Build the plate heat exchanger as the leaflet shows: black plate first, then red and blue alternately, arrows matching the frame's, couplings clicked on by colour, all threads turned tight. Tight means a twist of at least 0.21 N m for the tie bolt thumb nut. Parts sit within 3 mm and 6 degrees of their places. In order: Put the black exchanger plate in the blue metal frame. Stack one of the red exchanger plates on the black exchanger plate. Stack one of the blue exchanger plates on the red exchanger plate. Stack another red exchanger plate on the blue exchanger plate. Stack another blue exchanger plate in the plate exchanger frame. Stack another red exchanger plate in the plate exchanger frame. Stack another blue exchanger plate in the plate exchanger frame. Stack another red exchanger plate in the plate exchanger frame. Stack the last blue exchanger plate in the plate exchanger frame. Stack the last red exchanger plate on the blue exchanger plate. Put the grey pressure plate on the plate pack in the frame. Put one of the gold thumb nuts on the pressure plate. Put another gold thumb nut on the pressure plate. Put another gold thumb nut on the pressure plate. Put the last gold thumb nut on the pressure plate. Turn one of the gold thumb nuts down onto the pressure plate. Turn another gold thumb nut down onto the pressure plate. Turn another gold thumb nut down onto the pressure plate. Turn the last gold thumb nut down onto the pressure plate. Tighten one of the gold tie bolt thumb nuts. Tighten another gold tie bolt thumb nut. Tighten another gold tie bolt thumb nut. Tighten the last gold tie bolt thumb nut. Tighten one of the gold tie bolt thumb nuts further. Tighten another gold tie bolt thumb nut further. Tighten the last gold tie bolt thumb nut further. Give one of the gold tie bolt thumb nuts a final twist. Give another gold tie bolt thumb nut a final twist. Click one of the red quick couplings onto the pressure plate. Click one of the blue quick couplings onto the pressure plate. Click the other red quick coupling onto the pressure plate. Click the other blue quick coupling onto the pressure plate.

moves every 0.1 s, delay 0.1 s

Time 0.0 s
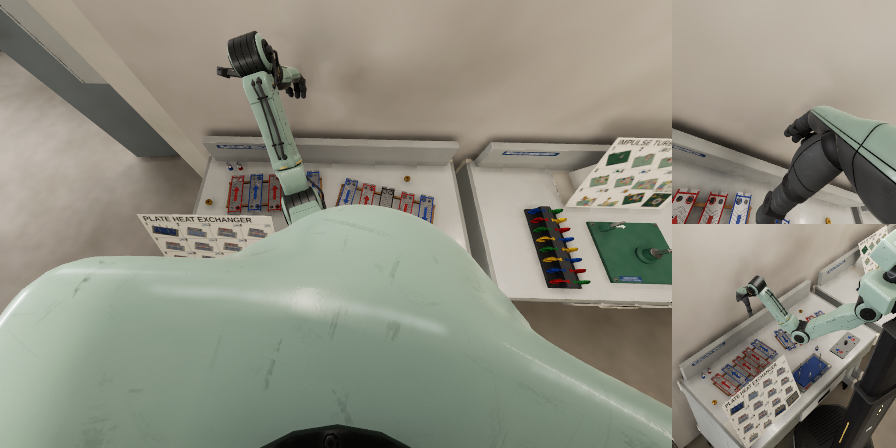C568 R461630405500600500527500596115t519487648i527625649m505626650r484626645e480631316 E515568

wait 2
Ri501500500m501500500r500488501
Ri502500500m502500500r500451492
Ri503500500m502500500r502430465
Rm502500500r503440438
Rr504472445
hold
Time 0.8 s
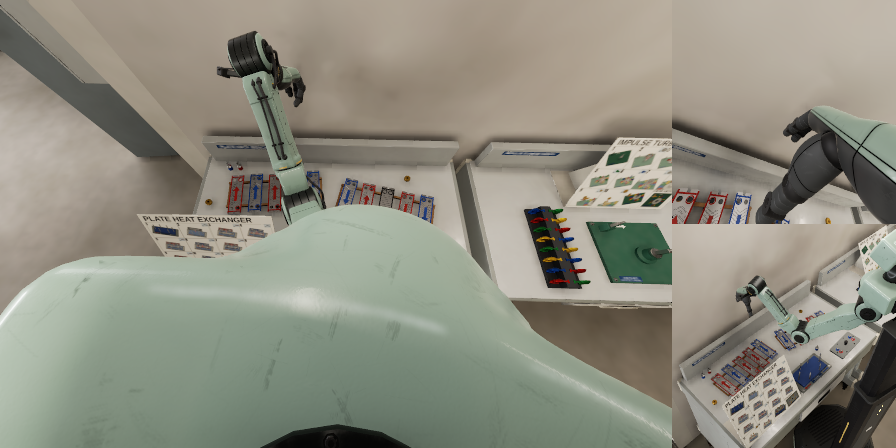C568 R461630405500600500526500596115t519487647i530625649m507626650r485554611e480631316 E515568

Rr500500491
Ri500499500
R504503498500498500500t500504501i500494501m500496500
R511508495500495500500t500507501i500491501m500493500
R519515491500491500500t500510501i500489500m500490500
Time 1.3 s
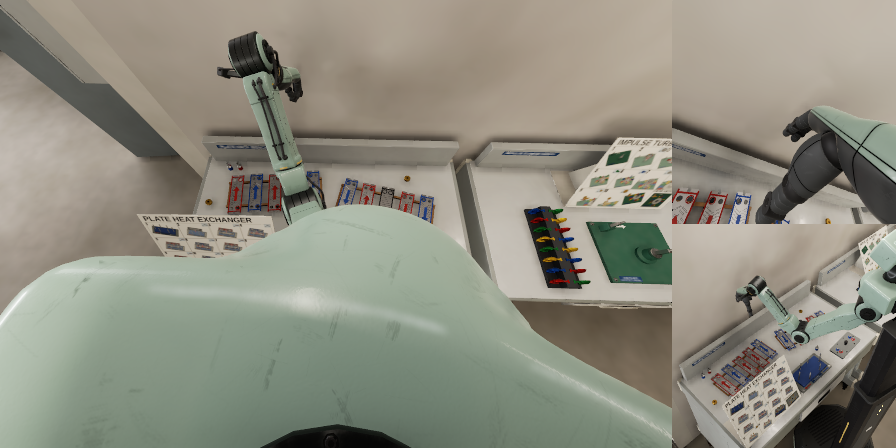C568 R462631405500600500525500597115t520488648i530623650m508625650r487548580e481632315 E515568

R526521488500487500500t500510500i500489500m500489500
R532526485500485500500t500510500i500490500m500489500
R536529483500483501500t500510500i500490500m500489500
R537531482500482501500t500511500i500490500m500489500
R538530482500482500500t500510500i500496500m500495500
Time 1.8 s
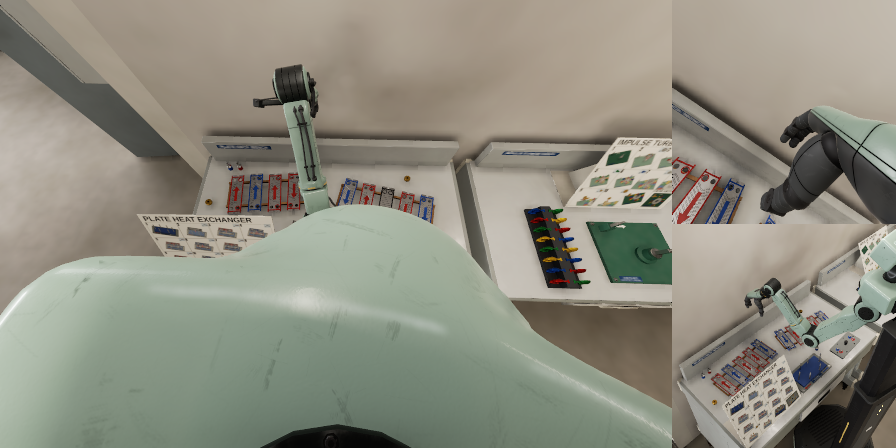C568 R476643398500600500500500600084t520504649i530605650m508608650r487548580e494643305 E515568

R538530483499483500500t500504500i500496500m500495500
R537531483499483500500t500503500m500496500
R537531483500482500500t500504500i500497500r500500499
R537531483500482500500t501518498i500491499m500491498r500500497
R537530482500482500500t500501500i501500500m500499500r500500499
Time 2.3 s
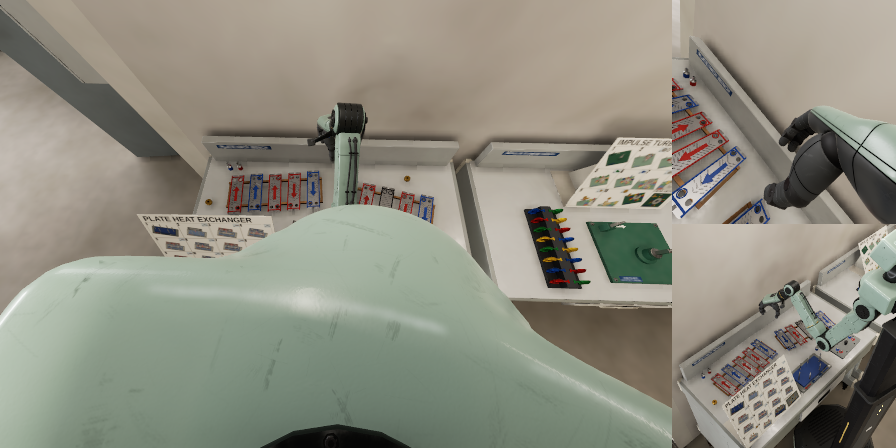C568 R497660388500600500466500594066t520513649i530598650m508599650r487548580e507651290 E515568

R538530482500482500500r500500501
R537531483499483500500
R537531483499483500500i500502500
R537530483499482500500
R537530483500482500500
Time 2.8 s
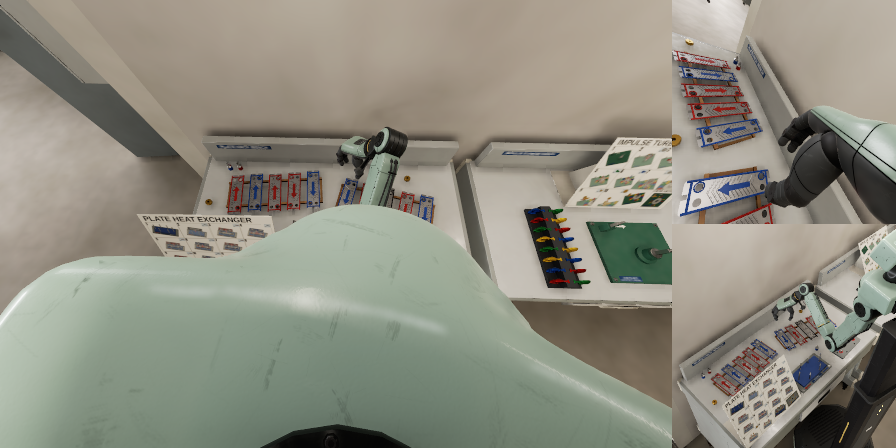C568 R518677379500600500436500577064t520515649i531598650m508598650r487548580e516653283 E515568

R538530483500482499500
R537530482499482499500
R537530483499482499500
R537530483500482499500
R535528484500483499500
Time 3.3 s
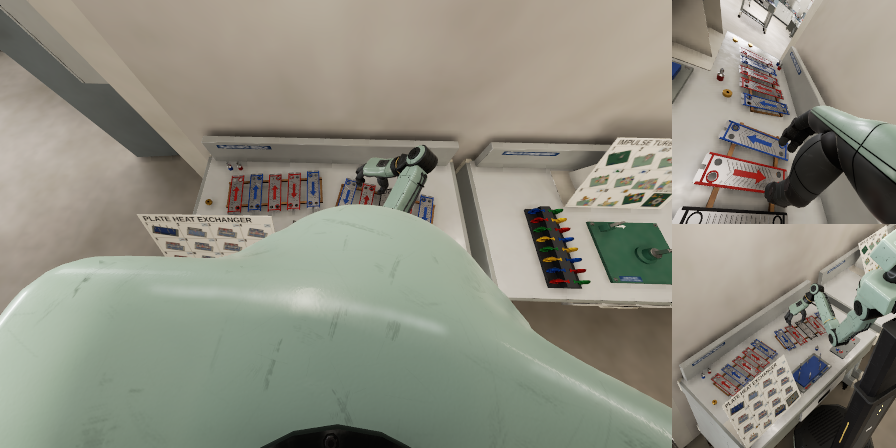C568 R538694369499600500414499550065t520514649i531598650m508598650r487548580e525651285 E515568

R533526484500484499500
R527521487500487499500
R519516491499491499500
R511509495499494499500
R504503498
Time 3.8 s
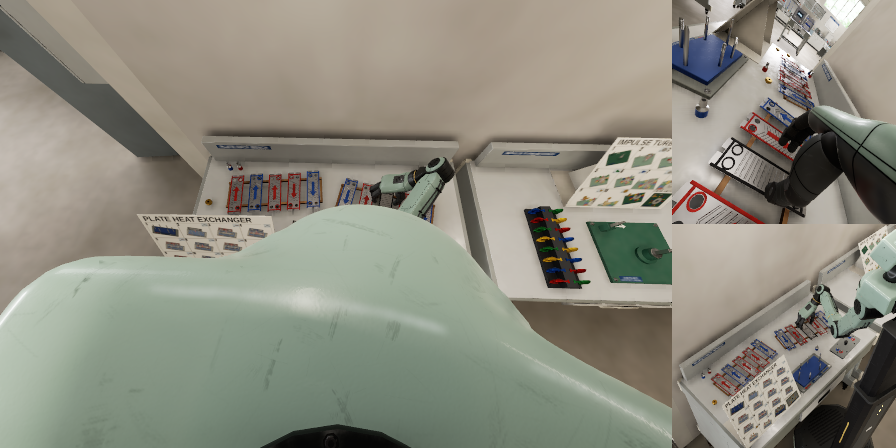C568 R554707361499600500403499525065t520514649i531598650m508598650r487548580e534647290 E515568

hold
hold
hold
hold
hold
R501510501500500501500
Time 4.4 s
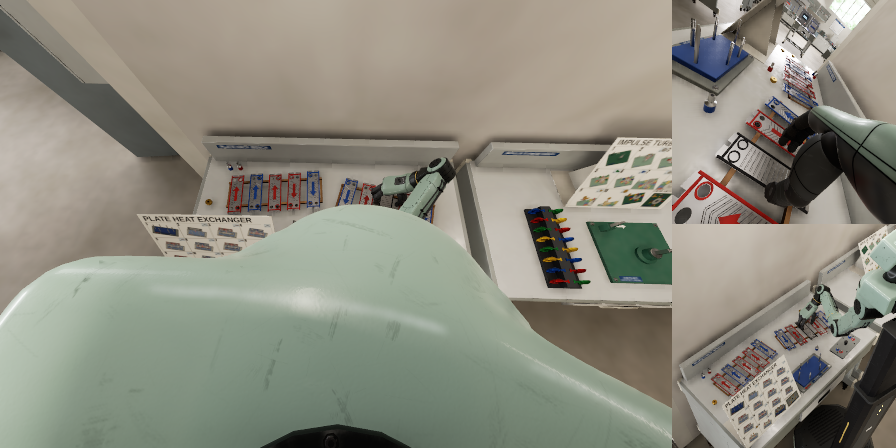C568 R555708361500600500403500523065t520514649i531598650m508598650r487548580e535646290 E515568

R502520502501500502500
R502524502
R501522501500501501500
R500513500
hold
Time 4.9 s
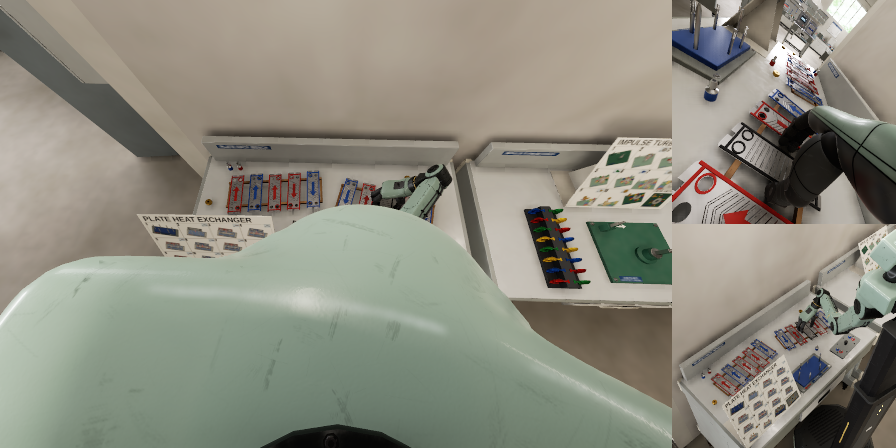C569 R556718361497600500403497524065t520514649i531598650m508598650r487548580e537644292 E515568

hold
Rt500502500i500498500m500498500
Rt500506500i500495500m500495500
Ri500491500
Ri500495500m500495500
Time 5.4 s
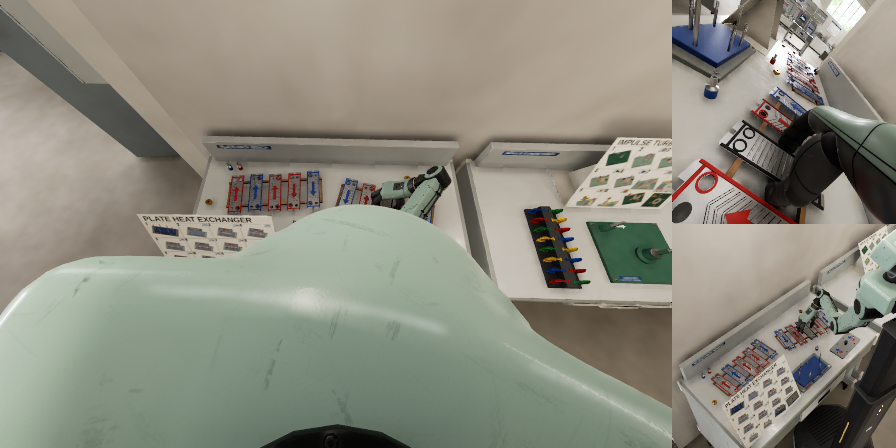C568 R556718361498600500403498524062t520515649i531596650m508596650r487548580e537644292 E515568

Rt500504500i500495500m500495500
Rt500499500i500501500m500499500
Rt500508499i499496499m500497499r500500499
Rt501517498i499492499m500493498r500500496
Rt502525496i499488498m500490497
Rr500500496
Rt502524495i499487498m500489497r500500497
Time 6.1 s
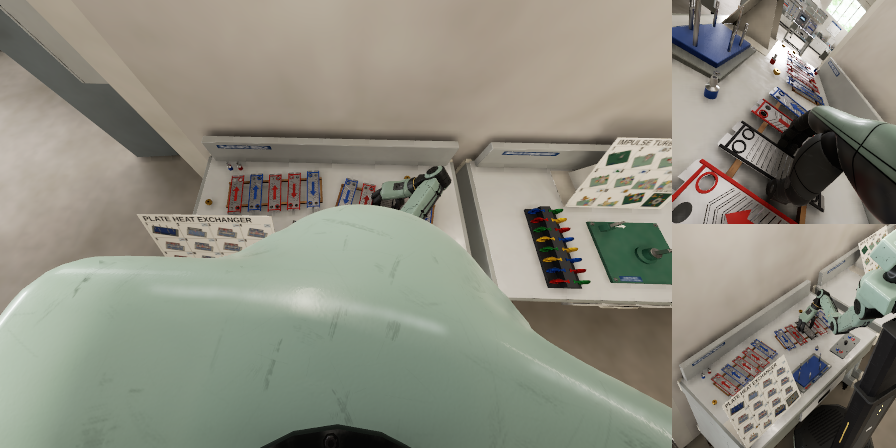C568 R556718361498600500403498524053t519519649i531591650m508591650r487548577e537644292 E515568

Rt502524496r500500497
Rr500500497
R499498500r500501497
R500489500
R501478500500501500500r500501497
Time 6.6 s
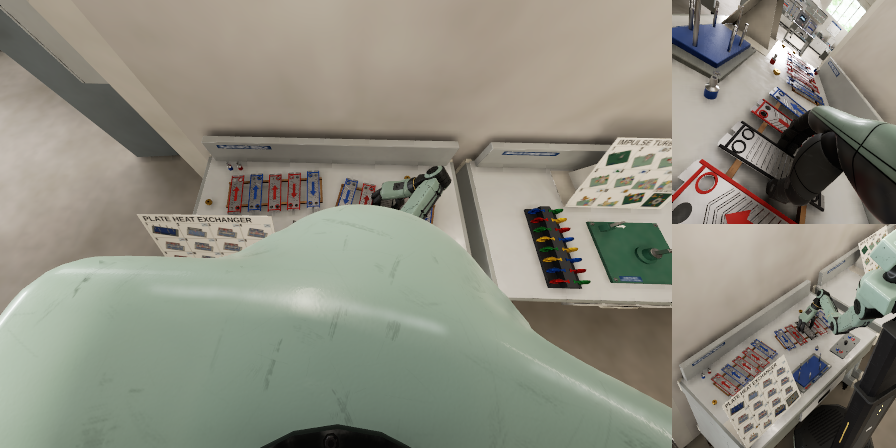C568 R556718361498600500403498524053t520519649i531590650m508591649r487549572e537644292 E515568

R504469498500507500500
R508465494500514500500
R512472491500521500500r500501498
R515482489500525500500
R516488489500527500500
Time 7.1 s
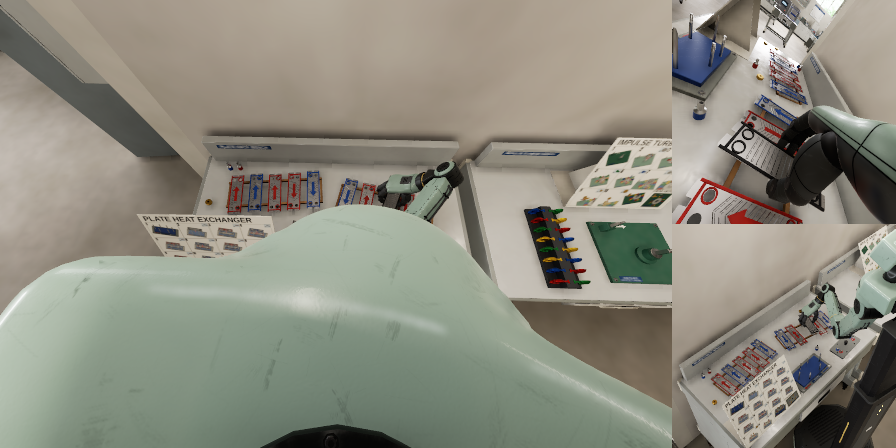C568 R559703359498600501409498543053t520519649i531590650m508591649r487550569e535648285 E515568

R516490489500528500500r499501499
R516489489500528500500
R516487489500527500500
R516485489499527499500
R515485489499527499500
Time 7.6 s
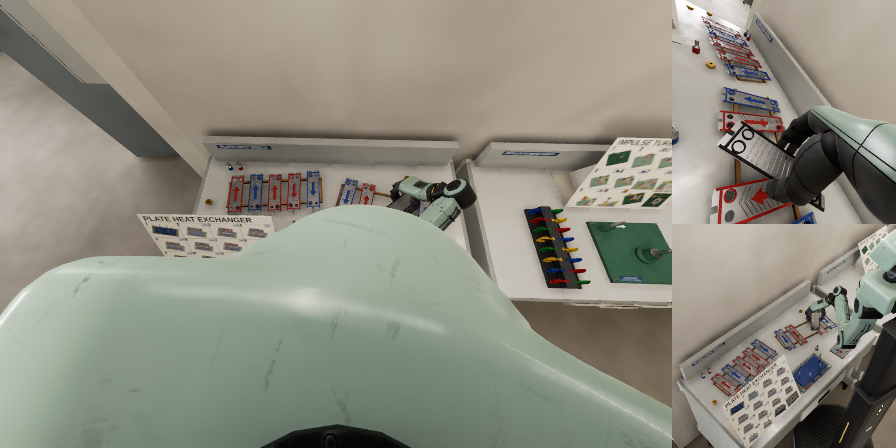C568 R568696353499600502443498582053t520519649i531590650m509591649r486551567e529654272 E515568

R515486489500527500500
R515487489500527500500
R516487489499527499500
R516488489499527499500
R515489489500527500500
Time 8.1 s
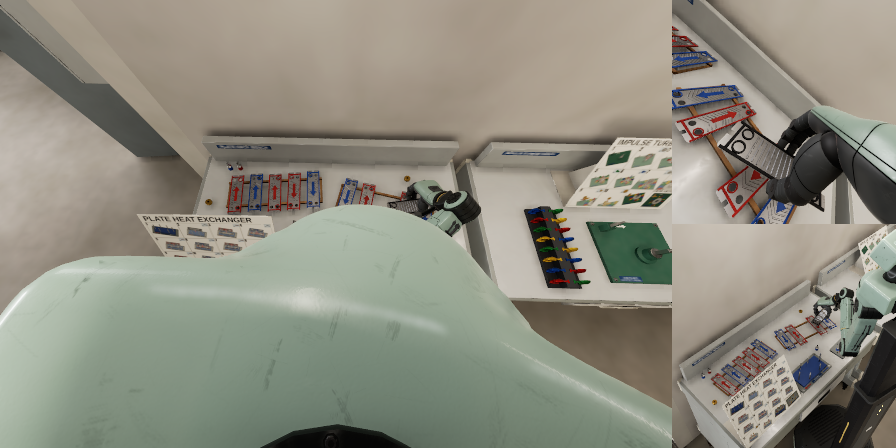C568 R577688347499600501493499600053t520519649i531590650m509591649r486551567e522657264 E515568

R515488489500527500500
R516488489499527499500
R516487490499527499500
R515488490499527500500
R514488490499525500500
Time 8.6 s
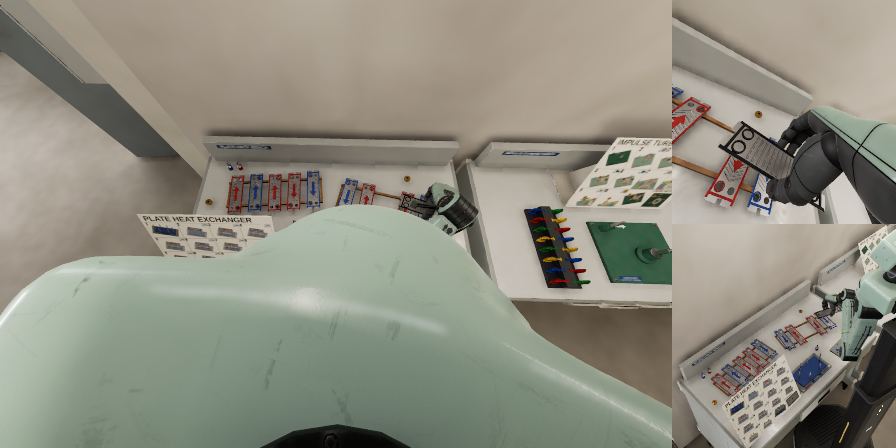C568 R586682341500600501544500590053t520519649i531590650m509591649r486551567e517658260 E515568

R511490492499520499500
R508493494499515499500
R504497497500508500500
hold
hold
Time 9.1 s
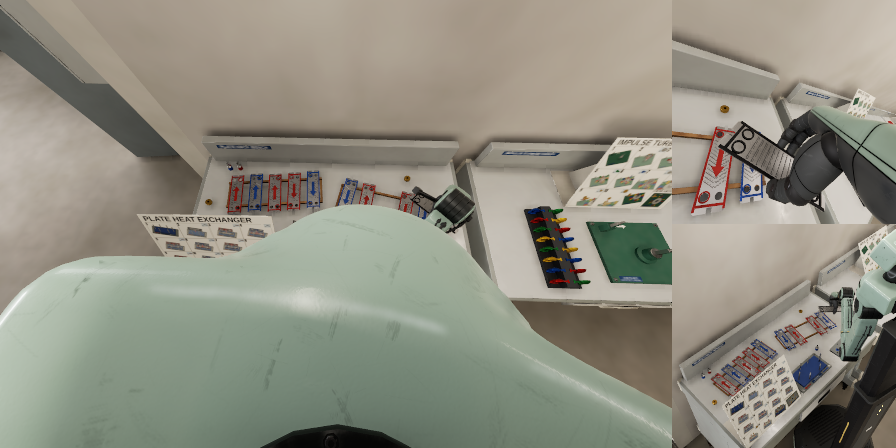C568 R591677337500600501572500570053t520519649i531590650m509591649r486551567e516658260 E515568

R500500500499499499500
hold
hold
B499500500
B492500502
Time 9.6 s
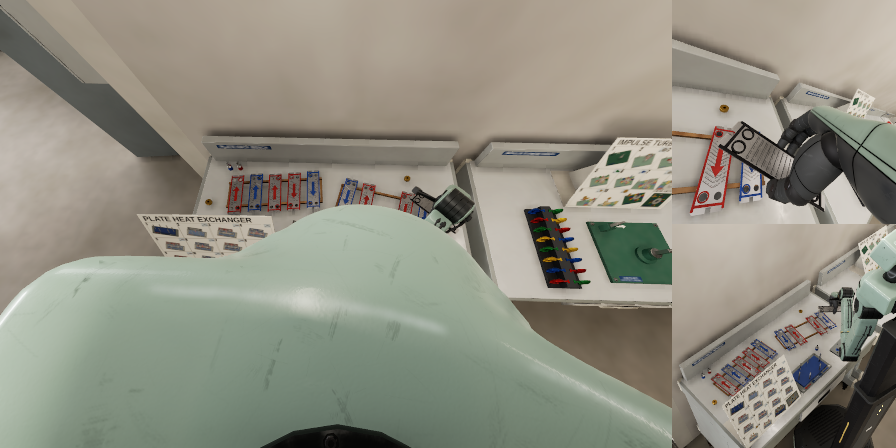C568 R591677337500600500571500570053t520519649i531590650m509591649r486551567e516658260 E515568

B480500506
B467500509
B457500512
B451499514
B451499514
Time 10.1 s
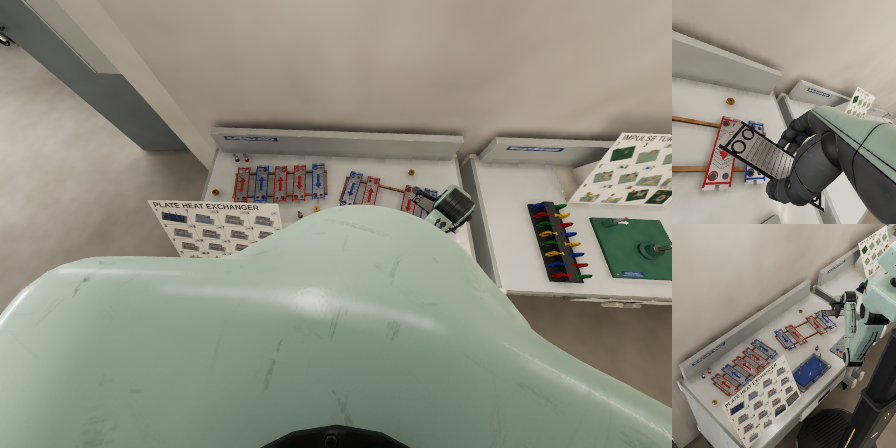C569 R591677337500600499571500570052t520519649i531590650m509591649r486551567e516658260 E515568

B456500511
B464500508
B476500507
B490500504
B497500505
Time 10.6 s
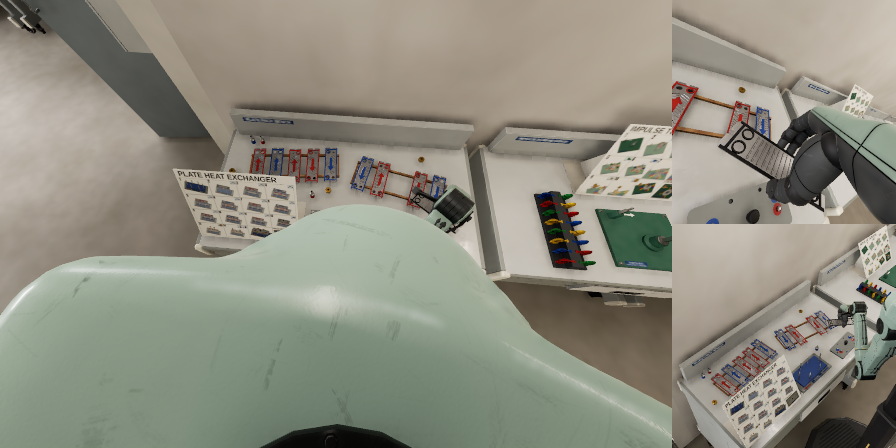C568 R591677338501600500571499570052t520519649i531590650m509591649r486551567e516658262 E515568

B496500512
B493500522
R498498498 B490500530
B486499538
B484499546
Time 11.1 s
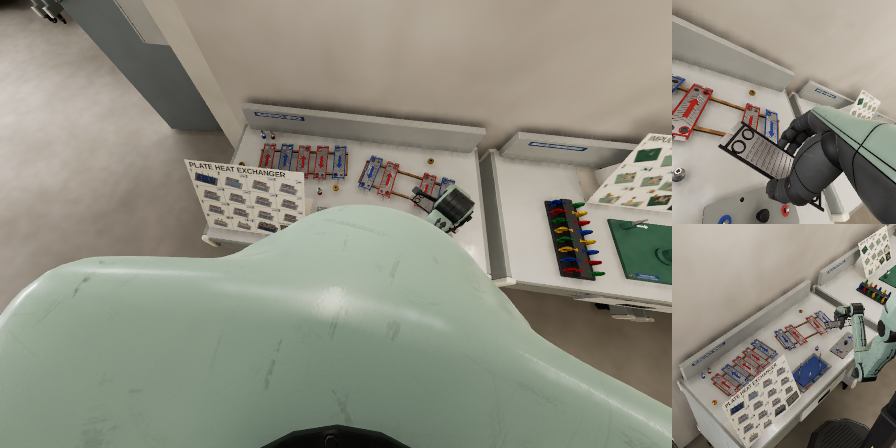C569 R591677337500600500571500570052t520519649i531590650m509591649r486551567e516658260 E515568

B482499551
R500500501 B480499555
B479499560
B478499564
B477498565
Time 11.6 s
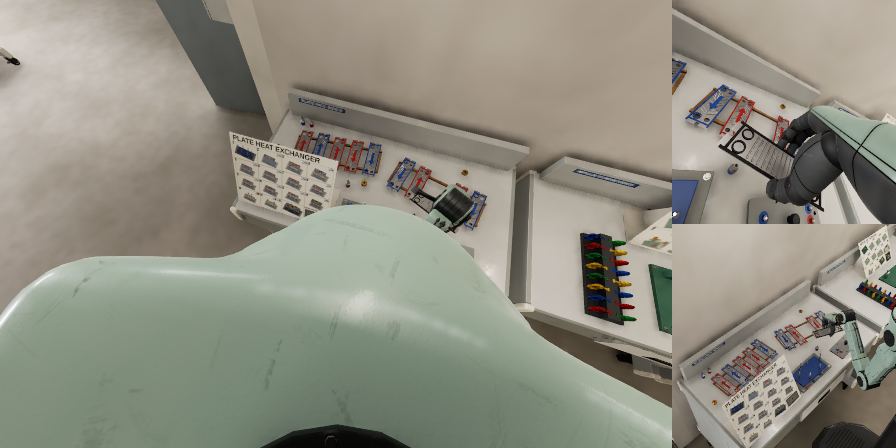C569 R591677337500600500571500570052t520519649i531590650m509591649r486551567e516658260 E515568

B477498565
B478498562
B479499559
B480499555
B481499552
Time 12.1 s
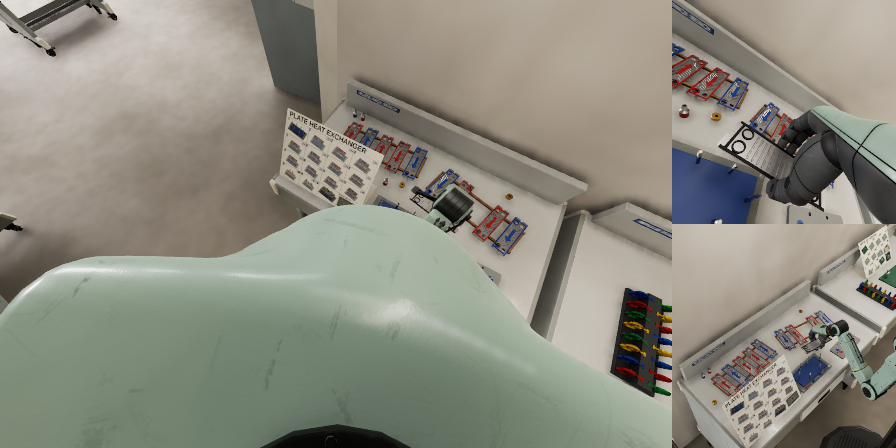C568 R591677337501600500571500570052t520519649i531590650m509591649r486551567e516658261 E515568

B483499547
B486499539
B489499531
B492499523
R501500500 B495499515
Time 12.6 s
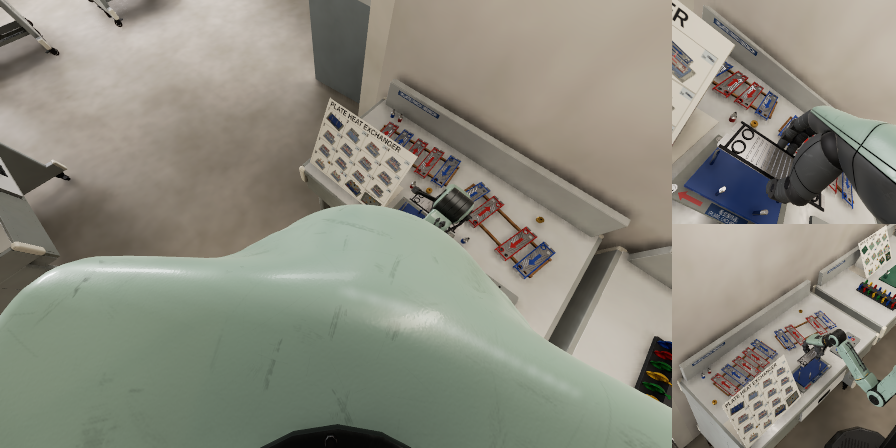C568 R591677337501600500571500570052t520519649i531590650m509591649r486551567e516658261 E515568

R502500500
R501500500
hold
hold
hold
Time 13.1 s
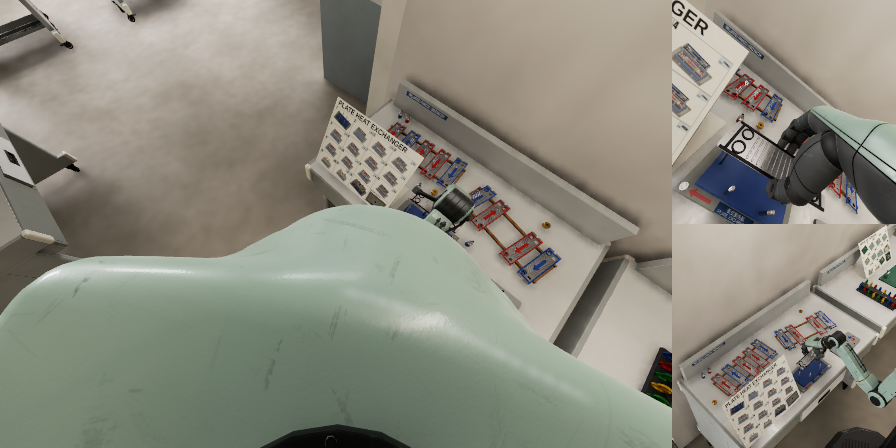C569 R591677337500600500571500570052t520519649i531590650m509591649r486551567e516658260 E515568

Rt503524496m499489498 B500500500 E498499
E482495
E453487
E420478
E392471
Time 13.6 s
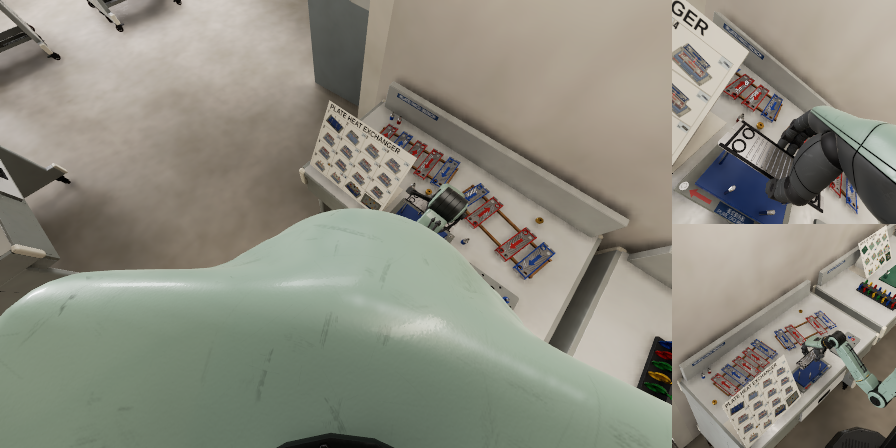C567 R584677343500600500566500575052t520519649i531590650m508591650r486551567e515658261 E511567

E378467
E381468
E401473
E434483
hold
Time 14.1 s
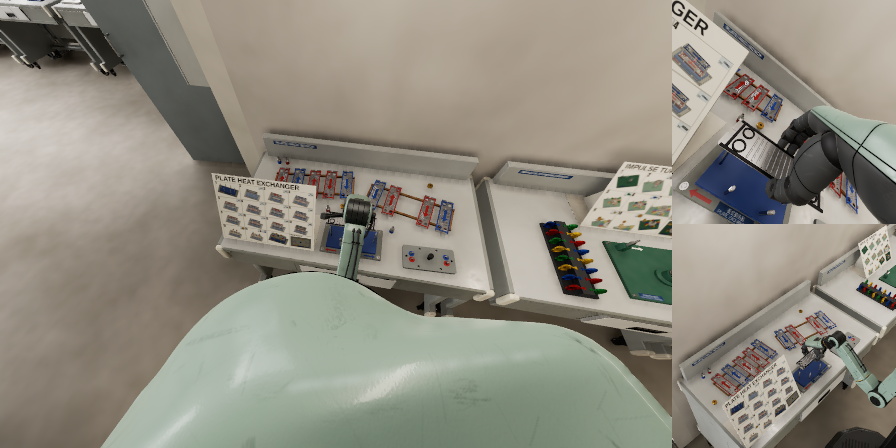C558 R510680368500600500512500599052t520519649i531590650m508591650r486551567e499661261 E477558

hold
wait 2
Rt501524495
hold
hold
R501505500
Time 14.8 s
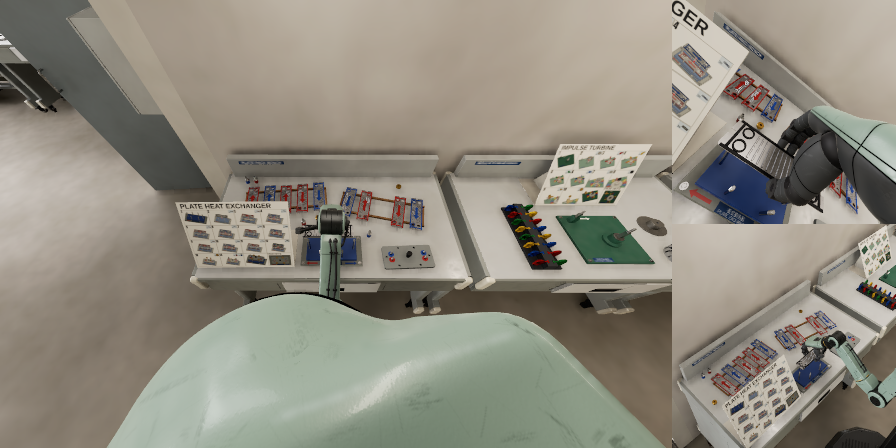C556 R494680367500600500500500600052t520519649i531591650m508591650r486551567e496661260 E470556

R502512500
R503520501500501500500
R504525502
R504525501
R503520500
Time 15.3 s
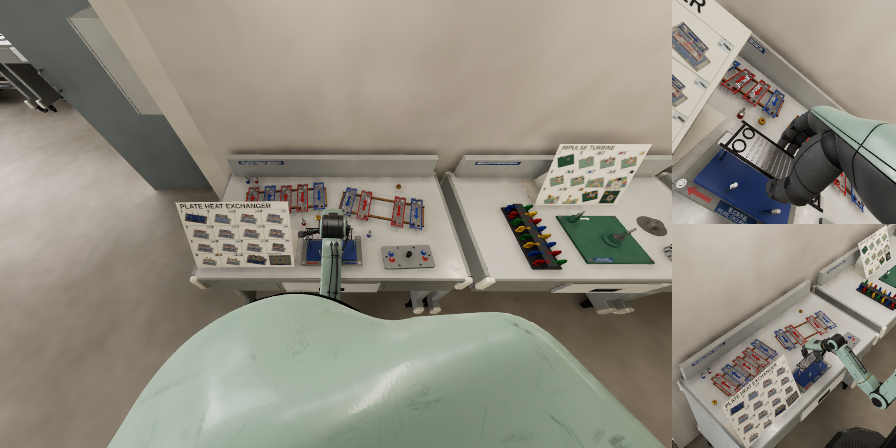C556 R495688368500600500501500600052t520519649i531591650m508591650r486551567e496662257 E470556

R502512500
hold
hold
hold
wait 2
R501503500501500499500
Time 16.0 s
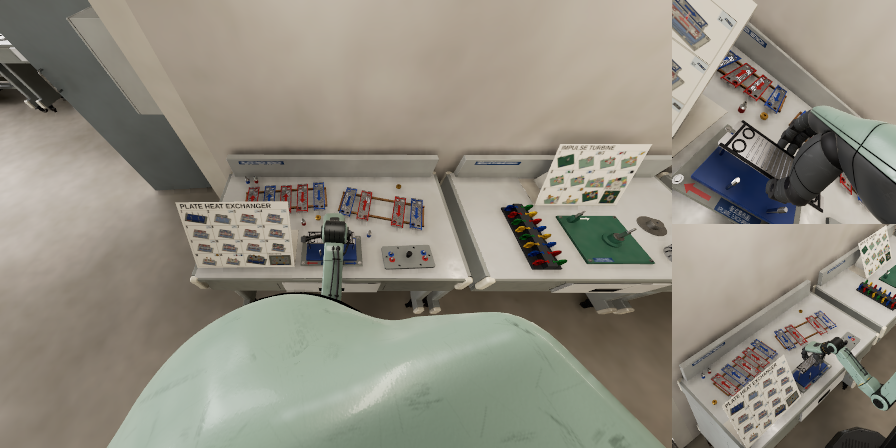C556 R496694368500600500501500600052t520519649i531591650m508591650r486551567e496662255 E470556

R502506500502500499500
R501512500502500500500
R500519500t500524496i499488498
R500529499
R500536500
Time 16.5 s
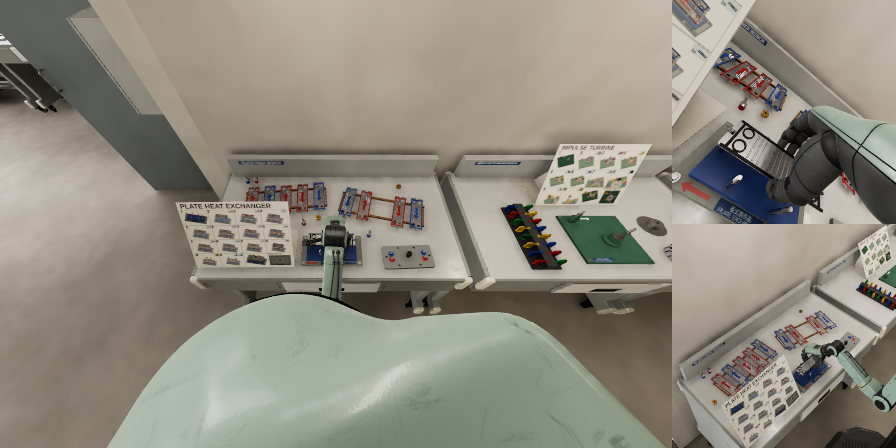C556 R496700368501600502501498600052t520519649i531590650m508591650r486551567e496662253 E470556

R500535500
R500527500
R500515500
hold
hold
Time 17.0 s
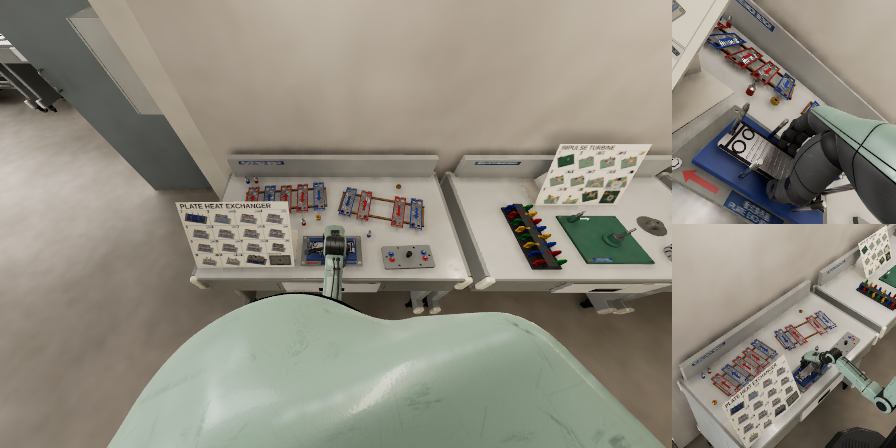C556 R496715368501600502501498600053t519519649i531590650m508591650r486551567e496662251 E470556

hold
Rt501512498i500494499m500495498
R500500500t500501500i500500501m500499500
Rt500499500i500501500m500501500
R500498500
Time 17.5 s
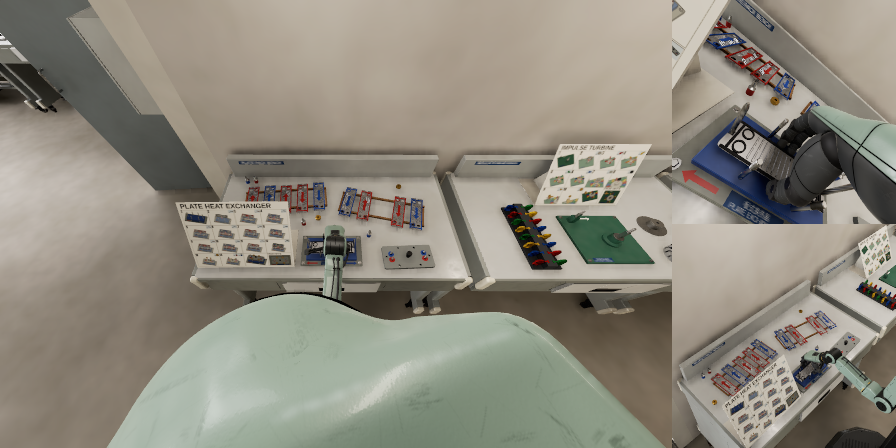C556 R497715368501600502501498600055t519518649i531591650m508591650r486551567e496662251 E470556

R500489500t500499500i500501499m500501500
R500477500i500501500m500501500
R500464500t500496500i500505500m500505500r500500501
R503457499500501500500i500506500m500506500r500498506
R516462497500507500500t500498500r501497508
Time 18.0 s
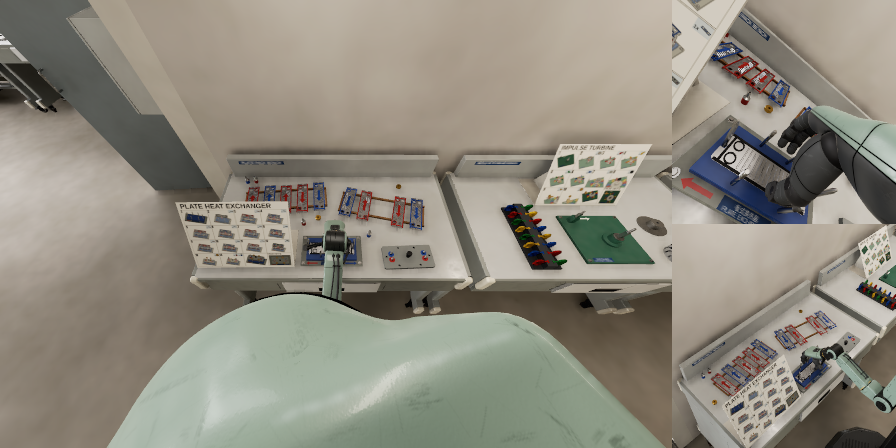C556 R497703368501600503501497600061t519515649i531595650m508595650r486551568e496662252 E470556

R532472495499513500500r501497508
R544484493499518500500r501499506
R550494492499521500500r500500504
R551500490499522500500r500500503
R551501490500522499500r500500502
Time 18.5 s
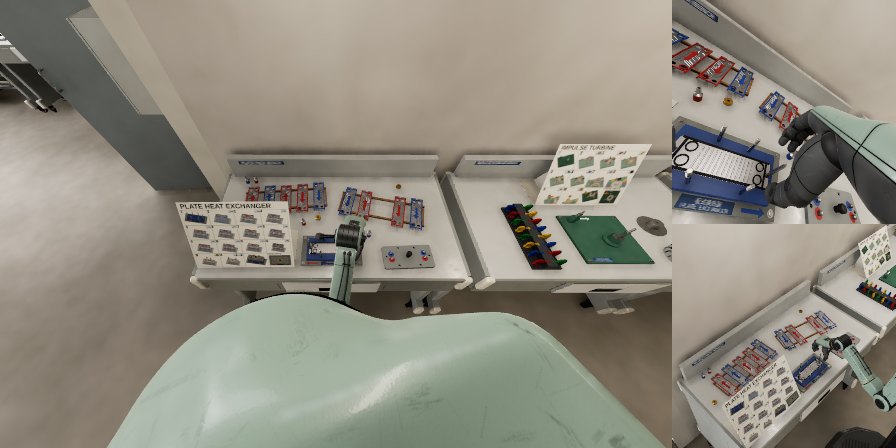C556 R517693364501600502530498595066t519514649i531598650m508598650r487548578e497662253 E470556

R552502489500522499500
R552502487499522499500
R551502486499523499500
R550502486499523499500
R550502485500523499500
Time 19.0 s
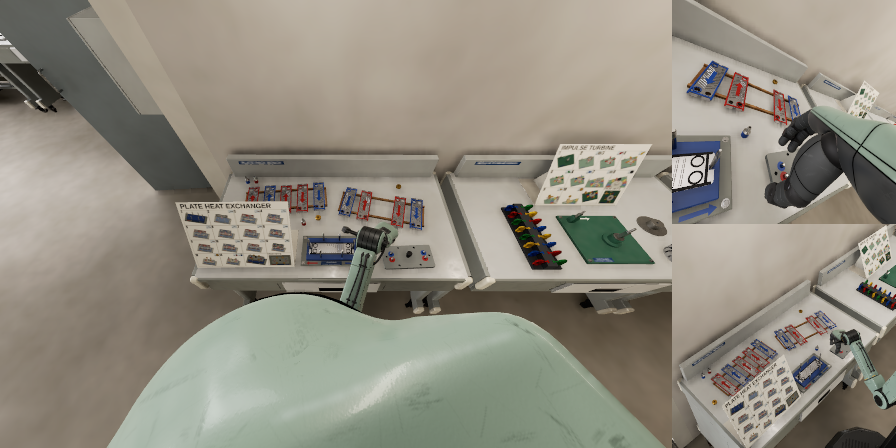C556 R545693358501600501566499575065t519514649i531598650m508598650r487548580e499662254 E470556

R551502485500523499500
R551502485499522500500
R551503485499523500500
R551503486500523499500
R551502486500522499500
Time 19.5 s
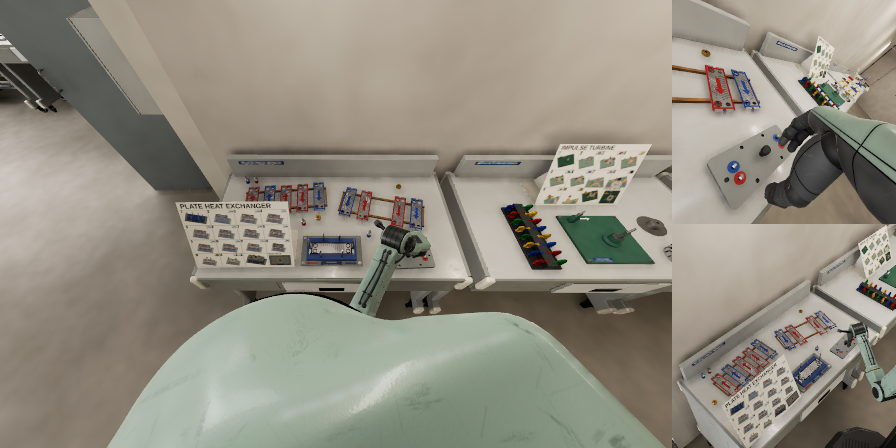C556 R573695350500600500592500540066t519514649i531598650m508598650r487548580e504661260 E470556

R551502486499522499500
R551502486499523499500
R551503486500523499500
R551503486500523499500
R550502485500523499500
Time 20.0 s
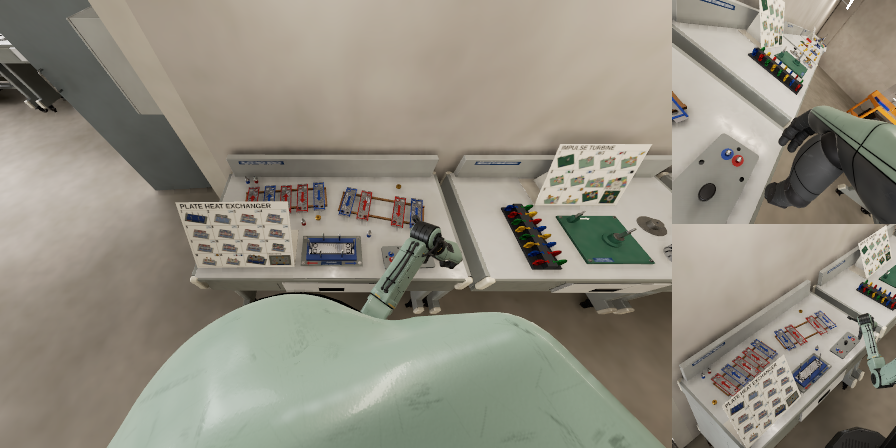C556 R600696342500600501600500499065t519514649i531598650m508598650r487548580e516657271 E470556

R550501486500522499500
R546501487499520499500
R541501488499518500500
R531501491500514500500
R522501493500510499500
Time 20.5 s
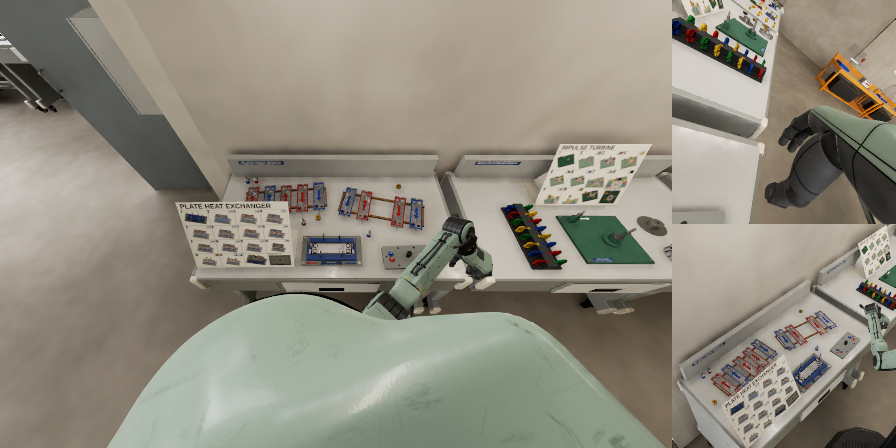C556 R625697335499600500593501462065t519514649i531598650m508598650r487548580e532648282 E470556

R511500496500505499500
R503499499500502499500
hold
hold
hold
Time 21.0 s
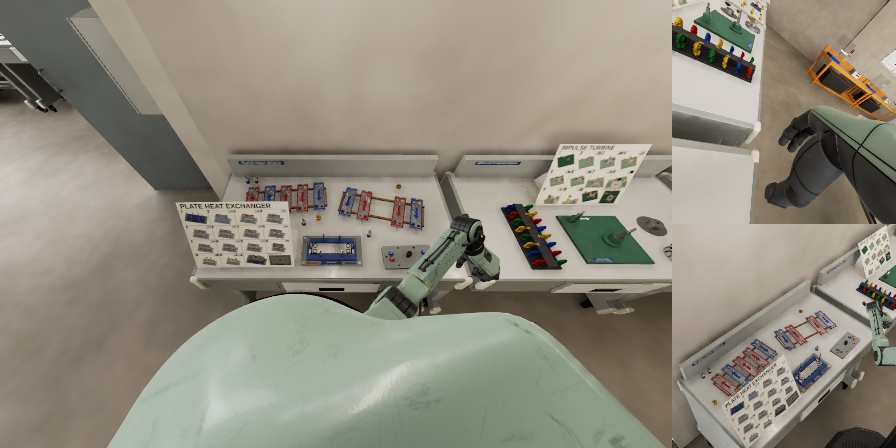C556 R629697334500600500590500456065t519514649i531598650m508598650r487548580e537644284 E470556

B507500505
B518500513
B531501522
B541501529
R497500504 B548501533
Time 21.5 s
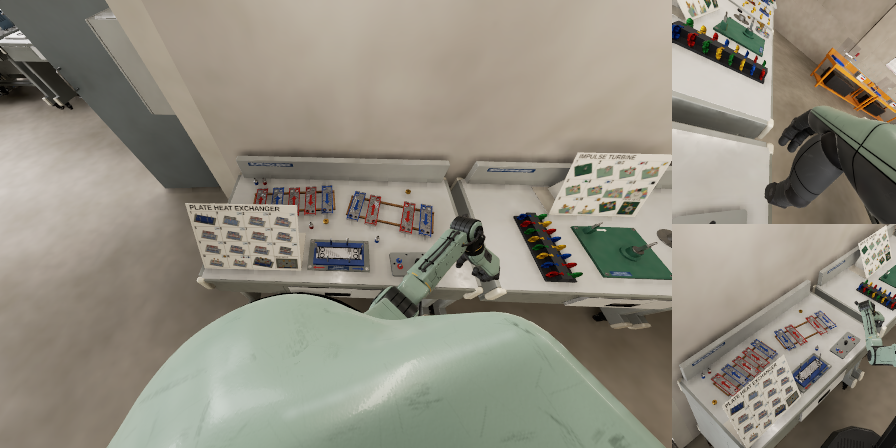C556 R629697334500600501590500456065t519514649i531598650m508598650r487548580e538645283 E470556

B553502537
B554502539
B551502535
B545501531
B537501525
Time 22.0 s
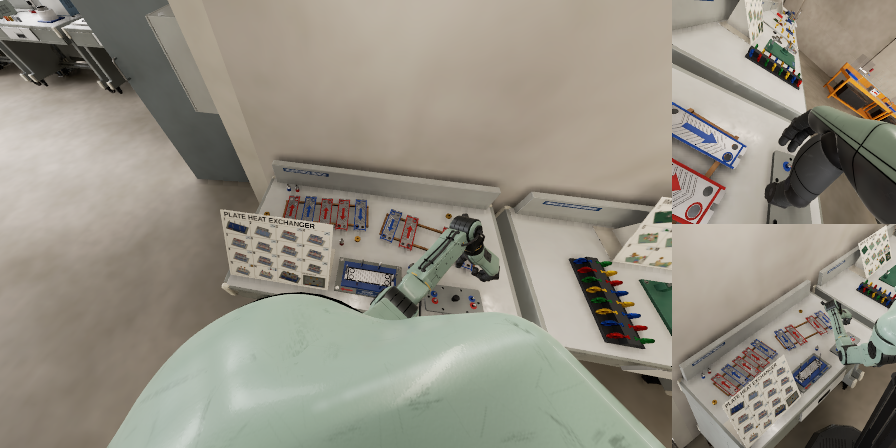C556 R629697334501600500590500456065t519514649i531598650m508598650r487548580e539644281 E470556

B527501518
R502500497 B514500509
B507500502
R502499497 B512500500
B525500501
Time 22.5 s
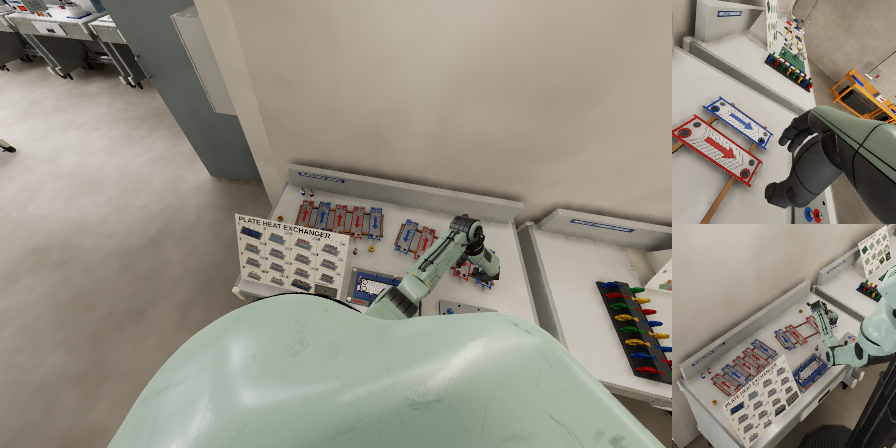C556 R629697334500600500590500456066t519514649i531598650m508598650r487548580e537644284 E470556

B537500503
B545501504
B551501504
B553500503
B552500502
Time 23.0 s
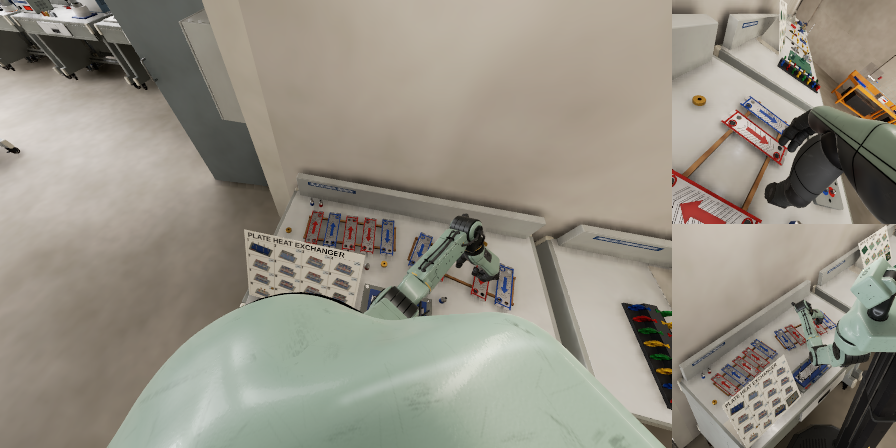C556 R629697334501600500590500456066t519514649i531598650m508598650r487548580e539644281 E470556

B547500504
B539500504
B530500503
B518500502
hold
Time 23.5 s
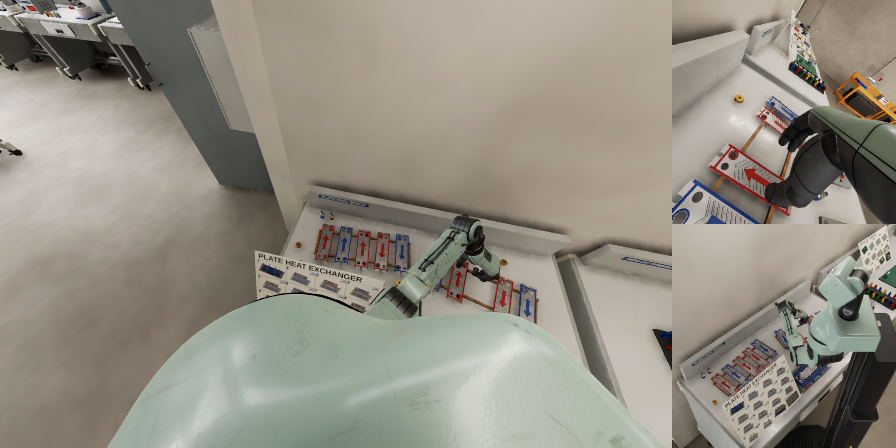C556 R630697333501600500590499456066t519514649i531598650m508598650r487548580e538644282 E470556

hold
B500500500
E486500
E459499
E427499
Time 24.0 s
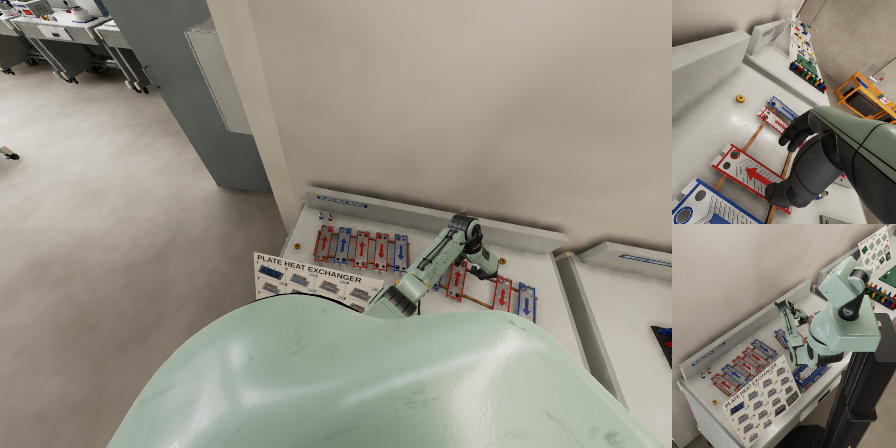C556 R626697338500600500591500458066t519514649i531598650m508598650r487548580e536644285 E468556

E406500
E403500
E421500
E452500
hold
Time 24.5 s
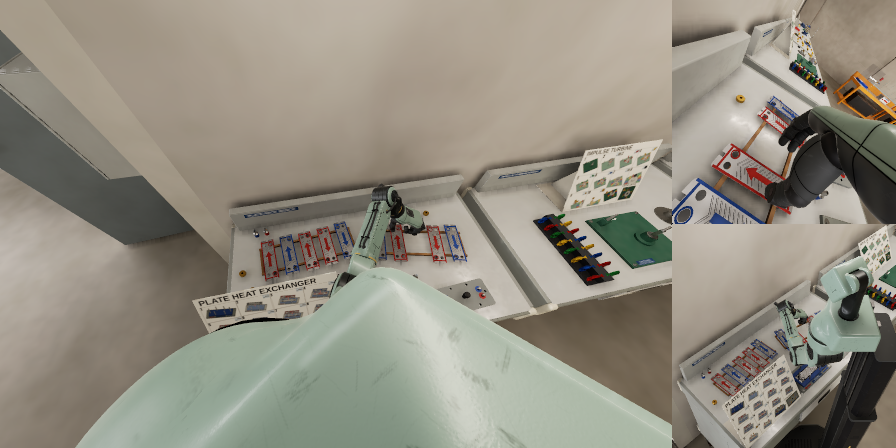C556 R568697382500600500600500503066t519514649i531598650m508598650r487548580e509644295 E442556

hold
hold
hold
hold
hold
R500507499
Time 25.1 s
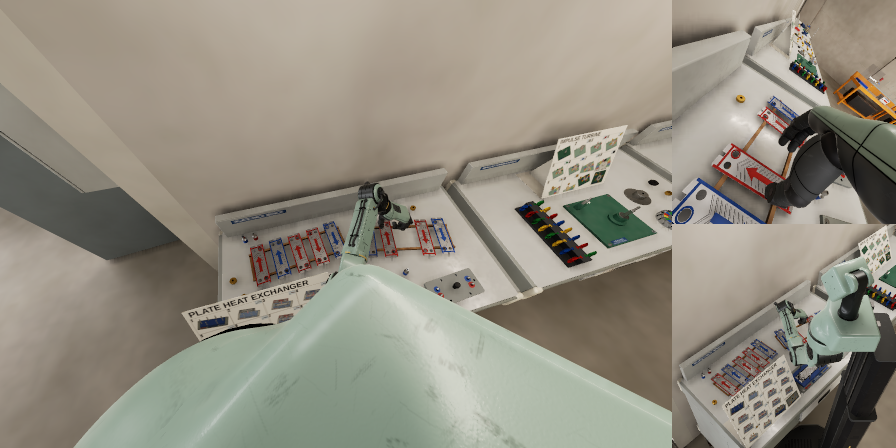C556 R561697385500600500600500507066t519514649i531598650m508598650r487548580e507644295 E440556

R501515499
R501522498
R501524498
R501523497
R501517498
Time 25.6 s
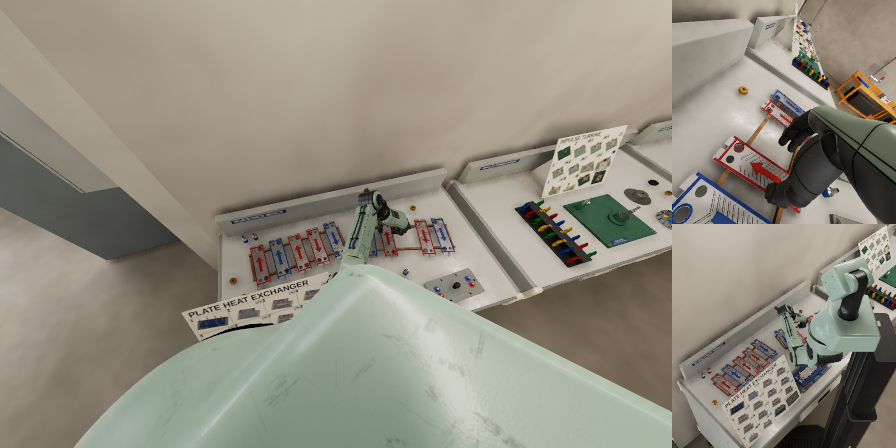C556 R561707384500600500600500507066t519514649i531598650m508598650r487548580e507645295 E440556

R501509499
hold
hold
hold
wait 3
R498511500500501499500
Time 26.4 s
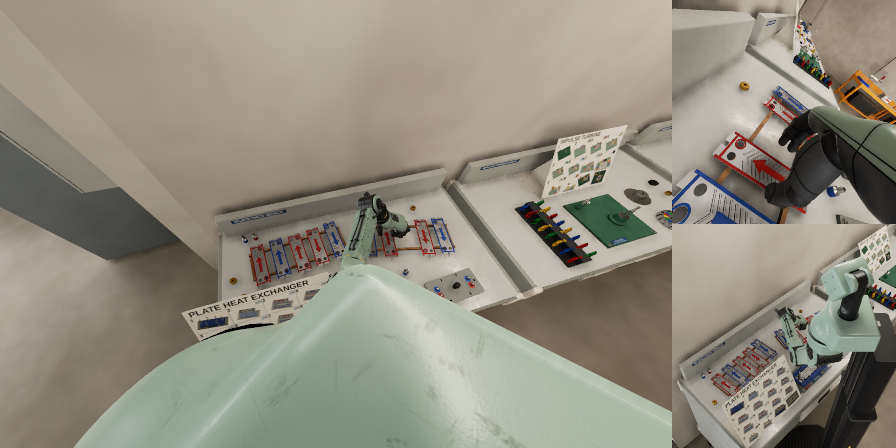C556 R562711384500600500600500507066t519514649i531598650m508598650r487548580e507645295 E440556

R497521501500501498500
R498525501500500498500
R500522501
R500513500
hold
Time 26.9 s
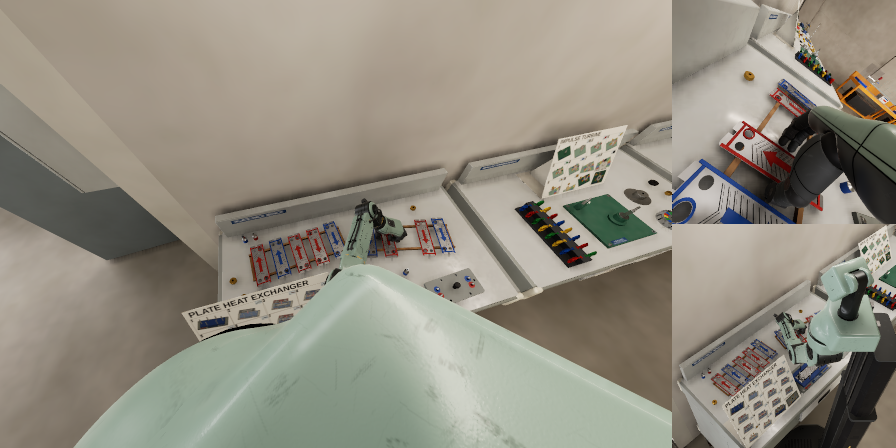C556 R561721384503600500600497507066t519514649i531598650m508598650r487548580e507643297 E440556

R500501499
hold
Rt500502500i500498500m500498500
Rt500505500i500494500m500494500
Rt500509500
Rt500510500i500495500m500494500
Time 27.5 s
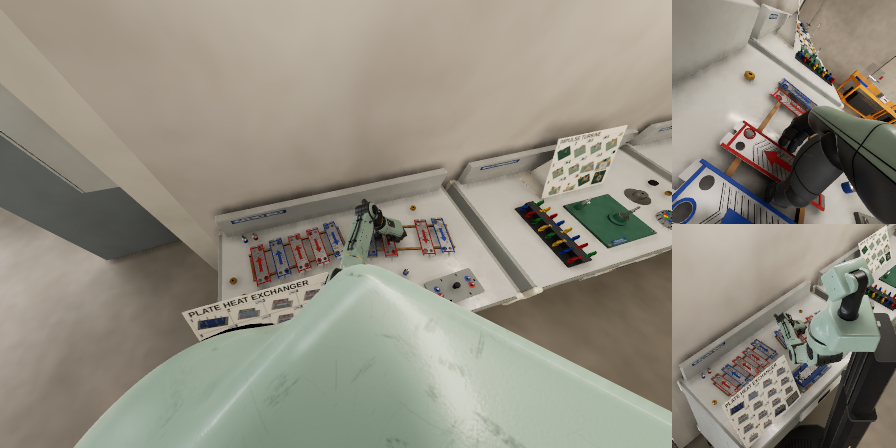C556 R561721384502600500600498507063t519514649i531596650m508596650r487548580e507643297 E440556

Rt500504500i500495500m500494500
Ri499498500m500498499
Rt501512498i499495499m500494498r500501497
Rt502521497i499491499m500491497r500500496
Rt502524495i499490498m500490497
Rt502524495i499488498m500488497r500500497
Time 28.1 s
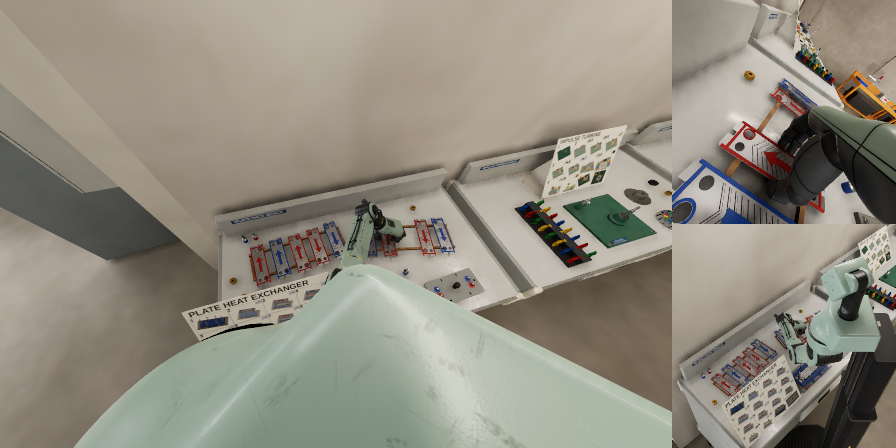C556 R561721384502600500600498507053t519519649i531591650m508591650r487549577e507643297 E440556

Rr500500497
Rt501524496r500500497
Rr500500497
R500499500r500501497
R500490500
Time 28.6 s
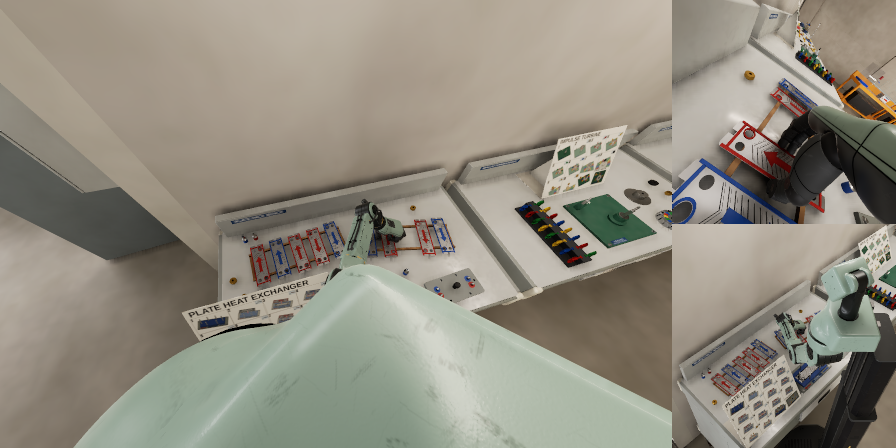C556 R561721384502600500600498507053t520520648i531591650m508591650r487548573e507643297 E440556

R499480499r500501497
R498474494500496500500
R496473488500492500500
R495476483500489500500r499502499
R493482478500485500500
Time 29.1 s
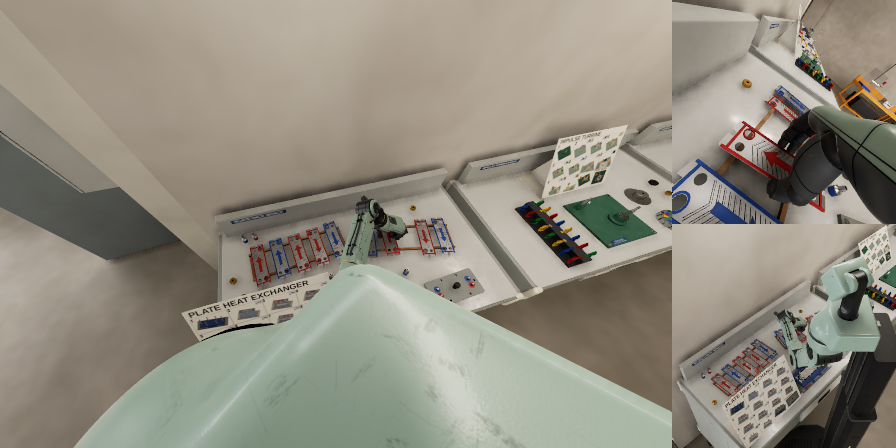C556 R560711381502600501599497513052t519520648i531591650m508591650r487550569e505648290 E440556

R492487474500482500500
R491488471500479500500
R490487467499476500500
R489485463499474500500
R488483462500474501500
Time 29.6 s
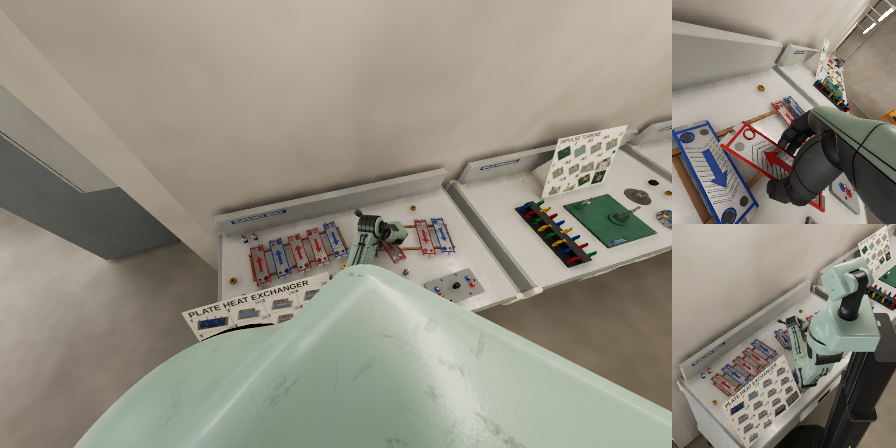C556 R555703366502600501588497547052t519520648i531591650m508591650r486552568e501658267 E440556

R488483462500474501500
R488484462499473501500
R488485462499473501500
R488486462499474500500
R488489461499474501500
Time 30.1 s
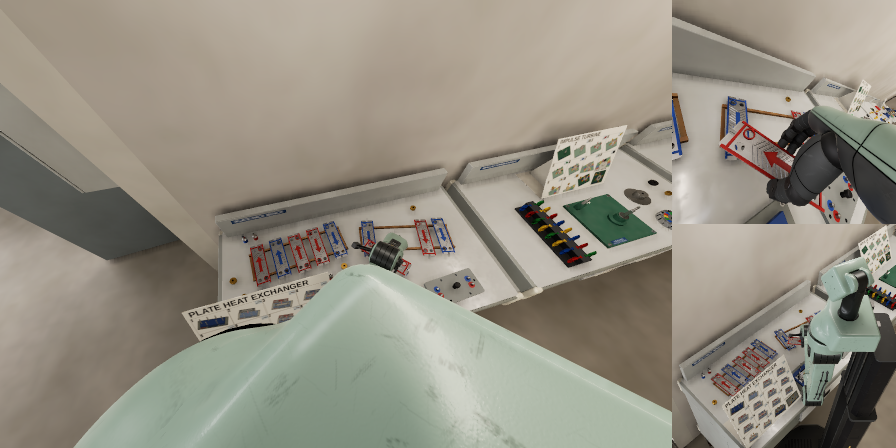C556 R549694346501600502554498584052t519520649i531591650m508591650r486552568e494662246 E440556

R488492460499473501500
R489496461499473501500
R489501461498474501500
R489506462498475501500
R490509466499477501500
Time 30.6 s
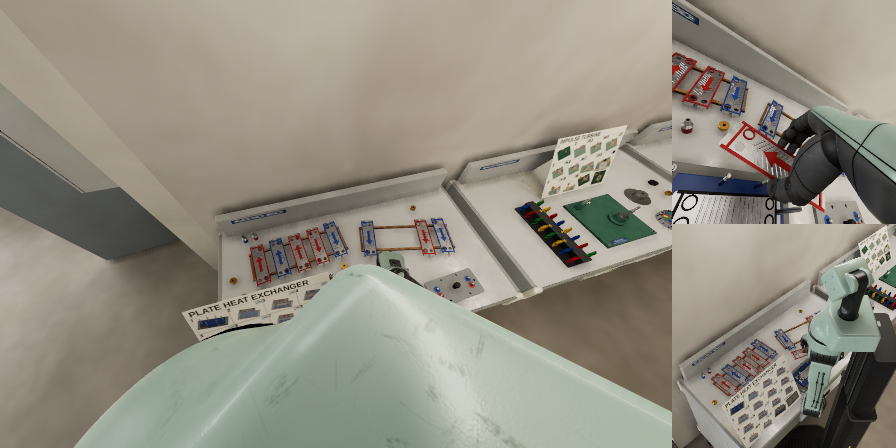C556 R542690324501600501506499600052t519520649i531591650m508591650r486552568e487662236 E440556

R491511472499481501500
R494510480498486501500
R497507488498491501500
R499504495
hold
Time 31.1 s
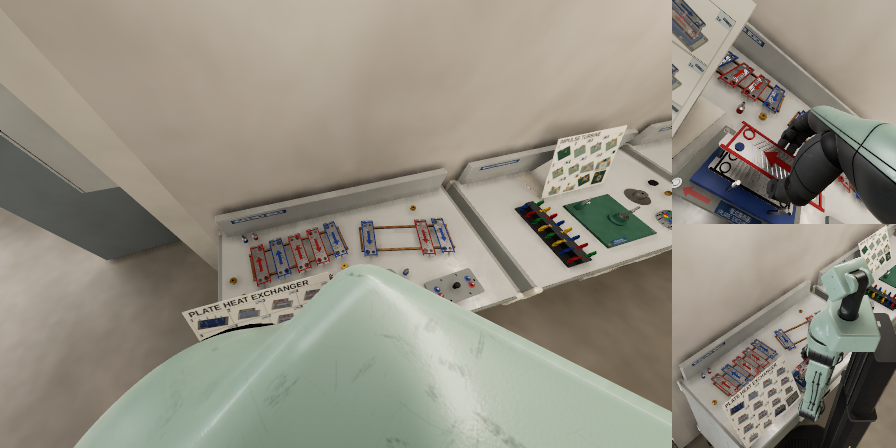C556 R538694310501600501474499597052t519520649i531591650m508591650r486552568e483662235 E440556

hold
hold
hold
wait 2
R502501500501500501500
R503504500502500501500
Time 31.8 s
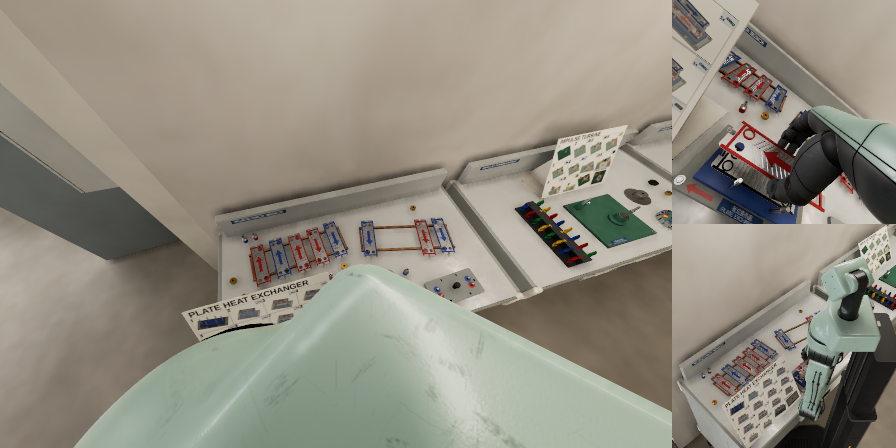C556 R538695310500600500474500597052t519520649i531591650m508591650r486552568e483662235 E440556

R503511500
R501519500
R500529501
R499536500
R500534500
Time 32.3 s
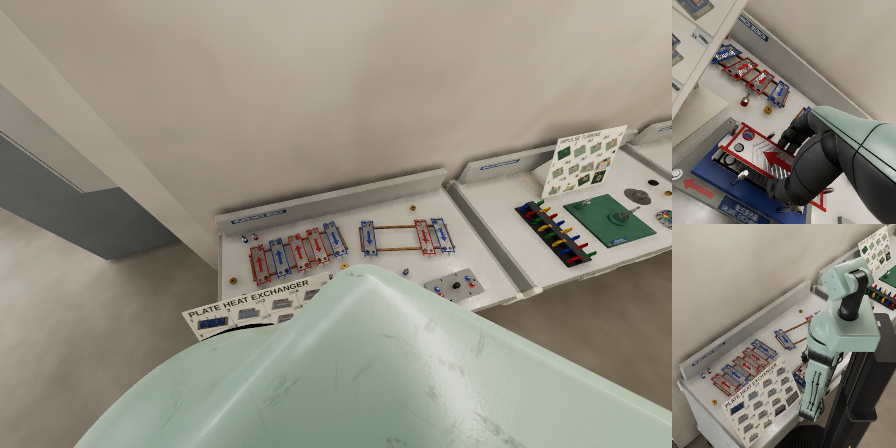C556 R539706310499600502474498597052t519520648i531591650m508591650r486552568e482662234 E440556

R500527500
R500514500
R500504500
hold
hold
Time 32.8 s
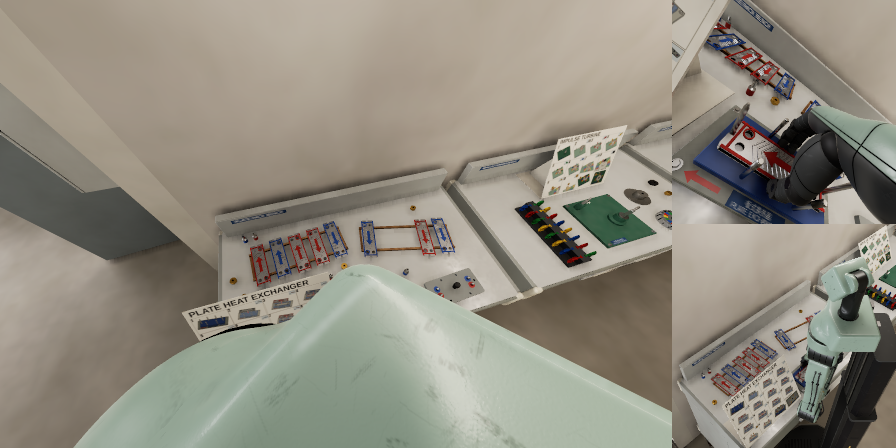C556 R539715311499600502474498597052t519520648i531591650m508591650r486552568e481662234 E440556

Rt501512499i499494500m500494499
R500500500t500501500i500499500m500499500
Rt500499500i500501500m500501500
R500498499
R500491499t500499500i500501500m500501500
R500482500i500501500m500501500
R500473500t500496500i500505500m500505500r500499501
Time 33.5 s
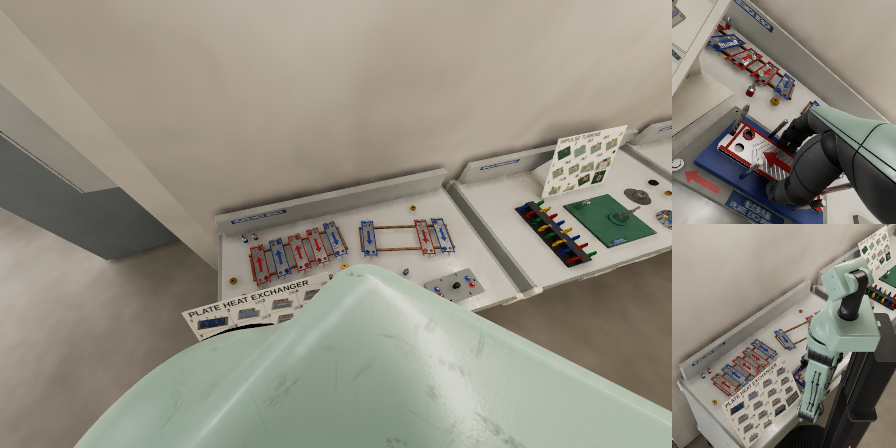C556 R539713310499600502474498597056t519518649i531593650m509593650r486552568e481662233 E440556

R500469500t500496500r500498505
R500473500r501497508
R500480500r501498508
R500489500r500499506
R500496500r500500504
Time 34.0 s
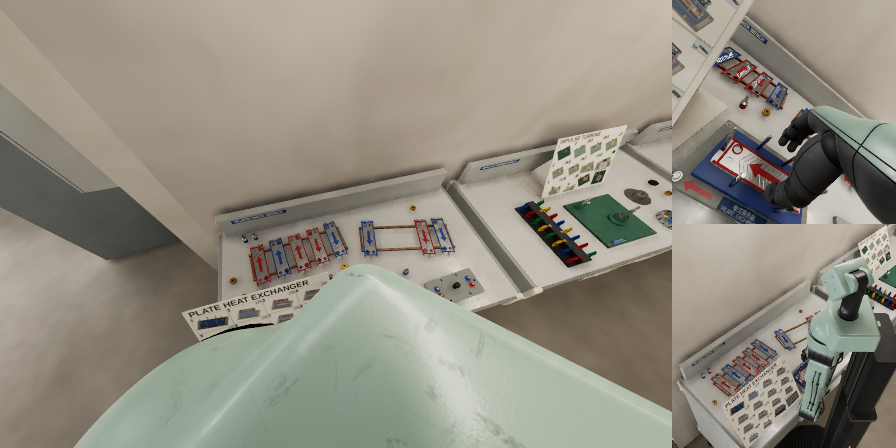C556 R539699310500600502474498597065t519514649i531598650m509598650r487549576e482662234 E440556

hold
hold
hold
R500495500e501495501
R500487500e501487501
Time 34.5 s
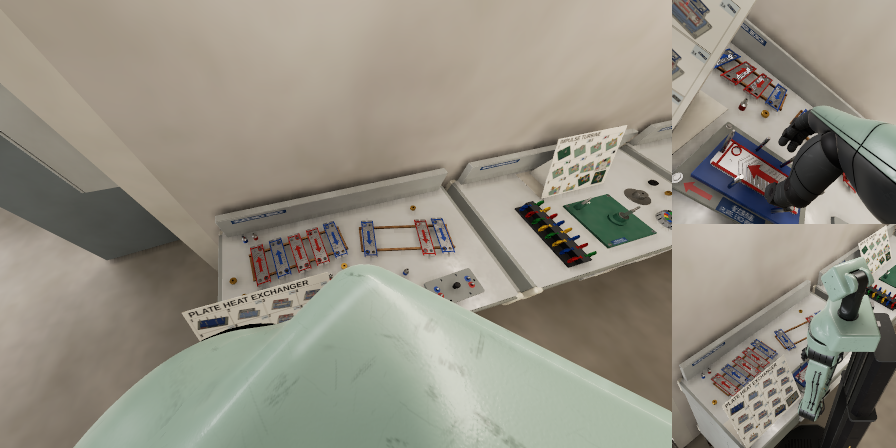C556 R539698310499600502474498597065t519514649i531598650m509598650r487548579e483662235 E440556

R500480500e501481501
R500476500e501480501
R500476500e501480501
R500479500e501480501
R500481500e501480500
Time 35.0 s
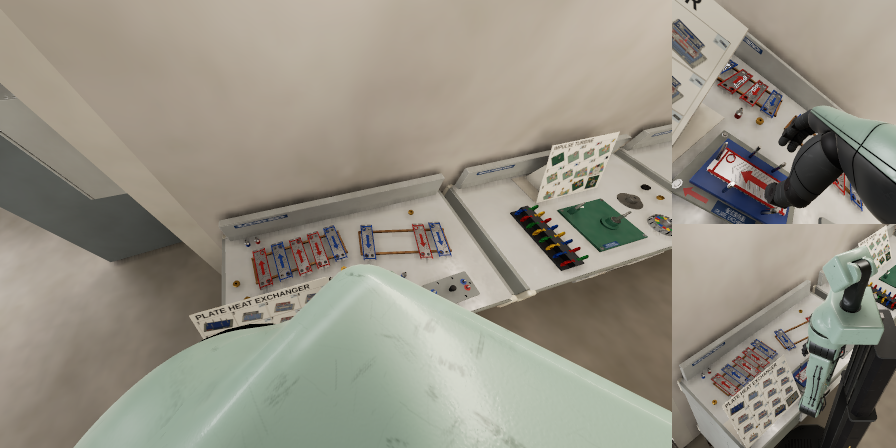C556 R539696310499600502474498597065t519514649i531598650m509598650r487548579e483663235 E440556

R500482500e500480500
R500487500e499480499
hold
hold
hold
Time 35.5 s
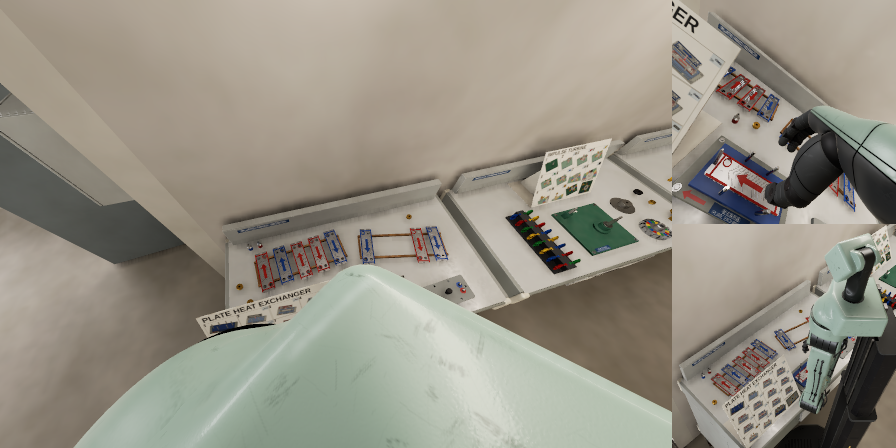C556 R539699310499600502474498597065t519514649i531598650m509598650r487548579e483662235 E440556

hold
hold
R500502507500504500500
R501505516500510500500
R503508525500517500500
R503510531500521500500
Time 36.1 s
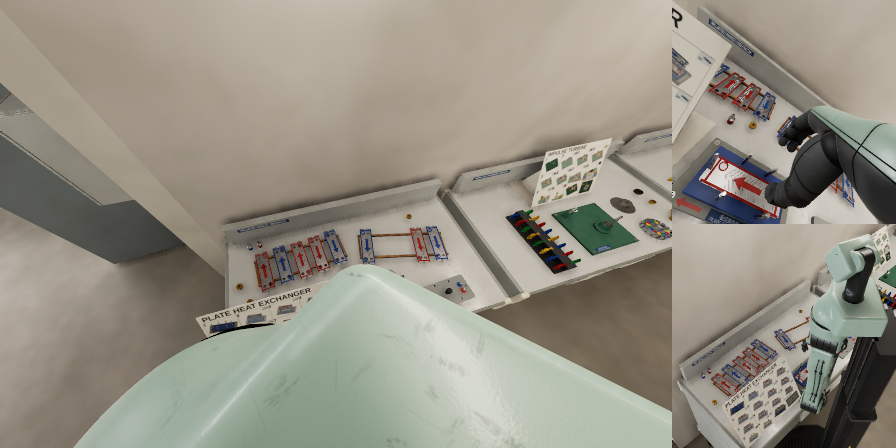C556 R539699314499600502481498598065t519514649i531598650m509598650r487548579e483662234 E440556

R503512535501524500500
R504512537501525499500
R504512536501525499500
R504511536501524499500
R504511535501524499500
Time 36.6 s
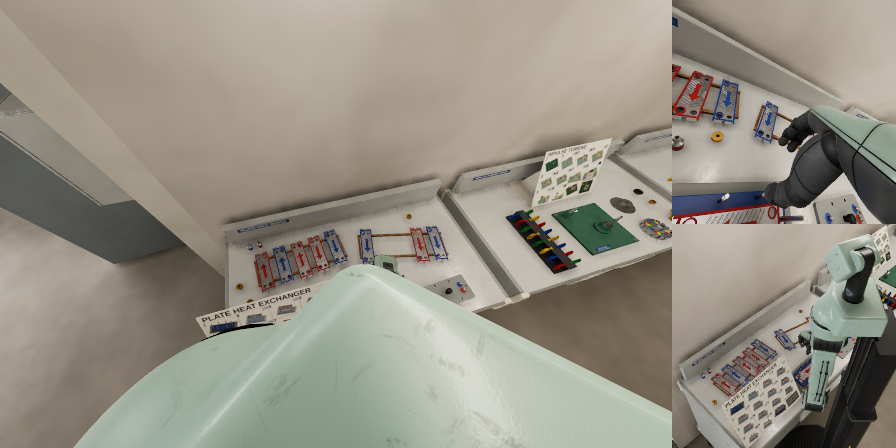C556 R541706332499600501525500597065t519514649i531598650m509598650r487549579e486662235 E440556

R503511535501524499500
R503511535501523499500
R504511536501523499500
R504512537501524499500
R504512537501525500500
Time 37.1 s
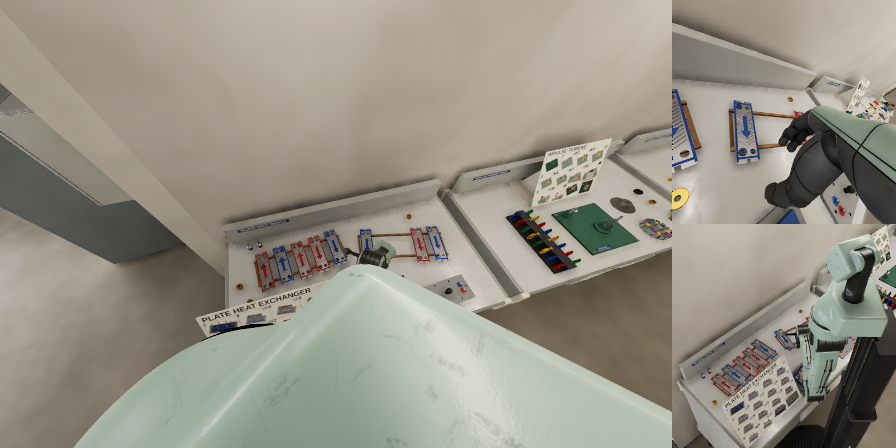C556 R543713352500600501565499576065t519514649i531598650m509598650r487549579e493662246 E440556

R504512538500526500500
R503513538500525500500
R501513534500523499500
R500512530500522499500
R497512525500519500500
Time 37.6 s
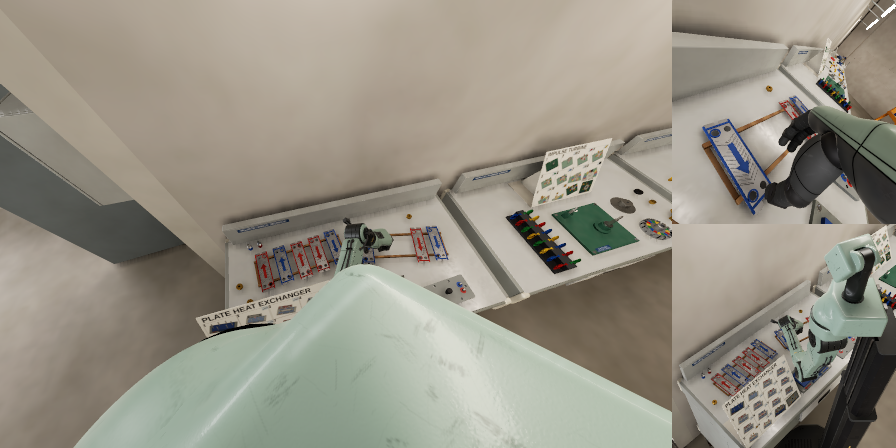C556 R545720371500600500592500538065t519514649i531598650m509598650r487549579e498657272 E440556

R494513521500517500500
R492513518500515500500
R491512514500513500500
R491511509500510500500
R494507504
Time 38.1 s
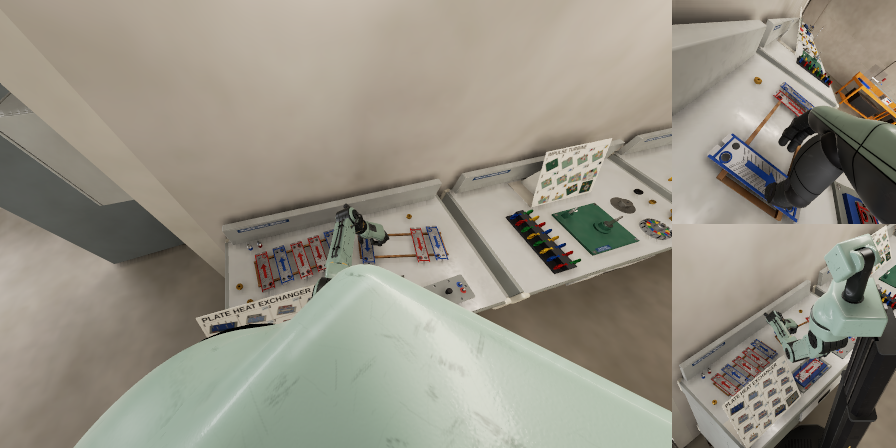C556 R542728383500600500600500507065t519514649i531598650m509598650r487549579e499646295 E440556

R498501501501501500500
R500499499
R500499499500500500500
hold
hold
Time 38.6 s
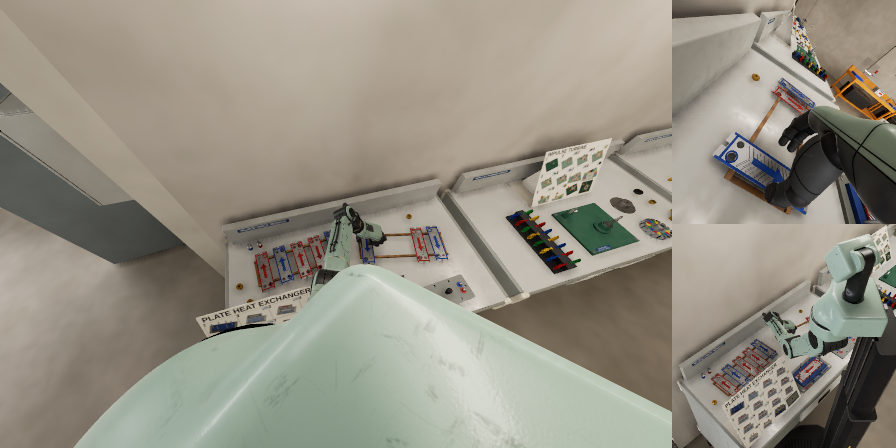C556 R540729384501600500600499502065t519514649i531598650m509598650r487549579e498644298 E440556

hold
hold
R499510500
R498521501500500499500
R498523501
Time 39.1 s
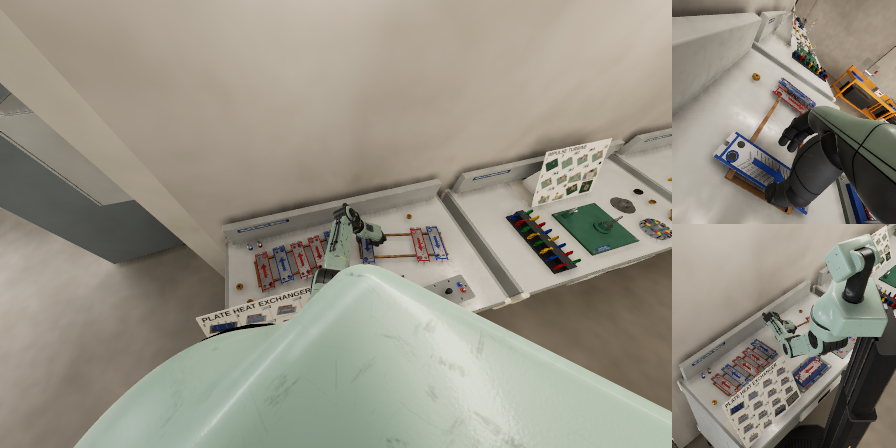C556 R540731384501600500600499502065t519514649i531598650m509598650r487549579e499643299 E440556

R499521501
R500514500
hold
hold
Rt501501500
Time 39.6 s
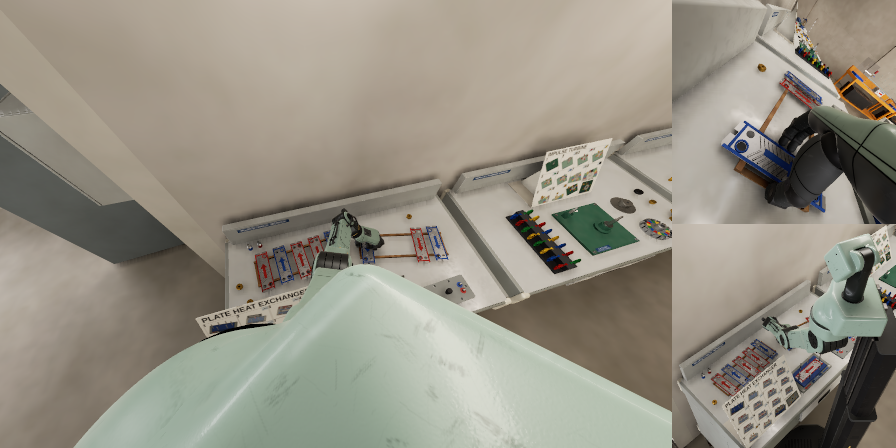C556 R539740384501600500600499502066t519513649i531598650m509598650r487549579e499636307 E440556

Ri500499500m500499500
Rt500505500i500496500m500496500
Rt500508500i500495500m500495500
Rt500510500i500495500m500495500
Rt500504500i500495500m500495500
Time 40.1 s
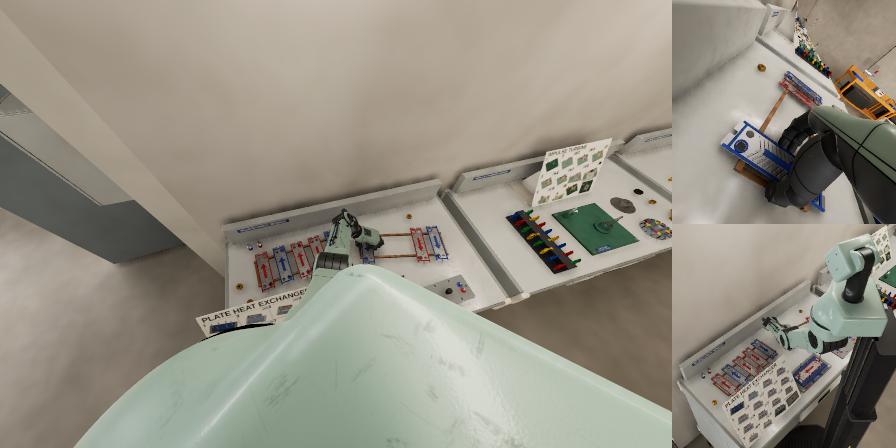C556 R540740384501600500600499502059t519516649i531595650m509595650r487549579e499637307 E440556

Rt500501500i500499500m500499500
R500501500t501509499i499496500m499495499r500500498
Rt501519497i499492499m499492498r500500496
Rt502524496i499489498m499490497
Rm500490497r500500496
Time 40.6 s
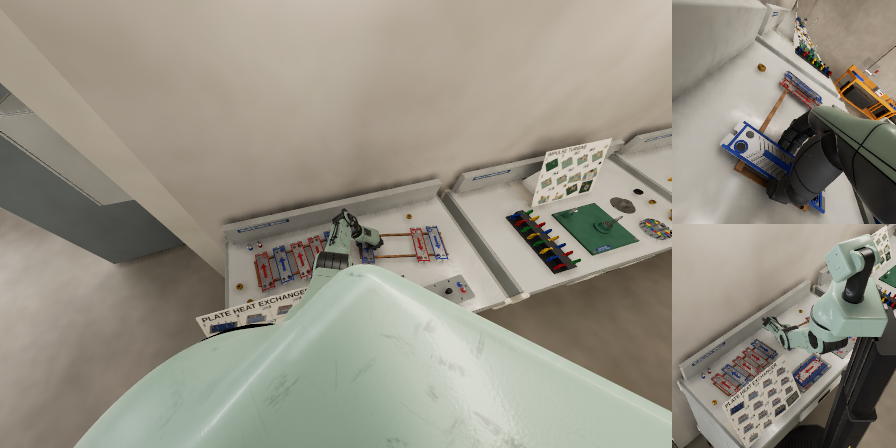C556 R539740384501600500600499502053t519520649i531592650m508592650r487549577e499636307 E440556

Rt502524495i499488498m500488497r500500497
Rr500500497
Rr500501497
Rr500501497
R500494500
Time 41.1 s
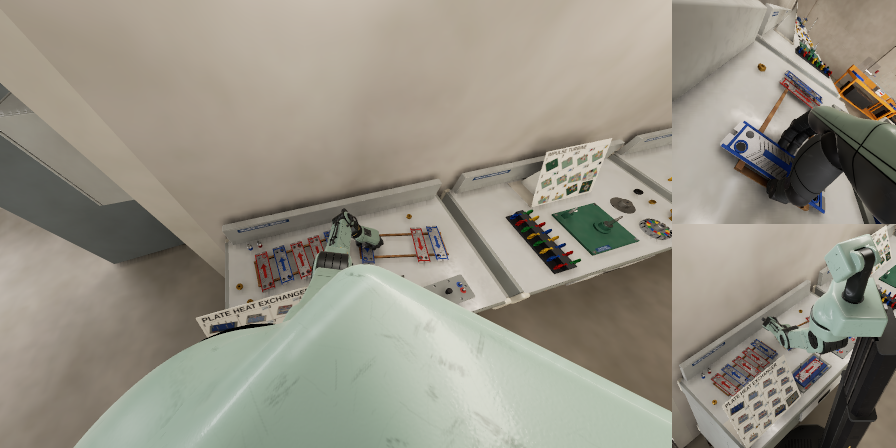C556 R539740384501600500600499502053t519520648i531591650m508591650r487549572e499636307 E440556

R500485500t501524496r500501497
R501480499
R503478497500497500500
R504477495500495500500r500502499
R505477494500494500500
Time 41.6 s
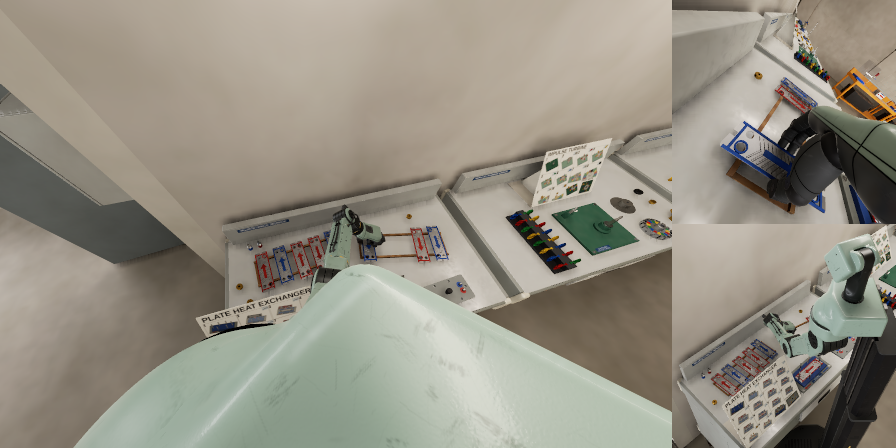C556 R540731383501600500600499505052t519520648i531591650m508591650r487550568e498643299 E440556

R506479493500492500500
R507481488500488500500
R509483483500484500500
R509484479500482500500
R506486473500479500500
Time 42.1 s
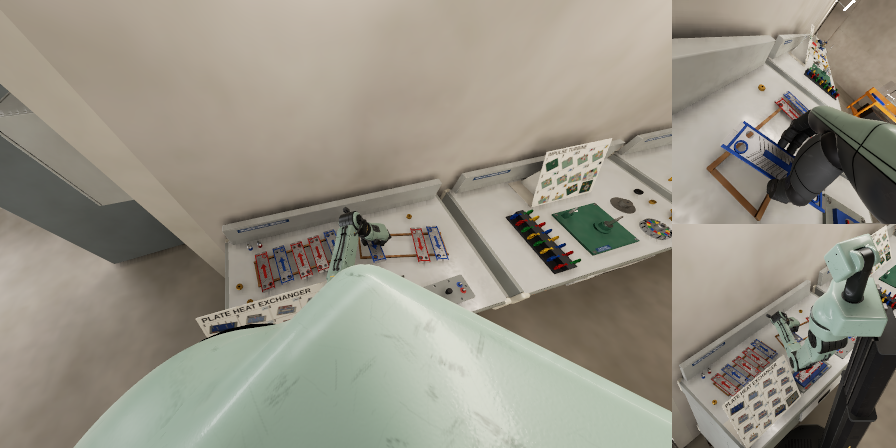C556 R544720377501600501596499527052t519520648i531591650m508591650r487552568e499653282 E440556

R502488468500477500500
R498489464500476500500
R495489461500475500500
R494490460500475500500
R494491462500476500500
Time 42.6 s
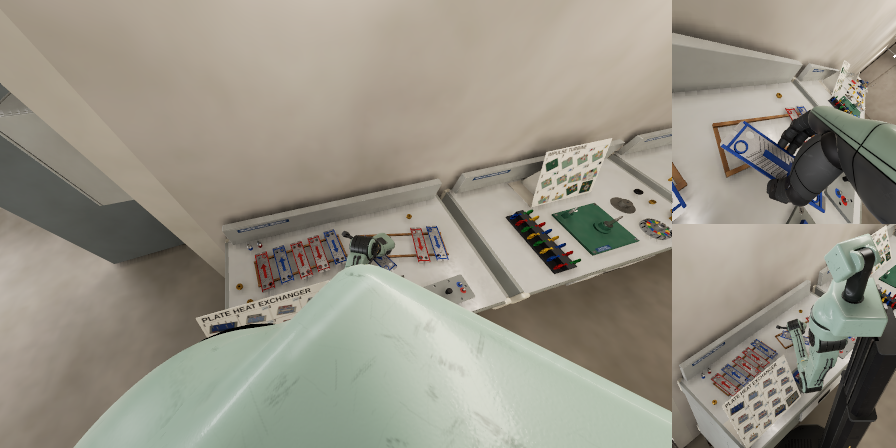C556 R544713358501600501574499567052t519520648i531591650m508591650r487552568e496661255 E440556

R495492464499476500500
R496492466499477500500
R497492467499478501500
R498492466499478501500
R498491466499477500500
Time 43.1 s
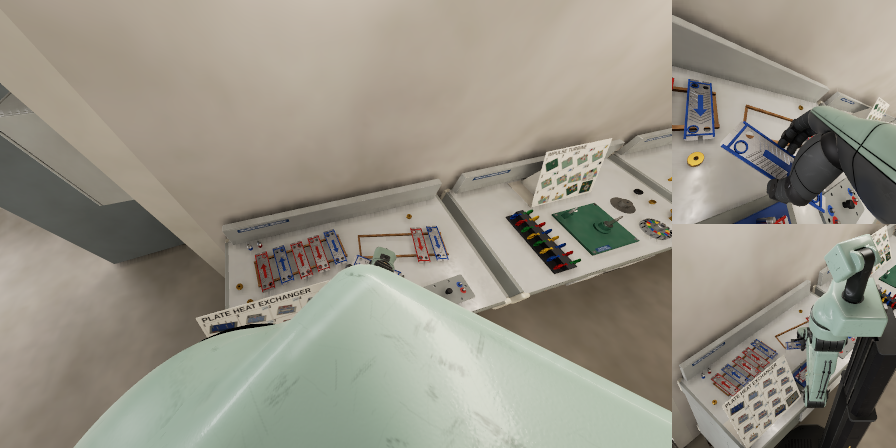C556 R541708338501600501538499593052t519520648i531591650m508591650r487552568e489662237 E440556

R497491465499476500500
R496491462499475501500
R496491463499475501500
R497492465498476501500
R498494470498480501500
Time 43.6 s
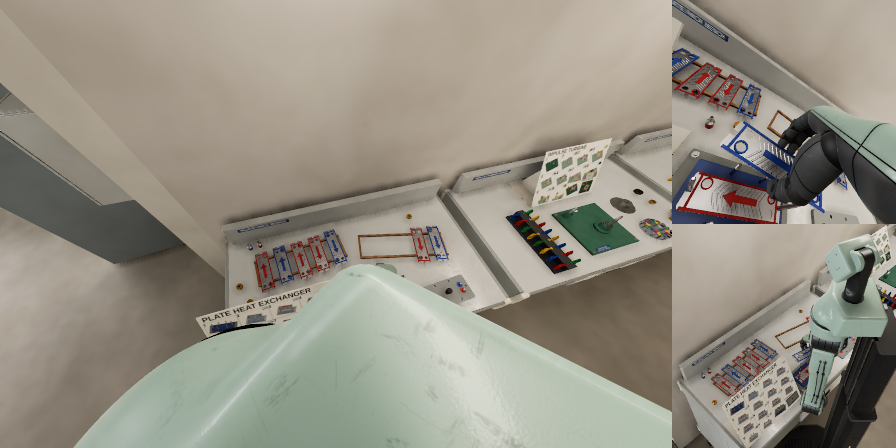C556 R539702318501600502492498600052t519520648i531591650m508591650r487552568e482662232 E440556

R498495478498486501500
R499498487498491501500
R500500495
hold
hold
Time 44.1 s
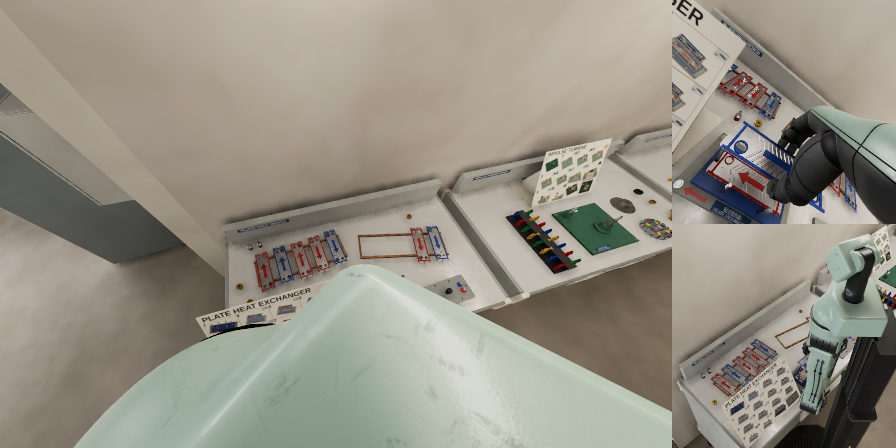C556 R539700310501600501473499596052t519520648i531591650m508591650r487552568e482662234 E440556

hold
R500503500
R500510500e500509500
R500517500e500518500
R500522500e499522500
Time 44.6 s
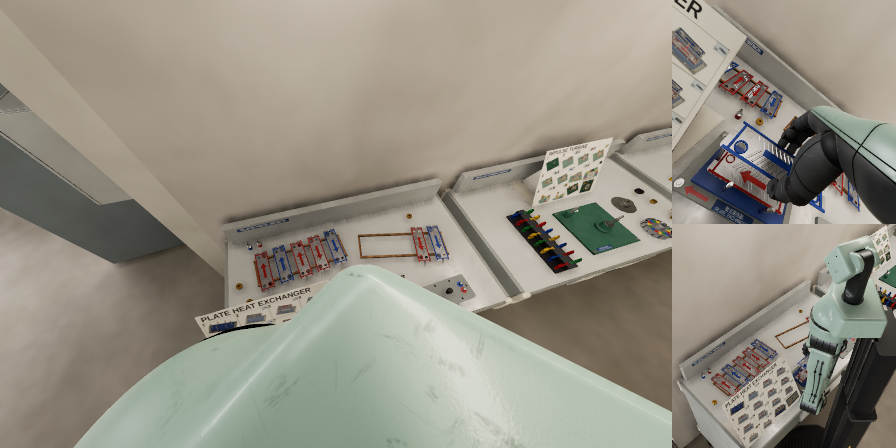C556 R539701310500600500473500596052t519520648i531591650m508591650r487552568e482661234 E440556

R500522500e499521499
R500519500e500520500
R500511500e500516500
hold
hold
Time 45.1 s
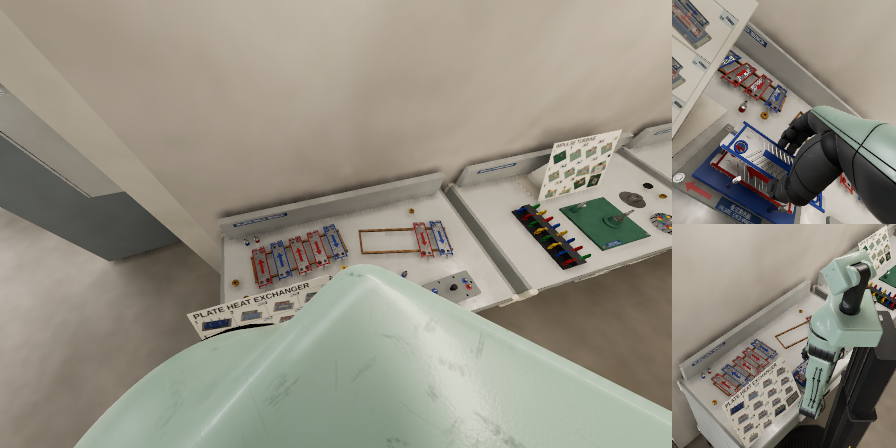C556 R539701310500600500473500596052t519520648i531591650m508591650r487552568e483661234 E440556

hold
hold
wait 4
R499502500
R499505500501500500500
R499512500
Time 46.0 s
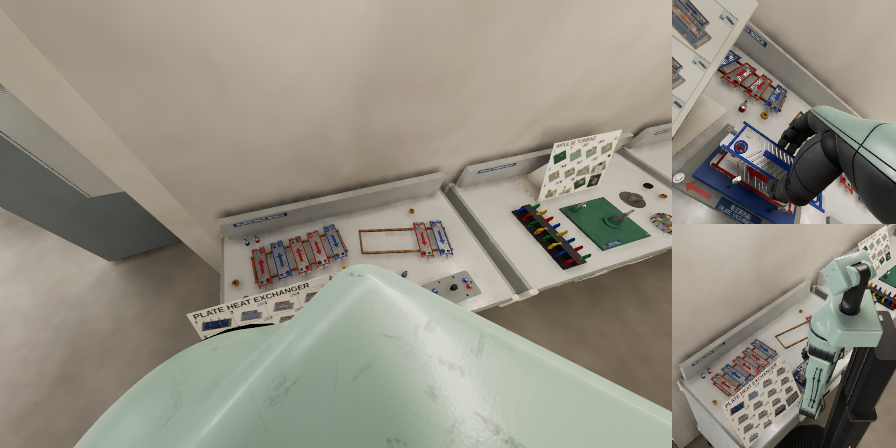C556 R539701310500600500473500596052t519520648i531591650m508591650r487552568e482662234 E440556

R500519500
R500528501
R500535500
R500534500500500500500
R500527500
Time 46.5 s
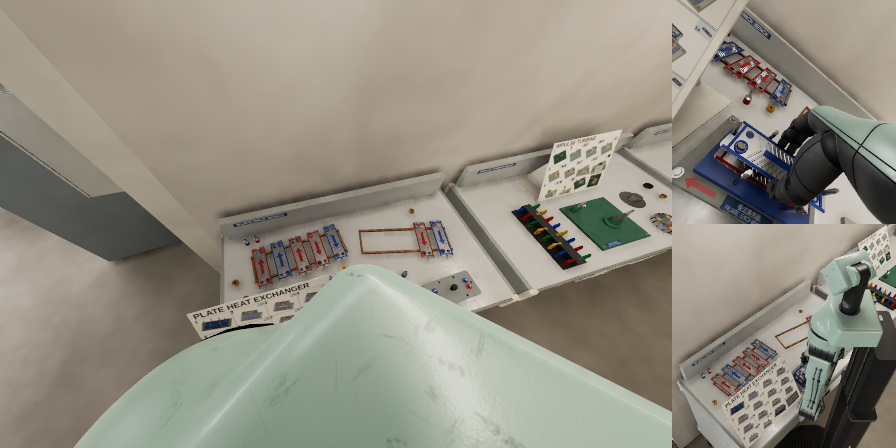C556 R538714310500600501473499596052t519520648i531591650m508591650r487552568e481662233 E440556

R500515500
hold
hold
Rt501518497i499491499m500492498
Rt500506500i500497500m500497500
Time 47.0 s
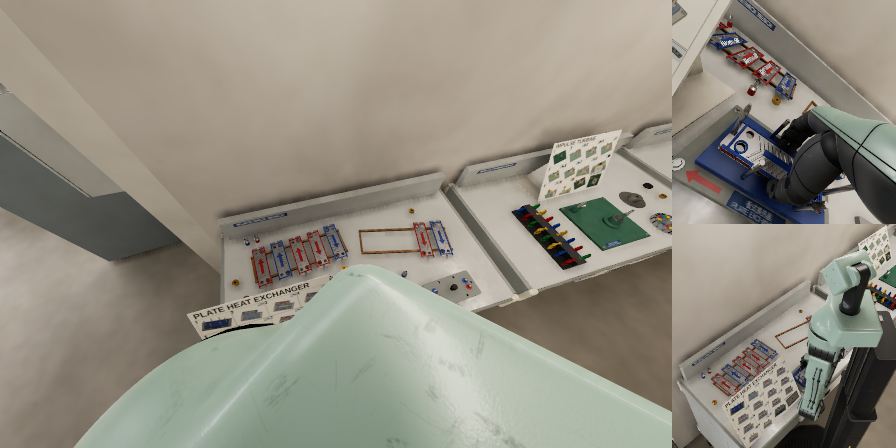C556 R538721310500600501473499596052t519520648i531591650m508591650r487552568e481662233 E440556

R500500500t500499500i500501500m500501500
R500497500
R500488499t500499500i500501500
R500477499i500501500m500501500
R500464500t500498500i500503500m500503500
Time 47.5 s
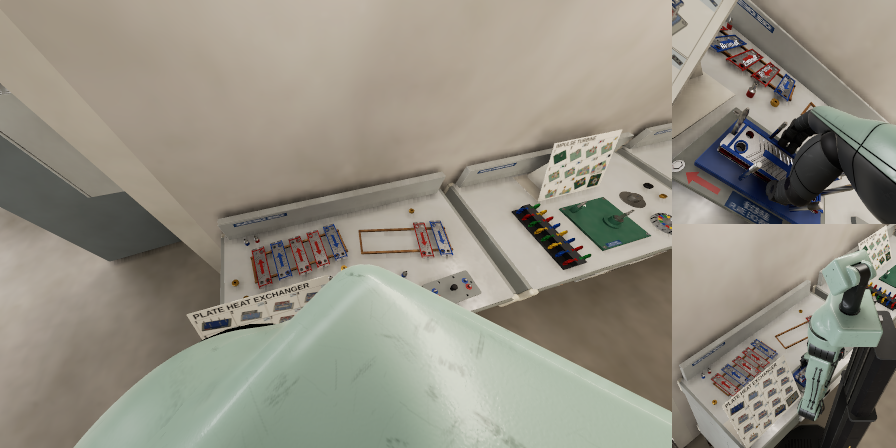C556 R538717310500600501473499596057t519517649i531593650m508593650r487552568e481662233 E440556

R498457503500498500500t500496500i500505500m500505500r500498504
R490464514500490500500r500499506
R480476527499481501500r500499506
R474491536499476501500t501499500r500499506
R471501540500473501500r500498505
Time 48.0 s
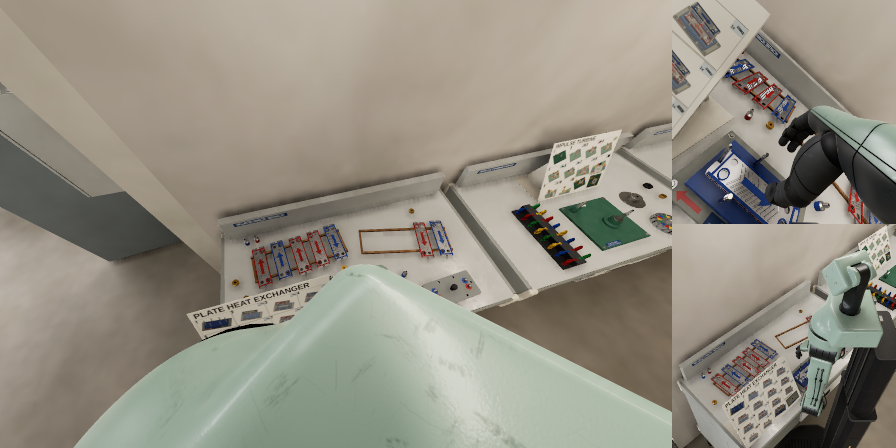C556 R533700318501600501455500589065t519514649i531598650m508598650r487551574e486662236 E440556

R470505541500472501500r500498505
R470506540500472501500
R470506540501472501500
R471506541501473501500
R472508541501473501500
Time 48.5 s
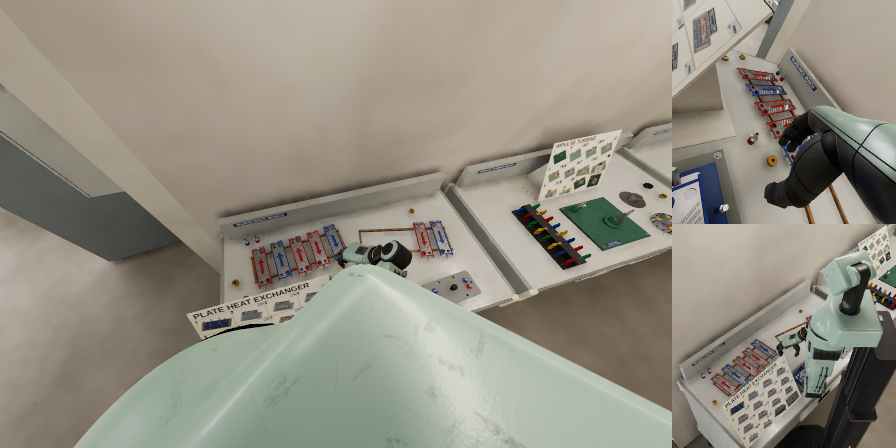C556 R516703340501600500416501555065t520514649i531598650m508598650r487548580e499661253 E440556

R472509540500472501500
R472509539500473500500
R472510537501475500500
R471511533501477501500
R471511529501478501500
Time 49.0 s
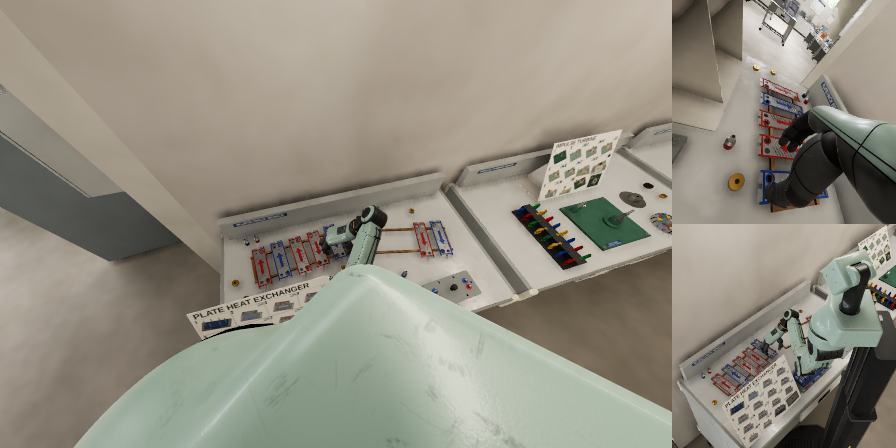C556 R501709361501600500400501508065t520514649i531598650m508598650r487548580e505653280 E440556

R470512525501479500500
R468513521501481500500
R468512517501484500500
R473510511501488500500
R480507506500491500500
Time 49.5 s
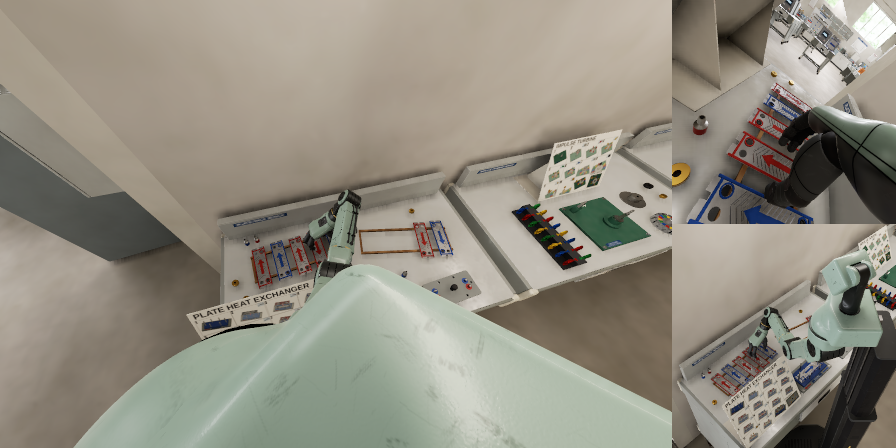C556 R484716373501600500404501472065t520514649i531598650m508598650r487548580e501641302 E440556

R490504502
R497500500
hold
hold
R500500500
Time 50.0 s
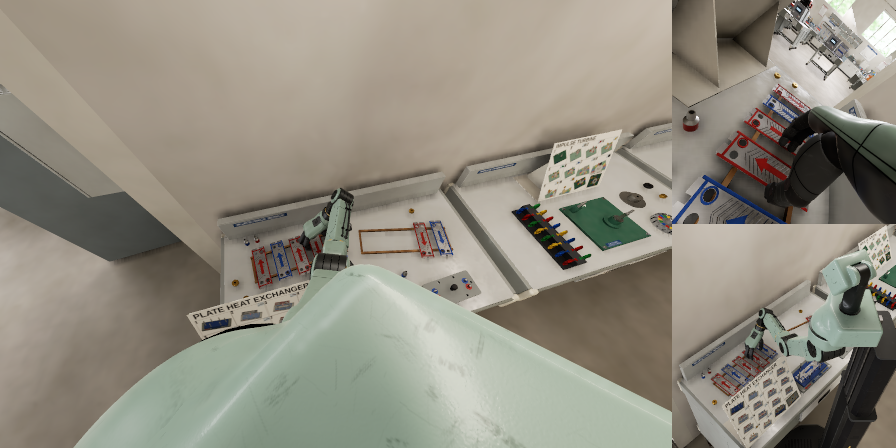C556 R480717374501600500406501467065t520514649i531598650m508598650r487548580e498637307 E440556

hold
hold
R500510501500500501500
R500520501500500502500
R499522500500500502500
R499520501500500501500
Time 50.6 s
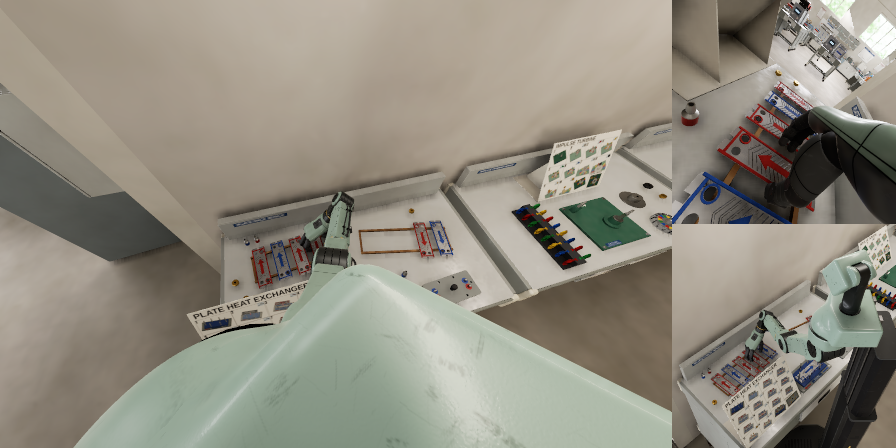C556 R480723374499600500406499467065t520514649i531598650m508598650r487548580e499634310 E440556

R500513500
hold
R500501500
R500501500
hold
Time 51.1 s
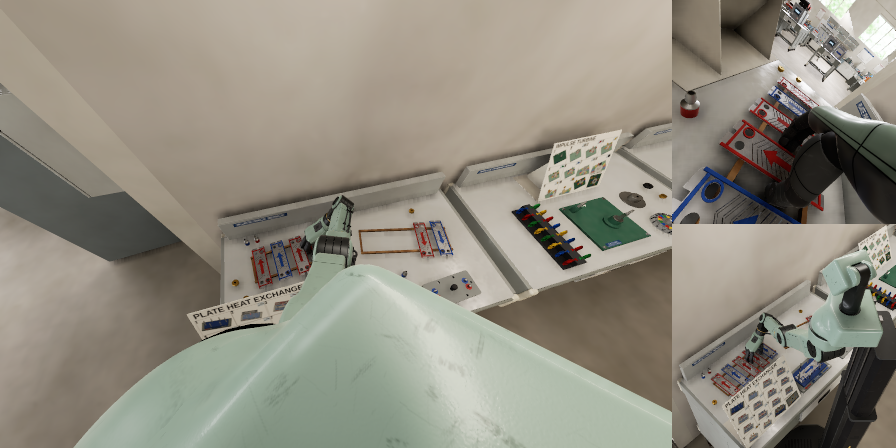C556 R480728374498600500406498467065t520514649i531598650m508598650r487548580e499629315 E440556

Rt500501500i500499500m500499500
Rt499504500i500496500m500496500
Rt499508500i500492500m500492500
Rt499510500i500495500m500495500
Rt500505500i500495500m500495500
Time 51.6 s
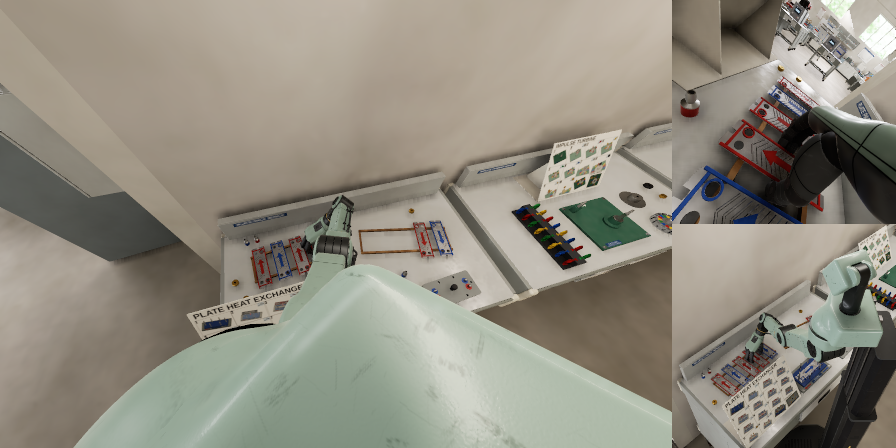C556 R480728374499600500406499467057t520517649i531593650m508593650r487548580e499629315 E440556

Rt500501500i500499500m500499500
Rt500510499i499494500m500495499r500500498
Rt501519497i499491498m499491497r500500496
Rt501524496i499489498m499489497
Rr500500496
Rt501525495i499488498m500489497r500500497
Rr500500497
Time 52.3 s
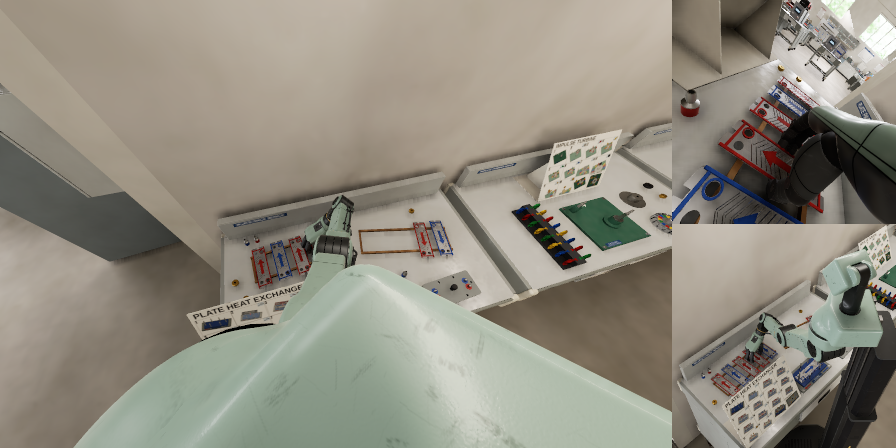C556 R480728374499600500406499467053t520519649i530590650m508590649r487548575e499629315 E440556

Rr500501497
hold
R500497499t502524496r500501497e500498499
R499490499e500491499
R500481500r500501497e500485498
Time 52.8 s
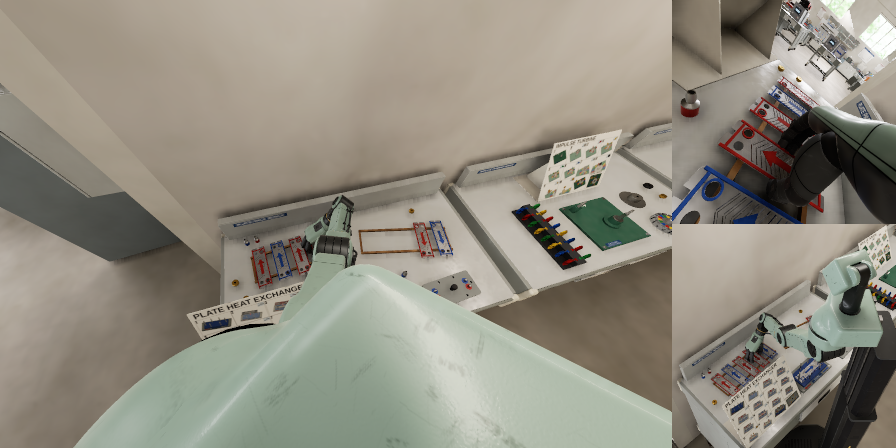C556 R480728374499600500406499467052t519519648i530590650m508591649r487550571e499629315 E440556

R500476500e500484496
R500476499e500484496
R500481499r500501499e500478501
R500490499e501478506
Re501489505
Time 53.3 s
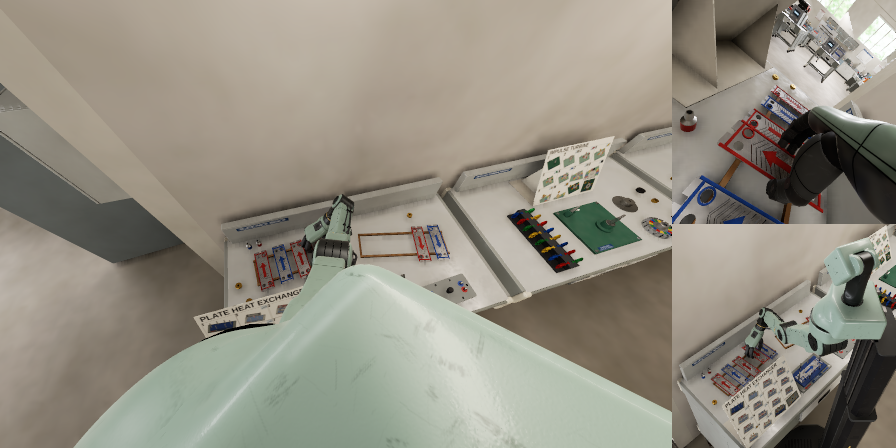C556 R480727374498600500406498467053t519519649i530590650m508591649r487551568e499630314 E440556

hold
hold
hold
hold
R505498497500503500500
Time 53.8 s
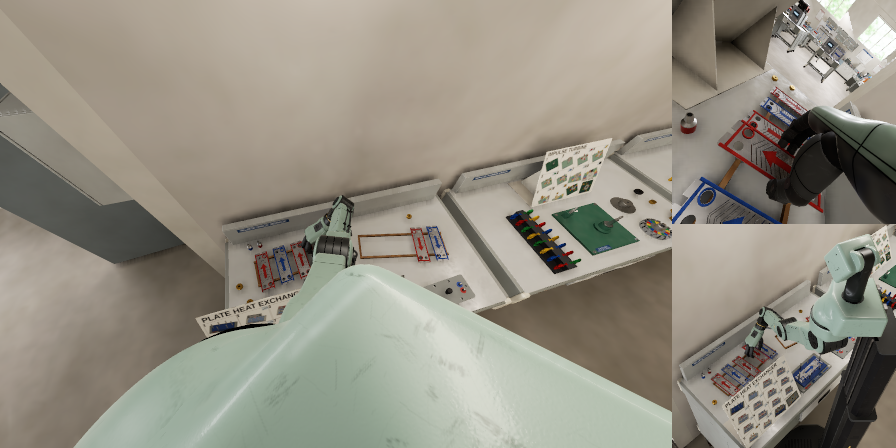C556 R480728374498600500406498467053t519519649i530590650m508590649r487551567e500629315 E440556

R509497494500506500500
R513496491500508500500
R516493489500510500500
R519493486500512500500
R522493485500513500500
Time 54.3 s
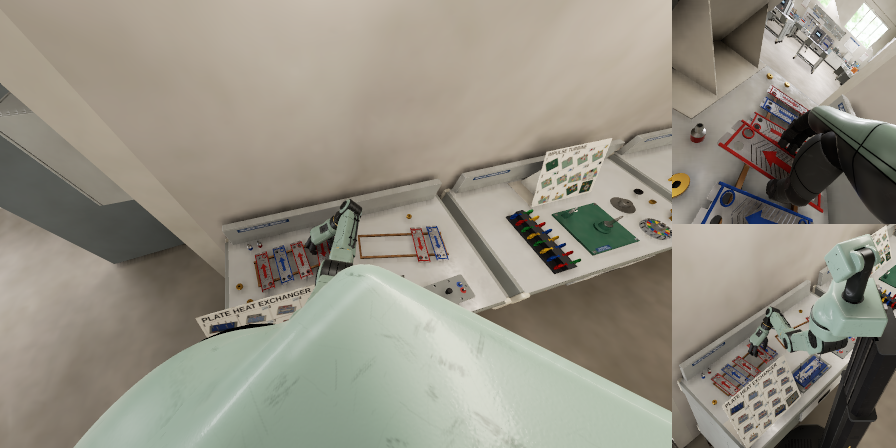C556 R487725370498600500402498481052t519519649i530590650m508590649r487551567e502640303 E440556

R527491482500516500500
R530489479500519500500
R534488476500521499500
R538487474499524499500
R540487471499526500500
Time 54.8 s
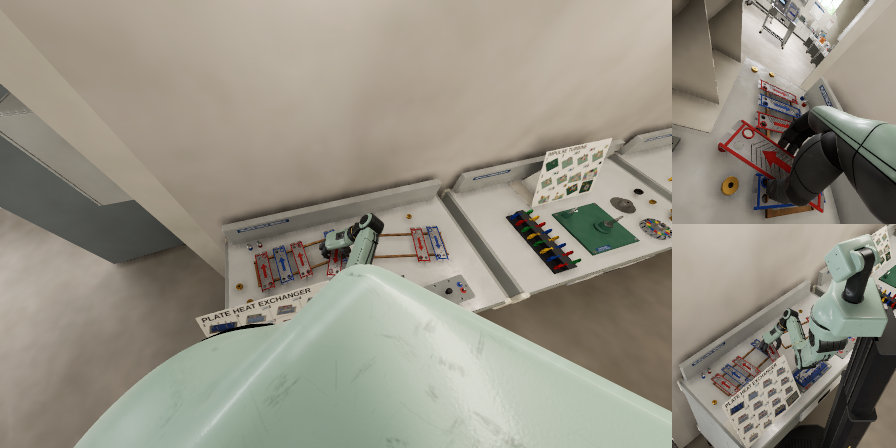C556 R503719359499600501401499515052t519519649i530590650m508590649r487551567e505653281 E440556

R539486469500526500500
R534486466500526499500
R531486462499526499500
R528487459499526499500
R525489457499527499500
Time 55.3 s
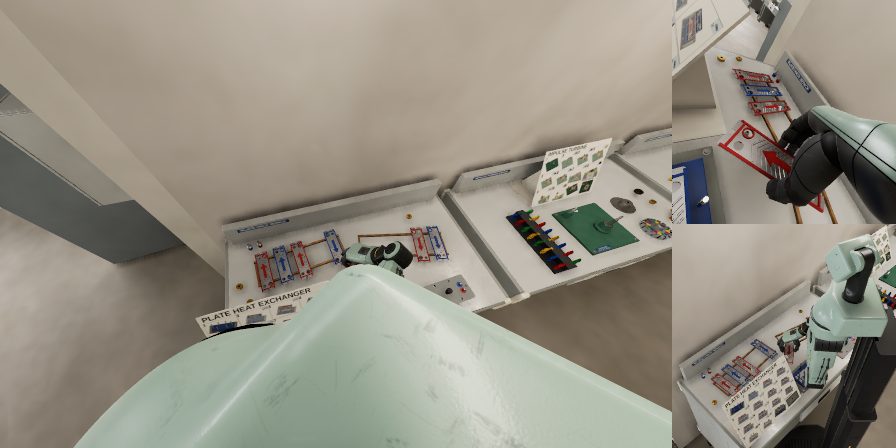C556 R522711340499600502421498561052t519519649i530590650m508590649r487551567e502660257 E440556

R524494457499527499500
R524498457499526500500
R522503460499524500500
R520508466499521499500
R516510474498517499500
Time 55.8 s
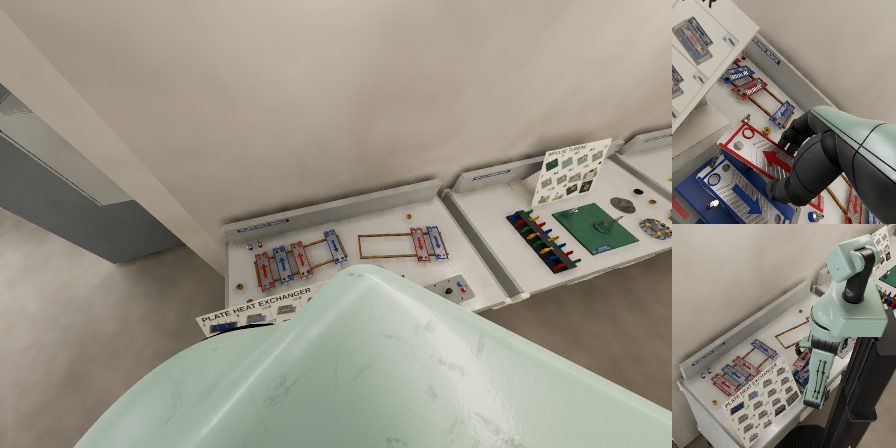C556 R535709318499600502459498591052t519519649i531590650m508590649r487551567e488662238 E440556

R511510481498512499500
R506506489499507499500
hold
R501501499
hold
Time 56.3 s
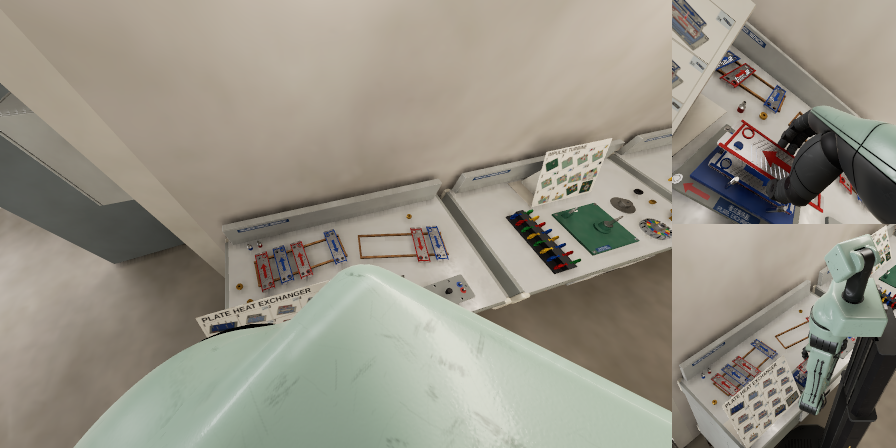C556 R539713310500600501473499596052t519519649i531590650m508590649r487551567e482662234 E440556

hold
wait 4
R500502501
R500506502501499500500
R500512501
R500519500
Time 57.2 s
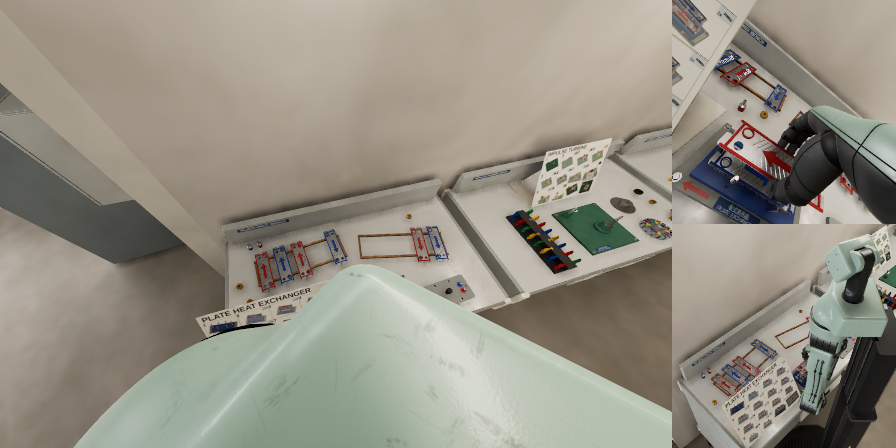C556 R539714311500600501473499596052t519519649i531590650m508590649r487551567e482662234 E440556

R500528500
R500534500
R500533500
R500526500
R500514500
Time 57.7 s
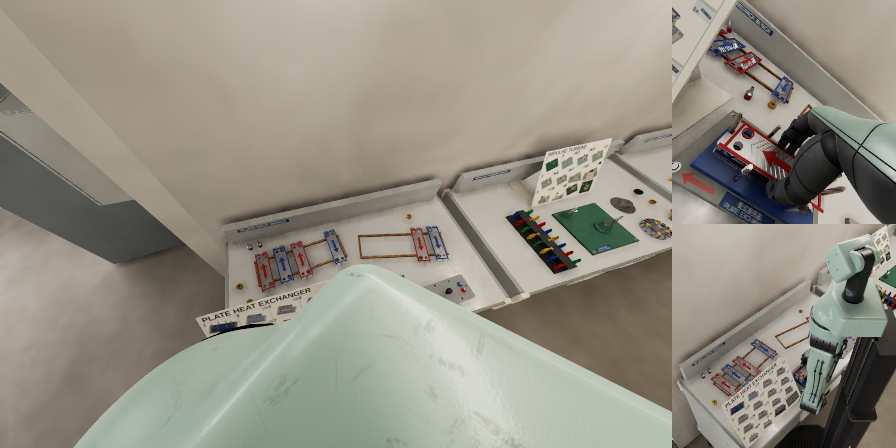C556 R539730311500600501472499596052t520519649i531590650m508590649r487551567e483662234 E440556

hold
hold
hold
Rt501518497i499491499m500492499
R500500500t500506500i500497500m500497500
R500499500t500499500i500501500m500501500
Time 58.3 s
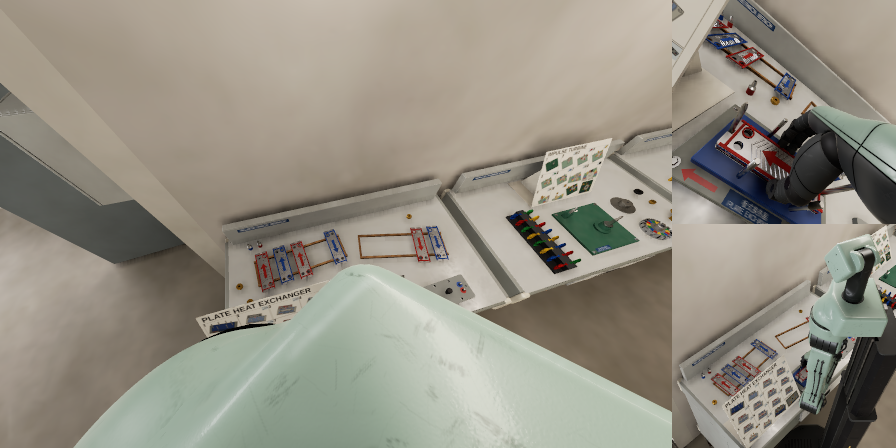C556 R539733311500600501472499596053t520519649i531590650m508590649r487551567e483662234 E440556

R500497500
R500488500i500501500
R500477500t500499500i500501500m500501500
R499464500t500498500i500503500m500503500
R496456502500499500500t500496500i500506500m500506500r500498505
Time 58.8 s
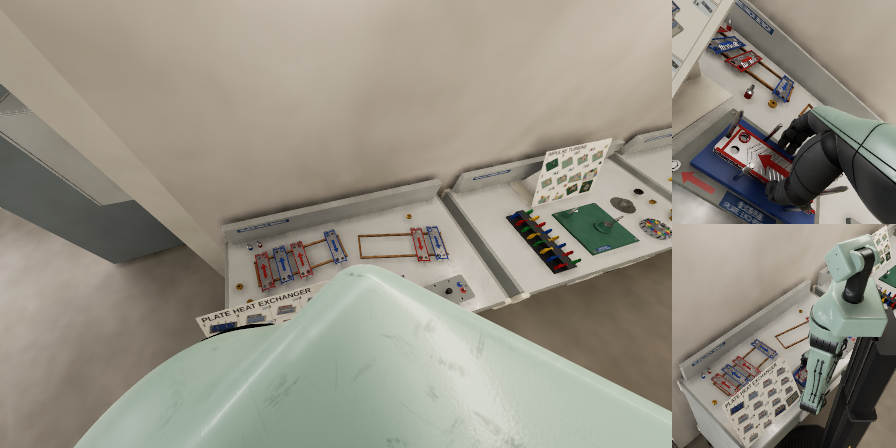C556 R539727311501600501473499596056t520517649i531592650m508592649r487551567e482662234 E440556

R483463511500491500500t500497500r500499506
R469477522499482501500t500499500r500499508
R460489529499477501500r500499507
R457497530500476501500r500499506
R455500530500475501500
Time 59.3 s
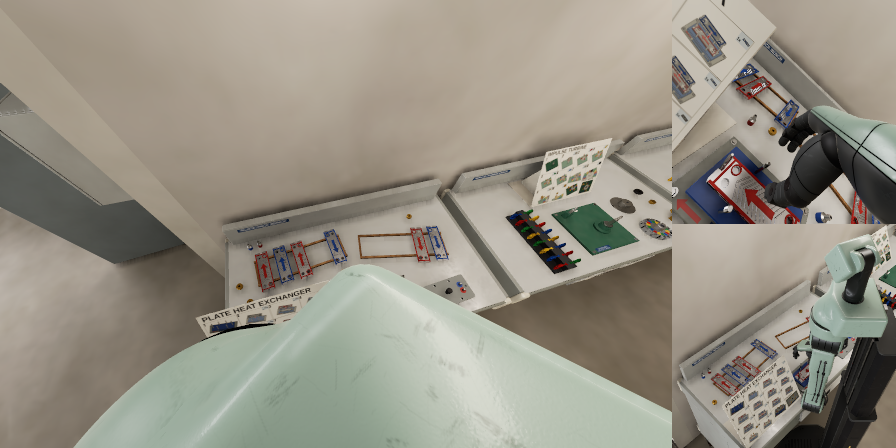C556 R527711319501600501452500588065t520514649i531598650m508598649r487549576e485662235 E440556

R454500530500475501500
R455499530500476501500
R455498530501475501500
R455497531501475501500
R455496532500476502500
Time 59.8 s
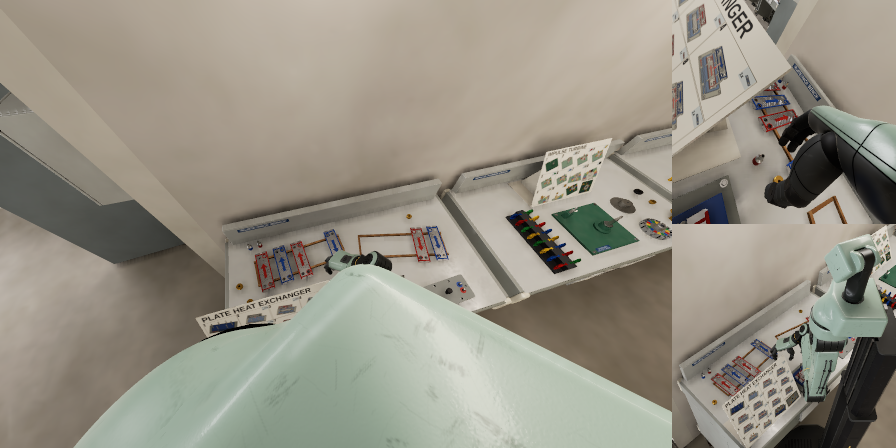C556 R503711335502600500417501556065t520514649i531598650m508598649r487549579e493662245 E440556

R455496532500476502500
R456496532500475501500
R455497531501475501500
R454500530501476501500
R453506526500477501500
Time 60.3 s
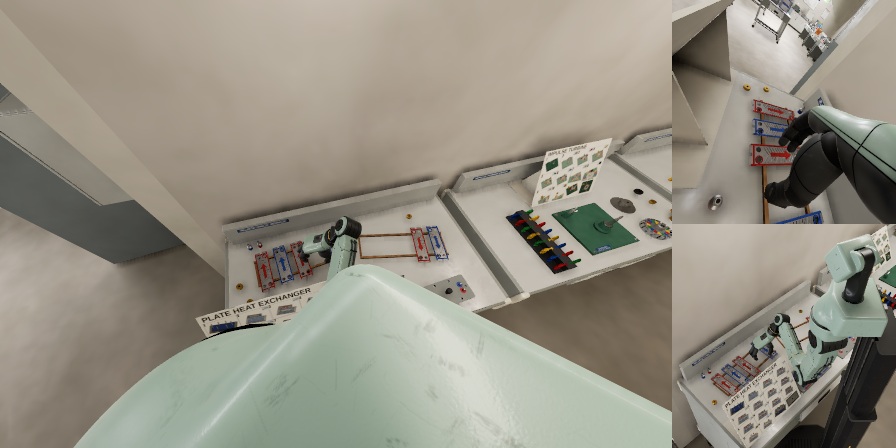C556 R478709352501600500401501513065t520514649i531598650m508598649r487549579e495658269 E440556

R453511521500479501500
R453519514500481501500
R454525508501483501500
R457529501501487501500
R462530495501490501500
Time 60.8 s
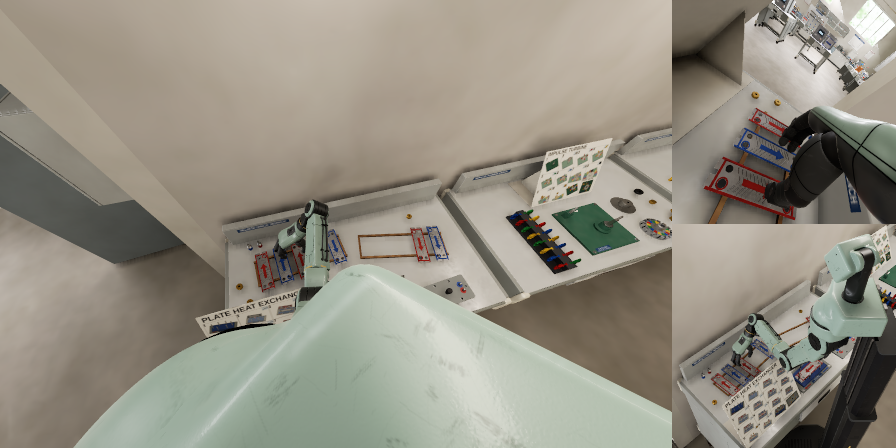C556 R453718362501600500403501474065t520514649i531598650m508598649r487549579e487649290 E440556

R471526493501493501500
R480519494501496501500
R489511496
hold
hold
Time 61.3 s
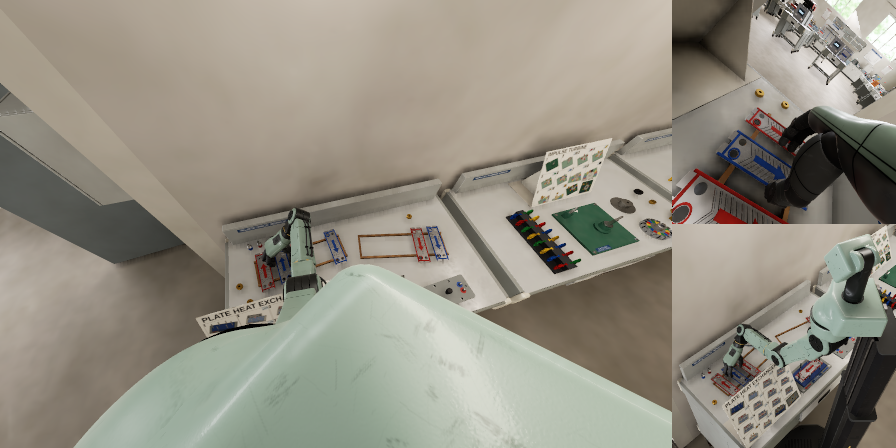C556 R439730359501600500407501464065t520514649i531598650m508598649r487549579e481646295 E440556

R500500500500500500500
R500500500
hold
hold
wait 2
R500510500500500501500
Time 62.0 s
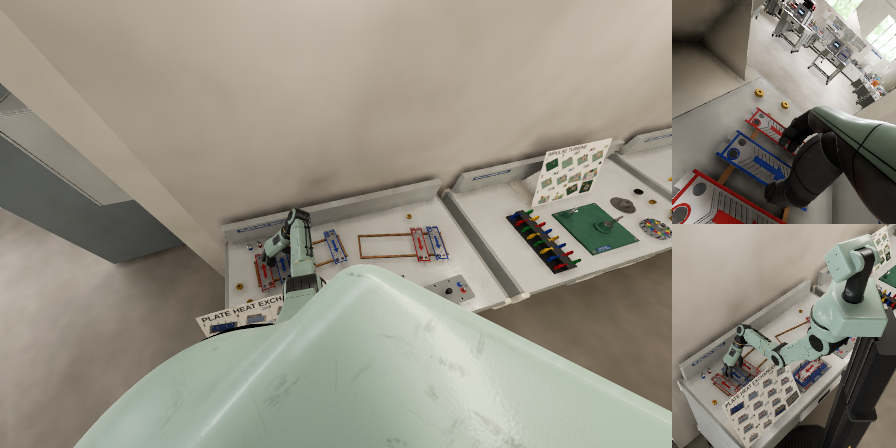C556 R439730359500600500407501464065t520514649i531598650m508598649r487549579e481646295 E440556

R499520500499500502500
R499524500
R500521500
R500512499
hold
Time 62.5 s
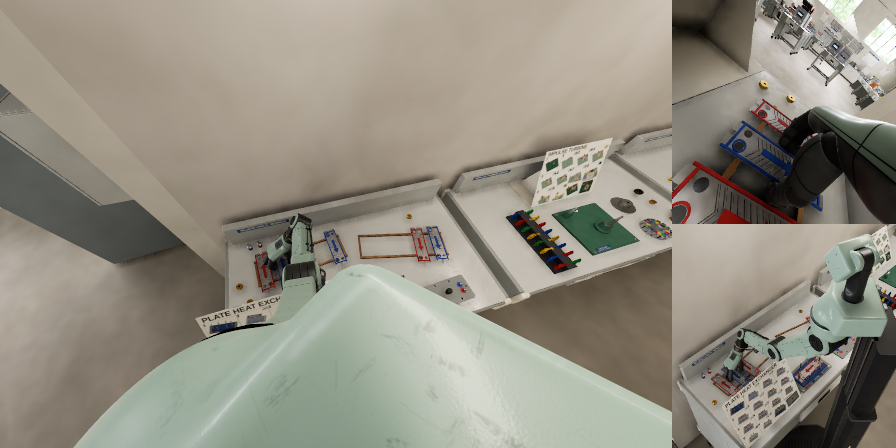C556 R439740359499600499407498464065t520514649i531598650m508598649r487549579e480641302 E440556

R500500500
hold
hold
R500500500
hold
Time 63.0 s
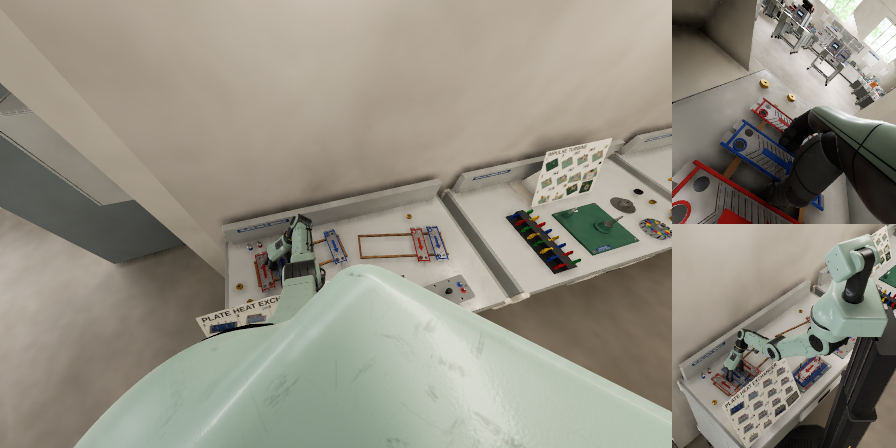C556 R439740359499600499407499464065t520514649i531598650m508598649r487549579e480640303 E440556

Rt500504500i500496500m500497500
Rt500507500i500493500m500493500
Rt500505500i500495500m500495500
Rt500504500i500495500m500495500
Ri500498500m500499500
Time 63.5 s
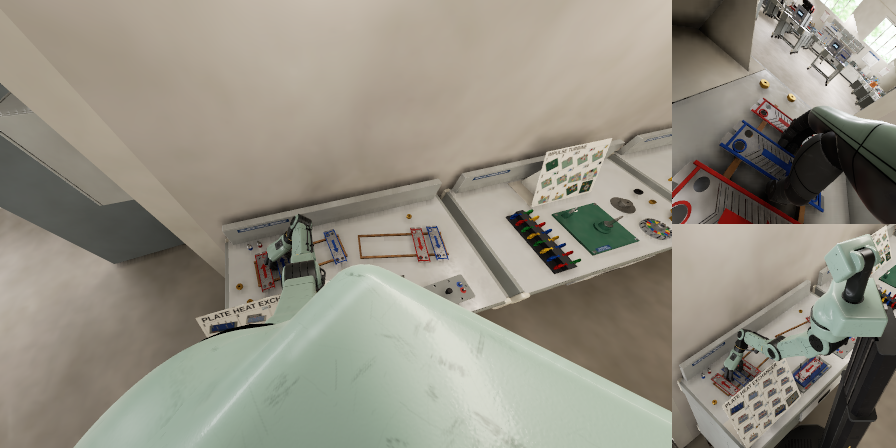C556 R439740359499600499407499464056t520518649i531593650m508593650r487549579e480640302 E440556

Rt500513498i499494499m500495499r500500498
Rt501522497i499491499m499491498r500500496
Rt501523496i499490498m499490497
Rt502524496i499487498m499488497r500500497
Rr500500497
Rr500500497
Rr500500497
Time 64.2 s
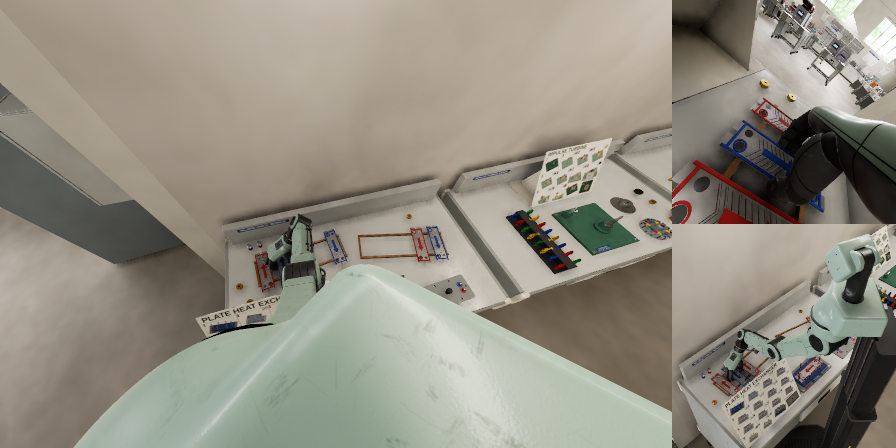C556 R439740359499600499407499464053t520520649i530591650m508592649r487549574e480640302 E440556

Rr500501497
R500494500
R500483500r500501497
R507473503500502501500
R519467508500504500500
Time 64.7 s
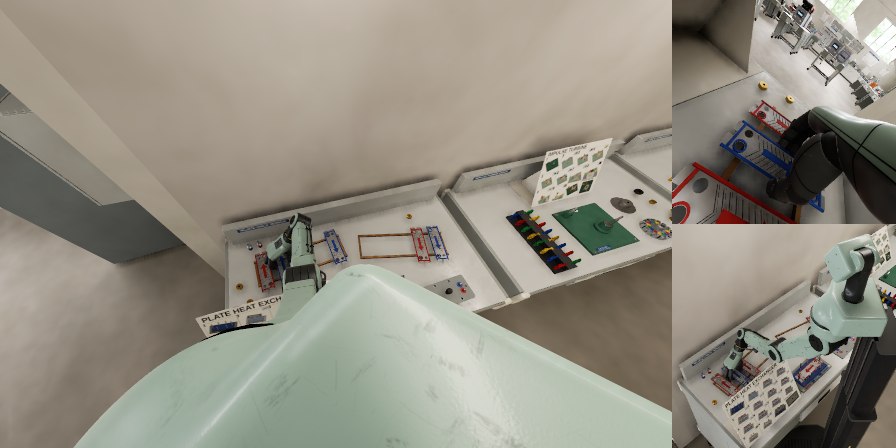C556 R439736359499600499407499464053t520520649i530591650m508591649r487550570e480643299 E440556

R532468512500506500500r500501498
R542474515500508500500
R548480515499510500500
R551484512499513499500
R552486505500515499500
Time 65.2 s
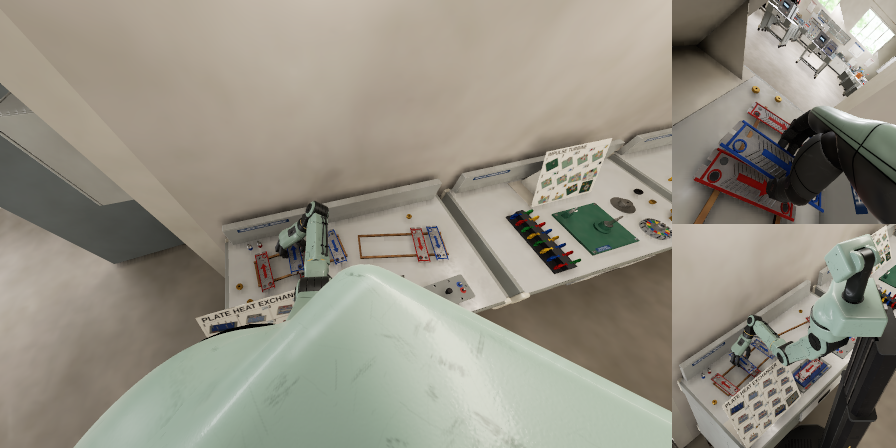C556 R457721366498600500403498476053t520520649i530591650m508591649r487551567e489647294 E440556

R552486498500518499500
R551487491500520499500
R550488486500522499500
R549489481500523499500
R548490478500524499500
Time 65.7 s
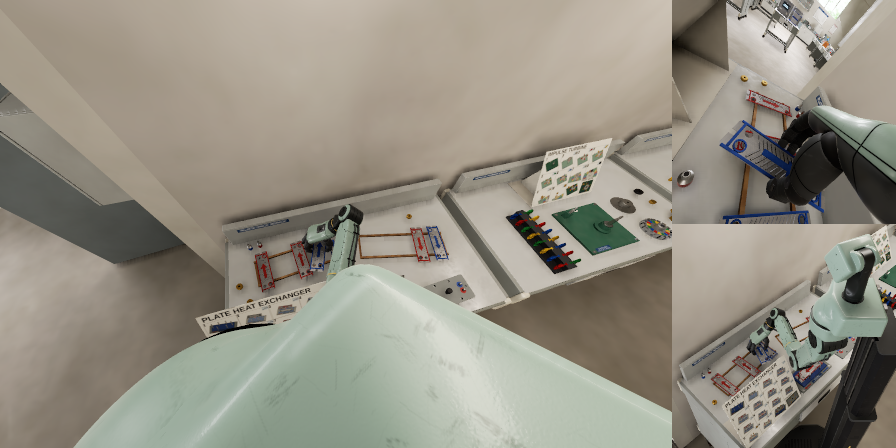C556 R485714364499600501401499511053t520520649i530591650m508591649r487551567e499653281 E440556

R547491476499524499500
R546491474499524499500
R545493471500524499500
R542494467500524499500
R538496463499524499500
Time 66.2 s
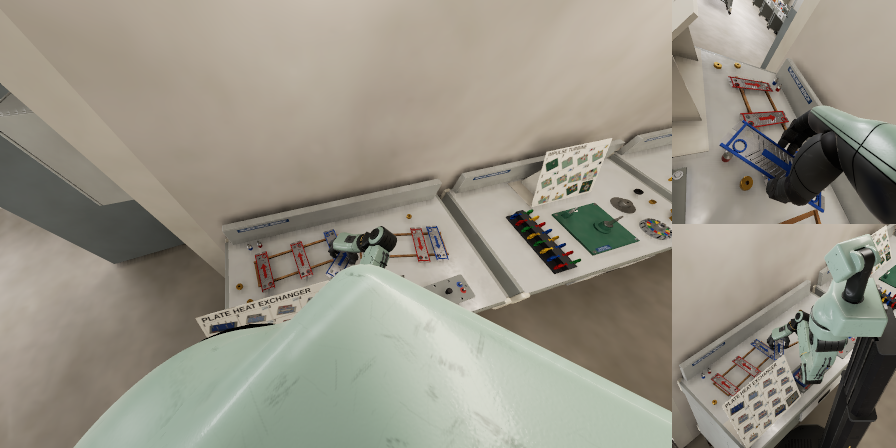C556 R511708350499600501416499554052t520520649i530591650m508591649r487551567e501660261 E440556

R534498459499524499500
R531501456499523499500
R527503453499522499500
R524506454499521499500
R521510458499519499500
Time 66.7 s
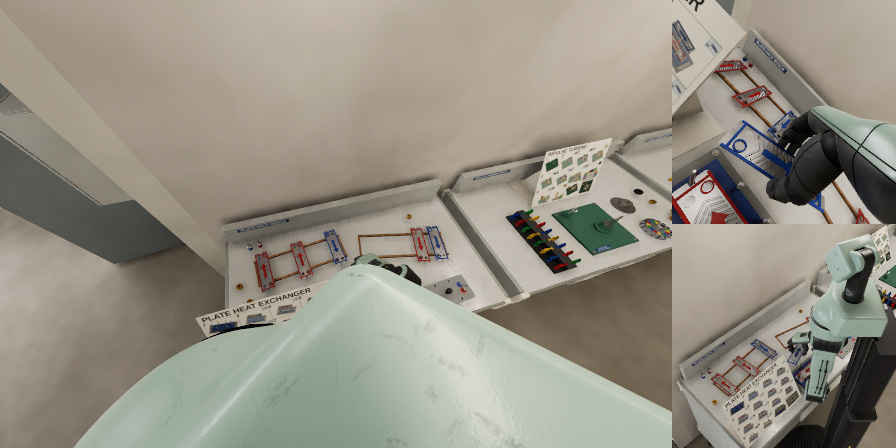C556 R530708327500600501448499585052t520520649i530591650m508591649r487551567e492662241 E440556

R518511465499516499500
R514510475499512499500
R509507485499507499500
R504504494499503499500
Rt501524495
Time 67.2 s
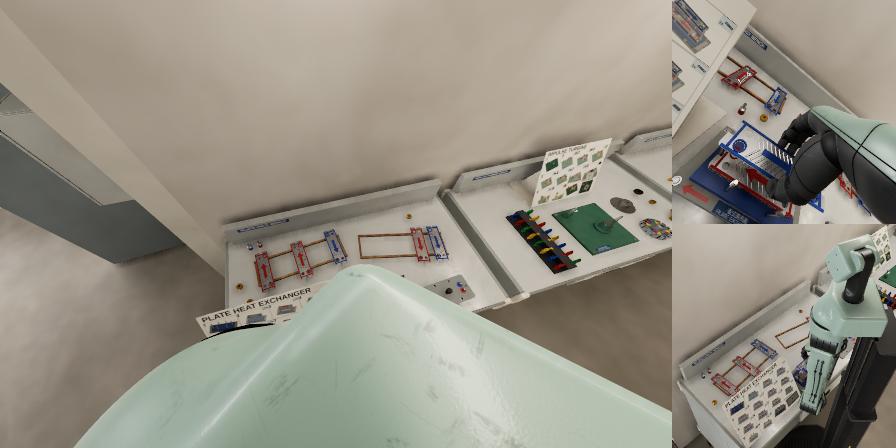C556 R539712311500600501473499596052t520520649i530591650m508591649r487551567e482662234 E440556

R500500500
hold
hold
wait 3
R500503500
R500507500501500501500
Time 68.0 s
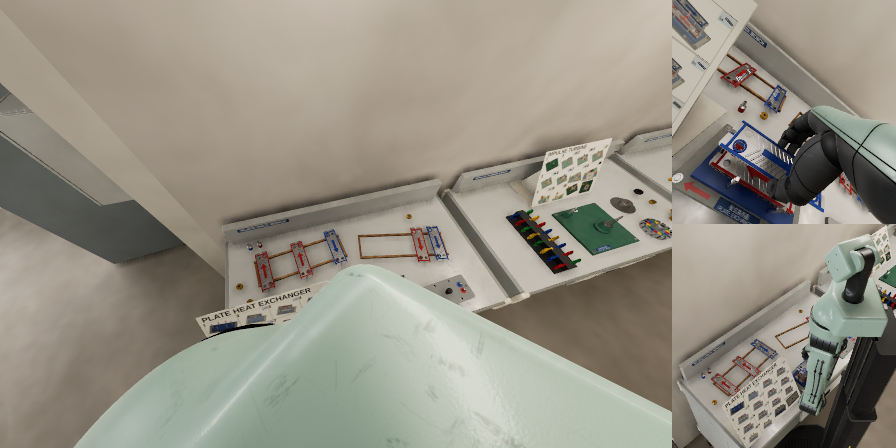C556 R539712310501600500473500596052t519520649i530591650m508591649r487551567e481662233 E440556

R500512500
R501518500
R501527500
R500533500
R500531500
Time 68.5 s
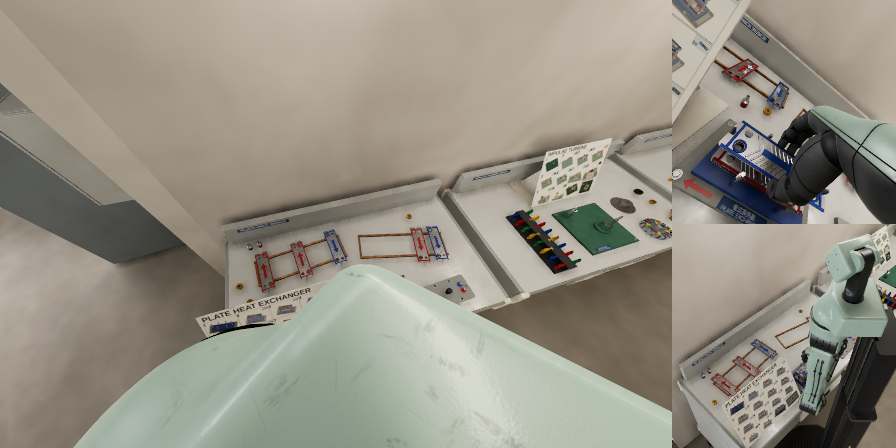C556 R539721311500600501473499596052t519520649i530591650m508591649r487551567e482662234 E440556

R500524500
R500513500
R500504500
hold
hold
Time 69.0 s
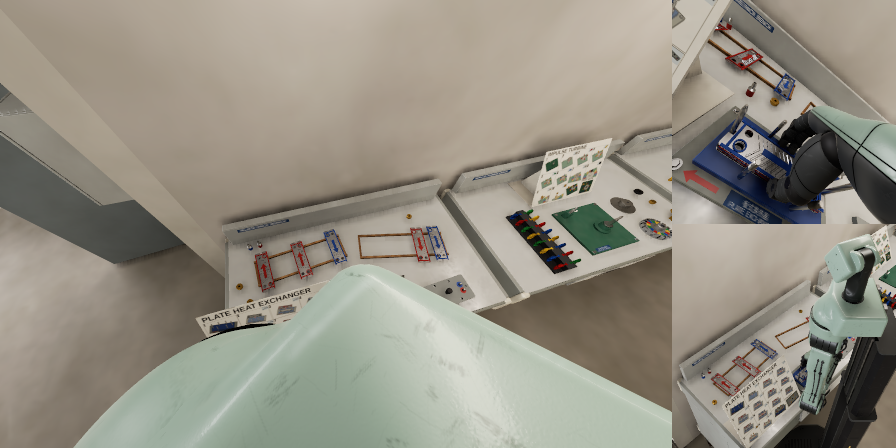C556 R539732311500600501473499596052t519520649i530591650m508591649r487551567e482662234 E440556

Rt501518497i499491499m500492498
R500500500t500506500i500497500m500497500
R500499500t500499500i500501500m500501500
R500497500
R500488500i500501500m500501500
R500476500t500500499i500501500m500501500
R500463500t500498500i500503500m500503500
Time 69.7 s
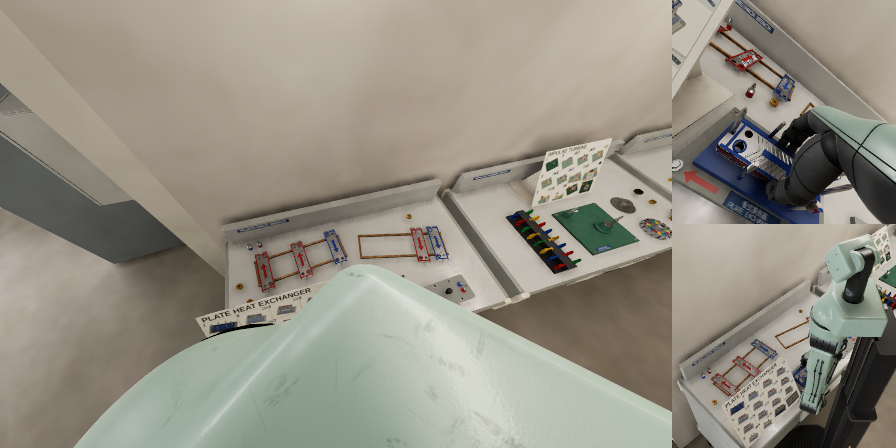C556 R539730310500600501473499596056t519518649i531593650m508593650r487551567e482662234 E440556

R497455503500501500500t500495500i500505500m500505500r500499504
R487459516500506500500r500497507
R477469530499510501500t500498500r500497508
R472479535500512501500r500499507
R471485534501513500500r500500505
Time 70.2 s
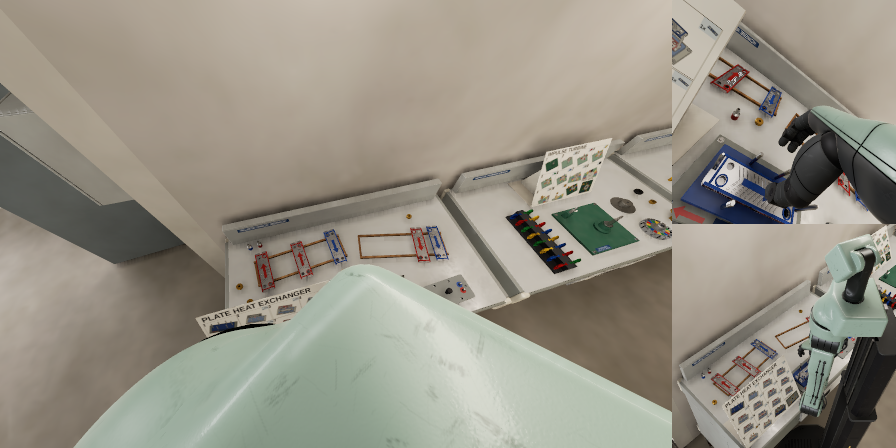C556 R534709317500600501481500598065t519514648i531598650m508598650r487548573e481661231 E440556

R471489532501512500500r500500504
R471492531501512501500
R470493530501513501500
R469495527501513500500
R468496525501512500500
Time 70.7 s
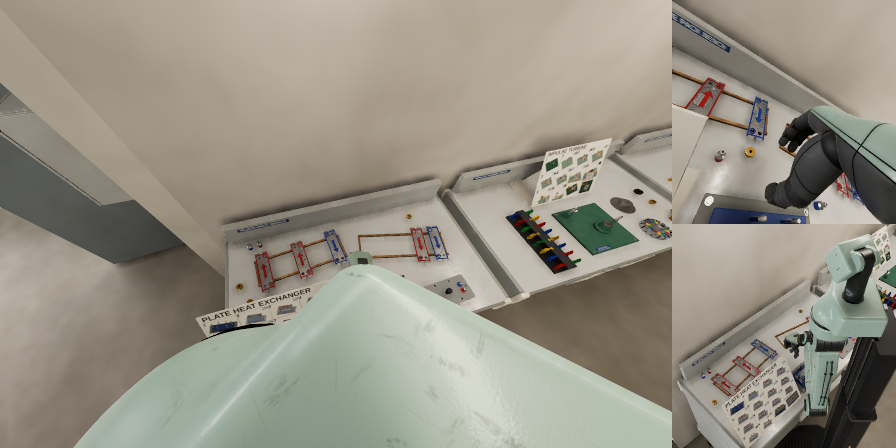C556 R518703335500600500506500600065t519514648i531598650m508598650r487548579e485661228 E440556

R466498523501512500500
R465499520501513500500
R464499517501513501500
R462501515501513501500
R459502513501514501500
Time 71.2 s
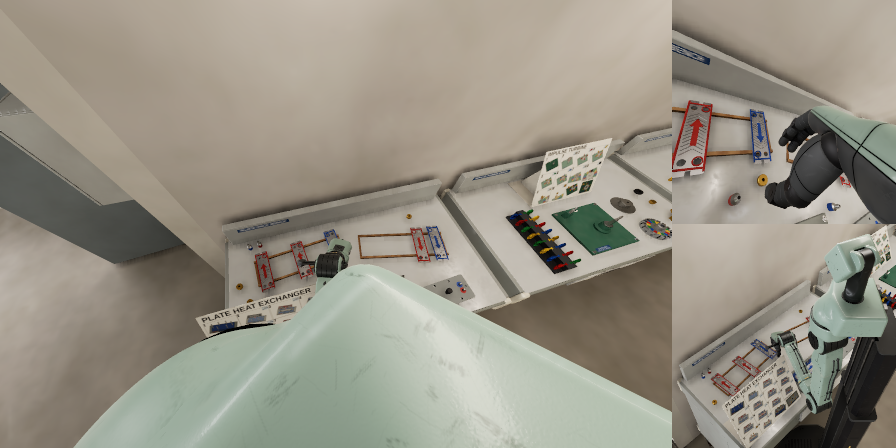C556 R499702346501600500530499595065t519514648i531598650m508598650r487548579e490662232 E440556

R457502511500515501500
R455502509500515501500
R452503508500515500500
R450504506500516500500
R447505505500517501500
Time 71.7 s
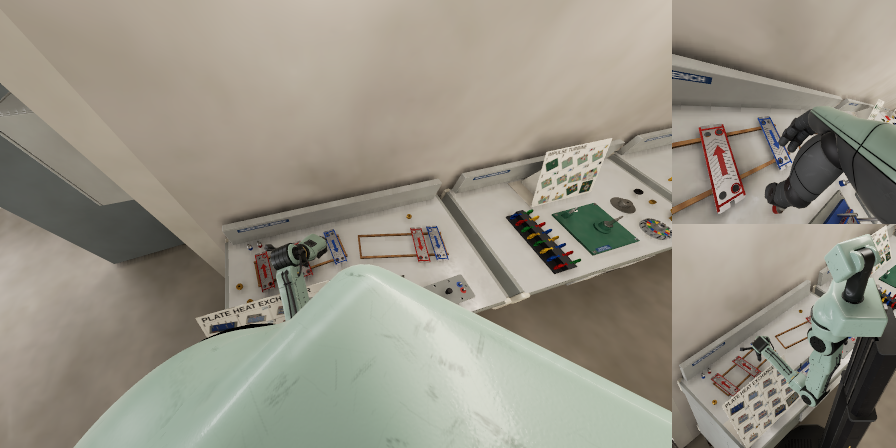C556 R475704352501600501556498583065t519514648i531598650m508598650r487548579e489662244 E440556

R446506505499517501500
R447507504499517501500
R448510504499517501500
R448512504499517501500
R454515502500515501500
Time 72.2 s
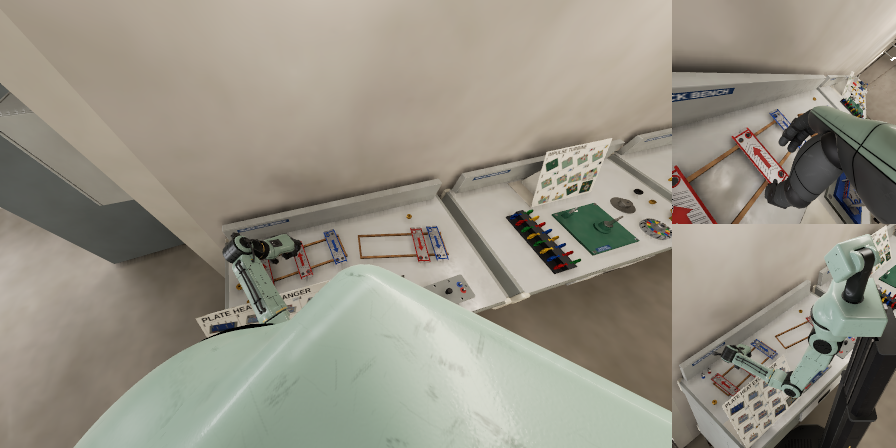C556 R446708354501600501580498560065t519514648i531598650m508598650r487548579e474658263 E440556

R460518501500512501500
R466521499499510501500
R471526495499508501500
R477531492500506501500
R484530492500504501500
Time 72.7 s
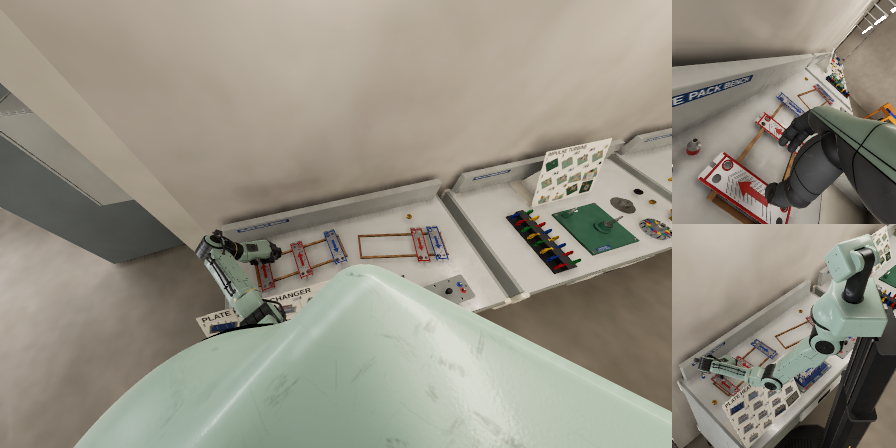C556 R424719354502600500592498540065t519514648i531598650m508598650r487548579e456649276 E440556

R491525492
R496514494
R499504498500500501500
hold
hold
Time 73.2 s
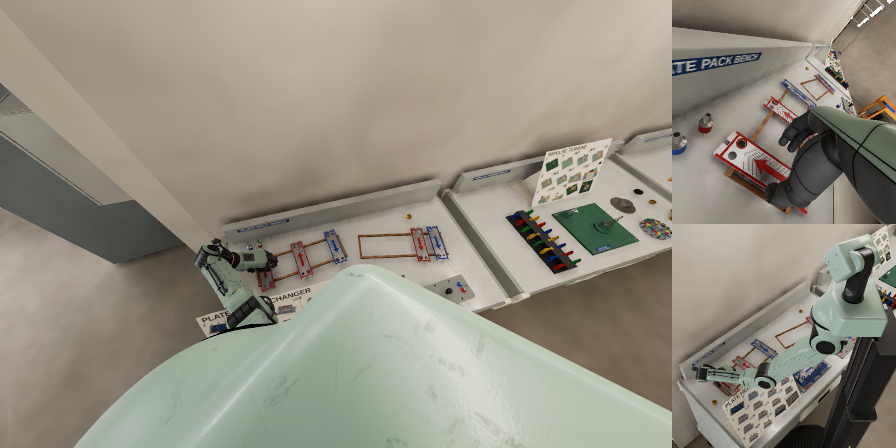C556 R419730351501600500593499536065t519514648i531598650m508598650r487548579e450646279 E440556

hold
hold
hold
R499510500
R498520500
R498523500500500499500
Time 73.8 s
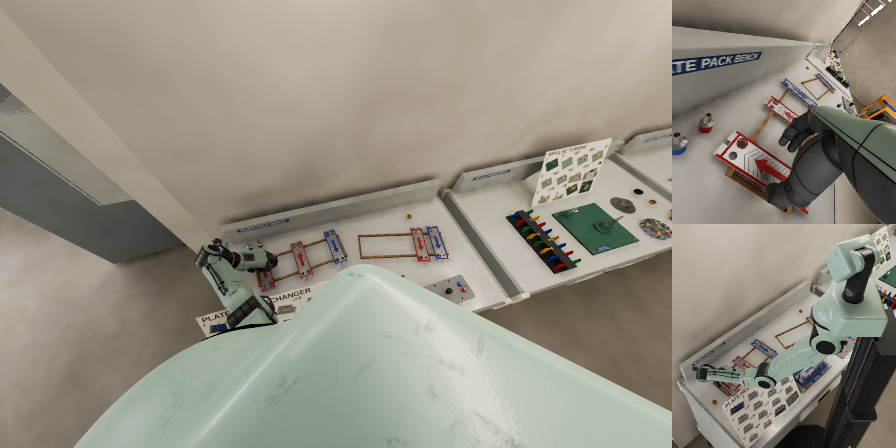C556 R419732351501600500593499536065t519514648i531598650m508598650r487548579e450645279 E440556

R499520500
R500512500
hold
hold
Rt501502500i500498500m500498500
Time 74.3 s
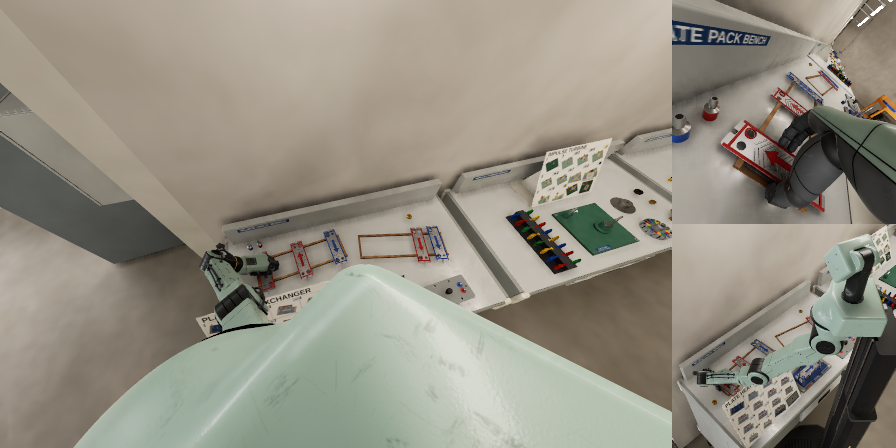C556 R419740351502600500593498536065t519514648i531598650m508598650r487548579e445640284 E440556

Rt500506500i500495500m500495500
Rt500509500m500492500
Rt500505500i500495500m500495500
Rt500499500i500495500m500499500
Rt500499500i500499500
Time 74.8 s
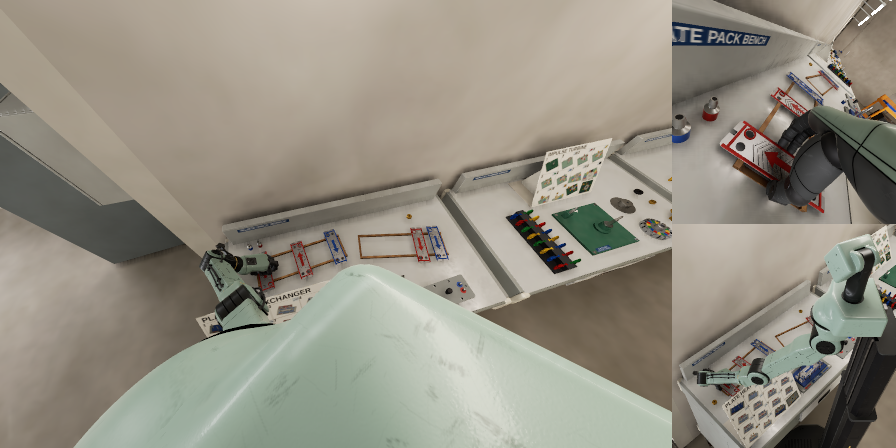C556 R419740351501600500593499536056t519518649i531593650m508593650r487548579e445640284 E440556

Rt501509499i500497499m500496499r500500499
Rt501519498i499494499m500492498r500500497
Rt502525496i499490498m500489497r500500496
hold
Rt502524496i499488499m500488498r500500497
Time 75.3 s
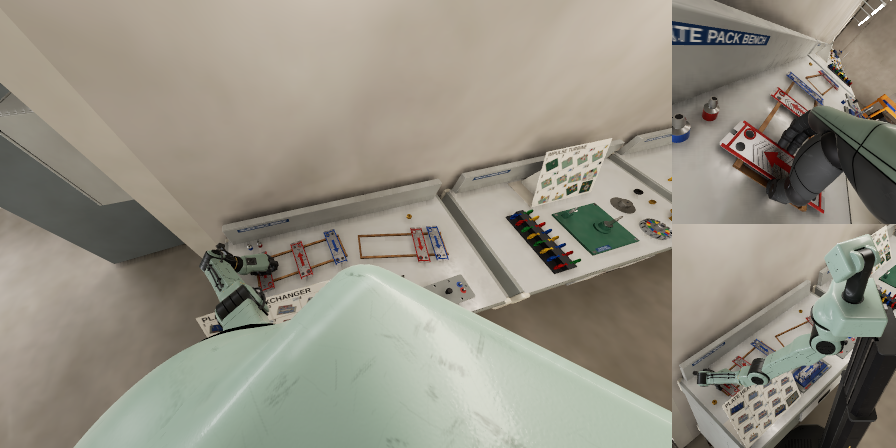C556 R419740351501600500593499536053t519520648i530591650m508591649r487548576e445640284 E440556

Rr500500497
Rr500500497
R500499500t501524496m499488497r500501497
R500490500r500501497
R501478501
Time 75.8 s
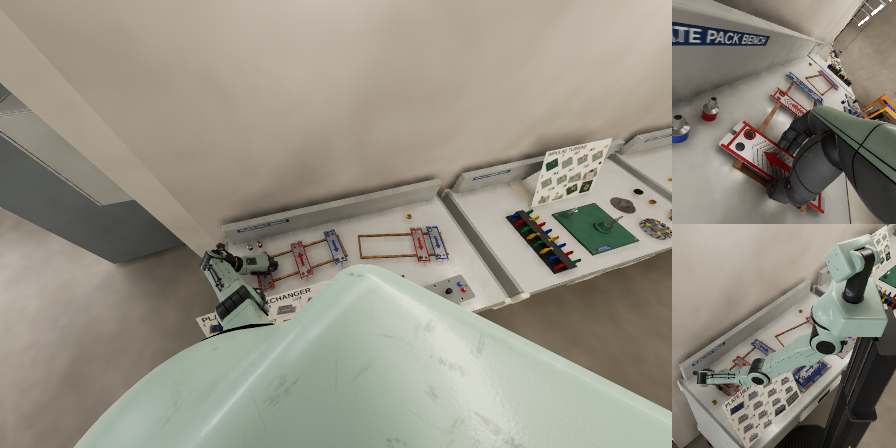C556 R419739351502600500593499536053t519519649i530591650m508591650r487549572e445640284 E440556

R504468504r500501497
R507462509
R513461514500499500500
R522462519500497500500r500502499
R532468517500493500500
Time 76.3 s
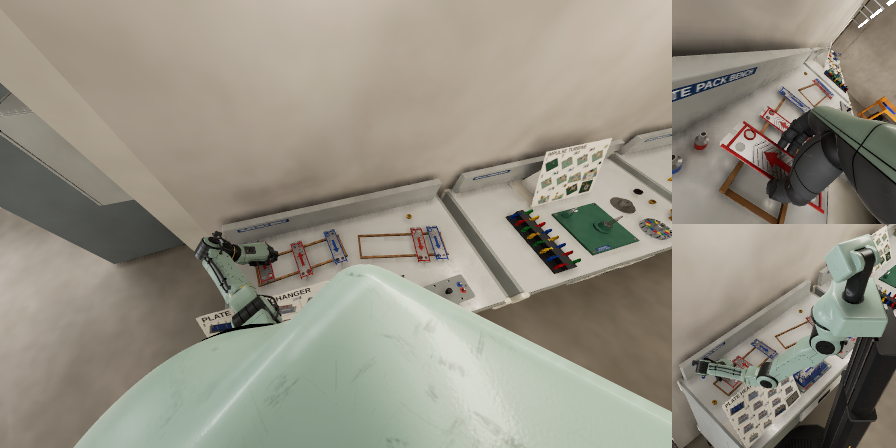C556 R423720356501600500593499537052t519519649i530591650m508591650r487550568e453647279 E440556

R539474510500490500500
R544480503500488500500
R546484497501486499500
R547488492501485499500
R548491488500484499500
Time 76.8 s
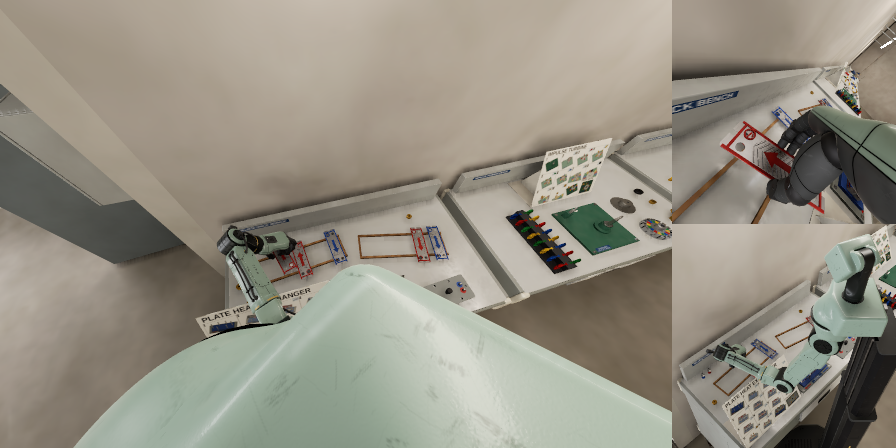C556 R446708358501600500582499557052t519519649i530591650m508591650r487552568e470656269 E440556

R551492486500483500500
R552493485501482500500
R551493485501483499500
R550493487500484499500
R549494489500484499500
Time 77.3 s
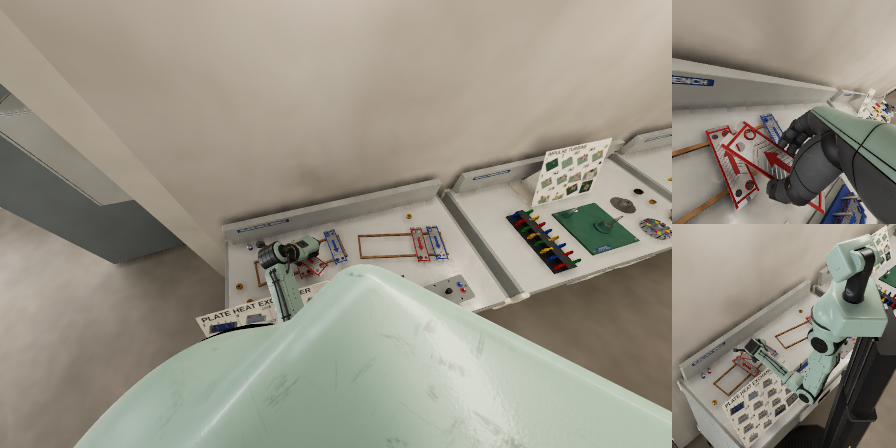C556 R473704351500600500559500580052t519519649i530591650m508591650r487552568e488662246 E440556

R546495491501486499500
R543495491501487499500
R541495491500487499500
R539495491500488499500
R538496490500488499500
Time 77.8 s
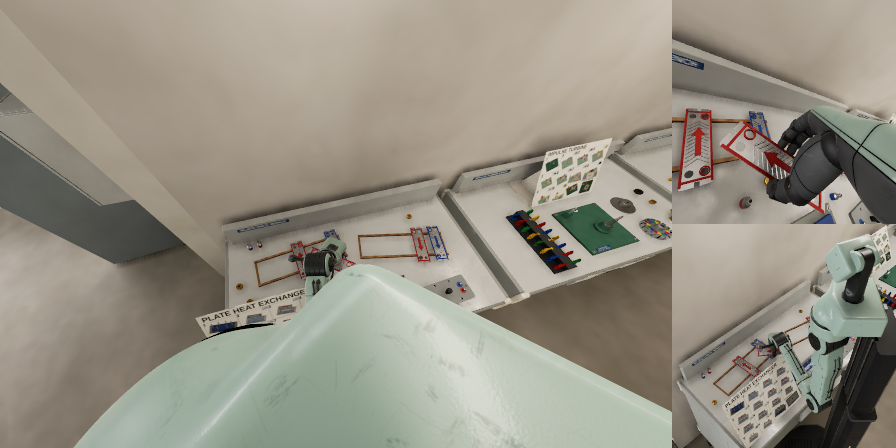C556 R498701346500600500535499594052t519519649i530591650m508591650r487552568e491662232 E440556

R536496488500487500500
R535497486500487499500
R535497484500487499500
R533497480500486499500
R531497477499485499500
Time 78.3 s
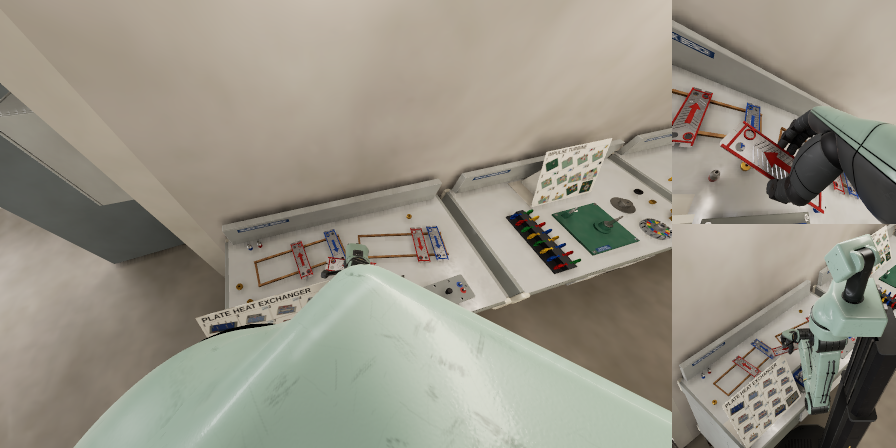C556 R518699338500600501511499599052t519519649i530591650m508591650r487552568e487662230 E440556

R527499473499484499500
R523499468499482499500
R516499466499482499500
R508499471499486500500
R502500480498491500500
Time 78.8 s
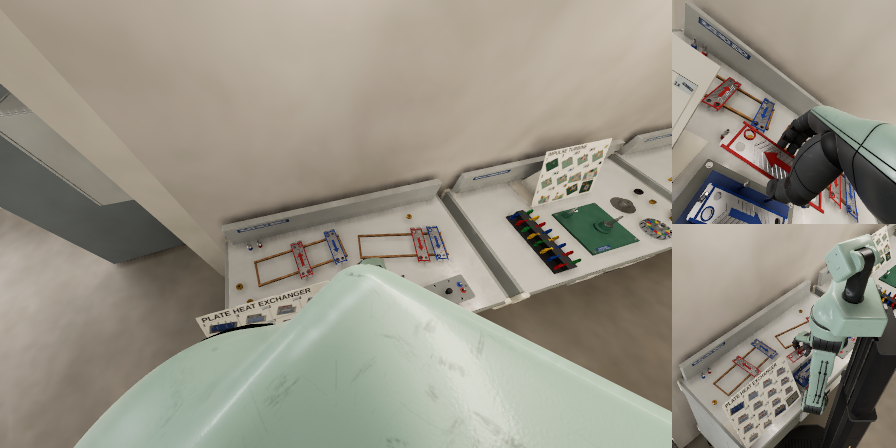C556 R530698322501600502479498598052t519519649i530591650m508591650r487552568e483662232 E440556

R500501490
R499501498
R500500501499500500500
hold
B500500498
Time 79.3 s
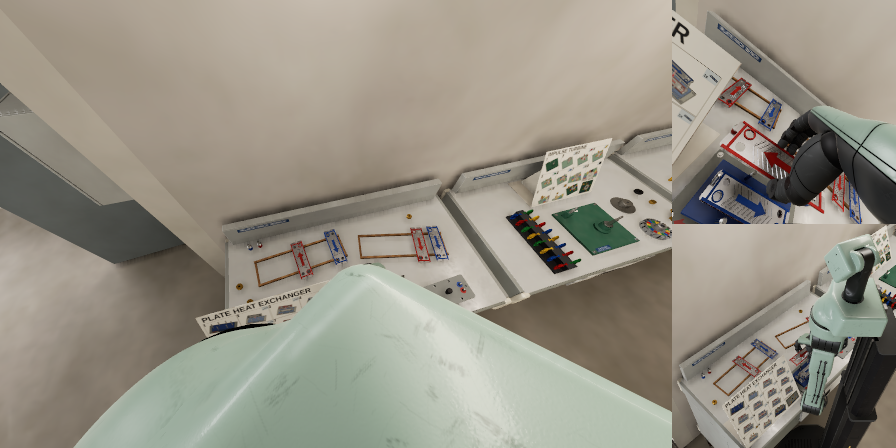C556 R530698318501600501474500596052t519519649i530591650m508591650r487552568e482662232 E440556

B500500488
B499500474
B499500460
R501500499 B498500452
B498500449
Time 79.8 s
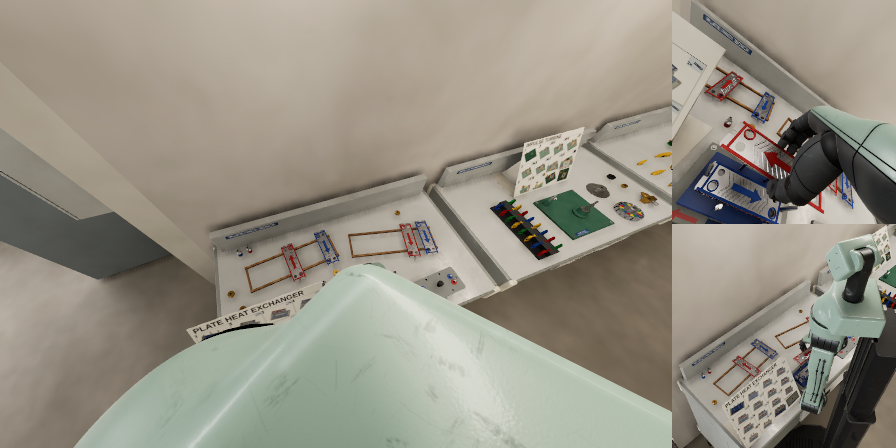C556 R530698318501600500474500596052t519519649i530591650m508591650r487552568e483662232 E440556

B499500452
B499500460
B499500472
B499500486
R499500500500499500500 B494500497
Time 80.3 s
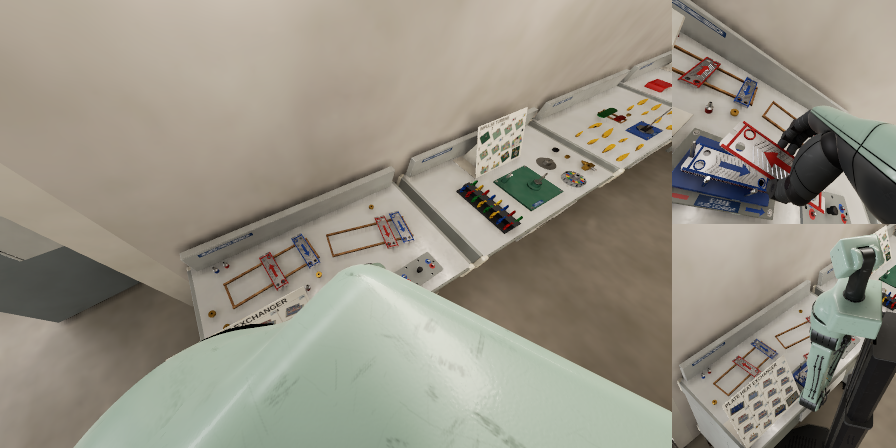C556 R530698318501600500474500596052t519519649i530591650m508591650r487552568e483662232 E440556

B483500501
R501499500 B476500501
B478500501
B489500502
B497500509
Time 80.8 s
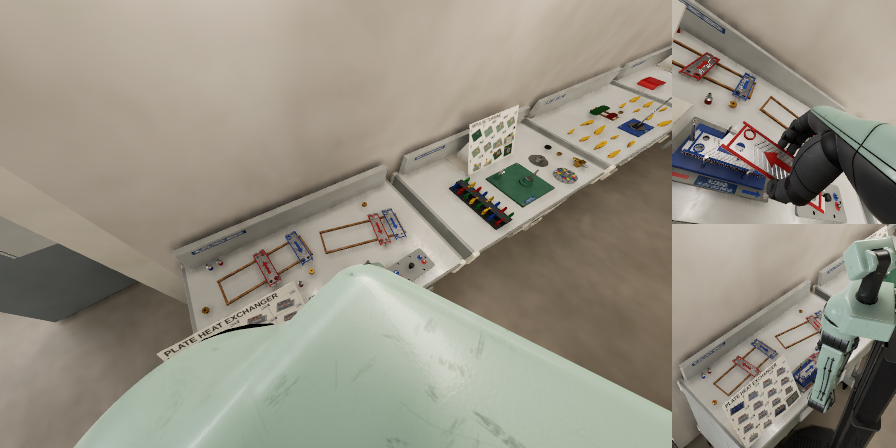C556 R529698319500600501473499596052t519519649i530591650m508591650r487552568e480662234 E440556

B500500522
B499500536
B499500545
R503499497 B498500550
B498500550
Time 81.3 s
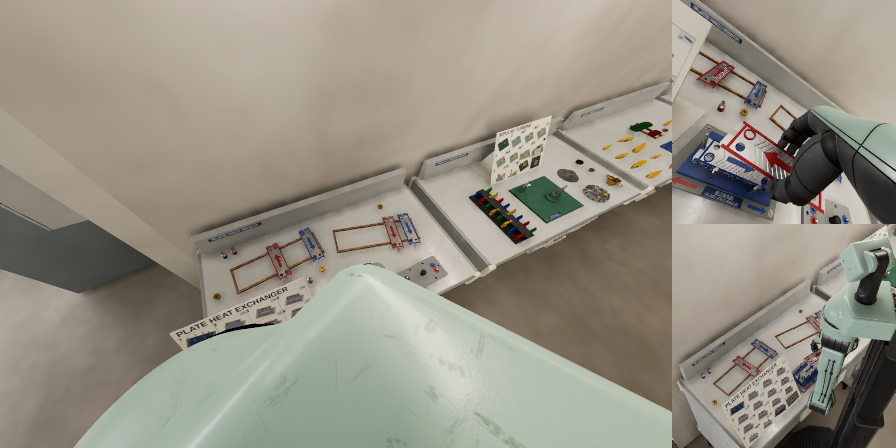C556 R530698318501600500473500596052t519519649i530591650m508591650r487552568e483662233 E440556

B499500543
B499500531
Rt500524496 B499500516
R502499499
hold
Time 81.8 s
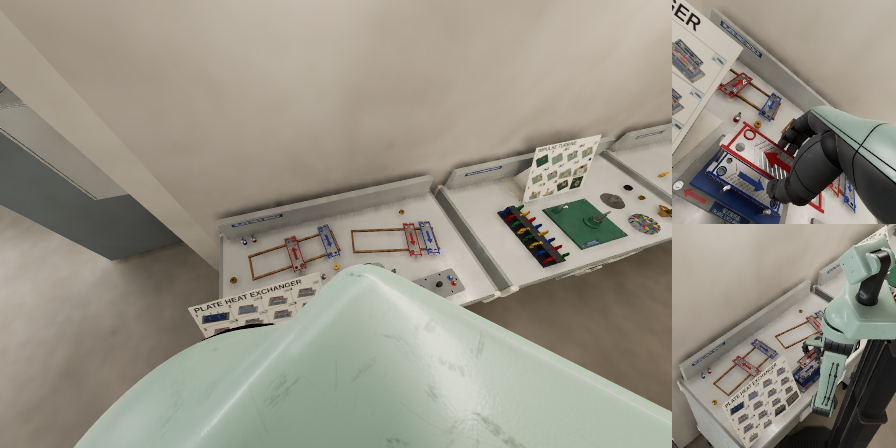C556 R530698318501600500473500596052t519519649i530591650m508591650r487552568e483662232 E440556

hold
hold
hold
hold
R501501499
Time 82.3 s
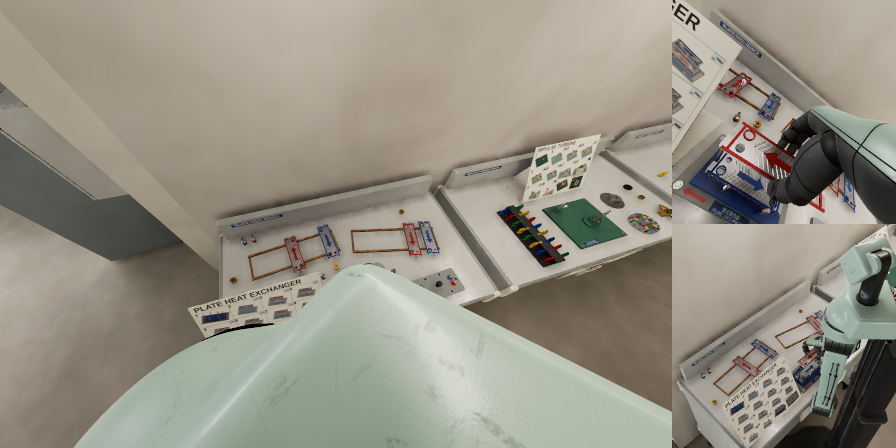C556 R530698318501600500473500596052t518519649i530591650m508591650r487552568e483662232 E440556

R500507500
R499515500
R499522500
R499526499
R499524499t503524496
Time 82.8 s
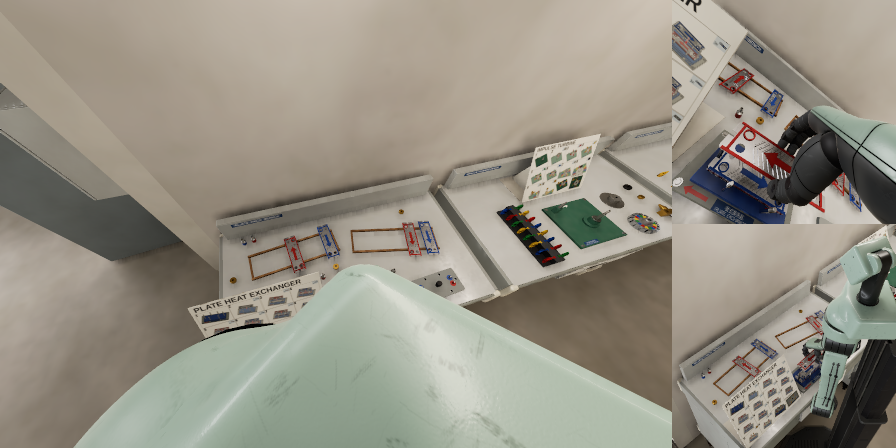C556 R530706318500600500473500596052t518519649i530591650m508591650r487552568e482662231 E440556

R499518499
R500509500
R500503500
hold
hold
hold
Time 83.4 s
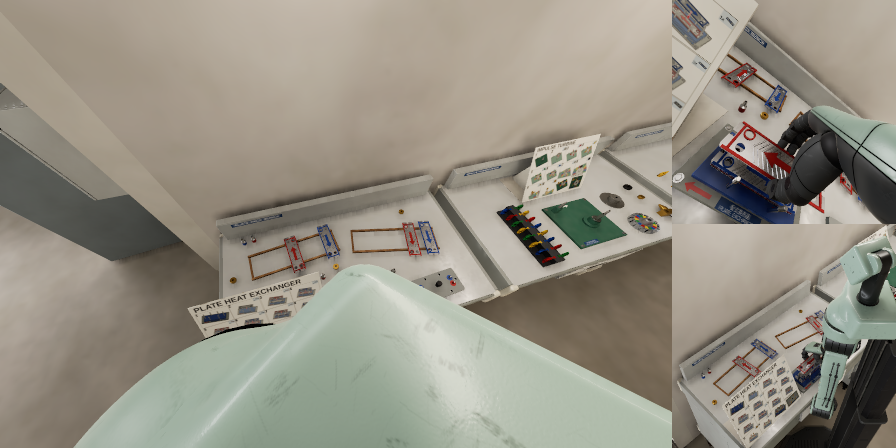C556 R530713318501600500473500596052t519519649i530591650m508591650r487552568e481661230 E440556

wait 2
R500502501501500500500
R500505501502500501500
R500510501
R500516500
R500525500
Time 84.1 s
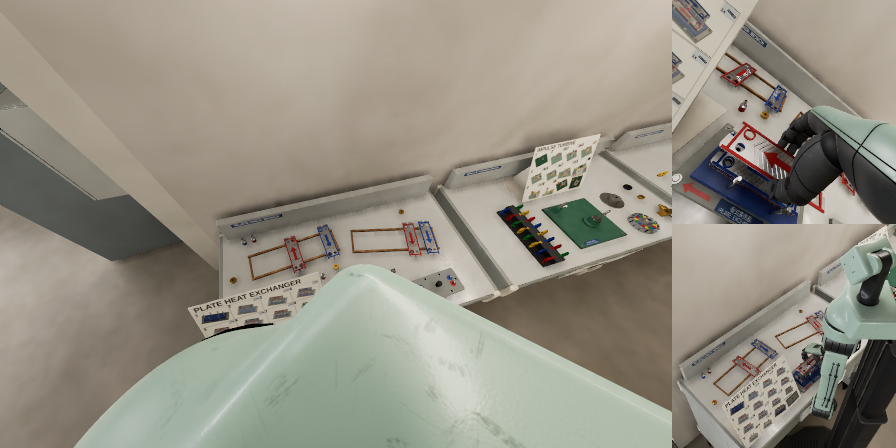C556 R530716318500600502473498596052t519519649i530591650m508591650r487552568e481661230 E440556

R500532500
R500530500
R500523500
R500513500
hold
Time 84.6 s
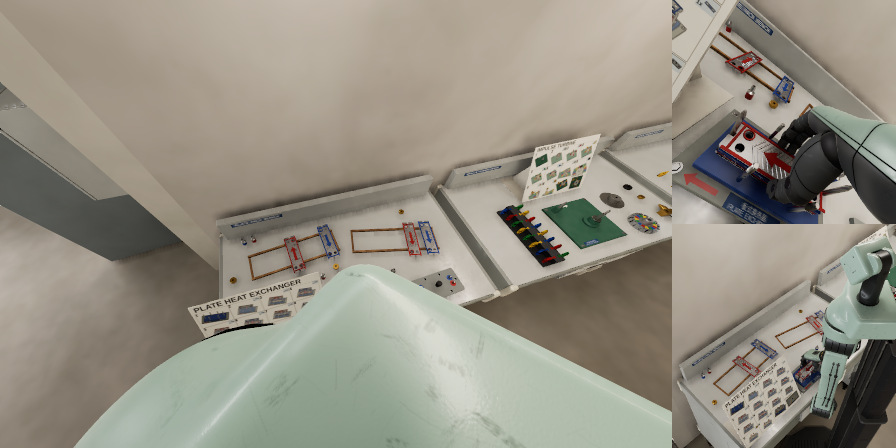C556 R530731318499600502473498596052t519519649i530591650m508591650r487552568e481662231 E440556

hold
Rt501518497i500492498m500491497
R500499500t500506499i500497499m500497499
Rt500499500i500501500m500501500
R500497500
R500488500i500501500m500501500
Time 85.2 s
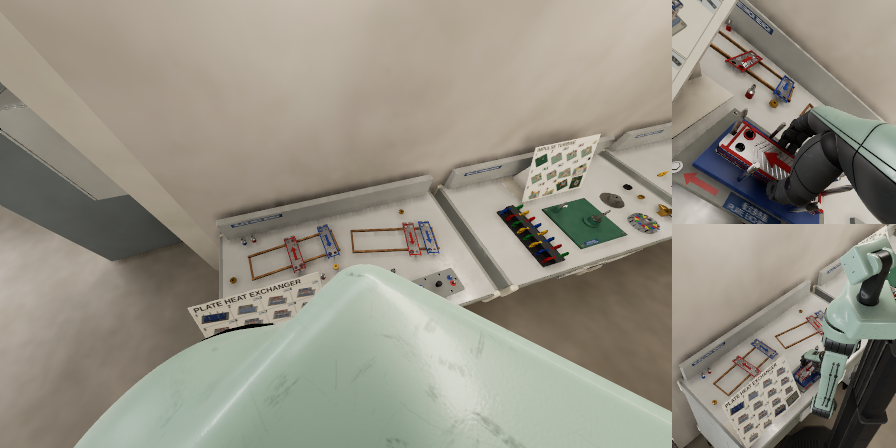C556 R530731318500600502473498596055t519518649i531591650m508592650r487552568e481662231 E440556

R500476500t501500500i500501500m500501500
R500464500t500498500i500503500m500503500
R499457504500502500500t500495500i500507500m500506500r500498505
R495462519500509500500t500496500i500505500r500497508
R490471534499516500500t500498500r500497508
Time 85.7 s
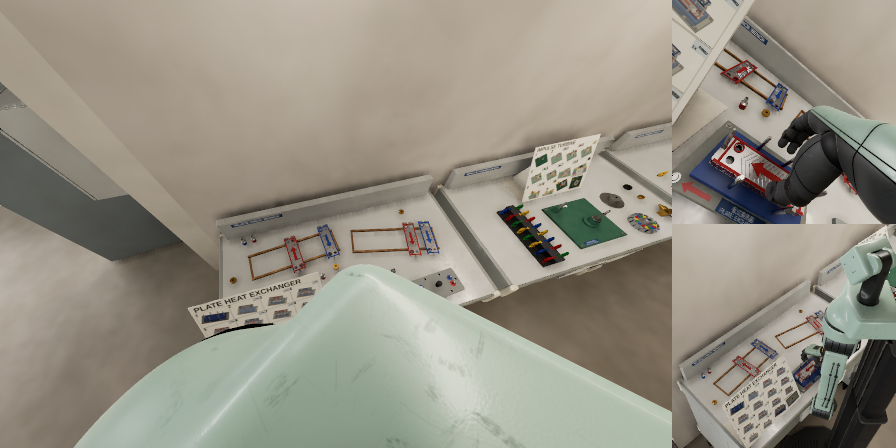C556 R530716319500600503474498597061t519515649i531595650m508595650r487551569e480661230 E440556

R488482540499520500500r500499506
R488490540500520501500r500500504
R487493539501519501500t501501500r500500503
R486495537501519500500
R485496536501520500500
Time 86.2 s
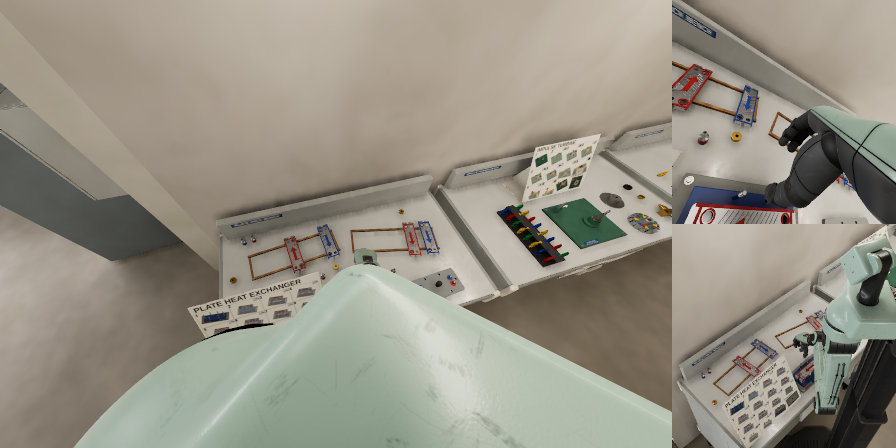C556 R524706339500600500509500600066t519513649i531598650m508598650r487549579e487662232 E440556

R484498537501520500500
R483499538501520500500
R482500537501520500500
R480501538501521500500
R478502540501522500500
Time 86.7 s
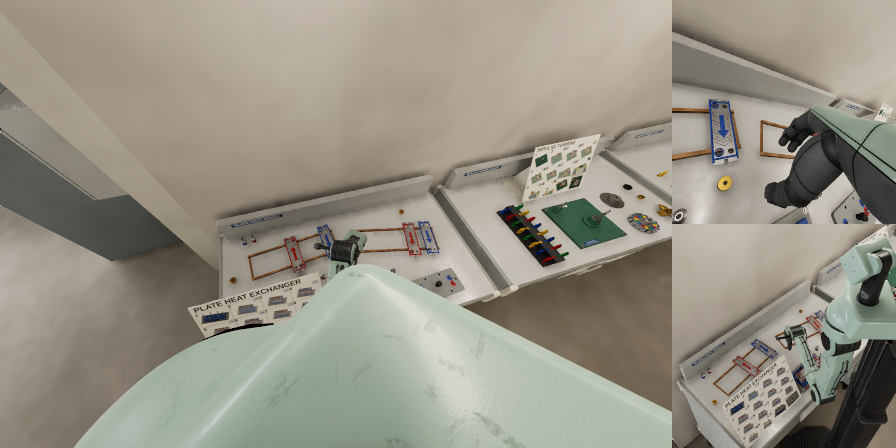C556 R515705359501600501546499589065t520514649i531598650m508598650r487548579e492662246 E440556

R477504541500523500500
R476507541500524500500
R477511536500522500500
R479515530501518500500
R481517525501516500500
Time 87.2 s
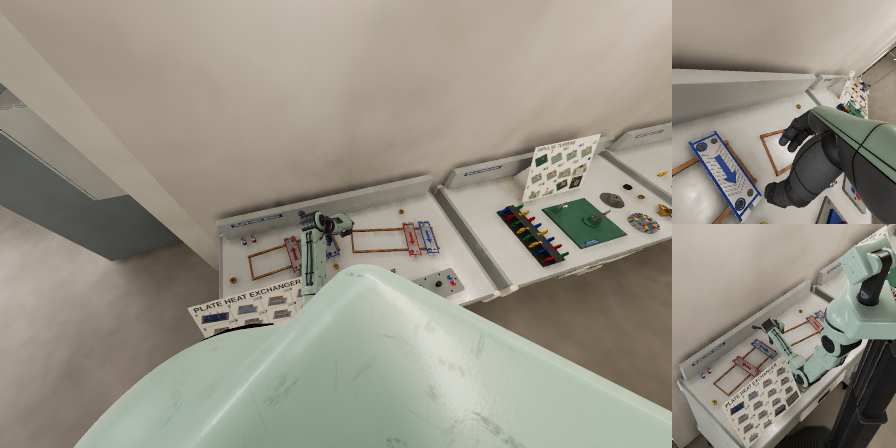C556 R502709381501600500579499561065t520514649i531598650m508598650r487548579e488657273 E440556

R484520519500515501500
R486524512500512501500
R487528508501510500500
R489528504501507500500
R492525499500504500500
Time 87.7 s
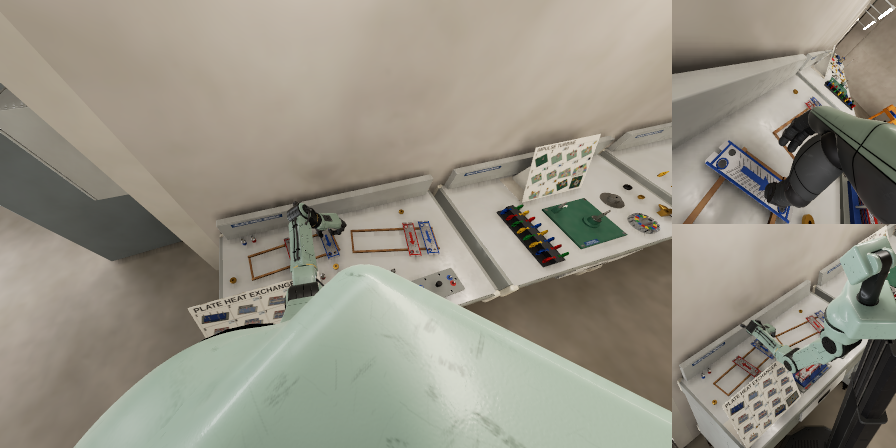C556 R493722390501600500592499538065t520514649i531598650m508598650r487548579e481648291 E440556

R496516497500502501500
R499506498
hold
hold
hold
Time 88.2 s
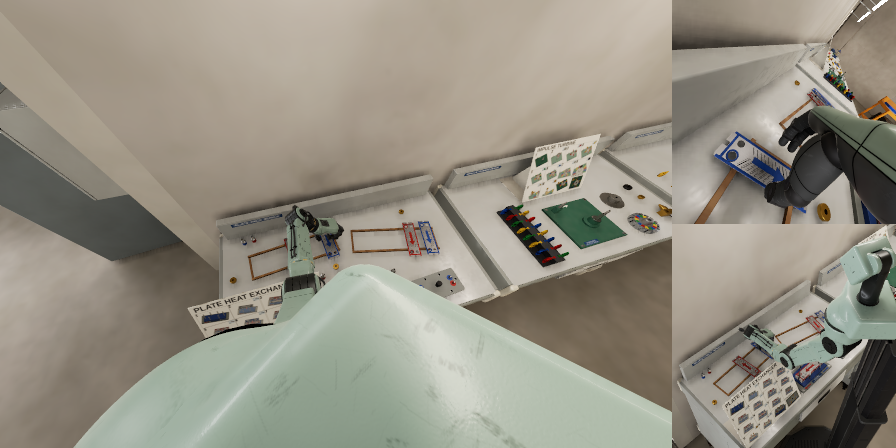C556 R491729390500600500594500534065t520514649i531598650m508598650r487548579e480645295 E440556

hold
hold
R498510500501500498500
R498520501501500496500
R499524501501500497500
R499522501
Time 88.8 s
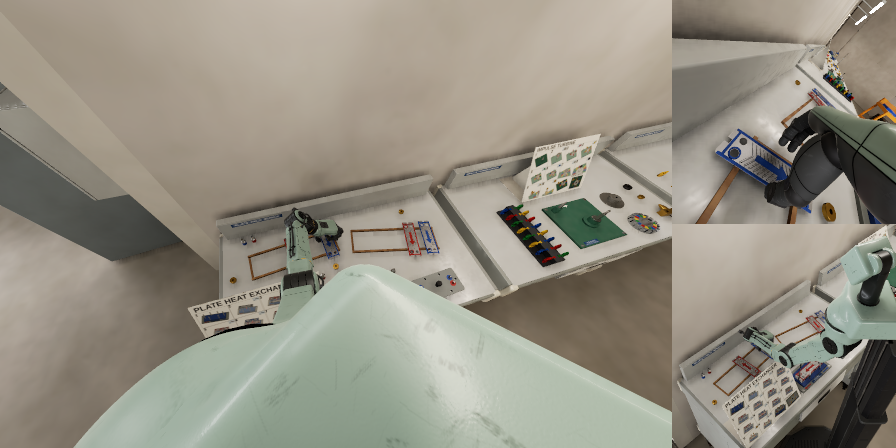C556 R491734390503600501594497534065t520514649i531598650m508598650r487548579e478643298 E440556

R500514500
hold
hold
R501501497
R501502497
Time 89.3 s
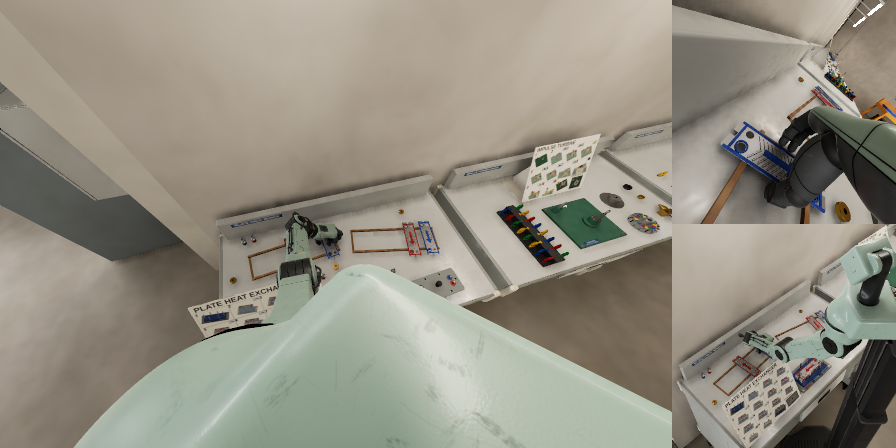C556 R491740391504600502594496534065t520514649i531598650m508598650r487548579e477639303 E440556

Rt499500500
hold
Rt498500500
hold
Rt498502500i500498500m500498500
Rt499505500i500495500m500495500
Rt499509500i500492500m500491500
Rt499510500i500495500m500495500
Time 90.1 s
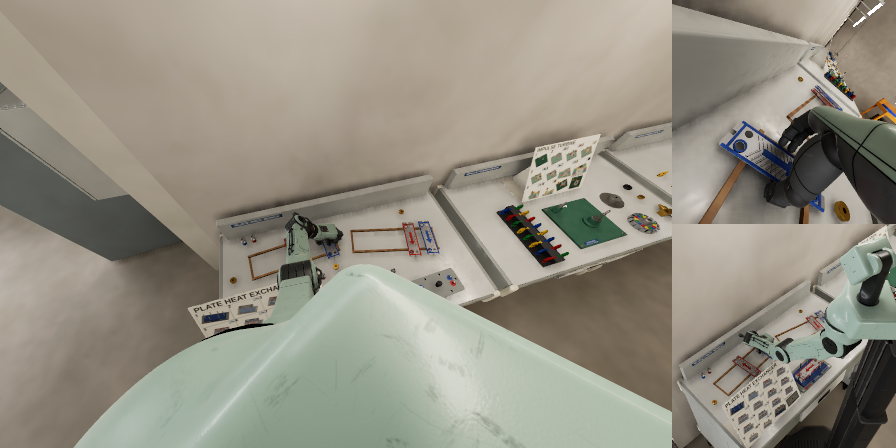C556 R491740390504600502594496534063t520514649i531596650m508597650r487548579e477640302 E440556

Rt499504500i500494500m500495500
R500502499i500498499m500498499
Rt500512499i499493499m500494499r500500498
Rt501521496i499490498m500490497r500500496
Rt501524495i499489498m500490497
Rt502525495i499488498m500489497r500500496
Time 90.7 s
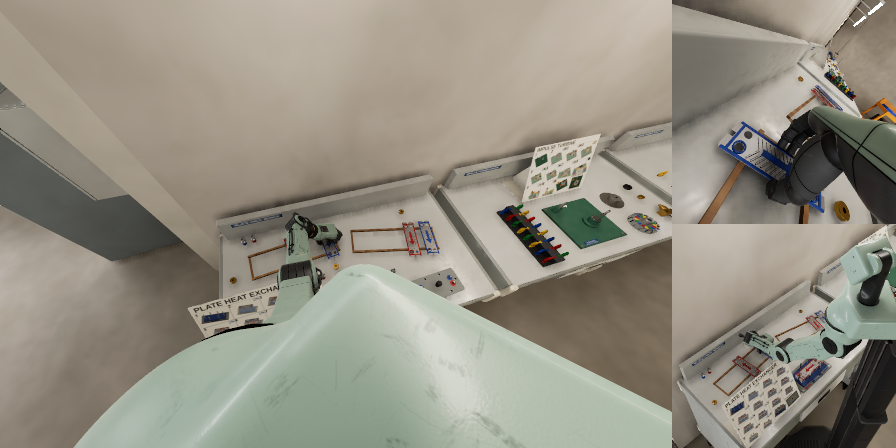C556 R491740390503600502594496534053t520518649i530591650m508591650r487548577e477640302 E440556

Rr500500497
Rr500500497
Rr500501497
R500500499
R500491500m499489498r500501497
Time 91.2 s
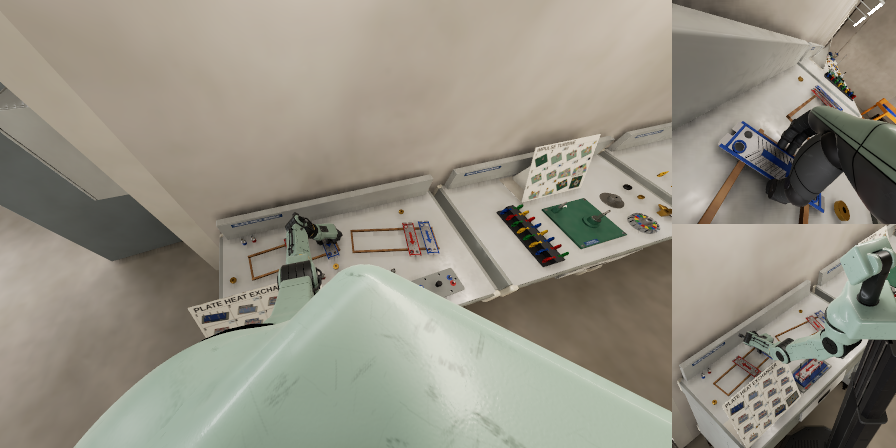C556 R491740390504600502594496534053t520519648i531590650m508591649r487549572e477640302 E440556

R501478501
R503464505t501524496r500501497
R505457508500499500500
R510458506500496500500
R515464502499492500500r499501499
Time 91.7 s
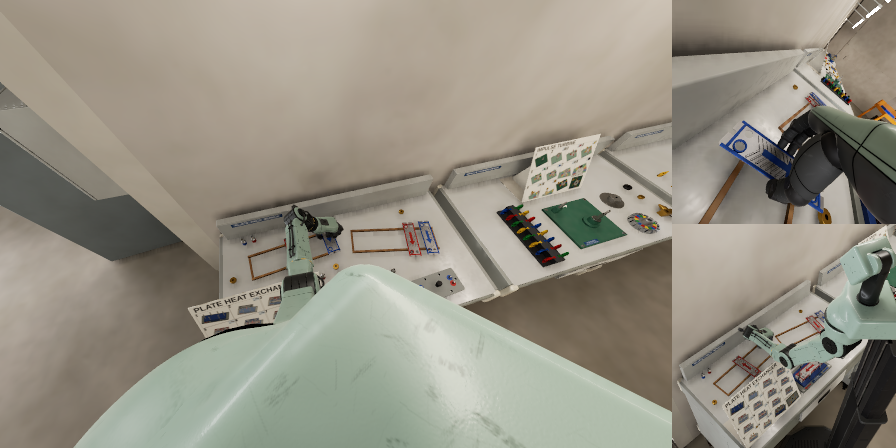C556 R492726392504600502594496535053t520519649i530590650m508591650r487550568e479645295 E440556

R517470496499489500500
R516478485500487500500
R516485476500485501500
R516488472500484500500
R518489467499482500500
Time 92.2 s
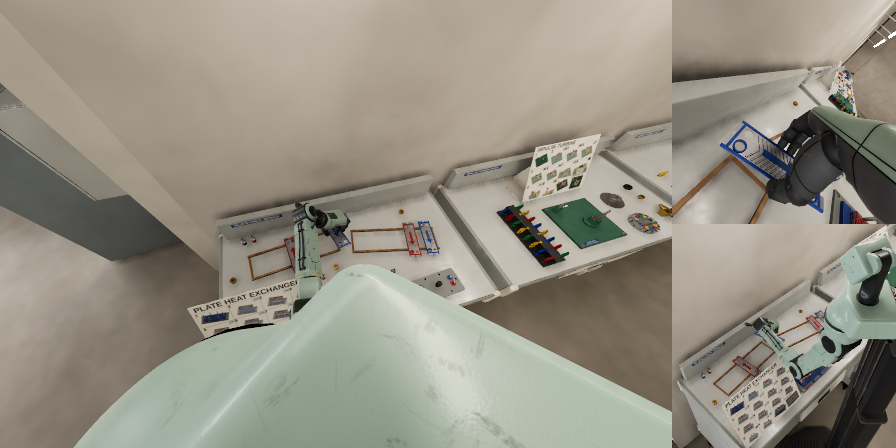C556 R500711386502600502584497554052t520519649i530590650m508591650r486551567e486654280 E440556

R519491462499480500500
R520492459500478500500
R521493457500477500500
R521495458499478500500
R519497462499479500500
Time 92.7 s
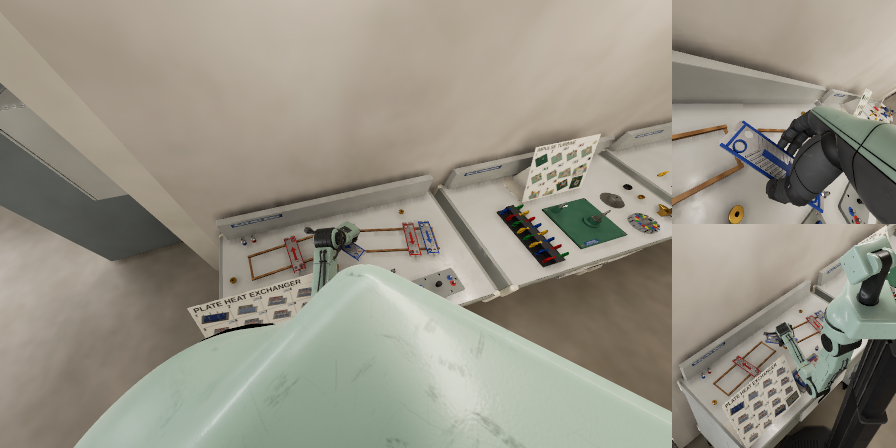C556 R511706366502600502556497583052t520519649i530590650m508591650r486551567e491662252 E440556

R518499464499480500500
R518501464499480500500
R517503463499480500500
R516505463499480500500
R515507462499480500500
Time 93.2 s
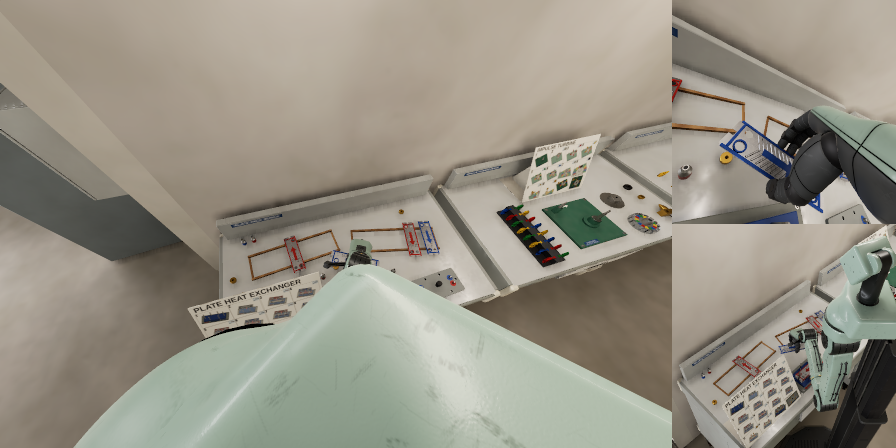C556 R521705345501600502520498598052t520519649i530590650m508591650r486551567e488662234 E440556

R514509462499481500500
R513511462498481499500
R512512463498481499500
R509511470499485500500
R507509479499489500500
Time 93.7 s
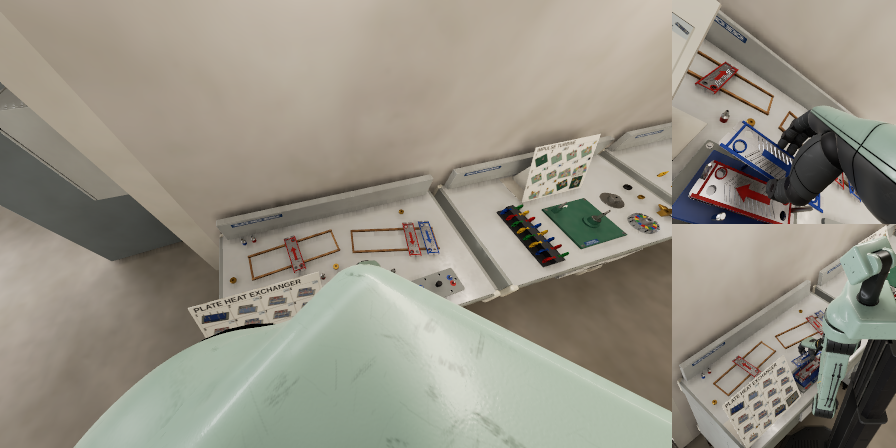C556 R529710324501600502483499599052t520519649i530590650m508591650r486551567e482661230 E440556

R504506488498494500500
R501502496498498500500
hold
hold
hold
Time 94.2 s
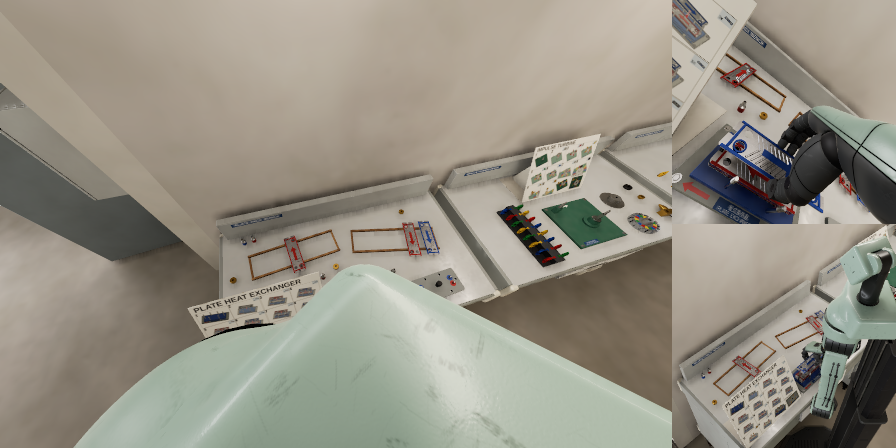C556 R530713318501600501473499596052t520519649i530590650m508591650r486551567e481662231 E440556

hold
hold
R500502500502500500500
R499506500504500500500
R499511499
R500516499
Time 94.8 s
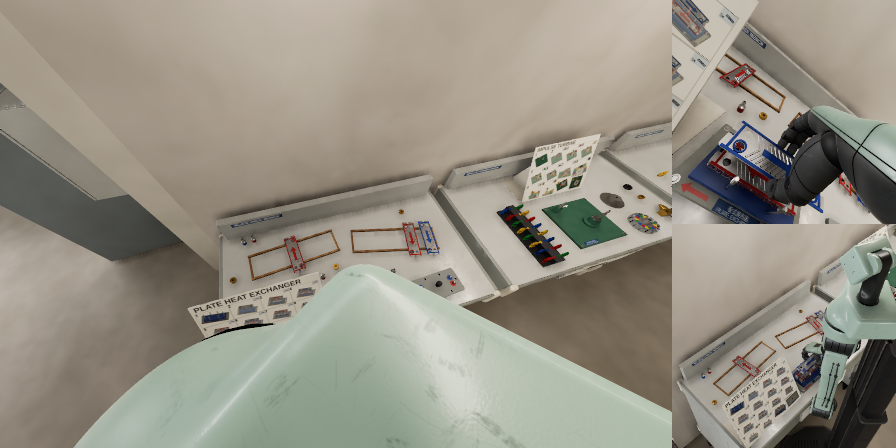C556 R530714318501600503473497596052t520519649i530590650m508591650r486551567e480661230 E440556

R501523500
R500530501
R500529500
R500522500
R500511500
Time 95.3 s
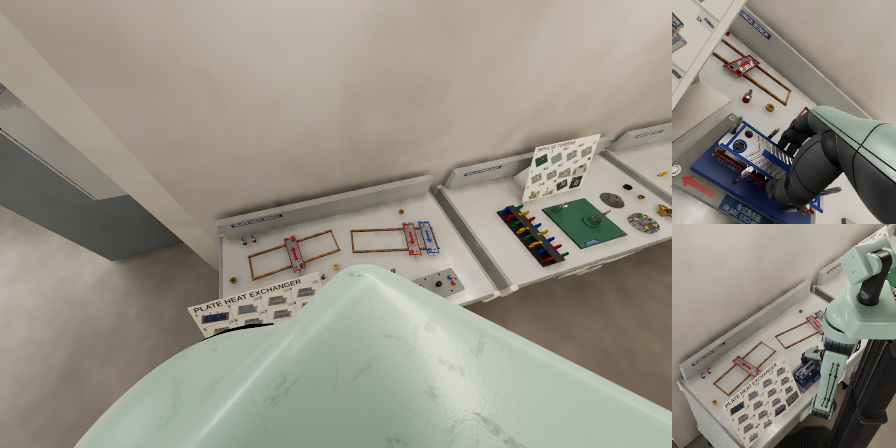C556 R530727318500600504473496596053t520519649i530591650m508591650r486551567e480661230 E440556

R500503500
hold
hold
Rt500512498i500494499m500494498
Rt500501500i500500501m500499500
R500499500t500499500i500501500m500501500
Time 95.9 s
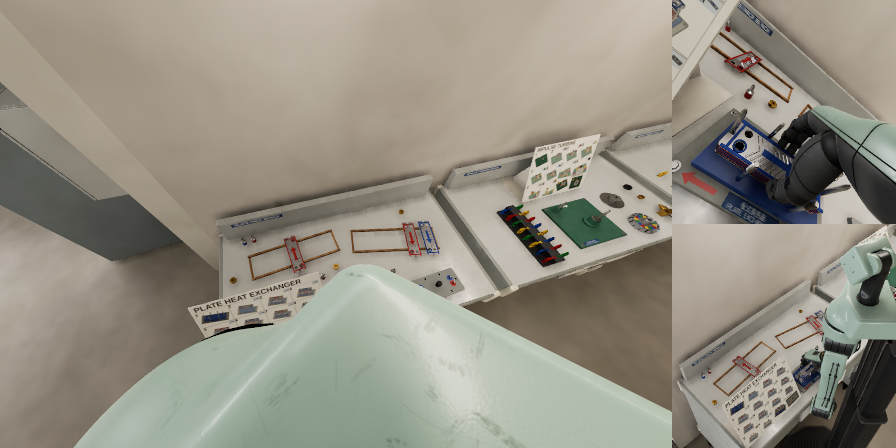C556 R530730318501600504473496596053t520519648i531591650m508591650r486551567e481661231 E440556

R500497500
R500488500t500499500i500501500m500501500
R500477500i500501500m500501500
R499465501t500496500i500505500m500505500r500499502
R496458504500502500500i500505500m500506500r500499506
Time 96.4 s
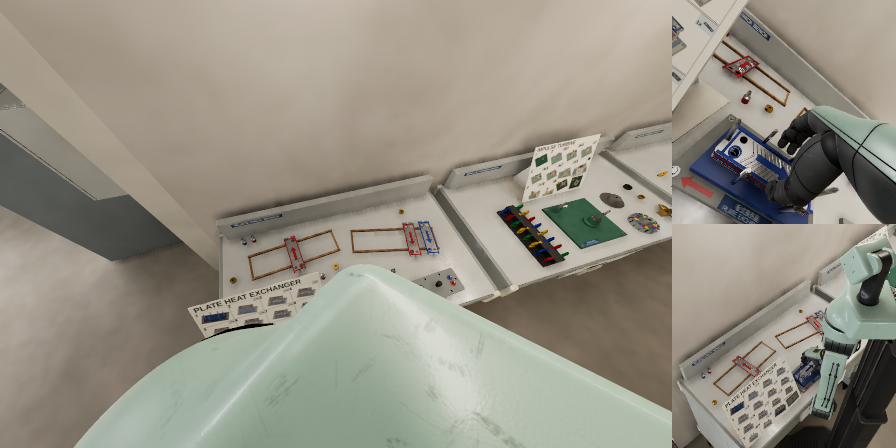C556 R530723318501600504473496596057t520517649i531593650m508593650r486551567e480661230 E440556

R487464514500508500500t500498500
R478473524499513500500i500502500r501499507
R474481528499514500500r501499506
R474487529501514501500r500499506
R474491528501515501500
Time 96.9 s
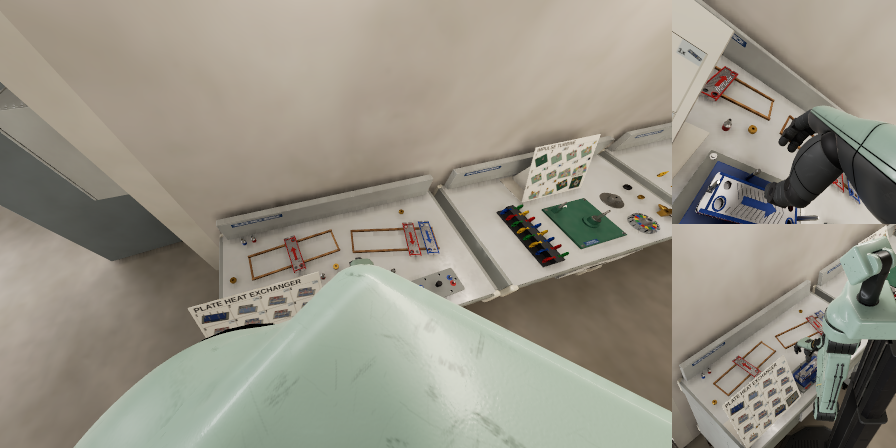C556 R521707329502600502492498600065t520514649i531598650m508598650r487549577e481661226 E440556

R474492528500515500500r500499502
R474493528500515500500
R473495528501515501500
R471496528501515501500
R470497527501516501500
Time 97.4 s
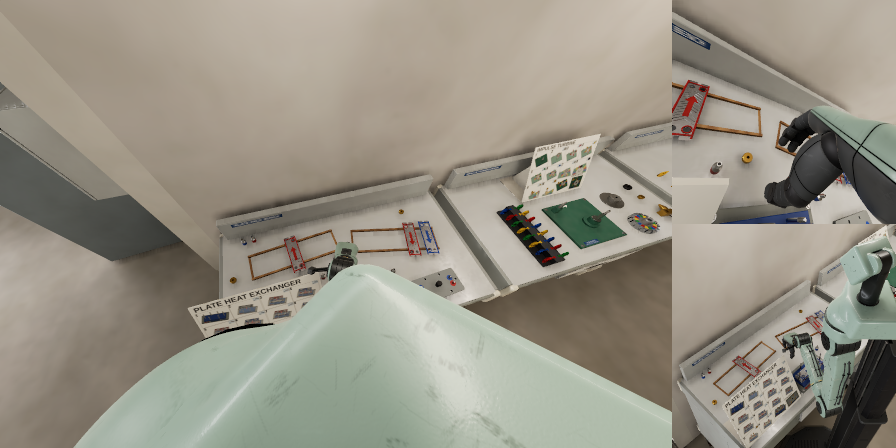C556 R506703344502600501521498598065t520514649i531598650m508598650r487548580e488662228 E440556

R467500525501517501500
R464503524501518501500
R460506524500519501500
R456508523500520501500
R454510522500520501500
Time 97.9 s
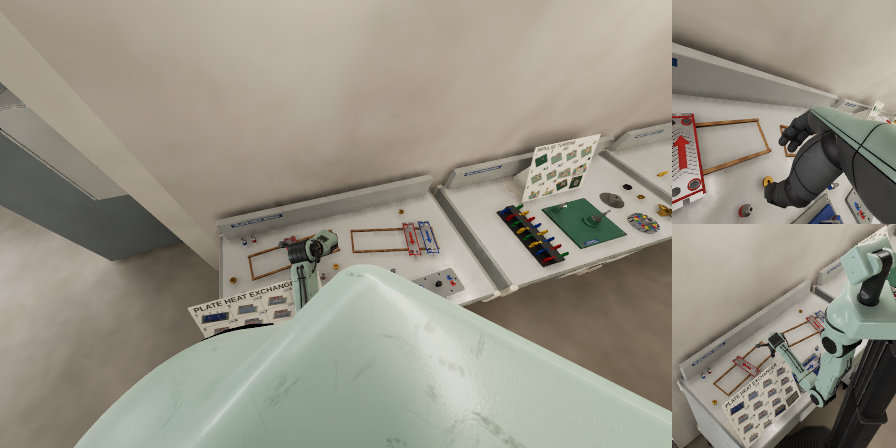C556 R486705358502600501553498585065t520514649i531598650m508598650r487548580e490662244 E440556

R454511521500520501500
R455511520500520501500
R457511519500520501500
R460510519500518501500
R464510517500516501500
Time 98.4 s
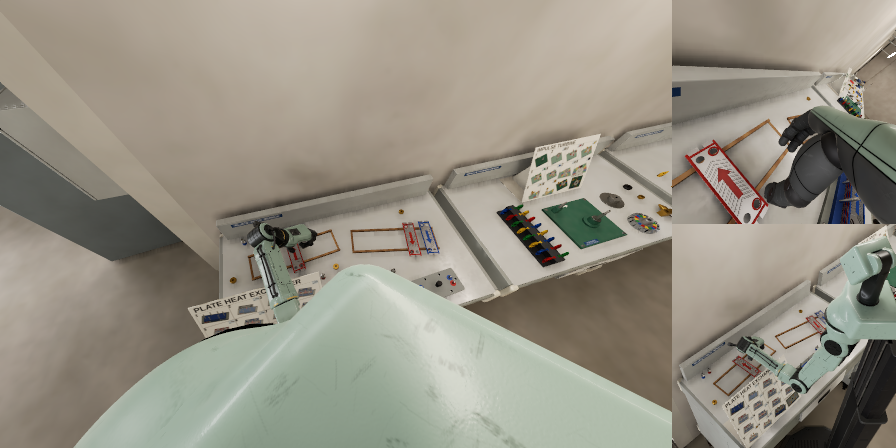C556 R461711369502600501581498558065t520514649i531598650m508598650r487548580e478658267 E440556

R467511514499515501500
R473510511500512501500
R479509509500509501500
R488506505500505501500
hold
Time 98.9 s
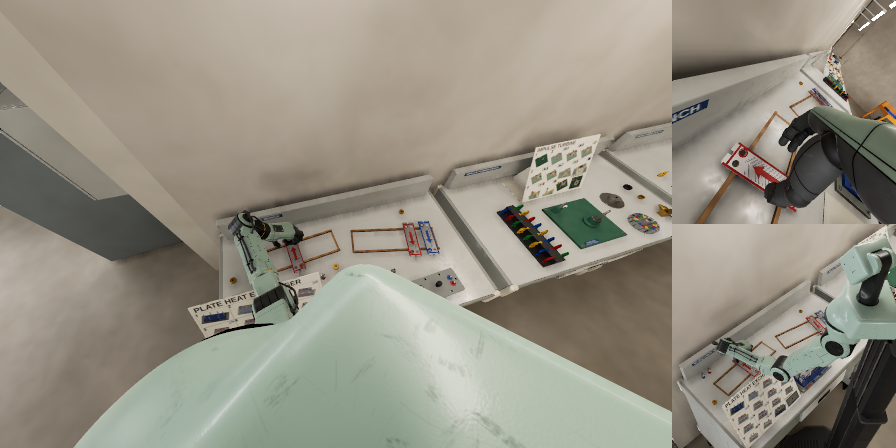C556 R446717376501600500593498538065t520514649i531598650m508598650r487548580e463647286 E440556

hold
hold
hold
hold
B498500500
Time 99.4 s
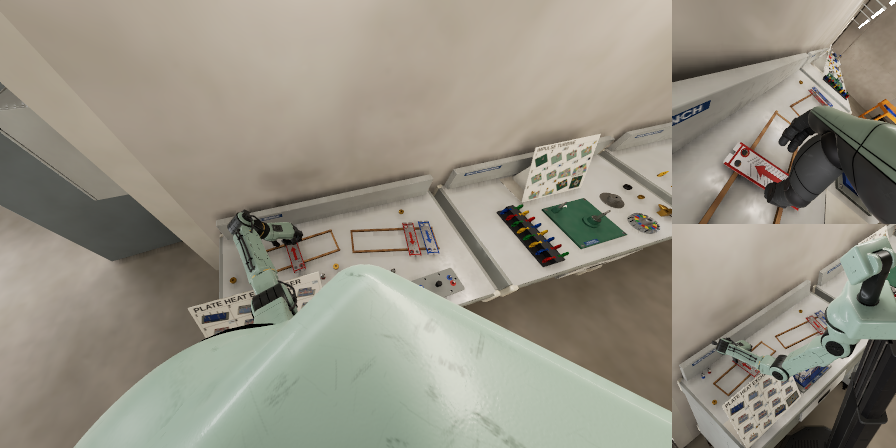C556 R446717376501600501593499537065t520514649i531598650m508598650r487548580e462646287 E440556

hold
B495500500
B489500500
B485500500
R501499499 B489500500
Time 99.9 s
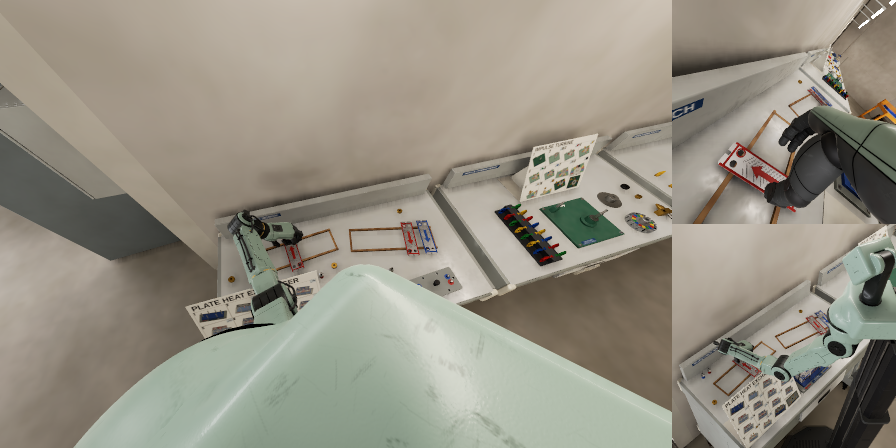C556 R446717375501600500593499537065t520514649i531598650m508598650r487548580e462646287 E440556

hold
B498500500
hold
hold
hold
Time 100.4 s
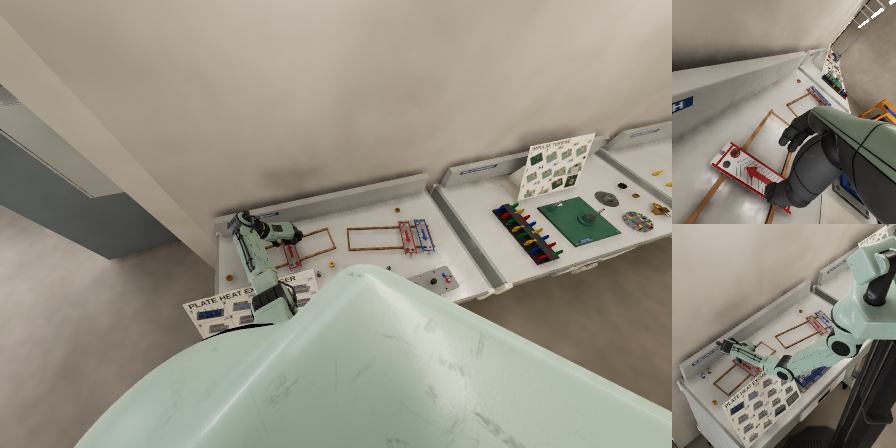C556 R446717375501600501593499537065t520514649i531598650m508598650r487548580e463646286 E440556

hold
hold
hold
R499507501
R500514500
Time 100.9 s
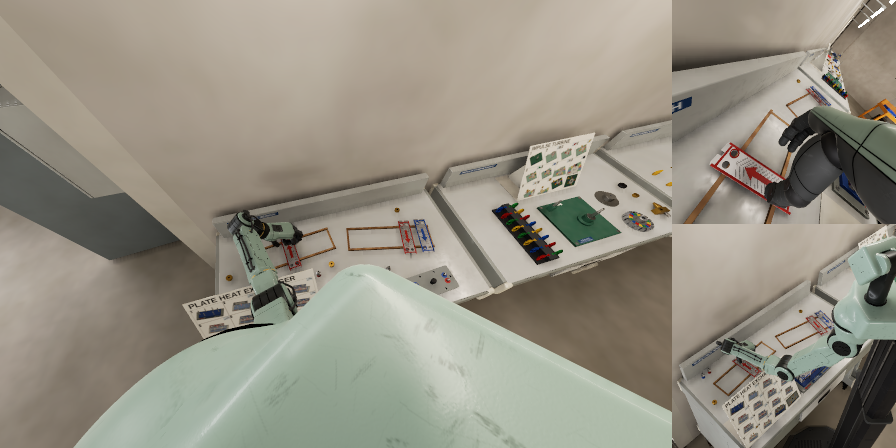C556 R446717376501600501593499537065t520514649i531598650m508598650r487548580e463646287 E440556

R500520500
R499523501
R499521501
R499516500
R500508500
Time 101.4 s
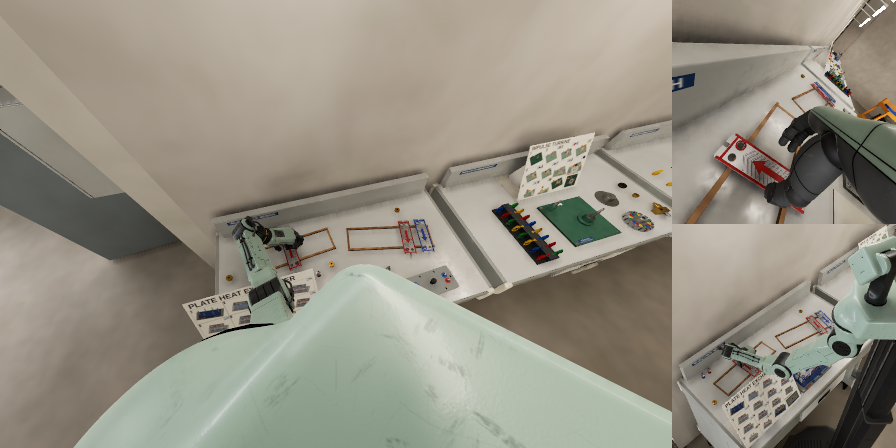C556 R446728376501600500593499537065t520514649i531598650m508598650r487548580e460644290 E440556

hold
hold
hold
R499494500
R499486500
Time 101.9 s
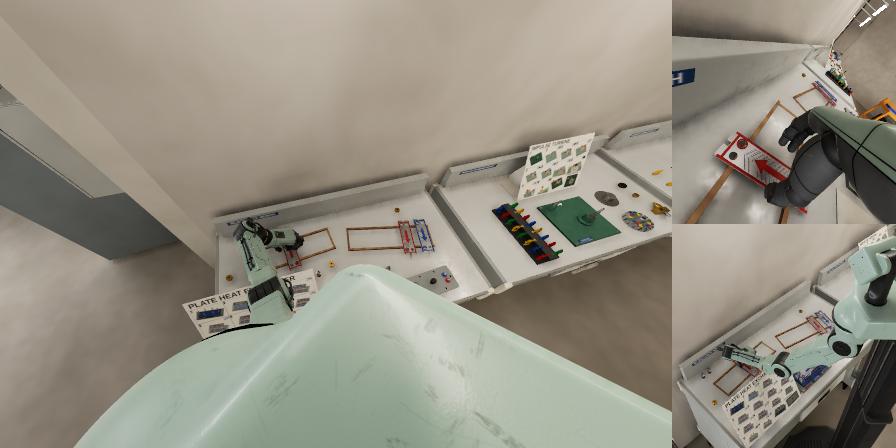C556 R446729376501600501593499537065t520514649i531598650m508598650r487548580e460643291 E440556

R500479500
R501476499
R501478499
R500483500
R499491500
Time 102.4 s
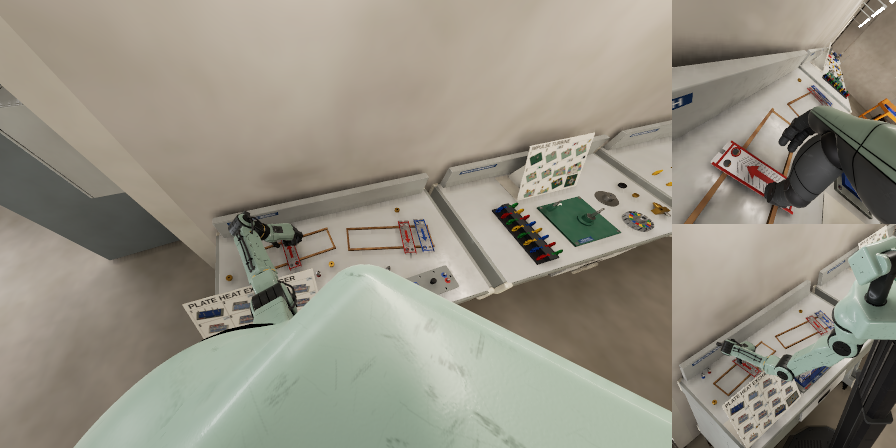C556 R446718376501600501593499537065t520514649i531598650m508598650r487548580e462646287 E440556

hold
hold
hold
hold
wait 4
R500507500
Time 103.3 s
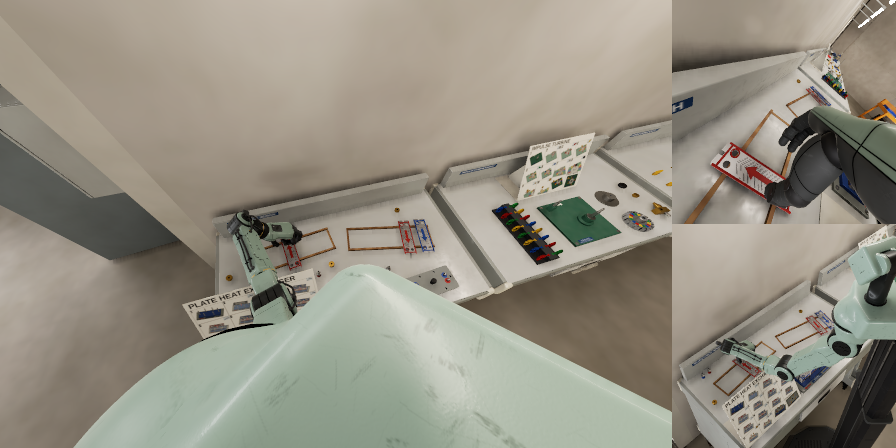C556 R445717376501600501593499537065t520514649i531598650m508598650r487548580e462646287 E440556

R500514500
R501520500
R501523501
R501521500
R500516500
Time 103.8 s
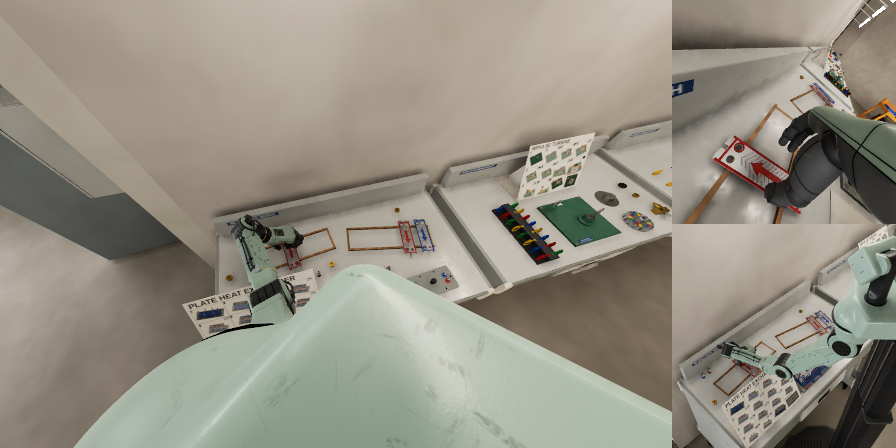C556 R446726376501600500593499537065t520514649i531598650m508598650r487548580e461645289 E440556

R500509500
R500502500
hold
hold
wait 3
R499510500500500499500
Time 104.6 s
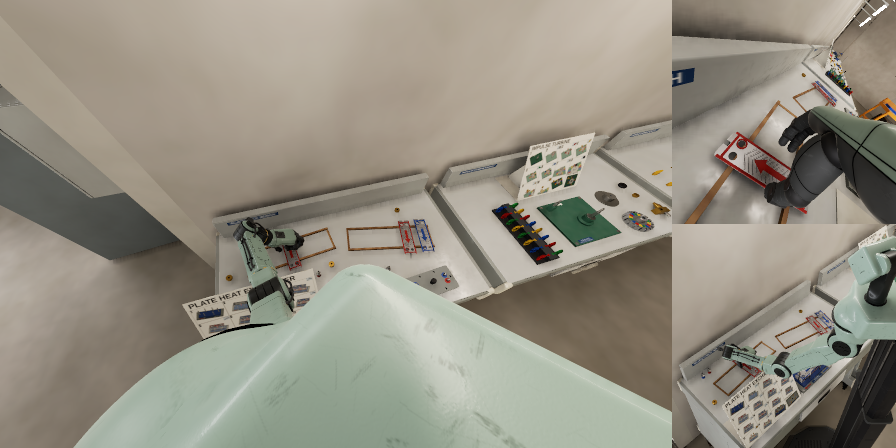C556 R446729376501600501593499537065t520514649i531598650m508598650r487548580e460643290 E440556

R499520500501501498500
R500522499
R500519500
R500514500
R500506500
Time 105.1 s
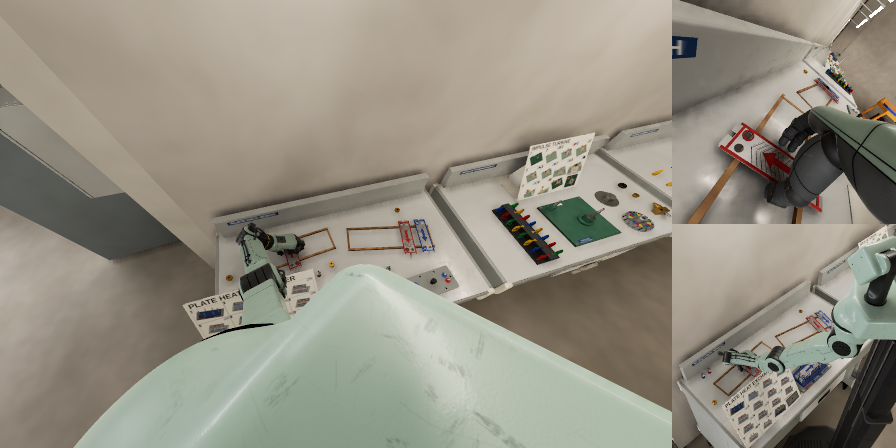C556 R446739376503600501593497537065t520514649i531598650m508598650r487548580e456637297 E440556

hold
R500501499
hold
Rt499500500
Rt500503500i500497500m500497500
R501501499500500499500t500506500i500494500m500493500
Rt500510500i500495500m500495500
Rt500505500i500495500m500495500
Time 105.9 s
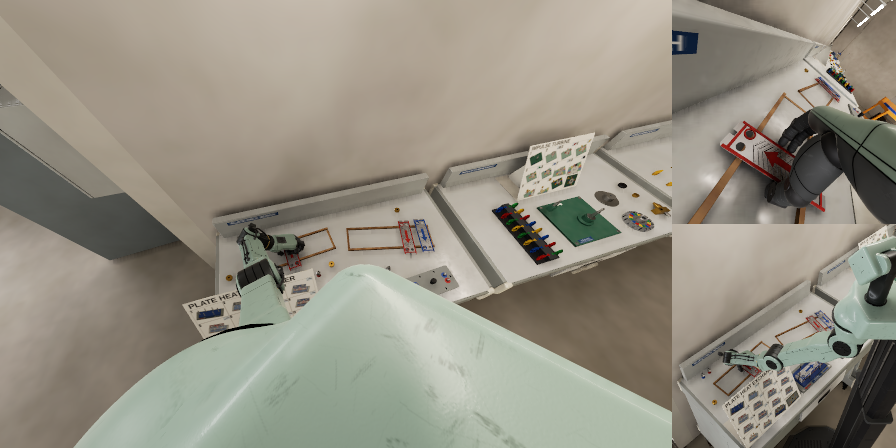C556 R446740376502600502593497536062t520515649i531595650m508595650r487548580e454635300 E440556

Rt500499500i500495500m500495500
Rt500505499i500497499m500496499r500500499
Rt501515498i499494499m500494498r500500497
R500501499t502525496i499491498m500491497r500500496
R500501499
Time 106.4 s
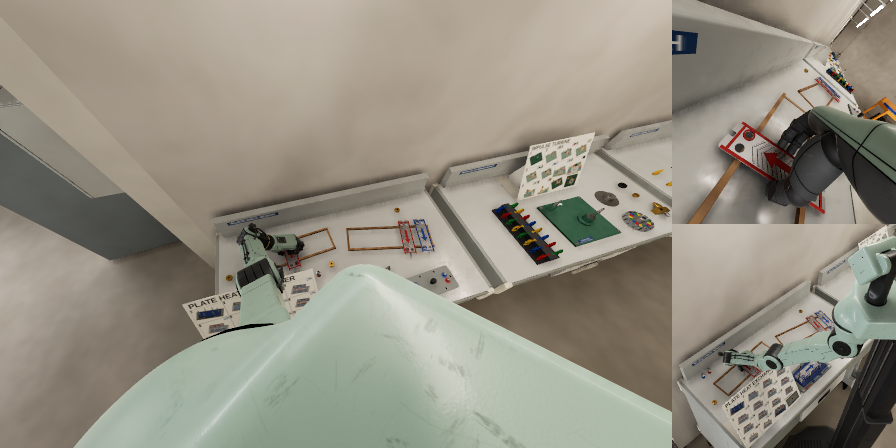C556 R446740376502600502593497536054t520517648i531591650m508591650r487548579e454635300 E440556

Rt502525496i499489498m500489497r500500496
hold
Rr500500497
Rr500501497
R501498499
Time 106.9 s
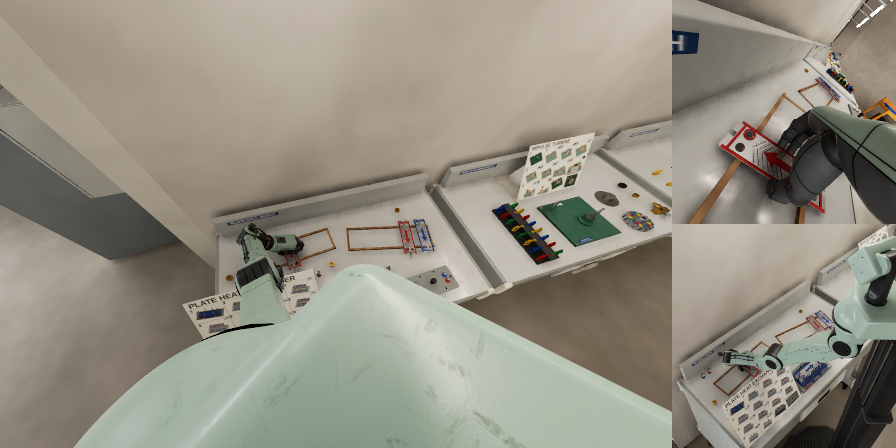C556 R445740376502600501593497537053t519519648i530590649m508591650r487548573e454634300 E440556

R501491499r500501497
R500484500
R501477502r500501498
R505470505500499500500
R509467508500498500500r500502498
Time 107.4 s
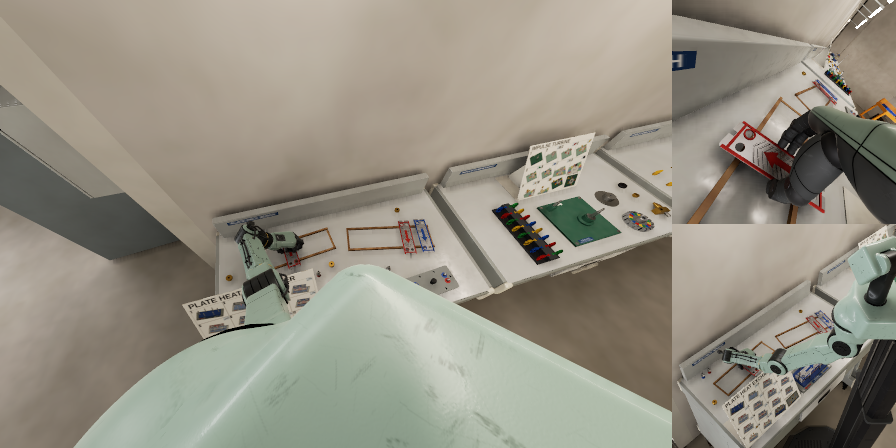C556 R446733376503600502593497536053t520519648i530591650m508591650r487550569e458641294 E440556

R515469508500496500500
R523472507500493500500
R527474503500491500500
R528479495500489500500
R528484489500487500500
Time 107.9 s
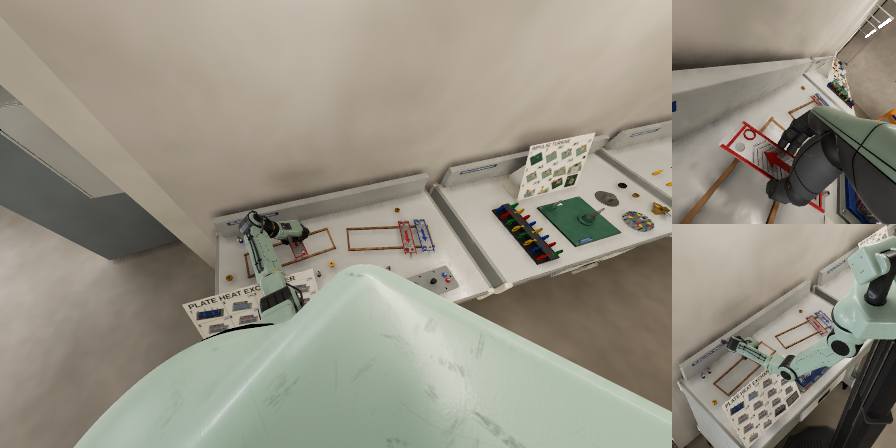C556 R455717379502600502589497546052t520519648i530591650m508591650r487552567e468649284 E440556

R530487485500486499500
R532488480500484499500
R534488476500482500500
R536488472500480500500
R539489469499479499500
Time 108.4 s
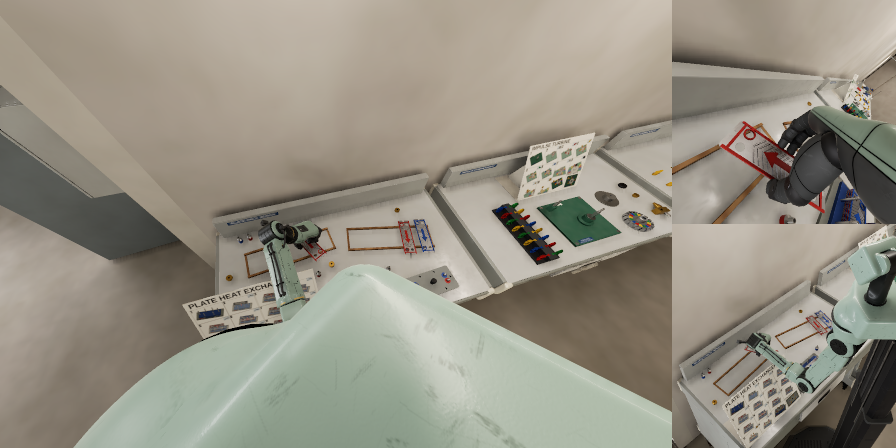C556 R472709370501600502572498570052t520519648i530591650m508591650r487552567e482659264 E440556

R540490468499479499500
R539491469500479500500
R536493471500481500500
R533496473500482500500
R531499473499482499500
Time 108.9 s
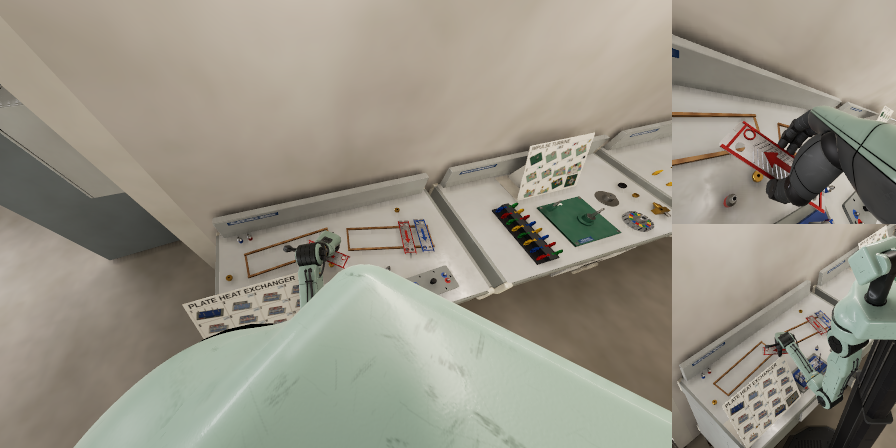C556 R493704354501600502539498592052t520519648i530591650m508591650r487552567e491662239 E440556

R530503472499483499500
R529506472499484499500
R527507472500484499500
R526509472500484500500
R526511471499484500500
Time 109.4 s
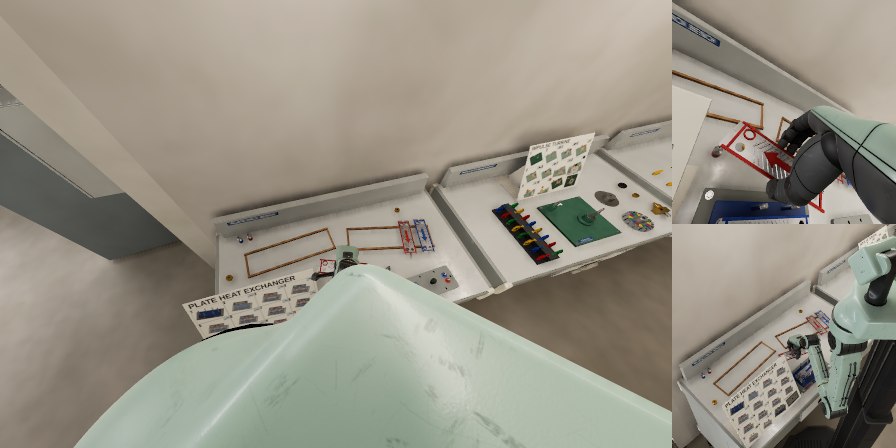C556 R509705338501600501507498600052t520519648i530591650m508591650r487552567e486661226 E440556

R525512471499483499500
R524513472499484499500
R520511477499487499500
R515508483499490499500
R508504490
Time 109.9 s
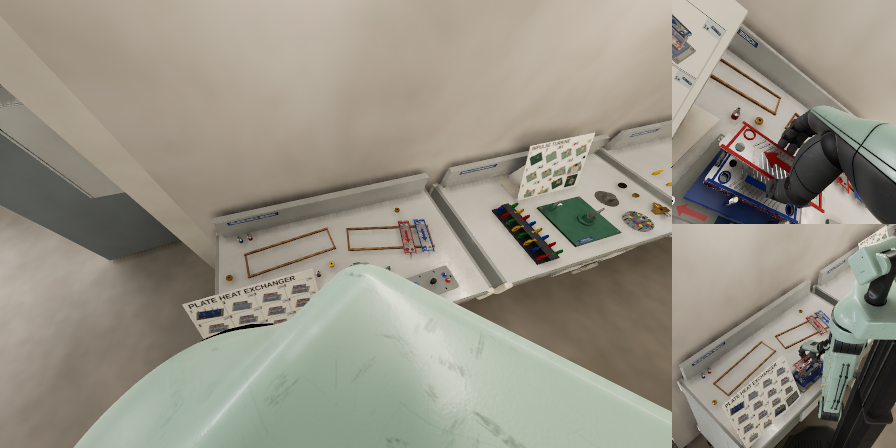C556 R522711323500600502478498597052t520519648i530591650m508591650r487552567e480661227 E440556

R502501497499498500500
hold
hold
hold
hold
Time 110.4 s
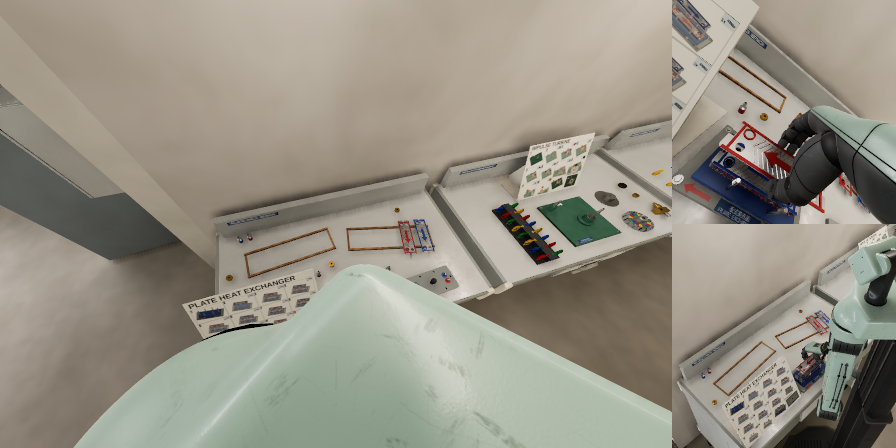C556 R524712321501600501473499596052t520519648i530591650m508591650r487552567e480661228 E440556

hold
R501503500
R501507500500501500500
R501511500
R500515500
R500523500
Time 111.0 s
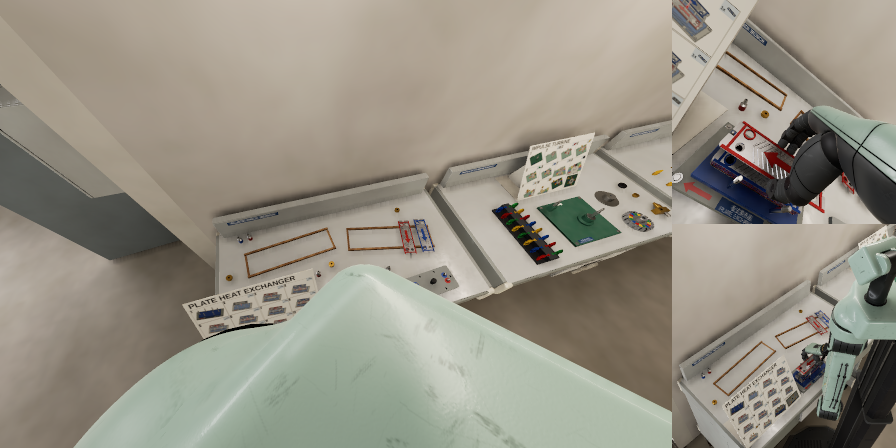C556 R525716321500600501473499596052t520519648i530591650m508591650r487552567e480661228 E440556

R500528500
R501527499
R501521499
R500511500
R500503500
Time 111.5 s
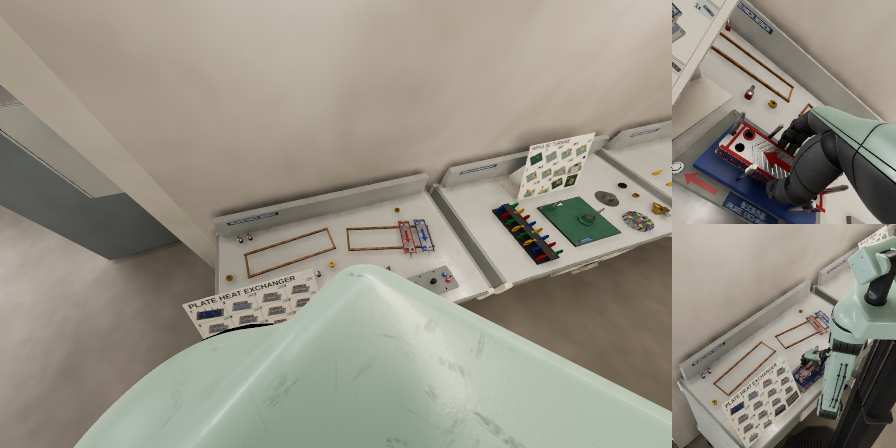C556 R525729321500600501473499596052t520520648i531591649m508591650r487552567e481661229 E440556

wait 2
Rt501518497i500492499m499491498
R500500500t500506500i500497500m500497500
R500499500t500499500i500501500m500501500
R500497500
R500487500i500501500m500501500
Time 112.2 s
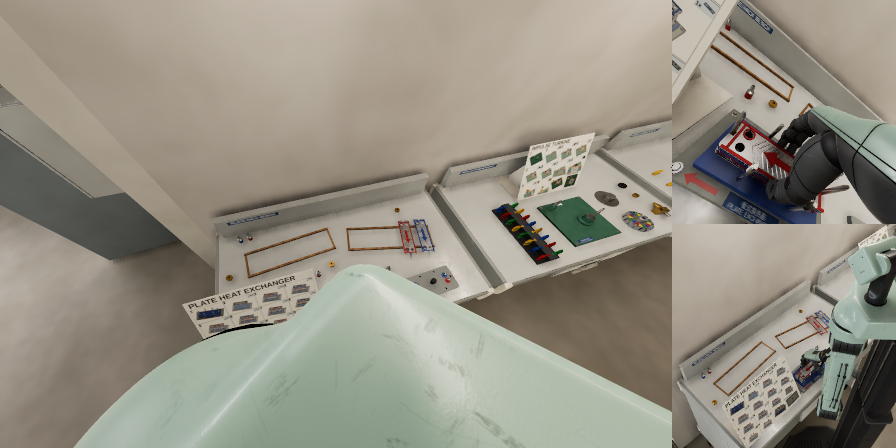C556 R525729321501600501473499596055t520518649i531591650m508592650r487552567e481661229 E440556

R500475500t500499500i500501500
R500463501500501500500t500497500i500503500m500503500r500499501
R502455505500504500500t500496500i500505500m500505500r500498506
R506459515500513500500m500505500
R511468526500522500500i500503500r500499507
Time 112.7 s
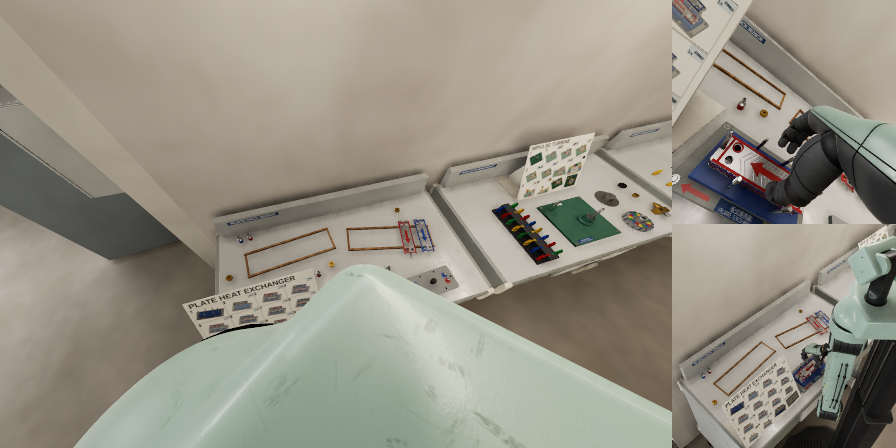C556 R525714322501600502476499597061t520516649i531595650m508595650r487550569e480661228 E440556

R514479531500526500500r500499506
R515486532500527500500r500499506
R514489531500527500500
R513488531501527500500
R514486532501527499500
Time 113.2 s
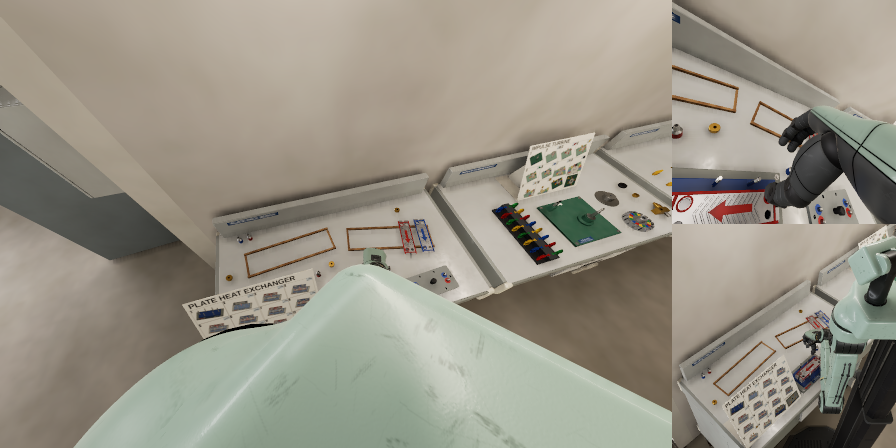C556 R532702337501600500523500597065t520514649i531598650m508598650r487548579e487662234 E440556

R515484533500528499500
R515484533500528499500
R515484533501528499500
R514485532501529500500
R514486532500529500500
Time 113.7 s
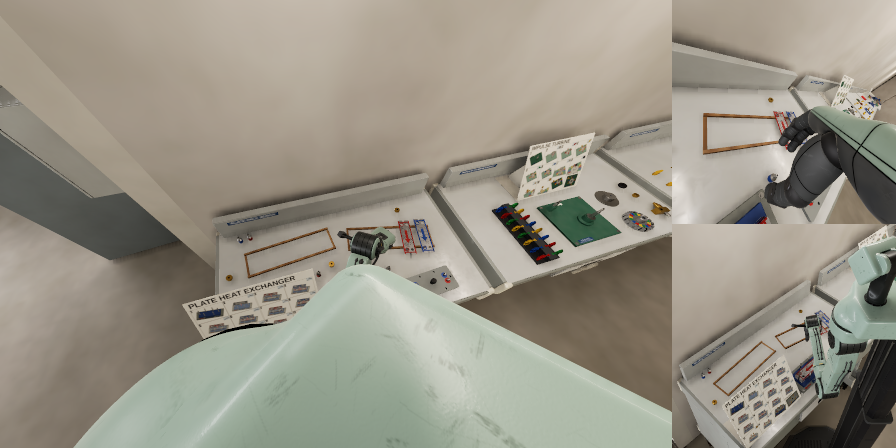C556 R540694355502600500570499572065t520514649i531598650m508598650r487548579e495661252 E440556

R515487533500528499500
R515487533500528499500
R514486533500528500500
R515486532500528500500
R514486531500526500500
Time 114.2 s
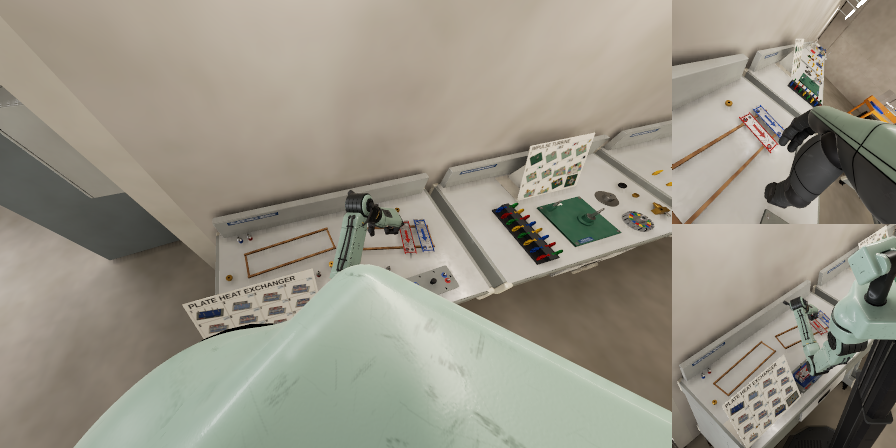C556 R549686373501600500597499524065t520514649i531598650m508598650r487548579e500653281 E440556

R513487528500525500500
R511489523500520499500
R508491517500515499500
R504494509501509500500
R501497503501503500500
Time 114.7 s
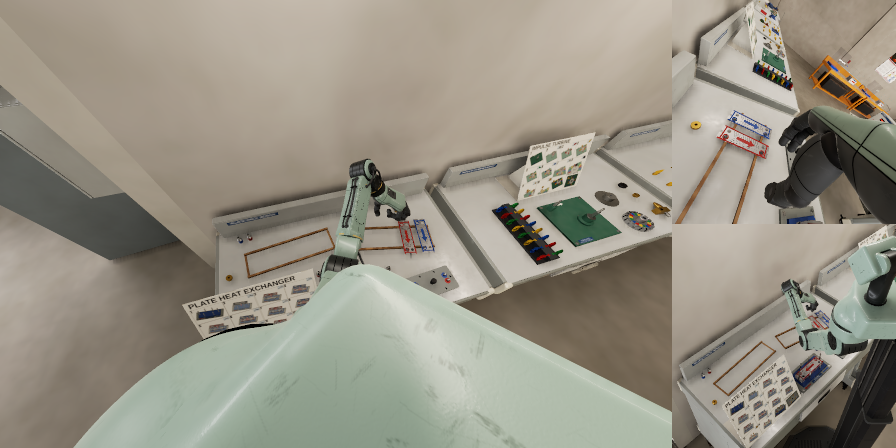C556 R555680387501600499598498482065t520514649i531598650m508598650r487548579e505636306 E440556

hold
hold
hold
B500500503
B499500511
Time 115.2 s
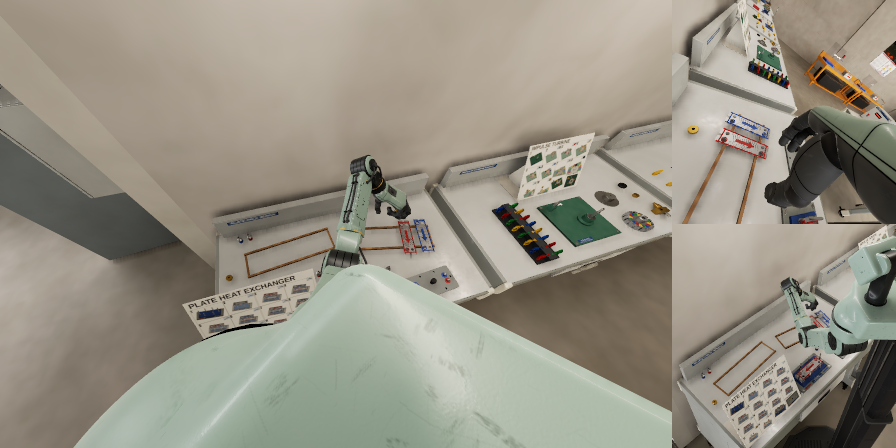C556 R555679388501600499598498479065t520514649i531598650m508598650r487548579e505635308 E440556

B497500522
B496500532
R499500500 B495500540
R499500500 B494500547
B494500554
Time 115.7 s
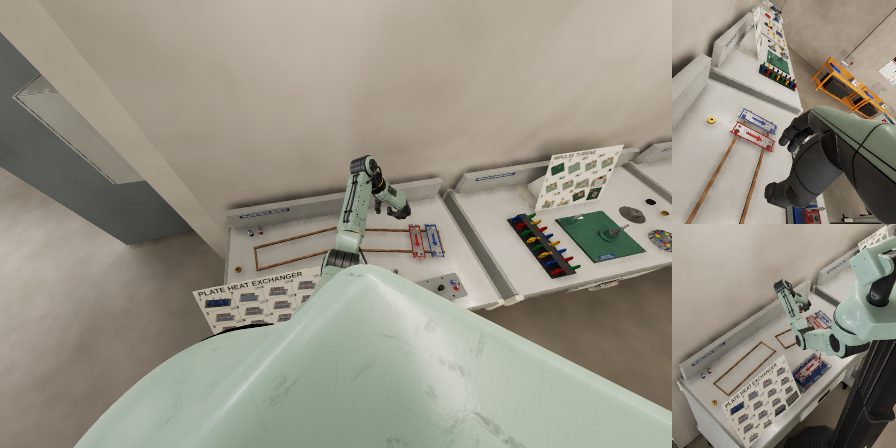C556 R555680388501600499598499479065t520514649i531598650m508598650r487548579e505635308 E440556

R499500500 B493500559
B493500562
B493500563
B492500563
B492500562
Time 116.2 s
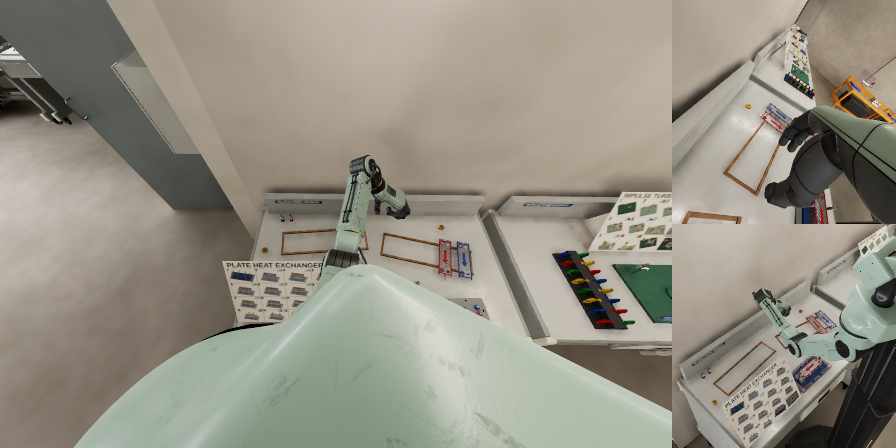C556 R555680388501600499598498479065t520514649i531598650m508598650r487548579e505635308 E440556

B493500558
B494500553
B495500546
B495500539
B496500530
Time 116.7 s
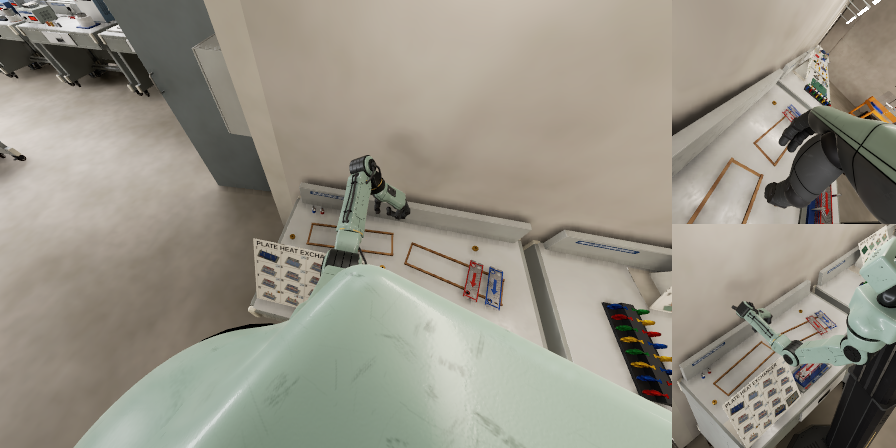C556 R555680389502600499598498479065t520514649i531598650m508598650r487548579e505635308 E440556

R502500499 B497500520
B499500510
B497500502
B491500499
B481500499
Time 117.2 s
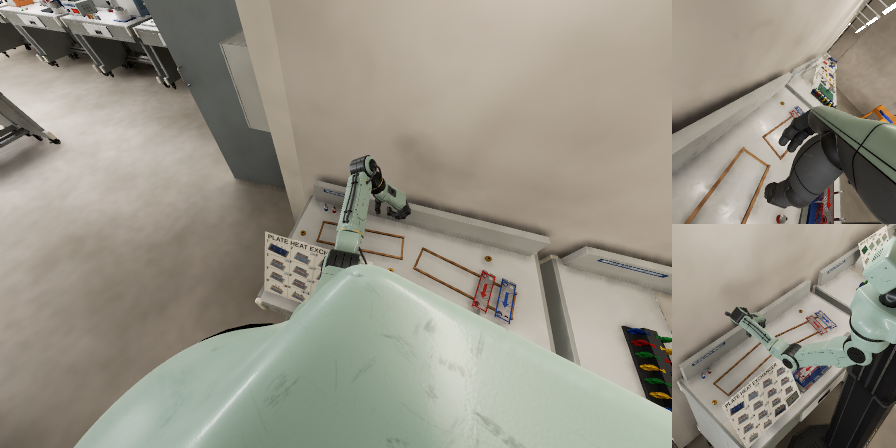C556 R555680388502600499598498479065t520514649i531598650m508598650r487548579e506635308 E440556

R503499498 B471500500
B463500501
B456500501
B450500501
B446500501
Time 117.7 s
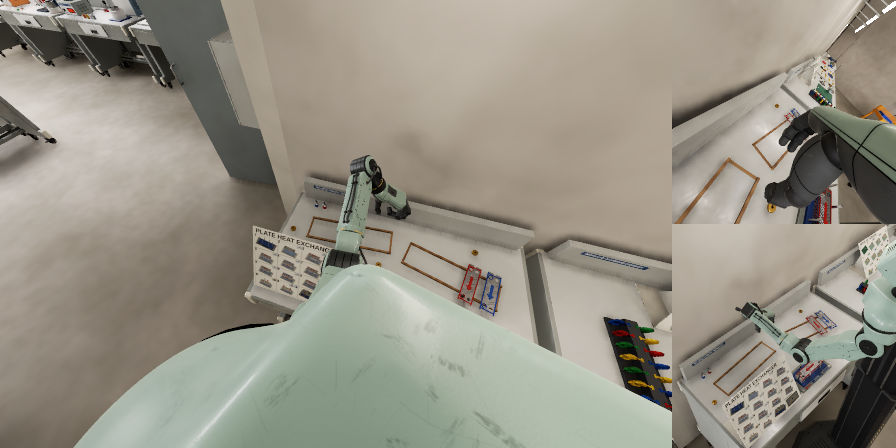C556 R555680388502600499598498479065t520514649i531598650m508598650r487548579e505635308 E440556

B442500501
B440500501
B441500500
B442500500
B446500500
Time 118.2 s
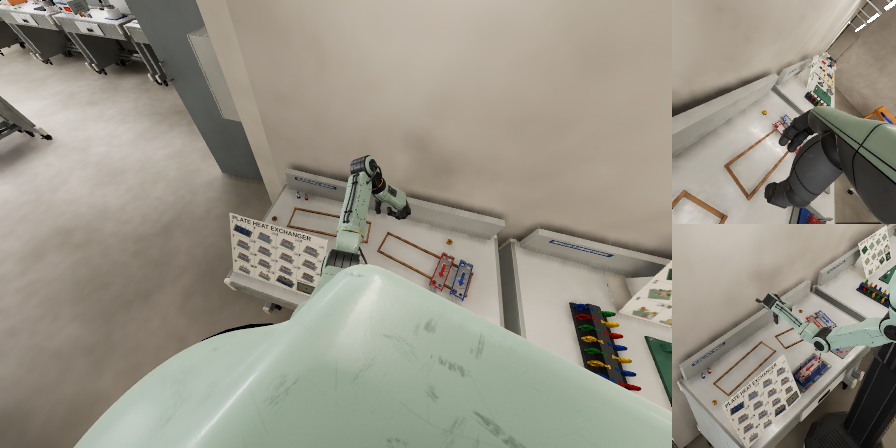C556 R555680388501600499598499479065t520514649i531598650m508598650r487548579e505635308 E440556

B450500500
B456500500
B464500500
B472500500
B481500500
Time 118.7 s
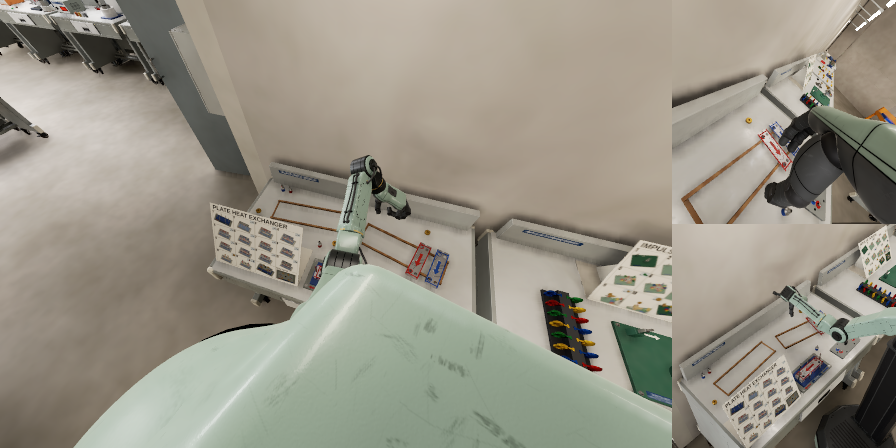C556 R555680388501600500598499479065t520514649i531598650m508598650r487548579e505635308 E440556

B490500500
B497500496
B497500485
B495500471
R503500499 B492500459
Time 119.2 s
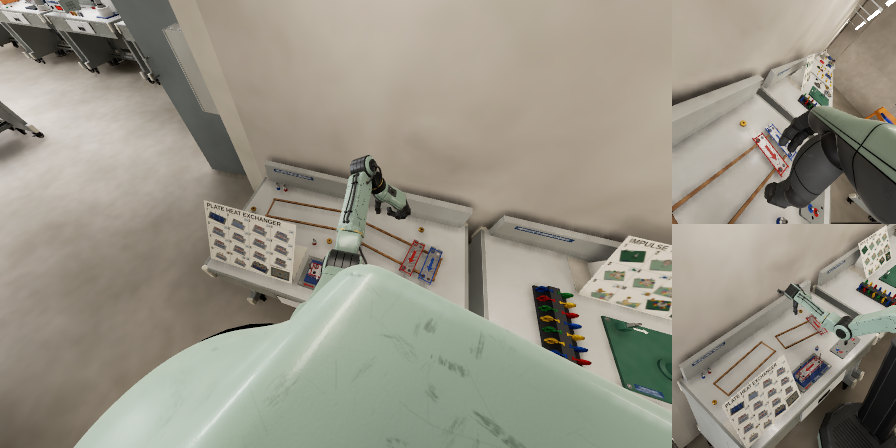C556 R556680388502600499598498479065t520514649i531598650m508598650r487548579e506635307 E440556

B490500451
R503499499 B489500446
B488500444
B489500445
B490500450
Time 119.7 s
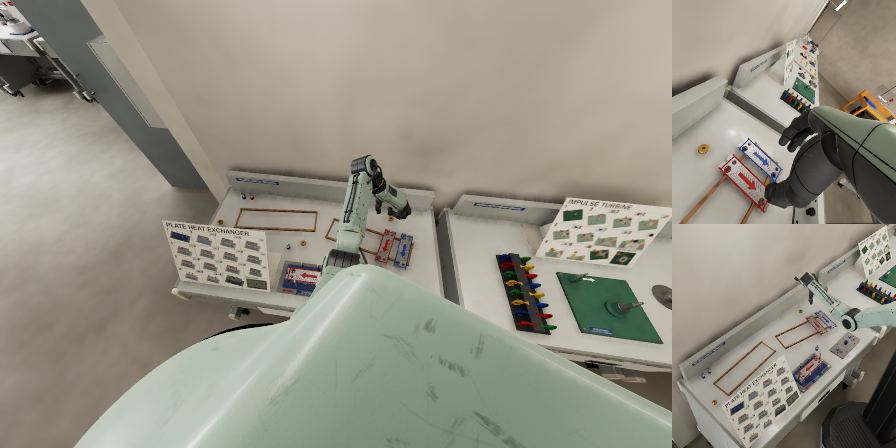C556 R556680388501600499598499479065t520514649i531598650m508598650r487548579e505635308 E440556

B492500459
B494500471
B496500484
R497500500
R497500500
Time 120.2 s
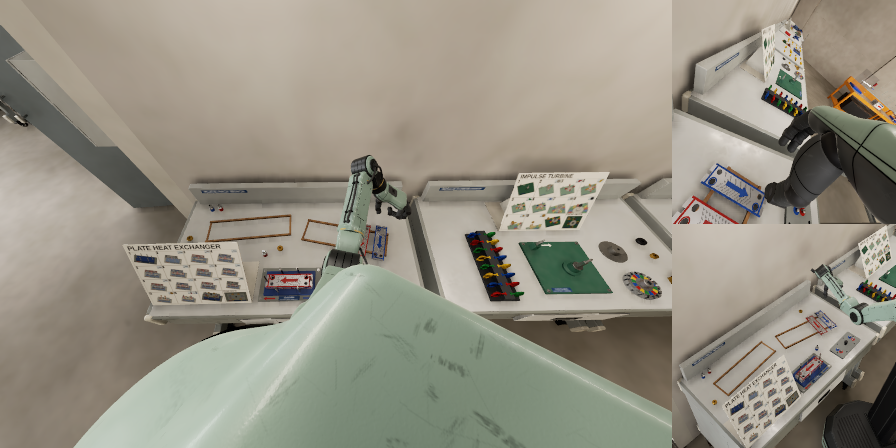C556 R555680388501600499598499479065t520514649i531598650m508598650r487548579e505635308 E440556

hold
hold
hold
hold
R500502500
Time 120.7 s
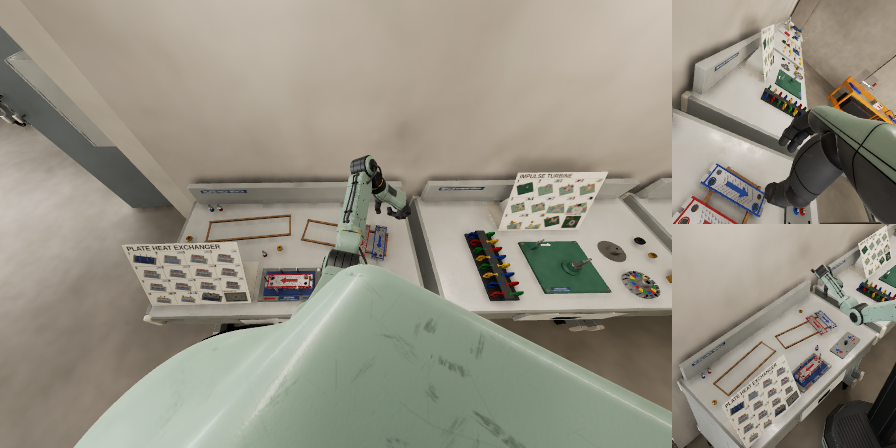C556 R555680388501600499598499479065t520514649i531598650m508598650r487548579e505635308 E440556

R499508500e500508500
R500513500e500515500
R500518500e500520500
R500522500e500521500
R500527500e500522499
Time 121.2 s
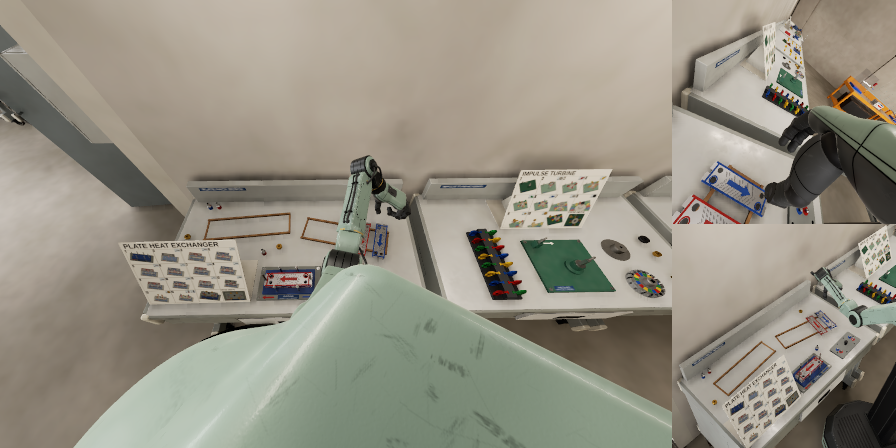C556 R555680388501600499598498479065t520514649i531598650m508598650r487548579e506635308 E440556

R500525500e500521499
R500521500e500520499
R500518500e500520500
R500519499e500521500
R500519500e500521500
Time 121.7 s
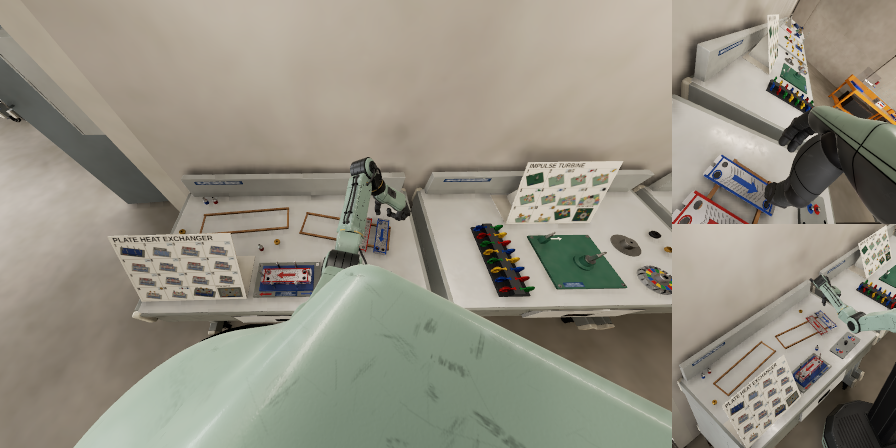C556 R555681388501600499598498479065t520514649i531598650m508598650r487548579e505635307 E440556

R500520500e500521500
R500521500e500521500
R500521500e500521500
R500521500e500521500
R500520500e500521500
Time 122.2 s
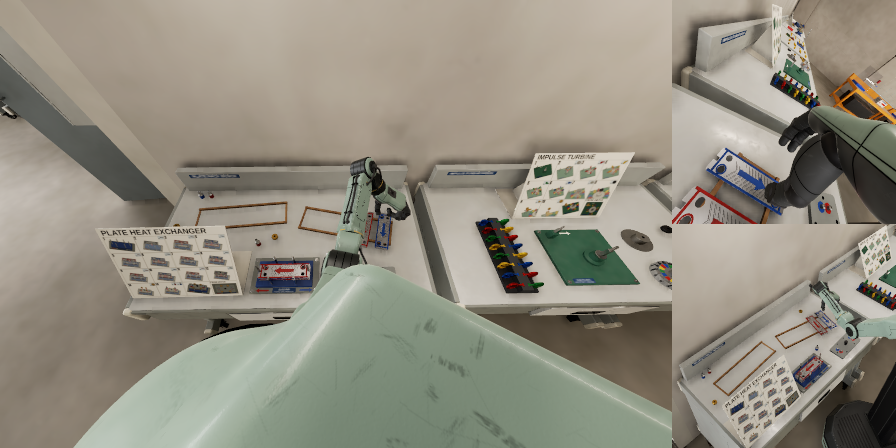C556 R555681388501600499598498479065t520514649i531598650m508598650r487548579e505635307 E440556

R500521499e500521500
R500519499e500520500
R500519500e500520500
R500520500e500520500
R499519500e500520500
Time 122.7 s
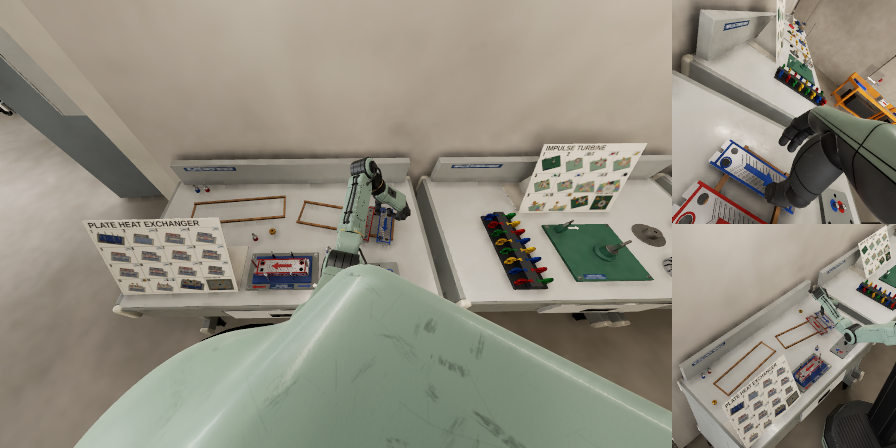C556 R556681388501600499598498479065t520514649i531598650m508598650r487548579e505635307 E440556

R499517500e500520500
R500513500e500519501
R500508500e500512501
hold
hold
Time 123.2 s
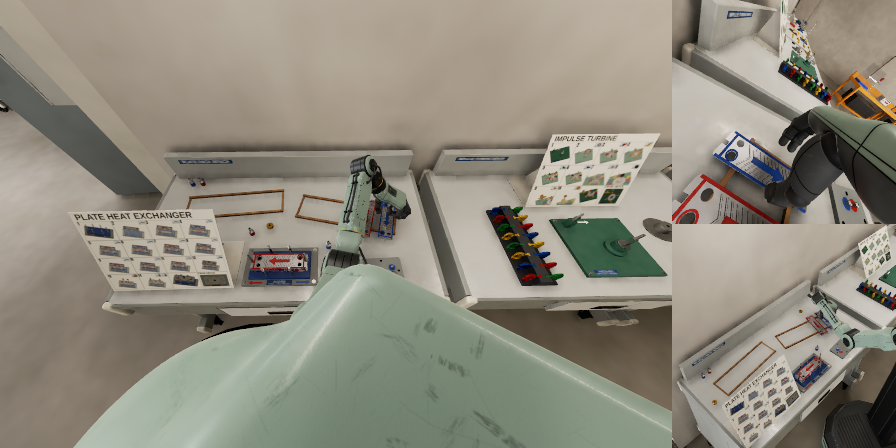C556 R555679388501600499598498479065t520514649i531598650m508598650r487548579e505635308 E440556

hold
hold
hold
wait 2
R500510500500500499500
R499521501500500498500
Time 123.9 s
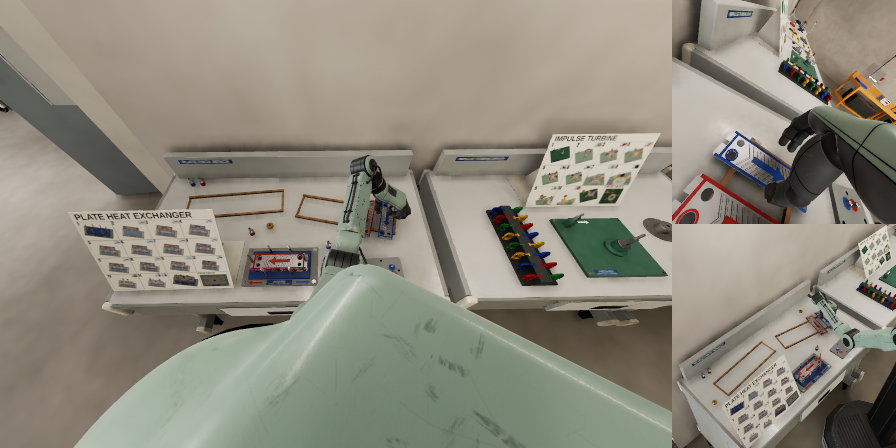C556 R555680388501600499598498479065t520514649i531598650m508598650r487548579e505635308 E440556

R499525502
R500522501500500499500
R500513500
hold
hold
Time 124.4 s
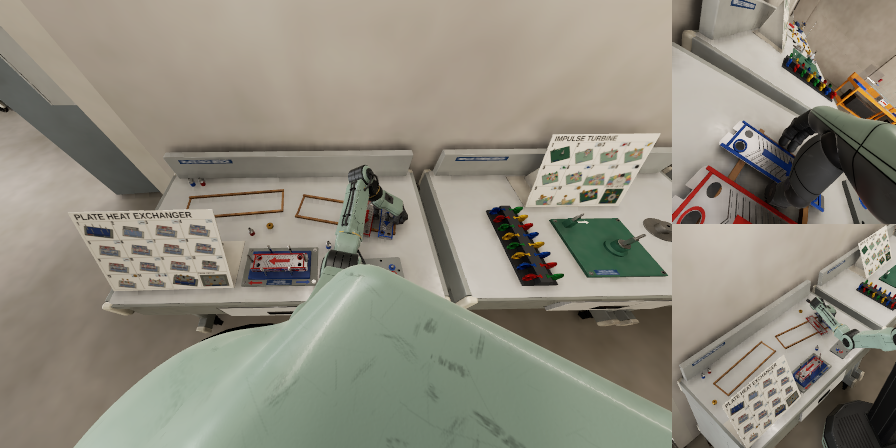C556 R555690389504600499598496479065t519514648i531598650m508598650r487548579e505635307 E440556

Rt500502500i500498500m500498500
Rt500506500i500495500m500495500
Rt500509500m500499500
Rt500505500i500495500
Rt500504500i500495500m500502500
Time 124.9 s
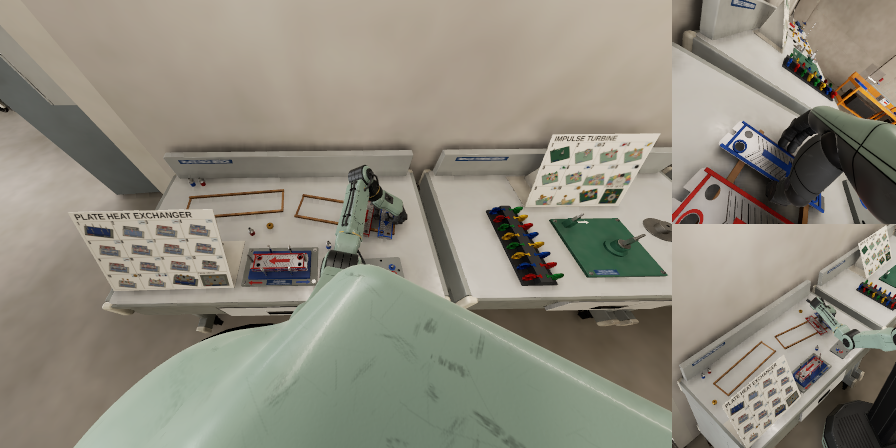C556 R555690389503600499598497479058t519518649i531594650m508596650r487548579e505636307 E440556

Ri500499500m500498499
Rt501512499i499495500m500493499r500500498
Rt502521497i499491499m500489498r500500496
Rt502523496i499489498m500490498
Rt502523496i499486498m499489498r500500496
Rr500500497
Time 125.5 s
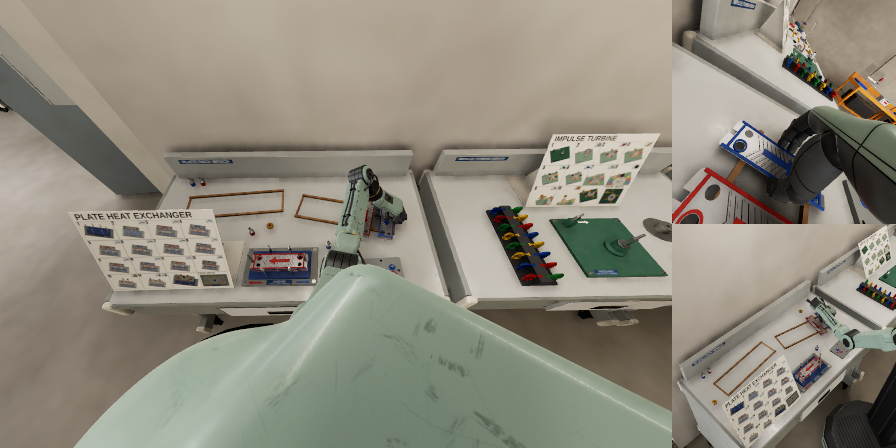C556 R555690389503600499598497479053t520521648i531593650m508593649r487549576e505636307 E440556

Rr500500497
Rm500490498r500501497
R500500500
R500491500r500501497
R498480499500499500500
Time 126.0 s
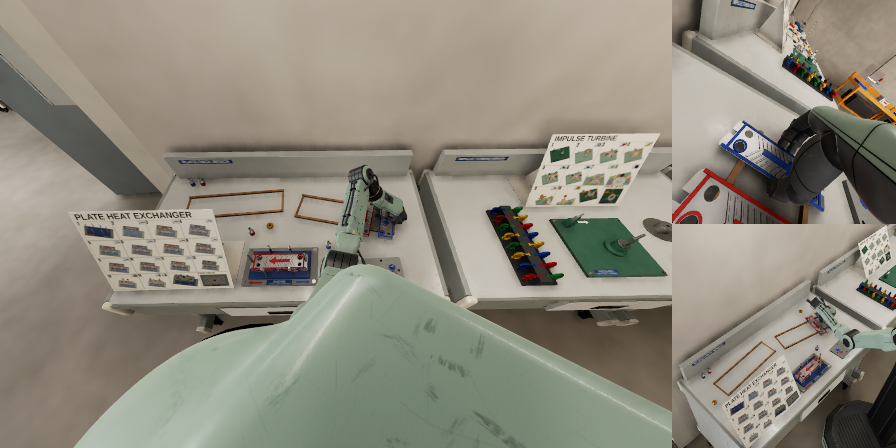C556 R555690389503600499598497479053t520521649i531592650m508592649r487549571e505636307 E440556

R490472495500495500500r500501497
R480471489500491500500
R472477485500486500500
R467485482499483500500r500501499
R462490480499481501500
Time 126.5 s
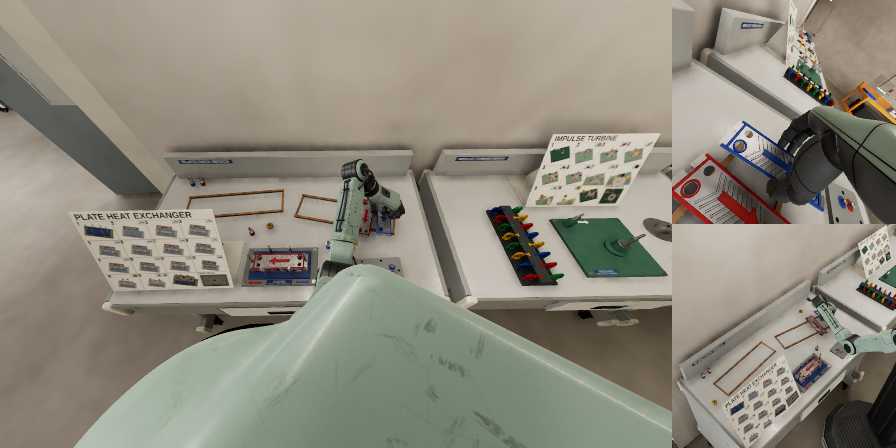C556 R548677385504600500600497492053t520520649i531592650m508592649r487551568e501642301 E440556

R458491478500479501500
R455490477500478501500
R455489476499478501500
R456488477499478501500
R456487478499478501500
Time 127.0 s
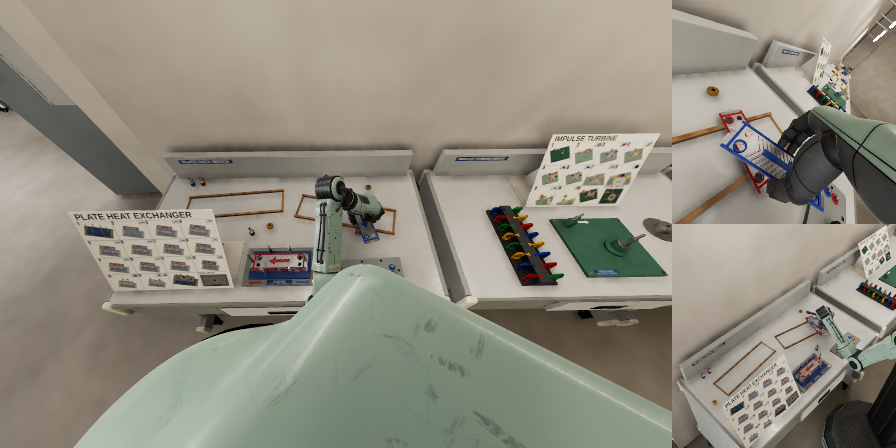C556 R525671373503600501595497531053t519520649i531592650m508592649r487551567e492653282 E440556

R456486478499478501500
R456485477499478501500
R456486477499478501500
R456487477499478501500
R456488478499478501500
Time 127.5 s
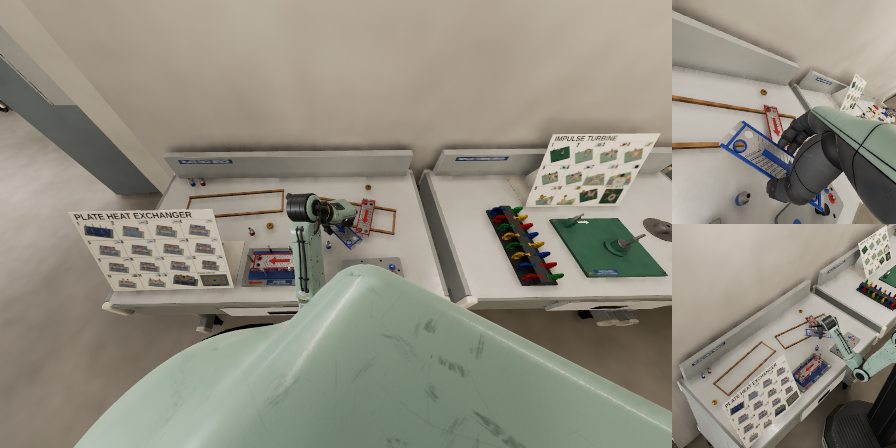C556 R501663361502600502574497567053t519520649i531592650m508592649r487551567e488658268 E440556

R455490478499477501500
R454492477498477501500
R454494477498478502500
R454498478499478502500
R454502478499478501500
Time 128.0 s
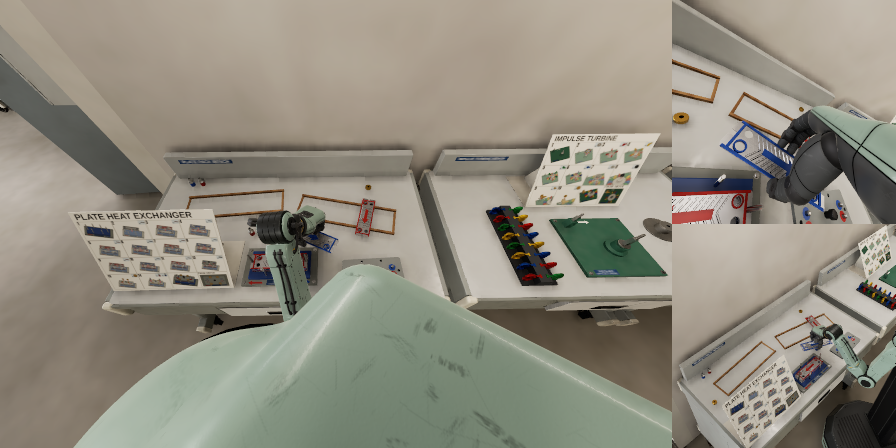C556 R476658348501600501540499592053t519520649i531592650m508592649r487551567e485660259 E440556

R456505479499479501500
R460508481499482501500
R468510484499485501500
R476510489499488501500
R486507493499493501500
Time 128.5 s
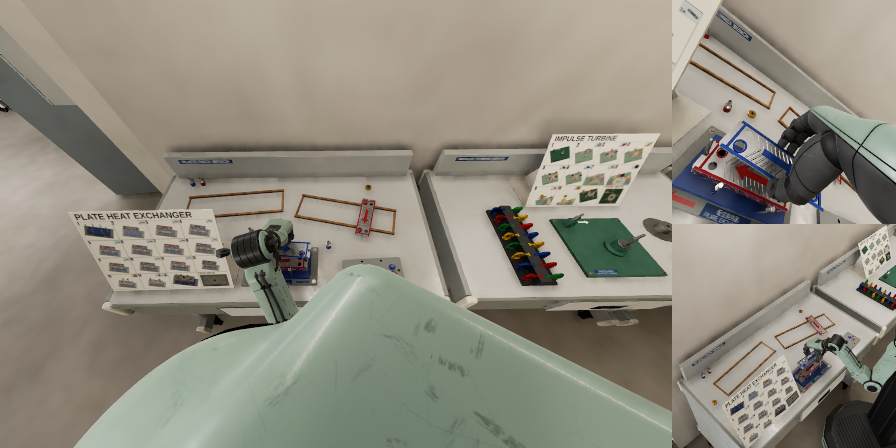C556 R454661337501600500505500600053t519520649i531592650m508592649r487551567e485662250 E440556

R494503497
hold
R500500500500500501500
hold
hold
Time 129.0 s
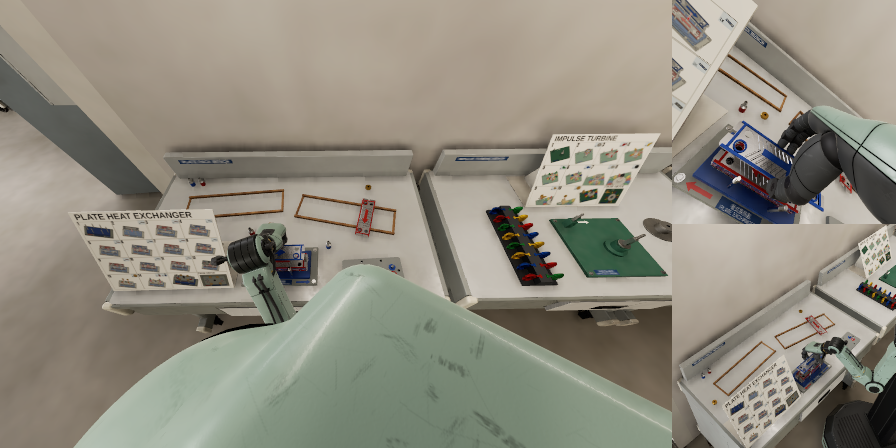C556 R450663335500600500499500600053t519520649i531592650m508592649r487551567e486662249 E440556

hold
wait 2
R501503500502500500500
R501506501503500500500
R501510501
R500514500t501524496
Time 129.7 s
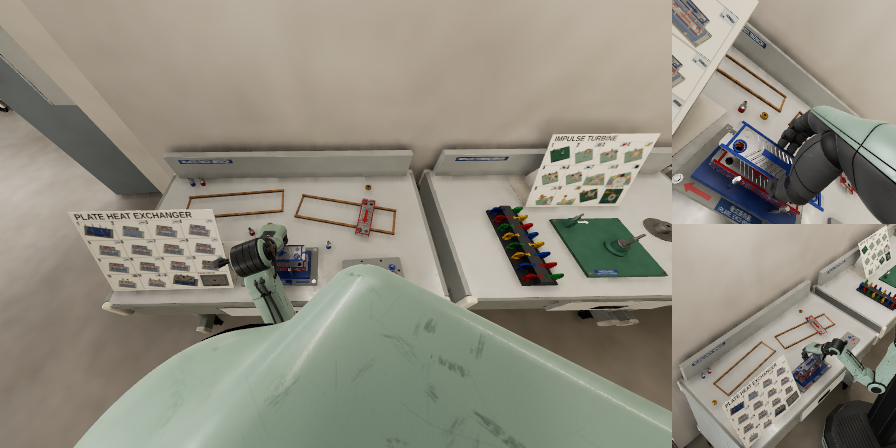C556 R450665336500600502499498600053t519520649i531592650m508592649r487551567e487662246 E440556

R500521500
R500526500501500500500
R500525500
R500520500
R500511500
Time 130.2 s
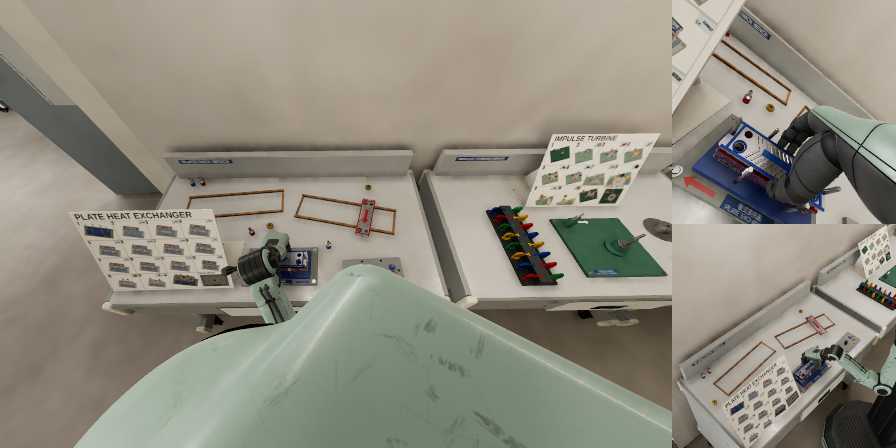C556 R450677336500600503499497600053t519520649i531592650m508592649r487551567e491662239 E440556

hold
hold
Rt501518497i499491499m500493499
Rt500506500i500497500m500498500
R500499500t500499500i500501500m500501500
R500497500
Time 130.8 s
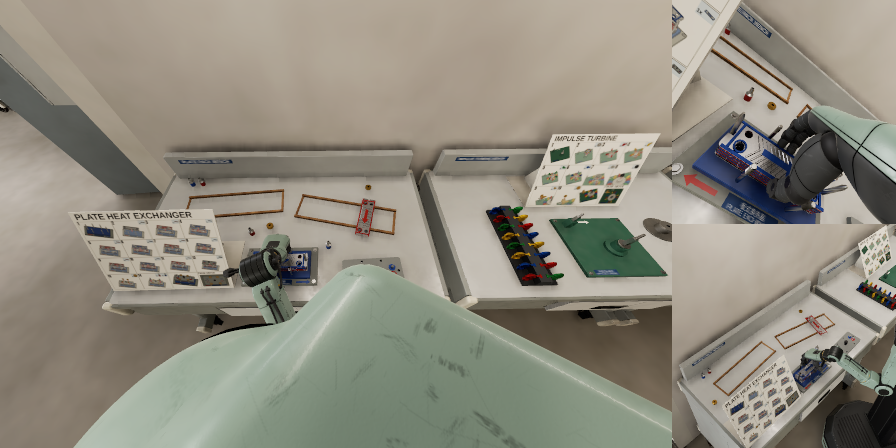C556 R450678336500600503499497600053t519520649i531592650m508592650r487551567e492662237 E440556

R500488500i500501500
R501476501t500500499i500501500m500501500
R505465505500498500500t500497500i500503500m500503500r500499502
R510461510499495500500t500494500i500505500m500506500r500498506
R518472518499491500500t500496500m500504500r500497508
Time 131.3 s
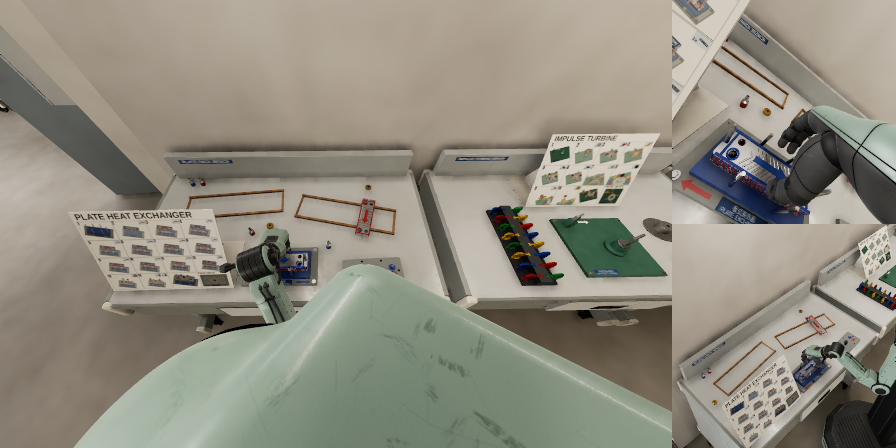C556 R451669337500600503498497600057t519518649i531594650m508594650r487551568e489662243 E440556

R525487525499487499500r500498508
R530496528499485499500r500499506
R532500528500485500500r500500504
R534503527500484500500
R537506527500483500500
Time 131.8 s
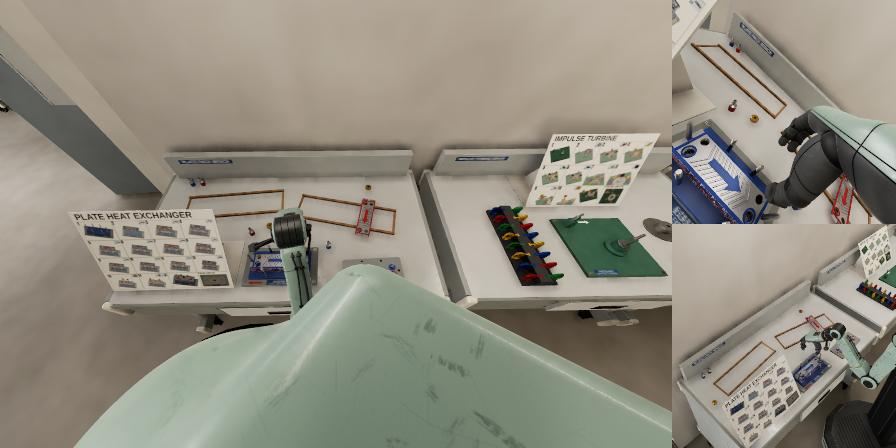C556 R465661349499600502474498596065t519514649i531598650m508598650r487548578e488661257 E440556

R541508528500482500500r500500501
R543510528500481500500
R545511527500481500500
R546512526500480499500
R545513526501480499500
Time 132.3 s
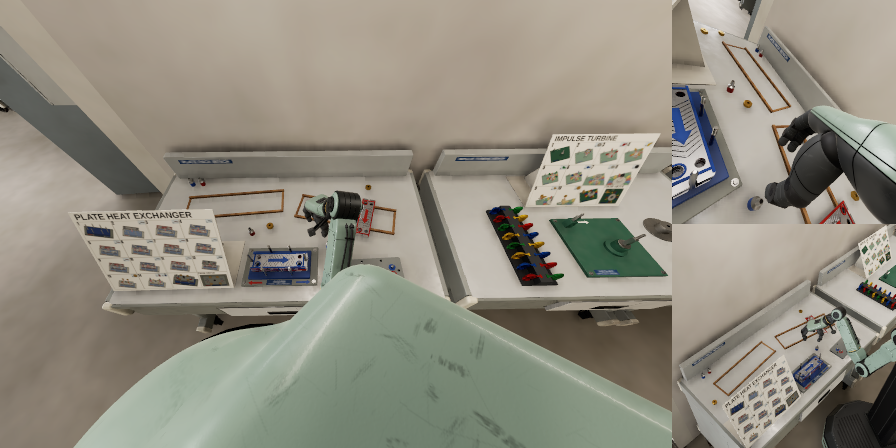C556 R488666365498600500441499581065t519514649i531598650m508598650r487548580e497657273 E440556

R543513526501481499500
R541512525500482499500
R538511523500484499500
R534510520500486499500
R532509518500486499500
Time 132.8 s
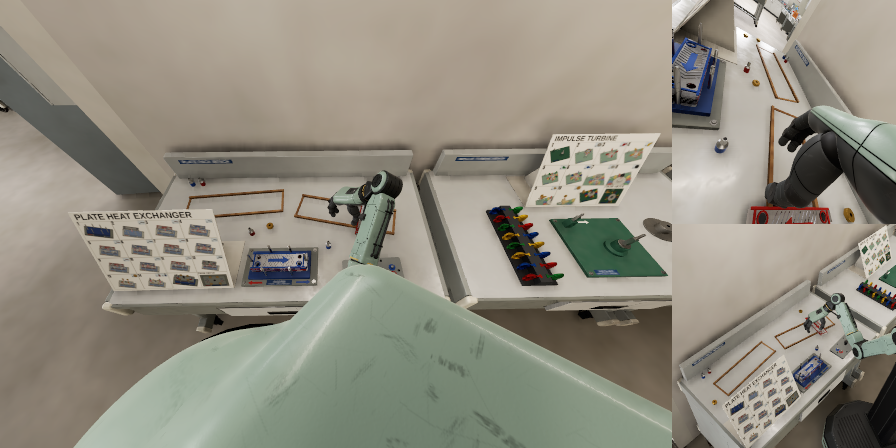C556 R511673379499600500416499555065t519514649i531598650m508598650r487548580e511646291 E440556

R530508517501487499500
R527508516501488499500
R525508515500489499500
R523506514500490499500
R521505513501491499500
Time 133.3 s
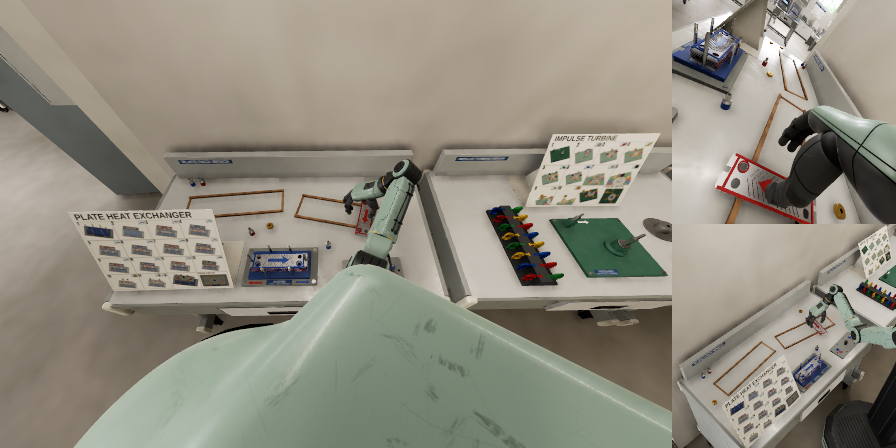C556 R527678388499600499405499532065t519514649i531598650m508598650r487548580e522631306 E440556

R515504509501493500500
R507502504
R502500501500500499500
hold
hold
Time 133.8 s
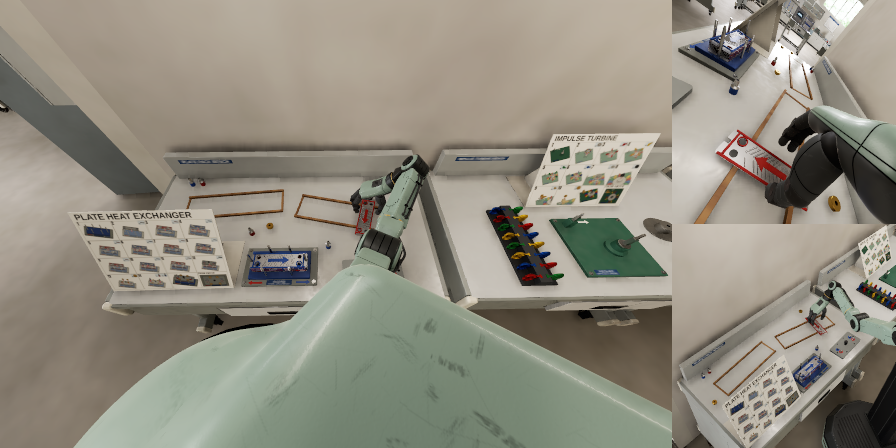C556 R534680392499600500403499523065t519514649i531598650m508598650r487548580e527621313 E440556

hold
hold
hold
R498510499500500501500
R498520499501501502500
R498523499
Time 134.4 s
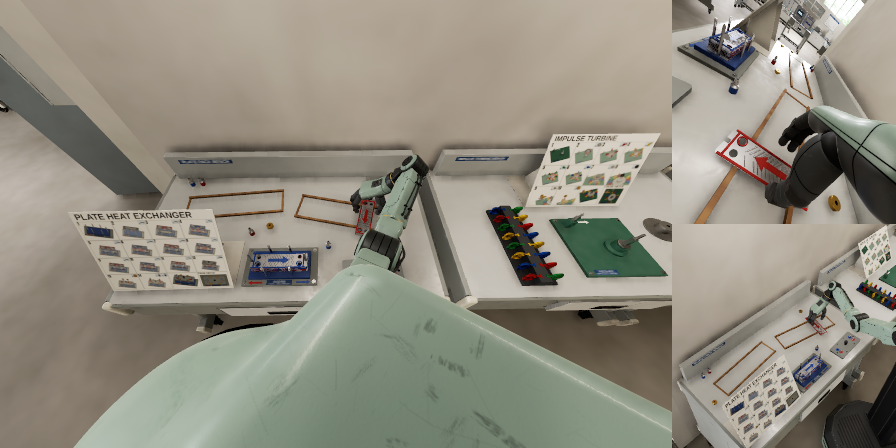C556 R533682392499600500403499523065t519514649i531598650m508598650r487548580e527621313 E440556

R499521500500500501500
R499513500
hold
R500501499
hold
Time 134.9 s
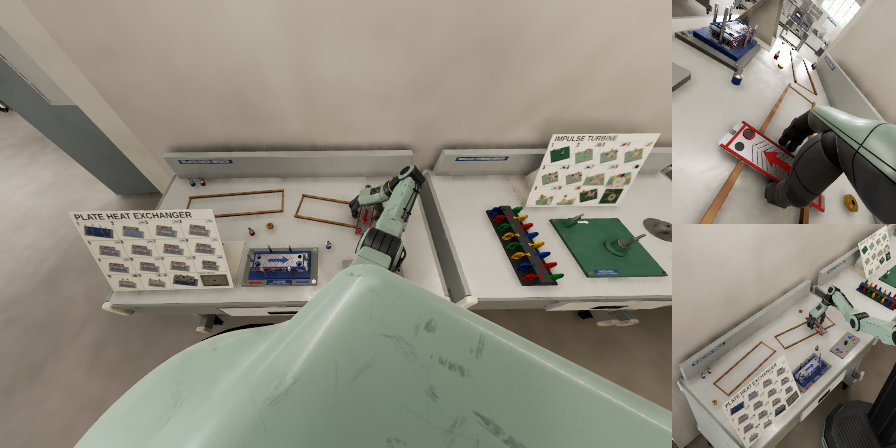C556 R533690392498600500403498524065t519514648i531598650m508598650r487548580e528620314 E440556

Rt500502500i500498500m500498500
Rt500505500i500495500m500495500
Ri500492500m500492500
Rt500505500i500495500m500495500
Rt500504500i500494500m500495500
Rt501504500i500498500m500499500
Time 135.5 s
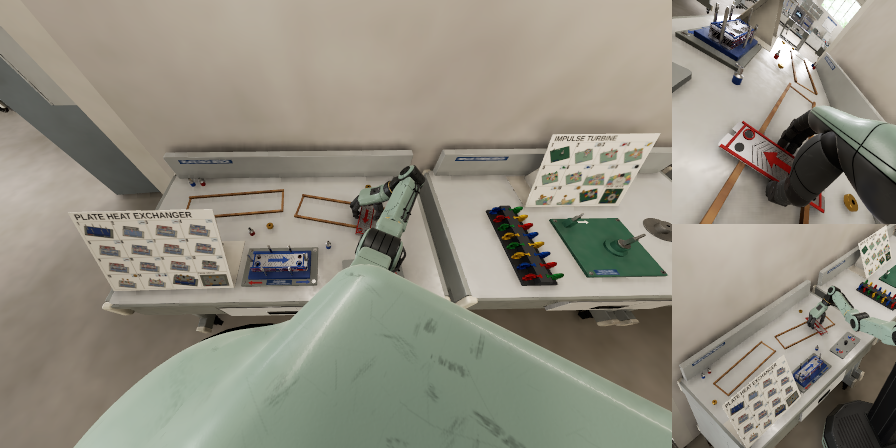C556 R533690392498600500403498524056t519517649i531592650m508592650r487548580e527620314 E440556

Rt501513499i499494499m500495499r500501497
Rt502522497i499491498m499492498r500500496
Rt502524496i499490498m499490497
Rt502525496i499488498m499489497r500500497
Rm500488497r500500497
Rr500500497
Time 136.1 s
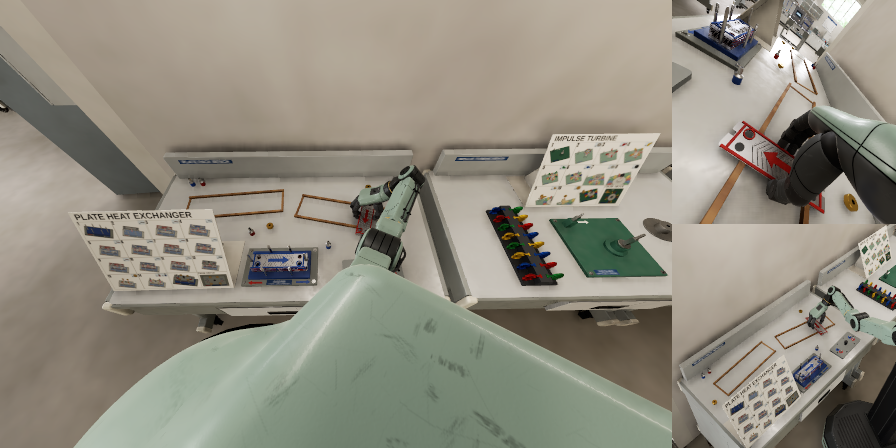C556 R533690392498600500403498524053t519519649i531590650m508590649r487548576e527620314 E440556

Rm500489497r500500497
R499499500r500501497
R499490500
R499479499r500501497
R495475496501503500500
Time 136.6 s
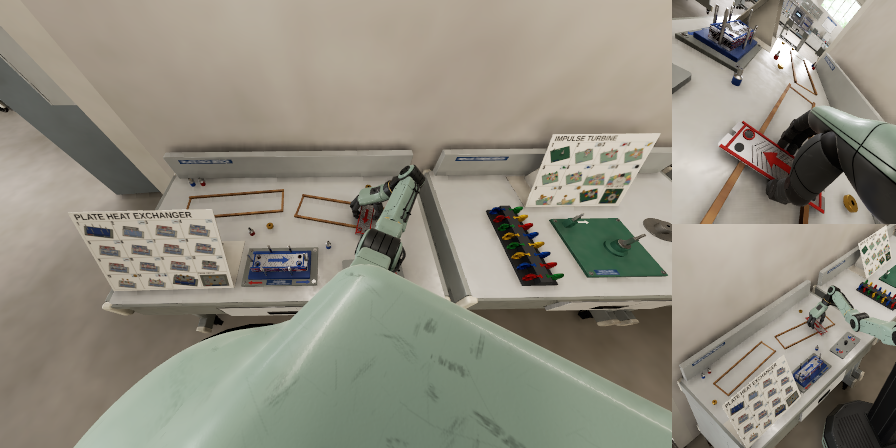C556 R533688392498600500403498524053t519519649i531590650m508590649r487549571e527621313 E440556

R489476493500506500500
R486478491500506500500r500501498
R483480489500507500500
R479485486499509500500
R477487484499511501500
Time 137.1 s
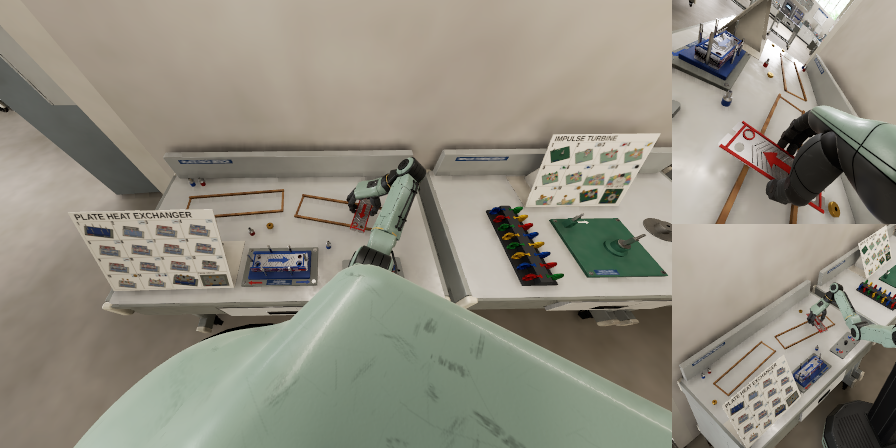C556 R527676388498600501406498533053t519519649i531590650m508590649r487551568e522632305 E440556

R475487482500512501500
R471487480500513500500
R468488479499514500500
R466487478499515500500
R464486476499516501500
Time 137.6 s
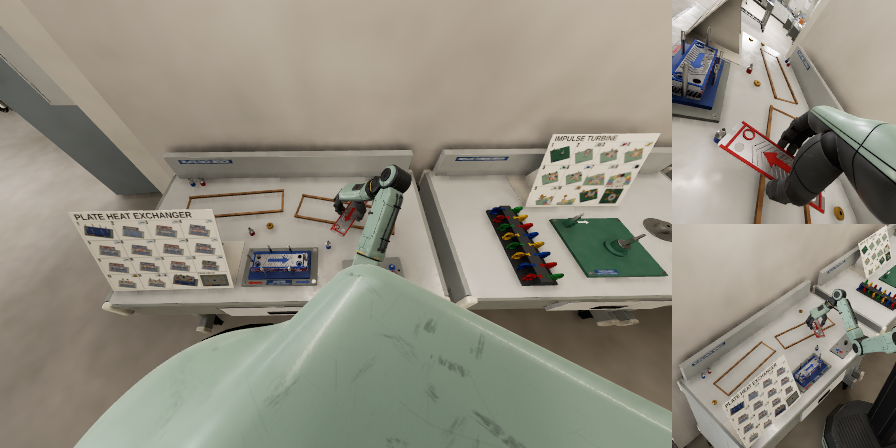C556 R512668378499600501416498555053t519519649i531590650m508590649r487551567e512646292 E440556

R461485474499518501500
R459485472499519500500
R458487471499519500500
R457490470499519500500
R457492471499518500500t501525495r500501500
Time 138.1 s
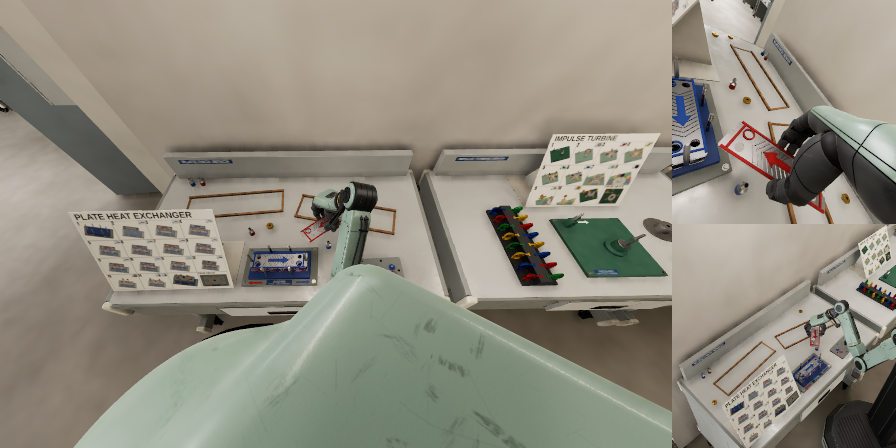C556 R491660363500600501440499580052t519519649i531590650m508590649r487551567e499656275 E440556

R458494471500518500500
R459497472500518501500
R462501474499517501500
R465503475499516500500
R466505477499515500500
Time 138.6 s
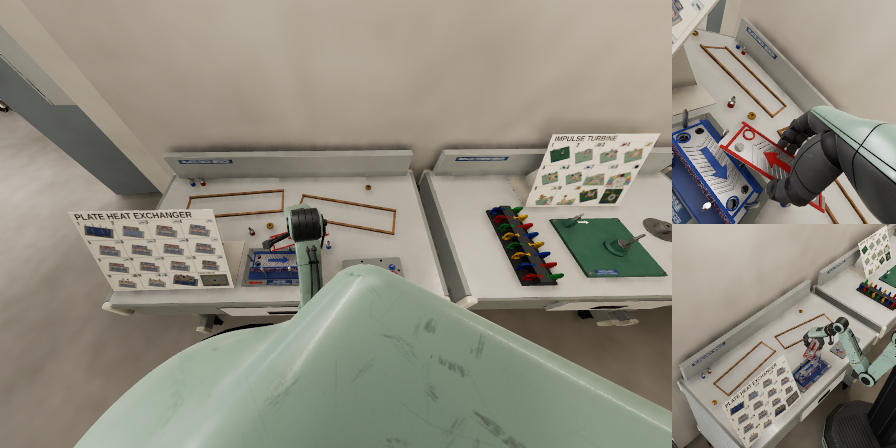C556 R468658348500600501472499596052t519519649i531590650m508590649r487552567e489661258 E440556

R467508478499514501500
R471509480499512501500
R478508484499509500500
R487506491500505500500
R495503497
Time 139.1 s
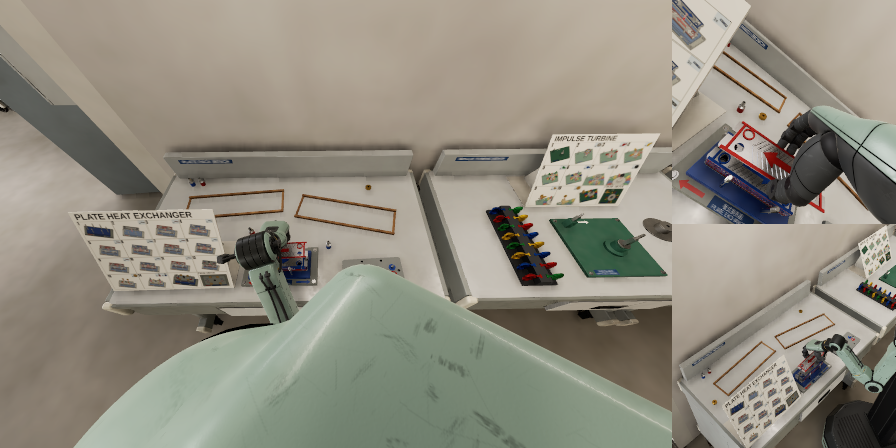C556 R452662336500600500497500600052t519519649i531590650m508590649r487552567e486662249 E440556

R499500500499500501500
hold
R500500500500500500500
hold
hold
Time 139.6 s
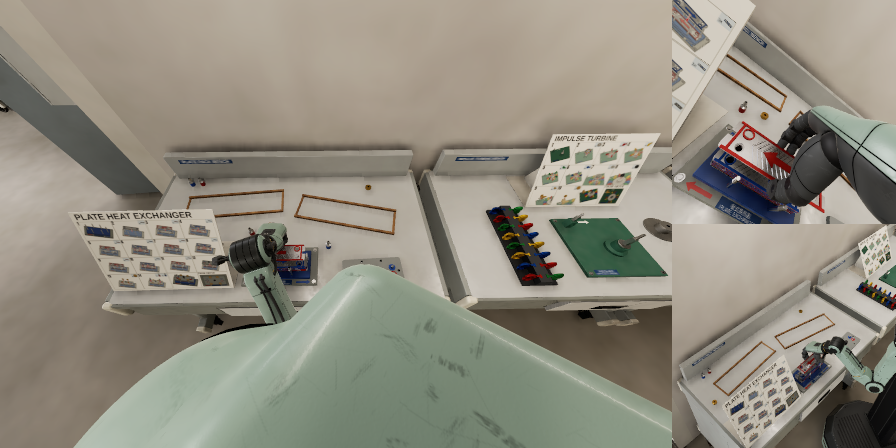C556 R450663335500600500499500600052t519519649i531590650m508590649r487552567e486662248 E440556

hold
R501504501501500500500
R501508502501501501500
R500510502501501501500
R500513501
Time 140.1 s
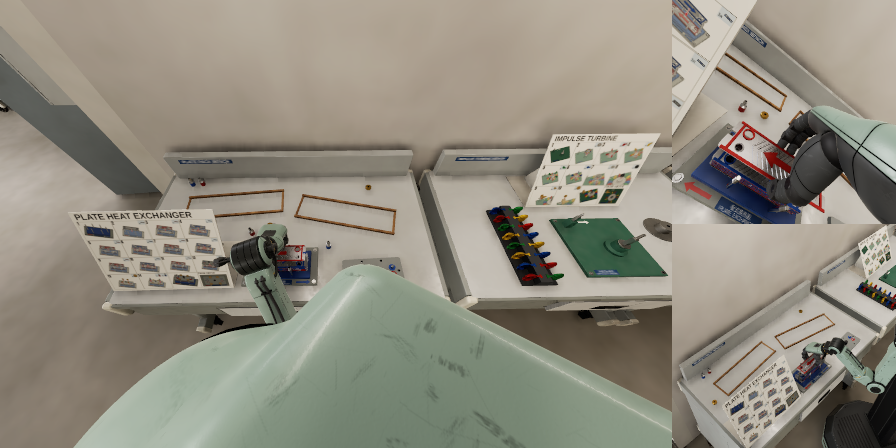C556 R451664336499600501499499600052t519519649i531590650m508590649r487552567e487662247 E440556

R500520500
R500525500
R500523500
R500519499
R500510500
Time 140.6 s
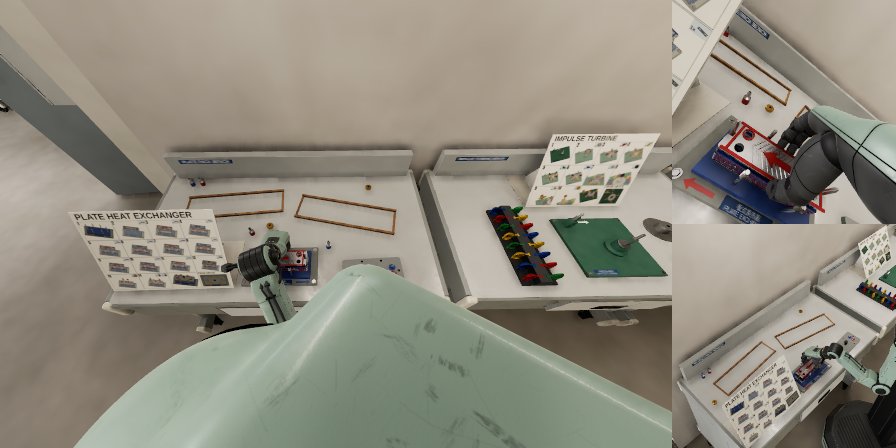C556 R451675336499600501499499600052t519519649i531590650m508590649r487552567e490662240 E440556

R500503500
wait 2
Rt501518497i499491498m500491498
R500500500t500506500i500497500m500497500
Rt500499500i500501500m500501500
R500497500
R500489500i500501500m500501500
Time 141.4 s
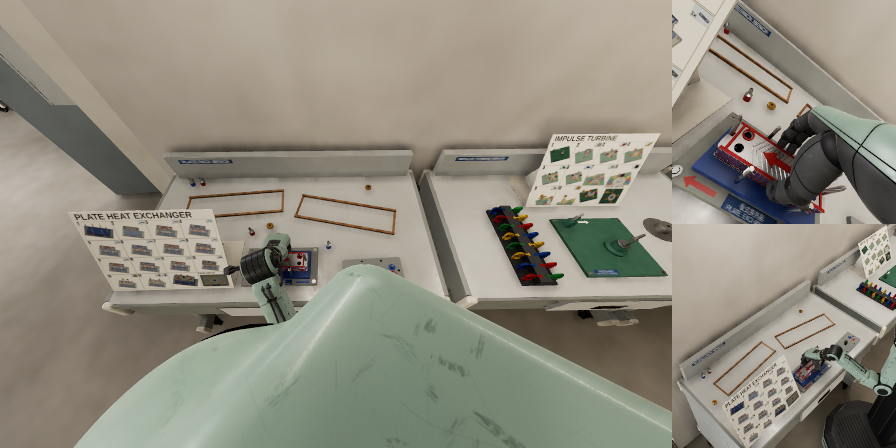C556 R451678336499600501500499600055t519517649i531591650m508592650r487552567e491662239 E440556

R501478500t500500499i500501500m500501500
R505468500t500498500i500503500m500503500
R512464500t500495500i500507500m500506500r500499503
R529475500t500497501i500506500r500499506
R544490501499499499500i500503500r500499507
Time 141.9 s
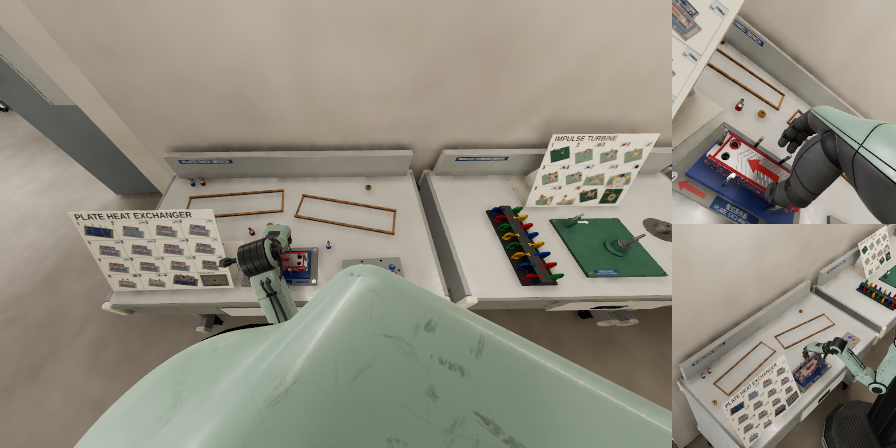C556 R455663336498600502499498600064t519514648i531597650m508596650r487551569e488662245 E440556

R550500499r500499507
R549503498t501501500r500499506
R548504497500499499500r500498505
R546504497
R545506496
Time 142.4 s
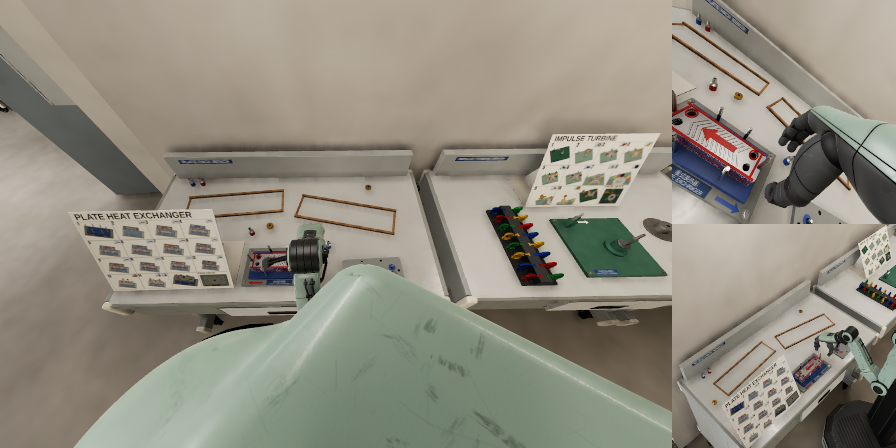C556 R481663335499600501497499600065t519514649i531598650m508598650r487549579e491662240 E440556

R546509496500500499500
R546510495500499499500
R546510494499499499500
R547512495
R548512495500499499500
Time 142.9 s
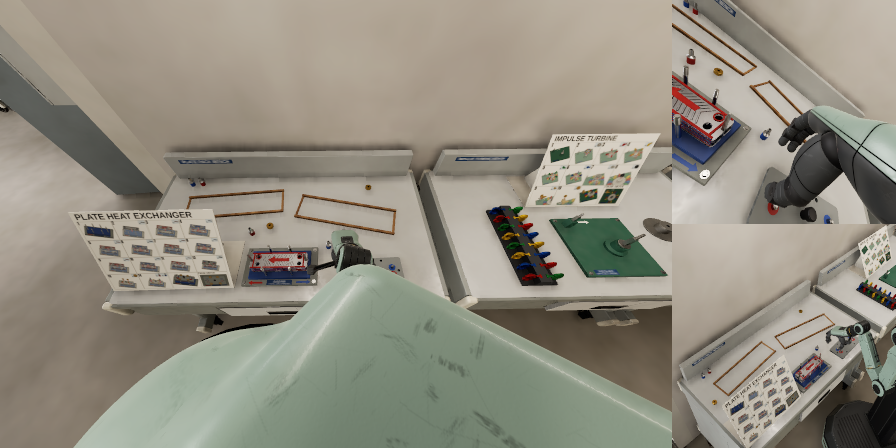C556 R507668333499600500495500600065t520514649i531598650m508598650r487548580e490662237 E440556

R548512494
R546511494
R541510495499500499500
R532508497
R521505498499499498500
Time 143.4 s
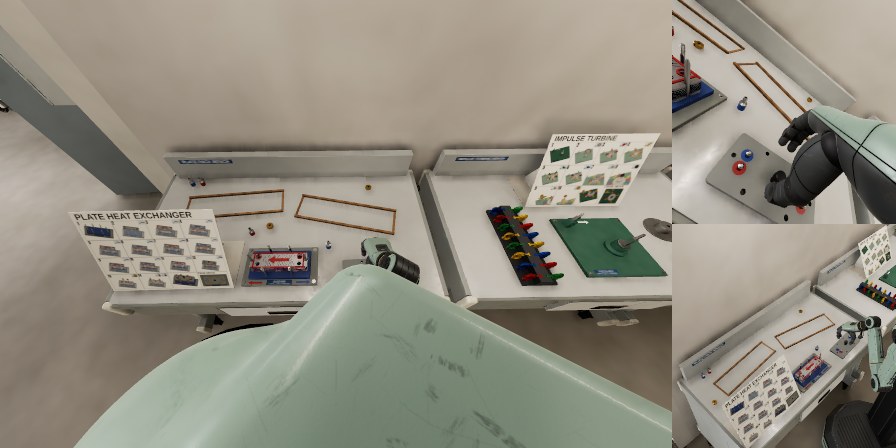C556 R531675330499600500494500600065t520514649i531598650m508598650r487548580e492662242 E440556

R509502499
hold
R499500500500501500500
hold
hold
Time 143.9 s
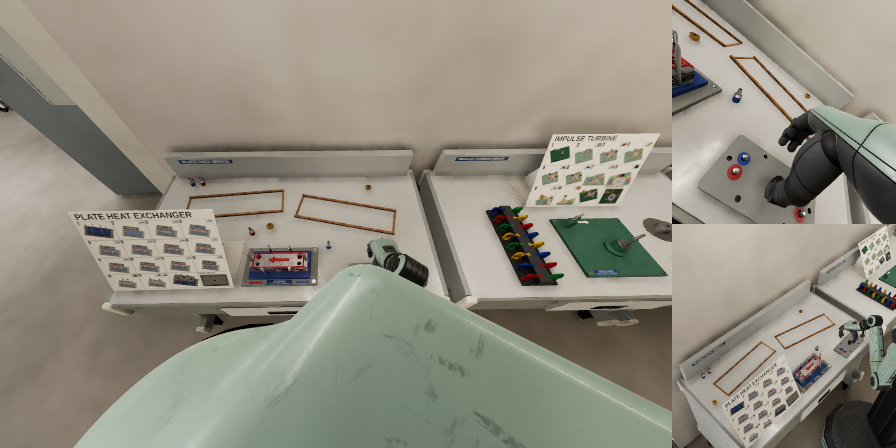C556 R535676329499600500494500600065t520514649i531598650m508598650r487548580e494662244 E440556

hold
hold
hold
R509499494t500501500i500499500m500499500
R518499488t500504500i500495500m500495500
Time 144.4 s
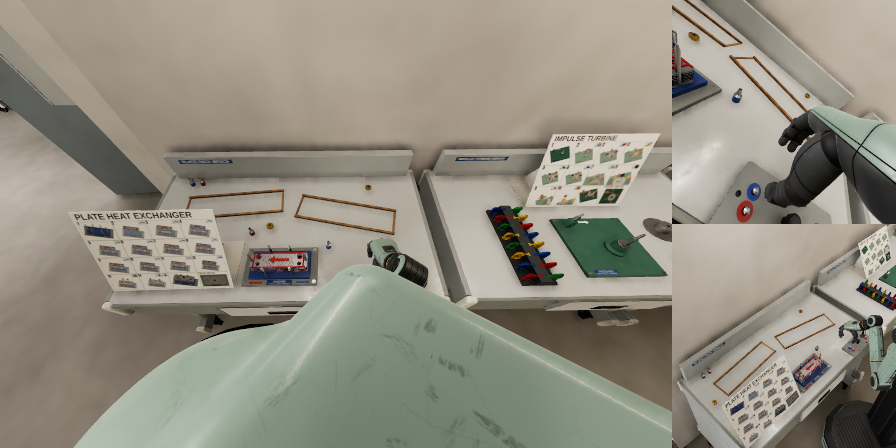C556 R535676329500600500494500600065t520514649i531598650m508598650r487548580e494662244 E440556

R521499486500501500500t500508500i500492500m500492500
R519499487t500510500i500490500m500490500
R511500491t500511500i500489500m500489500
R503500497t500504500i500494500m500495500
R500500500t500503500i500496500m500496500
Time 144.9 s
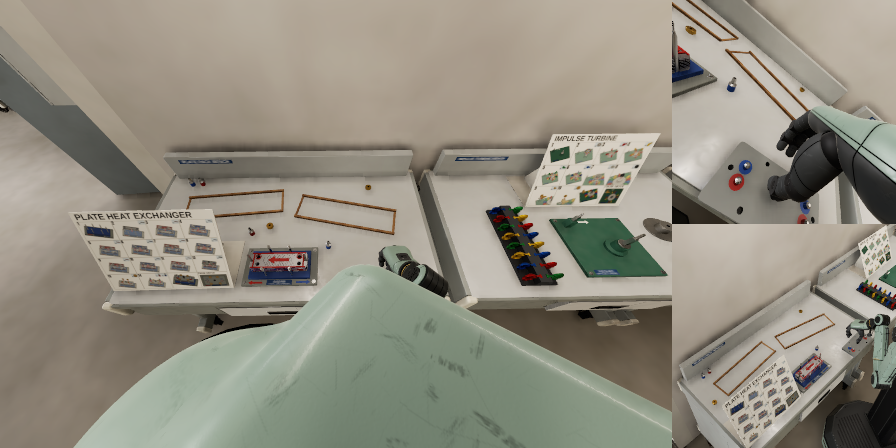C556 R544675323499600500495500600040t520526649i531585650m508585650r487548580e496662244 E440556

R500500501500501500500t500500499m500499500
Rt500506499i499496499m500496499r500500499
Rt500501500i500499500m500499500r500501500
Rt500503500i500498500m500498500r500501500
Rt500499500i500501500m500501500r500500501
Rt500501500i500501500
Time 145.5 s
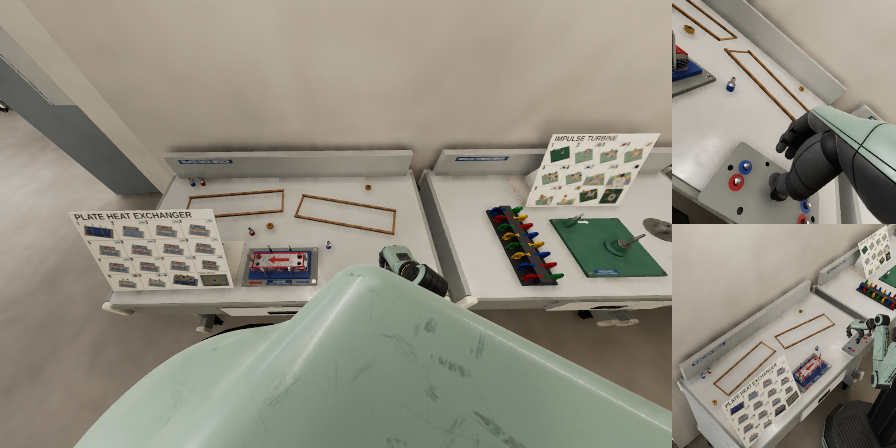C556 R544675323499600500495500600034t520530648i531582650m508583649r487548580e496662244 E440556

Rm500501500
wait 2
R508500494
R516500488
R519500486t500499500
R517500487
R510499493
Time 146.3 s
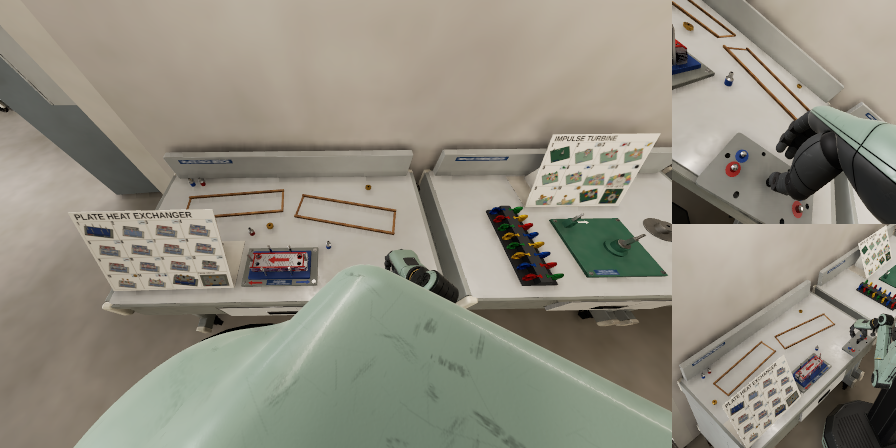C556 R550675319499600500495500600034t520530648i531583650m508583650r487548580e497662245 E440556

R503500498
hold
hold
hold
hold
hold
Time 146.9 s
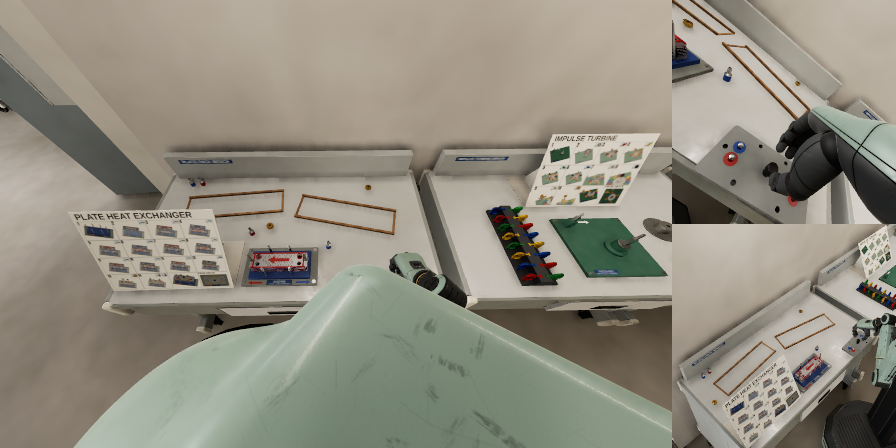C556 R552675317499600500495500600034t520529648i531583650m508583650r487548580e498662245 E440556

R500506499
R500514499
R500519499
R500519499
R500518499
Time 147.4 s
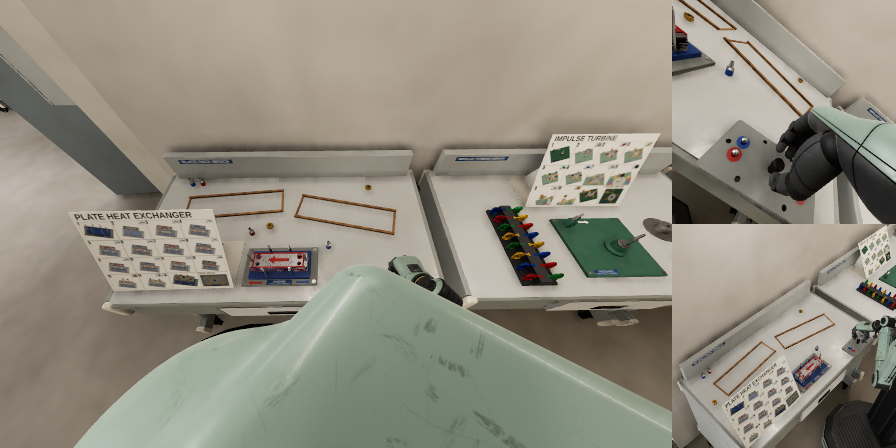C556 R552682317499600500495500600034t520529648i531583650m508583650r487548580e496662244 E440556

R500515500
R500509500
hold
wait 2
Rt500503500i500497500m500497500
Rt500504500i500495500m500495500
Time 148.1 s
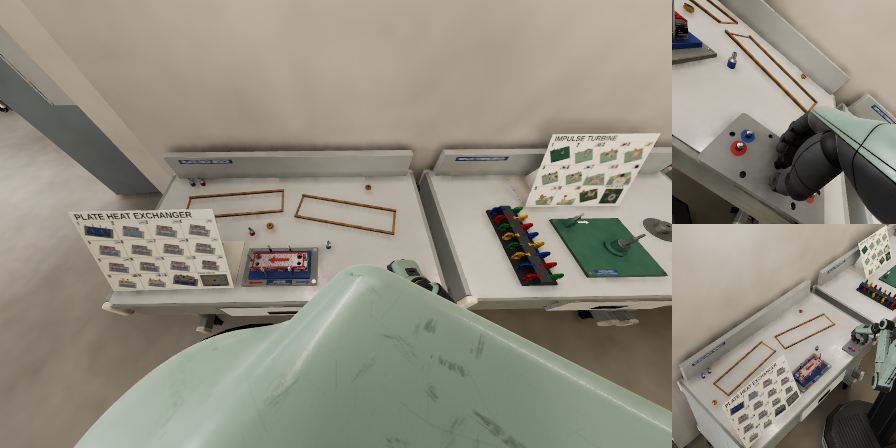C556 R552687317499600500495500600034t520529648i531583650m508583650r487548580e494662242 E440556

Rt500504500i500495500
Rt500504500i500495500m500495500
Rt500504500i500495500m500495500
Ri500495500m500495500
Rt499503500i500495500m500495500
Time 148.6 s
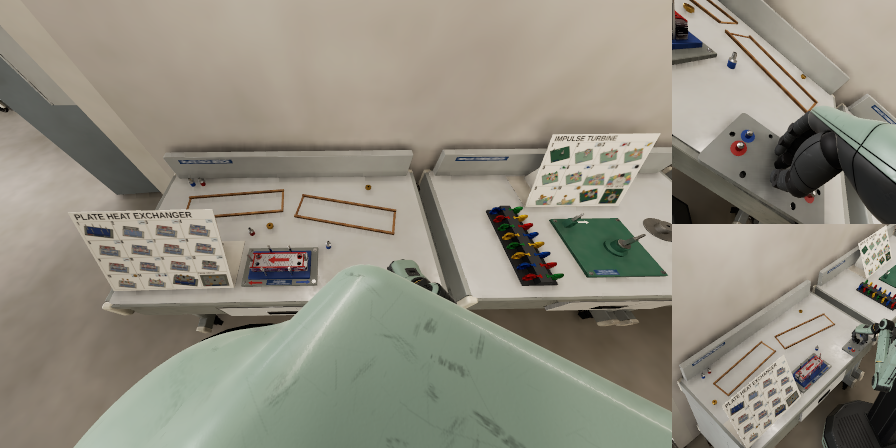C556 R552687317499600500495500600022t520535648i531575650m508576650r487548580e493662242 E440556

Rt499504500i500495500m500495500
Ri500494500m500495500
Rt500504500i500499500m500501500
Ri499497499m500498499
Rt501511497i499494498m499494497r500500497
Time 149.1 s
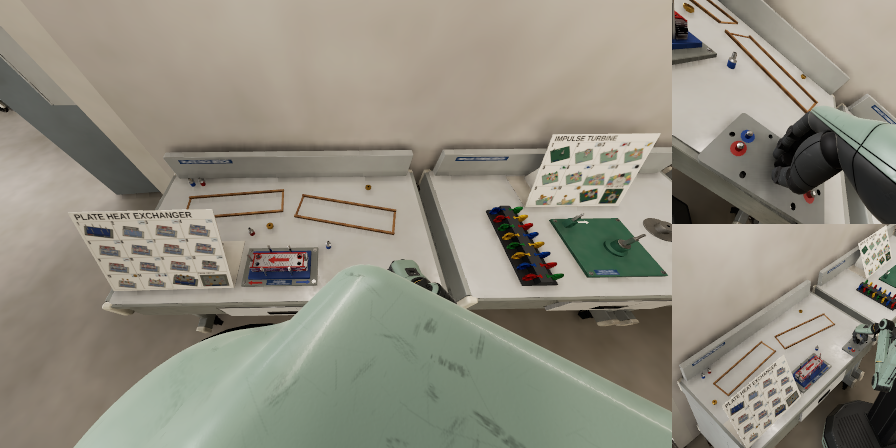C556 R552687317499600500495500600012t519539649i531570651m508571650r487548580e494662242 E440556

Rt502519493i498489496m499489495r500500496
hold
Rt502518494i498489496m500490496r500500496
Rt502518494
Rt502519494r500500497
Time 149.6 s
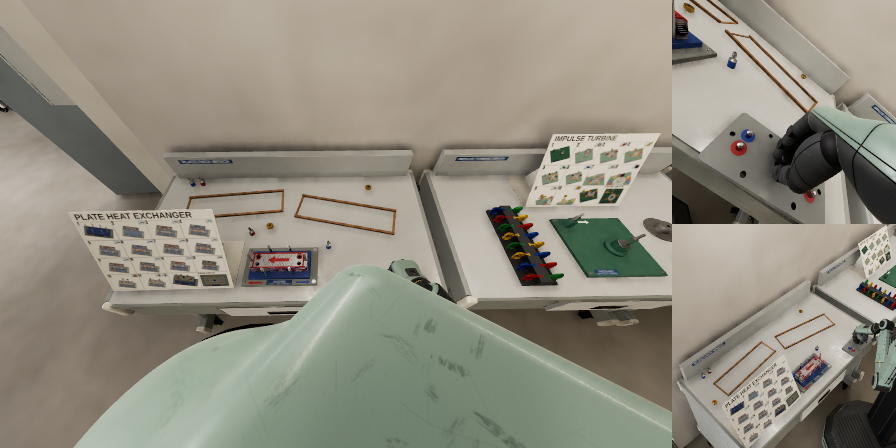C556 R552687317499600500495500600008t520541648i531568650m508569649r487549575e493662242 E440556

R500499500r500501497
hold
Rt501520493m499490496r500501497
Ri497489496r500501497
R500498500t501521492m499490495r500501497
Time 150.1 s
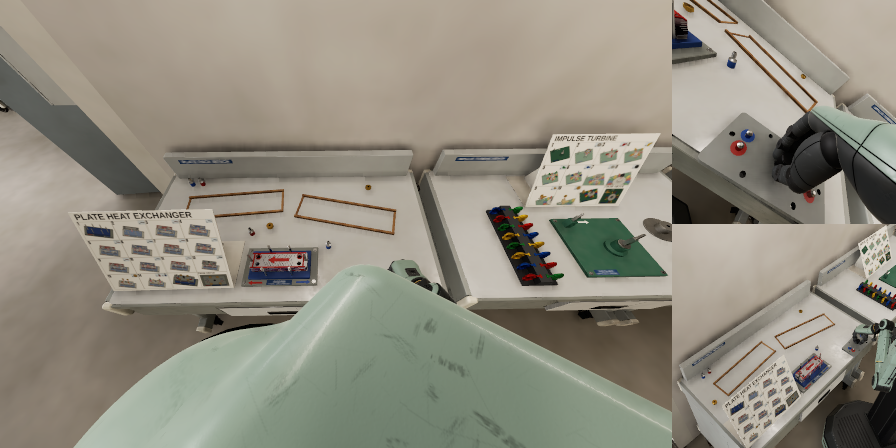C556 R552687317499600500496500600008t520541648i531568650m509568650r487550570e493662242 E440556

hold
Rr500501498
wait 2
R500486500
R497474501
R486465506
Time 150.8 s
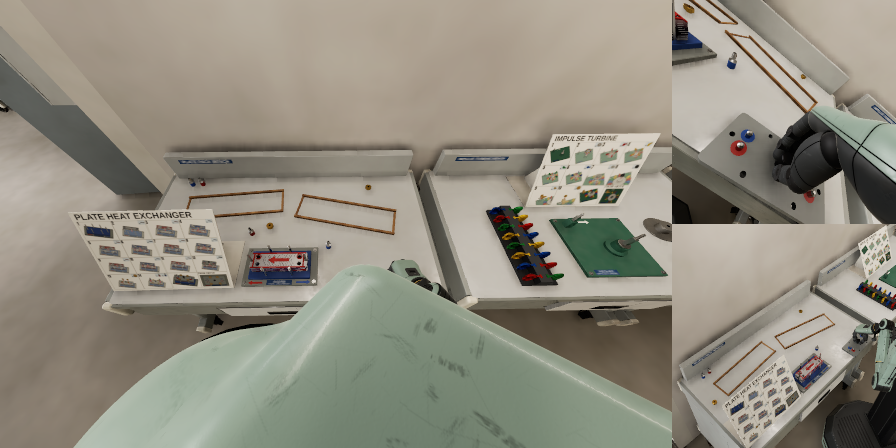C556 R552685317499600500495500600008t520542648i531568650m509568650r487551567e494662242 E440556

R474461511
R462466516500499500500
R455474520
R453477521500499500500
R454477521
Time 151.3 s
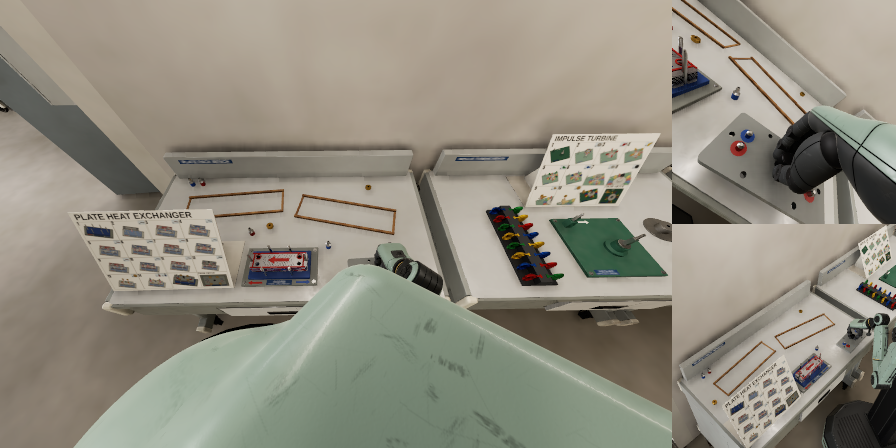C556 R537668323500600500495500600008t519542648i531568650m509569650r487551567e495662244 E440556

R454477521501499501500
R453477521
R453479520500499501500
R452483517500499501500
R452487514501499501500
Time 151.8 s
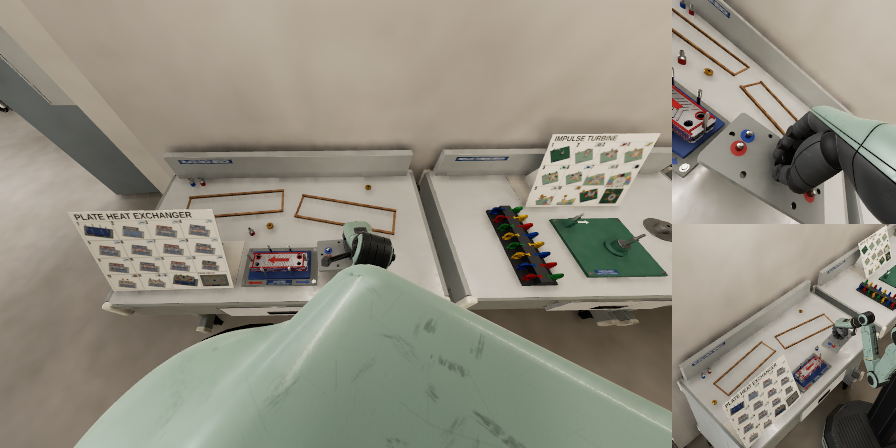C556 R511657335501600499493501600008t519542648i531568650m509569650r487551567e495662250 E440556

R452490511
R451493508
R451495505501501501500
R451497500
R452497496500501501500
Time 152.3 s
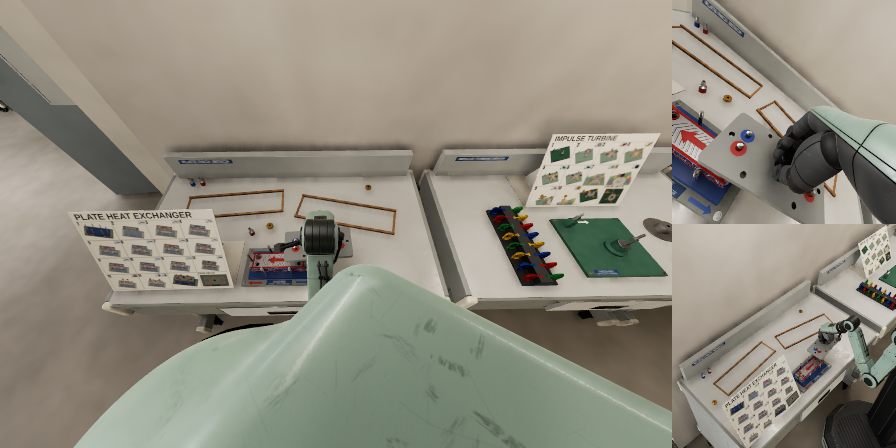C556 R484654340500600500494501600008t519542648i531568650m509569650r487551567e491661255 E440556

R453498492500502501500
R453501490500502501500
R455503489500502501500
R463504492
R474504494500501501500
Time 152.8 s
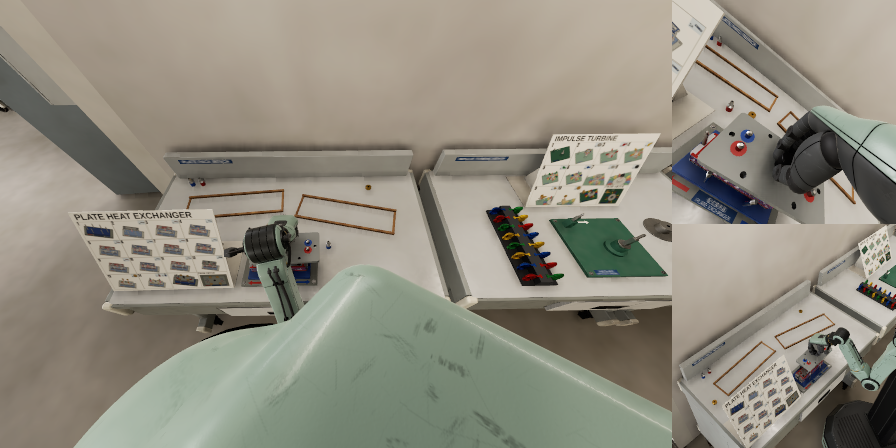C556 R458655336500600499498501600008t519542648i531568650m509569650r487551567e485661254 E440556

R487502497
hold
hold
hold
hold
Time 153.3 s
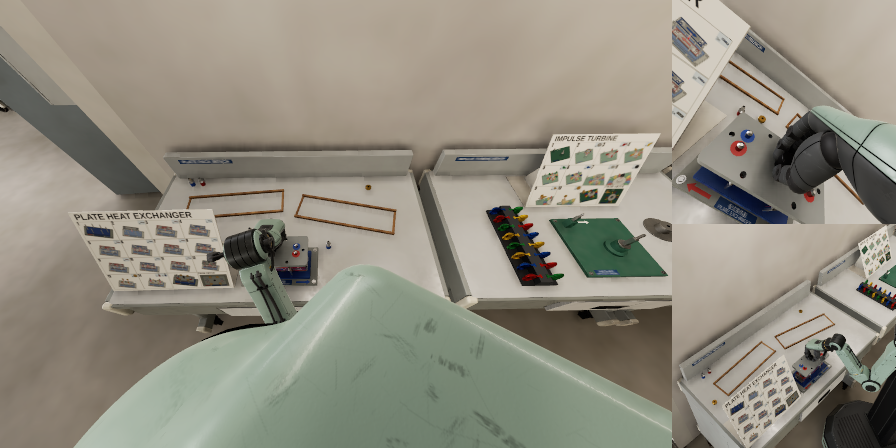C556 R451656335500600499499501600008t519542648i531568650m509569650r487551567e484661253 E440556

hold
hold
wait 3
R500504500501501499500
R500509500502501499500
R500510500502501500500
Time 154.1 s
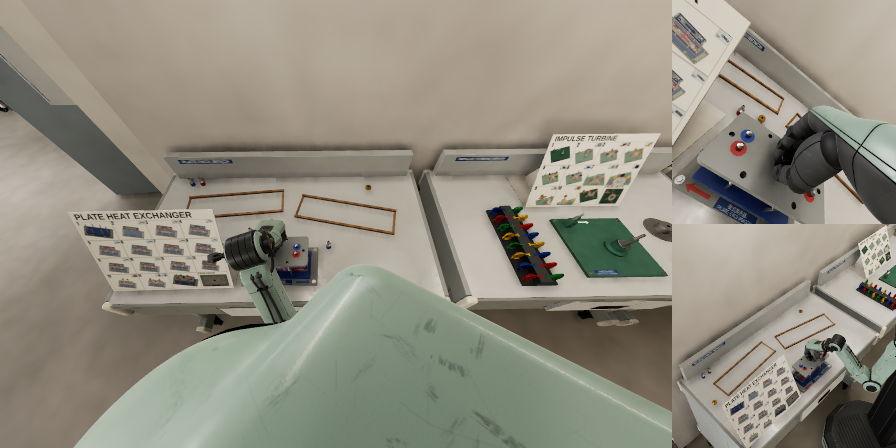C556 R451658335500600500499500600008t519542648i531568650m509569650r487551567e484661252 E440556

R500509499
R500510499
R500511500
R500512500500500500500
R500512499
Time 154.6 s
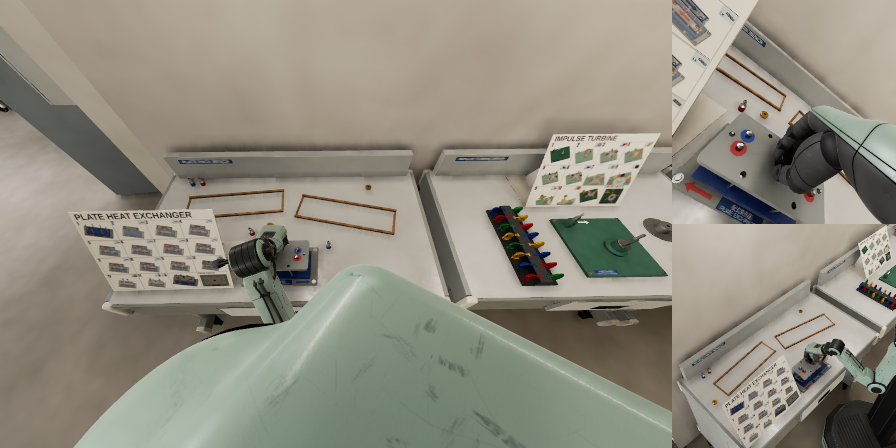C556 R450665335500600501500499600008t519542648i531568650m509569650r487551567e487662246 E440556

R500513499
R500513500
R501508500
hold
hold
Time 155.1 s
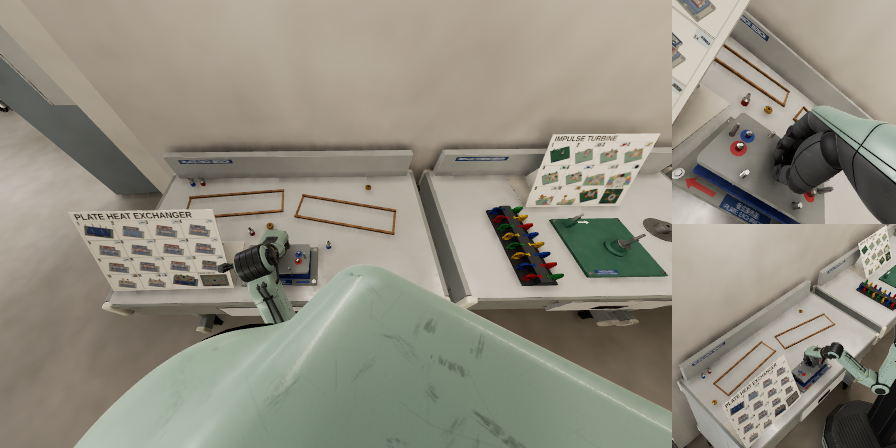C556 R450672335500600501500499600007t519542648i531568650m509569650r487551567e490662242 E440556

R500501499t501515495i498491497m499492496
R500500499t500505499i499497499m500497499
Rt500499500i500501500m500501500
R500499500
Rt500499500i500501500m500501500
R500499500t500499500
R500498500t500497500i500503500m500503500
Rt500493500i500509499m500509499r500499504
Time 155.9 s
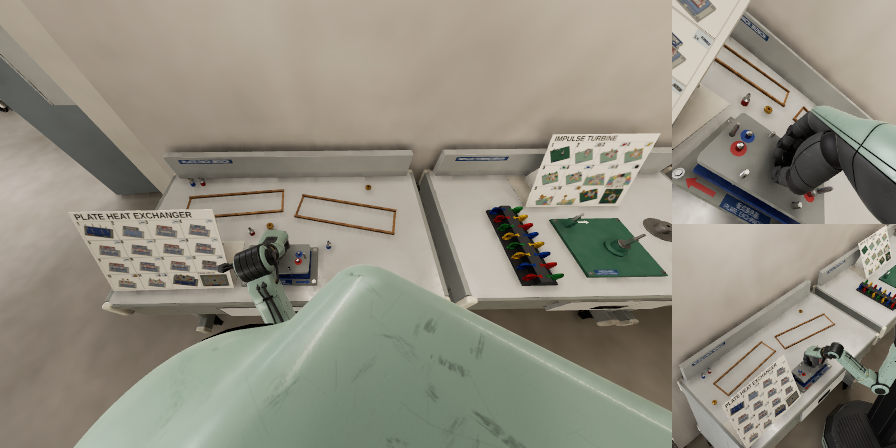C556 R450671335500600501500499600013t519539648i531571650m508571650r487551567e490662242 E440556

R500498500t500488500i500513499m500513499r500498506
R500498499i499513499m500514499r500499506
Rt500494500i499507500m500507500r500499507
R500497500t500499501i500502501m500501501r500499506
R500487500i500499501r500499505
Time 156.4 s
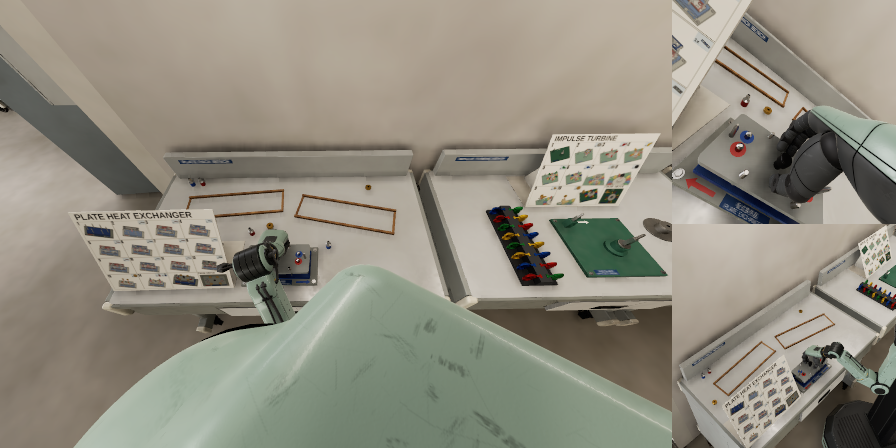C556 R450671335500600501500499600040t519527648i530585649m509586649r487549576e489662242 E440556

R502478502
R512475512
R523477524r500500501
R531488533499501500500
R536499538
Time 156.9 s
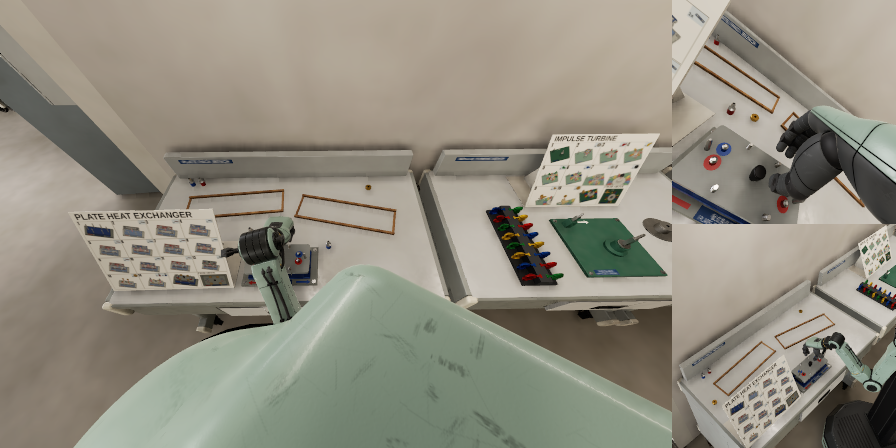C556 R457660342500600501500499600038t519528649i531584650m508585650r487548579e486662252 E440556

R537504539500502500500
R536506539
R536508540501501499500
R536508541501501499500
R536508541501502499500
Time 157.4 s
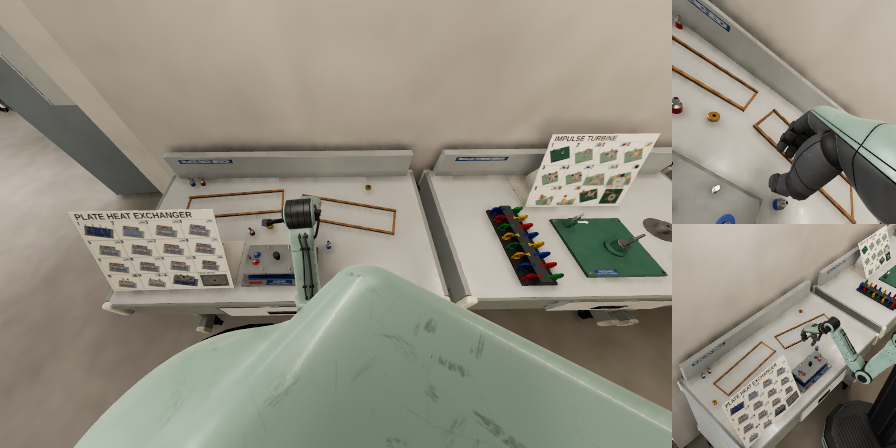C556 R477663364500600500502500600038t519528649i531584650m508585650r487549580e488659265 E440556

R535509540501502500500
R535509540
R535508540501501499500
R535508541501502499500
R535509541
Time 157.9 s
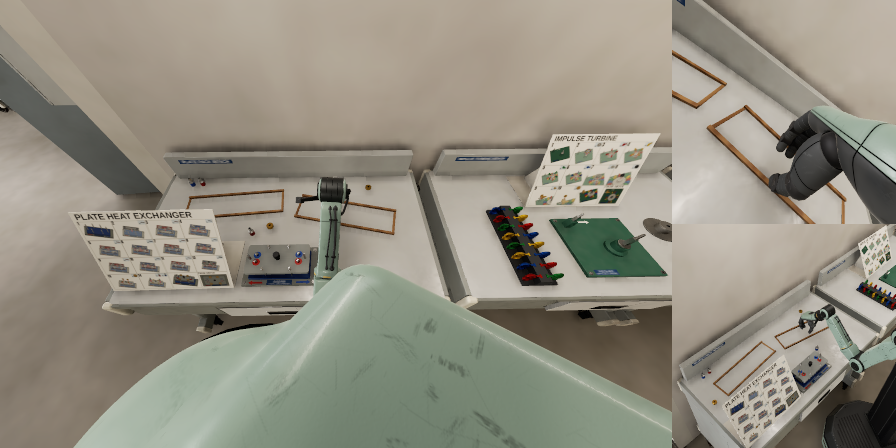C556 R497667386500600499504501600038t519528649i531584650m508585650r487549580e494654281 E440556

R535509541501502500500
R535509540
R535509540
R534509540502501499500
R533508538502502499500
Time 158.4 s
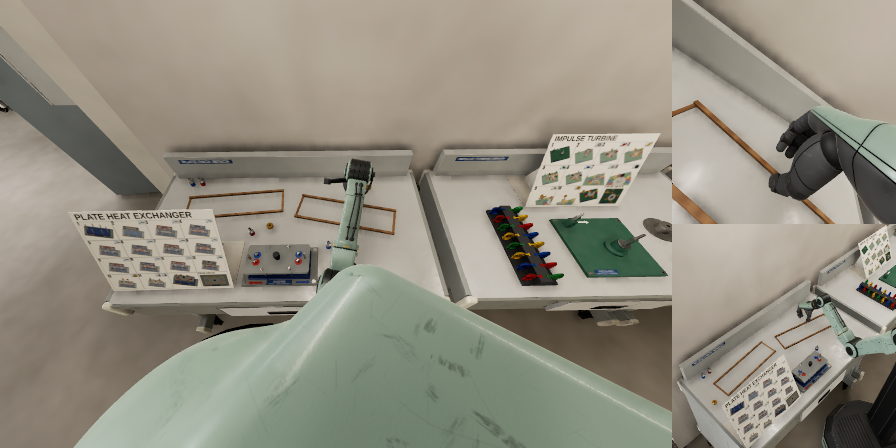C556 R517672409499600499507501600038t519528649i530584650m508585650r487549580e502644298 E440556

R531507536
R527507532501501500500
R523506528
R521506526501501499500
R519505525
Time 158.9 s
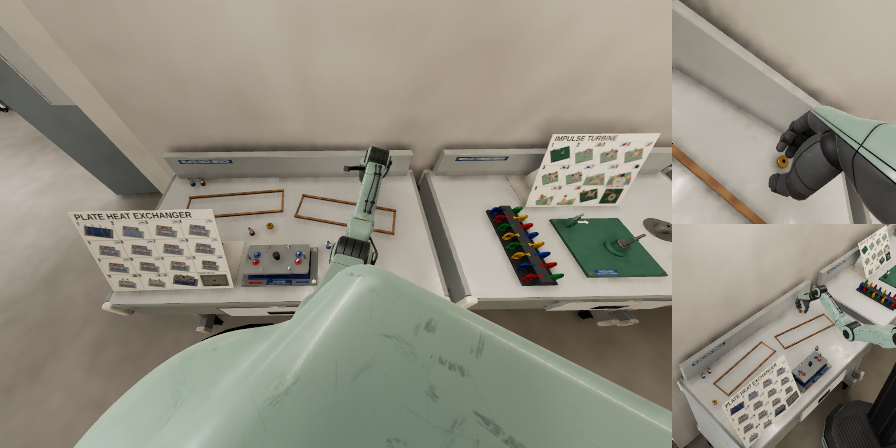C556 R533676427499600498509502600038t519528649i531584650m508585650r487549580e511628313 E440556

R517505522502501499500
R511503514
R503501505
hold
R498501500
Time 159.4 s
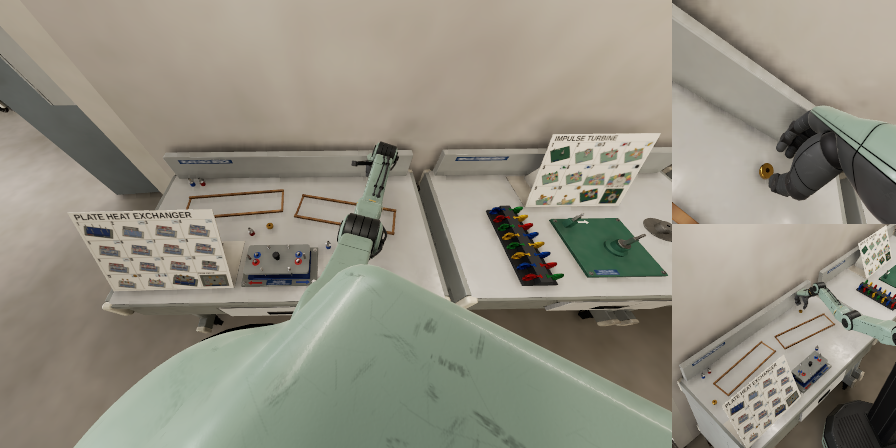C556 R539677434500600500510500600038t519528649i530584650m508585650r487549580e516615322 E440556

R499501501500500500500
hold
hold
hold
hold
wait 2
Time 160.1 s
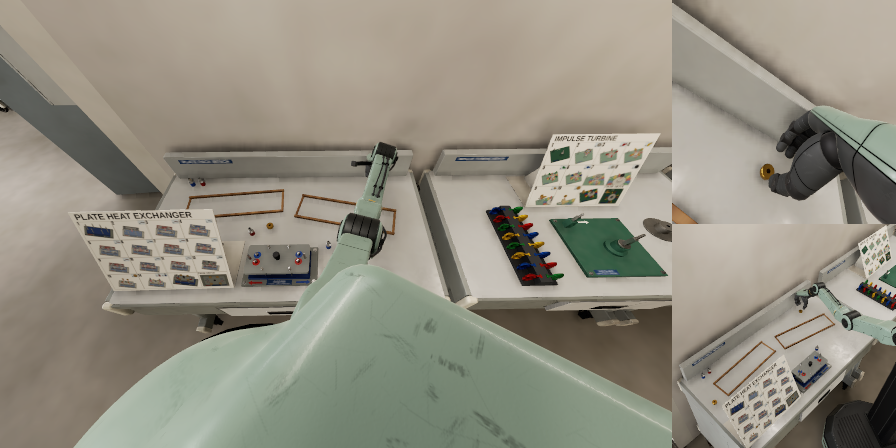C556 R539677435500600500510500600038t519528649i530584650m508585650r487549580e516615322 E440556

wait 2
R500506499
R499513498500501500500
R499520498
R499522499
R500519499
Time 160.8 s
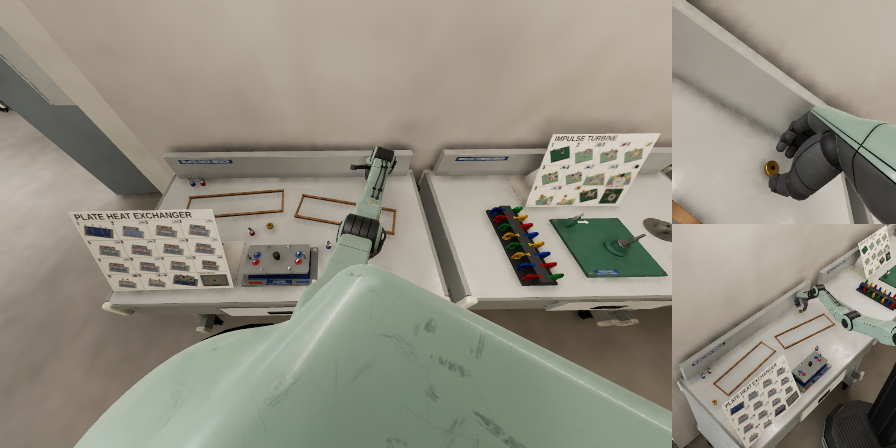C556 R539683434500600499511501599038t519528649i530584650m508585650r487549580e516616322 E440556

R500515500
R500509500
hold
hold
hold
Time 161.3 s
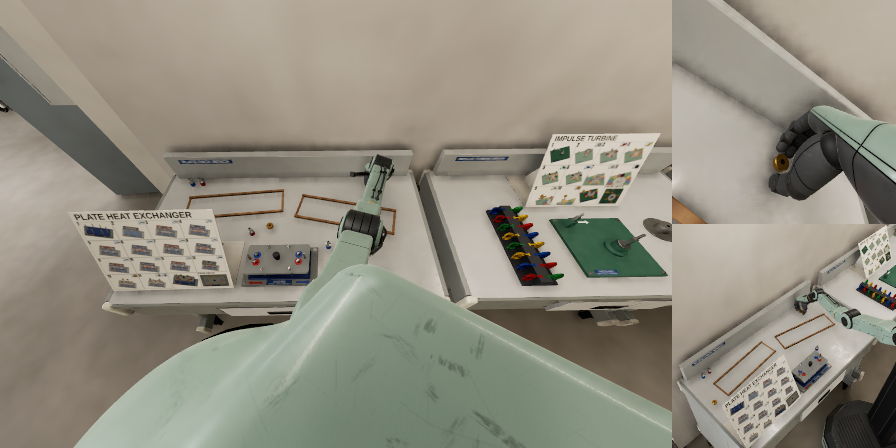C556 R539690434500600500511500599038t519528649i530584650m508585650r487549580e516613323 E440556

Rt500506500i500496500m500496500
Rt500509500i500492500m500492500
Rt500511500i500490500m500489500
Rt500506500i500494500m500494500
Rt500501499i500494499m500499499
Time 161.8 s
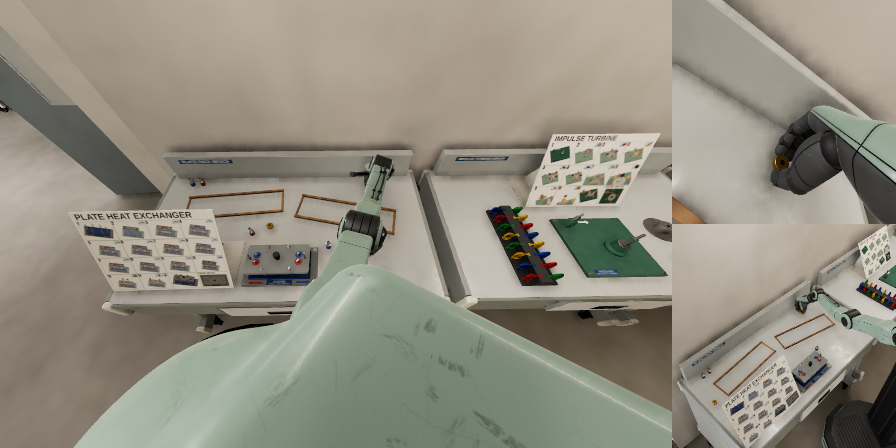C556 R539690434500600500511500599021t519536650i531576650m509577651r487549580e516614323 E440556

Rt501506498i500498499m499497498
Rt501512496i499496498m499494497r500500497
Rt502516496i499495499m499493498r500500496
Rt501512497i499495499m500494498
Rr500500497
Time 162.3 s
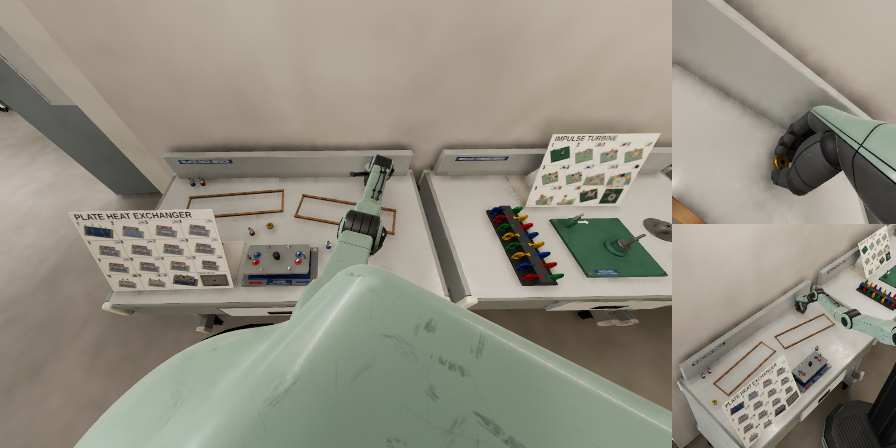C556 R539690434500600500511500599019t520538649i531575650m508576650r487549577e516614323 E440556

Rr500500497
Rm500493498r500500497
Ri499494498r500500497
R500498500t501512497r500501497
R500494500m500493497r500501497e500495500
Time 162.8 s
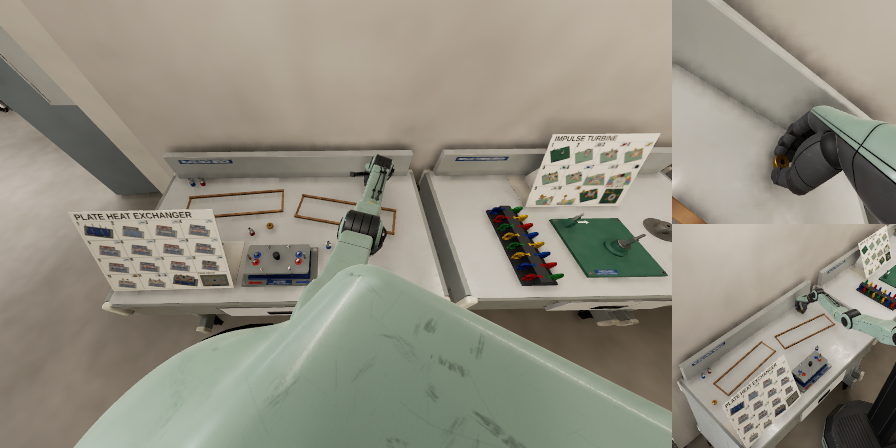C556 R539690434500600500511500599019t519538649i531574650m508576650r487549572e516614323 E440556

R500489500t501513496r500501497e500489500
R500484500e500484500
R500479499t501514496r500501498e500483499
R500474499i499494498r500502499e499483498
R500476499e500482499
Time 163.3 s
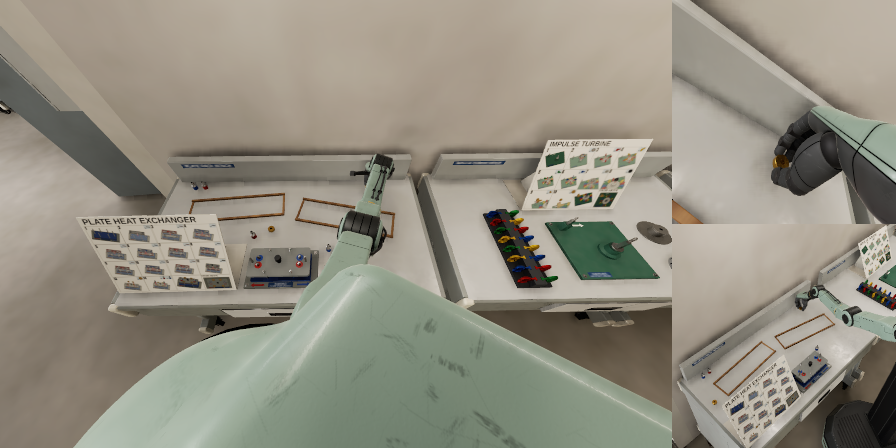C556 R539688434500600500511500599018t519538649i531574650m508576650r487550568e516615323 E440556

R500479500m499492497e500480500
R500481500e500481500
R500481500e500482500
R499482499t501515496e500482500
R499482499i499493498e500480500
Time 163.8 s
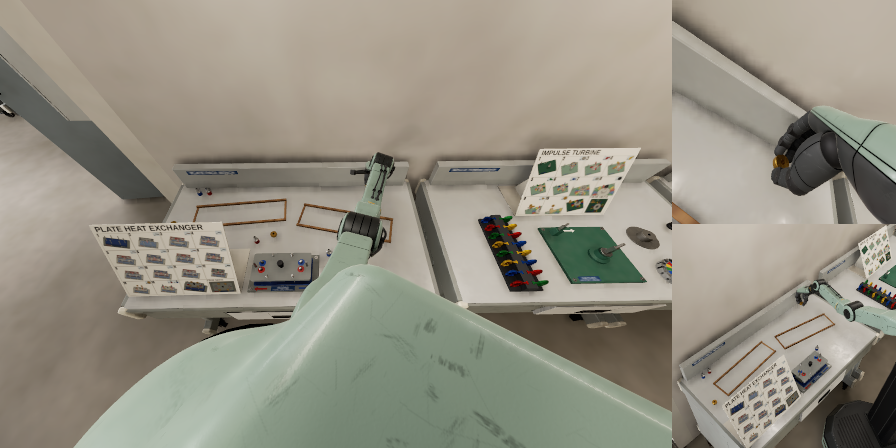C556 R539687434500600500511500599018t519538649i531574650m508576650r487552568e516616322 E440556

R500481500e500479500
R500481500e500480500
R500480500e500481500
R500480500e500481500
R500482499e500481500
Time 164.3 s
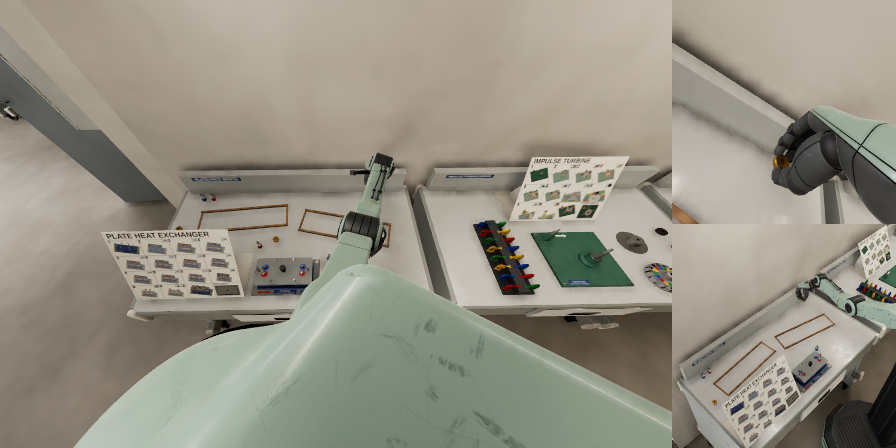C556 R539688434500600500511500599018t519538649i531574650m508576650r487552568e516616322 E440556

R500480499e500481500
R500480500e500480500
R500481500e500480500
R500481499e500481500
R500480500e500480500
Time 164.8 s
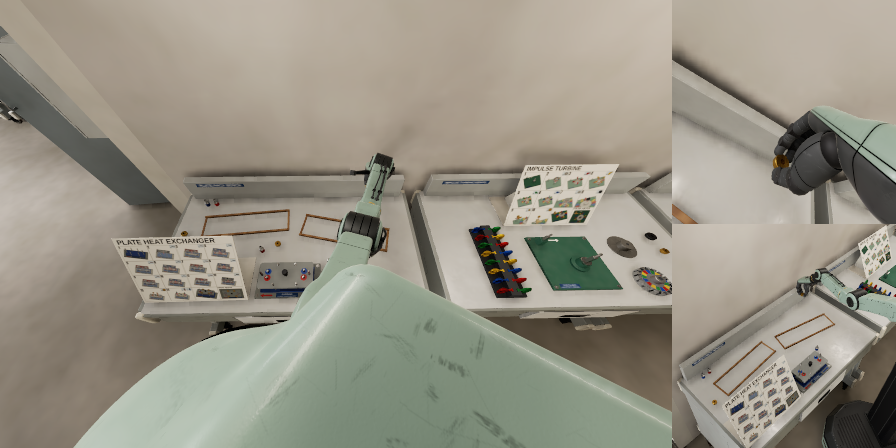C556 R539688434500600500511500599018t519538649i531574650m508576650r487552568e516616323 E440556

R500480500e500480500
R499482500e500480501
R499487500e500478502
R500493500e500486501
Re500496500
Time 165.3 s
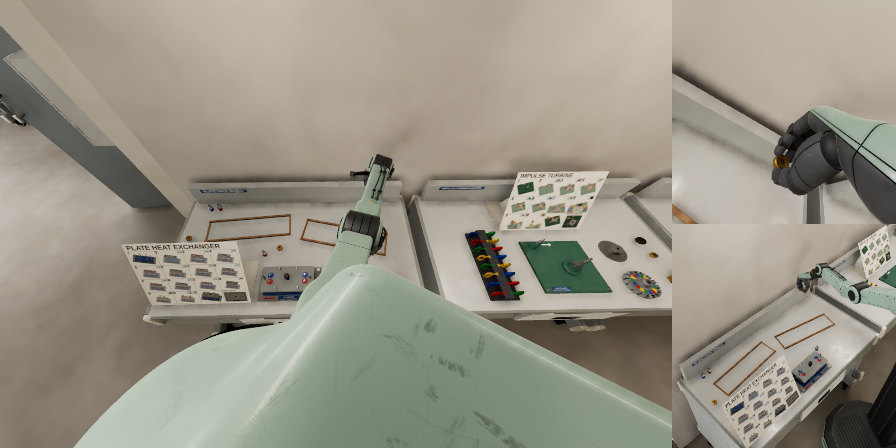C556 R539690434500600500511500599018t519538649i531574650m507576650r487552568e516615323 E440556

hold
R500499500
hold
hold
R492501493
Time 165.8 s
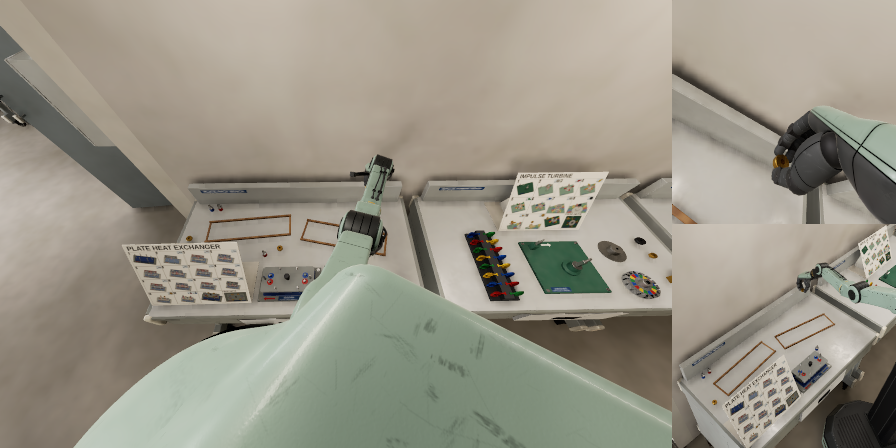C556 R539690434500600500511500599018t519538649i531574650m507576650r487552568e516614323 E440556

R484503486
R477506479500499500500
R475505477
R472507474500499500500
R467508471499498500500
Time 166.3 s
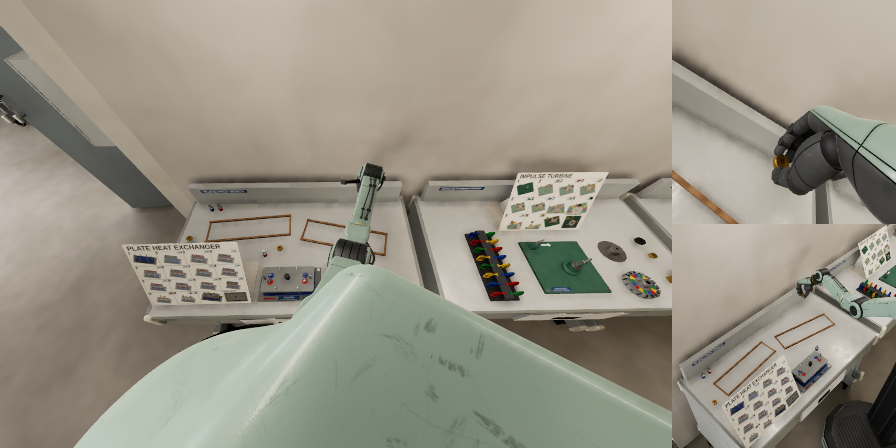C556 R529692425500600501510500600018t519538648i531574650m507576650r487552568e510630312 E440556

R464509467
R462509466
R462510465500498500500i498492497m501492497
R461510465
R461510466499499501500
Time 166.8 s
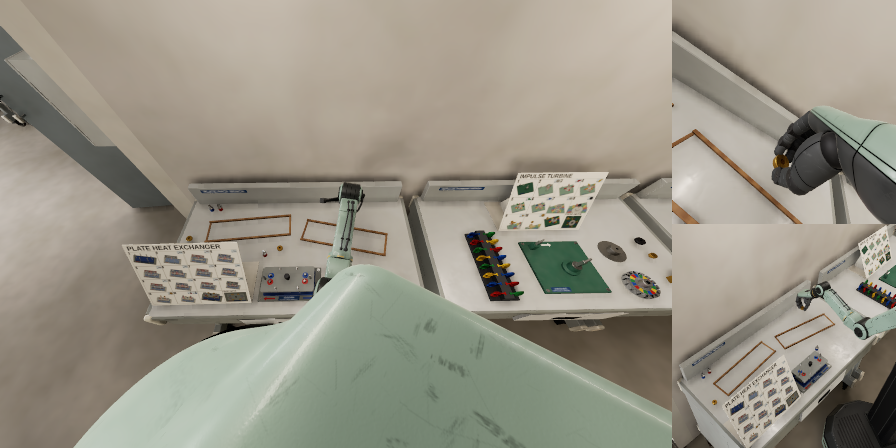C556 R509697407501600501507499600018t519538649i531574650m508575650r487552568e500647293 E440556

R462509467499498501500
R462510466
R462510466499499500500
R462510466499499500500
R462509466499498500500
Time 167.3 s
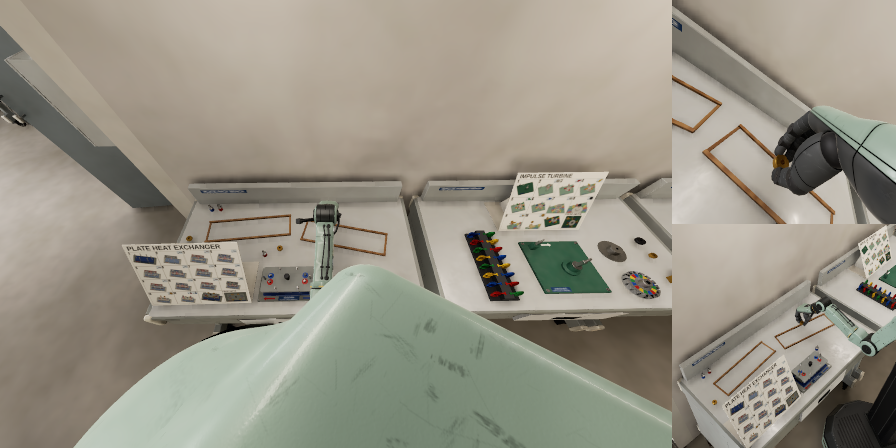C556 R488702388500600501505499600018t519538649i531574649m509575650r487552568e491656274 E440556

R463509466499498501500
R463510466
R463510466499499500500
R462509466499498500500
R462509467500498501500
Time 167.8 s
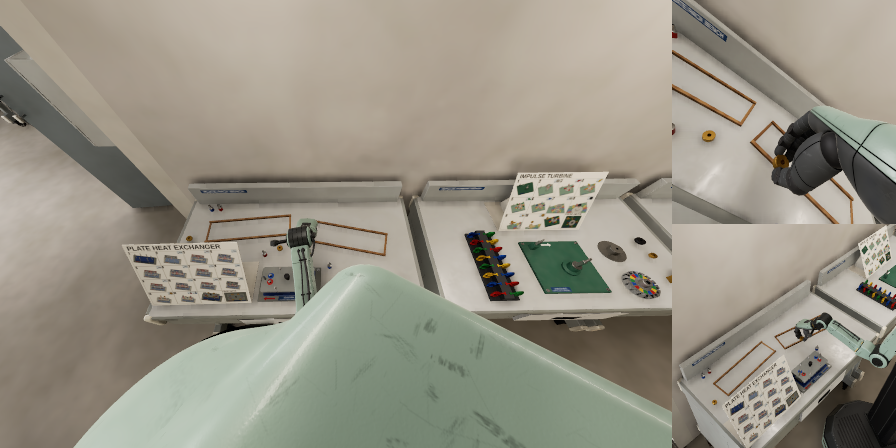C556 R467707369501600500502500600018t519538649i531574649m509575650r487552568e488661257 E440556

R462509467500498501500
R463509466
R465510467499499501500
R470509470499498501500
R477507476
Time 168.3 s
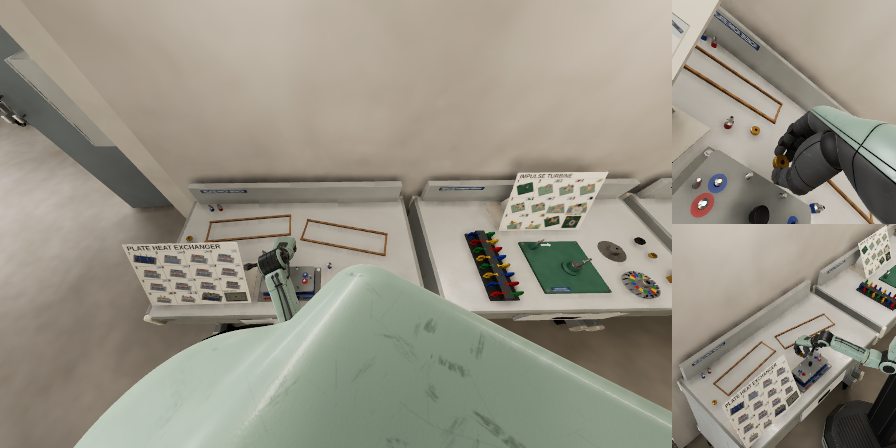C556 R447712351500600500500500600018t519538649i531574649m509575650r487552568e489662244 E440556

R485505484
R493502493
hold
hold
hold
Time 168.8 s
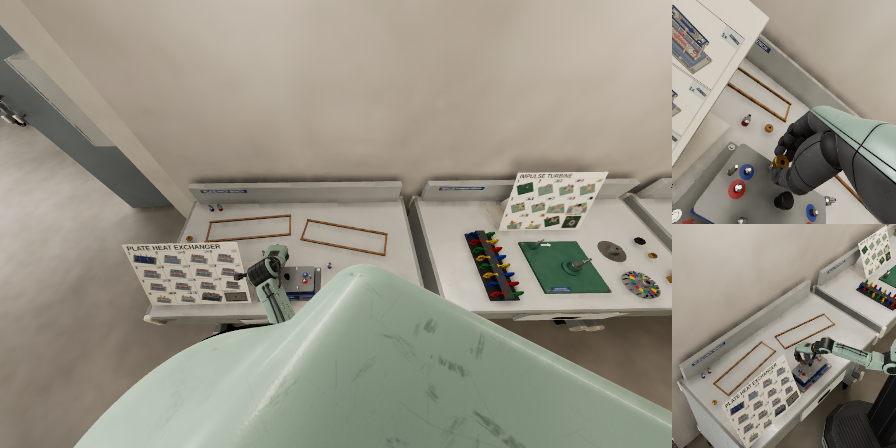C556 R441714345500600500499500600018t519538649i531574649m509575650r487552568e490662241 E440556

hold
R500500500
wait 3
R500500500
hold
hold
R499505502
R499510503
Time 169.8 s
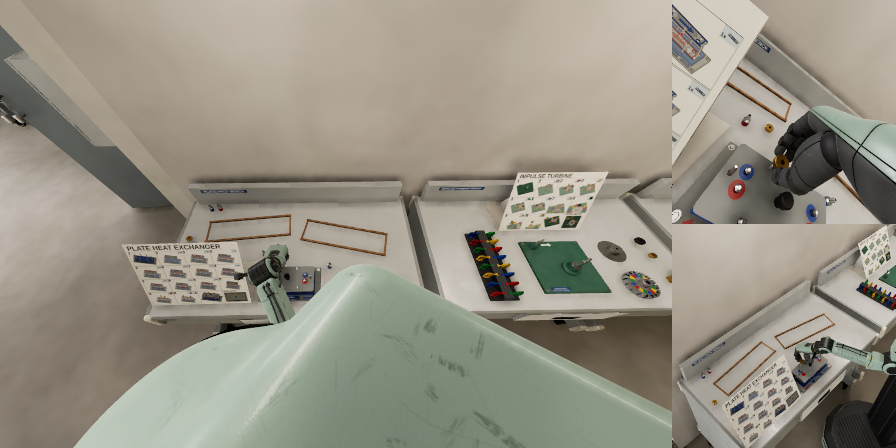C556 R441714345499600500498500600018t519538649i531574649m509575650r487552568e490662241 E440556

R500510502
R500508500
R500508500
R500509500t503515496i499493498m499492497
R500506500
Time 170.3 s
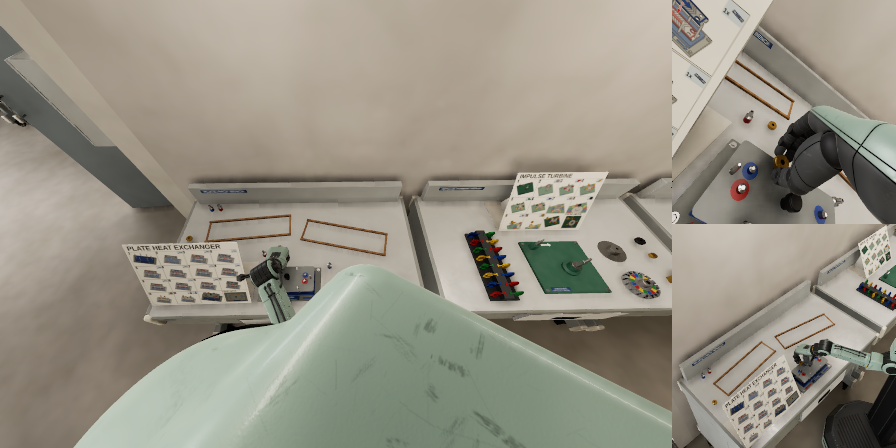C556 R441720346499600499499501600018t519538649i531574649m509575650r487552568e490662241 E440556

hold
hold
R499501500500505500500
R499501500500512500500
R499501500500518500500
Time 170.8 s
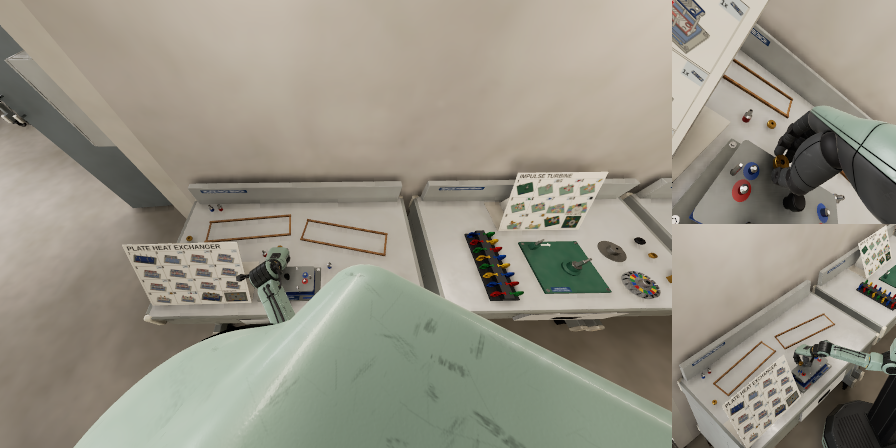C556 R441720346499600500504500600018t519538649i531573649m508575650r487552568e489662242 E440556

R499501500500521499500
R499501500500524499500
R499501501500526500500
R499501501499527500500
R499501500499527500500
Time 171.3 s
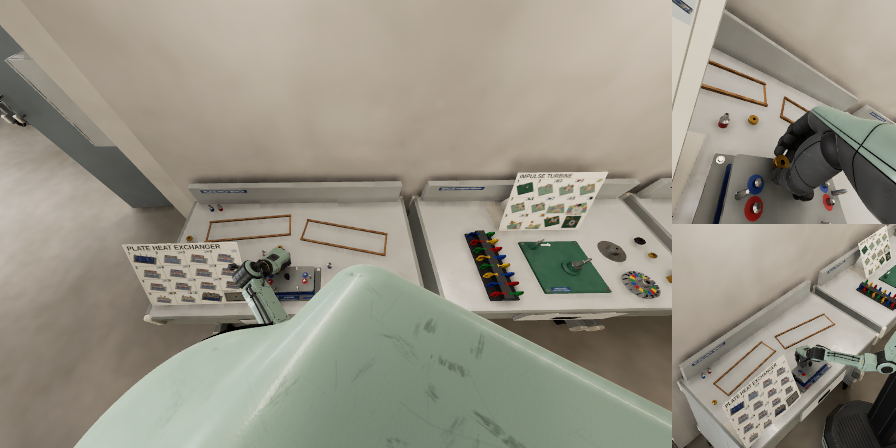C556 R441720346499600500546500589018t518538649i531573649m508575650r487552568e485662248 E440556

R499501501499526500500
R499501501499524500500
R499500500500521499500
R499500500500518499500
R500501501499511500500
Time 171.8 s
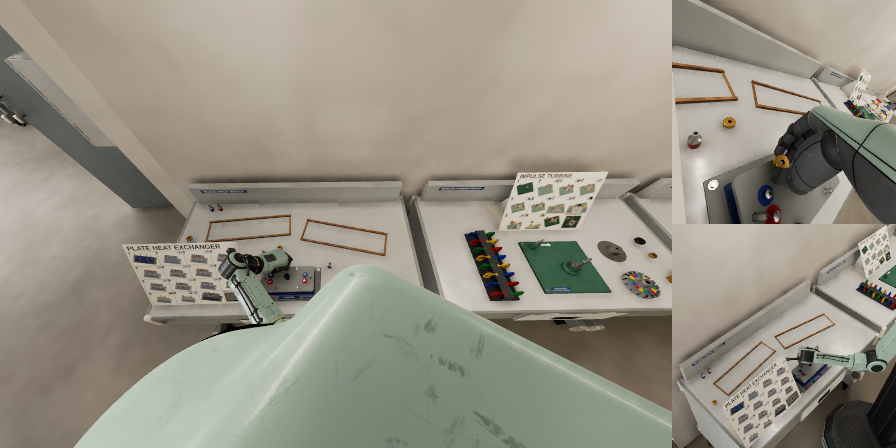C556 R441720346500600501580500561018t518538649i531573649m508575650r487552568e476660257 E440556

hold
R500500500t505516495i498493498
hold
Rt503512497i499495499m500495498
Rt500504499i500498499m500498499
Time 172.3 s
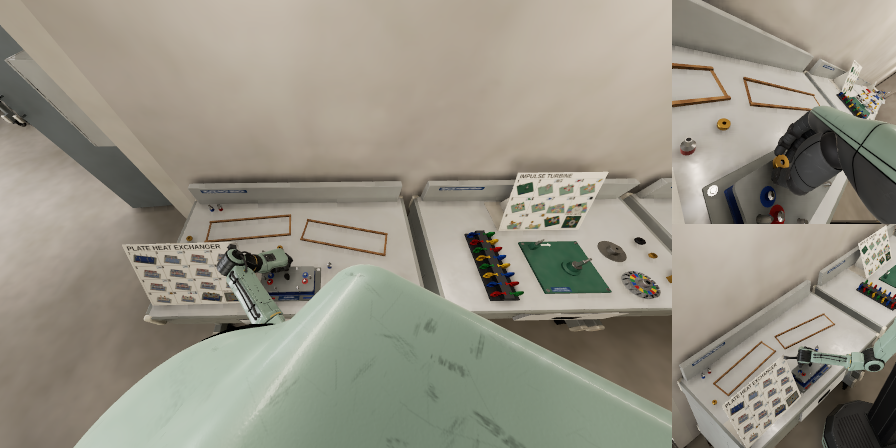C556 R441720346500600500583500555018t519538649i531574650m508575650r487552568e474659260 E440556

Rt499500500i501500500m500501500
R499500500t499499500
R499497500i500501500m500501500
R500487500t500499500m500501500
R499476500500499500500t500497500i499503500m500503500
R496464497500495500500t500493500i499507500m500506500r500499503
R491457494500489500500t501493500i500508500m500507500r500499506
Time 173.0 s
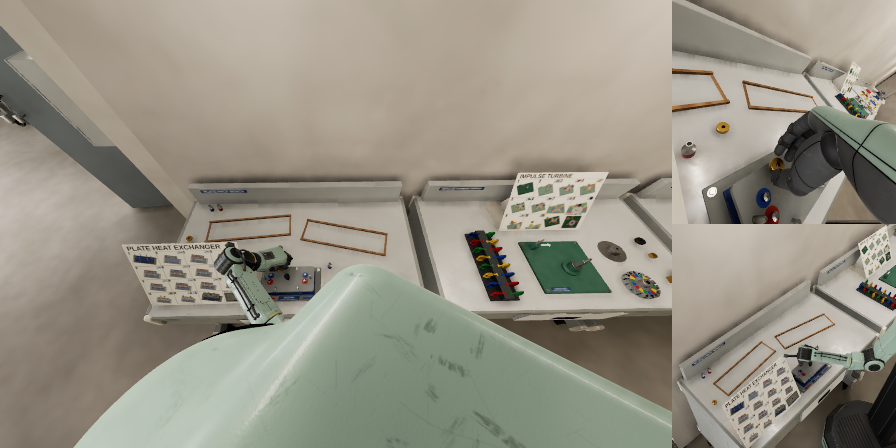C556 R441715346499600500583501556023t518535649i531576650m508578650r487552568e474659260 E440556

R484462489500481500500m500504500r500499506
R478471485500475499500r500499506
R475475484500472499500r500498505
R475475484499471500500r500498505
R475474484499472501500
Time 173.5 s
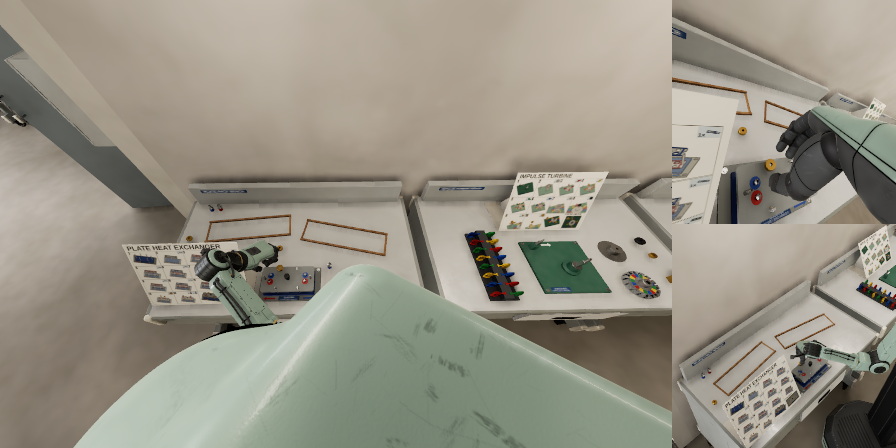C556 R431695340500600500557499582037t519528649i531584650m508584650r487550576e477660254 E440556

R476473484500472501500
R476473484500472500500
R475474484500472500500
R475475484499472501500
R475476484499471501500
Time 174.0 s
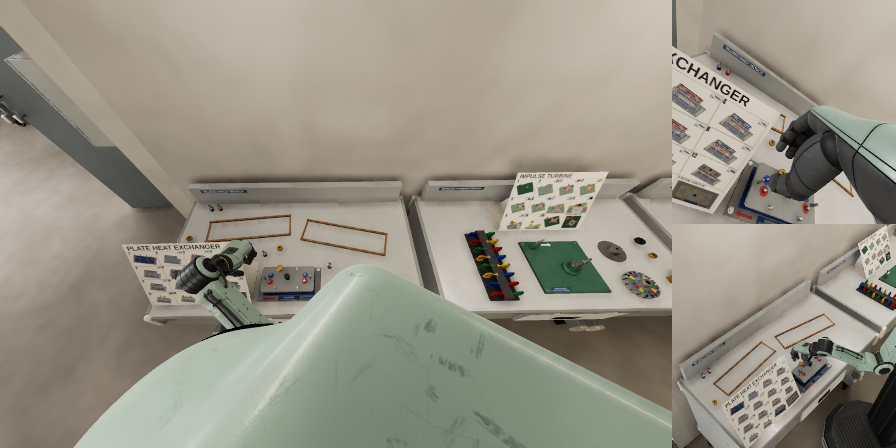C556 R418681331501600500506500600037t519528649i531584650m508584650r487548580e479661250 E440556

R476476484500472501500
R476475485500472501500
R477476485499473500500
R478478487499476500500
R483483490499481501500
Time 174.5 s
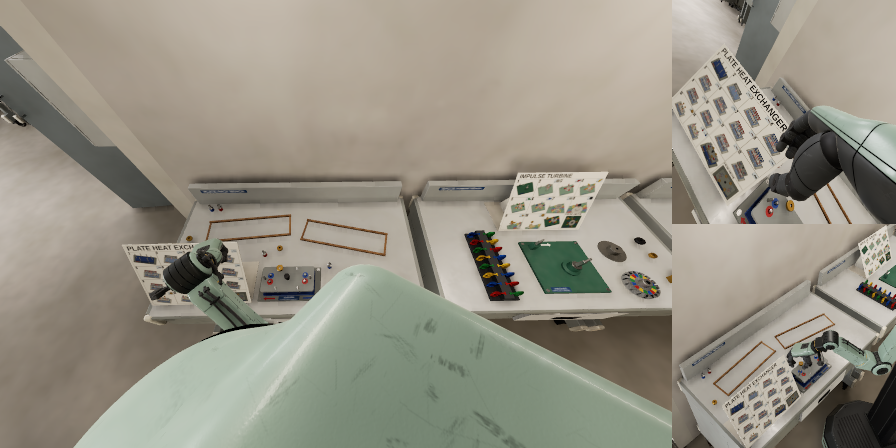C556 R404667322501600501454500589037t519528649i531584650m508584650r487548580e475660253 E440556

R488488493499486501500
R494493496
hold
hold
R500501500500500500500
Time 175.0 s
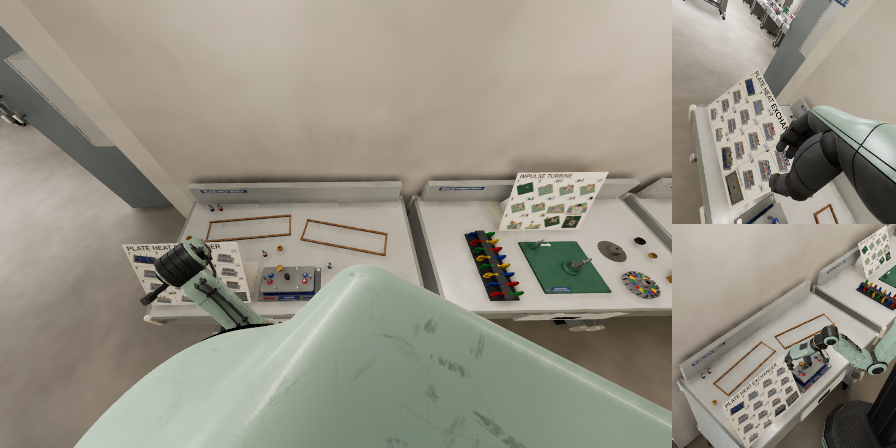C556 R399661319500600500436500577037t519528649i531584650m508584650r487548580e472659256 E440556

hold
B503500508
B508500523
R498500500 B514500538
B516501546
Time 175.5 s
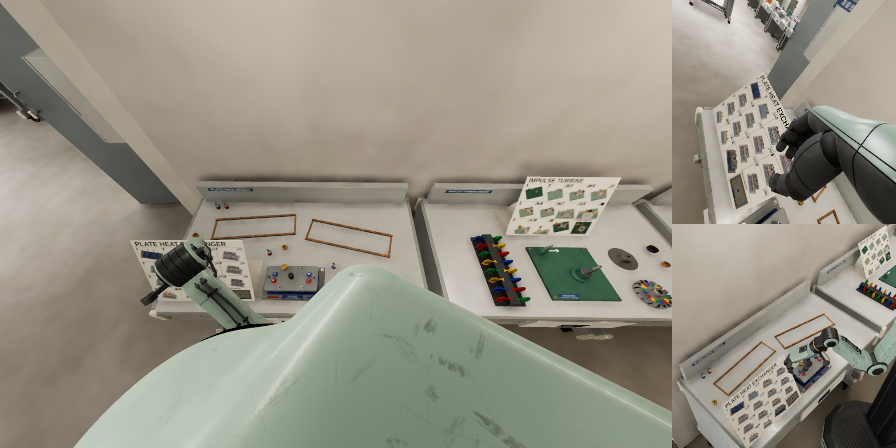C556 R398661319499600500436500577037t519528649i531584650m508584650r487548580e472659256 E440556

R497501500 B516501547
R500500499500499500500 B514501540
B510500527
B505500512
R502499501 B506500502
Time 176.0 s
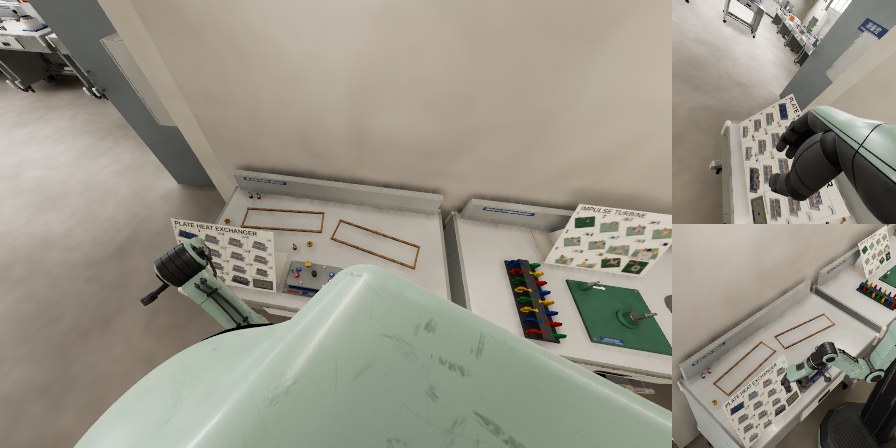C556 R399661318500600500436500577037t519528649i531584650m508584650r487548580e473659256 E440556

B513500498
R499501501 B523500498
B533500500
B541500500
B547500500
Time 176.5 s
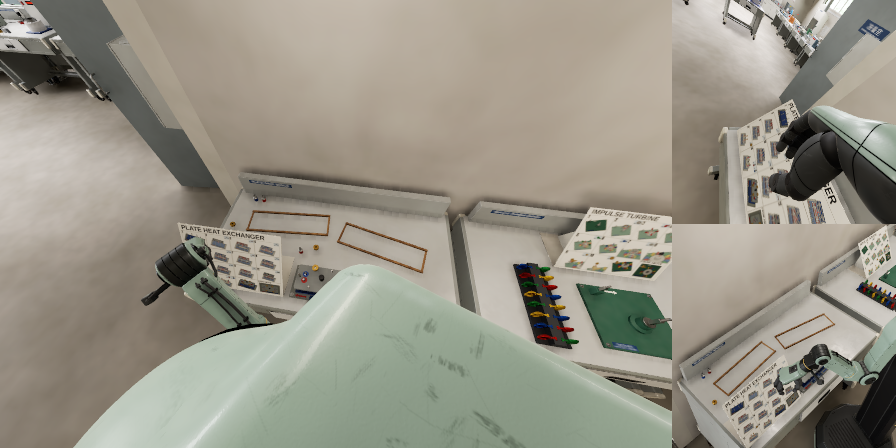C556 R399661319499600500436500577037t519528649i531584650m508584650r487548580e474659255 E440556

B552500500
B556500500
B559500500
B560500500
B558500500
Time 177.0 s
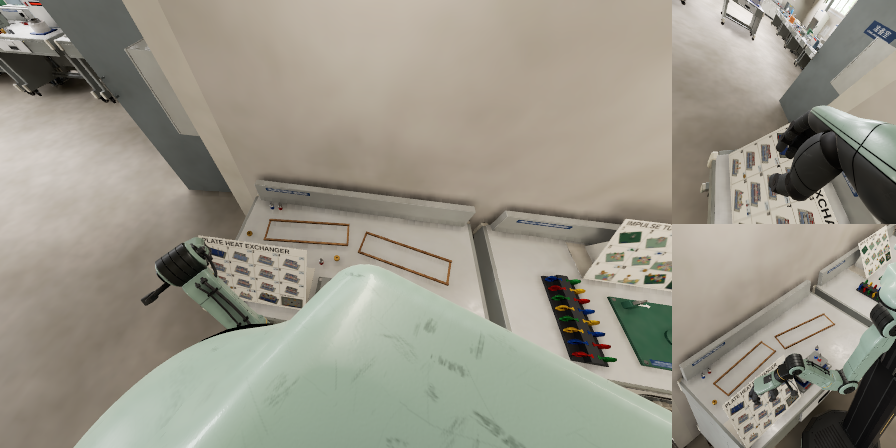C556 R399661319500600500436500577037t519528649i531584650m508584650r487548580e475659254 E440556

B555500500
B551500500
B545500500
B537500500
B529500499
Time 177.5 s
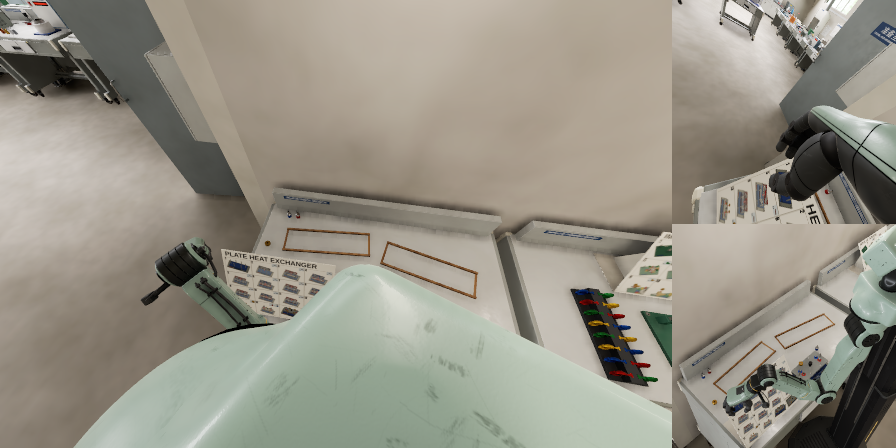C556 R399661318500600500436500577037t519528649i531584650m508584650r487548580e474659254 E440556

B519500499
B510500500
B503500498
B500500491
B501500481
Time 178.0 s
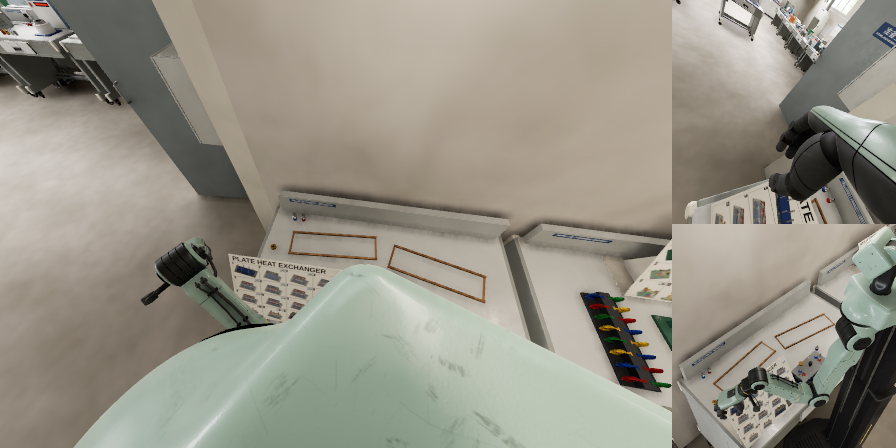C556 R399661319500600500436500577037t519528649i531584650m508584650r487548580e472659256 E440556

B503500472
R499501502500501500500 B503500464
B504500457
B505500451
R502499500 B505500445
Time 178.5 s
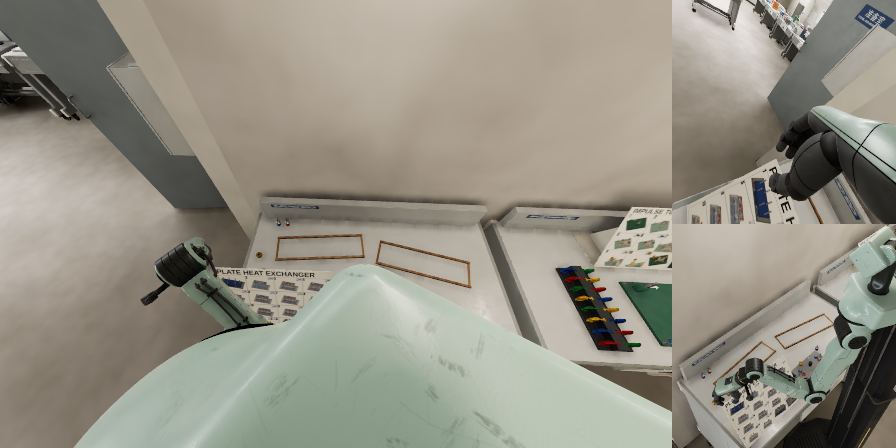C556 R399661319500600500436500577037t519528649i531584650m508584650r487548580e472659255 E440556

B505500441
R500500501 B506500437
B507500436
B507500435
B506500436
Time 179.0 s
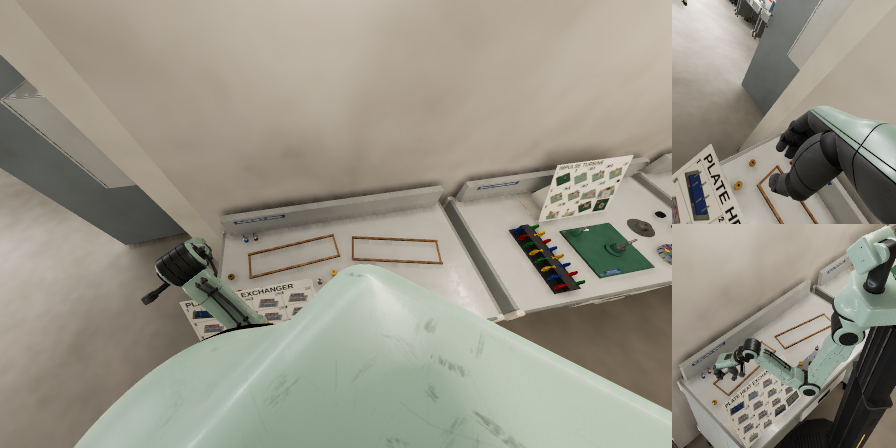C556 R399661319500600500436500577037t519528649i531584650m508584650r487548580e472659255 E440556

B506500438
B506500442
B505500446
B504500452
B504500458
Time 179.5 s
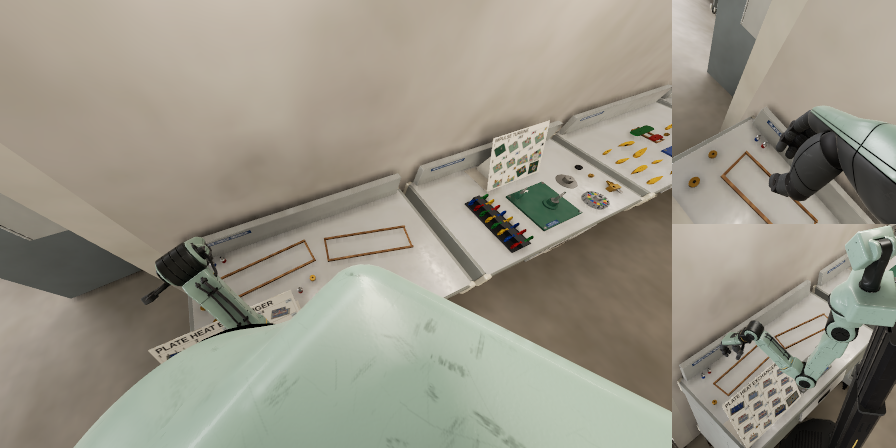C556 R399661319500600500436500577037t519528649i531584650m508584650r487548580e472659255 E440556

B504500466
R500500499 B503500474
B502500483
R499500499 B501500492
hold
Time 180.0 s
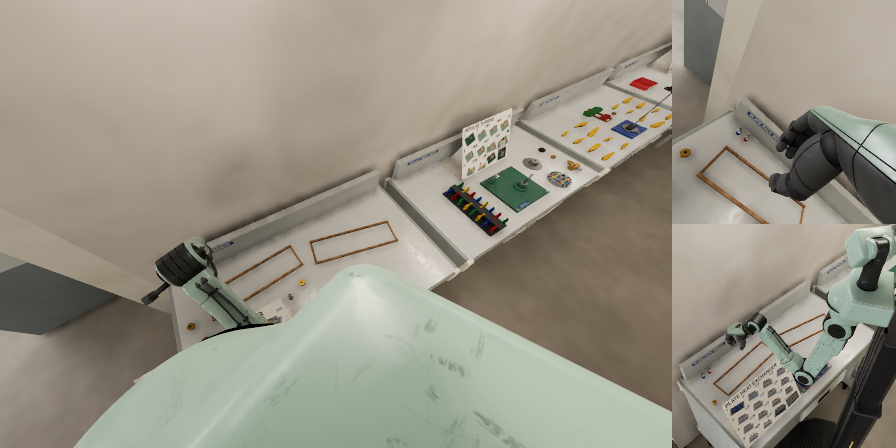C556 R399661319500600500436500577037t519528649i531584650m508584650r487548580e472659255 E440556

hold
R496505498500496500500 B500500500
R490512495500490500500
R485519493500485500500
R481524490500481500500
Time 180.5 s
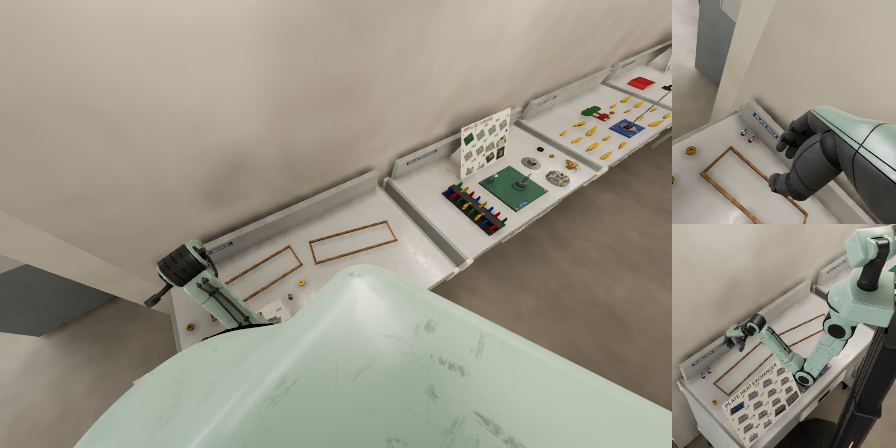C556 R396665317500600500429500570037t519528649i531584650m508584650r487548580e473660255 E440556

R477528488500477501500
R474531487500474501500
R474533487500473501500
R474533487500473501500
R473533487500473501500
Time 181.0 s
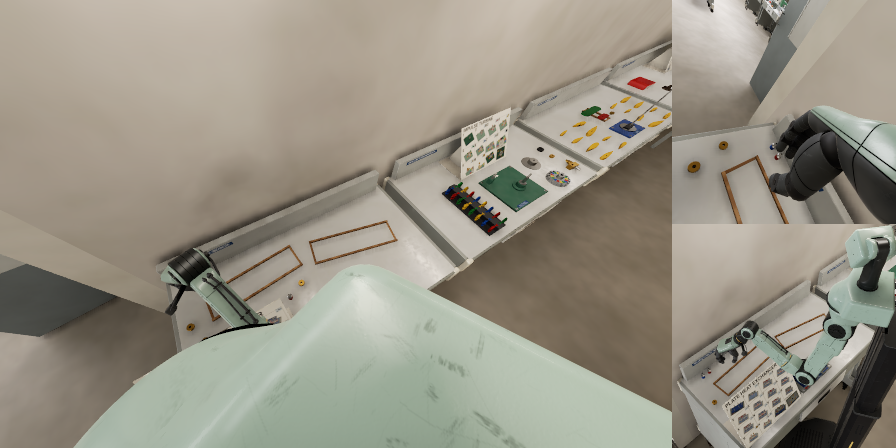C556 R383681310500600500405500531037t519528649i531584650m508584650r487548580e473660255 E440556

R473533487500473501500
R473533487500473501500
R473532487500474501500
R474531487500474501500
R475531487500474501500
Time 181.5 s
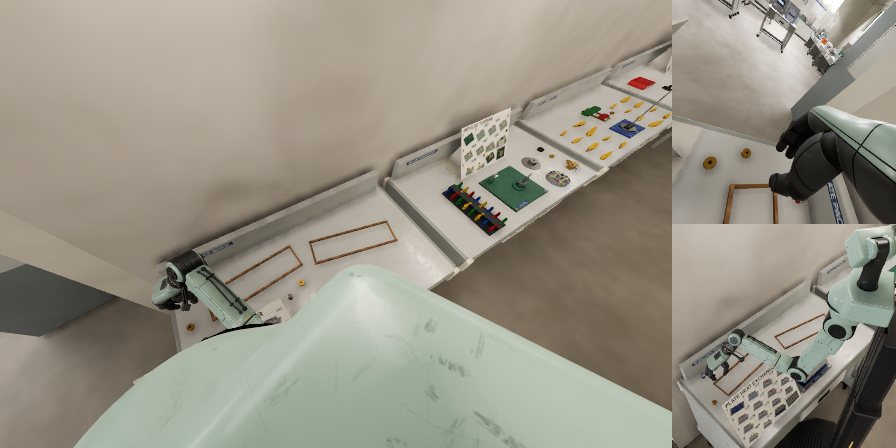C556 R368700303501600500402501480037t519528649i531584650m508584650r487548580e464657261 E440556

R477531487499476501500
R480531487499479501500
R483530487500481501500
R486529487500482501500
R489528487500484501500
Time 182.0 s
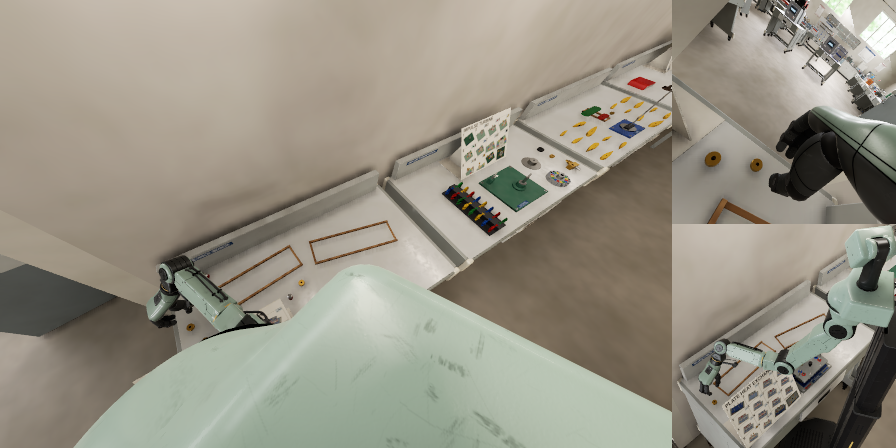C556 R357717296500600500419500442037t519528649i531584650m508584650r487548580e450649269 E440556

R492524488500488501500
R495518491500492500500
R498509494500496500500
R500502498
hold
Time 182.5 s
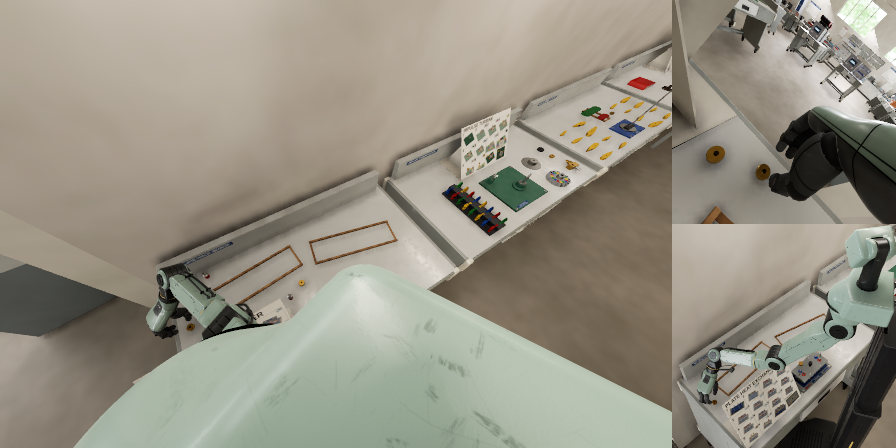C556 R354727291500600500430500429037t519528649i531584650m508584650r487548580e440643273 E440556

hold
hold
hold
hold
R502507500
R504515500
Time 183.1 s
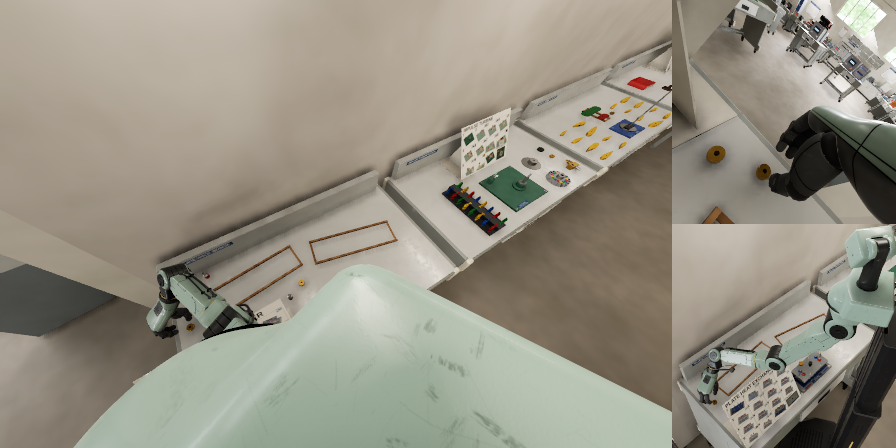C556 R354727291500600500430500429037t519528649i531584650m508584650r487548580e440643272 E440556

R504520500500499500500
R503523500
R501521500
R500516500
R500508500
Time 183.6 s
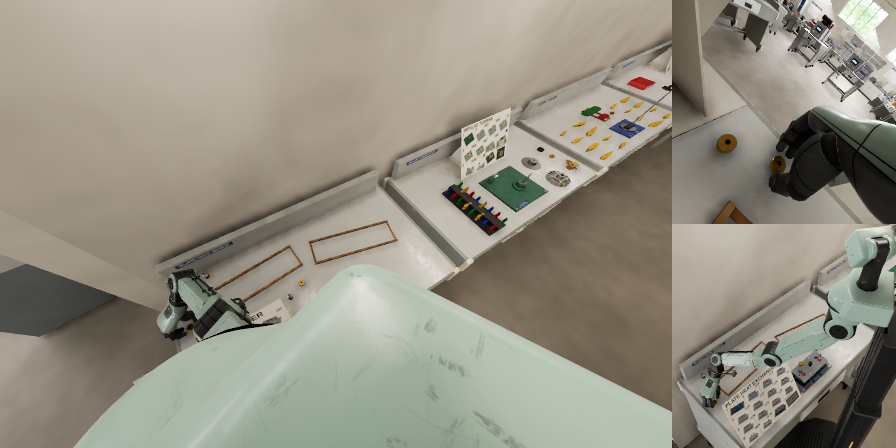C556 R355738291500600499430500428037t519528649i531584650m508584650r487548580e436639276 E440556

hold
hold
R500500500
hold
hold
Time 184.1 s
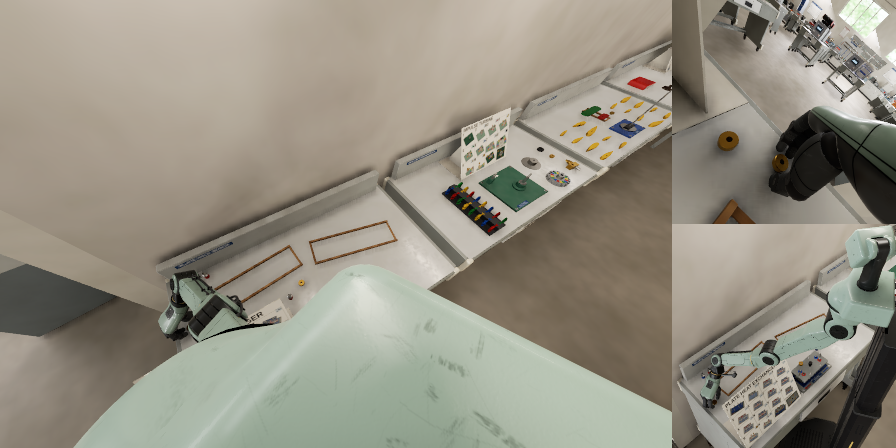C556 R355740291500600500430500428037t519528649i531584650m508584650r487548580e434637277 E440556

Rt500502500i500499500m500498500
Rt500506500i500496500m500495500
Rt500509500i500492500m500491500
Rt500511500i500490500m500490500
Rt500504500i500493500m500495500
Rt500499500i499501500m500495500
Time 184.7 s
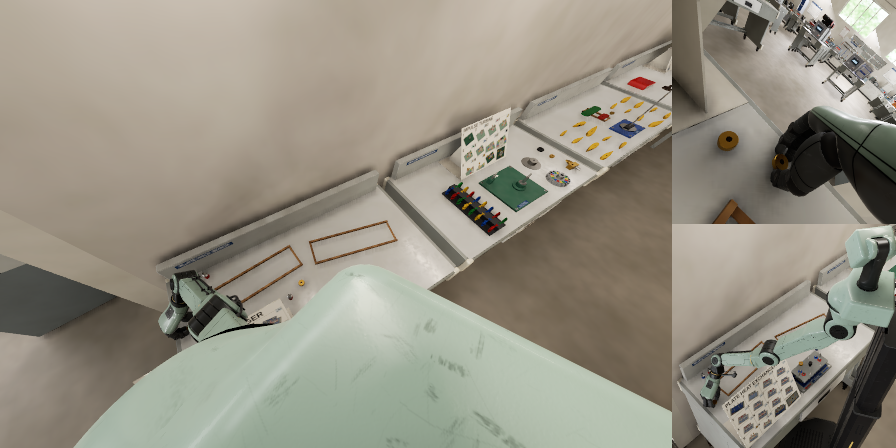C556 R355740291500600500430500428021t519536649i531577650m508576650r487548580e434637277 E440556

Rt501506498i499498499m500498499r500500499
Rt501513496i499495498m500496497r500500497
Rm500497498r500500496
Rt501511497m500496498
Ri499494499r500500497
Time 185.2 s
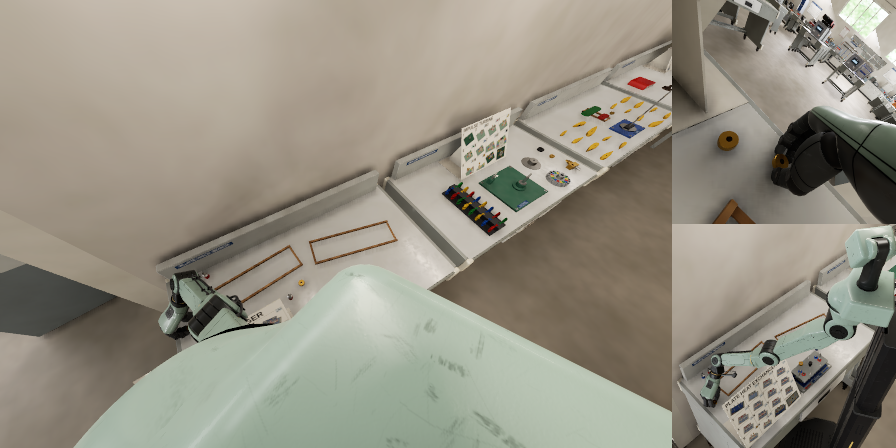C556 R355740291500600500430500428018t519538648i531576650m508574649r487548577e434637277 E440556

Rr500500497
Rr500500497
R500498500r500501497
R500490501r500501497
R501481501
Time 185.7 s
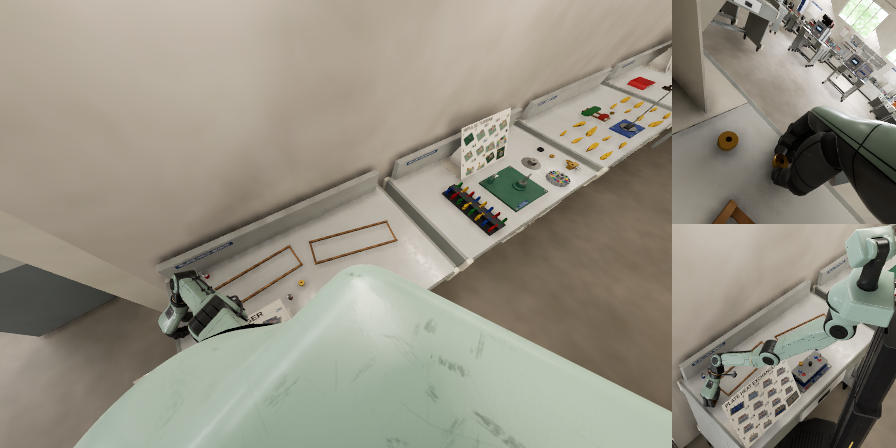C556 R355739291500600500430500428018t519538648i531576650m508574650r487549572e434637277 E440556

R506473505m500495498r500501497
R513469511500499500500t501512497i498493498m500494498
R517468517t501514496i498492497r500501498
R524468523r499502499
R532468526
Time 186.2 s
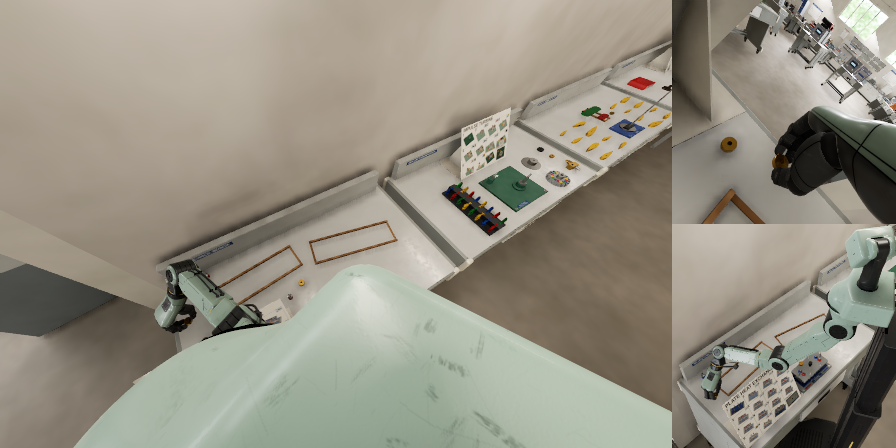C556 R360725296499600500431499428018t519538648i531576650m508574650r487550568e445646273 E440556

R539471526500501499500t502514496i499492498
R543475524500502499500
R547480520500504499500
R550484515499507499500
R553488511499509499500
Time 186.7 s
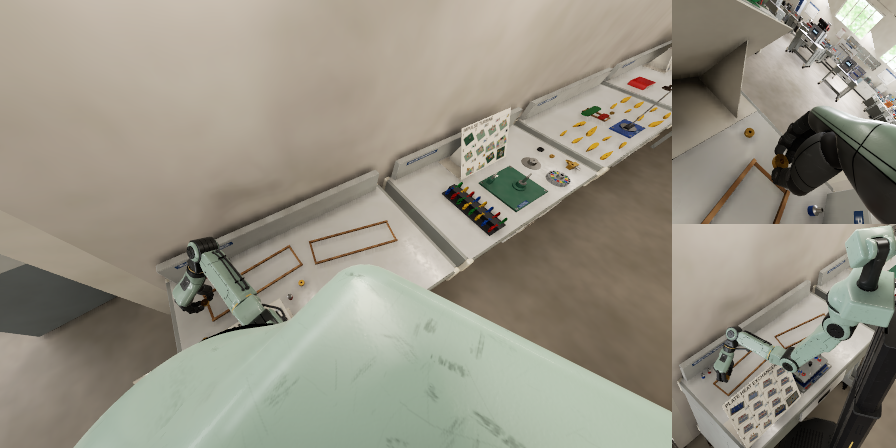C556 R381710308499600501428499430018t519538648i531576650m508574650r486552568e460652271 E440556

R554490508500509499500
R555494506500510499500
R555497505499511499500
R556499504499511499500
R556501504500511498500
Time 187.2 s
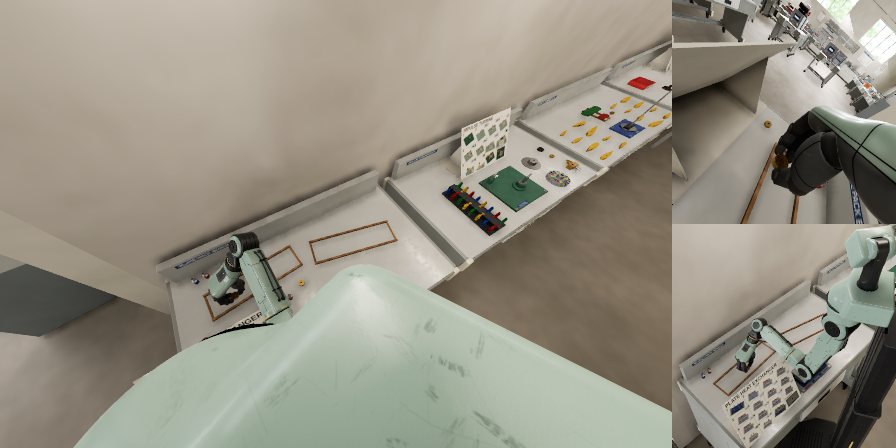C556 R411705313498600500416498445018t519538648i531576650m508574650r486552568e478659261 E440556

R555503506500511498500
R555505507500511499500
R555506507500511499500
R555506507499511498500
R555506507500511498500
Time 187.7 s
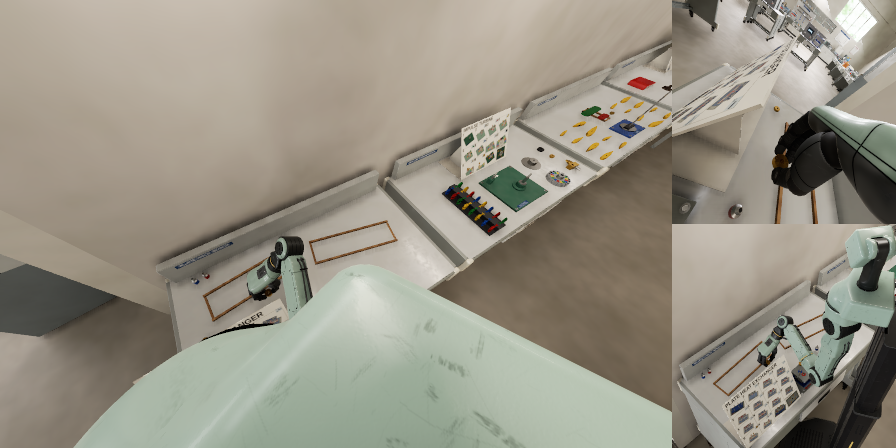C556 R441706316498600500407498464018t519538648i531576650m508574650r486552568e489662249 E440556

R555507507500511499500
R555507506500511499500
R555507505500512498500
R555507504500512498500
R555508504500512498500
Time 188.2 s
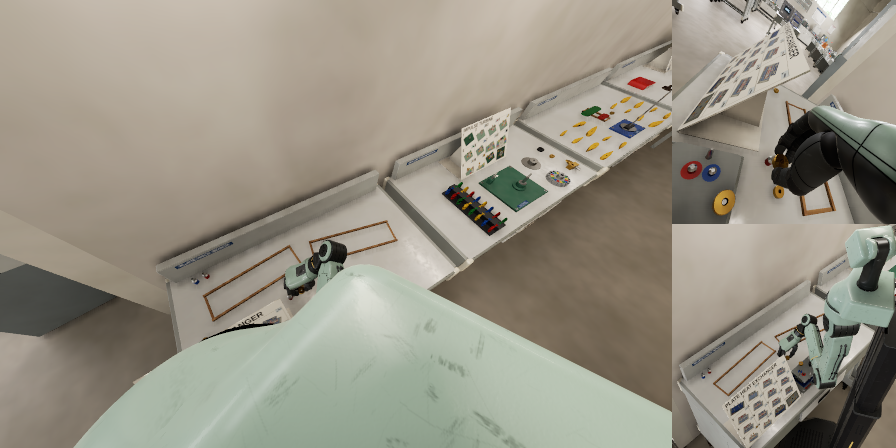C556 R471709319498600500401498485018t519538648i531576650m508574650r486552568e491662244 E440556

R554509504500511498500
R549510504499510499500
R539509504499508499500
R528507503500506498500
R514504502
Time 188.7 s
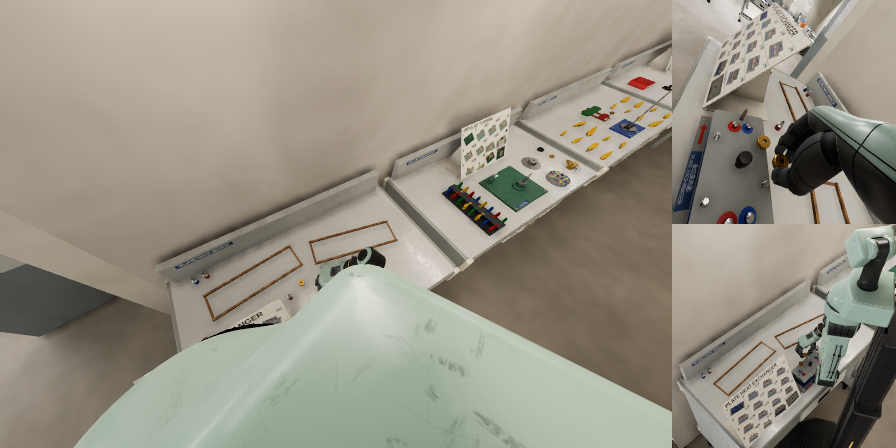C556 R498714321498600500400498505018t519538648i531576650m508574650r486552568e494662247 E440556

R504501500
hold
hold
hold
hold
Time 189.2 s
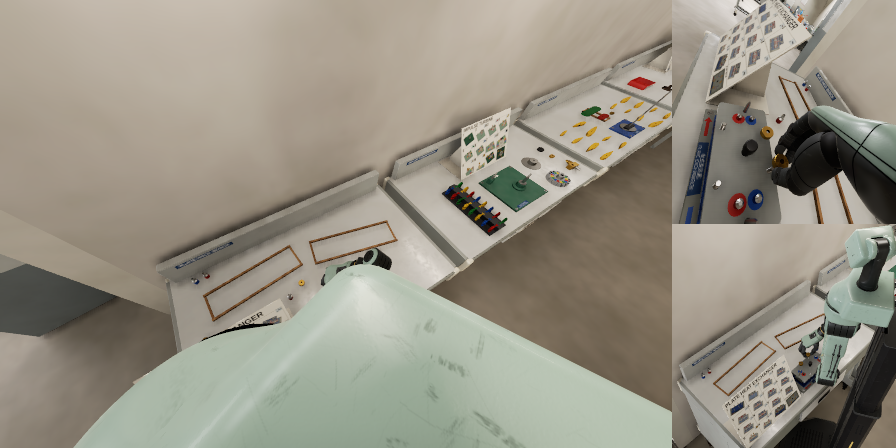C556 R502715321500600500400500508018t519538648i531576650m508574650r486552568e495662248 E440556

hold
R503505499
R505510498
R504512499
R501512500
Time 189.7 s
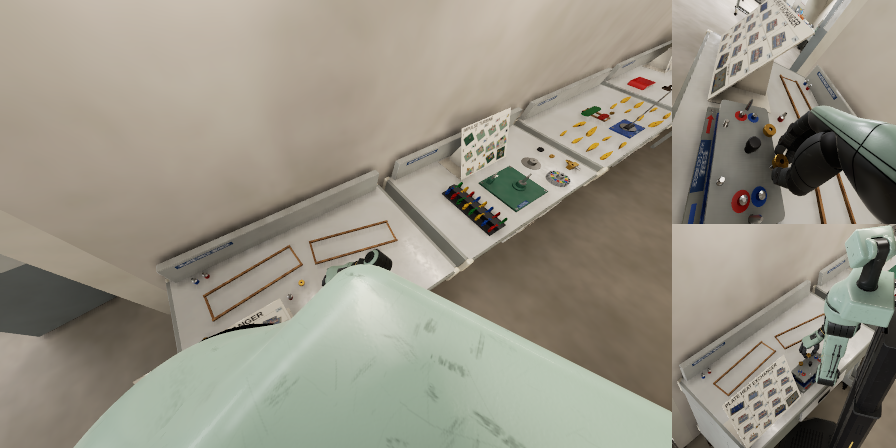C556 R503717321500600500400500508018t519538648i531576650m508574650r486552568e495662248 E440556

R500508500
hold
hold
R500501500500506500500
R500501500500512500500
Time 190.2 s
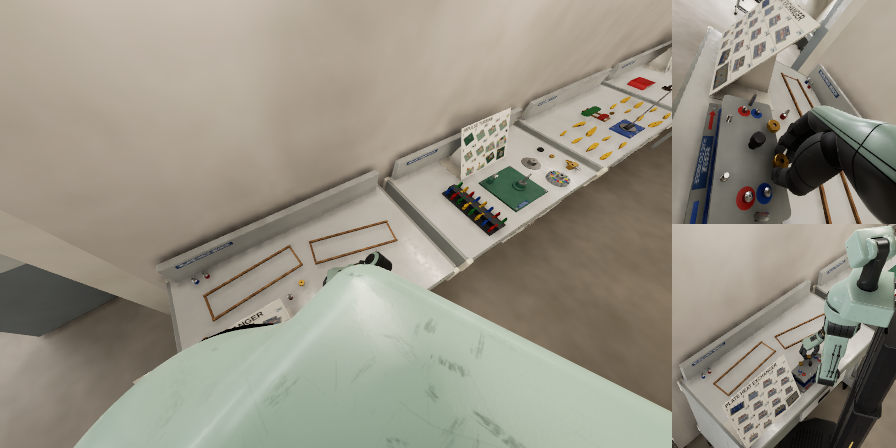C556 R503720321500600500400500508018t520538648i531576650m508574650r486552568e495662248 E440556

R500501500500517500500
R500501500500522500500
R500501500500525499500
R500501499500526499500
R500501499500527500500
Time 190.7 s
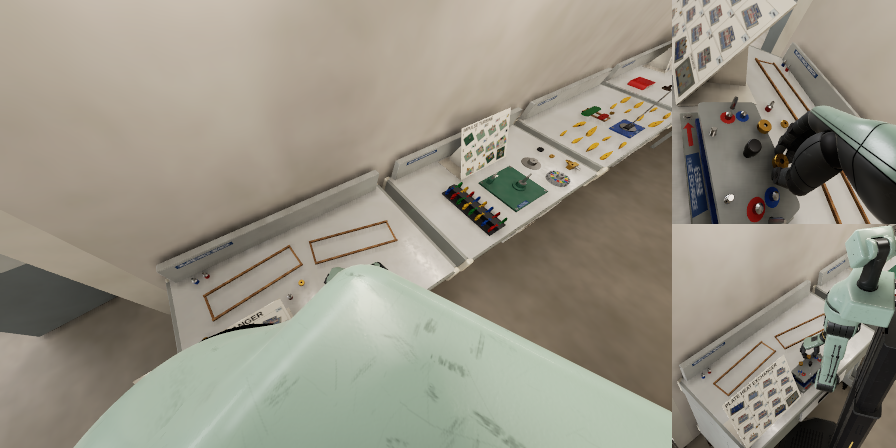C556 R503720321499600500409500541018t519538648i531576650m508574650r486552568e490662239 E440556

R500501500501526500500
R500501500501526499500
R500501500500525499500
R499501500500522500500
R500501500501518500500
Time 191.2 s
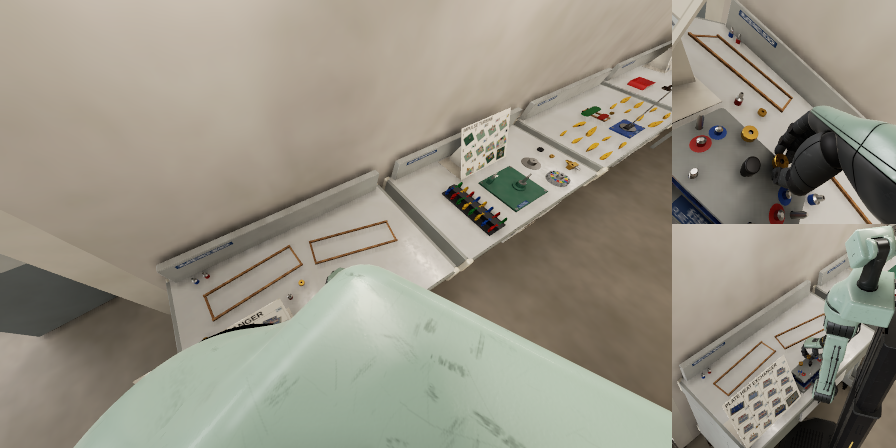C556 R503720321499600500438500579018t519538648i531576650m508573650r486552568e483661227 E440556

R500501500501510499500
hold
R500501500500501500500
hold
Rt501510497i499494498m500495498
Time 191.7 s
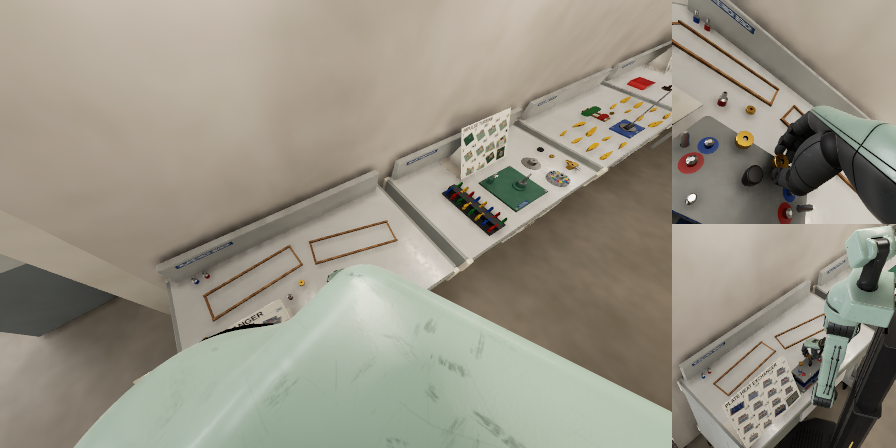C556 R503720321500600500453499588018t519538648i531576650m508573650r486552568e480660221 E440556

R500500500t500503499i500498499m500498499
Rt500499500i500501500m500501500
R500500500
R500497500t500499500i500501500m500501500
R499488500i500501500m500501500
R496479500500498500500t500497500i500503500m500503500
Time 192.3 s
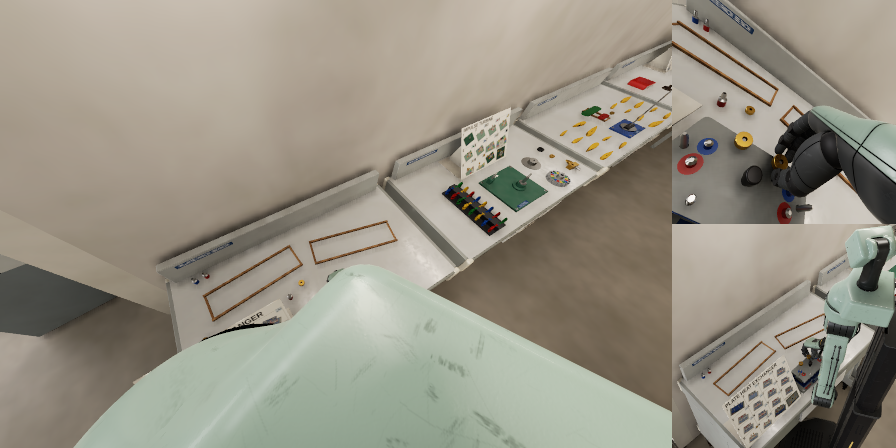C556 R503719320500600500453500588022t519536648i531578650m508575650r486552568e480660221 E440556

R484478500500490500500t500494500i500506500m500508500r500498503
R471482501500482500500t500493500m500508500r501497507
R460489501500477500500i499504500m500506500r501497508
R454494501500474501500r500499507
R452497500499472501500t501499500r500500505
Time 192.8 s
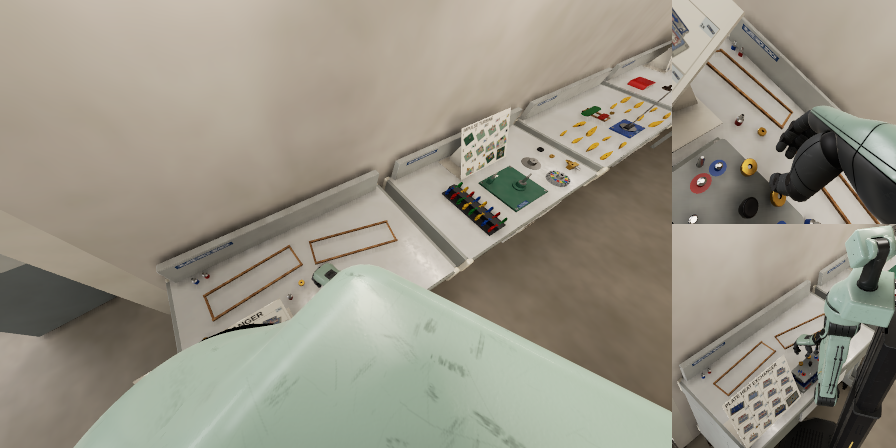C556 R489710321501600501430500571036t519529648i531584650m508584650r487549575e483660222 E440556

R452498499499472501500
R452497498500472501500r500500502
R452496497500472502500
R452495495500472502500
R452494494500472501500
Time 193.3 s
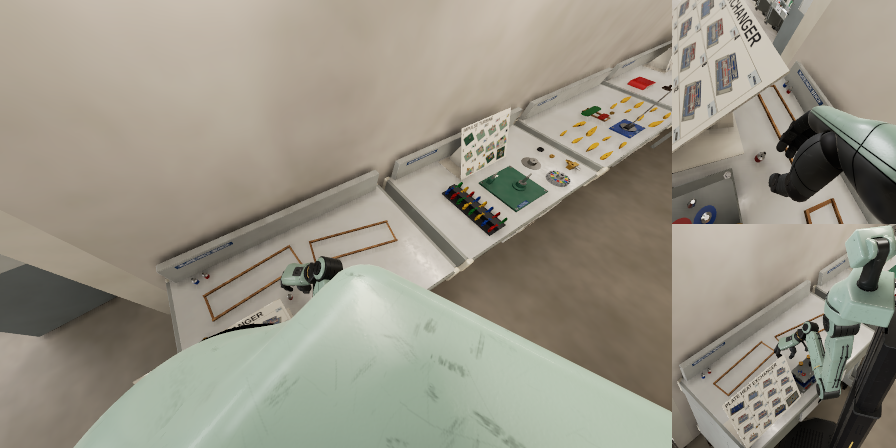C556 R463708319501600500403501525037t520528648i530584650m508584650r486549579e490662230 E440556

R452493492500472501500
R452493490499471502500
R451494487499472502500
R451495484499472501500
R451496481499472501500
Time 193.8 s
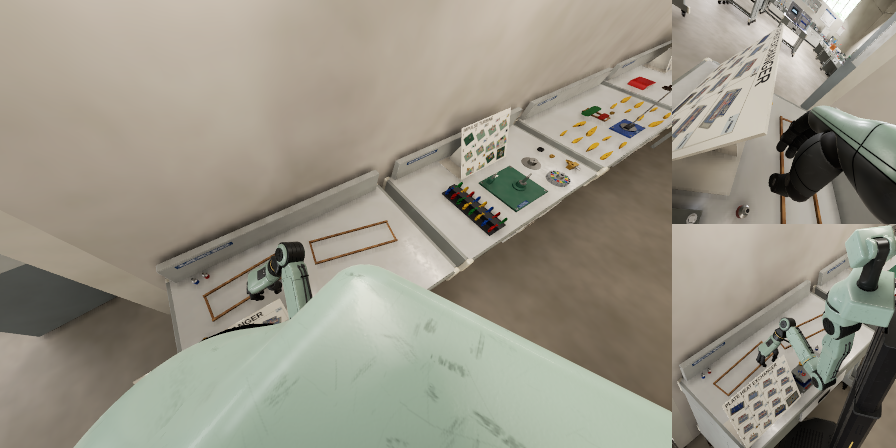C556 R436705313501600500404501472037t520528648i530584650m508584650r486549579e489662244 E440556

R451497480499472502500
R450499479499472502500
R450501478499472501500
R450504478500472501500
R450506478500473501500
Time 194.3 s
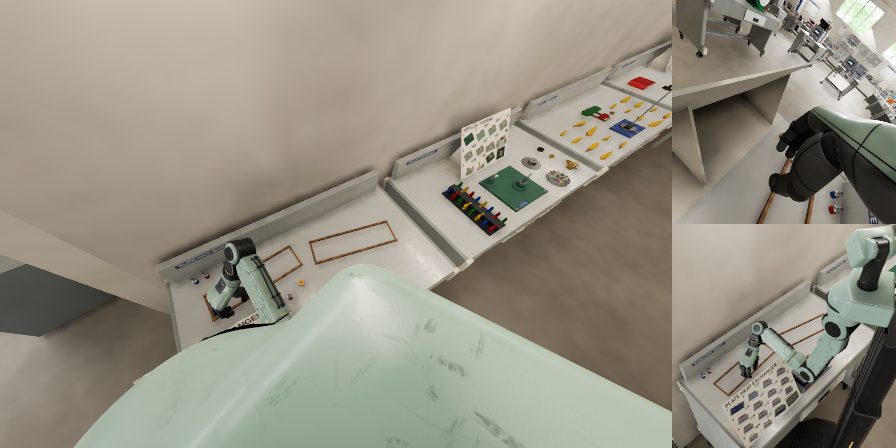C556 R409704302501600501432501427037t520528648i530584650m508584650r486549579e478660258 E440556

R451509478499473501500
R453513478499473501500
R458518477499476501500
R462522476499478501500
R469527476500481502500
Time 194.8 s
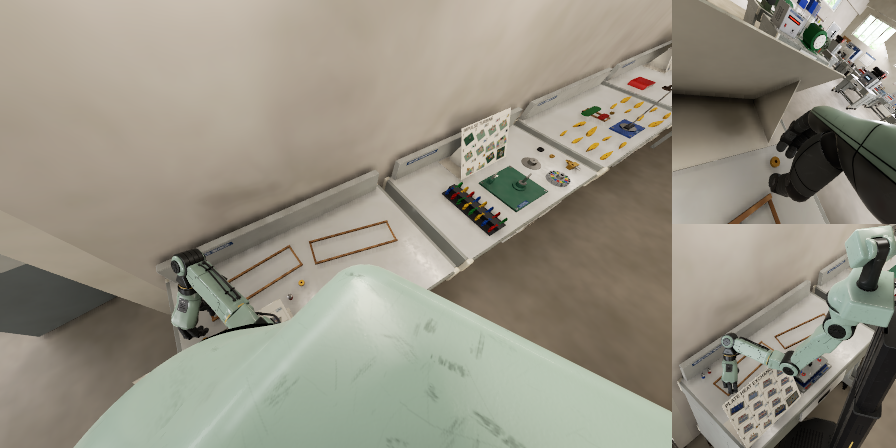C556 R385712289501600500475500403037t520528648i530584650m508584650r486549579e457652267 E440556

R476530475500484501500
R484528478500488501500
R491521484500492501500
R496512490500496501500
R499504497
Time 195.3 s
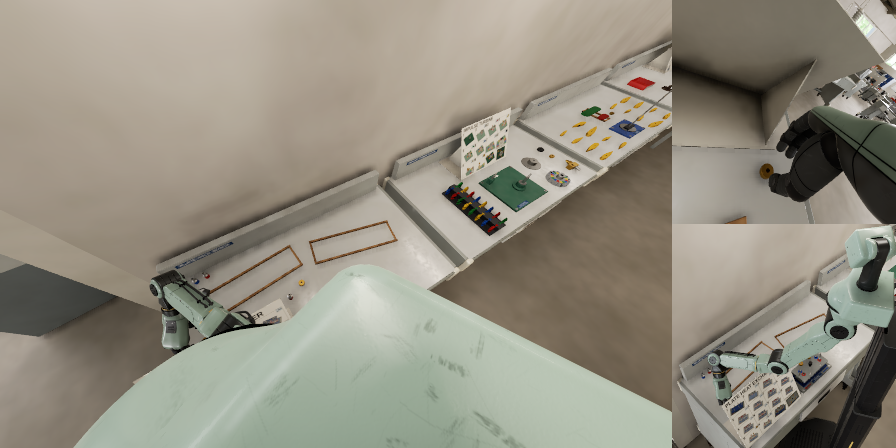C556 R375726278501600500499500400037t520528648i530584650m508584650r486549579e442645268 E440556

R500501500500500501500
hold
hold
hold
hold
hold
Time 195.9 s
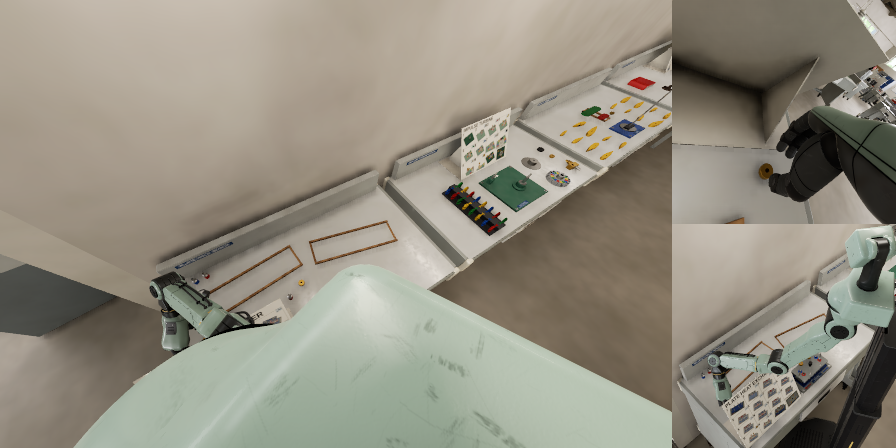C556 R374726278500600500499500400037t520528648i530584650m508584650r486549579e441645268 E440556

R501507500
R501515501
R500520501
R500522501
R500521501
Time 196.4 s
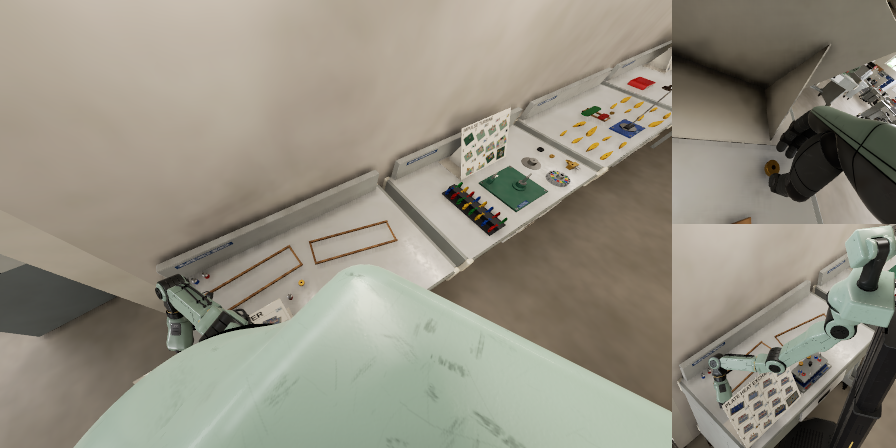C556 R375733278500600500499500400037t520528648i530584650m508584650r486549579e439643270 E440556

R501516500
R500508500
hold
R500500500
hold
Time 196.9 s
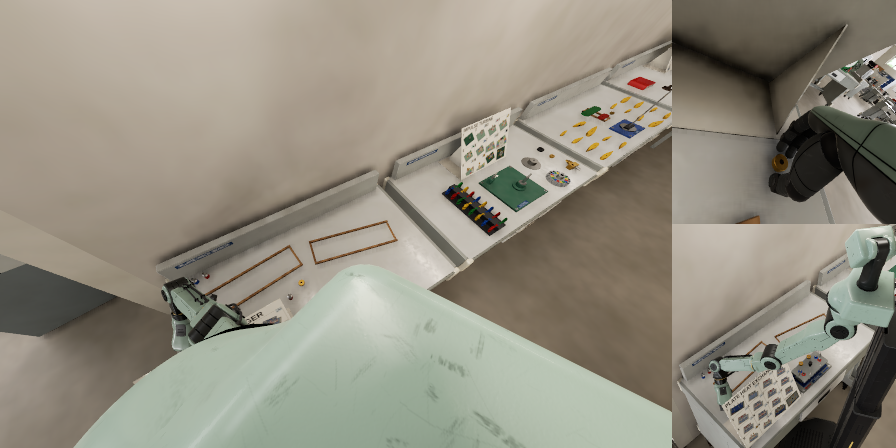C556 R375739278500600500499500400037t520528648i530584650m508584650r486549579e434639272 E440556

hold
hold
R499500500
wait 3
Rt500503500i500497500m500497500
Rt500506500i500493500m500493500
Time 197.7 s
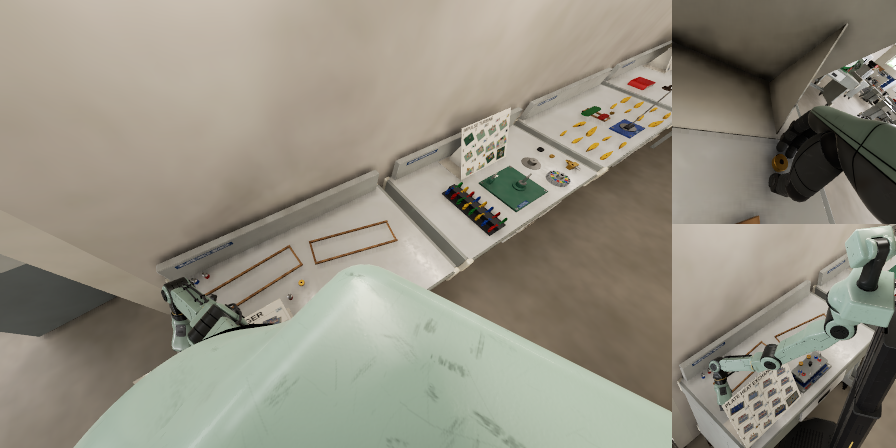C556 R374739278500600500499500400037t520528648i530584650m508584650r486549579e434639272 E440556

Rt500509500i500490500m500490500
Rt500510500i500489500m500490500
Rt500508500i500495500m500495500
Rt500500499i500499499m500499499
Rt501506498i499497498m500497498r500500498
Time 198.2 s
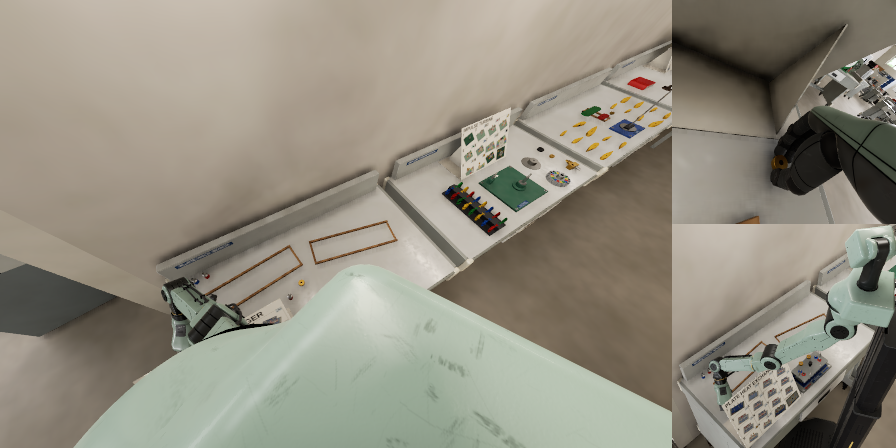C556 R374739278499600500499500400020t520536649i531575651m508575651r486549579e434639272 E440556

Rt501512496i499494498m499494497r500500496
Rt501514496i499493498
Rt501514496i499492498m500493498r500500497
R500500500r500500497
Rr500500497
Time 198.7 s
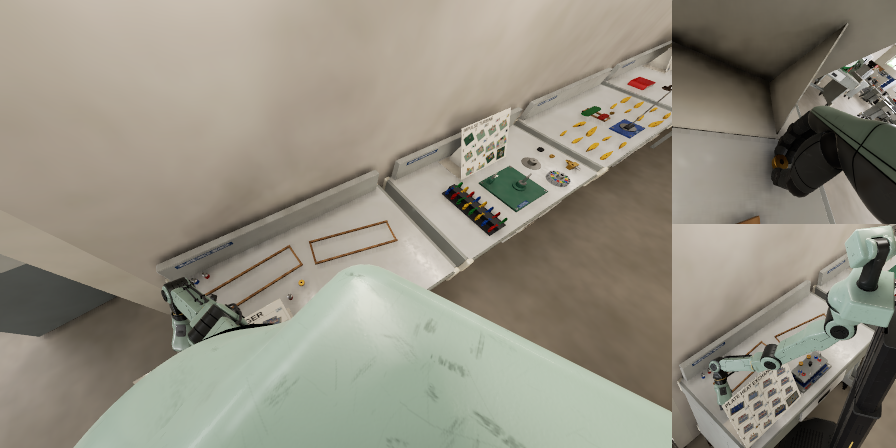C556 R375739278500600500499500400018t519537648i531575650m508573649r486549575e434639272 E440556

Rr500501497
R500494500r500501497
R500483501
R502474505500501500500r500501497
R505468512500503500500
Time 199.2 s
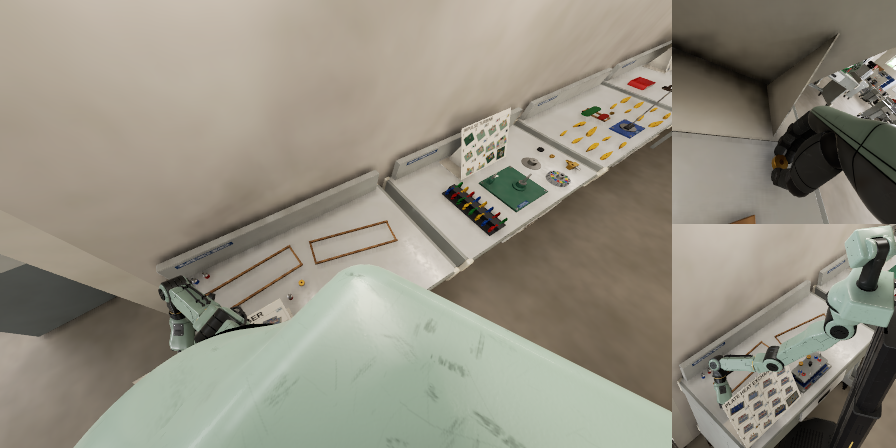C556 R375734279499600500499500400018t519537648i531574650m508573650r486550571e437641271 E440556

R508466518500505500500
R513466527500508500500t502513497r500501498
R518467534499511499500
R524470536499514499500
R530474536500516499500
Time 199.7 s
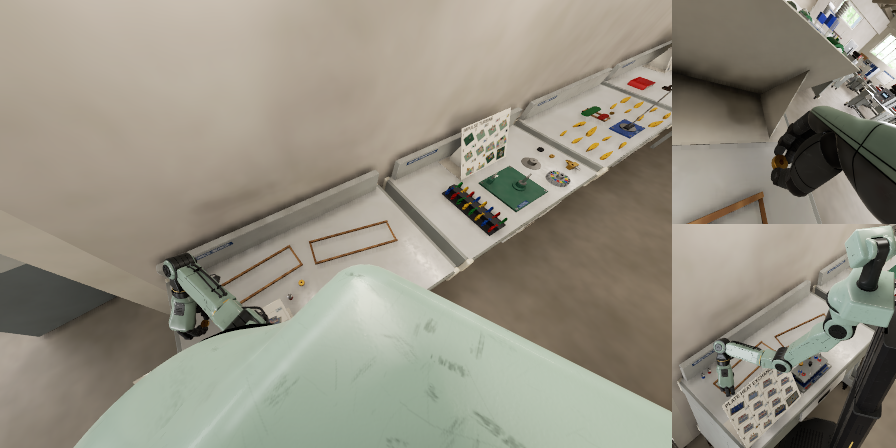C556 R381716292499600500484500401018t520537648i531574650m508573650r486551567e448648271 E440556

R538479531500518499500
R544483526500520500500
R549488521500522499500
R551491516500522499500
R552493513500522499500
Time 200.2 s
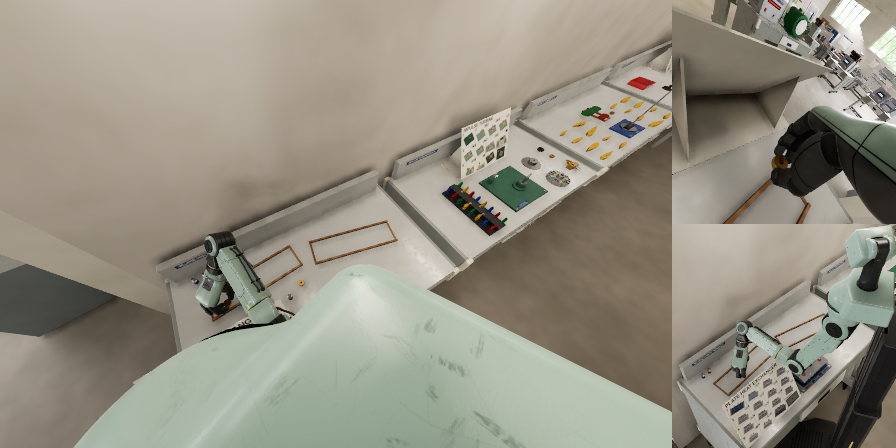C556 R404706307499600500449500414018t520537648i531574650m508573650r486551567e466655269 E440556

R552495512500522499500
R553497513499522499500
R553498515499521499500
R551498517500520499500
R551499519501520499500
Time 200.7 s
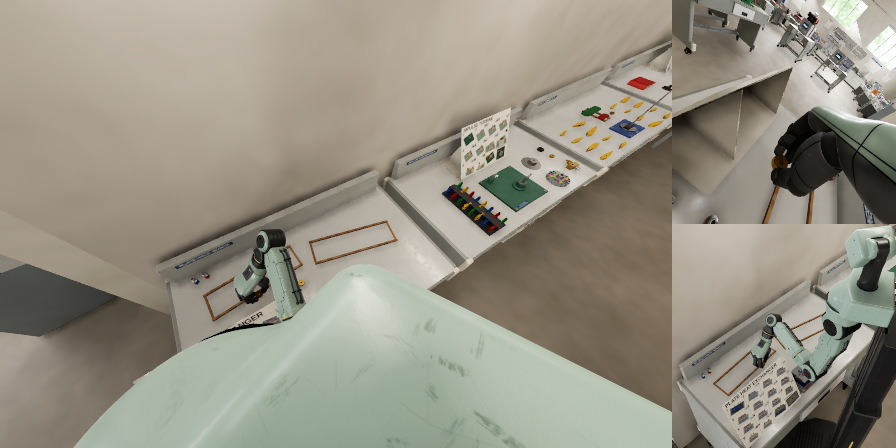C556 R433704315499600499419499441018t520537648i531574650m508573650r486551567e483660258 E440556

R550499521500520499500
R550498522500519499500
R550497522500518499500
R550497521500518498500
R551497521500519498500
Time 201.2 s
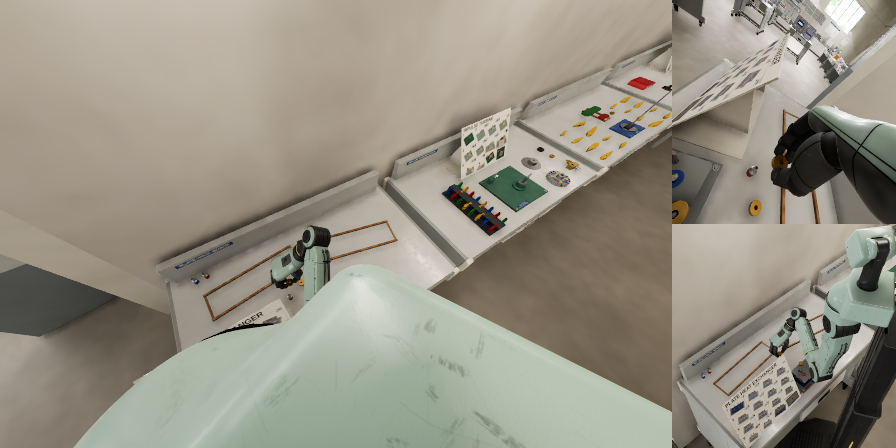C556 R460703326498600500404498474018t520537648i531574650m508573650r486551567e490661254 E440556

R551496520500518499500
R551496518500518499500
R551496517500518498500
R549496517500517498500
R545496517501516499500
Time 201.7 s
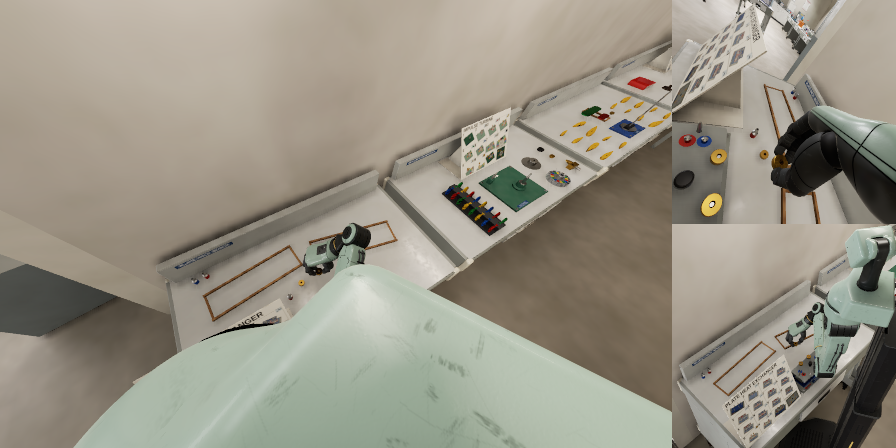C556 R488700336499600499400499508018t520537648i531574650m508573650r486551567e495661257 E440556

R535497513500513499500
R525498509500509499500
R513499505
R504499502
R501499501500501499500
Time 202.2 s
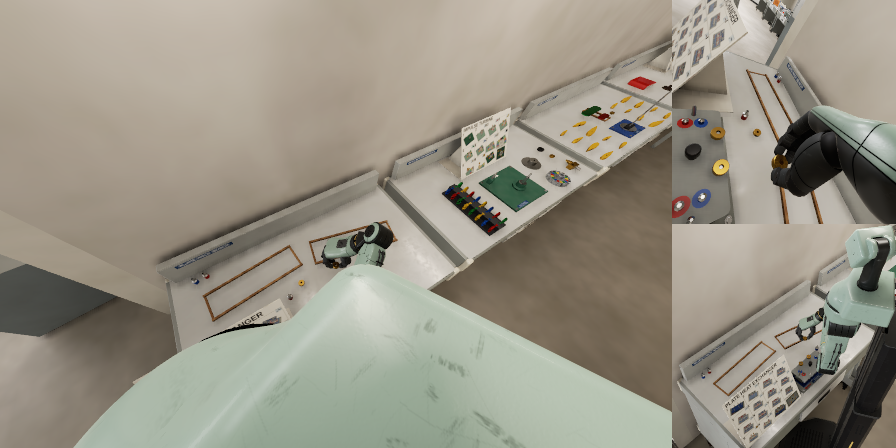C556 R502699341499600500403499524018t520537648i531574650m508573650r486551567e500660261 E440556

R500500500
hold
B499500501
B494500507
B484500520
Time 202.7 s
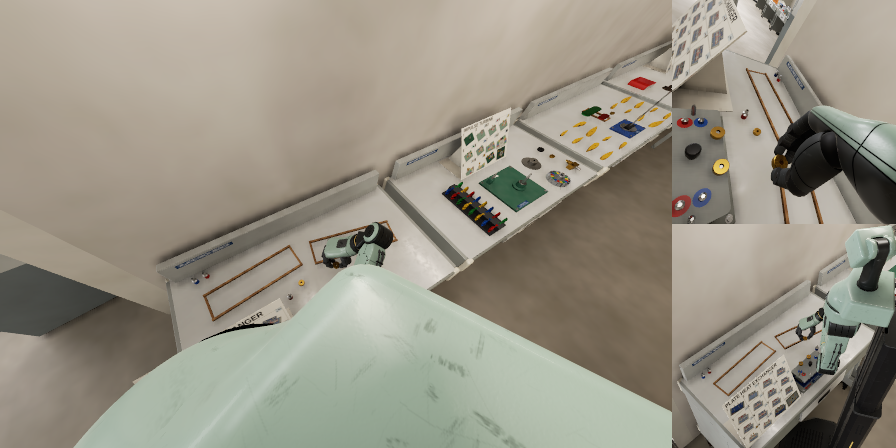C556 R502699341500600500403500525018t520537648i531574650m508573650r486551567e500660261 E440556

Rt503514496i498491497 B473499534
R502498498 B464499545
B457498551
B454498556
B455498554
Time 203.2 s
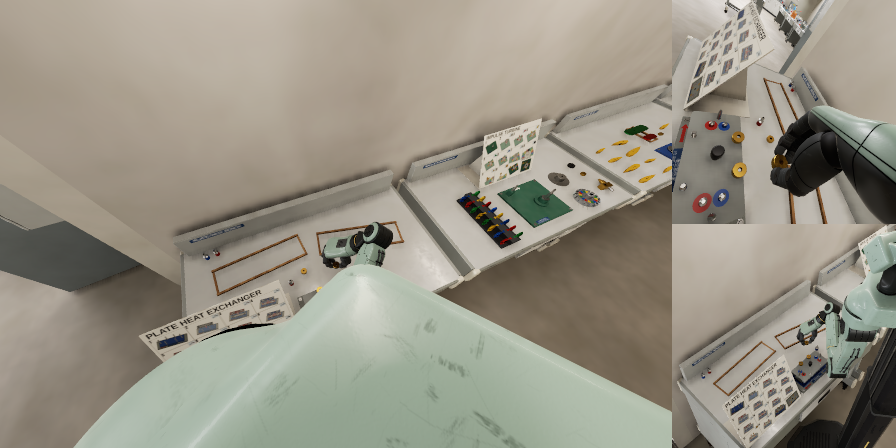C556 R502699341500600500403500525018t521537648i531574650m508573650r486551567e498660263 E440556

R499501501 B460498549
B466498542
R499500501 B475499529
B486500514
R500500501 B495500507
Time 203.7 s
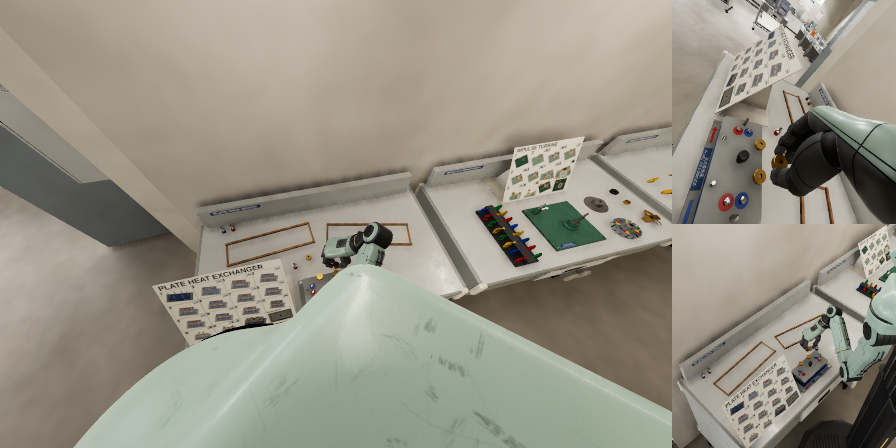C556 R501699341499600500403499525018t521537648i531574650m508573650r486551567e498660262 E440556

B495500511
B489499522
R500499499 B482499533
B476499541
R502499498t501514496m500495498 B472499549
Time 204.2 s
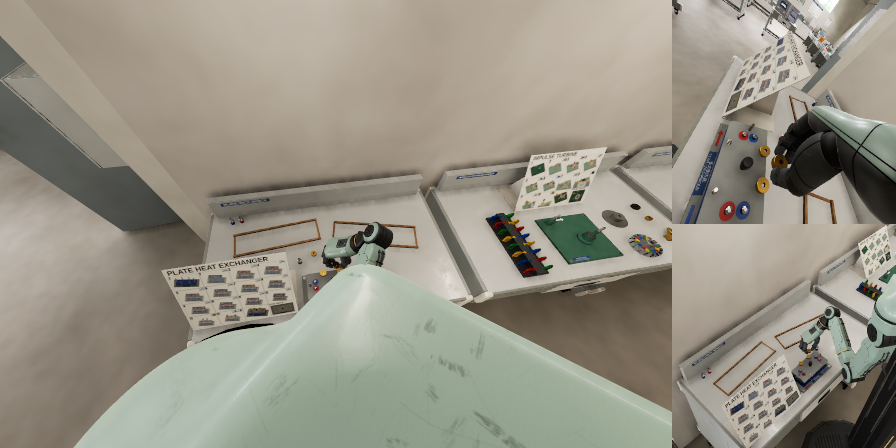C556 R502699341500600500403500525018t521537648i531574650m508573650r486551567e500660261 E440556

R500500500 B469498556
B468498560
R499500501500499500500 B467498560
B468498558
B470498555
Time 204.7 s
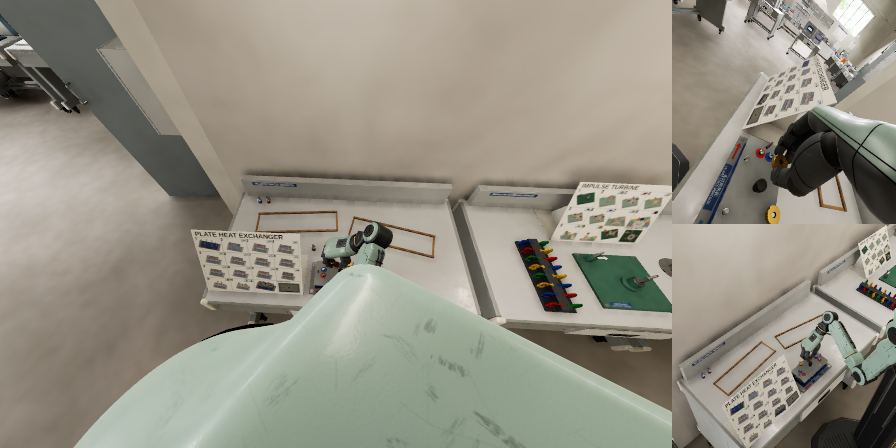C556 R502699341500600500403500524018t520537648i531574650m508573650r486551567e499660262 E440556

B473498549
B477499540
B482499530
B488499521
R500500500 B495499510
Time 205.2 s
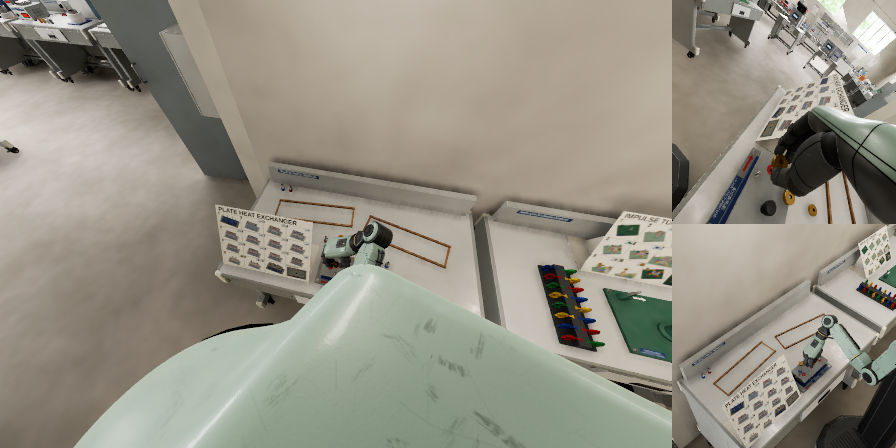C556 R501699341499600500403499524018t520537648i531574650m508573650r486551567e499660262 E440556

R500500500500501500500
hold
hold
hold
hold
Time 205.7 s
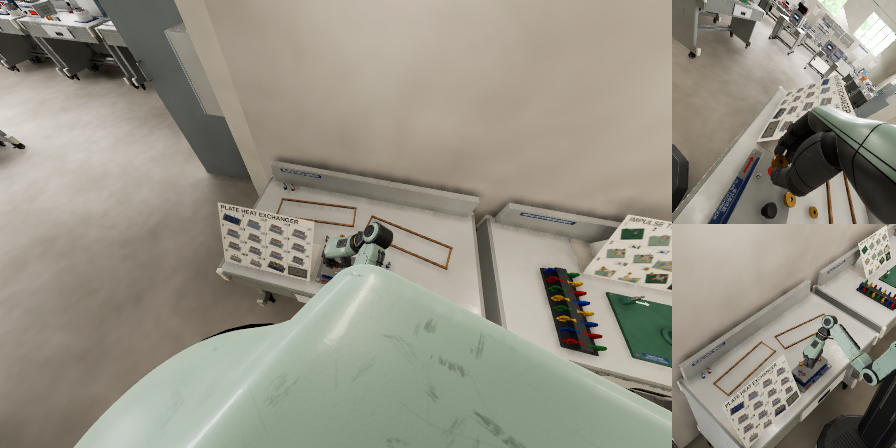C556 R502699341500600500403500525018t520537648i531574650m508573650r486551567e500660261 E440556

R500507500 B500500500
R498516500
R498524500500501500500
R498528501
R499525500
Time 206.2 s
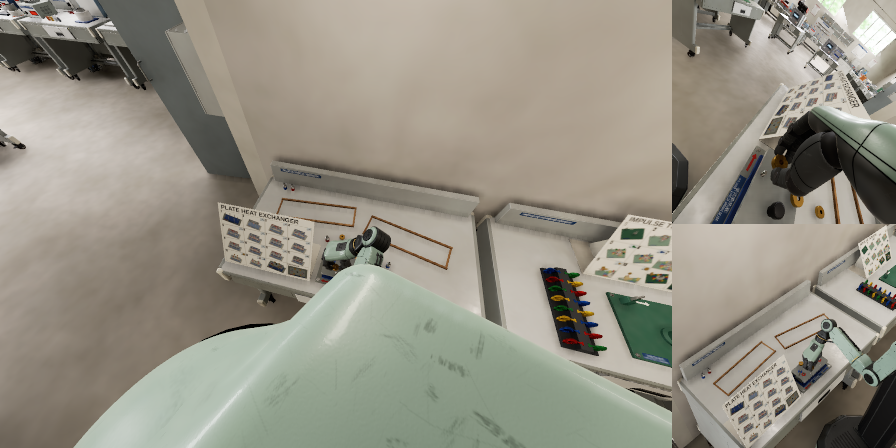C556 R501707341499600500403499526018t520537648i531574650m508573650r486551567e499660260 E440556

R499518500
R499510500
hold
hold
hold
hold
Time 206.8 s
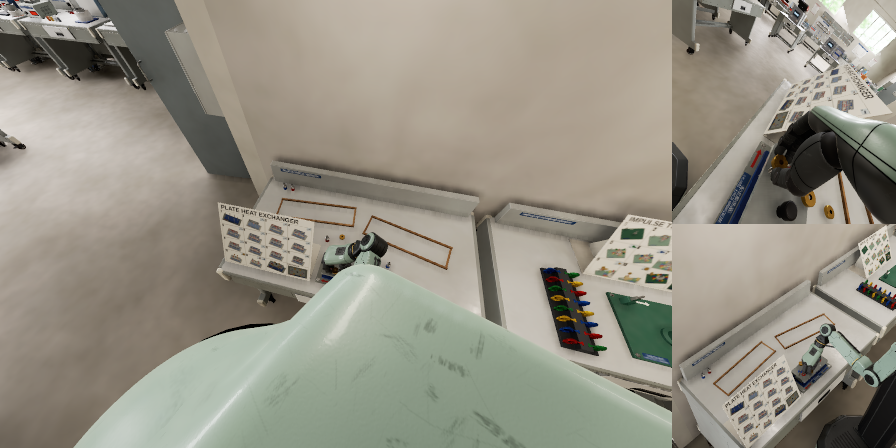C556 R501714341499600500403499526018t520537648i531574650m508573650r486551567e499660259 E440556

hold
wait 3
R501505500
R502511501
R502513501
R501512500
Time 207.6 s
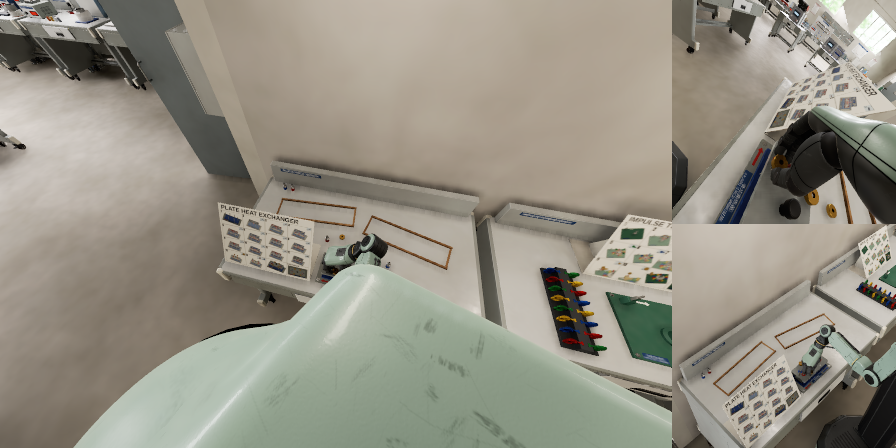C556 R501718342499600500403499526018t520537648i531574650m508573650r486551567e499660259 E440556

R500508499
hold
hold
R500501500500506500500
R500501500500512500500
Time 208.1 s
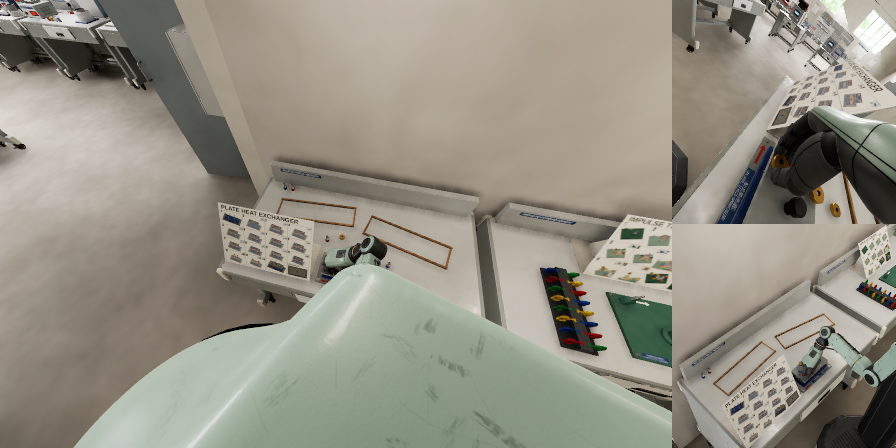C556 R501720341499600500404499527018t520537648i531574650m508573650r486551567e499660259 E440556

R500500500500518500500
R500501500500522500500
R500501500500524500500
R500501500500526500500
R500501500500527500500
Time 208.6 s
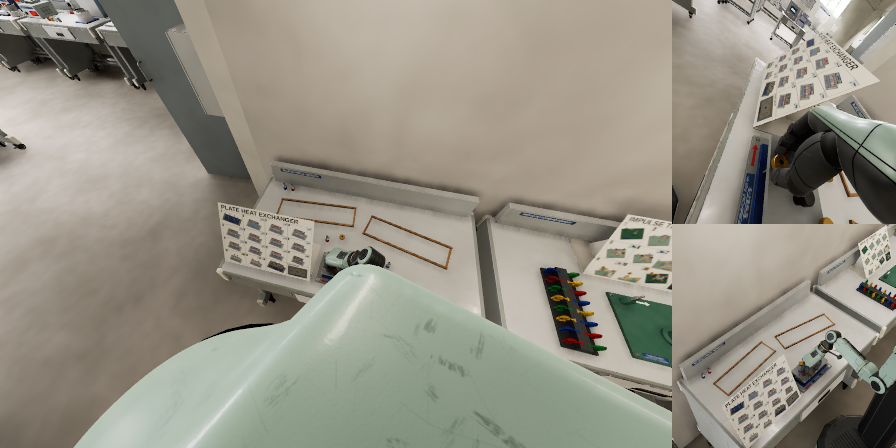C556 R501720341499600500421500561018t520537648i531574650m508573650r486551567e495662250 E440556

R500500500500526500500
R500501500501525500500
R500501500501525499500
R500500500500522499500t501514496i499493498
R500500500500517500500
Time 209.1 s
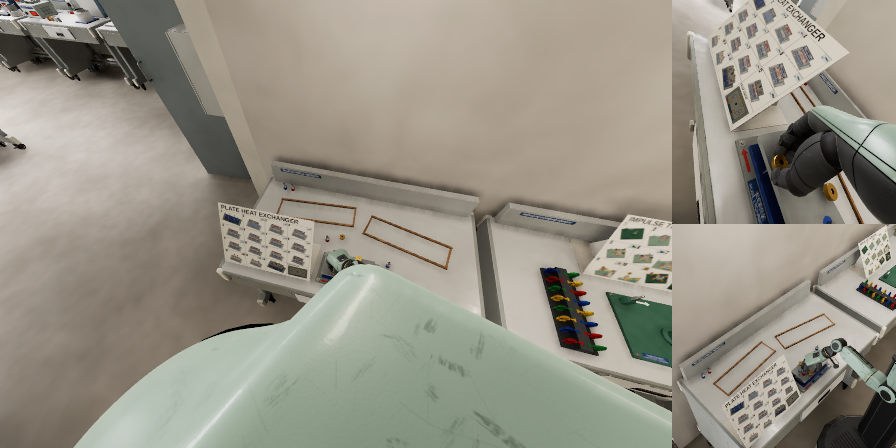C556 R502720341499600500459500591018t520537648i531574650m508573650r486551567e489662237 E440556

R500500500501510500500
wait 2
Rt502511497i498494498m500496498
Rt501504499i499498499m500499499
R500499501t500499500i500501500m500501500
R500497501
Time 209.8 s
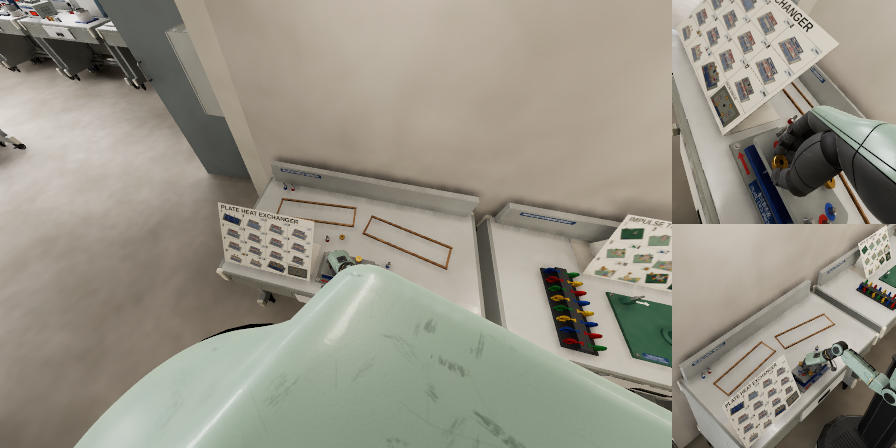C556 R501720341499600500470499595019t519536648i531574650m509573649r486551567e488662232 E440556

R500488501t500499500i500501500m500501500
R501480503i500501500m500501500
R503479518499501500500t500498500i500504500m500504500r500499501
R506483535499503500500t500494500i500507500m500508500r500498506
R507490546500504500500t500493500i500507500m500509500
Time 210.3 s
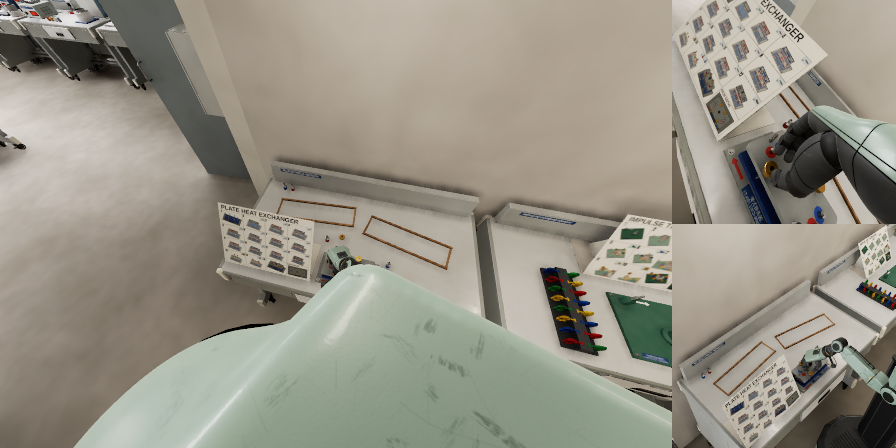C556 R502713345500600500471499596023t519534648i531577650m509576650r486551567e489662236 E440556

R507497550500504500500t500496500r500499507
R506503550500504500500r500499507
R506507550501504500500
R506514548501504500500r500499504
R506520546501504500500
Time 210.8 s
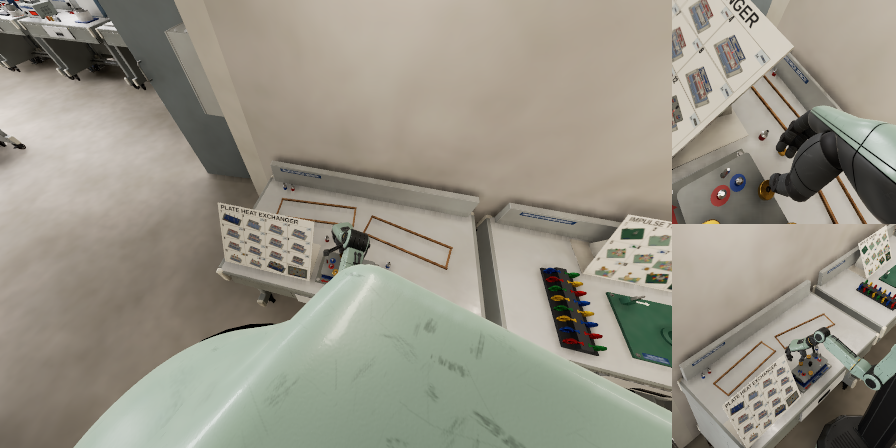C556 R506712371499600499478500598037t519529648i531584650m509585650r486549578e496660260 E440556

R507524541501504500500r500500501
R506525536501504499500
R505522529501503499500
R504517521501502500500
R502510511502502500500
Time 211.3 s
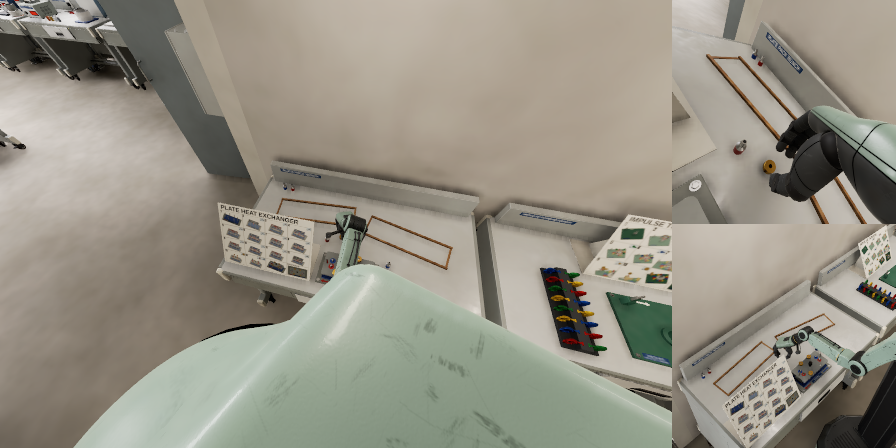C556 R509724393499600499485501599037t519529648i531584650m509585650r486548580e500653281 E440556

hold
hold
hold
hold
hold
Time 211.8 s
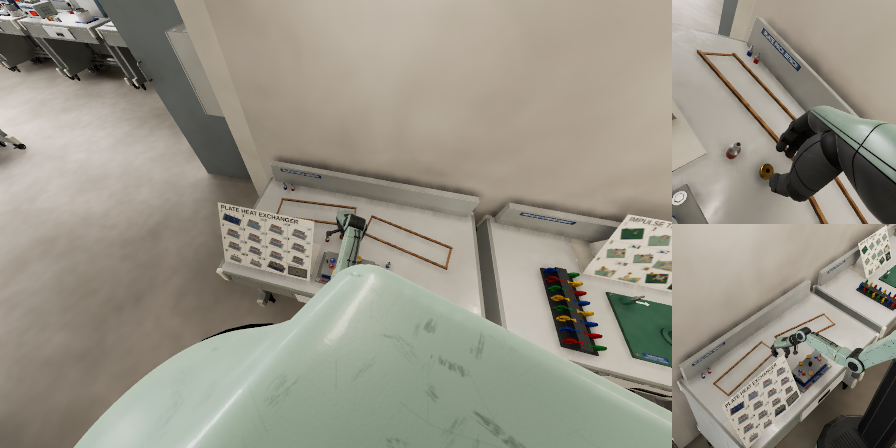C556 R509727396499600500486500599037t519529648i531584650m509585650r486548580e501652284 E440556

R501500500
R501500500
R501500500
hold
hold
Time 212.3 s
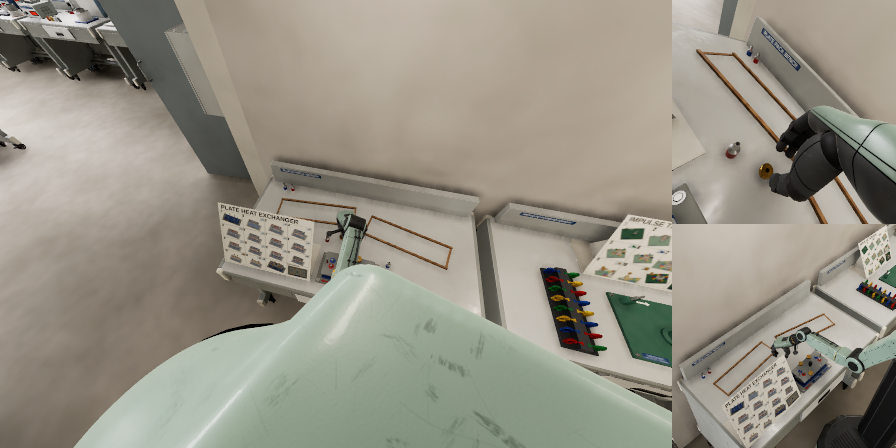C556 R510727396499600500486499599037t519529648i531584650m509585650r486548580e501652284 E440556

hold
hold
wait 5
R499506499
R498514499
R498520499
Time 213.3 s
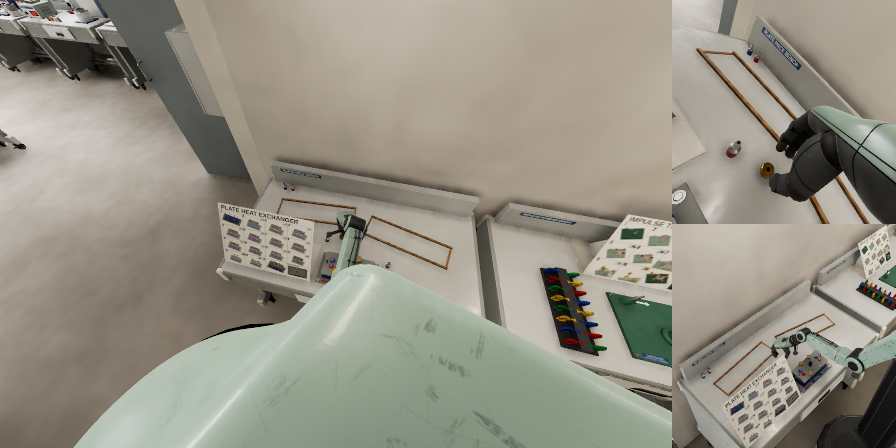C556 R509729396499600500486500599037t519529648i531584650m509585650r486548580e501652284 E440556

R498523499500499500500
R499521499
R500516500
R500509500
hold
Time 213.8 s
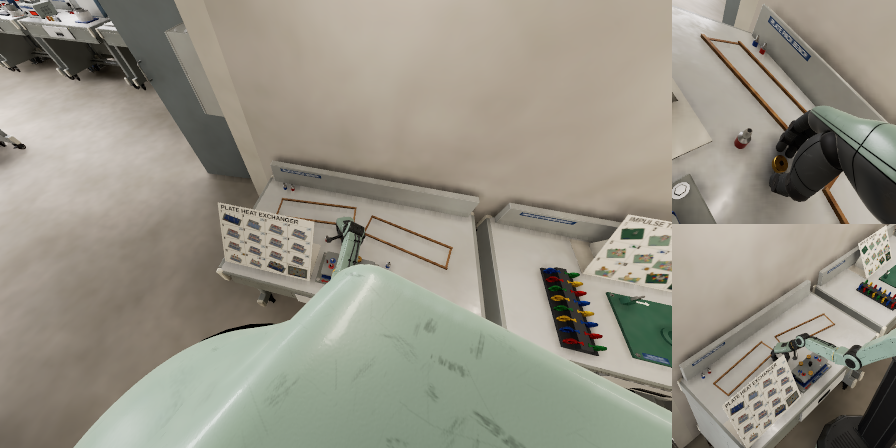C556 R509739395499600500485500599037t519529648i531584650m509585650r486548580e501649288 E440556

hold
hold
Rt501501500i500499500m500499500
Rt501505500i500495500m500495500
Rt501508500i500492500m500492500
Rt500510500i499490500m500490500
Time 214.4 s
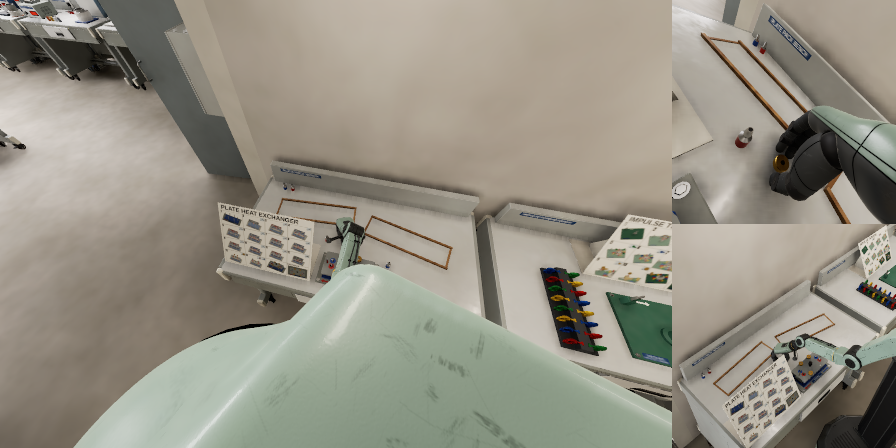C556 R509739395499600500486500599031t520531648i531581650m509582650r486548580e501649288 E440556

Rt499500500i499500500m500499500
Rt500504499i499498499m499498499r500500498
Rt501510497i499496499m499496498r500500496
Rt501515496i499493498m499493497
Rm500493497r500500496
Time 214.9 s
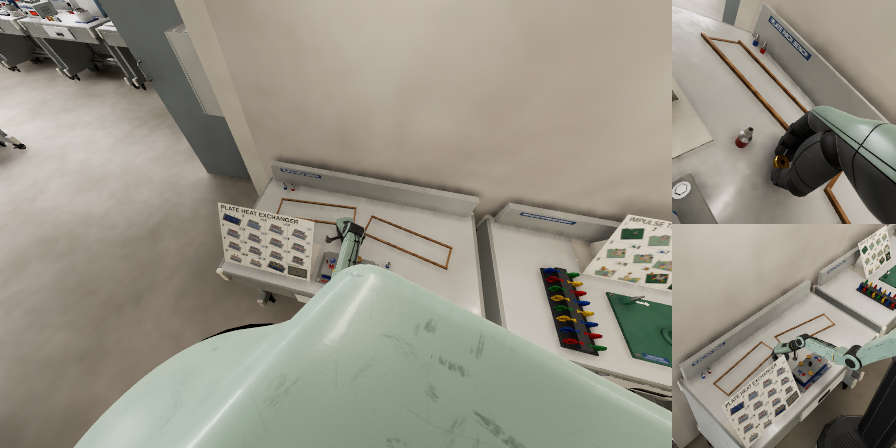C556 R509739395499600500486500599020t520537648i530575650m508577649r486548577e501649288 E440556

Rt500510498m500494498r500500497
Rt500507498i500496499m500495499r500500497
Rr500501497
Rr500501497
R500498500t500508498r500501497
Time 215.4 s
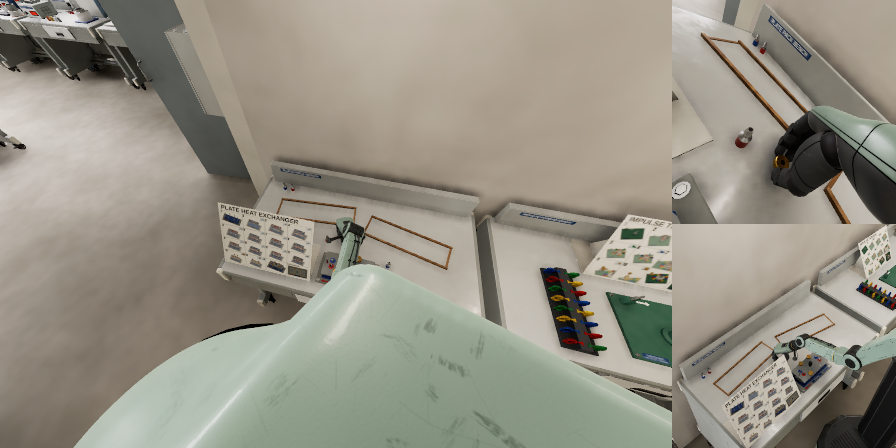C556 R509739395499600500486500599019t520537648i530574649m508576650r486549572e501649288 E440556

R500489499
R501479497t500509498r500501497
R504473490
R506471482t501510498i499496499m500494498r500501498
R508472474t501512497i499495499m500493497r500502499
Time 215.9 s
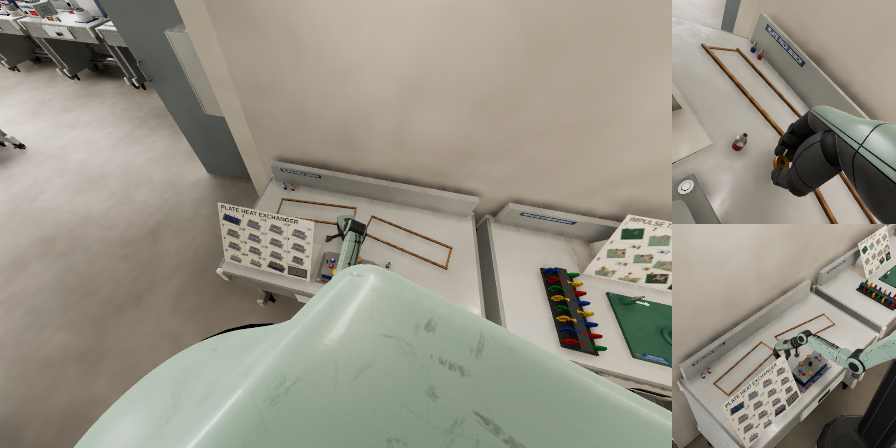C556 R510730392499600501486499599019t519537648i531574649m508577650r486550568e501652283 E440556

R511474466499499500500t501513496i499494498m500492497
R513476460r500501500
R513477456499499500500t501514496i499493498
R513479455
R514481454499499500500
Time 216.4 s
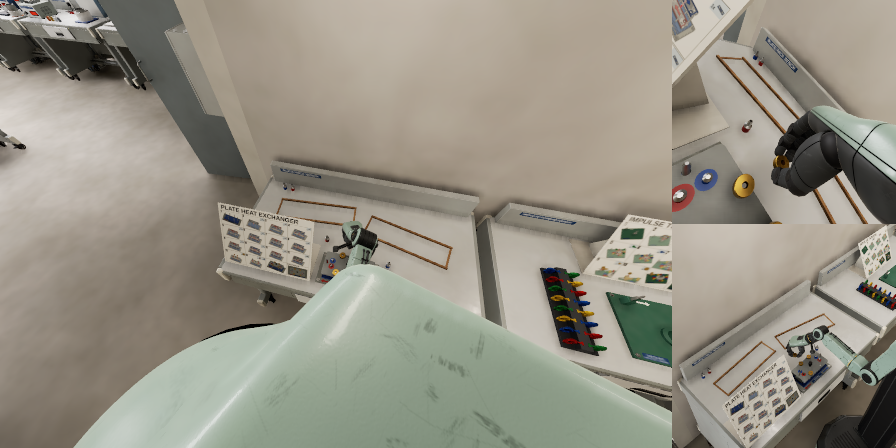C556 R516716372500600501484499599018t520538648i530574649m508576650r486552567e498659263 E440556

R514484453
R513488452
R512494451499499500500
R509502452
R505509459498499500500
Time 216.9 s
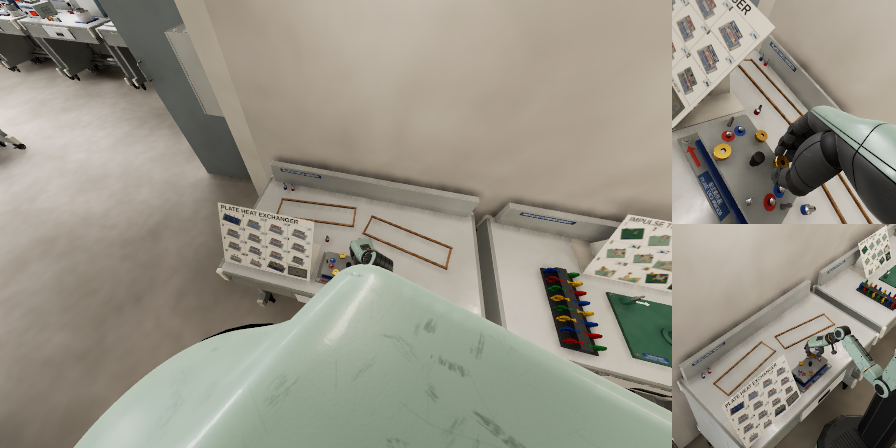C556 R523709346500600502483498599018t520538648i530574649m508576650r486552567e493662243 E440556

R499514472
R496514484499499500500
Rt501511497i499495499
Rt500509498i500496499m500494498
R500500500
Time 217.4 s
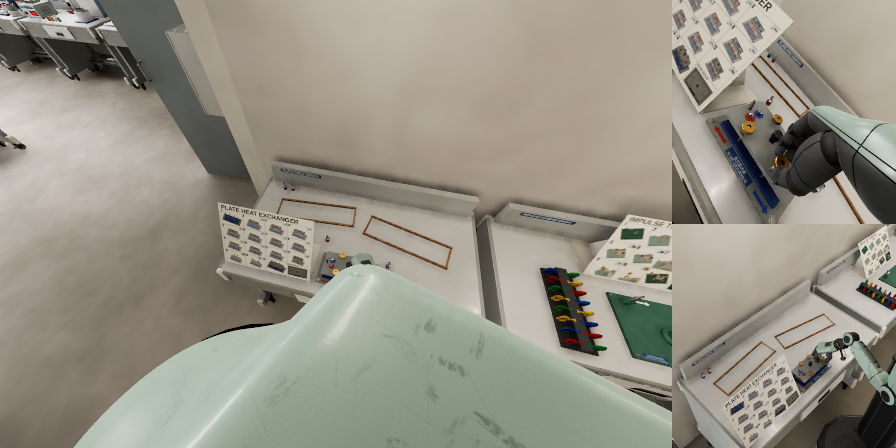C556 R523714335500600500482499598018t520538648i530574650m508576650r486552567e487662234 E440556

hold
Ri499496499
hold
hold
hold
R500506500
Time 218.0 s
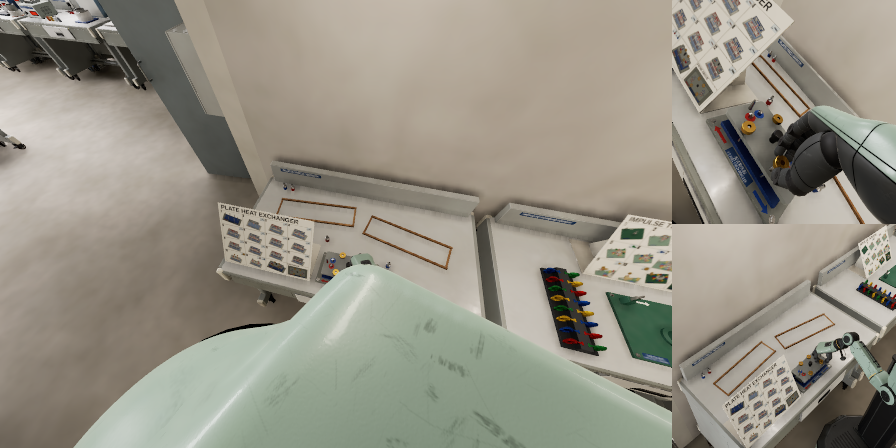C556 R523714335500600500482500598019t519537648i531574650m508576650r486552567e487662234 E440556

R500512500
R500514500
R500512500
R500507500
R500502500t501511497i499495499m499493498
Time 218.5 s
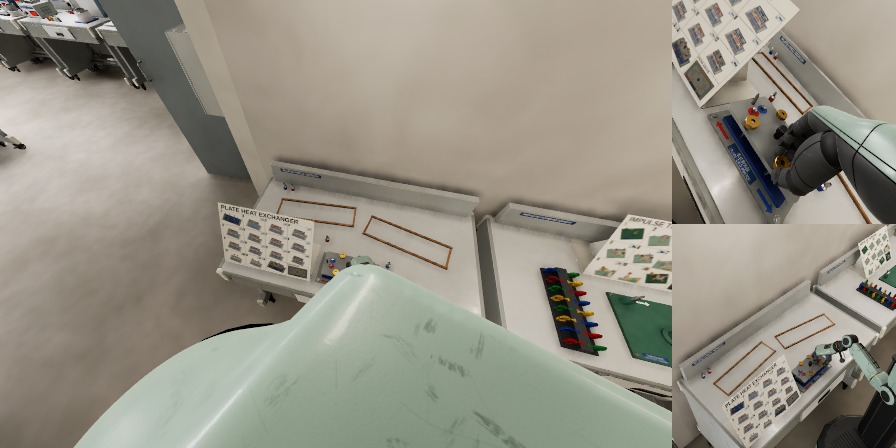C556 R523720335500600500482500598019t519537648i531574650m508576650r486552567e487662234 E440556

Rt502513496i499495498
Rt502515496i499494498m500492497
hold
R500501500500505500500
R500501500500512500500
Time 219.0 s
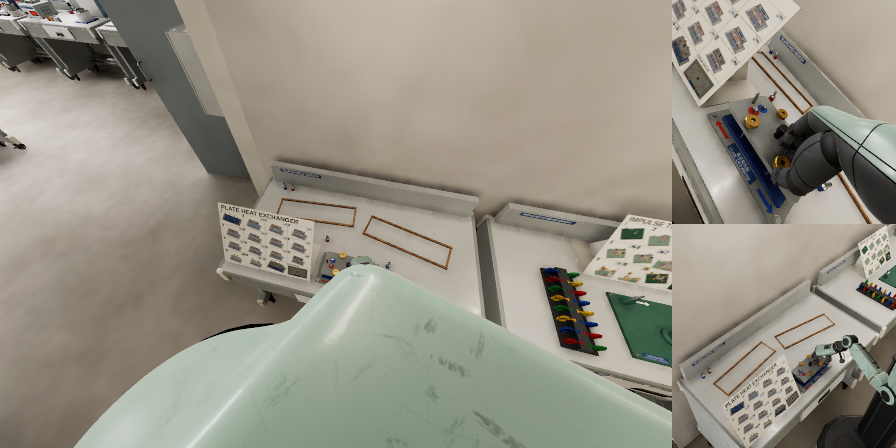C556 R523720335500600500483500599018t520537648i531573649m509576650r486552567e487662234 E440556

R500501500500518500500
R499501500500521500500
R499501500500523500500
R500502500500524500500
R499502500500524500500
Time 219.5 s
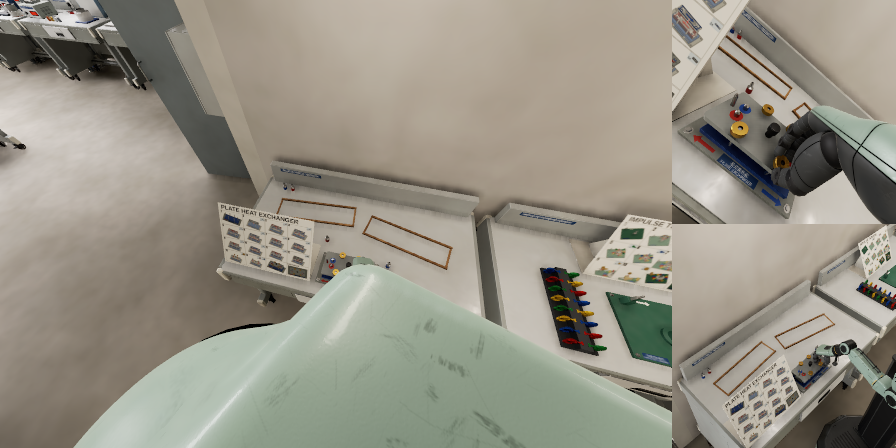C556 R523720335499600500520500598018t519537648i531573649m509576650r486552567e485662228 E440556

R499501500500523500500
R500501500500523500500
R500502500499524500500
R499501500499523500500
R499501500500520500500
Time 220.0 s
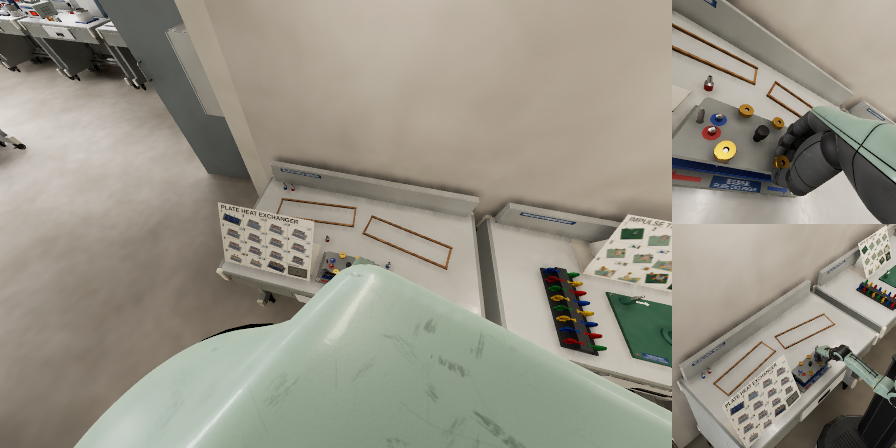C556 R523720336499600500560501580018t519537648i531573649m509576650r486552567e486661225 E440556

R500501500500515500500
hold
R500501500500502499500
hold
hold
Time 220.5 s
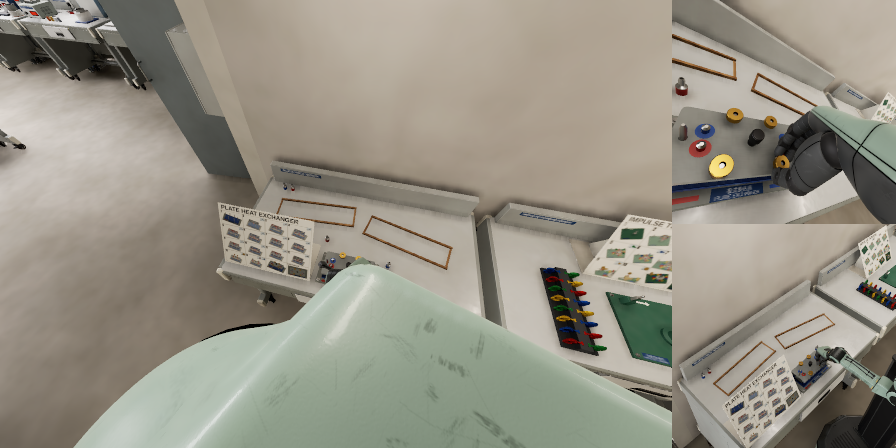C556 R523720336500600501573500568018t519537648i531573649m509576650r486552567e488661227 E440556

Rt501508498i499497499m499496499
R500500500t500501500i500499500m500499500
Rt500499500i500501500m500501500
R500498500
R500493500500500501500t500499500i500501500m500501500
R500487500i500501500m500501500
R500484500t500496500i500504500m500504500
R500485500i500505500m500503500r500498504
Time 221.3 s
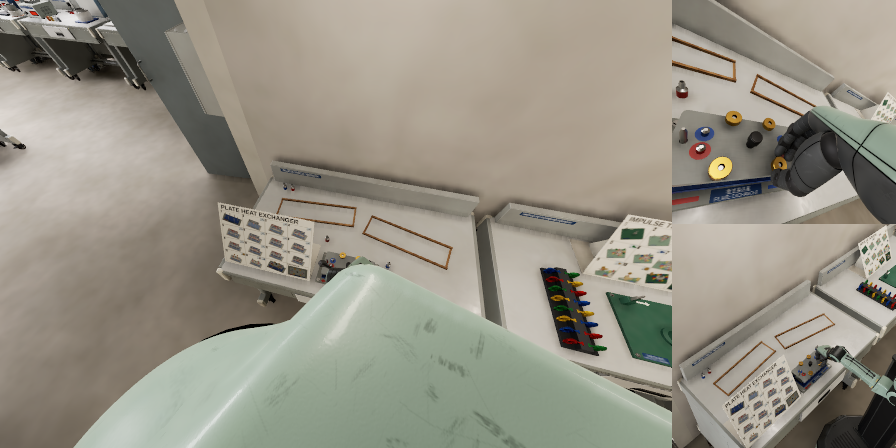C556 R523717336499600500573500569022t519535649i531575650m509578650r486552567e488661227 E440556

R500491500i500505500r500499506
R500497500r500499506
Rr500499507
hold
Rt501500500i500501500r500499504
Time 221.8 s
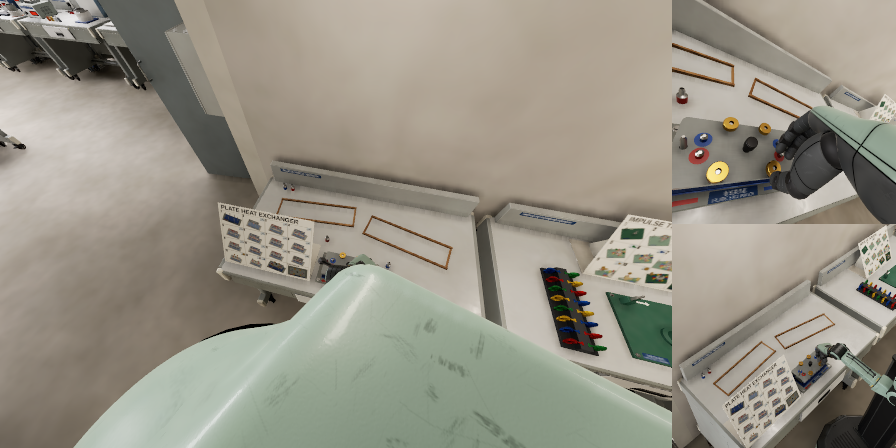C556 R523713336499600500573500568030t519532649i531581650m509581650r486550575e488662227 E440556

Rt518507500i501513502m500506502r500499503
Rt547527491i503543498m500533505r500498519
Rt560550473i503571482m499571495r496528556
Rt543567455i502569470m497586475r492589558
Rt503569447m497560474r491624515
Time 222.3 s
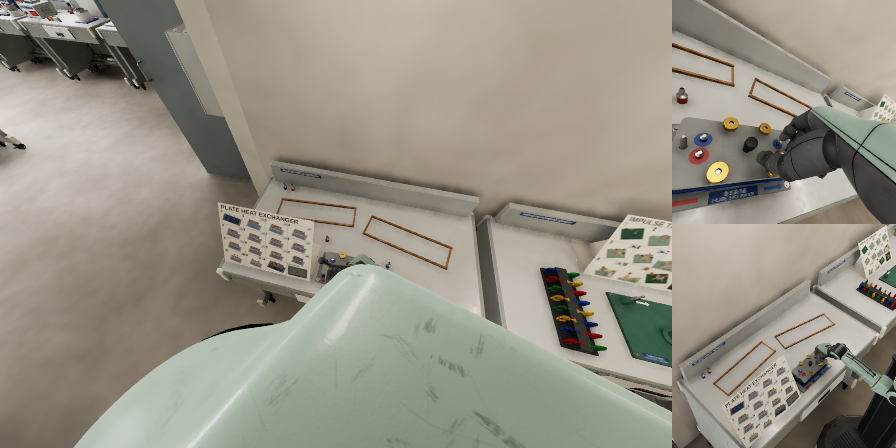C556 R523713336499600500573500568046t565555641i534624648m509617655r486549603e488662227 E440556

Rt486547463i500518485
Rt489519485i500507493m499511490r500530484
Rt497500502i496492508m499496503r501501498
Rt498482513i489456528m499453522r502471517
Rt487467516i489416532m500395507r505416511
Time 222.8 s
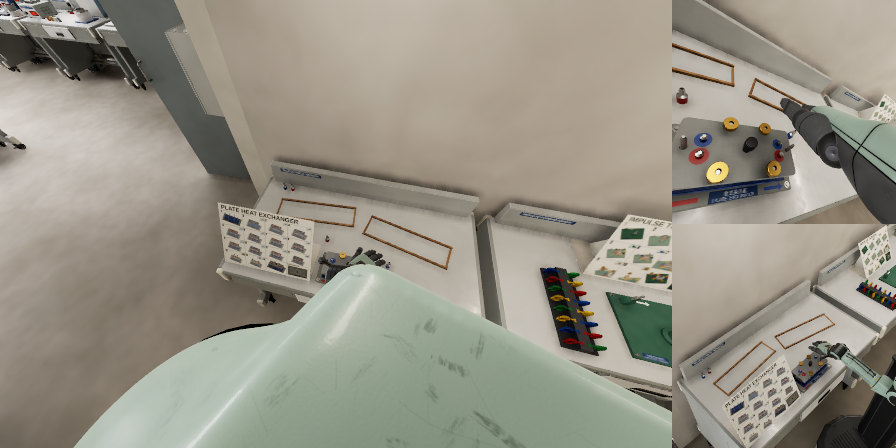C556 R523713336499600500573500568032t573621591i533667622m505678628r478664626e488661227 E440556

Rt473452509i495404516m502389463r508390470
Rt463449495i499436502m503428441r506419444
Ri500473496m502476456r504468449
Rt483479496i500494499m501496484
Rt492496494i500498499m500499495r500499492
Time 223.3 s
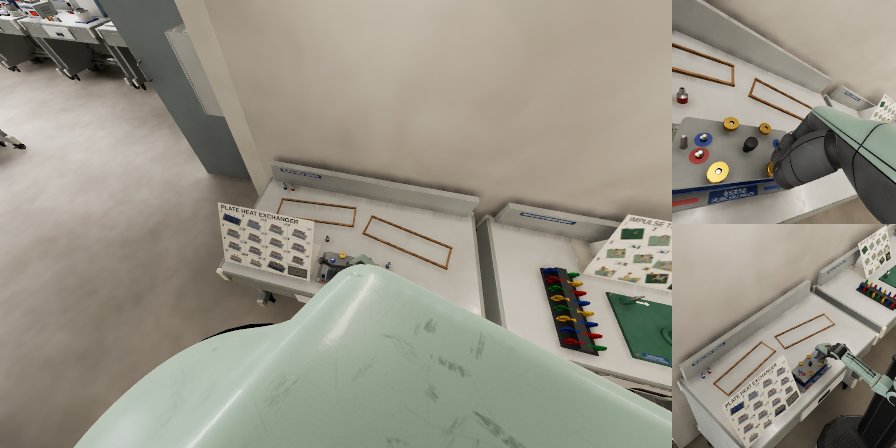C556 R523713336499600500573500569000t537560602i522564651m507553594r486549589e488661227 E440556

R500500500500499500500t496497497i501495499r500500495
R500499499501495499500m500500499
R501499498503489498500i501496499
R501499496505483498500i500499500
R501499495506479498500
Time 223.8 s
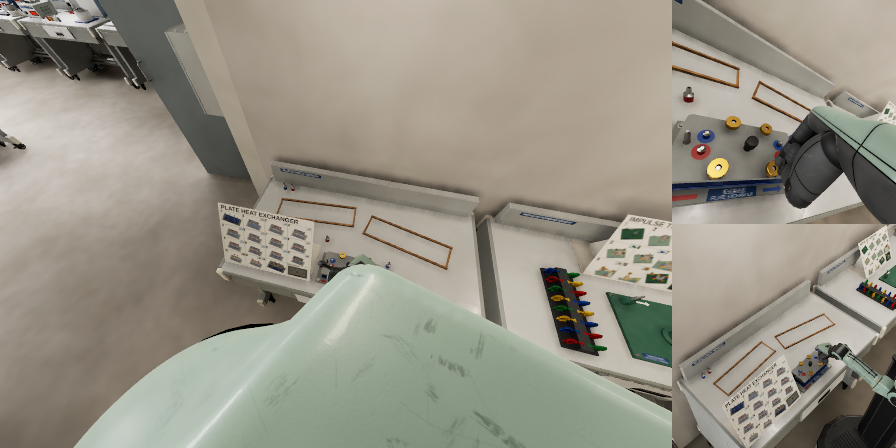C556 R523713335501600502567498575000t528553596i523558649m508552590r487548580e487661224 E440556

R502499495506479499500
R502499496506481499500
R501499497506482499500
R501500495506483500500
R501500494506484501500
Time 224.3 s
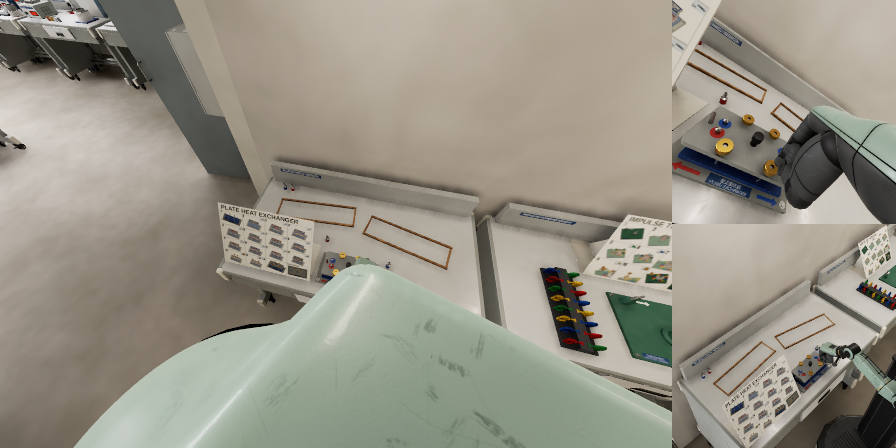C556 R524712334500599513534487593000t527553596i523558649m508552590r487548580e480660219 E440556

R501500494506483501500
R500501494506482501500
R500502493506483501500
R500505492507483502500
R500511492507482503500
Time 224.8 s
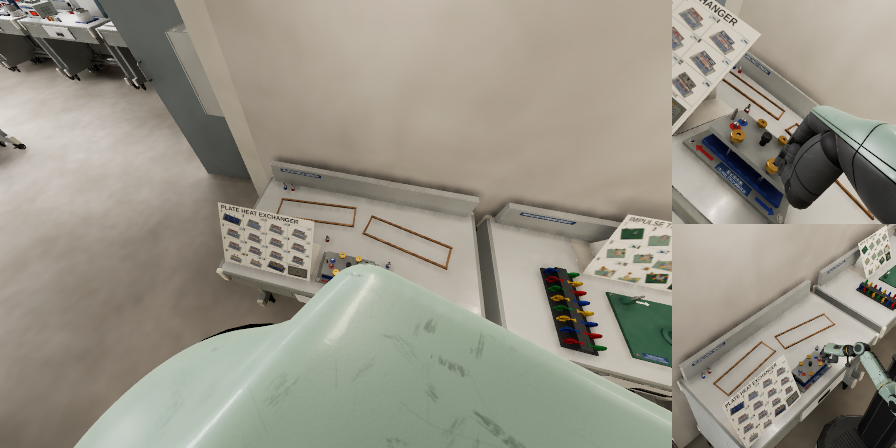C556 R524712330493597524503476597000t527553596i523558649m508552590r487548580e476660222 E440556

R500516493506485503500
R500519497504492502500
R499518499
R499510500
hold
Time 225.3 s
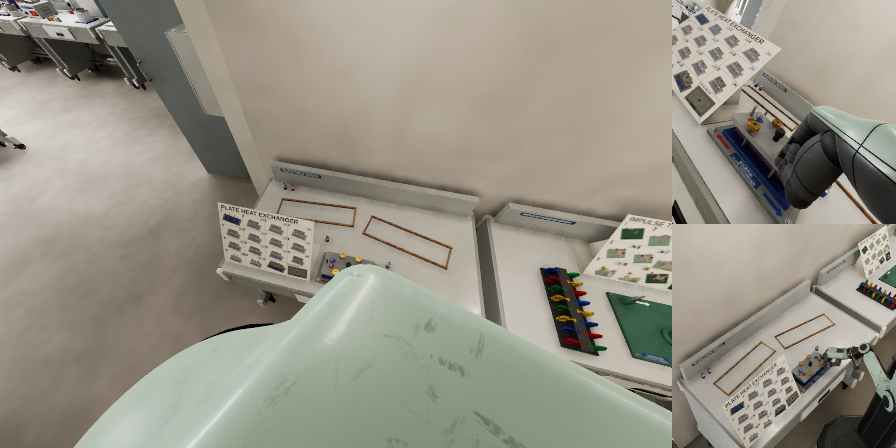C556 R523720328484594531485467593000t527553596i523558649m508552589r487548580e477661229 E440556

hold
R496500506
R492500512
R492499516
R495499518
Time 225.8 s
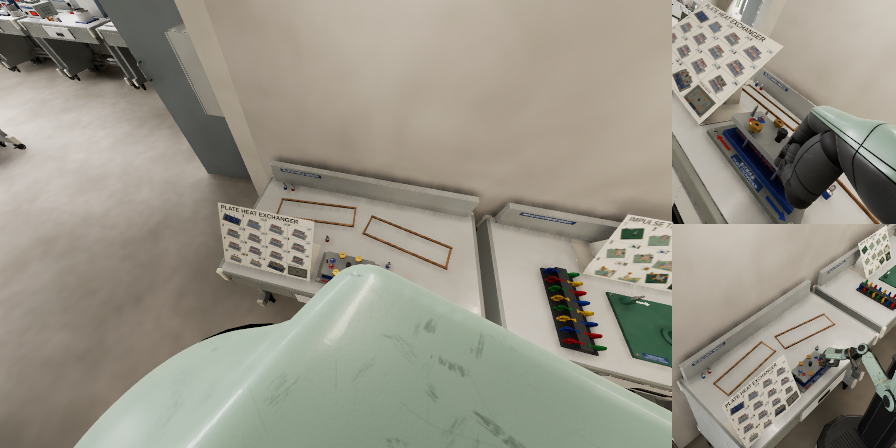C556 R521721331484594530485467593000t527553596i524555648m508552589r487548580e478661229 E440556

R505499518
R516500516i499504501
R524500509
R528499499500500499500
R521500487i500498500
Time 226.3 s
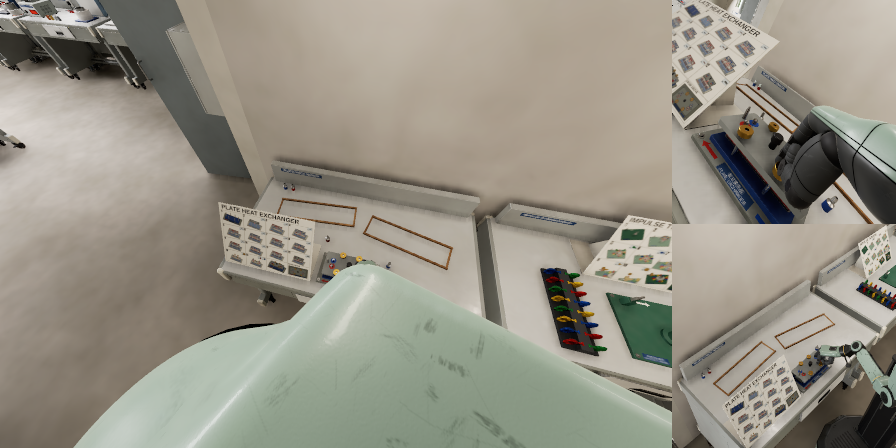C556 R525721338484594530485467593000t527553596i523562650m508552589r487548580e485662233 E440556

R509500481i500498500
R494500481i500499500
R484500486
R477501493i500498499
R474502501i500502501
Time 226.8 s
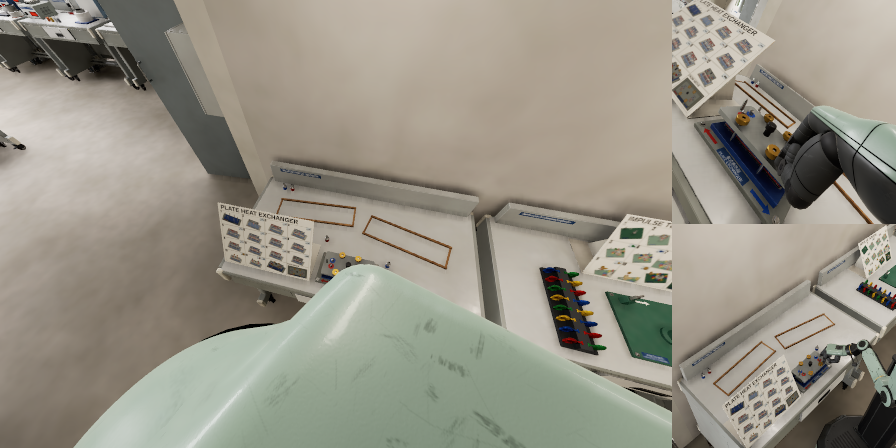C556 R528721331485594531485467593000t527553596i524555648m508552589r487548580e481662232 E440556

R481501511i500502501
R491500517
R505500518i499505502
R516500515i499504501
R524499508i499505501
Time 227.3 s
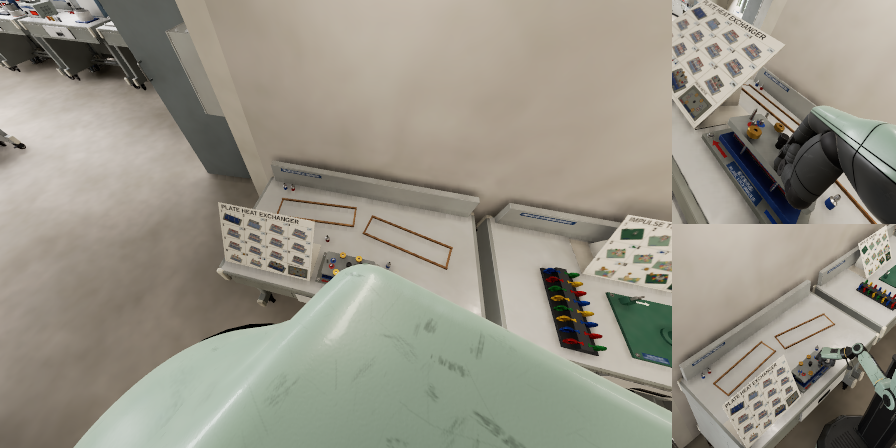C556 R520721336484594529484468593000t527553596i524556648m508552589r487548580e482661230 E440556

R527499498i499500500
R520500487
R509500482i500497499
R495500482i500497499
R485501486i500497499
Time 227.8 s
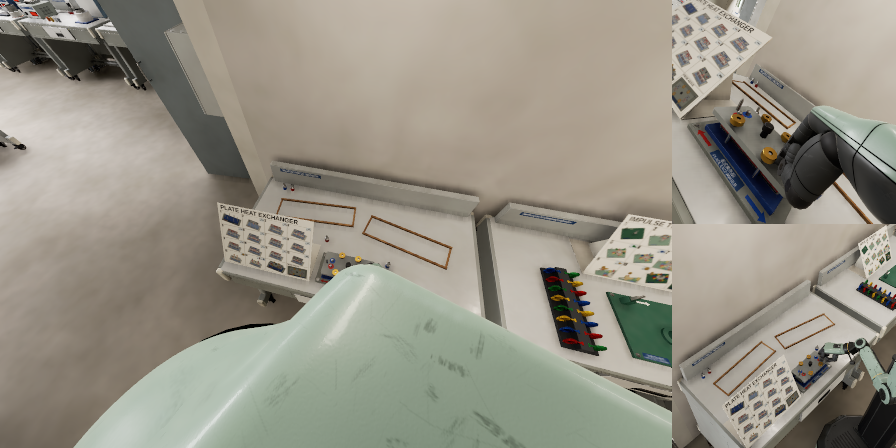C556 R529721334484594530484467593000t527553596i523561650m508552589r487548580e484662234 E440556

R477501493i500497499
R473502501i499501501
R481501511i499504501
R491500517
R505500519i499504501
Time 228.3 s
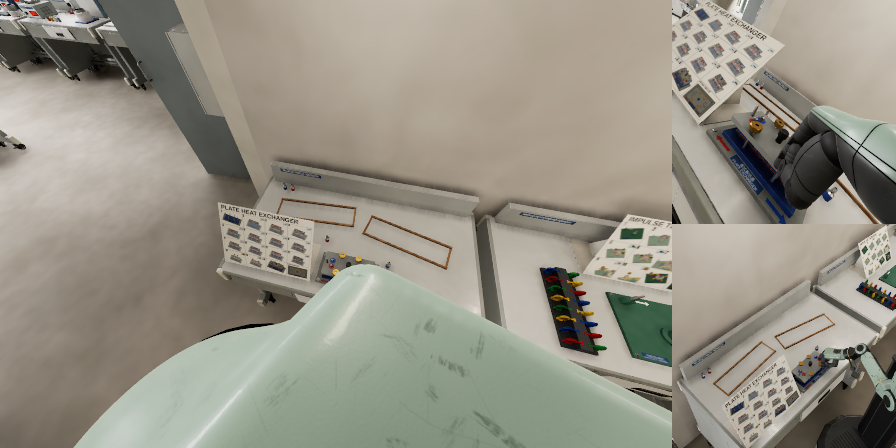C556 R521721332484594530484468593000t527552597i524554648m508552589r487548580e480661229 E440556

R516500516
R524499509i499504501
R530499500i499503501
R523500488
R511500481i500498499
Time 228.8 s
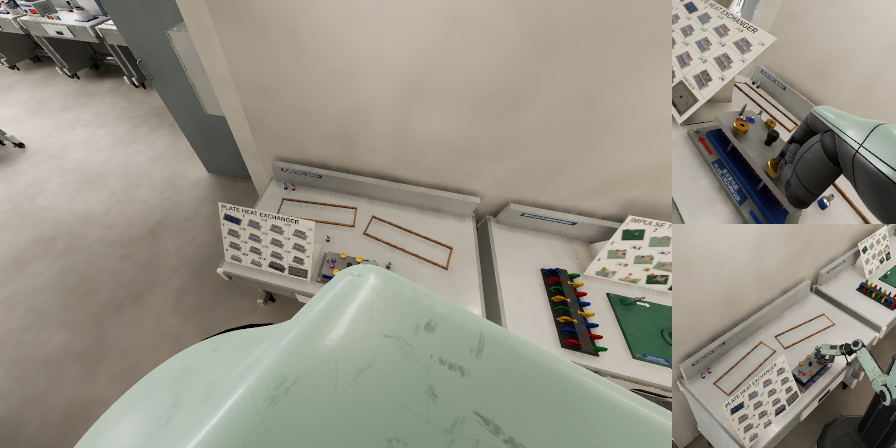C556 R528721338484594530484468593000t527553596i522562650m508552590r487548580e486662234 E440556

R495500481i500497499
R484500486
R478501494
R476501503
R483500512
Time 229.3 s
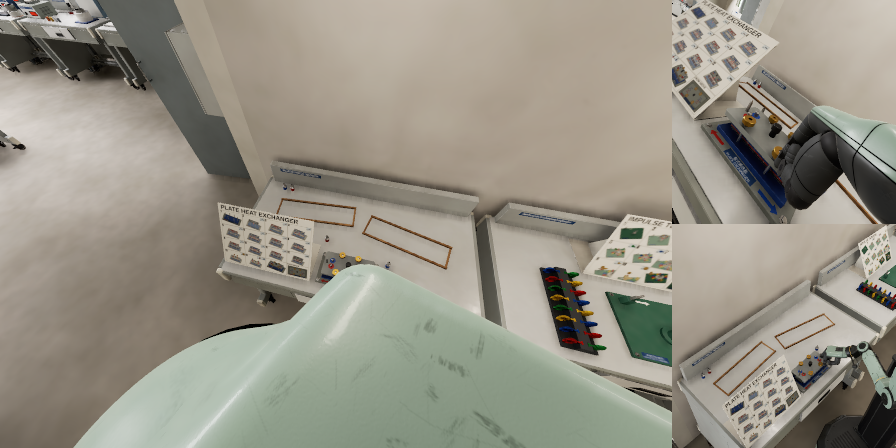C556 R525721330484594530484468593000t527552597i524555648m508552589r487548580e480661231 E440556

R492499518
R505500519i499505502
R516500516i499505502
R524499509i499505502
R528499502
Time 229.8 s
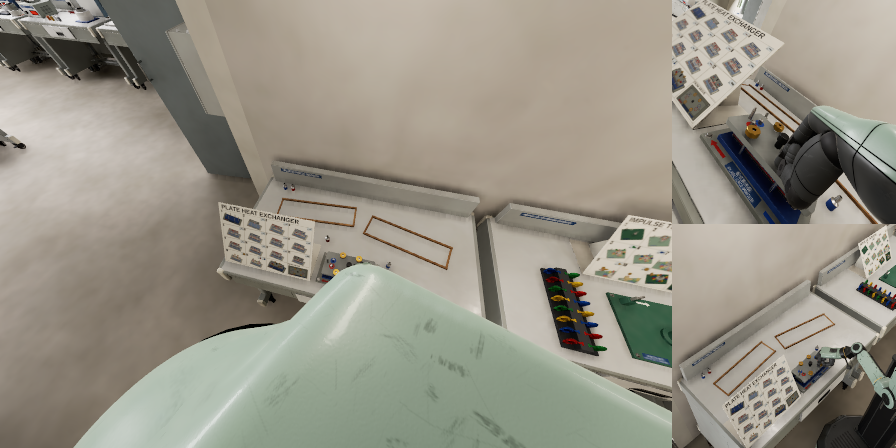C556 R522722337484594530484468593000t527553596i523561650m508552589r487548580e484662232 E440556

R518500497i500498499
R506499498i501495499
Ri501497499
Ri501496499
Ri500497499
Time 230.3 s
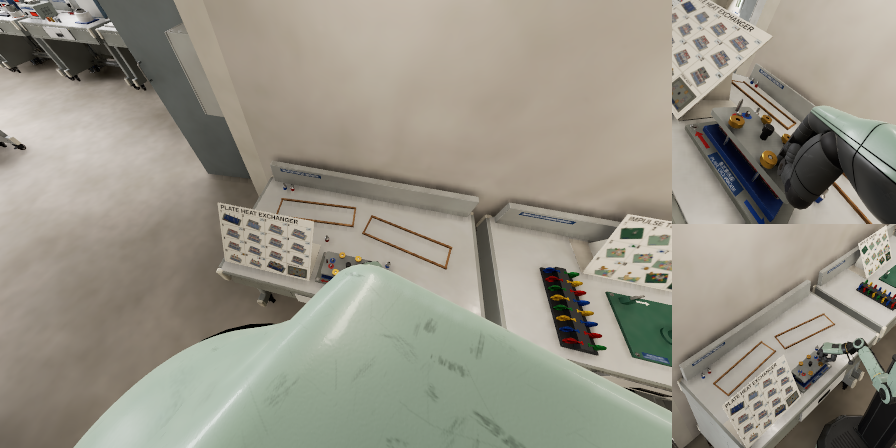C556 R529721338484594530484467593000t527553596i523560650m508552589r487548580e486662236 E440556

hold
R501500495
R503500487
R499500483i500499500
R490500484
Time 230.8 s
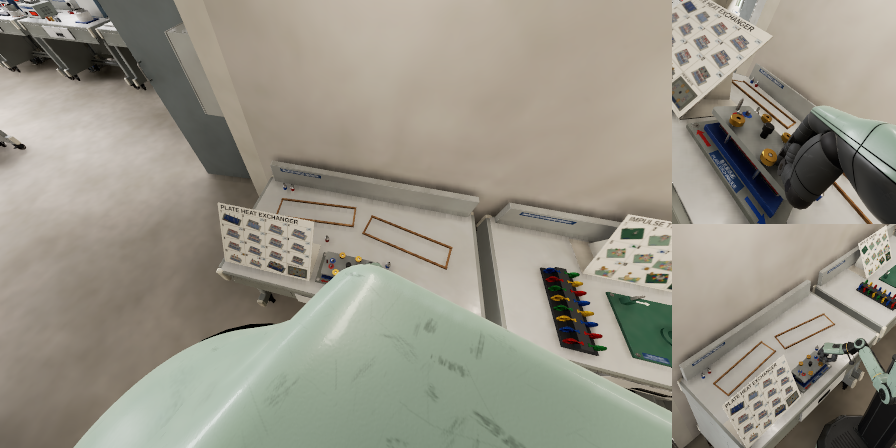C556 R529722335484594530484468593000t527553596i523559649m508552589r487548580e485662235 E440556

R482501490i500498499
R473501496i501496499
R472501504
R483500514
R498500519i499504501
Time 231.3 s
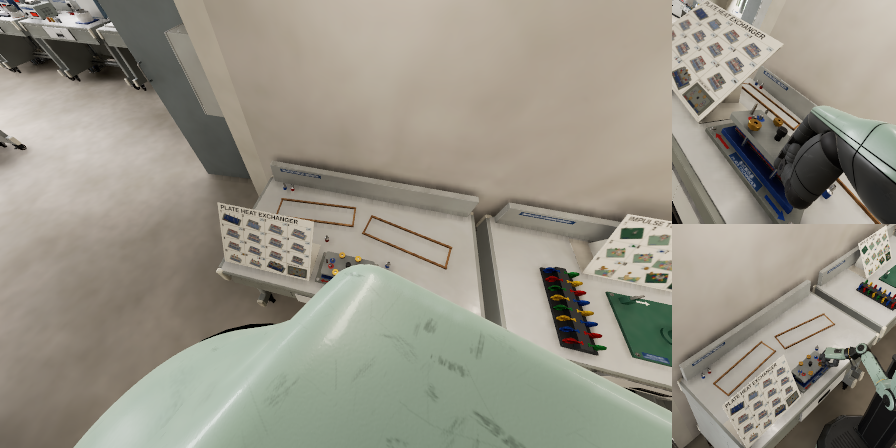C556 R521722332484594530484468593000t527553596i524553647m508552589r487548580e479661229 E440556

R512500518
R520499511i500501500
R527499503i499503501
R524499494i499501501
R517499489i500499500
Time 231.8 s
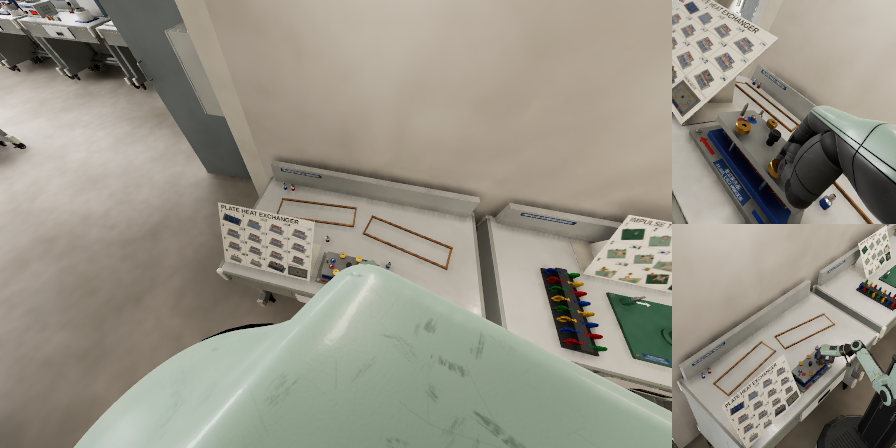C556 R526722338484594530484468593000t527553596i522563650m508552589r487548580e485662234 E440556

R509496489i501494498
R504489493i501495498
R499483498500499500500
R494482500500497500500i500499500
R484484500500493500500i500497499
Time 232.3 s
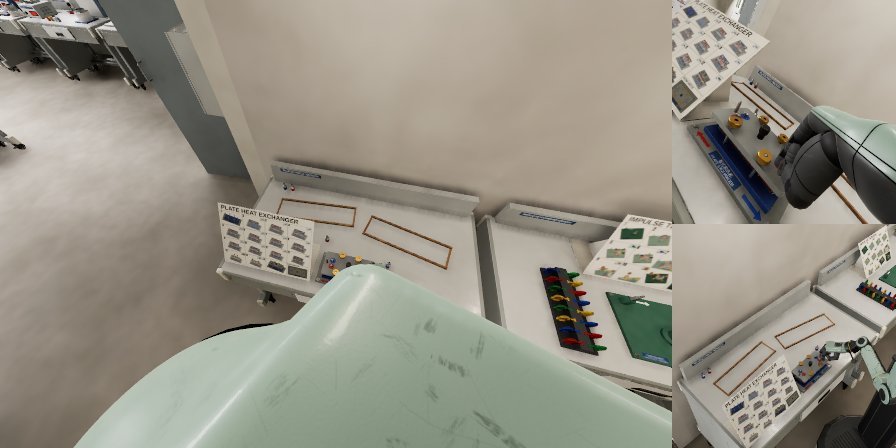C556 R531717334484594530484467593000t527553596i523557648m508552589r487548580e485662235 E440556

R471489501500487500500i500498500
R460494502500482500500i500501500
R453499502500479500500i500502501
R454504502500480501500
R461510501500483501500
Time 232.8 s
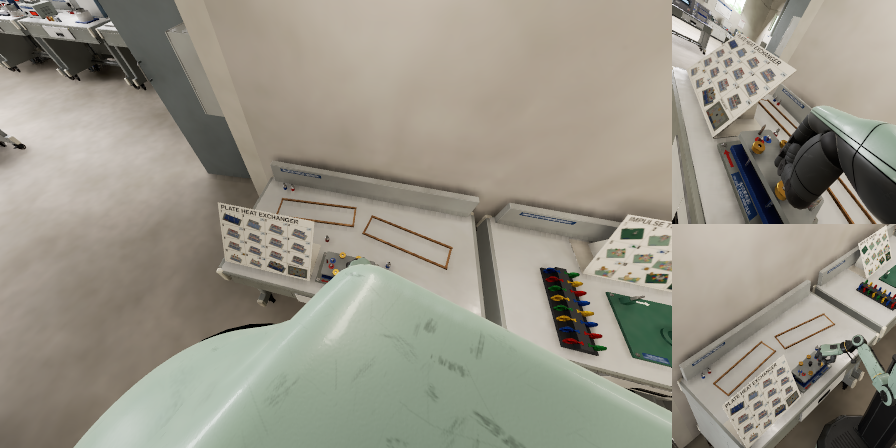C556 R513712335478594525460468586000t527553596i523557649m508552589r487548580e485662234 E440556

R474515501500488501500
R488519500
R497517500
R500508500500499501500
hold
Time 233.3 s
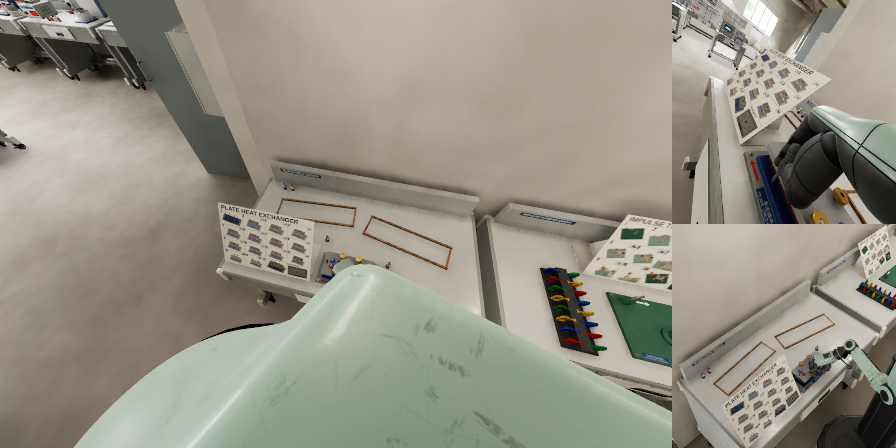C556 R501720335473594520446468577000t527553596i523558649m508552589r487548580e487662234 E440556

R500500500
hold
R497501502
R493501507
R492500512
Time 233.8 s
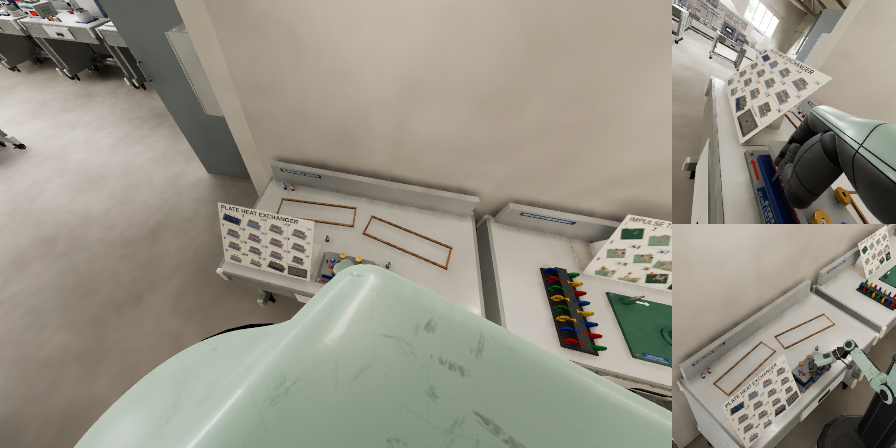C556 R501721335472594520445467577000t527553596i523558649m508552589r487548580e487662235 E440556

R494500516
R502500519
R512499520i499503501
R521499516
R526500507
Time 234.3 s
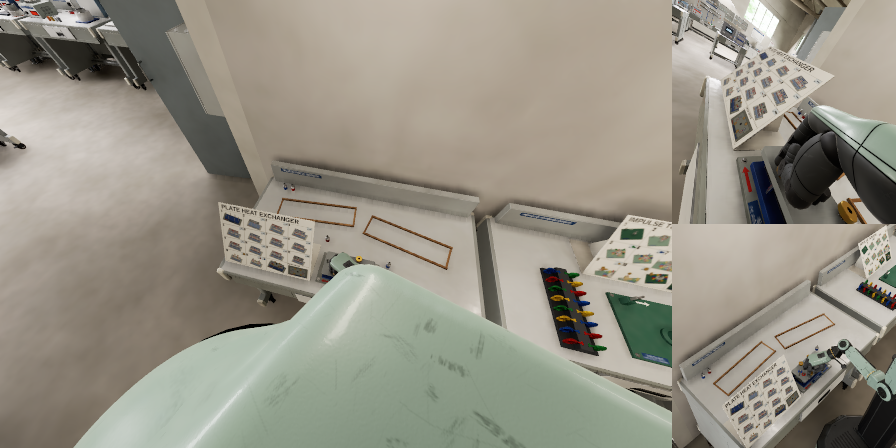C556 R500721343472594520445468577000t527553596i523561650m508552589r487548580e492662241 E440556

R521500494
R511499484i500495498
R499499481i500497499
R488500482
R480501486
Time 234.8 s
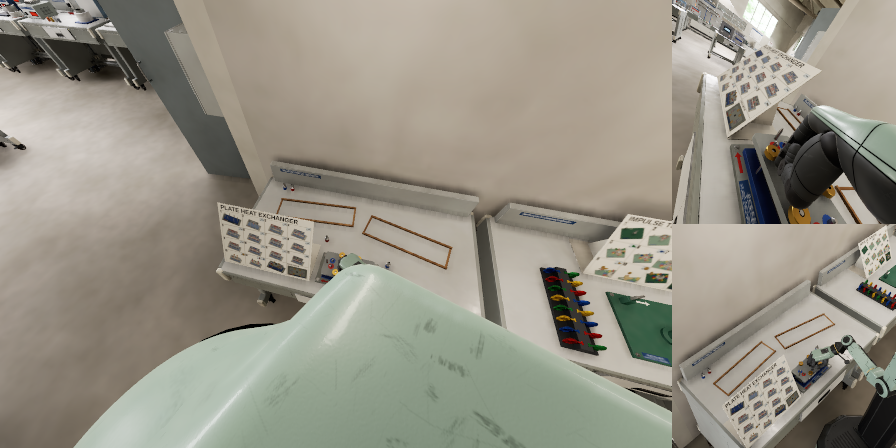C556 R507721340473594521445467577000t527553596i523557649m508552589r487548580e492662242 E440556

R477501495500500500500
R481500505
R488500515i499505502
R499500521i499505502
R512500521i499506502
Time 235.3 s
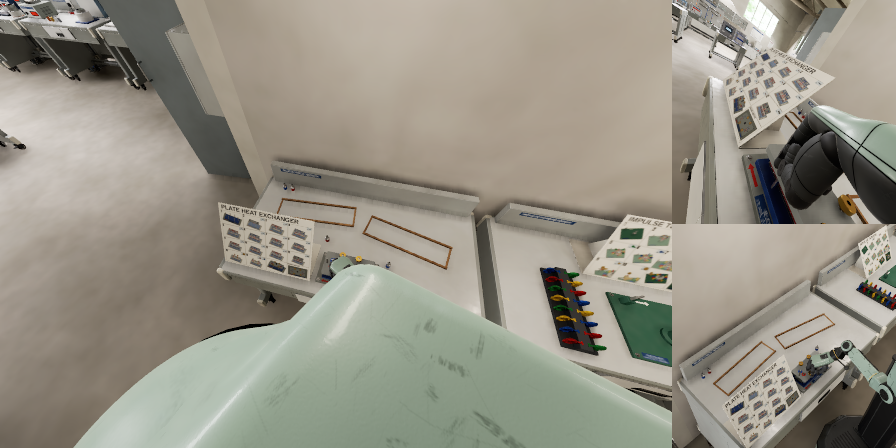C556 R498721339473594520445468577000t527553597i524554648m508552589r487548580e489662237 E440556

R522499517
R526499507i499500500
R520499494i500499500
R510500485i500497499
R498500482i501495499
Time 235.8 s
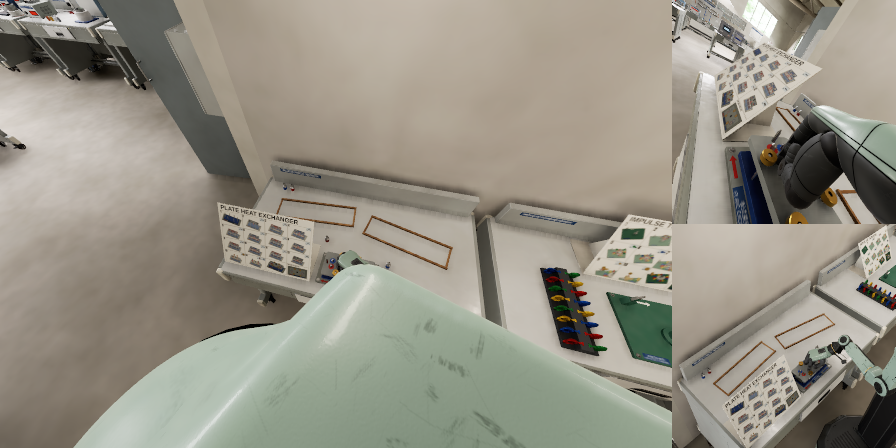C556 R506721343472594520445467577000t527553596i522562650m508552589r487548580e493662243 E440556

R488500482
R480501485i500498499
R475502493
R479500505
R488500515i499506503
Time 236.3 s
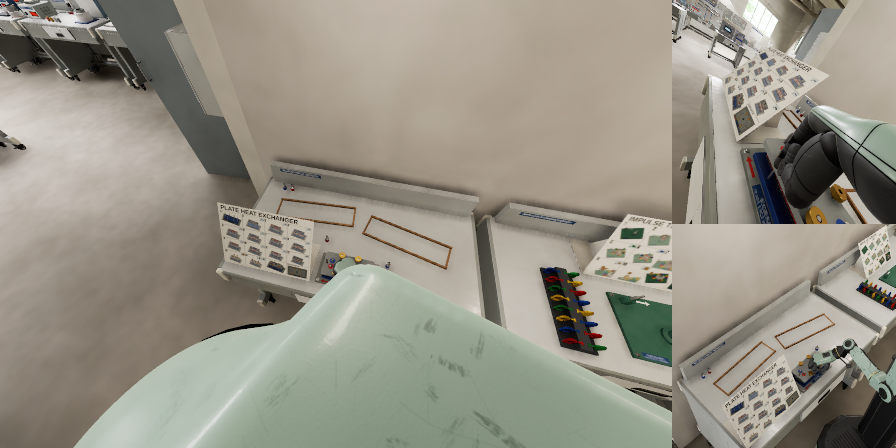C556 R501721337473594520445467577000t527553596i524552647m508552589r487548580e488662236 E440556

R501500520
R512500521
R521500516
R526499506
R522499494i500496499
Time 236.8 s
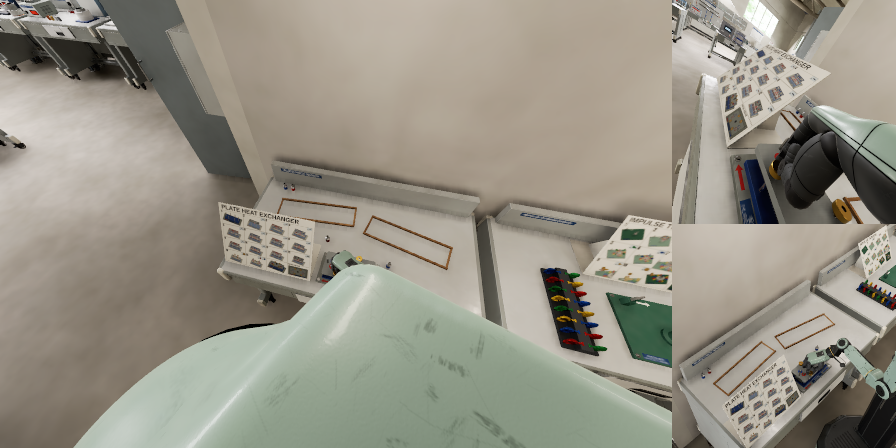C556 R502721345473594520445467577000t527553596i523562650m508552589r487548580e493662242 E440556

R512500484i500496499
R499500481i500498499
R488500482
R479501486
R475501494i500501501
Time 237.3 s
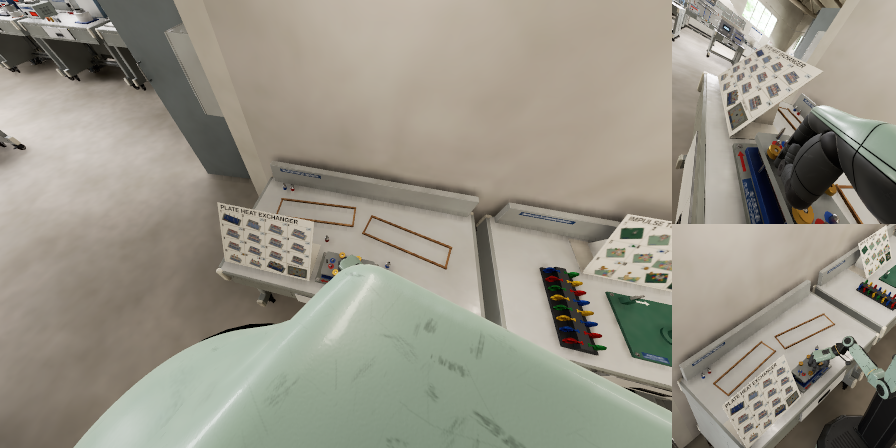C556 R506721338473594521446467577000t527552597i524554648m508552589r487548580e490662239 E440556

R480500505i500502501
R489500516i499503501
R501500520i499502501
R512500520i499504502
R517499517i499505502
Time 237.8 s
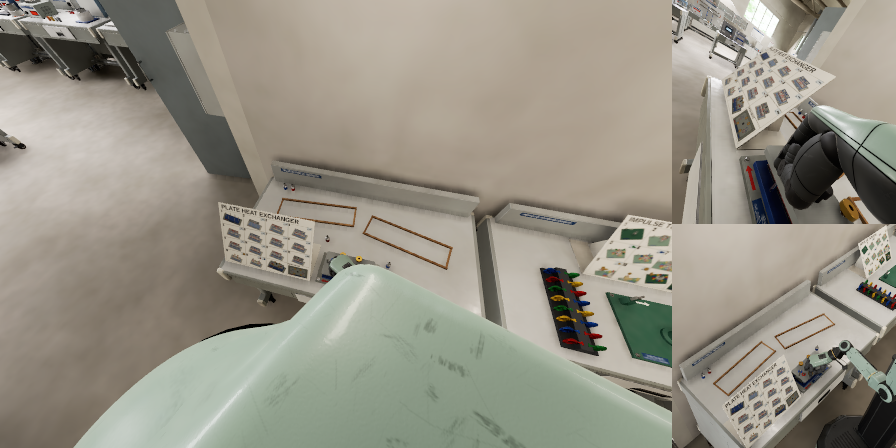C556 R498722341472594519445468577000t527553597i524554648m508552589r487548580e490662238 E440556

R513499509
Ri501496499
Ri500499500
Ri500498499
R504501498i500496499
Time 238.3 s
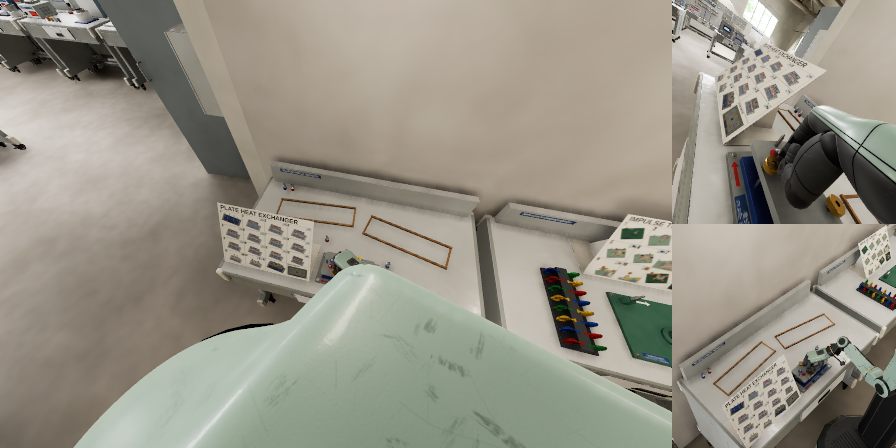C556 R502721345472594521445467577000t527553596i523561650m508552589r487548580e492662242 E440556

R513501497i501495499
R516501492
R511500485i501494498
R500500481i500496499
R489500481i500498499
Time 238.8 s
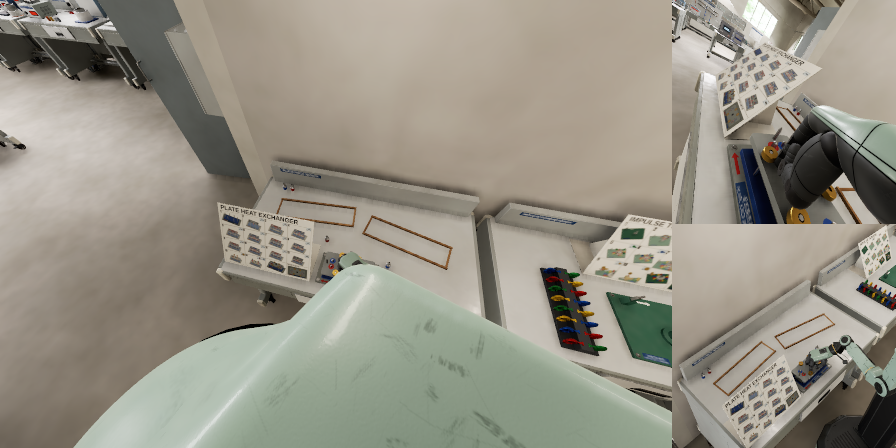C556 R507722342472594521446467577000t527553596i523557649m508552589r487548580e492662242 E440556

R480501486
R476501495i499502501
R482500506i499503502
R490500514i499506502
R501500519
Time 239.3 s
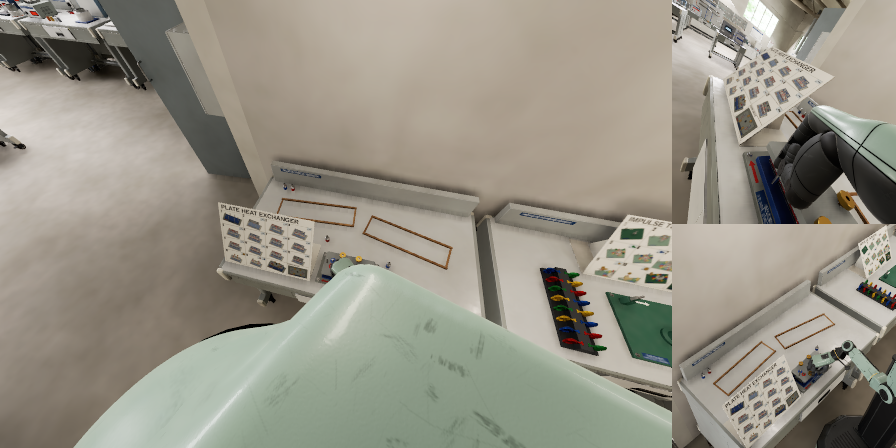C556 R499722338473594520445468577000t527553596i524554648m508552589r487548580e488662236 E440556

R512499521
R521499519i499503501
R525499513
R520495505i500499500
R511487500i500499500
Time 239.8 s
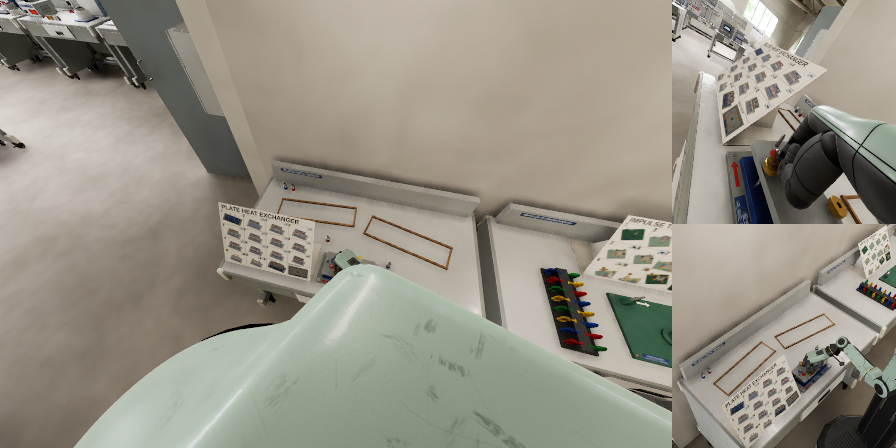C556 R504722346473594520445467577000t527553596i523559649m508552589r487548580e494662243 E440556

R503481500500501500500
R499480502500504500500
R500484506500511499500
R502490510500519500500
R502495511500524500500
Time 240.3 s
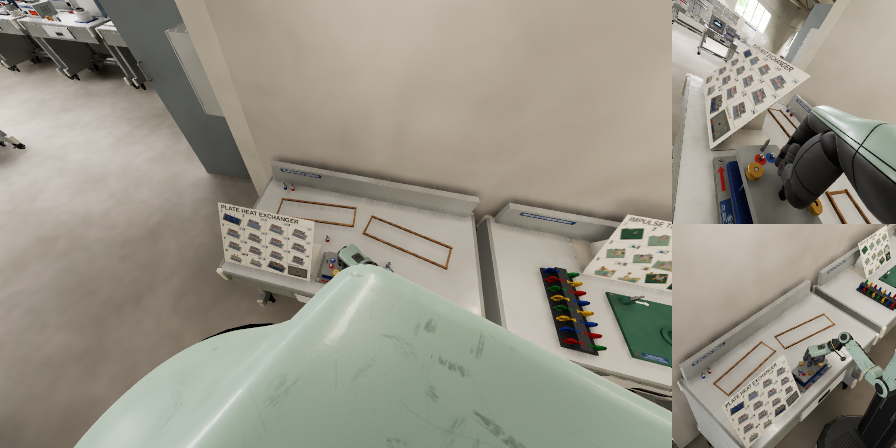C556 R507713348475594522452468581000t527553596i523557649m508552589r487548580e492662242 E440556

R502497512500527500500
R502498512501526500500
R501499512501523499500
R501500511500522499500
R502500510501519500500
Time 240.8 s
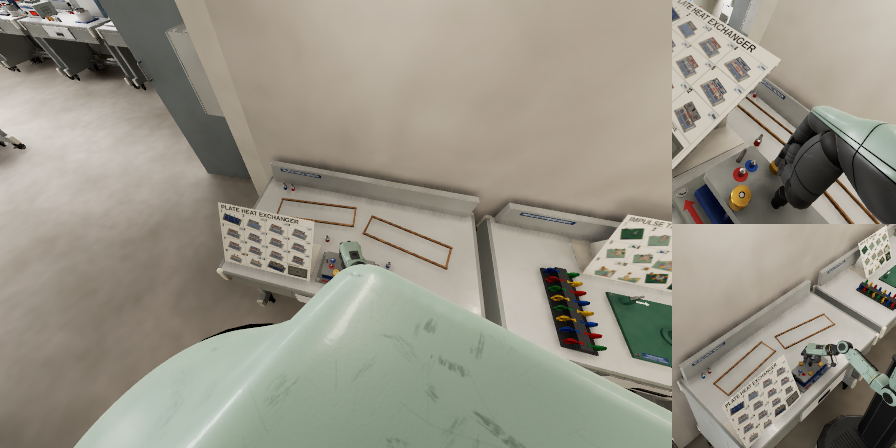C556 R508712355487594531493468595000t527553596i523557649m508552589r487548580e487662232 E440556

R501501508501516500500
R501501507501515499500
R500500507500515499500
R500501507500514499500
R501501508500514500500
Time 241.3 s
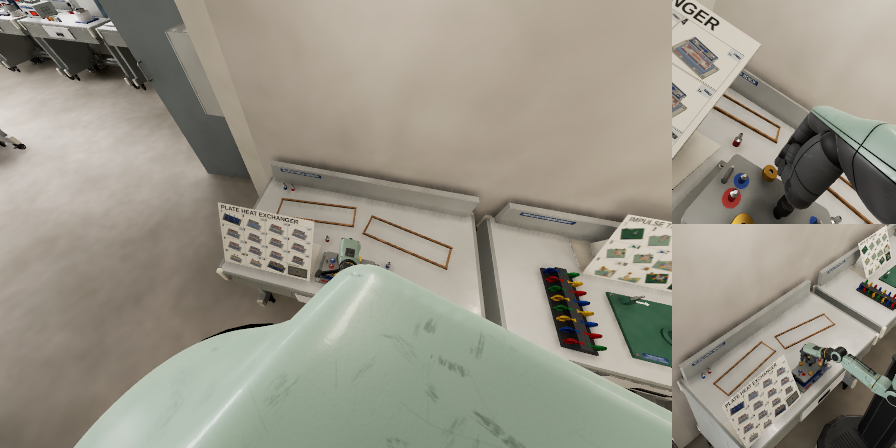C556 R509712359497594533523468592000t527553596i523557649m508552589r487548580e488662228 E440556

R501501508500514500500
R501502508500514500500
R501507508500515500500
R501510509500516499500
R501513507500513499500
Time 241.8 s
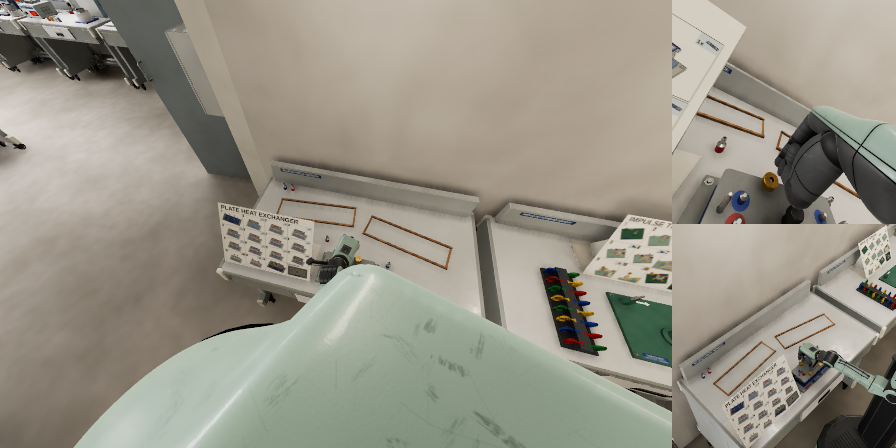C556 R510714364506594533547469582000t527553596i523557649m508552589r487548580e490662232 E440556

R500518503
R500516501500502500500
R500508499
R500502499
hold
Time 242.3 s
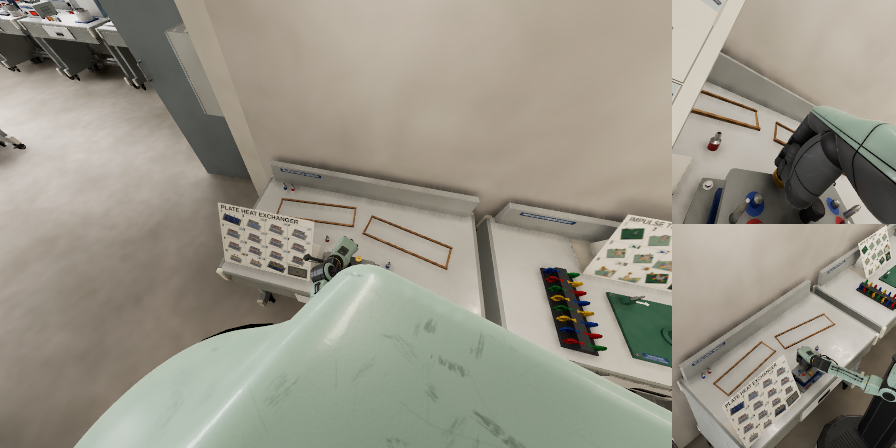C556 R511721365511594532557468576000t527553596i523557649m508552589r487548580e491662237 E440556

hold
R503500494
R506500487500499500500
R507500481
R506500478
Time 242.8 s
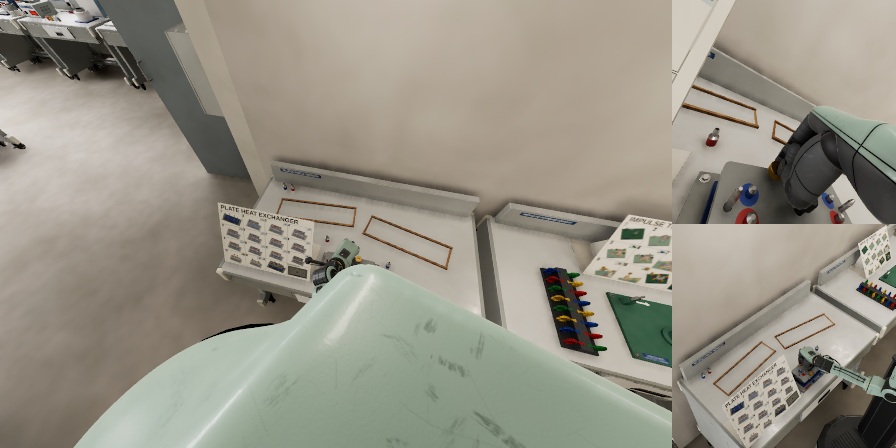C556 R512721362510594532556468576000t527553596i523560650m508552589r487548580e490662234 E440556

R499500480i501496499
R489500485i501495498
R481500496
R478501506i500497499
R481500517i500501501
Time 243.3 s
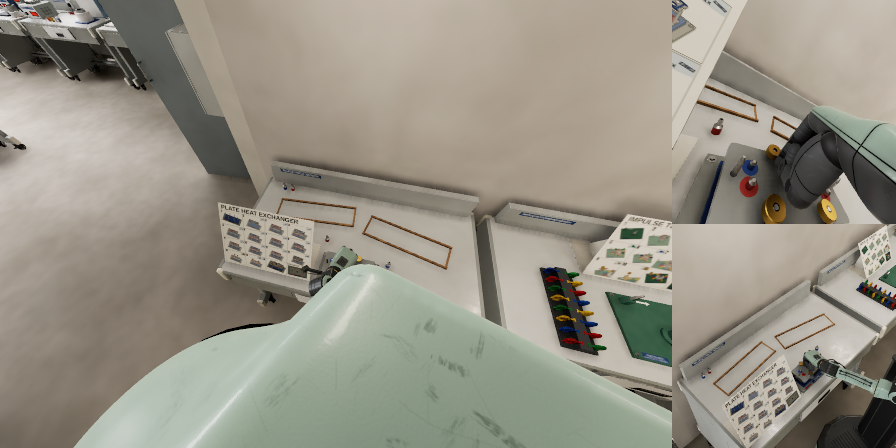C556 R508721355511594532556468576000t527553596i524554647m508552589r487548580e491661227 E440556

R489501522i499503501
R501500520
R512500516i500502501
R519499506i500502501
R523500494
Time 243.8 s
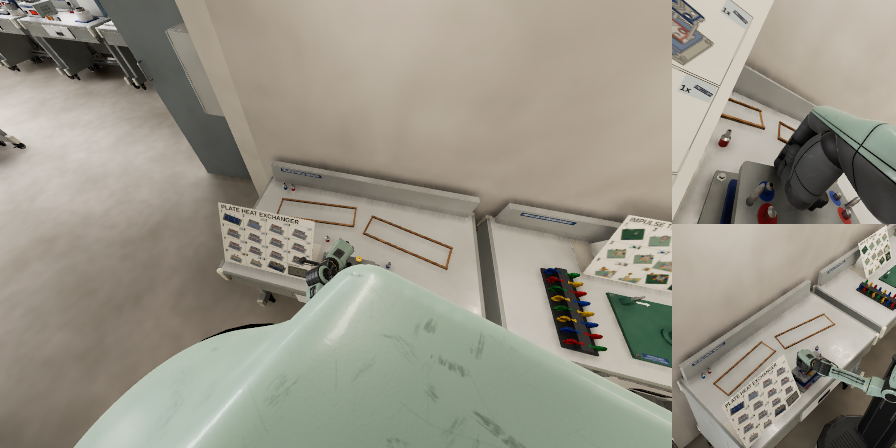C556 R507721364510594532556468577000t527552597i524554648m508552589r487548580e491662234 E440556

R521501483i499503501
R513501477
R500500478i500496499
R488500485i500495499
R481500497
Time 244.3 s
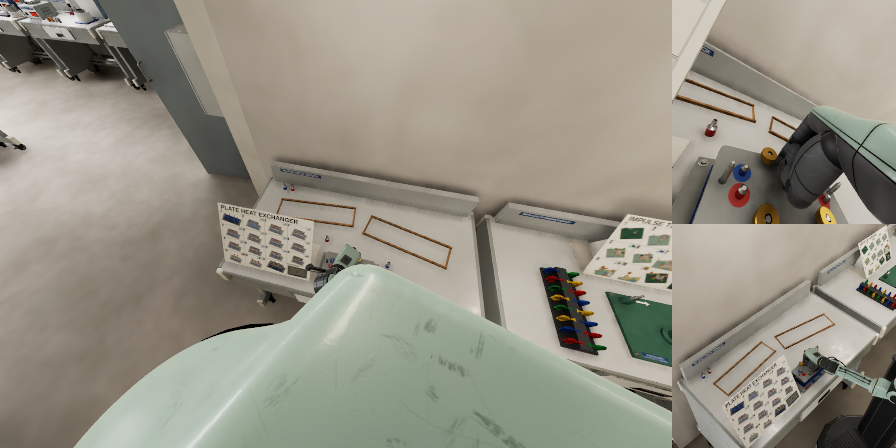C556 R512721356510594532556468576000t527553596i523559650m508552589r487548580e490662229 E440556

R479501507i500498499
R481500517
R489500523
R501500521i500502501
R512500516i499502501
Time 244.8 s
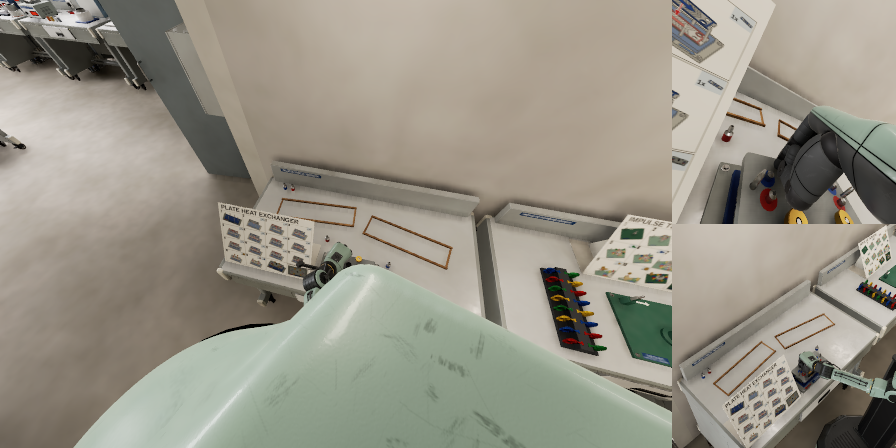C556 R505721361511594532556468576000t527551597i524554648m508552589r487548580e492662231 E440556

R520500505i499502501
R523500495i499505502
R521501483i499505502
R514500476i500499500
R501500478
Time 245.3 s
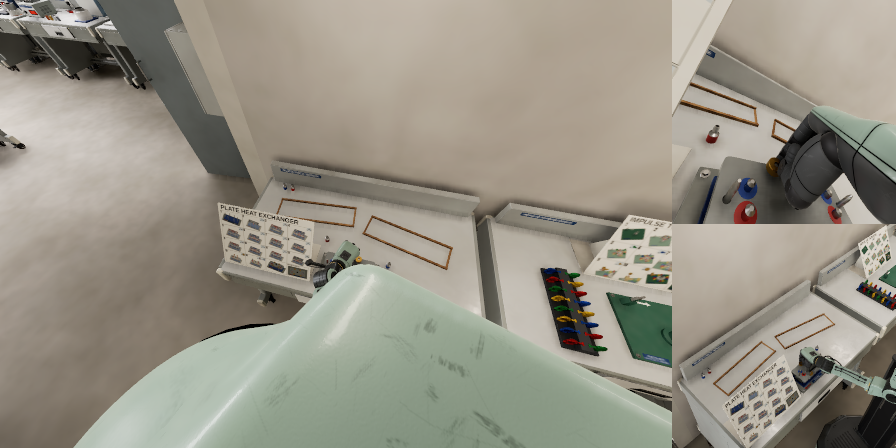C556 R513721359510594532556468577000t527553596i522563651m508552589r487548580e490662232 E440556

R488500485i501496499
R481500497
R480501507i500498499
R482500518i500499500
R488501523i500502501
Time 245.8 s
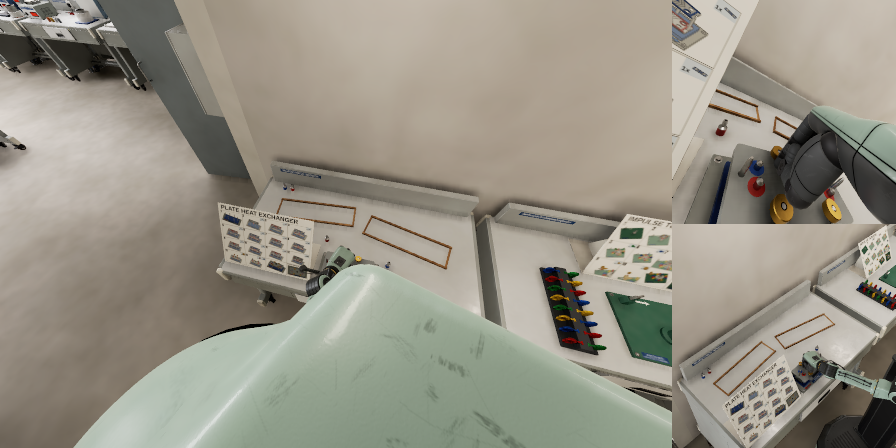C556 R506721356511594532556468576000t527553596i524553647m508552589r487548580e491662228 E440556

R500500521i499505502
R511500516i499507502
R520500505
R523500494i499504501
R520501484i499504501
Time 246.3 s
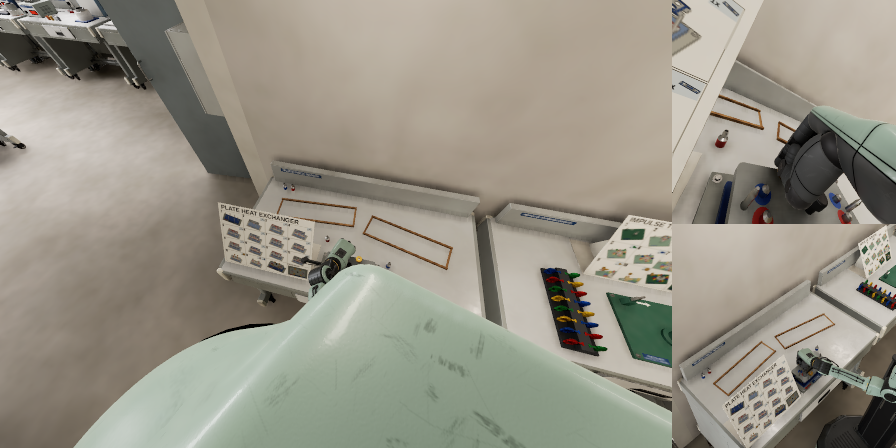C556 R509721363510594532556468577000t527553597i523559649m508552589r487548580e491662234 E440556

R513501477i500499500
R506501483
Ri500498499
Ri500499500
Ri500499500
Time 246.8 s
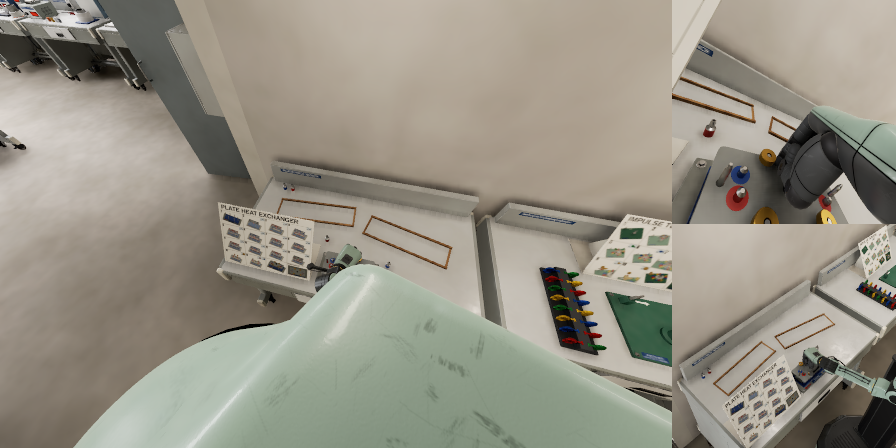C556 R514721358510594532556468576000t527553596i523558649m508552589r487548580e490662230 E440556

Ri500498500
hold
R496499496i500499500
R490500491
R485500493i500499500
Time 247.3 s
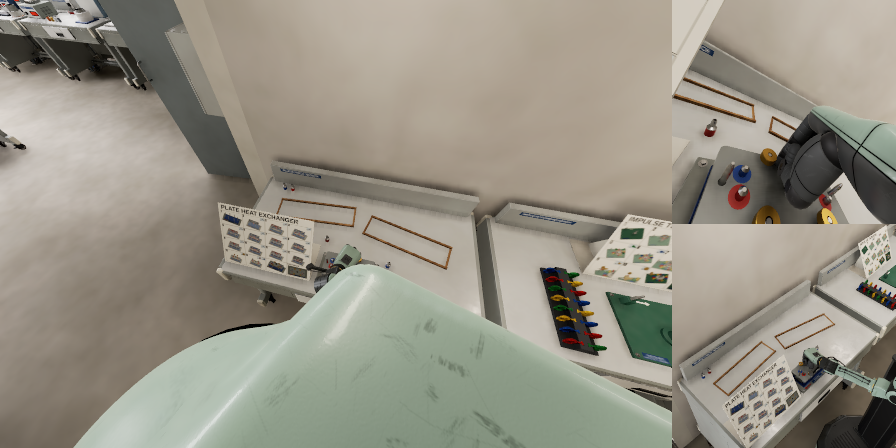C556 R513721356511594532556468576000t527553596i523559649m508552589r487548580e490662229 E440556

R480500501
R479500511
R480500522
R492501524i500502501
R505501520
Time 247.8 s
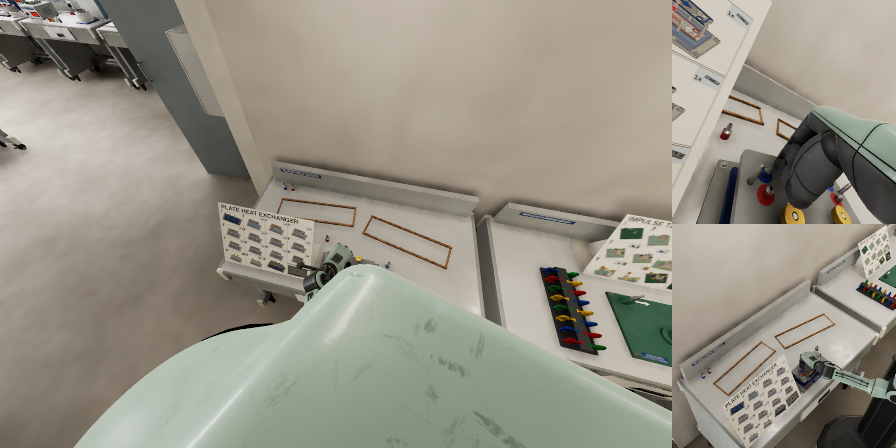C556 R505722360511594532556468576000t527553596i524552647m508552589r487548580e492662231 E440556

R516500511i499504502
R522499499i499503501
R521499488
R516500479
R505501478
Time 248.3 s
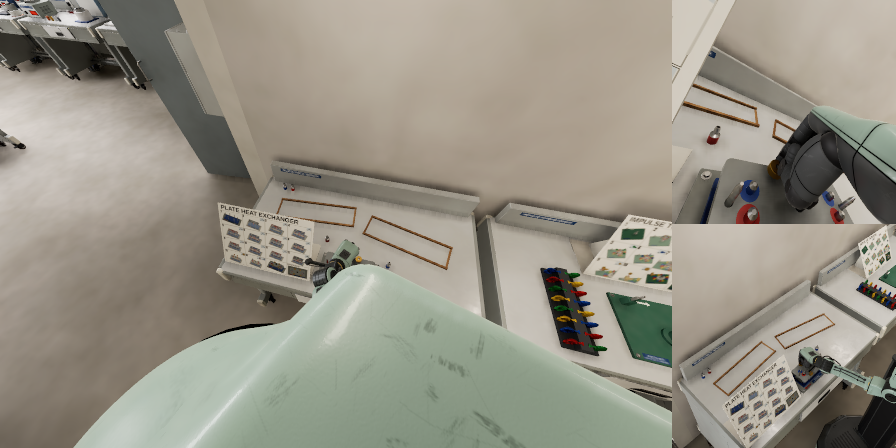C556 R513722361510594532556468577000t527553596i522562650m508552589r487548580e490662233 E440556

R493500482i501496499
R485500490i500496499
R479500501
R479501511i500497499
R482500522i500499500
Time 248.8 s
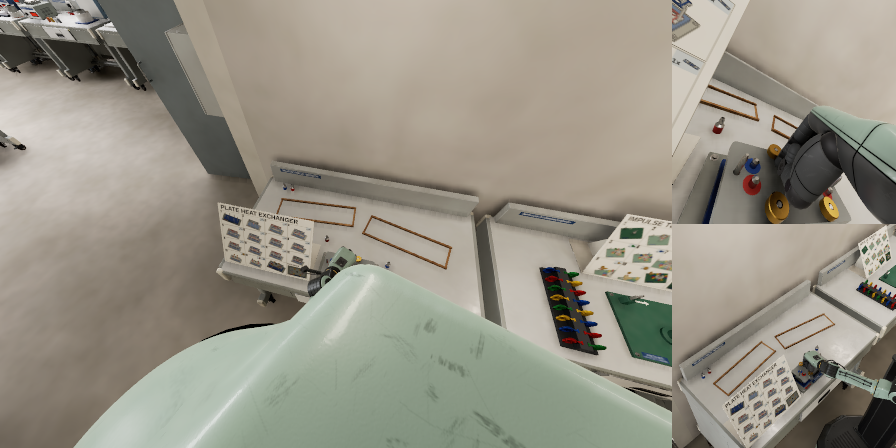C556 R507722356511594532556468576000t527553596i524554648m508552589r487548580e490662227 E440556

R492500524
R502500521i499504501
R506495514i499502501
R505487506i500502501
R503481502501499500500
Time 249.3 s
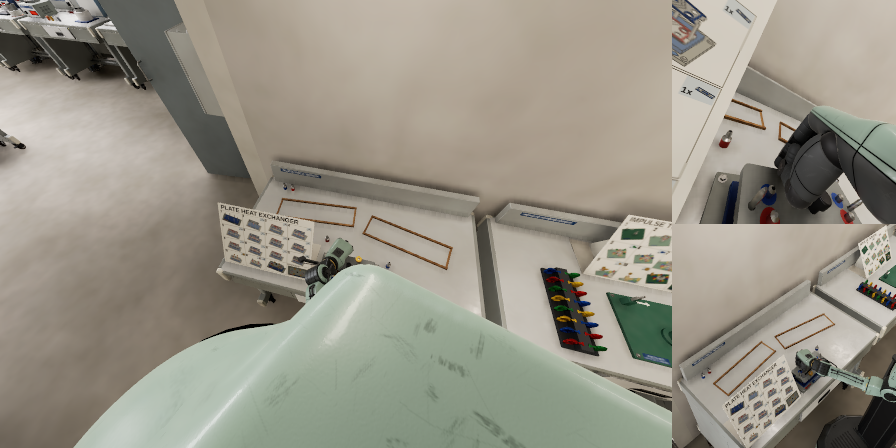C556 R506720364510594532556468576000t527553596i523556648m508552589r487548580e491662235 E440556

R504482500500497500500i500501500
R507487499500494500500
R511492499500490500500
R514495498500488500500
R515496497500488500500
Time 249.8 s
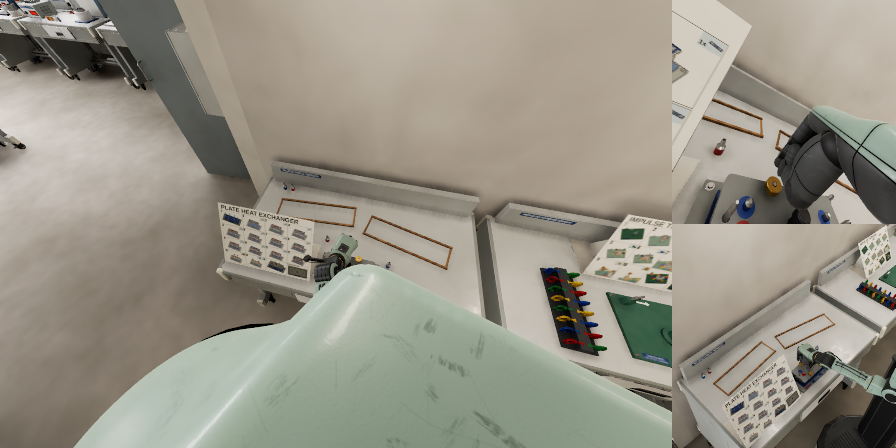C556 R510713365506594533546468583000t527552597i523556649m508552589r487548580e490662233 E440556

R514497497501489500500
R514499498501489500500
R514500498500489500500
R514500499500489500500
R514501498500488500500
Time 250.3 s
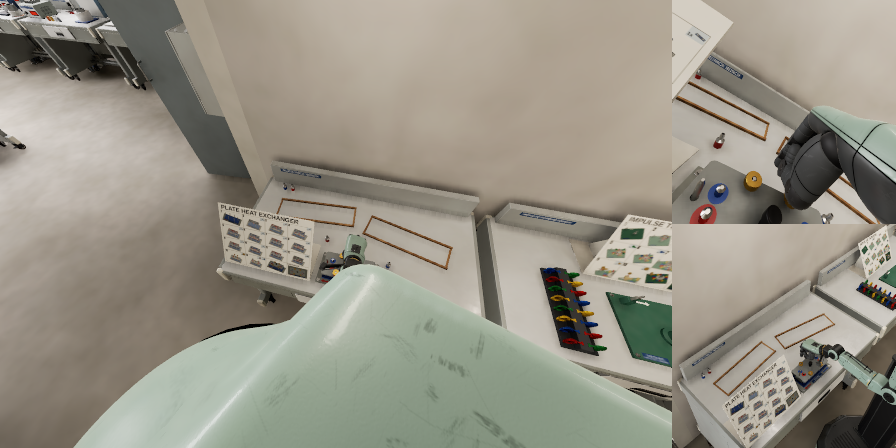C556 R517712363499594534528468591000t527552597i523556648m508552589r487548580e489662233 E440556

R515501498500487500500
R516501498500486500500
R516503498500486500500
R516508498500486500500
R517512498500486500500
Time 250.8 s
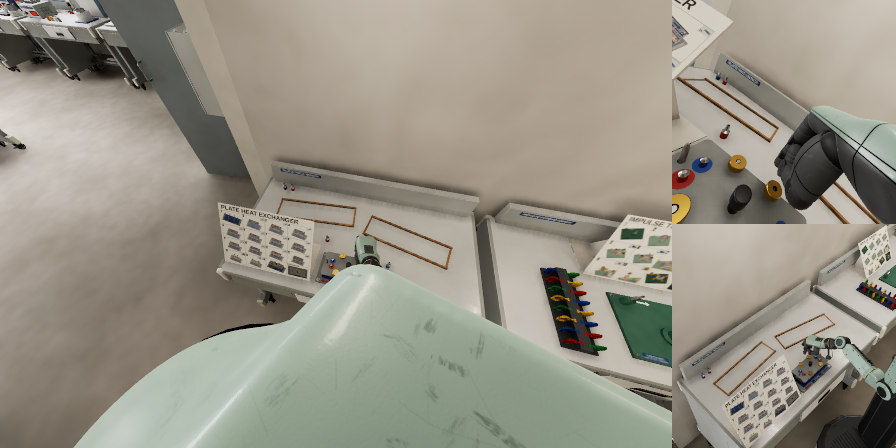C556 R525713362491594533504467594000t527552597i523556648m508552589r487548580e491662240 E440556

R512516499500490500500
R504518500
R500513499
hold
hold
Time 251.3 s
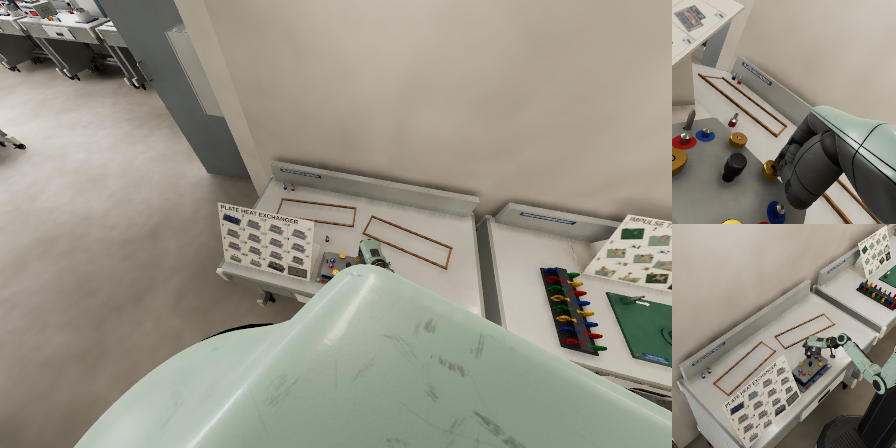C556 R529721362487594532493467594000t527552597i523556648m508552589r487548580e495662246 E440556

hold
R504500494
R507500488500499500500
R508500483i499502501
R504500481
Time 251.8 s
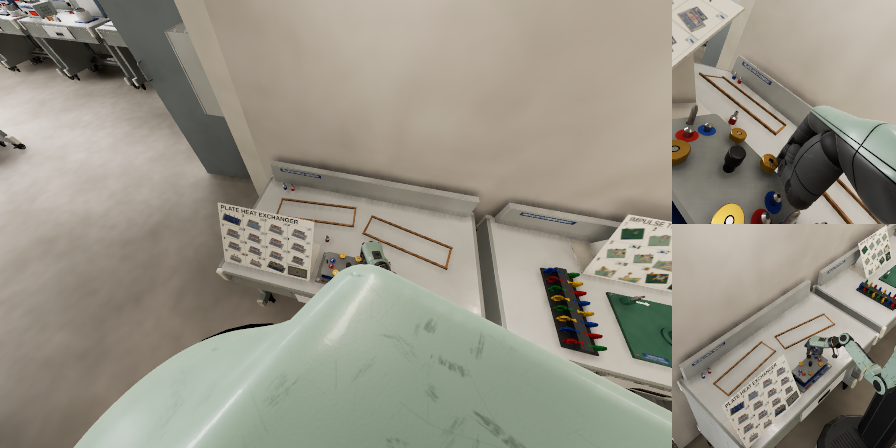C556 R531721358487594532492467594000t527552597i523557649m508552589r487548580e495662245 E440556

R495500482
R485500485
R478501493
R471502501i500501500
R478501512
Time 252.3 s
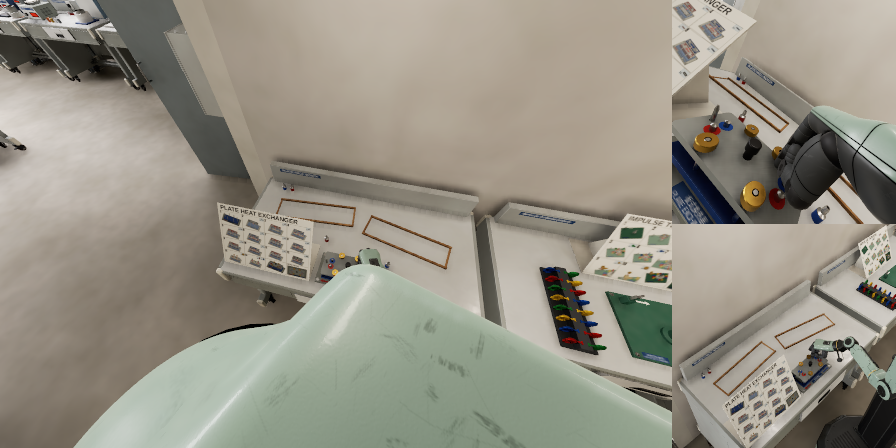C556 R526721352486594531492467594000t527552597i524555648m508552589r487548580e489662239 E440556

R490500519
R505500520
R516499515i499503501
R523499506
R527499497i499502500
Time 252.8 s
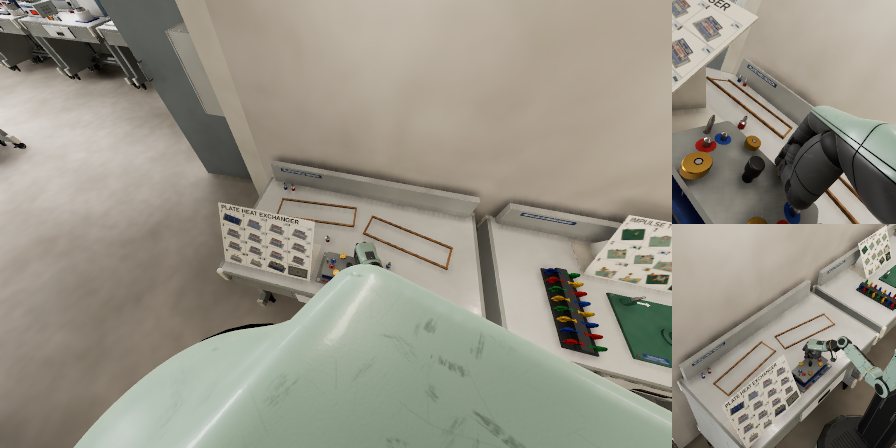C556 R526721359486594531492467594000t527553597i523560650m508552589r487548580e493662242 E440556

R520500488i500497499
R509500482i501496499
R495500482i500499500
R484500486i500499500
R478501494
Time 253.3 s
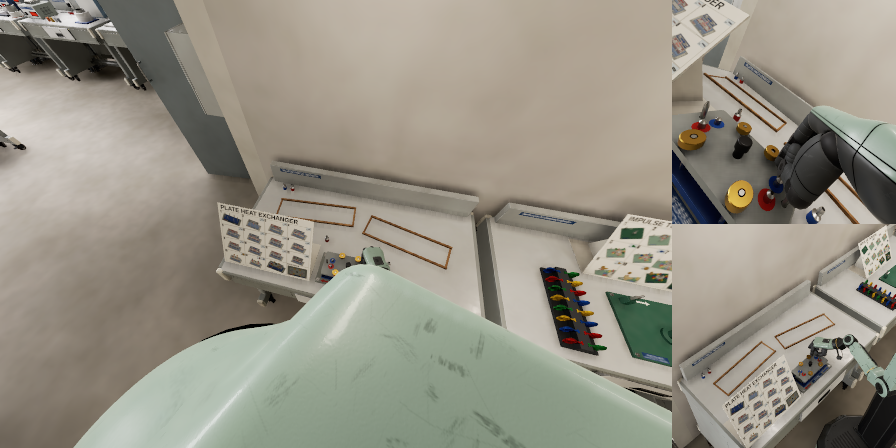C556 R531721353487594532493467594000t527553596i523559649m508552589r487548580e492662242 E440556

R472501501
R479500512
R490500519i499504501
R505500520
R516500516i499504501
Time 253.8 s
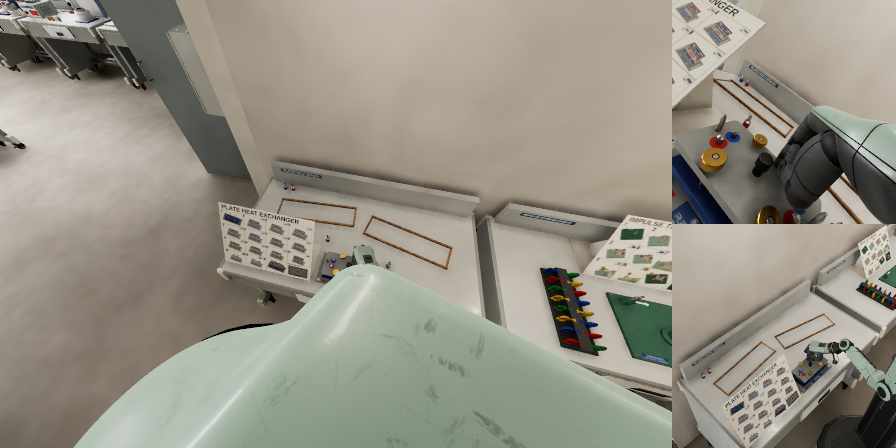C556 R523721356487594531492468594000t527552597i523556648m508552589r487548580e491662239 E440556

R523499507
R528499497i499503501
R521500487
R510500481i500498499
R495500482i500497499
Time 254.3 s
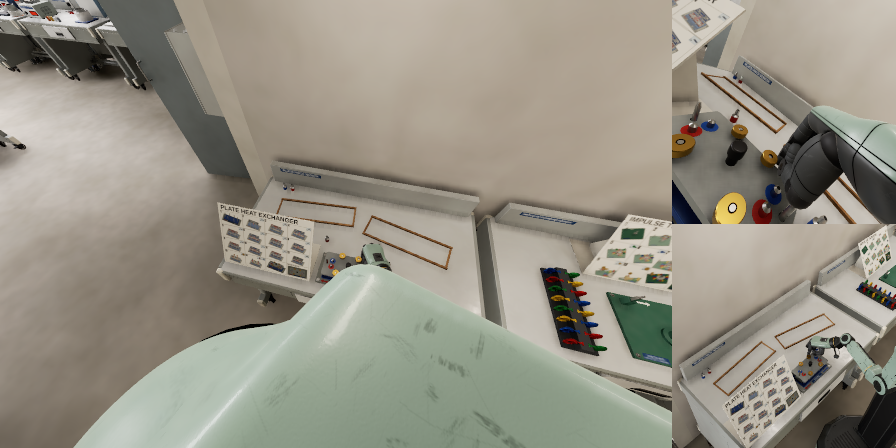C556 R532721356486594532492467594000t527553596i523561650m508552589r487548580e494662245 E440556

R484500487i500498499
R478501495i501496499
R471501502
R478501511
R490500518i499505502
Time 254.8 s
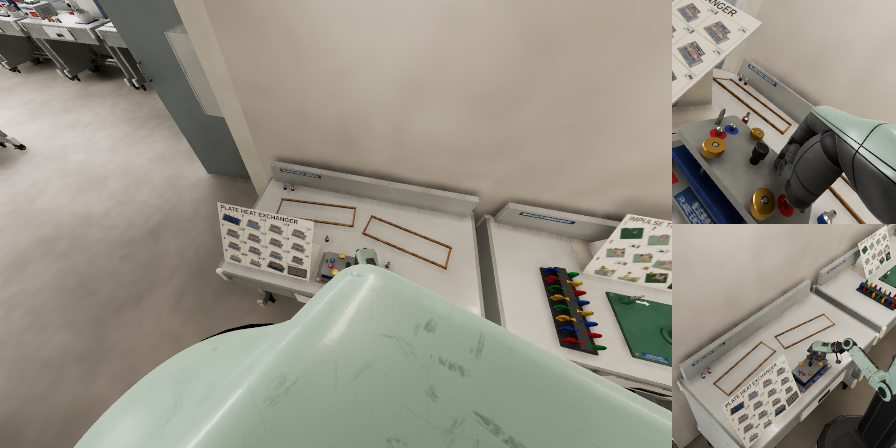C556 R523721353487594531492468594000t527553596i524554648m508552589r487548580e489662238 E440556

R505500518i499504501
R516500515
R522500506
R526500498i499501500
R518500495
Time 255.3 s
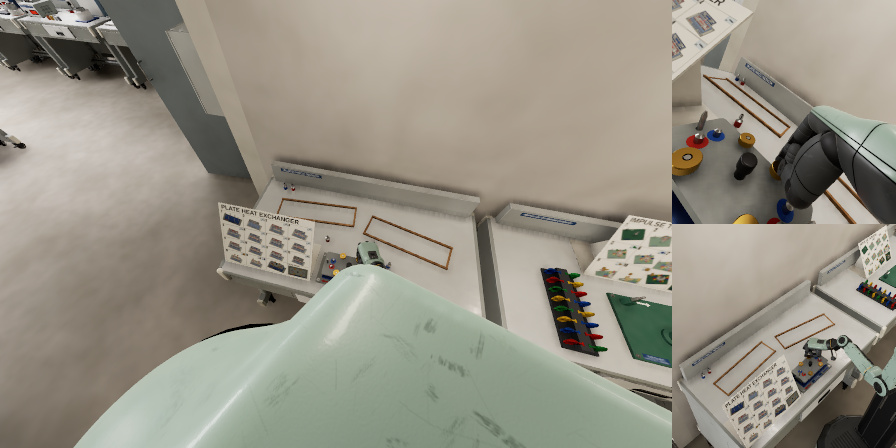C556 R529721359486594532492467594000t527553596i523561650m508552589r487548580e494662244 E440556

Ri500498500
R499500498
Ri500499500
Ri500498499
hold
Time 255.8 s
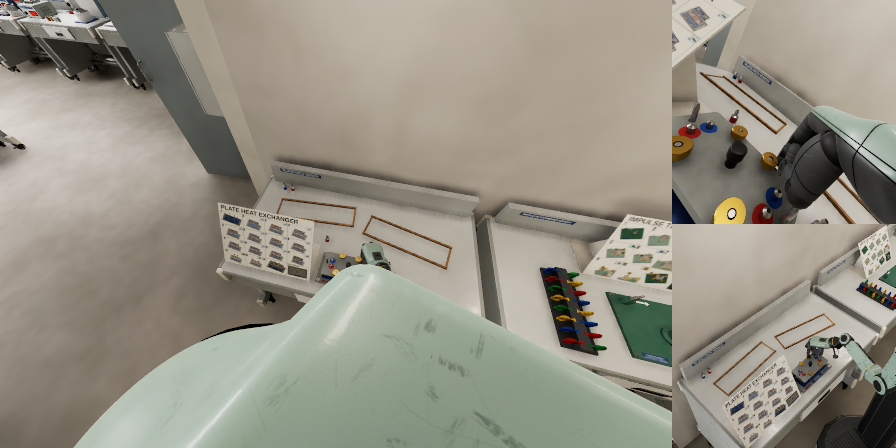C556 R531721358487594532492467594000t527553596i523559649m508552589r487548580e495662245 E440556

R501500495
R503500487i500501500
R499500483
R489500483
R481500489i499502501
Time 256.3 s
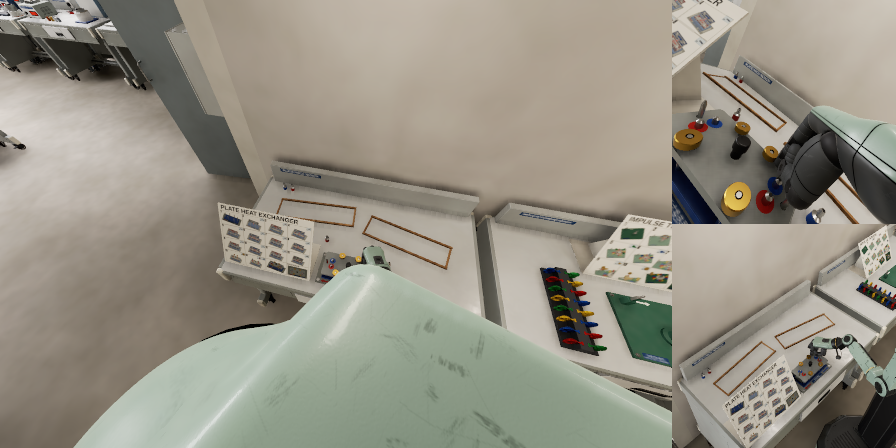C556 R532721354487594532492467594000t527552597i523557649m508552589r487548580e493662243 E440556

R473501497
R475501507i499503501
R484501516i499504501
R498500520
R511500518
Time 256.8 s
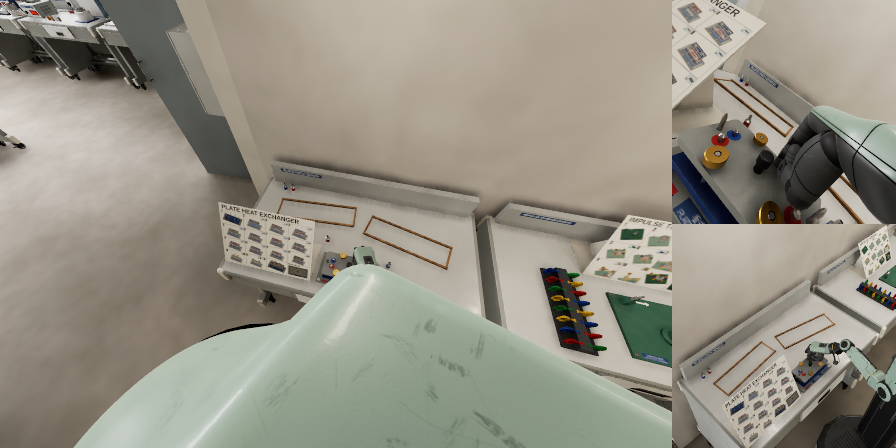C556 R523722355487594531492468594000t527552597i523556648m508552589r487548580e491662239 E440556

R519500510
R526499502i499503501
R524500491
R516500483i500498499
R503500481i501496499
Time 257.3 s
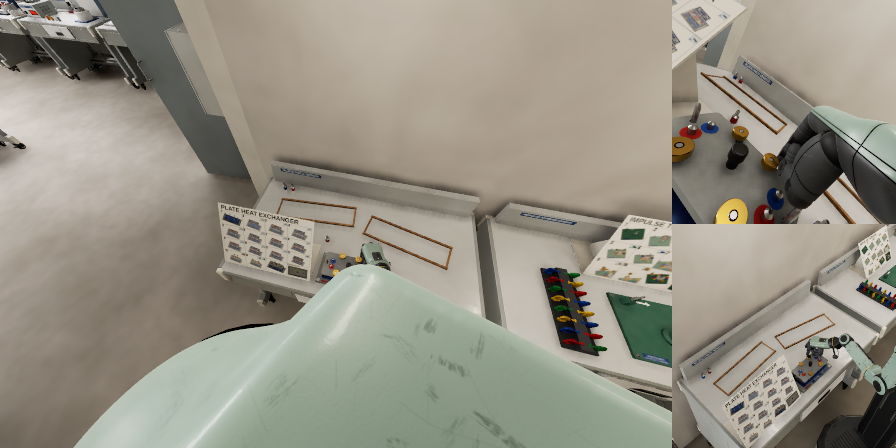C556 R532722357486594531492467594000t527553596i523561650m508552589r487548580e494662245 E440556

R489500483
R481500490
R474501498
R477501508
R486500516i499504501
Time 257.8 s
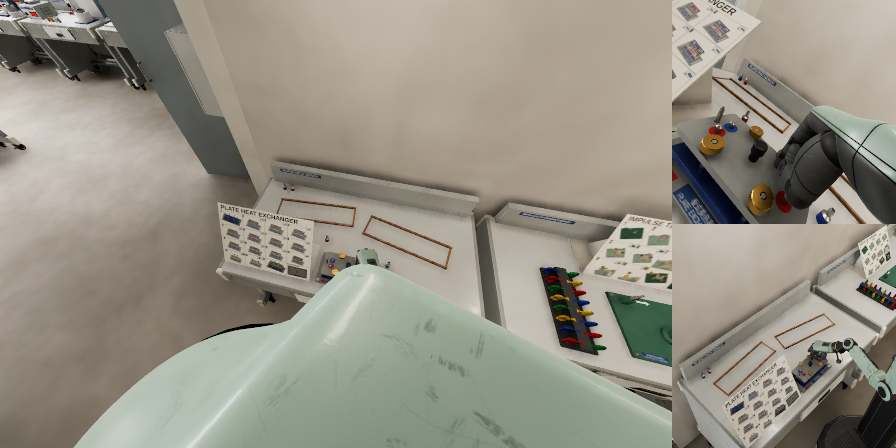C556 R524722352487594531492468594000t527553597i524554648m508552589r487548580e489662239 E440556

R498500519i499505502
R510499518
R520499512i499504501
R526499504i499503501
R524500492
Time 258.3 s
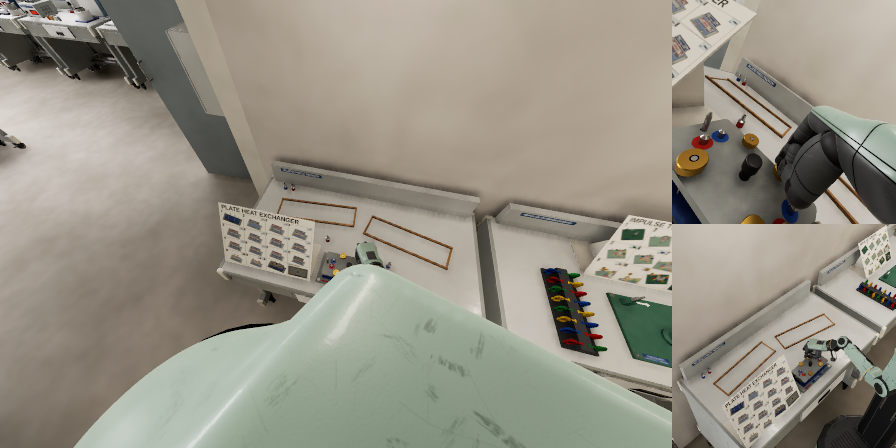C556 R527722359486594531492467594000t527553596i523562650m508552589r487548580e494662243 E440556

R516500483
R505500480i500497499
R495500481i500496499
R493495486i500498499
R495489493
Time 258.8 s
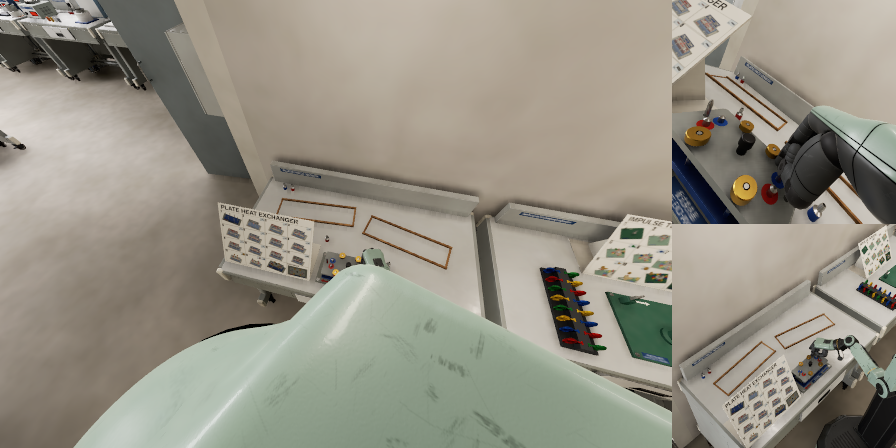C556 R531721351486594532492467594000t527553596i523559649m508552589r487548580e492662242 E440556

R499484498498500499500
R500483500495501498500i500502501
R499485502490501496500
R498487503484500494500i500501501
R498489504482500493500
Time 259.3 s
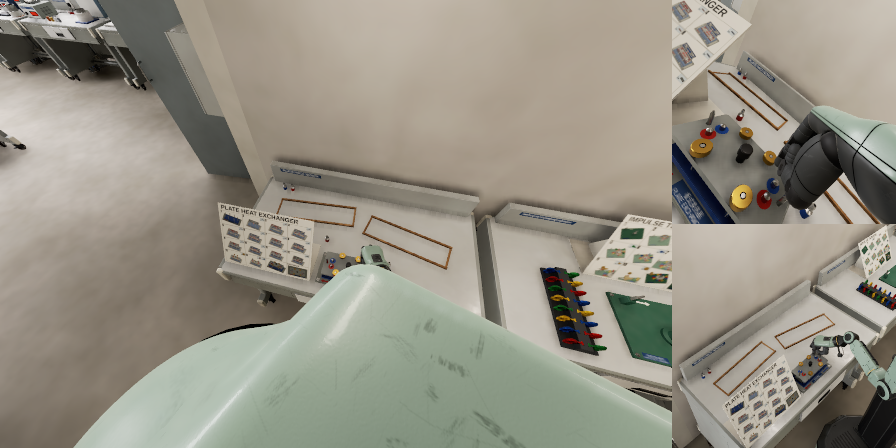C556 R530714350491597521492478597000t527553596i523558649m508552589r487548580e490662240 E440556

R499491504484501494500
R500494502489501496500
R501496501495500498500i500499500
Ri500498500
Ri500499500
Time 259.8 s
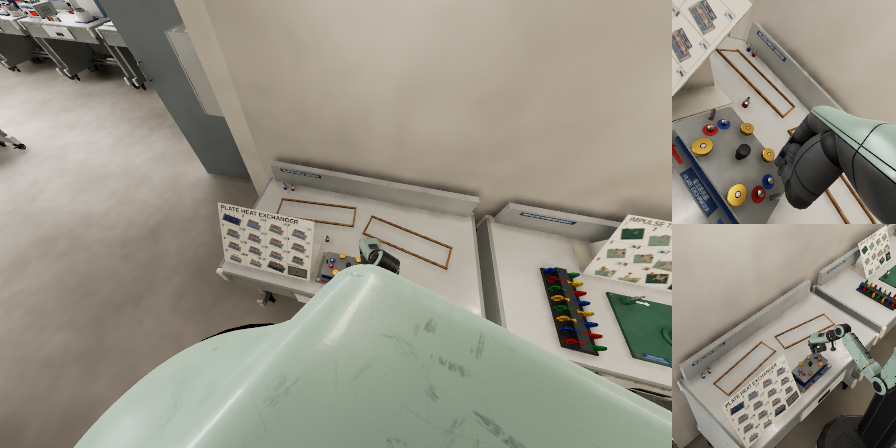C556 R530710350500600500492500600000t527553596i523558649m508552589r487548580e494662246 E440556

hold
Rt500500502i499504501m500500501
Rt499499517i499518504m500501511
Rt496482543i500537505m499514537
Rt493449550i504556502m499547555
Rt494437532i507552497m501563545
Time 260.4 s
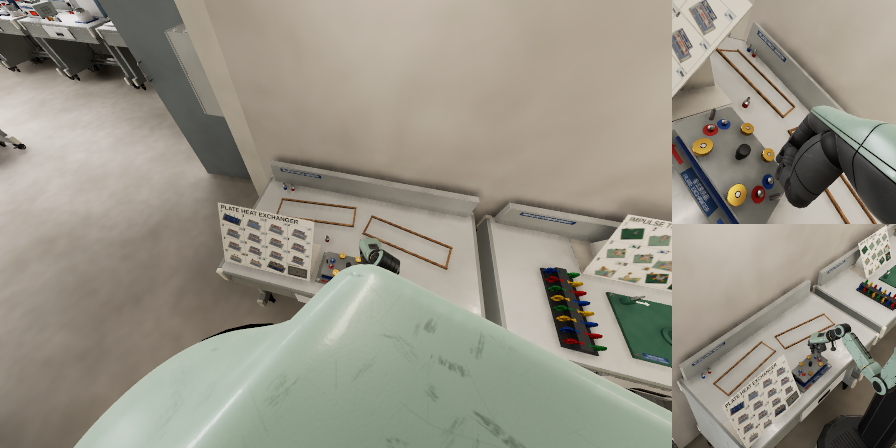C556 R530710350499600500492500600000t526551616i523571652m507553605r487548580e495662246 E440556

Rt497455509m502552521
Rt499479498i505517496m501532504
Rt499493498m500515500
Rt499496499
hold
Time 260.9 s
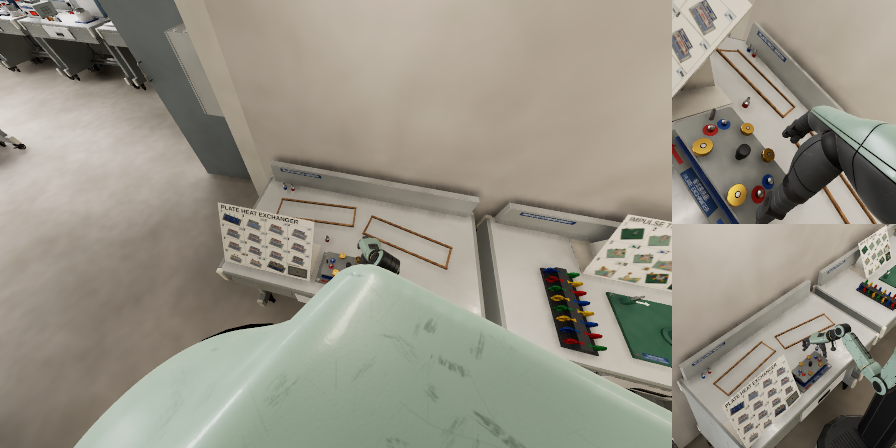C556 R530710350499600500492499600115t520489648i530623650m508623650r487548580e495662246 E440556

R499500500500499500500t500506501i500498501m500498500
R499500501500494500500t500510501i500494501m500494500
R499499502500487500500t500511501i500491501m500490500
R499499503500481500500t500510500i500490500m500489500
R498500504500477500500t500510500i500490499m500489500
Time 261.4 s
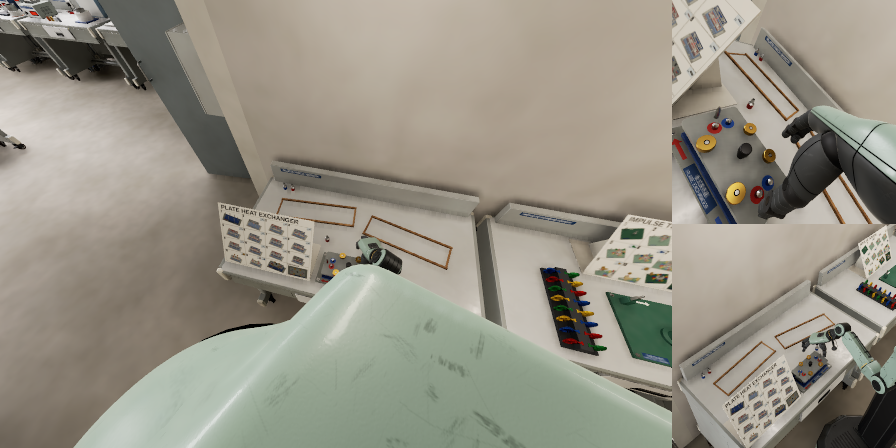C556 R530710351500600501482499598103t520497649i531618651m508620650r487548580e496662249 E440556

R498500505500475500500t500511500i500491499m500489500
R498500504499474500500t500511500i500491500m500489500
R497500504499474500500t500511500i500490500m500489500
R497500504500474501500t500510500i500489500m500489500
R498501505500474501500t500509500i500489500m500489500
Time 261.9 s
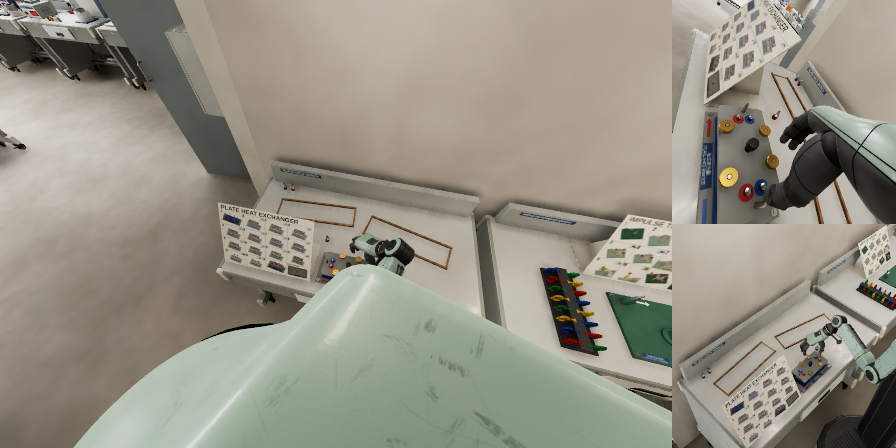C556 R529710353500600500439500579070t520513649i531603650m508602650r487548580e504659260 E440556

R498501505500474500500t500509500i500489500m500489500
R497502504500474500500t500509500i500489500m500489500
R497502504499474500500t500509500i500490500m500494500
R498502505499474500500t500503500i500495500m500495500
R498502505500476500500t500503500i500497500m500496500
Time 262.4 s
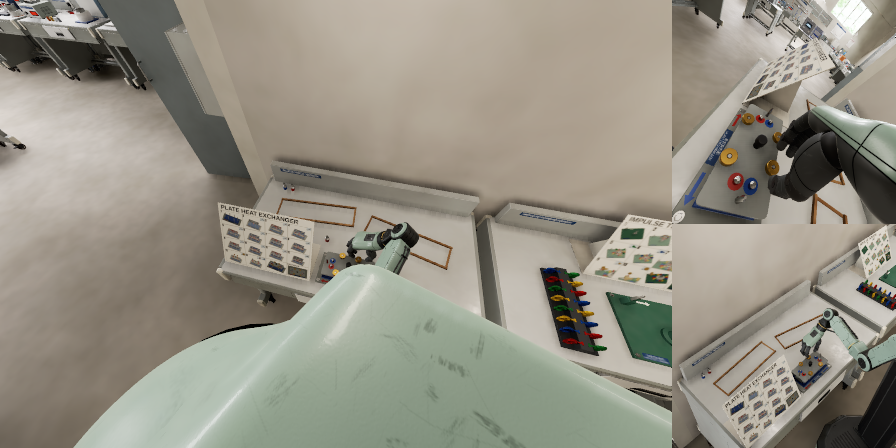C556 R527711355500600500408500539039t519527649i531585650m508585650r487548580e512654275 E440556

R498502503500481500500m500498500r500500499
R499502502500486500500t500507498i500496499m500497499r500500497
R499500501500493500500t500501500i500499500m500499500r500500499
Rr500500501
Rt500498501
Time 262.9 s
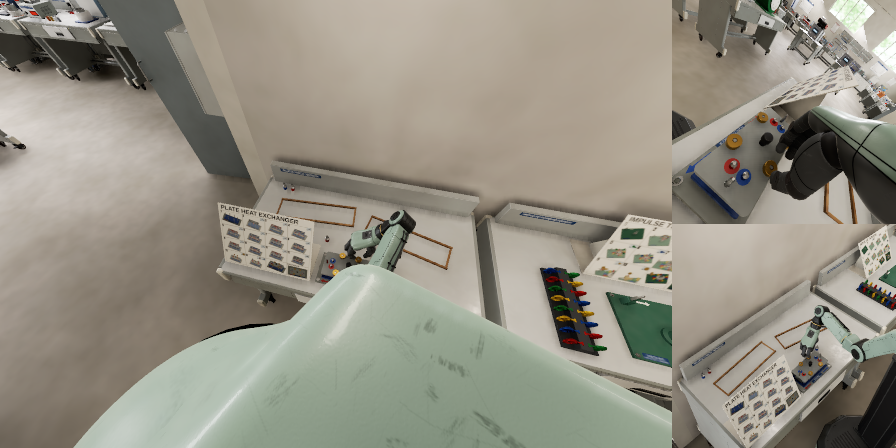C556 R526712357500600501400500508029t520533648i531580649m508581649r487548578e516649284 E440556

hold
R500503500
R500510500
R501517500
R501520499
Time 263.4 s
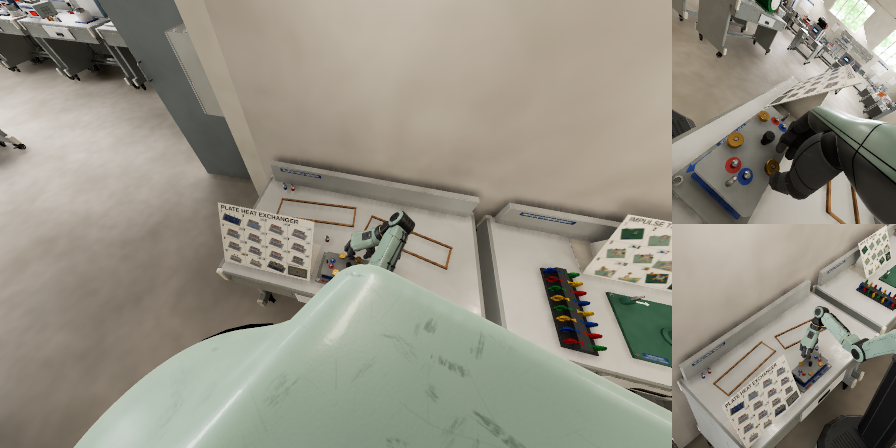C556 R526715357500600500400500508032t519530649i531581650m508581650r487548580e516648285 E440556

R500518499
R500511500500500500500
R500503500
hold
hold
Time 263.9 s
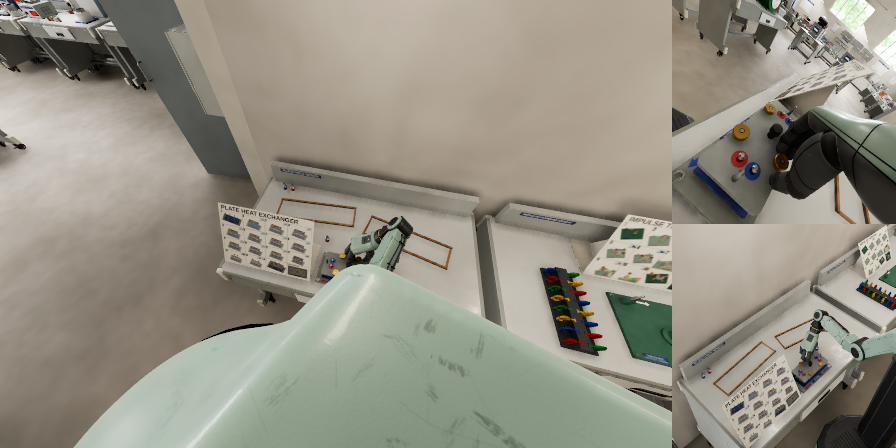C556 R527721357500600500400500508032t520531649i531581650m508581650r487548580e517648286 E440556

Rt500503500i500498500m500498500
R499500500t500506500i500495500m500495500
Rt500510500i500491500m500491500
Rt500505500m500495500
Ri500499500m500495500
Rt500506498i499497499m500498499r500500499
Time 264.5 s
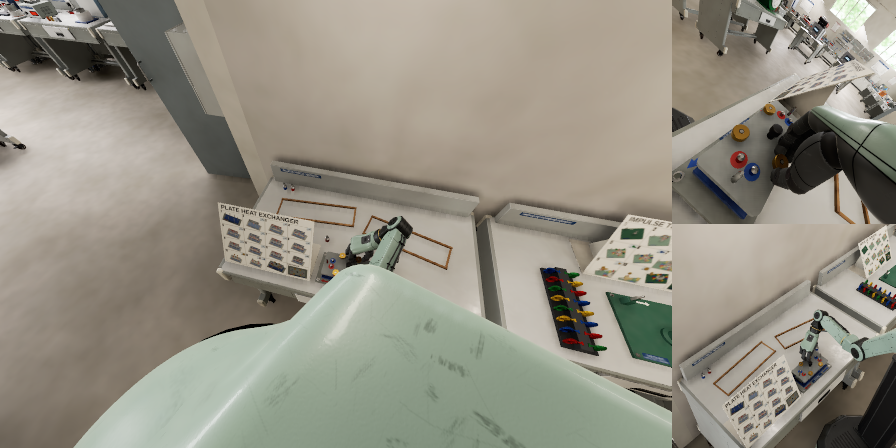C556 R526721357500600500400500508020t520536649i531576650m508574650r487548580e517648286 E440556

Rt501516495i499493497m500494497r500500497
Rt502525491i498488496m500490495r500500496
R500500500500506500500t503526491i498487496m500489495
R500500500500515500500r500500496
R500500500500526500500
R500500500500535500500r500500497
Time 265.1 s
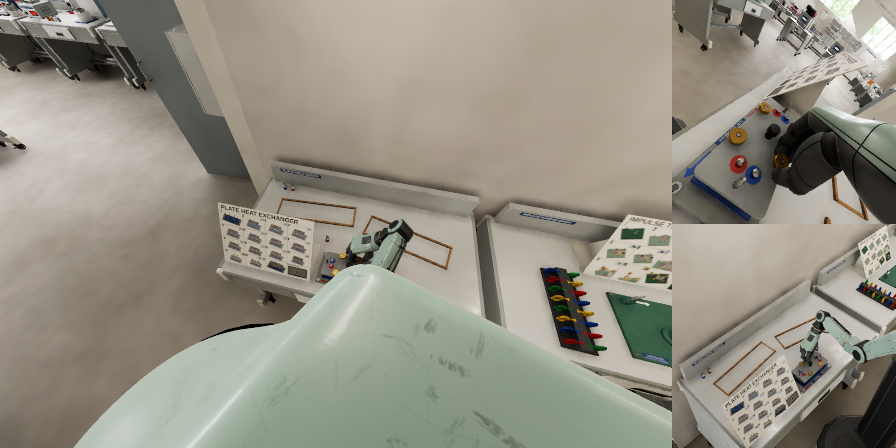C556 R526721356500600500403500524017t519539648i531575650m508574649r487548574e515650283 E440556

R500500500501539500500r500501497
R500500500501540500500
R500500500500539500500r500501497
R500500500500538500500
R499500500501536499500r500501497
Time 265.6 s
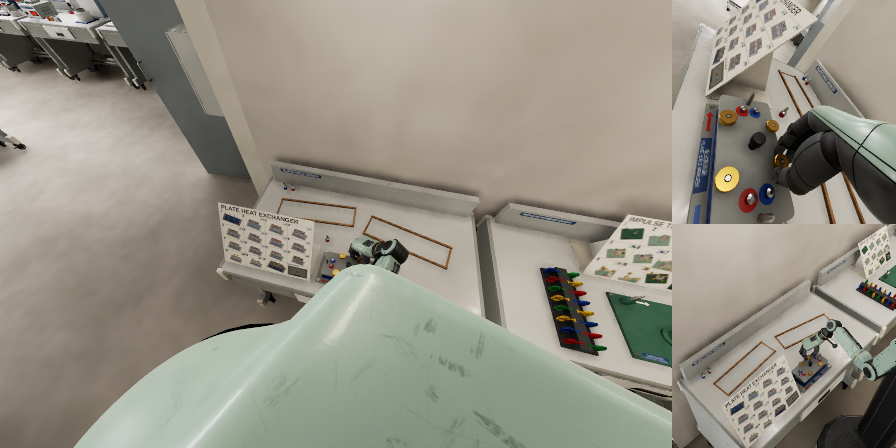C556 R527721356499600499444500583017t519539648i531574650m508574649r487550570e505659263 E440556

R499500500501533499500
R500500500500531500500
R500500500500528500500t505525491r500502499
R500500500500527499500
R500500500500526499500
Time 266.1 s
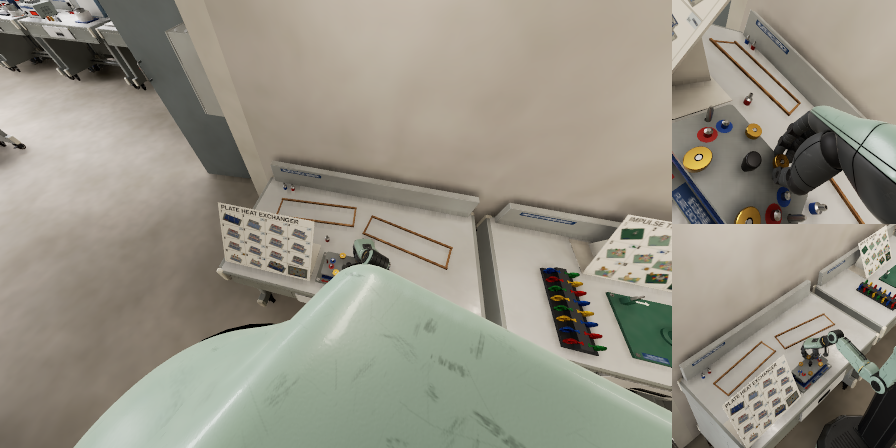C556 R526721356499600500501500600017t519539648i531574650m508574649r486551567e495662249 E440556

R500499500500525500500
R500499500500525500500
R500500500500525500500
R500500500500525500500
R500499500500525500500
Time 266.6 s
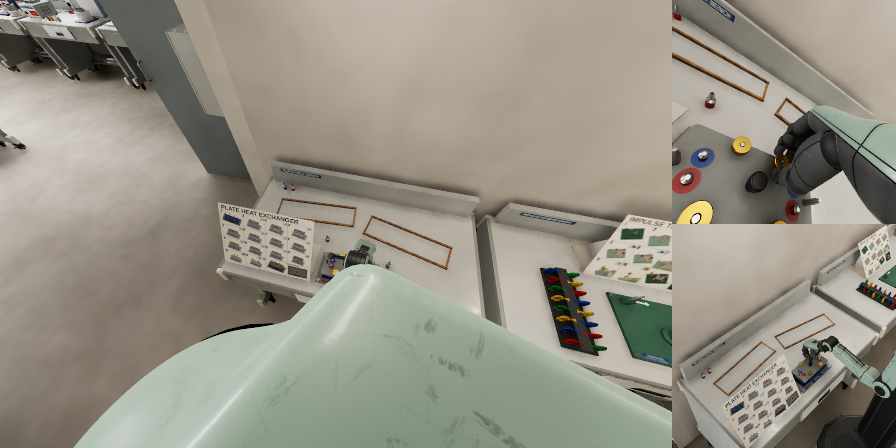C556 R526722356499600500547500588016t519539648i531574650m508574649r486552567e492662244 E440556

R500499501500526500500
R500500501499527500500
R500499500499528500500t506525491m499489495
R500499500499531500500
R500500500499534500500
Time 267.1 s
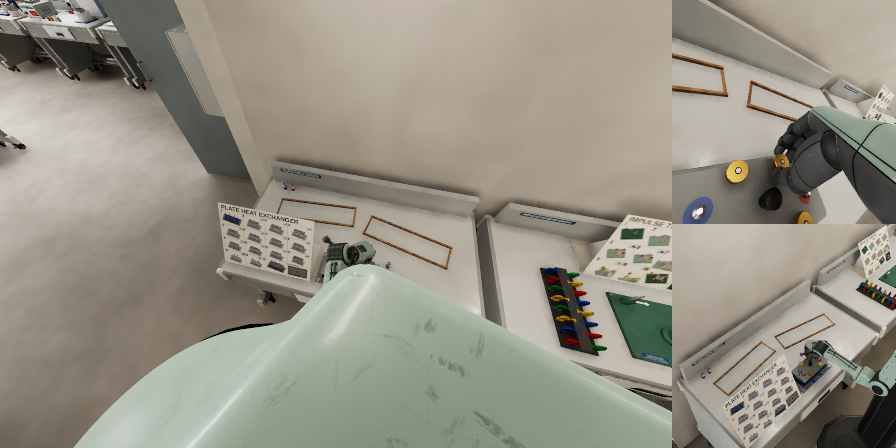C556 R526721356499600500585500553016t519539648i532574650m508574649r486552567e492662249 E440556

R500500501499536500500
R500499501499538500500
R500499501499539500500
R500500501499540501500
R500499500499539501500
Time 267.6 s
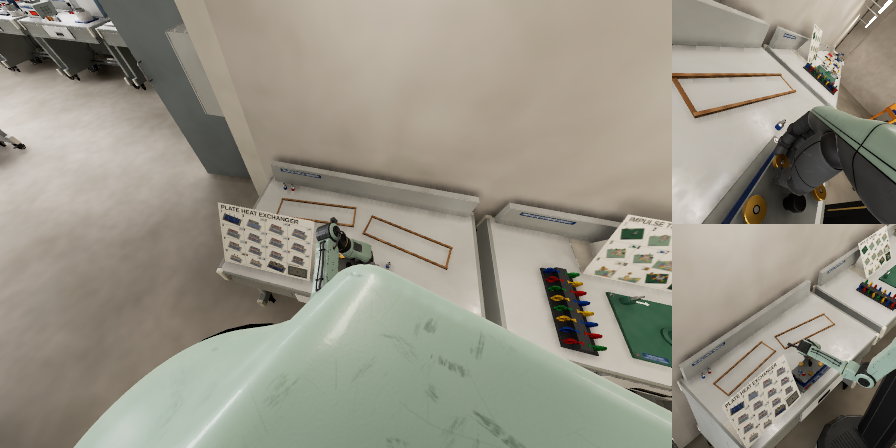C556 R526722356500600501599500486016t518539648i531574650m507574649r486552567e492658268 E440556

R500499500499533501500t508524492i497487496
R500499500499525501500
R500499500499513501500
R500499499499504501500
hold
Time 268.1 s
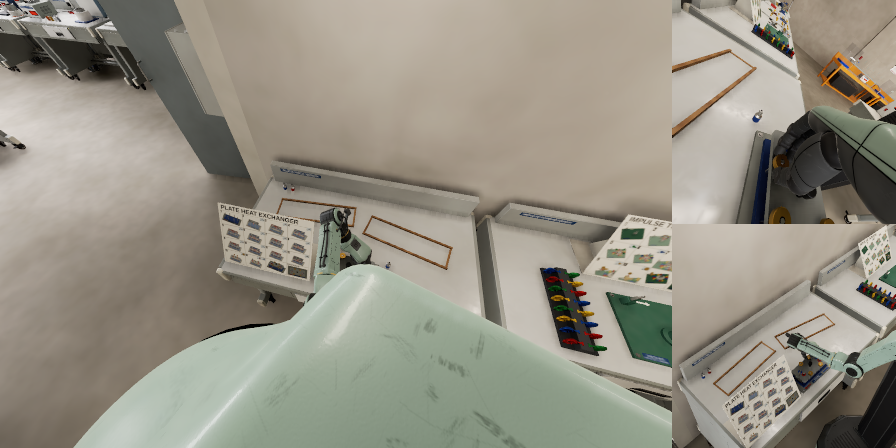C556 R526722356500600501583500444016t518539648i531574650m507574649r486552567e493652284 E440556

hold
Rt506518495i498491497m500493497
R500498500t502505499i499497499m500498499
Rt500499500i500501500m500501500
R500496500
R500487499500500500500i500501500
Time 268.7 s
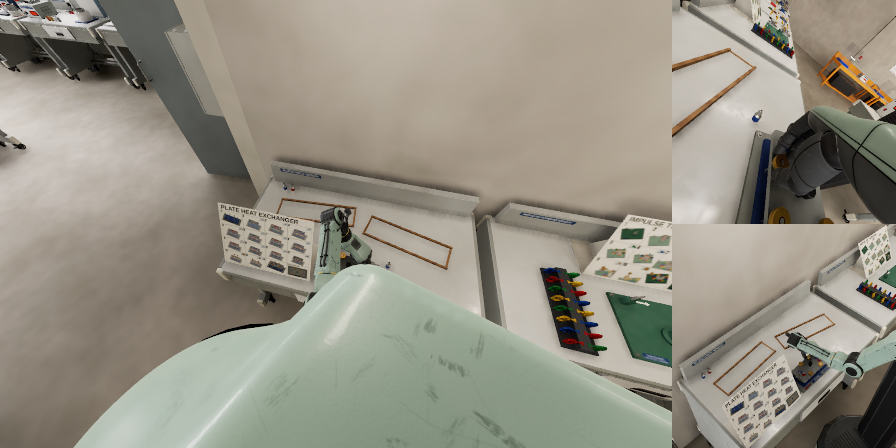C556 R526721356500600500583500444020t518537649i532576650m507575650r486552567e493652285 E440556

R499480499500497500500t500500499m500501500
R498481500500487500500t500497500i500503500m500503500r500499501
R497486500500476500500t500493500i500506500m500507500r500498506
R495492500500466500500t501494500m501505500r500497508
R494496501500460500500r500497508
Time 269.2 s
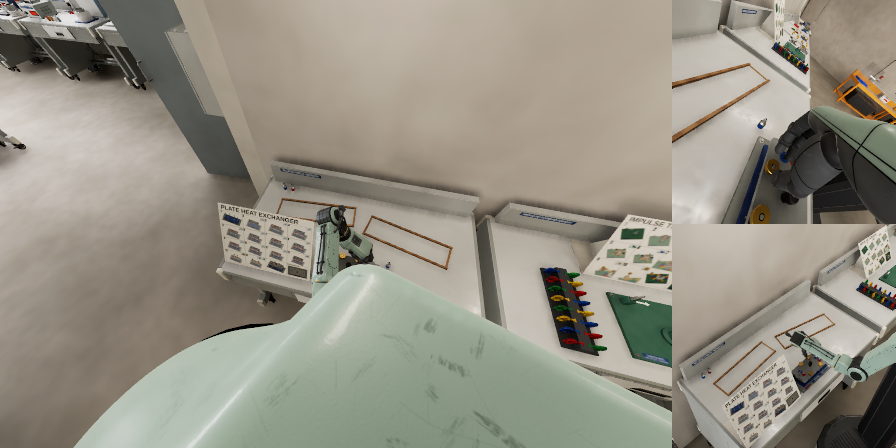C556 R525712357499600500594501467028t518533648i532580650m507580649r487550571e492655278 E440556

R494498501500458500500t501499500r500499506
R494499501501458500500i499500499r500500504
R495501501501460500500i499500500r500500503
R495501501501462499500
R495500501501465500500
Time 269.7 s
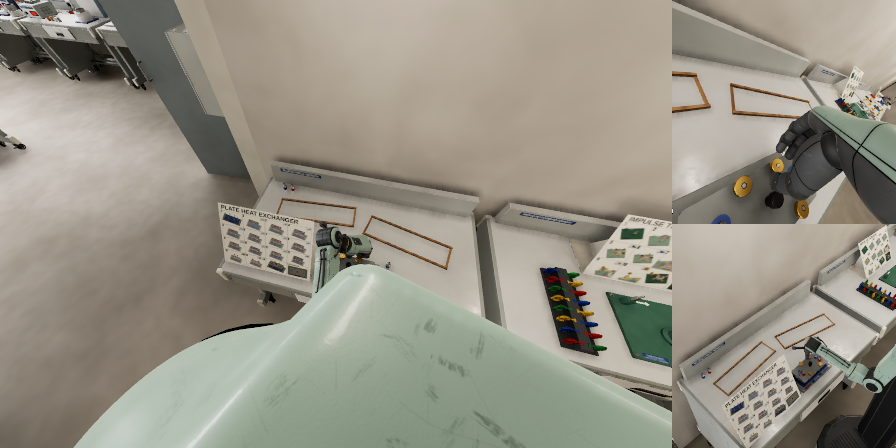C556 R522712358499600499590501543032t519531648i531582650m508581649r487548579e491661257 E440556

R496500500501467500500
R496500501502468500500
R496500501502470501500
R496499501501472501500
R496500501500472500500
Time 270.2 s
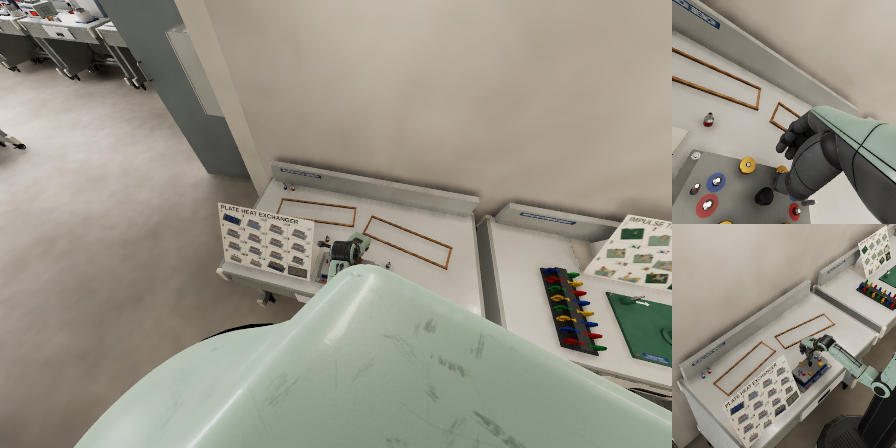C556 R519711358500600500549500587032t519531648i531582650m508581649r487548580e492662246 E440556

R496500501501472500500
R496500501501472501500
R497500501500472501500
R497501501500471501500
R496501501500470500500
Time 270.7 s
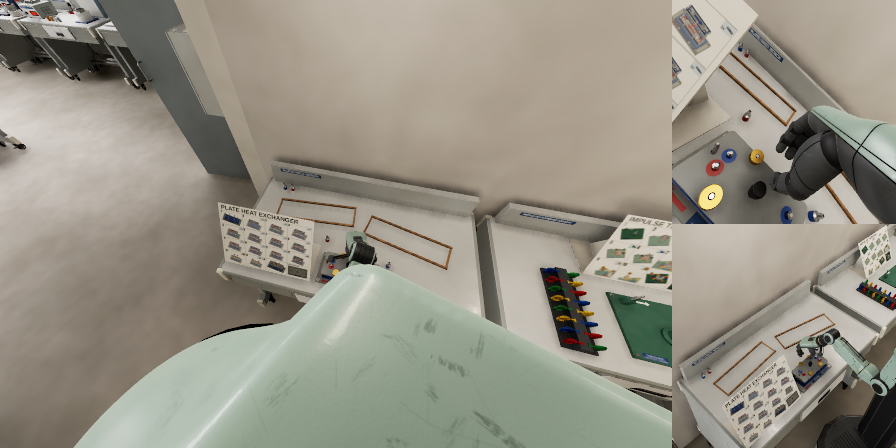C556 R517711359500600500497500600032t519531648i531582650m508581649r487548580e493662248 E440556

R496501501500469500500
R496500502500467501500
R495501502500464501500
R495501502500461501500
R495501501499459500500
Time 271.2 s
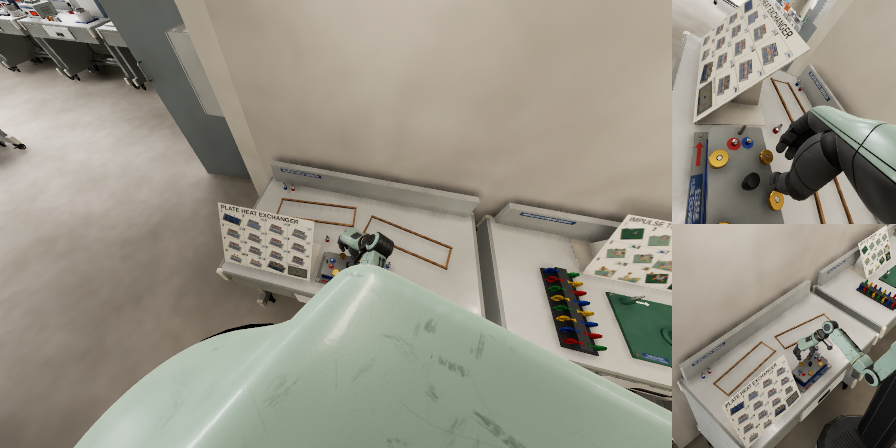C556 R514712360500600501438499578032t519531648i531582650m508581649r487548580e500660259 E440556

R495500502499458500500
R494500502499458501500
R494499502499458500500
R494500501499458500500
R494501501499459500500
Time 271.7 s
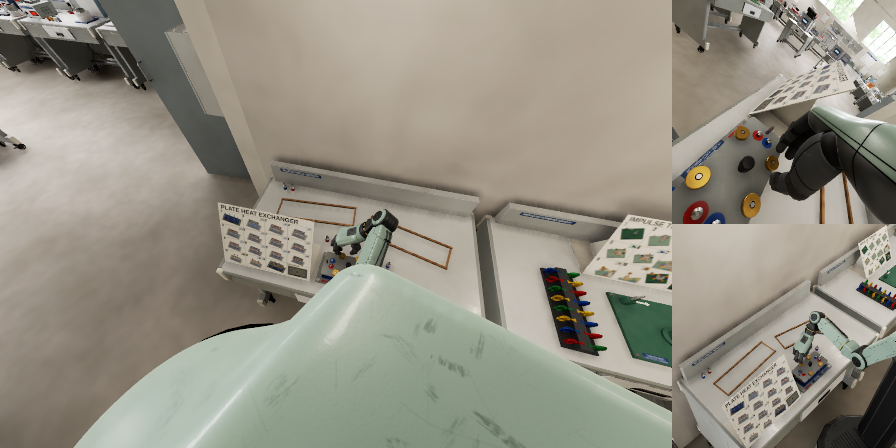C556 R511712361500600502400500509032t519531648i531582650m508581649r487548580e509652281 E440556

R495503501499461500500
R496508501499467500500
R496513501499475499500
R497518500499486499500
R499520500
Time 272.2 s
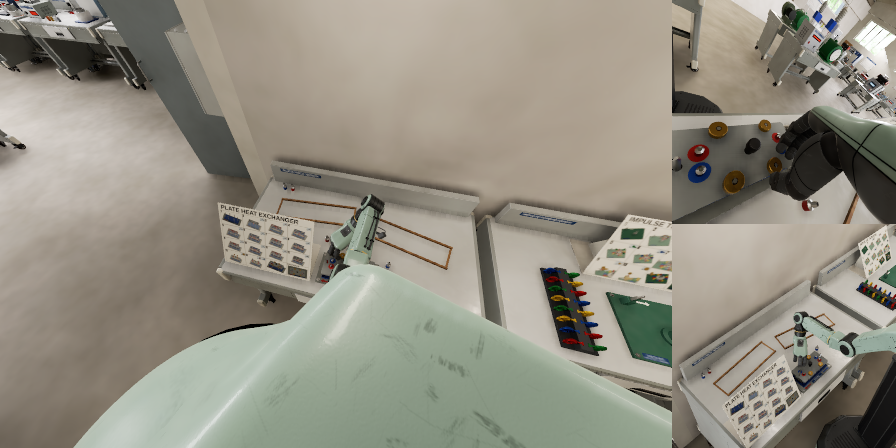C556 R509717361499600501413500451032t519531648i531582650m508581649r487548580e509641299 E440556

R500513499
R500504499500500500500
R500500500
hold
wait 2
Rt500502500i500496499m500498500
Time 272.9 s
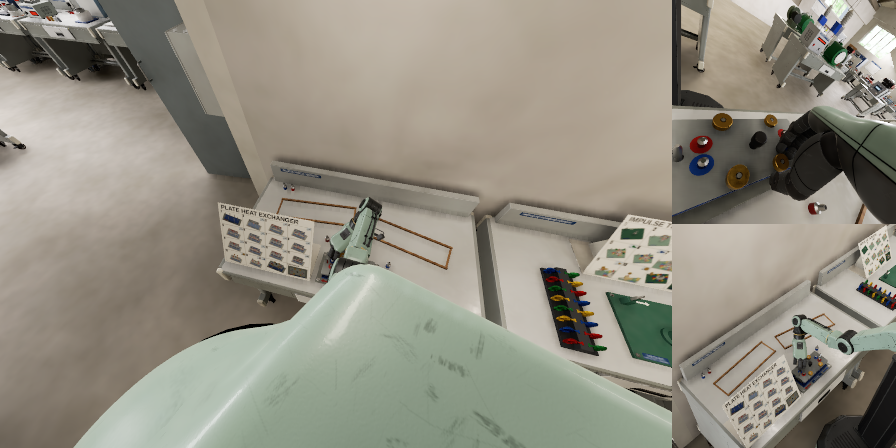C556 R509721361499600500414499449032t519531648i531582650m508581649r487548580e510638303 E440556

Rt500506500i500492499m500494500
Rt500509500i500489500m500491500
Ri500497500m500494500
R500500501t500502499i499500499m500500499r500500499
Rt501511496i499496497m499497497r500500497
Rt501513495i499494497m499495496r500500496
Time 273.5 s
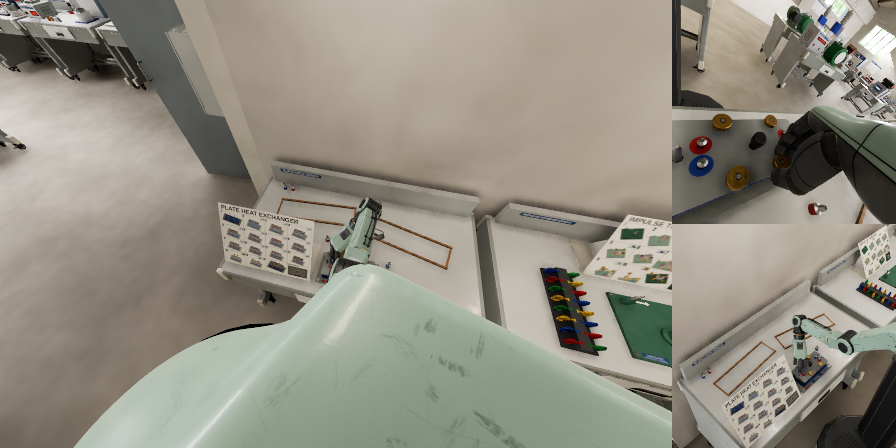C556 R509721361499600500414499449021t520537649i531576650m508576650r487548579e510638303 E440556

R500499501500501500500m499495498
R499499500500506500500t501513496i498491498m500493498r500500497
R499499500500514500500i498490498r500500497
R500499500500526500500t501516495i498489497m500493498r500500497
R501499500500536500500t501518495i498489497m500493498r500501497
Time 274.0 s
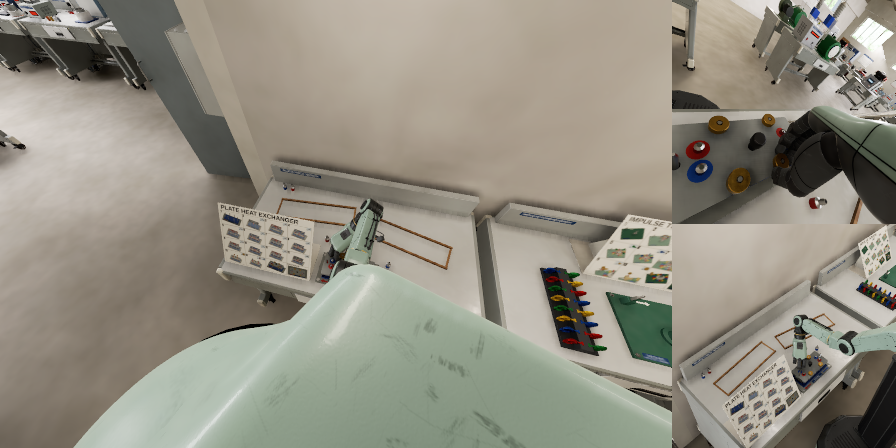C556 R509722361499600500409499459018t520539647i531576649m508574648r487548574e510640300 E440556

R500499500500539500500t501519494i498488496m500492497r500501497
R500499500501540500500t501520493r500501497
R500500500501540500500r500501497
R500499500500539500500
R500499500500539500500r500501498
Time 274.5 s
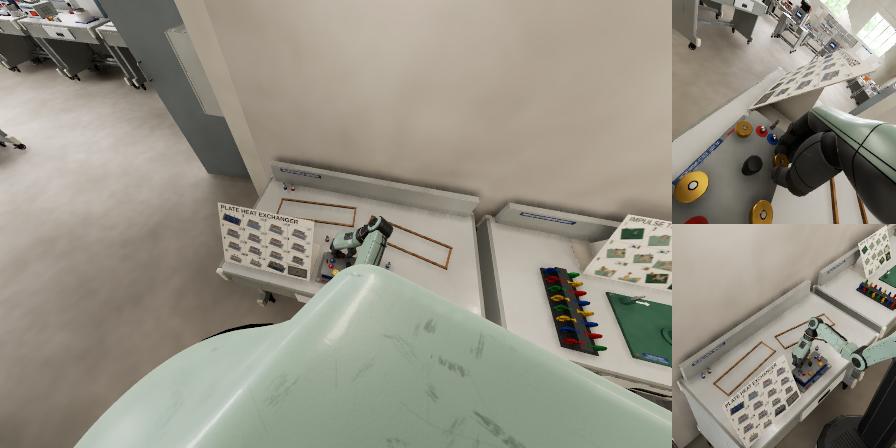C556 R509721361499600500405499530017t520539648i531576649m508574649r487550569e507653279 E440556

R500500500501540500500
R500499500501538499500
R500499500500536499500
R500499500500534500500
R500499500501531500500
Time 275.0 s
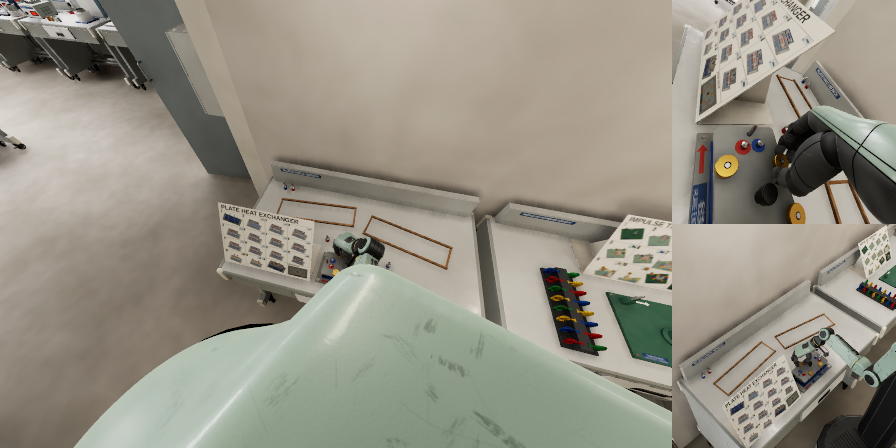C556 R509722361500600499449500586017t520539648i531576649m508574649r487551567e498661258 E440556

R500499500501529500500
R500499500500527500500
R500499501500526499500
R500499501500525499500
R500499501500524500500
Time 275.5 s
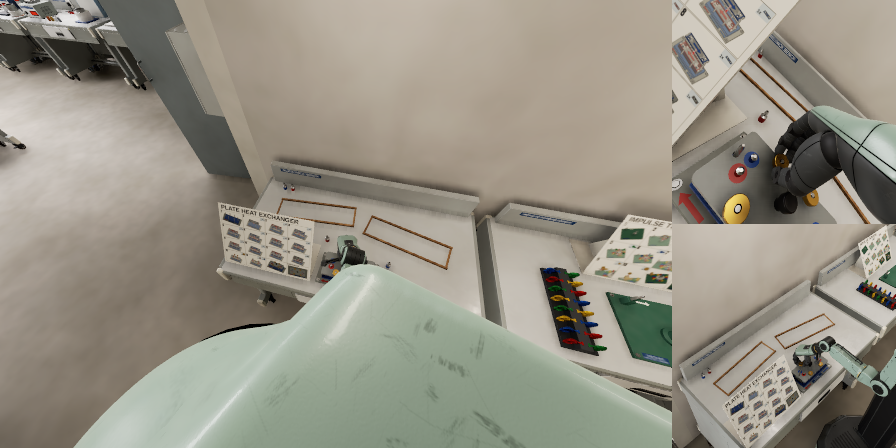C556 R509722360499600500502500600017t520538648i531575649m508573649r487551567e493662247 E440556

R500499500500524500500
R500499500500525500500
R500499501500526500500
R500499501499526500500
R500499500499526500500
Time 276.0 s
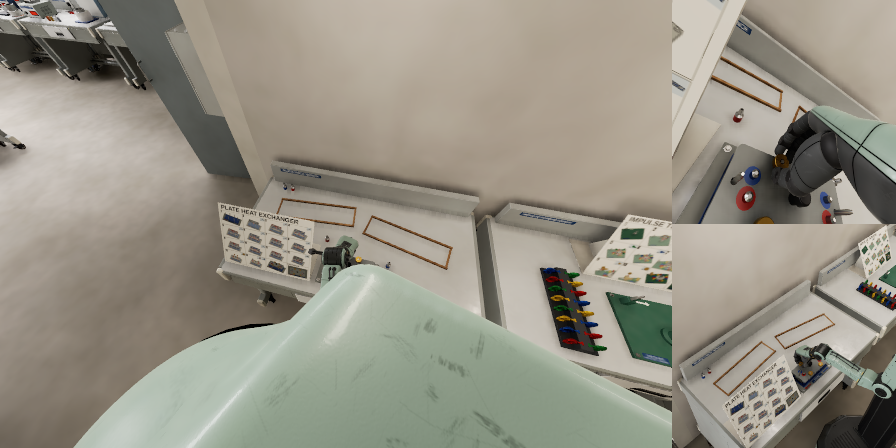C556 R509722360499600501548500588017t519538648i531575649m508573648r487551567e491662246 E440556

R500499500499526500500
R500499501499525500500
R500499500499517499500
hold
R501499500
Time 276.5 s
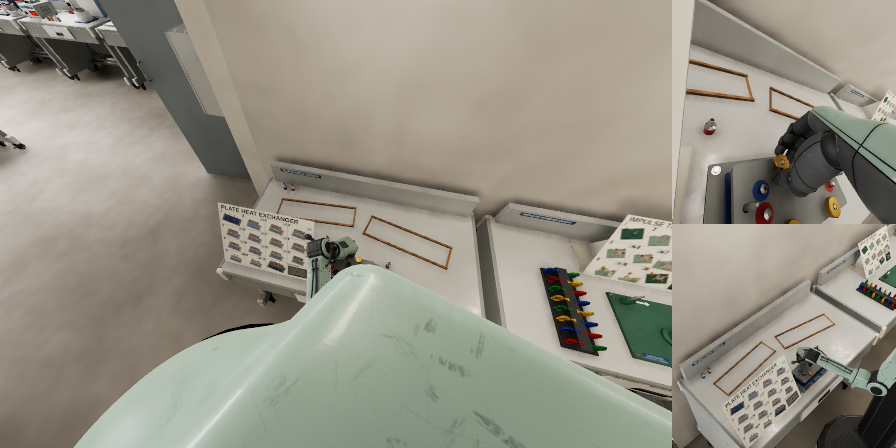C556 R508722360500600501581500559017t518538648i531575649m508574649r487551567e490662252 E440556

hold
Rt503520494i498491498m500494498r500501500
R501498500t501509498i499496499m500497499
Rt500499500i500500499m500500499r500499500
R501498500i500500499m500501500r500499500
R500498499i500501500
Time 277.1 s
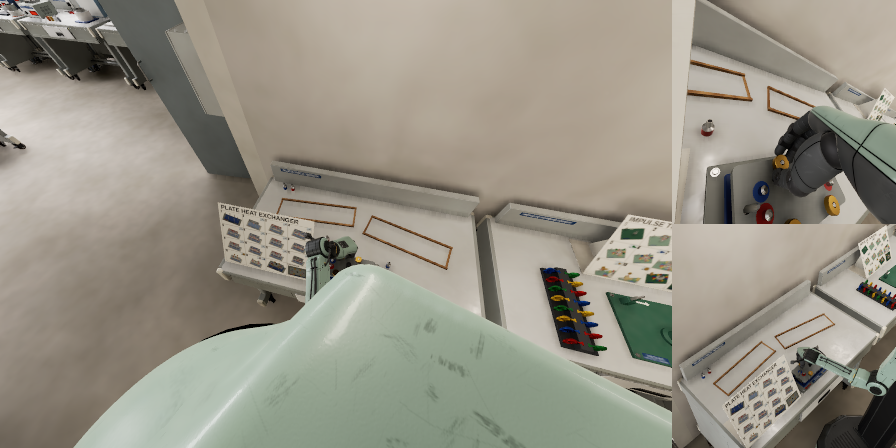C556 R509721361500600500581500558019t518536648i531575649m508574649r487551567e490661253 E440556

R500492498t500501499i500502500m500501500
R500482498500499500500t500500499i500503500m500502499
R499480497500491501500t500496500i500504500m500504500r500500501
R498485494499480501500t501496501m500505501r500499506
R498492492500474500500t501496501i500503501m500504501r500498509
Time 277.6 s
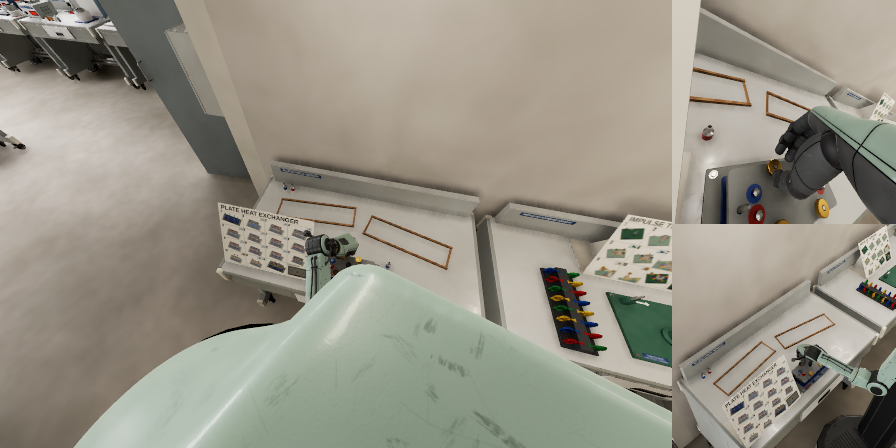C556 R508715360499600501578500563024t518535647i531578649m508577648r487550568e490662251 E440556

R498497492500472500500t501498501r500498508
R498501493500471500500r500499506
R497501494501472500500m500501500
R497501493501474500500t501500500r500500502
R498501493500474500500
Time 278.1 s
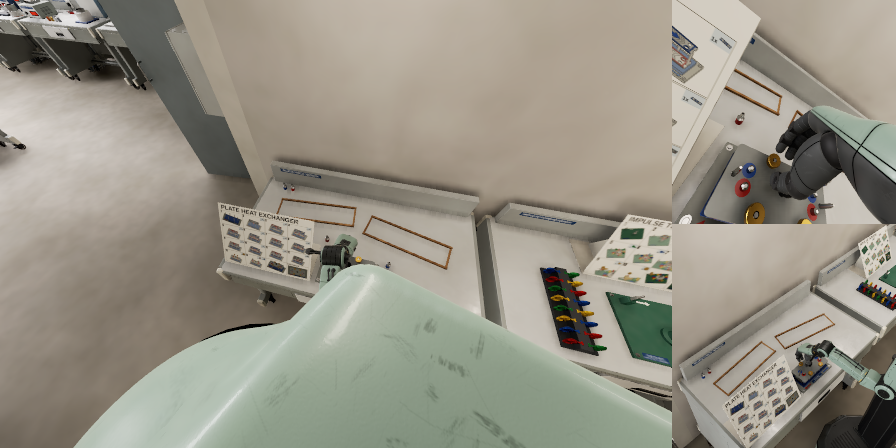C556 R507713356500600500535500594031t519531649i531581650m508581649r487548578e491662241 E440556

R498500493500473500500r500500501
R498499493500473501500
R497499493500473501500
R497500493500472500500
R498500492500470500500
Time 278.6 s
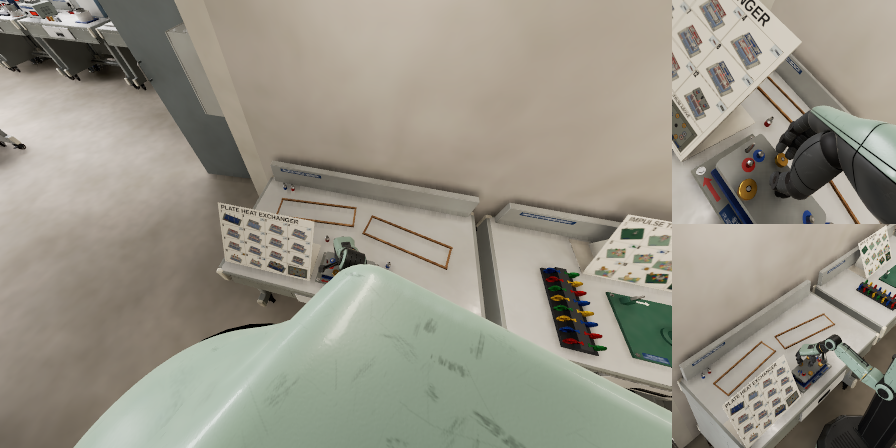C556 R505712353499600501485499599032t519531649i531581650m508582649r487548580e491662241 E440556

R498500492499468500500
R497501491499465500500
R496502491499462500500
R496501490499459501500
R497500489499458501500
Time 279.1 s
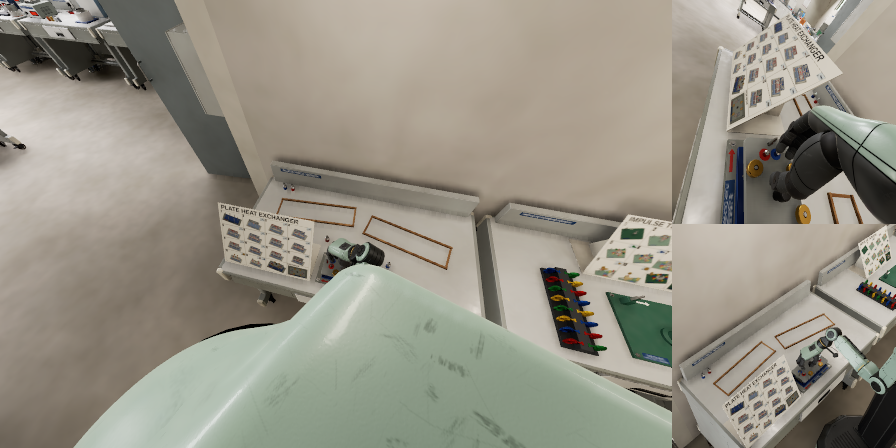C556 R504713348500600501428499570032t519531649i531581650m508582649r487548580e495662251 E440556

R497499489499459500500
R496500490498461500500
R497506492498467500500
R498513494499475500500
R498518496499485499500
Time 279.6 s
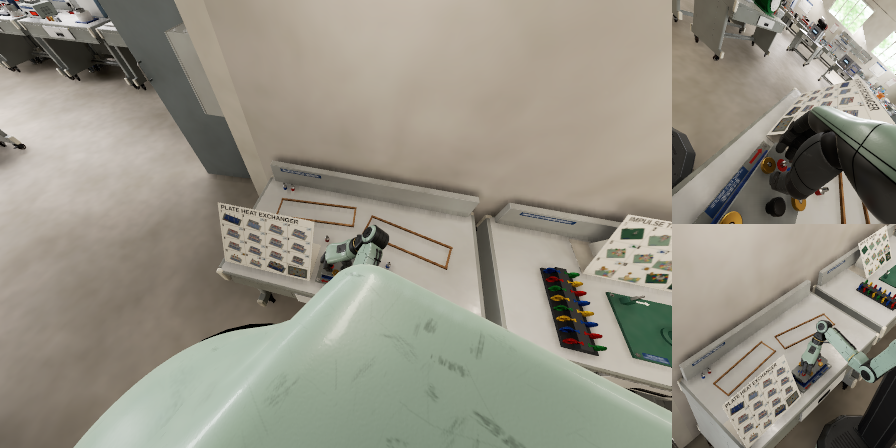C556 R502714343499600501400499504032t519531649i531581650m508582649r487548580e501658266 E440556

R499520498
R500514499
hold
hold
hold
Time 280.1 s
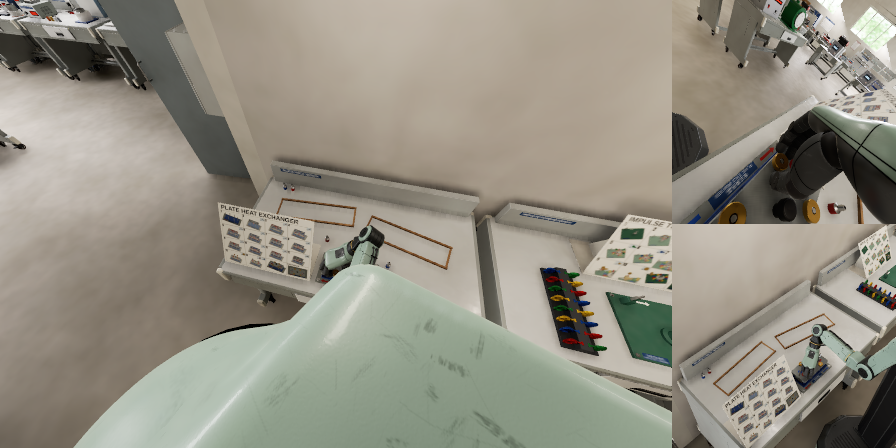C556 R502721342500600500400500490032t520531649i531581650m508582649r487548580e502657269 E440556

Rt500502500i500498500m500499500
R499500500t500505500i500494500m500495500
Rt500509500i500491500m500492500
Rt500510500i500495500m500490500
Rt500499500i500500499m500496501
Rt500502499i499497499m500501500
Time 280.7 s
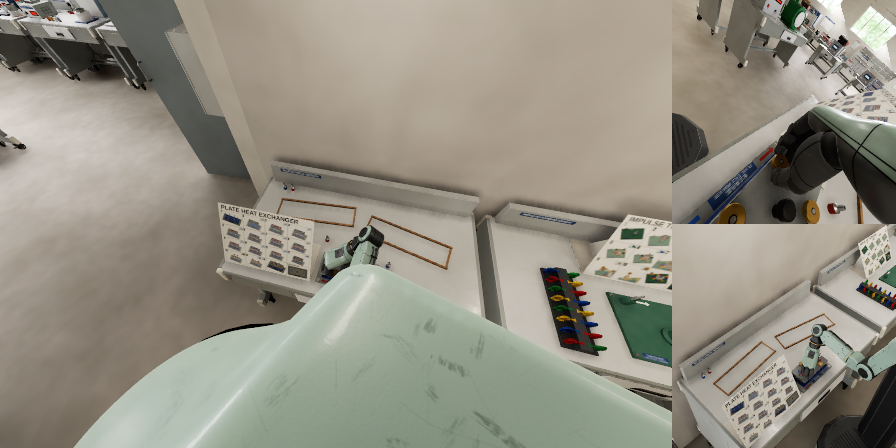C556 R501721342500600500400500491020t519536649i531576651m508574650r487548580e502657269 E440556

Rt501511497i499492498m500497498r500500499
R500500500500501500500t502521494i498488497m500492496r500500496
R500499499500506501500t503527491i498485496m499489495
R500499499500514501500r500500496
R500500499500525500500r500500497
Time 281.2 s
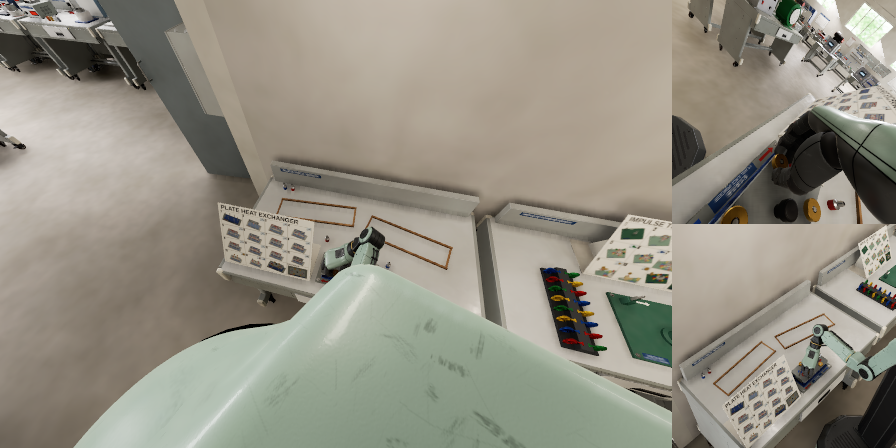C556 R501721341499600500400499498017t518538649i531575650m508573649r487548576e501658268 E440556

R500500499500535499500r500500497
R500499499500539500500r500501497
R500500499500539500500r500501497
R499500499500539500500
R499500499500539499500t506526491r500501497
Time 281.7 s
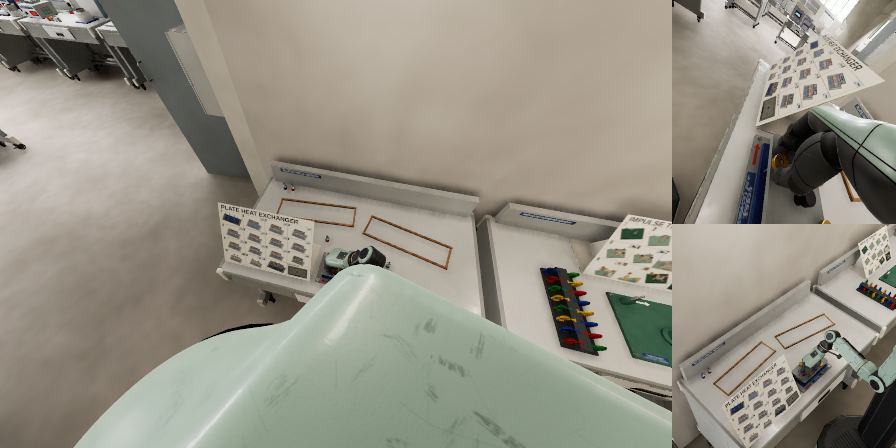C556 R501721341499600499420499560017t517538649i531574650m508573649r487549571e496662251 E440556

R499500499500537499500
R499500499501534499500
R499499499501531499500t506526491r500502498
R499499499500528500500
R499499500500526500500
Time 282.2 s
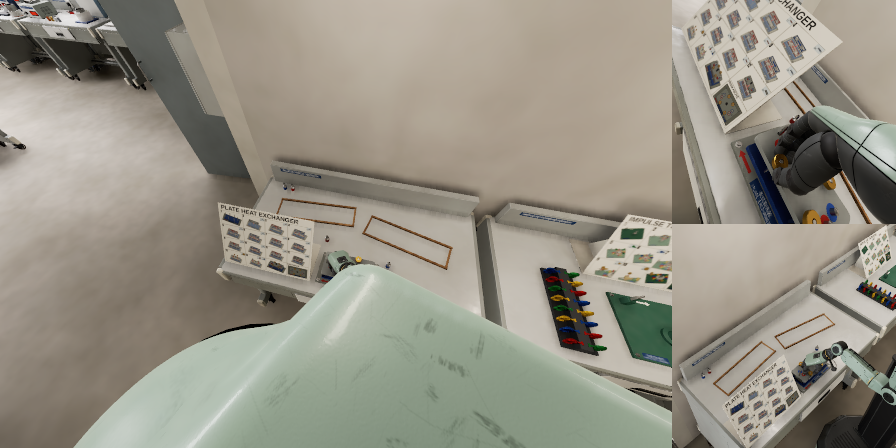C556 R502721341499600500473500596017t518538649i531575650m507573649r487551568e488662233 E440556

R498499500500525499500
R498499500500524499500
R498499500501523499500
R498499500500523499500
R498499500500523500500
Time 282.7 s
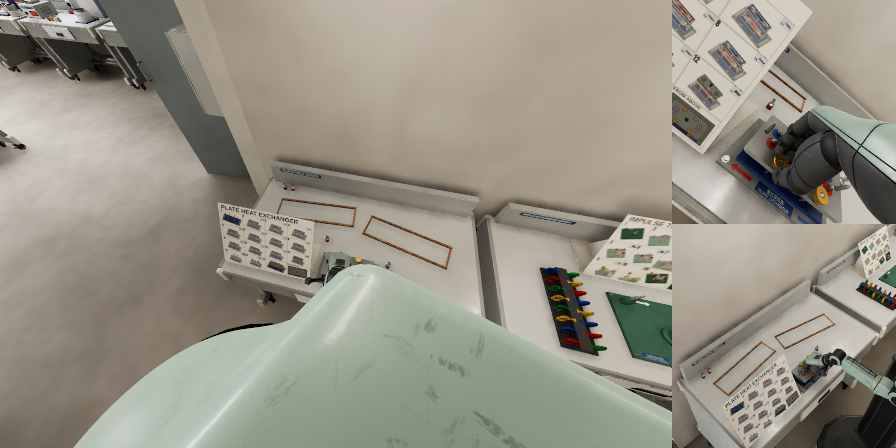C556 R501721341499600500519500598017t518538648i531575650m507573649r487552567e488661225 E440556

R499499500500523500500
R499499500500523500500t508526491i497486495
R498499501500525499500
R498499501499527499500
R498499501499528500500
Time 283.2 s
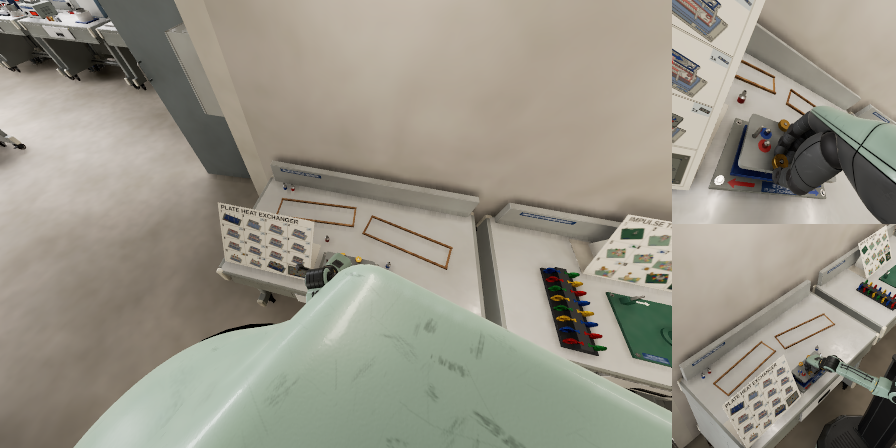C556 R501721341499600501561500579017t518538649i531575650m507573649r487552567e491661227 E440556

R498499501499531500500
R498499502499534500500
R498499502499537500500
R498499502499539500500
R499499502499535500500
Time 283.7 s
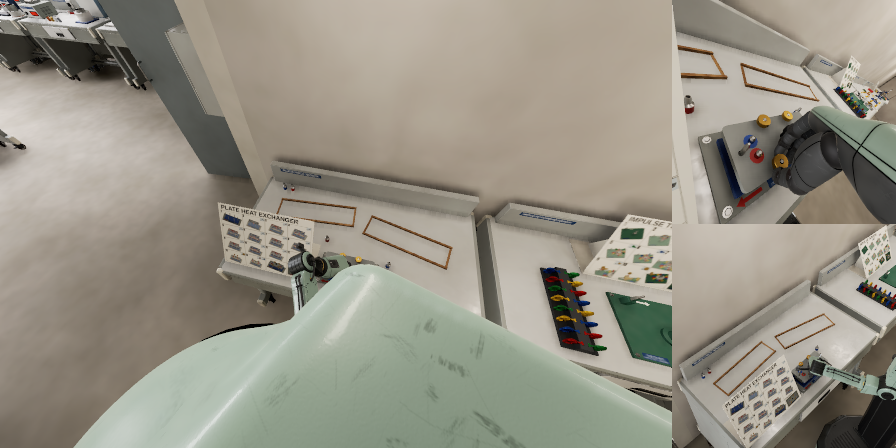C556 R501721341499600501596501527017t518538649i531575650m507573649r487552567e490662241 E440556

R499499502498528500500
R499499502499517500500
R499499502499507500500
hold
hold
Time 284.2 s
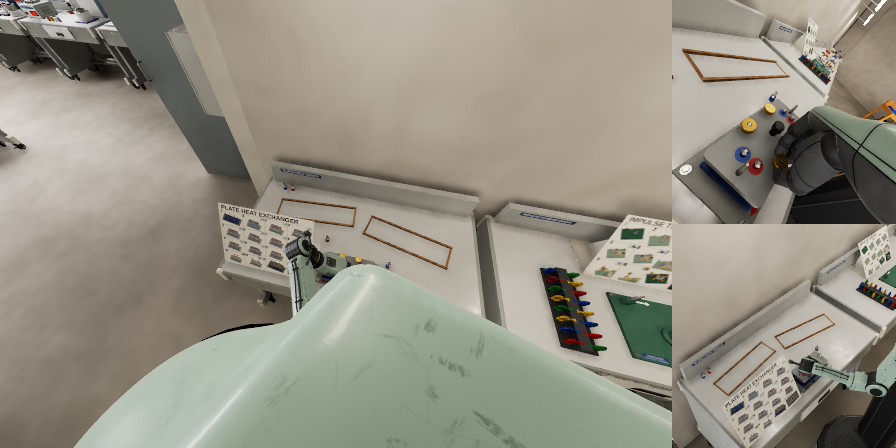C556 R501721341500600500600500492017t518538648i531575650m507573649r487552567e488661254 E440556

R499498501t506517495i498490497m500494498
Rt501504499i500498499m500498499
Rt500499500i500501500m500501500
R500495501
R500486501500499500500t500499500
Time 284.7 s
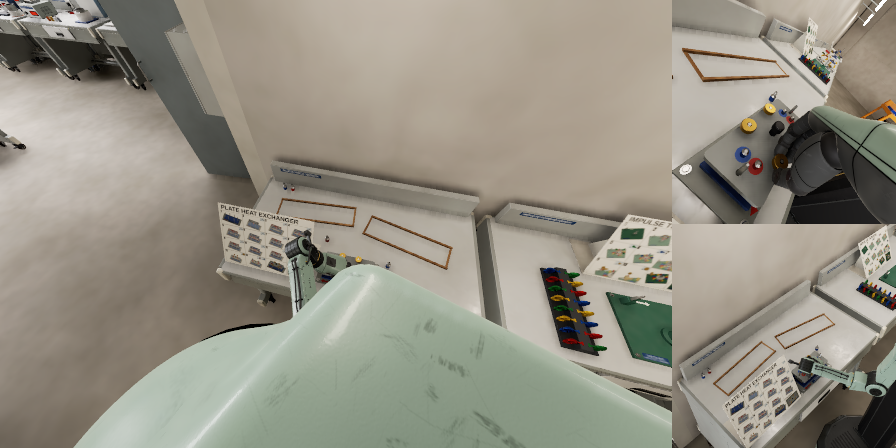C556 R501721341499600500600501492020t517537649i531577651m507575650r487552567e487661254 E440556

R501479500500496500500i500501500m500500499
R504480499500486500500t501496500i500504500m500504500r500499502
R507485498500474500500t501494500i500506500m501507501r500498506
R509491497500467500500
R510496496500464500500t501497500i500502500r500499507
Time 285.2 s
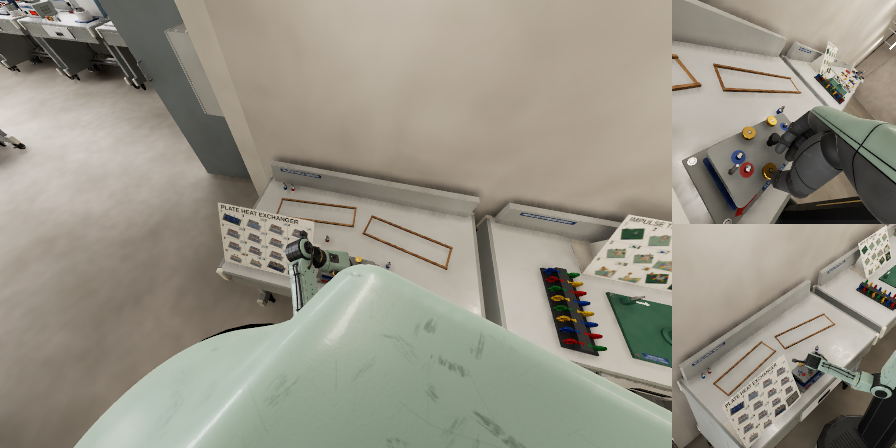C556 R503712341499600500598501521029t518532649i531581650m508580650r487550571e489662248 E440556

R509499497501465500500r500499506
R508500498502468500500r500499506
R508501498501470499500
R507500498501472499500
R506500498501474500500
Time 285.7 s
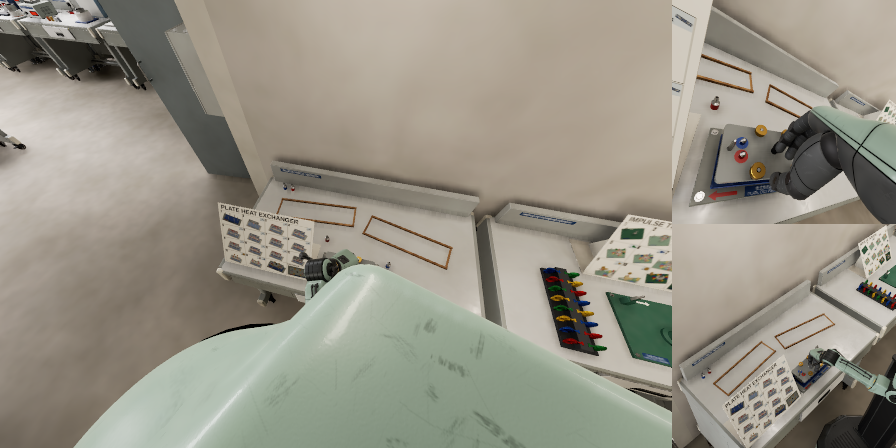C556 R507711340500600499567501574032t519530649i531582650m508581650r487549579e491662230 E440556

R506500498501476501500
R506500497501477500500
R507499498501477500500
R507500499500477500500
R506500499500477500500
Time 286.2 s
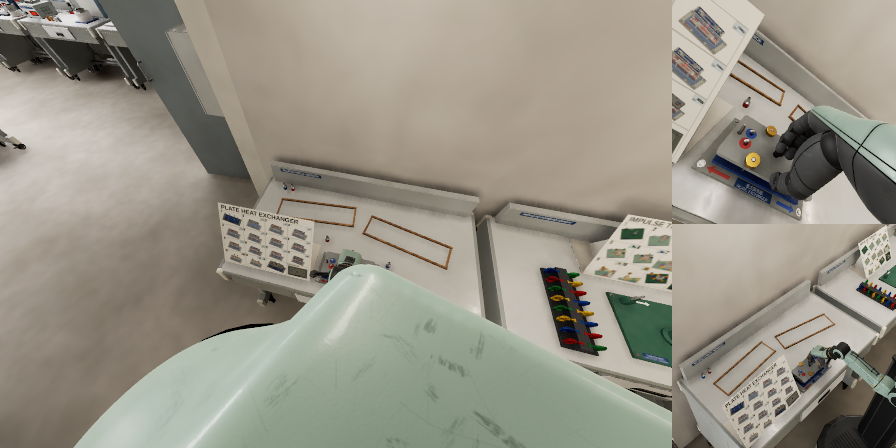C556 R511711338499600500527500596032t519530649i531582650m508581650r487549580e487661225 E440556

R506500498500476500500
R507500498501475500500
R507500499501475500500
R507501499500474500500
R508501498499471500500
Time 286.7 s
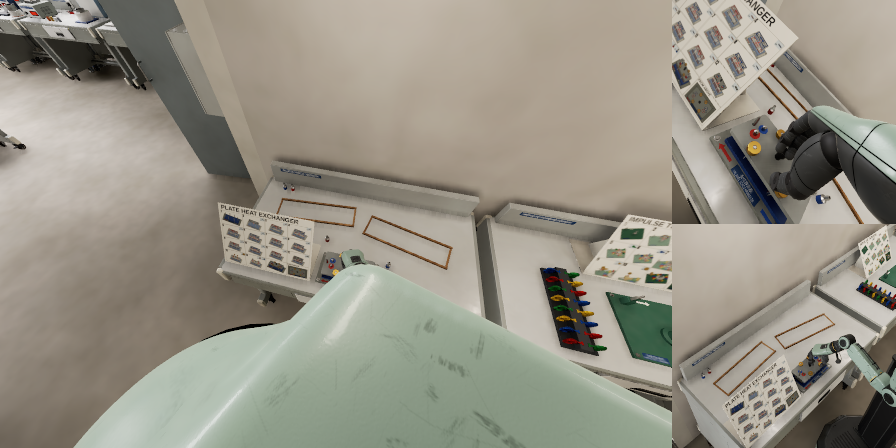C556 R514711338500600501480499598032t519530649i531582650m508581650r487549580e486662231 E440556

R509501498499468500500
R509501498500466500500
R510501498499462500500
R511501498499459500500
R511502498499458500500
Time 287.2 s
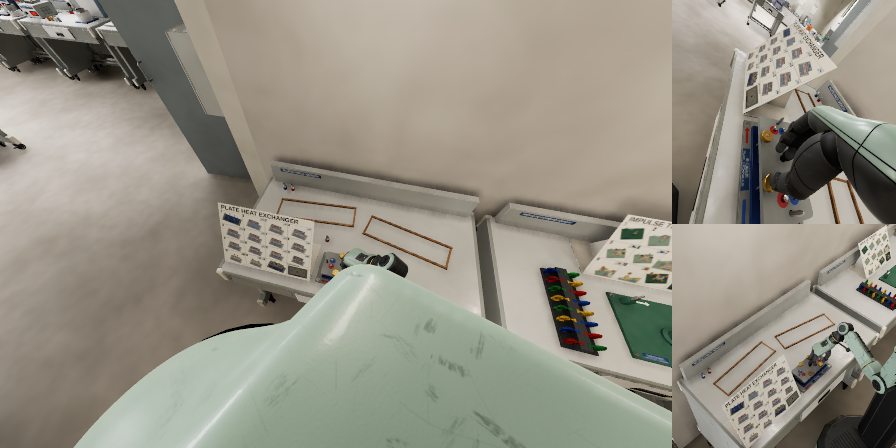C556 R519711337500600501424499565032t519530649i531582650m508581650r487549580e496662247 E440556

R510504498499460500500
R508509498499466500500
R506516498498475500500
R503521499498487499500
R500520500499496499500
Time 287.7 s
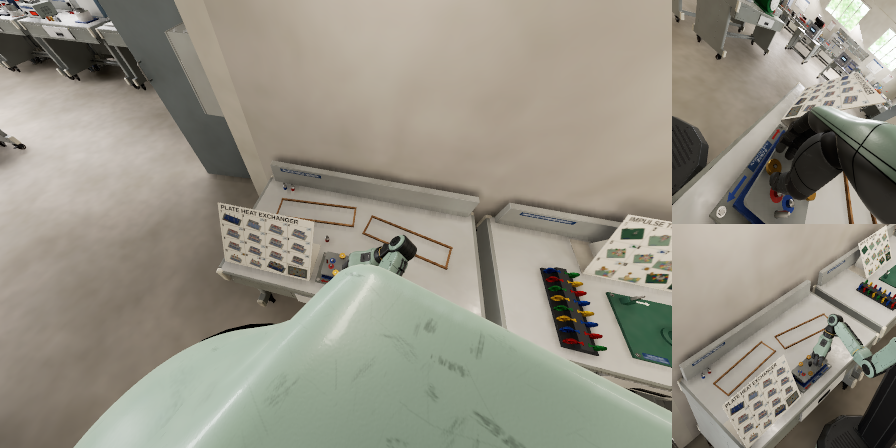C556 R524717336499600500400499509032t519530649i531582650m508581650r487549580e508658265 E440556

R499512499
R500503499500500500500
hold
hold
Rt500502500i500496500m500498500
R500500501t500506500i500493500m500494500
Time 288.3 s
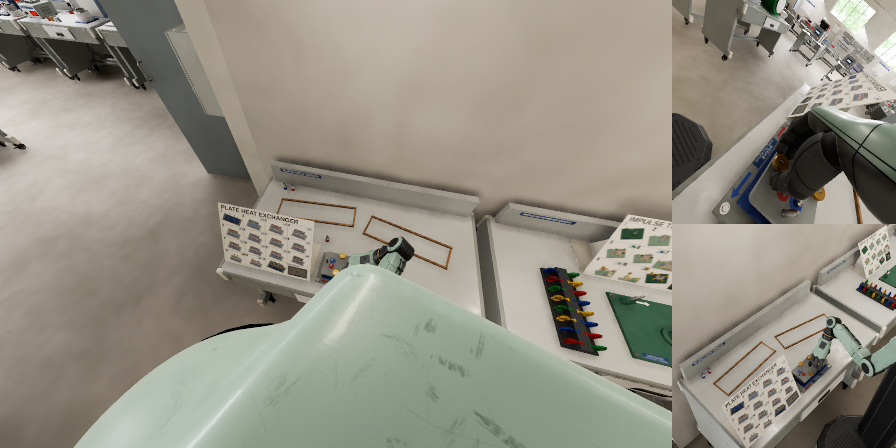C556 R524721335499600500400499508032t519530649i531582650m508581650r487549580e508657267 E440556

Rt500509500i500493500m500491500
Rt500510500i500493499m500495500
Rt500501500i500498499m500495500
Rt501504499i499495499m500497499
Rt502514495i498490497m500493496r500500497
R500500500500501500500t503524492i497486496m499490495
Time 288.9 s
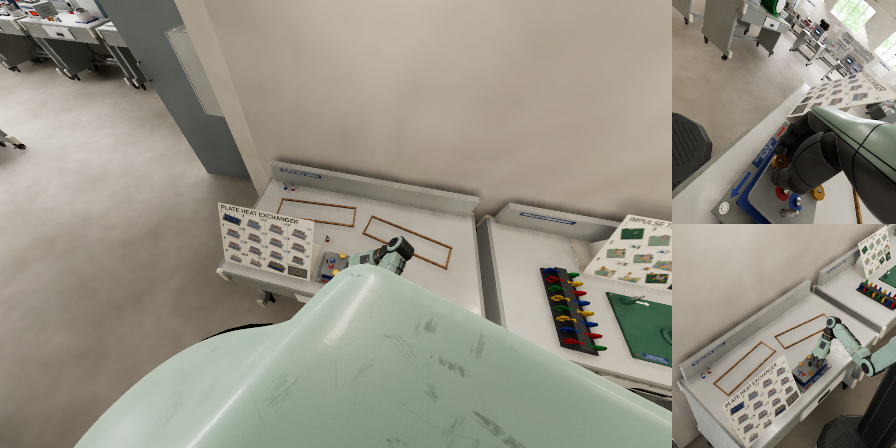C556 R524721336499600500400499508020t519536649i532576650m508574651r487549580e508657267 E440556

R500500500500507500500t503525491i498486495m499489495r500500496
R500500500500515500500t503525491i498485495r500500497
R500500499500527500500r500500497
R500500499500537500500r500500497
R500499499500540500500r500501497
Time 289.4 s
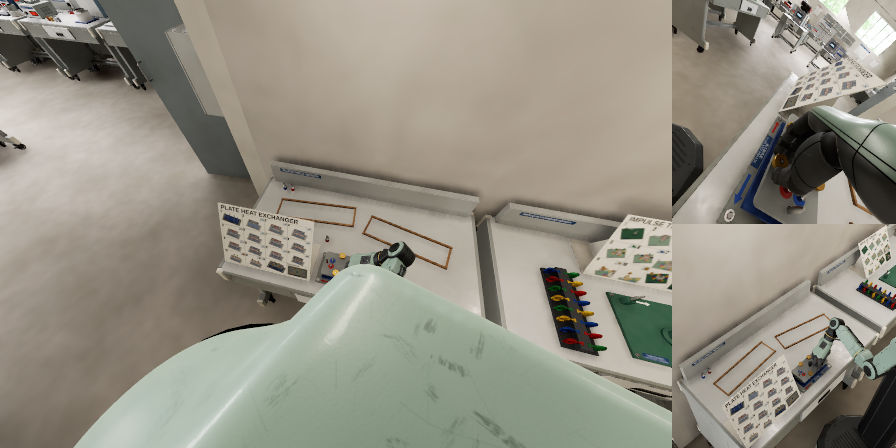C556 R524721335499600499405499531016t519538648i532574650m507572649r487549574e505659261 E440556

R500500499501541499500
R499500499501542499500r500501497
R499499499500541499500
R499499500500537500500r500501497
R499499500501534500500
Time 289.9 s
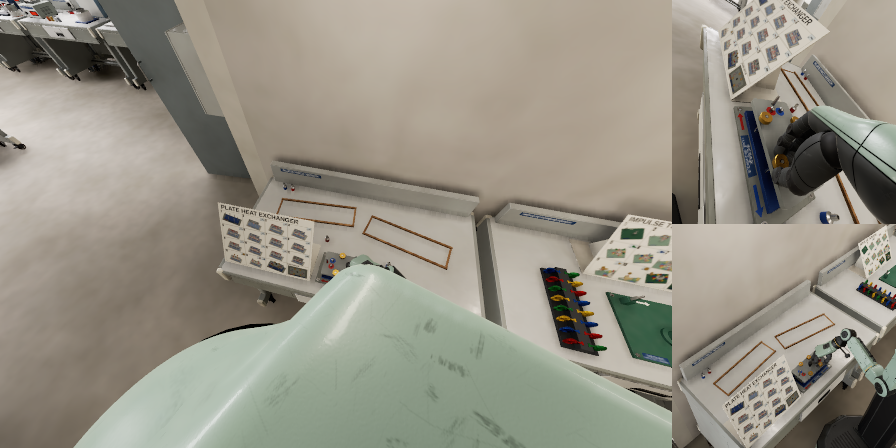C556 R524721335499600499455500589016t518538648i532574650m507573649r487550570e492662242 E440556

R499499500501531499500
R500499500500527499500i496487496r500501499
R500499500500525499500
R500499500500524499500
R500499500500524499500
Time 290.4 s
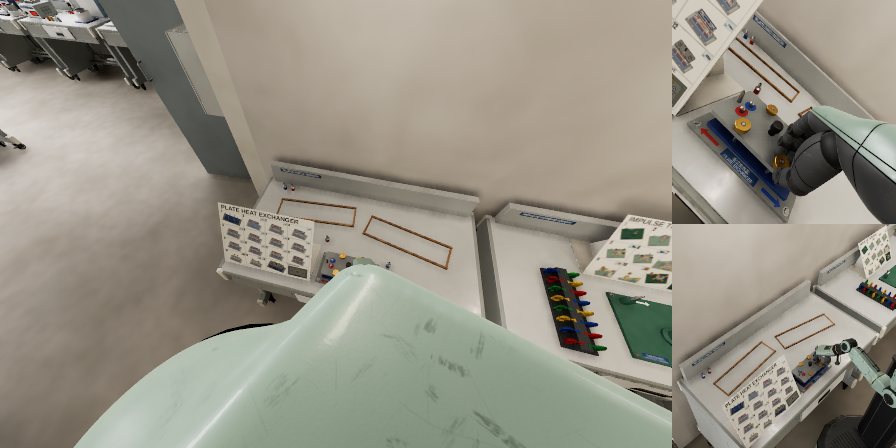C556 R524721335499600500510500600016t518538648i531574650m507573649r487552568e485662229 E440556

R500500500500523500500
R500500500500523500500
R500499500500523500500t506525491i497486495m500489495
R500500500499524500500
R500500499499524500500
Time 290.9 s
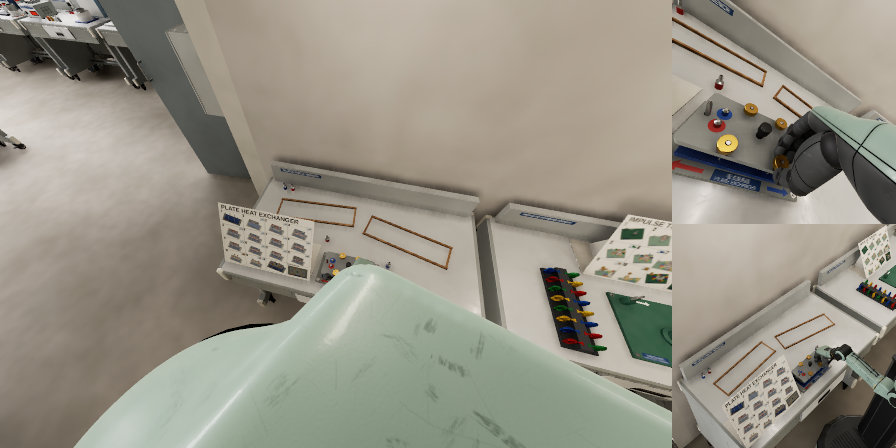C556 R523721335499600501551500586017t516538648i531574650m508573650r487552568e486661225 E440556

R500500499499525500500
R500500500499527501500
R500500500499529501500
R500499500499530501500
R500499500499533501500t508524492
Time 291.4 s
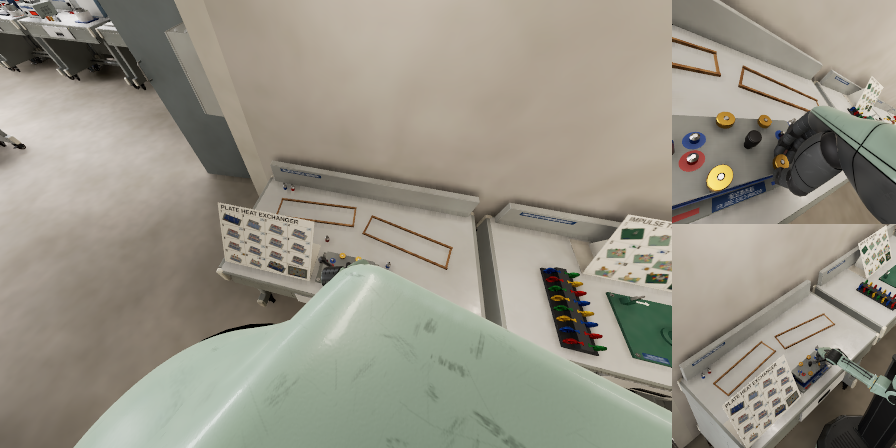C556 R523721335500600501586500551016t517538648i531574650m508573649r487552568e490662230 E440556

R500500500499537501500
R500500500499540500500
R499499501499540500500
R499499501499535501500
R500499500499528501500
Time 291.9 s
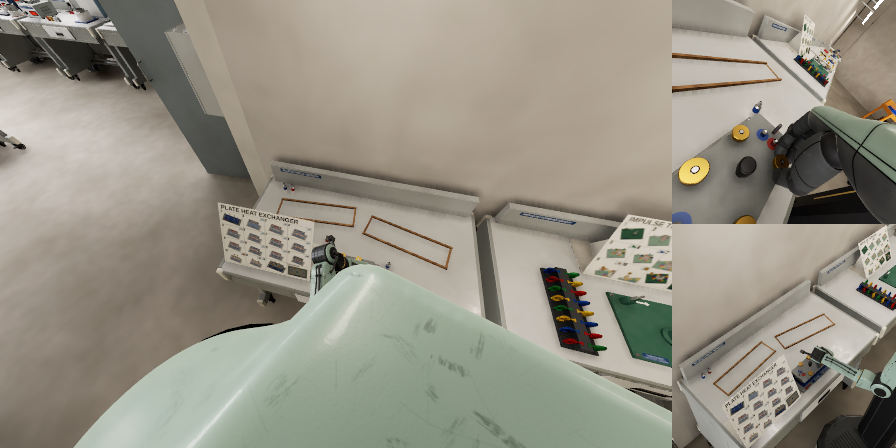C556 R523721335500600501599500484017t518538648i531574650m508573649r487552568e491662249 E440556

R500499500499516501500
Rt511525491
R499499501500501500500
hold
hold
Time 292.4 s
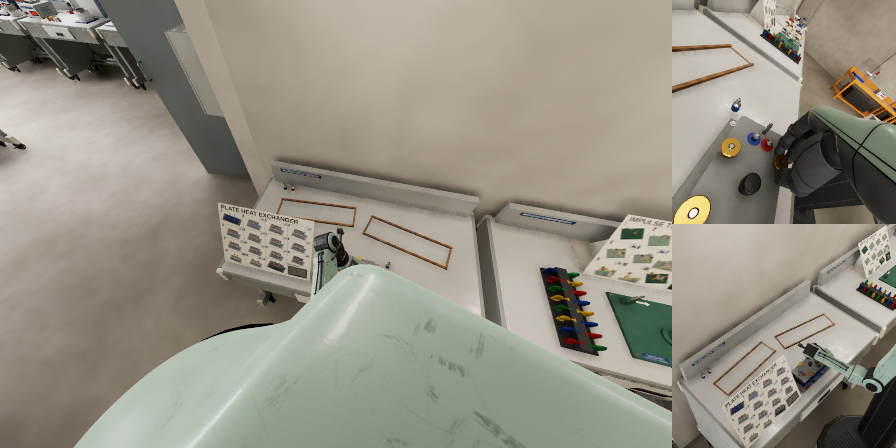C556 R523721335500600500591500459016t515538648i531574650m508574650r487552568e491661258 E440556

R500499501t510520494i498488496m500490496
R500498501t504508499i499495499m500496499
Rt500499500i500501500m500501500
R500496501
R500488501500500501500
R500480501500498501500t501500500i500501500m500500499
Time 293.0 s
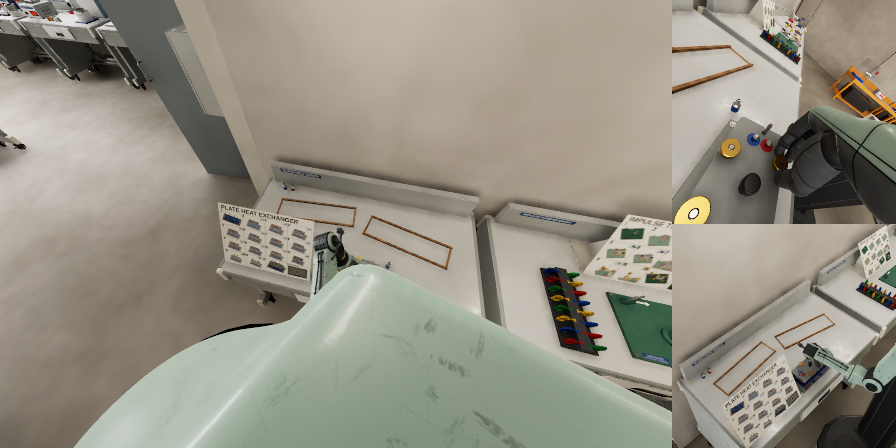C556 R523721335500600500591500459020t515536648i531576651m508576650r487552568e491661258 E440556

R500480505500489500500t501498500i500503500m500502500r500500501
R501485509500478500500t502494500i500506500m500507500r500498505
R503492514500469500500t503494500r500497508
R503497516500463500500r500497508
R503499517501460500500t502498500r500499506
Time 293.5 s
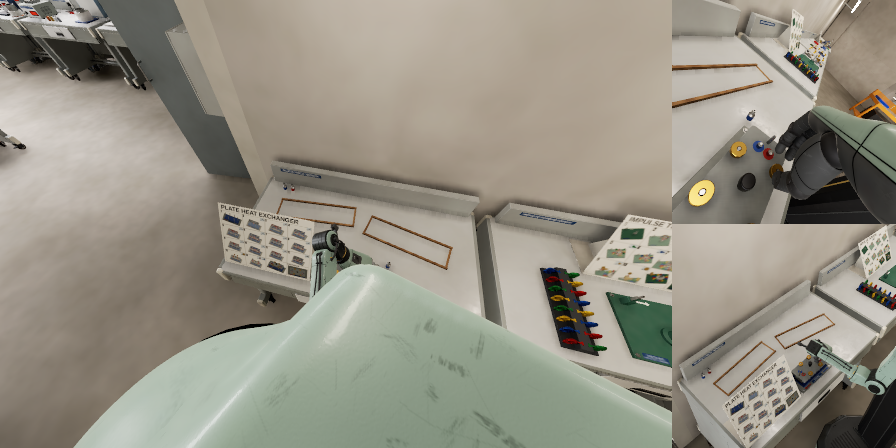C556 R524712340499600500599501488029t517532648i531580650m508581650r487550572e491661253 E440556

R503499517501461500500r500500504
R503500516501463499500
R503501515502465499500t501500501r500500502
R502502514502468500500
R502501514502470500500
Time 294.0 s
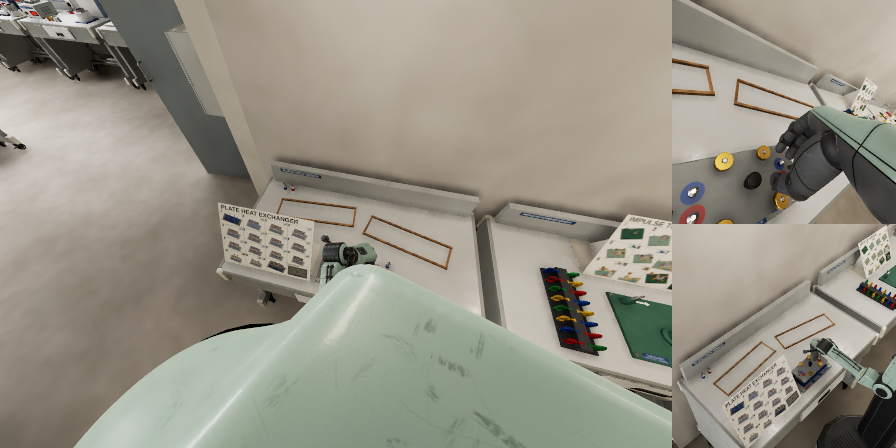C556 R525712349500600499582501557032t519530648i531581650m508582650r487548579e491662244 E440556

R502503513501471500500
R502508511501475500500
R502515509501480501500
R501520505501488501500
R500521502501495500500
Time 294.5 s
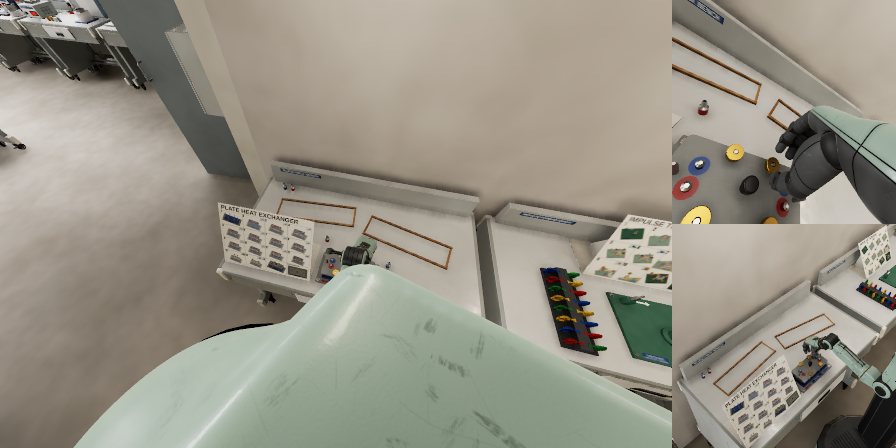C556 R526715355500600499545501589032t519531649i531581650m508582650r487548580e492662245 E440556

R499515500
hold
hold
hold
Rt500502500i500498500
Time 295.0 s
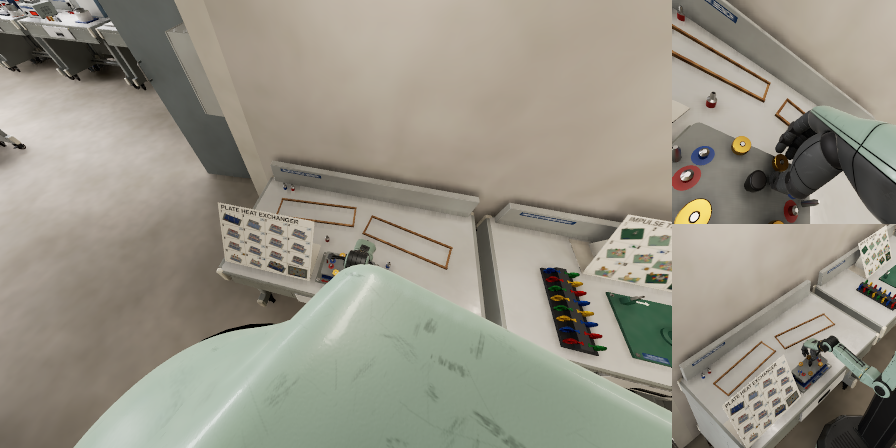C556 R526721356500600500541500591032t519531649i531581650m508582650r487548580e492662245 E440556

Rt500506500i500494500m500496501
Rt500509500i500494500m500493501
Rt500506500i500493500m500490500
Rt500502499m500494499
Rt500504499i499497499m500498499
Rt501514496i498493497m500495497r500500498
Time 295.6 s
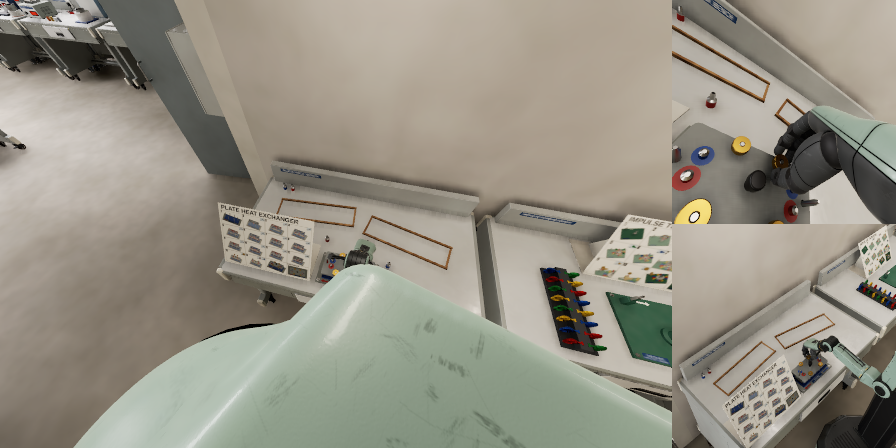C556 R526721356500600500541500591020t519536649i532575651m508575651r487548580e492662245 E440556

R500500499t502523493i498489496m500491496r500500496
Rt503528490i498487495m500489495
Rt503526491i498486496r500500496
Rm499489495r500500497
Rr500500497
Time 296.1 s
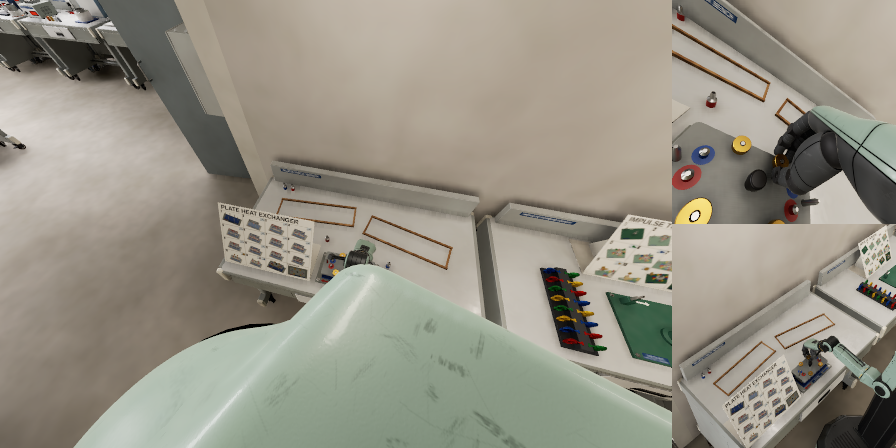C556 R526722356500600500541500591017t520539648i532574650m508574650r487548576e492662244 E440556

Rr500501497
hold
Rm500490496r500501497
R500500500500505500500
R500500500500512500500t502525491i497486495r500501497
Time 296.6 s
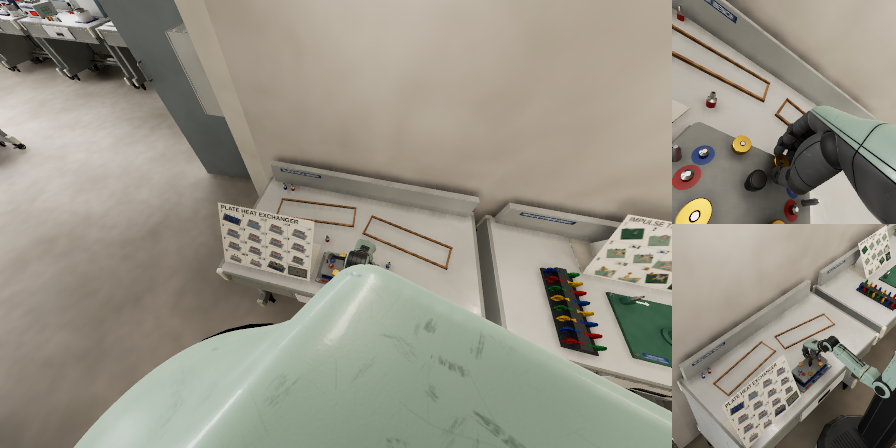C556 R526722356500600500541500591016t520539649i532574650m507573649r487550571e492662244 E440556

R500500500500519500500
R500500500500524500500
R500500500499526500500t505525491r500501499
R500500500499527500500
R500500500499529500500
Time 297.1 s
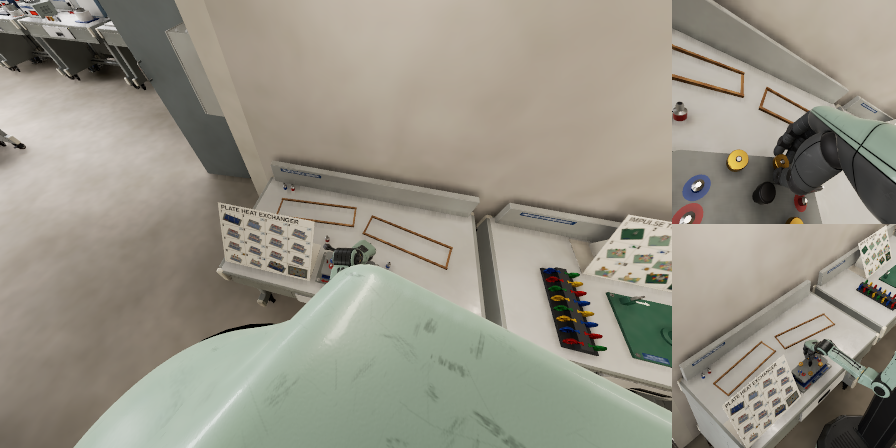C556 R526722356499600500571500570016t516539648i532573650m508574649r487551568e492662247 E440556

R501500500500532500500t508525491
R501500499500535500500
R500500499499538501500
R500500500499539501500t513525491m500488495
R500499502499538501500
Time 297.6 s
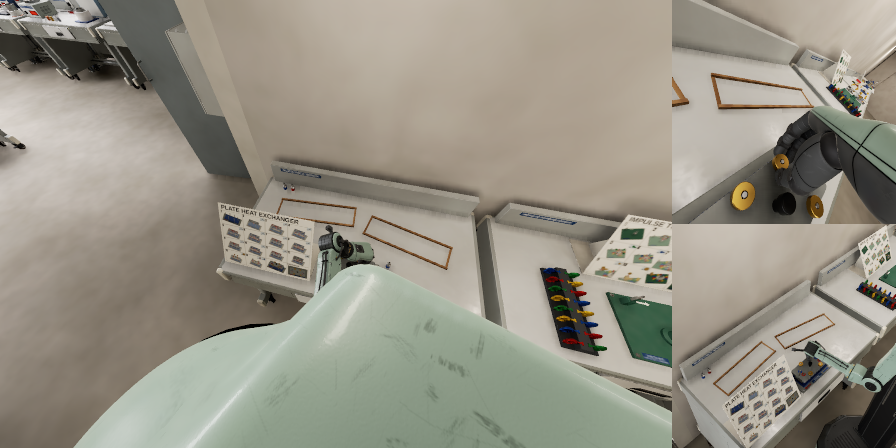C556 R526722356500600501599500515015t513540648i532574650m508573649r487551568e492660261 E440556

R499499503499538501500t515525492i496486495m500493497
R499499503499535501500
R499499503499530501500t521524492
R500499505499521501500
R501499505500510501500t522522492i497484494m500498499
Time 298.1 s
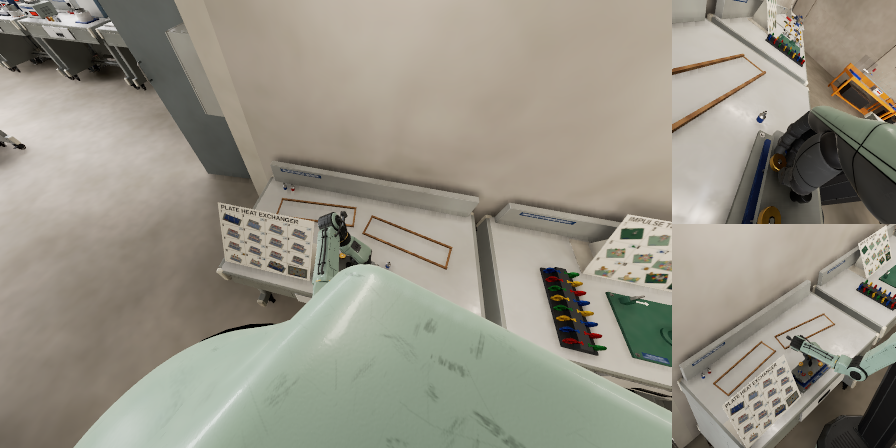C556 R526722356500600500587500451009t510543647i531574650m508567647r487551568e493654282 E440556

hold
hold
Rt516518494i497486495
R502498506t507507499i498495499m500499500
Rt500499500i499500500m500501500
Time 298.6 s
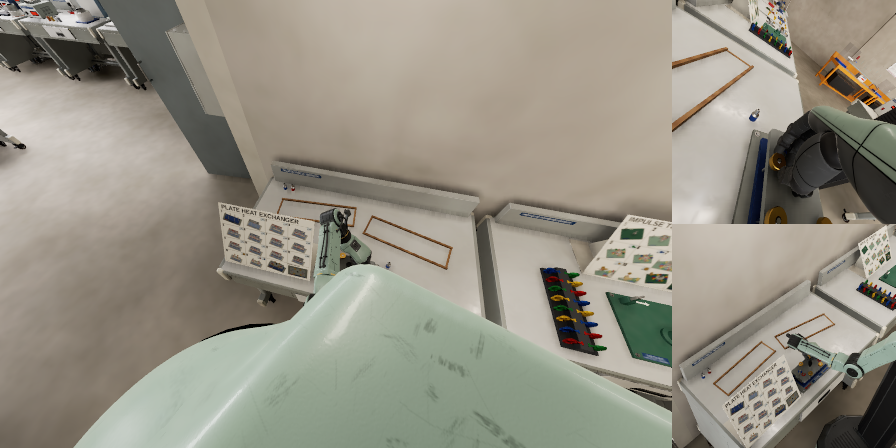C556 R526722355501600500582499443009t510543647i532574650m508567647r487551568e493652285 E440556

R502496505i500501500
R501487504500499501500t501499500m500501500
R500479504500496501500i500501500m500501500
R498479504501487501500t501498500i500503500m500501499
R495484502500476501500t504493501i500506500m500507501r500499504
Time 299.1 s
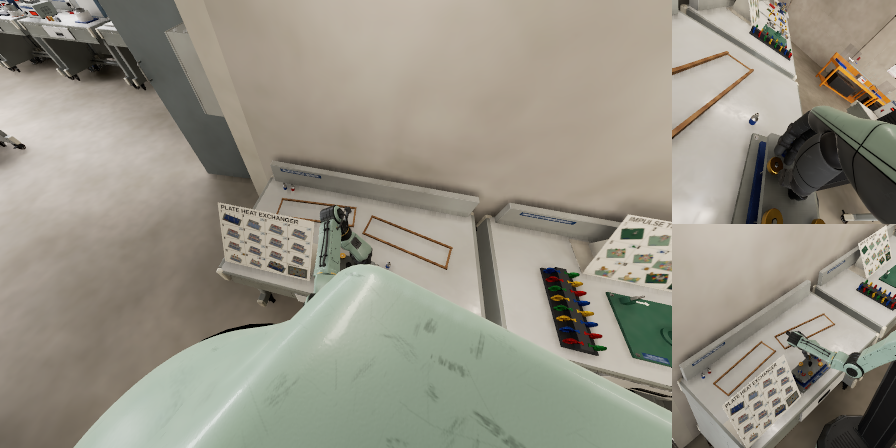C556 R526716356500600500583500445013t509541647i532576650m508569648r487551568e493652284 E440556

R492491501500466501500t507491502i499506500m500510502r500499506
R492496501501460500500t507492501i499503500m500509502r500499506
R492499501501458500500t505496501m500506501r500499506
R492500502501457500500t503498501r500499506
R492500502501458500500t502499500r500499505
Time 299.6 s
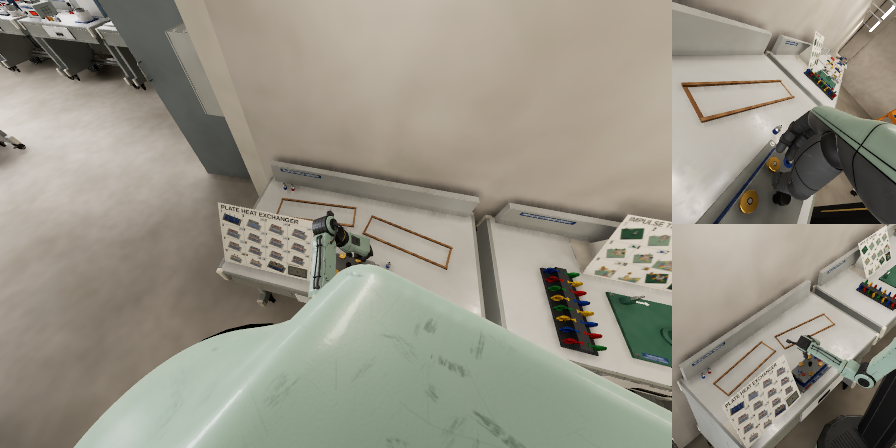C556 R522711357499600500600501505031t517531648i531582650m508580649r487550575e491659266 E440556

R492500502501460500500r500499503
R492499502501464500500t501500500
R493499501501466500500
R494500501501468501500
R494500502501470501500
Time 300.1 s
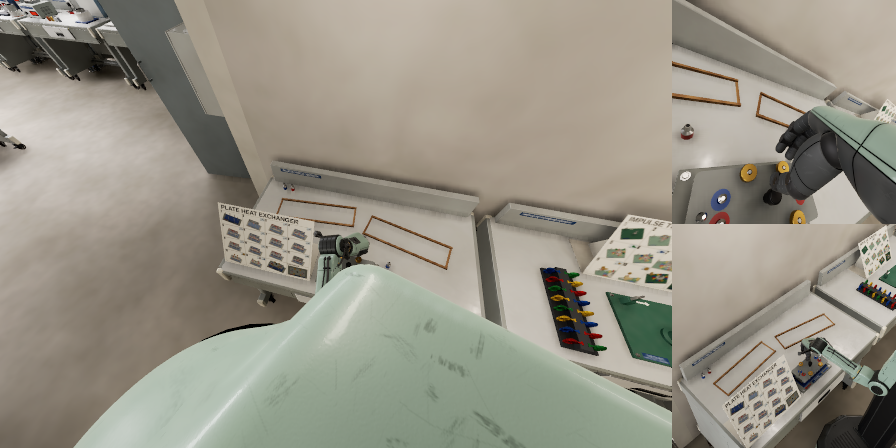C556 R518711358500600499572501570032t519530649i531582650m508581649r487548580e492662249 E440556

R494500502502471501500
R494501501501471501500
R494501501501471500500
R495501502501472500500
R495501502501472501500
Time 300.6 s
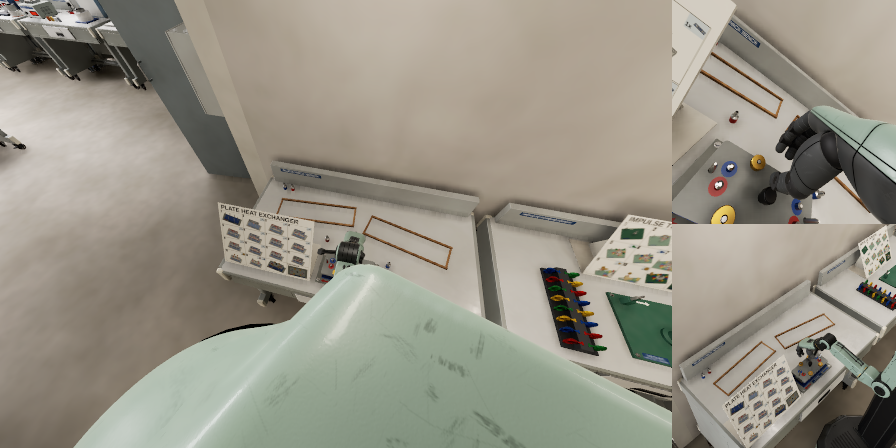C556 R515711359500600499524500597032t519531649i531582650m508581649r487548580e492662246 E440556

R495500502501471501500
R494499502500470501500
R494500502500469501500
R494501502500467501500
R494504502500467501500
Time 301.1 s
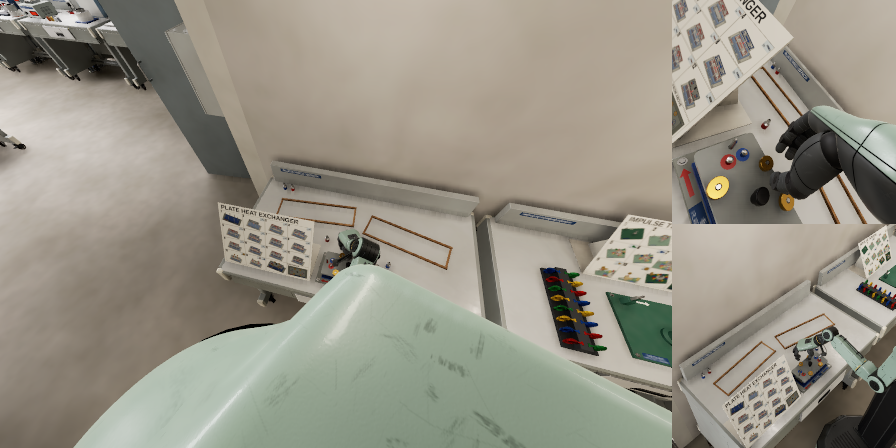C556 R512712360500600500468500595032t519531649i531582650m508581649r487548580e496661253 E440556

R495510502500471501500
R496516501500478501500
R497519500500488500500
R499519500
R500512499
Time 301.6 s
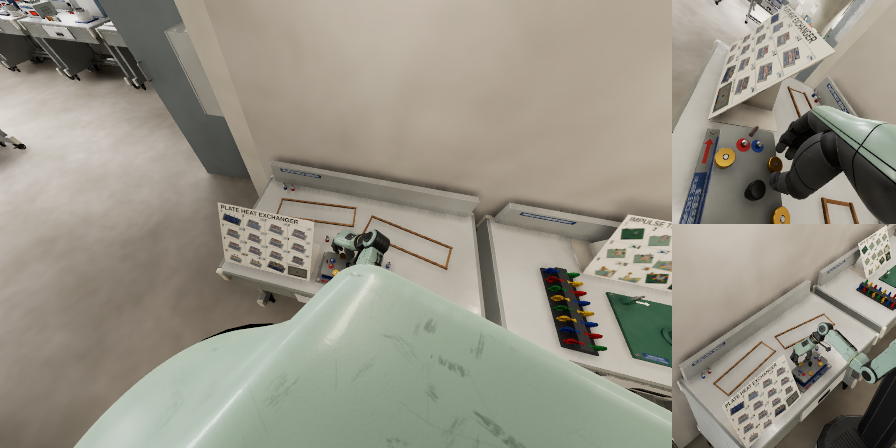C556 R509718361500600500429499570032t519531649i531582650m508581649r487548580e501659264 E440556

hold
hold
R500500501t500503500i500497500m500499501
Rt500506500i500493500m500495501
Rt500509500i500490500m500492500
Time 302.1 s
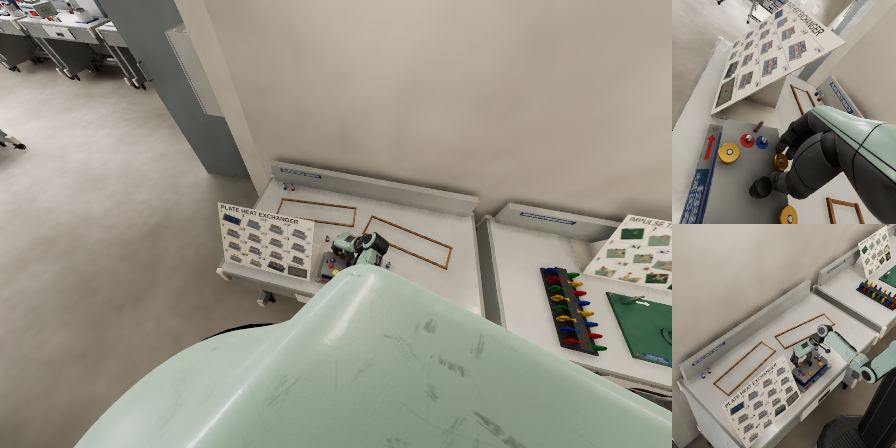C556 R509721361500600500429499570031t519531649i531581650m508581650r487548580e501659264 E440556

Rt500505500i500493500m500494500
Rt500500499i500499499m500494499
R500500500t501505498i499494498m500498499
Rt502516496i498490497m500495497r500500497
R500500500500501500500t502521495i498487497m500493497r500500496
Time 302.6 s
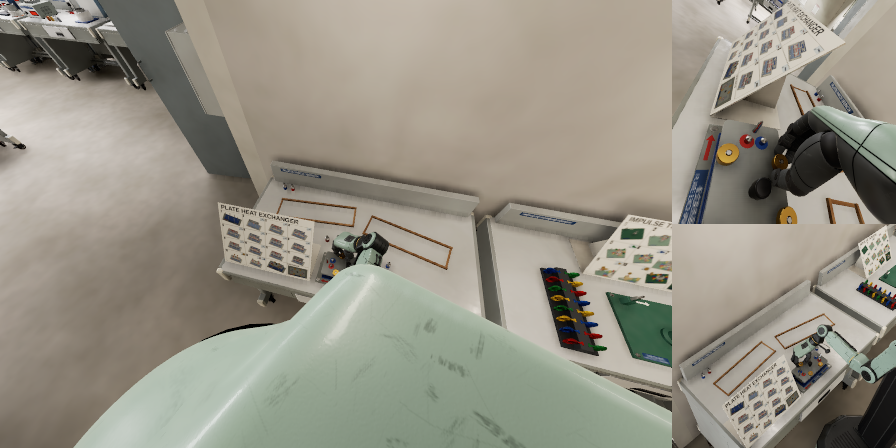C556 R509721361500600500429499570020t519536649i531576650m508574650r487548580e501659264 E440556

R500499499500507500500m500493497
R500499500500514500500t502519494r500500496
R499500500500523500500
R500500500500530500500r500500497
R500500500500531500500t504520494i497488496r500501497
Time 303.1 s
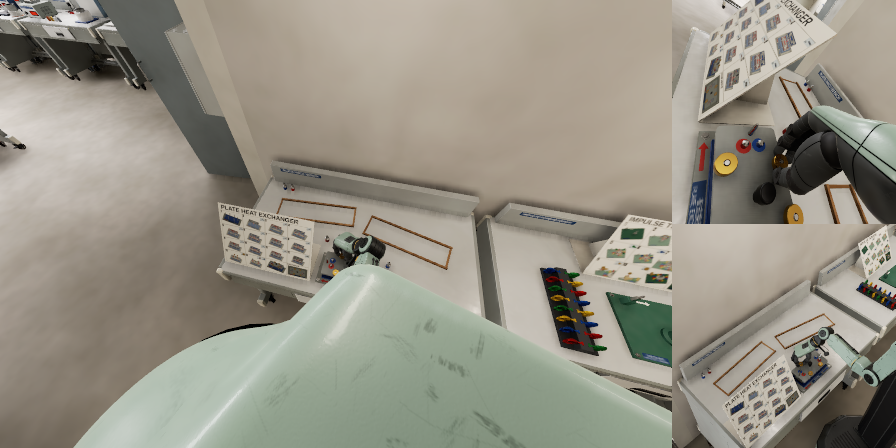C556 R509721361499600500445500584017t518538649i532574651m508573649r487548574e498660258 E440556

R500500500500530500500t505522493i497487496m499491497r500501497
R500500500500528500500t505518494i497489496m500493497r500501497
R500500500500527499500r500501497
R499500500500526499500t506518494
R499499500500525500500r500501498
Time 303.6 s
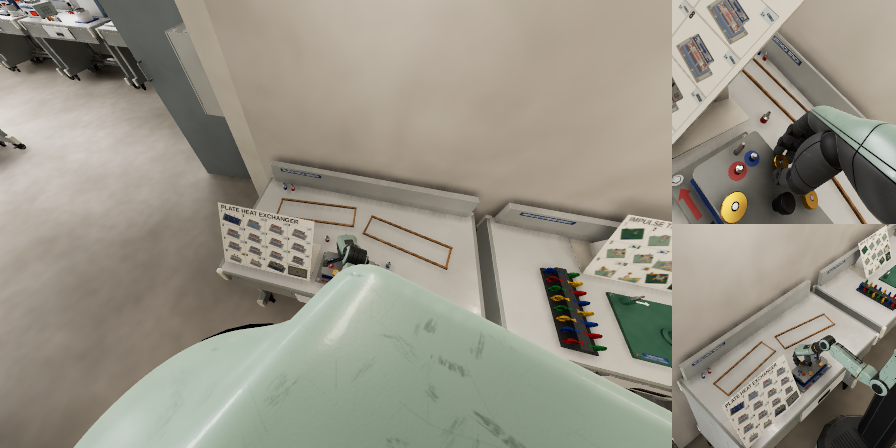C556 R509721361499600500498500600017t517538648i532574650m508573649r487550569e493662248 E440556

R500499500500525500500
R500499500500525500500t507521494i497488496m499492497r500501499
R499499500500525500500t507519495i497489497m499494498
R499499500500526500500
R500499500500527500500t509521494i497488496m500492497
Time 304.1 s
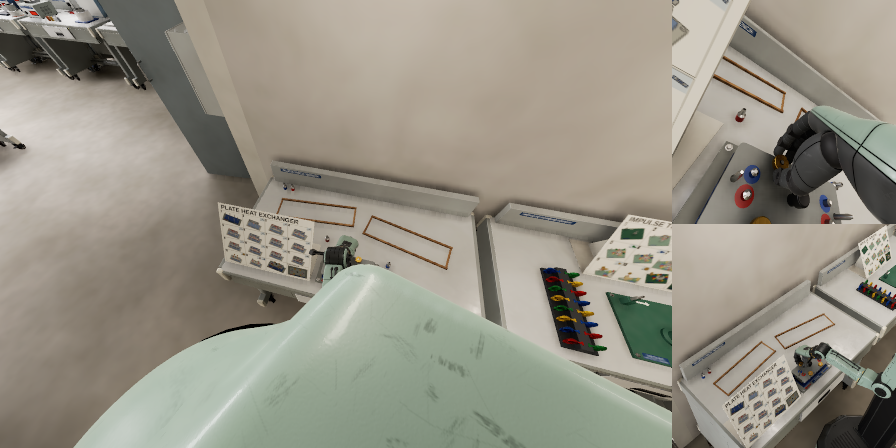C556 R509721361499600500544500590017t516538648i532573650m508573649r487551567e491662246 E440556

R500500500500527499500t509525492i497486495m500490496
R500500500499525499500t510526491i497485495m500489495
R500499500499521500500
R500499500499512500500m499489495
Rt511526491
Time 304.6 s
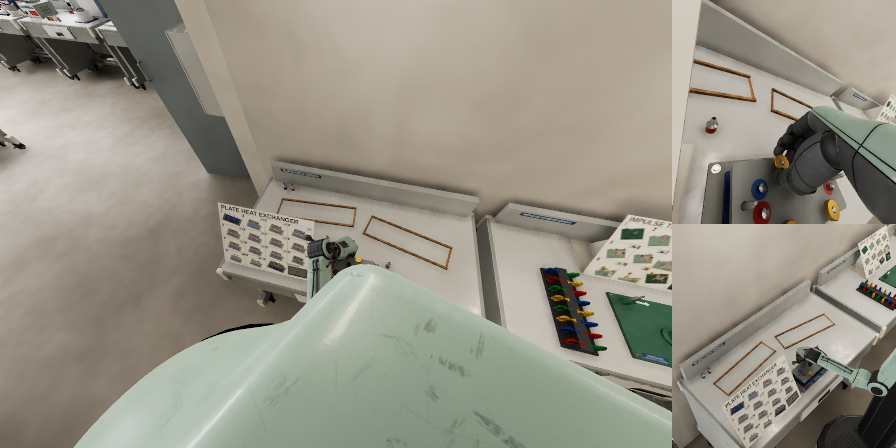C556 R509721361500600500580500561016t516538648i532573651m508573650r487551567e490662252 E440556

hold
hold
Rt508517495i498491497m500493497
Rt502504499i499498499m500498499
R500498499t500499500i500501500m500501500
R500496499
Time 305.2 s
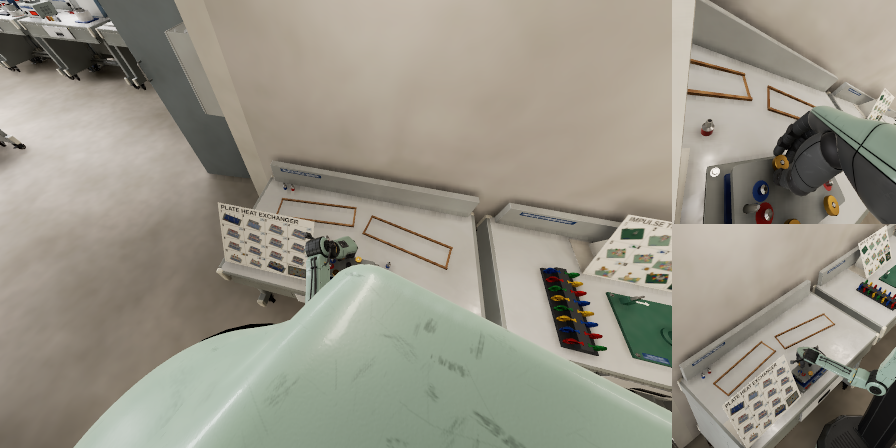C556 R509721361500600500581500558018t515537648i532574651m508574650r487551567e490661253 E440556

R500488499500500501500t500499500i499500500m500501500
R500480499500497501500i499500500
R499480497500487500500t500497500i500503500m500504500r500500501
R498486494500478500500t502494500i500508499m500507500r500498506
R497493492500473500500t503495500i500507499
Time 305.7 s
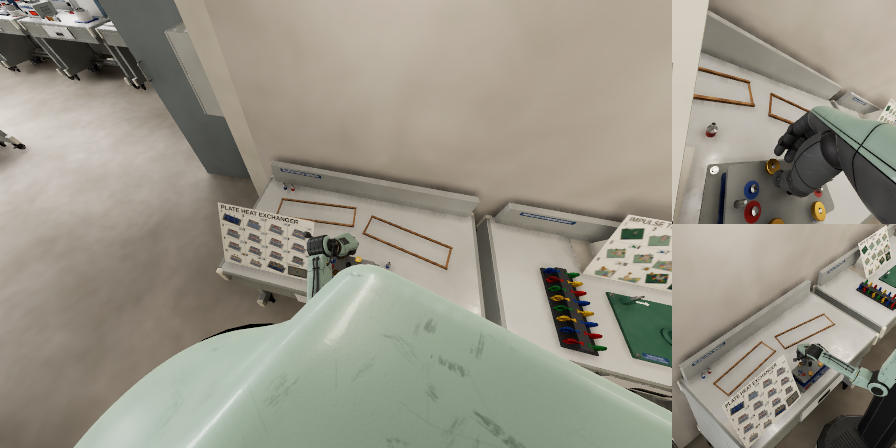C556 R508714359499600500573501569023t515535648i531577651m508577650r487551568e490662251 E440556

R497498492501472500500t503497500i499504499r500499506
R497501493501472500500t502499500r500499506
R498501493500473500500r500499506
R498501493500473500500
R498500494501474501500
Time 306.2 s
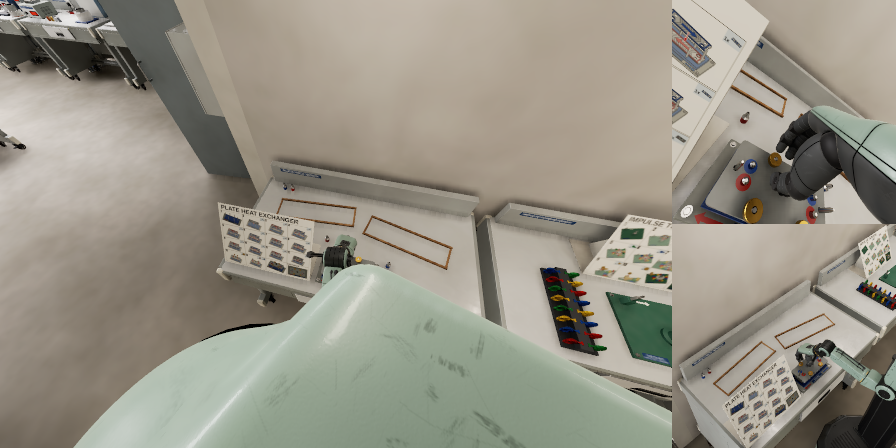C556 R507713356500600500528500596033t519531648i531582650m508582650r487548578e491662241 E440556

R498500493501474501500r500500501
R498499493500473500500
R497499493500473500500
R497500493500471500500
R498501492499469500500
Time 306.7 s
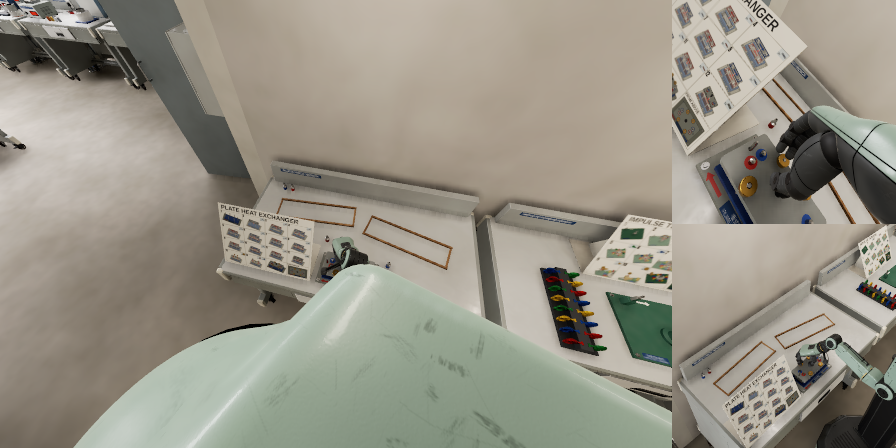C556 R505712352500600501477499597033t519531648i531582650m508582650r487548580e491662241 E440556

R498500492499467500500
R497501491499465500500
R497502491499462500500
R496500490499460501500
R496499490499459501500
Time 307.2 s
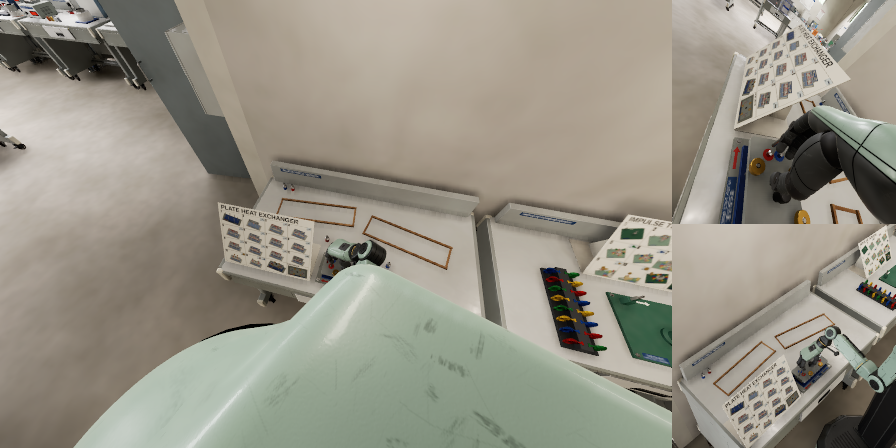C556 R503713347500600501421499561033t519531648i531582650m508582650r487548580e496662252 E440556

R497499490499459500500
R497501490499462500500
R497507492498469500500
R497514494498477499500
R499519497499487499500
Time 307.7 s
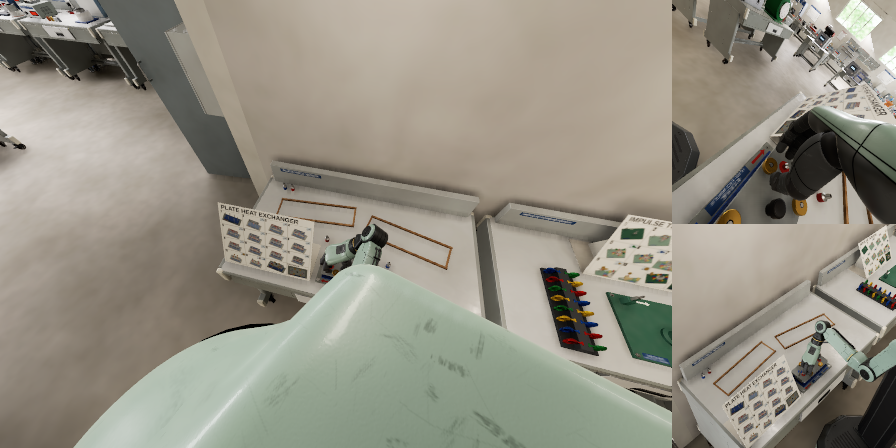C556 R501715342499600501400499498033t519531648i531582650m508582650r487548580e501658266 E440556

R500520499
R500512499
hold
hold
R499501499t501501500i500499500m500498500
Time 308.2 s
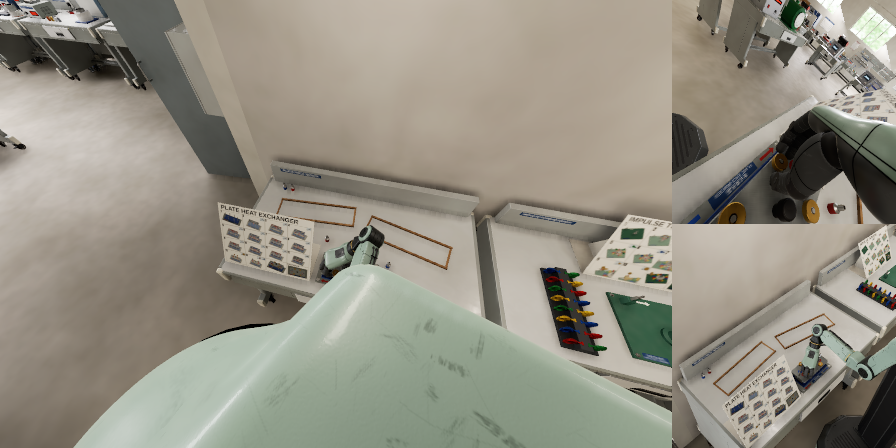C556 R501721342500600500400500491033t519531648i531582650m508582650r487548580e502657269 E440556

Rt501505500i500496500m500495500
Rt500508500i500492500m500492500
Rt500510500i500490500m500490500
Rt500503500i500496500m500495500
Rt500500499i500499500m500499500
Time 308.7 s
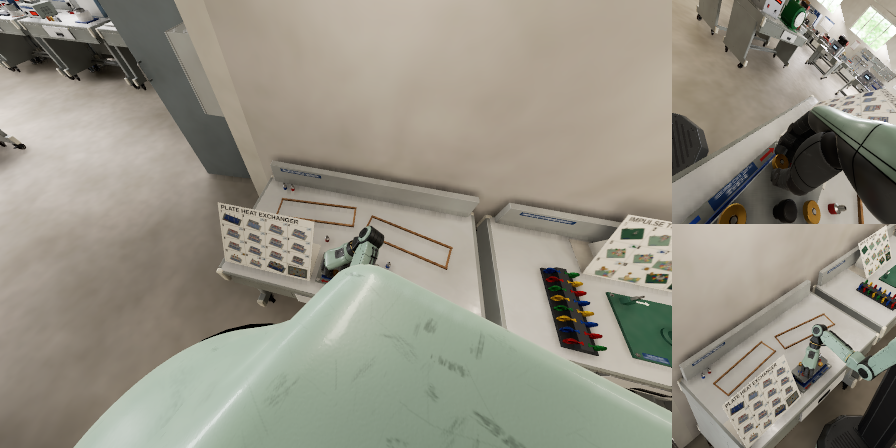C556 R501721341500600500400500491020t519536649i531576650m508574650r487548580e502658269 E440556

Rt501509497i499495498m500496498r500500499
Rt502520494i498490497m500492496r500500496
R501500500500506500500
R500500500500515500500t502518495r500500496
R500500500500526500500t502517495r500500497
R500500499500534500500r500500497
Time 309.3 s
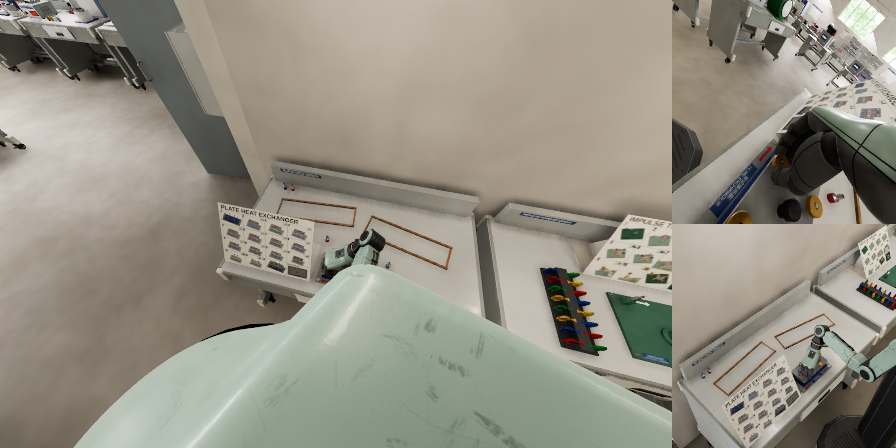C556 R501722341500600500400500507018t519537648i531575650m508573650r487548575e501658266 E440556

R500500499500538500500t502518495i499490497m500492497r500500497
R500500499500539500500t503521493i499489496m499491496r500501497
R500500499501540500500t503523492i498488496m499490495r500501497
R500500499501539500500t504525492i498488496m499489495r500501497
R500501499500537500500r500501497
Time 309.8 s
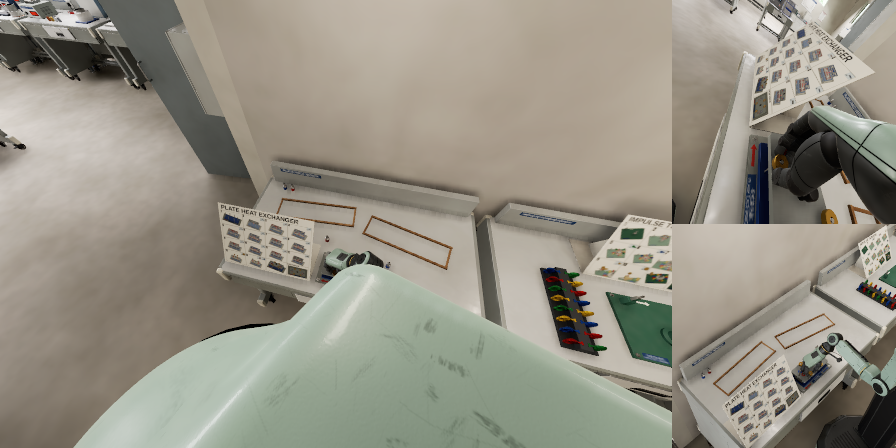C556 R501721341499600500430499572017t518538648i531575650m508573650r487549570e494662246 E440556

R499500500500534499500
R499499499500531499500
R499499499500528499500r500502499
R499500500500526499500
R499500500500524499500
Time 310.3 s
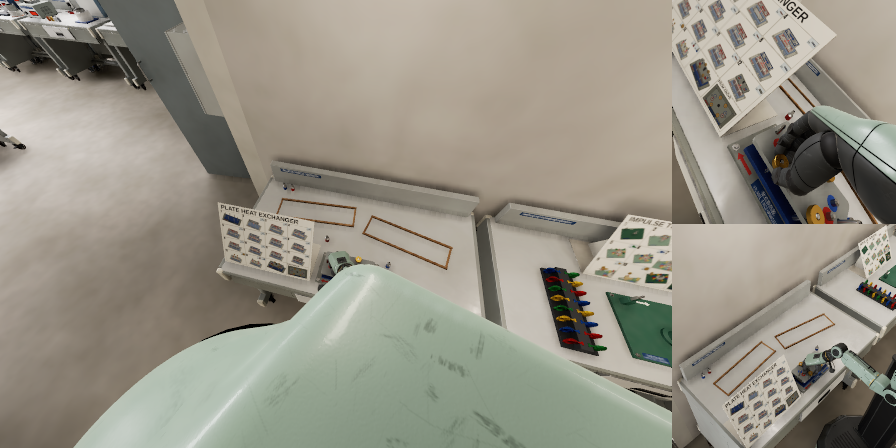C556 R501721341499600500484500599017t519538648i531575650m508573650r487551567e488662230 E440556

R499499500501523500500
R499499500501523500500
R499499500500523499500
R499499500500523499500
R499499500500523500500
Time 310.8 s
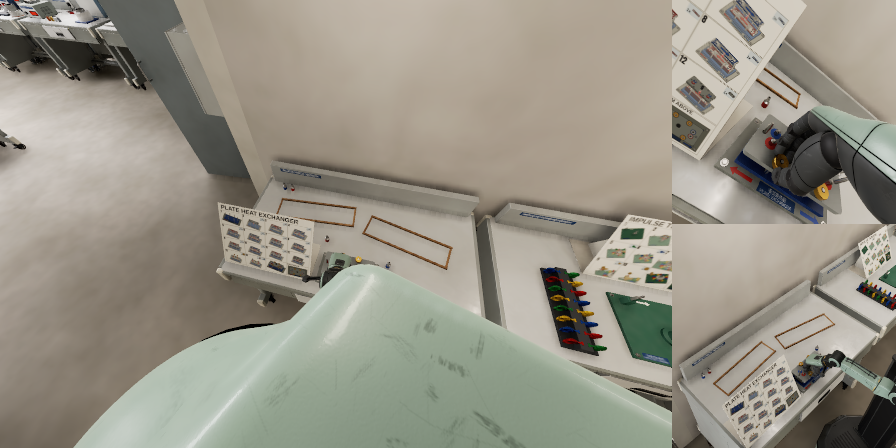C556 R501721341499600500528500596017t519538648i531575650m508573650r487552567e489661225 E440556

R499499500499523500500
R499500500499525499500t506524492i497487496
R499500500499527499500
R499499500499528500500
R499499501499531500500
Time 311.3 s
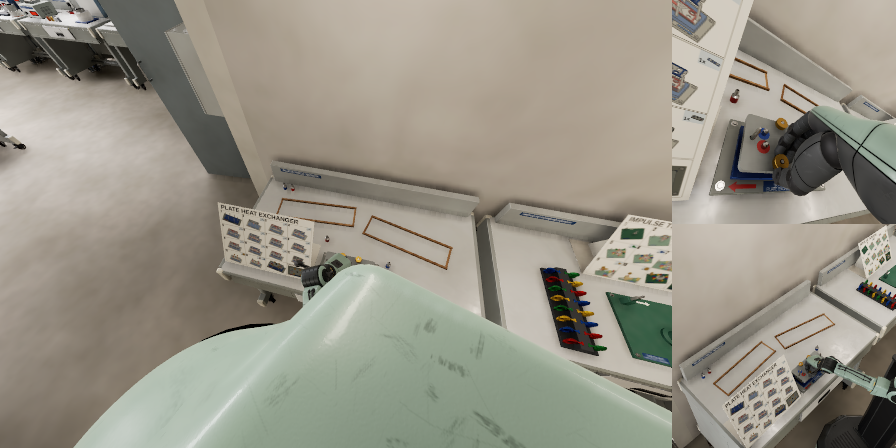C556 R501722341499600501569500572017t517538648i531575650m508574650r487552567e491662228 E440556

R499500501499534500500
R498499501499537500500t512524492i498488496m499487494
R498499501499539500500
R499499501498535500500
R500500500498528500500
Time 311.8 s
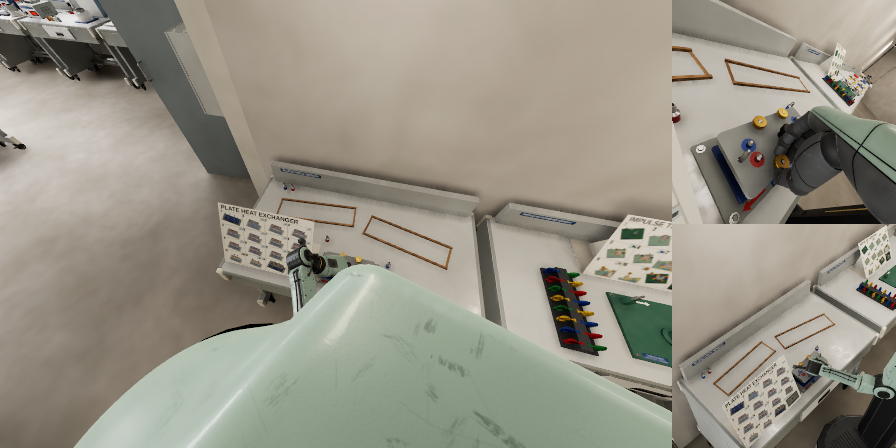C556 R501721341499600502599501514016t516539648i532574650m508575650r487552567e490662245 E440556

R500499499499518500500
Rt514523492m500485494
R500499500499502500500
Ri497487496m500488495
Rt510522493i497487496m499492497
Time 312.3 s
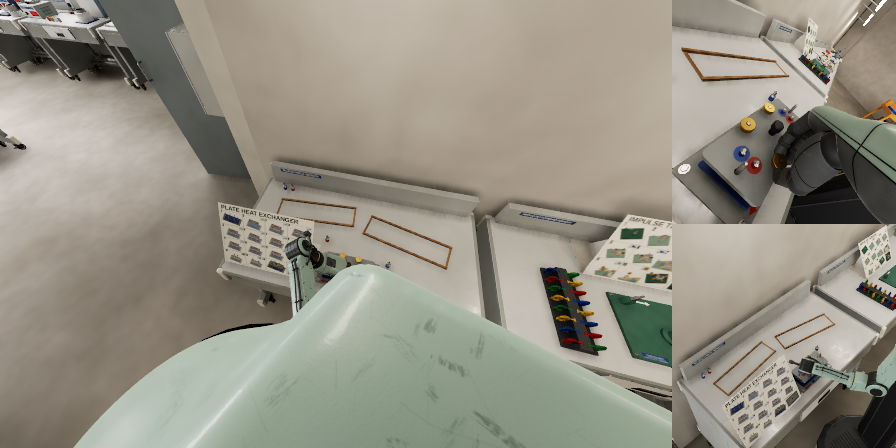C556 R501721340500600500600500492015t518539648i531575650m508571649r487552567e488661254 E440556

Rt504510497i499494498m500497498
R500499503t499500500i500499500m500501500
R500498503t500499500i500501500
Rm500501500
R500491502t501500500i500501500m500501500
R500482502500499500500t501499500i500502500m500502500
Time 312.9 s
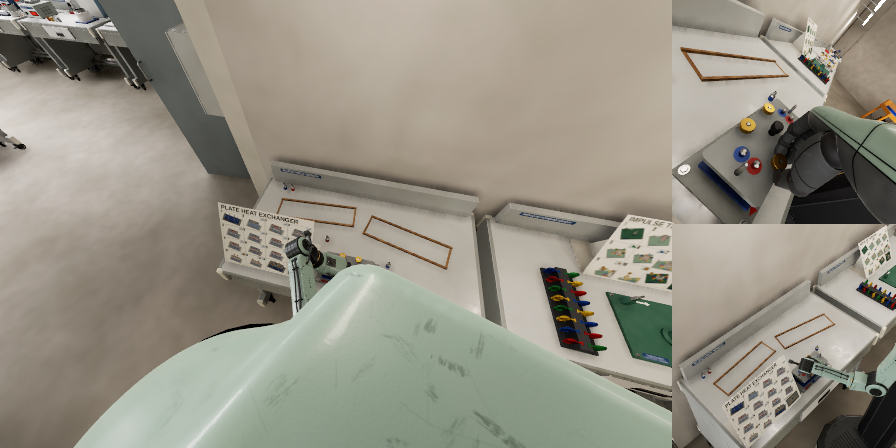C556 R501721340500600500600500492019t516536648i532577650m508573649r487552567e488661255 E440556

R504479501500492500500t502495500i500505500m500506500r500499502
R509481498500482500500t502494500m501508500r500498506
R514487495500474500500
R518493493501468500500i499501499r500499506
R518497494501466500500r500499506
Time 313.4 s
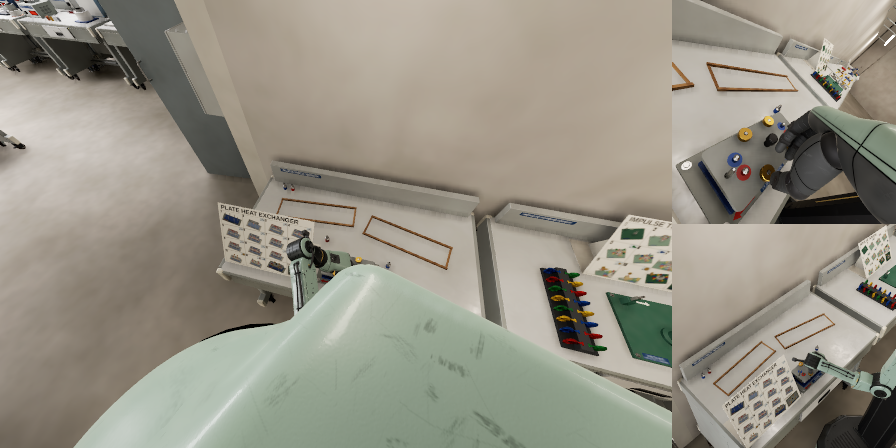C556 R504712340499600499599501516031t519531648i532582650m508581649r487550572e490662246 E440556

R517498495501468500500i499500500m500500501r500499506
R516499496501470500500r500499504
R514501496501473499500
R512502496501476499500
R512502496501477500500
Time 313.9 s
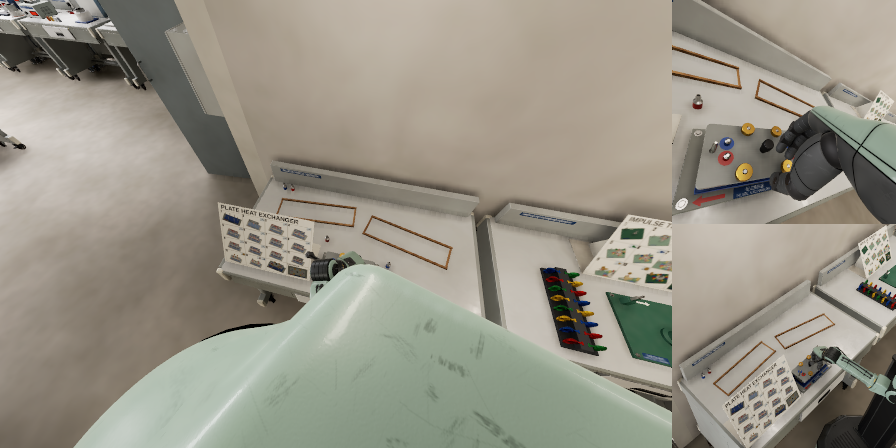C556 R513711337499600499573501568032t519531648i530582650m509581650r487549579e490662228 E440556

R512503497501477500500
R512503498501478500500
R512503497501479500500
R512505497501479500500
R511511497500481500500
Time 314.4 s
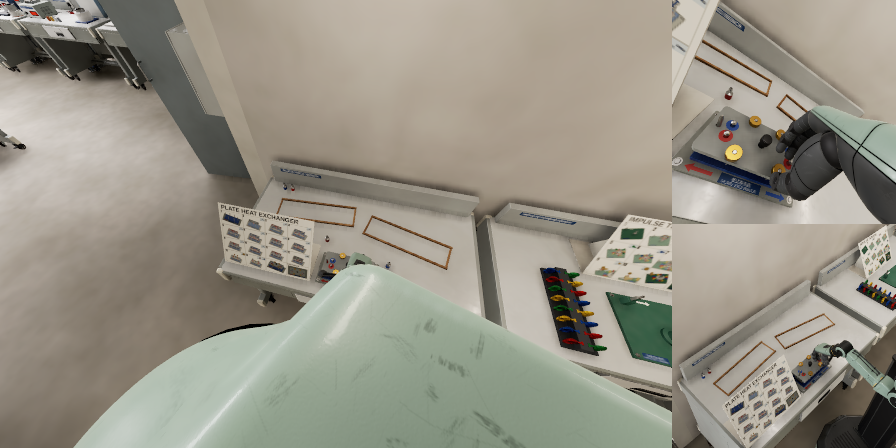C556 R520712336499600500538501593032t519531648i530582650m509581650r487549579e486661225 E440556

R509517498500485500500
R504519499501492500500
R501518500
R500510499
hold
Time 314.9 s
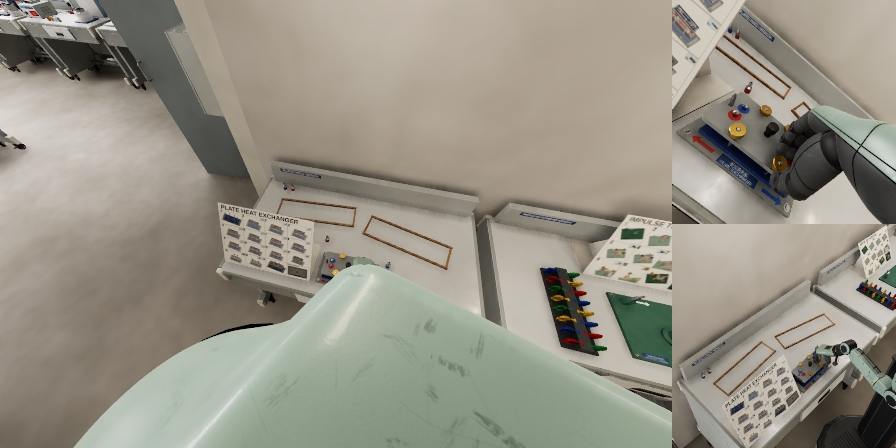C556 R523721335499600500516500599032t519531648i530582650m509581650r487549579e484661228 E440556

hold
hold
R500500501t501502500i500497500m500497500
R500500502t501505500i500494500m500493500
Rt500508500i500491500m500491500
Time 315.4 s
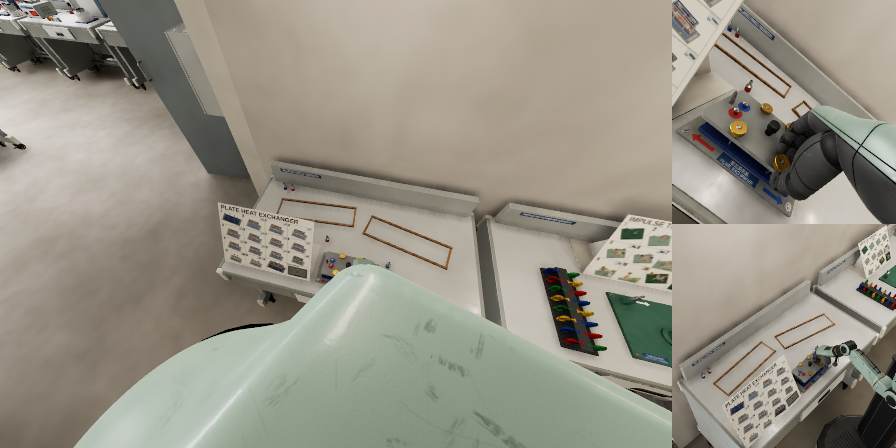C556 R523722335499600501517500599030t519531648i530580650m509580650r487549579e484661228 E440556

Rt500510501i500494500m500494500
Rt500498500m500498500
Rt501507497i499496498m499495497r500500499
Rt502517494i499491497m499491496r500500496
R500500499499501500500t503525491i498488495m499488494
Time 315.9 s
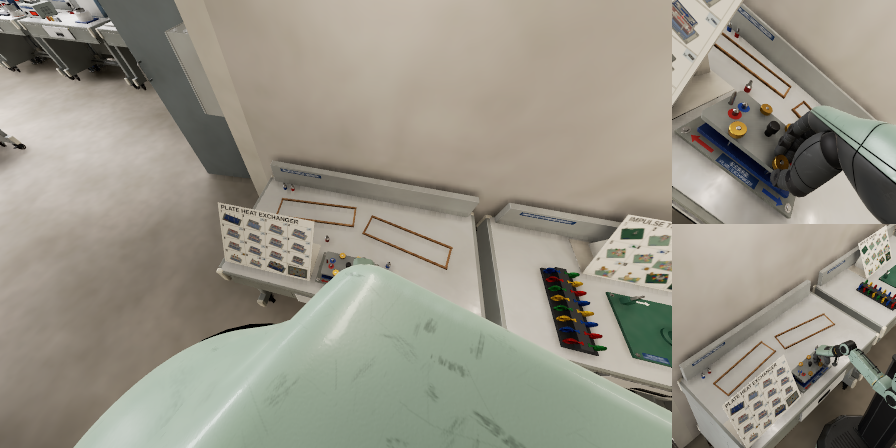C556 R523722335499600501517500599020t519535648i530575650m508573650r487549579e484661228 E440556

R499499499500506500500t503524492r500500496
R499499500500513500500i498487496r500500497
R499499500500519500500r500500497
R500499500500522499500m499488495r500501497
R500499500500523499500t507523492r500501497
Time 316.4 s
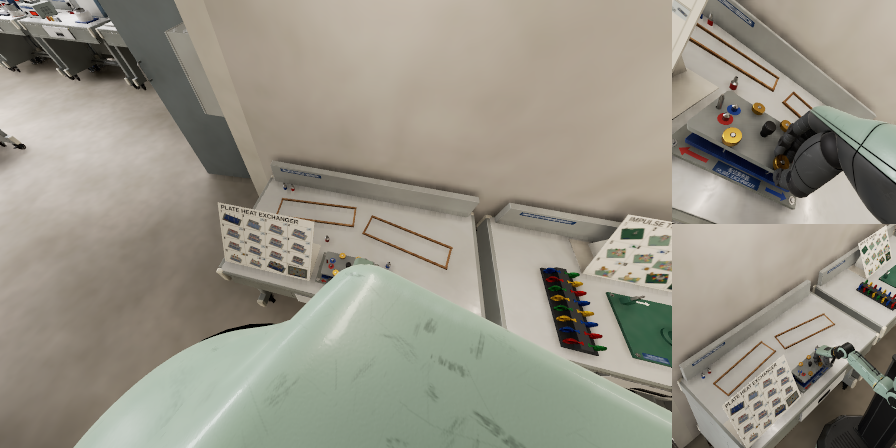C556 R523722335499600500538500593017t516537648i531573650m508574649r487549573e485661226 E440556

R500499499500523500500
R500500499499524500500t512524493i498490497r500501497
R501500499499525500500
R502501498499526501500
R502502498499529501500t507523492i498493497m499484493r499501499
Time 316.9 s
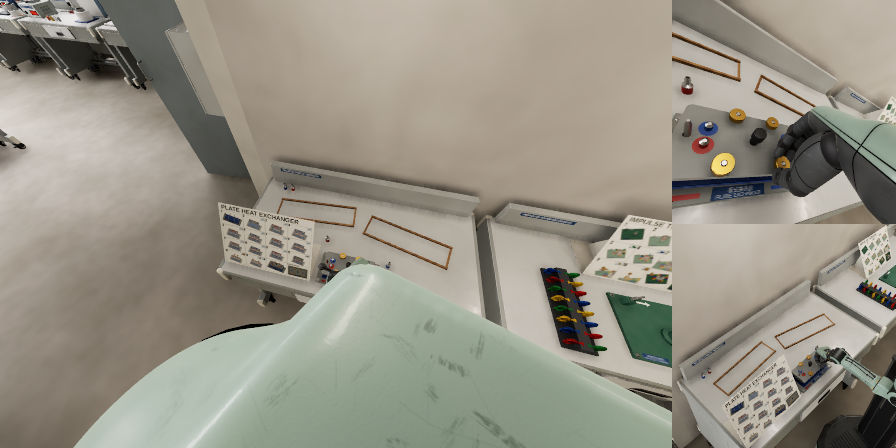C556 R523721336500600501574499568017t518538648i531570649m508576651r487551568e488661226 E440556

R501502499498531501500
R501501499498534501500
R501501498498538501500t512523493i498491497m499484493
R500501498498541501500
R499501501499541500500t515523492
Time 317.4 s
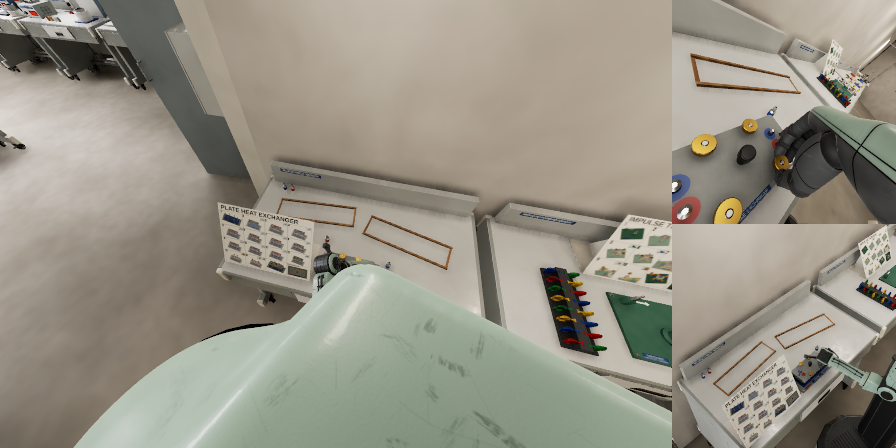C556 R523721335499600501599501511016t514538647i531573650m508572649r486551568e491662239 E440556

R499501503499536500500i496487495m499489495
R499501502498530501500
R499500500498520501500
R499500499499509501500
hold
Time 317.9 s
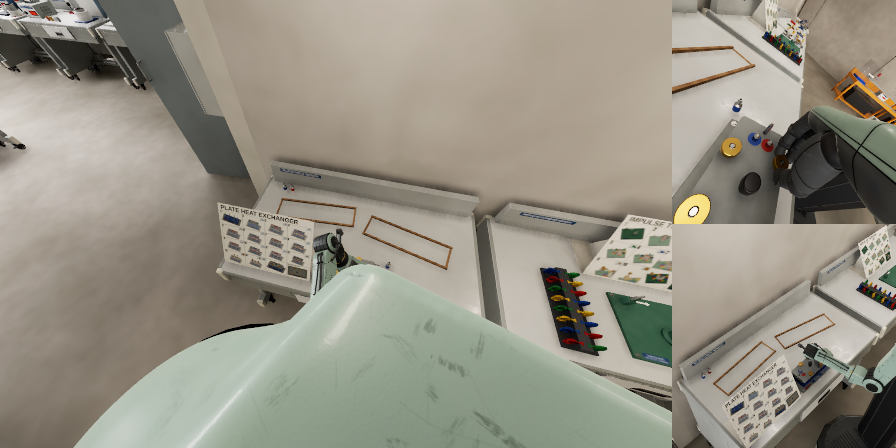C556 R523721335500600500591500460017t517537648i530574650m507573649r486551568e491661257 E440556

hold
Rt511522493i498487496m500489496
Rt505511497i499494498m500495498
R499499502t499500500i500499500m500501500
Rt500499500i499500500
R500497502t500499500i499500500
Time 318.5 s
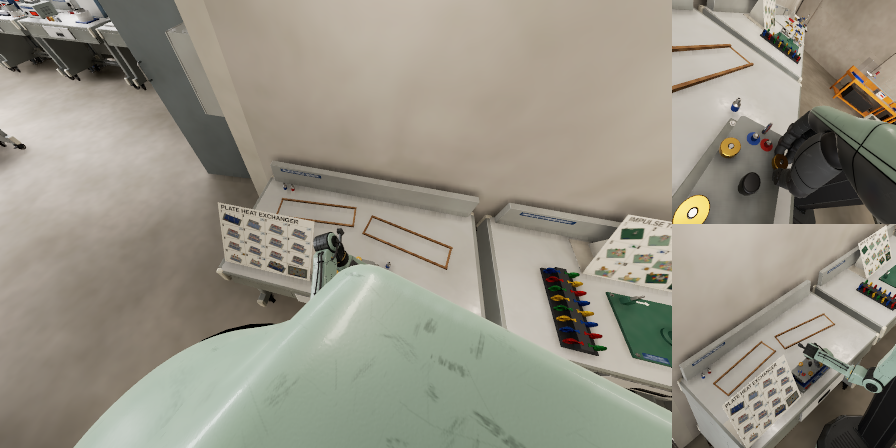C556 R523721335500600500591500459019t517537648i531575650m507574650r486551568e491661258 E440556

R500488501500499500500t501499500i500500499m500500499
R499479501500496500500t501499500i500501500m500500499
R497480503500486500500t501495500i500505500m500505500r500499501
R497486505500474500500m500506500r500498506
R496492507500464500500t501497501i500504500m501505501r501497508
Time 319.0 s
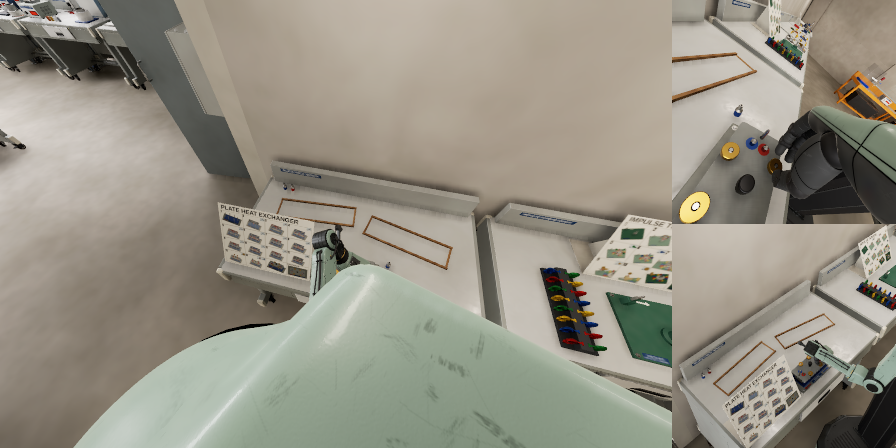C556 R522714336500600500595500468024t518534648i530578650m507576649r486551568e491661256 E440556

R495496509500459500500t501499501r501498508
R495498509501459500500r501499506
R496499508501460500500t501500500m500501500r500500504
R496500507501463500500
R496500507501467500500
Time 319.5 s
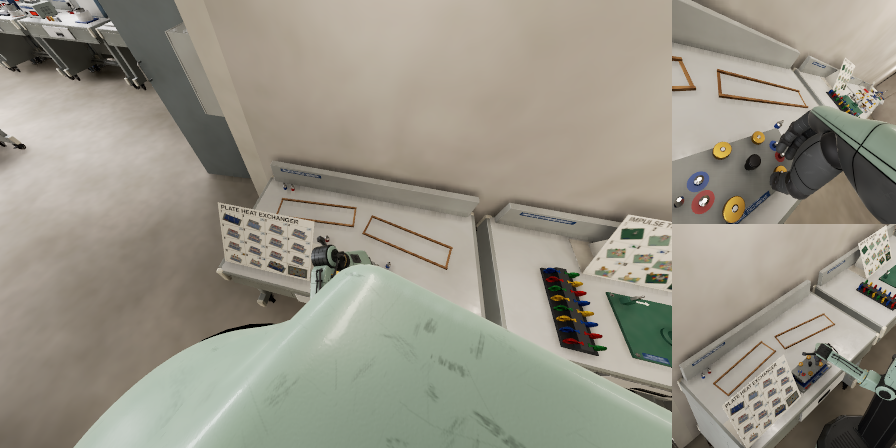C556 R520712341499600499592501540032t519531649i530582650m508581650r487548579e491662240 E440556

R496500507502469500500
R497500506502470500500
R497499506501472501500
R497499506501473501500
R497499506501473500500
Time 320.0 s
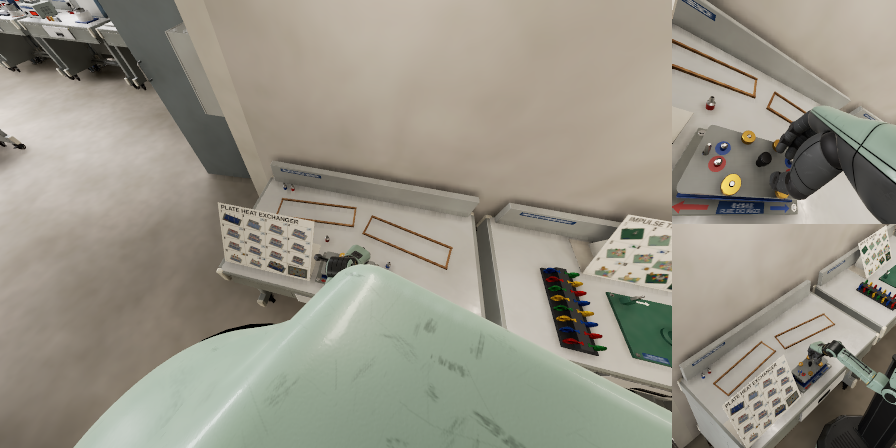C556 R518711345500600499554501584032t519531649i530582650m508582650r487548579e489662233 E440556

R497499506501473500500
R497499506500473501500
R497499506500472501500
R497499507501471500500
R497500506500470500500
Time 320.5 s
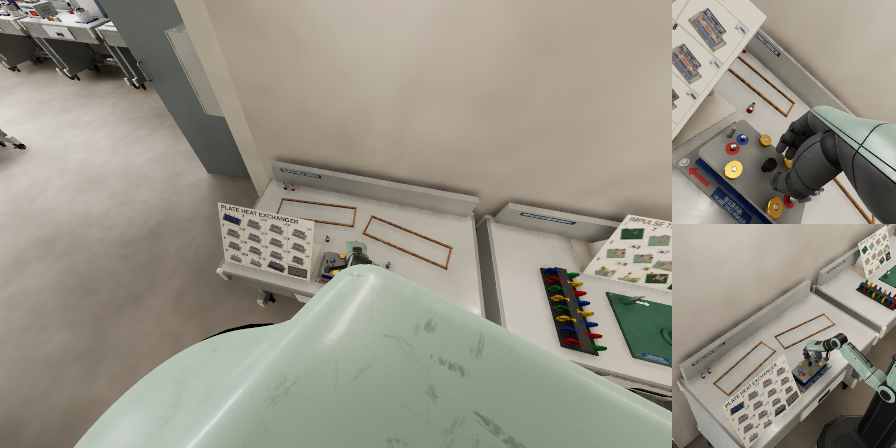C556 R516711348500600500504500600032t519531649i530582650m508582650r487548579e490662238 E440556

R497500507500468501500
R497500508500466501500
R496500509500463501500
R496501509499460500500
R496501509499458500500
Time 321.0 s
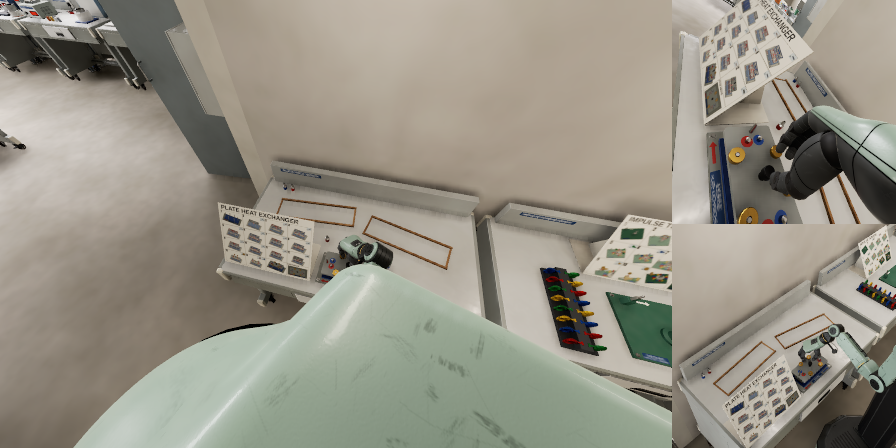C556 R514711352500600501443499582032t519531649i530582650m508582650r487548579e497661253 E440556

R495500510499457501500
R495500510499456501500
R494501509499456500500
R494501509500457500500
R494502509499458500500
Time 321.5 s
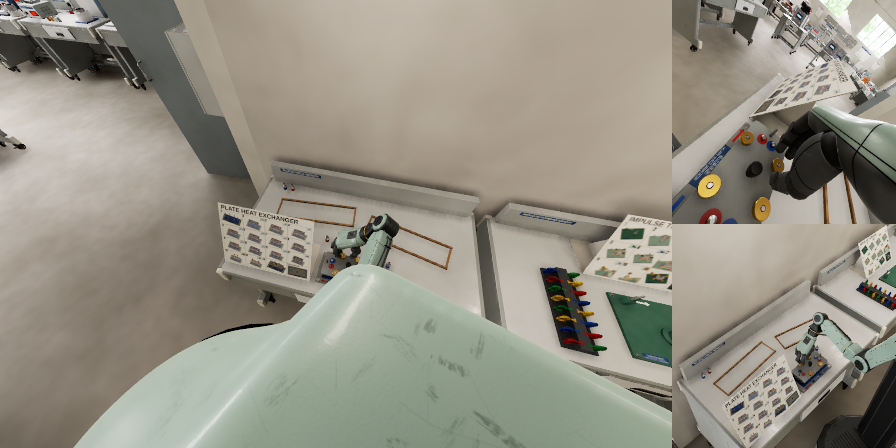C556 R511712357500600501401500514032t519531649i530582650m508582650r487548579e508653279 E440556

R495506508499461500500
R496511507499468500500
R497515505499478500500
R498519502500489500500
R500518500
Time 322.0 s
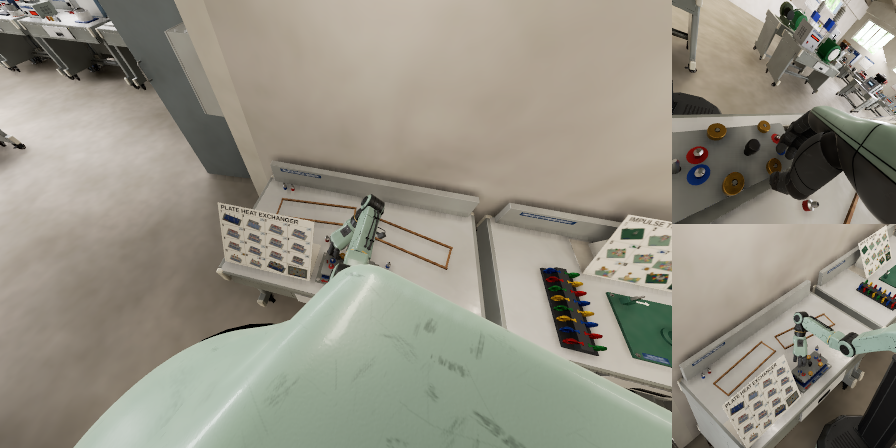C556 R509717361499600500413499451032t519531649i530582650m508582650r487548579e510640301 E440556

R500510499
hold
hold
hold
hold
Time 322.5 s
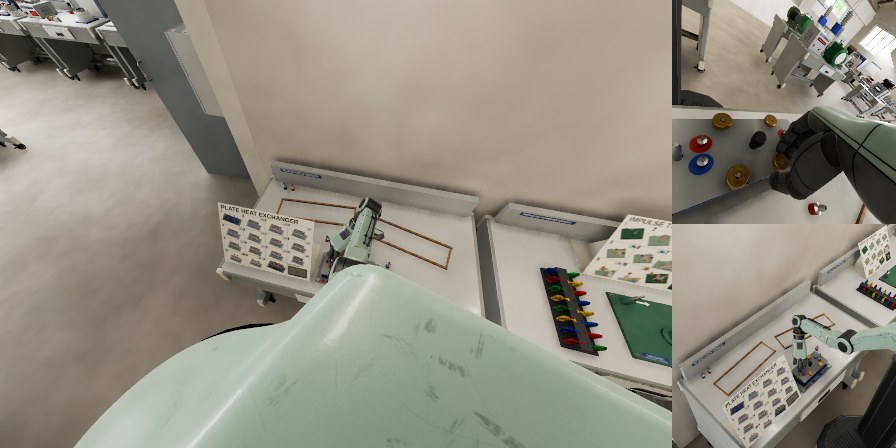C556 R509722361499600500414499449032t519531649i530582650m508582650r487548579e510638303 E440556

Rt500503500i500497500m500497500
Rt500506500i500493500m500493500
Rt500509500i500490500m500490500
Rt500504500i500494500m500495500
R501500500t500499500i500500499
Rt501508498i499495498m500497498r500500499
Rt502518495i499490497m500492497r500500497
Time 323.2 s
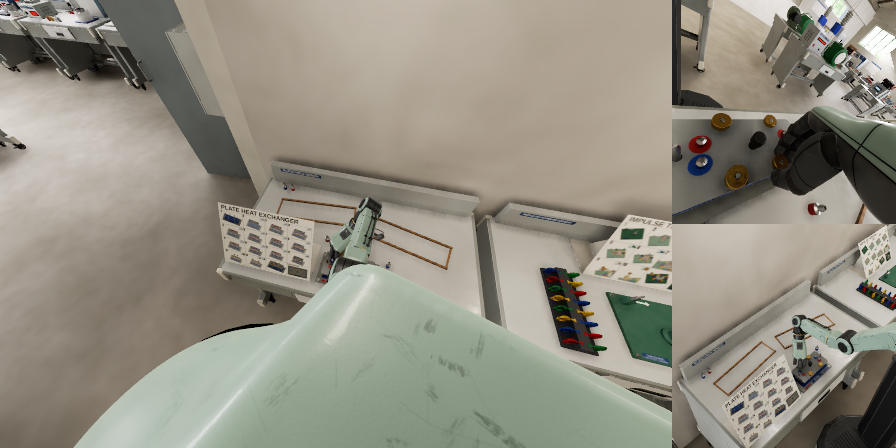C556 R509721361499600500414499449022t519535649i531577650m508575650r487548579e510638303 E440556

Rt503526491i498485495m499488494r500500496
hold
Ri498485496m499487495r500500497
Rt503518494i498488496m500490496r500500497
Rt503517495i498488497m500491497r500500497
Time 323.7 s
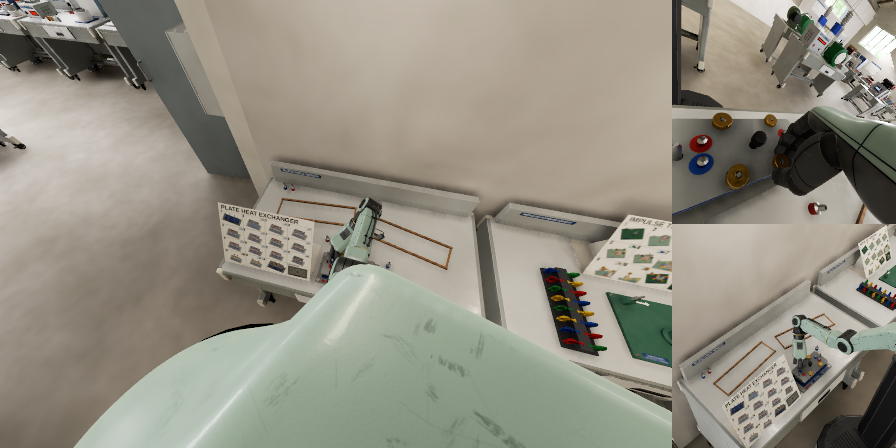C556 R509722361499600500414499449017t519539648i531575650m508574650r487548575e510638303 E440556

Rt504520494i498487496m500490496r500501497
Rt504523492i498486495m500488495r500501497
R500500500500503499500t504524492i498485495r500501497
R501500500500509499500m499488495r500501497
R501500500500518500500
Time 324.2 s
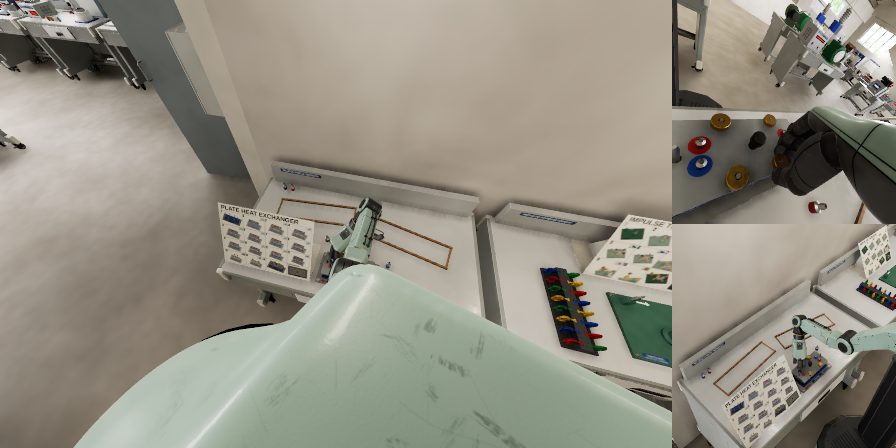C556 R509722361500600500412500452017t519538648i532575650m509574650r487550570e510638303 E440556

R501500499500529500500
R501500499500537500500t506524492r500502499
R501500499501540500500
R500500499501541500500t509523492
R500500499501541500500
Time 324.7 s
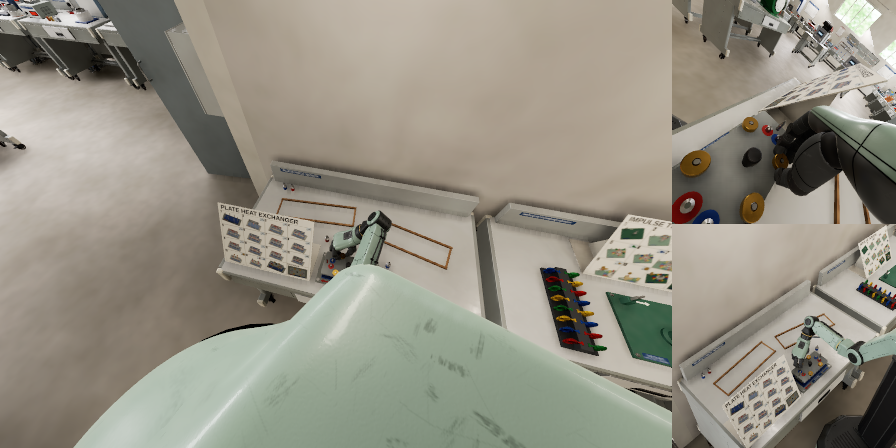C556 R509722361500600500401500511015t515539648i533574650m507573650r487552567e509649287 E440556

R500500500500540500500t511524492i496486495
R500500500500540500500
R500500499501539500500
R499499499501538500500
R500499500501536499500
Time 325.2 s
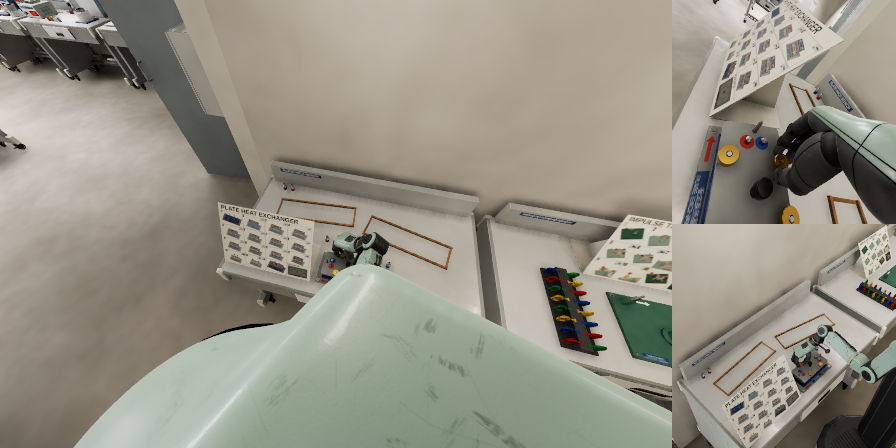C556 R509722361499600499435500576015t517539648i533573650m508573650r487552567e501659264 E440556

R500500501500533499500t511524492
R501500501500531500500
R501500501501529500500
R501500501501527499500
R501499501500526499500
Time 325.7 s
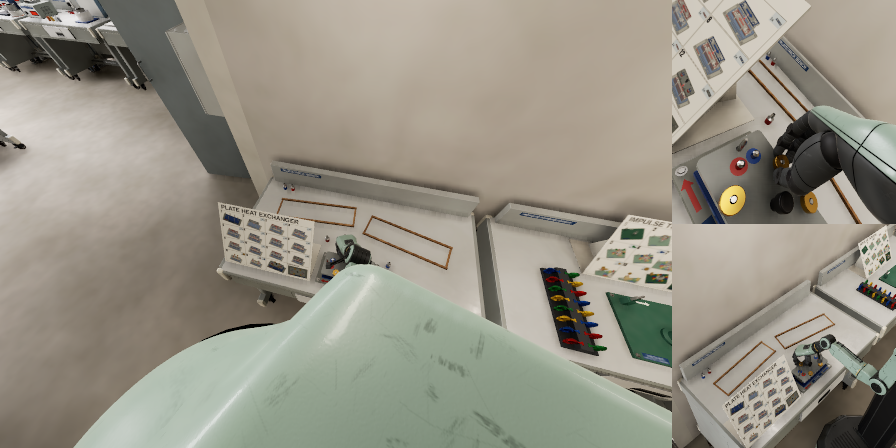C556 R509722360499600500489500599016t517539648i532572650m508574650r487552567e494662250 E440556

R501499501500526500500t513525491m500487494
R502500501500526500500
R500500500500526500500
R497500500499526500500t513526491i496485495m499494498
R497500501499526500500
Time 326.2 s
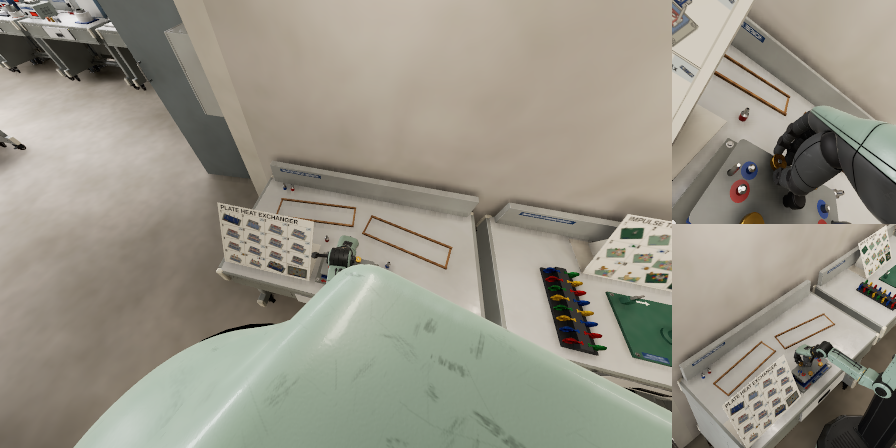C556 R509721361499600501536500593015t516538648i532574650m508569648r487552567e491662245 E440556

R498500501499527500500t516526491
R500501500499527499500t510527490
R500501500499526499500t509526490i496486495m501490496
R500501500499525500500
R500501500499516500500
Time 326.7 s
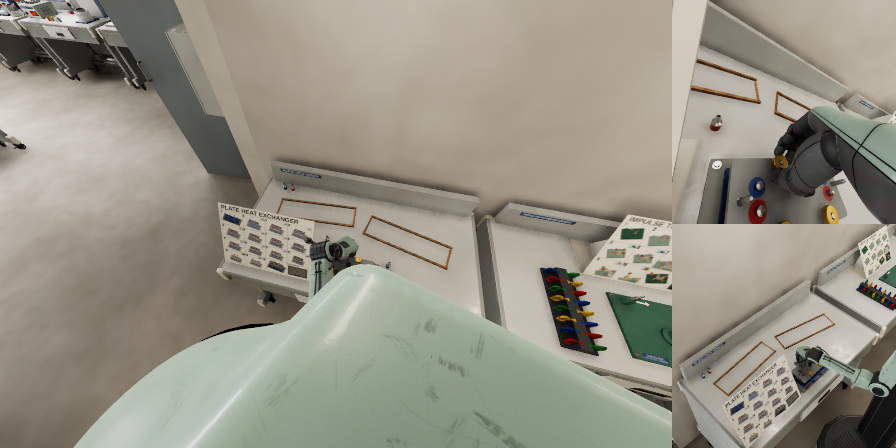C556 R509721361500600501575499566018t518536649i531573650m508573650r487552567e490662250 E440556

R499501501499506500500
Rt513528490i498487495
hold
Rt511523493i498490497m499491496
Rt504509498i499496499m500497499
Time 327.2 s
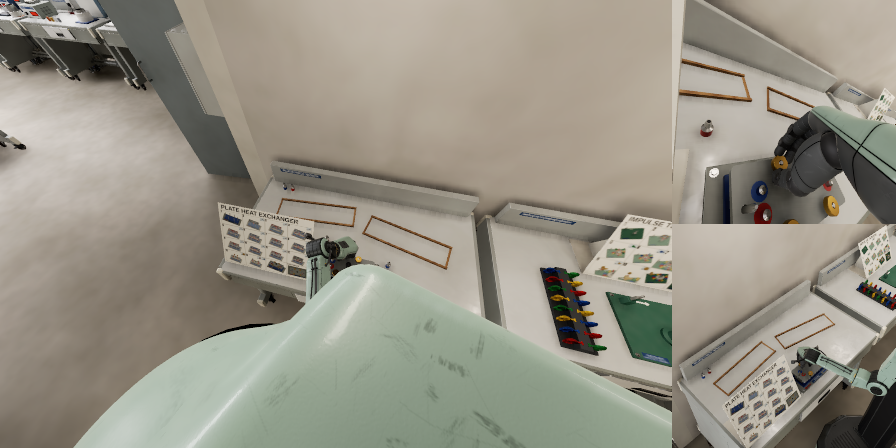C556 R509721361500600501581499559018t517536649i530573650m509573650r487552567e490662253 E440556

R499500500t500499500i499500500m500501500
Ri500501500
R499499500
R500490499t501500500i500501500m500501500
R500481498499498500500t501498500i500503500m500502500
R499481496499489500500t501495500i500506500m500507500r500499503
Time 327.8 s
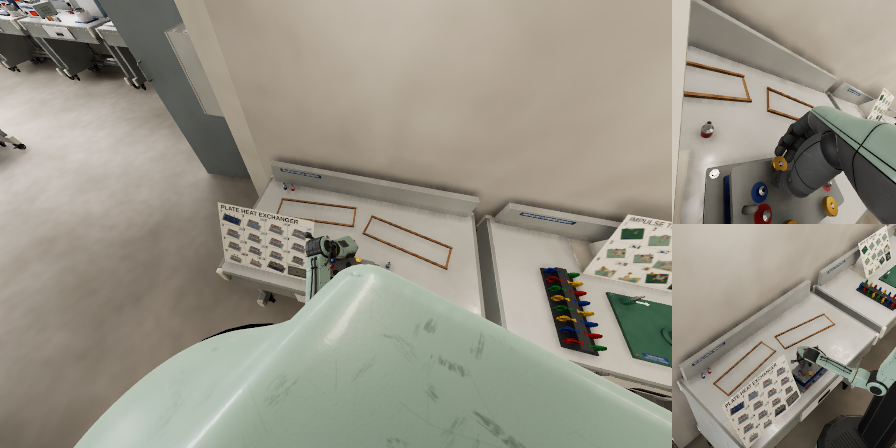C556 R509719361500600501581500558022t517534649i530575650m509575650r487552567e490662253 E440556

R498486494499478500500t501496500i500506500r500499506
R498492492500473500500t501498500r500499506
R497498492500472500500t501500500r500499506
R497501493500472500500i501501500r500498505
R498501493501472501500m499500500r500498505
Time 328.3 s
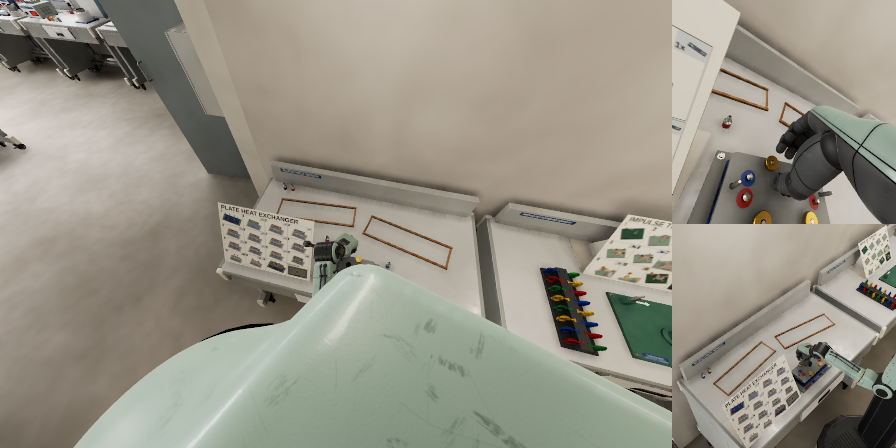C556 R507713358500600500553500585033t518530649i530581650m509582650r487551574e491662244 E440556

R498501493501473501500
R498501493500474500500
R498500493500474500500r500500501
R498499493500473501500
R497499493500473500500
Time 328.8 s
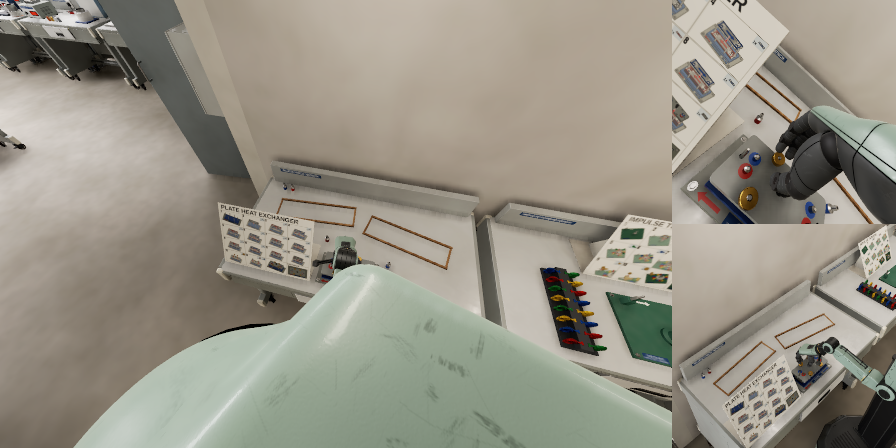C556 R506713354500600500504500600033t519530649i531582650m508582650r487549579e491662240 E440556

R497500493500472500500
R498500492500469500500
R498501492499467500500
R497502491499464501500
R496501490499461501500
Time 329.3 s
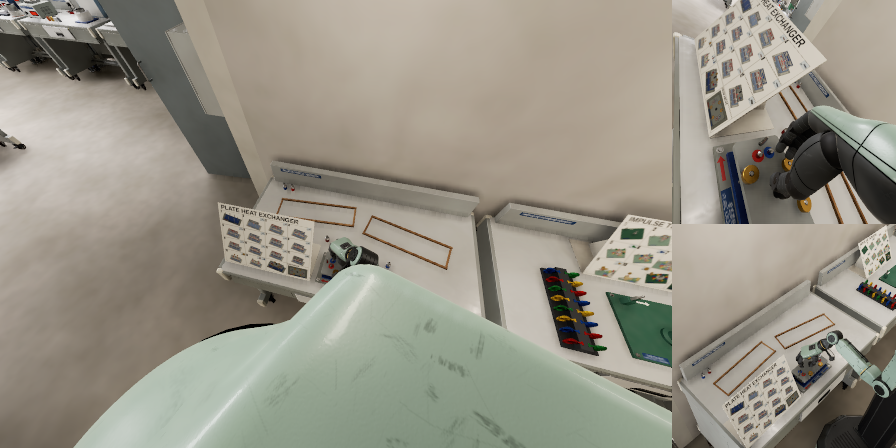C556 R505713350500600501449499586033t519530649i531582650m508582650r487549580e493662246 E440556

R496500490499459500500
R497499490499459500500
R497499490499460500500
R496501490498462500500
R497507492498468500500
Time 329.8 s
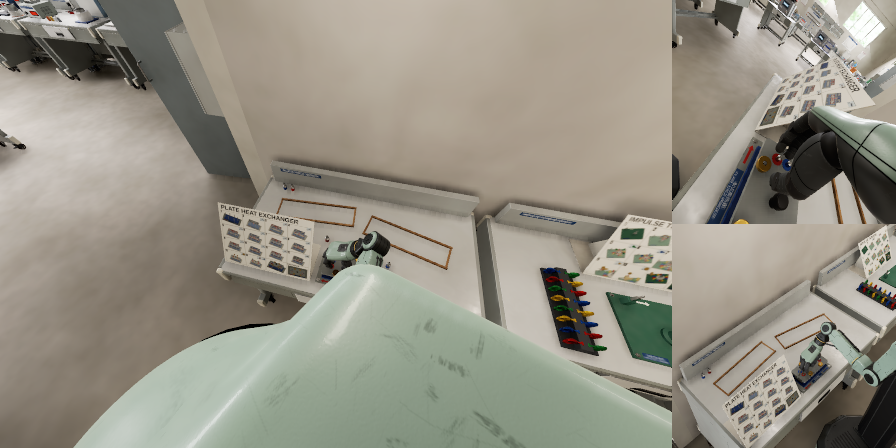C556 R502713344500600502404499527033t519530649i531582650m508582650r487549580e500660261 E440556

R498514494499476500500
R499519496499487500500
R499519498
R500512499
hold
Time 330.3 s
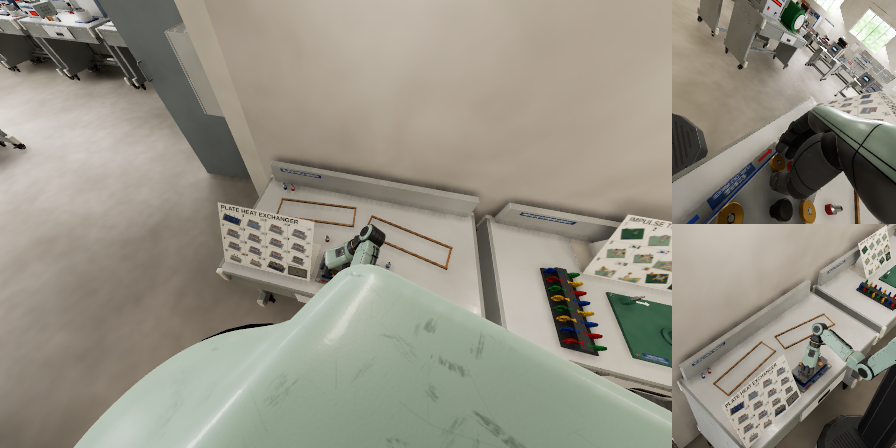C556 R501720341499600501401499490033t519530649i531582650m508582650r487549580e502657269 E440556

R500500500
hold
Rt501502500i500498500m500498500
Rt501506500i500494500m500494500
R499501500t501509500i500491500m500491500
Rt500510500i500494500m500494500
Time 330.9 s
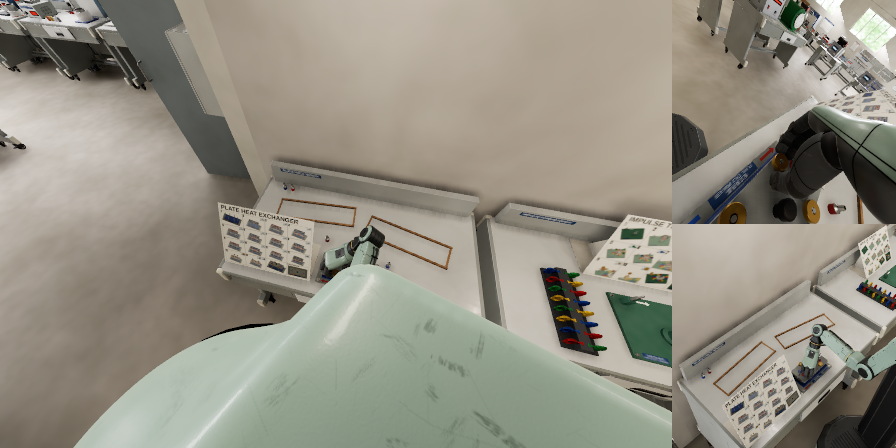C556 R501721341499600500400499490029t519532649i531580650m508580650r487549580e502657269 E440556

Rt500505500i500499500m500494500
Rt500504499i499496499m500497499
Rt501514495i498490497m500493496r500500497
Rt502523492i498486496m500490495r500500496
R500501500500501500500t503525491i498486495m500489495
R500500499500507500500t503522493i498487496m499491496r500500497
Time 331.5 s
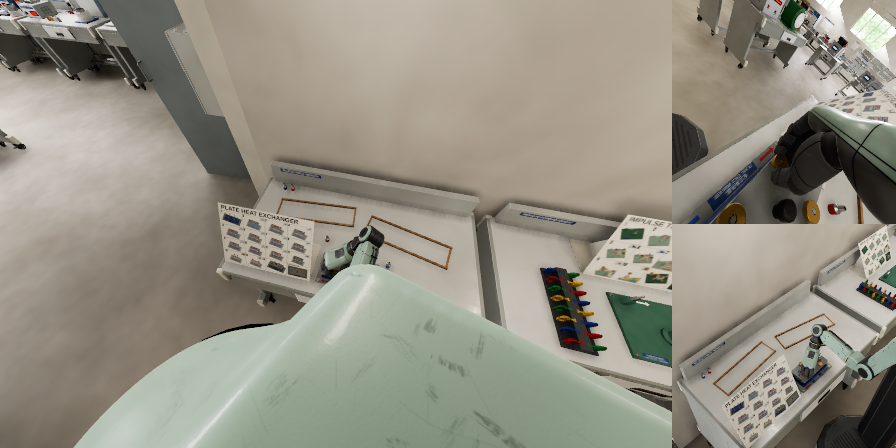C556 R501721342499600500400499490018t519537649i531575650m508573650r487549577e502657269 E440556

R500500499500514500500t503524491i497486495m499489495r500500497
R500500499500525500500t504522493i497488496m499490496r500500497
R500500499500535500500t506524492i497487496r500501497
R500500499500539500500t508524492m500489495r500501497
R500500499500540500500t510524492r500501497
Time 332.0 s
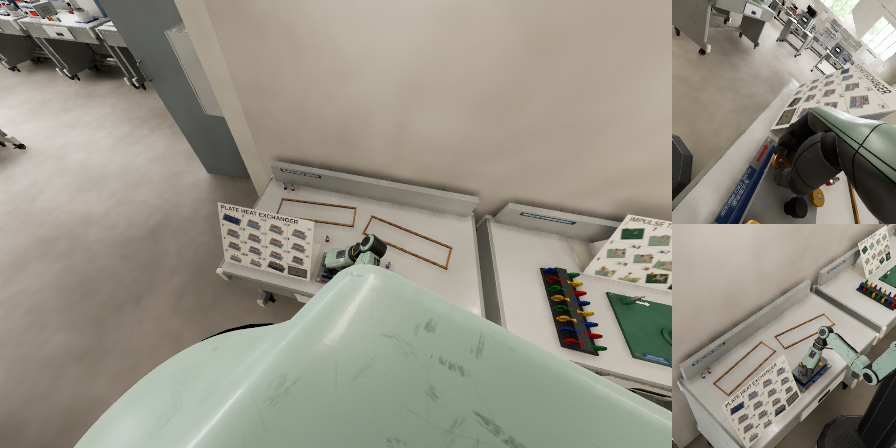C556 R501722341500600500404500527016t514538648i531574650m508573649r487549572e499660259 E440556

R500500500501540500500t513524492r500501497
R501500501501539499500
R501501502500538499500
R500502500500535500500t514524492m498486494r500501499
R499501499500532500500m499489496
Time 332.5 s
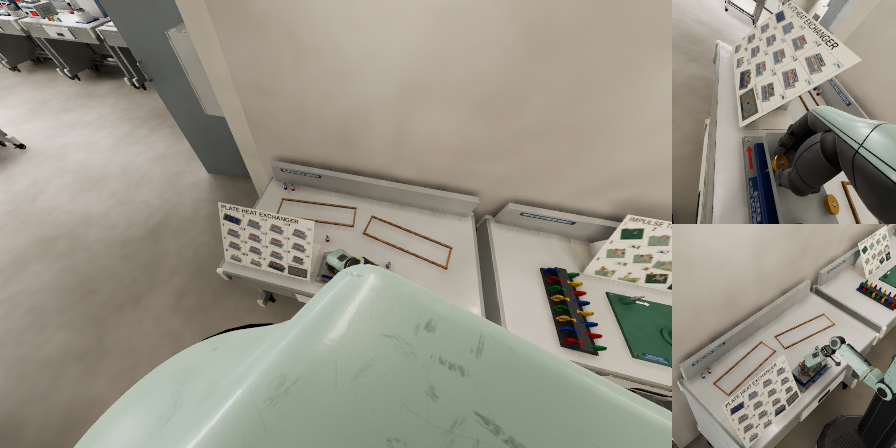C556 R502721341499600500446500584016t513538648i531573650m509573649r487550569e490662239 E440556

R498500498500529499500t516524492i497486495m499493497
R498500498500526499500
R496501498500525500500
R495500498500524500500t518523492i497484494m500496498
R496500499500524499500m500498500
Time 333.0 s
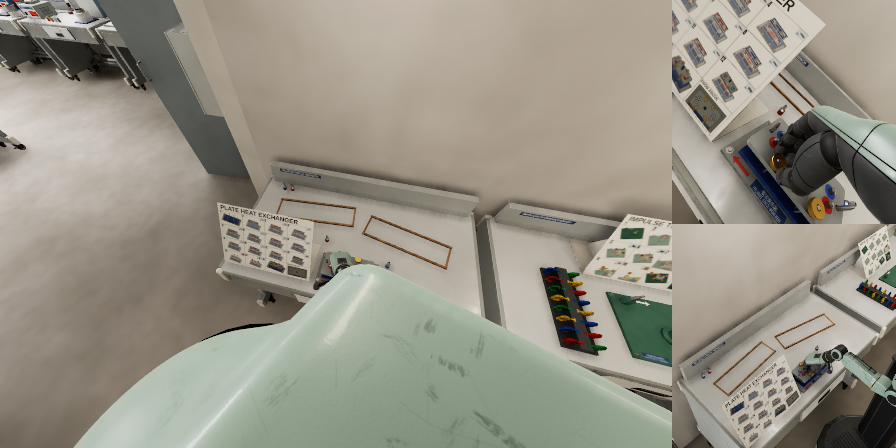C556 R502722341499600500497500600012t514540647i531575650m507567647r487551568e487662227 E440556

R496500500500523499500
R496500501500523500500
R497501501500524500500t517523492m500494497
R497501501499524500500
R497500501499525500500
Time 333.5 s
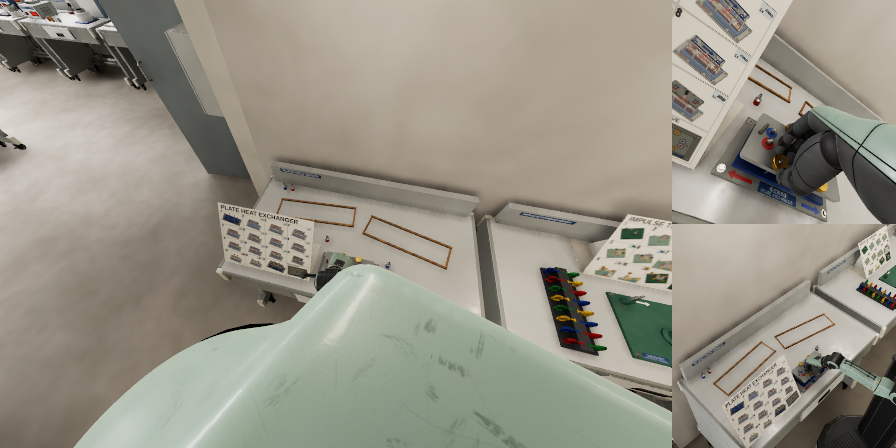C556 R501721341499600501540500592013t511540647i532575650m507570649r487551568e489661225 E440556

R496500501499528500500
R494500503500529500500t520521492i497482493m500497499
R494500504499531499500
R496500504499534499500t518522492m500500501
R497500504499537500500
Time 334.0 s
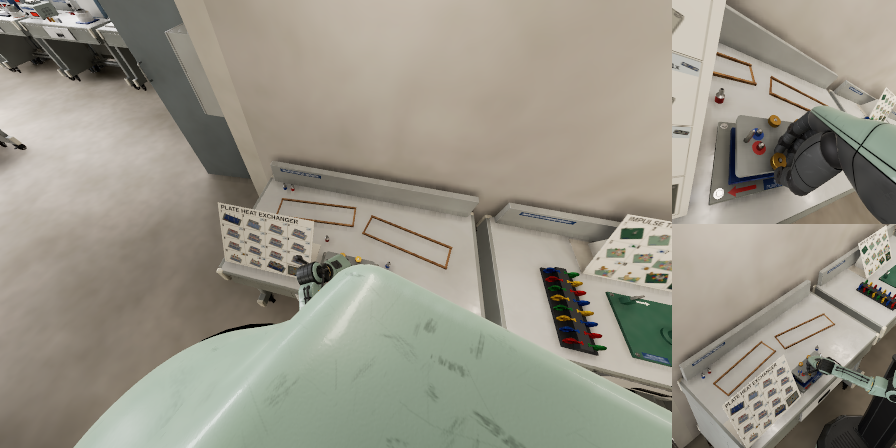C556 R501722340499600501581500559013t516540647i532576650m507568647r487551568e491662234 E440556

R497500504499539501500i496483494m500496499
R498500504499536500500
R497500506499529500500t508521493i497486496m500493496
R498500507499518500500
R499500505
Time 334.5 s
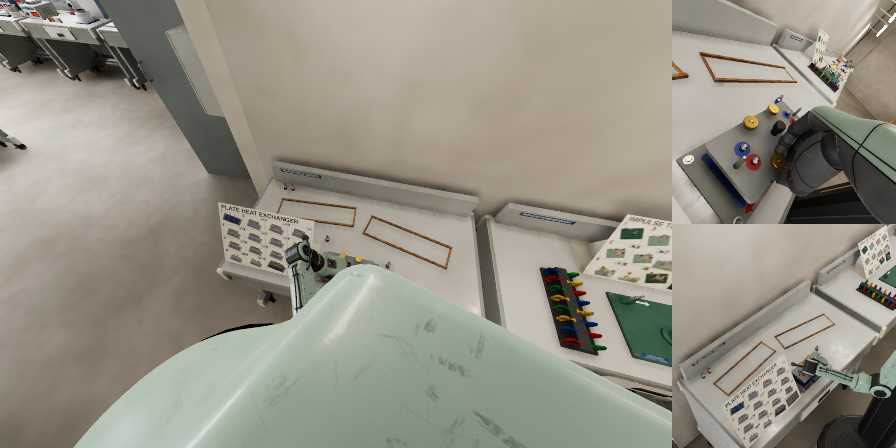C556 R501722341500600501600500499012t516540647i531576650m507567648r487551568e488662252 E440556

R499500504499502501500
hold
Rt508518494i498487496m500495498
Rt503508498i499494499m500498499
R499499504t500499500i500501500m500501500
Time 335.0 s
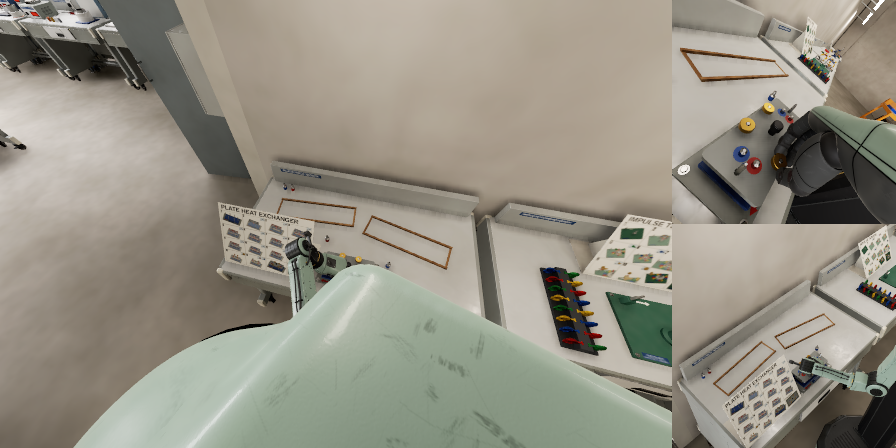C556 R501722341500600501600500492012t513541647i531575650m507568648r487551568e488661255 E440556

hold
R500498503i500501500
R500490503500499500500t501500500i500501500m500501500
R499480504500498500500t501499500i500502500m500502500
R498475509499491500500t502495500i499505500m500507500r500499502
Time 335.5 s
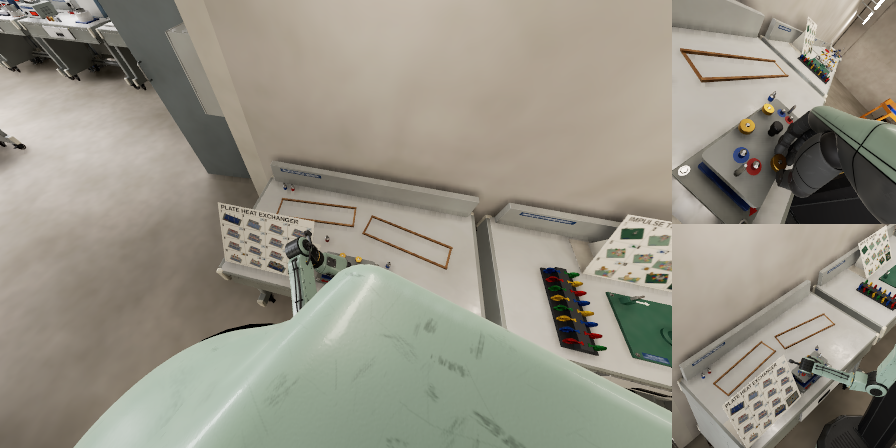C556 R501720341500600501600500492017t512538647i531577651m507571648r487551568e488661254 E440556

R497477515499482500500t504493501m501509501r500498506
R497483519500475500500t505494501i500502499r500499506
R497489520500472500500t504497501m501504501r500499507
R497494521500472500500t503498501r500499506
R497496521501472500500r500499505
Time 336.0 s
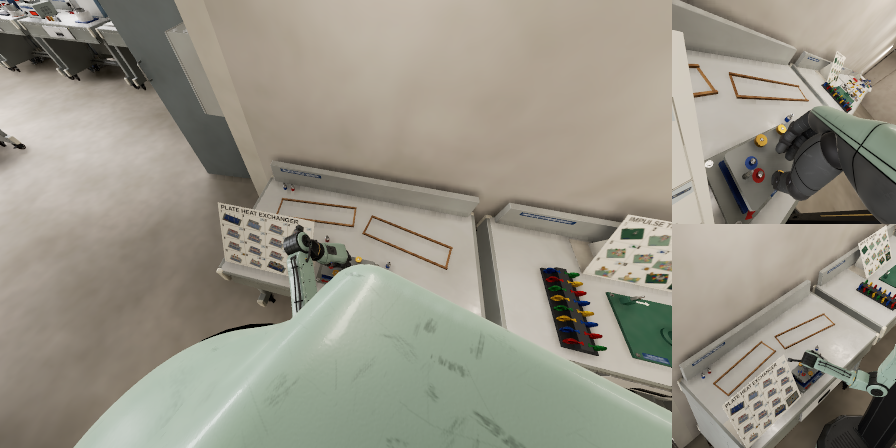C556 R499709349499600500596501527030t517532648i531581650m507580649r487550574e488662253 E440556

R496498521501472500500
R496499520501472500500
R496500520501472500500
R496502520501471500500
R496504521501471500500
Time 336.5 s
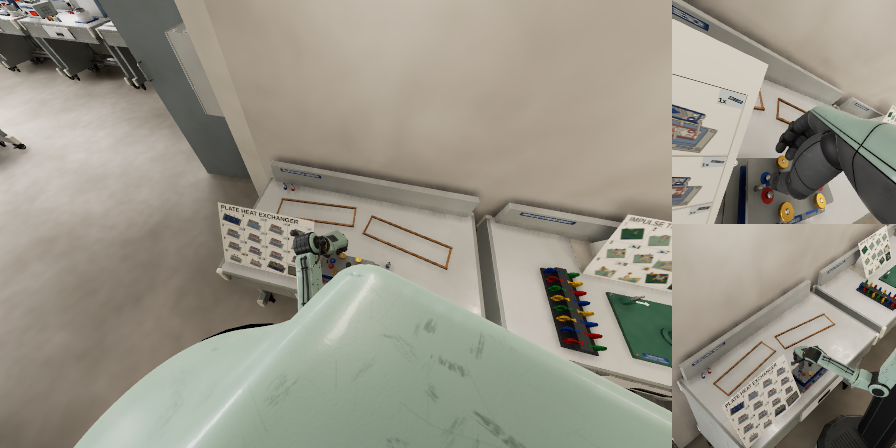C556 R497708360500600499569501572031t519531649i531581649m508581649r487549579e489662251 E440556

R496506521501472501500
R496509520501472501500
R496511520501472500500
R496511520501472500500
R496511519501472501500
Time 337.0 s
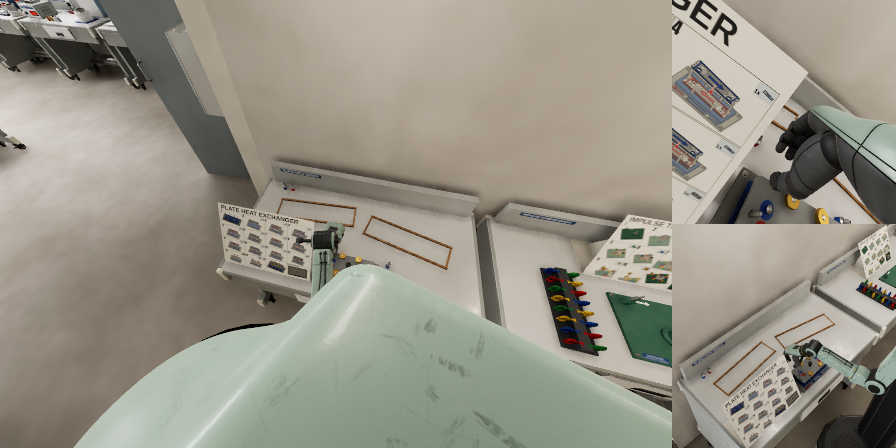C556 R495712372500600499522501598031t519531649i531581649m508581649r487549579e491661256 E440556

R496512519501472501500
R496512520500472501500
R496511520500471501500
R496511520501471501500
R496511520501472501500
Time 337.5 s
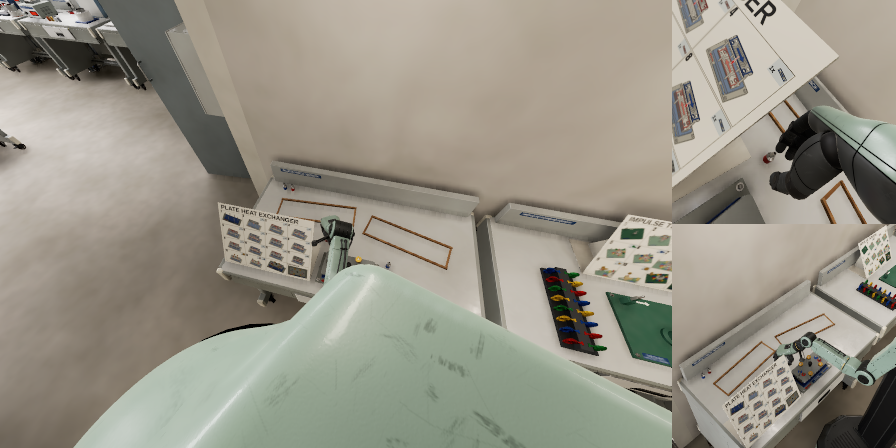C556 R493718383500600500468500595031t519531649i531581649m508581650r487549579e495657271 E440556

R496510519500473500500
R496508516500477500500
R497506511500483501500
R498503506500490501500
hold
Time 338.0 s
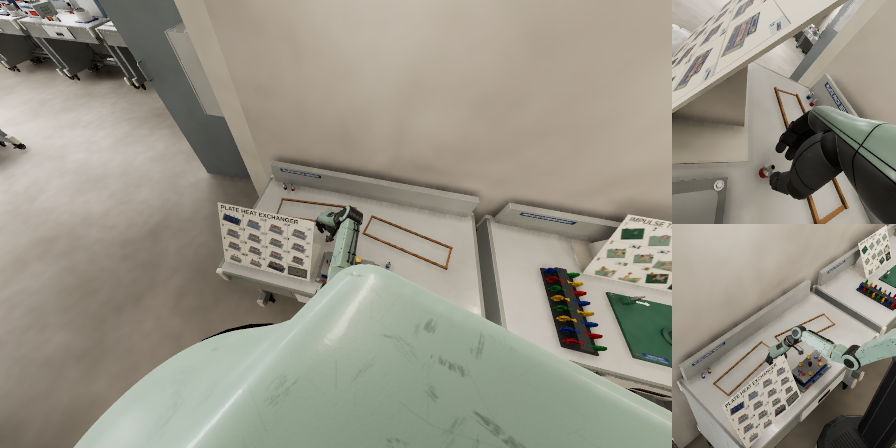C556 R491724392500600500429500571031t519531649i531581649m508581650r487549579e500648291 E440556

hold
hold
hold
hold
hold
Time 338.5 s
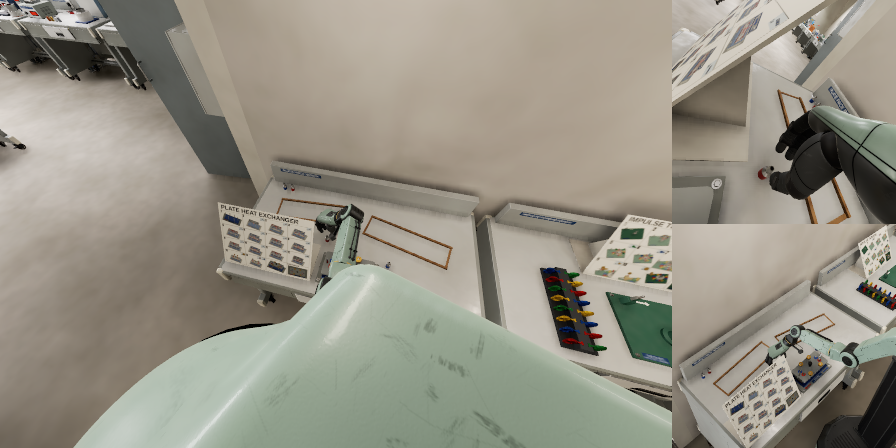C556 R490724392499600500427499569031t519531649i531581649m508581650r487549579e501647293 E440556

hold
R500509500
R500518500500499500500
R500524500
R501525500
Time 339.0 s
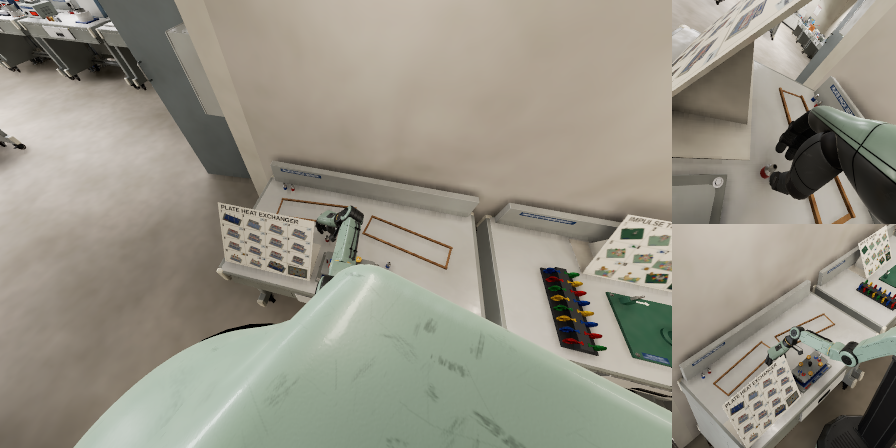C556 R490728392499600500427500568031t519531649i531581649m508581650r487549579e501646295 E440556

R501523500
R500519499
R500510499
R500503500
hold
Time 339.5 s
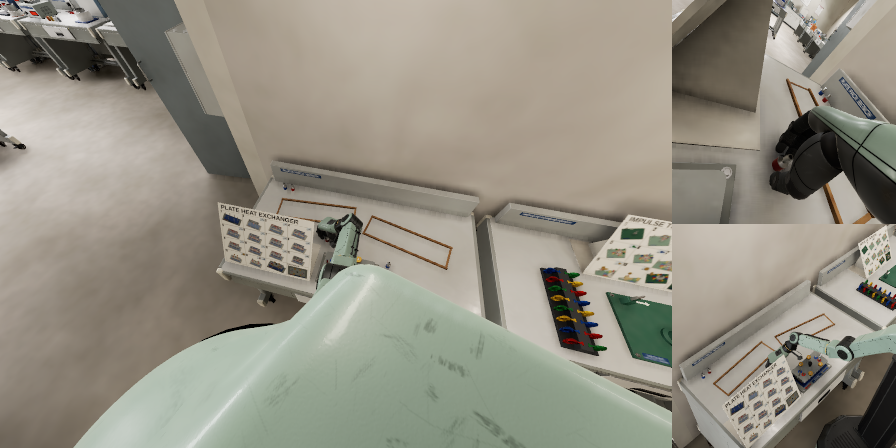C556 R491739392499600500427500568031t519531649i531581649m508581650r487549579e502641301 E440556

hold
Rt500503500m500499501
Rt500506500i499496501m500496501
Rm500495500
Rt500505500i500495500m500494499
Rt500505500i500494500m501494500
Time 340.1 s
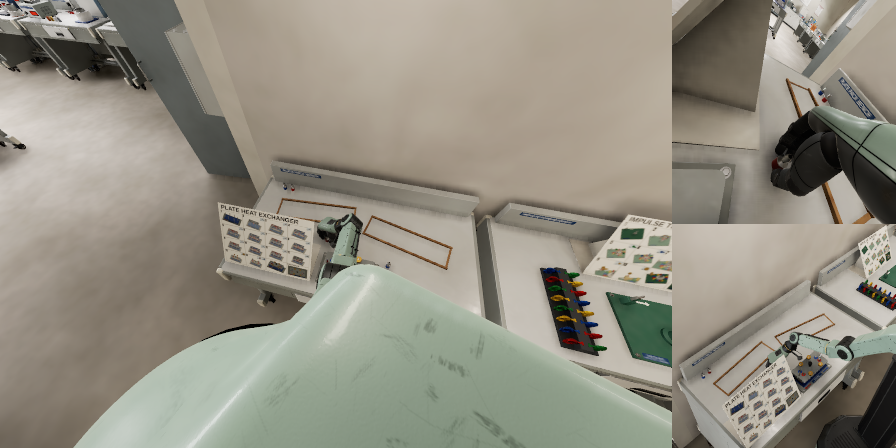C556 R491739392499600500427500568022t519536649i530578650m508576650r487549579e502641301 E440556

Rt500505500i500494500m500495500
Rt500505500i500494500m500495500
Rt500500499i500498500m500494500
Rt501506498i500496498m500497498
Rt502515495i499493497m500495497r500500497
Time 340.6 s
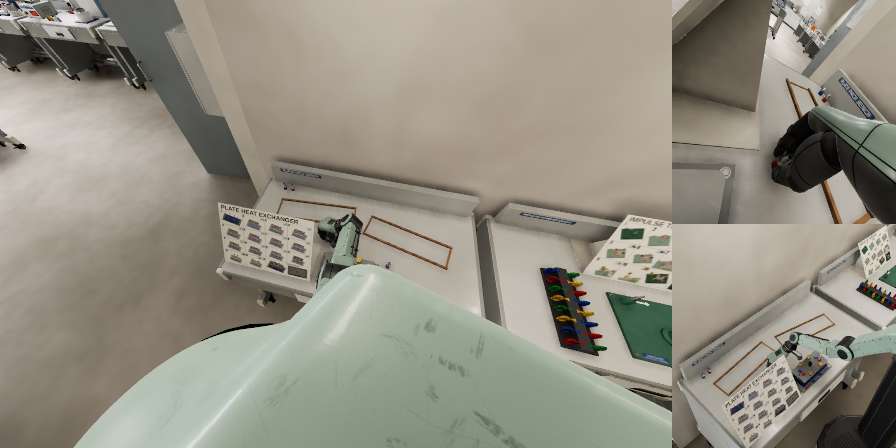C556 R491739392499600500427499568013t519539649i531572651m508570651r487549579e503641301 E440556

Rt502519494i499492497m499495496
Rt501517495r500500496
Ri498492498m500493497r500500497
Rr500500497
Ri498491497m500492497r500500497
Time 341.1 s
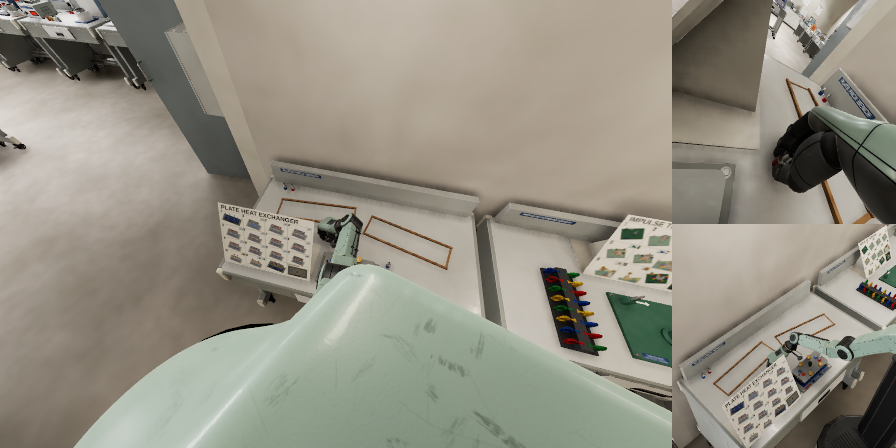C556 R491739392499600500427500568010t520542648i531571650m508570649r487549575e502641301 E440556

Rr500501497
Rt501516495r500501497
R500498500t501517494r500501497
R500489500t501518494i498491497m500492496r500501497
R500479499500501500500m500491496
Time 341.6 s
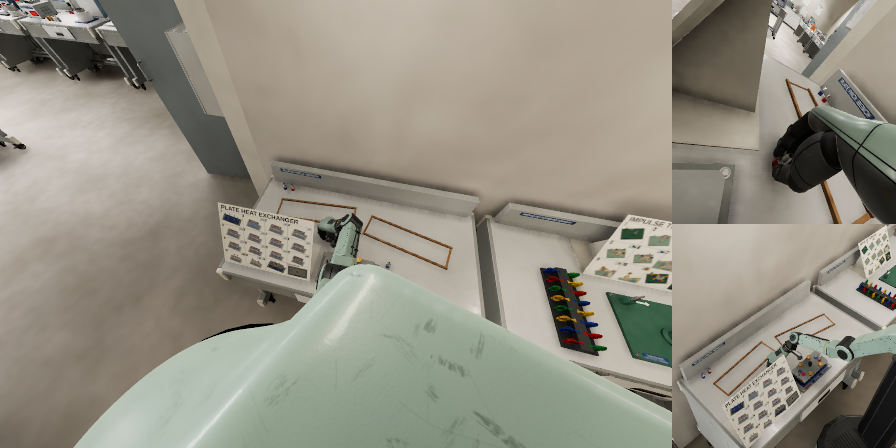C556 R491738392499600500427499568009t520542648i531571650m508570650r487550570e502641301 E440556

R501477496500506500500t501519493i498490496r500501498
R501479492500511500500t501521492i498489496m499490495r500501499
R501481490500512500500
R502483488500516500500
R503487486499522500500
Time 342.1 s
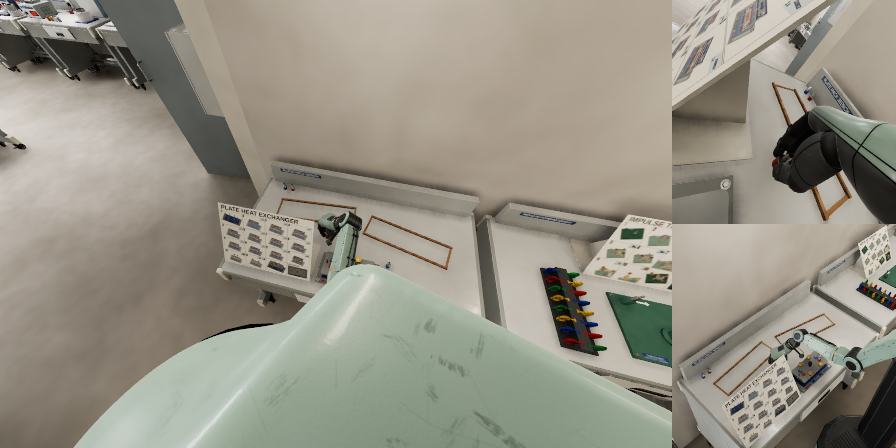C556 R491726389499600501439499579009t520543648i532571650m508570649r487551568e500650287 E440556

R503490483499526500500
R503490481500527500500
R503490481500528500500
R503489482500528500500
R503489482500527500500
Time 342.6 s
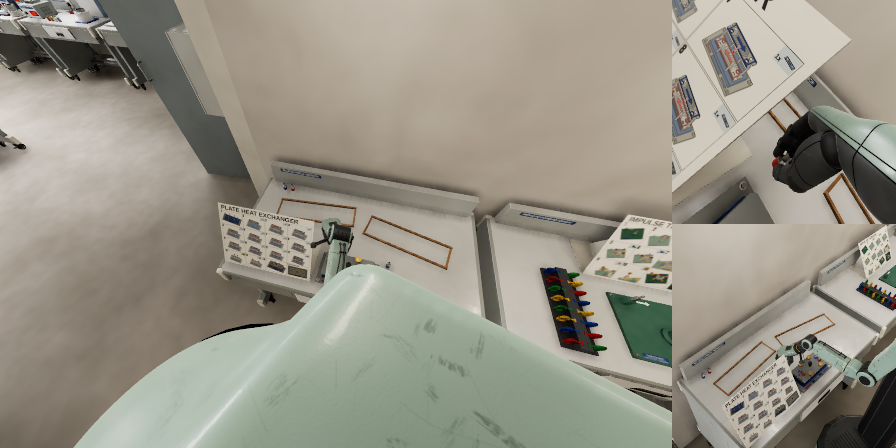C556 R493720380499600500485499599009t520543648i532571650m508570649r487551568e494659267 E440556

R503488482499526499500
R503488482499527499500
R503488482499528500500
R503489482499527500500
R503490482499528499500
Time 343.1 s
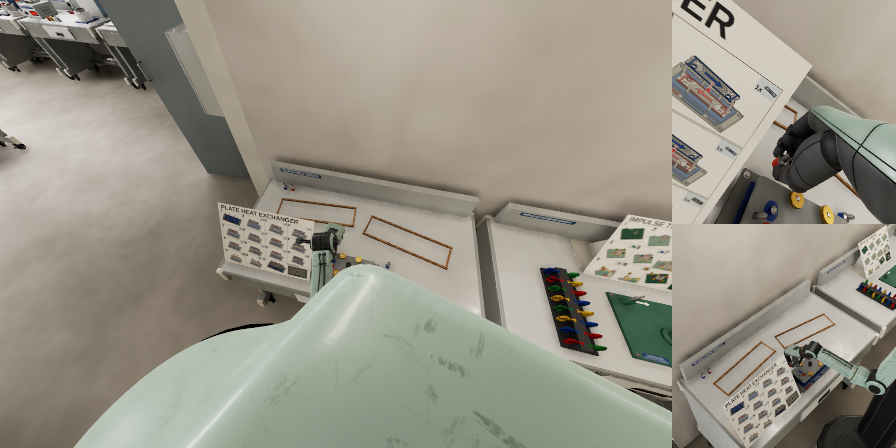C556 R495713370499600500536500593009t520543648i532571650m508570649r487551568e491661254 E440556

R502491482499528499500
R502492481499528500500
R502493480499528500500
R502495480499528499500
R501497480498528499500
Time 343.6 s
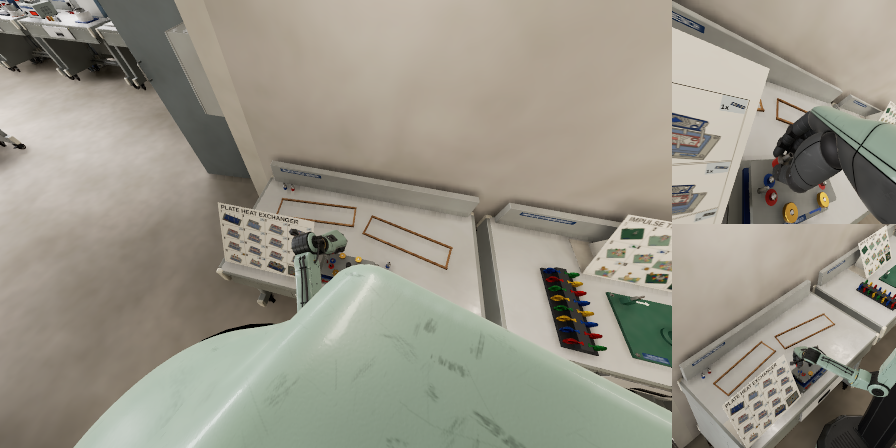C556 R497708359499600501579500562009t520543648i532571650m508570649r487551568e489662251 E440556

R499500481498527500500
R497503484499525500500
R497504487499520500500
R497503492498513500500
R498502496498507500500
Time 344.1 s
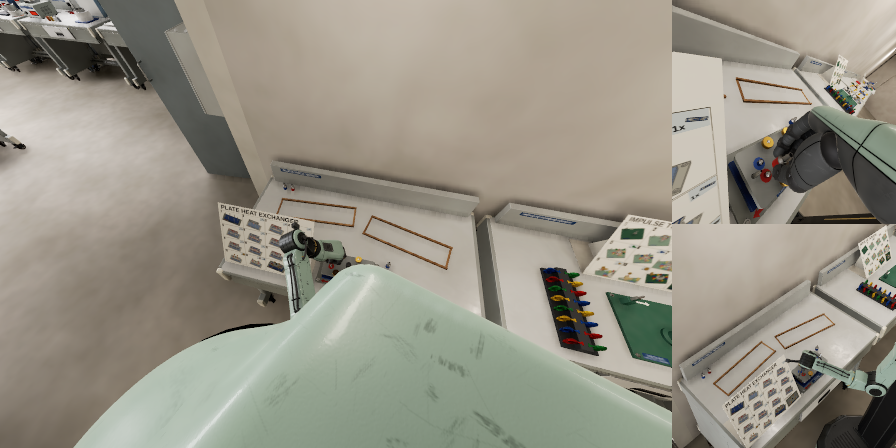C556 R496708350499600502598500522009t520543648i532571650m508570649r487551568e487661255 E440556

hold
hold
hold
hold
hold
R498505500501499497500
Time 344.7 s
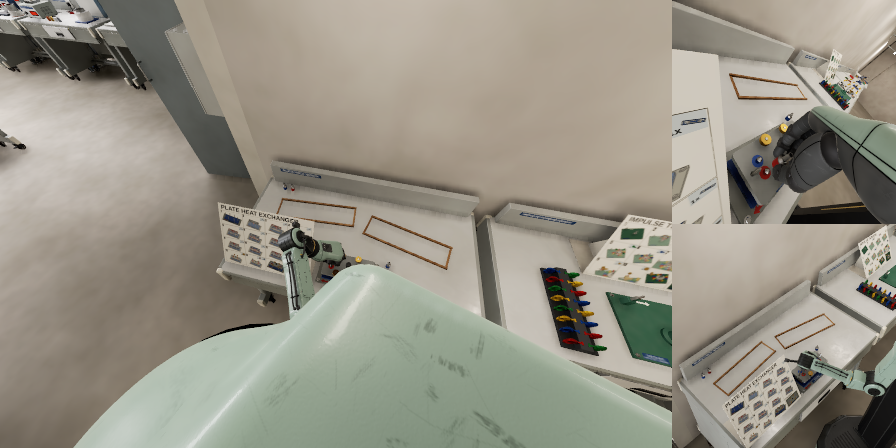C556 R496709350499600500598501518009t520543648i532571650m508570649r487551568e487661257 E440556

R497511499501499494500
R497517499501500496500
R498520500
R500517500
R501512500
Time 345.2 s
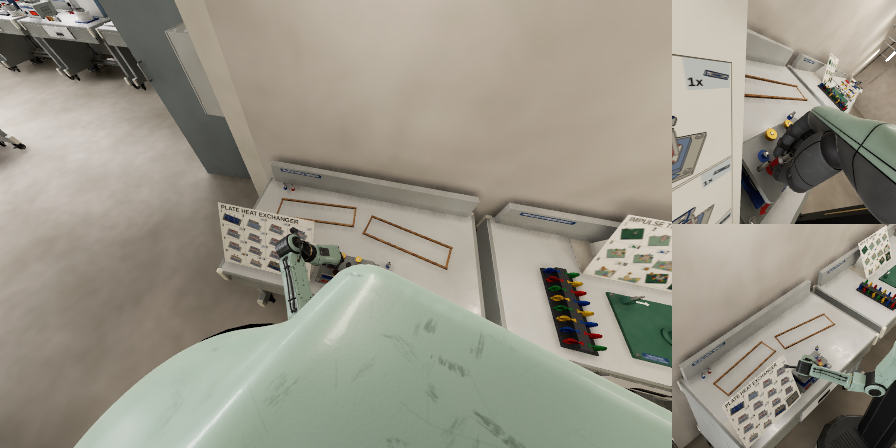C556 R495717350505600501598495519009t520543648i532571650m508570649r487551568e486661256 E440556

R500506500
R499502499500500500500t501519493i497488496
hold
hold
R500507500t501521492i497487495m500489495
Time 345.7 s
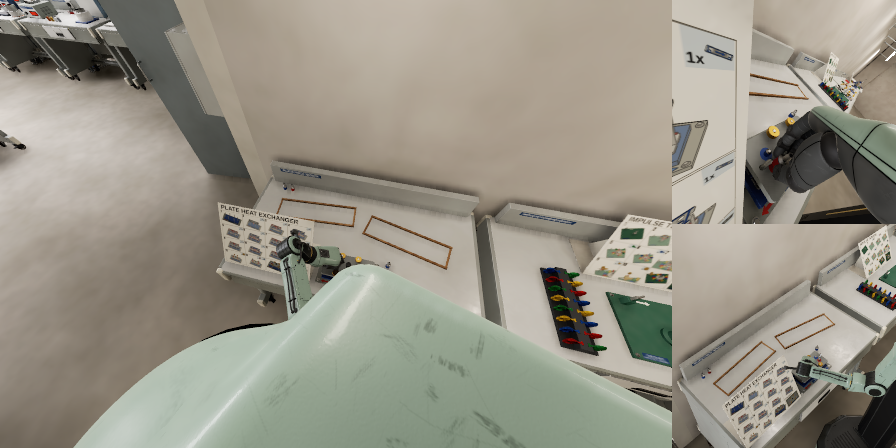C556 R495719350505600502598495518009t519543648i531571650m508570649r487551568e486661256 E440556

R500512500t502523492i497486495m500488495
R499515500
R499516500t502523491
R499515500t503524491i497488496
hold
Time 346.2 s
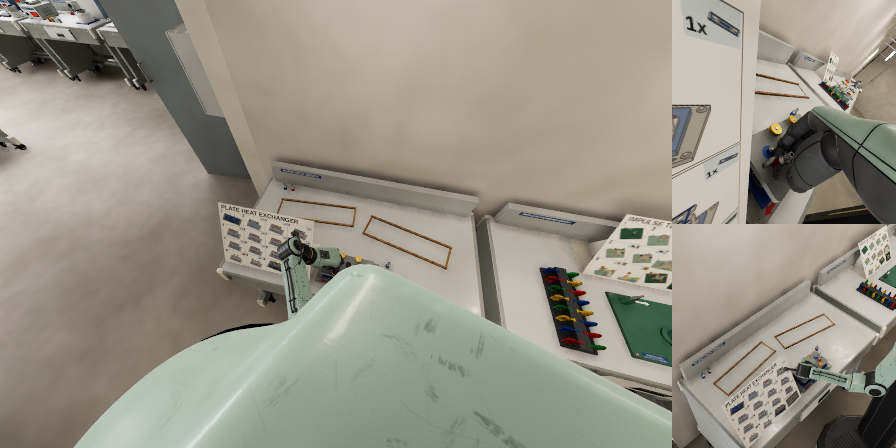C556 R495722350506600502598494518008t519543648i531570650m508570649r487551568e486661257 E440556

hold
R499508500
R499504500
R499501500
R499498500
R499498500
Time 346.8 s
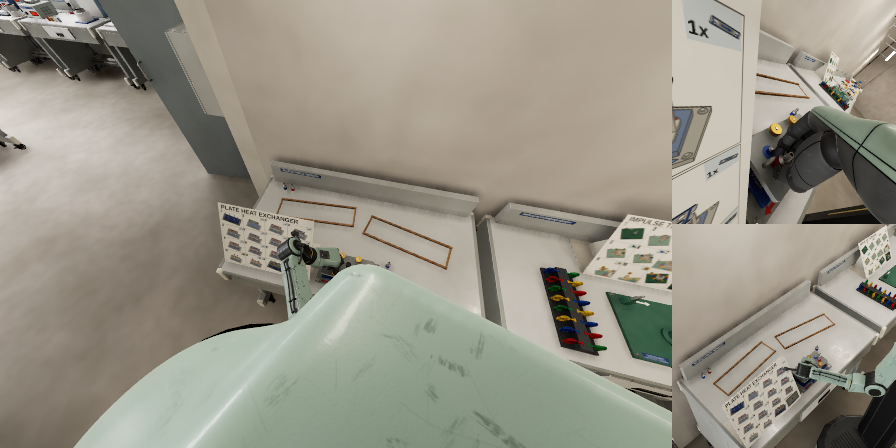C556 R495721350505600502598495518009t519543648i531571650m508571649r487551568e486661256 E440556

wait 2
R499498500t501512496i499493498m499494497
R499497500t500499500i500499500m500499500
Ri500501500m500501500
R500495500t500499500
R500488500i499501500m500501500
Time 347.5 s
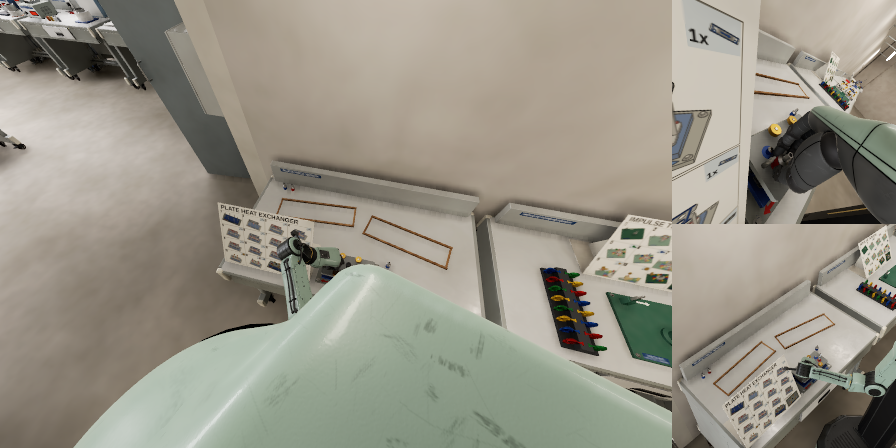C556 R495720349505600501598495519013t519541648i531573651m508573650r487551568e486661256 E440556

R501479500t500499499i499500499m500500499
R505469500500498500500t500496500i499504499m500504499r500500501
R512466501500496500500t500494500r500498505
R528479503500490501500t500495501i500504500r500499506
R543495505499485501500m500502500r500499506
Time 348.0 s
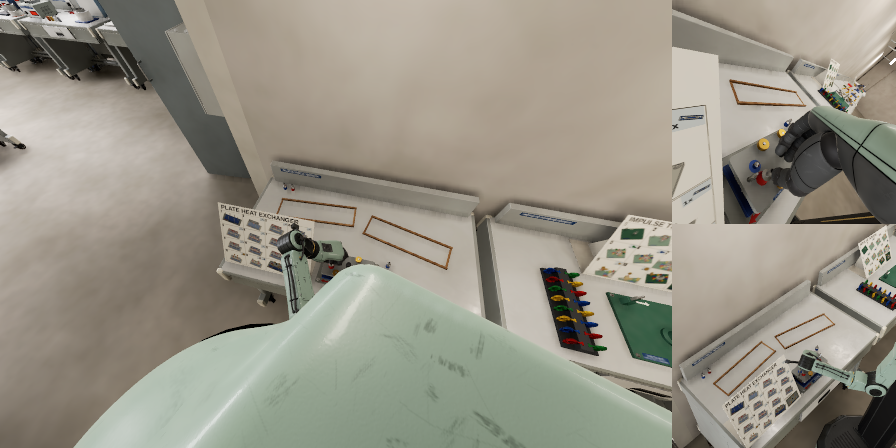C556 R499706350504600502597495524022t519536648i530577650m508577650r487550571e487661255 E440556

R549504506499482501500t500498500r500499506
R550506506500482500500r500499505
R549508505501482500500r500499504
R549510505501482500500
R549512505500482500500
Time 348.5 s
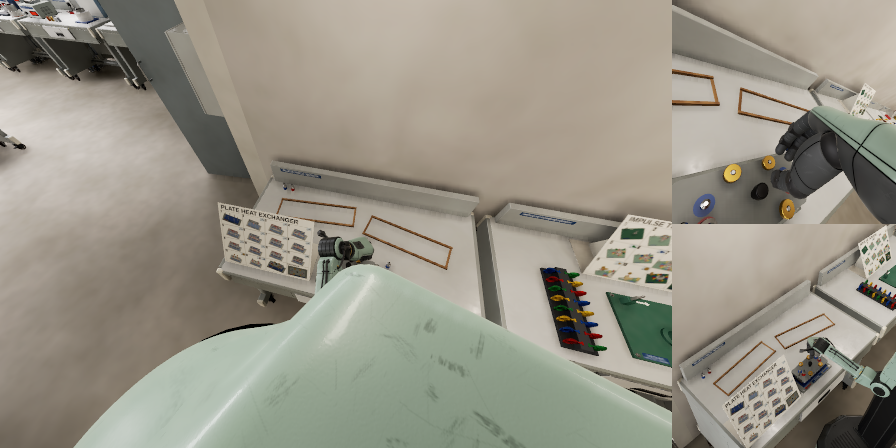C556 R525709353501600501584499555025t519534648i530578650m508578650r487549579e491662248 E440556

R548514505500483500500
R548517505501483500500
R546519504501483500500
R542520503500485500500
R536520503500487499500
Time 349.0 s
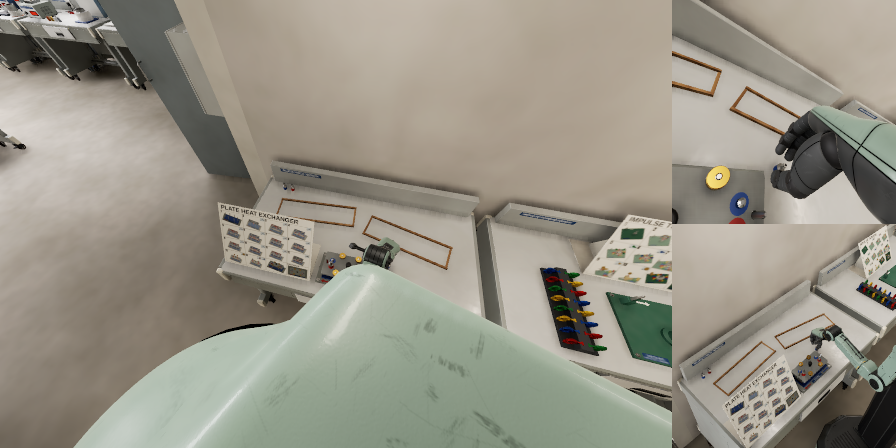C556 R551718356499600500561500579025t519534648i530578650m508578650r487549579e496662252 E440556

R528517503501489499500
R520513502500492500500
R510507500500496500500
hold
R500500499
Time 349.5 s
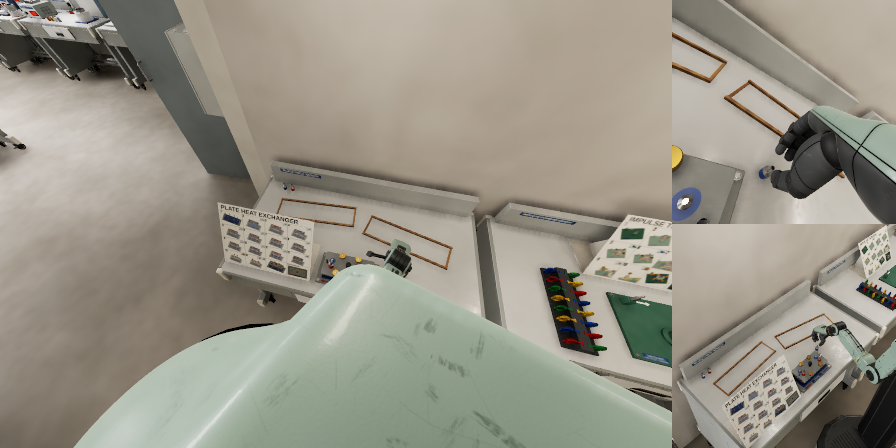C556 R562724357499600500549501587025t519534648i530578650m508578650r487549579e503660258 E440556

hold
hold
hold
hold
hold
R499509500t501497500i501503500m500503500
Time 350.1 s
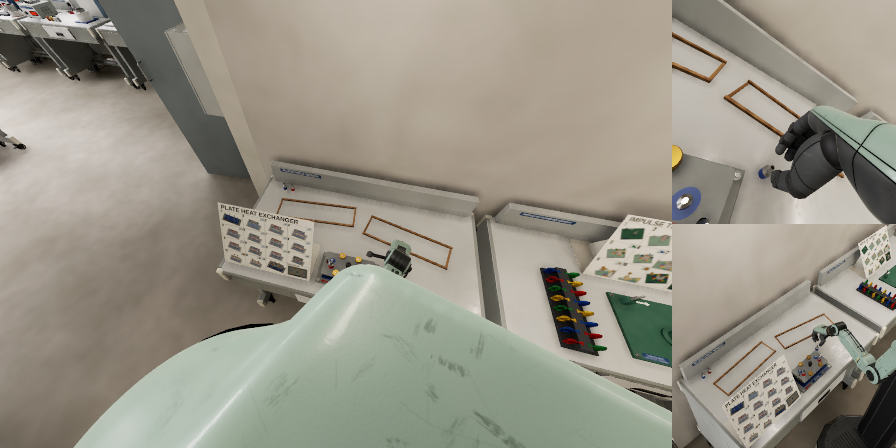C556 R562724357499600500549500587025t519534648i530578650m508578650r487549579e503660258 E440556

R499518500
R500523501
R500524501i500501500
R500523500
R500519500
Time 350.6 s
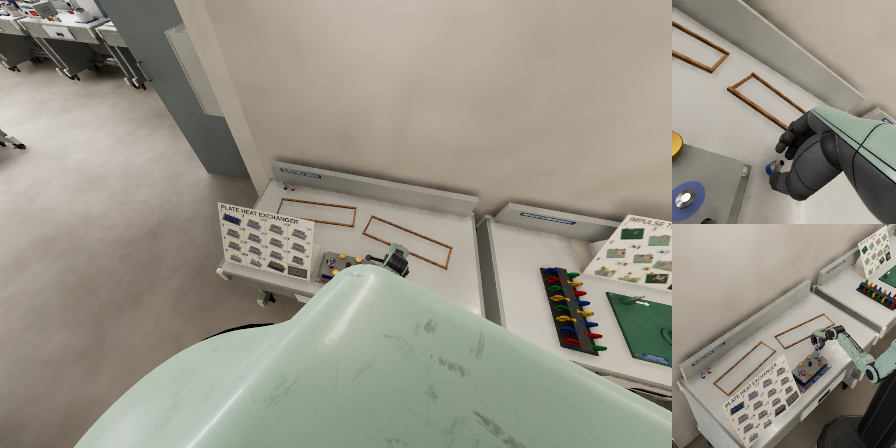C556 R562734357499600500549501587031t520531648i531581650m508581650r487549579e504660259 E440556

R500510500
hold
hold
Ri500498500m500499500
Rt500504500i500495500m500496500
hold
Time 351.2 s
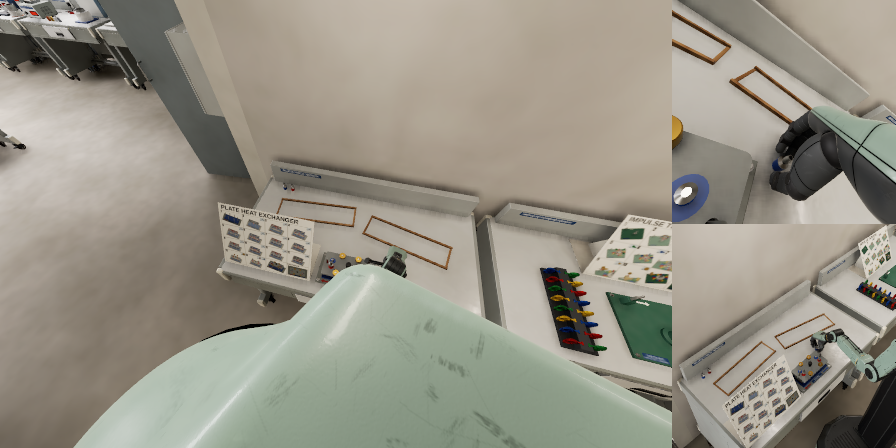C556 R562739357499600500549500587031t520531648i531581650m508581650r487549579e505659260 E440556

Ri500495500m500495500
Rt500503500i500495500m500495500
Ri500495500m500495500
Rt500503500i500495500m500495500
Rt499503500i500495500m500495500
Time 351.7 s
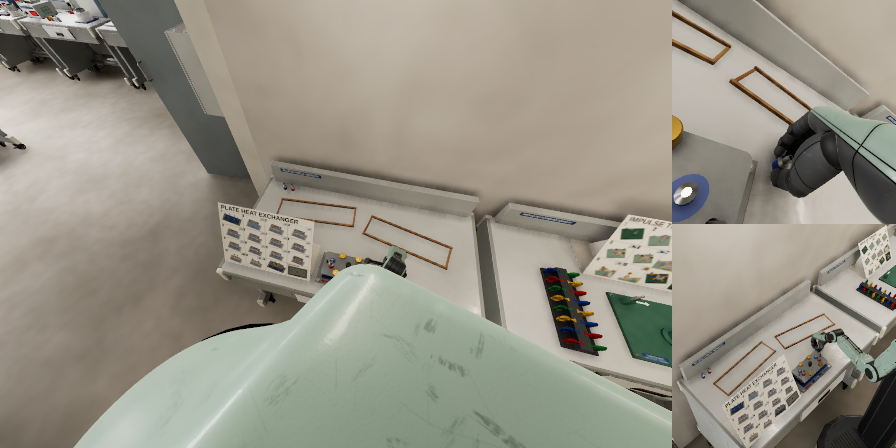C556 R562739357499600500549500587018t520536648i531573650m508574650r487549579e505659260 E440556

Ri500495500m500495500
Rt500498500i500494500m500501500
Rt500503499i499498499m500498499
Rt501513497i498496498m500494497r500500498
Rt502519495i498495497m499492497r500500496
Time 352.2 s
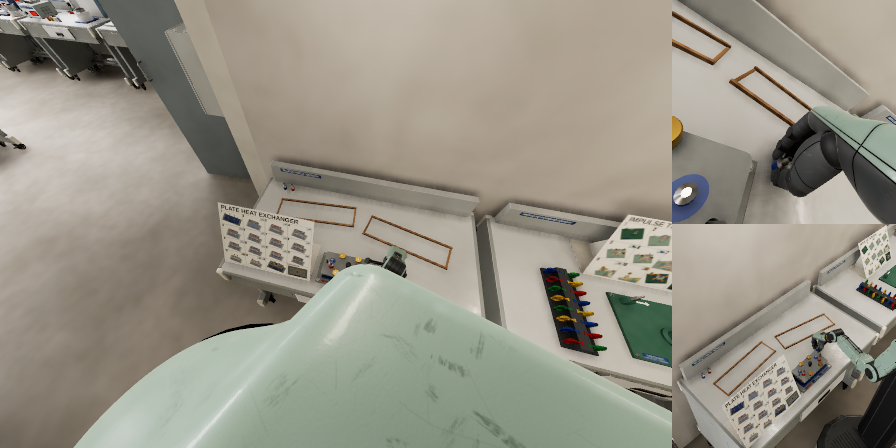C556 R562739357499600500549500587014t519536648i531567650m508571650r487549579e505659260 E440556

Rt502514496m499494497
Rt502514496i499493498m499492497r500500497
Ri499492497r500500497
Rr500500497
Rt501513496m500493497r500501497
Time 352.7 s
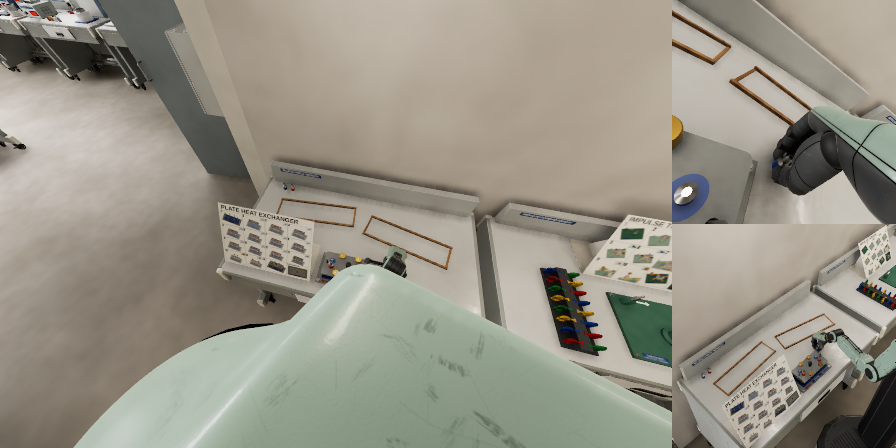C556 R562739357499600500549500587010t520540648i531568650m508569650r487549574e505659260 E440556

Rr500501497
R500498499
R500489499r500501497
R498477500500499500500
R491466502500494500500
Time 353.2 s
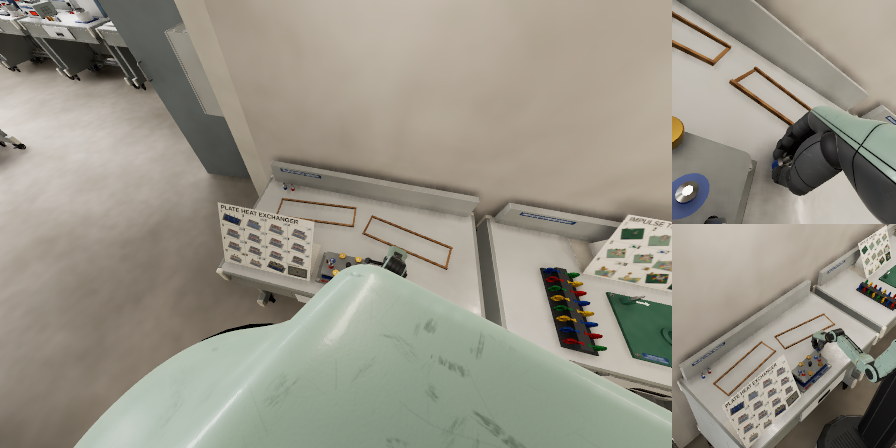C556 R562737357499600500549500587010t519539648i531567650m508569650r487550570e504660259 E440556

R481460502500488500500t502515496r500501498
R468463502500481500500t502517495i498492497m500492496
R458469503500476500500t502519494i498491497m500491496
R452476502499473501500t502520493i497490496m499490495
R449480500499472501500
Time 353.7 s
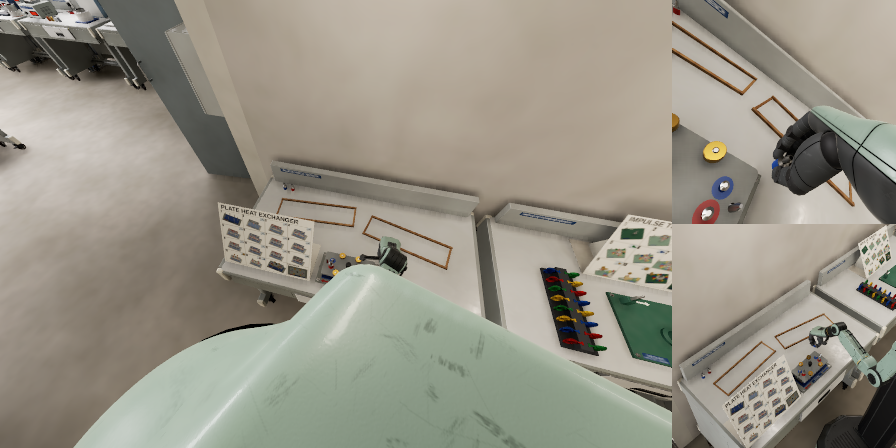C556 R549718358501600501524499597009t519540648i531567650m508569650r487551567e500661255 E440556

R447484499500472501500
R446488498500473501500
R445491497500473502500
R446494497500473502500
R451497497500475501500
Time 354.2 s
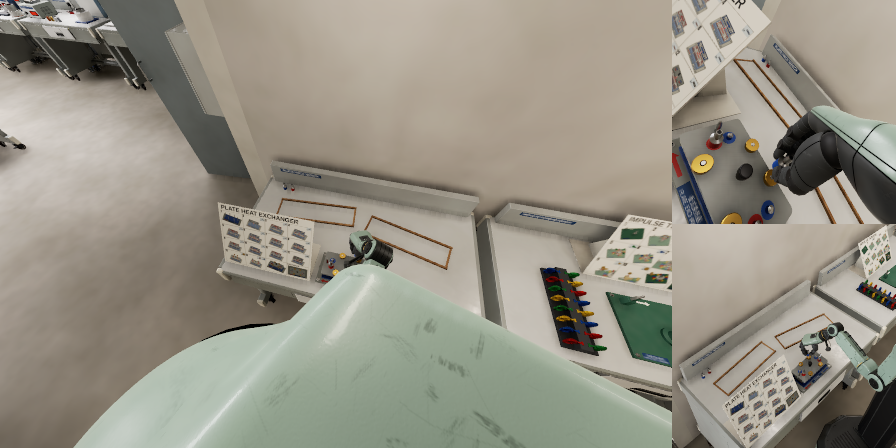C556 R520709357501600501473500596009t519540648i530568650m507569649r487551567e496661252 E440556

R456498497499478501500
R466499497499483501500
R476500498500488501500
R487500499500493502500
Rt501513496i499492497m501493497
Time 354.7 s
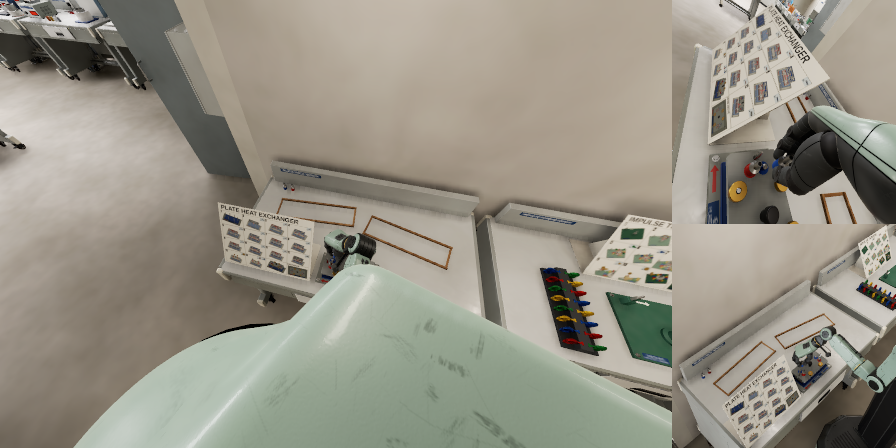C556 R499708356501600500440500580009t519540648i530568650m507569649r487551567e495661253 E440556

hold
Rt501513496
Ri499493498
Rm499493497
hold
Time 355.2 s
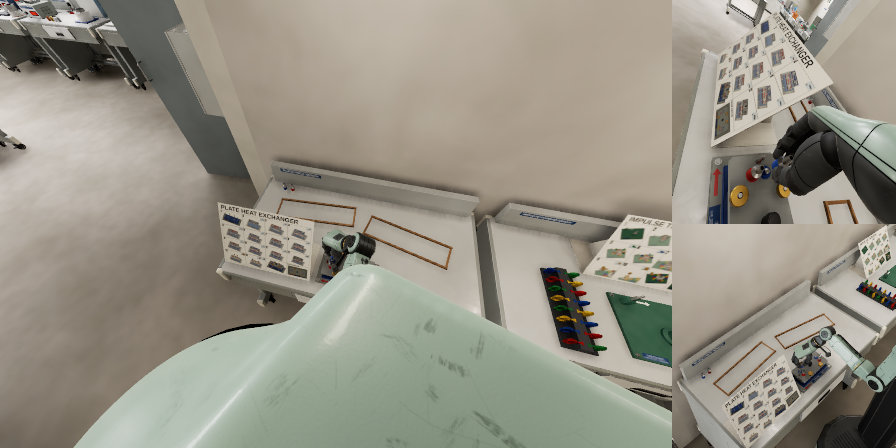C556 R498708356499600500439500579010t519539648i531567650m509569650r487551567e495661254 E440556

hold
R499506500503500501500
R498512500505500502500
R498518499t502514496m500492496
R499520499t502513496i498493497m500493496
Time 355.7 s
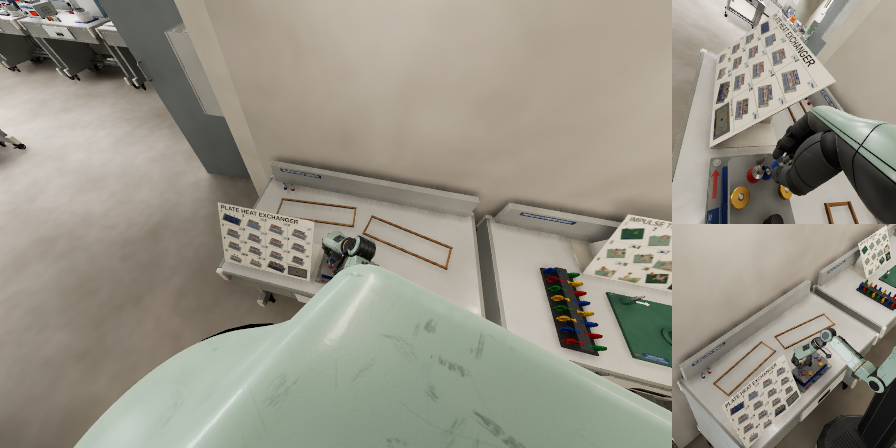C556 R498711356498600504439496579010t519540648i531567650m508569650r487551567e495662252 E440556

R500517500
R500512501t502516495i498492497m499492496
R500506500t502517495
R499502499
Rt502519494i498490496m500491496
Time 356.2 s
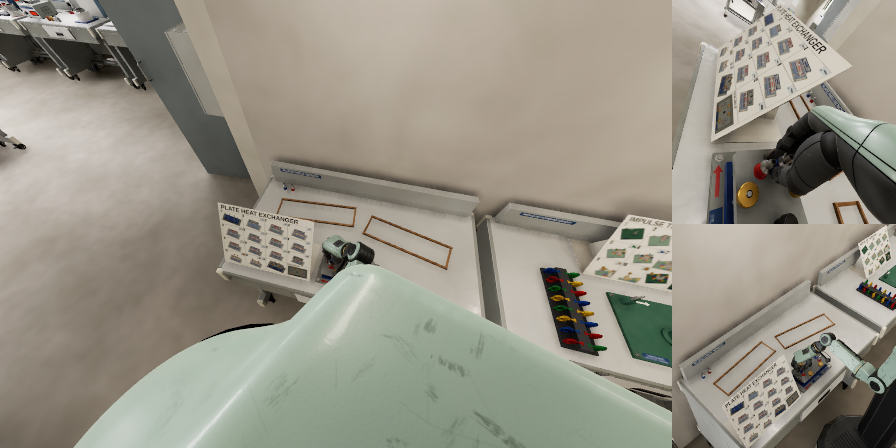C556 R497719356497600504439495579009t519540648i531567650m508569649r487551567e494662251 E440556

Rt502520494m500490496
R500502500t503521492i497489495m500489495
R500506500t503523492i497489496
R499511499m499488495
R499515499
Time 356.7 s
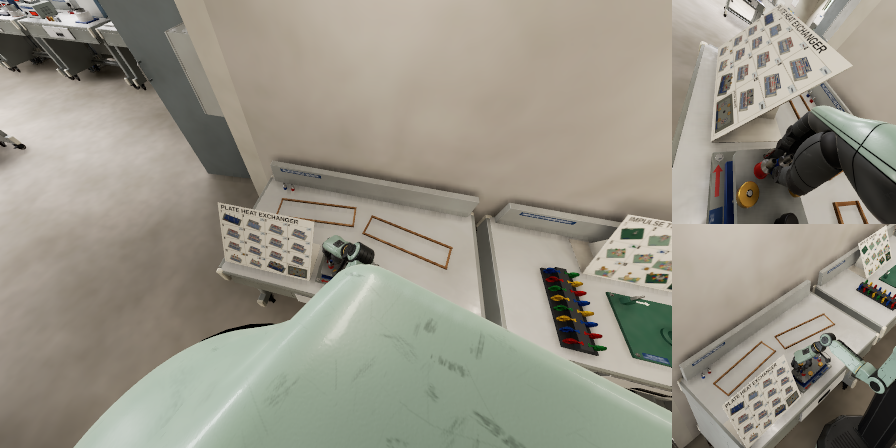C556 R498719356497600505439495579009t519540648i531567649m509569649r487551567e494662251 E440556

R499517500
R499516499
R499511499
hold
hold
R499507499
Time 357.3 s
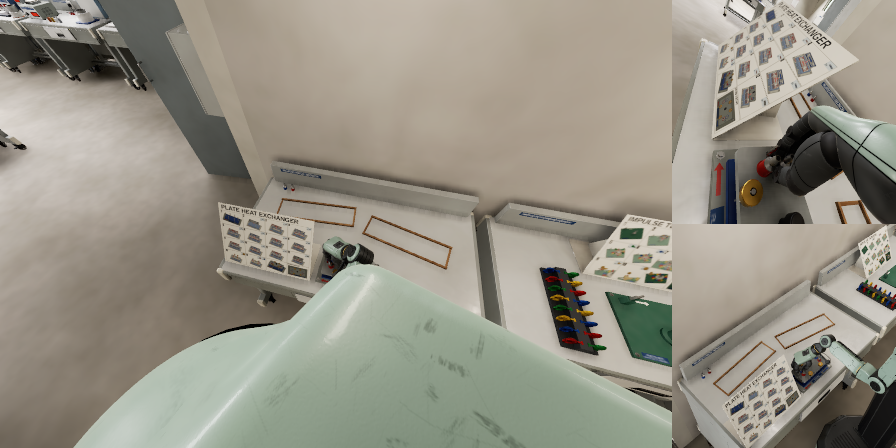C556 R498722357497600505439494579009t519540648i531567649m508568649r487551567e494662252 E440556

R499504499
R499500500
R499498499
R499497499
hold
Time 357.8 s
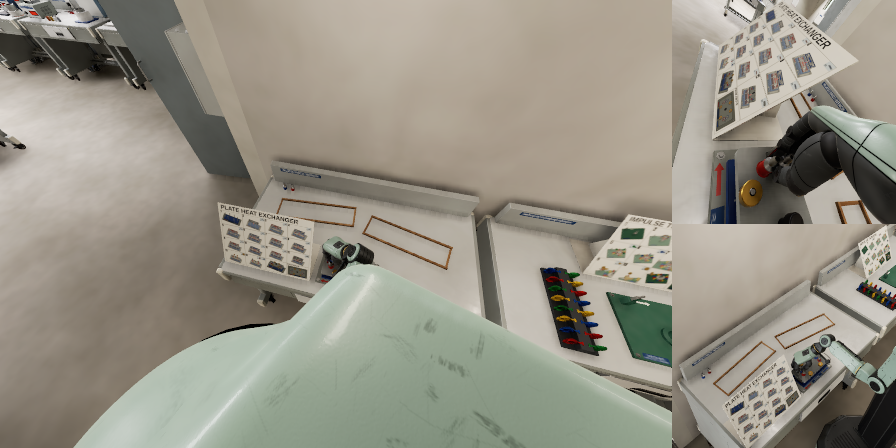C556 R497721356498600504439495579009t519540648i531567650m508569649r487551567e494662251 E440556

R499498500
hold
Rt502518494i498491497m499491496
Rt501506499i499497499m500497499
R499497500t500499500i500501500m500501500
hold
R500495500i500501500m500501500
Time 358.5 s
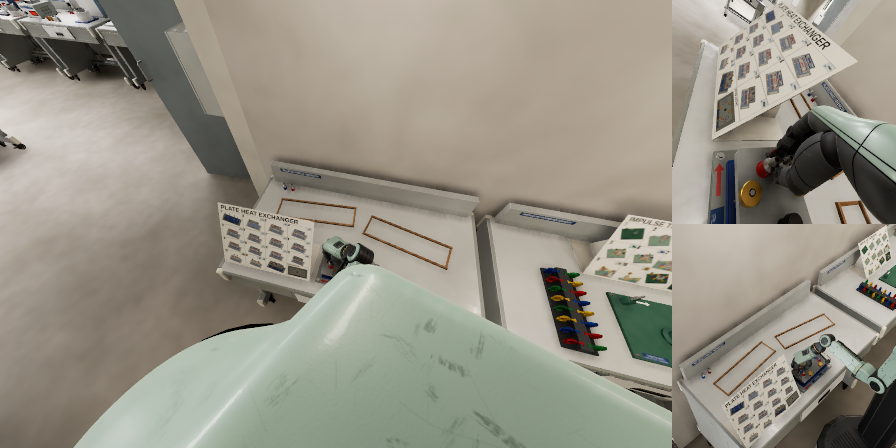C556 R497721356497600504439495579012t519538648i531568650m508570650r487551567e494662251 E440556

R500487499t500500499i500501500m500501500
R500478499t500498499i500503499m500503499
R500468497t500495500i500509500m500508499r500499504
R501462492t500496501m500507500r500497507
R502466480500500500500r500497508
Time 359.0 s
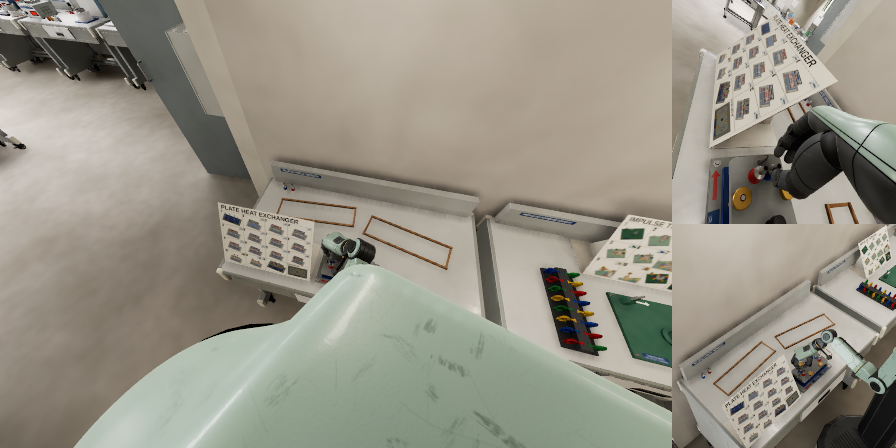C556 R497709355498600505439495579022t519534648i531574650m508576649r487550569e494662251 E440556

R502476468t500501500r500499507
R502486467r500500506
R501493475
R501498487
hold
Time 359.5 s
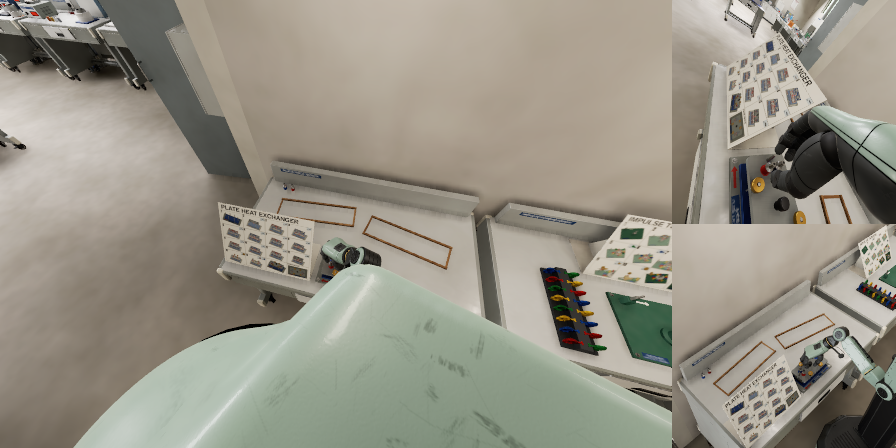C556 R498699342498600506439494579025t519534648i531578650m508578650r487548579e491662241 E440556

hold
hold
B501500499
B507500493
R499500500 B518500481
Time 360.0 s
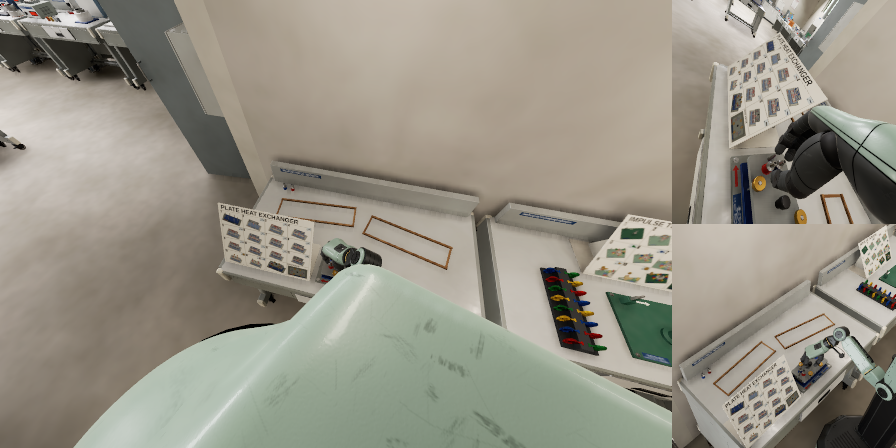C556 R498699341497600505439495579025t519534648i531578650m508578650r487548579e491662240 E440556

B530499467
R497501502 B540498456
R498501502 B548498450
B553498447
B553497444
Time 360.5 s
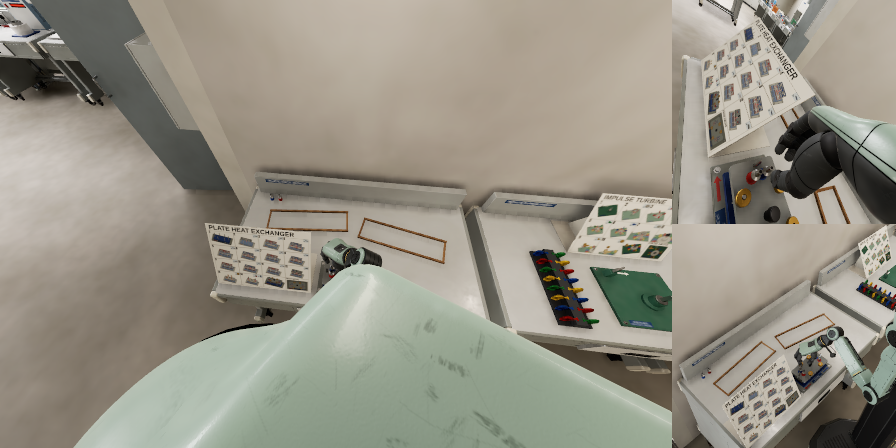C556 R499699341497600505439495579025t519534648i531578650m508578650r487548579e493662238 E440556

R501500500 B550497446
B544498455
B535499465
B523499476
B511500488
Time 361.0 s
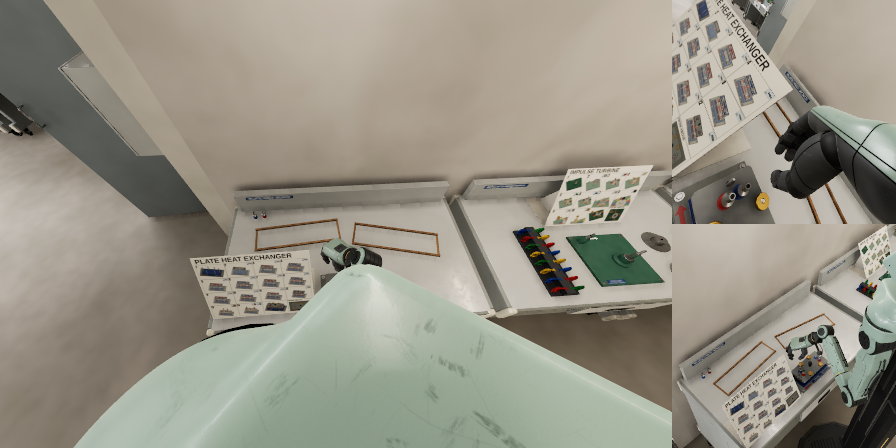C556 R499699341498600504439495579025t519534648i531578650m508578650r487548579e493662239 E440556

R502499498 B506500493
B511499486
B521499473
B531499463
B538498454
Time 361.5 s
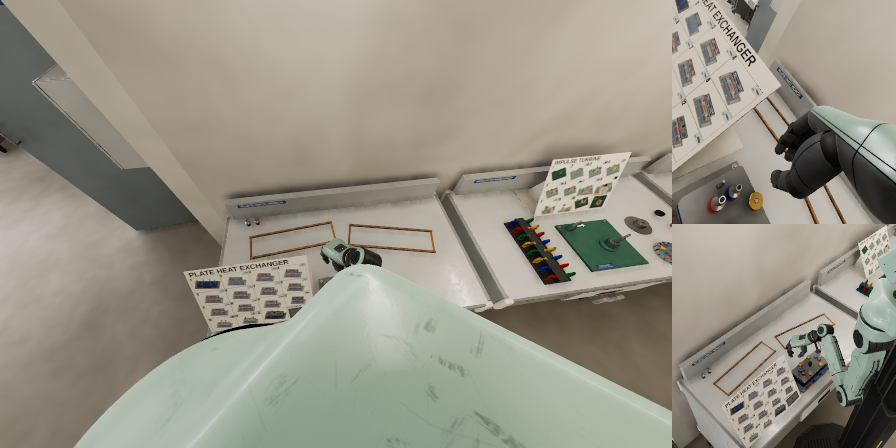C556 R498699342497600505439494579025t519534648i531578650m508578650r487548579e491662240 E440556

R499501502 B542498446
B545497443
B546497442
B544497445
B540498451
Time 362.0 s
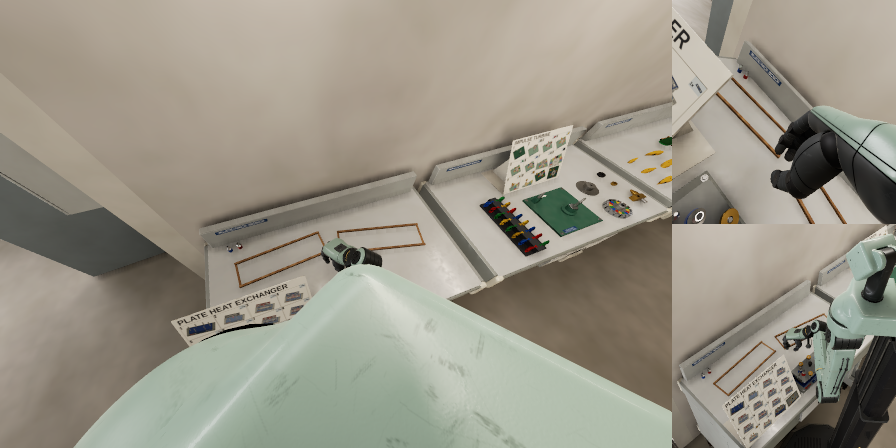C556 R499699341497600505439495579025t519534648i531578650m508578650r487548579e492662239 E440556

B535498458
B527499467
R502499499 B518499478
B508499490
R500499498
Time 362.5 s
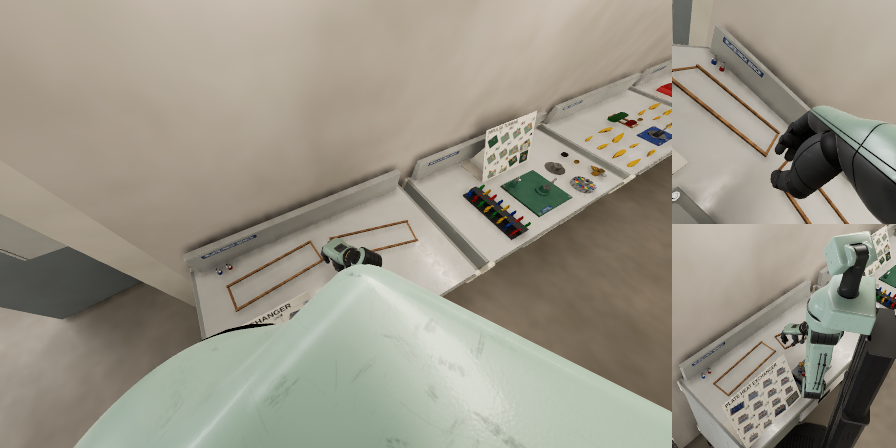C556 R499699341498600505439495579025t519534648i531578650m508578650r487548579e492662239 E440556

hold
hold
hold
hold
R490500501500503500500t500497501i499503500m500503500 B500500500
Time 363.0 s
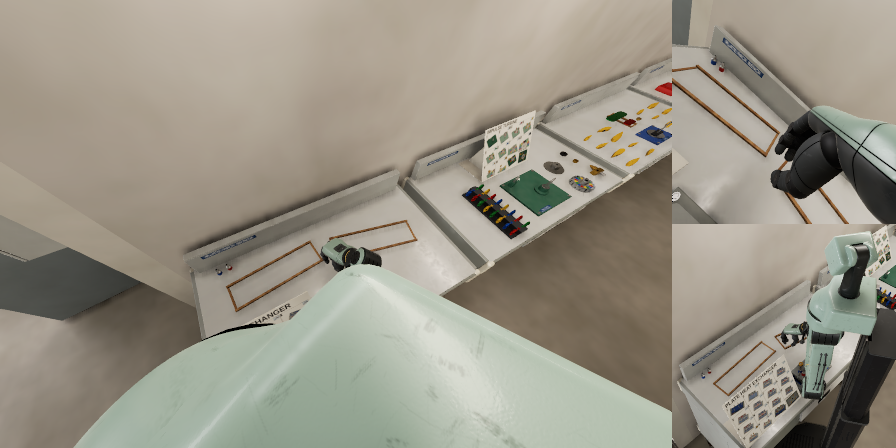C556 R498699341497600505439495579025t519534648i531578650m508578650r487548579e491662240 E440556

R479500501500507500500
R468501502499510500500
R460501503499513501500i500501500
R457501504500514501500
R458501504500514501500
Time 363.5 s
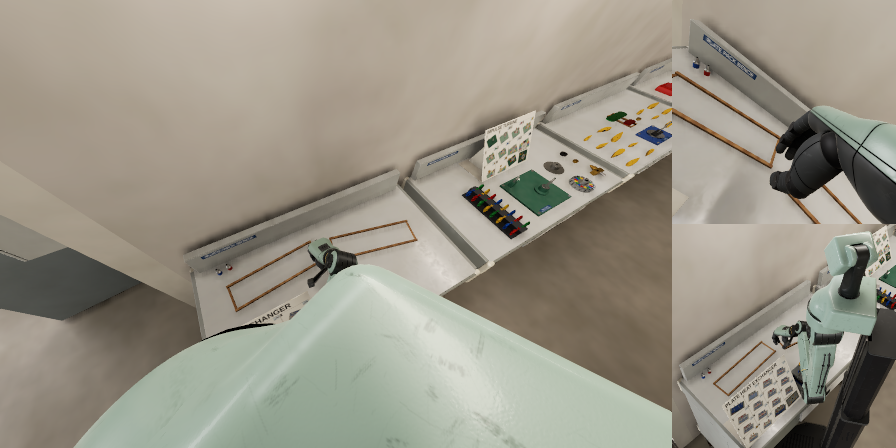C556 R483699342498600503454496589031t519531649i530581650m508581650r487548579e490662234 E440556

R458501504500513501500
R459501504500513501500
R459501504500513501500
R458502504500513501500
R456502504500514502500
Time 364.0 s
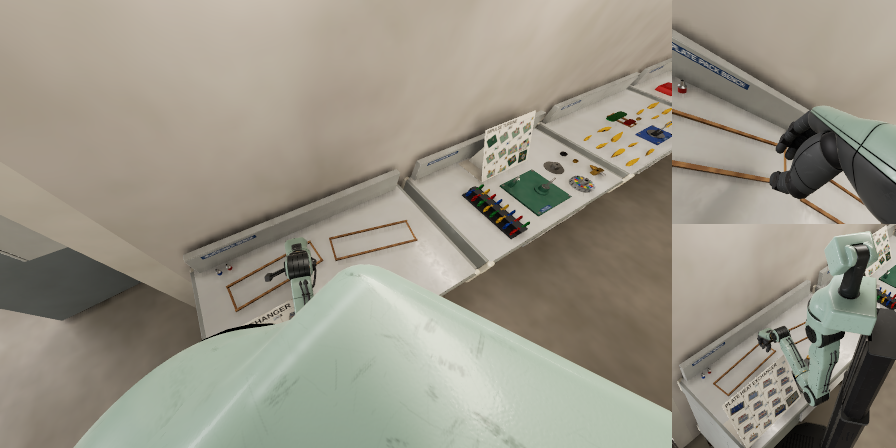C556 R460700345498600503478497597031t519531649i530581650m508581650r487548579e492662232 E440556

R454502503500515502500
R452501504500515502500
R450501505499516502500
R448500505499517501500
R447500505499517501500
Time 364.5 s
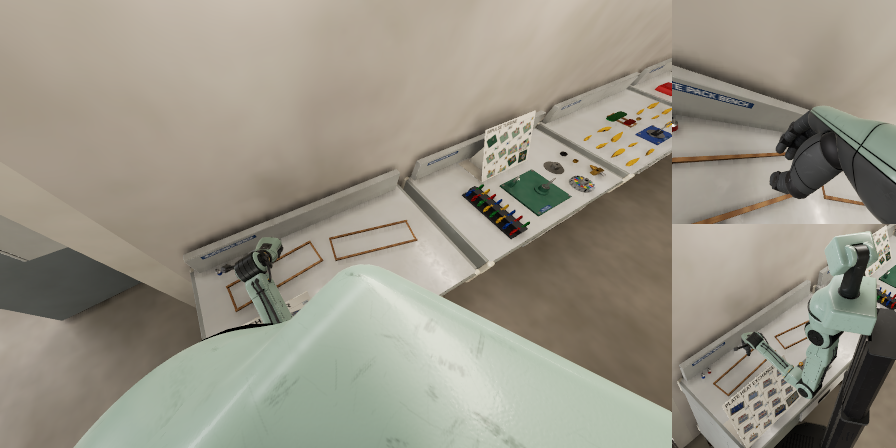C556 R434701347497600503508498600031t519531649i530581650m508581650r487548579e488662244 E440556

R446501505500517502500
R447503505500517502500
R449507504499516502500
R452512503499514502500
R458517502500513501500
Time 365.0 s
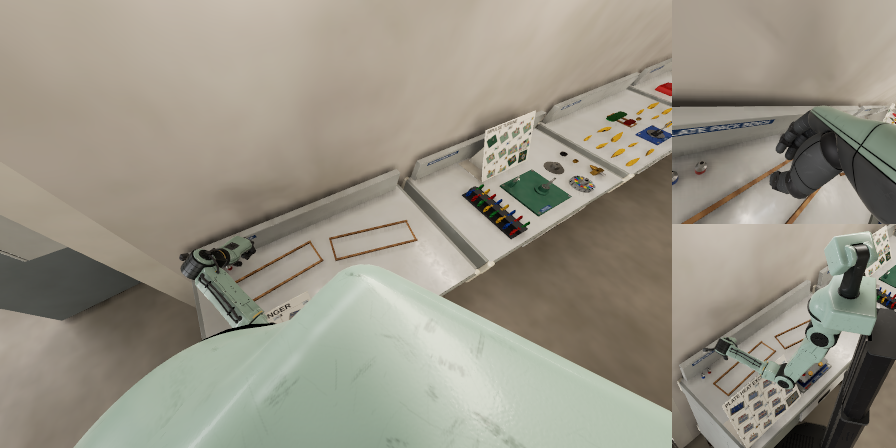C556 R405704349495600503539499592031t519531649i530581650m508581650r487548579e467657261 E440556

R464520502500511501500
R469521501500509502500
R474521500500508502500
R476521500500507501500
R478520500500506501500
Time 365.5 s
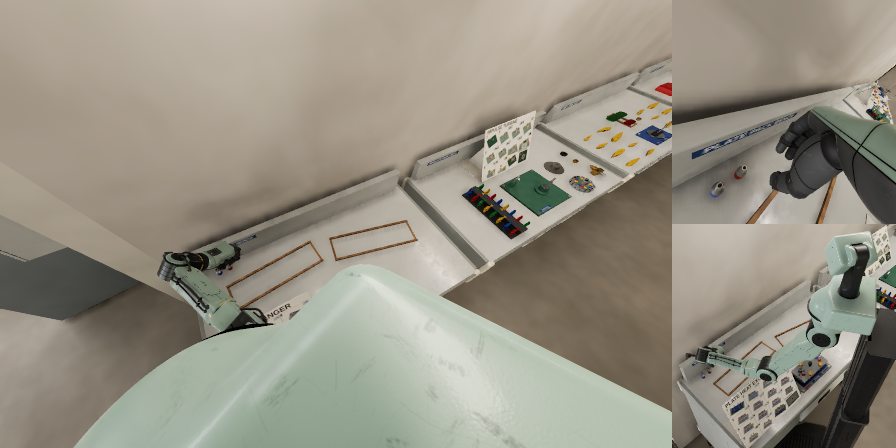C556 R387715350495600504556499583031t519531649i530581650m508581650r487548579e447648270 E440556

R481518500500505501500
R487514499500504501500
R494506499
R499501499
hold
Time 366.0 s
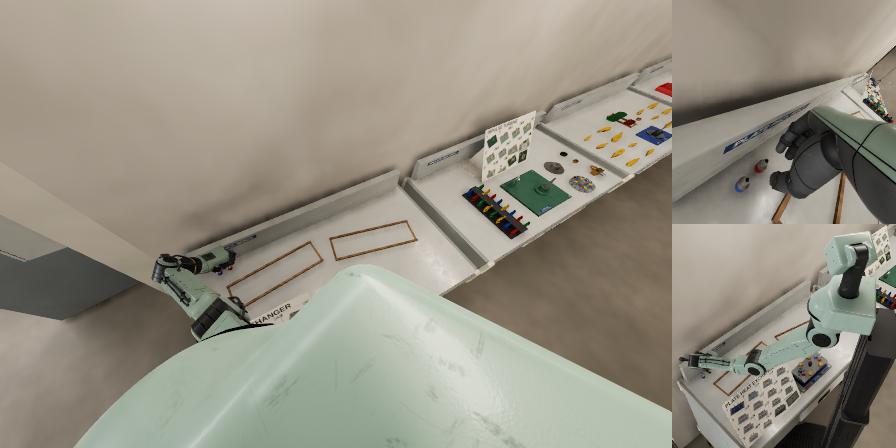C556 R379723350494600505562500578031t519531649i530581650m508581650r487548579e435638276 E440556

hold
R497499504
R493498508499501500500
R492496510
R494497509500501500500
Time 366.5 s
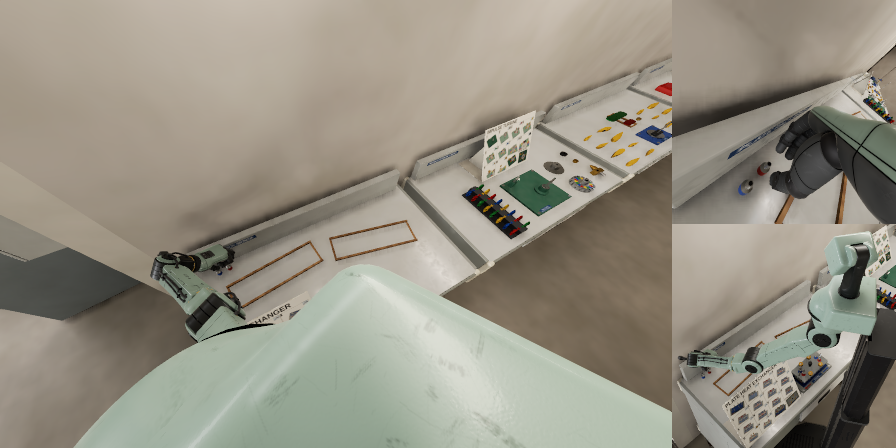C556 R377722352494600504563501578031t519531649i530581650m508581650r487548579e433635278 E440556

R497498505
hold
R500499500
hold
R500501500
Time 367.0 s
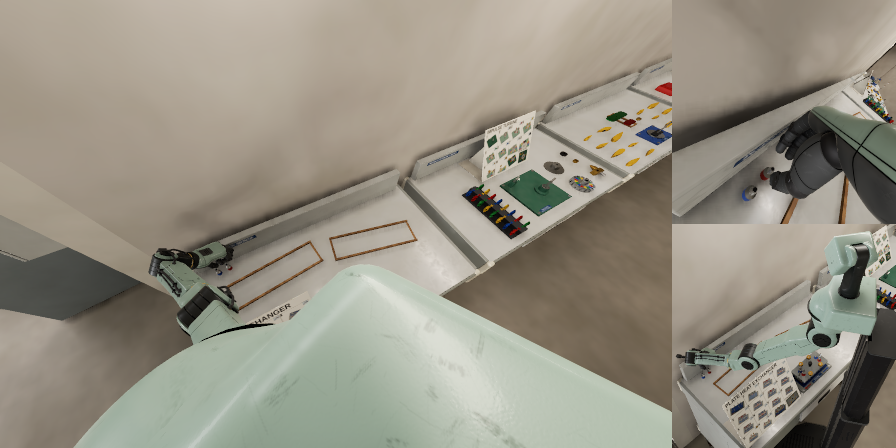C556 R376721354494600504563500577031t519531649i530581650m508581650r487548579e429631281 E440556

R500505500e499504500
R500512500e499512500
R500520500e498517501
R499525500e496516502
R499524500e497517502
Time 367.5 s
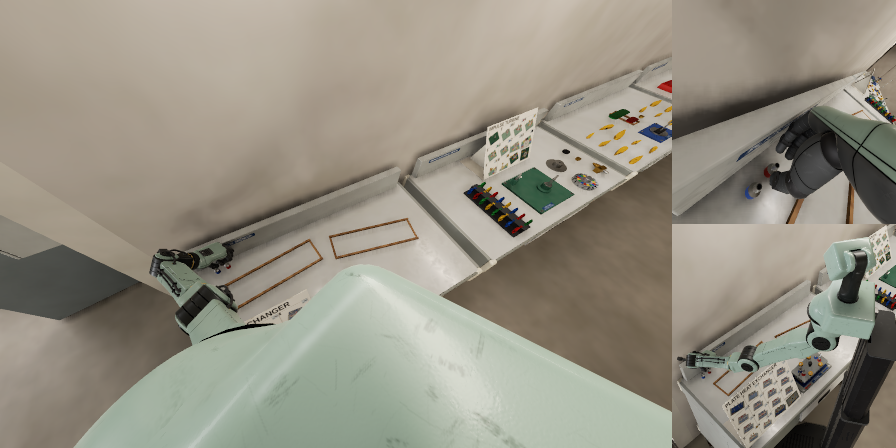C556 R376722354494600504563500577031t519531649i530581650m508581650r487548579e429629281 E440556

R500521500e499520500
R500519500e500520500
R500516500e503523498
R500508500e505522497
hold
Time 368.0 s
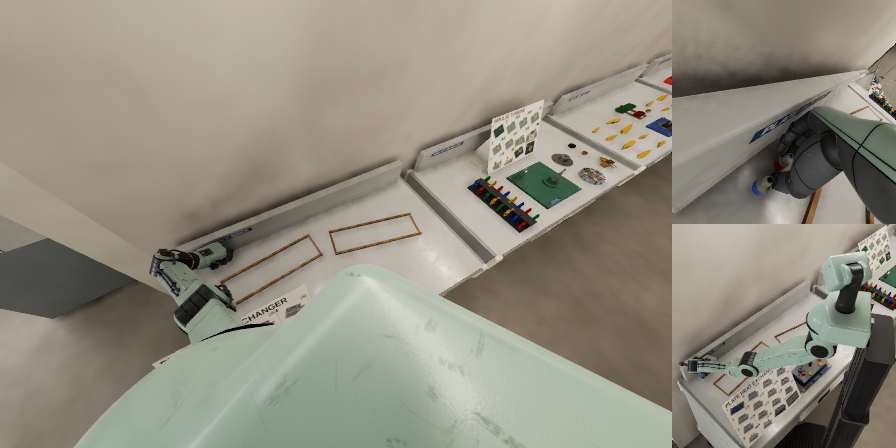C556 R376722354494600504563500577031t519531649i530581650m508581650r487548579e428629281 E440556

hold
hold
hold
Rt501503500i500499500
Rt501506500i500495500m500496500
Rt500507500i500494500m500495500
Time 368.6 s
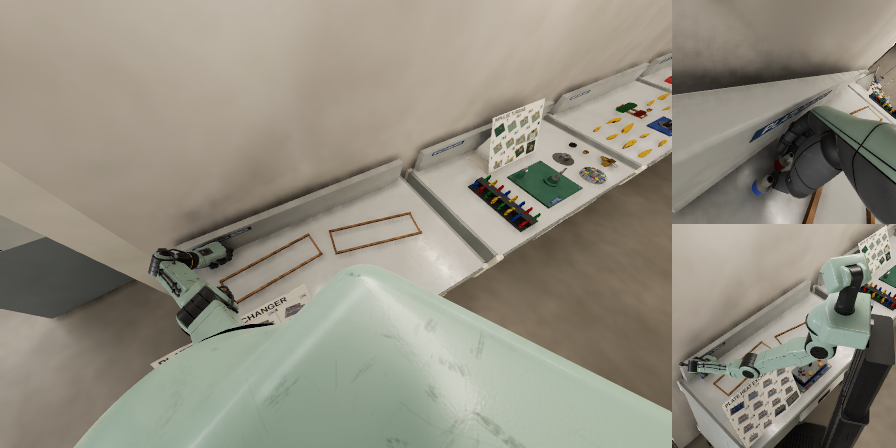C556 R376721354494600504563500577029t519532649i530581650m508581650r487548579e429631281 E440556

Rt500506500i500494500m500495500
Rt500506500i500494500m500495500
Rt500505500i500494500m500495500
Rt500506500i500494500m500495500
Rt500500499m500500499
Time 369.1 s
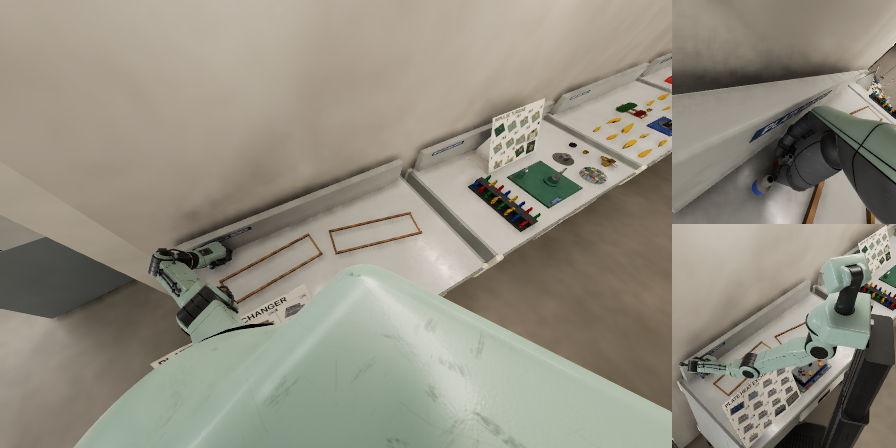C556 R376721354494600505563500577013t520540650i531571651m508574650r487548579e429631281 E440556

Rt501508497i500497498m500497498
R500501500t501517494i499493497m500493497r500500497
Rt502521493i498492497m500491497r500500496
Rt501516495i498493498m500492497
Rr500500497
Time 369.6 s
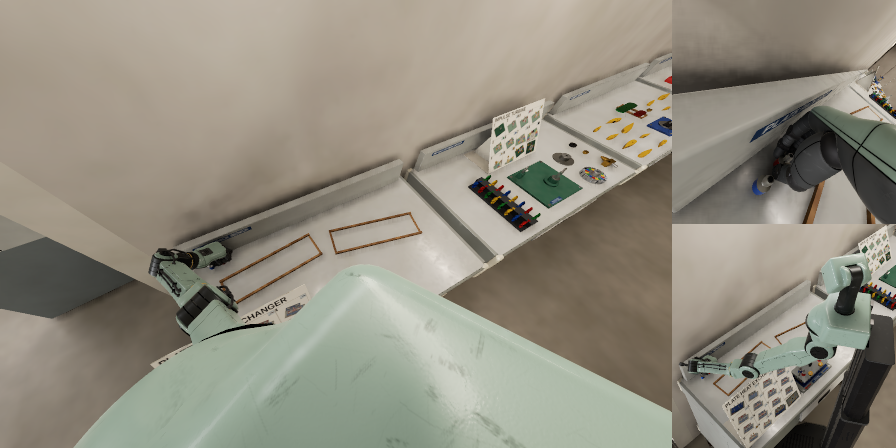C556 R376721354494600504563500577010t520543648i531570650m508573650r487548576e429631281 E440556

Rr500500497
Ri499492497r500500497
Rr500501497
R500497500r500501497e500498500
R500490500e500490500
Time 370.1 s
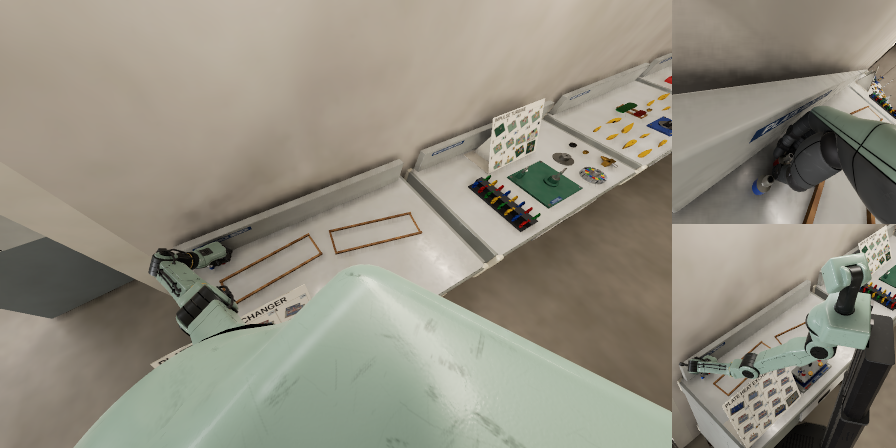C556 R376721354494600504563500577010t520543648i531569650m508573650r487549572e429631281 E440556

R500481500r500501497e501483500
R501475500e502482499
R501474499e503483498
R500477500r500502499e501481499
R500480500e499479500
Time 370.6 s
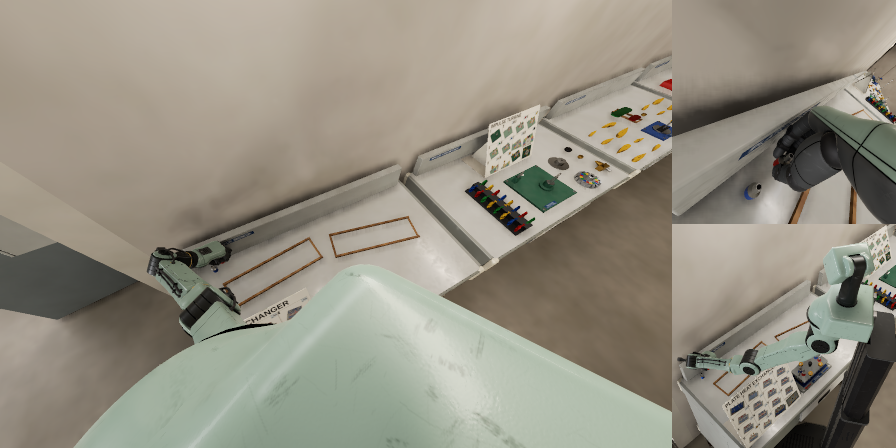C556 R376719354494600505563500577010t520543648i531569650m508573650r487550568e430633280 E440556

R500484500e498477502
R500491500e496479502
hold
hold
R501499500
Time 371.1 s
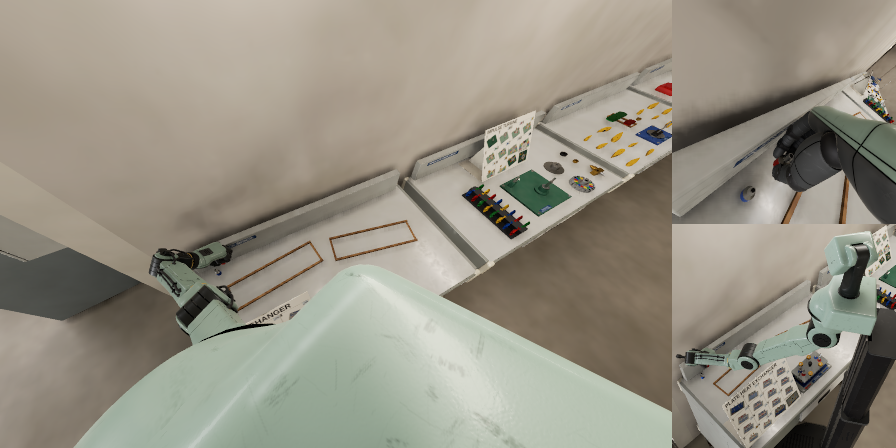C556 R376721354494600504563500577010t520543648i531569650m508573650r487552568e429631281 E440556

R509495498500502500500
R519492495500504500500
R526490493500506500500t502516494m499491496
R530487493500506500500t502519494i498491497m499490496
R532486493500507499500t502522492i498490496m499489495
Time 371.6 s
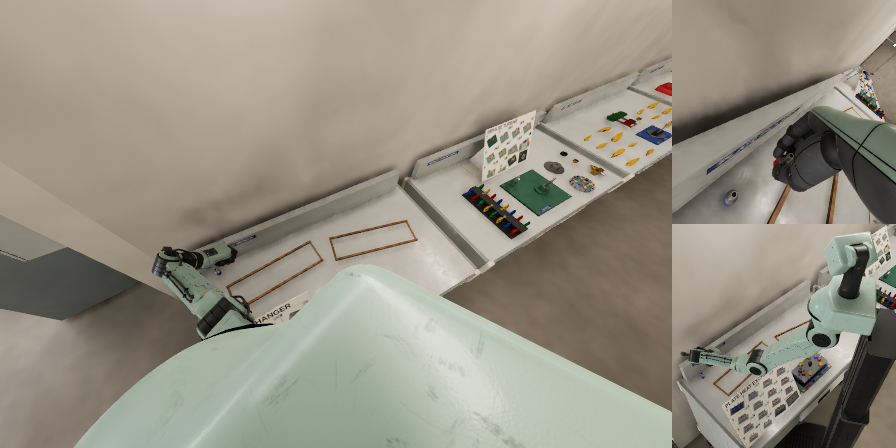C556 R384717352494600505568501573009t520543648i531570650m508573649r487552568e437639276 E440556

R537485491500508499500
R541483490500509499500
R546483490500510499500
R548483490500510499500
R550486489500511499500
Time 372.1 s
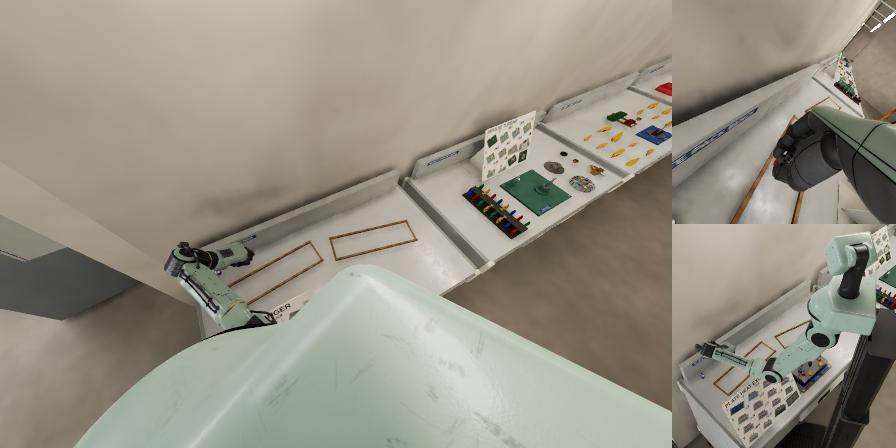C556 R407708347495600506579500561009t520543648i531569649m508573649r487552568e454651268 E440556

R550489489499511499500
R551493490499511498500
R551496491500511498500
R552499491500511498500
R552500491499511499500
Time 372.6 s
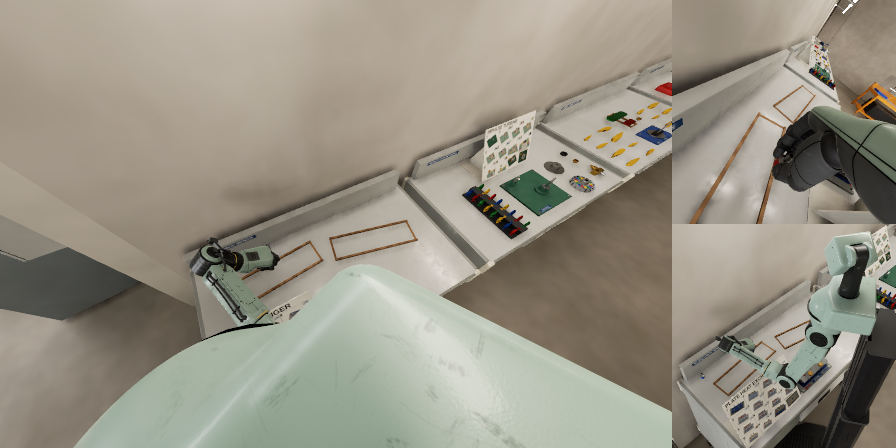C556 R434704341497600507590499544009t520543648i531569649m508573649r487552568e469658261 E440556

R552501491499511499500
R552502492500510498500
R552502492500510498500
R551502491500511499500
R551502491500511499500
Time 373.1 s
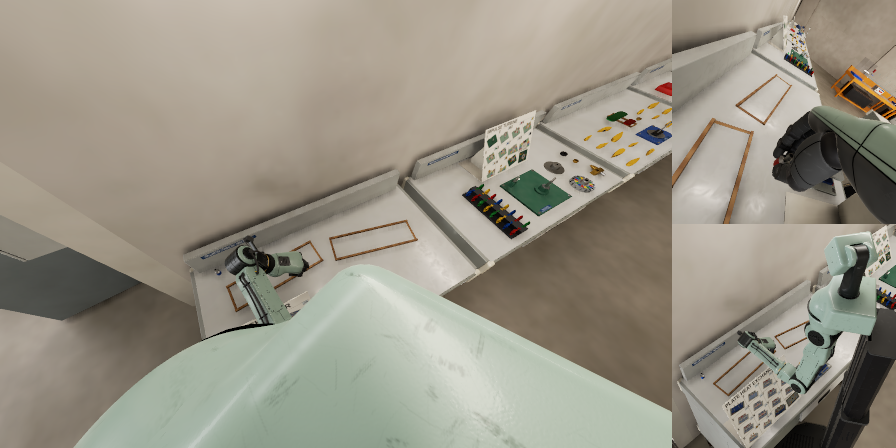C556 R463704337499600506597499525009t520543648i531569649m508573649r487552568e482661252 E440556

R551501491500511498500
R551501490500511498500
R551502489500510499500
R551503488500510499500
R550503487500510498500
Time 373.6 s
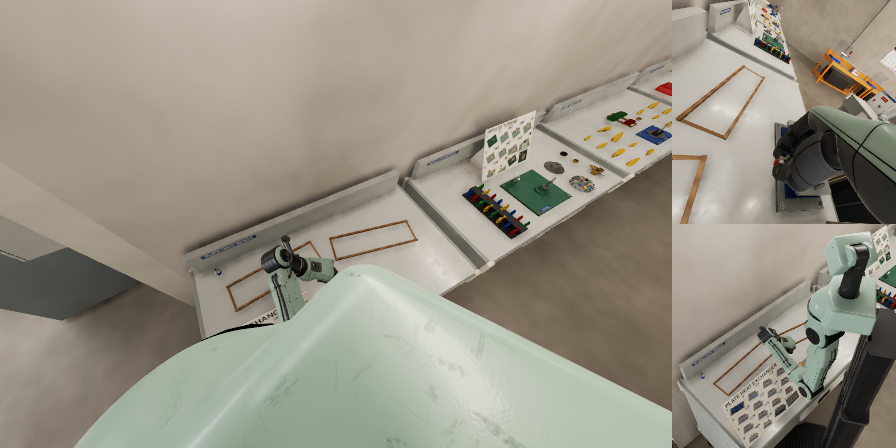C556 R491705331501600506600499506009t520543648i531569649m508573649r487552568e489662243 E440556

R550504486500510498500
R550505484500510498500
R549505484500509498500
R548505484499509498500
R547505484499509498500
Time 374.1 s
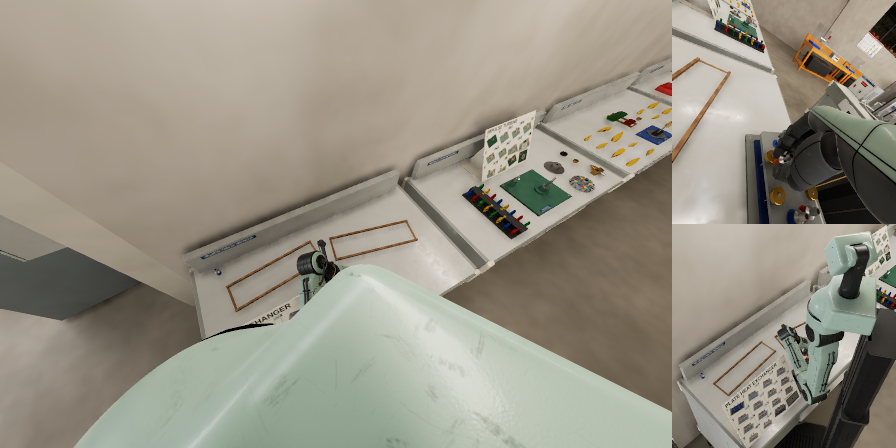C556 R519708323503600505599498488009t520543648i531569649m508573649r487552568e491662235 E440556

R544506485500508498500
R536505488500506498500
R526503492500505499500
R514501496
R504500499
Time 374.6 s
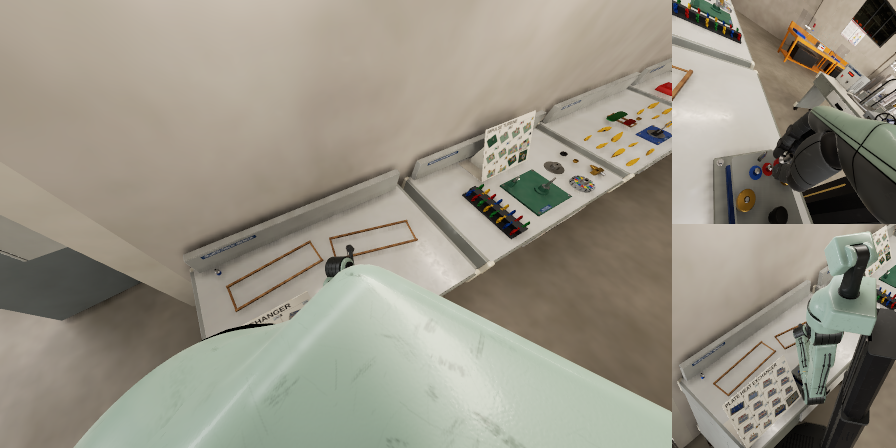C556 R538710316503600504597498475009t520543648i531569649m508573649r487552568e489662233 E440556

Rt501518494m500490496
R500500500500500499500t501514496i498492498m500492497
R500500500500500499500
Rt501515495
hold
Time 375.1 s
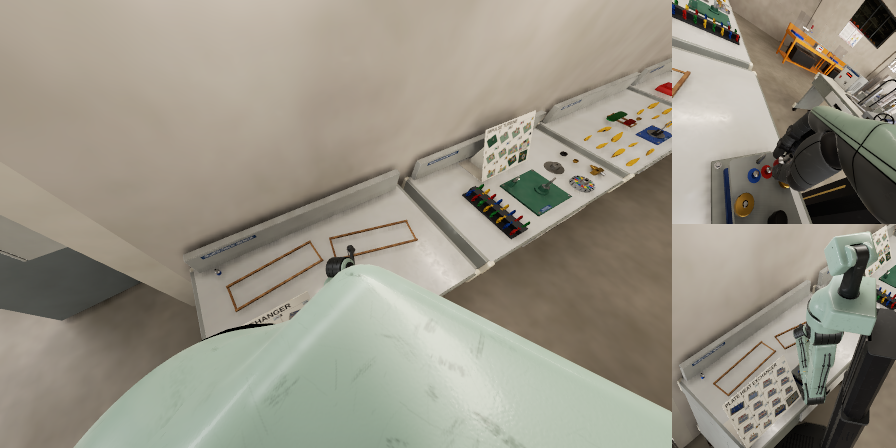C556 R538710316505600504597496475010t520543649i531569650m508573650r487552568e489662233 E440556

hold
hold
R501505501500500501500
R502510503501500502500
R502514502
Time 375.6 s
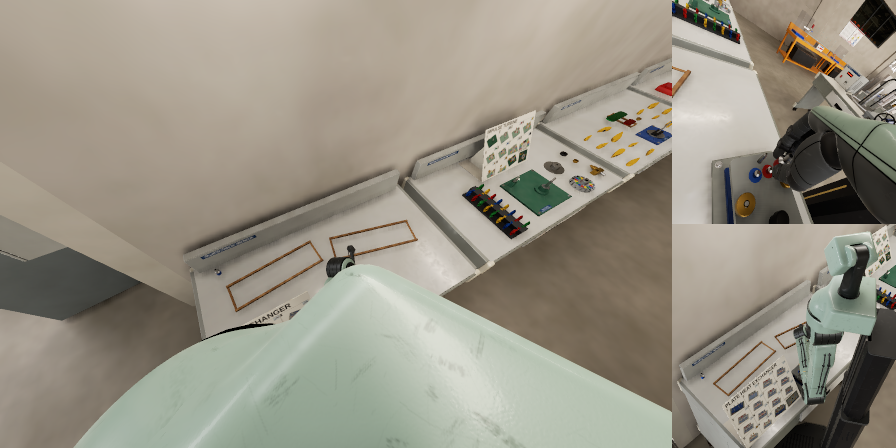C556 R539711317504600504597497475009t520543649i531569650m508573650r487552568e489662233 E440556

R501515500t501516495i498492497
R500514499t501515495
R500510500
R500506500
hold
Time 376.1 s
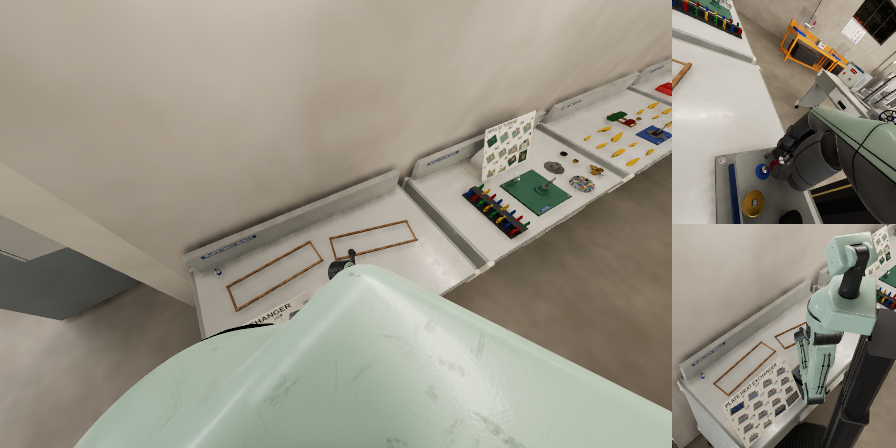C556 R539718317503600505597498475009t520543649i531569650m508573650r487552568e489662233 E440556

Rt501517494m500491496
Rt501520493i498490496m500490496
R500502500t502524491i497488495m500488495
R499506500t502525491
R499511500m499488494
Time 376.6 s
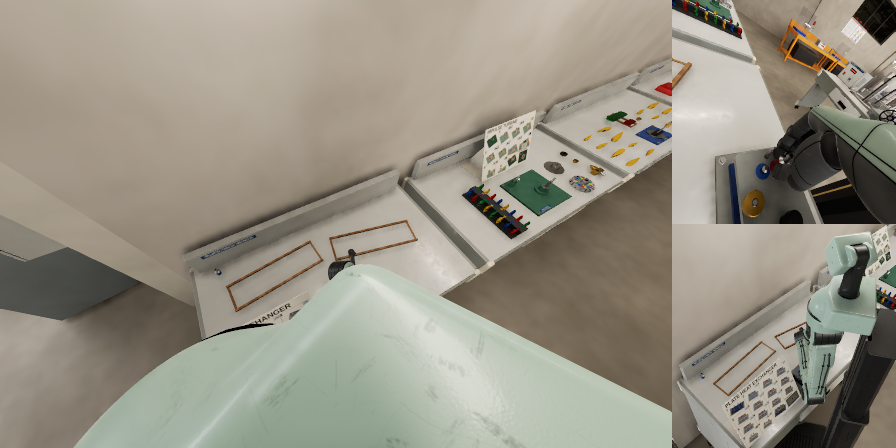C556 R539719317503600505597498475009t520543648i530569650m508573649r487552568e489662233 E440556

R500515500m499487494
R499516500
R499515500t503526490m500488496
hold
hold
R500507500
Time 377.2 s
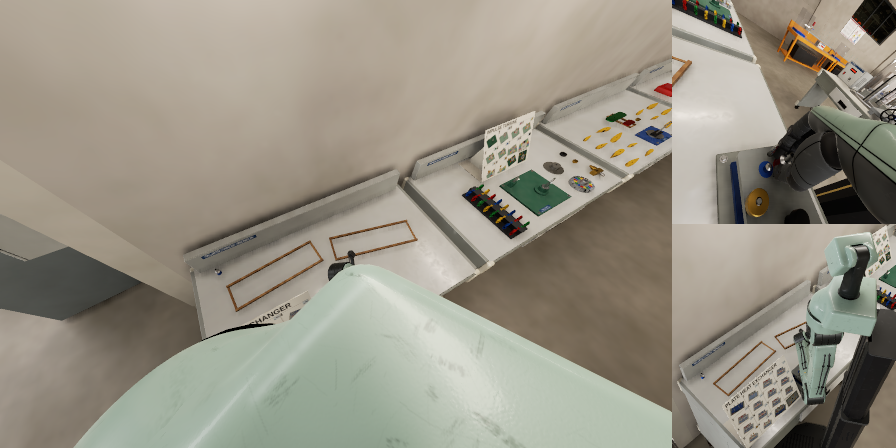C556 R539721318504600506597497475009t519543648i530569649m507573649r487552568e490662234 E440556

R500503500
R500500500
R500497500
hold
Rt503523491i499489496m500489495
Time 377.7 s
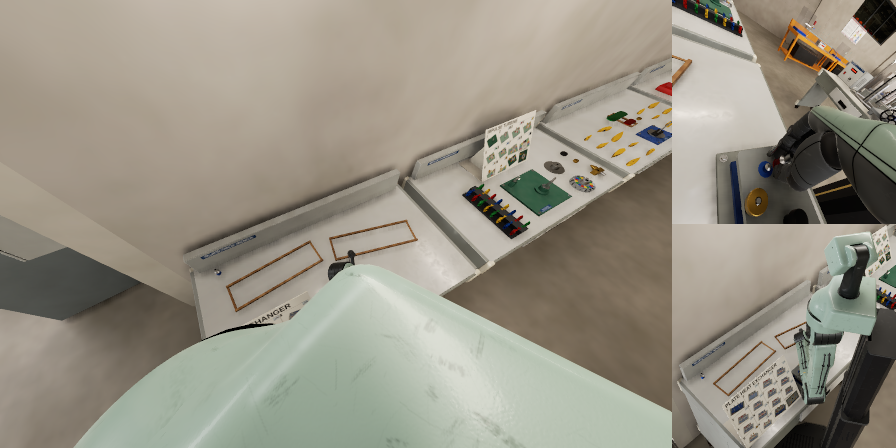C556 R539721317503600505597498475009t519543648i530569649m508573650r487552568e489662233 E440556

Rt503526490i498488496m500488494
R500498500
Rt502520493i498491497m500491496
R500497500t501507498i500497499m500497499
Rt500499500i501500500m500501500
R500497500i500501500
R500495500t500499500m500501500
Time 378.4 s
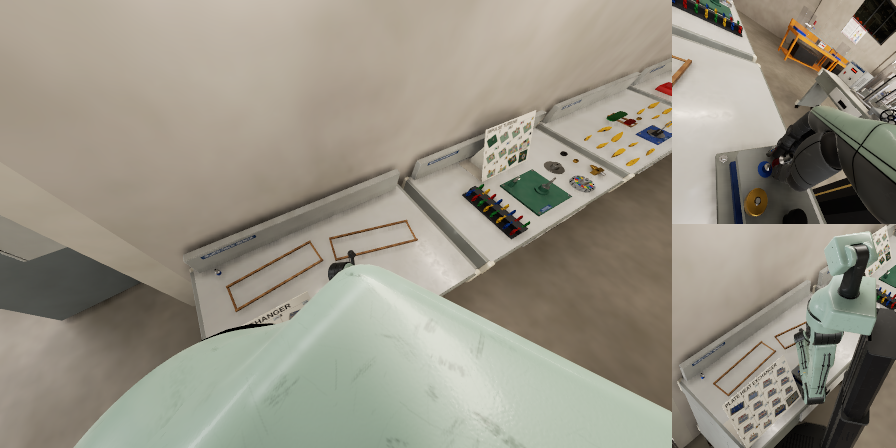C556 R539721317503600505597498475011t519542649i531570650m508574650r487552568e489662233 E440556

R500487500i499501500
R498477501t500498499i500502499m500502499
R491469503500498500500t500493499i500507499m500506499r500498503
R482467506500496500500t500494500m500505500r500497507
R468477511499494500500m500502500r500497508
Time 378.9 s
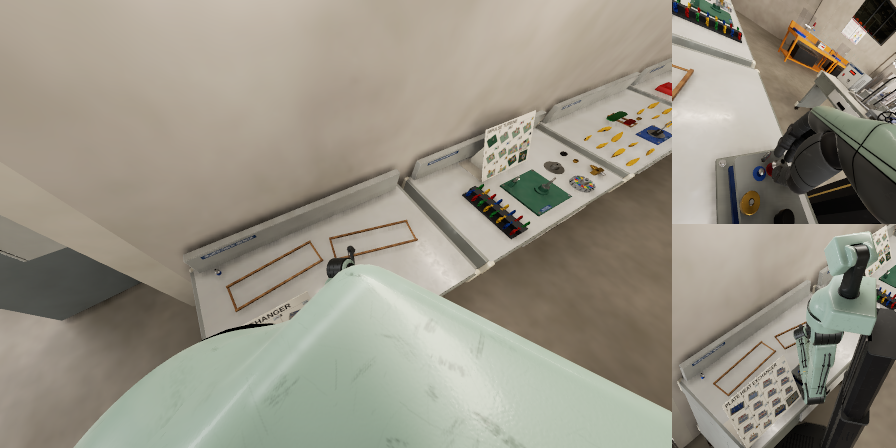C556 R537711318503600506597498476018t519539648i531573649m508577649r487552568e489662233 E440556

R456489515499492501500m500498500r500498507
R450497517500491501500i500500501r500499505
R448500517500491501500
R448501515500490501500r500500502
R448501514500490502500
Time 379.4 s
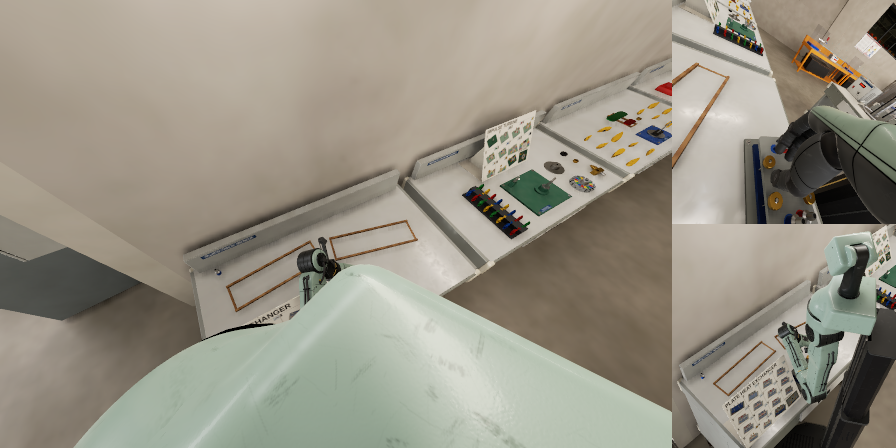C556 R514704325503600506600497491025t519534649i531578650m508578650r487548578e491662236 E440556

R448502513500490502500
R447502513500490502500
R447501511500489502500
R447501510500489501500
R447501507499489501500
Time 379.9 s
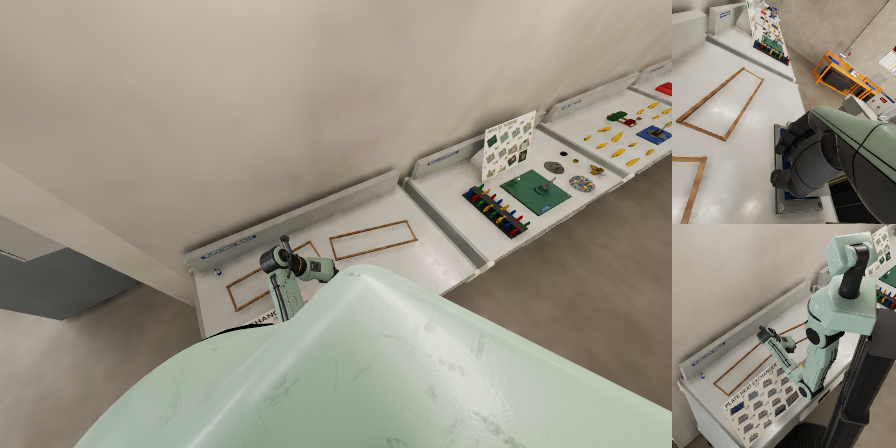C556 R485704332501600507599498510025t519534649i531578650m508578650r487548579e489662244 E440556

R446499506499489502500
R446499506500489502500
R446499505500489501500
R447498503500489501500
R446498503500489502500
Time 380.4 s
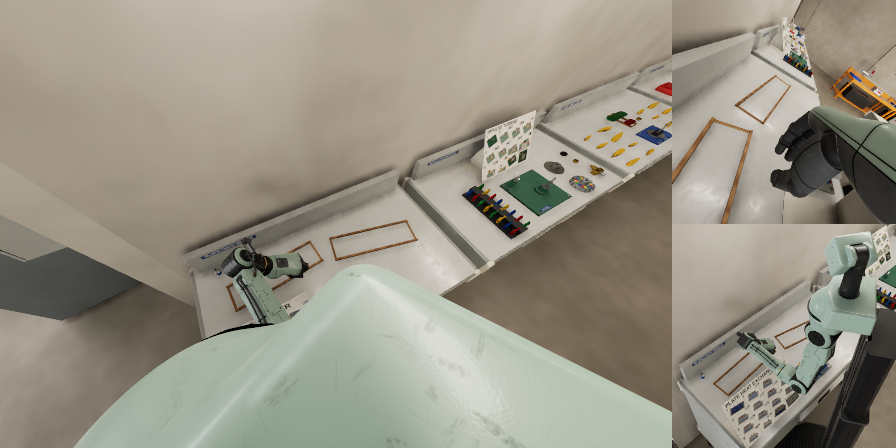C556 R456703336500600507595498530025t519534649i531578650m508578650r487548579e481661252 E440556

R446498503499489502500
R447499503499489501500
R447501503500489501500
R446502503500489501500
R447504504500489501500
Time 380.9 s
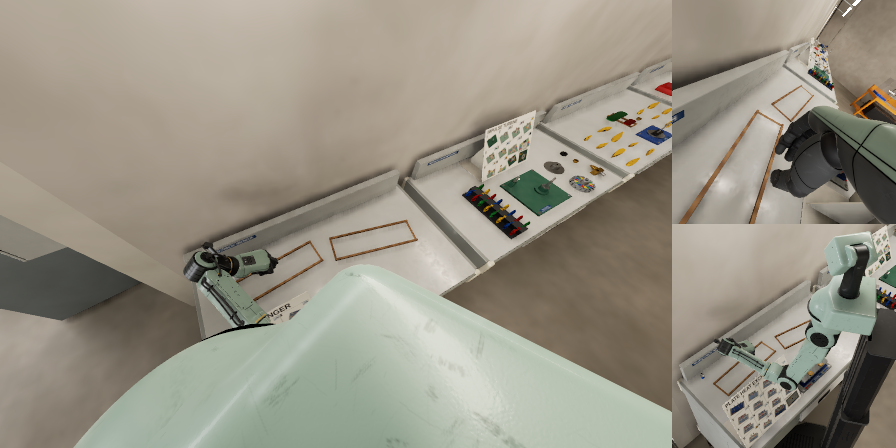C556 R427703337498600507587499549025t519534649i531578650m508578650r487548579e468658259 E440556

R447507505500489502500
R448510505500489502500
R448511506500489501500
R449513506500489501500
R450515506500489501500
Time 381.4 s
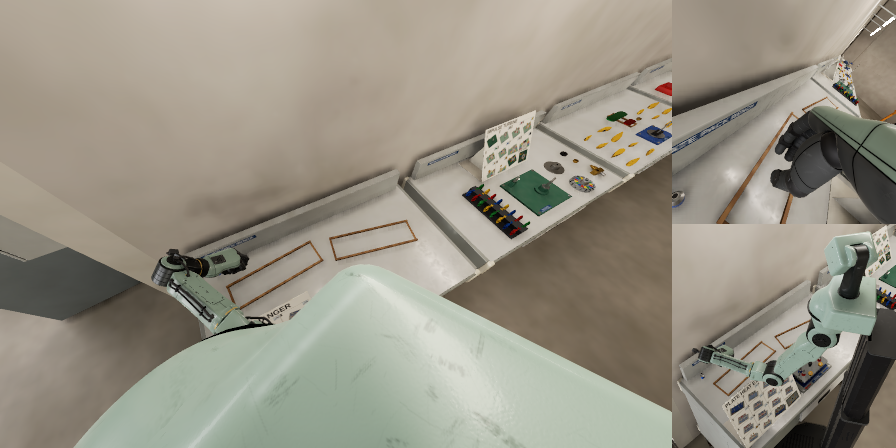C556 R397707340496600506576499565025t519534649i531578650m508578650r487548579e451651266 E440556

R454515505500490501500
R458513505500491502500
R465511504500492502500
R473509503500494501500
R483505502500496501500
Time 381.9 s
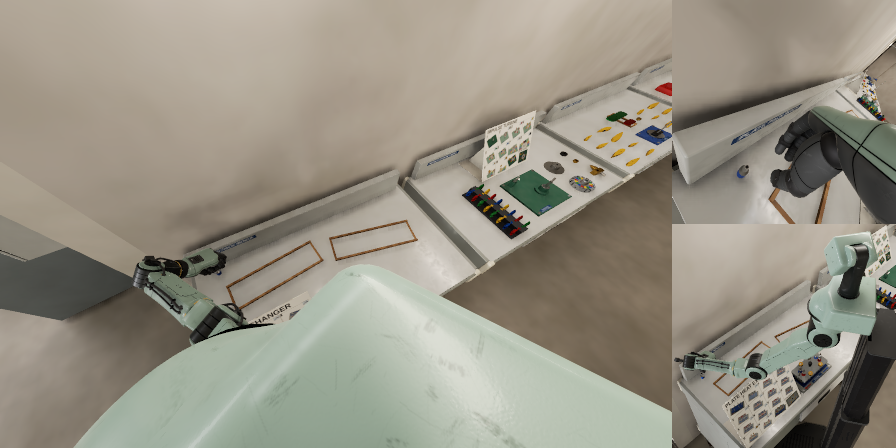C556 R373714343495600504563500578025t519534649i531578650m508578650r487548579e434639272 E440556

R494502501
hold
hold
hold
hold
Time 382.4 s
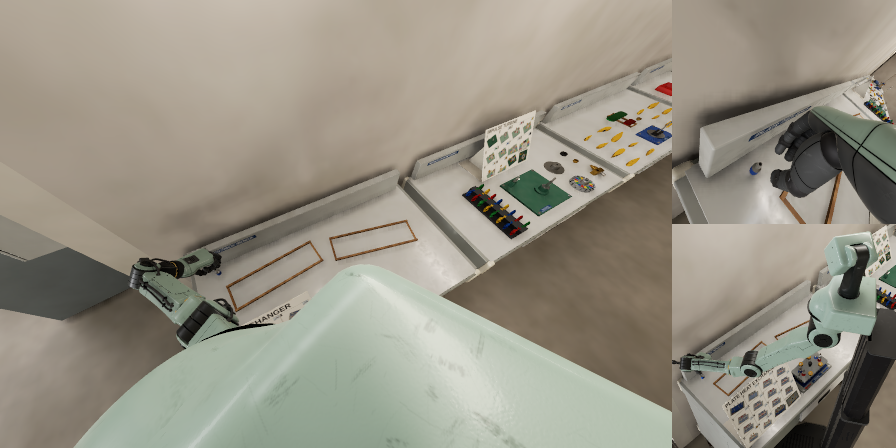C556 R369716343494600504560500580025t519534649i531578650m508578650r487548579e430635273 E440556

hold
R497499505t500497500i500503500m500503500
R494498510
R493497512
R494497511
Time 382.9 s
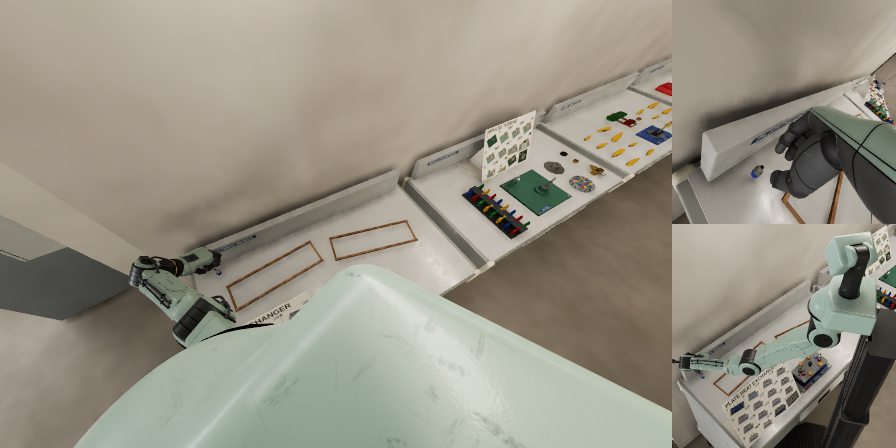C556 R368715345494600504560500580029t519532649i531580650m508580650r487548579e428632276 E440556

hold
R499499501
R500500500
hold
hold
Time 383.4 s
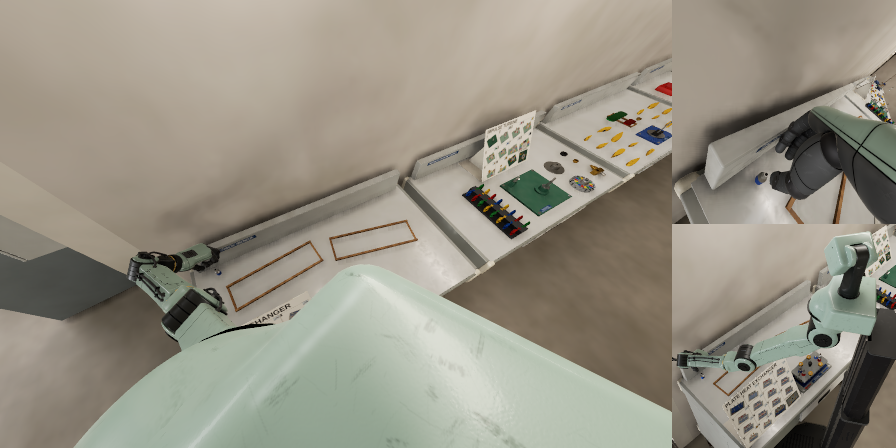C556 R366715348494600504560500580031t519531649i531581650m508581650r487548579e424628278 E440556

hold
hold
R500502499
R500507499e499507500
R500515500e500516500
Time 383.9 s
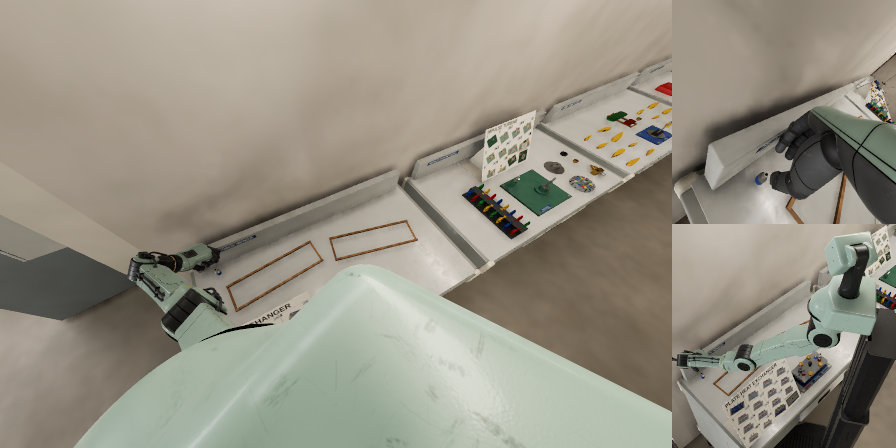C556 R366715348494600504560501580031t519531649i531581650m508581650r487548579e424628278 E440556

R500522500e499519501
R500525501e496516502
R500523500e497516502
R500519500e499518500
R500517500e500519500
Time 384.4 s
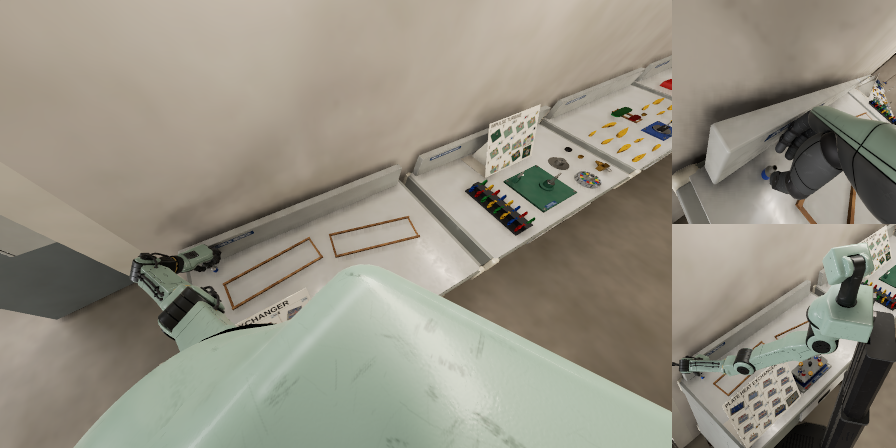C556 R366717348494600504560500580031t519531649i531581650m508581650r487548579e424627279 E440556

R500517500e500520500
R500519500e500519500
R500518500e500519500
R500514500e502521499
R500507500e503520498
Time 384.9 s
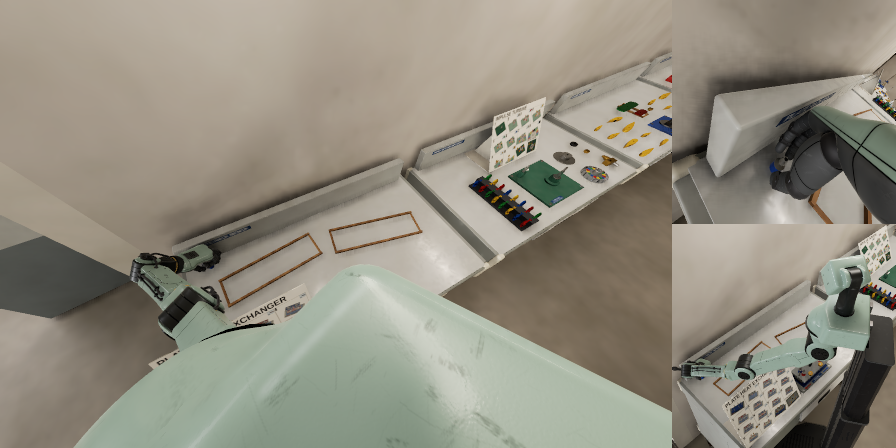C556 R366717348494600504560500580031t519531649i531581650m508581650r487548579e424627279 E440556

R500502500e502510499
Re500502500
hold
hold
Rt500501500i500498500
Rt500505500i500495500m500496500
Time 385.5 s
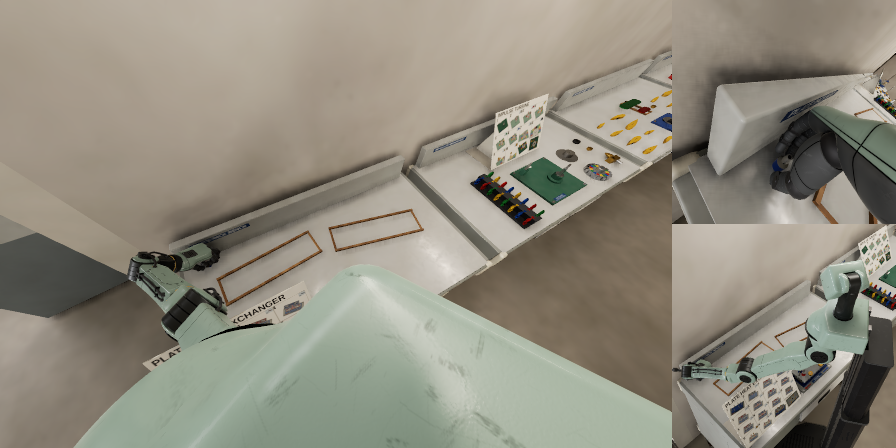C556 R366715348494600504560500580031t519531649i531581650m508581650r487548579e425628278 E440556

Rt500506500i500494500
Ri500494500m500496500
Rt500504500i500494500m500496500
Rt500504500i500494499m500496500
Rt500504500i500493499m500496500
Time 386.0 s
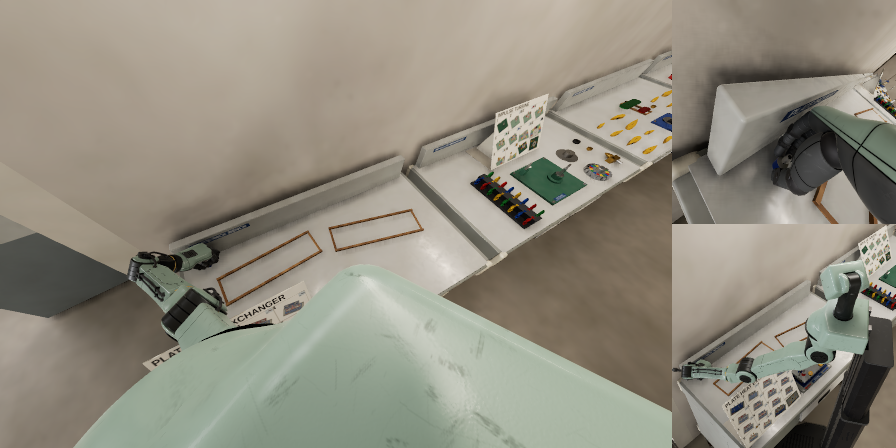C556 R366715348494600504560500580018t519537649i531573650m508576650r487548579e425628278 E440556

Rt500499500i499499500m500496500
Rm500495500
Rt501507498i499497499m500498499
Rt502516496i499492498m500497498r500501497
Rt502517496r500500496
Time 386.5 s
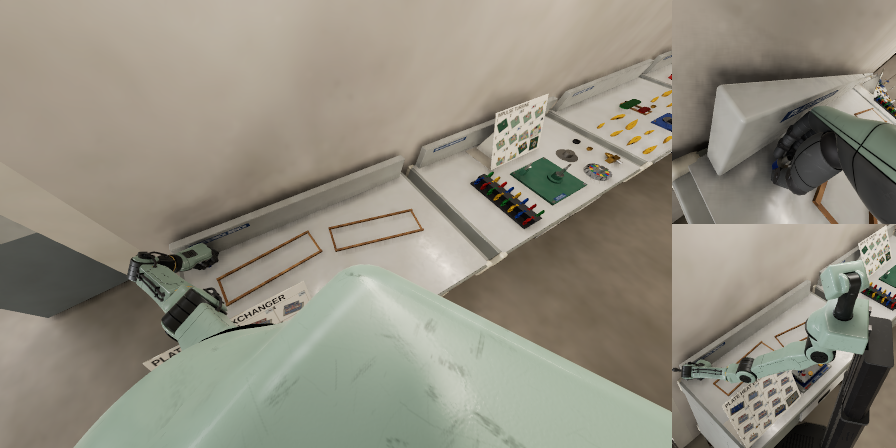C556 R366715348494600504560500580014t519537649i531571650m508571650r487548579e424628278 E440556

Rt501517495i498491497m500494497
Rr500500497
Rr500500497
Rm499493497r500500497
Rr500501497
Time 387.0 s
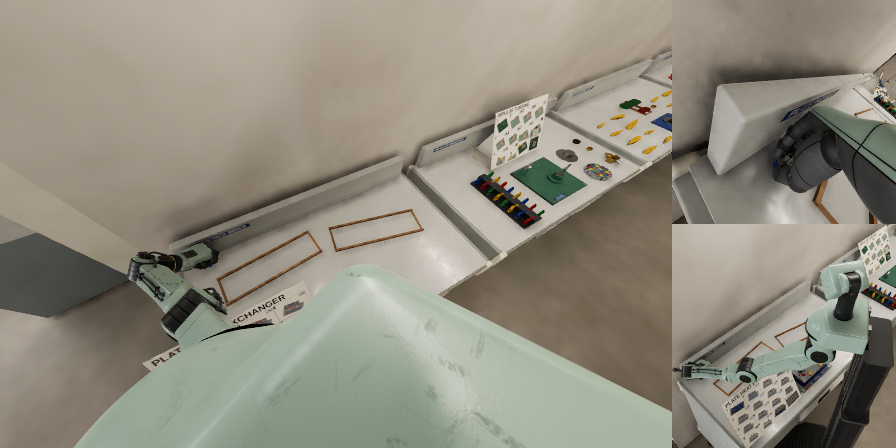C556 R366715348494600504560500580011t519541648i531570650m508573649r487549574e425628278 E440556

Rr500501497
R500497500e500497500
R500491500r500501497e500491500
R500483500e500483500
R501477500e501480499
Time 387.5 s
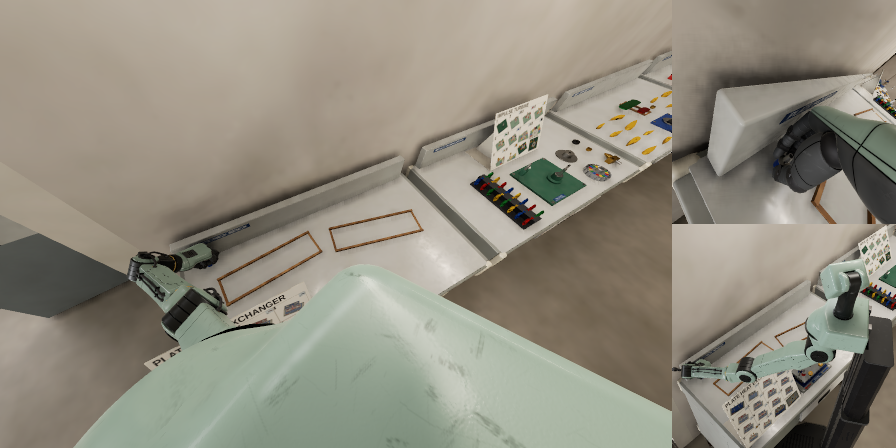C556 R366715348494600504560500580010t519542648i531569650m507572649r487550570e425628278 E440556

R501473499r500502499e502481498
R500473499500501500500e502481499
R500478500e499479500
R500481501e499478501
R500480501e500479500
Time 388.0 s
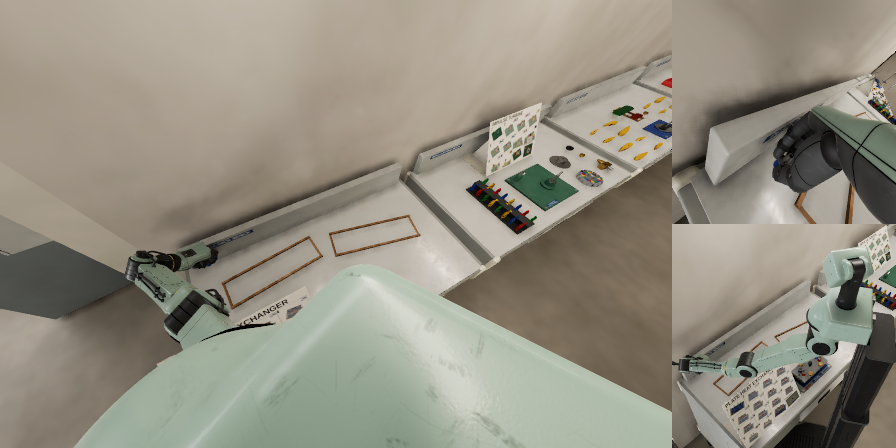C556 R366713348494600504561501580010t519542648i531569650m507572649r487552568e425629278 E440556

R500479500e500480500
R500484499e498477501
R500492500e496481502
R500498500e498492501
hold
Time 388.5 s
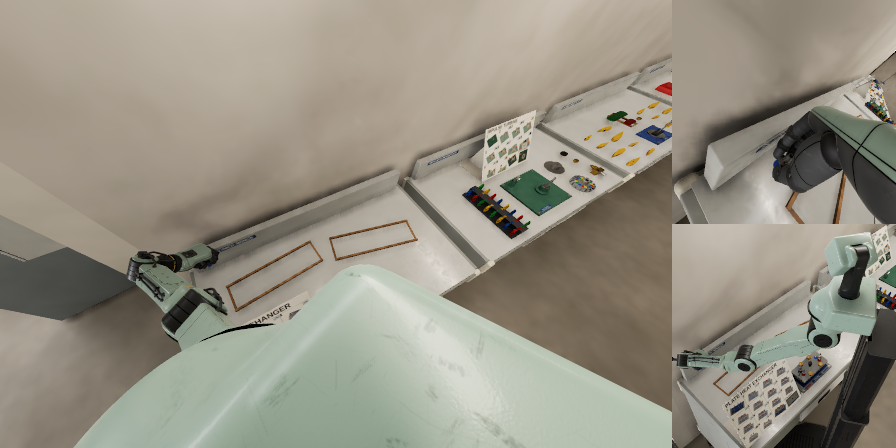C556 R366715348494600504561500580010t519542648i531569650m507572649r487552568e424628278 E440556

hold
hold
R509497500
R517495500500499500500
R523494499i498491496m501492496
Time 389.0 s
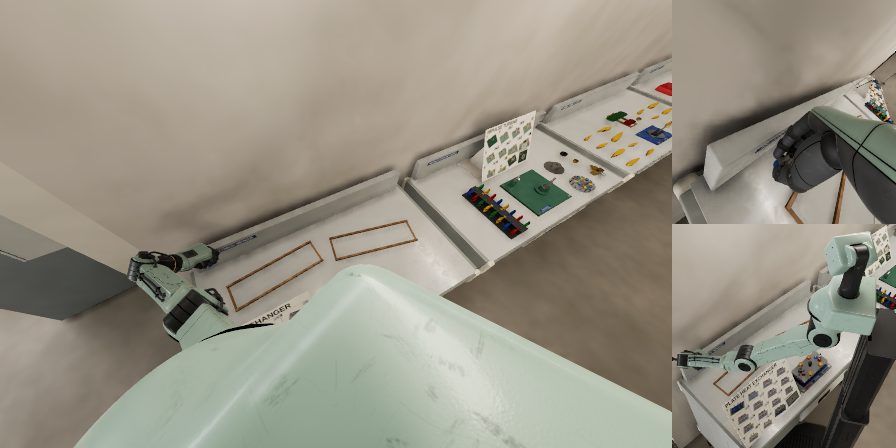C556 R368714348494600504560500580010t519542648i531569650m507572649r487552568e427630277 E440556

R528492499t501517494i498490496m500491496
R531491499t501520493i498489496m500490496
R533491498501499499500t502521493
R538490498
R543490499500499499500m500489495
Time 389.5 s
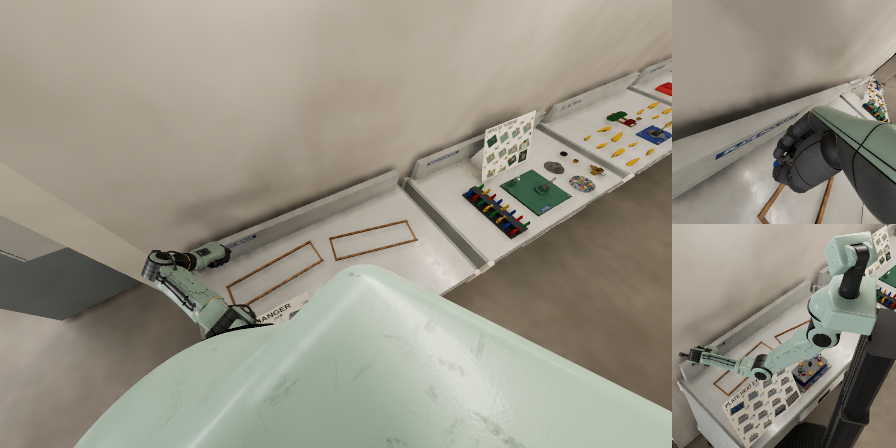C556 R382710347494600505559500581010t519542648i531569650m508572649r487552568e443645271 E440556

R548490499500498500500
R552491499
R554492500500499499500
R554494501
R554497501500499499500
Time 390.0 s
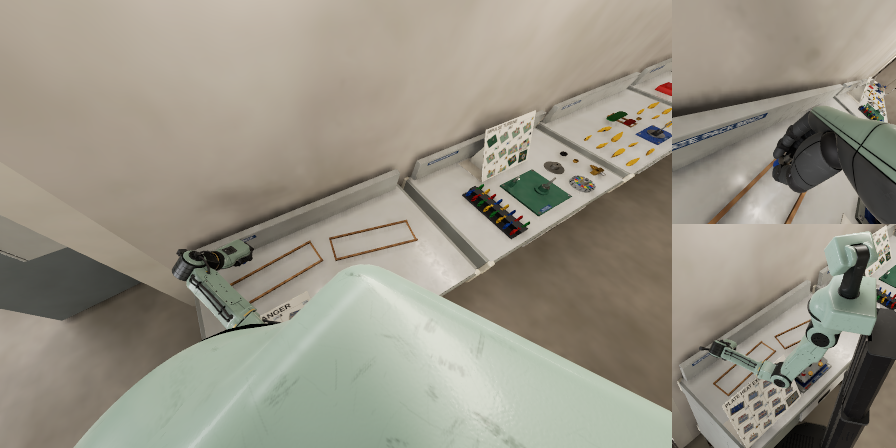C556 R409705347493600505557500582010t519542648i531569650m508572649r487552568e464656262 E440556

R553499502501498499500
R554500502
R554501502500499499500
R553502501500499499500
R553502500501499499500
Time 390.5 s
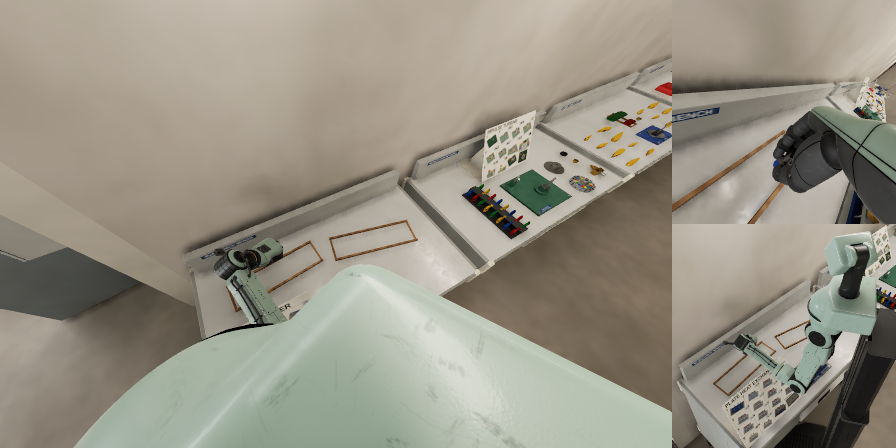C556 R438704348494600504554500584010t519542648i531569650m508572649r487552568e482661251 E440556

R553502499501499499500
R553502497501499499500
R553502495501499499500
R553502493501498499500
R552502490
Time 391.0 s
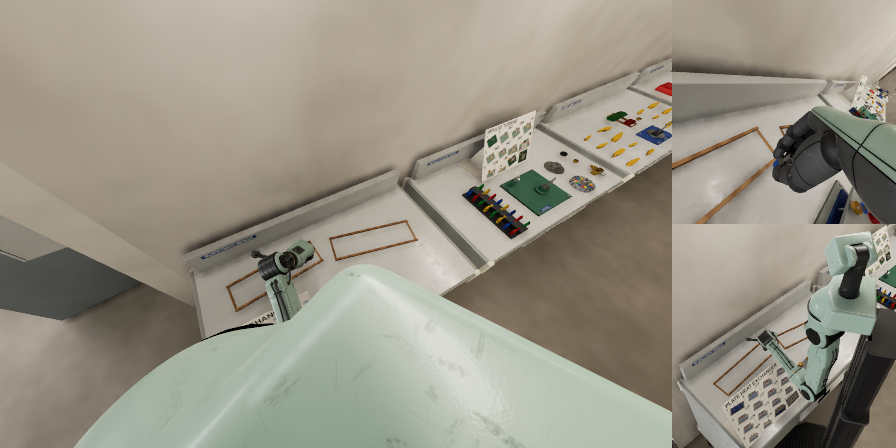C556 R468705347494600505552499585010t519542648i531569650m508572649r487552568e492662237 E440556

R552502488501499499500
R550503486501498499500
R548503485500498499500
R546503484
R544504483500499499500
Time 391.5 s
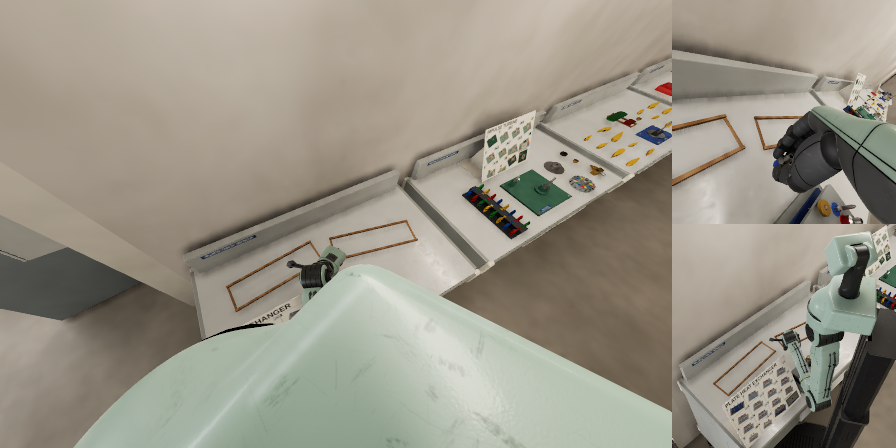C556 R496706341494600505548498587010t519542648i531569650m508572649r487552568e491661224 E440556

R542504482501498498500
R540504481
R539503481500499499500
R538504481500498499500
R538504482
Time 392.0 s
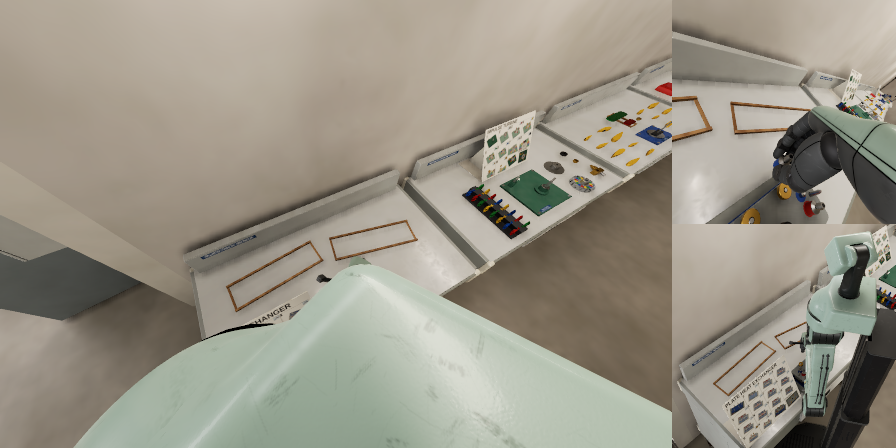C556 R519708331494600506546497589010t519542648i531569650m508572649r487552568e482660218 E440556

R534503484500499499500
R528502487
R517501492
R506501497
Rt502519493
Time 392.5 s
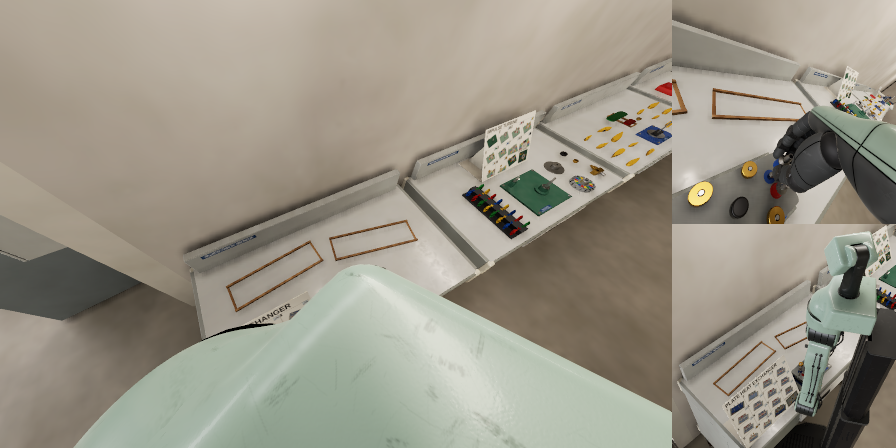C556 R535710323494600507544497590010t519542648i531569650m508572649r487552568e477660222 E440556

R499500500t501513496i498492497m500492497
hold
hold
hold
hold
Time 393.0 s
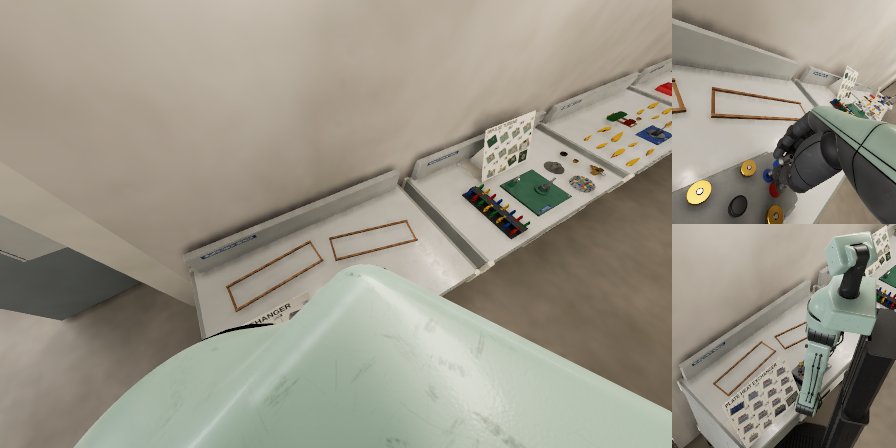C556 R536710323495600506544497590011t519541648i531569650m508572649r487552568e477660222 E440556

hold
R500505499499500499500
R500510498498500499500
R500515498
R500516500
R500514500
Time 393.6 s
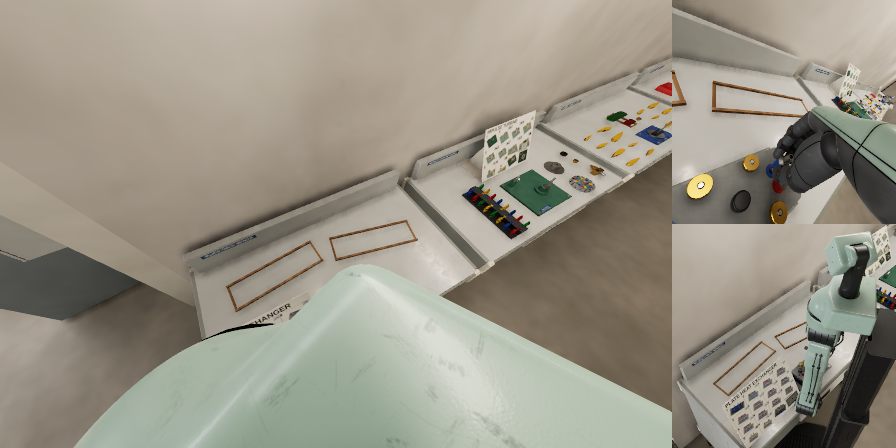C556 R536715322496600504544498590011t519541648i531569650m508572649r487552568e477660222 E440556

R500510500
R500506500
hold
Rt502517495i498492497m499491496
R500501500t502519494i498491497
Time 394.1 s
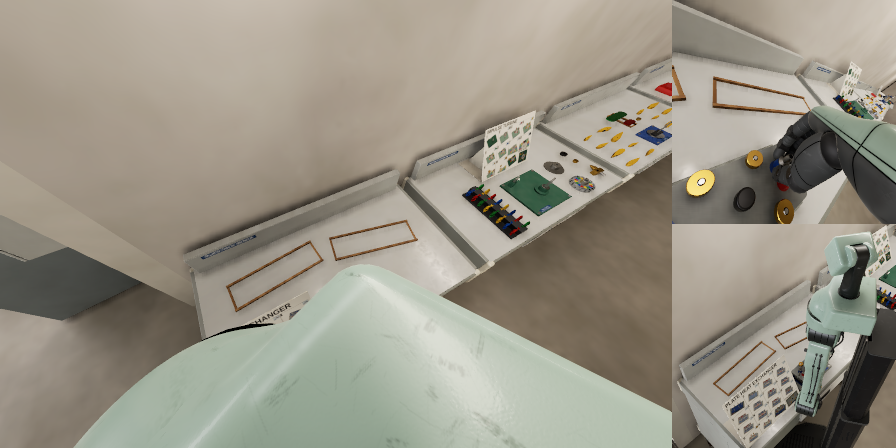C556 R536718322496600505544498590010t519541648i531568650m508572649r487552568e477660222 E440556

R500502500t502523492i498489496m499488495
R500506500t503524491i498488495m499488494
R500511500
R500515500t502524491
R500516500499500500500
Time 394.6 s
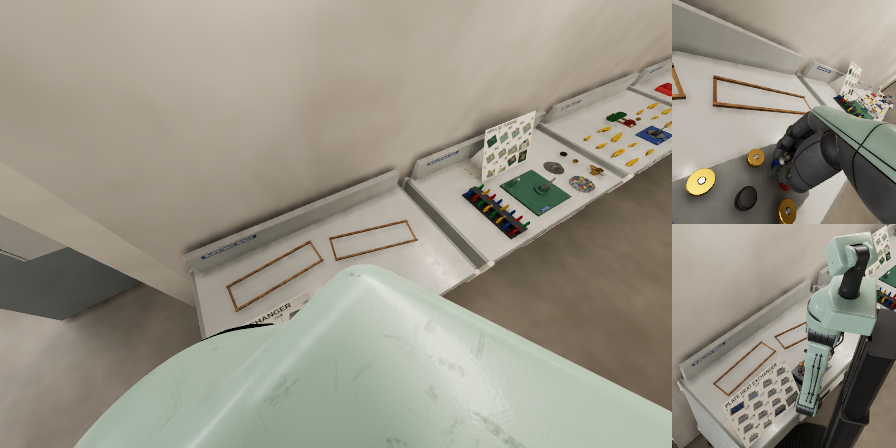C556 R536720323496600505544497590009t520541648i531567649m507571648r487552568e477660223 E440556

R500515500t503525490m500490496
hold
hold
R500503499
R500497499
R500497500
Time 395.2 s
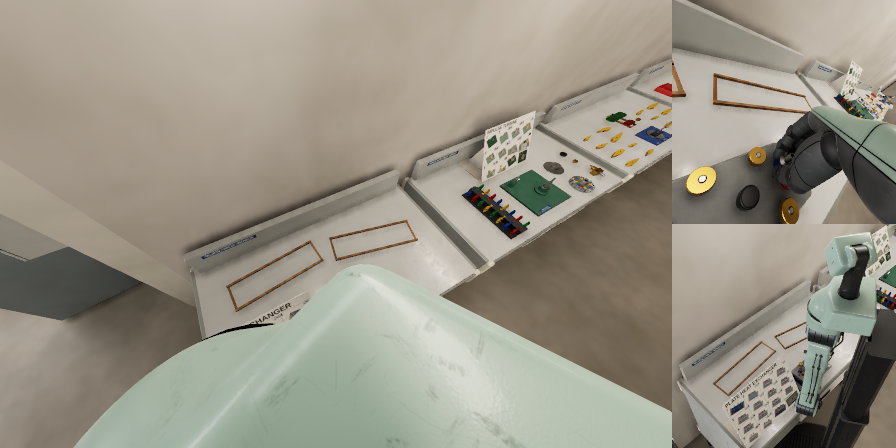C556 R536721323496600504544498590008t521542648i531567649m507571648r487552568e477660223 E440556

hold
hold
R500497500t501513496i499495498m500494498
Rt500499500i500499500m500499500
R500496500i500500499m500500499
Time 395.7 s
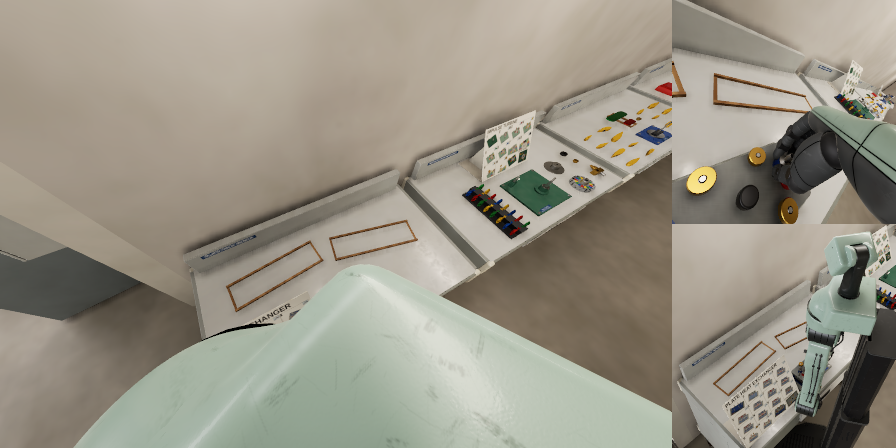C556 R536721322496600504544498590009t521542648i531567649m507572649r487552568e477660222 E440556

R500495500t500499500i500501500m500501500
R500487499
R500475500t500499500i499501500m500501500
R500463500t500496500i500504500m500504500r500500501
R500455500t499495500i500508500r500498505
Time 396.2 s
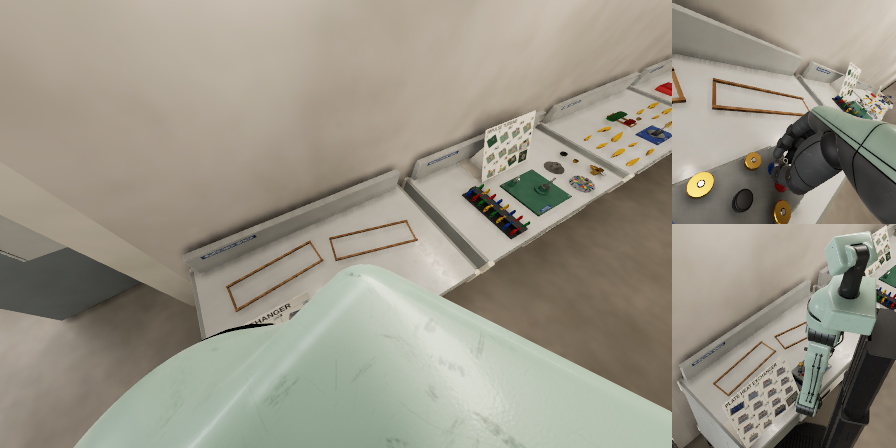C556 R536714322496600504544498590013t521539648i531569649m507573649r487552568e477660222 E440556

R501451500m501503500r500497508
R501452500i499505501m501501501r500497508
R501461500r500499506
R500473500r500499504
R500486500
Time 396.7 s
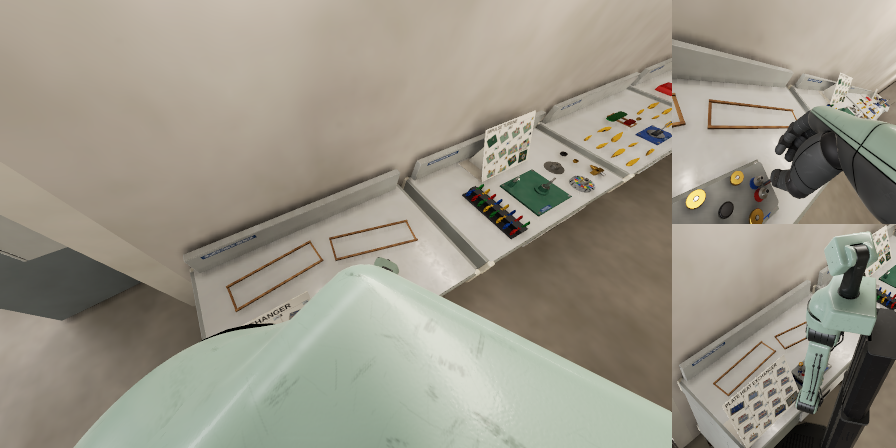C556 R536690322496600505544498590024t520535648i531578650m508578650r487549577e480661225 E440556

hold
R500500500r500500501
hold
hold
hold
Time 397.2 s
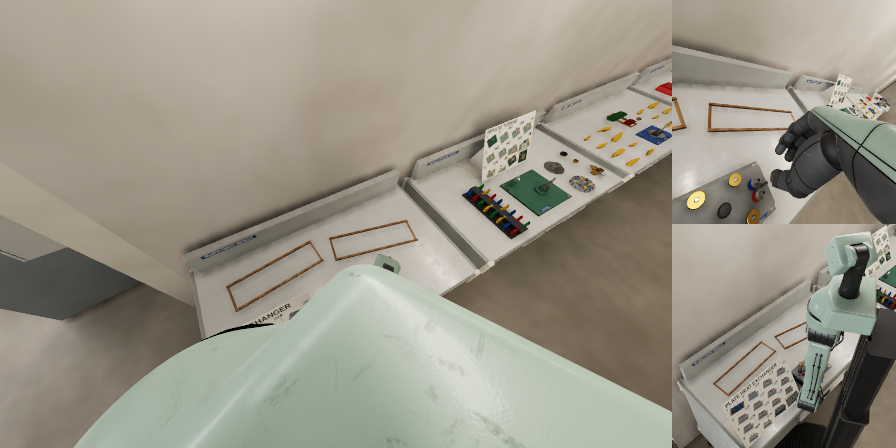C556 R536686322496600504544498590024t520535648i531578650m508578650r487548580e481661227 E440556

hold
hold
hold
hold
hold
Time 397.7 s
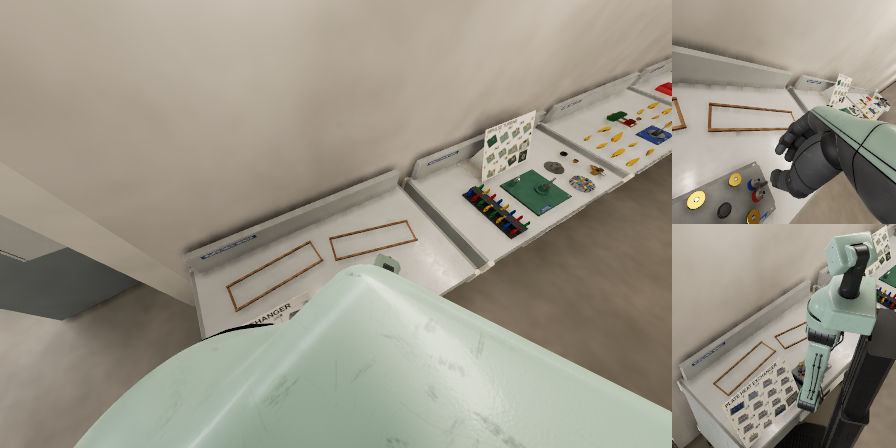C556 R536686322496600504544498590024t520535648i531578650m508578650r487548580e481661227 E440556

done
